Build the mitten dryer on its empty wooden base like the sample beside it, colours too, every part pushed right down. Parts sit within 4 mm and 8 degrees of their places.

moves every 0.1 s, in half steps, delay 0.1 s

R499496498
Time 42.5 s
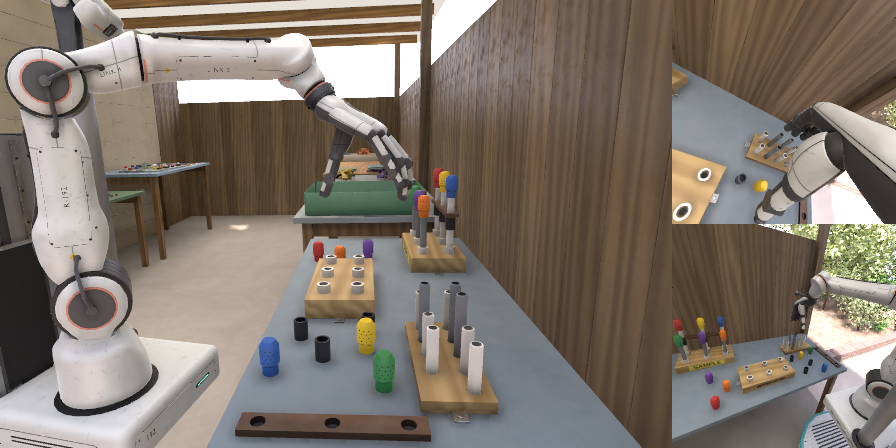C512 R513522470500600500597500477136t521485675i530648677m506649678r482650673l460647646e389471424

hold
R499498498i501500500m501500500r500485502l500497502
Ri503500500m502500500r501441491l502469509
Ri503500500m503500500r502417458l509424494
Rr503432425l510415454
Rr502471436l506448436
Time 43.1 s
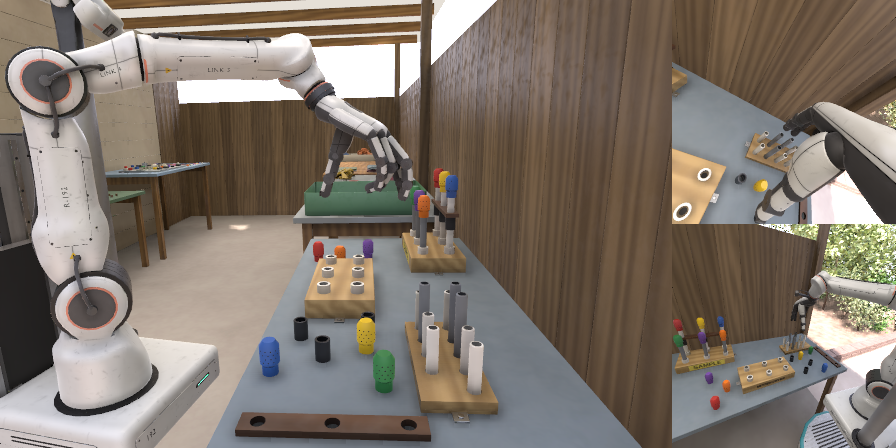C512 R513522470500600500597500477136t521485675i533648677m509649678r484561628l468567636e389471424

Rr501495468l501487452
Rl500502483
Ri501498501r501500497l501502492
R509504489t500506501i501491501m500494500
R525514477500502500500t500511502i500486501m500488500
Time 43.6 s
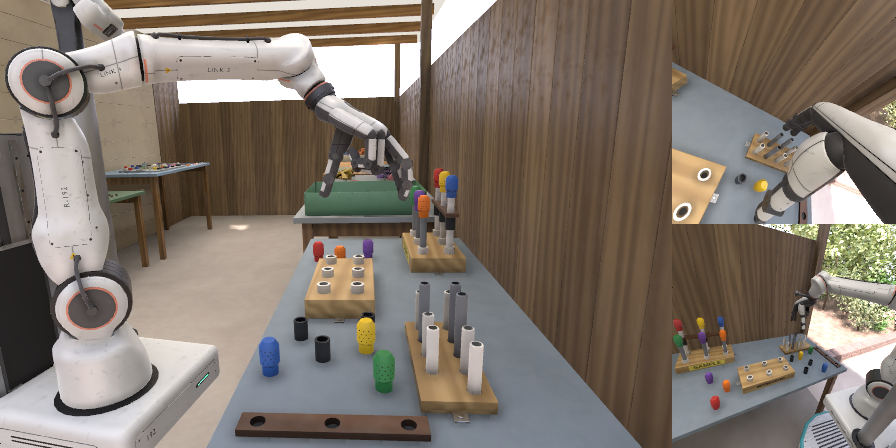C512 R514522469500600500597500477136t521486676i534644678m509648678r486557594l470555586e389471424

R545528463t500512501i500489500m500488500
R560536449500504500500t500512500i500490499m500488500
R568542441t500510500i500489500m500488500
R571544438502504499500t500511500i500488500m500488500
R571546438500506497500t500511500i500487500m500488500
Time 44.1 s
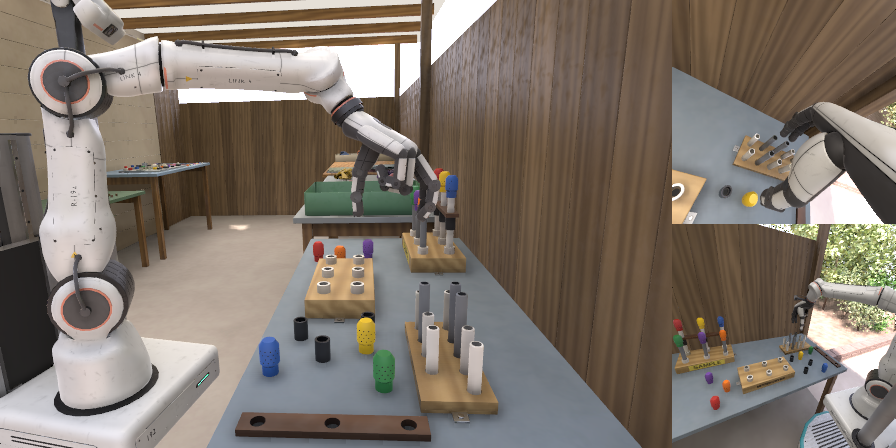C512 R530533456499600500597501475099t522505677i534623678m509626678r486557594l470556585e399471428

R571544438t500510500i500488500m500488500
R570546440499504498500t500510500i500488500m500488500
R570548440499506498500t500510500i500488500m500488500
R568552444499506496500t500510500i500488500m500488500
R563558447499504496500t500510500i500488500m500488500
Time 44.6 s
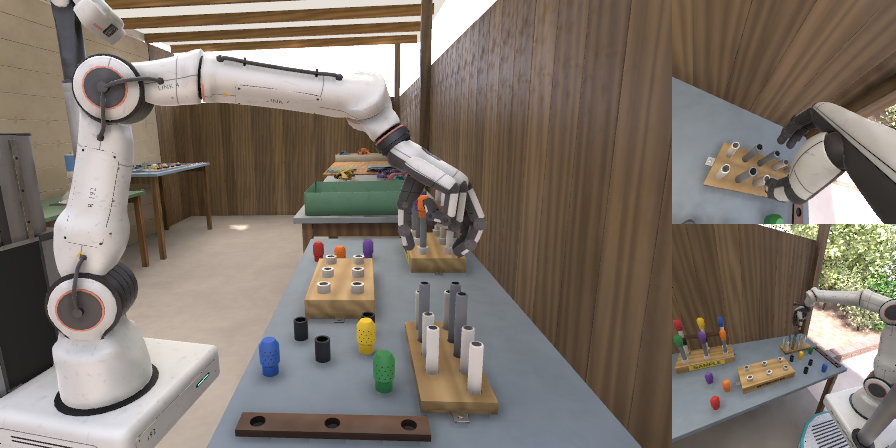C512 R549547441499600500596501471062t522522677i534603678m509607678r486557594l470556585e415474429

R548558458t500510500i500488500m500488500
R528552474500502497500t500510500i500494500m500489500
R511534487t500511500i500496500m500495500
R501512494t500502500m500499500
Rt500510498i499493499m500494498r499500498l500500498
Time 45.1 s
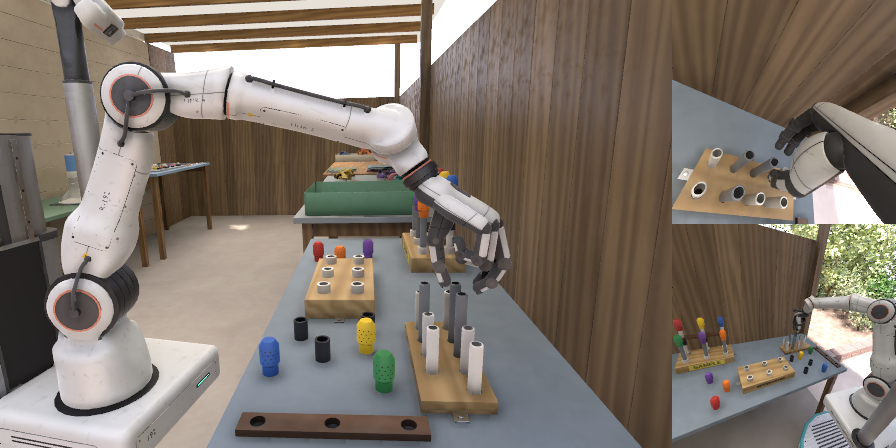C512 R557559434499600501595501469036t522536677i534592678m509594678r486557594l470556585e422476429

Rt500503500i500499500m500498500r499500500l500500499
Rt500506499i500498499m500498499
Rt501516496i499494498m500493498r500501497l501500498
Rt500502500i500501500m500499500r500500501l501500501
R499492498t499496501i501504501m500503501
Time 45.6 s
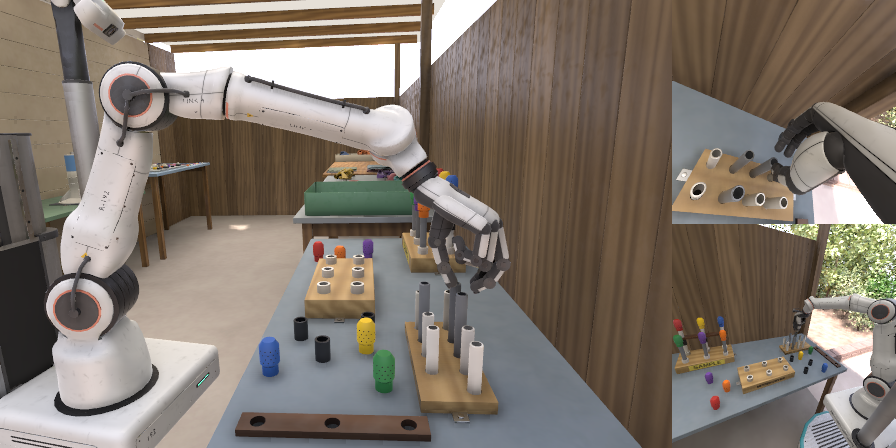C512 R557559434500600500595500469015t522550674i533586677m509586676r486557592l470556583e422476429

Rr500500502l500500502
hold
Ri500501500
hold
R496498498
R492512503
R490528507499502498500
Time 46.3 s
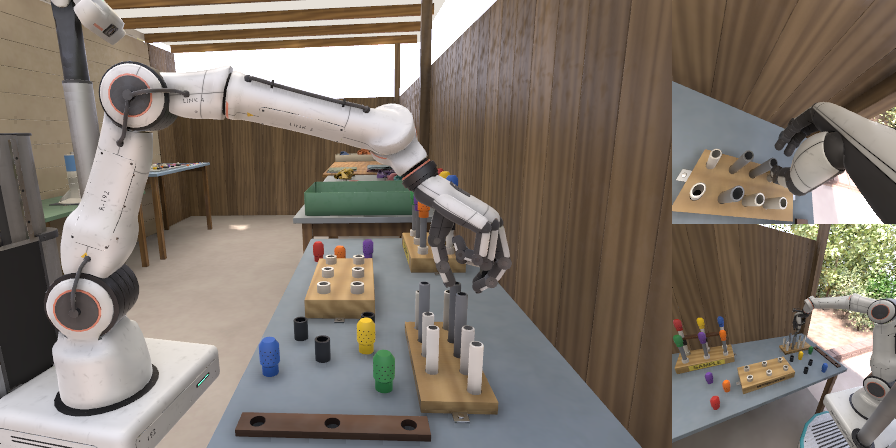C512 R557559434500600500595500469029t521541676i534591678m509591678r486557594l470556585e422476429

R494542505
R496546501t500502500i500498500m500498500
R497544500t500504500i500496500m500496500
R497538500500500500500i500496500m500496500
R497524500t500503500i500496500m500496500
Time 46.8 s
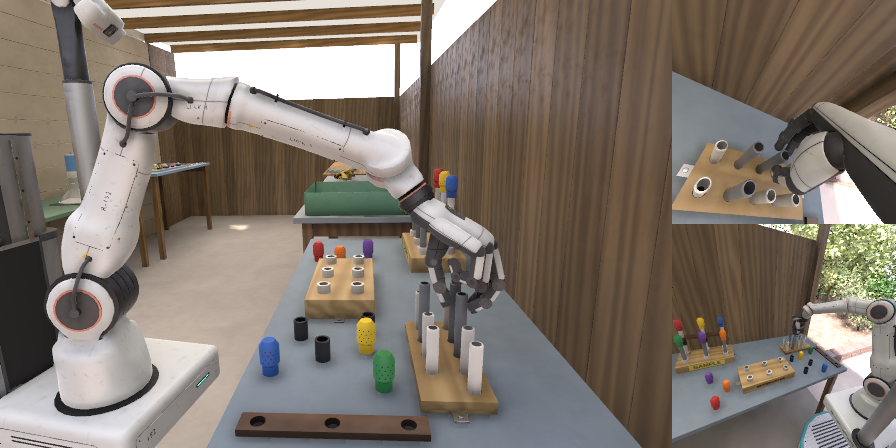C512 R556571435500600500595500469023t521544676i534589678m509589678r486557594l470556585e424477429

R499512498t500503500i500496500m500496500
R499502498i500496500m500496500
Rt500503500i500495500m500496500
Rt500503500i500495500m500496500
Rt500499500i499500500m501500500
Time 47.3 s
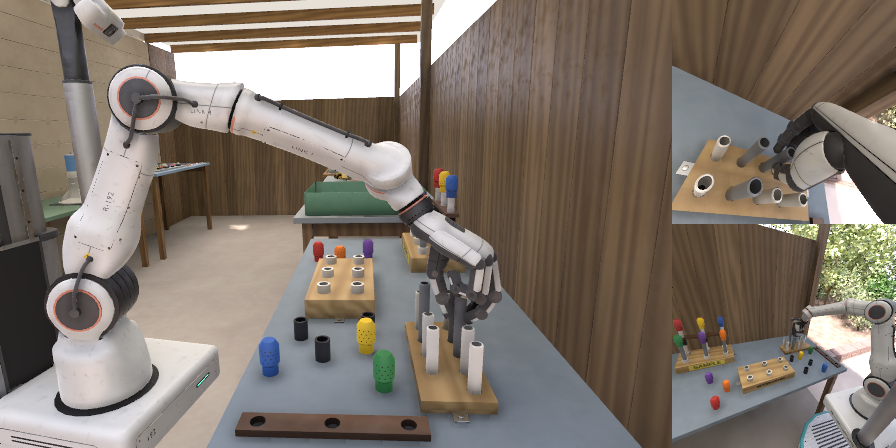C512 R556574435500600500595500469015t521547676i534583678m509583678r486557594l470556585e425477429

Rt501510497i499496498m500496498r500500498l501500498
Rt502521493i498492496m499492495r500500496l501500496
Rt503528490i498487495m499488494r500500496
Rt503525491r500500496l501501496
Rr500500496l501501496
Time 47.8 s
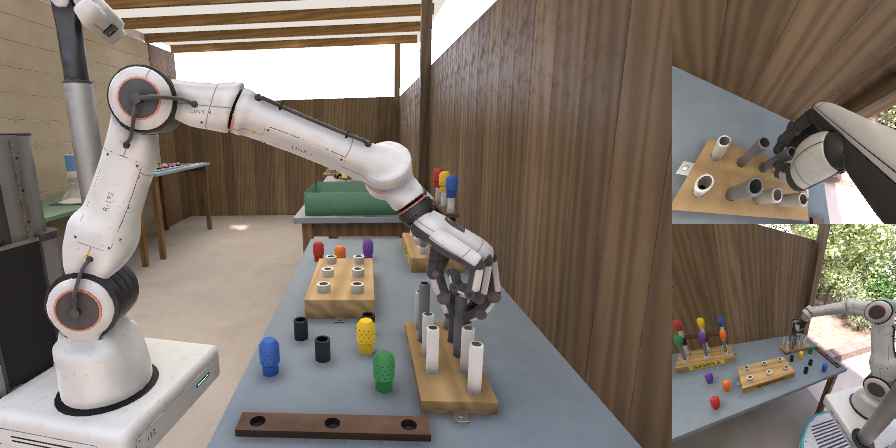C512 R556574435500600500595500469010t522550675i534582677m509582677r486557590l470556581e425477429

Rm499488495r500501496
R497492500t502524491r500501496l500501497
R497472500r500501496l500501497
R499446498
R499416498r500501497l500501497
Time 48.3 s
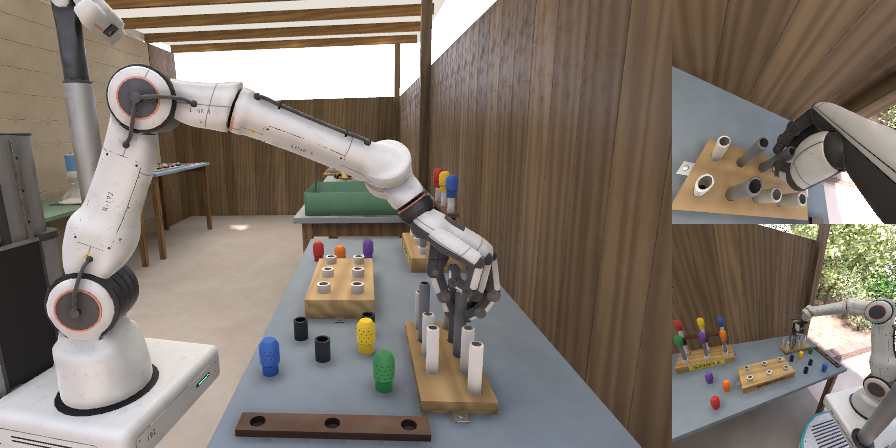C512 R556571435500600500595500469010t522551675i534581677m508582677r486557583l470558575e423477429

R499398498
R496388501r499502498l500501498
R491392504
R485398513
R475414523r500502499
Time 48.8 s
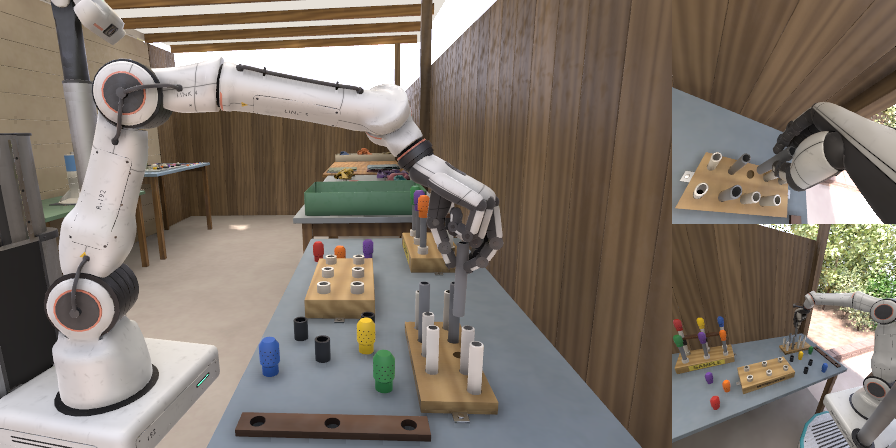C512 R555544436501600500595499468010t522551675i534582677m508582677r486559581l469559573e418475429

R463432534
R452452542
R441474555
R433492564
R428508567
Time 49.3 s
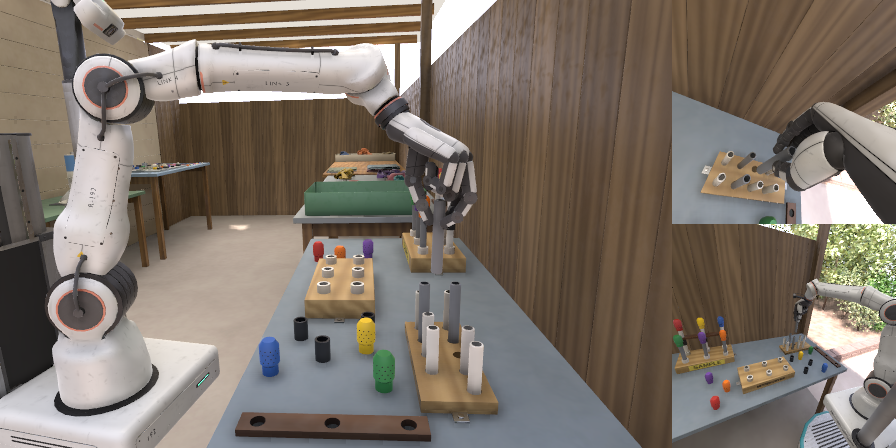C512 R543531448501600500595499468010t522551675i534582677m508582677r486561580l469559572e407472430

R424518570
R423524571
R423524571
R424524570
R423524571
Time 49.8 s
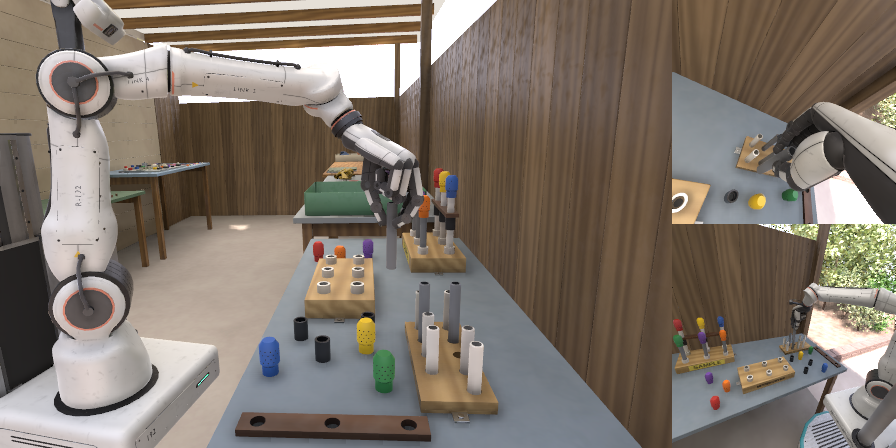C512 R523537467501600499595498468010t522551675i534582677m508582677r486561580l469559572e395471427

R423526571
R423526571
R424526572
R427526570
R428532567
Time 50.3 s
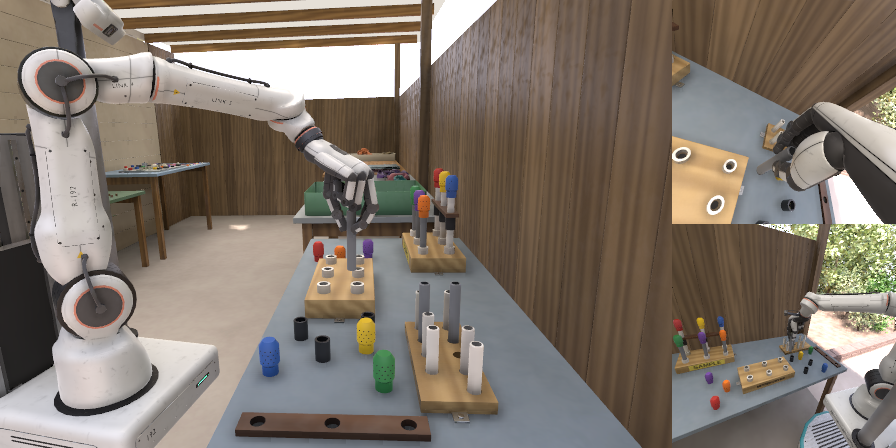C512 R503544487501600499595498468010t522551675i534582677m508582677r486561580l469559572e391471425

R433538561
R454540543t501523492
R475538523
R490524507
R497508500
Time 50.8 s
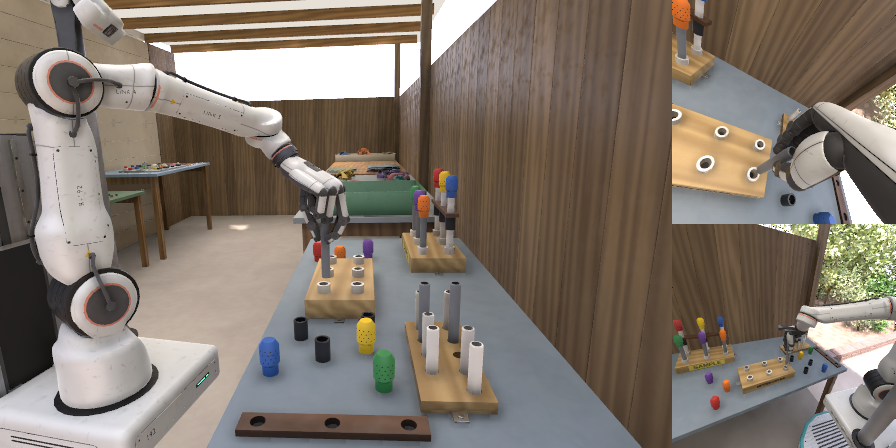C512 R490555499501600499595499468010t521551675i534581677m508582677r486561580l469559572e392471426

hold
hold
R495496506
R490498510499498498500
R493502507
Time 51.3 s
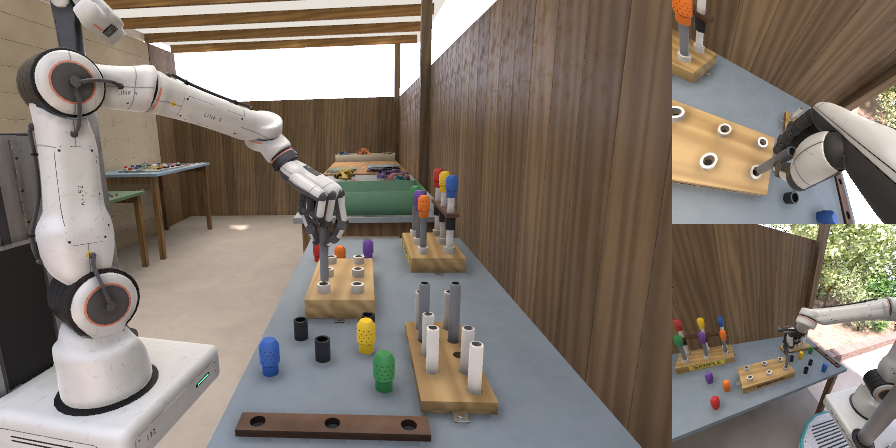C512 R489555500500600500595500469010t521551675i534581677m508582677r486561580l469559572e392471426

R497506502499500498500
R499508498
R499506498
R499506498
R499508498
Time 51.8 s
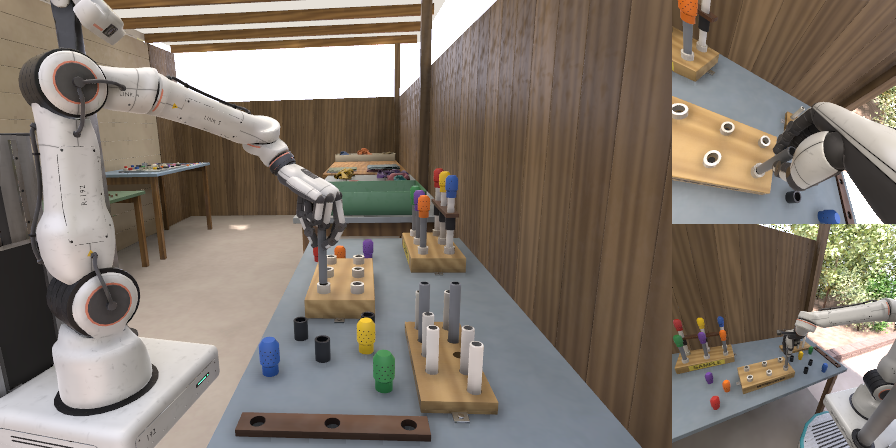C512 R489557501501600499595498469010t521551675i534581677m508582677r486561580l469559572e393471427

R499510498
R500510497
R498510497
R498508497
hold
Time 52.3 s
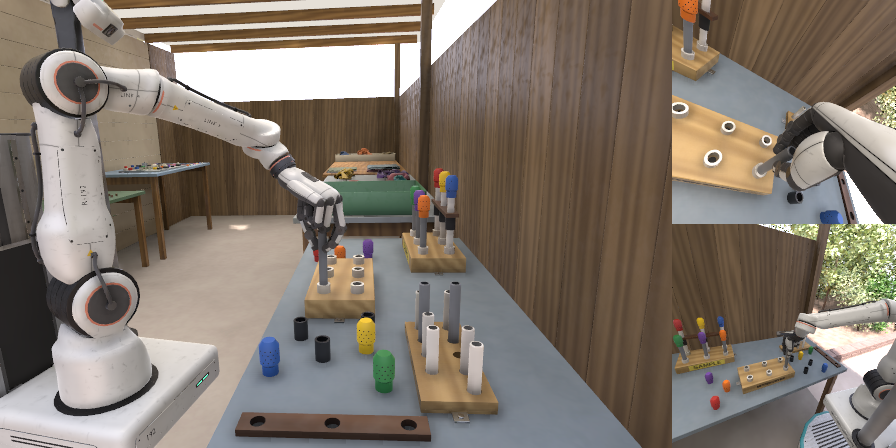C512 R489559501502600499595498469010t521551675i534581677m508582677r486561580l469559572e393471427

hold
R498516497t501527490i496485495m500486494
R496524495i496485494m500486493
R496528495t502528489
R496532495
R496536495
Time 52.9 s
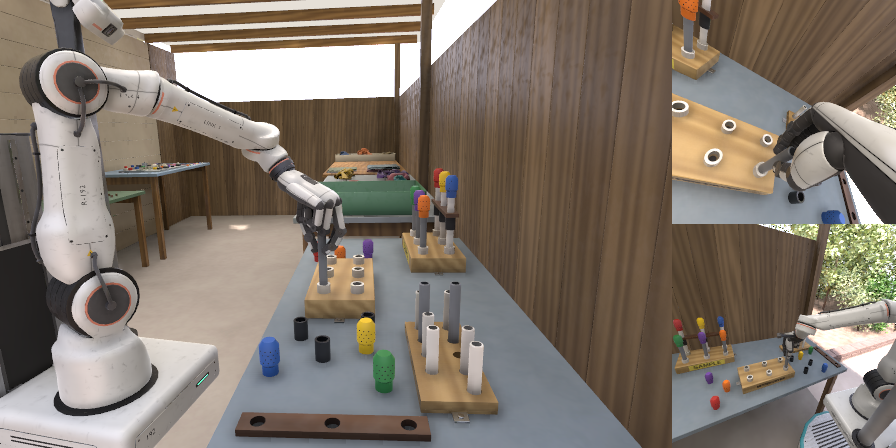C512 R489561501502600499595498469009t521551675i533581677m508582677r486561580l469559572e393471427

R495536494
R496528495
R496522495t504529489i497486495m500486494
R498510497
R500500497t503522492i498489496m500489495
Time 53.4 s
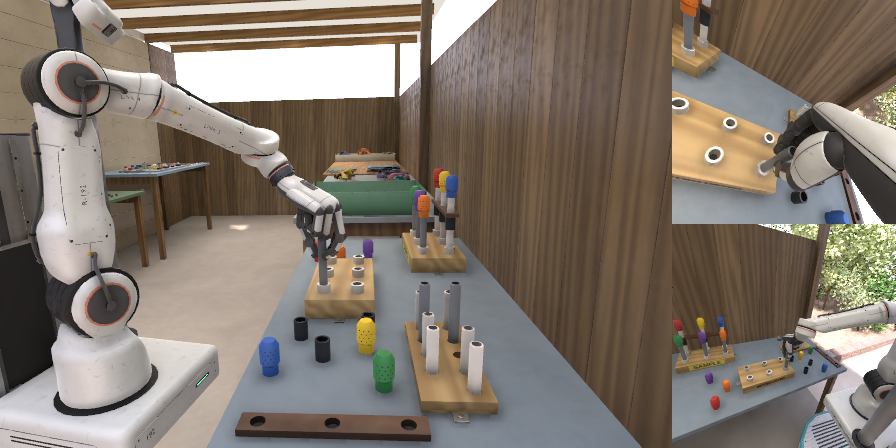C512 R489564500503600499595497469009t521551675i533582677m508582677r486561580l469559572e393471428

R502498499t501507498i499496499m500496499
Rt500499500i500500499m499500500
R499498498t500499500i500501500m500501500
R499498498t500499500i500502500m500502500
Rt500498500i499502500m500502500
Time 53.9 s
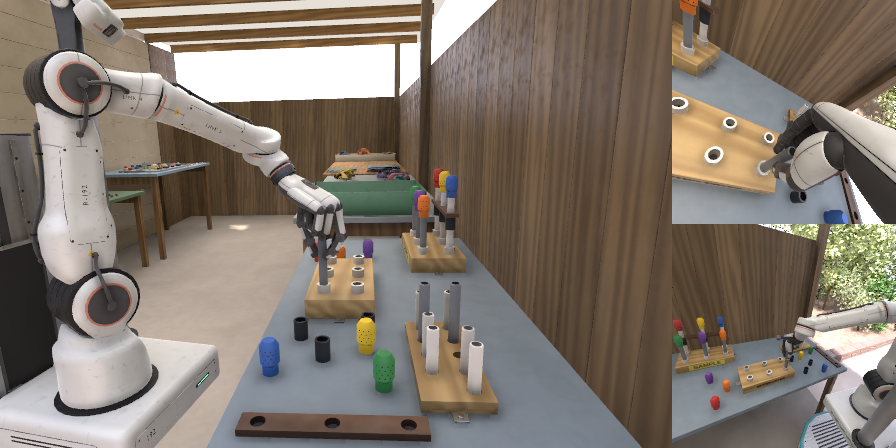C512 R489563501501600499595498469014t521549676i534584678m508584677r486561580l469559572e393471428

Rt500495500i499506500m500506500r500499502l500499502
Rt500493500i500507500m501507500r500498506l501497504
Ri500506500m501506500r500498504l501497507
Rt500498501r500498509l501499505
R499482498t500499501i500500501l500500503
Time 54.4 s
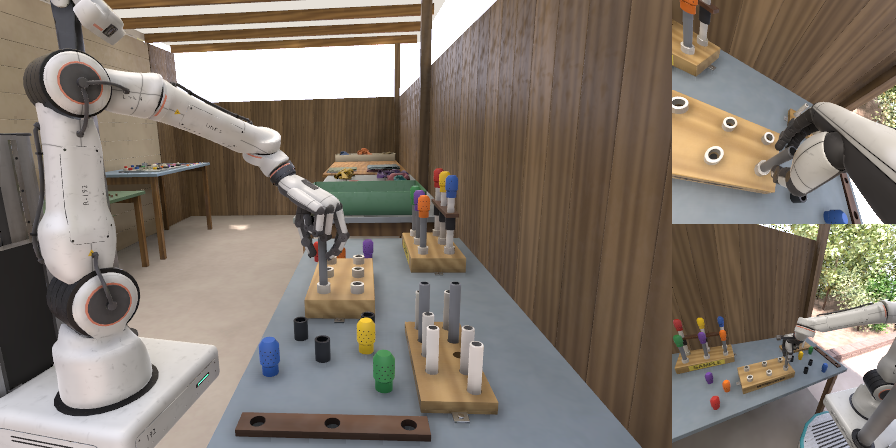C512 R489563501501600499595498469029t521542676i533592677m509592677r486558587l469556579e393471428

R499456498m500500501r500499507l500500502
R502428496l500500502
R508408494500502500500t501500500l501500502
R522410482500504500500l501500502
R541430468500506500500l501500502
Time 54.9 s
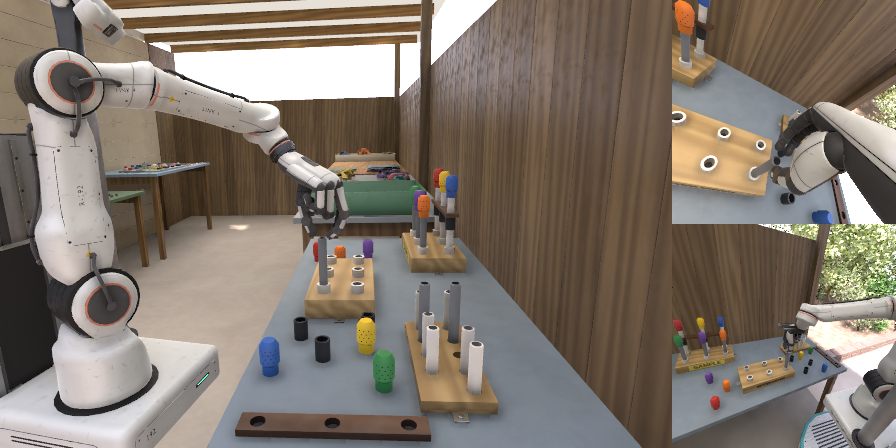C512 R491545499502600499595498468029t521541677i533591678m509592678r486557593l470556582e392471425

R560462454501508502500l500500502
R578488441501512502500
R587504432500512500500
R590510430499514498500
R588512431499514498500
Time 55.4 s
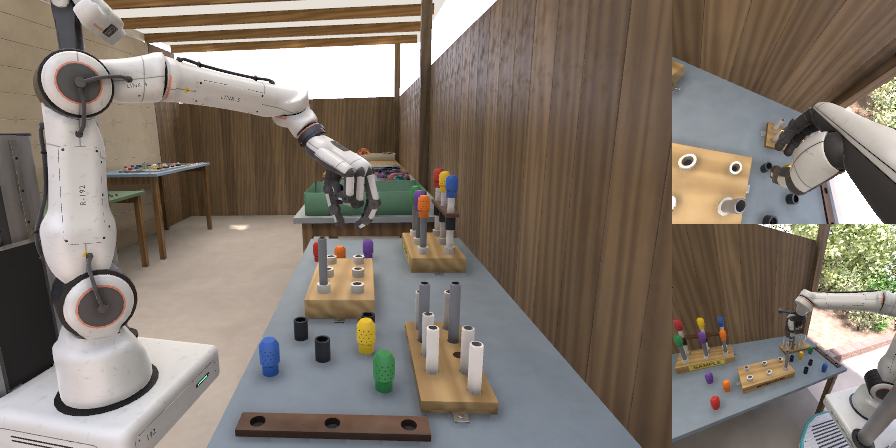C512 R511542484500600500591500458029t521541677i533591678m509592678r486557594l469556584e397471430

R590514430499514498500
R590514430500514497500
R590514430500514497500
R588514431499514496500
R590514430498514497500
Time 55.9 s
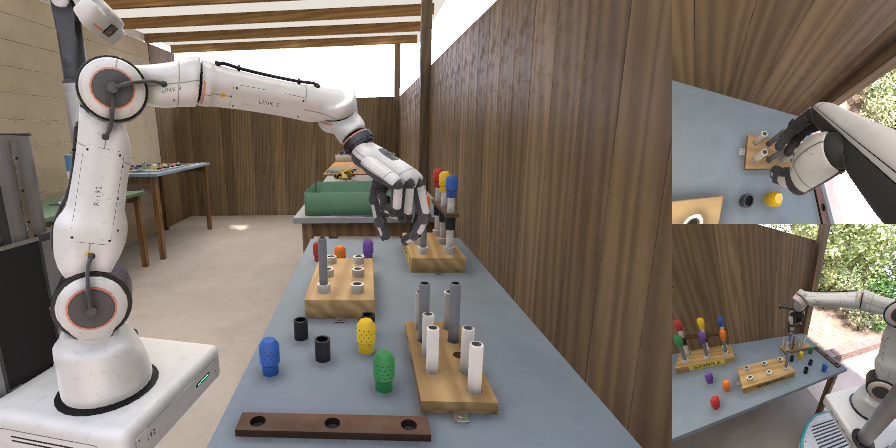C512 R536546465499600500585501447029t521541677i533591678m509592678r486557594l469556584e411474435

R588520431499514498500
R585530433500512497500
R569538445499510496500
R545542463498508497500
R523534481
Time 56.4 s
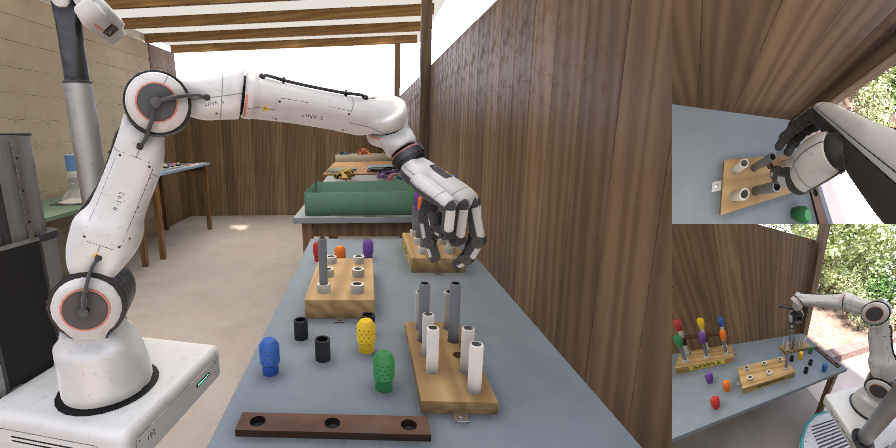C512 R555555450499600500579501439029t521541677i533591678m509592678r486557594l469556584e428479436

R508516494
hold
R497496500
hold
R499508498
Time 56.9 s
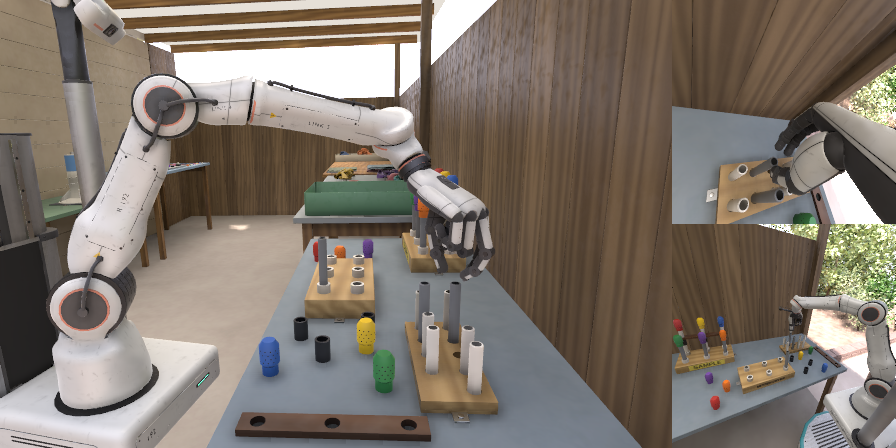C512 R557558449500600500579500439029t521541677i533591678m509592678r486557594l469556584e429480436

R497524500502502499500
R497540500
R499546498
R499546498t500505500i500494500m500494500
R499542498
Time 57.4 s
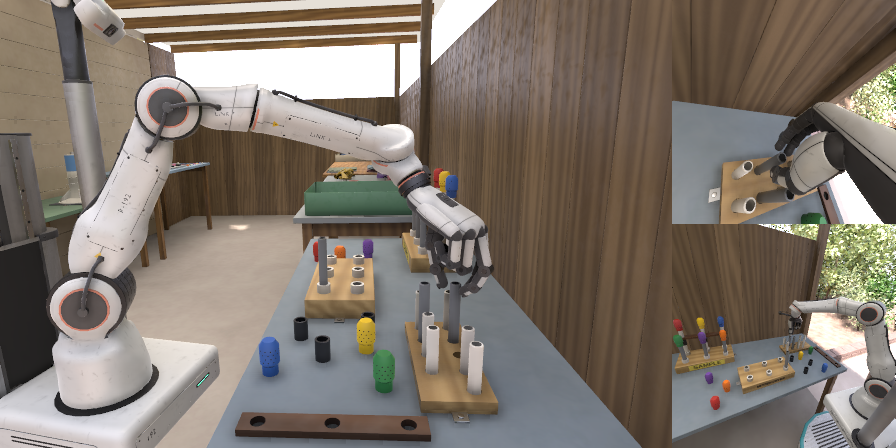C512 R557569449500600500578500438027t522542677i533590679m509591678r486557594l469556584e431481437

R497532500i500493499m500494499
R497518500t500504500i500493499m500494499
R497506500t500504500m500495500
Rt500499500i500496500m500496500
Rt501509497i499497499m500497498r500500499l501500499
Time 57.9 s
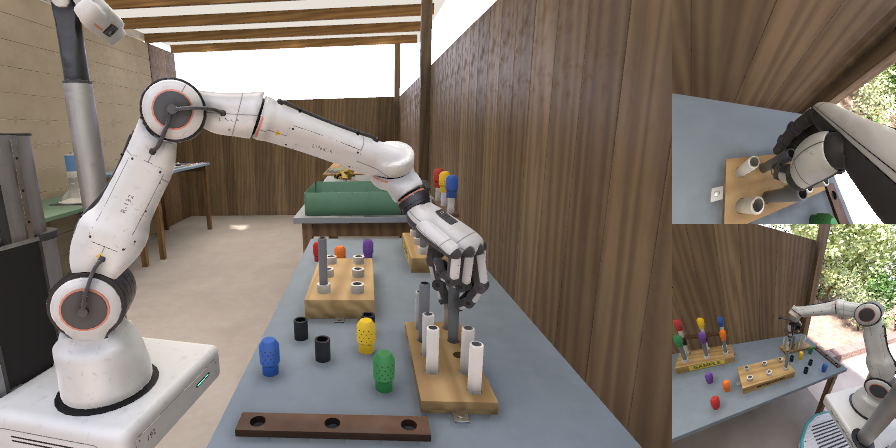C512 R557574449500600500578500438014t522546677i534581678m509582678r486557594l469556584e432481437

Rt502521493i498493497m499493496r500500496l501500496
Rt503530489i498489495m499490494
Rt502527490r500500496l501501496
Rt502525491i498486495m500488495r500500496l501501497
R498482497m500488495r500500496l501501497
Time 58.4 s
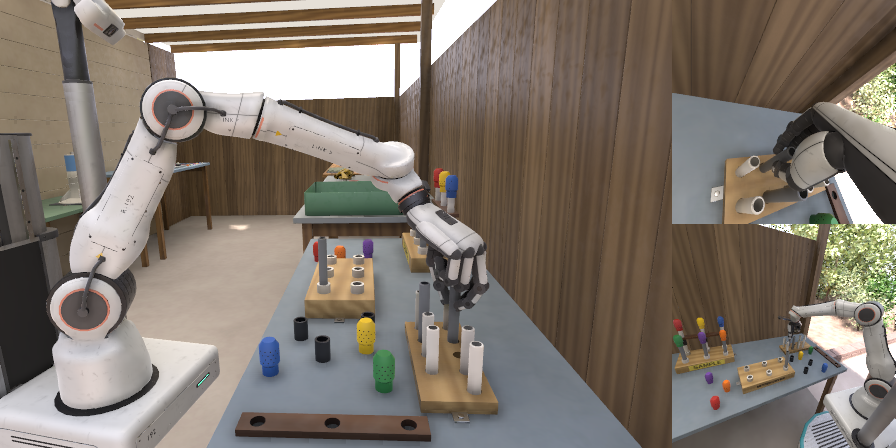C512 R557574449500600500578500438010t522550675i534581678m508582677r486557588l470557579e432481437

R498460497i497487495r500501496l500501497
R497432500r499501496l500501497
R494410505
R488400514500498500500r499501496l500501497
R479402522500496500500
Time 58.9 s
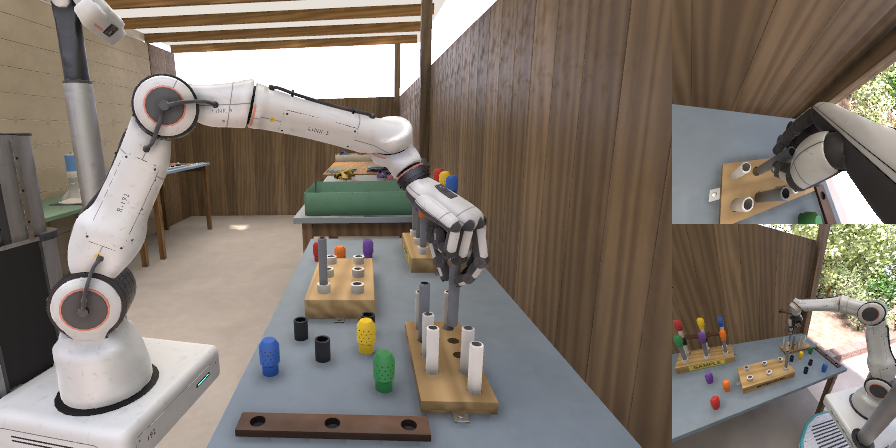C512 R556556450501600500579500438010t522550676i534580678m509582677r486558582l470558574e428479436

R469416535500494500500
R458434548501494502500r500502499l500501499
R449452559501492502500
R442466567500490500500
R435482574498490501500r500502499
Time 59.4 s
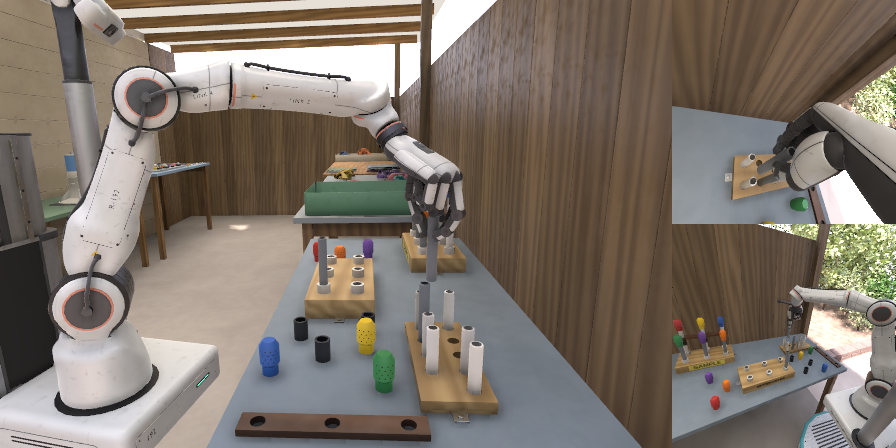C512 R544541464501600500583499444010t522550676i534580678m509582677r486560580l469560572e418476437

R431492579501490502500
R431500579501490502500
R430500580501490502500
R428502582502488503500
R431500579502488503500
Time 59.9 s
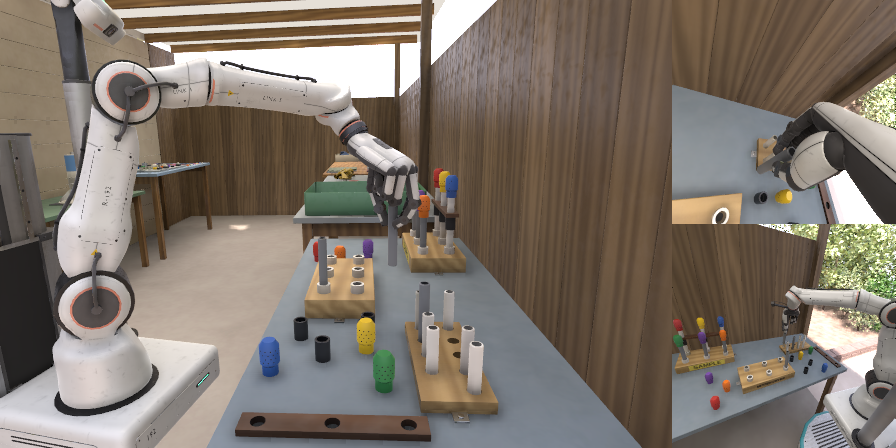C512 R526540486501600500588499452010t522550676i534580678m509582677r486561579l469560572e409474438

R431500579501490502500
R430500580501490502500
R431502579501490502500
R431502579502490503500
R433506581502488503500
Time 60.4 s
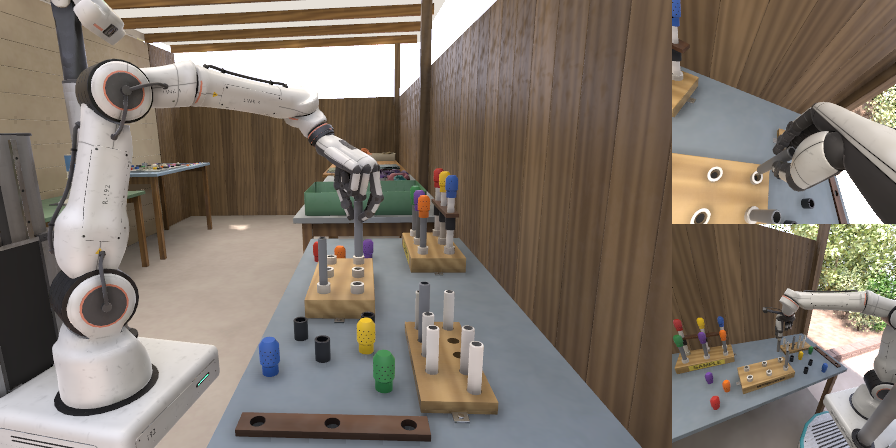C512 R508541508501600500592500460010t522550676i534580678m509582677r486561579l469560572e405473440

R431510579501488502500
R436522576501490502500
R444532565501492502500
R456544549502494503500
R476548528502496503500
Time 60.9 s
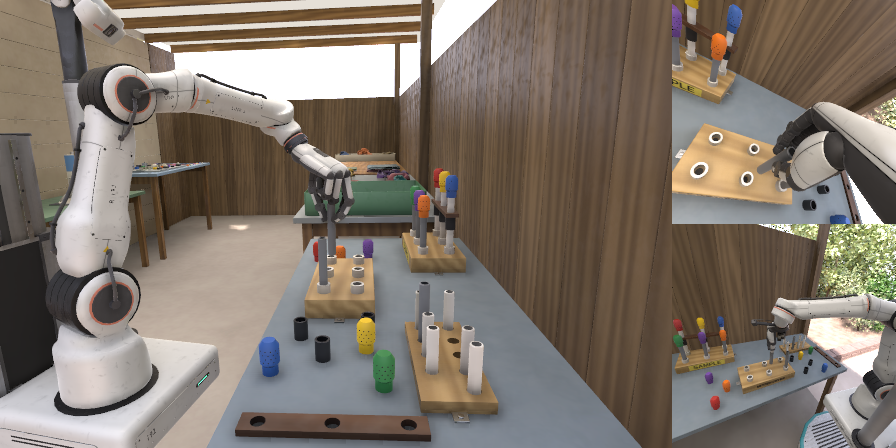C512 R492549527500600500595500468010t522550676i534580678m509582677r486561579l469560572e404474446

R491536509
R497516500501498502500
hold
hold
hold
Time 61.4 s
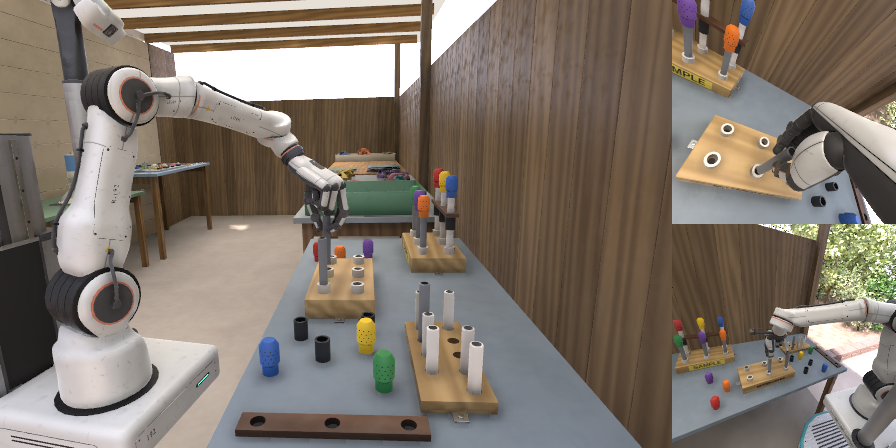C512 R491554529499600501595501469010t522550676i534580678m509582677r486561579l469560572e404474446

hold
hold
R502498499
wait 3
R497504500499500498500
R494510499498500494500
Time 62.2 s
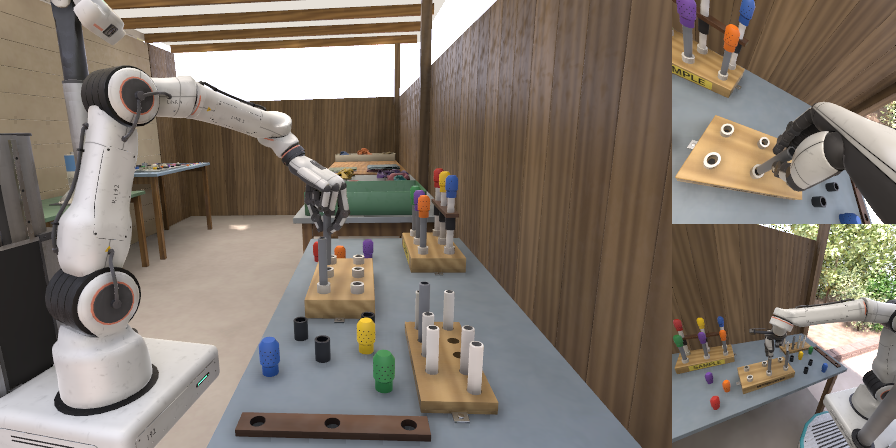C512 R491555529500600500595501469010t522550676i534580678m509582677r486561579l469560572e405474447

R496512501
R497508500
R500508497t501524492i497486495m499487494
R500510497
R499512498
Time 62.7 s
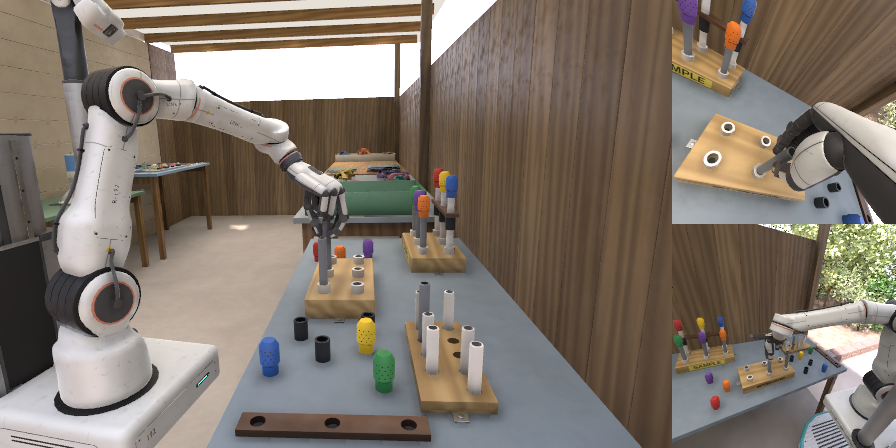C512 R491558529502600500595498469010t522550676i534580678m509582677r486561579l469560572e404474447

R499512498
R499510498
hold
hold
R498516497t502527490i496486494
R498526497t503529489i496485493m499486493
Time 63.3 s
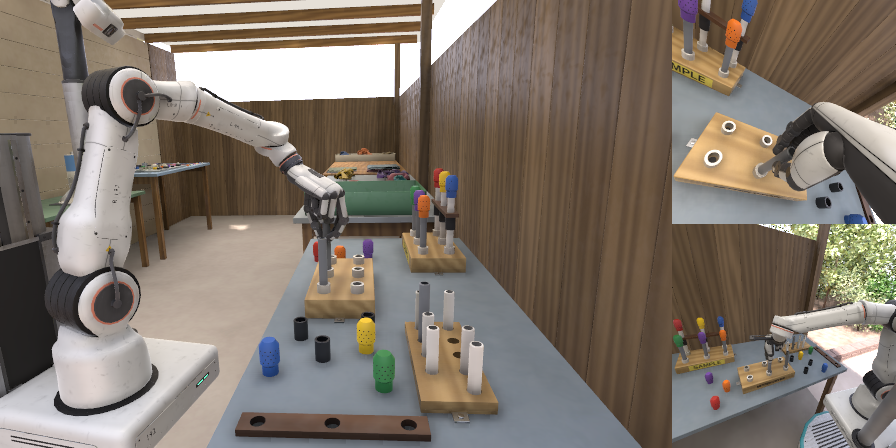C512 R491560529502600500595498469010t522550676i534580678m509582677r486561579l469560572e404475447

R496532495
R498532494i497484494
R499522496
Rt503530488i497486495
R499508496
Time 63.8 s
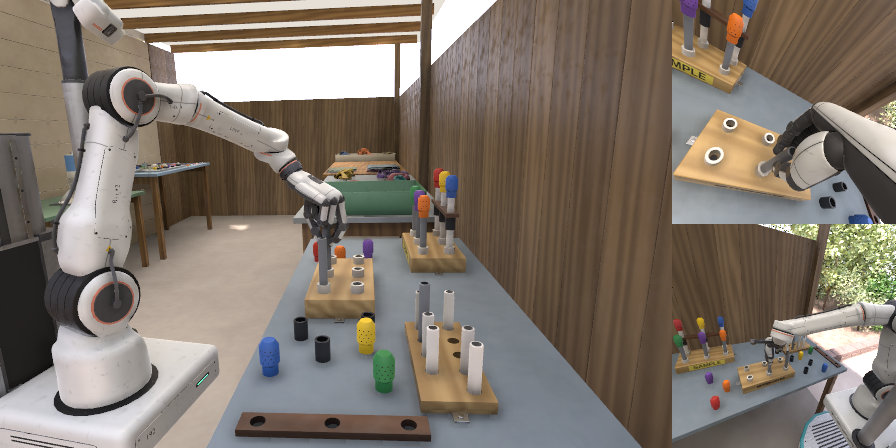C512 R491564529502600501595498469009t522551675i534580677m508581677r486561579l469560572e405475448

R500500497t502523492i497489496m500490496
R500500497t501508498i499496499m500496499
R500498497t500499500i501500500m500500499
Rt500499500i500501500m500501500
Rt500499500i500502500m500502500
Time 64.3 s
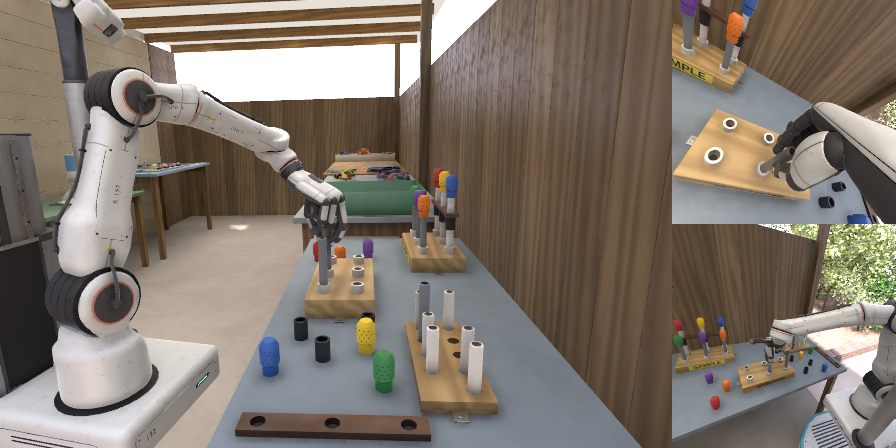C512 R491563529502600500595498469013t522548676i534582678m508583677r486561579l469560572e405475448

Rt500498500m500502500
Rt500494500i500507500m500506500r500499502l500499502
Rt500492500i500510499m501507500l500500504
Rt500495501i499508500m501505501r500497508l500498505
R499492498t500499501i499503501r500498505l501497508
R499470498m500501500r500496506l501498505
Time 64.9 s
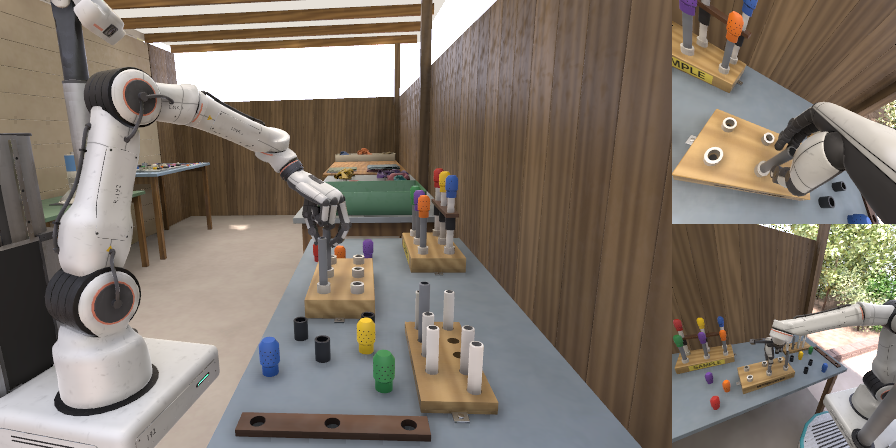C512 R491564529502600500595498469030t521541676i534592678m509591678r486558585l469558577e405475448

R500444500i500499500m500501500r500498505
R504418495l501500502
R508408487r500500503
R518418467r500501502l500500502
R531442448r500501502l500499502
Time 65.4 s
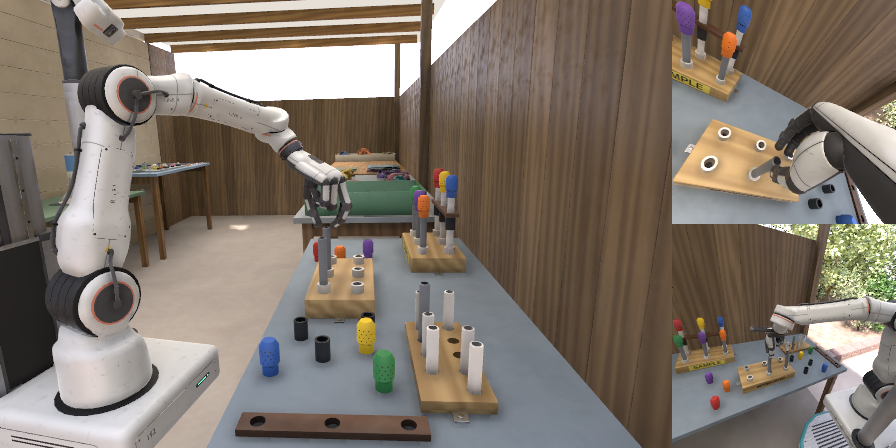C512 R492546527502600500595498469029t522542677i533591678m509592678r486556592l470557583e403474444

R546472427
R555492413
R559506408
R560510405500500500500
R558510406
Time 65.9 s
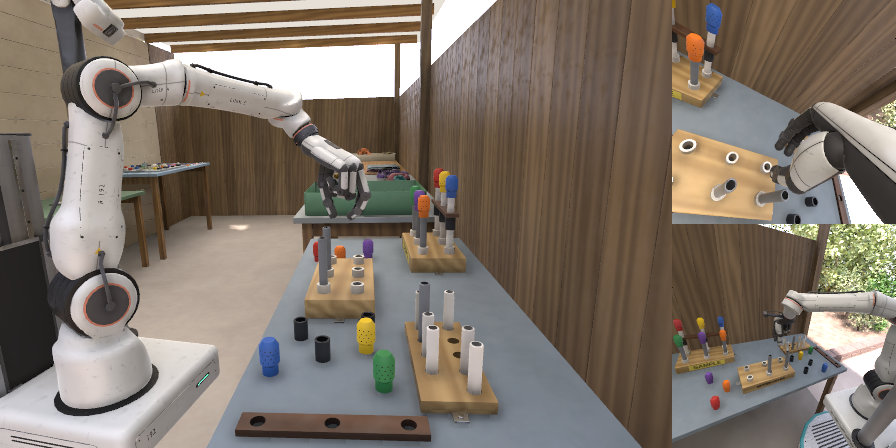C512 R506542506501600500595499470029t522542677i533591678m509592678r486557593l469556584e401472435

R558510406
R560510405499502498500
R560512405
R560512405
R558512406
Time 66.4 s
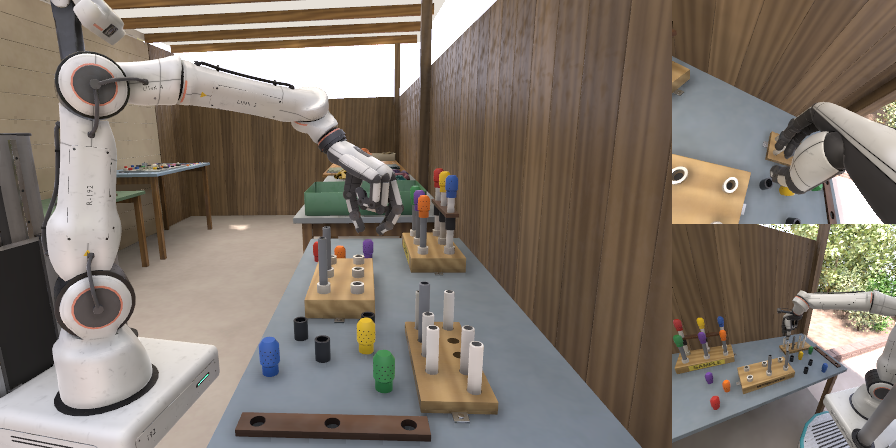C512 R522545481500600500595500469029t522542677i533591678m509592678r486557593l469556584e401472431

R558514406
R559516408500500500500
R558524409
R552532415
R537540439
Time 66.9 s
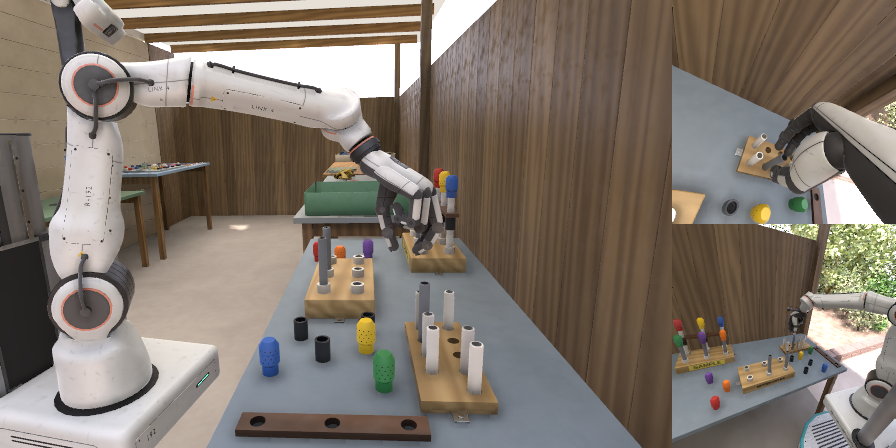C512 R537551456499600501595501470029t522542677i533591678m509592678r486557593l469556584e408473430

R521540465
R508524484
R499506496
hold
hold
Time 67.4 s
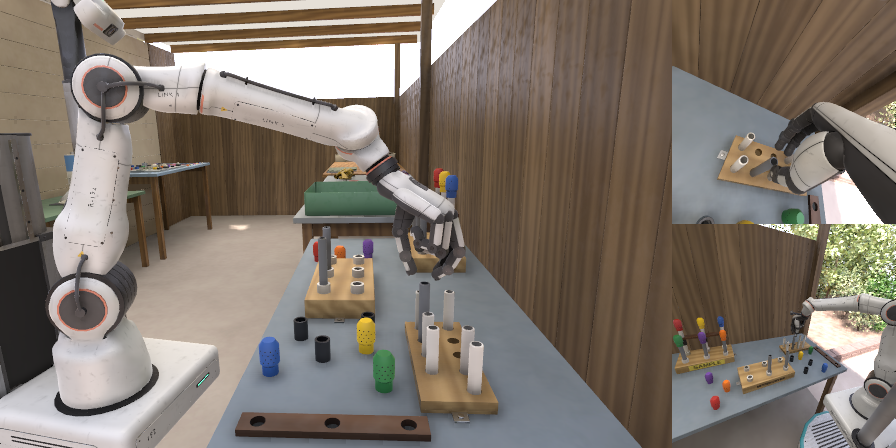C512 R542558449500600500595500469029t522542677i533591678m509592678r486557593l469556584e410473430

hold
R499498498
R499508498
R497524500
R497540500
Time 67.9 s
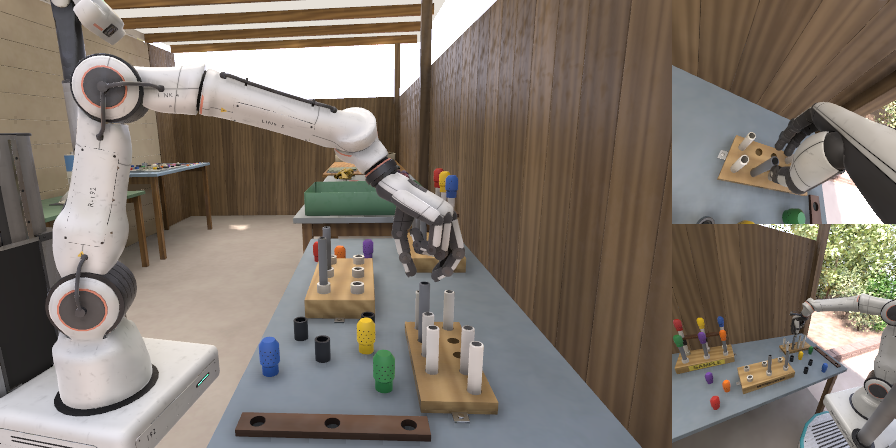C512 R542560450500600500595500469029t522542677i533591678m509592678r486557593l469556584e411473430

R497546500499502498500
R499546498t500506500i500495500m500495500
R499542498500500500500
R499532498t500506500i500495500m500495500
R497520500t500505500i500495500m500495500
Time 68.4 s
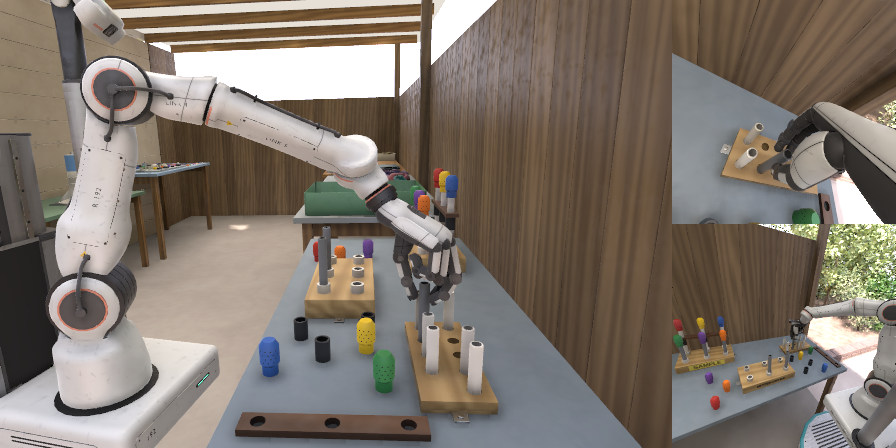C512 R542573450500600500595500469018t522547677i534587678m509587678r486557593l469556584e414474431

R497506500t500505500i500495500m500495500
Rt500501500i500494500m500499500
Rt500510496i499496498m500497498r500500499l501500499
Rt502521492i498492496m500492496r500500496l501501496
Rt503530489i497488495m499488494
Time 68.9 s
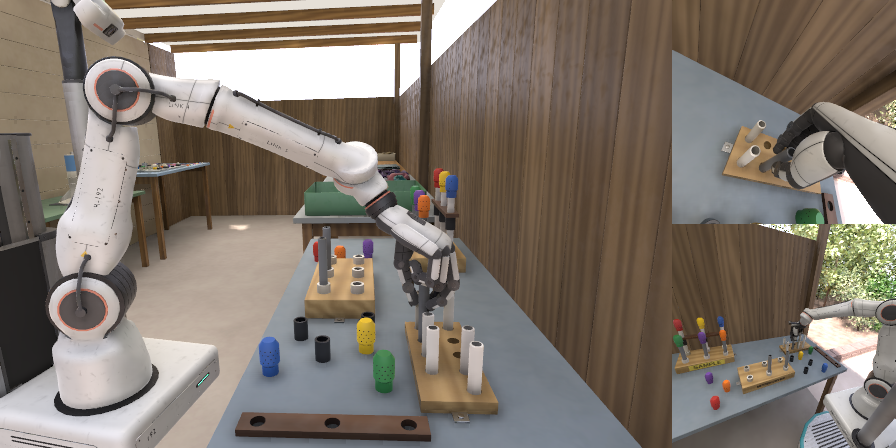C512 R542574450500600500595500469012t522551676i534583678m509584677r486557592l470556583e414474431

Rt503527490m499487494r500500496l501501496
Rr500500496l501501497
Ri498486495r500500496l500501497
Rr499501496l500501497
Rr499501496l500501497
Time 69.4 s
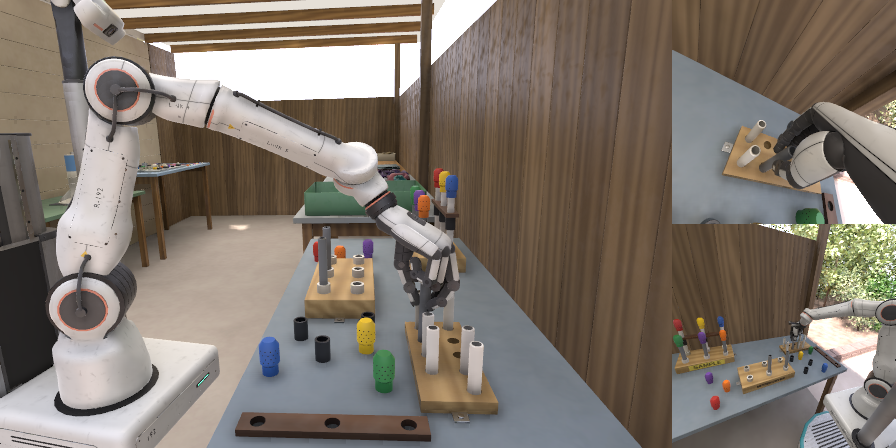C512 R542574450500600500595500469010t522553676i534583678m508584677r486557585l470558577e414474431

hold
Rr500501497l500501497
hold
hold
R496470498r500502499l500500499
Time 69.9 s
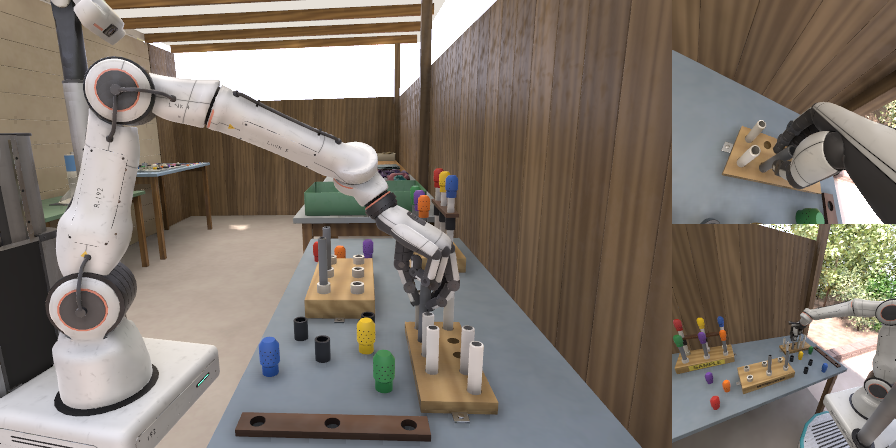C512 R542574450500600500595500469010t522553676i534583678m508584677r486558581l469559573e414474431

R496442498
R497412500
R498398504r499502499
R493392515
R487402527
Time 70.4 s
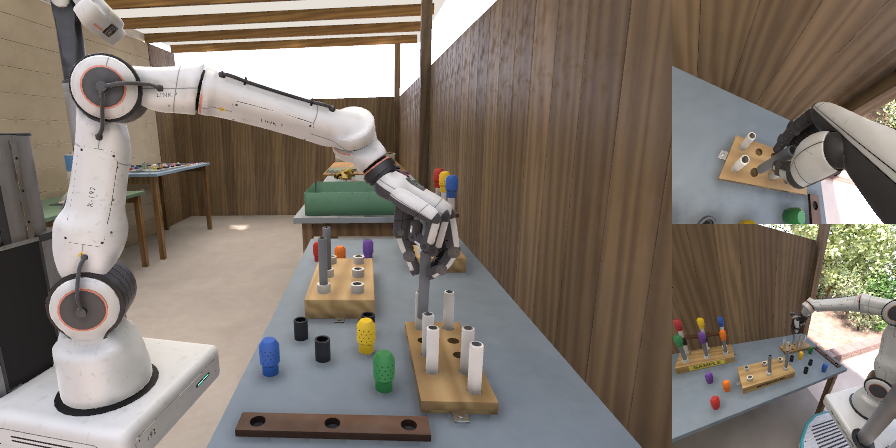C512 R541552451500600500595500469010t522553676i534583678m508584677r486561580l469559573e409473430

R479418542
R471436558
R464456576
R461474585t502525491
R456492593
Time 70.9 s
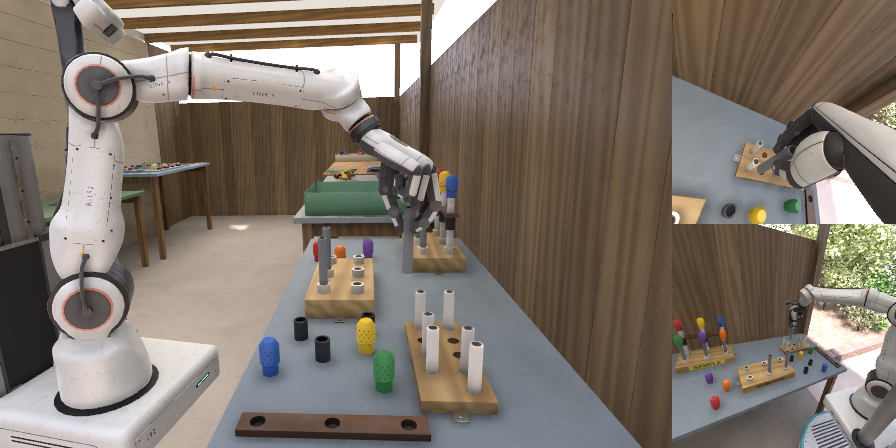C512 R533538468501600499595499469010t522553676i534583678m508584677r485561580l469559573e405472432

R453502596
R451510600
R453510598
R453510596
R452510597
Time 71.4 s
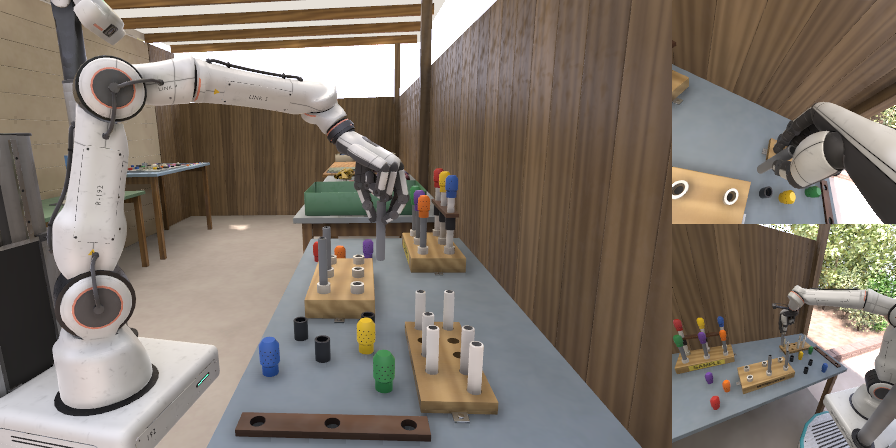C512 R521540495501600499595499468010t522553676i534583678m508584677r485561580l469559573e406473437

R453510598
R454510597
R454510597
R453510596
R454510597
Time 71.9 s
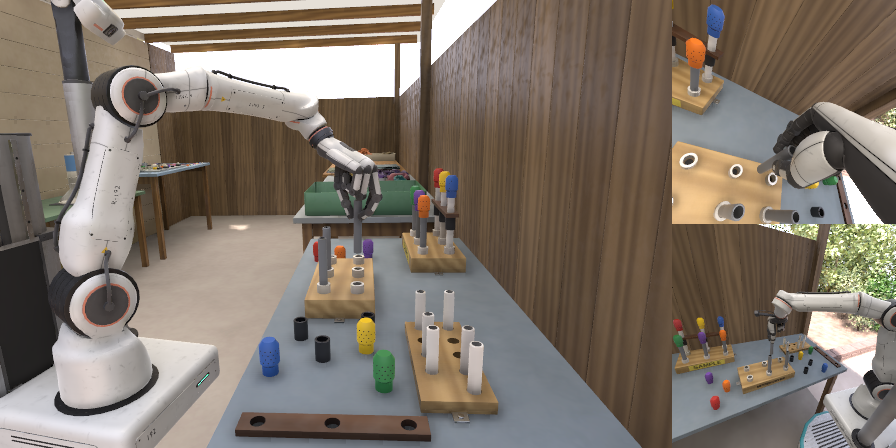C512 R508544522500600499595499468010t522553676i534583678m508584677r485561580l469559573e410476448

R454510597
R454510597
R453512596
R455518592
R459524584
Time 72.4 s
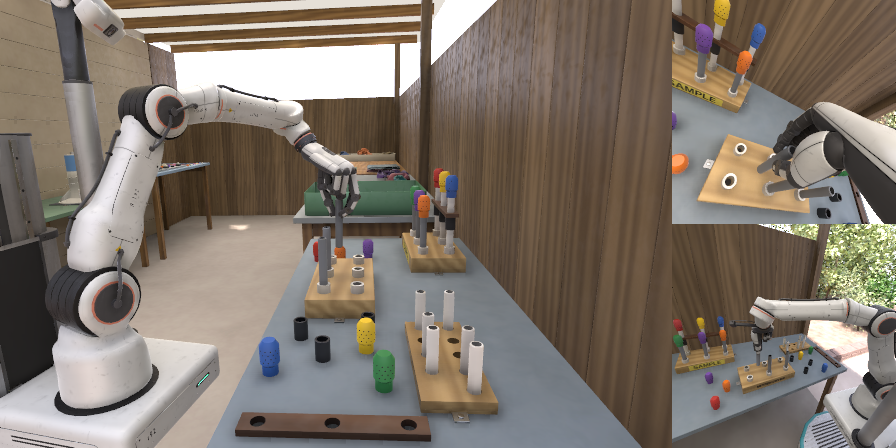C512 R496548549500600499595500468010t522553676i534583678m508584677r485561580l469559572e413482464

R473530559
R486532532
R495520511t502524491i497486495
hold
hold
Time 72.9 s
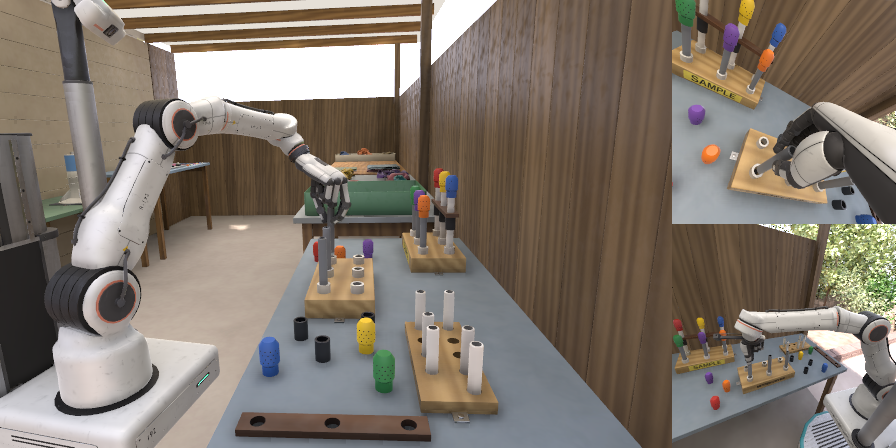C512 R492554558500600500595500469010t522553676i534583678m508584677r485561580l469559572e413486470

hold
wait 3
R500498497
hold
hold
hold
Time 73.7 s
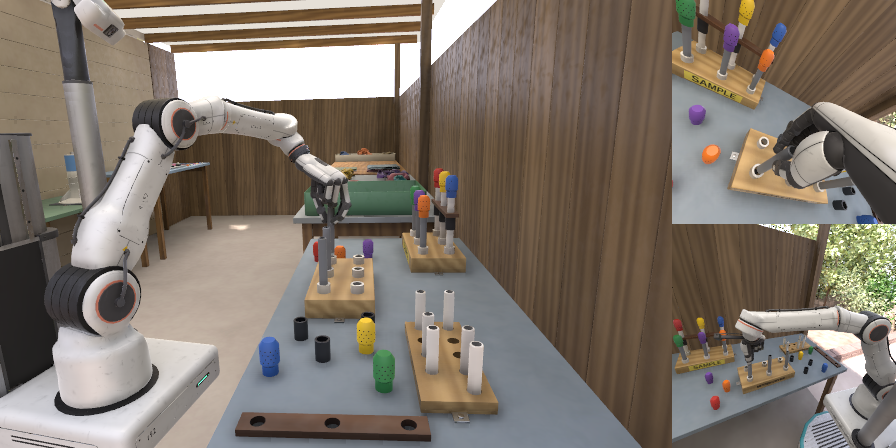C512 R492555557500600500595500469010t522552676i534583678m508584677r485561580l469559572e414486470

R496502501498500497500
R492510503496500495500
R492512503
R497510500499500498500
R500508497
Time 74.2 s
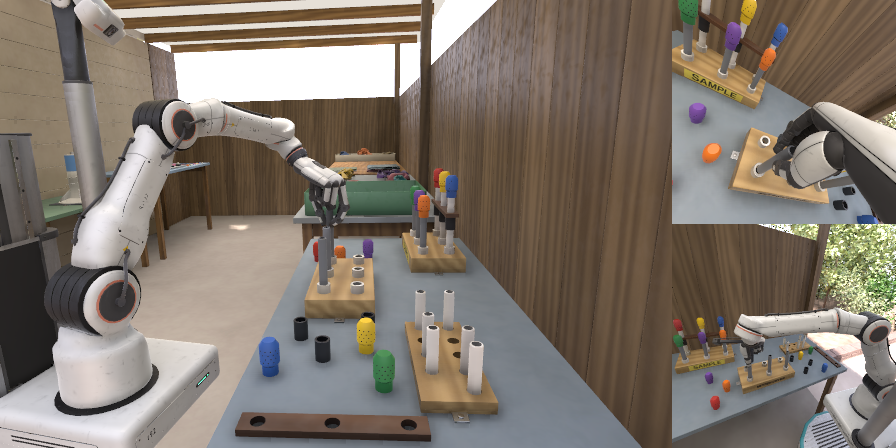C512 R492557558502600498595497469010t522552676i534583678m508584677r485561580l469559572e413486471

R500510497
R500510497
R499514498
R499512498500500500500
hold
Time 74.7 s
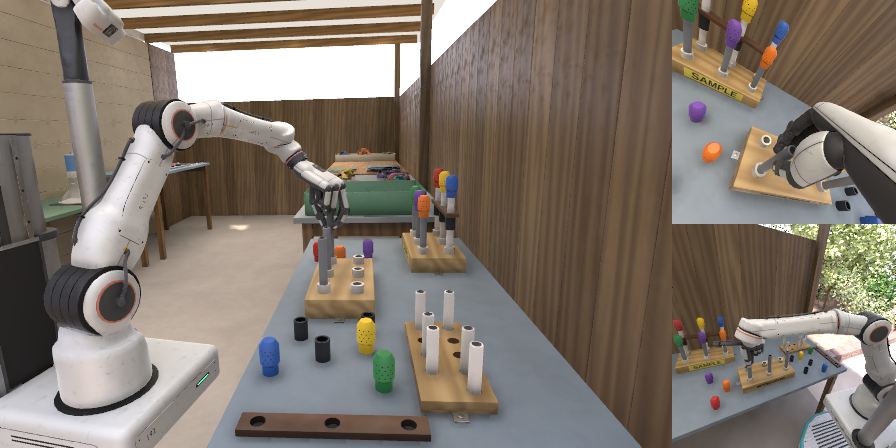C512 R492559558503600498595497469010t522553676i534583678m508584677r485561580l469559572e413486471

hold
R498516497t502527489i496483493m500486493
R496524495t502528489m500485493
R498530494
R498534494t502529489
R498538494t503531488i498486495m499486494
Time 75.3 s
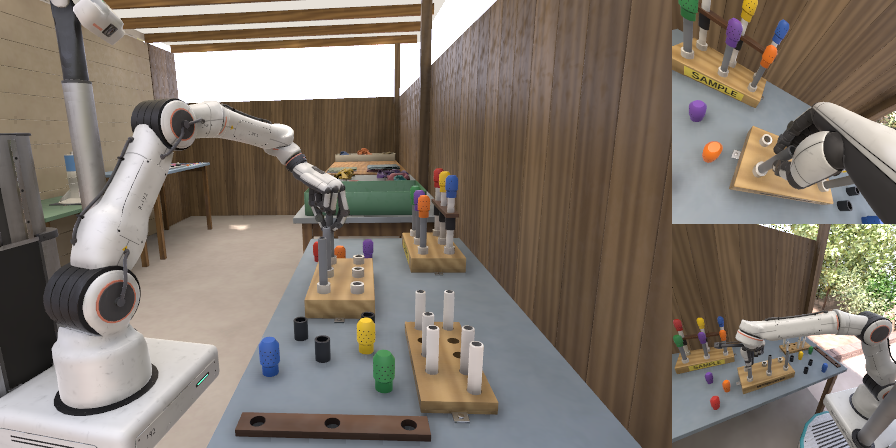C512 R492561558503600499595496469009t522552676i533582677m508583677r485561580l469559572e413486471

R496538495
R496530495
R498520497
R500510497
R502500499t502523491i497489496m500489495
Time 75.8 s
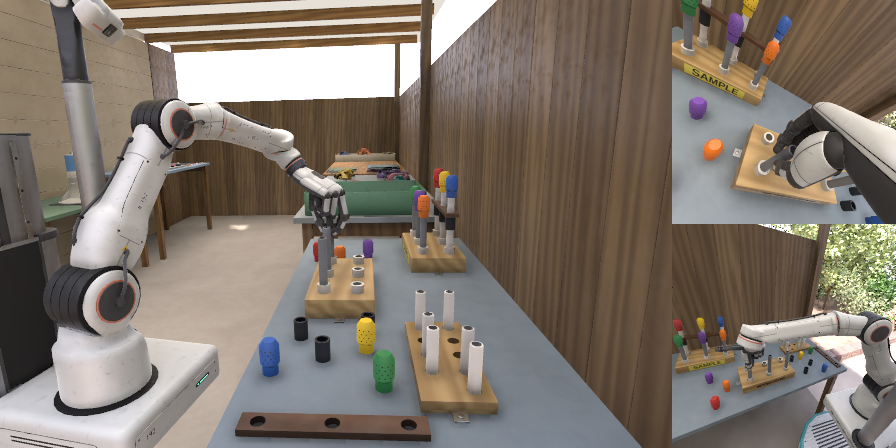C512 R491564558503600499595496469009t522553676i534582677m508583677r485561580l469559572e413486471

R502498499t501508498i499496499m500496499
R502496499t500499500i500501500m500501500
Rt500499500i500501500
R499498498t500499500i500502500m500502500
Rt500499500i500502500m500502500
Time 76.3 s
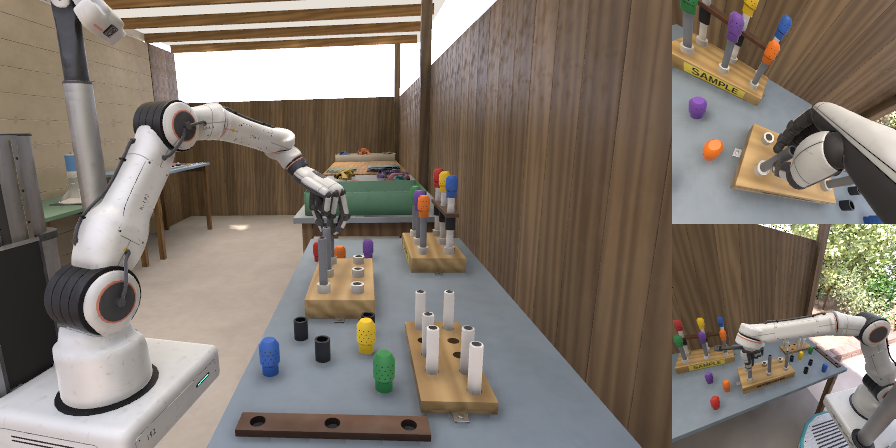C512 R492563558502600498595497469014t521550676i535585678m507585677r485561580l469559572e413487471

Rt500494500i500506500m500506500r500499502l500499502
Rt500491500i499507500m501508500r500500505l500500504
Ri499505500m501506500r500499506l501497507
R500492497m501501500r501495506l501499504
R500470497r500496506l502497505
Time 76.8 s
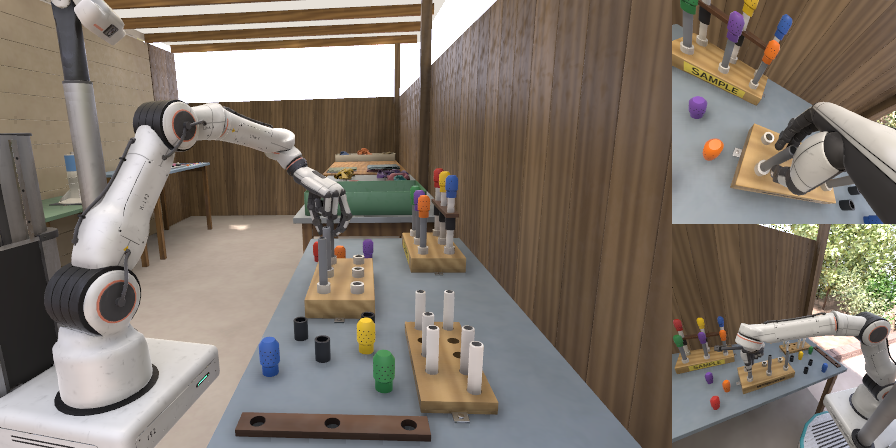C512 R492563558502600498595497469030t521542676i534592678m508593677r486559586l469557579e413487471

R500442497r500499506l501498504
R503416493r500501505l501498504
R507406485500502500500r500500503l500500503
R518422467500508500500r500500502
R528448447500512500500
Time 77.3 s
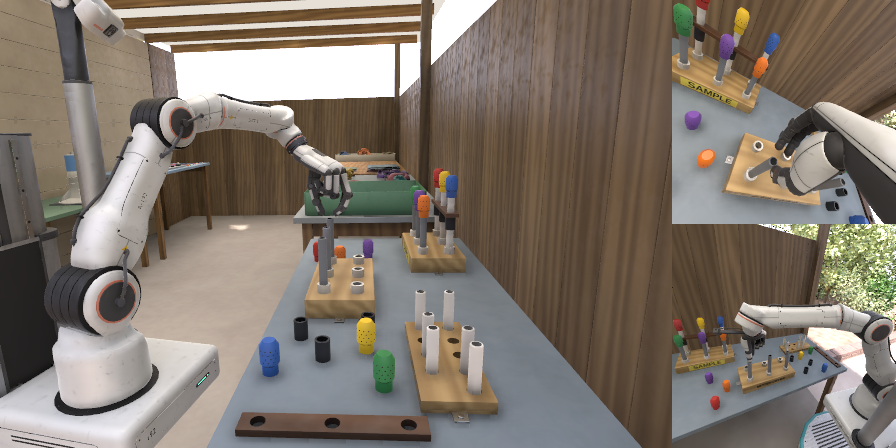C512 R494544554503600498594497466030t521541676i534592678m509592677r486557593l469555584e413485469

R539480425501516502500
R549502408501518502500
R553514402500520500500
R553518400500522500500
R553520400500522500500
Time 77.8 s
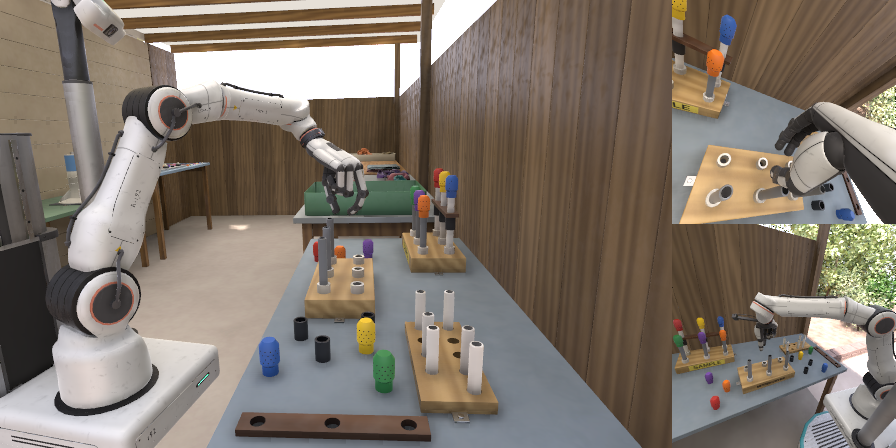C512 R506544531501600500587499451030t521541676i534592678m509592677r486557594l469555585e414480458

R552520401500520500500
R552518401497520500500
R552518401497522500500
R553518402499522498500
R553518402500520500500
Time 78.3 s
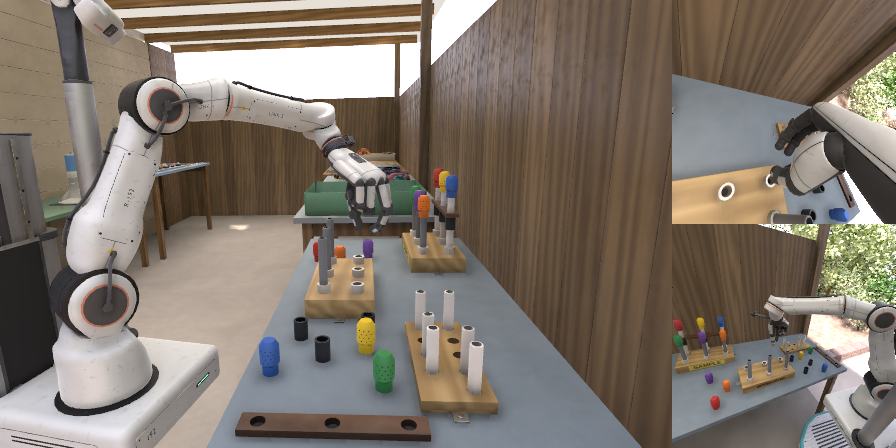C512 R521550505501600500576499435030t521541676i534592678m509592677r486557594l469555585e417478450

R552520401500522500500
R552518401499522498500
R552520401497520500500
R553522402497520500500
R551530406499520498500
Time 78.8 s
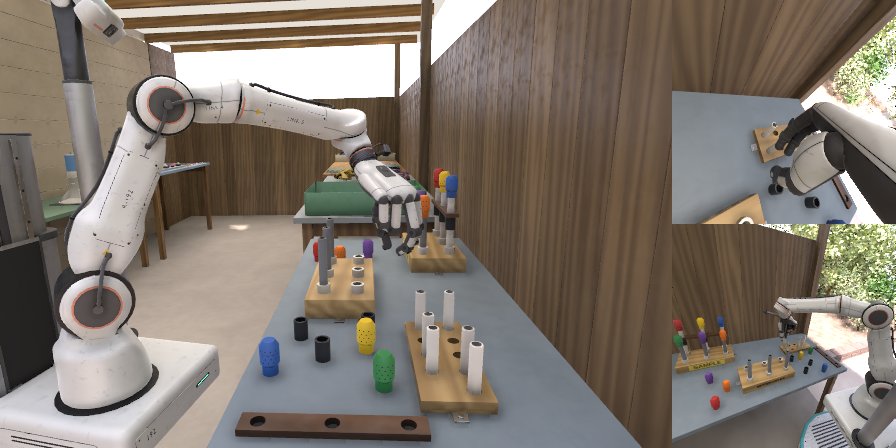C512 R535557478500600500562500422030t521541676i534592678m509592677r486557594l469555585e423479446

R545538413499520498500
R531546438499514498500
R519544462499508498500
R507524483
R501504494
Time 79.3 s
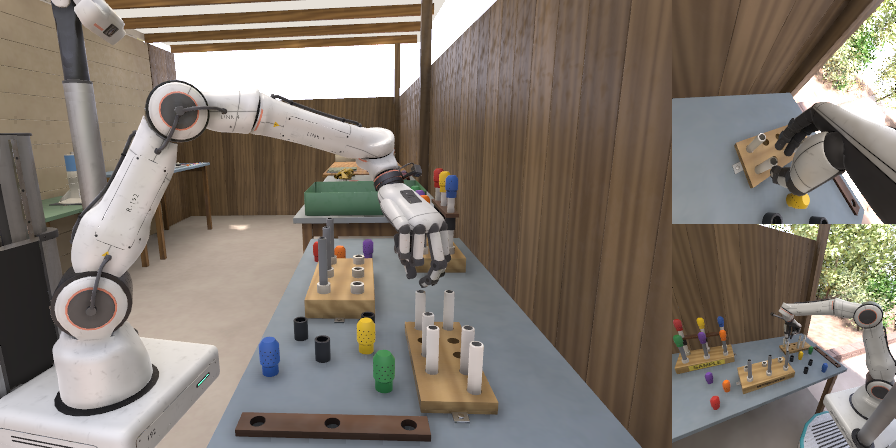C512 R543568463500600501553501415030t521541676i534592678m509592677r486557594l469555585e430482444

R497496500
hold
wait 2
R497496500
R496496501
hold
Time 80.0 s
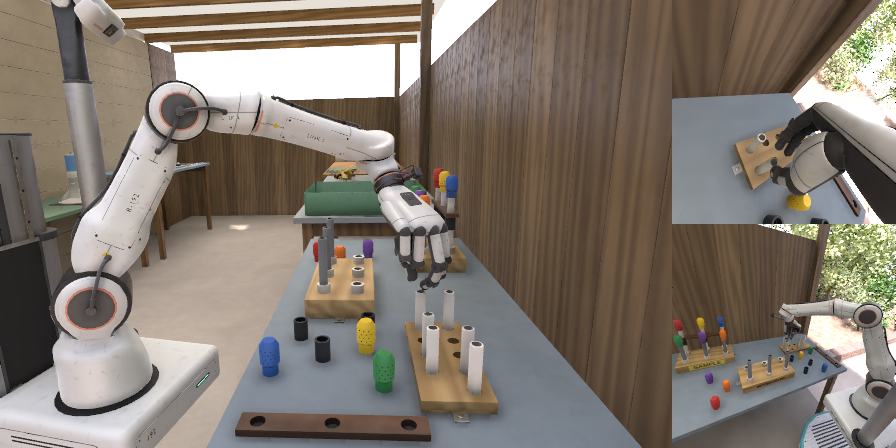C512 R543568463500600500553500415030t521541676i534592678m509592677r486557594l469555585e429482444

hold
hold
R500514500
R501532502
R498544501501502502500
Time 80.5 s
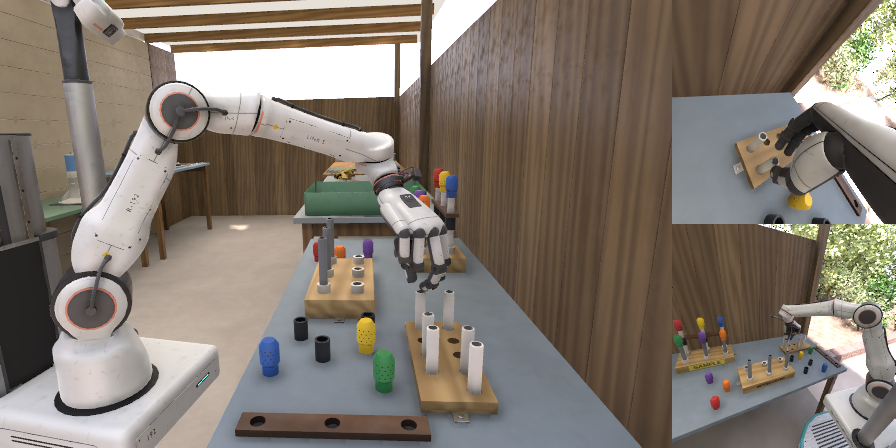C512 R543572464500600500553500415030t521541676i534592678m509592677r486557594l469555585e430482445

R497544500t500501500i500498500m500499500
R496542498500500500500t500504500i500496500m500496500
R499536498i500496500
R497524500i500496500m500496500
R497512500t500503500i500496500m500496500
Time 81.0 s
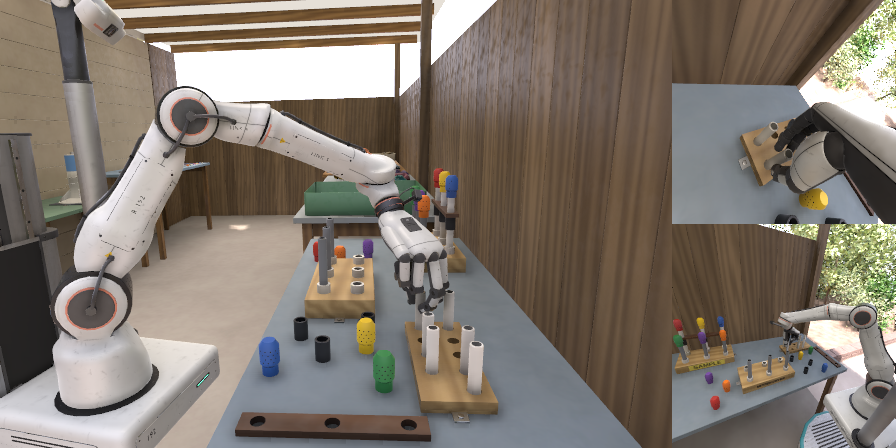C512 R543583464499600500553500415022t521545676i534587678m509588677r486557594l469555585e433484446

Ri500496500
Rt500503500i500495500m500496500
R499496498t500503500i500495500m500496500
Rt500499500i500495500
Rt500504499i499498499m500499499r500500499
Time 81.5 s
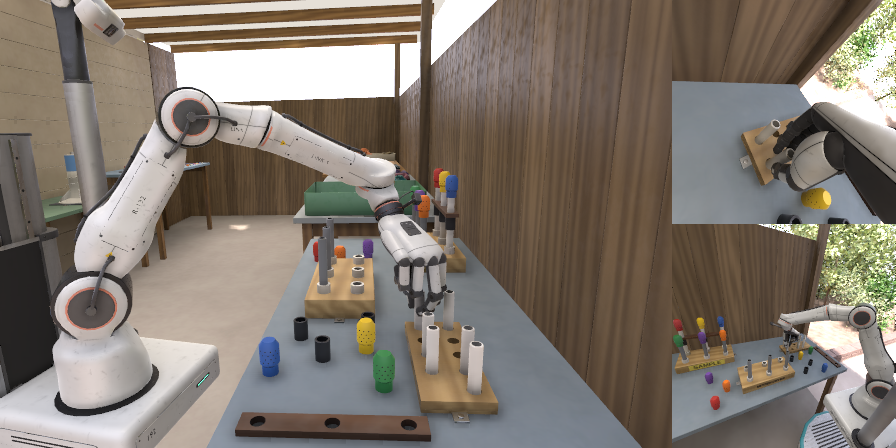C512 R543583464499600500553500415014t521547677i534581678m509583678r486557594l469555585e433484446

Rt501516495i498494497m500495497r500501496l501501497
Rt503526491i498490496m500491496r500500496l501501496
Rt503527490i498488495m499489495r500500496
Rt503525491i498487495m499488495r500500496l501501496
Rr500500496
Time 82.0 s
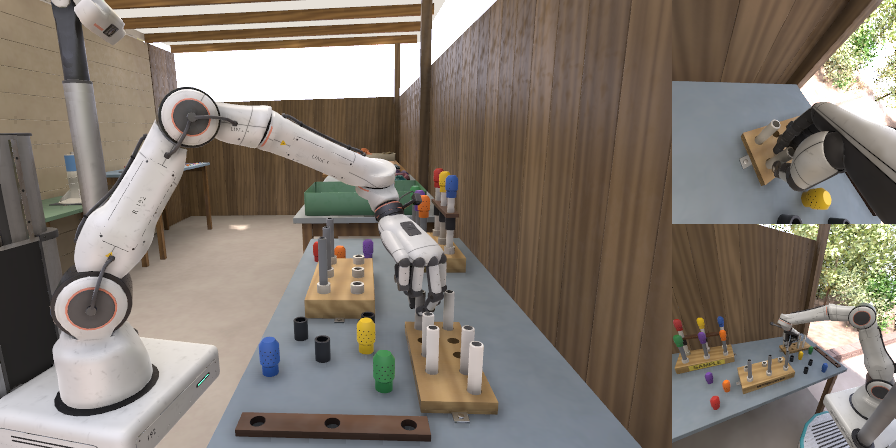C512 R543583464499600500553500415010t521551675i534581678m508582677r486557589l470556580e433484446

R497492500r500501496l501501497
R497472500r500501496l500501497
R496448501
R487430509500496500500i497487495r499501496l500501497
R475428523500492500500
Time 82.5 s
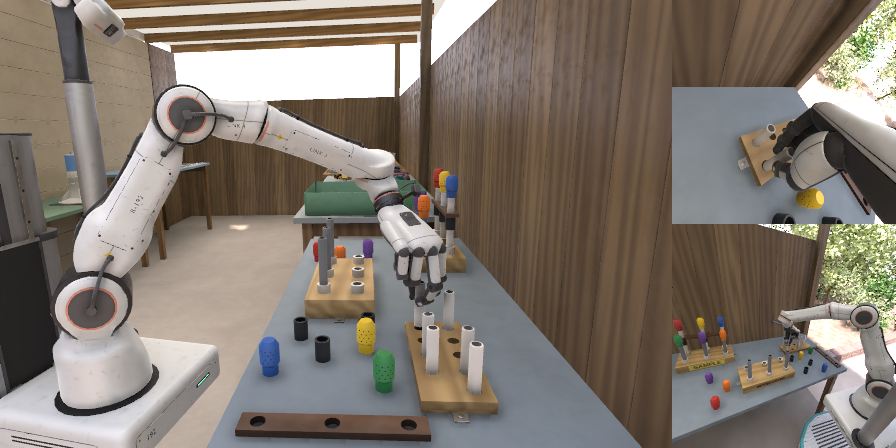C512 R542575465500600500554500416010t522551675i534581678m508582677r486558583l470558575e430482445

R459436542500488500500r499501497l500501497
R442448557500484500500
R432460569500480500500r500502498
R428470572501478502500
R427476573501478502500
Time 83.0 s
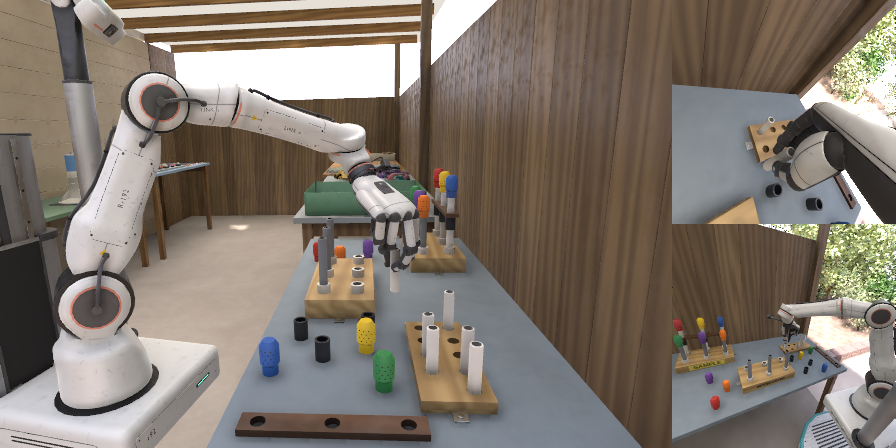C512 R527562481500600500567500425010t522551675i534581678m508582677r486560579l469559572e418477444

R428480572501480502500
R433488568501480502500
R442498559501482502500
R459512539502488503500
R478522521502492503500
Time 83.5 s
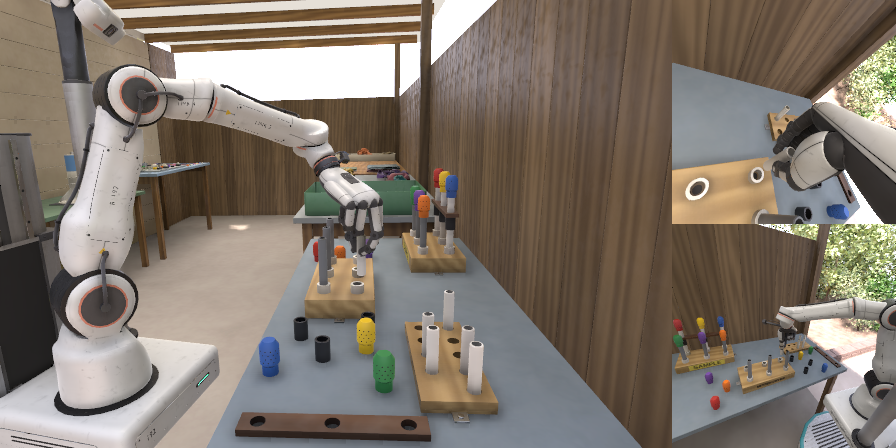C512 R511561498500600500578500437010t522551675i534581678m508582677r486560579l469559572e410475443

R490516507
hold
hold
R500498497
hold
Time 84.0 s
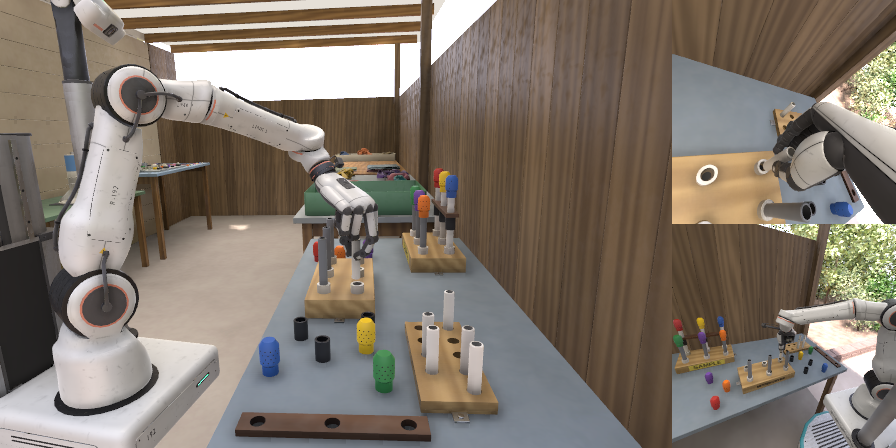C512 R510563499499600500579501439010t522551675i534581678m508582677r486560579l469559572e410475443

R500500500499500498500
R501502502498500497500
R501506502498500497500
R500510500
R499510498
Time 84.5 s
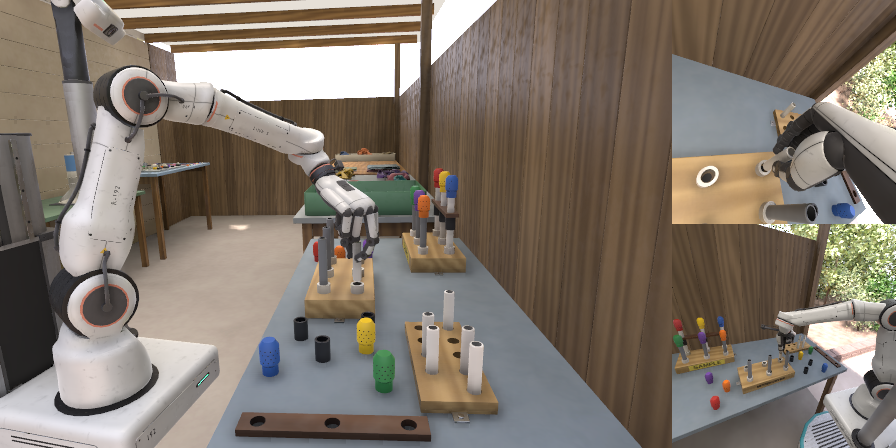C512 R510566499501600499579499439010t522551675i534581678m508582677r486560579l469559572e410475445

R499506498
R499506498
R499508498
R499512498
R499514498
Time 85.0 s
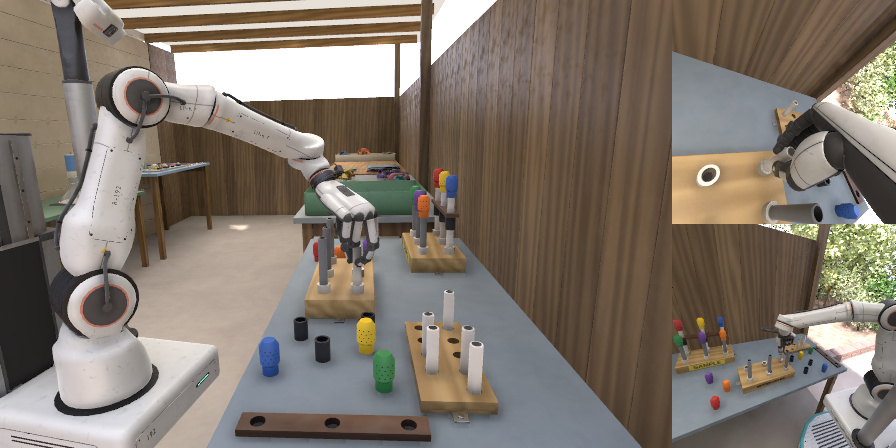C512 R510568499501600499579499439010t522551675i534581677m508582677r486560579l469559572e411475445

R499512498
hold
R498506497
hold
R499508498t503526490i496485494m500487494
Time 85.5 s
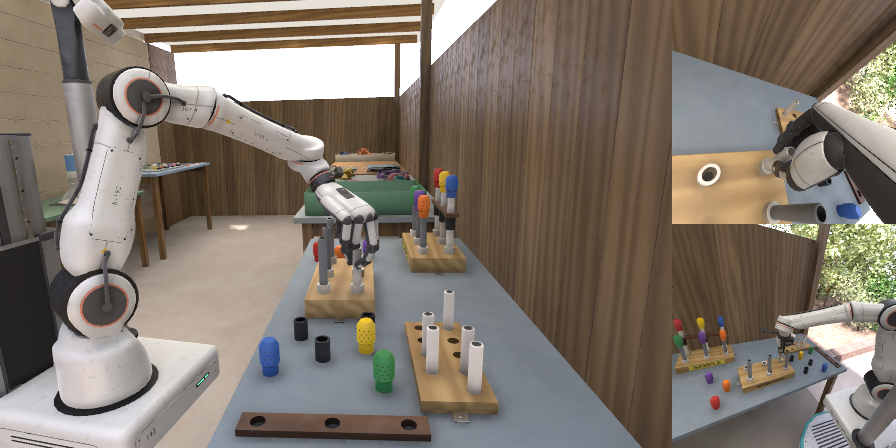C512 R510569499501600499579498439010t522551675i534581677m508582677r486560579l469559572e411475445

R499514498t503528490i496484494
R498524497
R495528496m499486494
R495528496
R498520497
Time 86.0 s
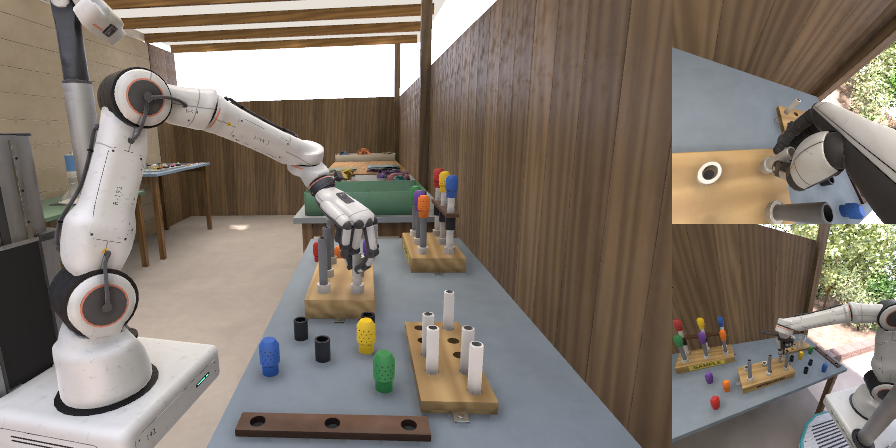C512 R510573499501600499579498439009t521551675i533581678m508582677r486560579l469559572e411475446

Rt503529488i497485494m500487494
R498508497
R499500498t502522492i498488496m500490496
R500498497t501507498i499496499m500496499
Rt500499500i499500500m499500500
Rt500499500i499501500m500501500
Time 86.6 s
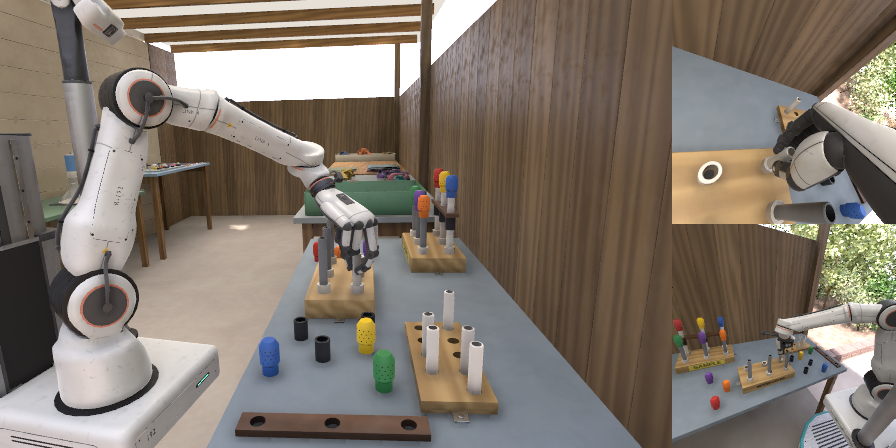C512 R510573499501600499579499439012t522549676i534582678m508582677r486560579l469559572e411476446

Rt500499500i500502500m500502500
R499498498t500499500i500502500m500503500
Rt500495500i500507500m500506500r500499502l500499502
Rt500493500i500508499m501507500r500496504
Rt500494501i500506500r500498509l501497507
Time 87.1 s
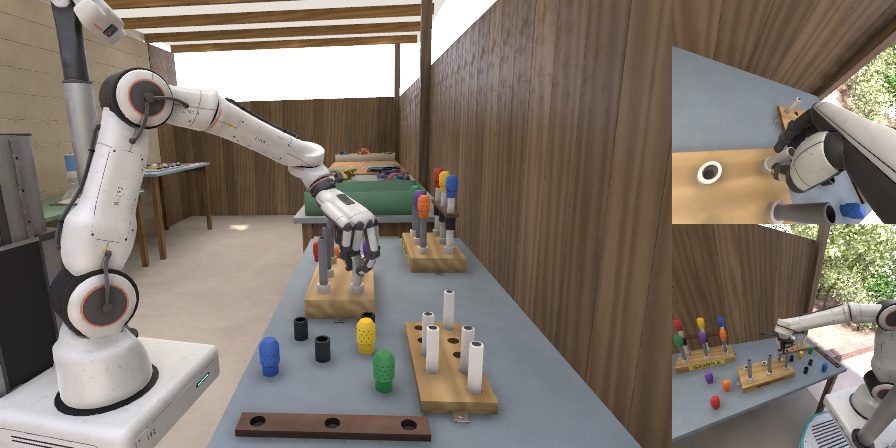C512 R510573499501600499579499439024t521544676i533589678m508589677r486558581l469558574e411476446

R499492498t500498501r500499506l501498505
R499470498m500501501r500500504l501497505
R499442498r500500503l501498504
R504416495
R512406489r500500503l501500503
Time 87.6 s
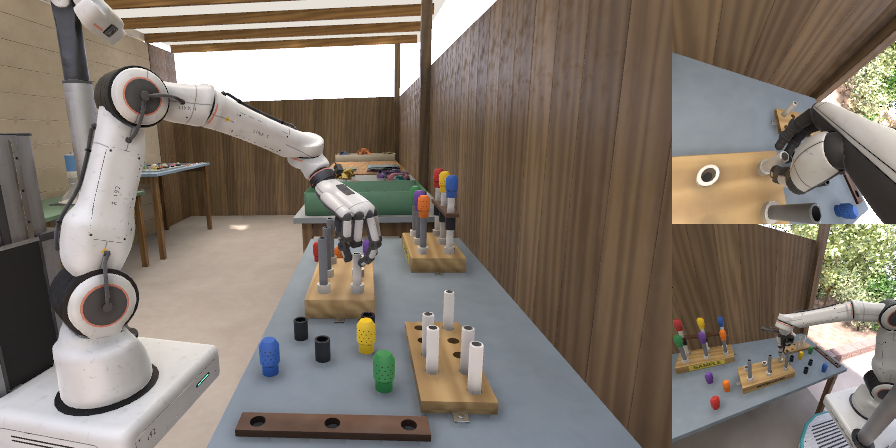C512 R510562499501600499579498439029t521542677i533592678m509592678r486557590l470554582e409475444

R530422476r500500503
R549448462r500500503l500501502
R569480445
R582504436l500501501
R586516431
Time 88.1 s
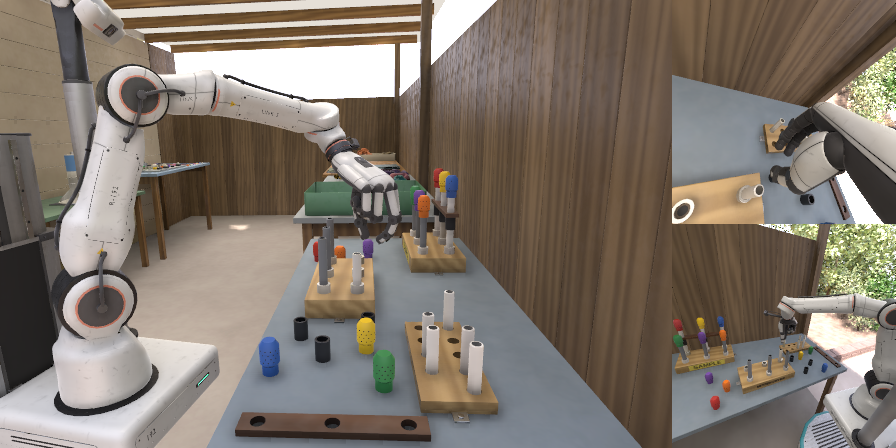C512 R525552488500600499579499439029t521542677i533592678m509592678r486557593l470555584e414475442

R587518429502502499500
R587520429
R586526431
R584532432500500497500
R577538439
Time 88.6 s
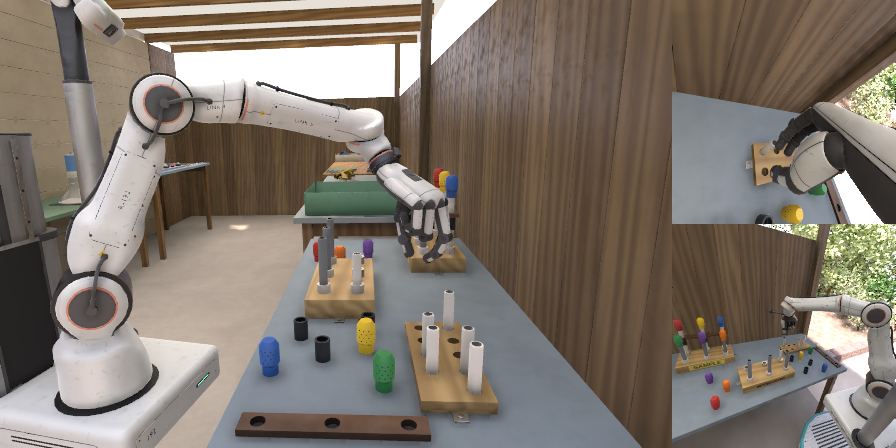C512 R548559469499600500579501438029t521542677i533592678m509592678r486557593l470555585e427480442

R556544455500500497500
R532544472
R513528488
hold
hold
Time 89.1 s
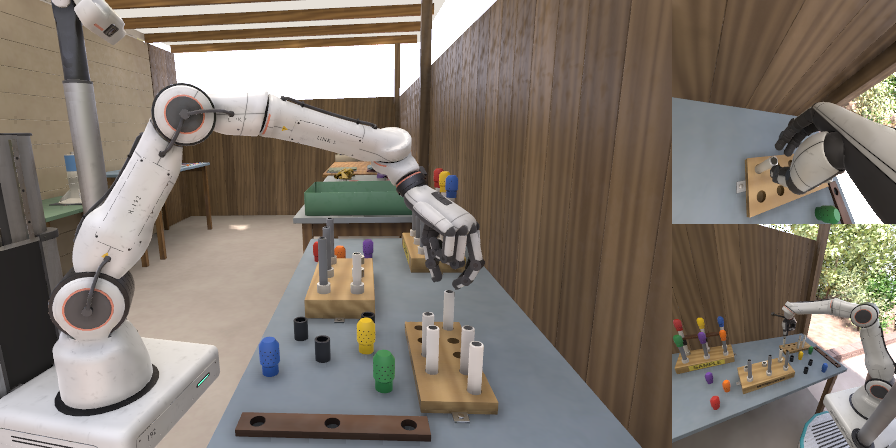C512 R557567463500600500579500438029t521542677i533592678m509592678r486557593l470555585e433483442

hold
R500516500
R500534500
R497548500
R497546500t500503500i500498500m500497500
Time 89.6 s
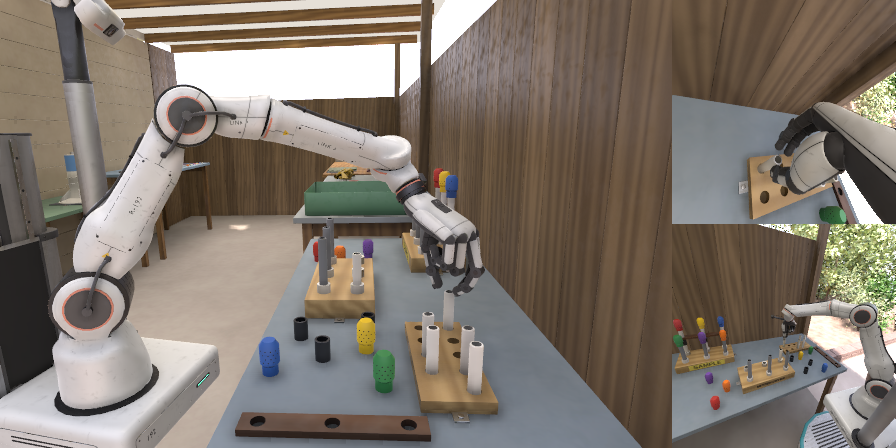C512 R557574463500600500579500438029t521542677i533592678m509592678r486557593l470555585e435484442

R499542498t500505500i500495500m500494500
R499534498t500505500
R498522497t500505500i500495500m500494500
R496512498t500504500i500495500m500494500
R497504500t500504500i500495500m500494500
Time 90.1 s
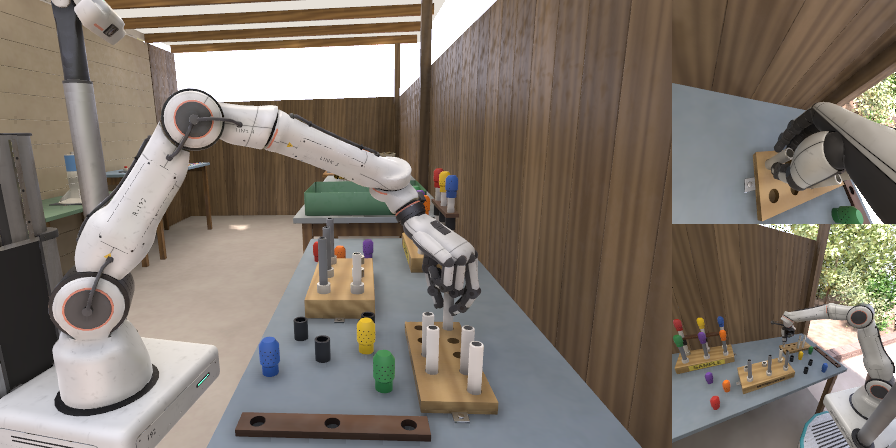C512 R557583463500600500579500438015t522548677i534585678m509583678r486557593l470555585e437485443

Rt500501499i500499499m500499499
Rt501512496i499496498m500496497r500500498l500500498
Rt502522492i498491496m500491495r500500496l501500496
R499496498t503528490i498487496m499487494r500500496l501501496
Rr500500496l501501496
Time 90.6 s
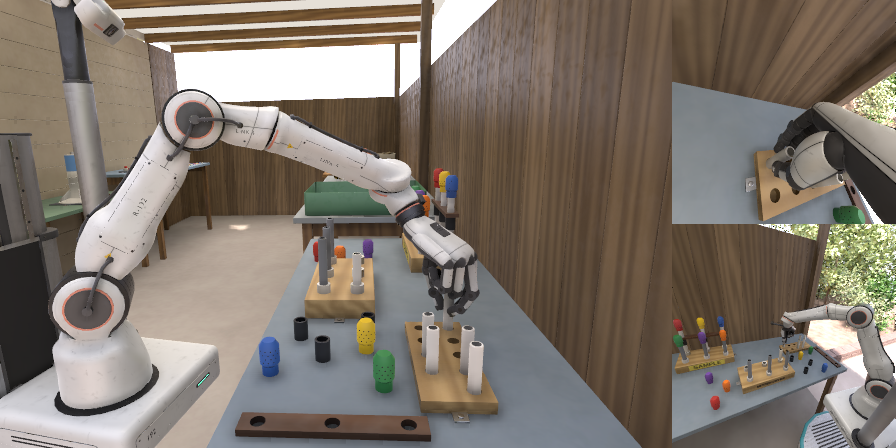C512 R557584463500600500579500438011t522551676i534584677m509582677r486557590l470556581e437485443

R499490498r500500496l501501496
R499468498t502525491i497487495r500501496
R497444502r500501496l500501497
R485428516r499501496l500501497
R472430533498498501500
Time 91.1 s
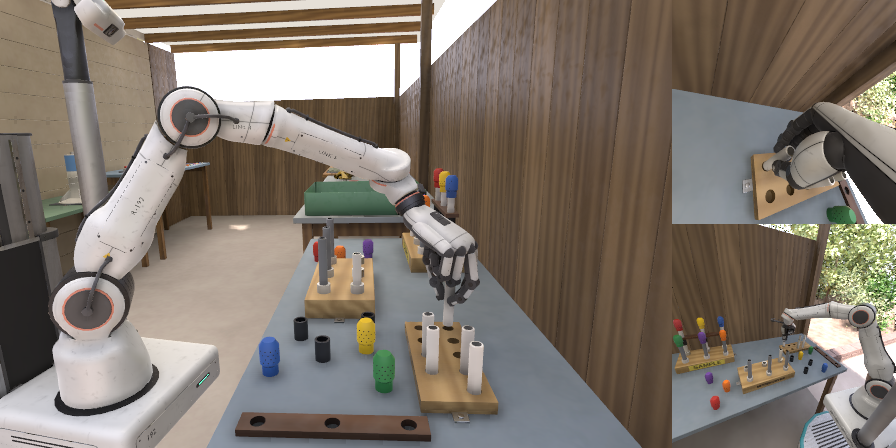C512 R556574464500600500579500438010t522552676i534584678m508582677r486558584l470558576e434483443

R457438556498494501500r499501497l500501497
R444456575500492500500
R436470589500492500500
R434480590501494502500i497486495r500502498l500501499
R432484591501494502500
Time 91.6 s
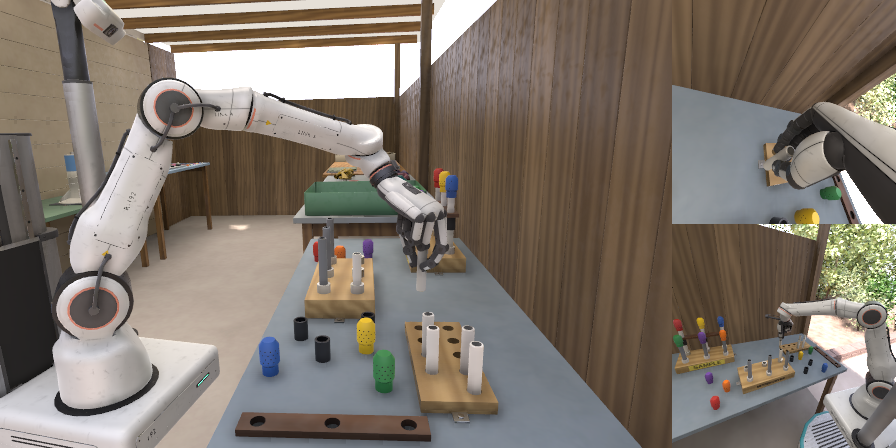C512 R542564485501600500582499443010t522552676i534584678m508581677r486559580l469559573e425480446

R432484591501492502500
R431484592500492503500
R432486591500492503500
R432488591502492503500
R434488590502492503500
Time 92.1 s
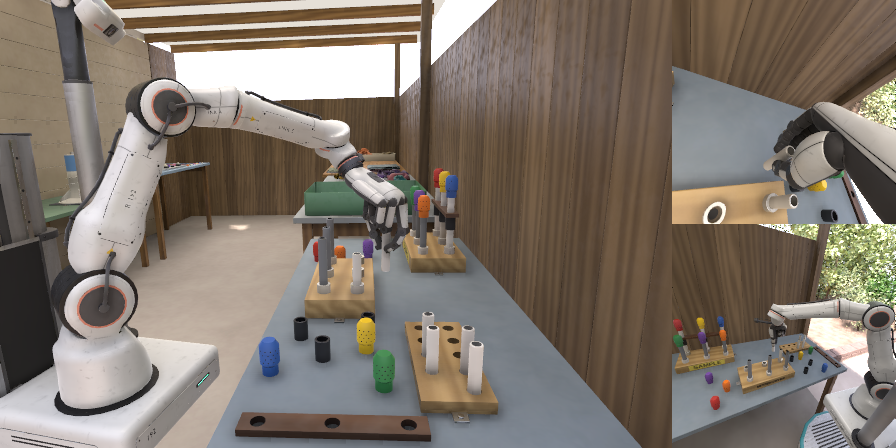C512 R524560510500600499586499449010t522552676i533584678m508581677r486560579l469560572e419479452

R436492586501494502500t501524491r500501500
R441502579501494502500
R458516555501494502500
R477524529
R491518509
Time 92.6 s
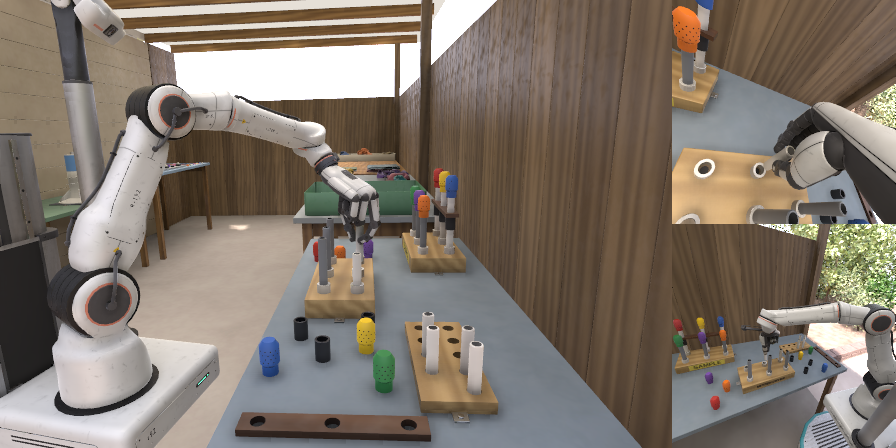C512 R512563527500600499588500453010t522552676i533584678m508581677r486561580l469560572e417481458

R498504501
hold
hold
hold
hold
R496504501503500498500
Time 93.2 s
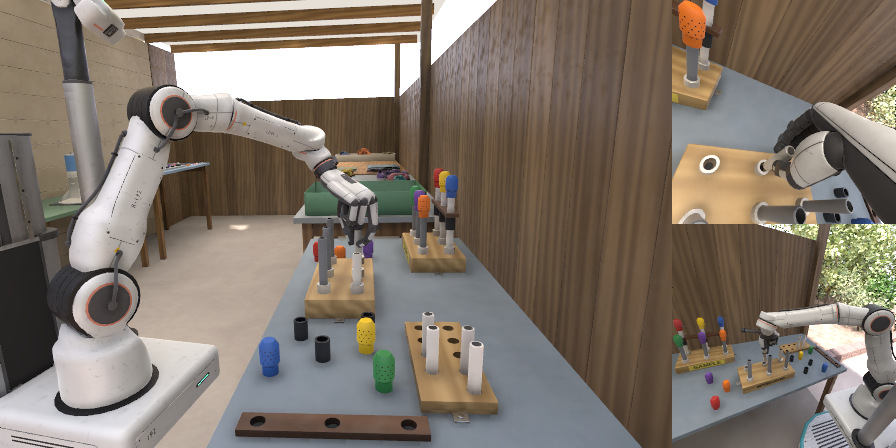C512 R512564528499600500588500453010t522552676i533584678m508581677r486561580l469560572e417481458

R493510500504500495500
R494512499504500495500
R499508498500500497500
R500508497
R499510498
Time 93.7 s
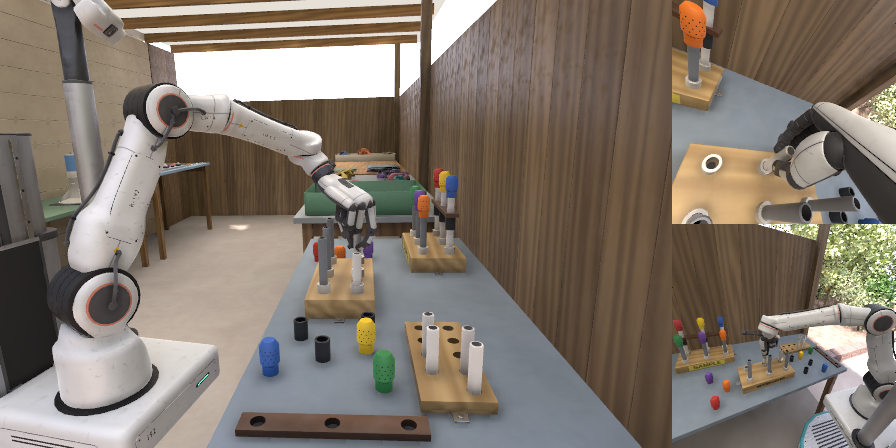C512 R511567528502600501588499453010t522552676i533584678m508581677r486561580l469560572e416481458

R499512498
R499512498
R499510498
Rt500524491m500489495
hold
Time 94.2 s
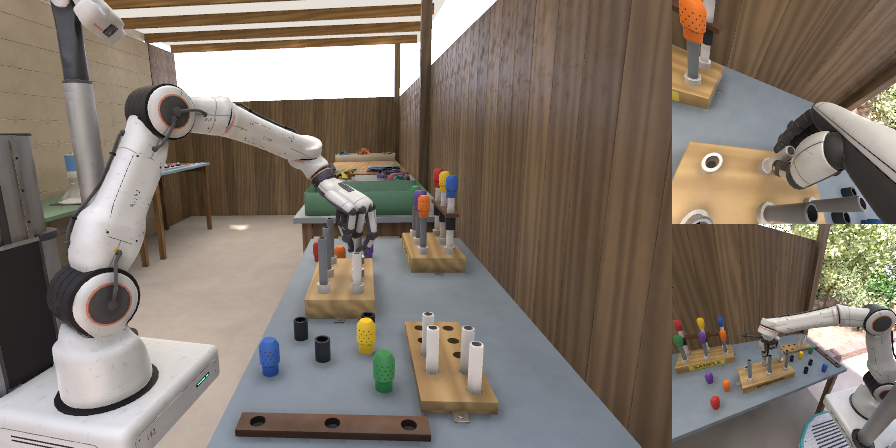C512 R511569528503600501588498453010t522552676i533584678m508582677r486561580l469560572e416481458

hold
R498514497t501527489i497484494m500487494
R498524497t501528489
R496530498
R495530496m500486494
R496522495
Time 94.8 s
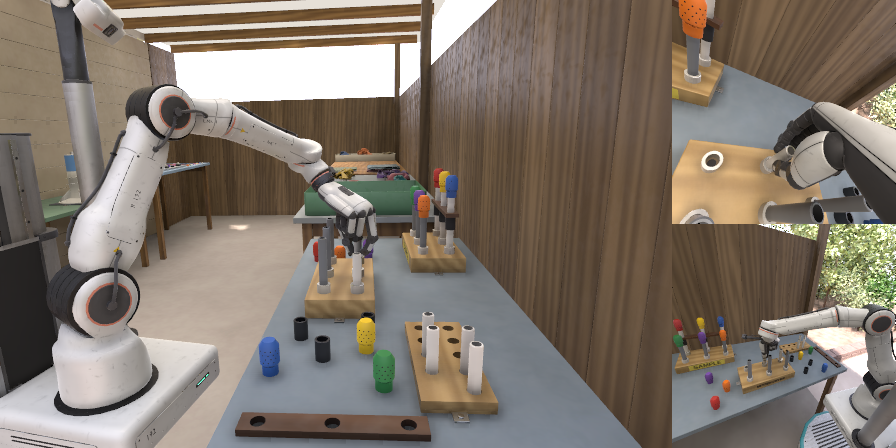C512 R511573528503600501588498453009t522552676i533584678m508582677r486561580l469560572e417481458

R498514497
R499508498t503530488i497485495m500486493
R500502500t502523492i498489496m500489495
R500500500t501508498i499496499m500496499
Rt500499500i500501500m499500500
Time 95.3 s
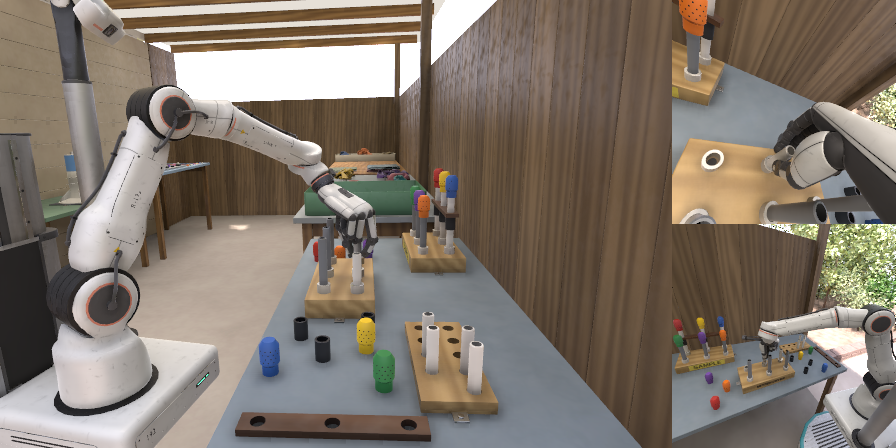C512 R511573528503600501588498453010t522552676i534584678m509582677r486561580l469560572e417481459

R499500498t500499500m500501500
Rt500498500i500502500m500502500
Rt500498500i500502500m500502500
Rt500494500i500505500m500507500r500499502l500499502
Rt500493500i500507500m501509500r500498506
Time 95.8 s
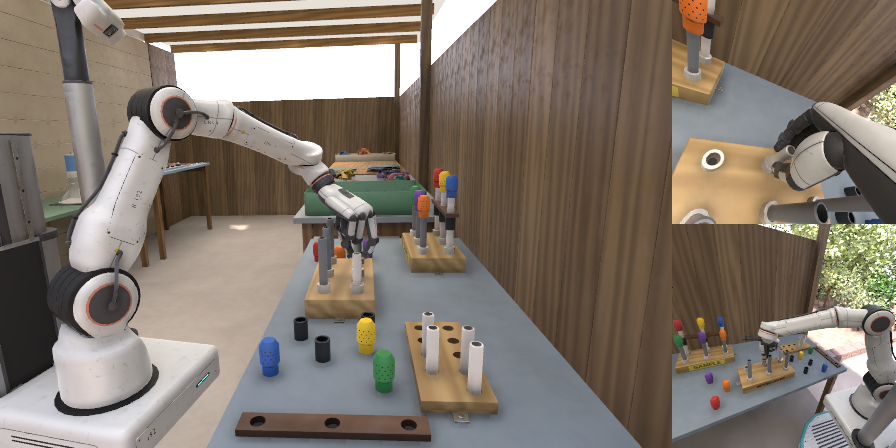C512 R511573528502600501588498453019t522547676i534588678m508586678r486561580l469559573e417481459

Ri500504500m501506500r500498505l501497507
Ri500501500r500498509l502496506
R499482498i500499500l501498507
R499458498i500499500r500499507l501499505
R501430494r500500503
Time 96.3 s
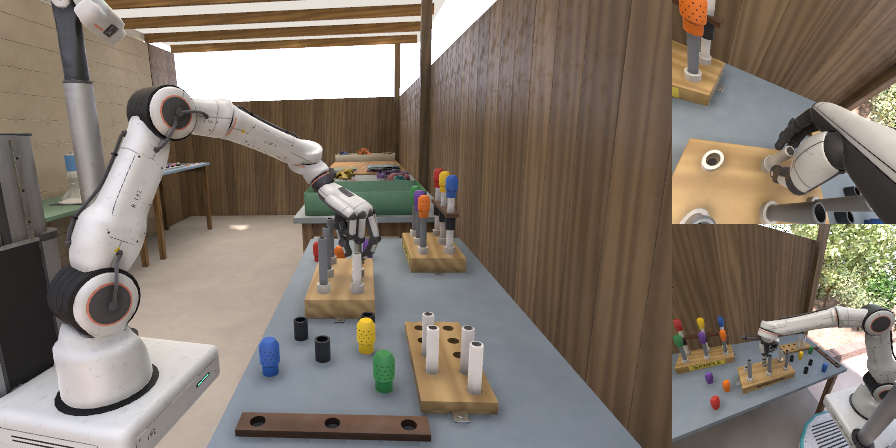C512 R511569528503600501588498453029t522542676i534592678m509592678r486557592l470555582e416481458

R504414485500498500500r500500502l500500502
R510418466500496500500
R518436443500494500500
R524464421498492501500
R530488404498490501500
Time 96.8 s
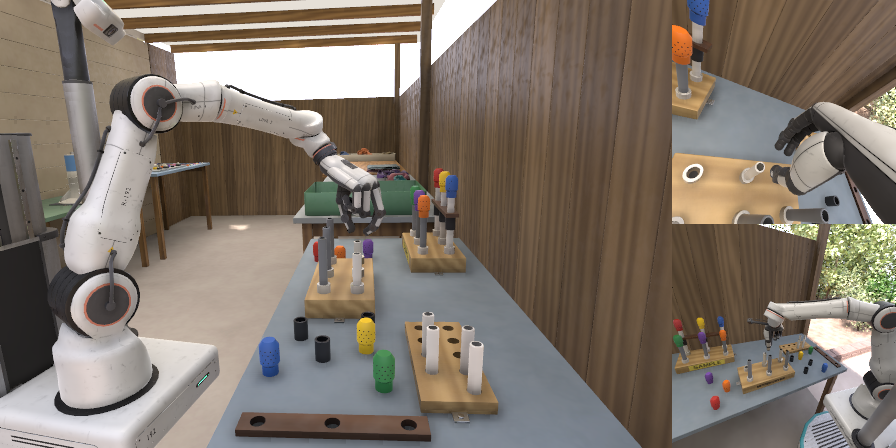C512 R515552517502600501590499457029t522542676i534592678m509592678r486557593l469555584e412476449

R532504398500490500500
R531506393500490500500
R531506393500488500500
R534506394500488500500
R534506394497490500500
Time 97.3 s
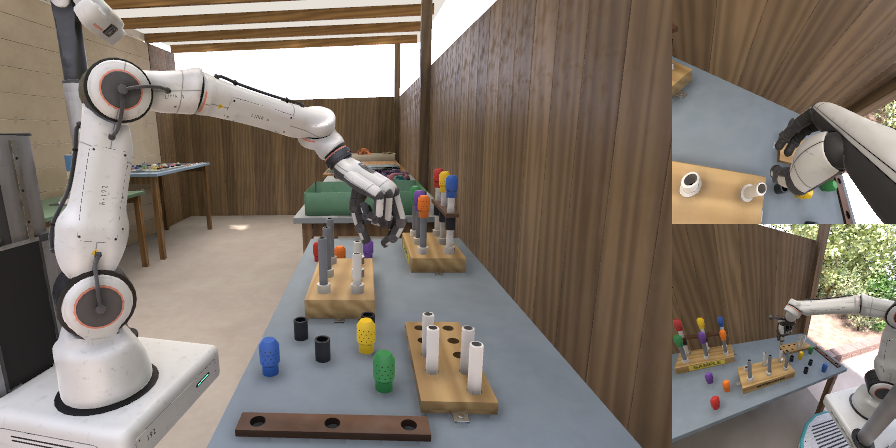C512 R524554489501600502595500467029t522542676i534592678m509592678r486557594l469555584e406473435

R531506393497490500500
R531506393499490498500
R531506393499490498500
R533508395499490498500
R533510395499490498500
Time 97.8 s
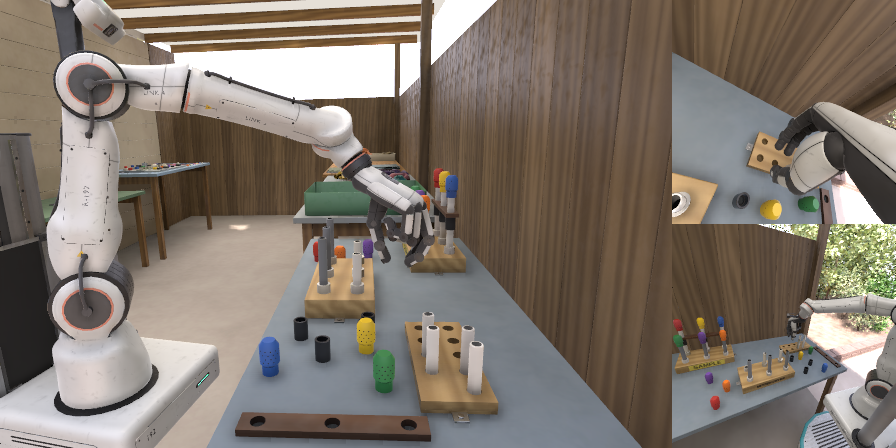C512 R533557460500600501597500478029t522542676i534592678m509592678r486557594l469555584e403472429

R531514396499490498500
R531524399497490500500
R525532418497492500500
R516538447499496498500
R506532471499498498500
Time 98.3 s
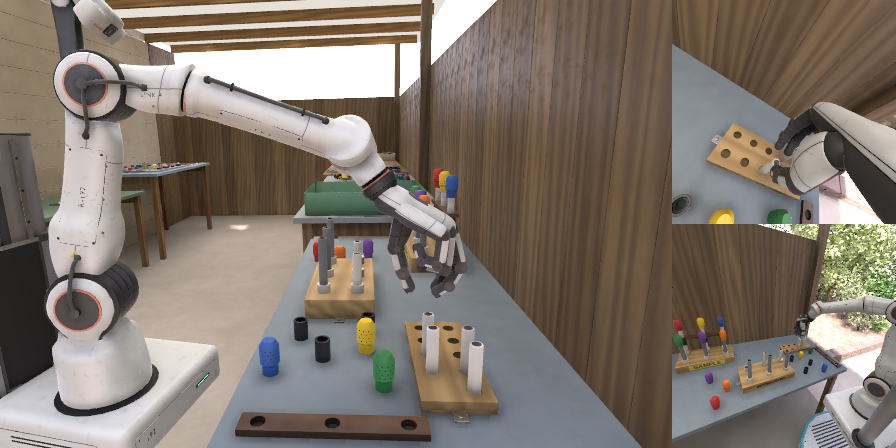C512 R540565437500600500599501486029t522542676i534592678m509592678r486557594l469555584e407472427

R501516487
R499500498
hold
hold
hold
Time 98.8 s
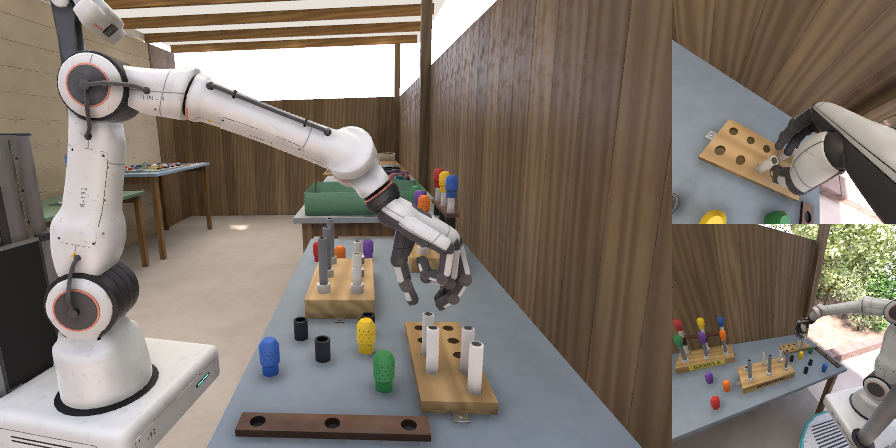C512 R540567436500600500599500486029t522542676i534592678m509592678r486557594l469555584e408472427

R500516500
R500536500
R500556500
R500558500t500501500i500498500m500498500
R499544498t500503500i500495500m500495500
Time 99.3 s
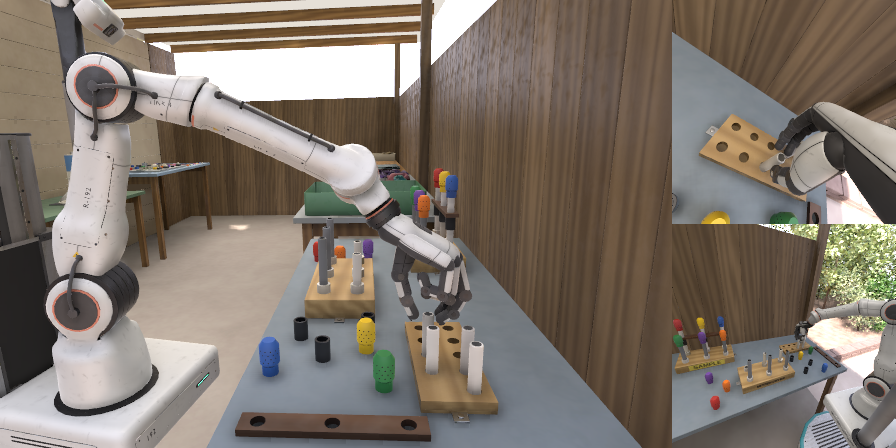C512 R541578436500600500599500486028t522542676i534591678m509592678r486557594l469555584e412473427

R499518498502500499500
R497502500t500503500i500495500m500495500
R497498500t500503500i500495500m500495500
Ri500495500m500495500
Rt499503500i500495500m500495500
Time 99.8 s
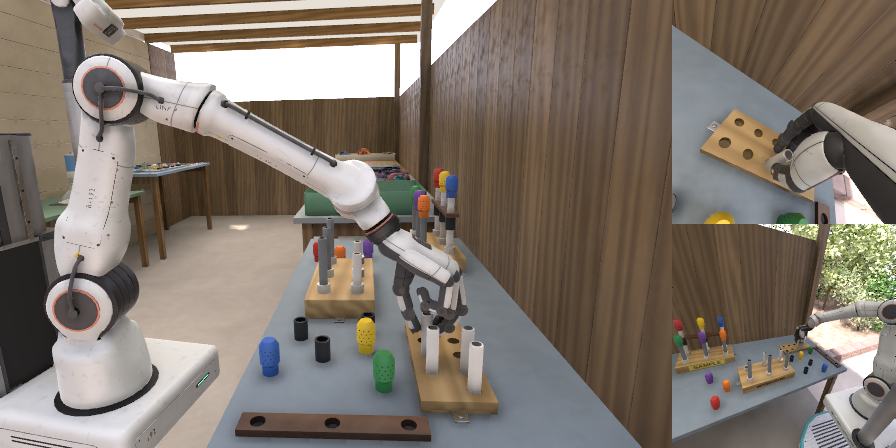C512 R541581436500600500599500486016t522546676i534583678m509584678r486557594l469555584e413474427

Rt499498500i500495500m500499500
Rt500499500i500499500
Rt501511497i499496498m500495497r500500498l501500499
Rt502522494i498492497m499490496r500500496l501501496
Ri498492497r500500496
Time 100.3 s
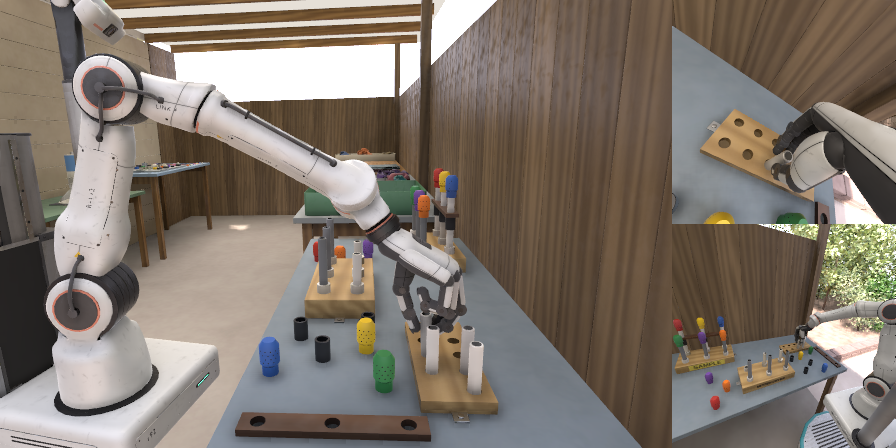C512 R541581436500600500599500486012t522548676i534580678m509582677r486557592l470556583e413474427

Ri498491497r500500496l501501496
Rt502518494i498490496m500490495r500500496l501501497
Rt502519494r499500496l501501497
R499492498r499501496l500501497
R499470498t502520493i497490496m499490495r500501496l500501497
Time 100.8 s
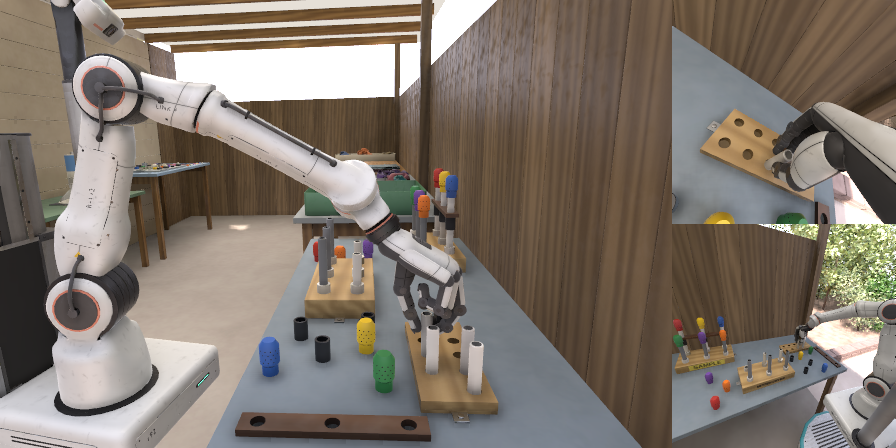C512 R541581436500600500599500486011t522549676i534580678m509581677r486558585l470557577e413474427

R498444501t502521493m499489495r500501496l500501497
R495422514500498500500t502523492i497489496r500501496l500501497
R491414529500496500500t502524492i498487496m500488495r499501497
R485418555500494500500t503525491i498486495m499487494r499502498
R480428578500490500500t503526491l500501499
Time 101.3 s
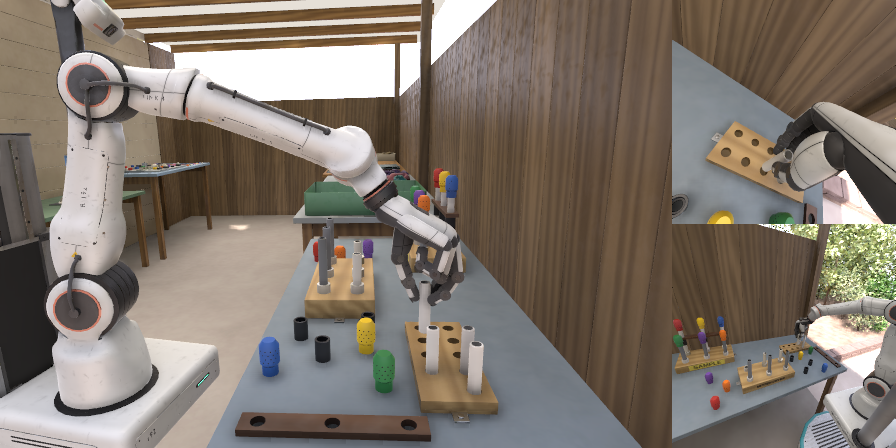C512 R539563442501600500599499489010t522549676i534580678m509581678r486559580l469559573e406472427

R476444594501488502500r500502499
R474458600500486503500
R475470605501486502500
R473474606501486502500
R473476606501486502500
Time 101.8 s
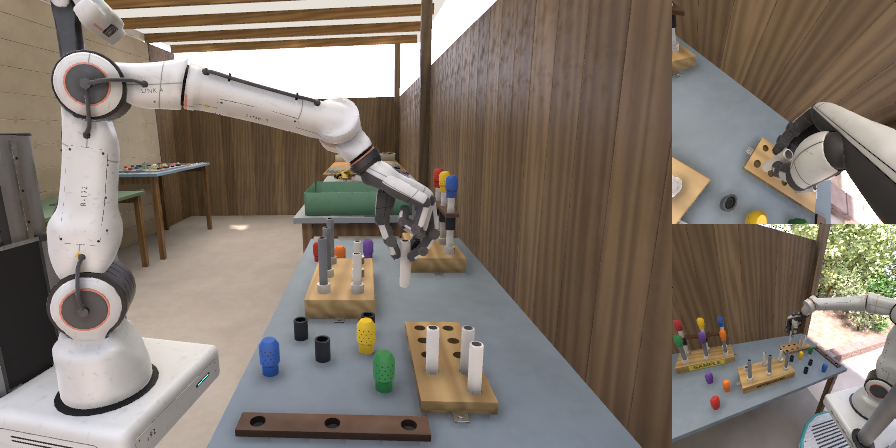C512 R533552470500600499600500501009t522550676i535580678m508580677r486561579l469560572e404472430

R473476606503486500500
R475478605503486500500
R475478605503486500500
R473478606503486500500
R473476606503486500500
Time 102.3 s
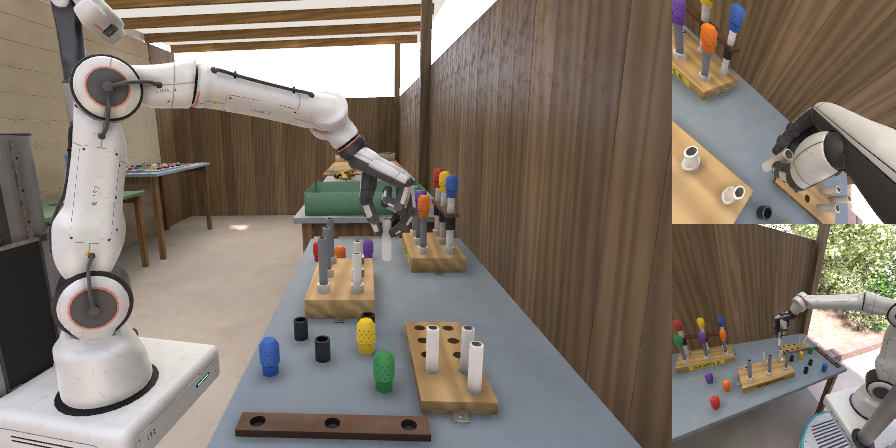C512 R526547499500600500599500513009t522550676i535580678m508580677r486561579l469560572e407473435

R475476605503486500500
R475476605503486500500
R473476606501486502500
R473478606501486502500
R475482605503486500500
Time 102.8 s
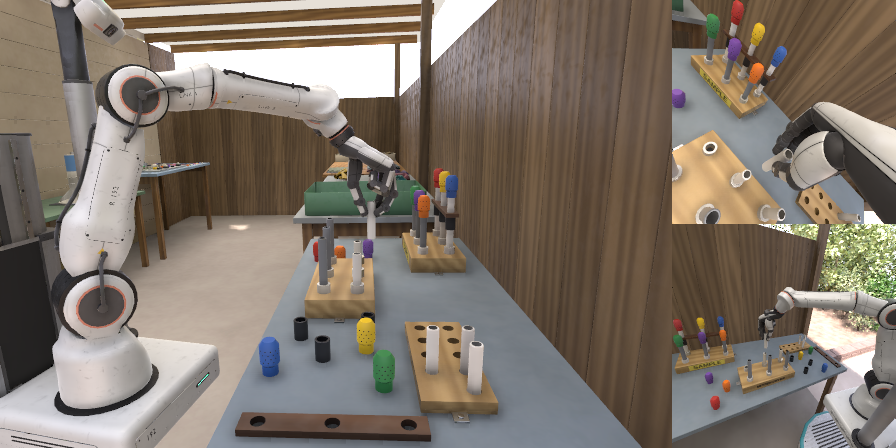C512 R519541528499600499597501526009t522550676i535580678m508580677r486561579l469560572e413476445

R475490602503486500500
R476512596502488499500
R477534588502490499500
R482562567503492500500
R490578544504494499500i496486494
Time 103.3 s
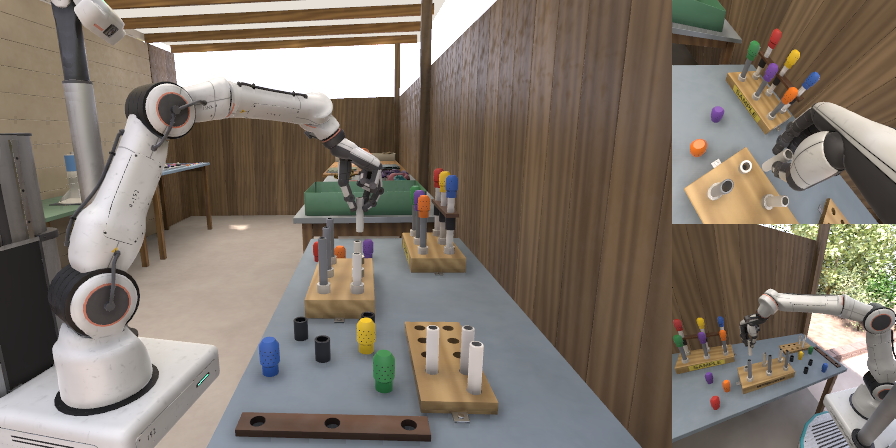C512 R514548553499600499593501536009t522550676i535580678m508580677r486561579l469560572e418481457

R495578521504496499500
R497562507
R499534498
hold
R499496496500500500500
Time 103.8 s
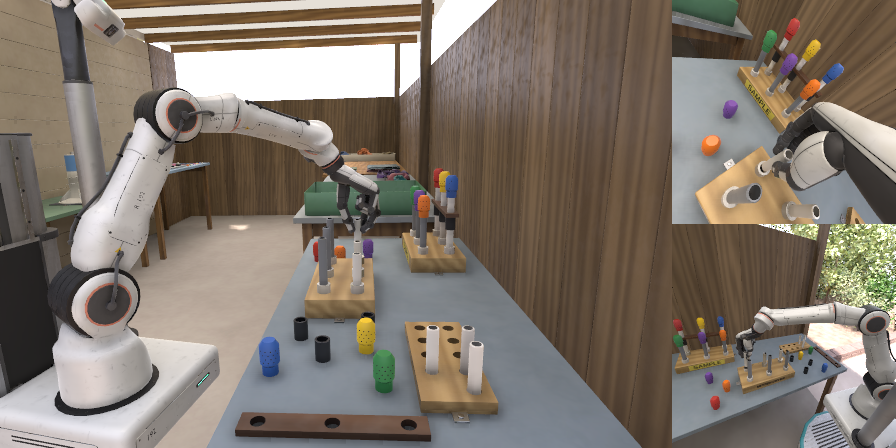C512 R513562557500600500593500537010t522550676i534580678m508580677r486561579l469560572e419482459

R500496497
hold
R499498498
R500504497
R502510496
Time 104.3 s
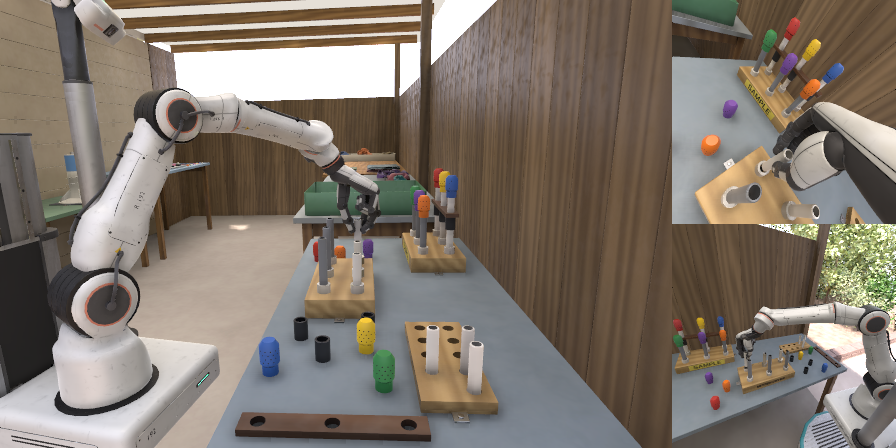C512 R513562556499600500593500537010t522550676i534580678m508580677r486561579l469560572e419483460

R502510496
R500508500
R499508498
R499510498
R499510498
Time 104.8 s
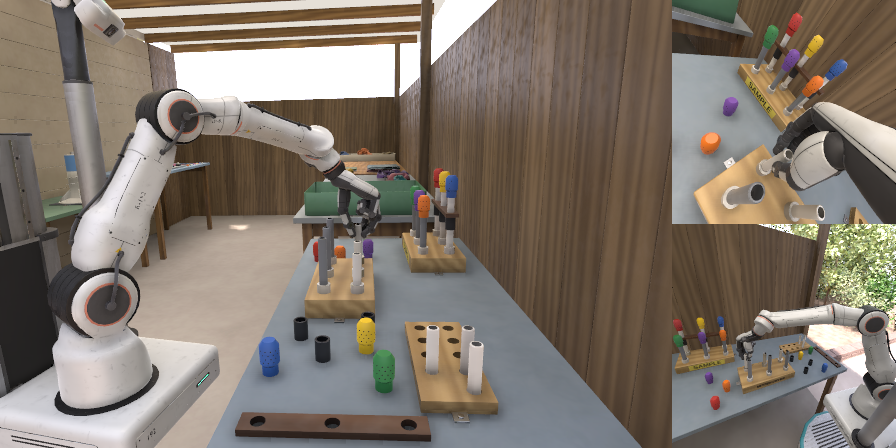C512 R513565556500600500593500537009t522550676i534580678m508580677r486561579l469560572e420483460

R499514498
hold
R498510497t502525491i496485494m500489495
hold
hold
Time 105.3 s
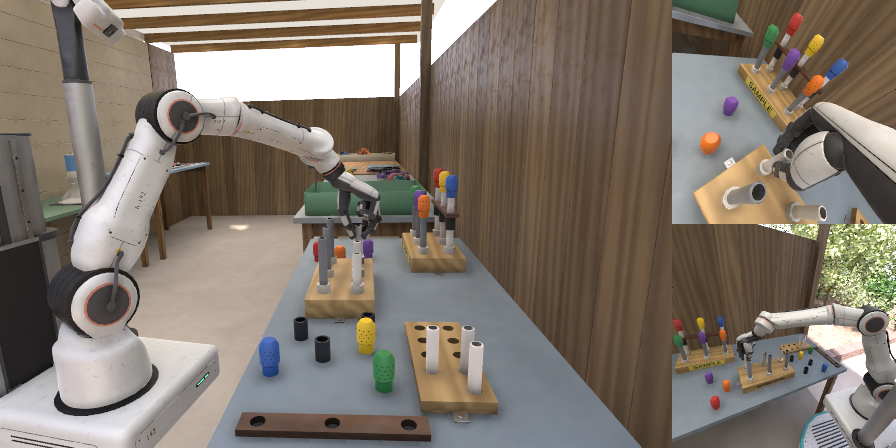C512 R513566556500600500593500537010t521550676i533580678m508580677r486561579l469560572e420483460

R498518497t503528490i497484494m500488495
R498526497t503530488i497483493m500487494
R496532495
R496538495
R495542494i497485494m500485493
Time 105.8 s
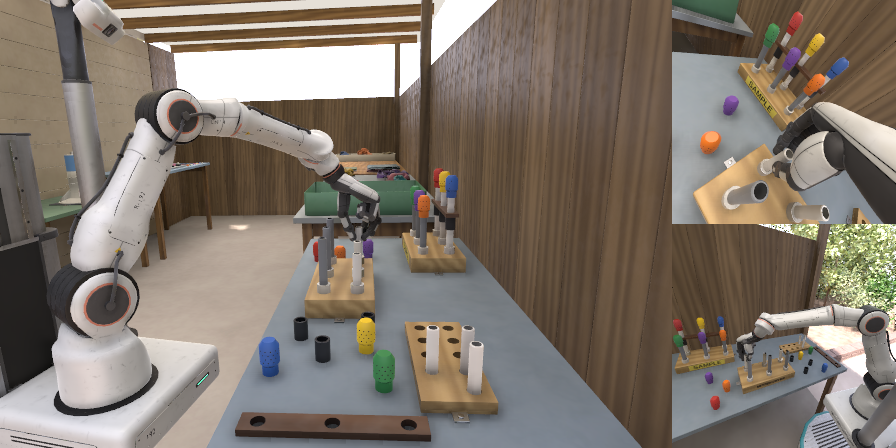C512 R513568556501600501593499538009t521550675i534580678m508581677r486561579l469560572e420483460

R495542494
hold
hold
R498512497
R500502500t503523492i497489496m500489495
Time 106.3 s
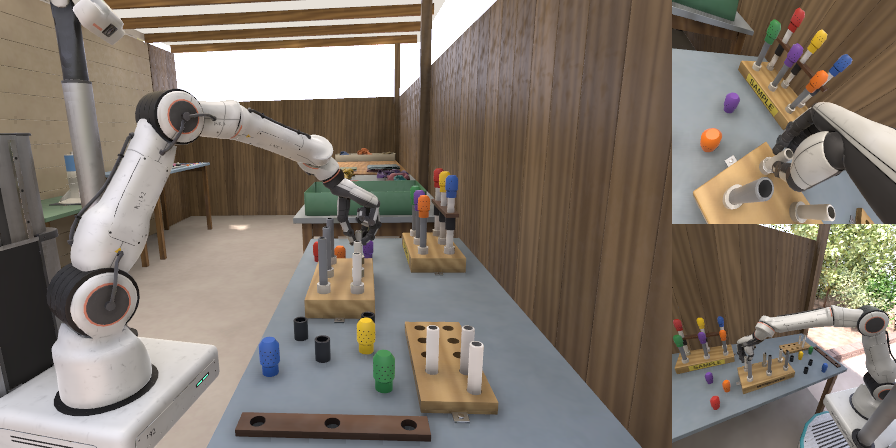C512 R513571556500600501593499537009t521550675i535580678m508581677r486561579l469560572e420483460

R500498500t501508498i499496499m500496499
Rt500499500i500501500m500501500
Ri500501500
Rt500499499i500502499m500502499
Rt500498500i500502500m500502500
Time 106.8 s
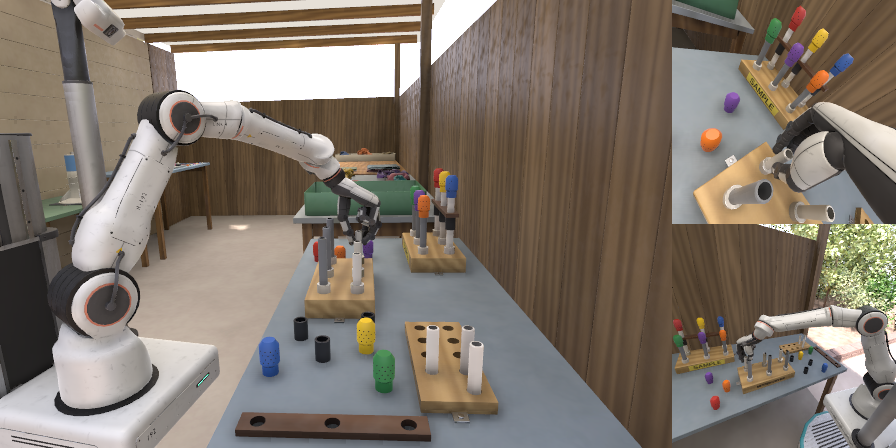C512 R513571556500600500593500537014t521548676i535582678m509583677r486561579l469560572e421483461

R499498498t500495500i500507500m500507500r500499502l500499502
Rt500493500i500510500m500510500
Rt500495501i499507500m500508500r500497508l501498505
Rt500498501m500503501r500498506l502497508
R498482497l501498505
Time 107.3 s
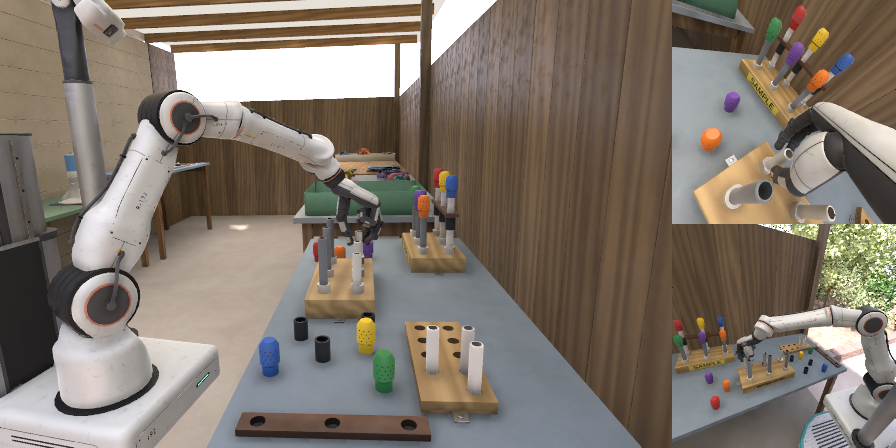C512 R513571556499600500593501537031t521541676i534592678m509593678r486558586l469557578e421483461

R499456496m500499500r500500503
R499430486t500494500i500506500m500505500r500500503l500500502
R499420471500498500500
R500424456r500500503l501500502
R501440440498496501500r500500503l501500502
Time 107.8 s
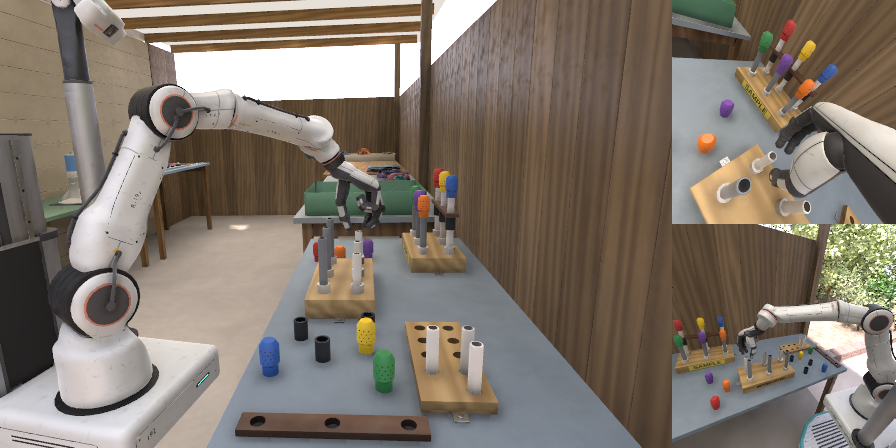C512 R513555551500600500592500538041t521535677i534598678m509597678r486558590l469556582e417480455

R500460421498494501500r500500503
R500476401500494500500r500499502l500499502
R500492391500494500500
R501506386500494500500
R501514386498494501500
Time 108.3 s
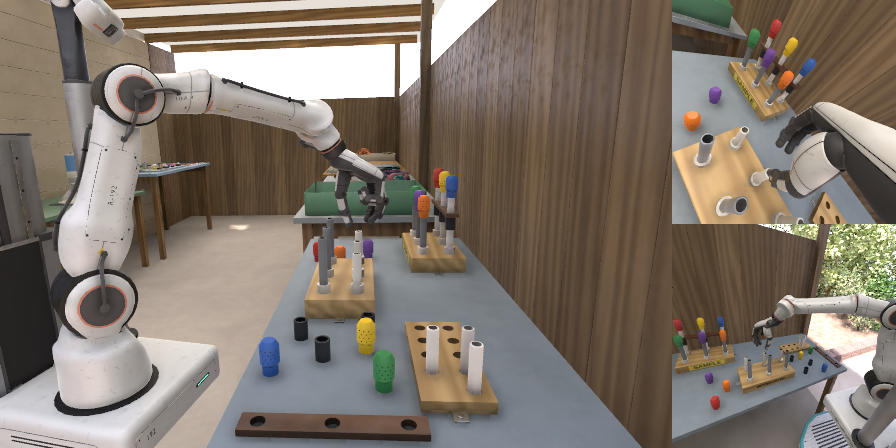C512 R514551525500600501590500544042t521535676i534598678m509597678r486557594l469555585e407473439

R501514386498494501500
R501514388498494501500
R501514388498494501500
R501518388498494501500
R501522388500494500500
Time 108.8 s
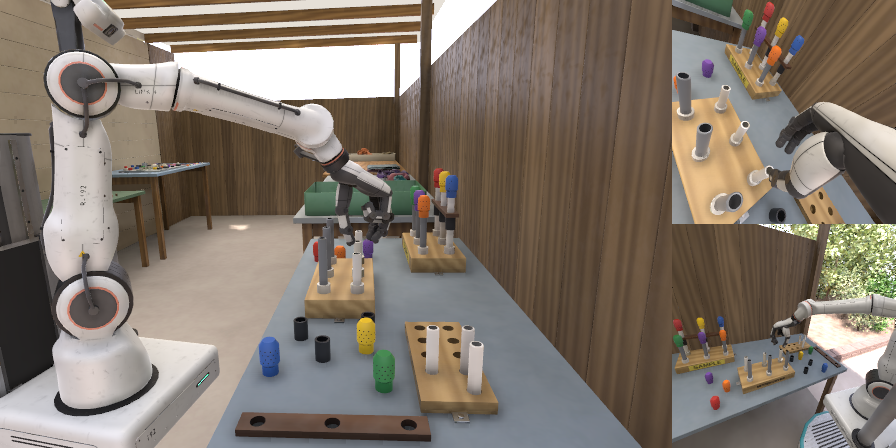C512 R514556495500600501587500549042t521535676i534598678m509597678r486557594l469555585e397471428

R501534396498496501500
R500548404497496500500
R500566421497496500500
R500580438497496500500
R501582460
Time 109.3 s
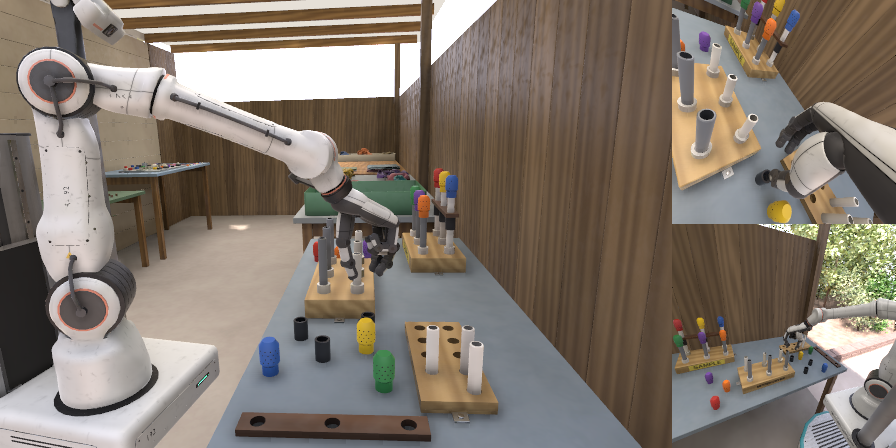C512 R514571472500600501585500553042t521535676i534598678m509597678r486557594l469555585e394471426

R499572478
R499548491
R498520497
hold
hold
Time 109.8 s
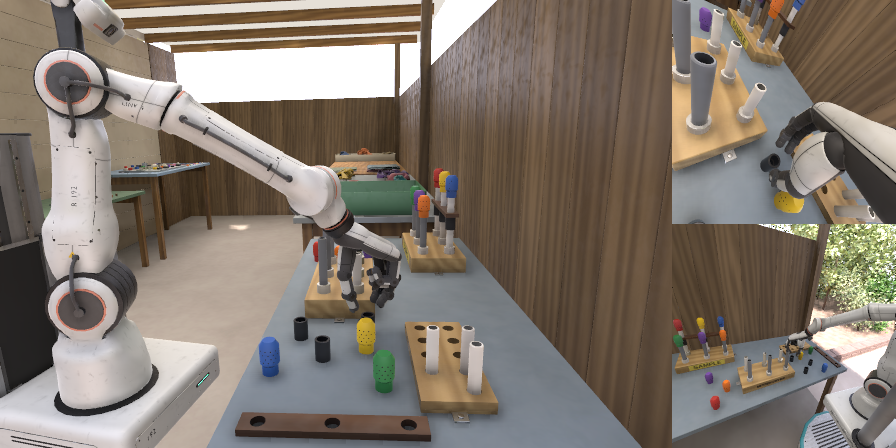C512 R514583469500600500585500553042t521535676i534598678m509597678r486557594l469555585e399471427

R500518500
R501540502
R501548502
R500538500502500499500t500503500i500498500m500497500
R499526498t500505500i500496500m500495500
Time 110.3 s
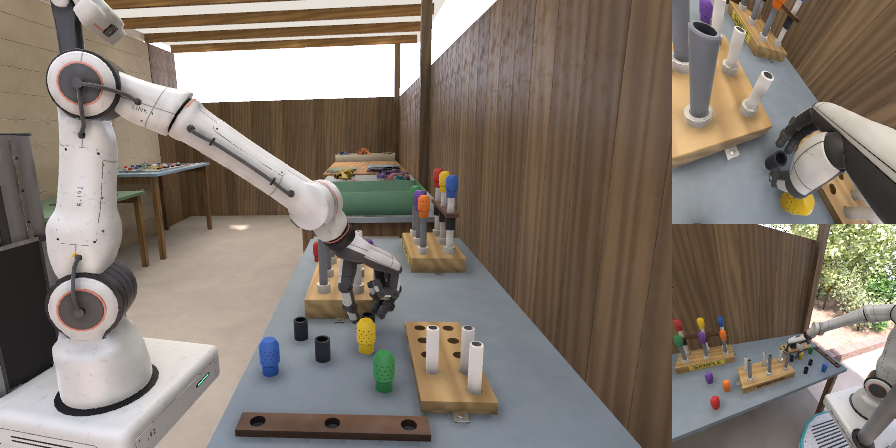C512 R515592469500600500585500553040t521536676i534597678m509597678r486557594l469555585e404472428

R499512498i500496500m500495500
R497504500t500504500i500496500m500495500
Rt500504500i500496500m500495500
Rt500504500i500496500m500495500
Rt500504500i500496500m500495500
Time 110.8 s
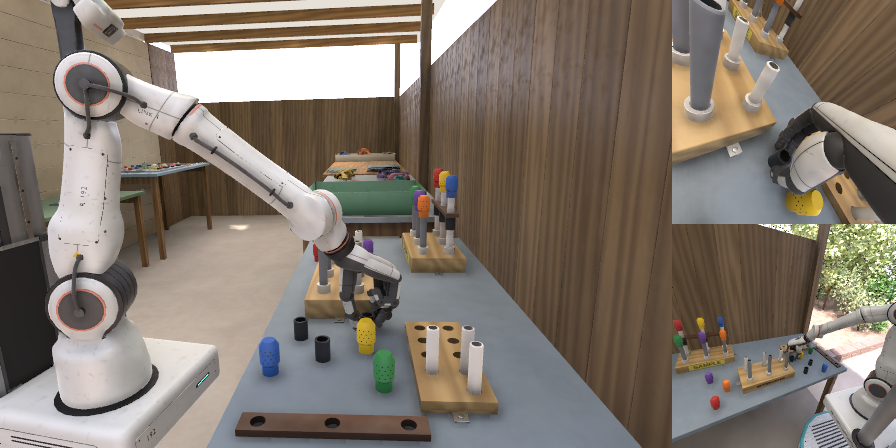C512 R515594469500600500585500553026t521542677i534591678m509589678r486557594l469555585e405472428

Rt500499500i500496500m500499499
Ri499495500
Rt501507498i499498499m500496498
Rt502520495i498495498m500491497r500501496l501501497
Ri499495498r500500496l501501496
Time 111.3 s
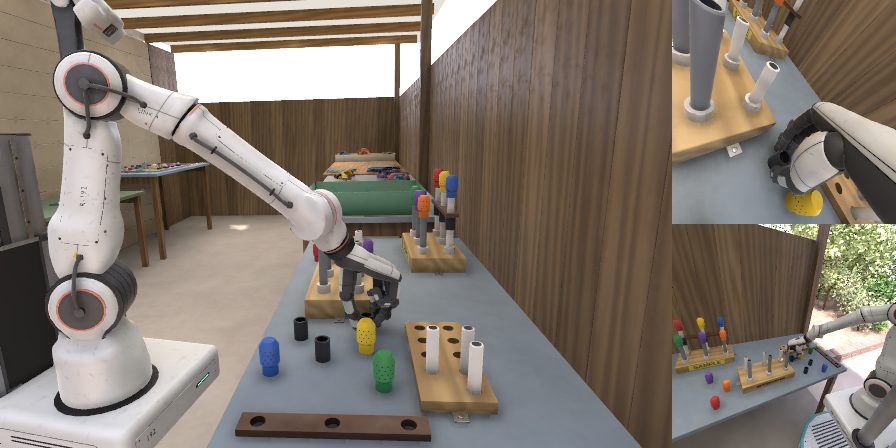C512 R515594469500600500585500553023t521543676i534588678m509587677r486557593l470555584e405472428

Ri499493498m500491497r500500496
Rt501519494i499491497m500490496r500500496l501501496
Rt501521494i498490497m499489496r500500496
R499492498r500501496l501501497
R499474498t502522493i498490497m499488495r500501496l500501497
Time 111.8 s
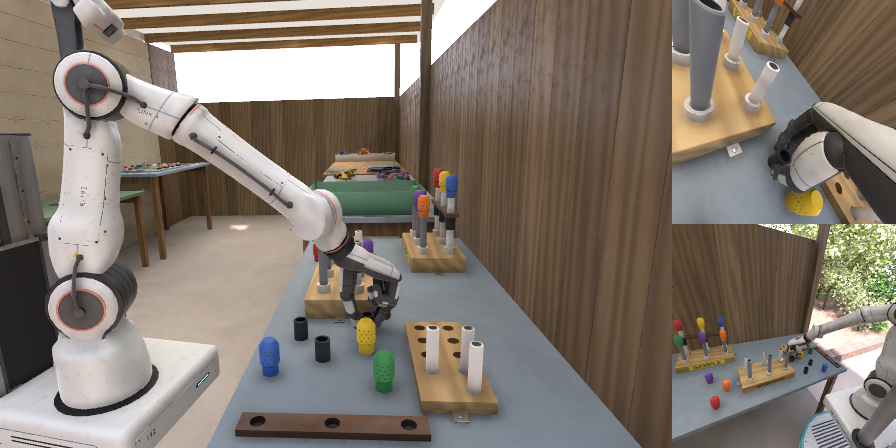C512 R515594469500600500585500553022t521545676i533588678m508586678r486557586l470557578e405472428

R500450503r500501496l500501497
R497424510t502523493i498489497m500488495r499501496l500501497
R496408518t502525492i498488496m500487495l500501497
R494402529t502526491i498487496m500486494r499502498
R493406537t502529490i498486495m500485493r500502498
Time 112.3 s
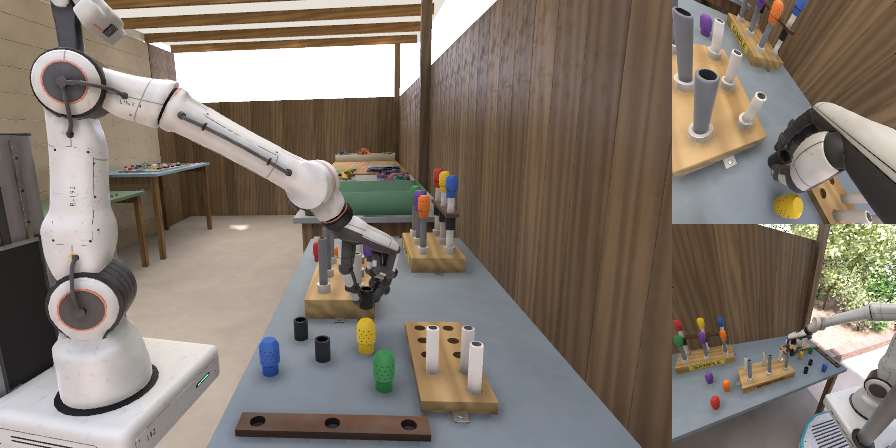C512 R514575473501600500585499553021t522545676i533588678m508586678r486559581l469559573e396471427

R491410549l500501499
R488416555r500502499
R487418564
R486424567
R487436564
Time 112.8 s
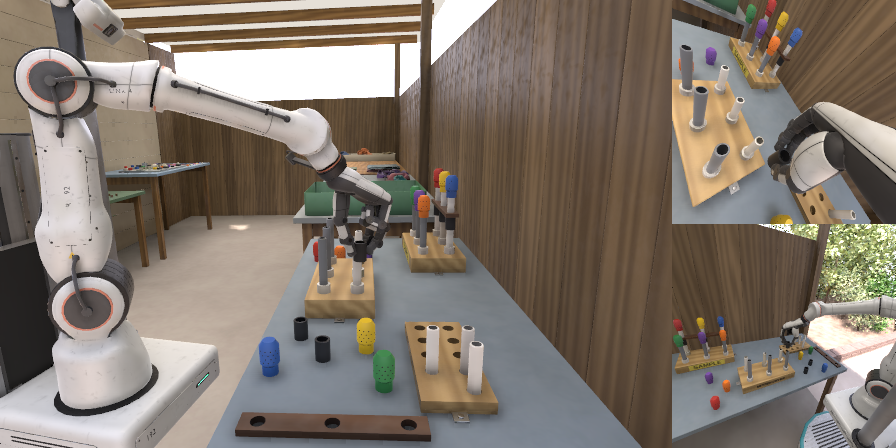C512 R511553489501600500585500553021t522545676i534588678m509586677r486561579l469560572e392471426

R489450557
R492478540
R493502525
R495510511
hold
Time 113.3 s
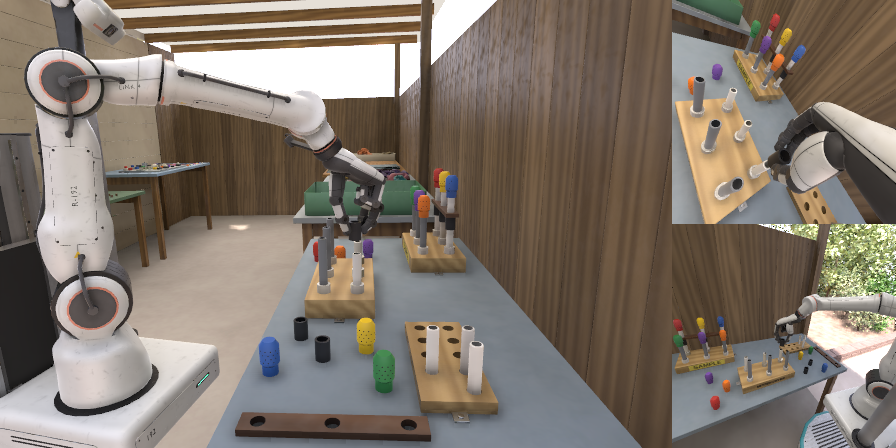C512 R509548499500600500585500553021t522545676i534588678m509586677r486561579l469560572e394471427

hold
R499496496
R500500497
R502516496500500497500
R504532495499500496500
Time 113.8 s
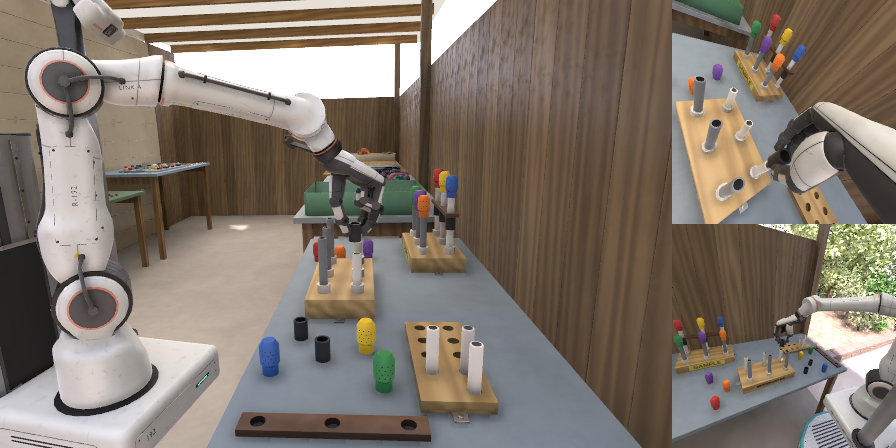C512 R510550499501600500585499553021t521545676i534588678m509586677r486561579l469560572e394471427

R502530496500500497500
R500518497
R500510497
R499506498
R499506498
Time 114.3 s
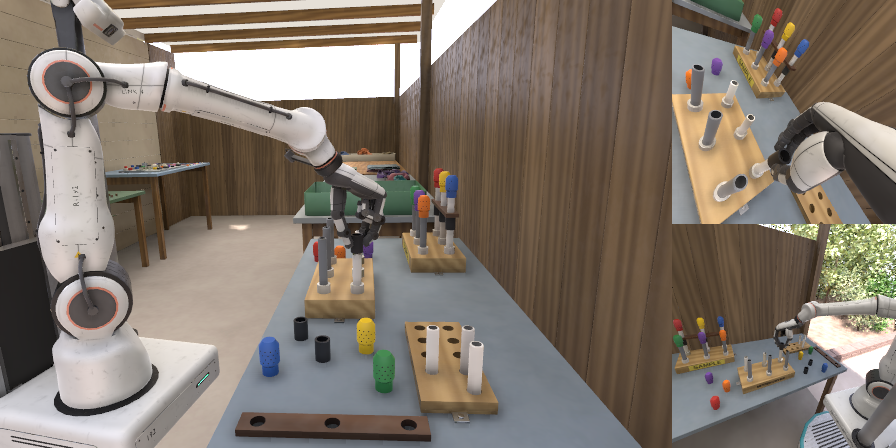C512 R510556498502600500585498553021t521545676i534588678m509586677r486561579l469560572e395471427

R499508498
R499510498
R499512498
R499514498
hold
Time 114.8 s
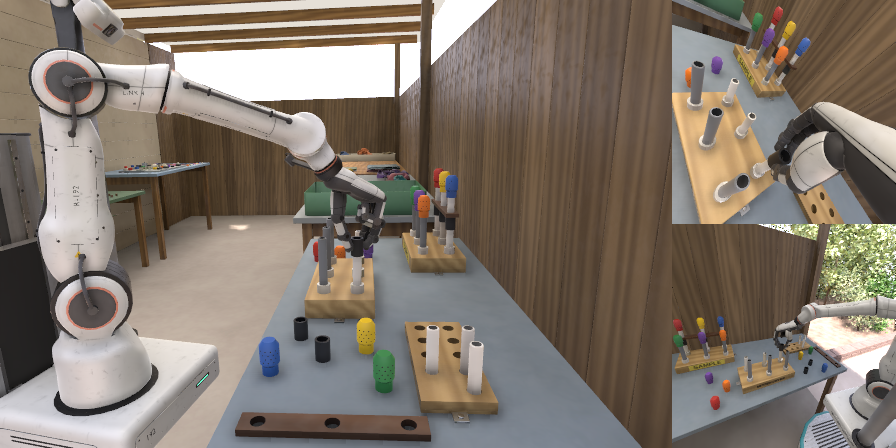C512 R511558498503600501585498553021t521545676i534588677m509586677r486561579l469560572e395471428

hold
R498518497t502533488i498485495m499484493
R495528496
R495534496m499483492
R495538496t502533488
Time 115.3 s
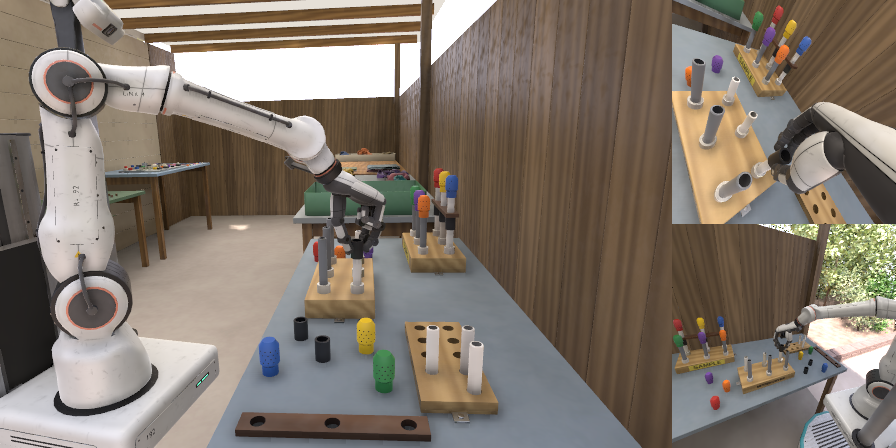C512 R510561498503600501585497553020t521545676i535587677m508585677r486561579l469560572e395471428

R496532495
R496520495
R498506497t504533488i496485495m500485494
R502498499t503525491i497488496m500488495
R502496499t501509498i499496499m500496499
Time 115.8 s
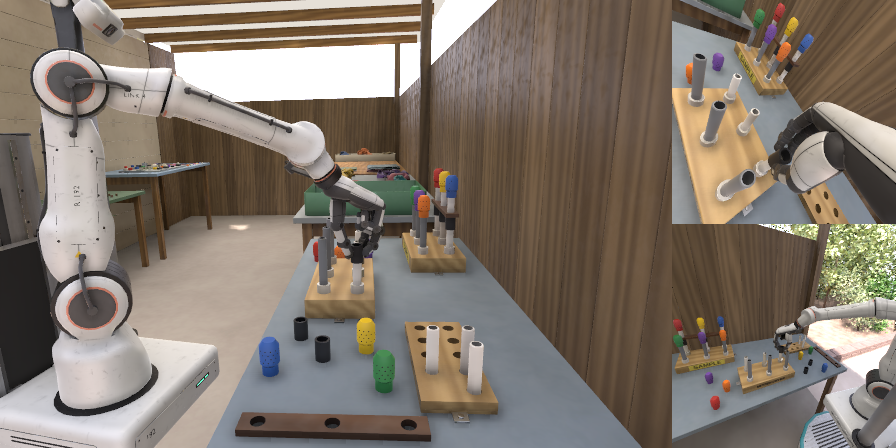C512 R510562498502600501585498553020t521545676i534588677m507585677r486561579l469560572e396471428

Rt500499500i501500500m500500499
Ri501501500m500501500
Rt499499500i500501500m500501500
Rt500499500i500502500m500502500
Rt500495500i499506500m500507500r500499502l500499502
Rt500491500i499509500m501511500r500500505l501496504
Rt500494500i499506500r500497508l500498504
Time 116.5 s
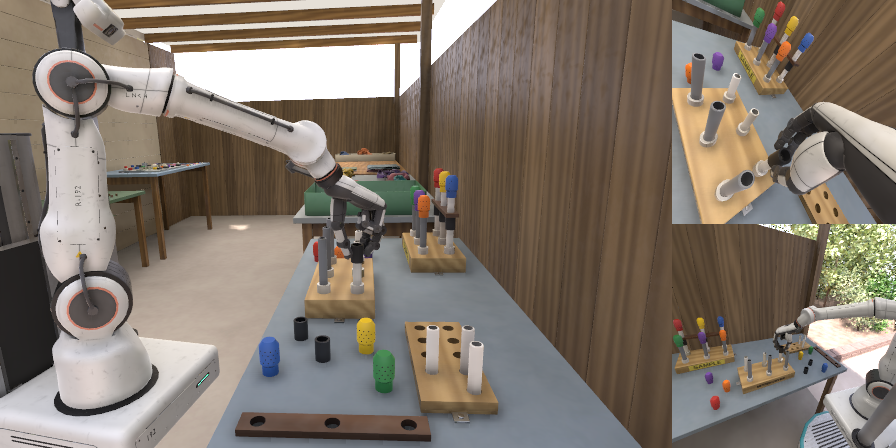C512 R510562498502600500585498553032t521540676i535594678m507592677r486561581l469559573e396471428

R499496498m501504500r500498504l501498507
R499484498r500496506
R499460498r500497505l501500503
R497440492500498500500m500500501l501500502
R494428482500496500500r500500503l500500502
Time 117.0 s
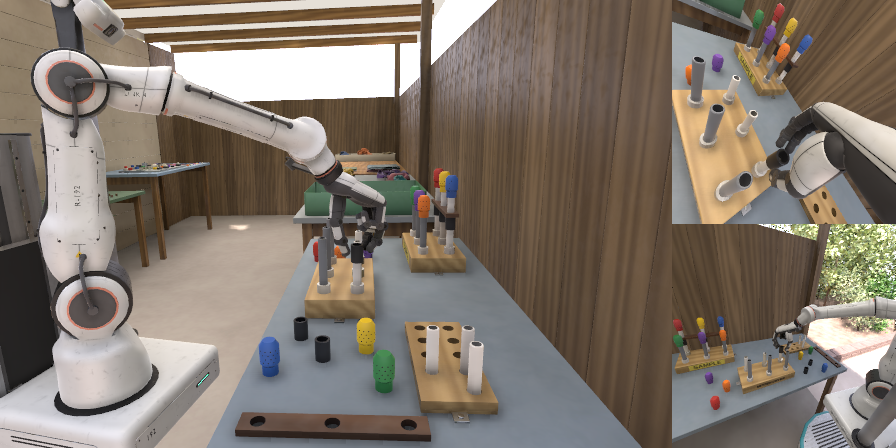C512 R510557498502600500585498553042t521535676i534598678m509598677r486556591l469556581e394471427

R488442467500492500500r500501502l500500502
R481470447500486500500l500500502
R477502428500482503500r500501501
R473526416500478503500l501499501
R470540411500476503500l501499501
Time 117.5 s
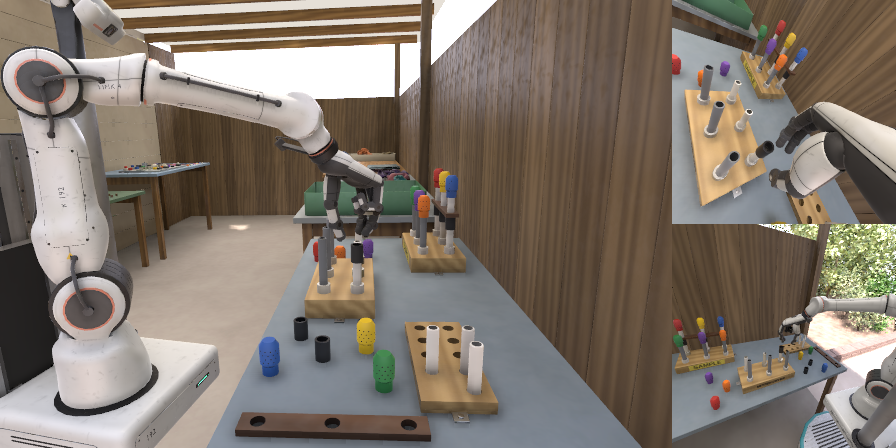C512 R506550485502600500578498563042t521535676i534598678m509598678r486557593l469556584e385471423

R469546409500476503500
R470546408498478501500
R470546408498478501500
R470548411498478504500
R473556411498476504500
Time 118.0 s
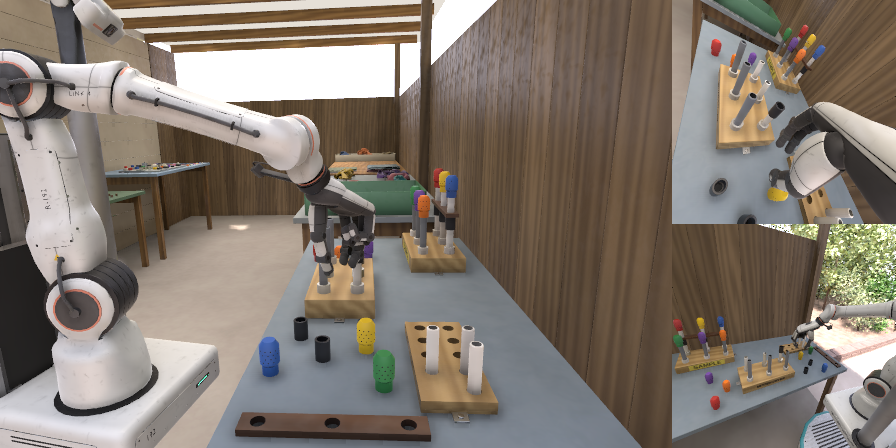C512 R498562461502600501562498578042t521535676i534598678m509598678r486557594l470555585e380472425

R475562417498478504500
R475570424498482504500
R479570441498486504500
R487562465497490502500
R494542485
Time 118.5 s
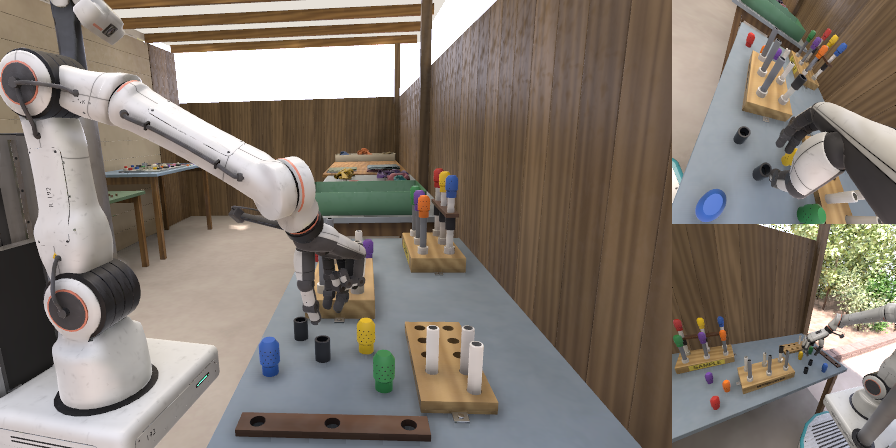C512 R492580442501600502548498588042t521535676i534598678m509598678r486557594l470555585e389471426

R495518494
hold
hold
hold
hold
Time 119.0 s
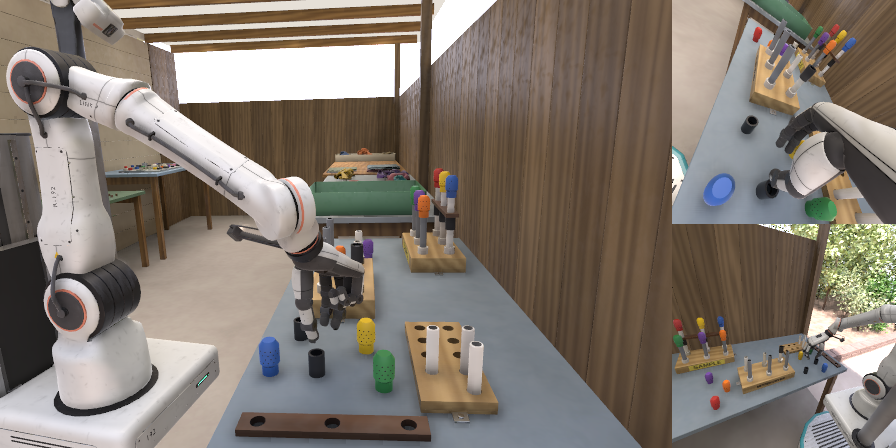C512 R491584441500600500547500588042t521535676i534598678m509598678r486557594l470555585e390471426

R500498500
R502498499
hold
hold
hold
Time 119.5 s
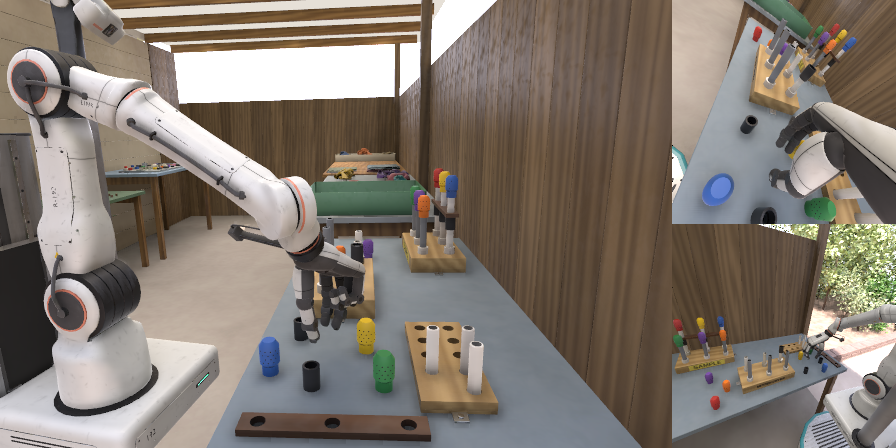C512 R492584441500600500547500588042t521535676i534598678m509598678r486557594l470555585e390471426

R498480494
R495462484
R491460460
R484472437
R481492420
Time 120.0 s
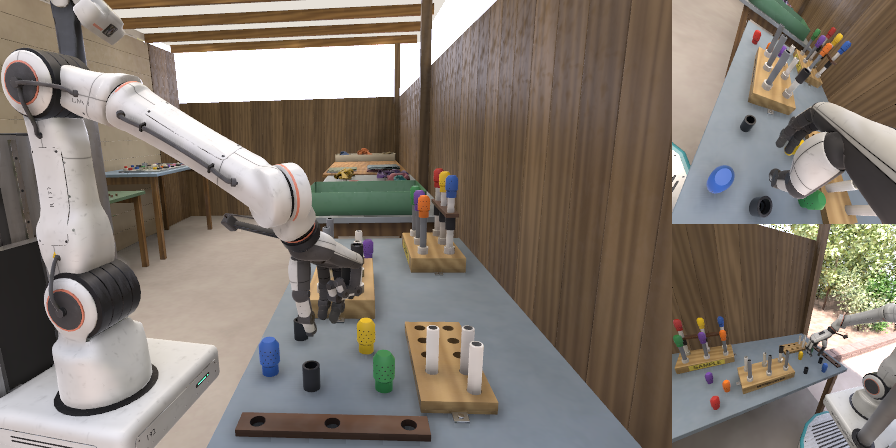C512 R490577433501600500547499588042t521535676i534598678m509598678r486557594l470555585e387471427

R481512415
R485528435
R491532460
R494522482
hold
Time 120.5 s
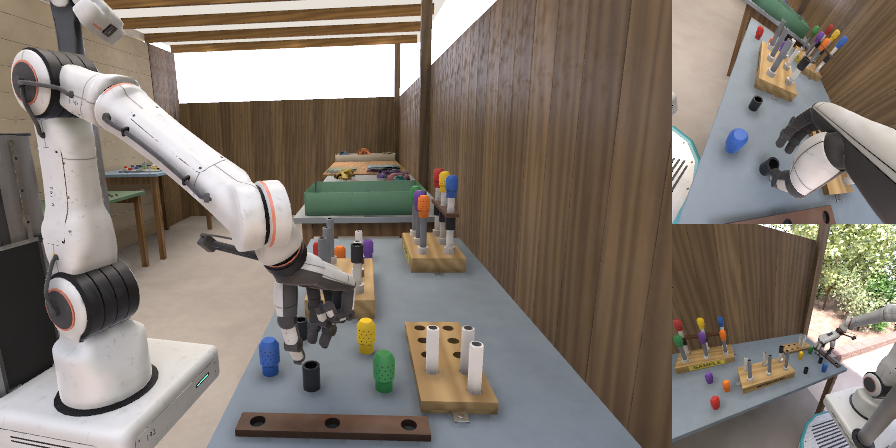C512 R486583419501600501547499588042t521535676i534598678m509598678r486557594l470555585e392471425

hold
hold
R502516499
R503536498
R502544499
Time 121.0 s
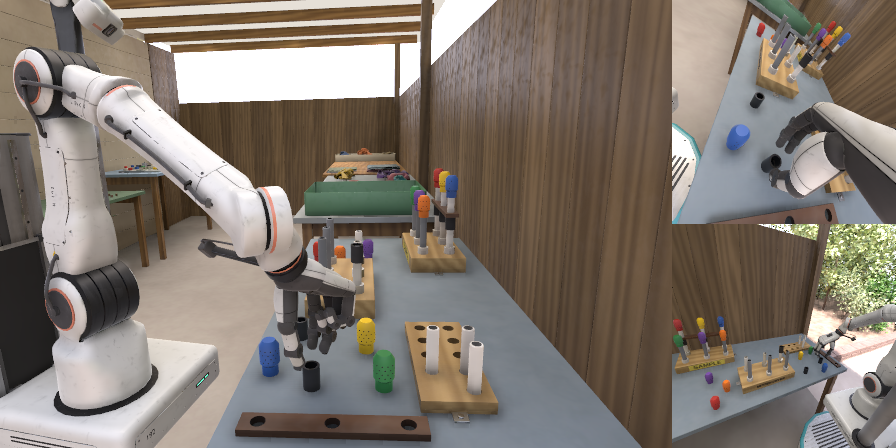C512 R487587418500600500547500588042t521535676i534598678m509598678r486557594l470555585e394471424

R499538498500500500500t500502500i500498500m500497500
R497526500t500504500i500496500m500495500
R498514501t500504500i500496500m500495499
Rt500504500i500496500m500494499
R499498498t500503500i500496500m500495500
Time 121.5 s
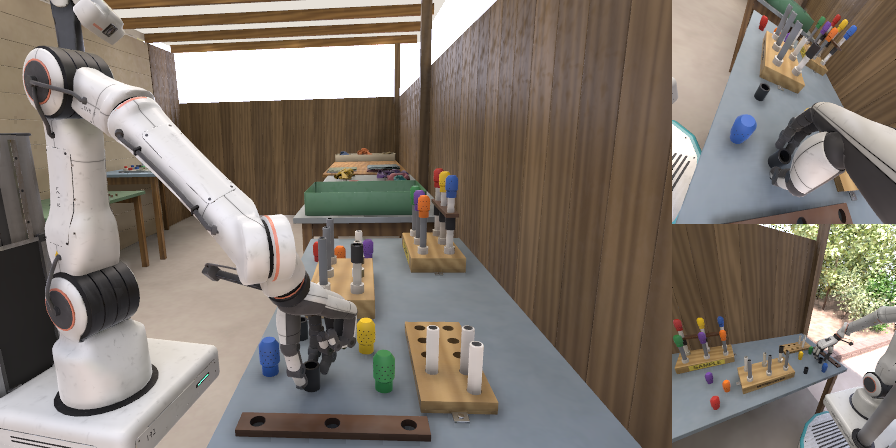C512 R487594418500600500547500588032t521540676i534594678m508592677r486557594l470555585e398471423

Rt500503500i500496500
Rt500503500i500496500m500496500
Rt500504500i500496500m500495500
Rt500499500i500496500m501500500
Ri500495500
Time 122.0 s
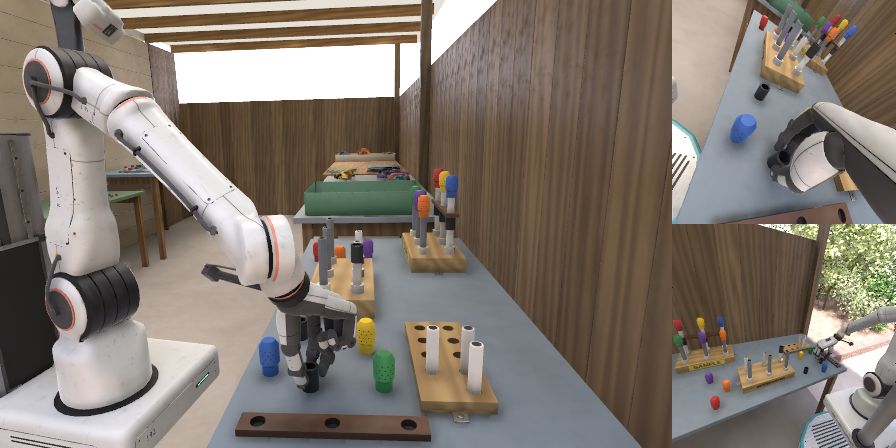C512 R487594418500600500547500588024t522542677i534588678m509587678r486557594l470555585e398471423

Rt501511497i499496499m500495498r500500498l500500499
Rt502523494i498493497m499489496r500500496l501500496
Rt501516496i499496498m499493497r500500496
Rt501517496i499493498m500492497r500500496l501501496
Rt501519494i498491497m500490496r500500496l501501496
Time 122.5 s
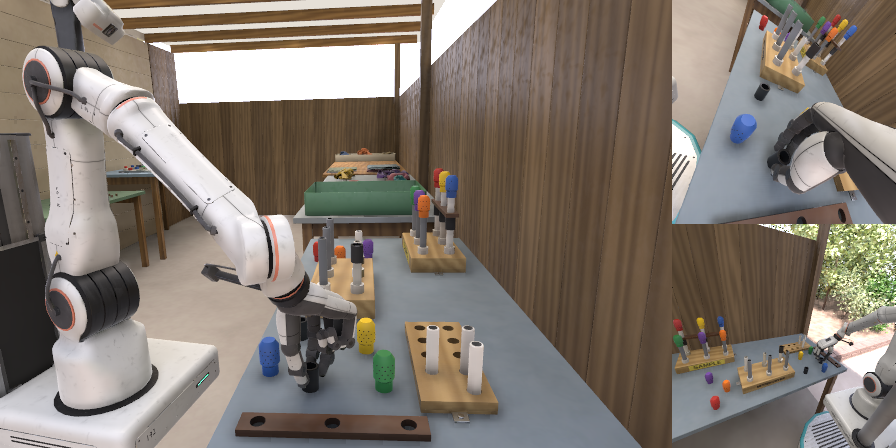C512 R487594418500600500547500588021t522544676i534587678m509587678r486557589l470556580e398471423

R500494500t502521494i498490497r500500496
R500472503r500501496l500501497
R501446504r499501496l500501497
R502418513t502522493m499489495r499501496l500501497
R506404528t502525492i498488496m499487495r499501497l500501497
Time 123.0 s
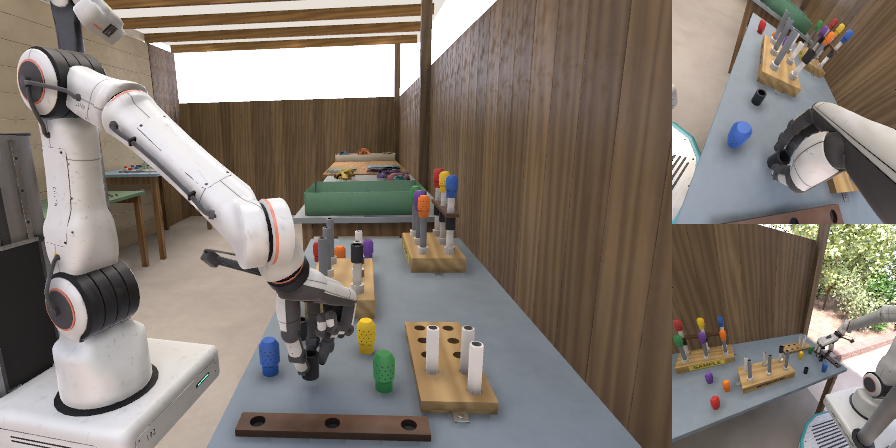C512 R487583420500600500547500588021t522545676i534587678m509587678r486557583l470558575e392471425

R510404547t502528491i498487496m499486494r500502498
R514414564t503529490i498486495m499485494r500502498l500501498
R517428579l500501499
R520440589r499502499
R522452595
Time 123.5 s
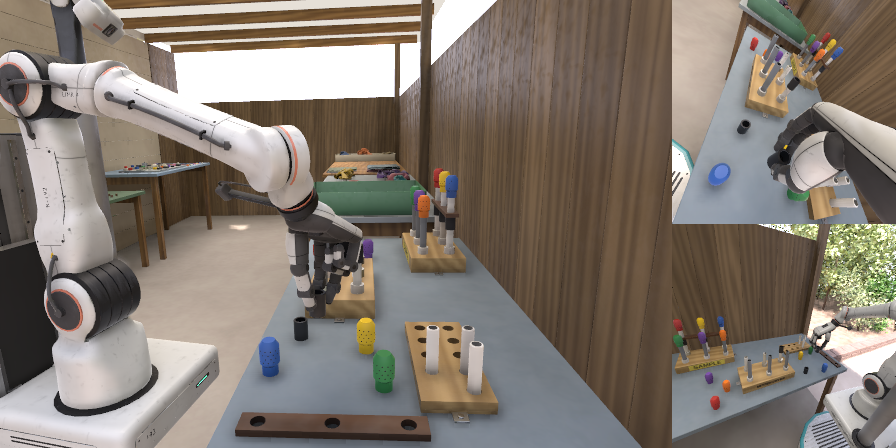C512 R491562438500600499547501588020t522545676i534587678m508586678r486560580l469559572e383471427

R524460601
R522464602
R522466602
R522466602
R523466604
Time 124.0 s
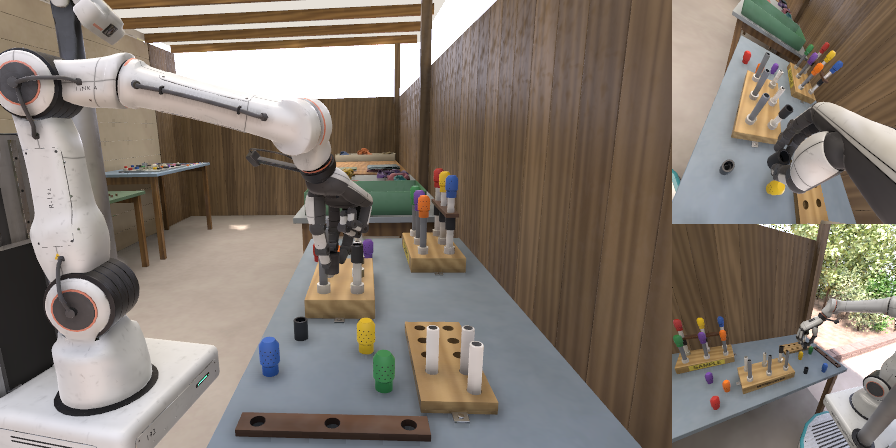C512 R498553465499600499547502588020t522545676i534587678m508586678r485561580l469559572e386471425

R523466604
R523466604
R522466602
R522466602
R523466604
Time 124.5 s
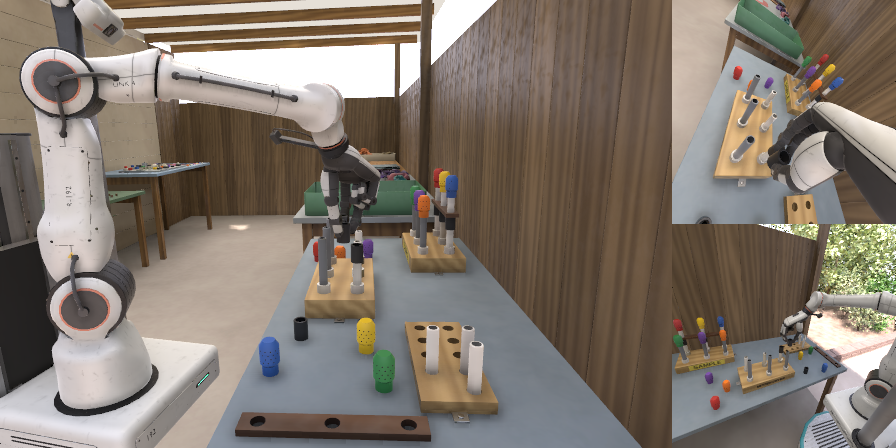C512 R504544494499600499547501588020t522545676i534587678m508586678r485561580l469559572e396471427

R525468603
R525476603
R524488601
R520508589
R516526570
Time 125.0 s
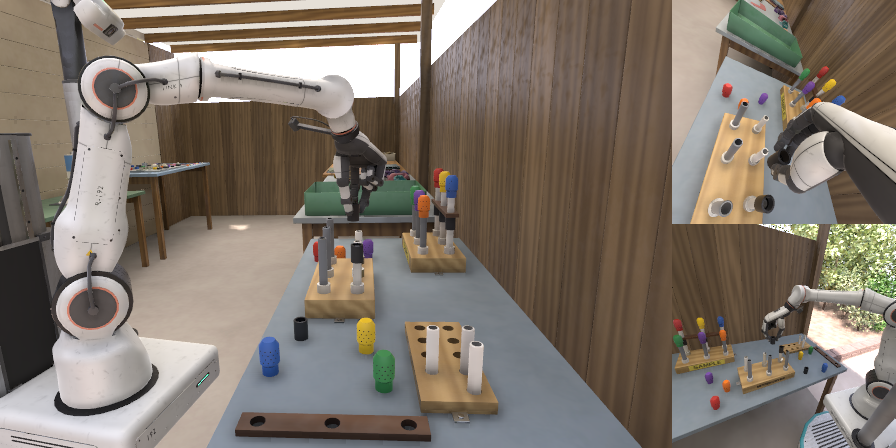C512 R510540521499600499547501588020t522545676i534587678m508586678r485561580l469559572e411474437

R510542542t502528490r500501499
R504548519
R501534504
hold
hold
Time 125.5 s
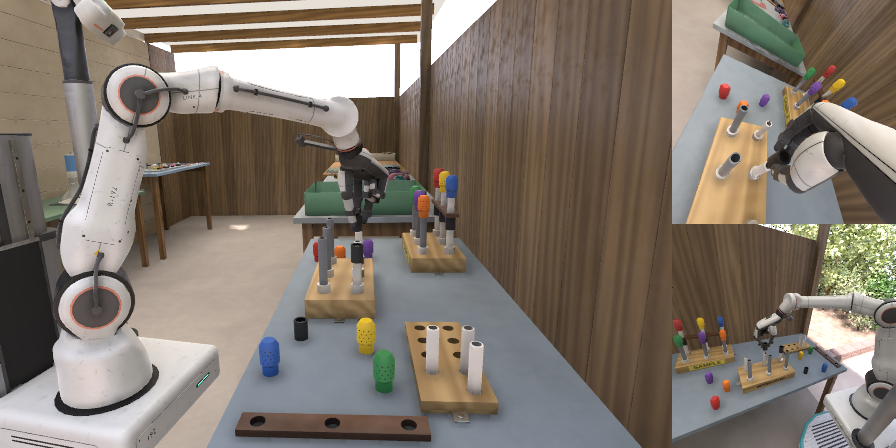C512 R512549527500600500547500588020t521545676i534587678m508586678r486561579l469559572e414475440

Rt501522493i497489497m500488495
R500500497t501519494i498491497m500490495
R500514497502500496500
R500526497503500493500
R499524498
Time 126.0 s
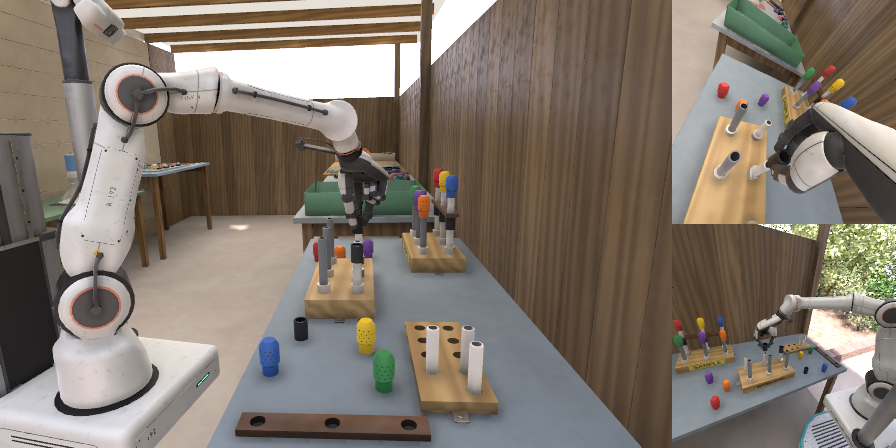C512 R512552527502600501547498588021t521545676i534587678m508586677r486561579l469559572e413475439

R497516500502500499500
R497510500
R498508497
R500506497
R499508498
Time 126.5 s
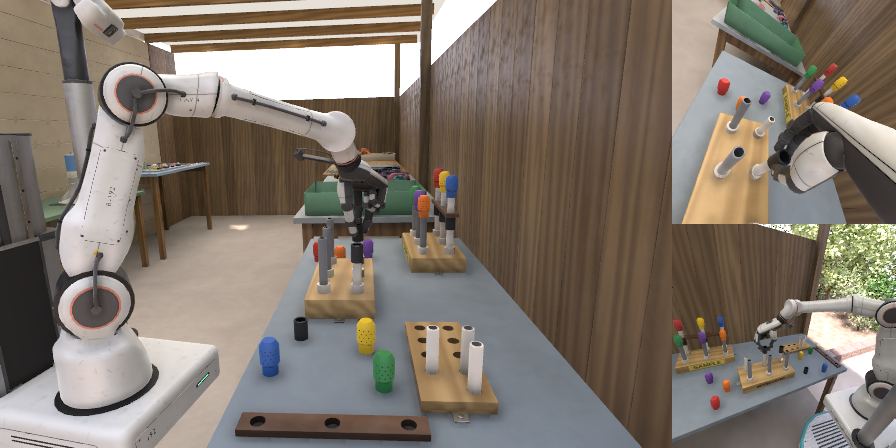C512 R512556527503600502547497588021t521545676i534587678m508586677r486561579l469559572e413475439

R499510498
R499514498
Rt501523493i498489497m500488496
Rt502526491i498488496m500487495
R498508497t502529490i497487496m500486494
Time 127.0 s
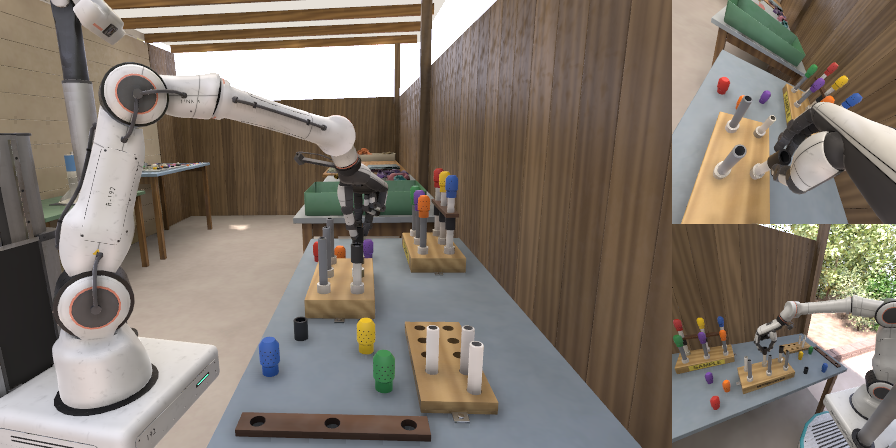C512 R512557527503600502547497588020t521545676i534586677m509586678r486561579l469559572e414475439

hold
R498510497t503531489i497485495m499484493
R498518497t503532488i498484494
R496528495t503533488m499483492
R496536495
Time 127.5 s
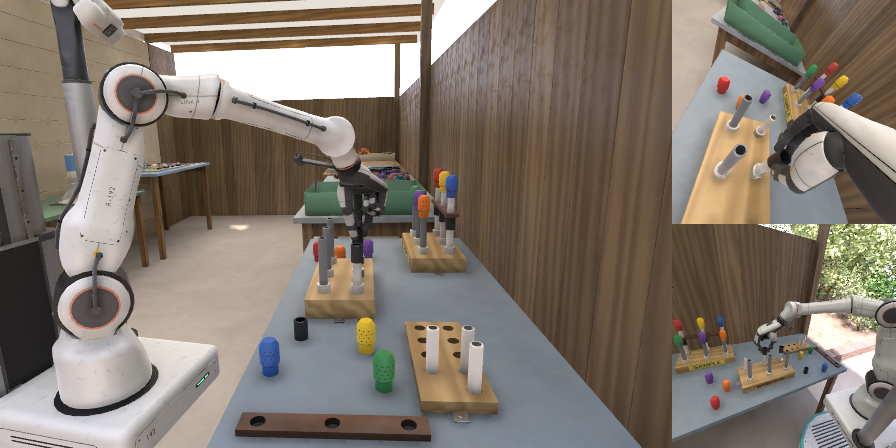C512 R512559527503600502547496588020t521545676i534586677m509586677r486561579l469559572e413475439

R496540495t504534487i497485495m499484493
R496534495
R496522495
R498508497
R502498499t503525491i498489496m500487495
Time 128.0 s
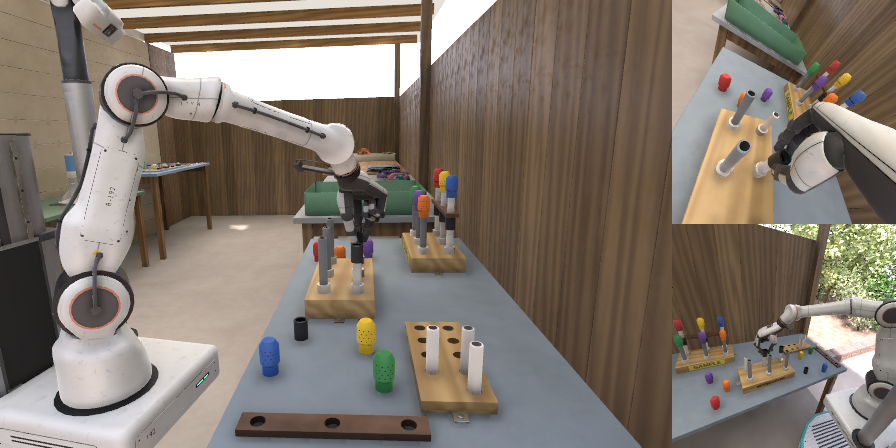C512 R512562527503600502547496588020t521545676i534586677m508586677r486561579l469559572e414475440

R502496499t501509498i499496499m500496499
Rt500499500i500501500m500500499
Rt500499500i500501500m500501500
Rt500499500i500502500m500501500
R499496498t500499500i500502500m500502500
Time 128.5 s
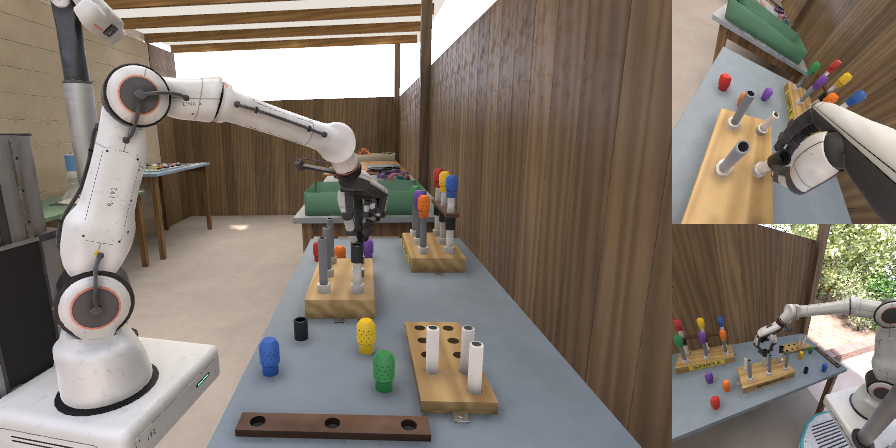C512 R512561527503600502547497588025t521543676i534589678m509588678r486561579l469559572e414475440

Rt500495500i500506500m500506500r500499502l500499502
Rt500491500i500508500m500510500r500500505
Rt500494500m500507500r500498505l501497507
Rr500495506l501499504
Rr500497506l501498507
Rr500498505l501499506
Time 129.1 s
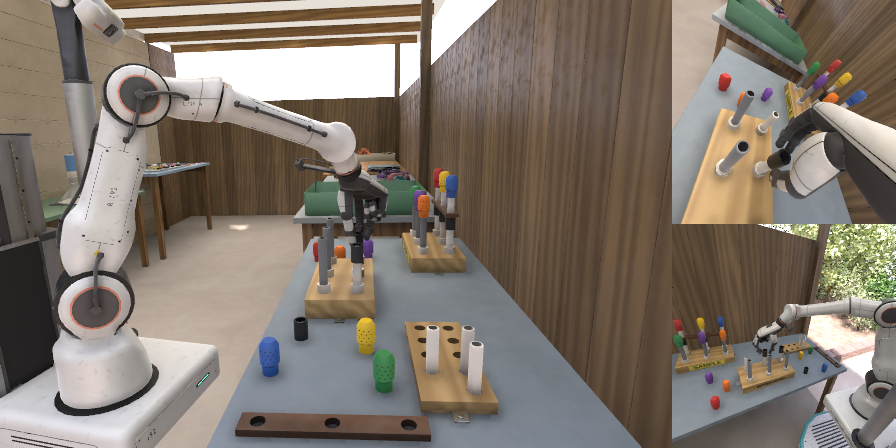C512 R512561527503600502547497588041t521535676i534597678m509597677r486557587l469557578e414475440

Rl501499505
Rr500500503
hold
R496482498r500501502
R496458495
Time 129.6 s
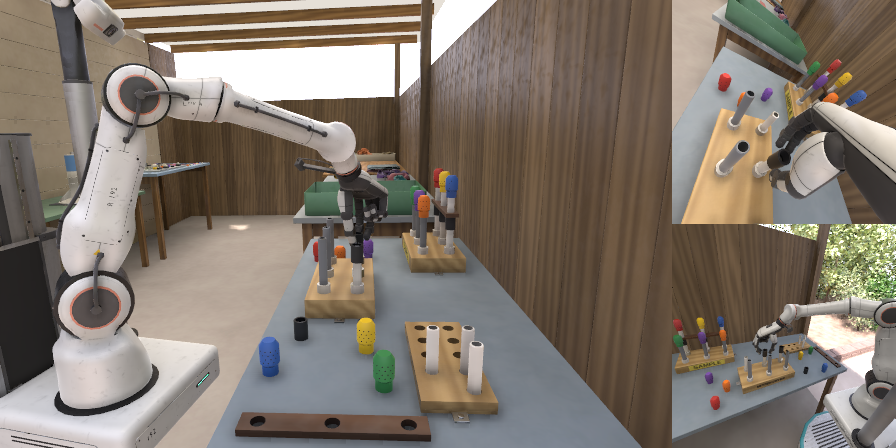C512 R512561527503600502547497588041t521535676i534597678m509597677r486557593l470555584e414475440

R493434487500498500500
R486422478500496500500r500500501
R479424464500494500500
R472438451498492501500
R465458434498490501500
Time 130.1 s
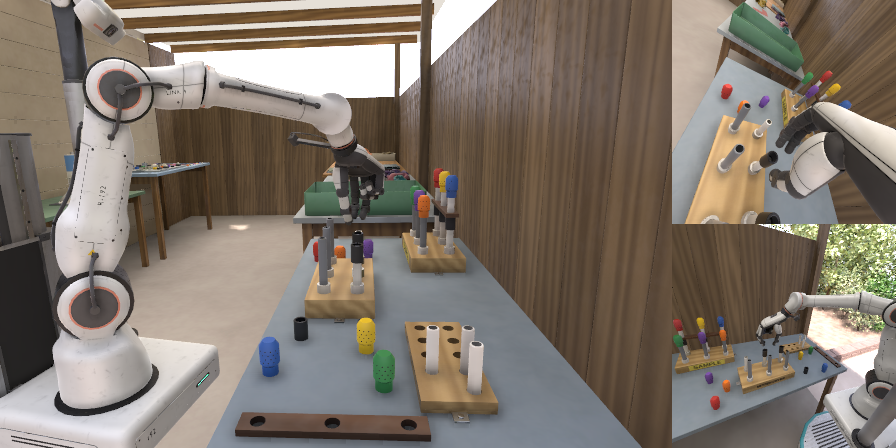C512 R508543520503600502543497590041t521535676i534597678m509598677r486557594l470555584e407473434

R456476418498488501500
R450492408498486504500
R447504403498484504500
R447514403498484504500
R446516401496484505500
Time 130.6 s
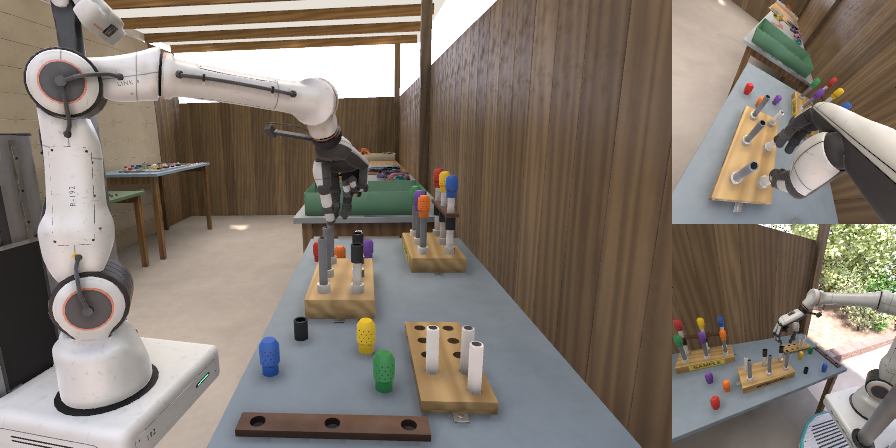C512 R495542496503600502531497595041t521535676i534597678m509598677r486557594l470555584e391471425

R447520403495484504500
R449528406495484504500
R452540414496486505500
R458552422496488505500
R465568434496490505500
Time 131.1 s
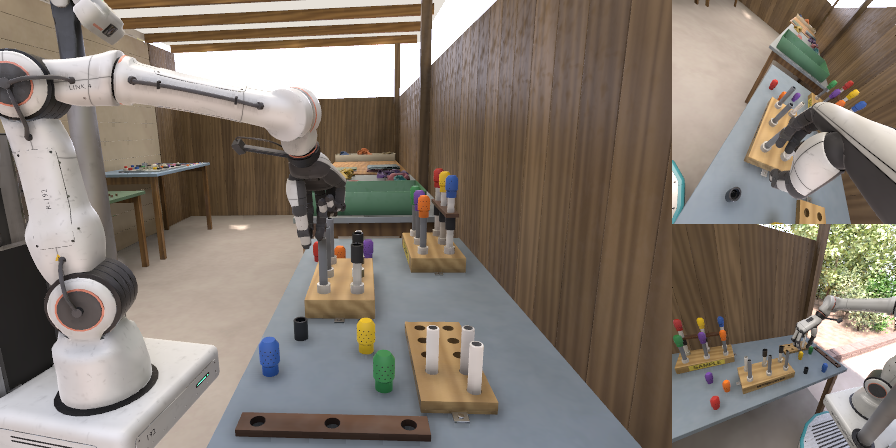C512 R482551473502600501519498598041t521535676i534597678m509598677r486557594l470555584e379472424

R472582448498492504500
R480594462497494502500
R488602477497496502500
R493594487
R496578495
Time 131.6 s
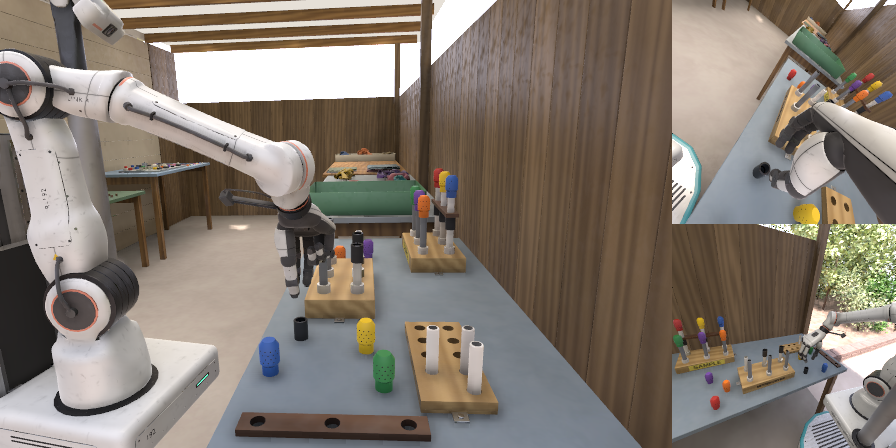C512 R477576464499600500514500599041t521535676i534597678m509598677r486557594l470555584e383471425

R497548500
R497518500
hold
hold
hold
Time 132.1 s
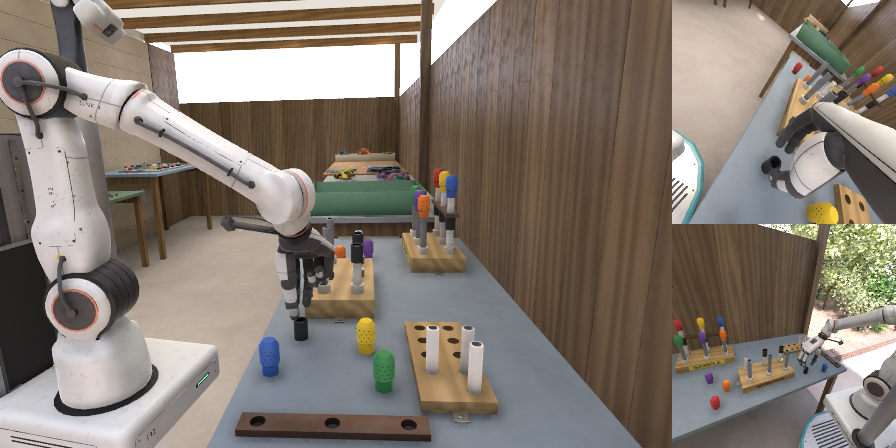C512 R477582464500600500514500599041t521535676i534597678m509598677r486557594l470555584e386471425

R503518498
R506540498
R506546498
R502538499500500497500t501502500i499499500m500498500
R499526498t501504500i499496500m500496500
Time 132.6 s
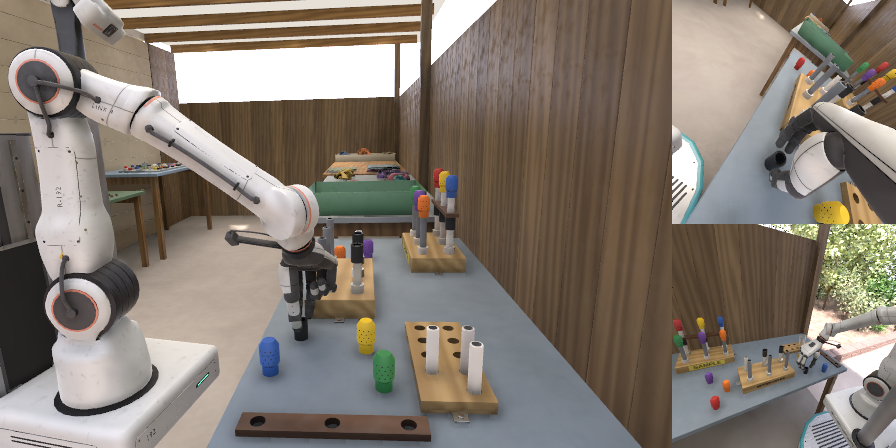C512 R478592464500600500514500599041t521536676i534597678m509597677r486557594l470555584e392471426

R497514500
Rt500503500i500496500m500496500
Rt500503500i500496500m500496500
Rm500496500
Rt500503500i500496500m500496500
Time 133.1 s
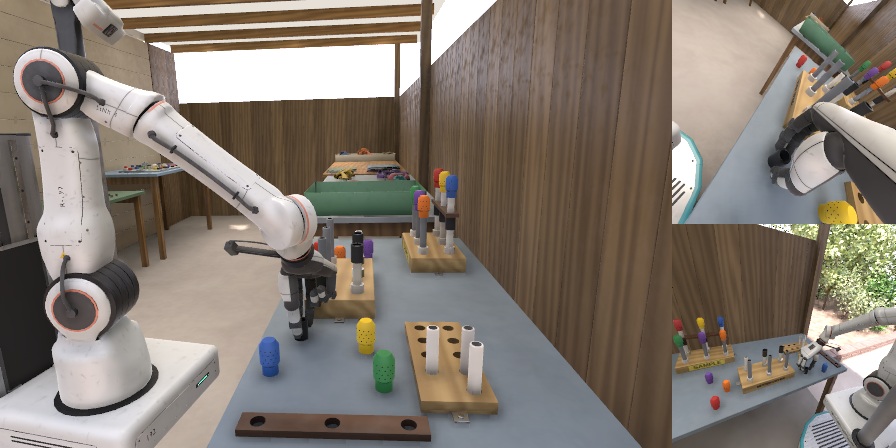C512 R478594464501600500514500599029t522541676i533591678m509590677r486557594l470555584e393471426

Rt500503500i500496500m500496500
Rt500503500i500496500m500496500
Rt500499500i500501500m500501500
Rt500510497i499496498m500496498r500501498l500500499
Rt502522493i499491497m500491496r500500496l501500496
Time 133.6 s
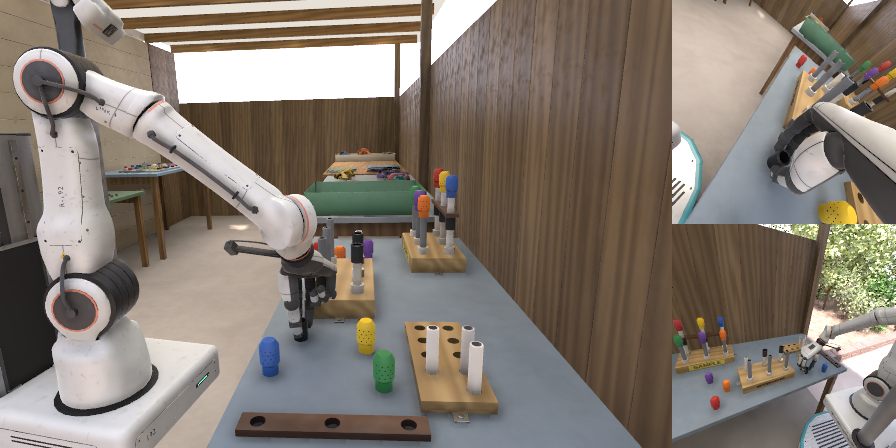C512 R478594464501600500514500599024t522543676i533588677m509588677r486557593l470555584e393471426

Rt503530490i498486496m499486494r500500496l501501496
Rt502528491r500500496l501501496
R500498497i498486495m499486494r500500496l501501496
Ri498485495r500500496
R500498500r500501496l500501497
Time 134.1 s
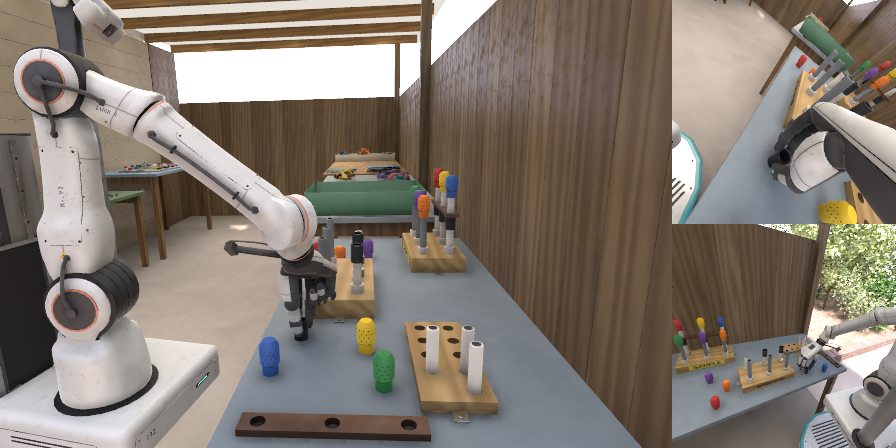C512 R478594463501600500514500599020t522546676i534587677m508587677r486557586l470557578e393471426

Rr500501496l500501497
hold
R499484498r499501497l500501497
R499462498
R499432498r499502498l500501498
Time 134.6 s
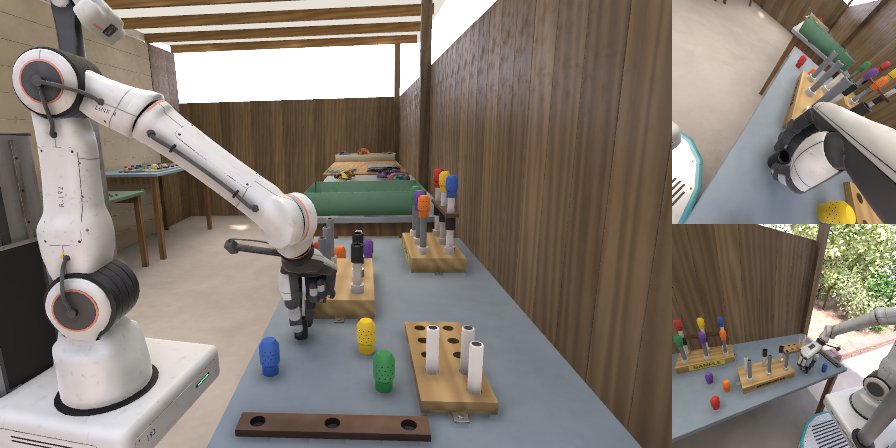C512 R478590464501600500514500599020t522545676i534587677m508587677r486558581l469559573e391471425

R499408498
R502394499
R502390499r500502499
R502392506
R505394514
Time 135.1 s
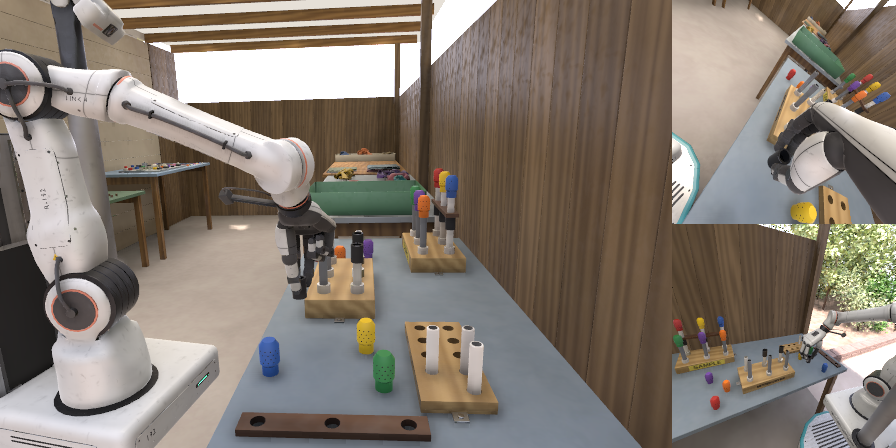C512 R478564464502600500514500599020t522545676i534587677m508587677r486561580l469559572e378472425

R512404526
R518414542
R522428558
R528444573
R532460585
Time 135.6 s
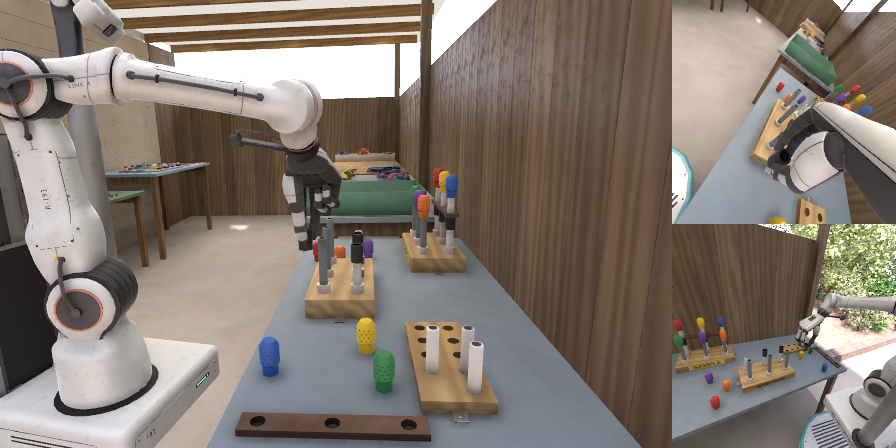C512 R484543477501600499514501599020t522545676i534587677m508587677r486561580l469559572e383471424

R535476593
R536486597
R538492601
R539494598
R537494599
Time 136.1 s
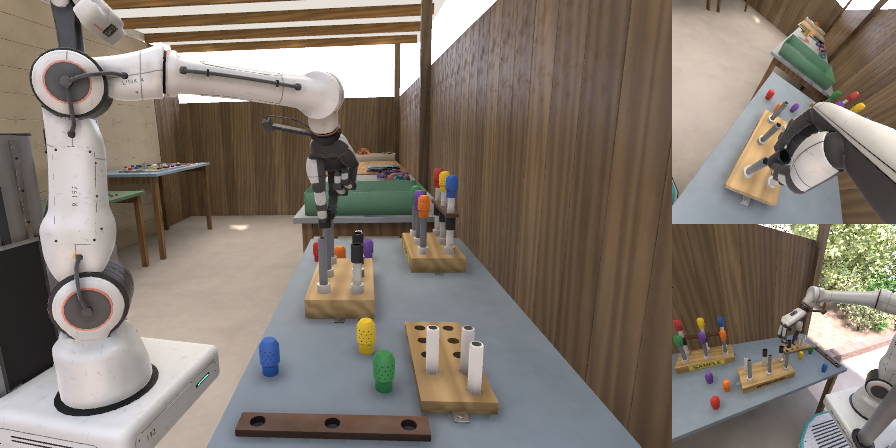C512 R494539503500600498514502599020t522545676i534587677m508587677r486561580l469559572e400471429

R538492601
R537492599
R537494599
R537496599
R540498599
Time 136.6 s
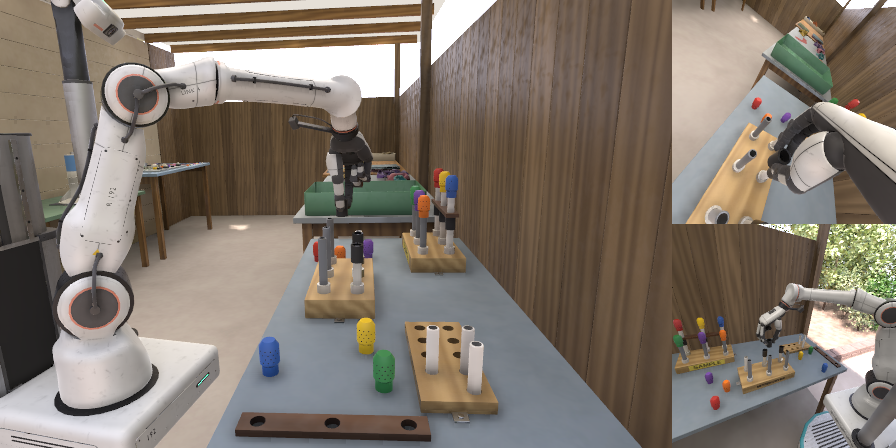C512 R504538531500600499514501599020t522545676i534587677m508587677r486561580l469559572e418476442

R540502599
R535514593
R531528581
R525538561
R515544534
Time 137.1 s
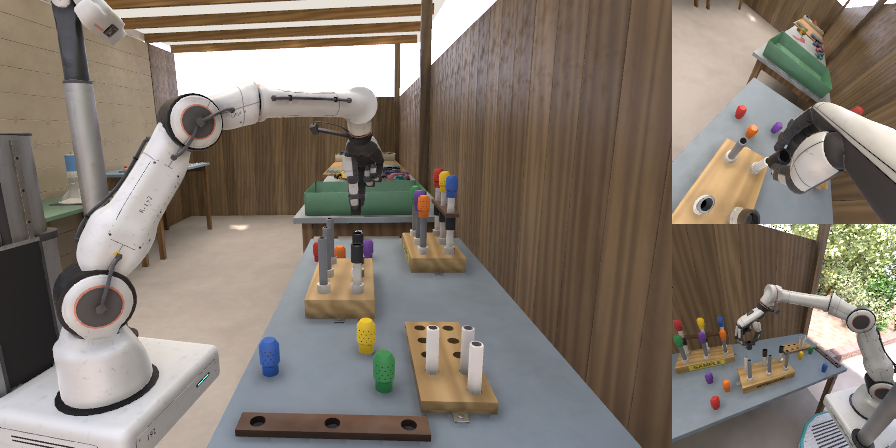C512 R513544554500600499514501599020t522546676i534587677m508587677r486561580l469559572e432488457

R507536513
hold
R499500498
hold
hold
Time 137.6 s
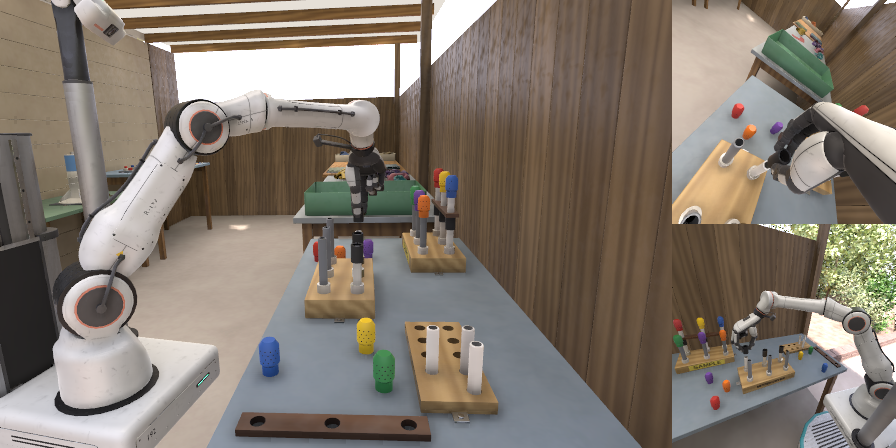C512 R514549556501600500514500599020t522545676i534587677m508587677r486561580l469559572e433488458

R499514498503500500500
R498528497506500501500
R499526496
R499514498
R497508500
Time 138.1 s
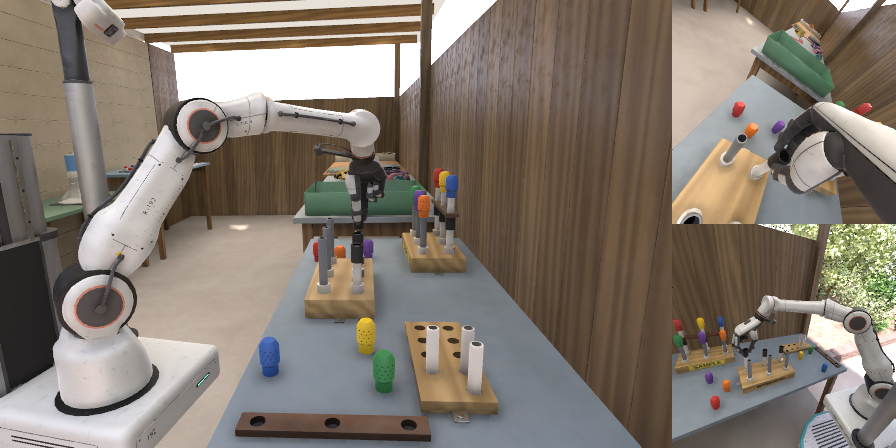C512 R514555556500600503514497599020t522545676i534587677m508587677r486561580l469559572e433487457

R497506500
R499506498
R499508498
R499512498
R499514498
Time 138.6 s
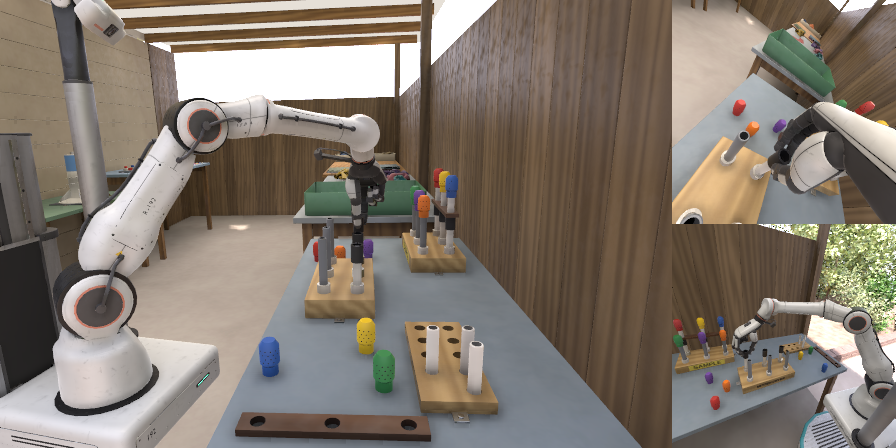C512 R514557556500600503514497599020t522546676i534587677m508587677r486561580l469559572e433488457

R499512498
hold
R499508498
hold
Rt501529490i497484495m500486494
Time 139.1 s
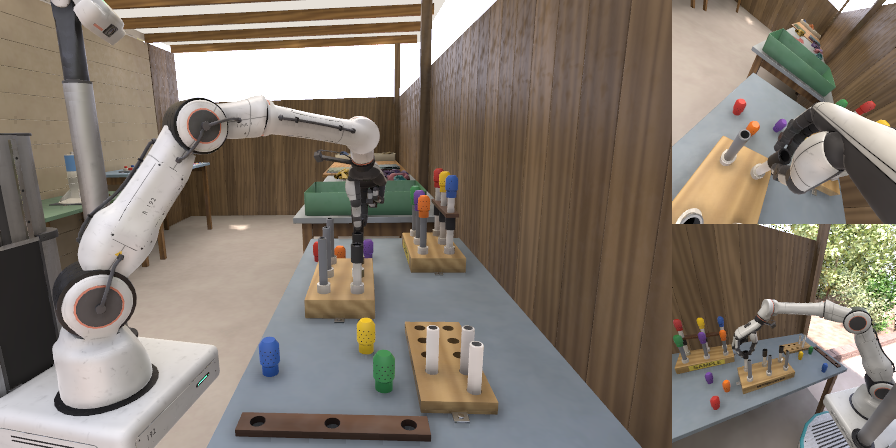C512 R514558556500600503514497599020t522545676i534587677m508587677r486561580l469559572e433488457

R498516497t502530489i497483494m500485494
R498524497t502531489
R496530495
R496532495
R496526495
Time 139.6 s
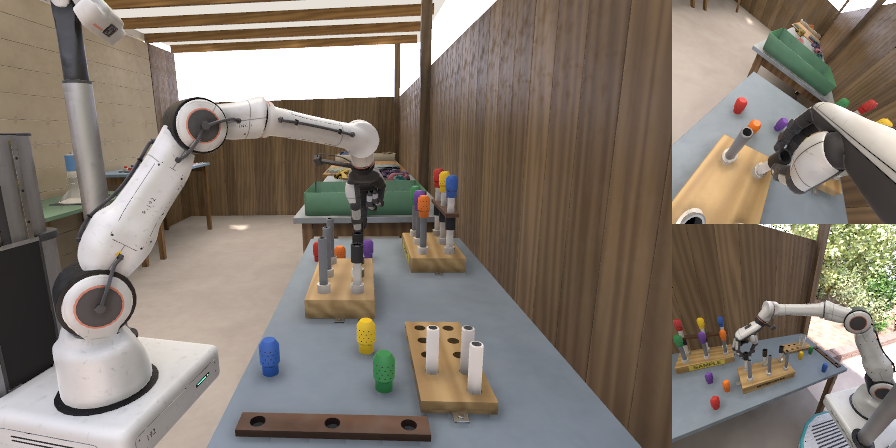C512 R514561556500600503514497599020t521545676i534586677m509587677r486561580l469559572e432487457

R498516497
R499506498
R500500500t502524492i497488496m500489495
R500498500t500508498i499496499m500496499
Rt500499500i500501500m500501500
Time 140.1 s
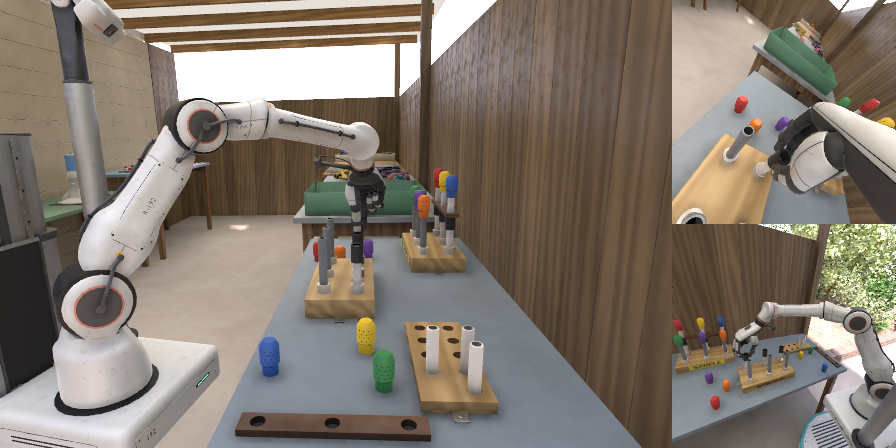C512 R514561556500600503514497599021t522544676i534587677m509587677r486561580l469559572e433488457

R499498498m500501500
Rt500499500i500502500m500502500
Rt500499500i500502500m500502500
Rt500495500i500506500m500507500r500499502l500499502
Rt500492500i500508500m500509500r500500505
Rt500494500m500506500r500499506l501498507
Rr500495506l501499505
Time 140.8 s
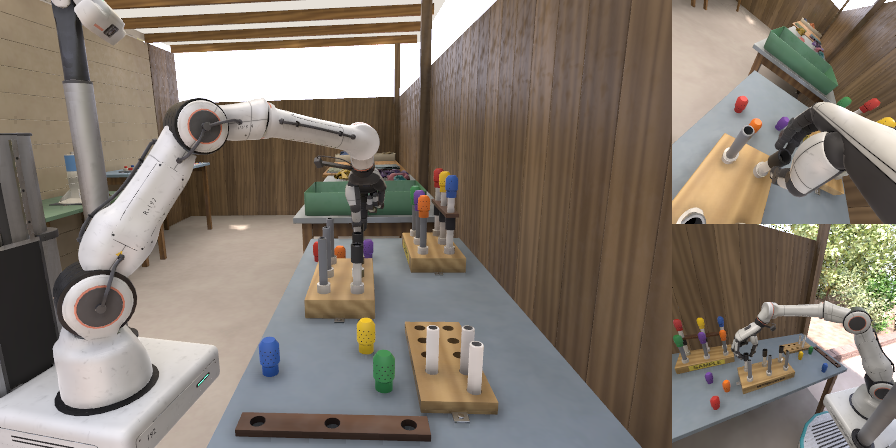C512 R514562556500600503514497599038t521536676i534595677m509596677r486560583l469558574e433488457

R499490498m500501501r500496506l501497505
R499468496r500499507l501498504
R499444491t500497500i499504500m500504500l501498504
R496424478t500493501i499508501m500507500r500500503l501500503
R495416462r500500501
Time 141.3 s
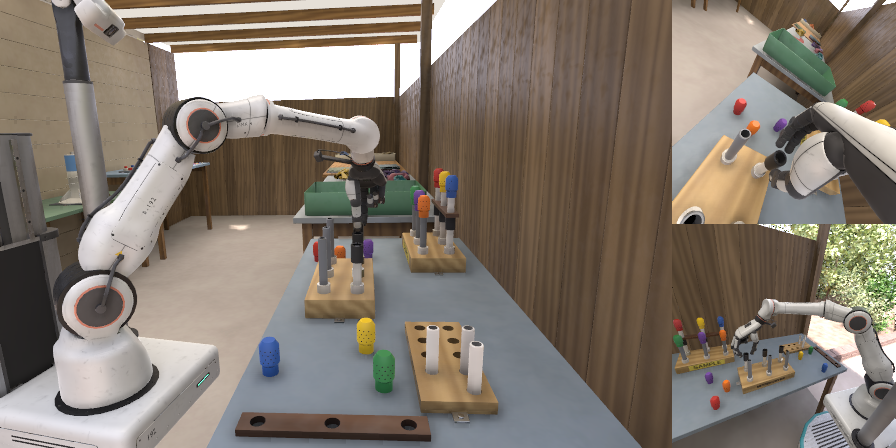C512 R514554555500600503514497599045t521534676i534600678m509600678r486557593l470554583e431486456

R491428440500498500500i500504500l500501501
R490450421t500498500l500501501
R491474405
R488492395498498501500
R486508389
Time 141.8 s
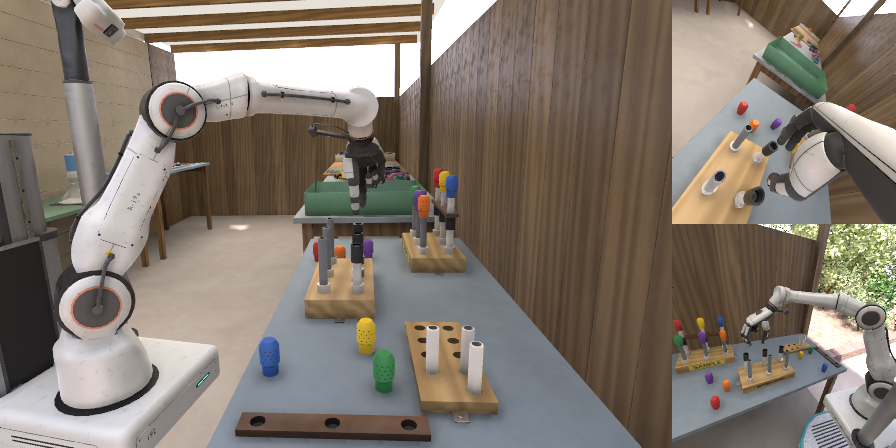C512 R512541535501600503513497599056t521528677i533605678m509605678r486557594l470556584e423479444

R487514386497498502500
R487518386497498502500
R488520388497498502500
R487520386497498502500
R487518386497498502500
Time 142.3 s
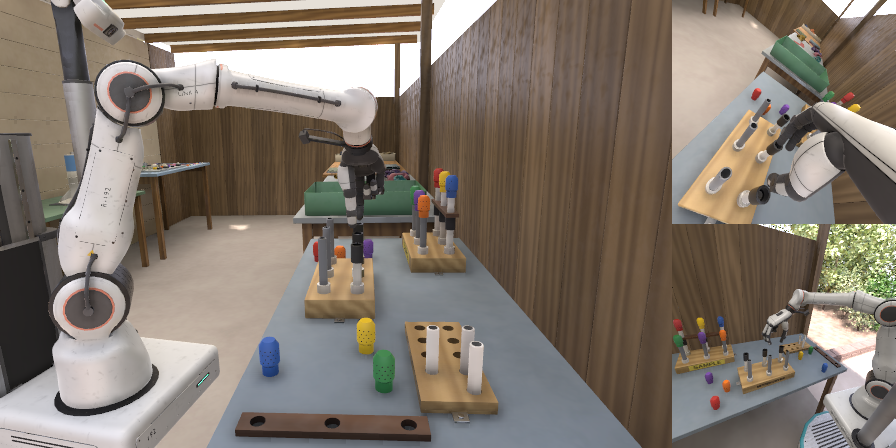C512 R509546506501600503512497599056t521528677i533605678m509605678r486557594l470556584e412474433

R487518386
R488518385497498502500
R488520385
R488520385496498501500
R487518386496498501500
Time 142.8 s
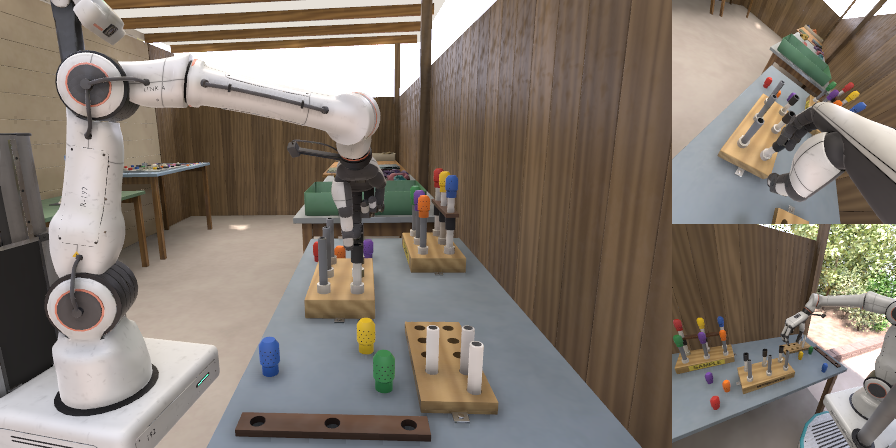C512 R505551475501600503511497599056t521528677i533605678m509605678r486557594l470556584e405472427

R486518389497496502500
R488520388
R488520385
R488520385
R488520388494498502500
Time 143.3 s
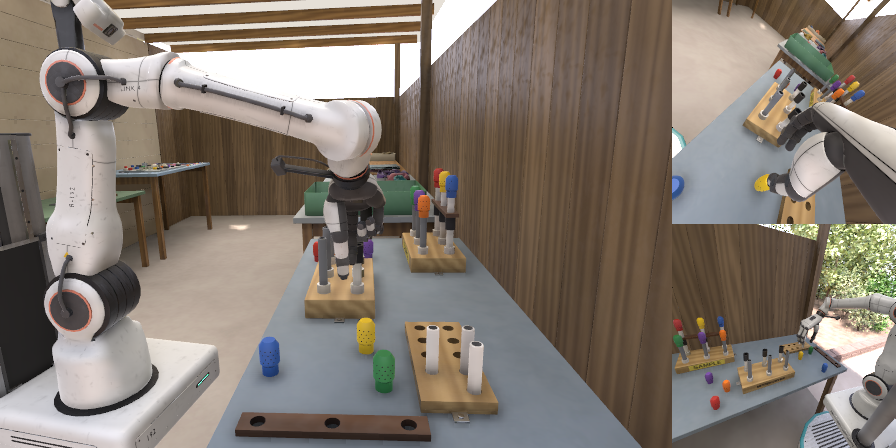C512 R502556445501600503509497600056t521528677i533605678m509605678r486557594l470556584e404472423

R488520388
R488520388497498502500
R488524385497498502500
R488528388497498502500
R490538394497498502500
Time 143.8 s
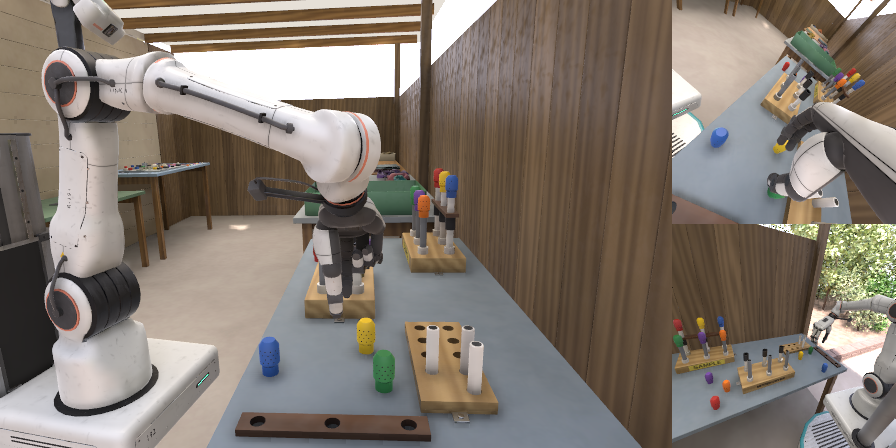C512 R499562415501600501507499600056t521528677i533605678m509605678r486557594l470556584e409473418

R491548403
R489568417497498502500
R490582435
R493582460
R498566480
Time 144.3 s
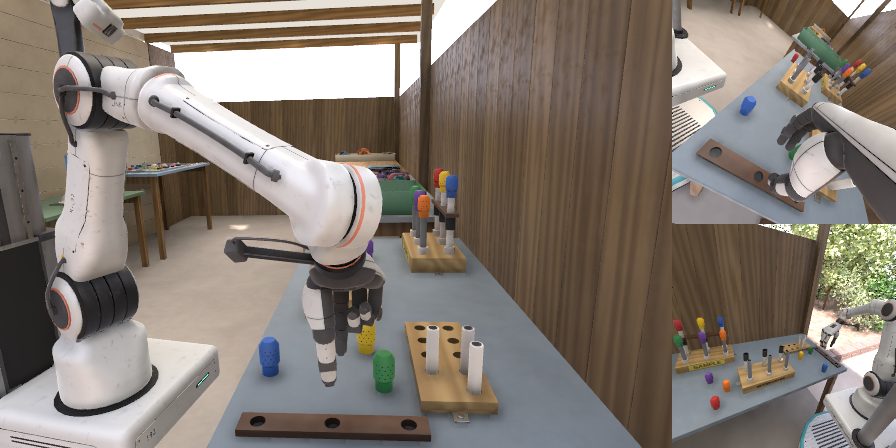C512 R497579393500600501506499600056t521528677i533605678m509605678r486557594l470556584e419477409

R498536494
hold
hold
hold
R500526500499498498500
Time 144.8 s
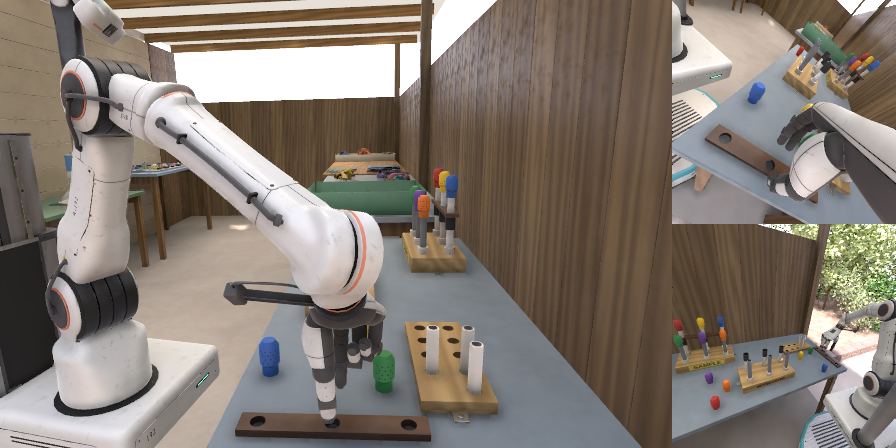C512 R497586392500600500506500600056t521528677i533605678m509605678r486557594l470556584e420478408

R500554500
R498554501
R498536501
R498522501
R498516501
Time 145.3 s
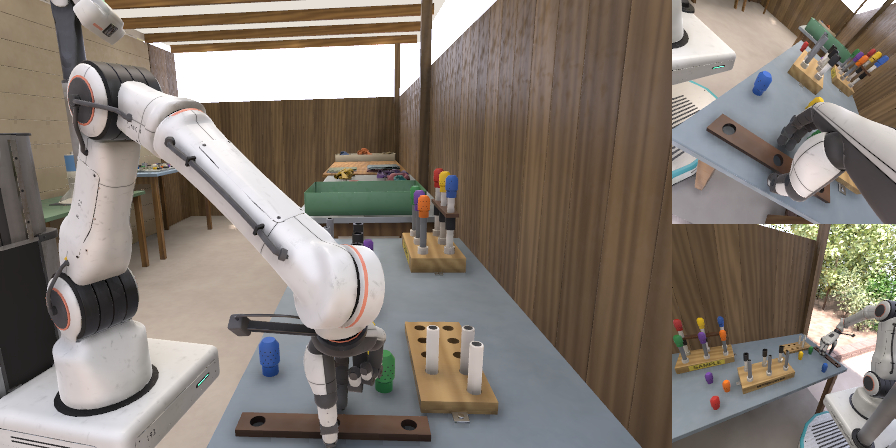C512 R497597392500600500505500600056t521528677i533605678m509605678r486557594l470556584e425480405

hold
R497506500t500504500i500498500m500497500
Rt500506500i500496500m500495500
hold
Rt500506500i500496500m500495500
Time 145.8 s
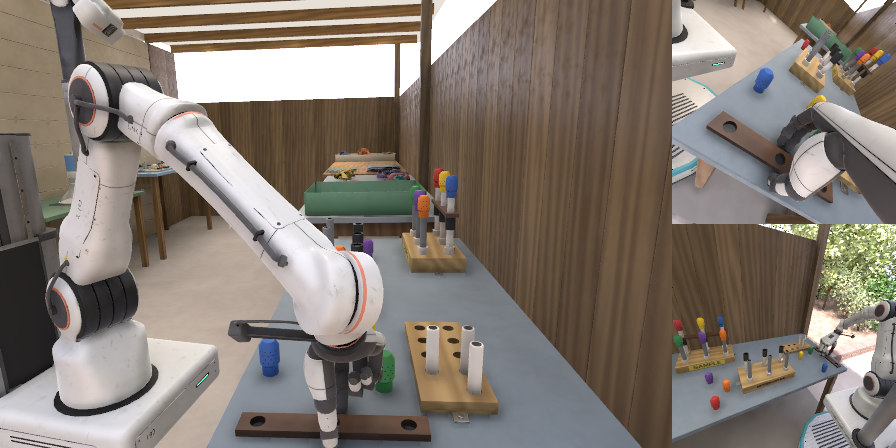C512 R497598392500600499505501600053t521528677i533603678m509601678r486557594l470556584e425480405

Rt500506500i500496500m500495500
Rt500507499i500495500m500495500
R498508501i500495500m500495500
Rt500507499i500495500m500495500
Ri500495500m500495500
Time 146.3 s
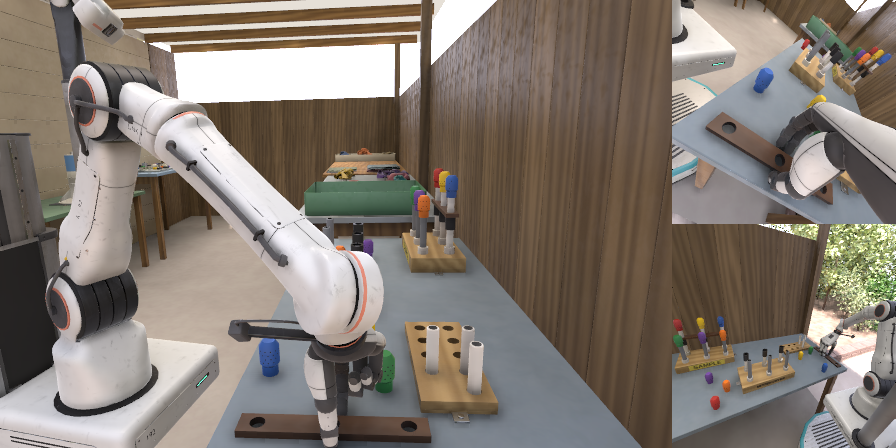C512 R497598392500600499506501600043t521532677i534599678m509594678r486557594l470556584e425480405

Rt500505500i500494500m500495500
Rt500501500i500494500m500500499
Ri500494500m500501500
Ri500494500
Ri500493500
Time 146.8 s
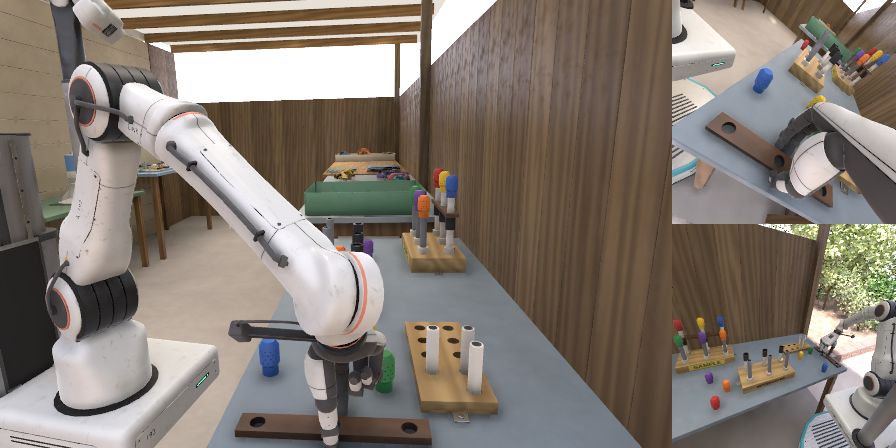C512 R497598392500600500506500600040t522532677i534593679m509593678r486557594l470556584e425480405

Rt500501500i500492500
Ri500491499
Rt500506499i499494498m500497499
Rt500514498i498492497m500494498r500501497l500500497
Rt501521495i498489496m499491496r500500496l501500496
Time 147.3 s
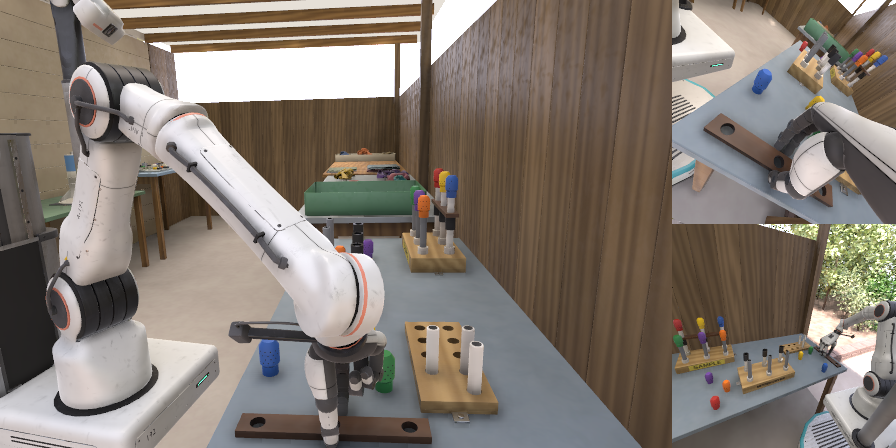C512 R497598392500600501506499600036t521533677i534590679m509591678r486557593l470556584e425480405

Rt502522495i498487496m499491497r500500496l501501496
Rt502522495r500500496l501501496
Rr500500496
Rr500501496l501501497
Rr500501496l500501497
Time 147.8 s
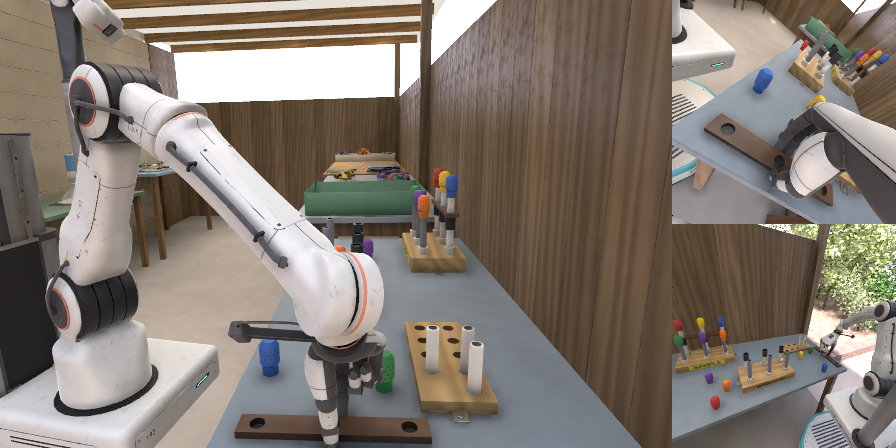C512 R497598392500600500506500600035t521534677i534590678m509590678r486557586l470557578e425480405

hold
R498504497r499501496l500501497
R497480500
R498450501
R500414510499504498500r500502498l500501498
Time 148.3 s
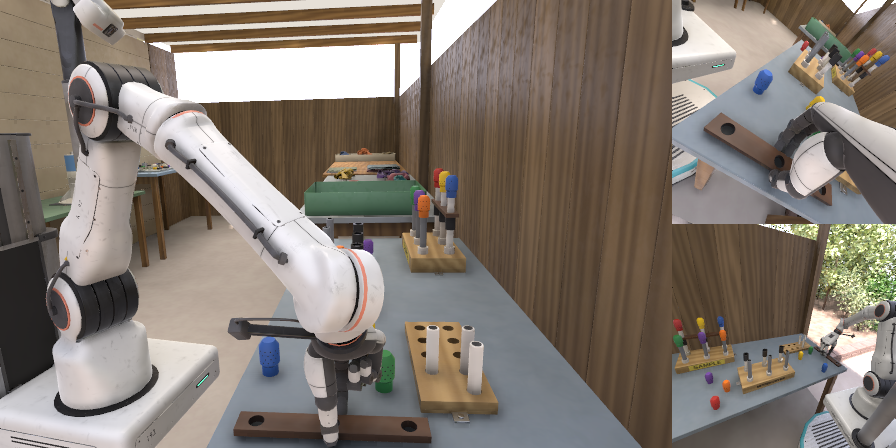C512 R497593392500600500505500600035t521534677i534590678m509590678r486559581l469558574e423479406

R501396522500508500500
R504394539500512500500
R507402554500518500500
R507416571501524502500
R509428585501528502500
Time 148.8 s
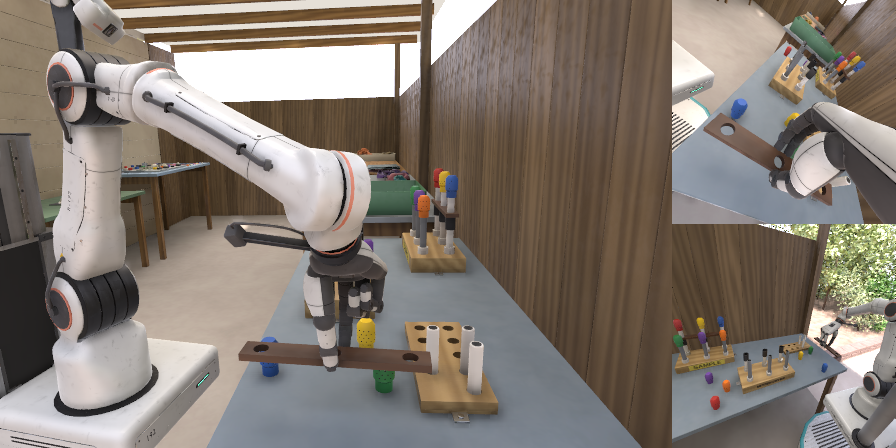C512 R498568404500600499519501598035t521534677i534590678m509590678r486560580l469559572e409473416

R512442595500532500500
R512452602502534499500
R510458606502536499500
R511462608502536499500
R511462608502536496500
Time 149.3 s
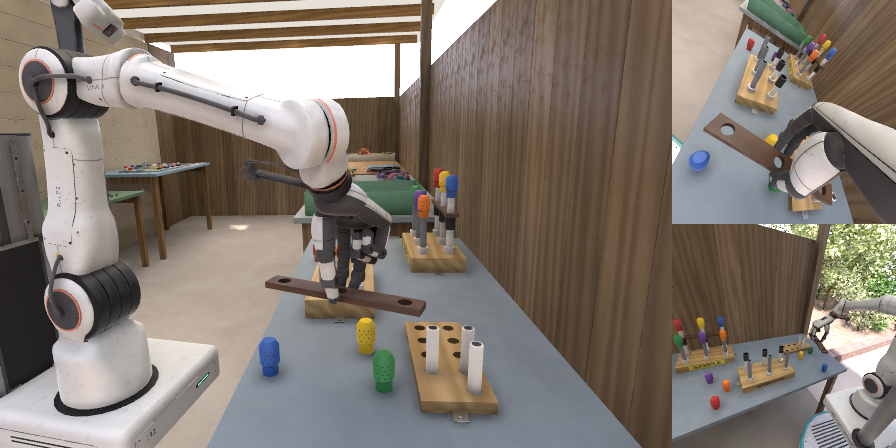C512 R502555432499600498549502587035t521534677i534590678m509590678r486560580l469559572e393471425

R513462607502536496500
R512462605502536496500
R513462604502534496500
R511464601502534496500
R512464595502532496500
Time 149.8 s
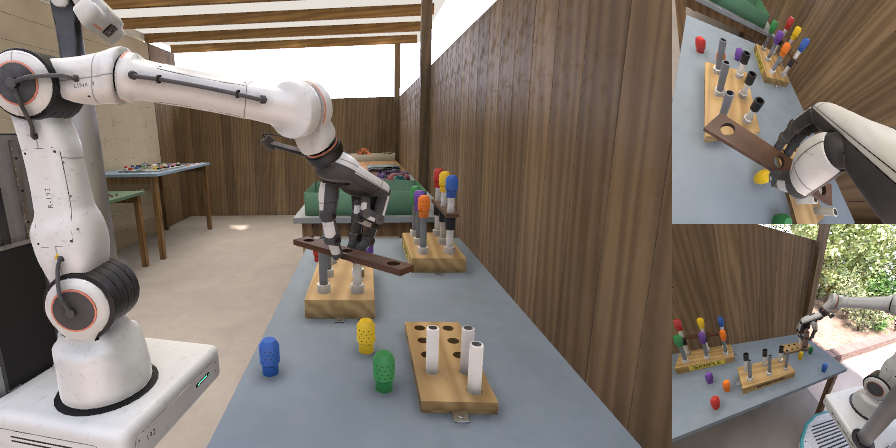C512 R506546460499600499575502566035t521534677i534590678m509590678r486560580l469559572e383471425

R512466592502532496500t504522495r499501499
R512466592500530497500
R511466593500530497500
R512466595502532499500
R514464601503534498500
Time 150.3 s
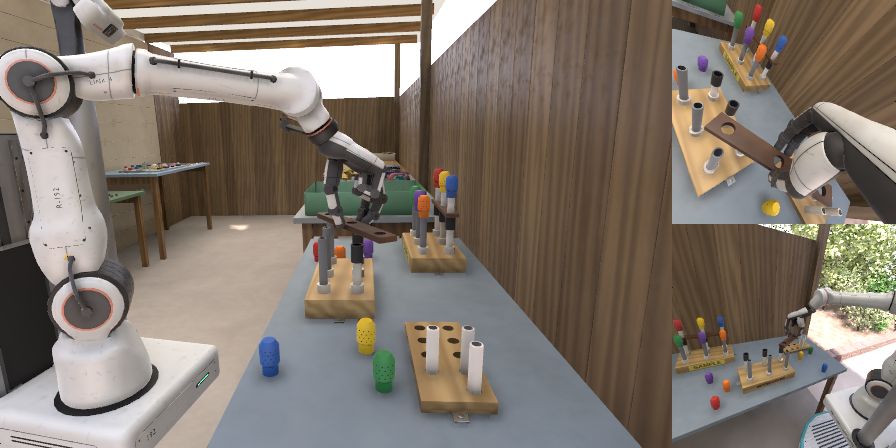C512 R509537485499600499591501541035t522534677i534590678m509590678r485561579l469559572e388471424

R515464605502536499500
R513466607502536499500
R513472607500536497500
R512492602500534497500
R511514593502530499500
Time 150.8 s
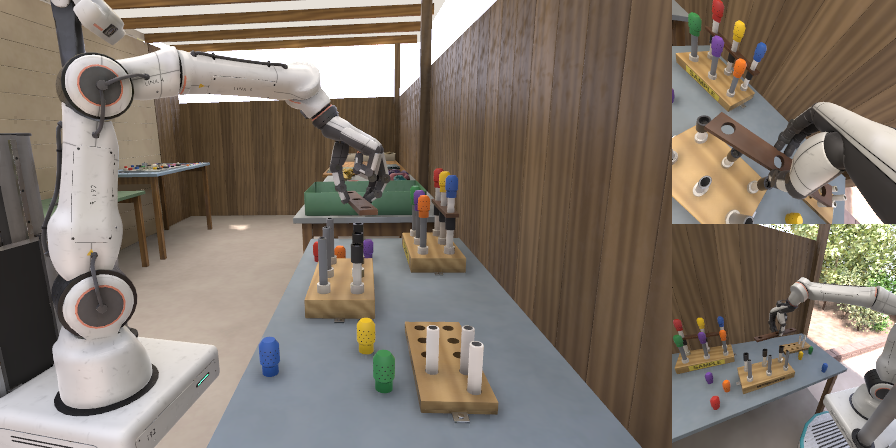C512 R513531514500600499600500509035t522534677i534590678m509590678r485561579l469559572e404473437

R508544573500524500500
R506562550500518500500
R503568525
R500558507503502500500
R499534498
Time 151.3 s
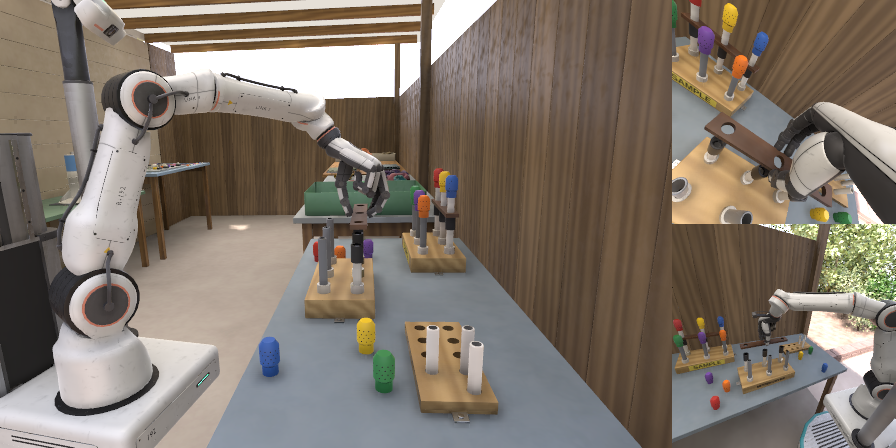C512 R515546527500600499600500495035t522534677i534590678m509590678r485561579l469559572e412476448

R499510498502500499500
R499496498
Rt502522495
hold
hold
R496504498
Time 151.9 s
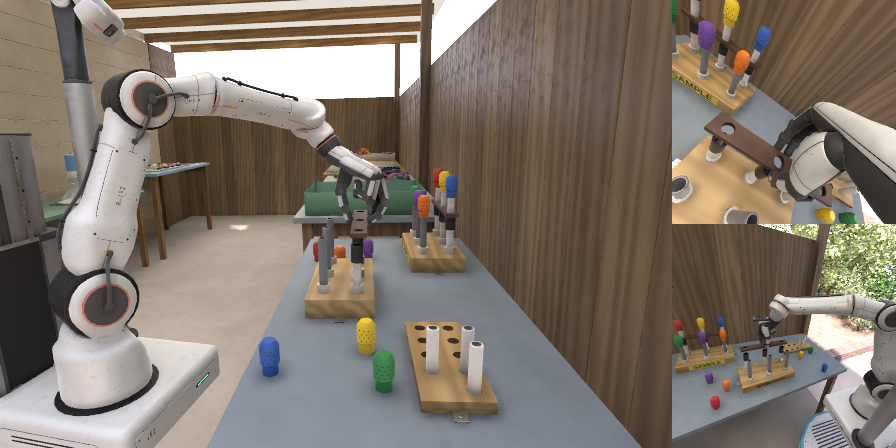C512 R515548527500600500600500495035t521534677i534590678m509590678r485561579l469559572e412476447

R494510499500498503500
R493514500
R493512500
R494512499
R496508498
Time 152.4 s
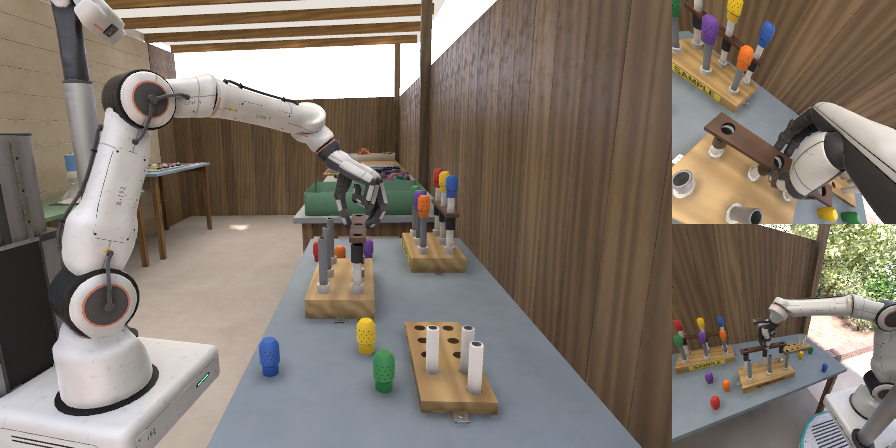C512 R513552527499600499600501495035t521534677i534590678m509590678r485561579l469559572e412476448

R499508498
R499506498
R499504498
R499500498t501517497i498491498m500494498
R499500498t500506499i499497499m500498499
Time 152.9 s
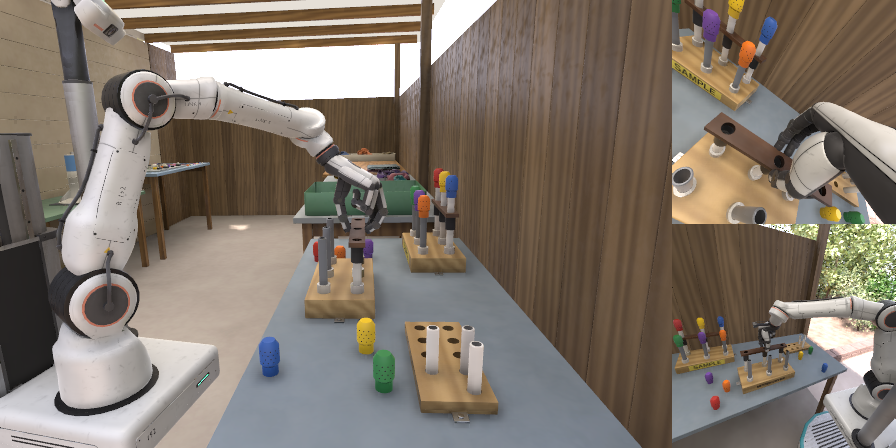C512 R513554527499600499600501495037t521533677i534591679m509591678r485561579l469559572e412476448

Rt500499500i500501500m500501500
Rt500499500m500501500
Rt500498500i500502500m500502500
Rt500498500i500502500m500502500
Rt500495500i500507500m500507500r500499502l500499502
Rt500492500i500513500m500512500
Rt500495500r500497508l501497507
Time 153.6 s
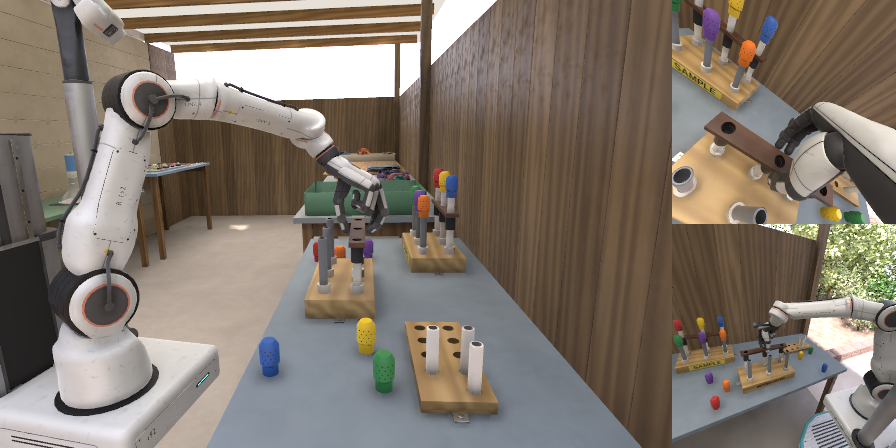C512 R513555527499600499600501495051t521527677i534599679m509599678r486560581l468559573e412476448

Rt501500500i500506499m500506500r500498506l501498504
Rt500503500l501498507
Rr500500503l501499506
Rt500501500r500500503l501499506
Rr500500503l501500503
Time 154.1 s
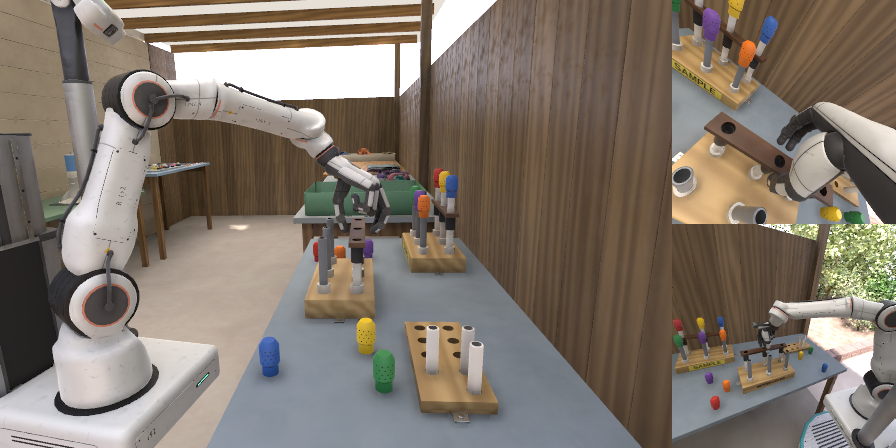C512 R513555527499600499600501495056t521528677i534605678m509605678r486558589l469555583e412476448

Rr500500503
Rr500500503
hold
R500492497r500499502
R501474492
R503454483500498500500
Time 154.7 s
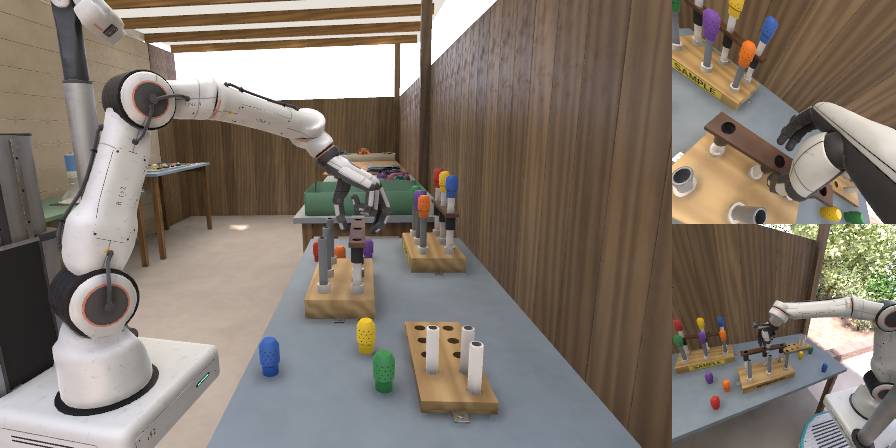C512 R514554527499600499600501495056t521528677i534605678m509605678r486557594l470555585e412476447

R510446463
R519454442
R527472418
R531488403500498500500t500504500i500498500m500497500
R534502397t500509500i500492500m500492500
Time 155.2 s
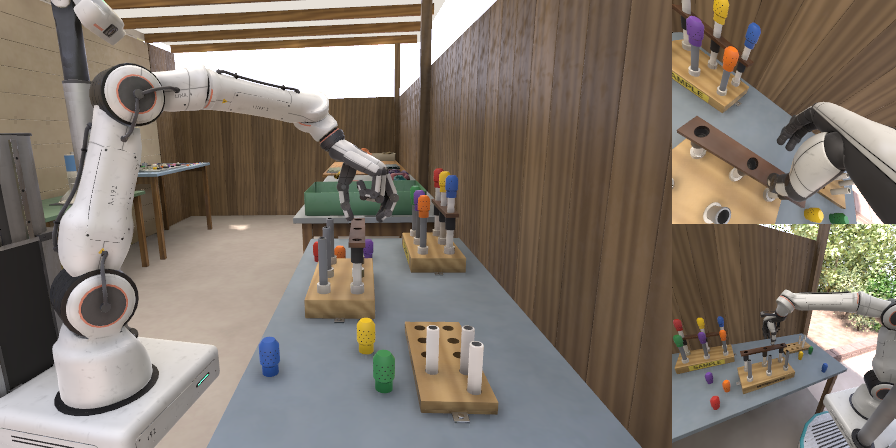C512 R518544512499600499600501497056t521528677i534605678m509605678r486557594l470555585e408473439

R534508397500498500500t500513500i500489500m500488500
R534512397t500506500i500493500m500494500
R531512399t500505499i499499500m500498499r500501499l500500499
R532512398499498498500t500501500i500499500m500498500r500501500l501500500
R533512399t500501499i500499500m500499500l501500500
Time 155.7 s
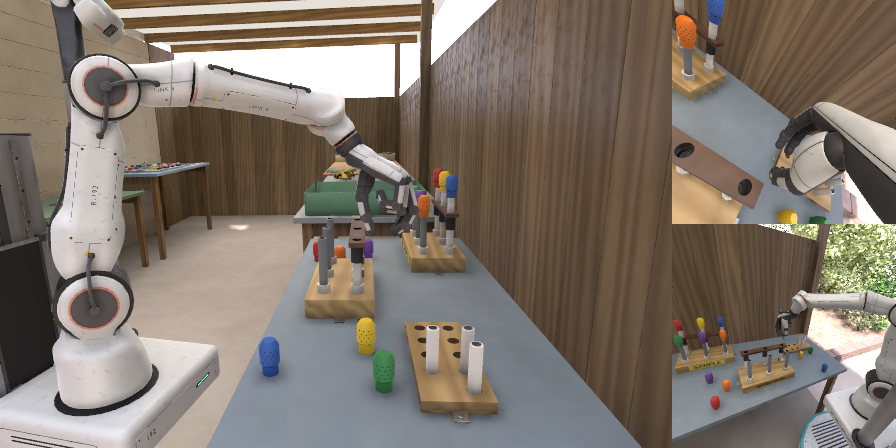C512 R528547485498600500600502499034t521540676i533596678m509595677r486557593l470556584e404472432

R533512399t501508498i500495499m500496499r500500498l500500498
R533512399499500498500t500501500i500497500m500498500r500499500l500500501
R534512397500498497500t500504500i500499500m500498500r500500499l500500499
R532512398t499497501i500501501m500500501r500500501l500500501
R532512398t500502500i500499500m500499500
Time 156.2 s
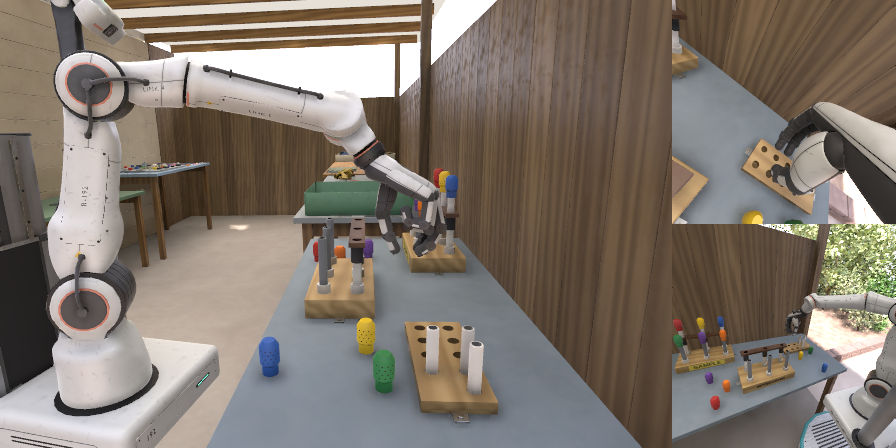C512 R537552458499600500600501501027t522544676i534592678m509591677r486557593l470556584e405472428

R532514398499500498500t500497500i500499500m500501500
R532514398499498498500
R532512398
R533514399
R532518401499498498500
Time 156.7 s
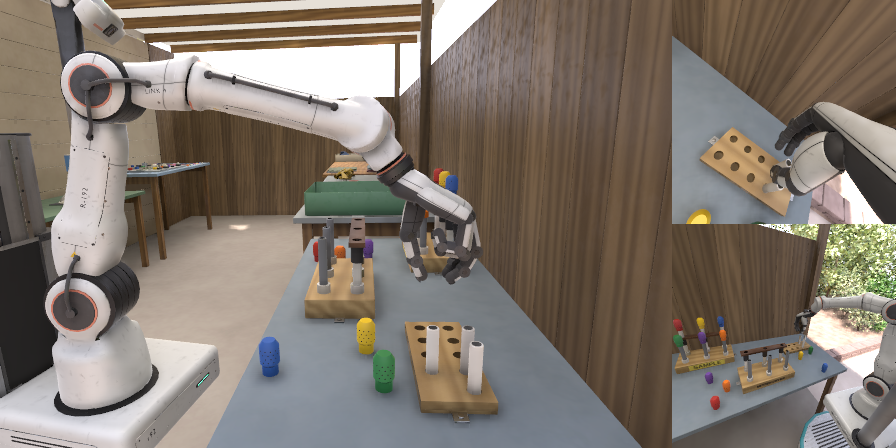C512 R546556430499600500600501502030t522541676i534592678m509592678r486557593l469556584e413474425

R531524403
R527532411
R520540436499500498500
R510540463
R504524485
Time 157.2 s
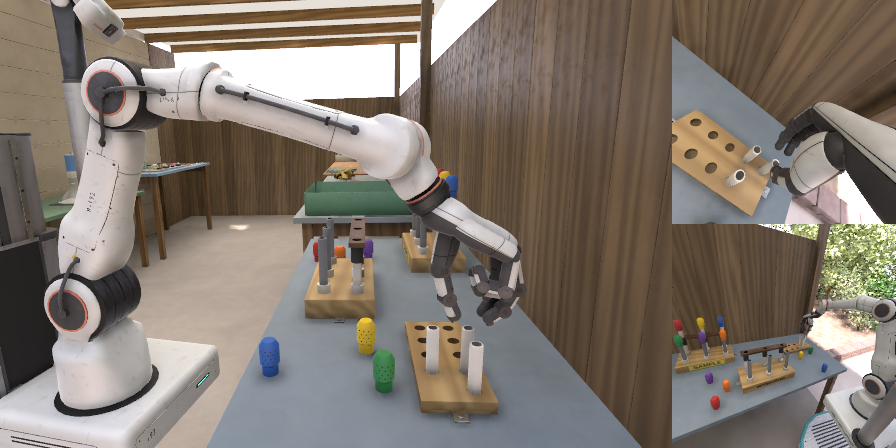C512 R554565408499600500600501504030t522541676i534592678m509592678r486557593l469556584e423477420

R499504496
hold
hold
hold
hold
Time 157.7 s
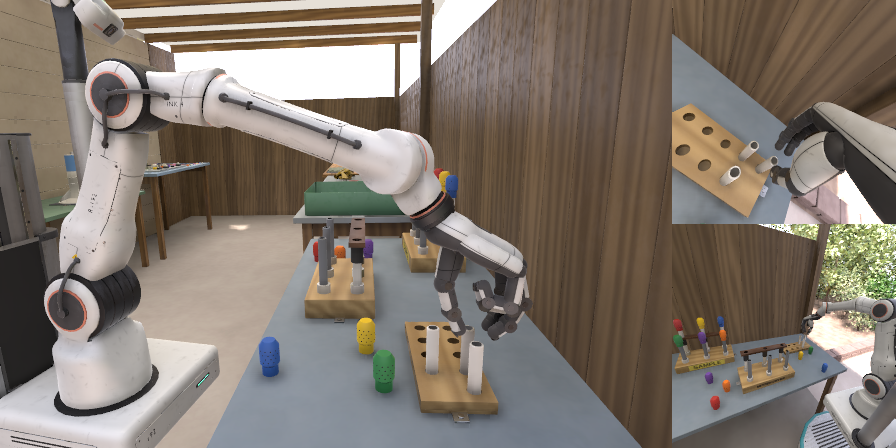C512 R554568407500600500600500503030t522541676i534592678m509592678r486557593l469556584e423477420

hold
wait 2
R498514501
R501534502
R500546500
R497546500t500501500i500498500m500498500
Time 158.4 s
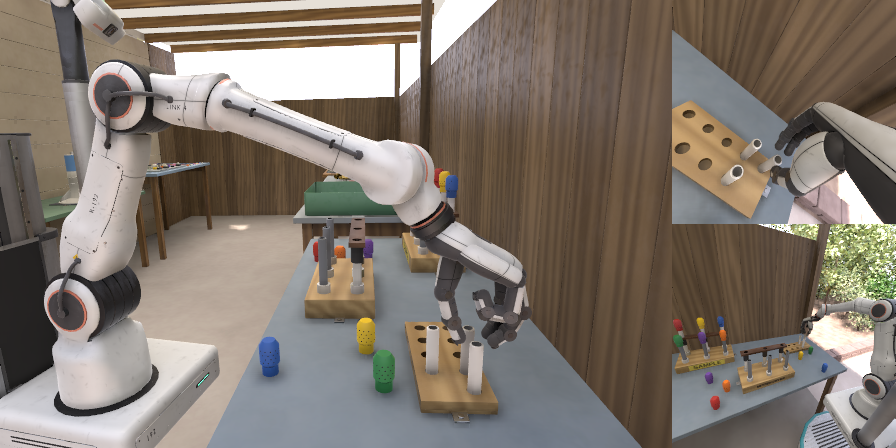C512 R554574407499600500600501503030t522541676i534592678m509592678r486557593l469556584e425478419

R497542500t500503500i500496500m500496500
R498536501i500496500m500496500
R500524500t500503500i500496500m500496500
R497512500i500496500m500496500
R497502500t500502500i500496500m500496500
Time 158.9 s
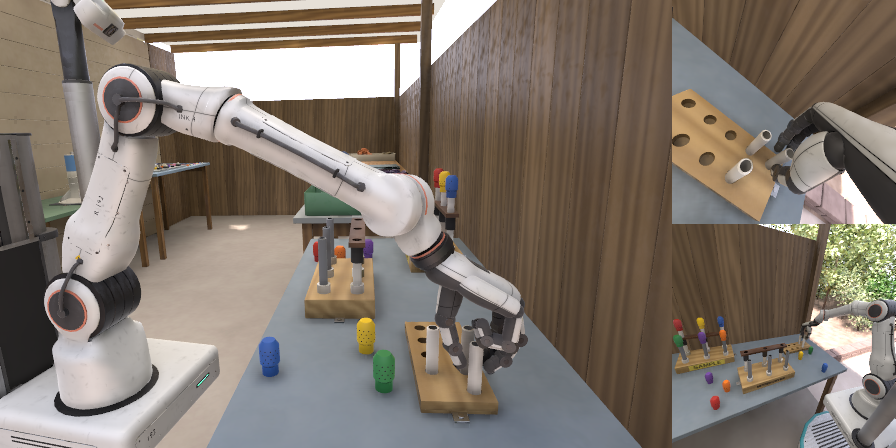C512 R554583407499600500600501503020t522545676i534586678m509586678r486557593l469556584e427479419

Rt499502500i500496500m500496500
R499496498t499503500i500496500m500496500
Ri500495500m500496500
Rt500498500i500495500m500501500
Rt501505499i499498499m500498499
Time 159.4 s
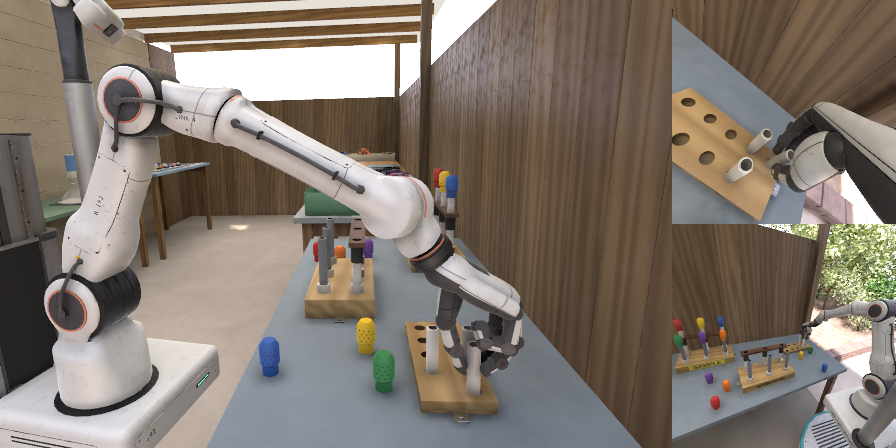C512 R554583407500600500600500503015t521545676i534580678m509582678r486557593l469556584e427479419

Rt502517496i498495498m500493497r500501497l501500497
Rt502521494i498493497m500491496r500500496l501501496
Rr500500496
Rt501518494i498490496m499489495r500500496l501501496
R498492501r500500496
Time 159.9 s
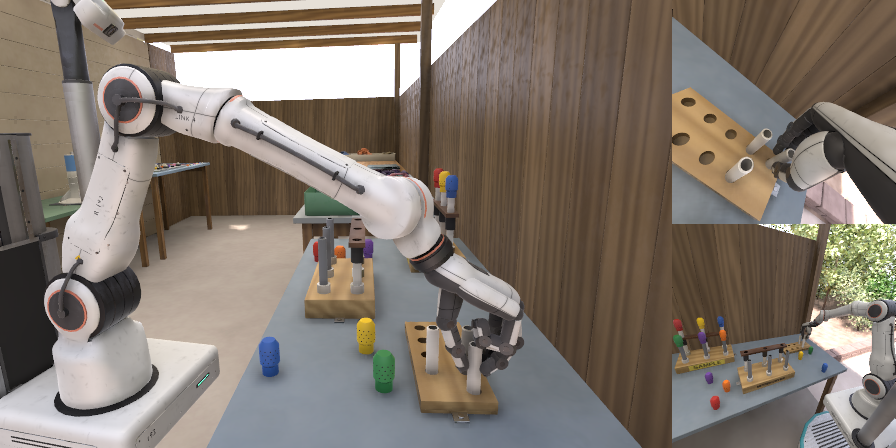C512 R554583407500600500600500503011t522549676i533580678m509582678r486557589l470557580e427479419

R498470501t501519494i498489496r500501496l501501497
R497440500r500501496l500501497
R497410500t502521493m499488495r500501496l500501497
R498394504t502523492i498489496r499501496l500501497
R491392519500496500500t502526491i497488495m500487494r499501497l500501497
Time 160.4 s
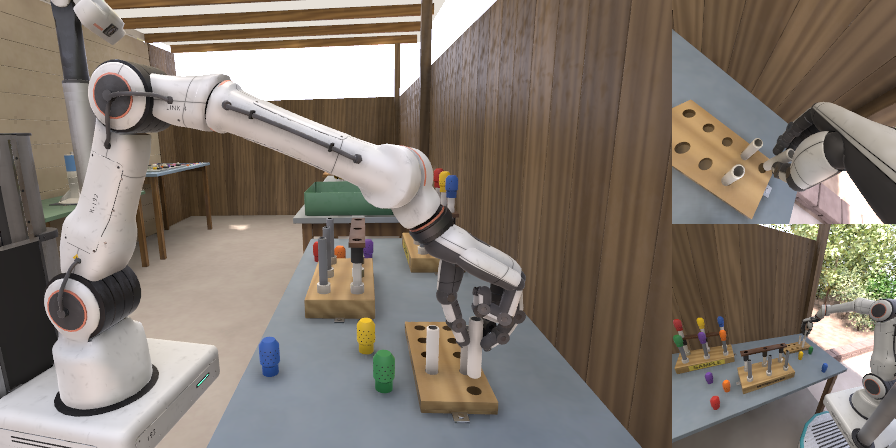C512 R554566408500600500600500503010t522549676i534579678m508581678r486558582l470558574e422477420

R480402537500492500500i497487495m500486493r499502498
R467422561500490500500r500502498l500501499
R460442581501486502500
R454460593501484502500
R450468598501484502500
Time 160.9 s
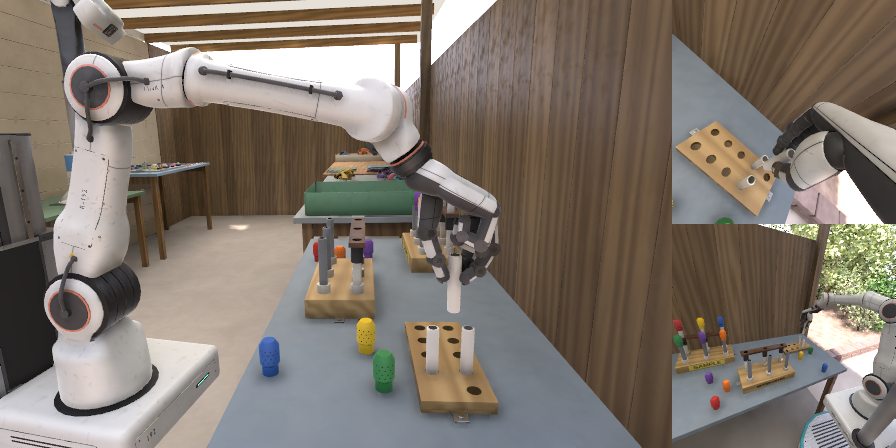C512 R546548425501600500599499514010t522549676i534579678m509581678r486560580l469560572e411473424

R448472602501484502500
R450472598501482502500
R450472598501482502500
R450472598501484502500
R448472599501484502500
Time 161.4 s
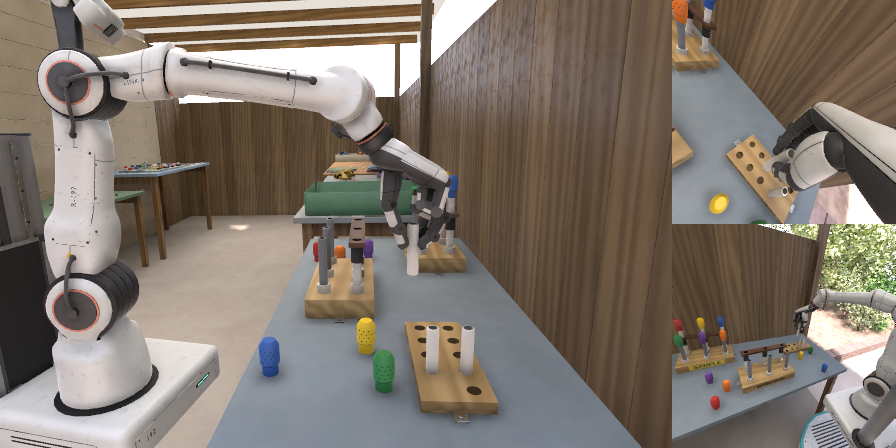C512 R533541452500600499596500528010t522549676i534579678m509581678r486560580l469560572e399471426

R448472599501482502500
R448472599503482500500
R451472600503484500500
R450470598502484503500
R452472597502482503500
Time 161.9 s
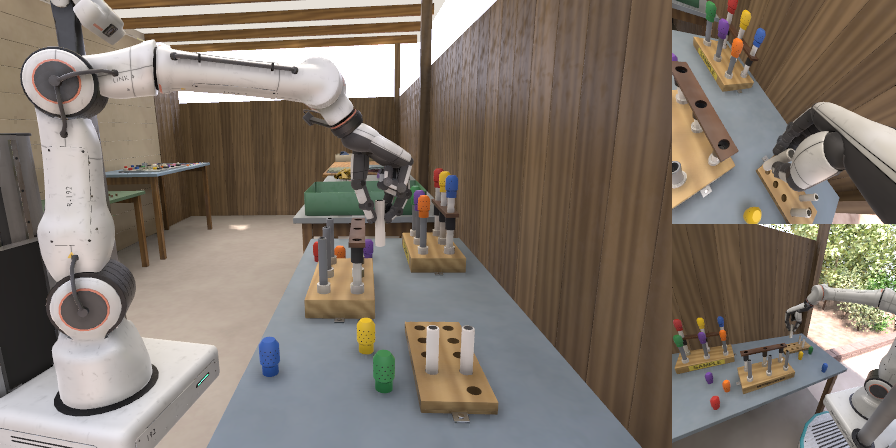C512 R519534479500600499590500543010t522549676i534579678m509581678r486560580l469560572e394471426

R452480594501482502500
R458490585503486500500
R469508559504490502500
R483522532
R494518512501498502500
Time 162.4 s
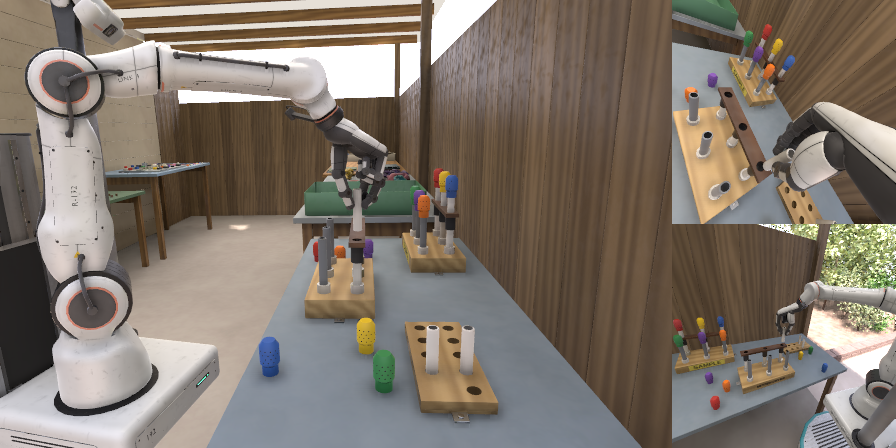C512 R510534498500600499585501552010t522549676i534579678m509581678r486560580l469560572e394471427

R498504501
hold
hold
hold
hold
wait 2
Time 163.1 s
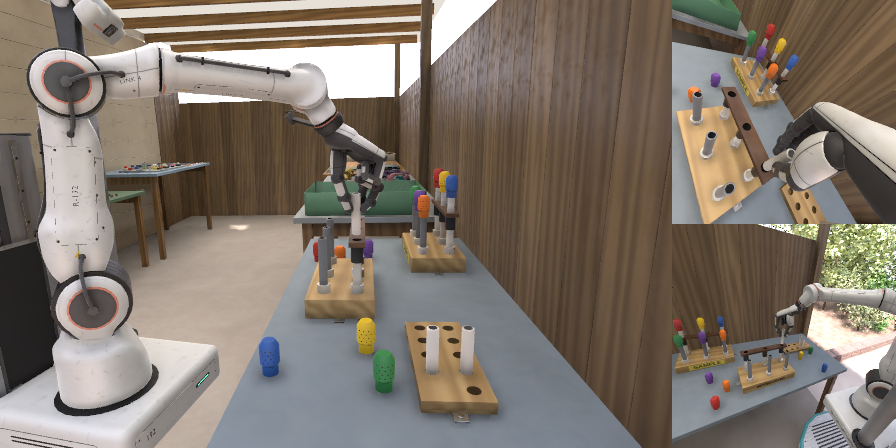C512 R510535499499600499585501553010t522549676i534579678m509581678r486560580l469560572e394471427

hold
R499504498
R500510500499500498500
R500512500
R499508498499500498500
R499508498
R499508498
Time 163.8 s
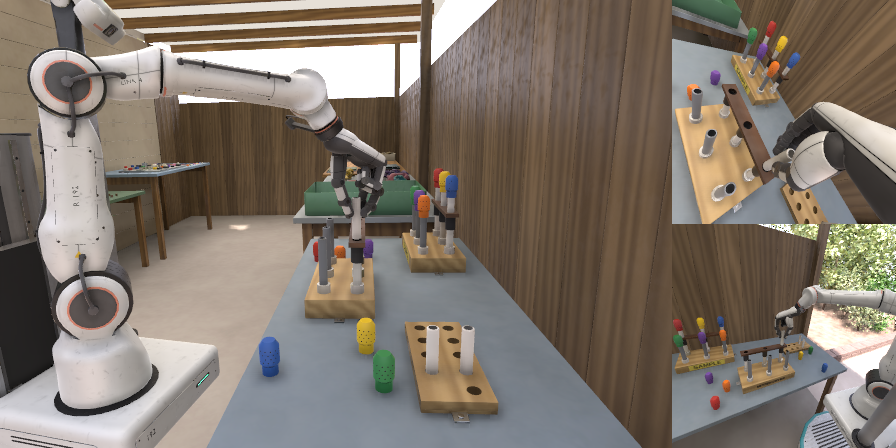C512 R510538499500600498585501553010t522549676i534579678m509581678r486560580l469560572e394471427

R500510497t501526491i498488496m499485493r499501499
R500510497
R499510498
R499510498
R499510498
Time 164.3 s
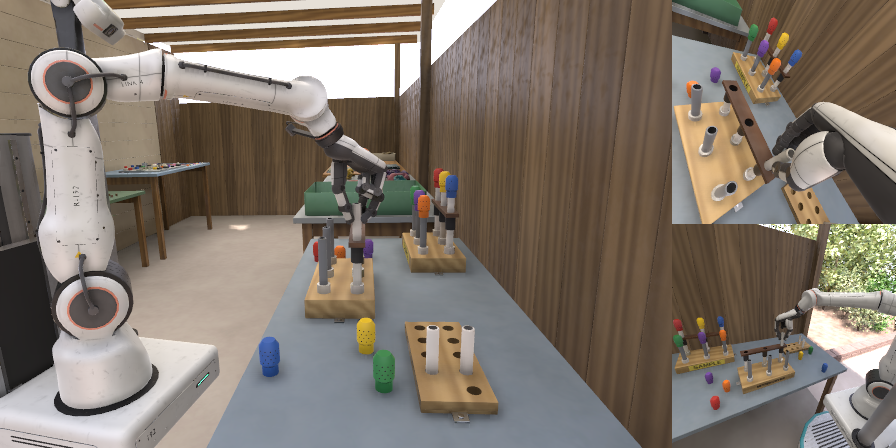C512 R510542499500600498585501553010t522549676i535579678m509581678r485561579l469560572e395471427

R498512497
hold
R499508498
R499506498
hold
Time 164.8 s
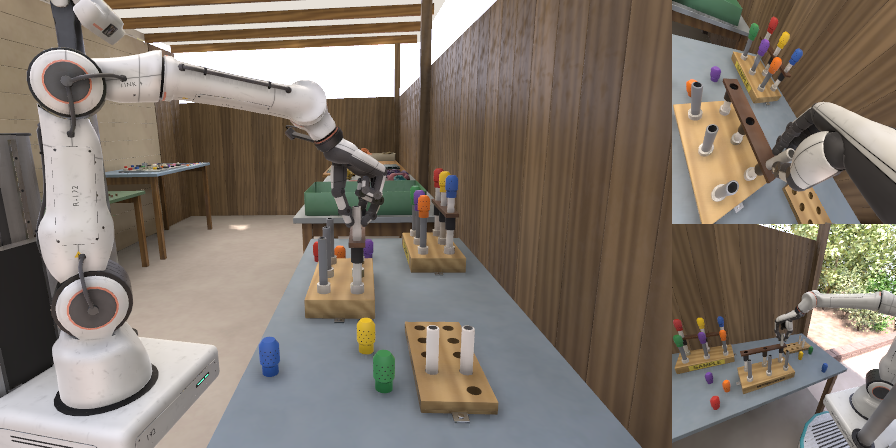C512 R510543499501600498585500553010t521549676i535578678m509581678r485561579l469560572e395471427

R498506497t501528489i496488495m499484492
R498514497t502530489i496487495m499483492
R496524498t502530488
R496530498
R495530496
R498524497
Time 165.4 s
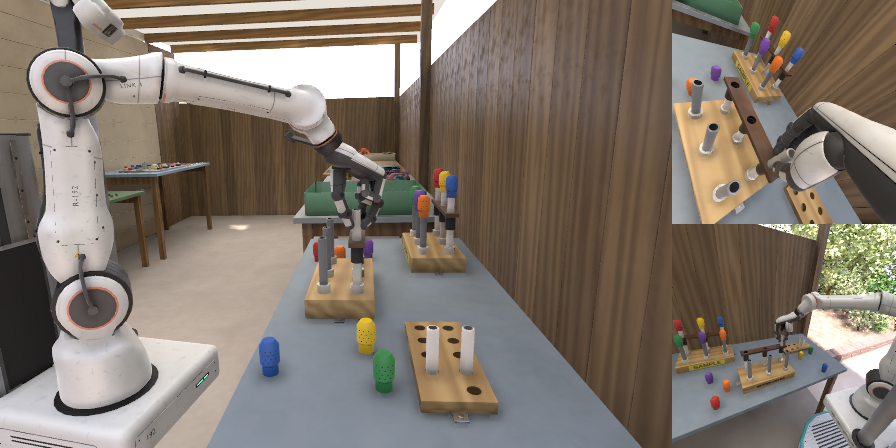C512 R510546499501600499585500553009t521550676i534579678m509581678r485561579l469560572e394471427

R498514497
R499506498
R499500498t501523492i498489496m499487494
R500498500t500508498i499496499m500495498
R500498497t500499500i500501500m500501500
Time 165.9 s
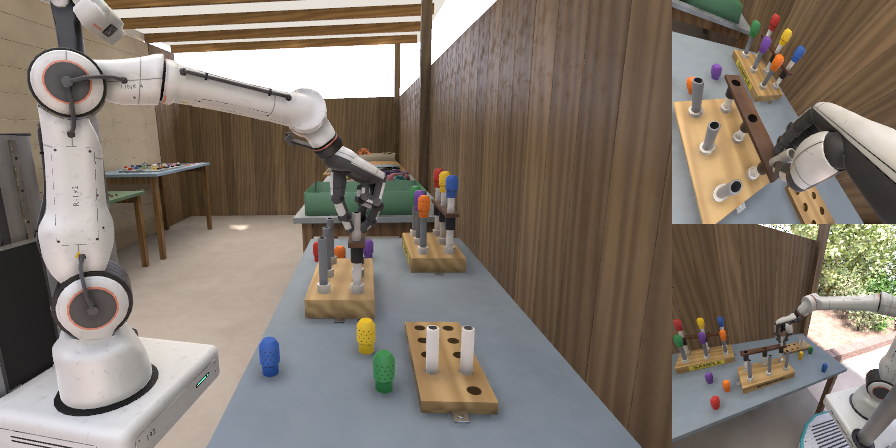C512 R510547499501600498585500553010t521549676i534579678m508581678r485561579l469560572e395471427

Rt500499500
Rt500499500i500502500m500502500
R499498498t500498500i499502500m500502500
Rt500495500i500507500m500507500r500499502l500499502
Rt500492500i500512499m500509499l500500504
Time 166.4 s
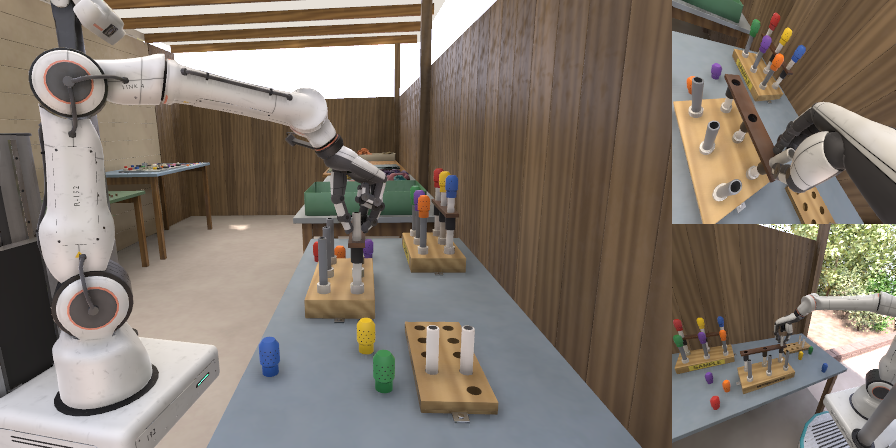C512 R510547499500600498585501553019t521545676i534584678m508586678r485560580l469560573e395471427

Rt500495501i500509500m500507500r500497508l500498505
Rt500499500i500504500m500502500r500498506l501497508
R499492498t500501500
R499470498r500500503l501500503
R500444497r500500503l501500502
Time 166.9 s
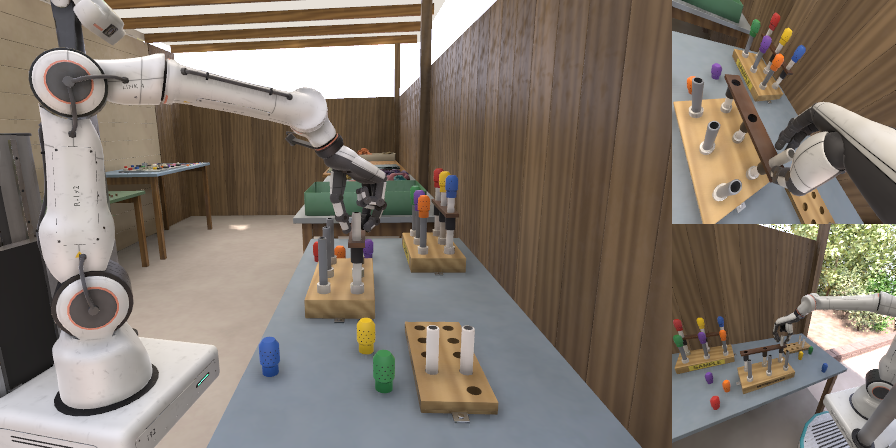C512 R510545499500600498585501553030t521541676i534592678m508592678r486558588l469556582e395471427

R503424490r500500503l501500502
R510420480r500500503
R522440462r500500503l501499501
R531470443l501499501
R542504425r500499502
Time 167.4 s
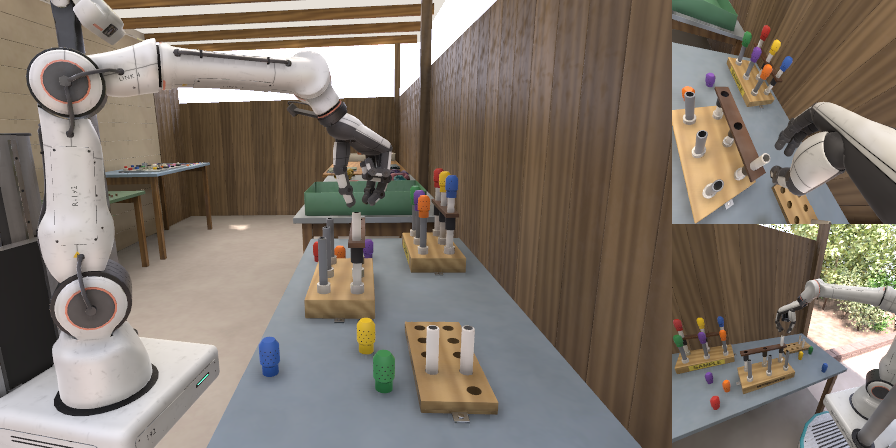C512 R515529491501600498585500553030t521541676i534592678m508592678r486558593l470556584e395471427

R548526413
R550536409r500500501
R551538406500500500500
R550538409
R550538409500500500500
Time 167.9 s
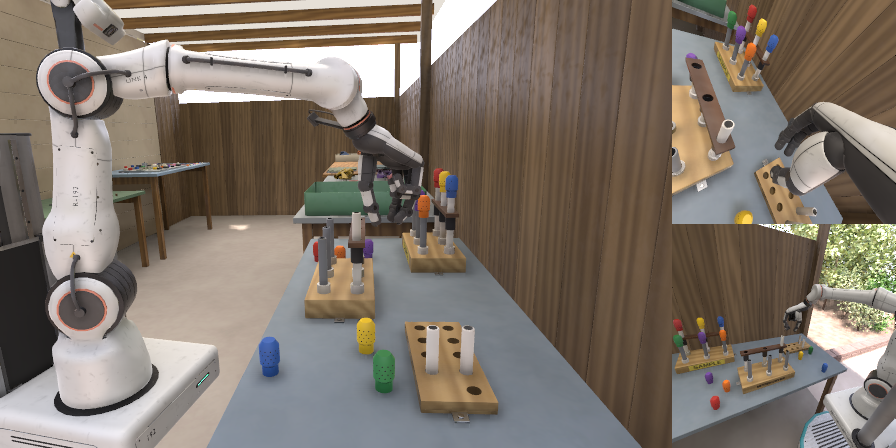C512 R528539468500600499585501553030t521541676i534592678m508592678r486557594l470555585e401471427

R550536409
R549536408
R550536409
R550538409500502497500
R549540410
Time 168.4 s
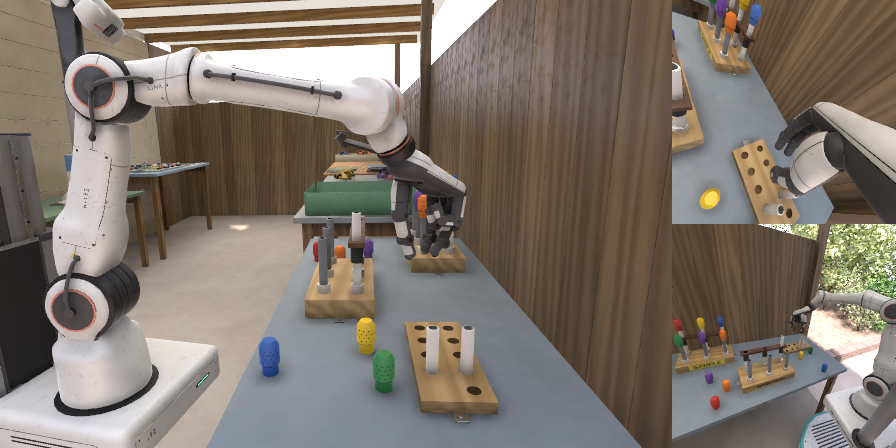C512 R542550443499600500585501553030t521541676i534592678m508592678r486557594l470555585e414474425

R547540412
R547548414500500500500
R543554422
R531556443
R517546468
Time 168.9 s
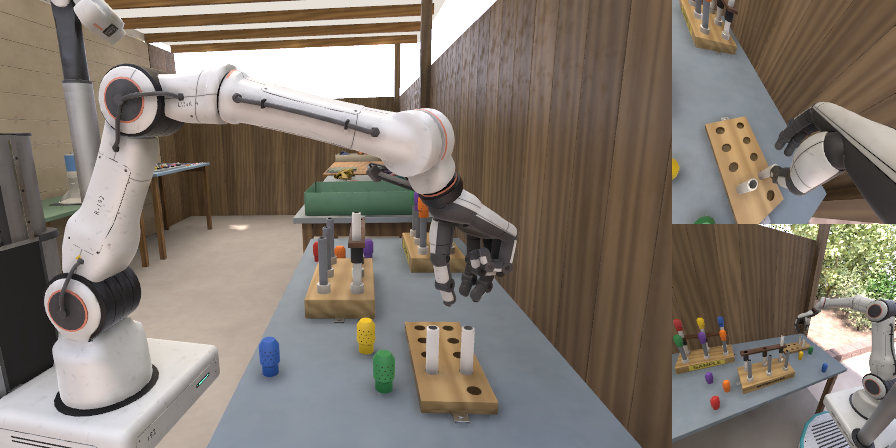C512 R554564422499600501585501553030t521541676i534592678m508592678r486557594l470555585e430480418

R503526488
R499506496
R498496501
hold
hold
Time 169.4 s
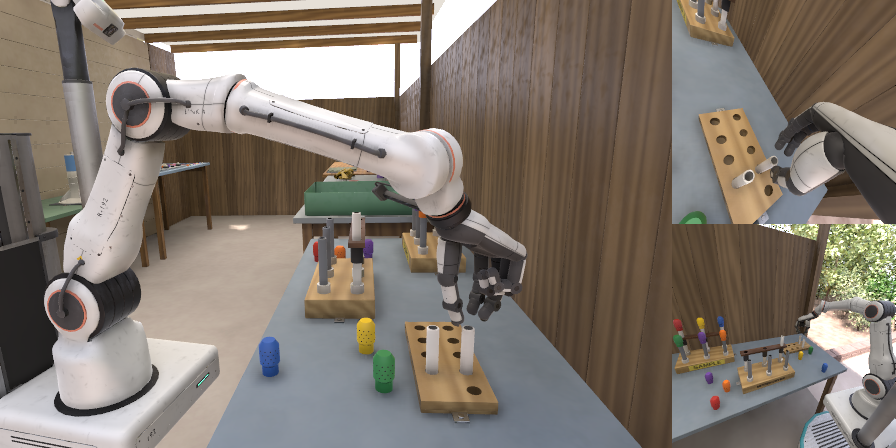C512 R555568420499600500585500553030t521541676i534592678m508592678r486557594l470555585e431480418

hold
hold
R498494501
hold
R497496500
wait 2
R497514500
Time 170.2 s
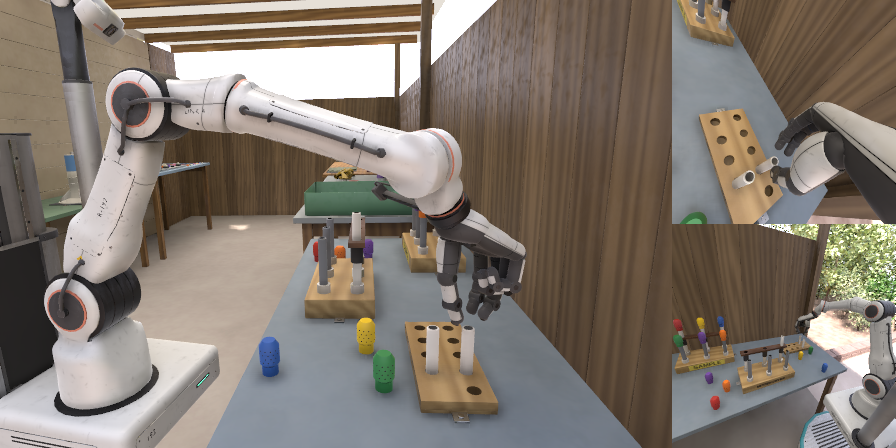C512 R555568421500600500585500553030t521541676i534592678m508592678r486557594l470555585e431480418

R497534500
R497548500
R497548500t500502500i500498500m501498500
R497542500t500504500i500495500m501496500
R497536500m500496500
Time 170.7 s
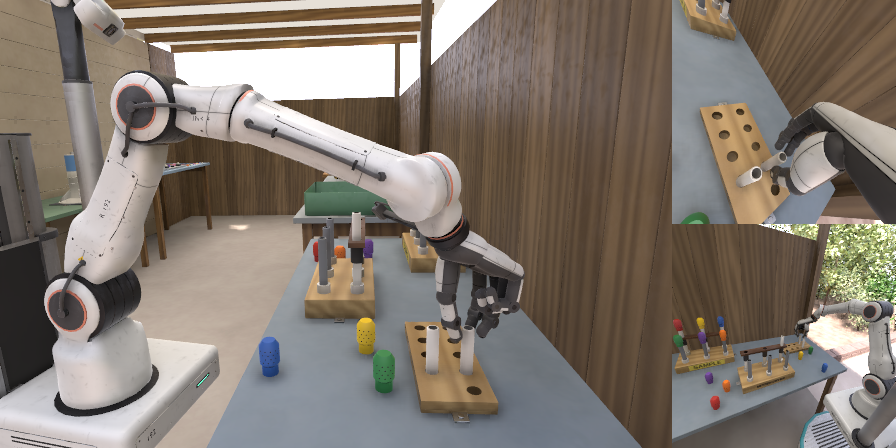C512 R555578421499600500585501553028t521542676i534591678m509591678r486557594l470555585e433482417

R497524500t500504500i500495500m500495500
R498512501t500503500i500495500m500495500
Rt500503500i500495500m500495500
R499498498t500503500i500495500m500495500
R499496498t500499500i500495500m499500500
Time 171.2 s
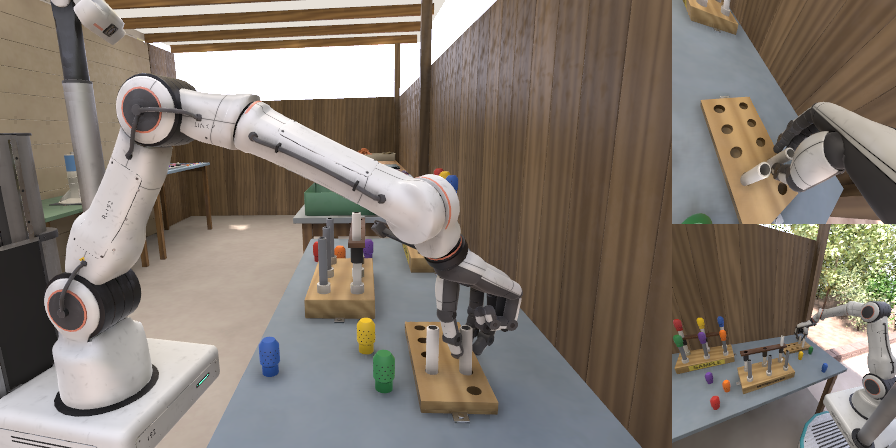C512 R555584421499600500585500553015t521547676i534583678m509583678r486557594l470555585e434482417

Rt500501500i499499500m500499500
Rt501512497i498496498m500495498r500500498l500500498
Rt502521494i498493497m500491496r500500496l501500496
Ri498491497m499491496r500500496
Rt502519494i498490497m499490496r500500496l501501496
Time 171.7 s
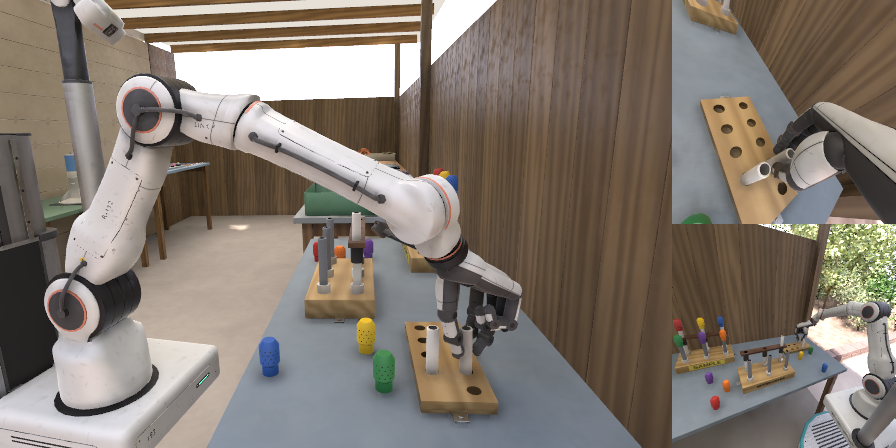C512 R555584421500600500585500553012t521549676i534582678m509582678r486557591l470555582e434482417

Rr500500496l501501496
Rr500501496
R497492500r500501496l500501497
R497470500r500501496l500501497
R497444502
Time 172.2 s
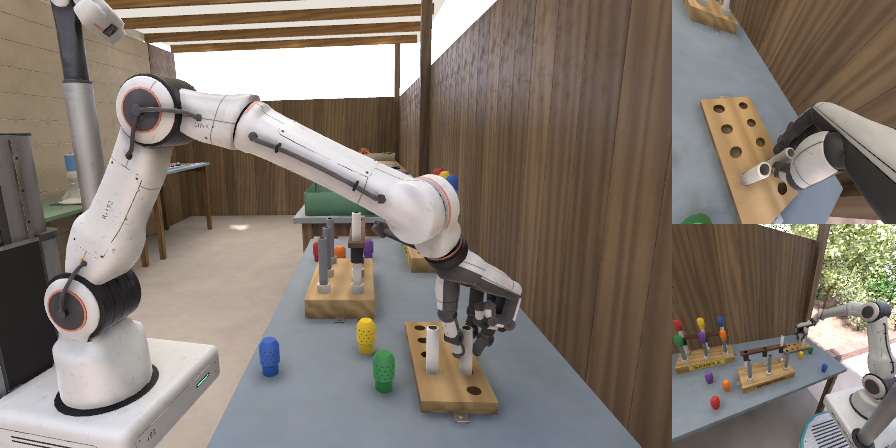C512 R555583421500600500585500553011t521549676i533581678m508581678r486557585l470557576e434482417

R493424517t502520493i498489496m500490495r499501496l500501497
R487420539t502519494i498490496m500491496
R480426564t502520493i498489496m500490495r500502498l500501498
R472438584500500500500t502523492i498488495m499489494r500502499l500501499
R469452597t502525491i498487495m499487494r500502499
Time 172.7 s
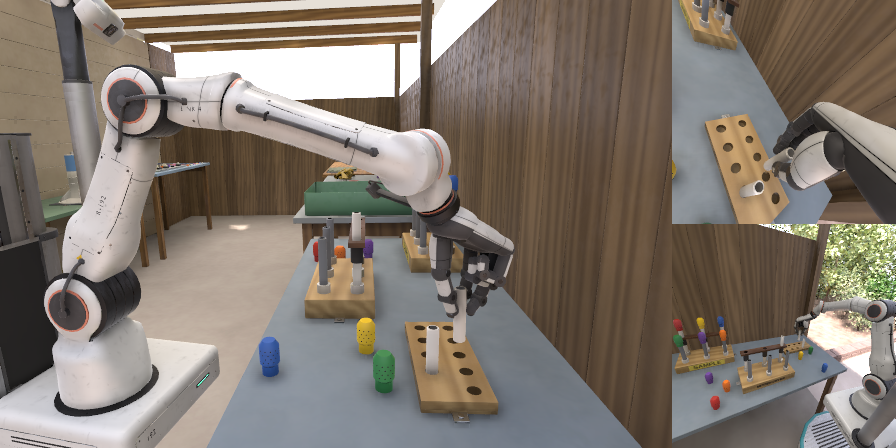C512 R552564431500600500585500553011t521549676i534581678m509581678r486559580l469559573e424477422

R467460598t502527490i497486495r499502499
R465464602
R467464601
R467464598
R466464599
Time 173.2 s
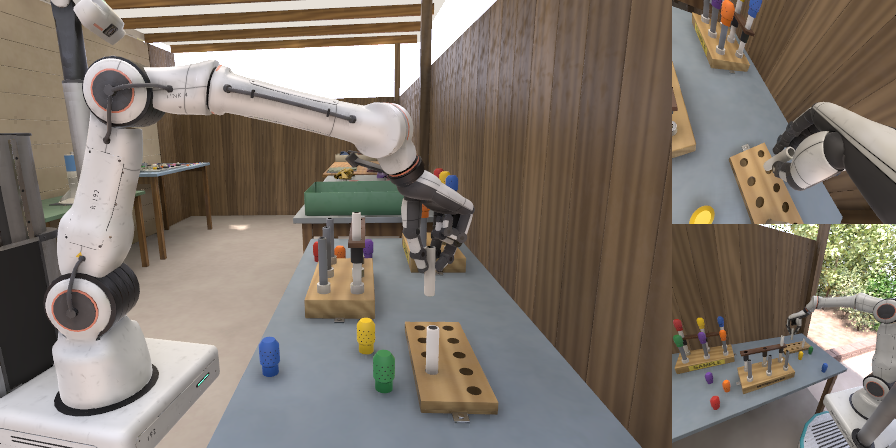C512 R543555458500600499585500553010t521550676i534581678m509581678r485561580l469559572e415474428

R467464601
R467462601
R466464599
R466464599
R467464601
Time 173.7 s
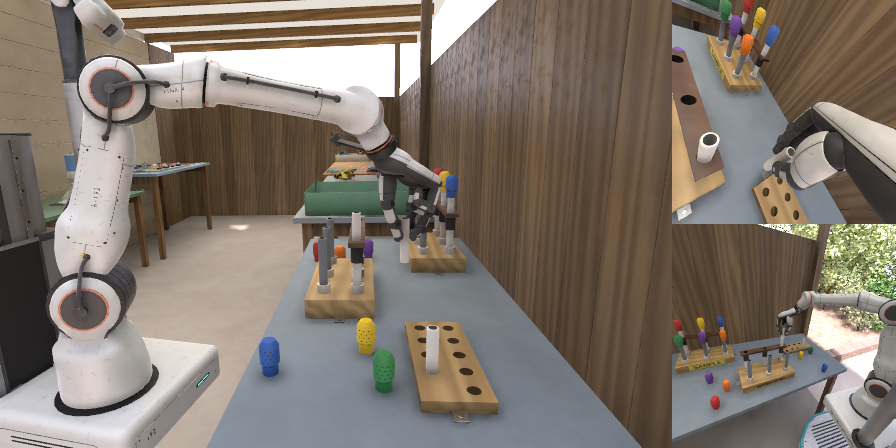C512 R535546486500600499585500553010t521550676i534581678m509581678r485561580l469559572e411473432

R467464598
R468464599
R467464598
R467464601
R467462601
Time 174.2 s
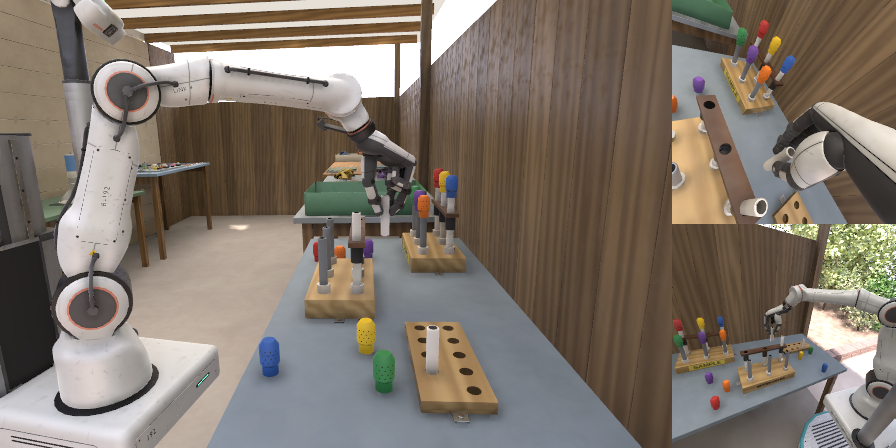C512 R526537514500600499585500553010t521550676i534581678m509581678r485561580l469559572e413475439

R467464598
R467466598
R467470601
R467478601
R468494592
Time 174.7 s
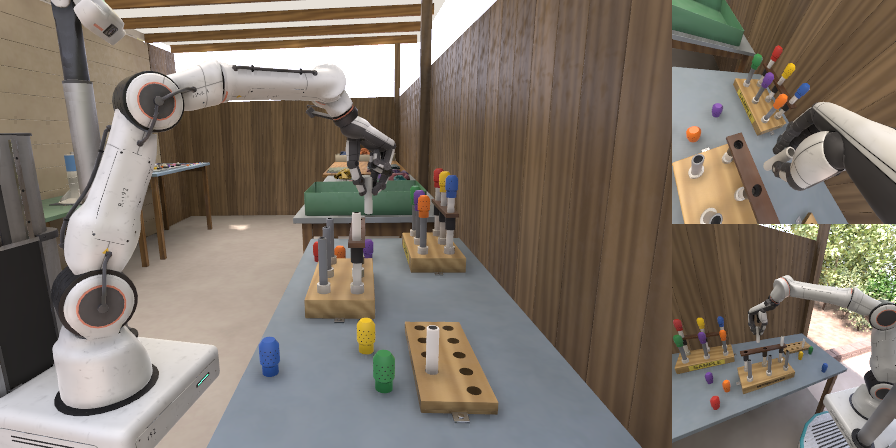C512 R518529541500600500585500553010t521550676i534581678m509581678r485561580l469559572e418479451

R474510576t503526491
R485528548
R494536522
R496524505
R497506500
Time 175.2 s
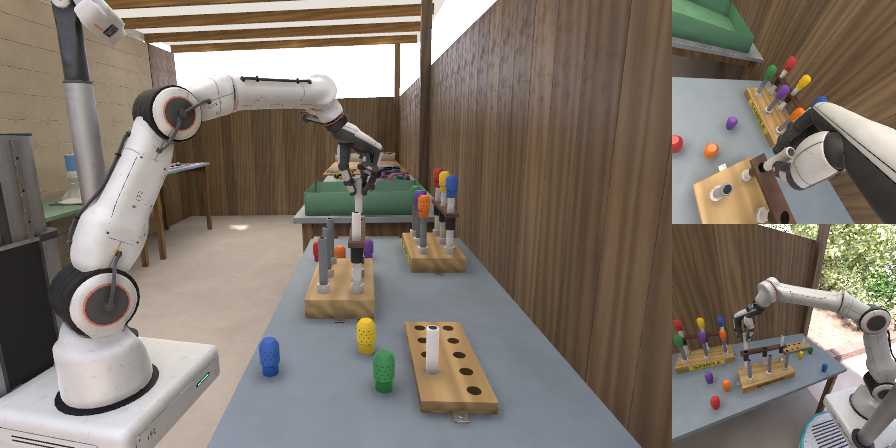C512 R513535556500600500585500553010t521550676i534581678m509581678r485561580l469559572e420482457

hold
hold
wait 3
R499494496
hold
hold
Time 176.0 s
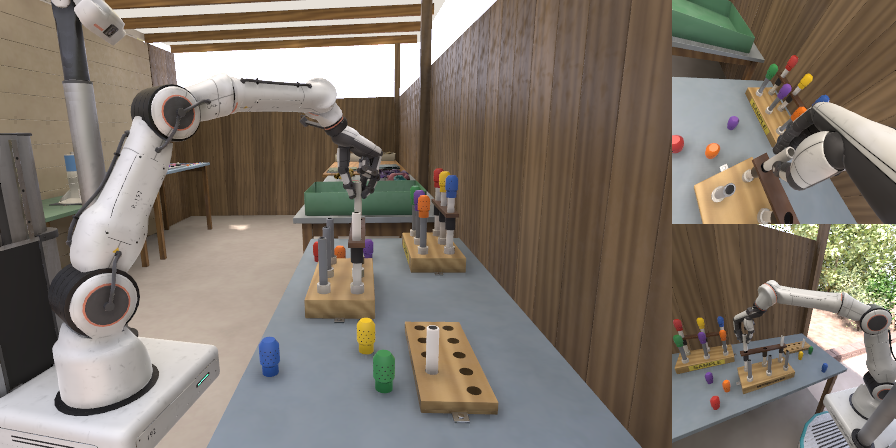C512 R513535556500600500585500553010t521550676i534581678m509581678r485561580l469559572e419481457

hold
R499504498
R497510500503500500500
R497512500
R499508498
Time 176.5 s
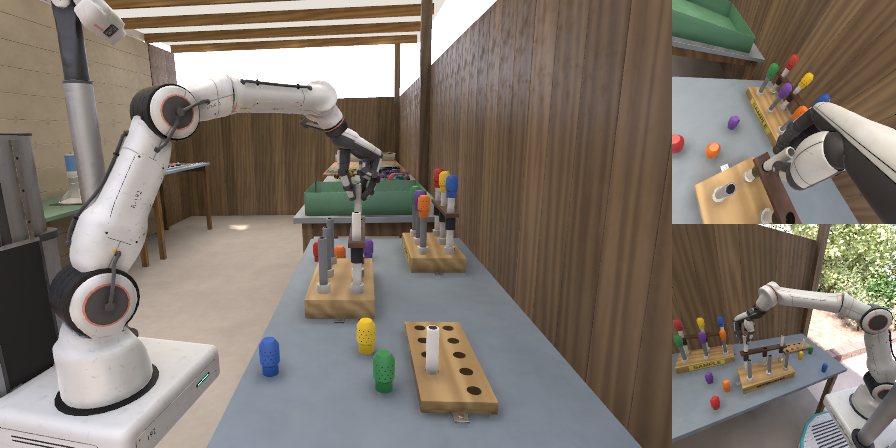C512 R513538556500600501585500553010t521550676i534581678m509581678r485561580l469559572e419481456

R499508498
R499508498
R499510498
R499510498
R499510498
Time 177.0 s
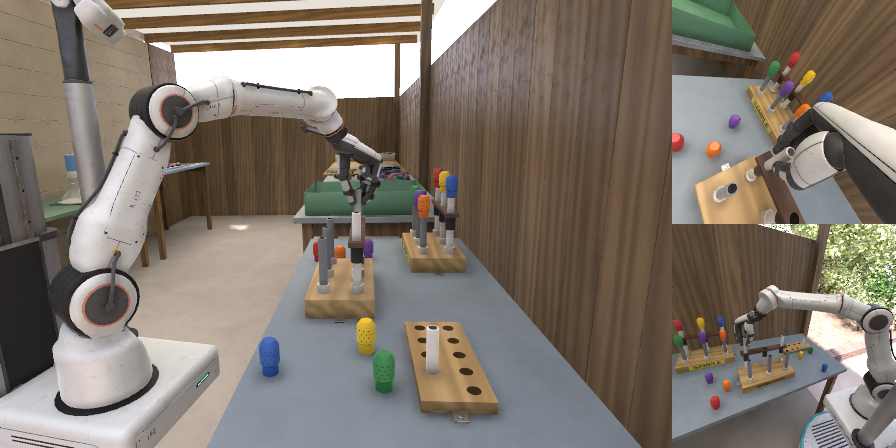C512 R513541556500600501585500553010t521550676i534581678m509581678r485561580l469559572e419481456

R499508498
R498510497
R498510497
R499510498
hold
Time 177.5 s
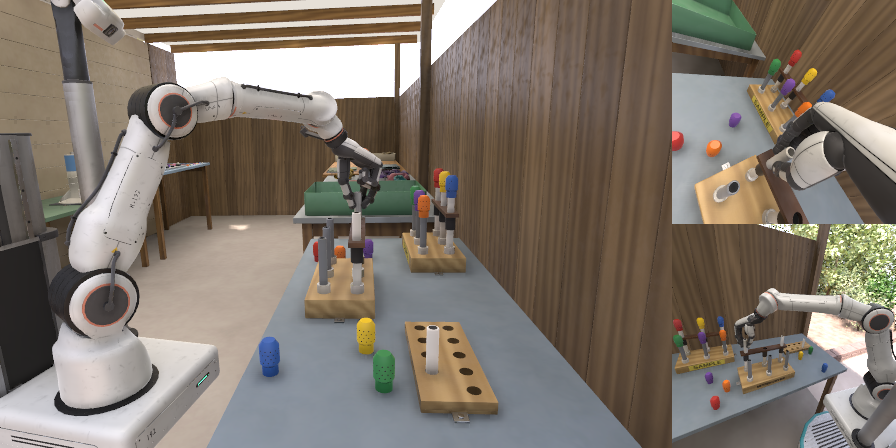C512 R513543556500600502585499553010t521550676i534581678m509581678r485561580l469559572e419481456

hold
hold
R499514498t504529489i496483493m499485493
R498524497
R498530497t504530488
R496532498
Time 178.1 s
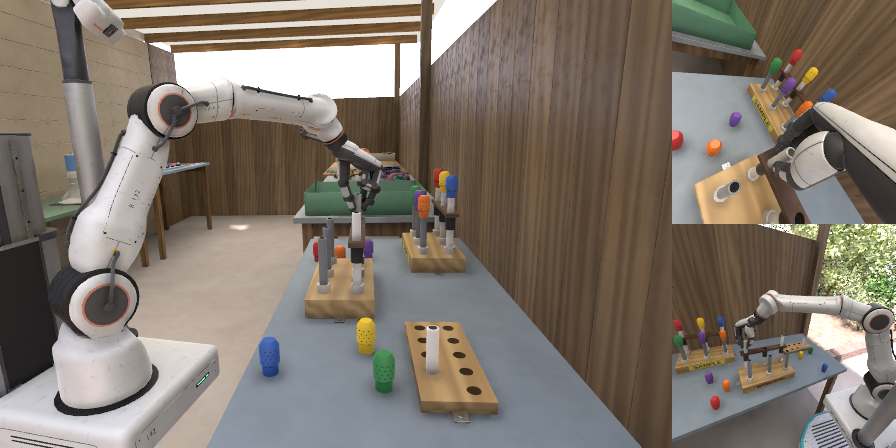C512 R513546556500600502585499553010t521550676i534581678m508581678r485561580l469559572e419481455

hold
hold
R499506498
R500500500498500501500t503522492i498487495m500488495
R500498500t501508498i499496499m500496499
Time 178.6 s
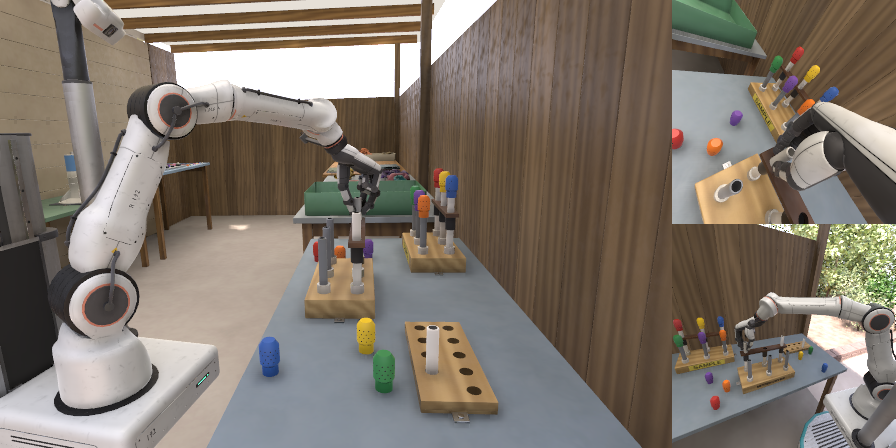C512 R513547556500600502585499553010t521550676i534581678m508581678r485561580l469559572e419481456

Rt500499500i500501500m500501500
R499498498i499502500m500501500
Rt500499500i500502500m500502500
Rt500499500i500502500m500502500
Rt500495500i500507500m500507500r500499502l500499502
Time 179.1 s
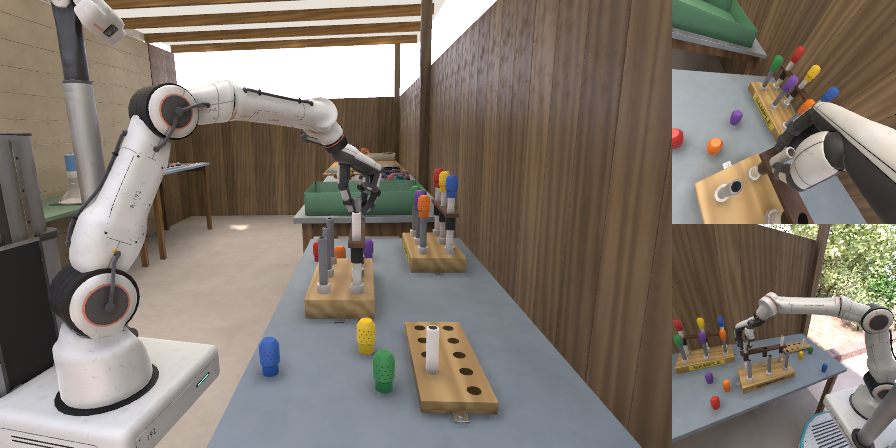C512 R513547556500600501585500553015t521547676i534584678m508584678r485561580l469559572e419481456

R499496498t500492500i500509500m500510500r500500505l500500504
Rt500494500i500506500m500507500r500498505l501497507
Rt500498500m501502500r500497509l501499504
R499480498l501498506
R499456498r500499507l501499505
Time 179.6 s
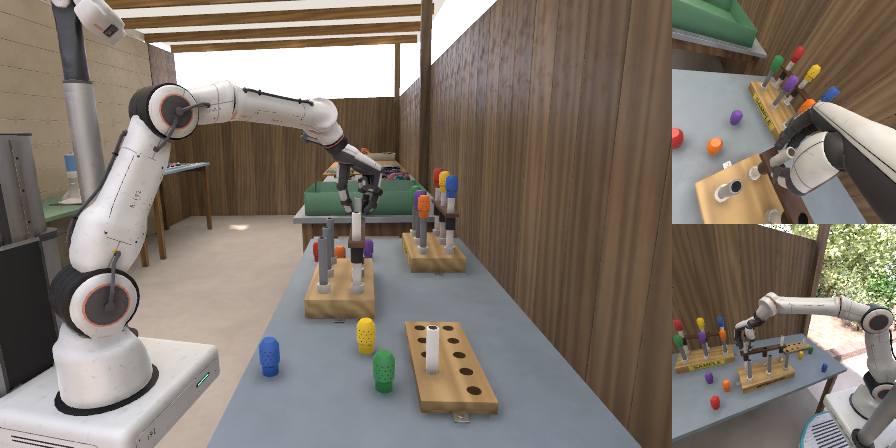C512 R513546556500600501585500553030t521541676i534592678m509592678r486557590l469557580e419481456

R501426494r500500503l501498504
R502406489r500500502l501500502
R504402475l501500501
R507416458
R511440437
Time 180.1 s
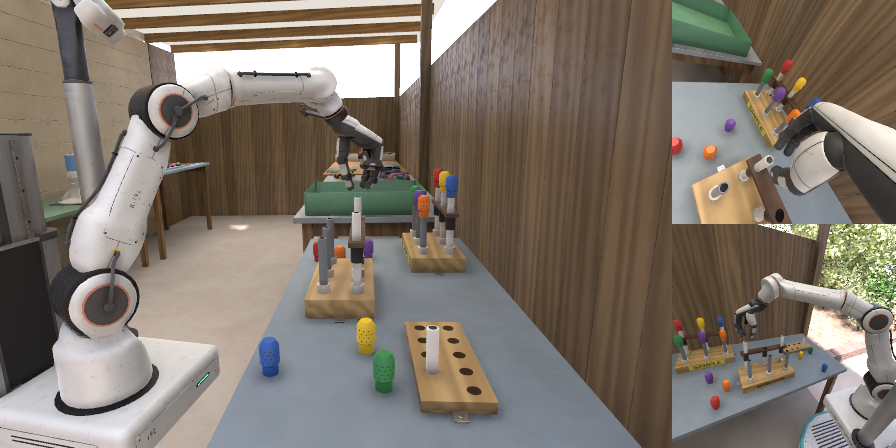C512 R514524551500600501585499553029t521541676i534592678m509592678r486557594l470556584e419480454

R515466415
R519490400
R520510394
R521526393
R520532394
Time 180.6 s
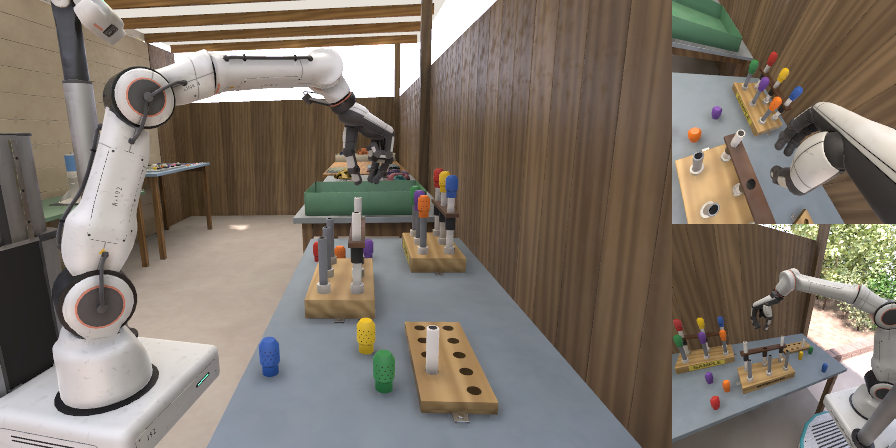C512 R519524525500600502585499553029t521541676i534592678m509592678r486557594l470556584e412475441

R520532394
R519532393497500500500
R520532392
R521534393
R520532394
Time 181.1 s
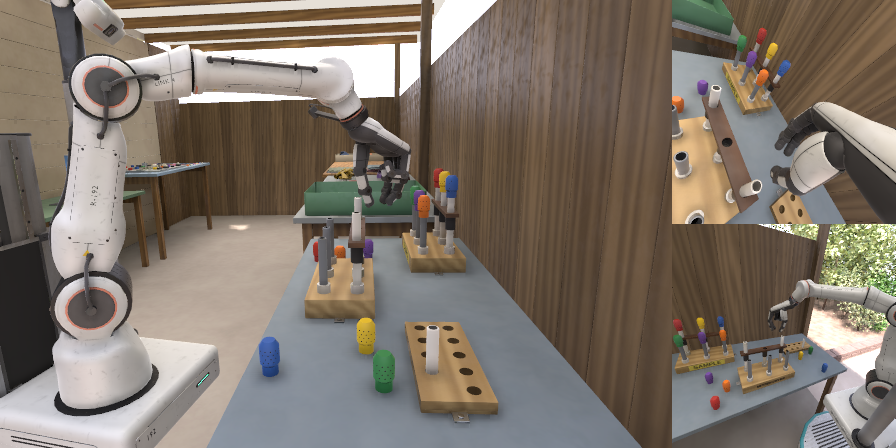C512 R525534497500600501585499553029t521541676i534592678m509592678r486557594l470556584e405472432

R519532393
R519532393
R520532394
R520532394
R521534393
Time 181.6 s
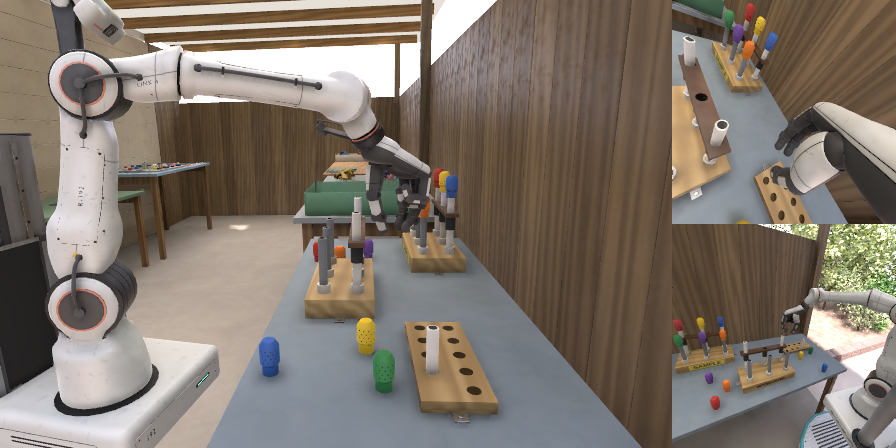C512 R531543468500600501585499553029t521541676i534592678m509592678r486557594l470556584e404472428

R520534394
R520532394
R520534394
R520536394
R519540397
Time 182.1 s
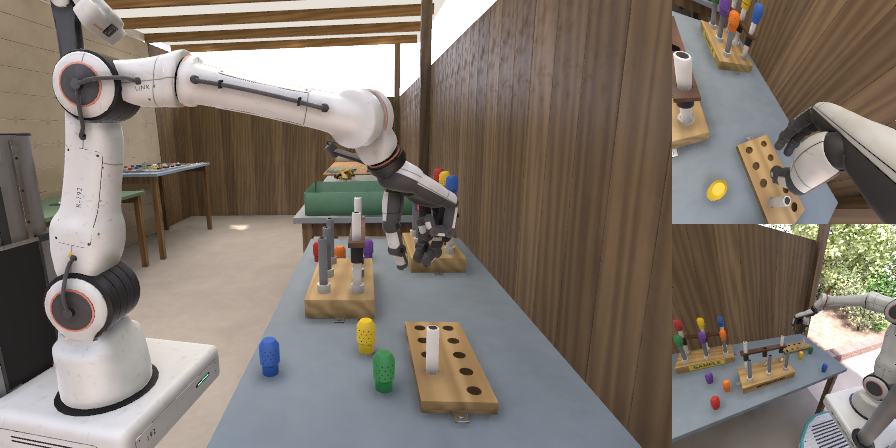C512 R536554439500600501585499553029t521541676i534592678m509592678r486557594l470556584e409473424

R518548403
R514554421
R508552447
R503538473
R500516490
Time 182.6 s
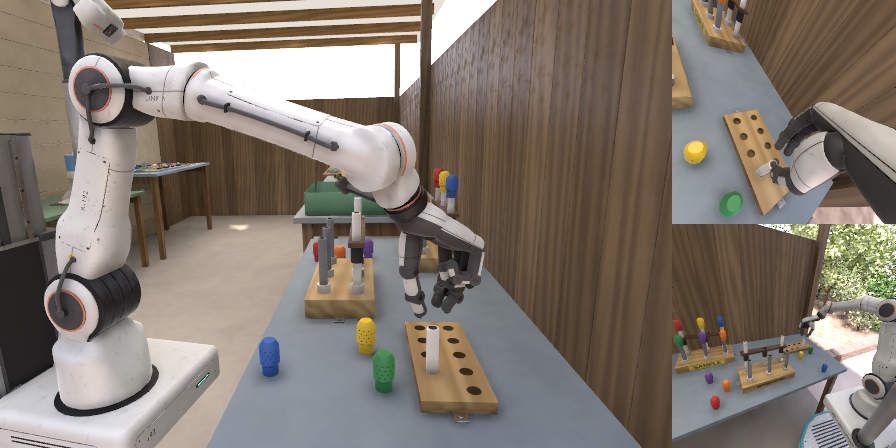C512 R540567421500600501585500553029t521541676i534592678m509592678r486557594l470556584e417475420

R498500497
hold
hold
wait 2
R498496501
hold
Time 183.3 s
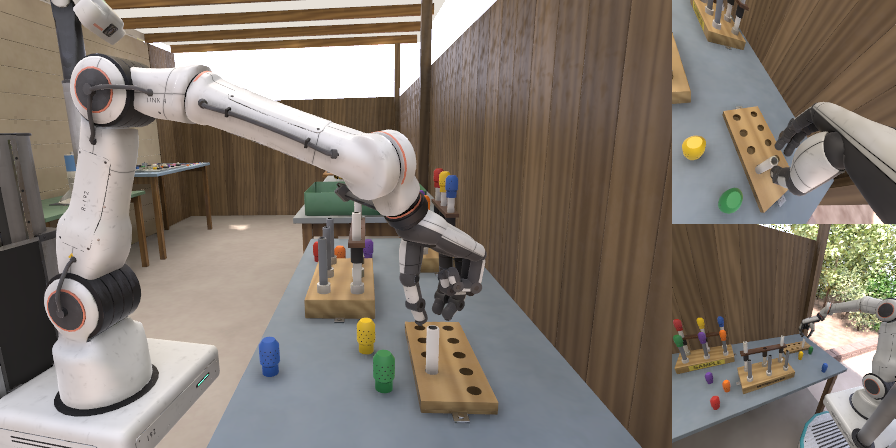C512 R540568421500600500585500553029t521541676i534592678m509592678r486557594l470556584e417475420

hold
hold
R498514501
R498534501
R498546501
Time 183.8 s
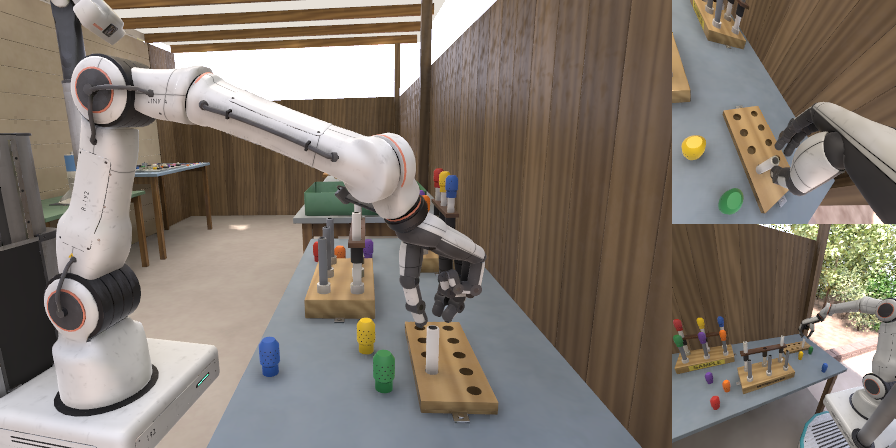C512 R540571422500600500585500553029t521541676i534592678m509592678r486557594l470556584e418475420

R497546500t500502500i500496500m500497500
R497542500499500498500t500504500i500494500m500495500
R497536500i500494500m500495500
R497524500t500503501i500494500m500495500
R497512500t500503501i500494500m500495500
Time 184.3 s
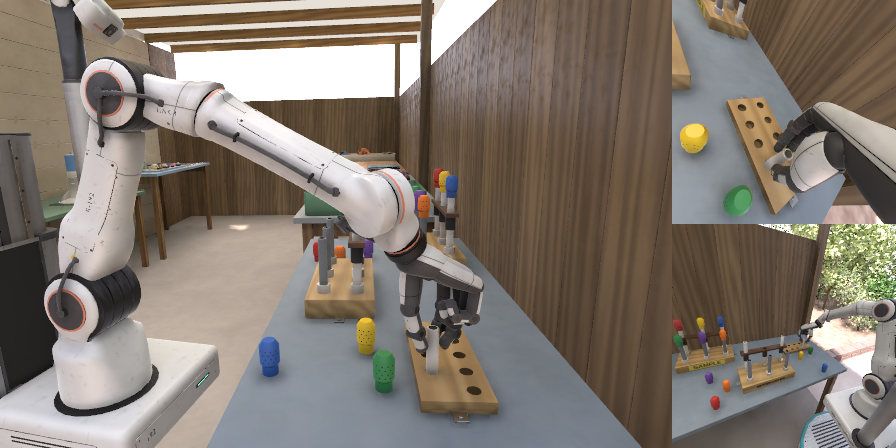C512 R540583421500600500585500553019t521545676i534585678m509586678r486557594l470556584e422476419

R497502500t500504500i500494500m500495500
Rt500506500i500494500m500495500
Rt501507498i499497499m500498499
Rt502517494i498493496m499493496r500500497l500500498
Rt503527490i497488495m499489494r500500496l501500496
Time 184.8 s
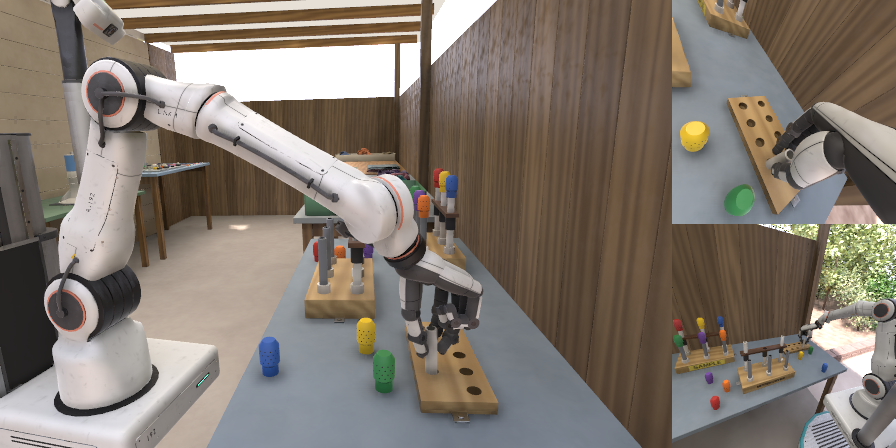C512 R540583421500600500585500553012t521548677i534581678m509582678r486557593l470556584e422476419

Rt503528489i497486494m499487493r500500496l501501496
R500492500t503527490i497485494m499487494r500500496l501501496
R500472500r500500496l501501497
R498446501r500501496l500501497
R496418508r500501496l500501497
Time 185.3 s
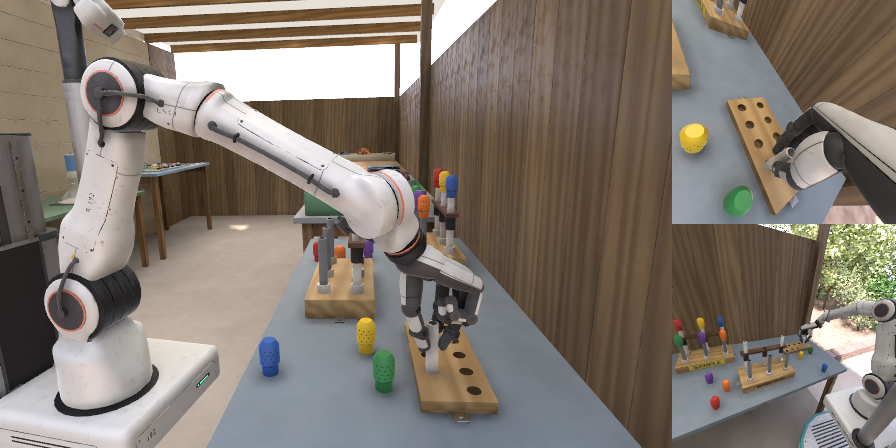C512 R540578422501600500585500553010t521550676i535580678m508581677r486557586l470557577e420476420

R493402517
R489398533r500501496l500501497
R485402548
R481414563
R478424575r499502498l500501499
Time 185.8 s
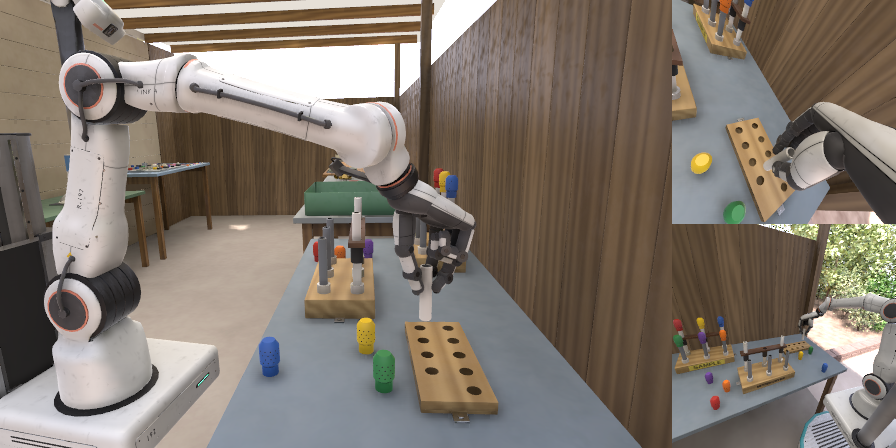C512 R537553432501600500585500553010t521550676i535580678m508581677r486558581l469559573e410473423

R475436585
R474442590
R474448593
R472450594
R472450594
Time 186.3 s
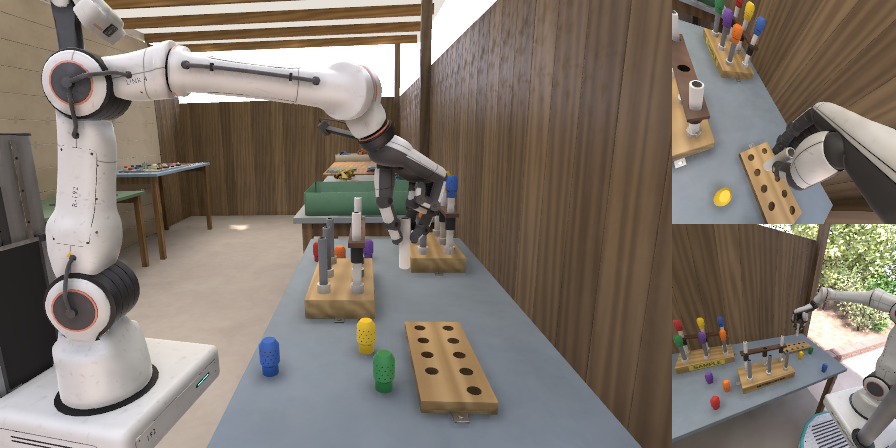C512 R531538457500600499585500553010t521550676i535580678m508581677r485560580l469560573e402472426

R472450592
R472450594
R472452592
R474452593
R474450593
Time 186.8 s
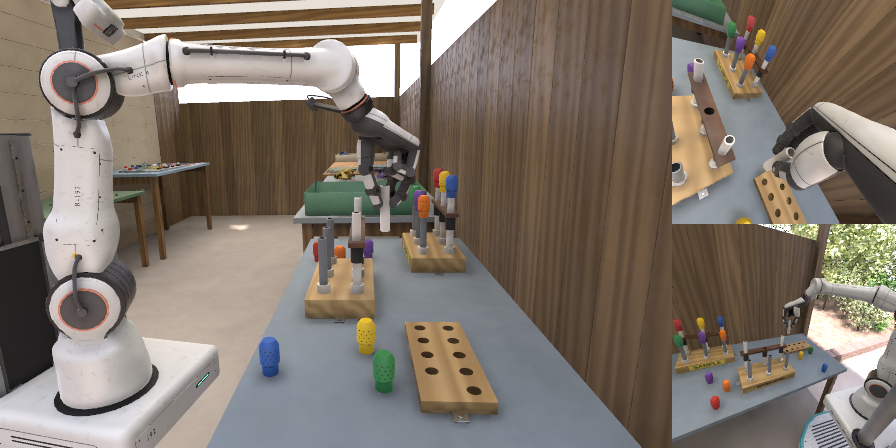C512 R524526483501600499585500553010t521550676i535580678m508581677r485560580l469560573e400471428

R474450593
R472452592
R471454593
R472458594
R473474589
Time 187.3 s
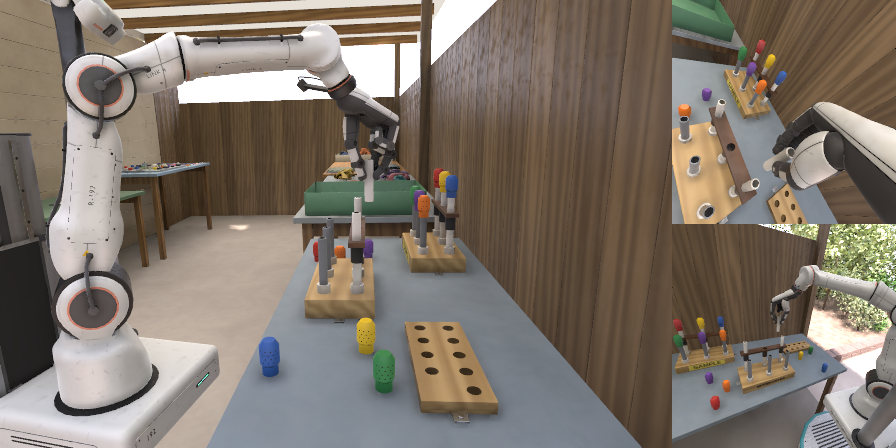C512 R517514509501600499585500553010t521550676i535580678m508581677r485560580l469560573e405472434

R476494579
R481518566502500499500
R484540553
R489566535
R492580520t502526491i496484494r500501499
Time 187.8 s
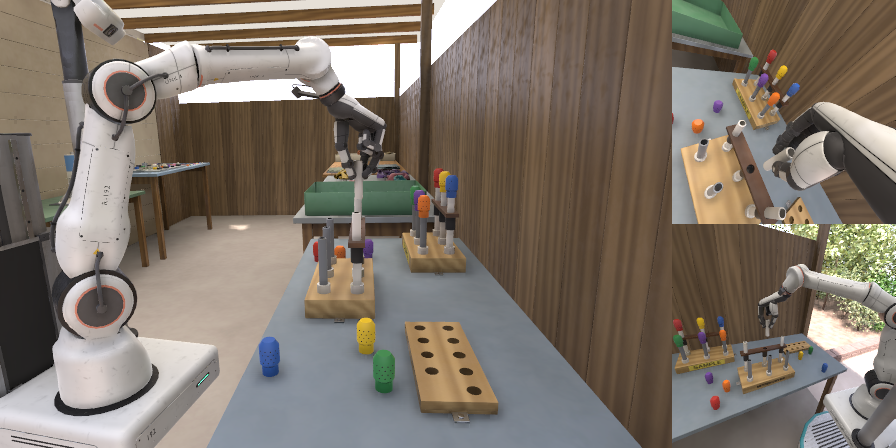C512 R512522526501600499585500553010t521550676i535580678m508581677r485560580l469560573e408473439

R496576508
R497560500
R498530497
hold
hold
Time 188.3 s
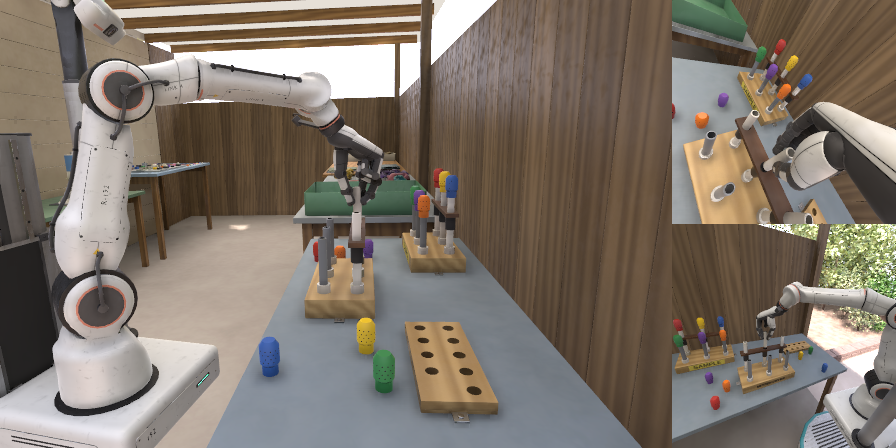C512 R512535527501600500585499553010t520550676i534580678m508581677r486561580l469560573e407473438

hold
hold
hold
R499498496
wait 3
R500502500501500502500
R500508500
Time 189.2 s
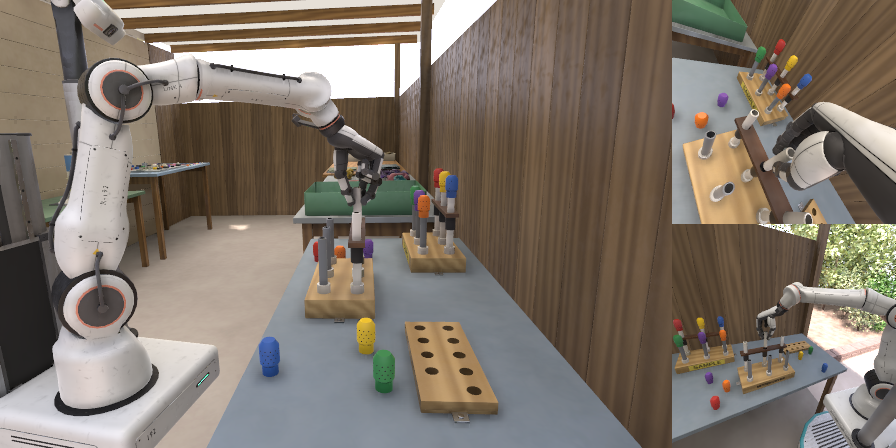C512 R512535527501600500585499553010t520550676i534580678m508581677r486561580l469560573e407473438

R500510500501500502500
R499508498
R498508497
R498510497
R499510498
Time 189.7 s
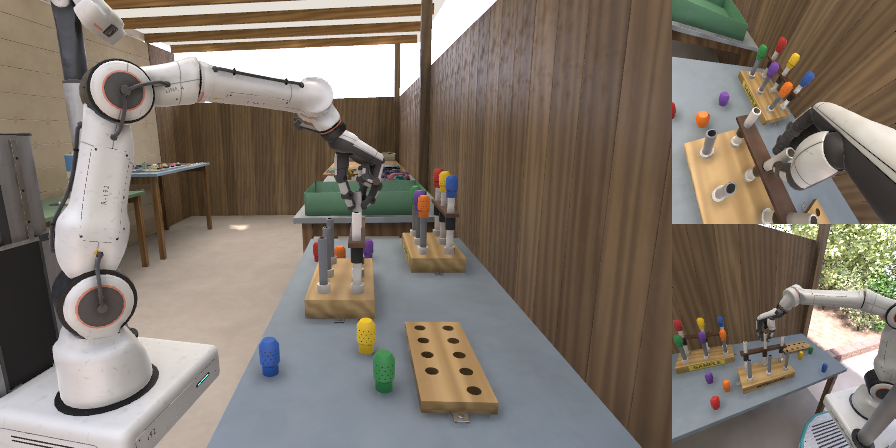C512 R512539527500600501585500553010t520550676i534580678m508581677r486561580l469560573e407473438

R499510498
R499510498
R499508498
R499508498
R499508498
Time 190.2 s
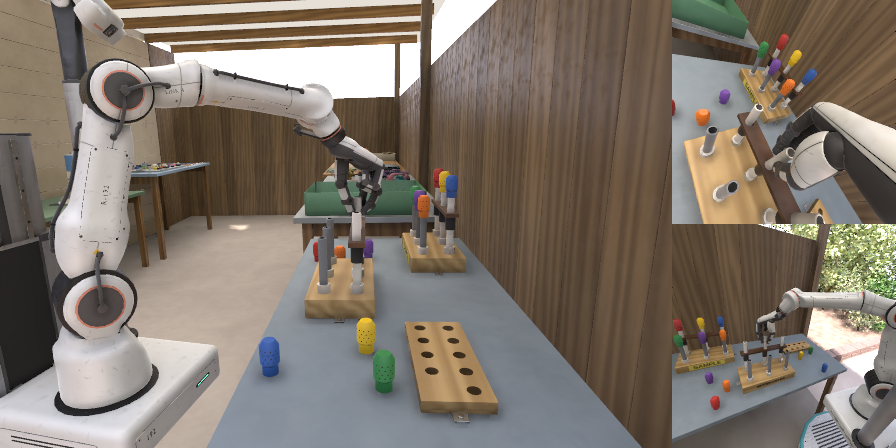C512 R512542527500600501585500553010t520550676i534580678m508581677r486561580l469560573e407473438

R499504498
R499500498t504526491
hold
hold
R498506497t504528490i495483493m500486494
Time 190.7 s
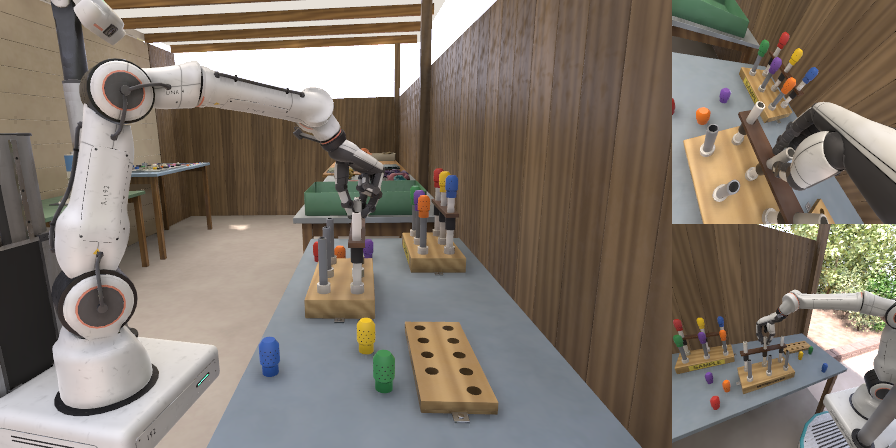C512 R512544527500600501585500553010t521550676i534580678m508581677r486561580l469560573e407473438

R496516498t505530488i495482492m500486493
R496520498i496481492
R497518500
R496512498
hold
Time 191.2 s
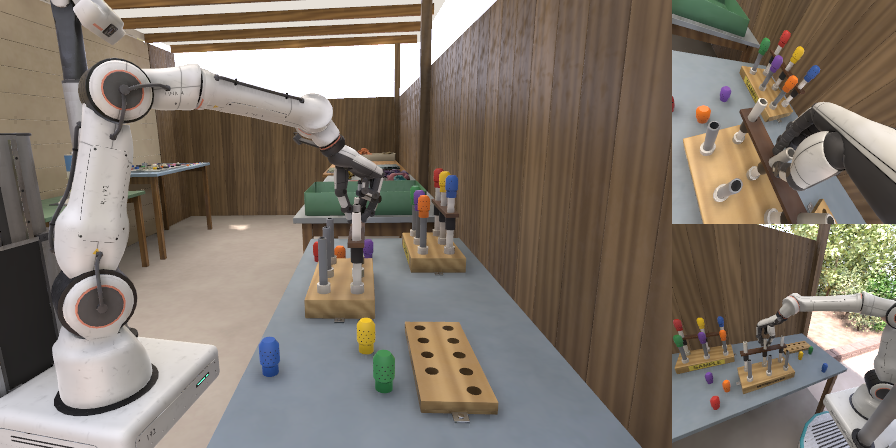C512 R511547527501600501585499553009t521550676i535579678m509581677r486561580l469560573e407473438

R499504498
R500500500t503523492i496486495m499489495
R500498500t501508498i499495499m500496499
R499496498t500499500i500501500m500501500
Rt500499500m500501500
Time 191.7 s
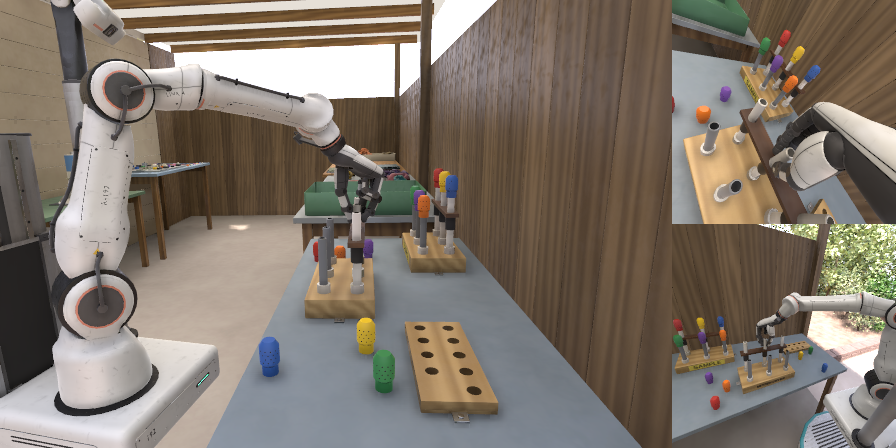C512 R512547527500600501585500553012t521548676i535580678m509582678r486561580l469560573e407473439

Rt500499499i500502499m500502499
Rt500498500i500502500m500502500
Rt500495500i500507500m500506500r500499502l500499502
Rt501493500i500511500m500509500r500496504l500500504
Rt501495500i499508500m500506500r500498508l500498505
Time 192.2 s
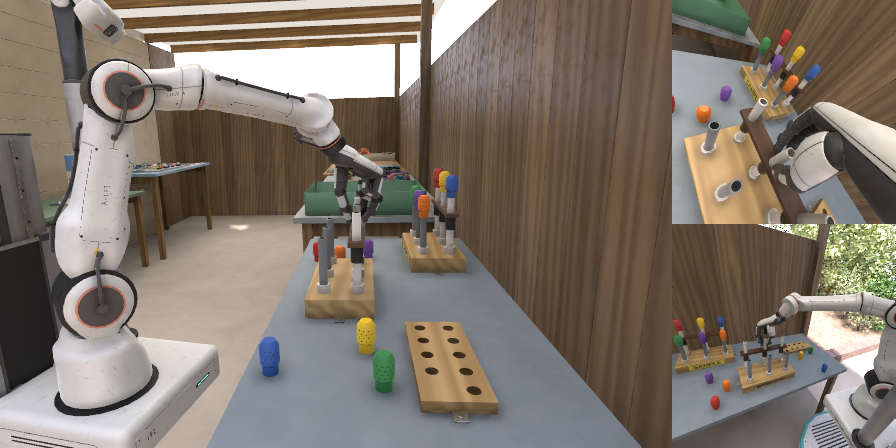C512 R512547527500600501585500553025t521543676i535588678m509589677r486559582l468559575e407473439

Rt500499500i499503500r500499506l502497508
R499494498m500500501r500500504
R498472501r500500503l501498504
R498446504t500497500i500503500m500503500r500500503l500500503
R494424519t500491501i500509500m500509500r500500503l500500502
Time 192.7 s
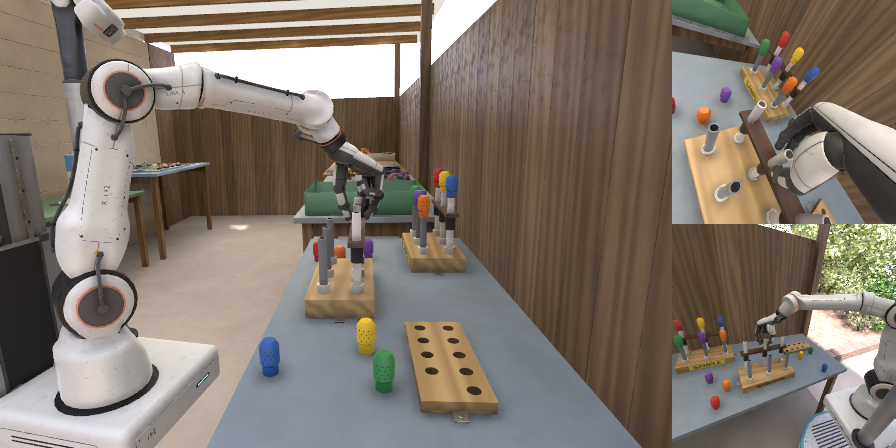C512 R511542528500600501585500553030t521541676i534592678m509592678r486557590l470555583e407473439

R491420536t500491501r500500503
R485432561r500500503
R481454580
R479482597
R476502604
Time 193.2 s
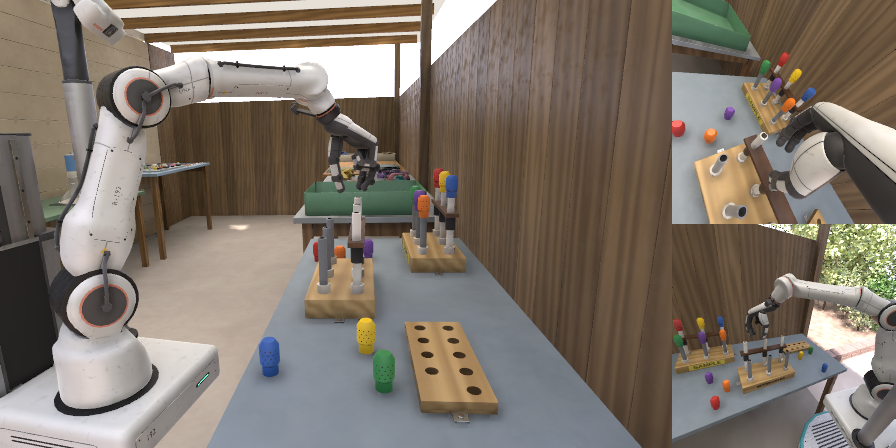C512 R508528545500600500585500553047t521532677i534600678m509601678r486557594l469556584e413476448

R474516608
R476524606
R476536604
R478548595
R481560583502500499500
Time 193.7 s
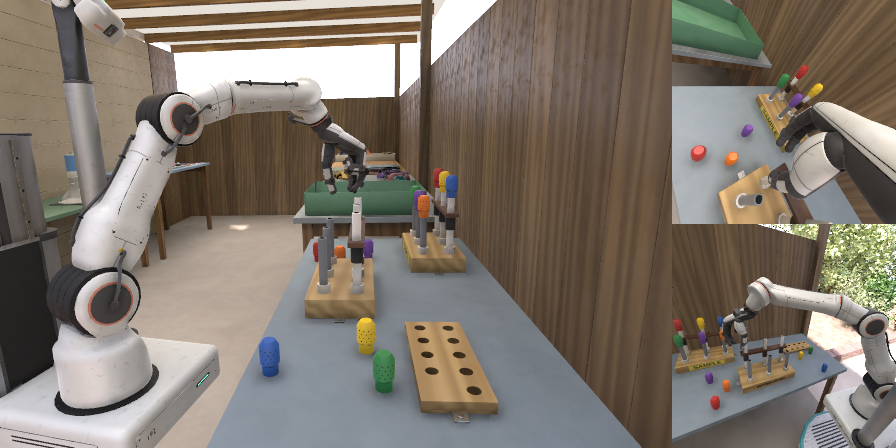C512 R502536574500600500585501553047t521532677i534601678m509601678r486557594l469556584e419486467

R485572568
R488586551
R491598536
R495606521
R497608507
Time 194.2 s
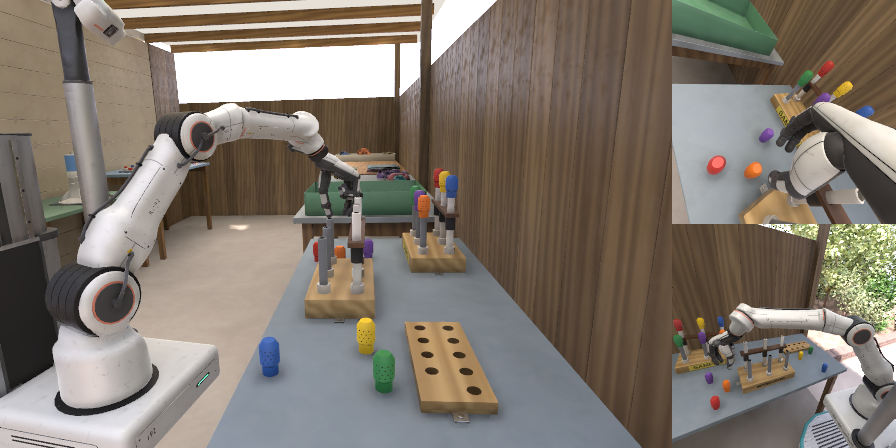C512 R499561587500600499585501553047t521532677i534601678m509601678r486557594l469556584e421493476

R500592497502500499500
R501570494
R500538497
R500512497
hold
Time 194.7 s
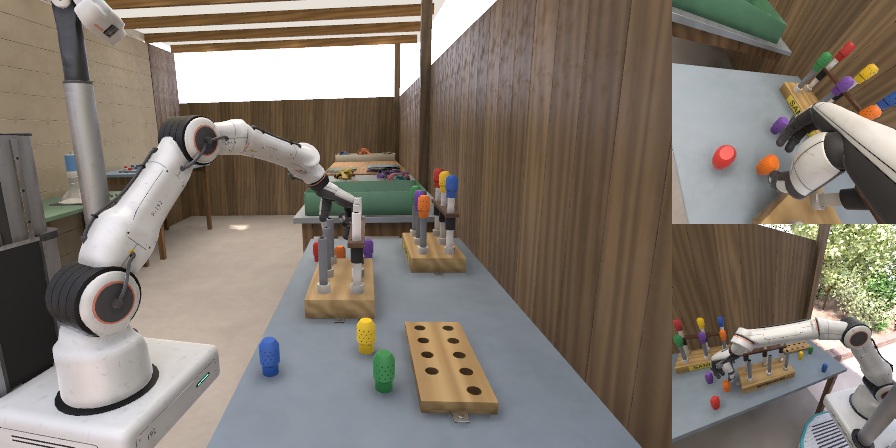C512 R499577588500600500585500553047t521532677i534601678m509601678r486557594l469556584e422494477

hold
R499512498
R499530498
R499544498
R499544498t500506500i500498500m500497500
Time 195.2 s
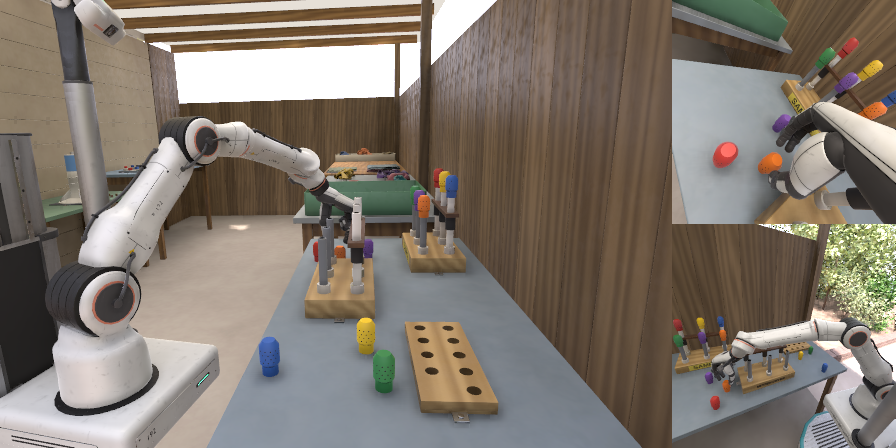C512 R499583588500600500585500553047t521532677i534601678m509601678r486557594l469556584e422495478

R499542498t500508500i500496500m500494500
R499536498i500496500
R499524498t500506500i500496501m500494500
R499512498t500505500i500496500m500494500
Rt500500499i500494500m500499500
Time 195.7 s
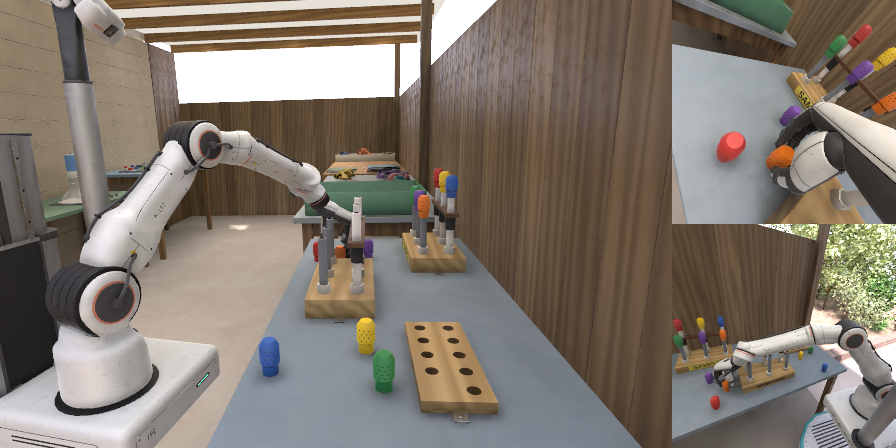C512 R499592588500600500585500553033t521541677i534595678m509594679r486557594l469556584e423497480

Ri499493499
Rt501512497i499495499m499494498r500500498l501500499
Rt502524494i498493497m499489496r500500496l501501496
Rt502521495i499495498m499492497r500500496
Rt502520495i499492498m500491497r500500496l501501496
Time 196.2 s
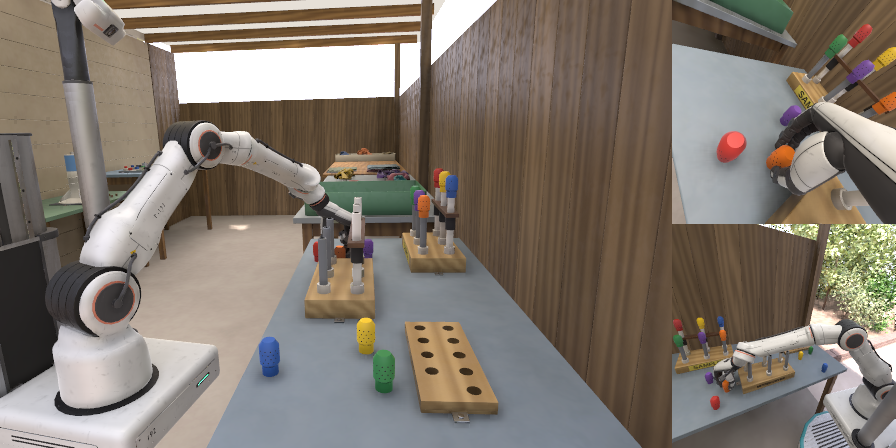C512 R499592588500600500585500553030t521542676i534593678m509592678r486557590l470556581e423497480

Rt502520495i499491498r500500496l501501497
Rr500501496l501501497
R499494498m500490496r500501496l500501497
R499472498r500501496l500500497
R500444500r500501496l500501497
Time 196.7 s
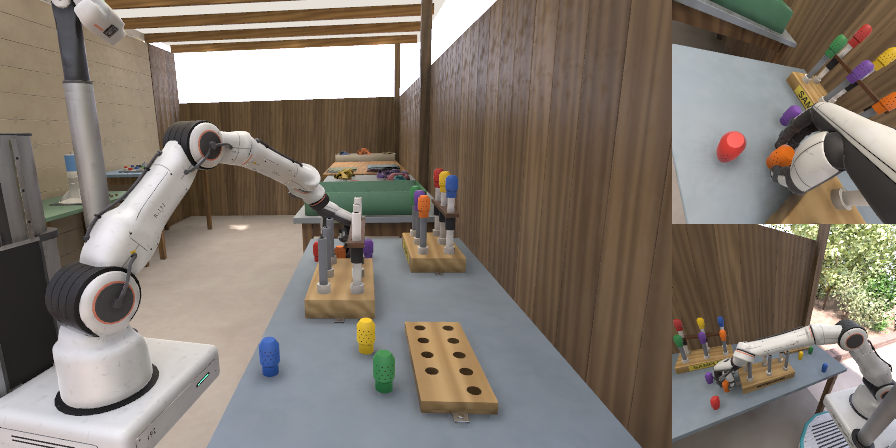C512 R499591587500600500585500553029t521542677i534593678m509593678r486558584l470558576e423496479

R500410500t502521494i498490497m499489496r499501496l500501497
R500392497t502520494r499501497
R500384497t502523493i498489497r499502498l500501498
R499386496t502526492i498488497m500487495
R498388487t503528491i498487496m500486494r500502499
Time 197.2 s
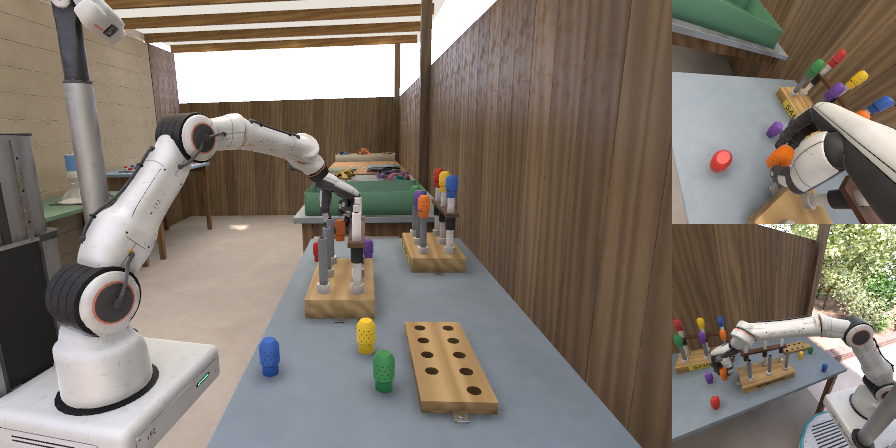C512 R499564587500600500585500553029t521542677i534593678m509592678r485560580l469560572e421492476

R496392474
R494402457t502521494i499490497m499489496r500501499
R493416443t502522494
R492430424t502525492i498488497m499487495
R490440411t502528491i498487496m500486494
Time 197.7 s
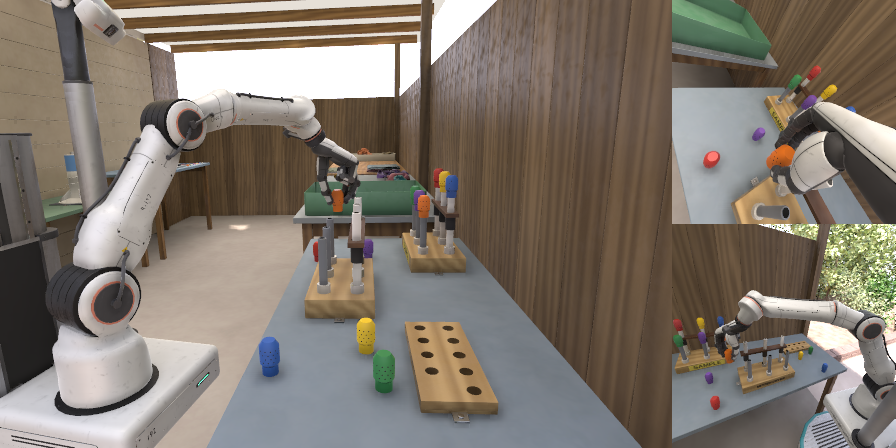C512 R497540575501600500585499553029t521542677i534593678m508592678r486561579l469560572e416484465

R489454399t502525492i498488497m500487495
R488466395t502526492
R489472389t502528491i498487496m499486494
R487474391
R488476388
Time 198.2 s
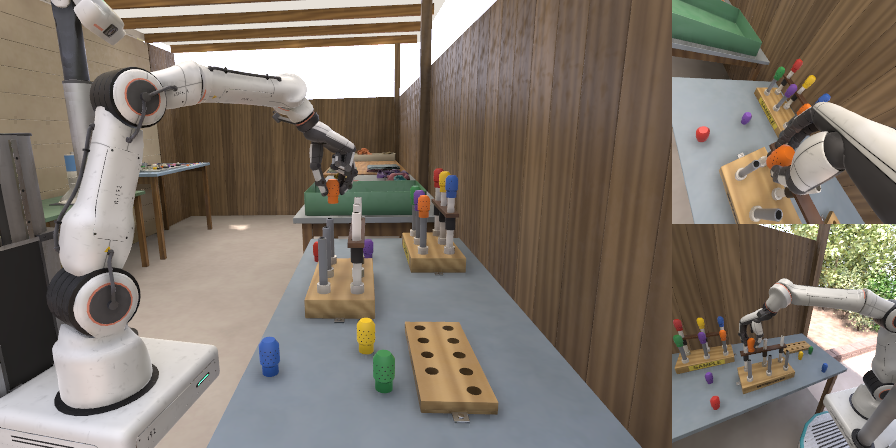C512 R494531547501600501585499553029t521543676i534593678m508592678r486561579l469560572e405474442

R489478389
R488476388497500502500
R486478389
R488486388
R487496391
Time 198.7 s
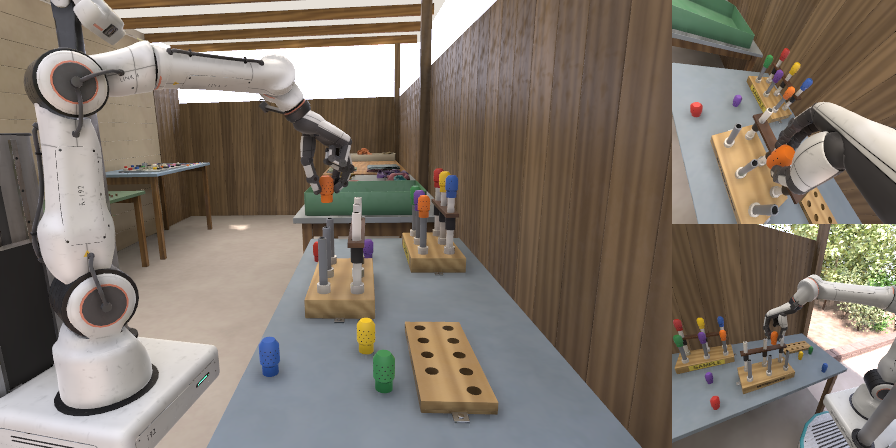C512 R491526517501600501585499553029t521543676i534593678m508592678r486561579l469560572e390471424

R490516404
R493534421
R496546451
R497548475498500501500
R499530491
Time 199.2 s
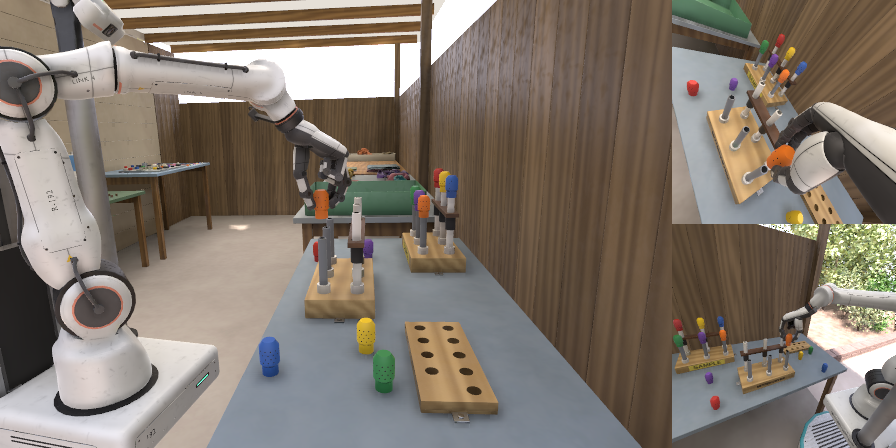C512 R489535500500600500585500553029t521543676i534593678m508592678r486561579l469560572e380472417

R500508497t502521494i498490498m500489496
Rt502522493
Rt502520495i498491498m501490497
R499500498
R500516497498500501500
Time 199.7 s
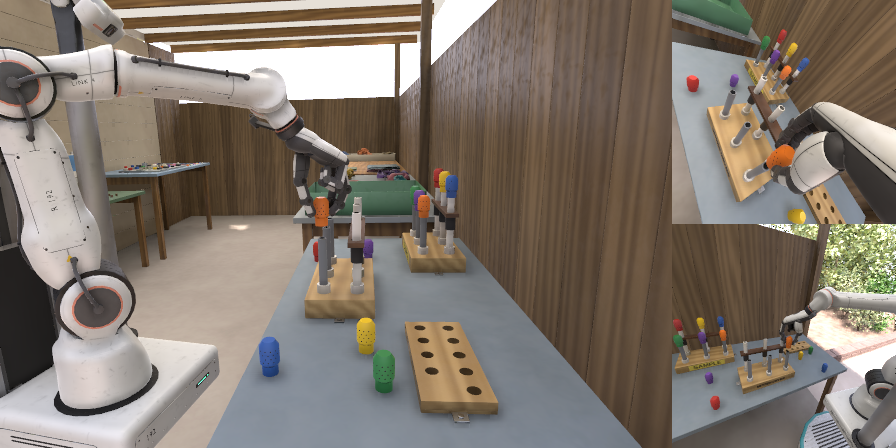C512 R489537500500600500585500553029t521542677i534593678m509592678r486561579l469560572e380472417

R500532497
R500530497
R499518496
R500508497t502521494i498490497m499489496
R499506498
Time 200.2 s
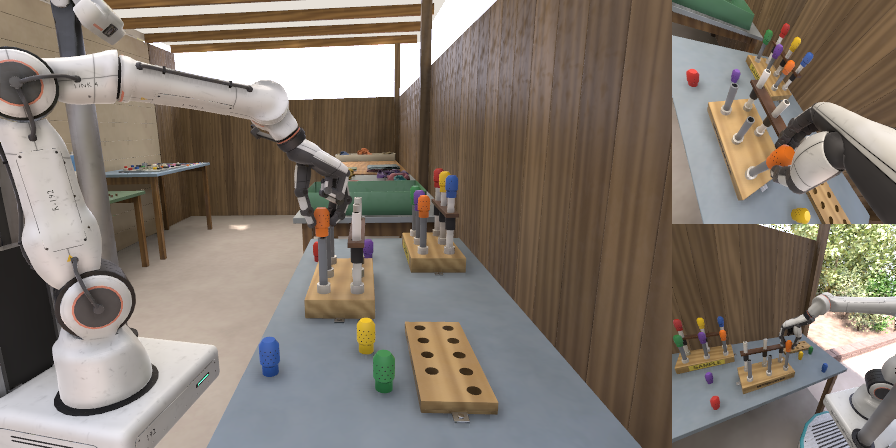C512 R489543500499600499585501553029t521542677i534593678m509593678r486561579l469560572e381472418

R499506498
R499508498t502520495
R499510498
R499508498
R500504497
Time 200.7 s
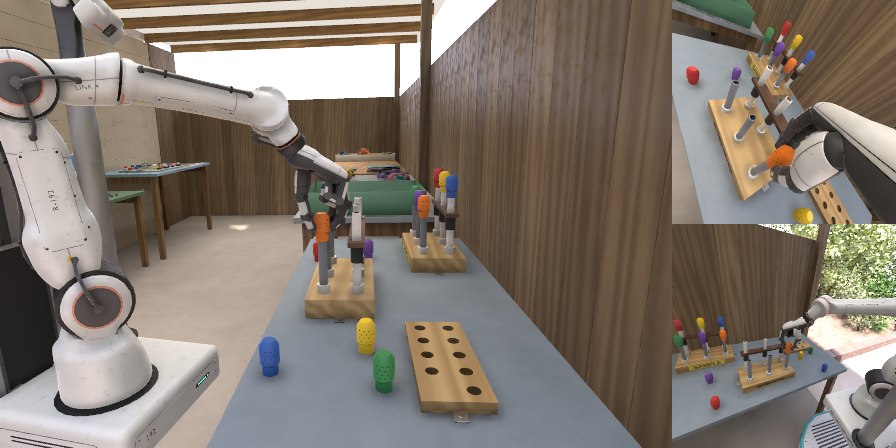C512 R489546500499600499585501553029t521542677i534593678m508592678r486561579l469560572e381472418

hold
hold
R499496498
R499498498
R499504498
R499510498
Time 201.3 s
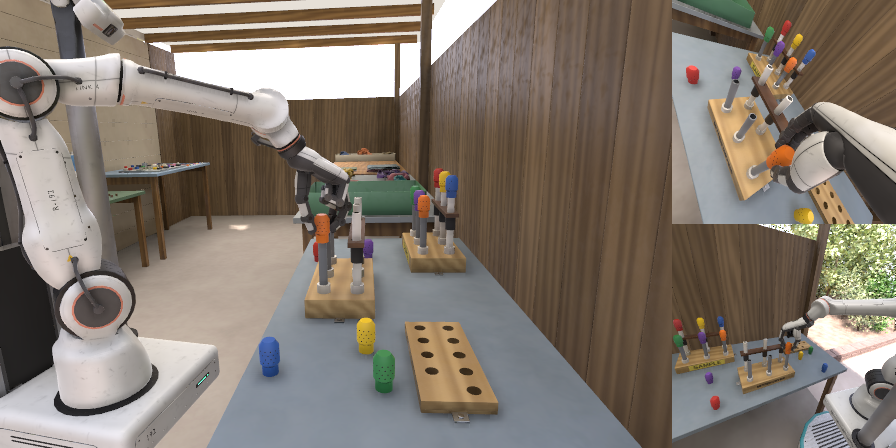C512 R489547500499600499585501553029t521542677i534593678m508592678r486561579l469560572e381472418

R498514497
R498512497
R499506498
Rt501521494
R500502497t502524492i499489497m500488495
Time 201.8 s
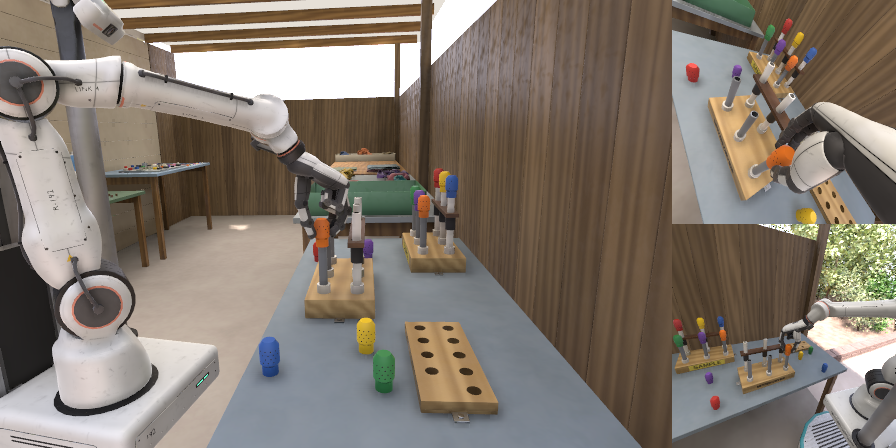C512 R489550500499600499585501553029t521542677i534593678m508592678r486561579l469560572e381472418

Rt501519494i499491497m500490496
R502500499t500506499i499497500m500497499
Rt500499500i499501500m500501500
R499498498t500499500i500502500m500502500
Rt500499500i500502500m500502500
Rt500498500i500502500m500502500
Rt500493500i500506500m500505500r500499502l500499502
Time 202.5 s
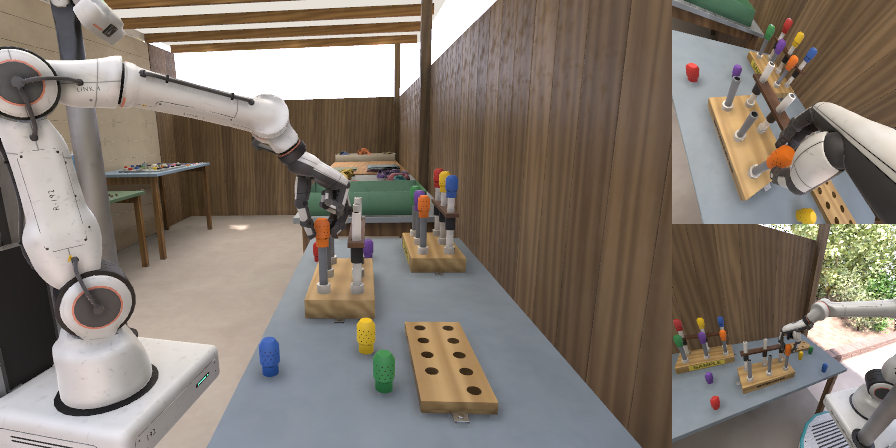C512 R489550500499600499585501553034t521539677i534595678m509594678r486561579l469560572e381472418

Rt501491500i500508500m500508500
Rt501494500i500505500m500505500r500497508l501497507
Ri500501500r500498505l502496506
R499494498i500499500r500496506l501498507
R499470498r500497505l501499505
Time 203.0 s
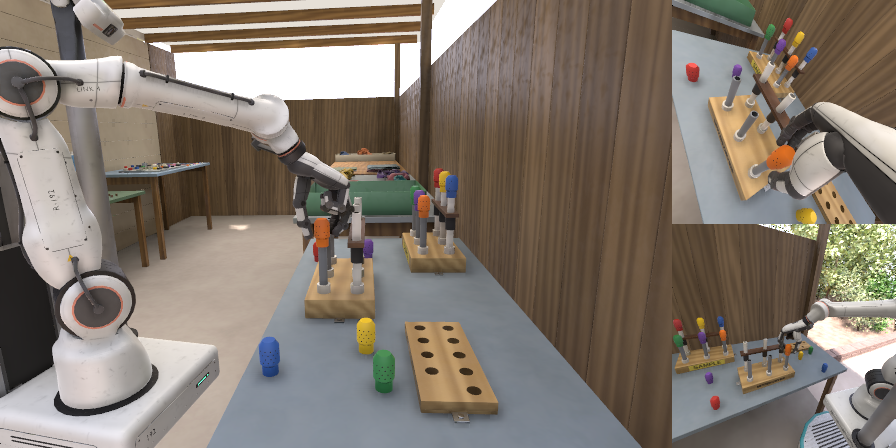C512 R489550500499600499585501553049t521531677i534602678m509601678r486558586l470555579e381472418

R500444497t500501500l500501504
R505422489500498500500r500500503l500500503
R508420477501496502500r500501502
R516442457501492502500
R522474435500488500500r500501502
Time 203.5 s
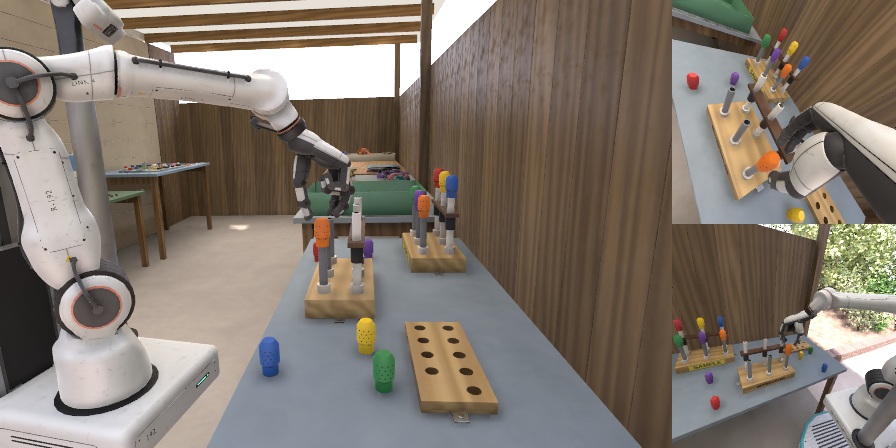C512 R490534496499600500584501555048t521532677i534601678m509601678r486556592l469555584e379472418

R531506416500486500500
R534526404500484500500r500501501
R535538398500482500500
R535542398500482500500
R535542398500482500500
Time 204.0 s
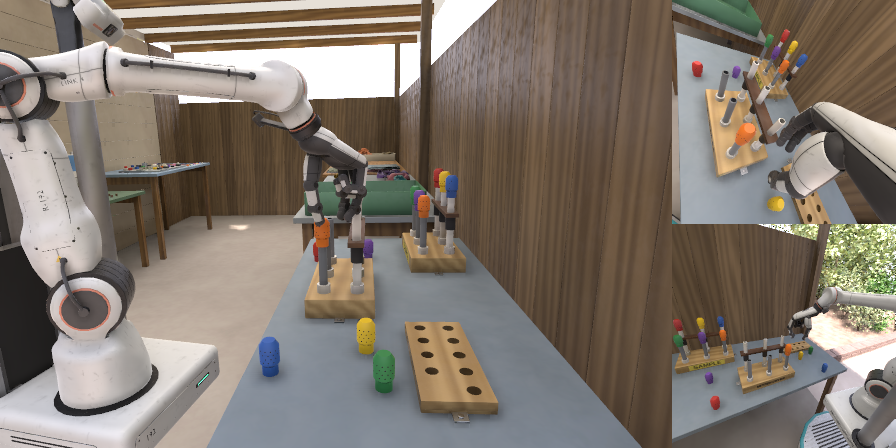C512 R499539473499600500574500567048t521532677i534601678m509601678r486557594l469555585e378472423

R536540400497482500500
R536538400497482500500
R534540401497482500500
R533542399499482498500
R534542401499482498500
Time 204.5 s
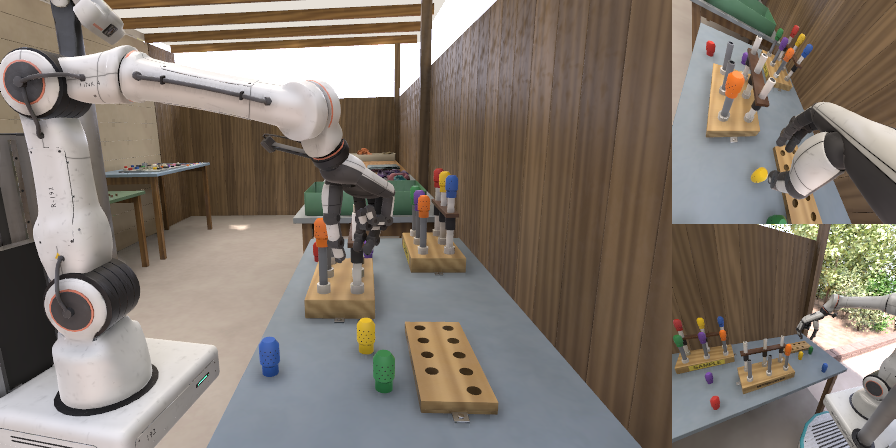C512 R508550446500600501562500578048t521532677i534601678m509601678r486557594l469555585e392471425

R536548403497484500500
R532556408498484501500
R527566418498486501500
R524574431497488500500
R514570455497492500500
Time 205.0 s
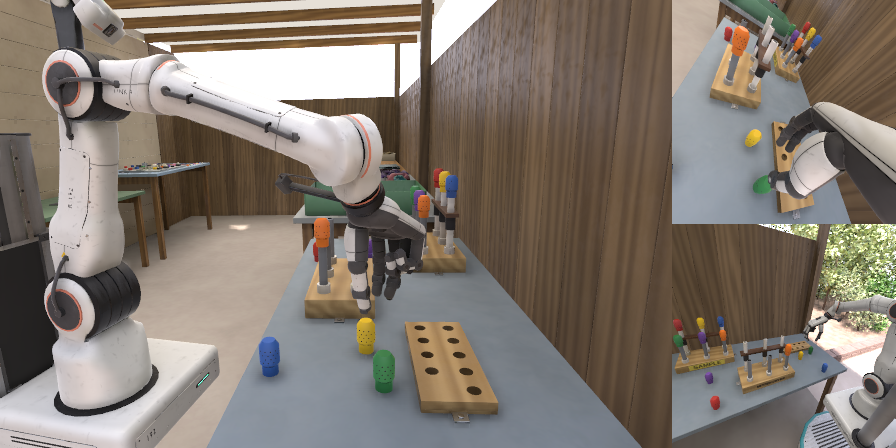C512 R517566421500600501550499587048t521532677i534601678m509601678r486557594l469555585e412474419

R506558478497496500500
R500532493
hold
R497494500499500498500
hold
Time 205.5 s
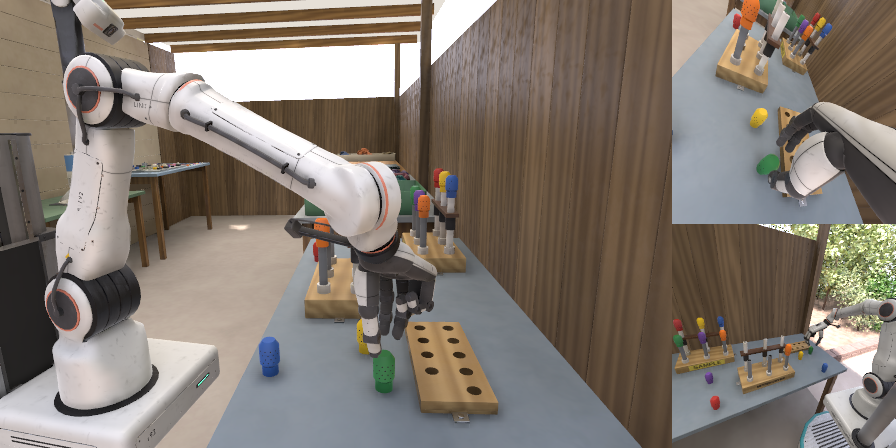C512 R518577417500600500547500588048t521532677i534601678m509601678r486557594l469555585e416475417

R500500500
R500516503
R500534503
R498544501
R497544500t500504500i500497500m500497500
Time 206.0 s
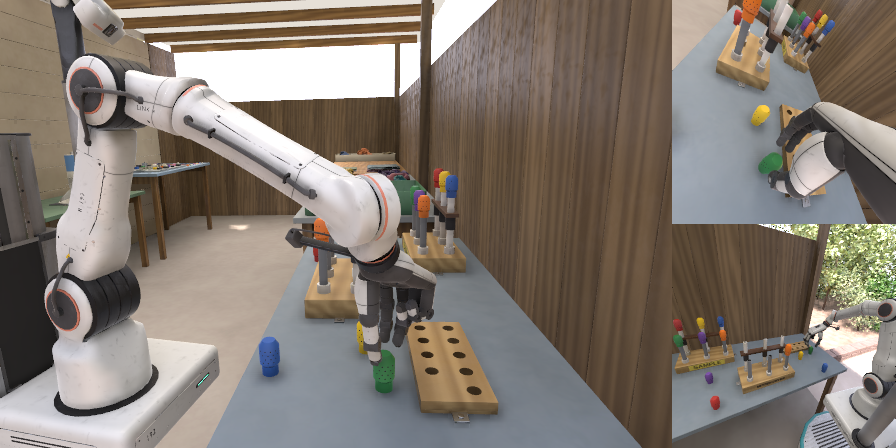C512 R519583417500600500547500588048t521532677i534601678m509601678r486557594l469555585e419476416

R497540500t500506500i500495500m500495500
R497534500t500506500i500495500m500495500
R497524500t500505500i500495500m500495500
R498512501t500505500i500495500m500495500
R500504500t500505500i500495500m500495500
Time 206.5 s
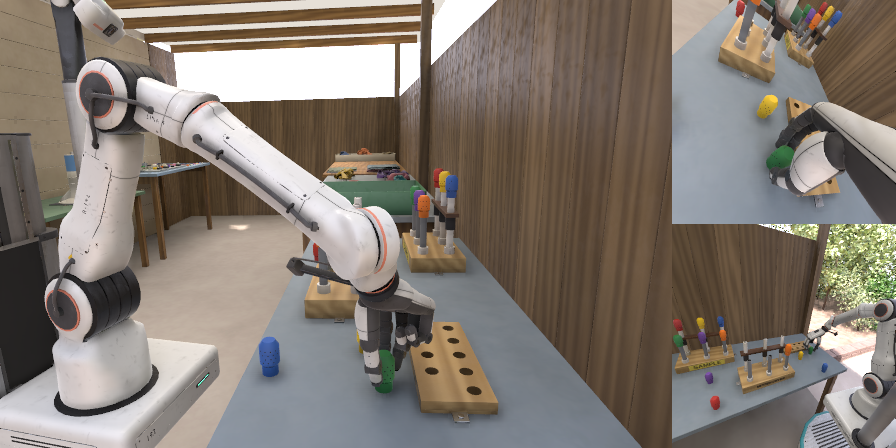C512 R519592417500600500547500588033t522540677i534594678m509594678r486557594l469555585e422477415

Rt500501500i500499500m501500500
Rt500511497i499496499m500496498r500500498l501500498
Rt501521493i499491497m500491496r500500496l501501496
Rt502528491i498487496m499487495r500500496
Rr500500496l501501496
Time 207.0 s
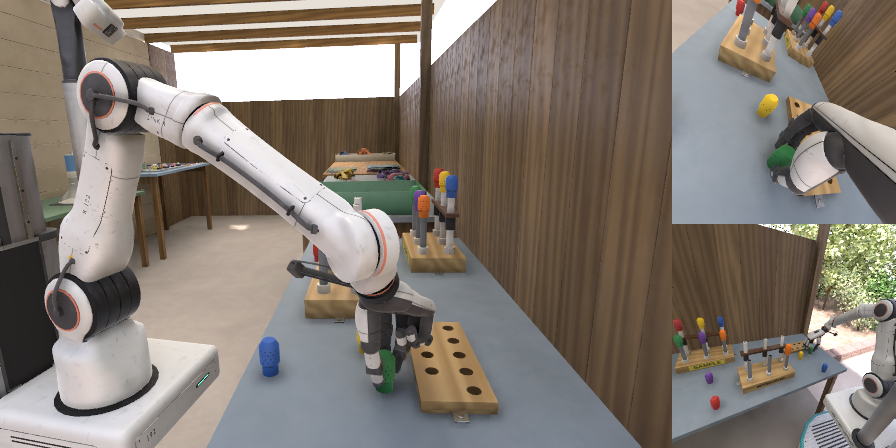C512 R519592417500600500547500588029t521543676i534592678m509593678r486557590l470556581e422477415

Ri498486496m499486495r500500496l501501497
Rt503526492r500500496l501501497
Rr500501496l500501497
Ri498487496m500487495r499501496l500501497
hold
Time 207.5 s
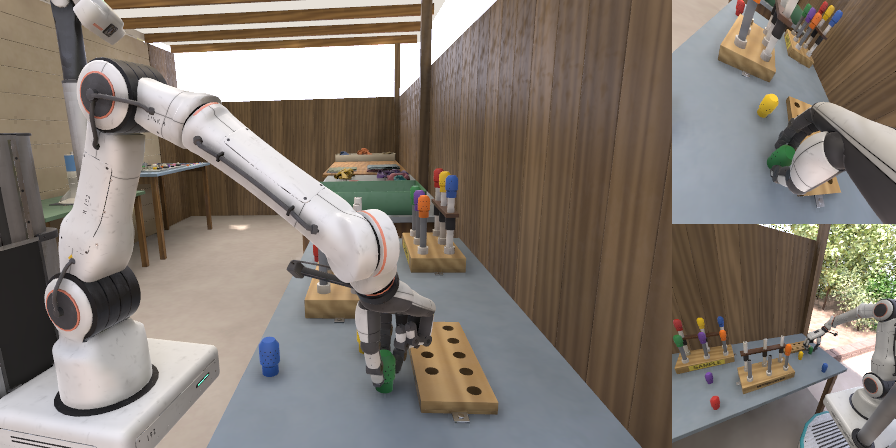C512 R519592417500600500547500588029t522542676i534592678m508592678r486558584l470558576e422477415

R498496501r499501497l500501497
hold
Rr500502498l500501498
hold
Rr500502498
R497482500
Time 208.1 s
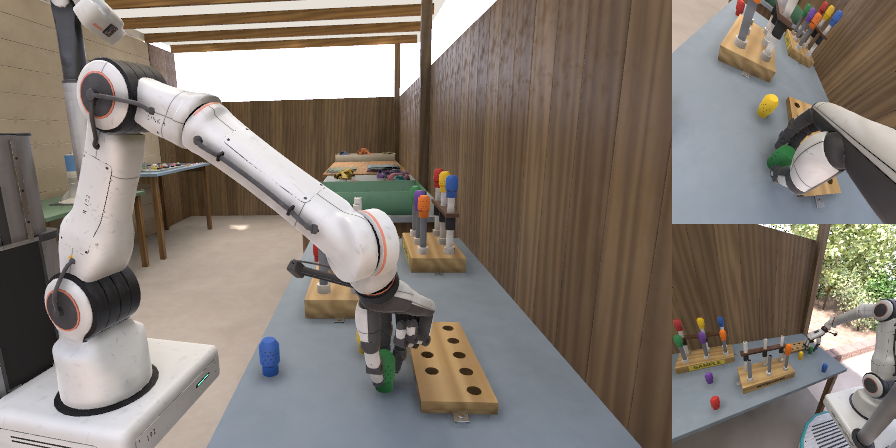C512 R519592417500600500547500588029t522542676i534592678m509592678r486560580l469560573e422477415

R497458500
R499428498
R500402500
R498388501500500500500
R498384501
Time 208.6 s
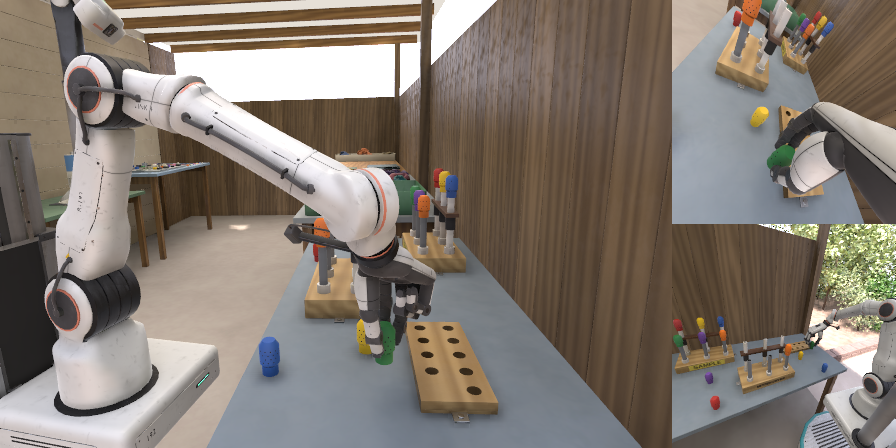C512 R519573417501600500547500588029t522542676i534592678m509592678r486560580l469560573e415474418

R497388507
R496390518
R493398535
R489408550
R487422564
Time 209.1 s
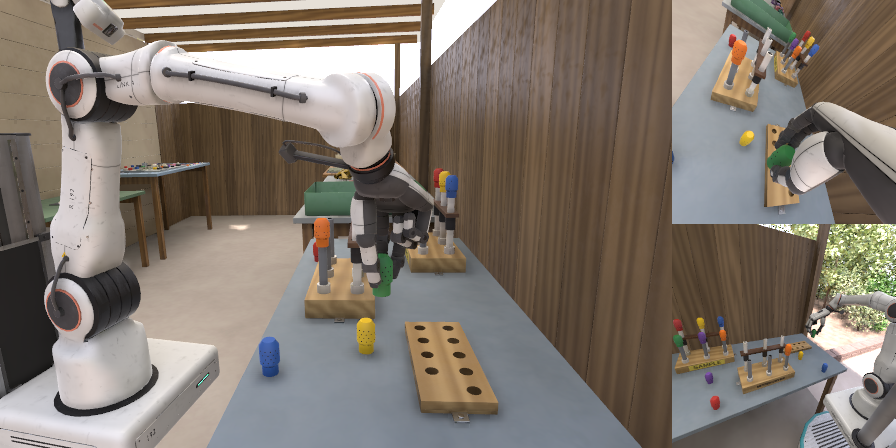C512 R517545424501600500547500588029t522542676i534592678m509592678r486560580l469560573e407472421

R484434581
R481448593
R478462600
R477470605
R477474605
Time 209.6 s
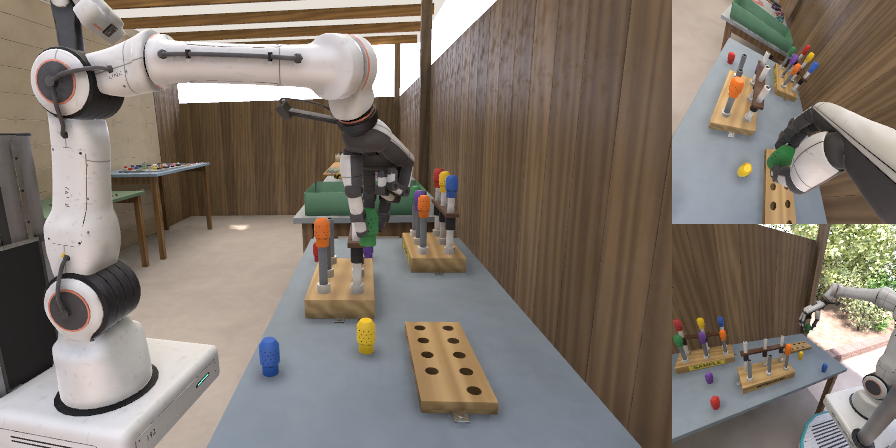C512 R513533450500600499547501588029t522542676i534592678m509592678r486560580l469560573e399471425

R477474605
R477474605
R479476607
R479476607
R477476605
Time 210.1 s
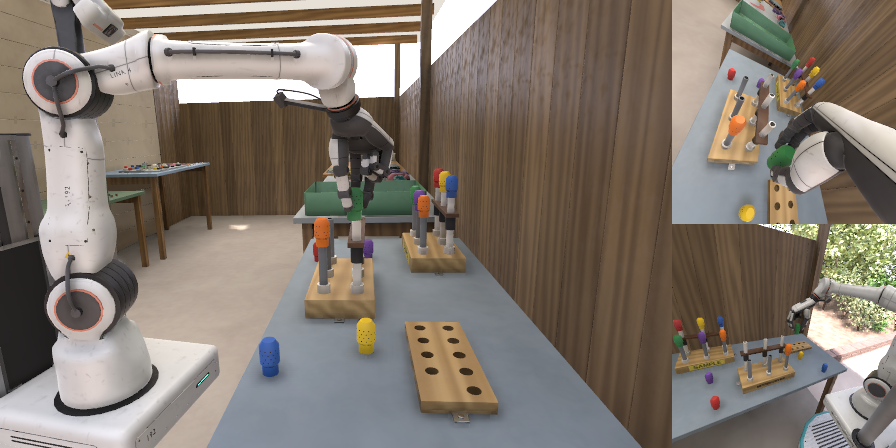C512 R507527479500600499547501588029t522542676i534592678m509592678r486560580l469560573e396471426

R477476605503500500500
R479474607
R480476606
R479476604
R479476604
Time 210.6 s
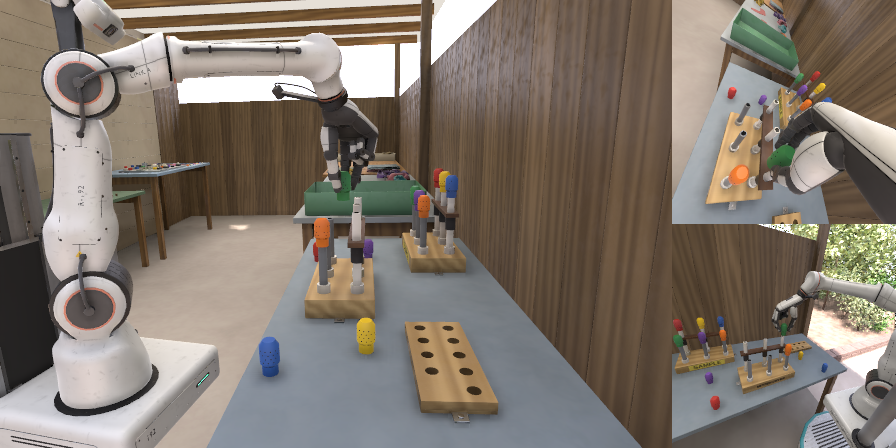C512 R501521508499600499547502588029t522542676i534592678m509592678r486560580l469560573e400471430

R480476606
R480476606
R479478607
R479486607
R481502603
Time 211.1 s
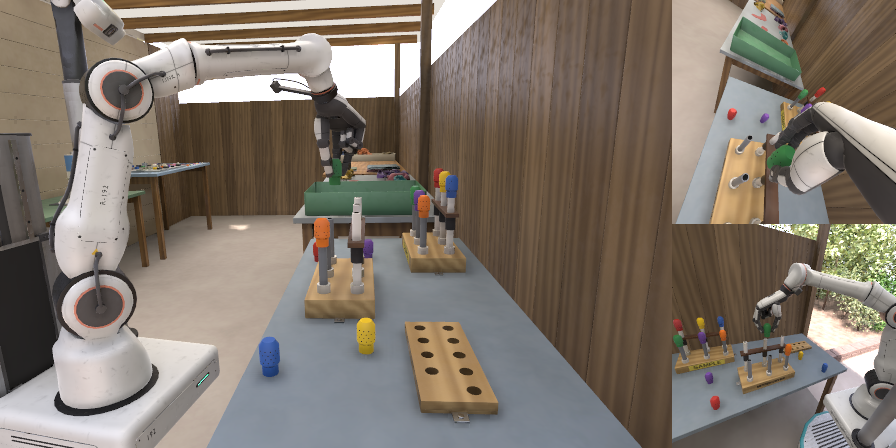C512 R496516537499600499547501588029t522542676i534592678m509592678r486560580l469560573e409474440

R482522595
R485548578
R489572557
R495582534
R498576514
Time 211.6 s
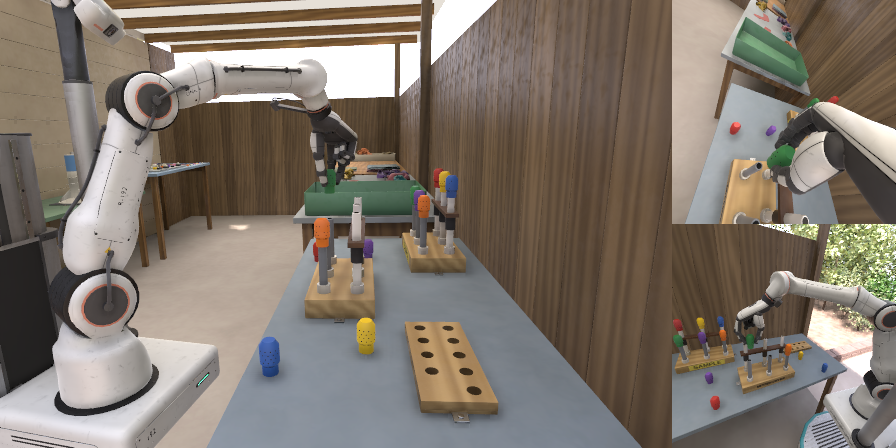C512 R492530556499600499547501588029t522542676i534592678m509592678r486560580l469560573e413477449

R500550503
R500520497
R500502497
hold
hold
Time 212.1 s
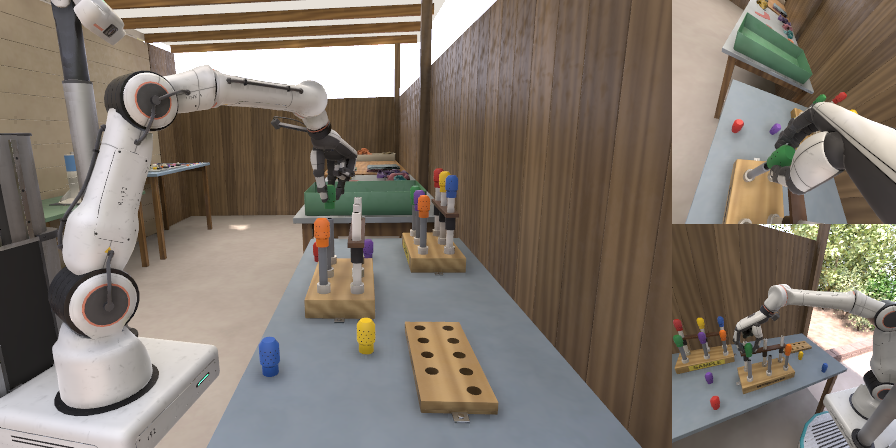C512 R492537557499600500547500588029t522542676i534592678m509592678r486560580l469560573e412476448

hold
hold
R500496497
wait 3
R496514495
R496530495503500500500
R498530497
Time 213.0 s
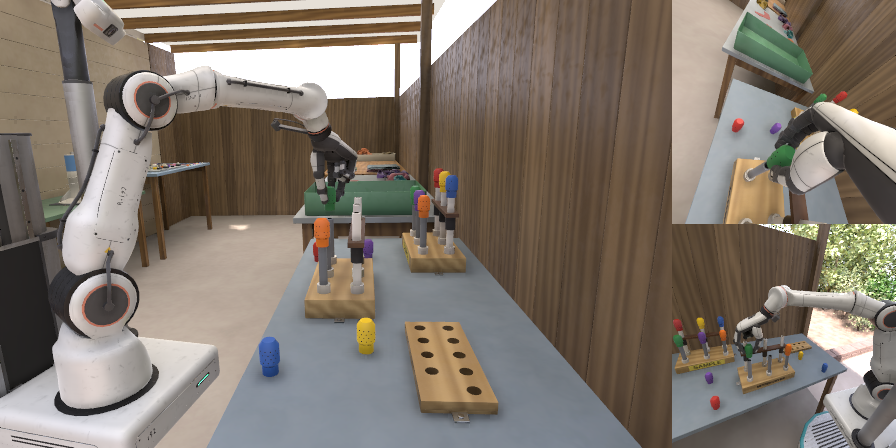C512 R492541557499600501547500588029t522542676i534592678m509592678r486560580l469560573e412476448

R499518496
R500510497
R499506498
R499504498
R499506498
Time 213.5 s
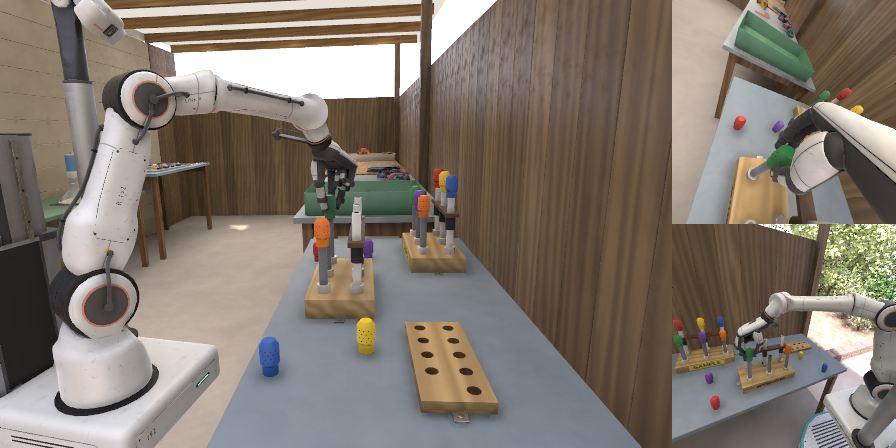C512 R492545557499600501547499588029t522542676i534592678m509592678r486560580l469560573e412476448

R499508498
R499510498
hold
hold
hold
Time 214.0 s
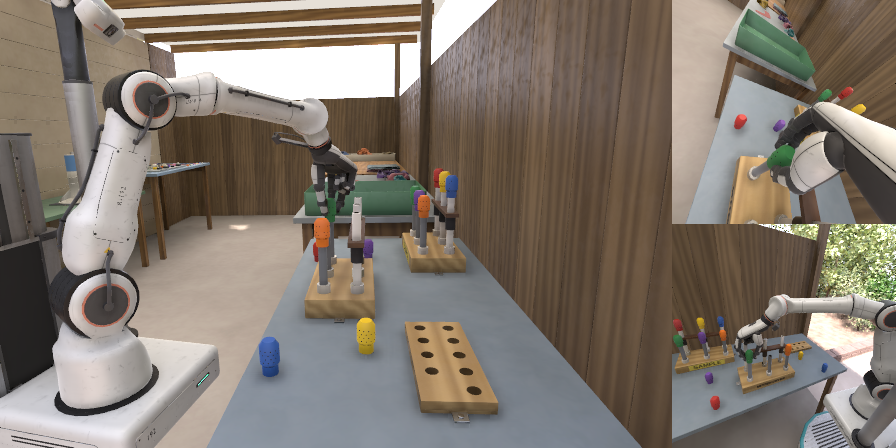C512 R492547557499600501547499588029t522542676i534592678m509592678r486560580l469560573e412476448

R499504498
R499512498
R499516498
R499512498
R498506497
hold
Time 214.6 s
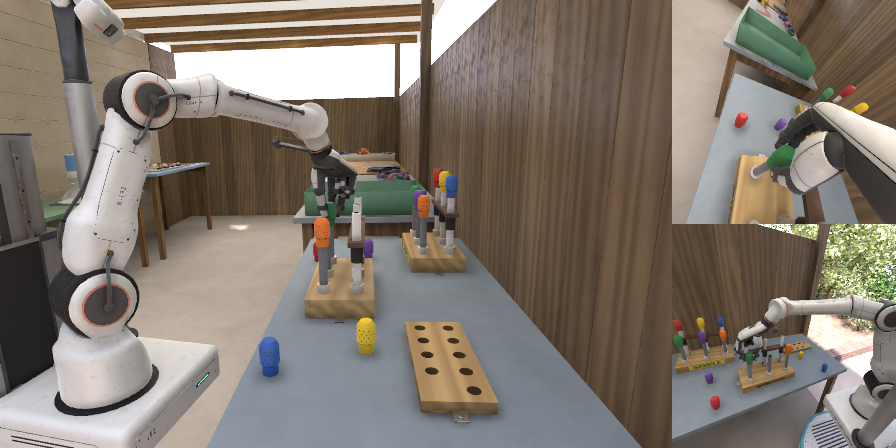C512 R492550557499600501547499588029t522542676i534592678m509592677r486560580l469560573e412476448

R499502498
R500500500t503520494i498490497m500490497
R500498500t501507498i499497499m500497499
Rt500499500i500501500m500501500
Ri500501500
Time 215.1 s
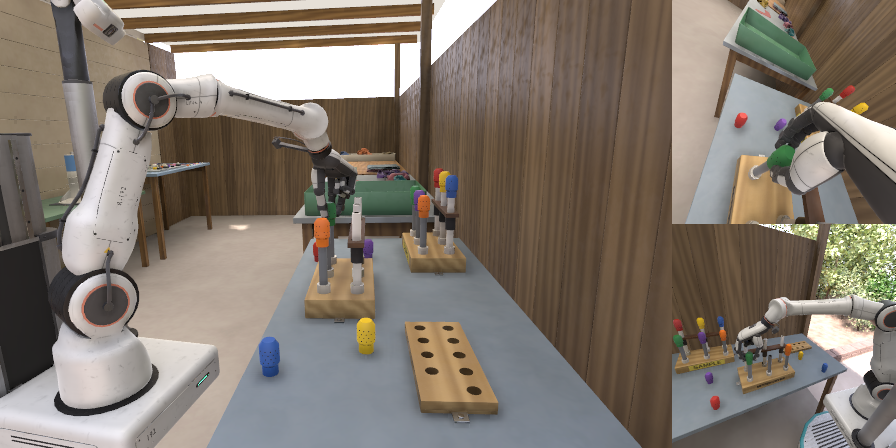C512 R492550557499600501547499588031t522541677i534593678m509593677r486560580l469560573e412476448

Rt500499500i500502500m500502500
Rt500498500i500502500m500502500
Rt500494500i500506500m500506500r500499502l500499502
Rt500492500i500507500m500507500r500496504l500500504
Ri500505500m500505500r500498508l500498505
Rt500497500r500499506l501497508
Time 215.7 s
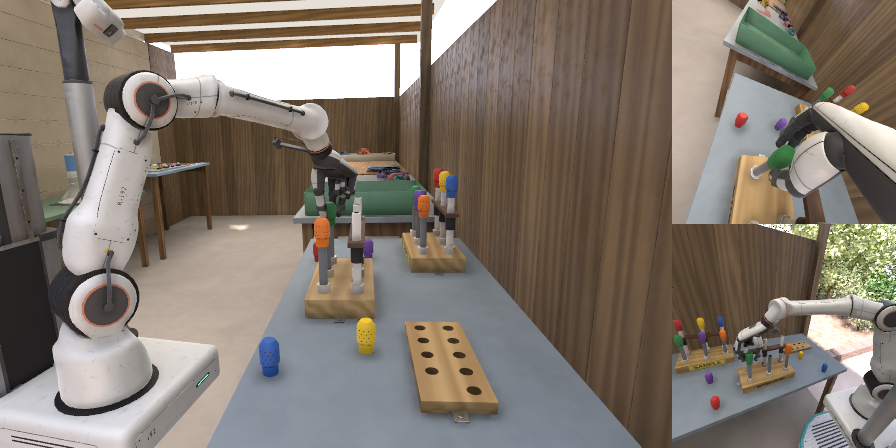C512 R492550557499600501547499588046t522533677i534600678m509600678r486557583l468559575e412476448

R499492498r500500504
R499474498r500500503l501498504
R499452498r500500503l501500502
R499428498r500500503l501500502
R499410498r500500503
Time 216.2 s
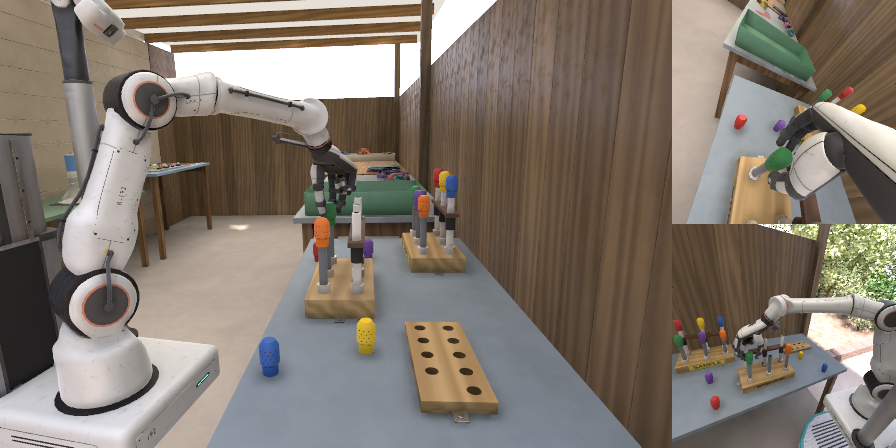C512 R492544557499600501547499588049t522531677i534601678m509601678r486557590l470556583e412476448

R499402498r500500503
R499400498
R499404498
R500408500
R500434500
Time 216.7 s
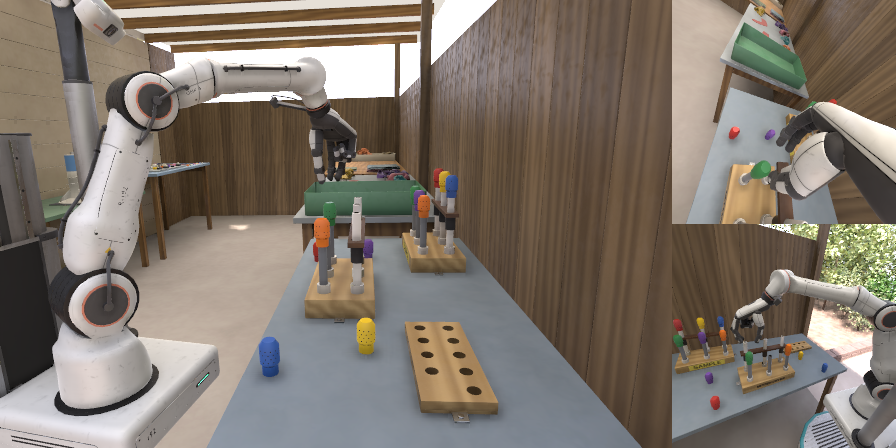C512 R492518557500600501547499588049t522531677i534601678m509601678r486557594l470556584e414477450

R499464498
R499486498
hold
hold
hold
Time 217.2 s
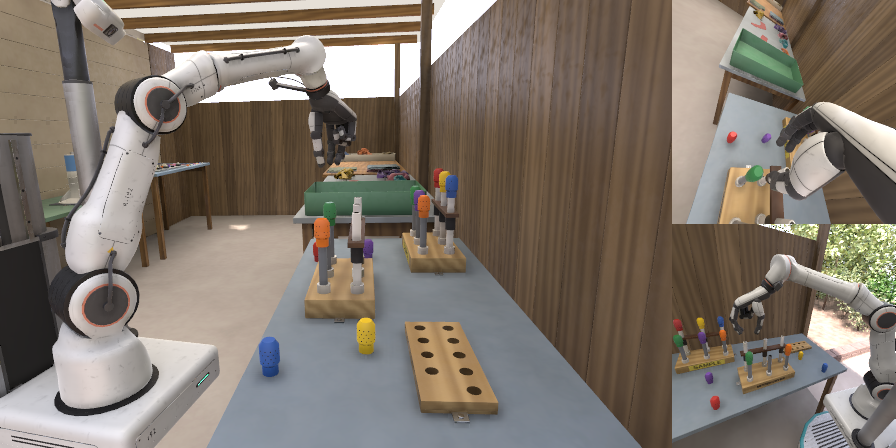C512 R492512557499600501547499588049t522531677i534601678m509601678r486557594l470556584e415478451

B500501500
B496507500
B489519500
B481532500
B476542500
B472548500
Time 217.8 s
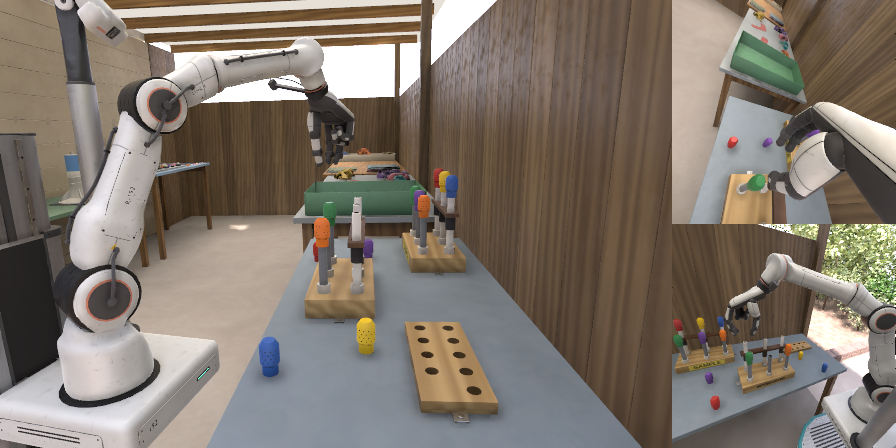C512 R489512567499600502547499588049t522531677i534601678m509601678r486557594l470556584e411478465

B472549500
B473547500
B477540500
B483529500
B490517500
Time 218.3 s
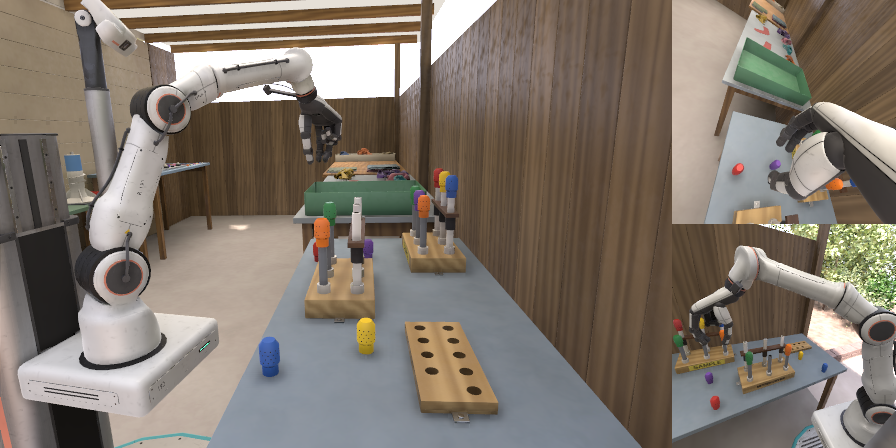C512 R481512595499600501547500588049t522531677i534601678m509601678r486557594l470556584e403478490

hold
hold
hold
hold
hold
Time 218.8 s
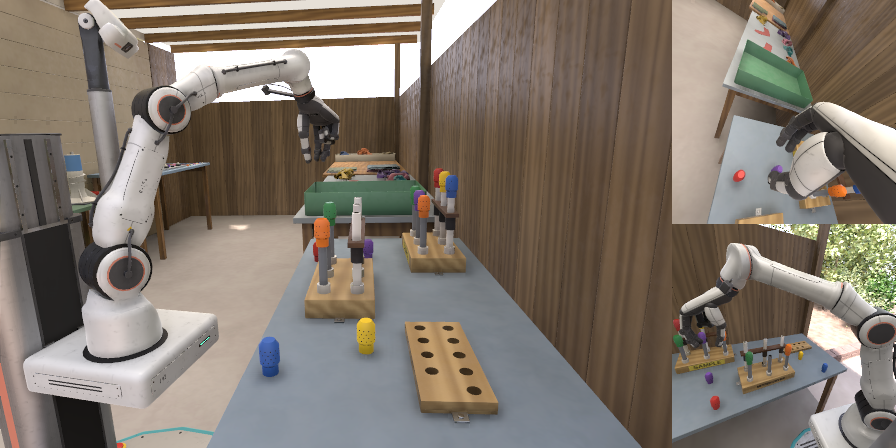C512 R480511597499600501547499588049t522531677i534601678m509601678r486557594l470556584e403478491

hold
hold
R514514502
R531536505
R551560510
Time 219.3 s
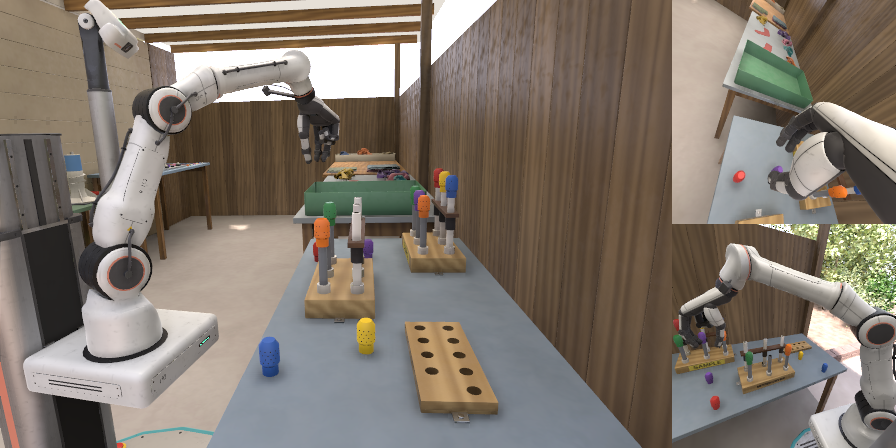C512 R482514598500600501547499588049t522531677i534601678m509601678r486557594l470556584e405479493

R563568511
R565576512
R565576512
R568576512500500497500
R568576512
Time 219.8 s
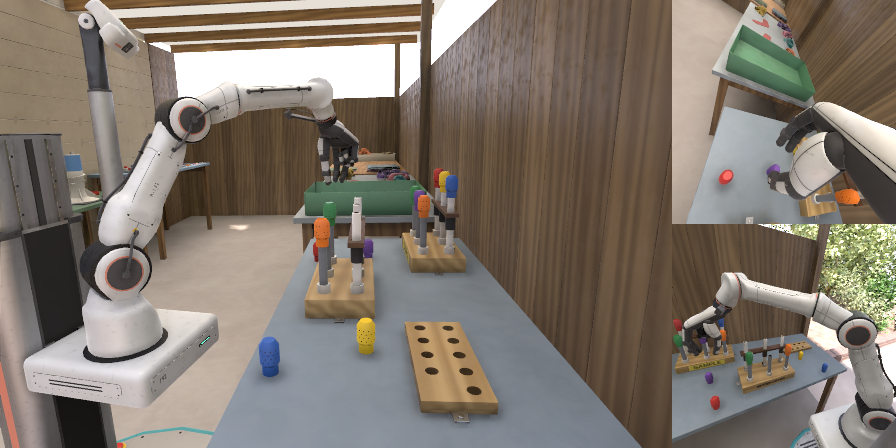C512 R499534601499600500547500588049t522531677i534601678m509601678r486557594l470556584e416486500

R567578514
R564578513
R560580511
R555584512
R547588510
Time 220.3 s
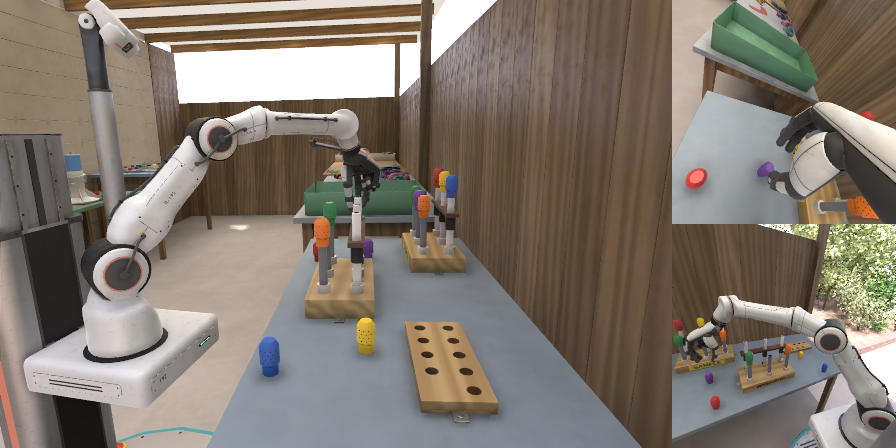C512 R516557605499600500547501588049t522531677i534601678m509601678r486557594l470556584e428498507

R539590506500502497500
R525576504
R510554503
R503526500
R499506498
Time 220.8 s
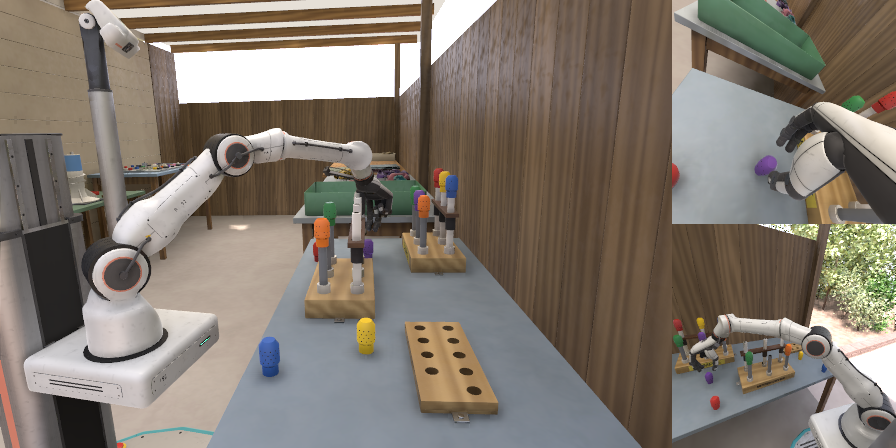C512 R524577606500600500547500588049t522531677i534601678m509601678r486557594l470556584e433504509

hold
R497494500
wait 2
R497496500
hold
R497494500
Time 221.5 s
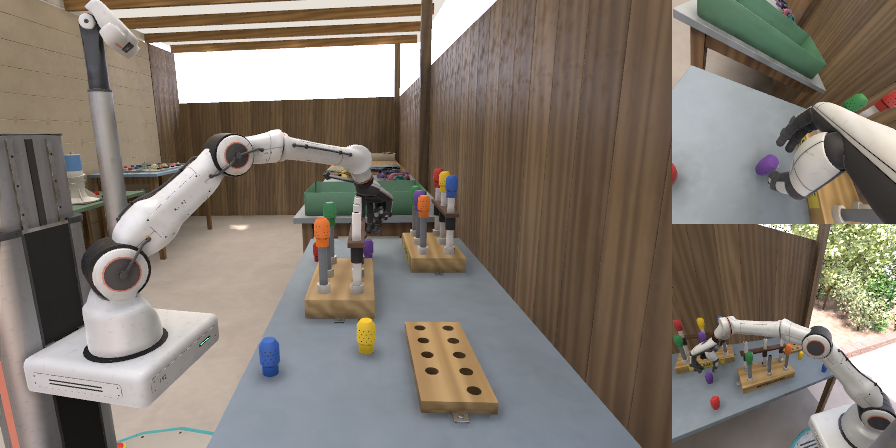C512 R524578607500600500547500588049t522531677i534601678m509601678r486557594l470556584e433504509

hold
hold
hold
R496514498
R493530497
R493542497
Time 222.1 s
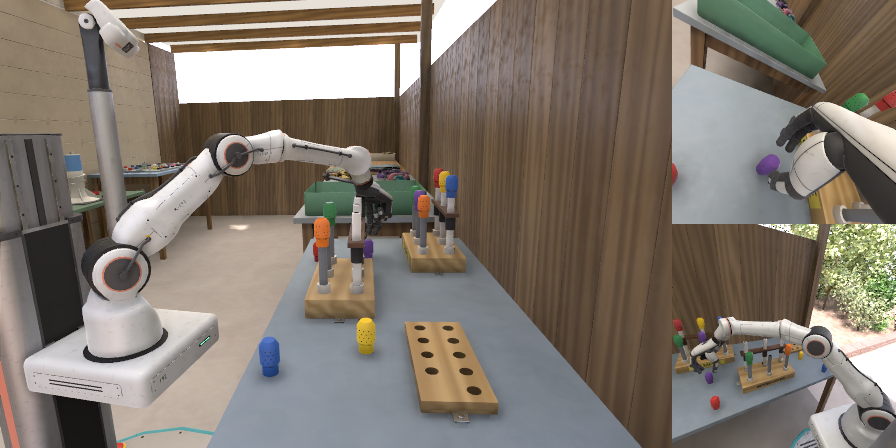C512 R524581606500600500547500588049t522531677i534601678m509601678r486557594l470556584e433504509

R497540500500498500500t500503500i500498500m500498500
R499540498t500505500i500496500m500496500
R499536498t500505500i500496500m500496500
R499522498t500505500i500496500m500496500
R499512498t500504500i500496500m500496500
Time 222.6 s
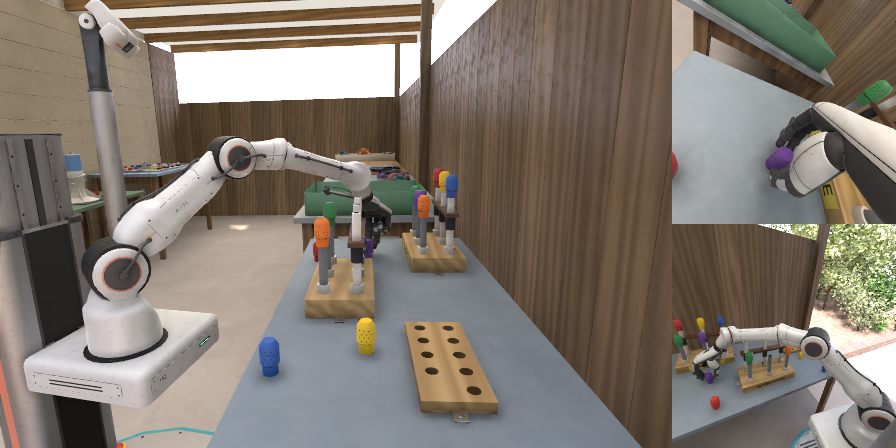C512 R523592607500600500547500589039t522537677i534596678m509597678r486557594l470556584e434506510

Rt499504500i500496500m500496500
Rt499504500i500496500m500496500
Rt499500500i500496500m500496500
Rt501505499i499498500m500498500
Rt502516496i499495499m500495498r500500497l500500497
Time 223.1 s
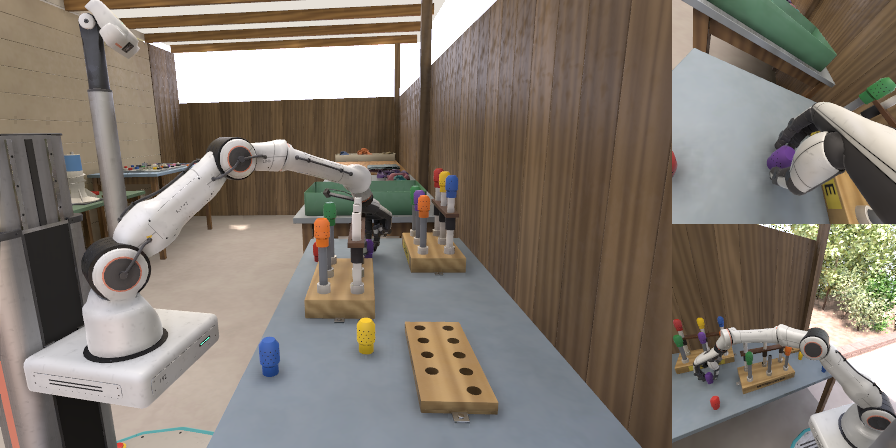C512 R524592607500600500547500588032t521539677i534592678m509592678r486557594l470556584e434506510

Rt503526492i498491497m500491496r500500496l501500496
Rt503527491i498488496m500488495r500500496
R497496500t502527492i498486496m500486495r500500496l501501496
R497492500t502525492i498485496r500500496
R497470500r500501496l501501497
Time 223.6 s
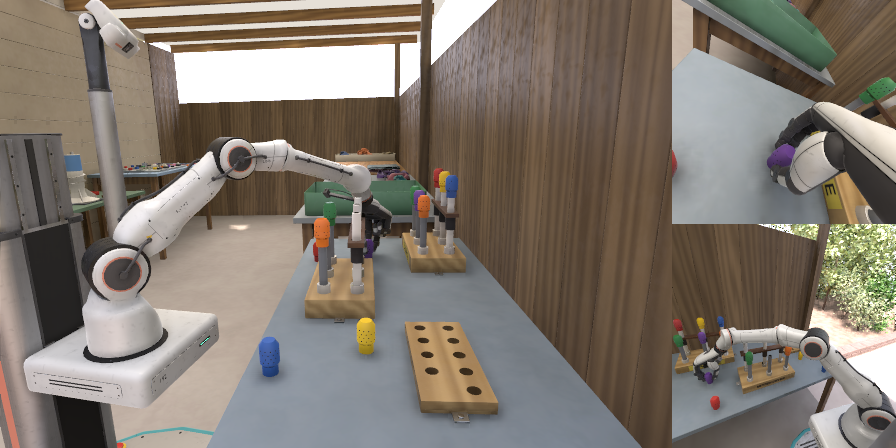C512 R523592607500600500547500588029t522543676i534592678m509593678r486557587l470557578e434506510

R499442498t502526492r500501496l500501497
R499410498
R498392497r499501496l500501497
R496382495
R495384489i498486496r499501497l500501498
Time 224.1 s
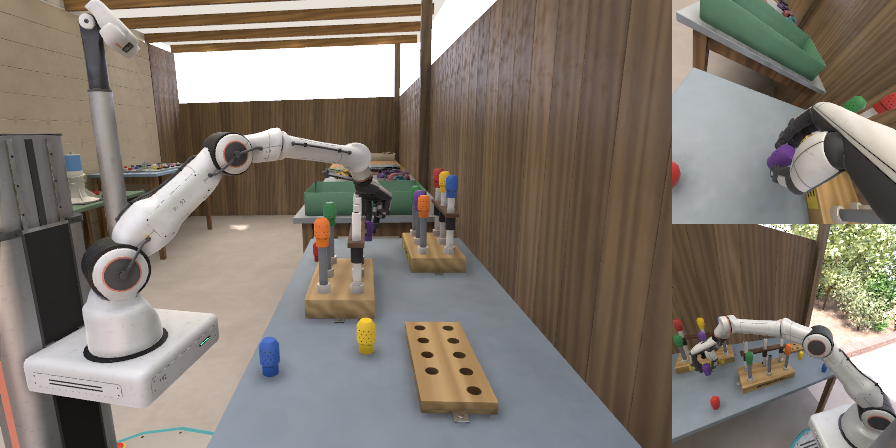C512 R523570606500600500547500588029t522542676i534592678m509592678r486558582l470558574e432502509

R491388477
R485392466r500502498l500501499
R478400449
R471412437
R465426421
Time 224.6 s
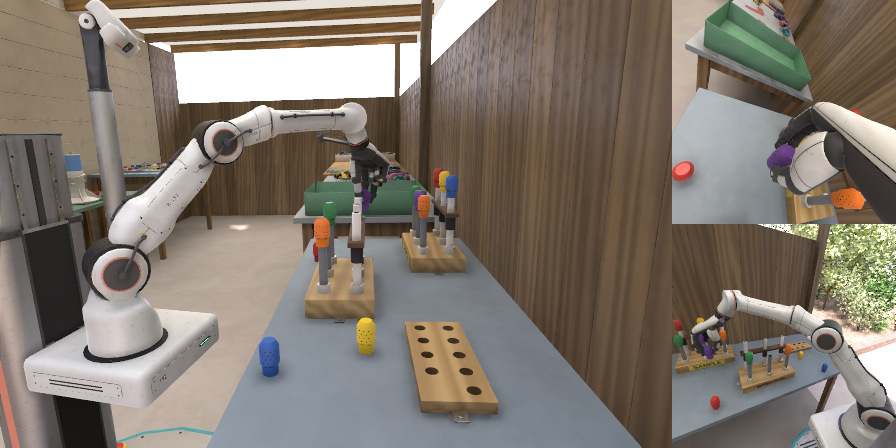C512 R519543596501600500547499588029t522542676i534592678m509592678r486560580l469560572e426493501

R461438412
R460448403
R458454402
R457458400
R457460400
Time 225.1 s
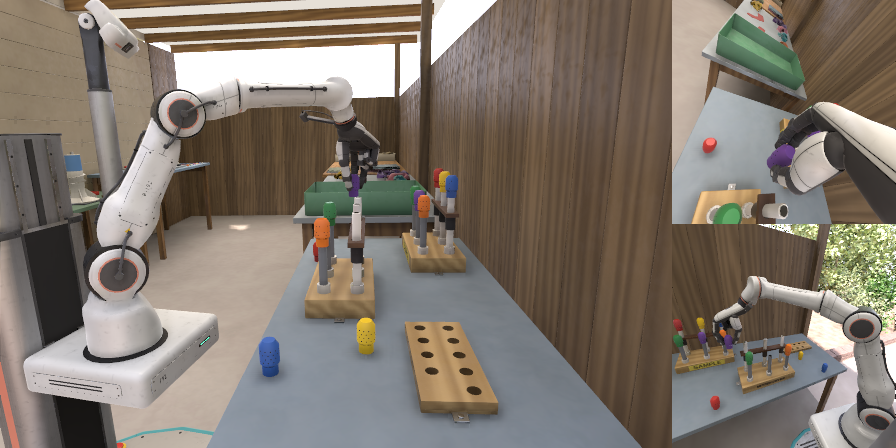C512 R508530571501600501547499588029t522542676i534592678m509592678r486560580l469560572e410478485

R459460399
R457460400498500504500
R456464398
R457472400497500502500
R461492405
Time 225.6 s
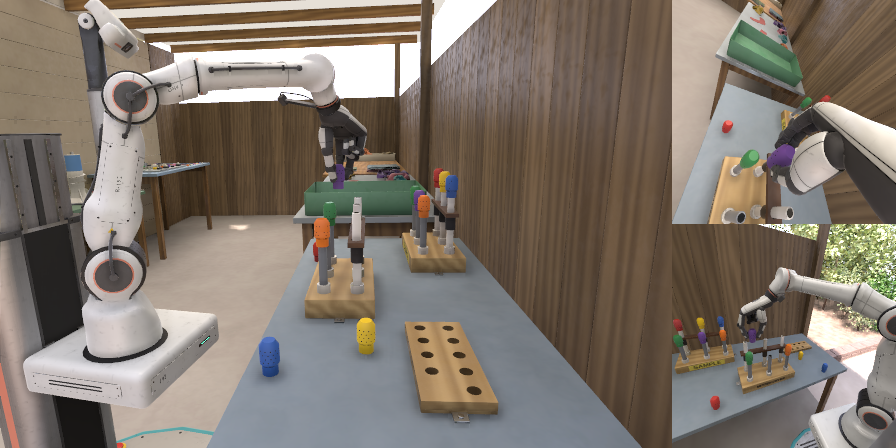C512 R497521545501600501547499588029t522542676i534592678m509592678r486560580l469560572e392472471

R465514414
R474542433
R480564452
R487570472
R493560487
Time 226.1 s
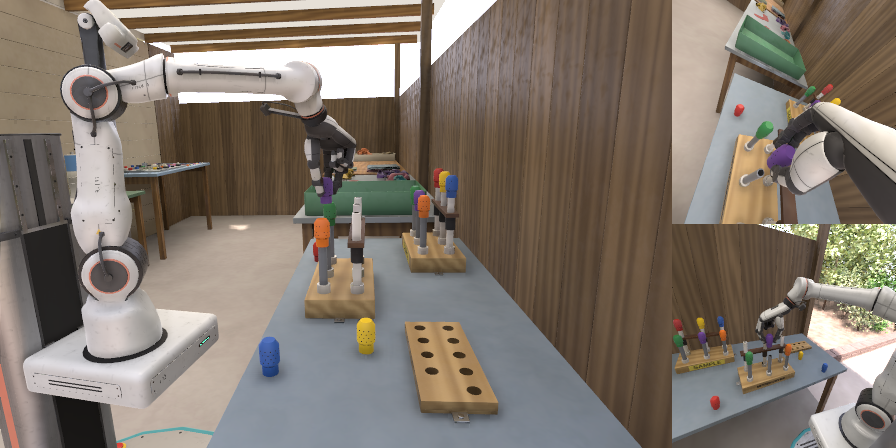C512 R491533529500600500547500588029t522542676i534592678m509592678r486560580l469560572e381471466

R498534494
hold
R499496498
hold
hold
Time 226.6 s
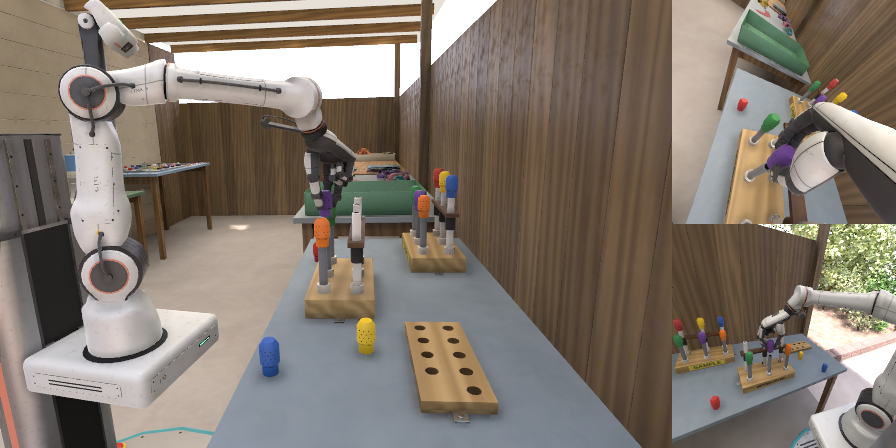C512 R491537529500600500547501588029t522542676i534592678m509592678r486560580l469560572e381471466

hold
hold
R500498497
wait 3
R498514494504500499500
R500530493506500498500
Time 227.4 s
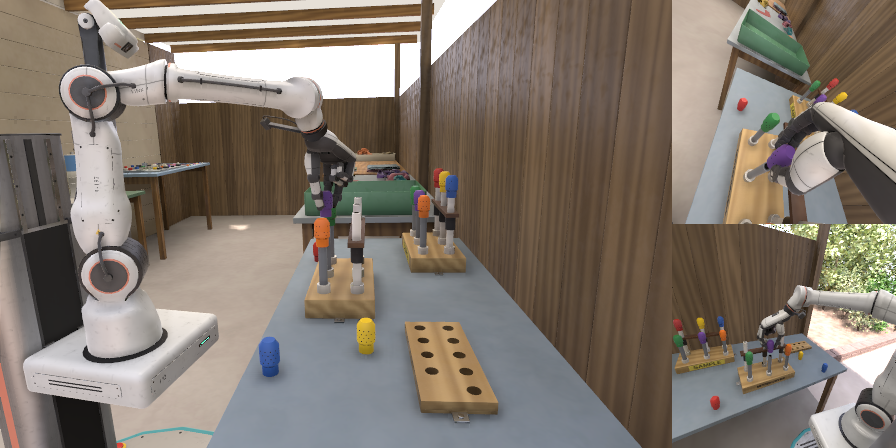C512 R491538529500600500547500588029t522542676i534592678m509592678r486560580l469560572e381471466

R500530493
R499518496
R499508498t502525492m499486494r499501499
R499506498
R499506498
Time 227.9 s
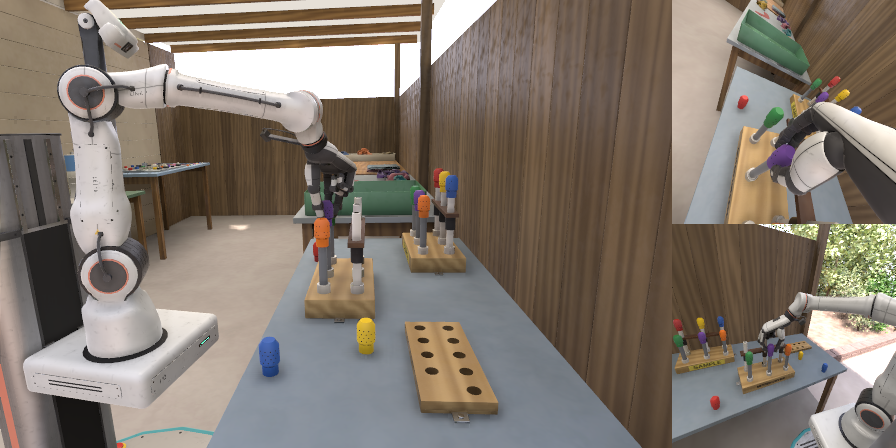C512 R491544528500600502547498588029t522542676i534592678m509592678r486560579l469560572e381471466

R499506498
R499508498
R499510498
R499506498
hold
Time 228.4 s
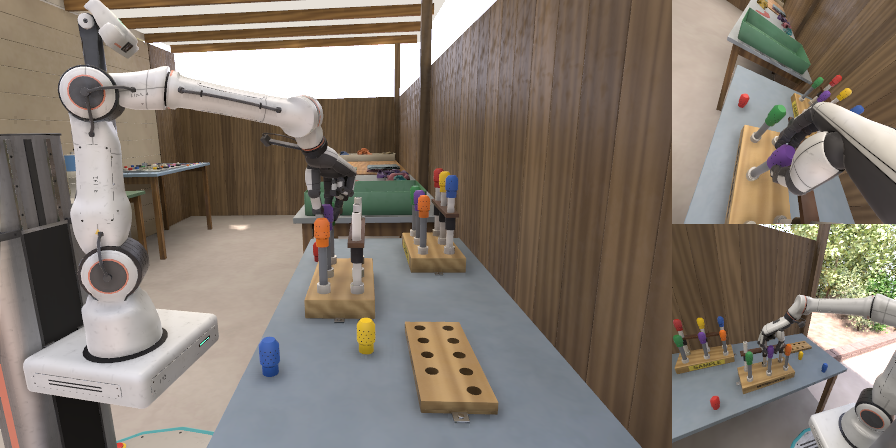C512 R491547528500600502547498588029t522542676i534592678m509592678r485560579l469560572e381471466

hold
hold
R499502498
R497510500
R497514500
R498514497
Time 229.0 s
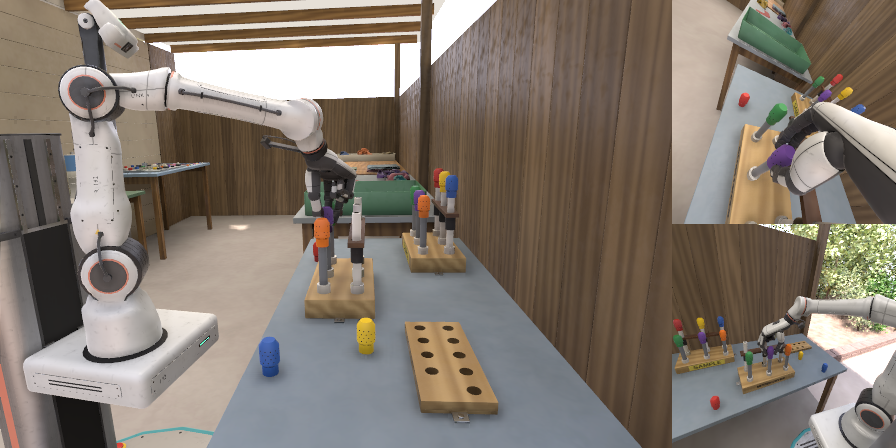C512 R491549528500600502547498588029t522542676i534592678m509592678r485560579l469560572e381471466

R498508497
hold
R499502498
R500500500t501519495i499489497m500490496r500501500
Rt500506499i500496499m500496499r500501500
R500498497t500499500i500501500m500501500r500500499
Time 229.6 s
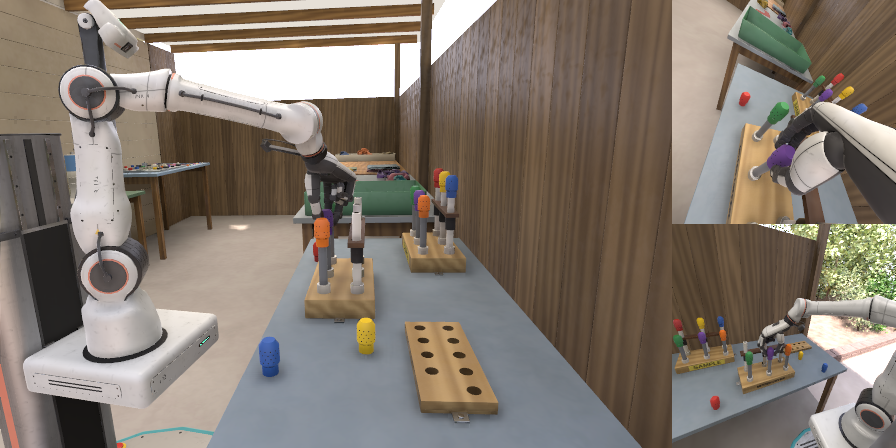C512 R491550528500600502547498588030t522541676i535592678m509592677r486561579l469560572e381471466

Rt500499500i499502500r500499500
Rt500499500i499502500m500502500
Rt500499500i500502500m500502500
Rt500494500i500505500m500506500r500500502l500499502
Rt500492500i500507500m500507500r500497504l500500504
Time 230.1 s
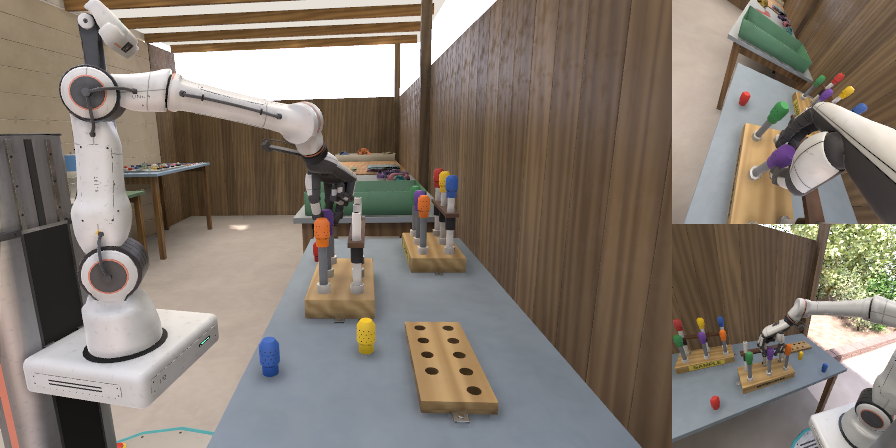C512 R491550528500600502547498588037t522538677i534596678m509596678r486560580l469559573e382471467

Rt500494500i500505500m500505500r500498508l501497507
Rr500499505l501499504
R497492500r500500503l501498506
R497470500r500500503l501498504
R497442500l501498504
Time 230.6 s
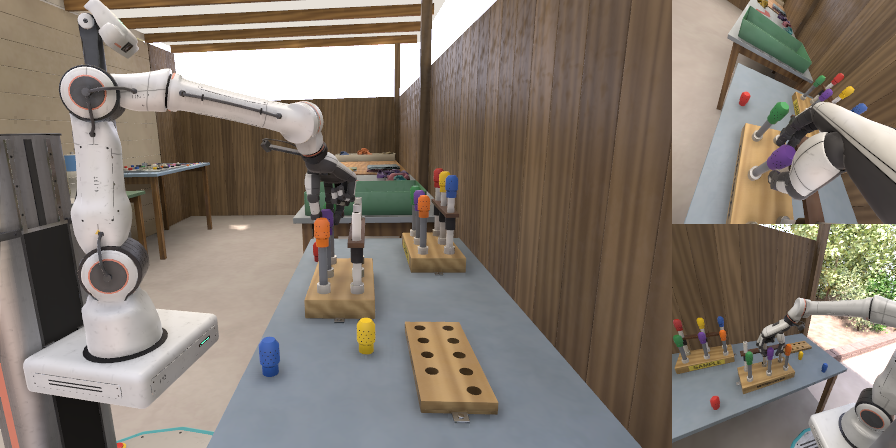C512 R491548528500600502547498588048t521532677i534601678m509601678r486557588l469556582e381471466

R499414506r500500503l500500502
R498398514r500500503l500500502
R493410532r500500503
R492434550r500500503
R488470573l501500500
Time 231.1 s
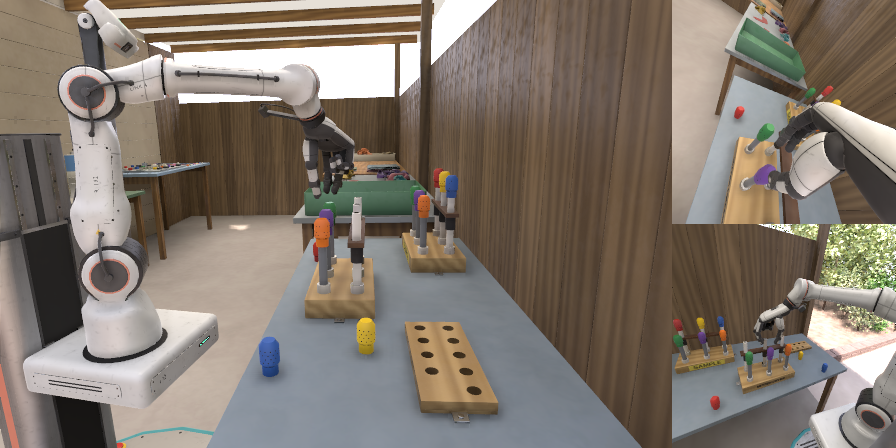C512 R490527535501600502547498588048t521532677i534601678m509601678r486557593l469555585e382471467

R486496589
R484522598500500500500
R486538599500500500500
R484548601
R483550599502500499500
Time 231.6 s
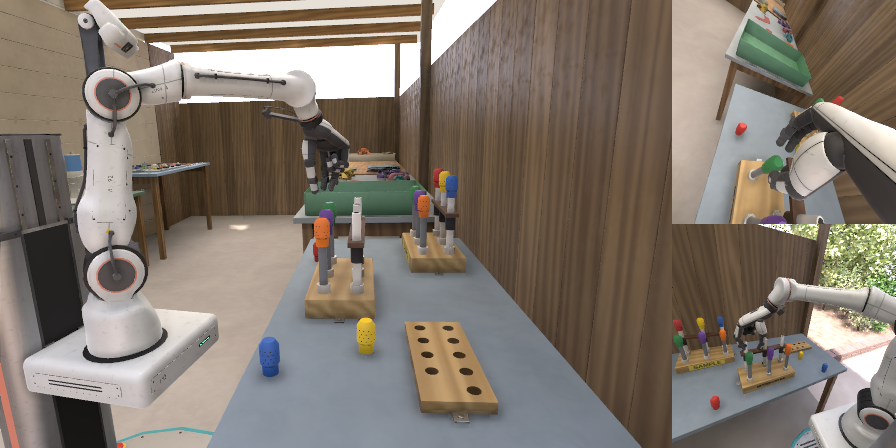C512 R486533561500600500547500588048t521532677i534601678m509601678r486557594l470555585e389472472

R483550599
R484552601
R483556596502500499500
R485562592
R487574584
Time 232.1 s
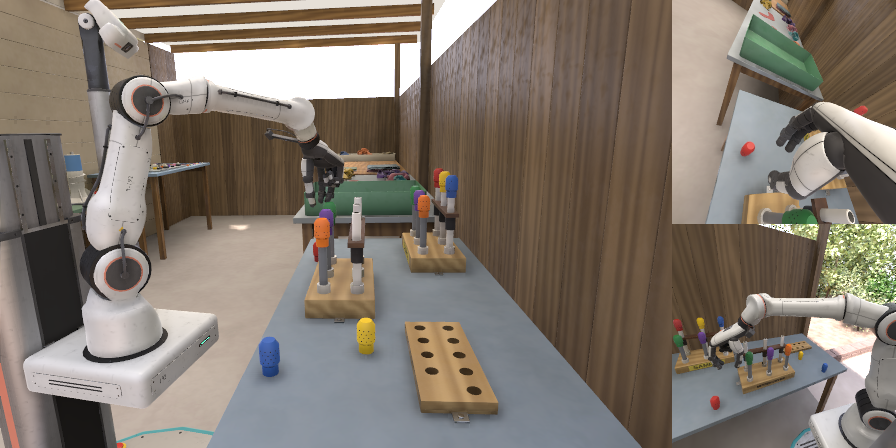C512 R482548587499600499547501588048t521532677i534601678m509601678r486557594l470555585e398475484

R488582573
R489592557
R492598540
R496588522
R499570508
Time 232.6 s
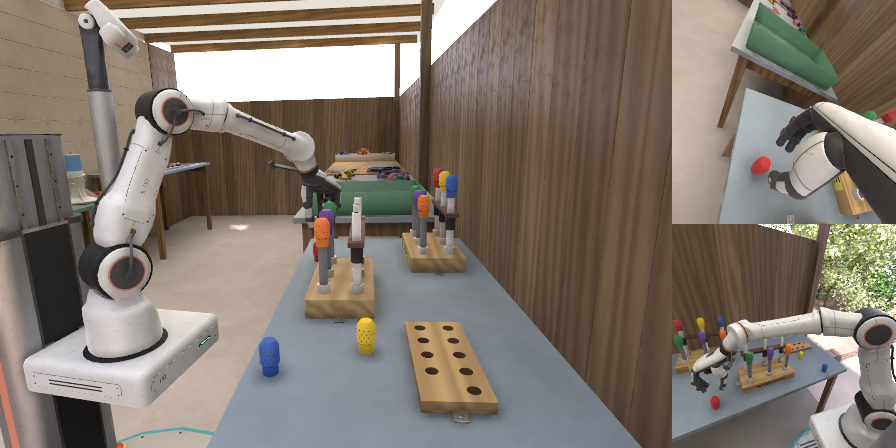C512 R480572602499600499547501588048t521532677i534601678m509601678r486557594l470555585e404480495

R498538501
hold
hold
hold
R500498497
hold
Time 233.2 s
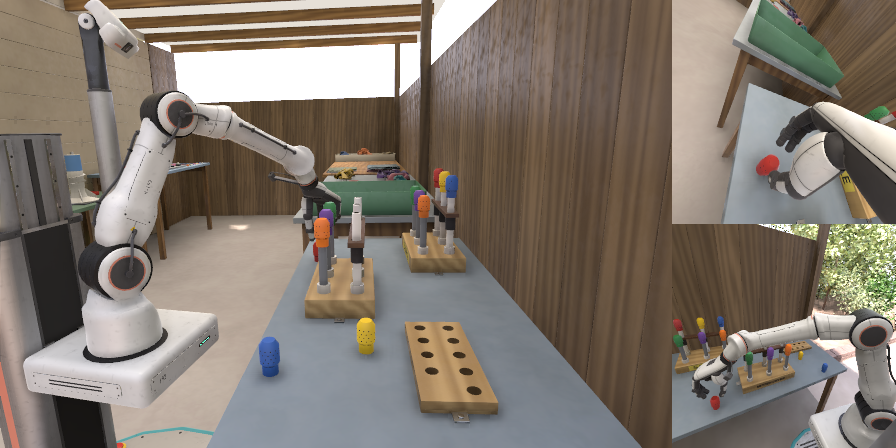C512 R480577603500600500547500588048t521532677i534601678m509601678r486557594l470555585e405480496

hold
R500498497
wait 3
R496512498
R494530499
R496542501497500500500
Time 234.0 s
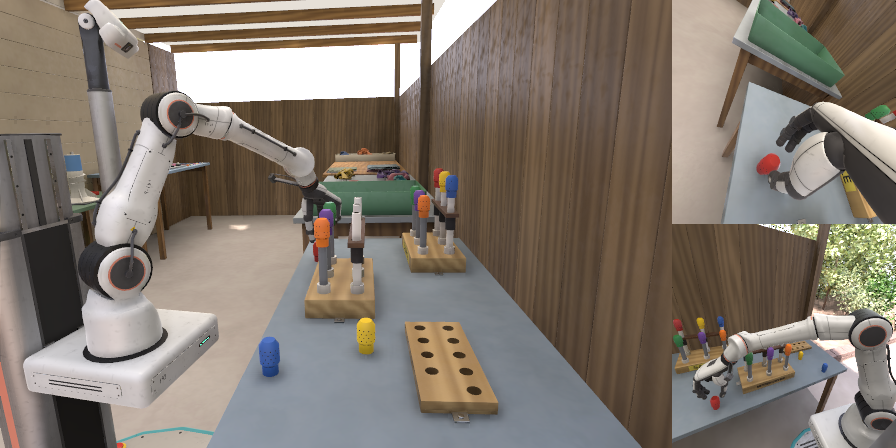C512 R480581602500600500547500588048t521532677i534601678m509601678r486557594l470555585e406481496

R499542498t500503500i500497500m500498500
R499542498t500505500i500495500m500495500
R499534498i500495500
R499522498t500504500i500494500m500495500
R499512498t500504500i500495500m500495500
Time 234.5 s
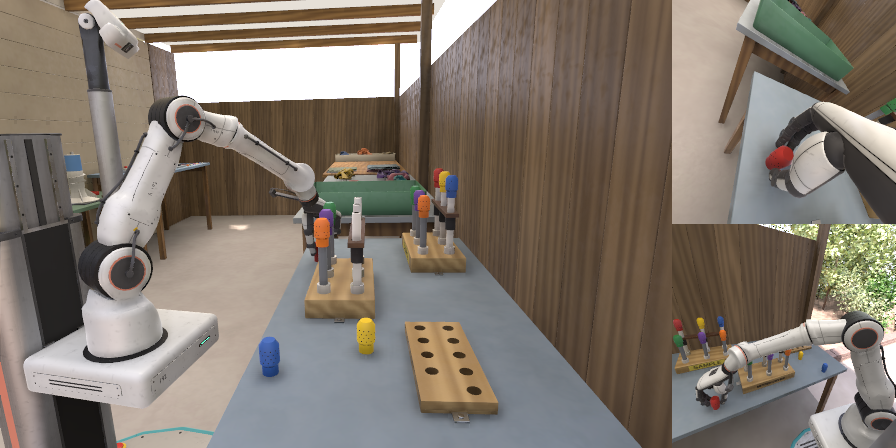C512 R480592602500600499547501588038t522537677i534595678m509596678r486557594l470555585e408483500

Rt500504500i500494500m500495500
Rt500504500i500494500m500495500
Rt500504499i499497499m500499499
Rt501515496i498494498m500495498r500500497l500501497
Rt502525492i498490496m500491496r500500496l501500496
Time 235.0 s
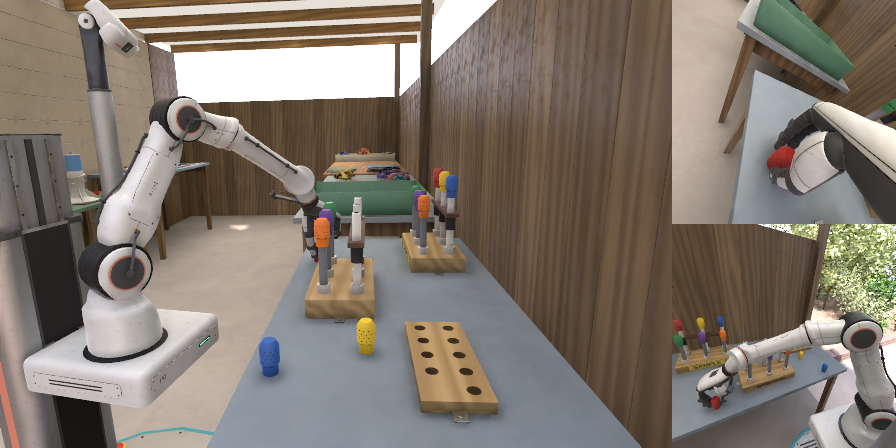C512 R480593602500600499547501588031t521540677i534591678m509592678r486557593l470556584e408483500

Rt503527492i498487496m500488496r500500496l501501496
Ri498485495m499487495r500500496l501501496
Ri498485496r500500496
Rr500501496l500501497
Ri498486496r500501496l500501497
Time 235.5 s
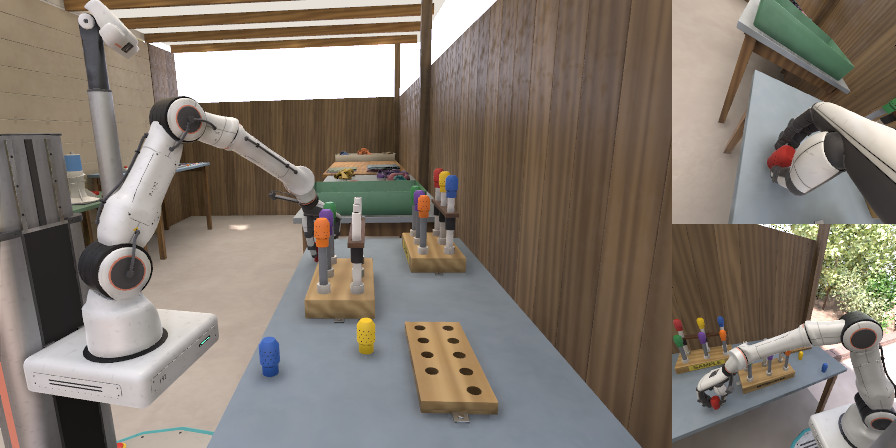C512 R480593602500600499547501588029t522541676i534591678m508591677r486557586l470557578e408483500

hold
R498496501r499501496l500501497
hold
Rr500501497l500501497
Rr500502498
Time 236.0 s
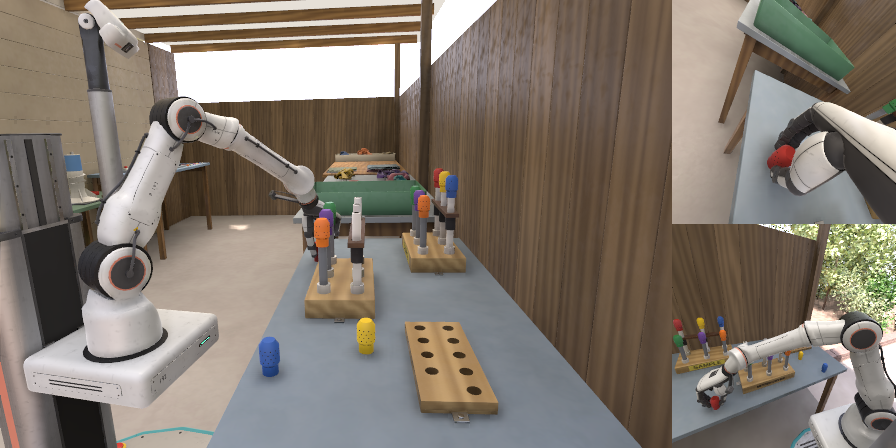C512 R480593603500600499547501588029t522541676i534591678m508591677r486559581l469559573e408483500

hold
R499482498
R499460496
R504432492
R509410486
R515400477
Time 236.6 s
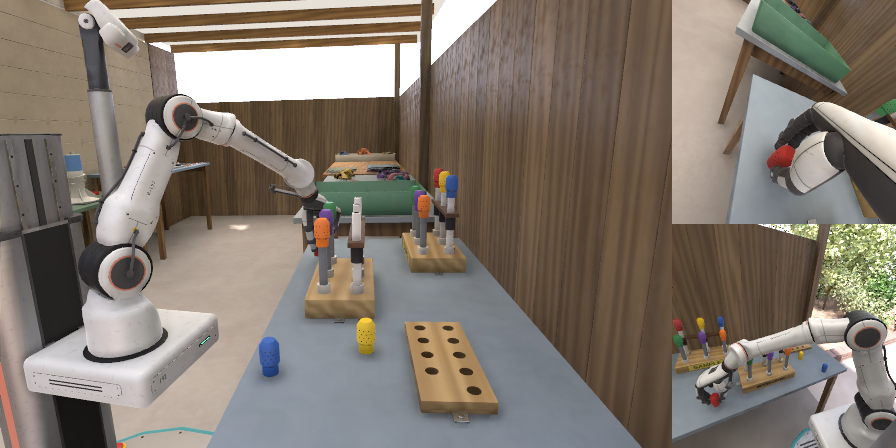C512 R481583602500600499547500588029t522541676i534591678m508591677r486560580l469559572e405480496

R522398469
R528404460
R533410454
R539414445
R543418440
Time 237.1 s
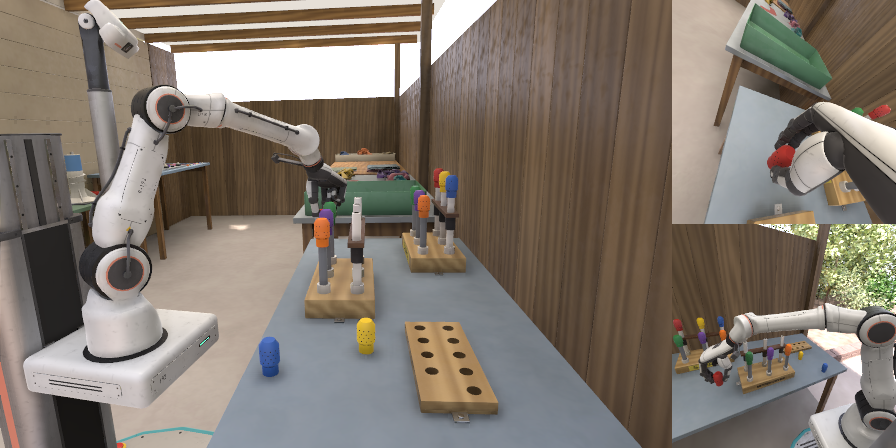C512 R488558592501600500547500588029t522541676i534591678m508591677r486560580l469559572e403477488

R544424438
R546424437
R545424436
R545424436498500501500
R545426436
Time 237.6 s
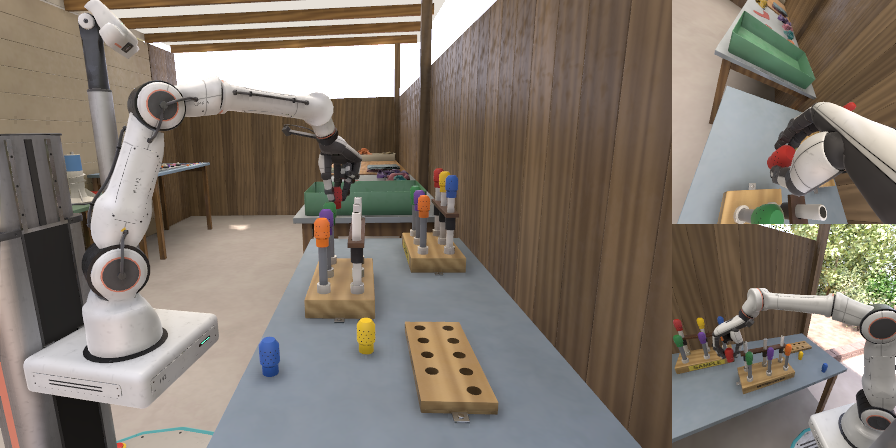C512 R499538575500600500547500588029t522541676i534591678m508591677r486560580l469559572e404476483

R546426434
R544432438
R542440442
R535464453
R523492466
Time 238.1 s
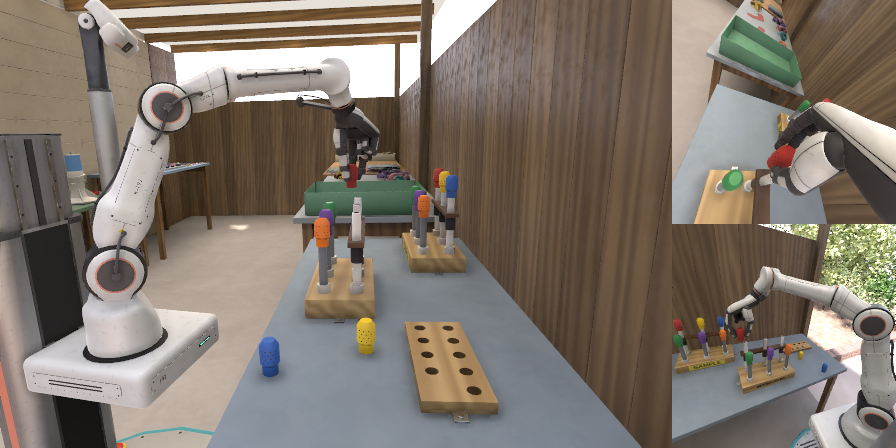C512 R511521559500600500547500588029t522541676i534591678m508591677r486560580l469559572e411478481

R510508483
R503506493
hold
hold
hold
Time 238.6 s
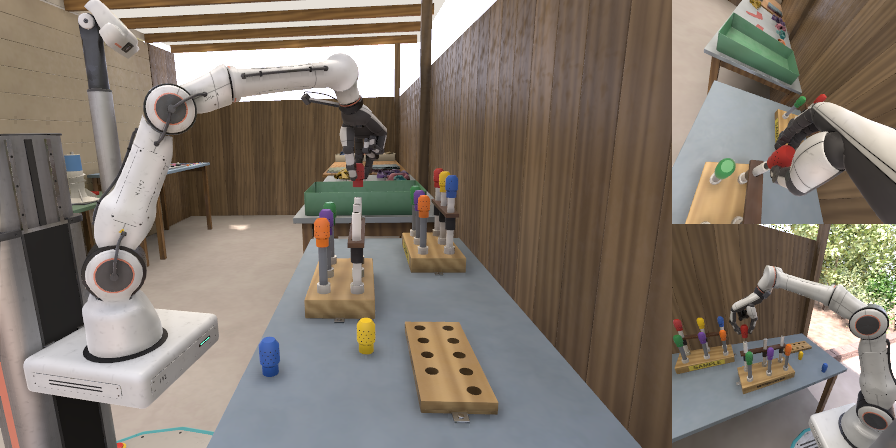C512 R514522556500600499547501588029t522541676i534591678m508591677r486560580l469559572e411478481

R496516498501500502500
R498532497503500500500
R498532497
R498516497
R498508497
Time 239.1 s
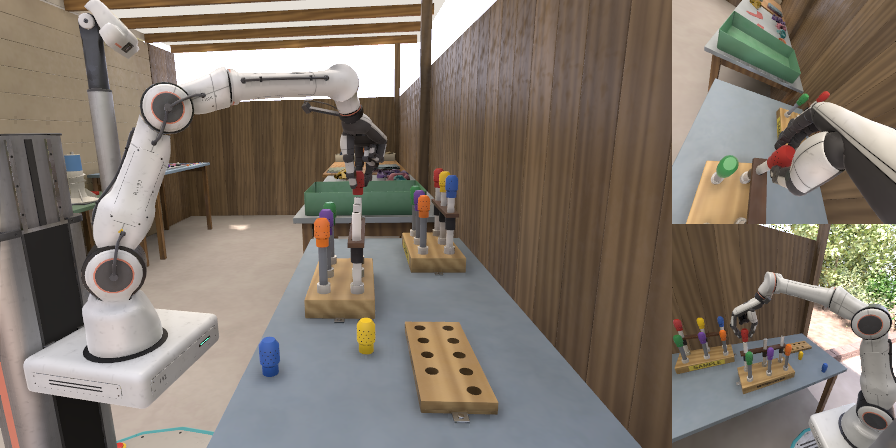C512 R513528556499600500547500588029t522541676i534591678m508591677r486560580l469559572e410478480

R499504498
R497504500
R497506500
R499508498
R499508498
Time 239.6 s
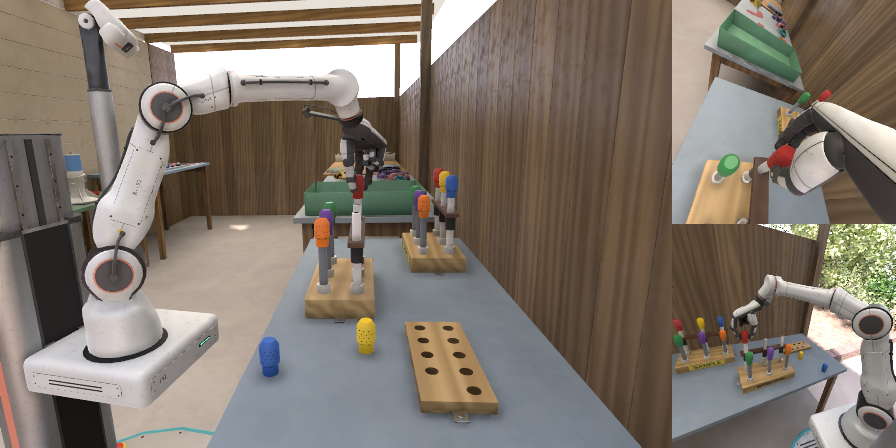C512 R513531556499600500547500588029t522541676i534591678m508591677r486560580l469559572e410478480

R498504497
hold
hold
hold
R499504498
R497512500
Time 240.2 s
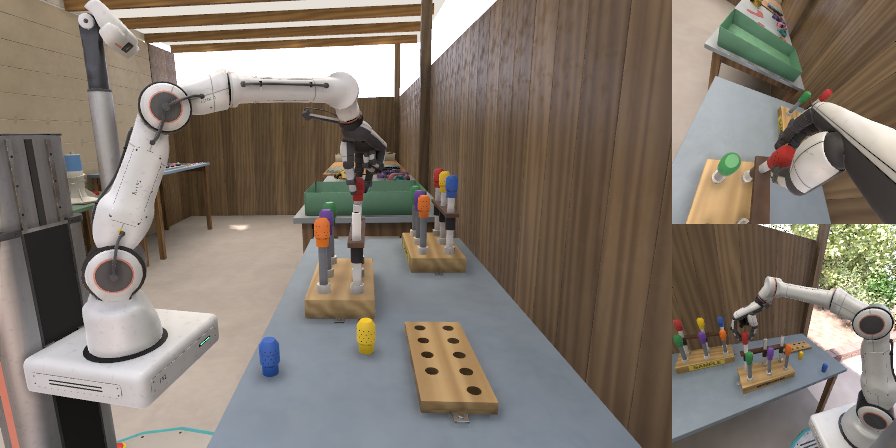C512 R513532556499600500547500588029t522541676i534591678m508591677r486560580l469559572e409477480

R497516500
R499512498
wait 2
R499502498
R500500500t501520495i498489497m500491497r500501499
R500498500t500507499i499496499m500497499
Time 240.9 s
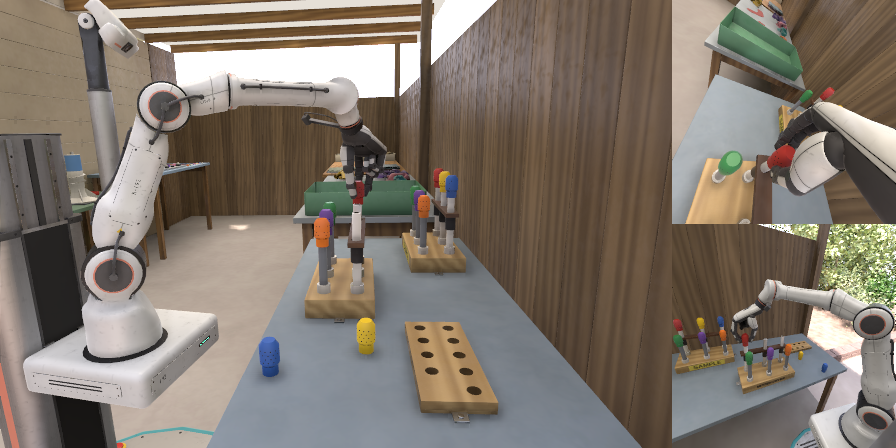C512 R513535556500600500547500588029t522541676i534591678m508591677r486560580l469559572e409477480

R499498498t500499500i500501500m500501500r500499500
Ri500502500r500499500
Rt500499500i500502500m500502500
Rt500498500i500502500m500502500
Rt500495500i500507500m500506500r500500502l500499502
Rt500493500i500508500m500508500r500499505
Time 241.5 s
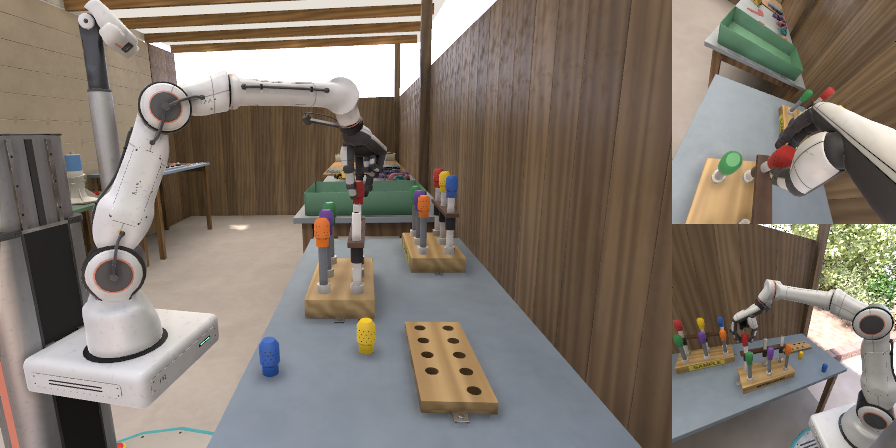C512 R514535556499600500547500588036t521538677i534594678m508594677r486560580l469559572e409477480

Rt500495500m500505500l501497507
Ri500502500r500498509l501498505
R499492498
R499470498m501500500r499499506l501498504
R498446497
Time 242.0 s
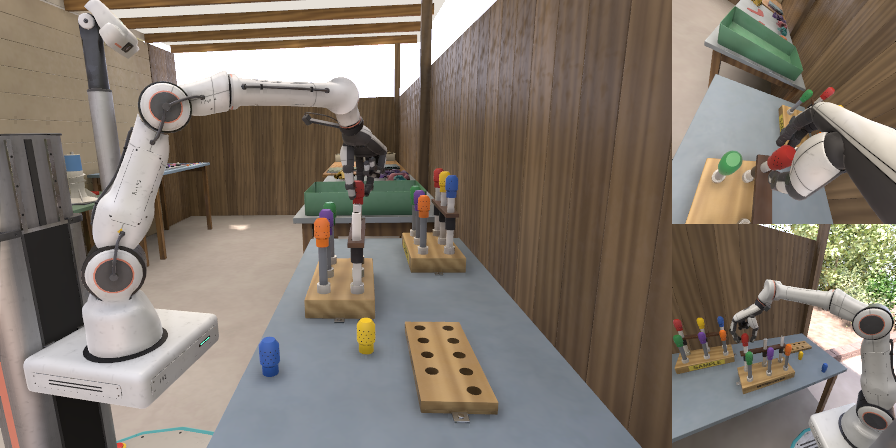C512 R514534556499600500547500588048t521532677i534601678m508601677r486557590l469556579e410478480

R497422490r500500503l501499503
R498416480l500500502
R498432457l500501502
R499456434
R498486412
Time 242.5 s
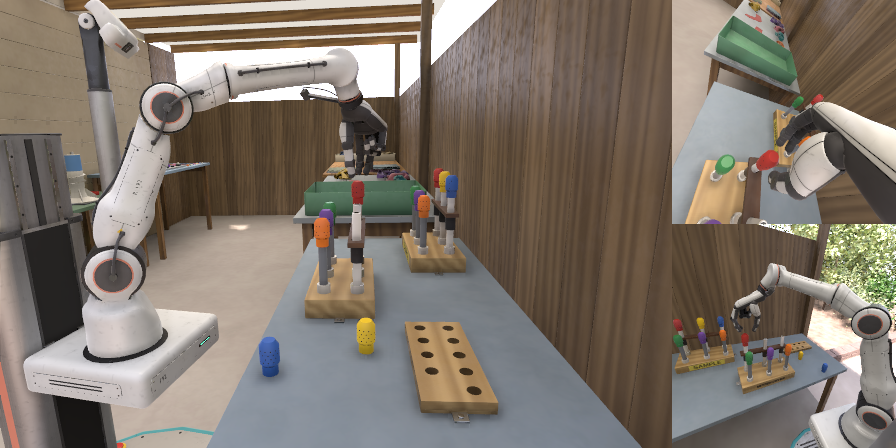C512 R513517549500600500547500588048t521532677i534601678m509601677r486557594l470555584e409477478

R497508401
R497520394
R497520394
R497522394
R499522392
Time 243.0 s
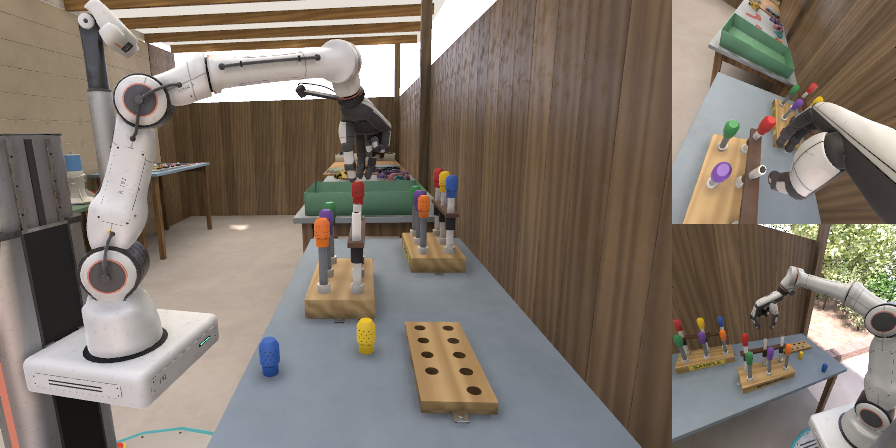C512 R513520523500600501547499588048t521532677i534601678m509601677r486557594l470555584e402474470

R499522392
R497522394
R497522394
R497522391
R497524391
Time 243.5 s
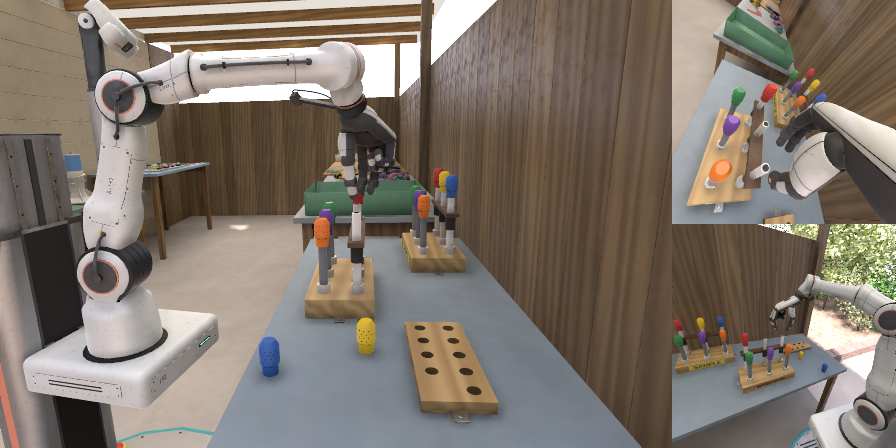C512 R513527494500600501547499588048t521532677i534601678m509601677r486557594l470555584e399473465

R497524394498500501500
R498526395
R500530394
R498538398
R498548405
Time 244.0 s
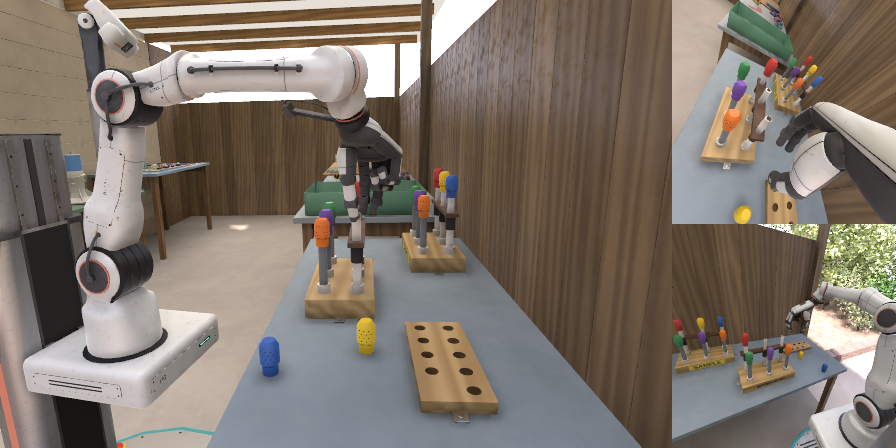C512 R512534466500600501547499588048t521532677i534601678m509601677r486557594l470555584e402474459

R499562420
R498576440
R498588467
R498594487
R498600497
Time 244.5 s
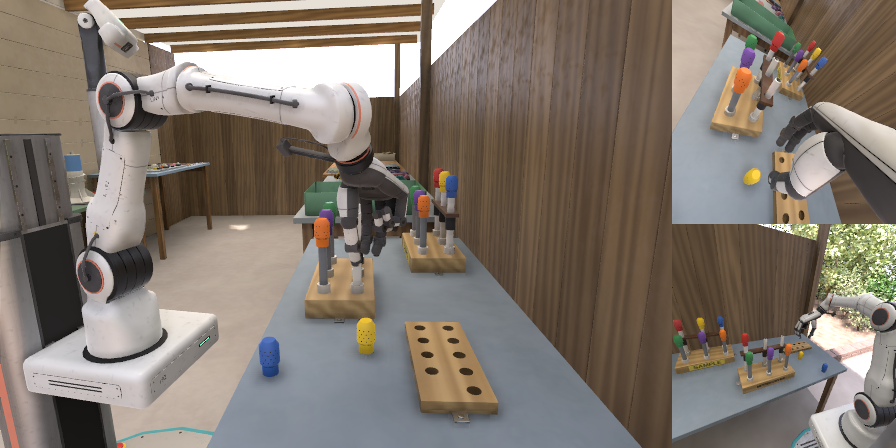C512 R512555450500600501547499588048t521532677i534601678m509601677r486557594l470555584e407476455

R497598500
R498584501499500498500
R498560501
R497530500
R497508500
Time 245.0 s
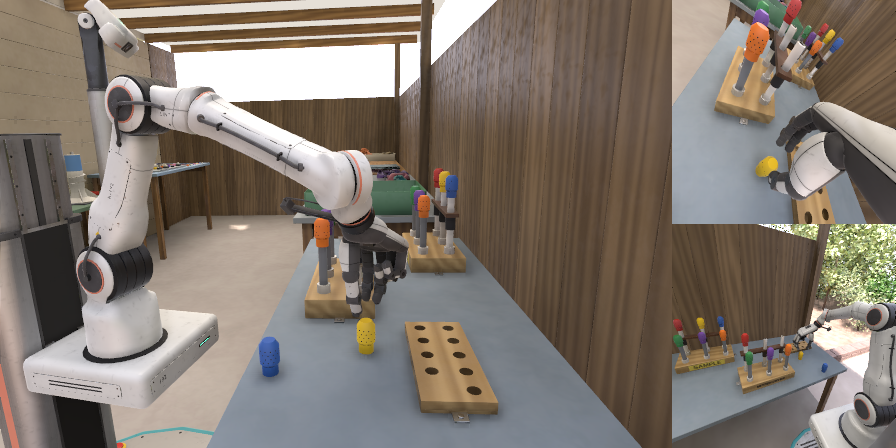C512 R512577449499600500547500588048t521532677i534601678m509601677r486557594l470555584e411478453

hold
hold
R500514500
R503532500
R500544500
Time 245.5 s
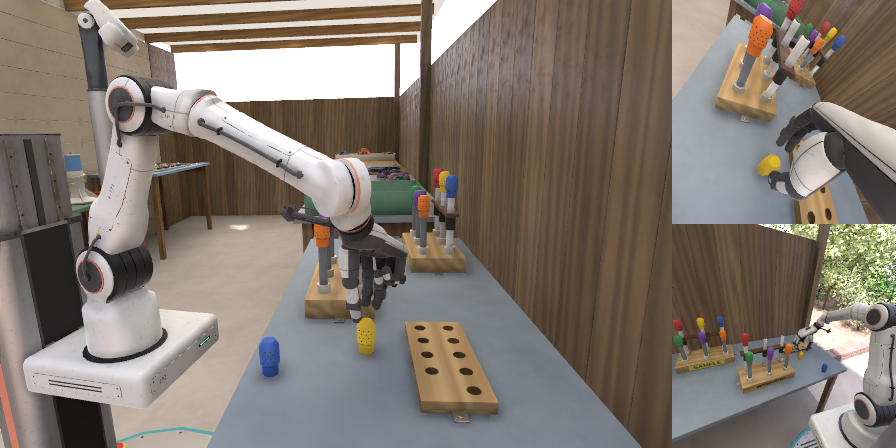C512 R512580449500600500547500588048t521532677i534601678m509601677r486557594l470555584e412478453

R500544500t500503500i500496500m500498500
R499540498t500505500i500494500m500496500
R497534500i500494500
R497522500t500504500i500494500m500496500
R497512500t500504500i500494500m500496500
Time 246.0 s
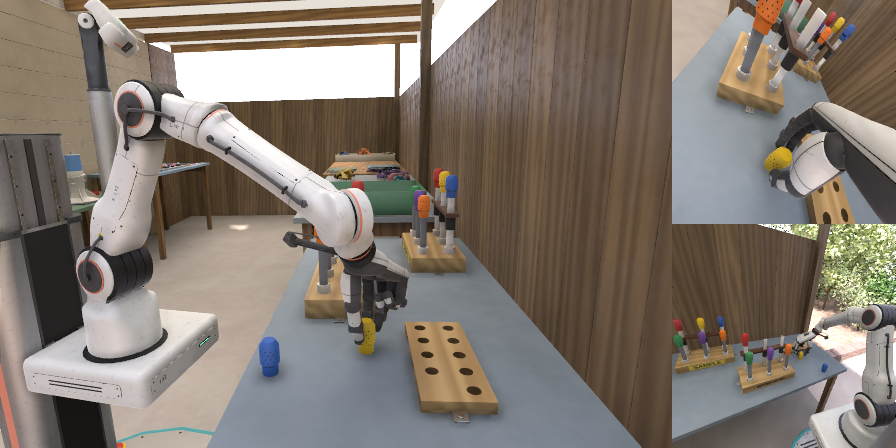C512 R513591449499600500547500588039t521536677i534595678m509597677r486557594l470555584e416480451

Rt500504500i500494500m500496501
Rt500504500i500499500m500496501
Rt500499500m500495500
R500498500t501506499i499495499m500498499r500500499
Rt501516496i498490498m499494497r500500496l500501497
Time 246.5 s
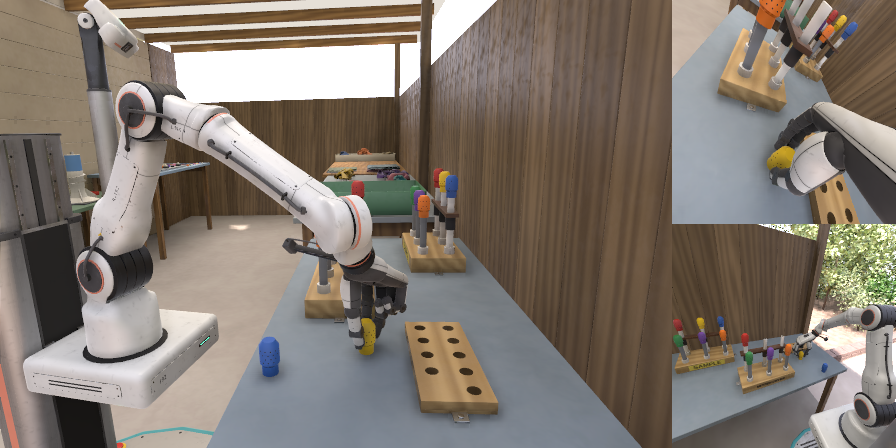C512 R513592449500600500547500588033t521537677i534591678m509592679r486557594l470555584e416480451

Rt502522494i498489497m499492496l501501496
Rr500500496
Rt502521495i499489497m500491497r500500496l501501496
R497492500i499488497r500500496
R497470500t502522494r500501496l501501497
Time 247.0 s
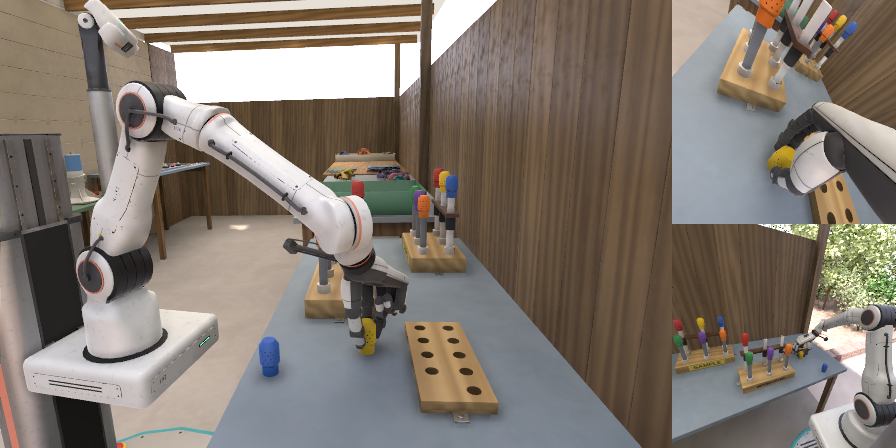C512 R513593449500600500547500588029t521540676i534589678m509592678r486557588l470557579e416480451

R498442501t503522494i498488496m499490496r500501496l500501497
R500410500499500498500t503524493i497487496m499489496r499501496l500501497
R500392500t504525492m499488495r499501496l500501497
R500382503t504528491i497485495m500487495l500501497
R499384508r500502498
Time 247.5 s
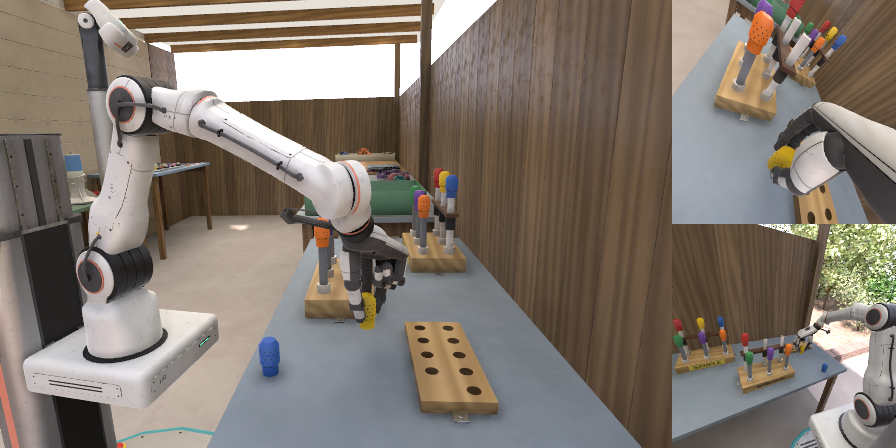C512 R513572449501600500547500588029t520541676i534589679m508592678r486558582l470559574e409477454

R498386521t504527492l500501499
R497392537r500502499
R497398554
R498408566
R499418580501500502500
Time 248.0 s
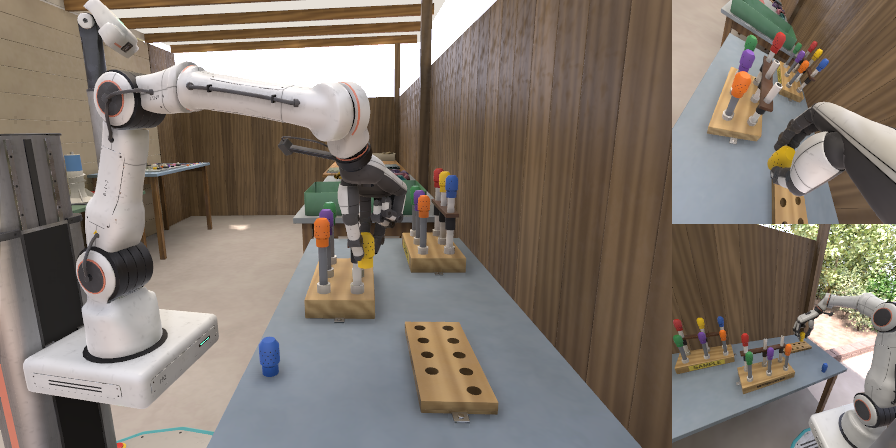C512 R513544459501600500547500588029t520540676i534589678m509591678r486560580l469560572e402474459

R497430588
R496440597
R497444601
R495446602
R495446602503500500500
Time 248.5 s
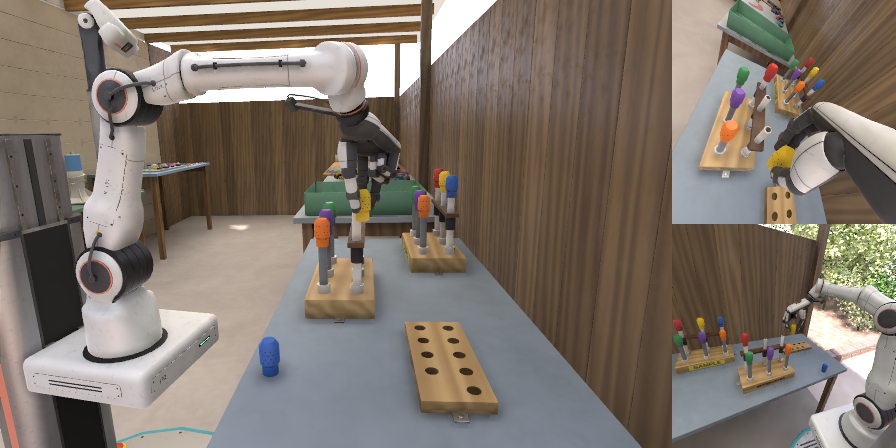C512 R512527484500600499547501588029t520540676i534589678m509591678r486560580l469560572e399473464

R497448601
R497450601
R495454602
R497464601
R498488590
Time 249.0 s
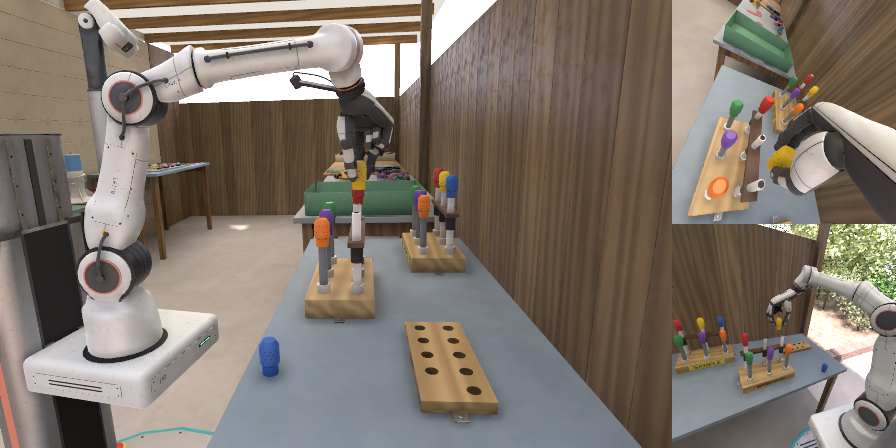C512 R512515513499600500547501588029t520541676i534589678m509591678r486560580l469560572e402474469

R498512573
R497532544
R497542520
R498530504
R499510498
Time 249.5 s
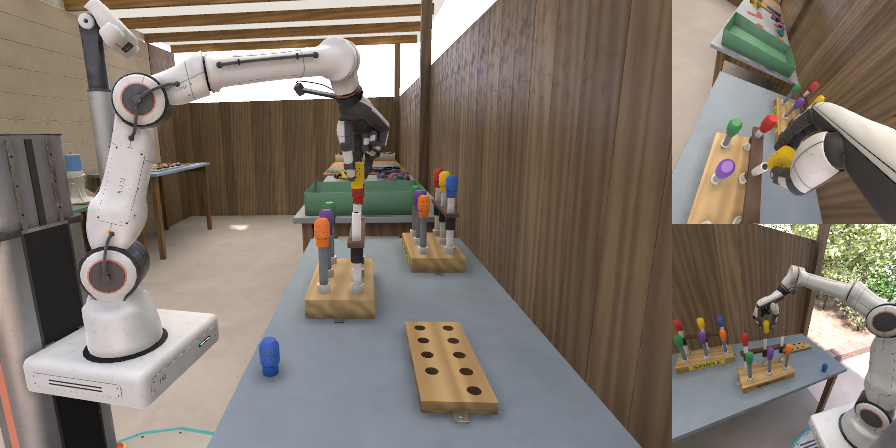C512 R512521527499600500547501588029t520540676i534589678m509591678r486560580l469560572e402474471

R498498497
hold
R498498497
R499514498501500502500
R497530500504500502500
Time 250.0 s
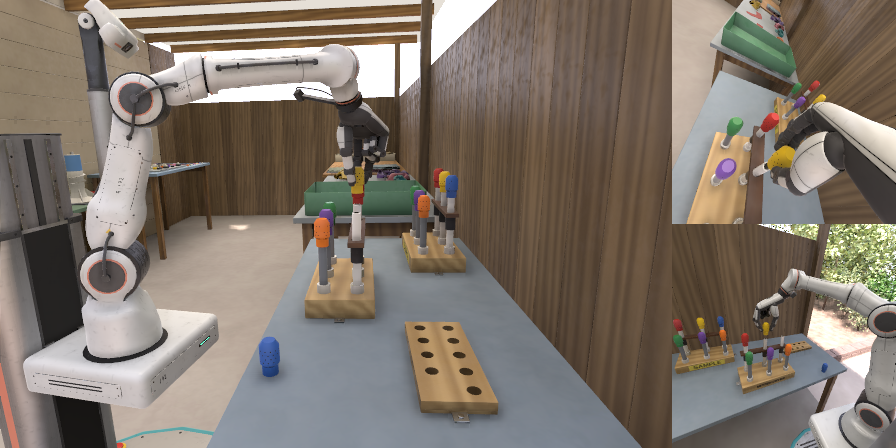C512 R512522527499600501547500588029t520540676i534589678m509591678r486560580l469560572e402474471

R497530500
R498516497t505527492r499501499
R498508497500500500500
R498506497
R499506498
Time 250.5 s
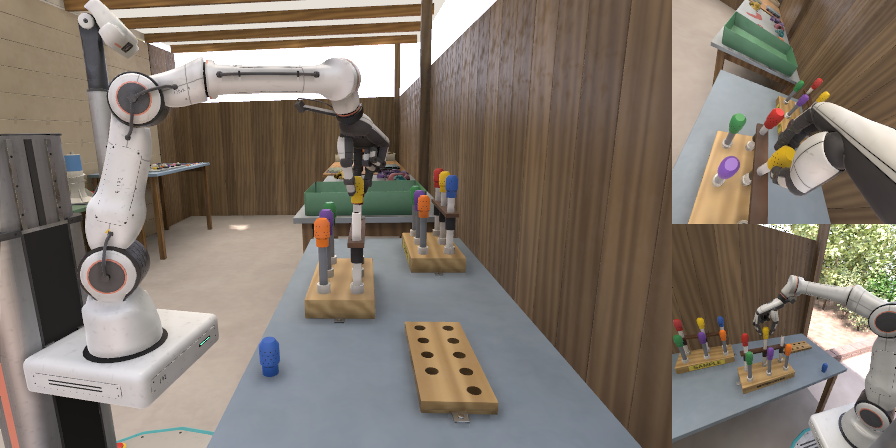C512 R511529527498600502547499588029t521540676i534589678m509591678r485561580l469560572e401474471

R499506498
R497508500
R497508500
hold
hold
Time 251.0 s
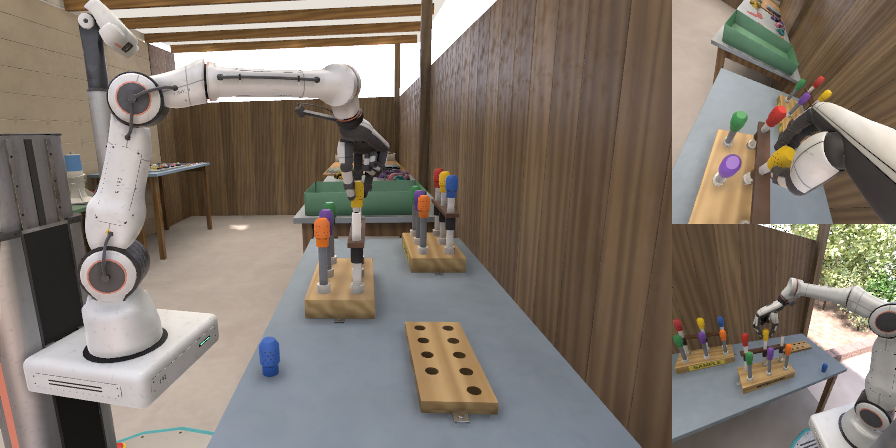C512 R511532527498600502547499588029t521540676i534589678m509591678r485561580l469560572e401474471

hold
R499504498
R499512498
R499514498
R499512498
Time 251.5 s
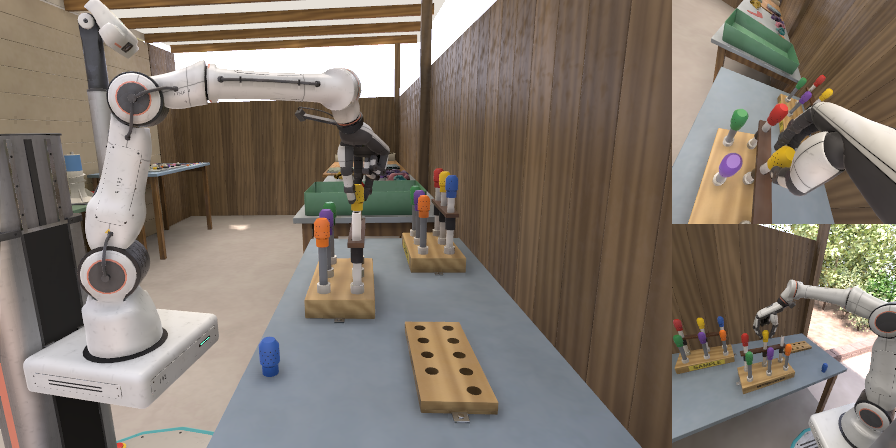C512 R512534527498600502547499588029t521540676i534589678m509591678r485561580l469560572e401474471

hold
R499502498m499489496
hold
R500500500t503521494i498488496m500491497
R499498498t501507499i499496499m500497499
R499498498t500499500i500501500m501500500
Rt500499500i500501500m500501500
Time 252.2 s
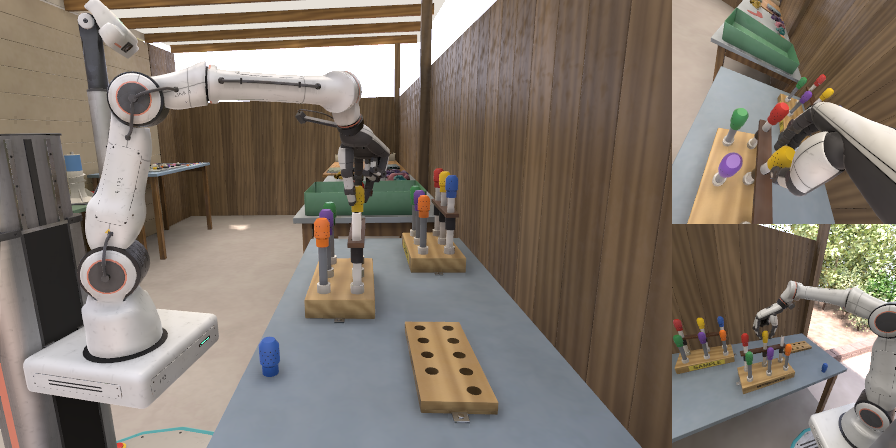C512 R512534527498600502547499588030t521539677i534589678m509592678r485561580l469560572e401474471

R499498498t500499500i500502500m500502500
Rt500499500i500502500m500503500
Rt500495500i500507500m500506500r500499502l500499502
Rt500492500i500510500m500508500l500500504
Rt501495500m500505500r500497508l500498505
Rr500498506l501497508
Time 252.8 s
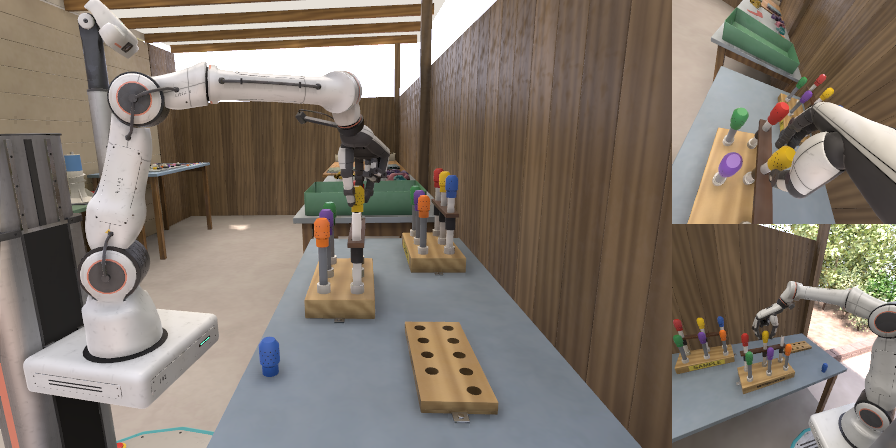C512 R512535527498600502547499588047t521532677i534599679m509600678r485560582l468559575e401474471

R499492498l501498505
R499470498t500501500r500500503
R498446497i500499500r500500503l501500502
R495420494r500500503l501500502
R492410489r500500503l501500502
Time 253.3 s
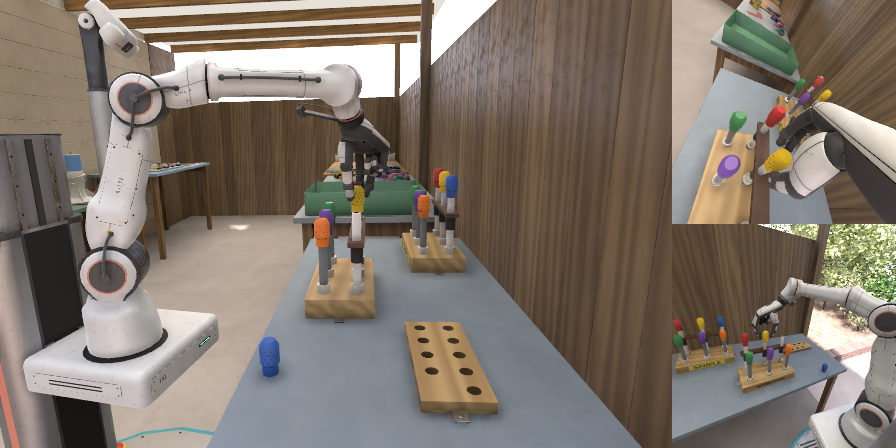C512 R512527527498600502547499588048t522532677i534601679m509601678r486558590l469557582e402474471

R486426473500502500500r500500503l501499502
R477456455500504500500
R467492435500506500500r500499502
R460520418498508501500
R455536411498510501500
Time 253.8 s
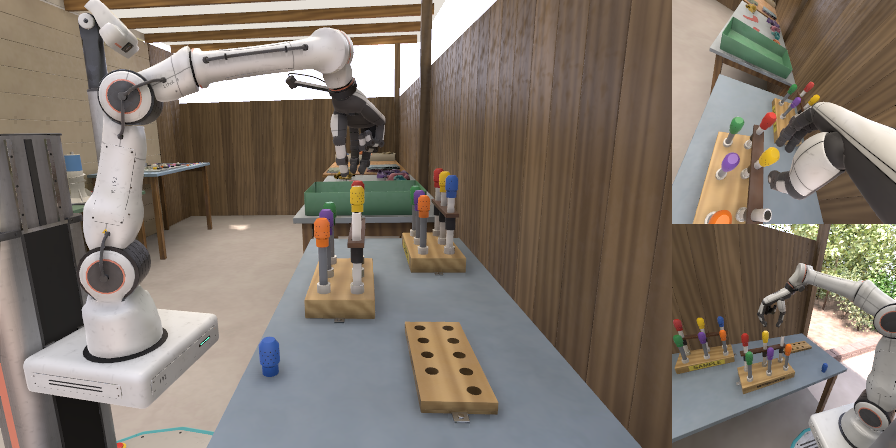C512 R506516516499600502551498586048t521532677i534601679m509601678r486557594l470555584e393472468

R455542411498510501500
R455544411498510501500
R457546410498508501500
R455544411498508501500
R456544408496508501500
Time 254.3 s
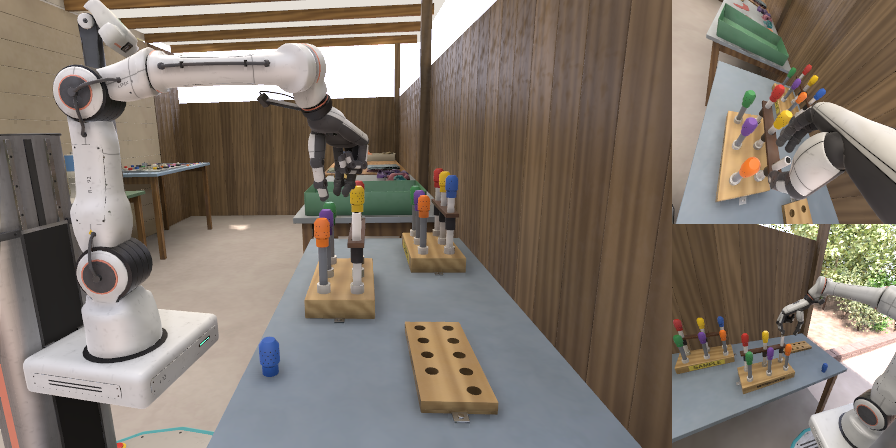C512 R495528492499600503558498581048t521532677i534601679m509601678r486557594l470555585e376471466

R457544410496510501500
R457546410497510502500
R457546410497508502500
R458544412497508502500
R457544410497508502500
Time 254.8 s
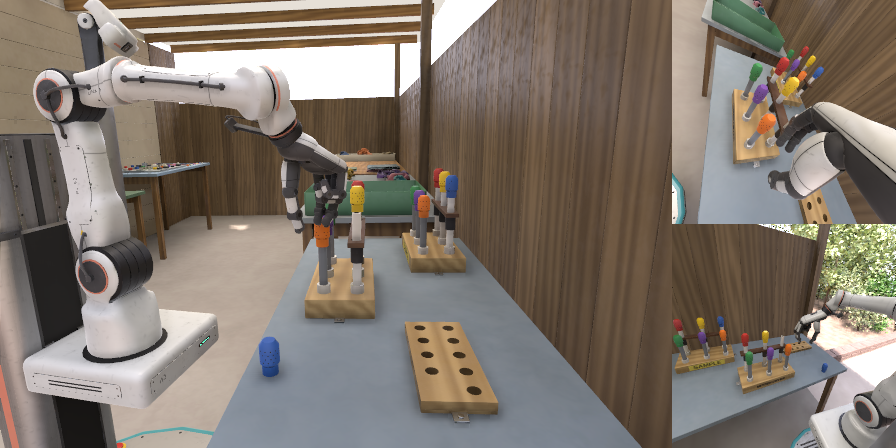C512 R483541468500600502565498576048t521532677i534601679m509601678r486557594l470555585e367472470

R458544412497508502500
R458548412497510502500
R459552413497510502500
R460558418496508501500
R464566423496506501500
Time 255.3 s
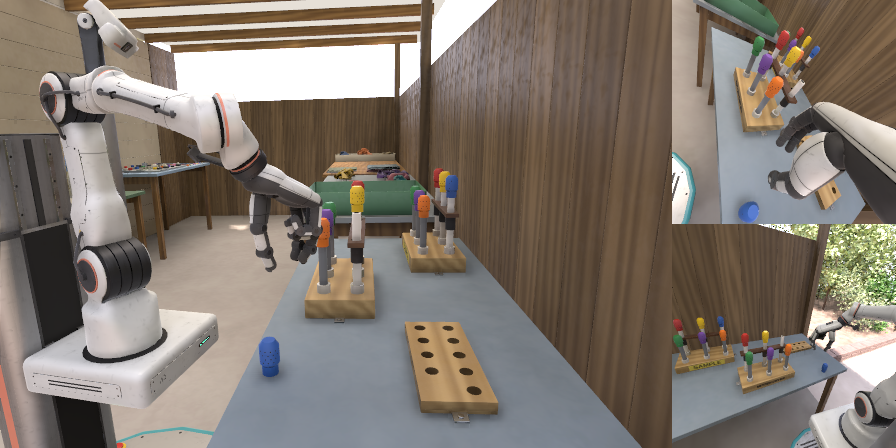C512 R472554445500600502572499570048t521532677i534601679m509601678r486557594l470555585e368472474

R470576435498506501500
R476582450
R486576471497502502500
R493560487
R498532497
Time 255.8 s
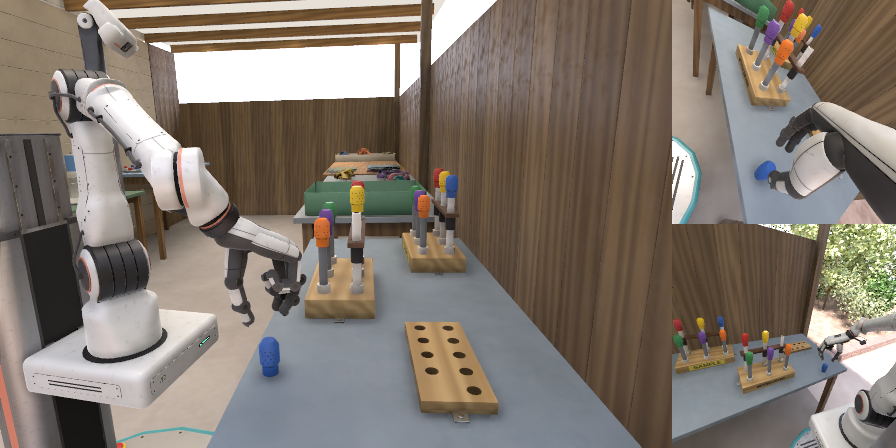C512 R465575432500600501574499567048t521532677i534601679m509601678r486557594l470555585e375471470

R499508498
hold
hold
R503514498
R506534495
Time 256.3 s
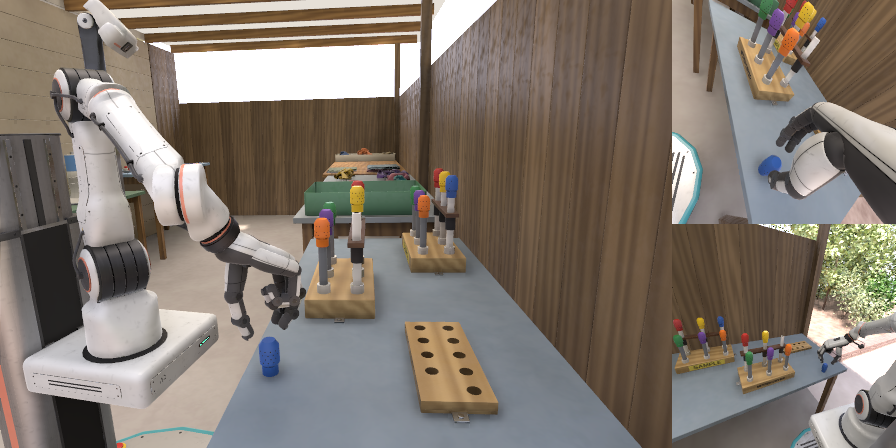C512 R465579431500600500574500567048t521532677i534601679m509601678r486557594l470555585e376471469

R505544496
R502544499499502498500t500503500i500495500m500497500
R499542498t500506500i500493500m500495500
R499536498i500493500m500495500
R498524501t500505500i500493499m500495500
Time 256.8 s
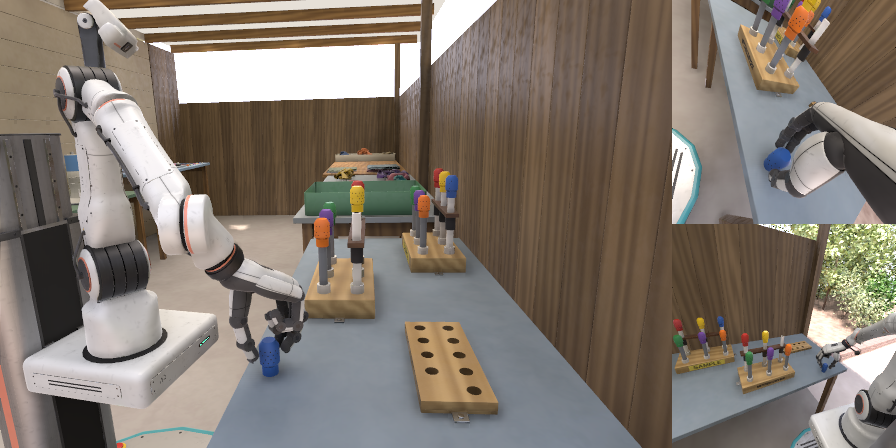C512 R466591430500600500575500566037t522537677i534594679m509596678r486557594l470555585e381471464

R498512501t500504500i500493499m500495500
Rt500505500i500494500m500495500
Rt500499500i499500500m500495500
Rt500510497i499496498m500496498r500501498l500500499
Rt502522494i498491497m500493497r500500496l500500496
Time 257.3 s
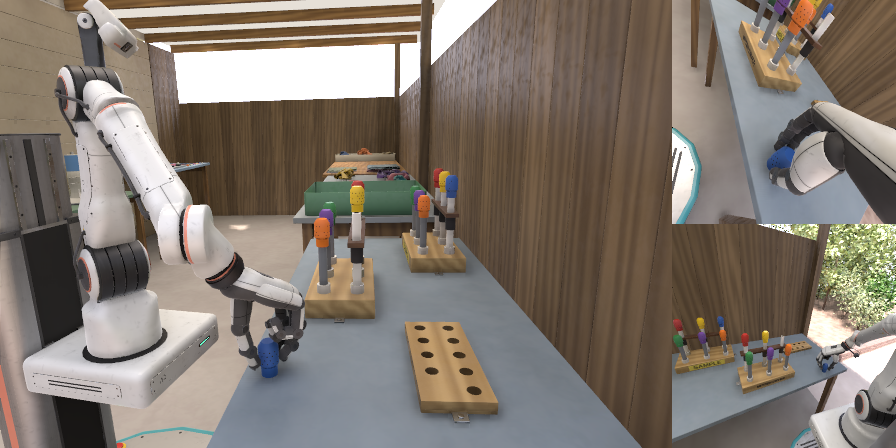C512 R466593431500600500575500566031t521538677i534590678m509591678r486557594l470555584e382471464

Rt502523493m500493496r500500496l501501496
Rt502520495r500500496l501501496
Ri498490497m499491497r500500496l501501496
Ri498489497r500501496
Rr500501496l500501497
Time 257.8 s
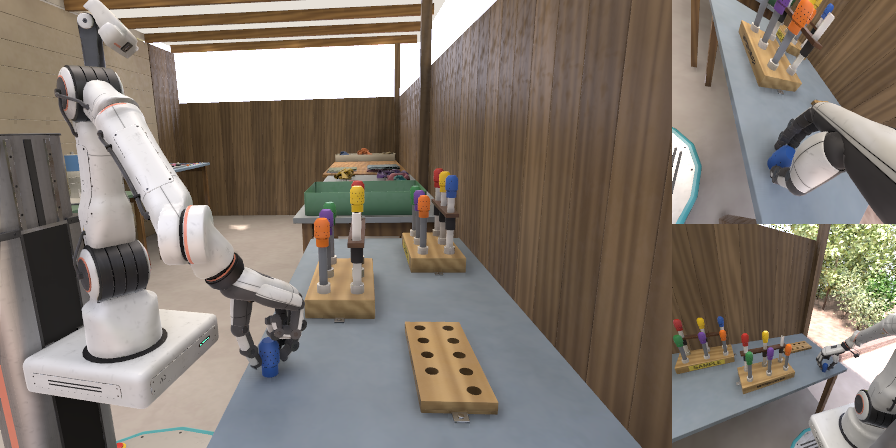C512 R466593431500600500575500566029t522541676i534590678m508592678r486557586l470557578e382471464

Rr500501496l500501497
R500498500
R500500500r500501496l500501497
hold
Rt502520495r499502498l500501498
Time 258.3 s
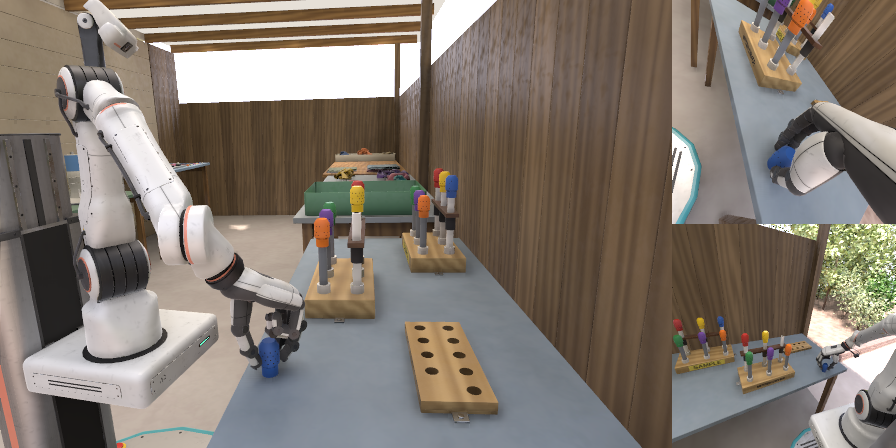C512 R466593431500600500575500566029t521540676i534590678m508592678r486558581l469559573e382471464

Rt502523493i498488496m500490496r499502499
Rt502526492i498487496m500488495
R501486502t502527492i498486496r500502499
R502462503t502524493i498488496m500489496
R508434514t502519495i499490497m500492497
R517414527
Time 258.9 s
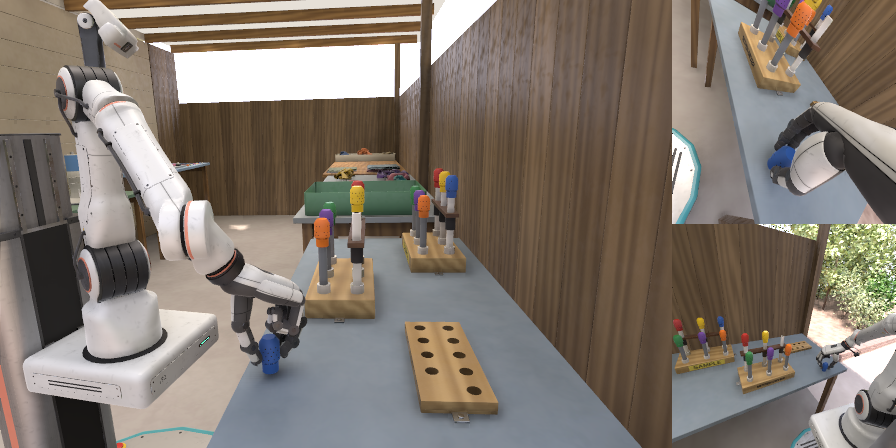C512 R467588431500600500575500566029t521541676i534589678m509591678r486561579l469559572e378471467

R526410543t502522494i498489497m500490496
R534412554t502524493i498488496m499489496
R540420562t503527492i497487496m499488495
R544426567
R546428570
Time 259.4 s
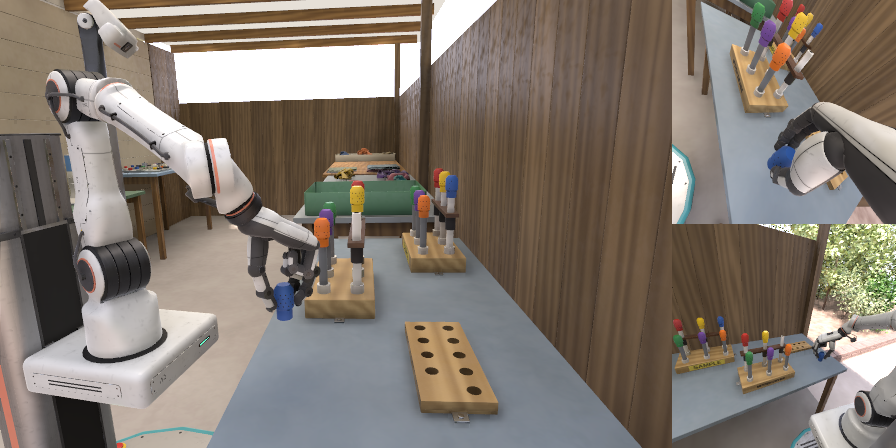C512 R475565445500600499575501566028t521541676i534589678m508592677r486561579l469559572e369472472

R546432570i498486496
R547432572
R547432572
R546432573
R544432572
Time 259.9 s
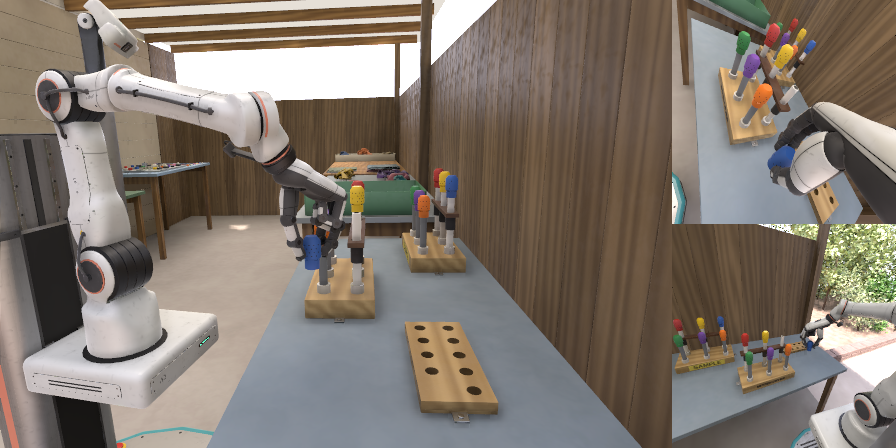C512 R488547464500600499575501566028t521541676i534589678m508591677r486561579l469559572e369472469

R546432570504498499500
R547432572
R547434572502500499500t502524493i498488496m500489496
R546432570t503527492i498486496m500488496
R545436569
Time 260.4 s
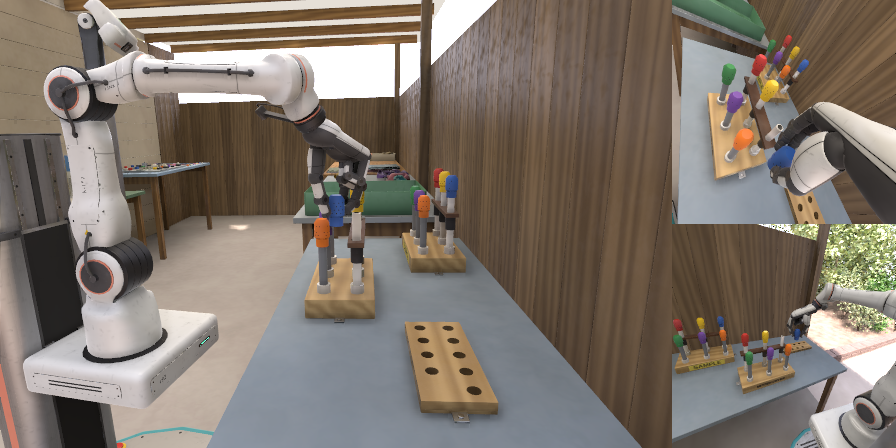C512 R501529484499600499574501567029t521541676i534589678m508592677r486561579l469559572e379471466

R543446566m500488495
R533468553
R522496534
R511510515
hold
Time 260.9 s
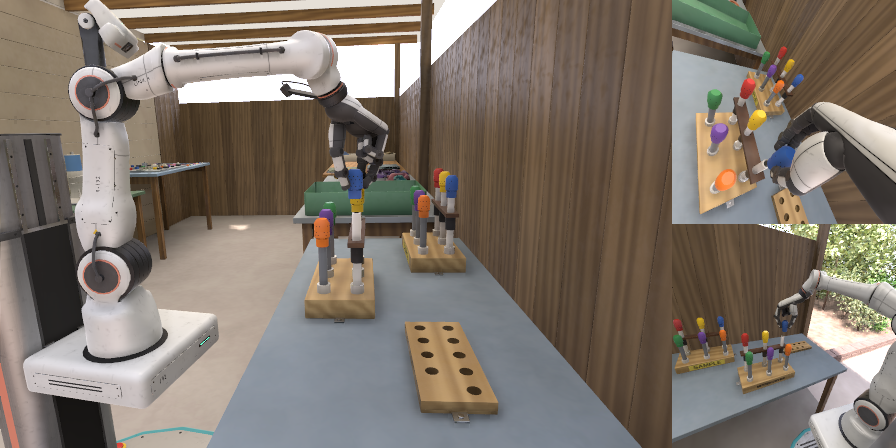C512 R510521498499600499574501567028t521541676i534589678m509592678r486561579l469559572e387471466

R499500498t503524493i498488496m499489496
Rt502518495i498490497m500491497
R499496498502500499500
hold
hold
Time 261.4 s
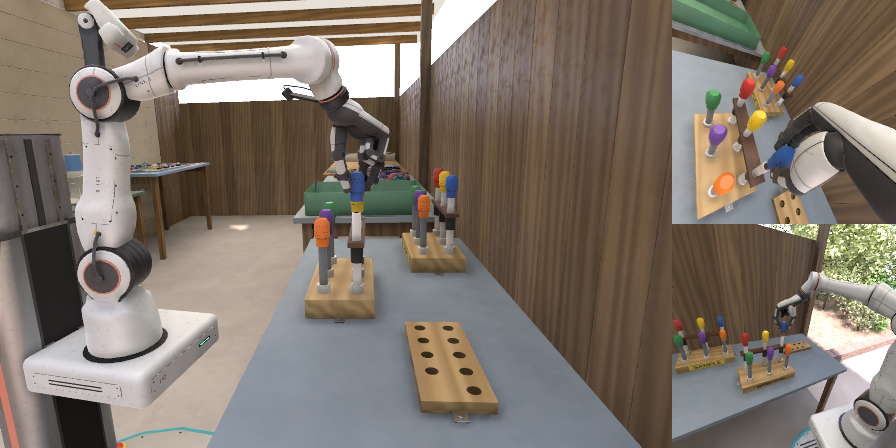C512 R510522498500600501574500567029t521540676i534589678m509592678r486561579l469559572e387471466

hold
hold
R498496497
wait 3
R496514501
R494530502503500500500
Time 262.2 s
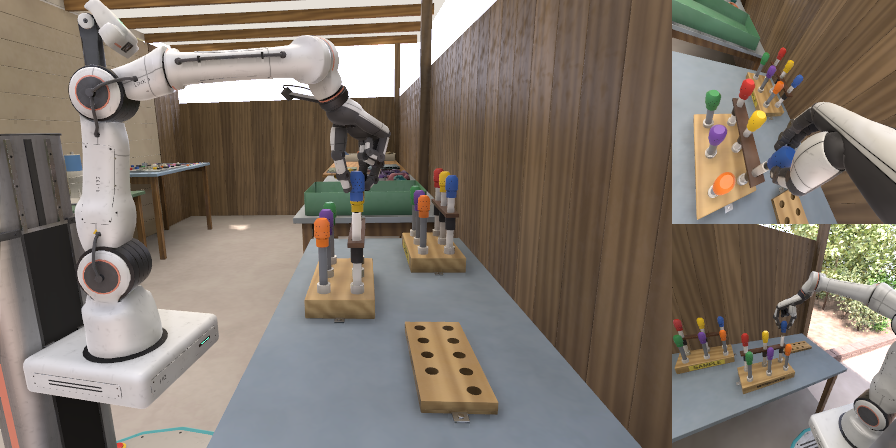C512 R510522498500600501574499567029t521540676i534589678m509592678r486561579l469559572e387471466

R496528501
R499516498502500499500
R499508498t503519496
R499506498
R497506500t503519495
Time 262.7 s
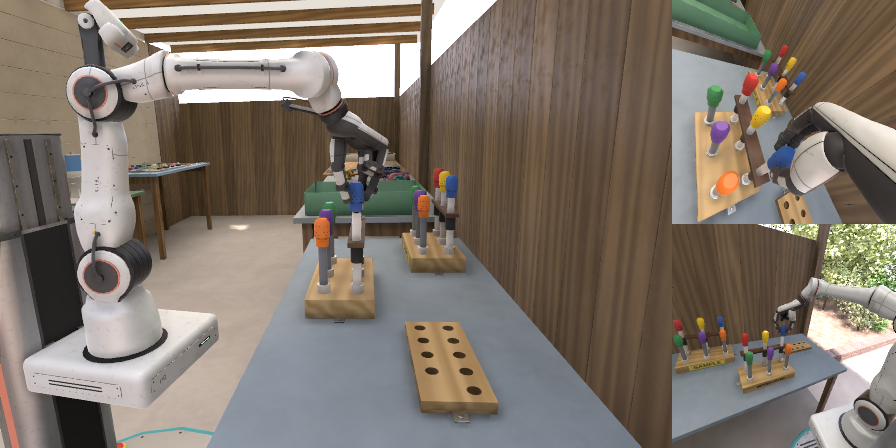C512 R510529499500600502574499567029t521540677i534589678m509592678r486561579l469559572e386471466

R497508500
R499508498
R499508498
R499504498
hold
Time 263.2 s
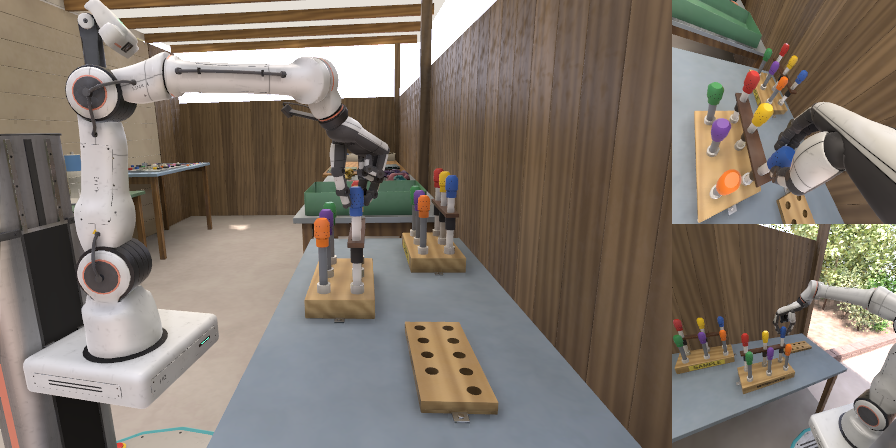C512 R510532499500600502574499567029t522540677i534589678m509591678r486561579l469559572e386471466

hold
R497504500
R497512500
R497514500
R497512500
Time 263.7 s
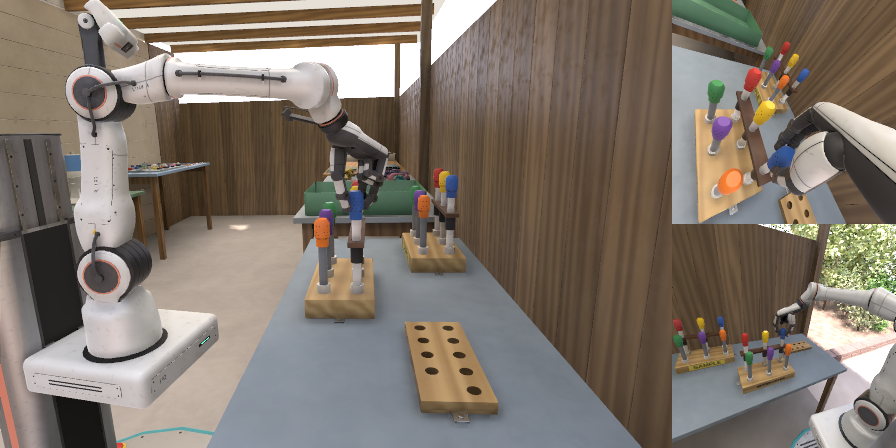C512 R510534499500600502574499567029t522540677i534589678m509591678r486561579l469559572e385471466

R496506498
Rt502520494
R500502497t503523493i498488496m499490496
R502500499t502518495i498490497m499492497
Rt501506499i499497499m500497499
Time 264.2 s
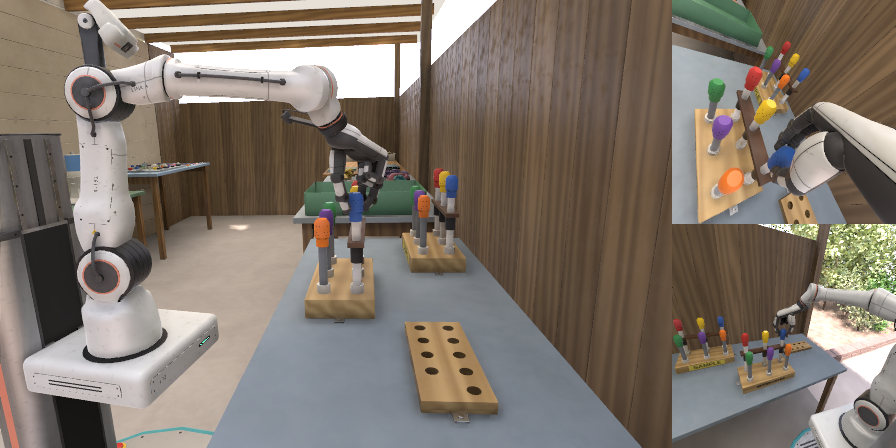C512 R510535499500600502574498567029t522540676i534589678m509591678r486561579l469559572e385471466

R499498498t500499500i500501500m501501500
Rt500499500i500501500m501502500
Rt500498500i500502500m500502500
Rt500498500i500502500m500502500
Rt500495500i500507500m500505500r500499502l500499502
Rt500493500i500510500m500507500r500500505
Rt500495500i500507500r500498505l501497507
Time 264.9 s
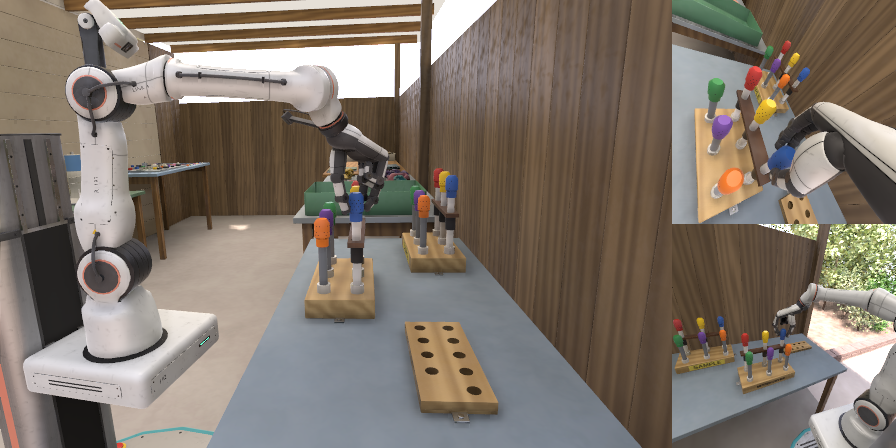C512 R510535499500600502574499567041t521535677i534596678m509597678r486560581l469559573e385471466

Rt500498500r500495506l501499504
R499492498t500499500i500501500m500502500r500497506l502497505
R499472498t500494500i500507500m500507500r500498505l501498504
R497448500t500489500i500512500m500512500l501498504
R497418502t500484500i500516500m500515500r500500503
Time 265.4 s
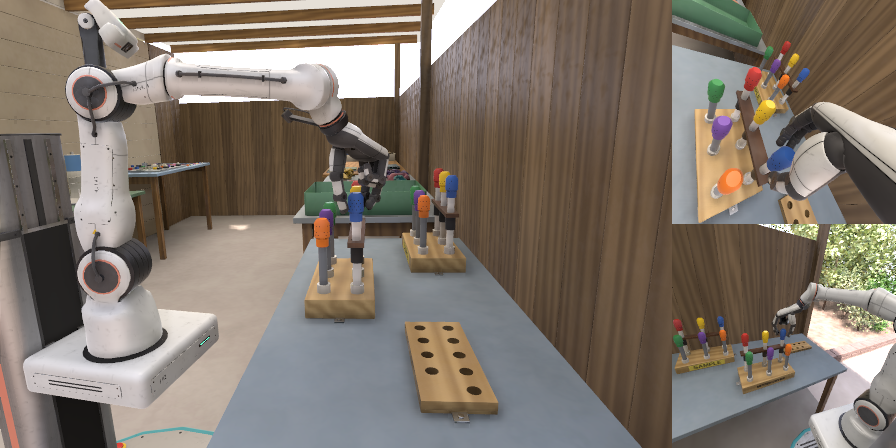C512 R510531499500600502574498567056t521528677i534605678m509606678r486556590l470555581e385471466

R495402511497500500500i500512500m500511500l500501502
R487400529t500493500m500506500r500501502
R478408548498500501500r500501502l500501502
R472418560
R471430566
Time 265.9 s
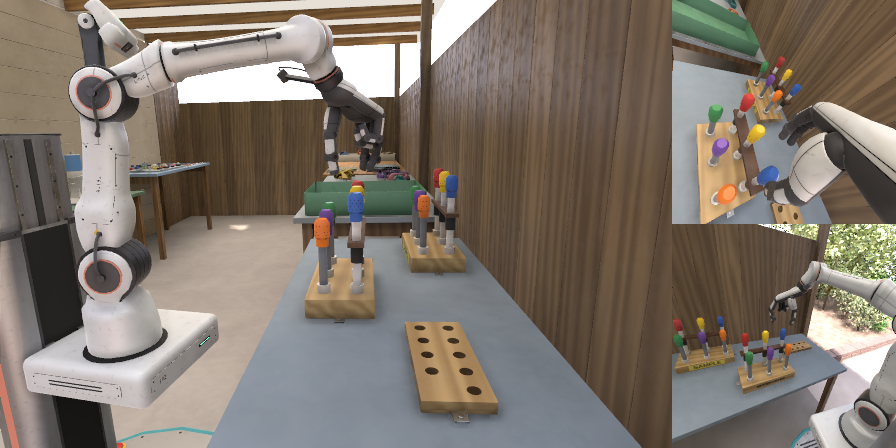C512 R507507507500600500575499567085t521514677i534620678m509619678r486557594l469555585e387471467

R473446559
R478460548
R486478525
R495492506
hold
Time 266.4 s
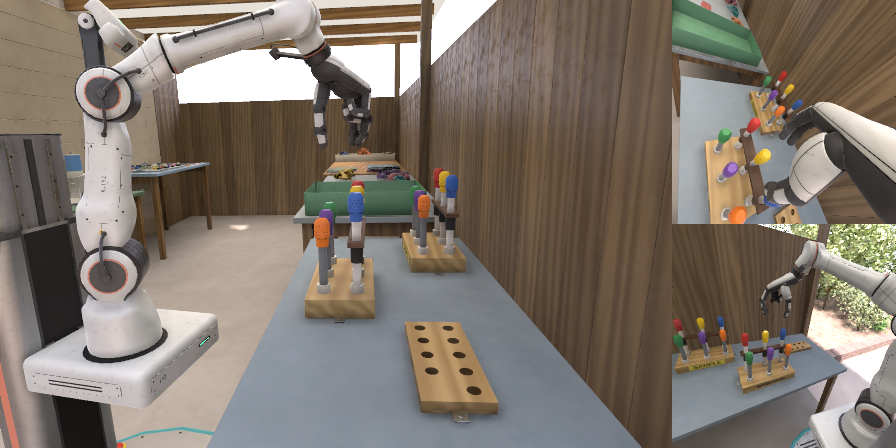C512 R501497519500600500575500567085t521513677i534620678m509619678r486557594l470555585e388471468

R500498497500500500500
hold
hold
hold
hold
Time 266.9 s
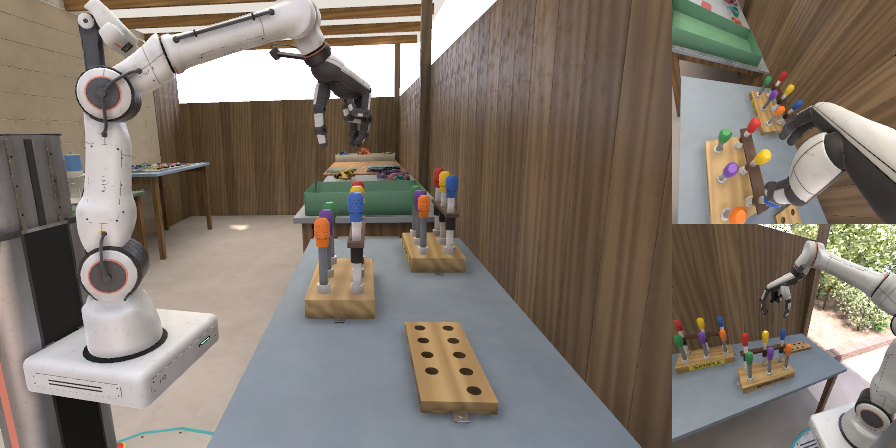C512 R502497519500600500575500567085t521513677i534620678m509619678r486557594l470555585e388471468

hold
hold
hold
hold
hold
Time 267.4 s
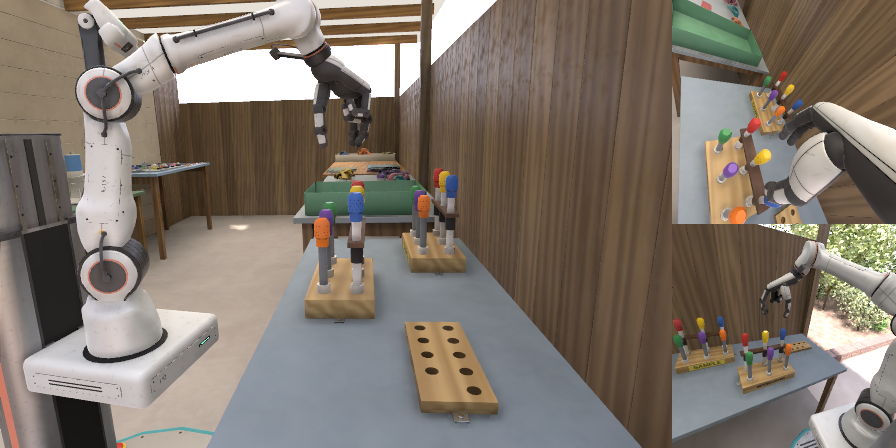C512 R502497519500600500575500567085t521513677i534620678m509619678r486557594l470555585e388471468

hold
hold
hold
hold
hold
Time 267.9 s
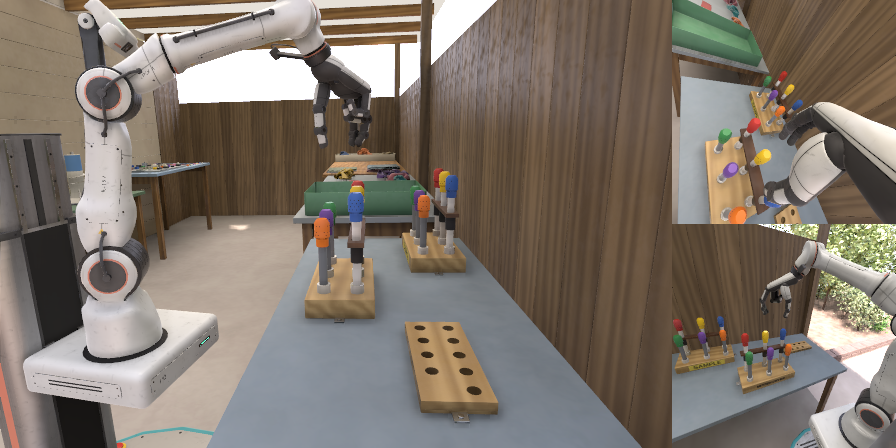C512 R502497519500600500575500567085t521513677i534620678m509619678r486557594l470555585e388471468

done
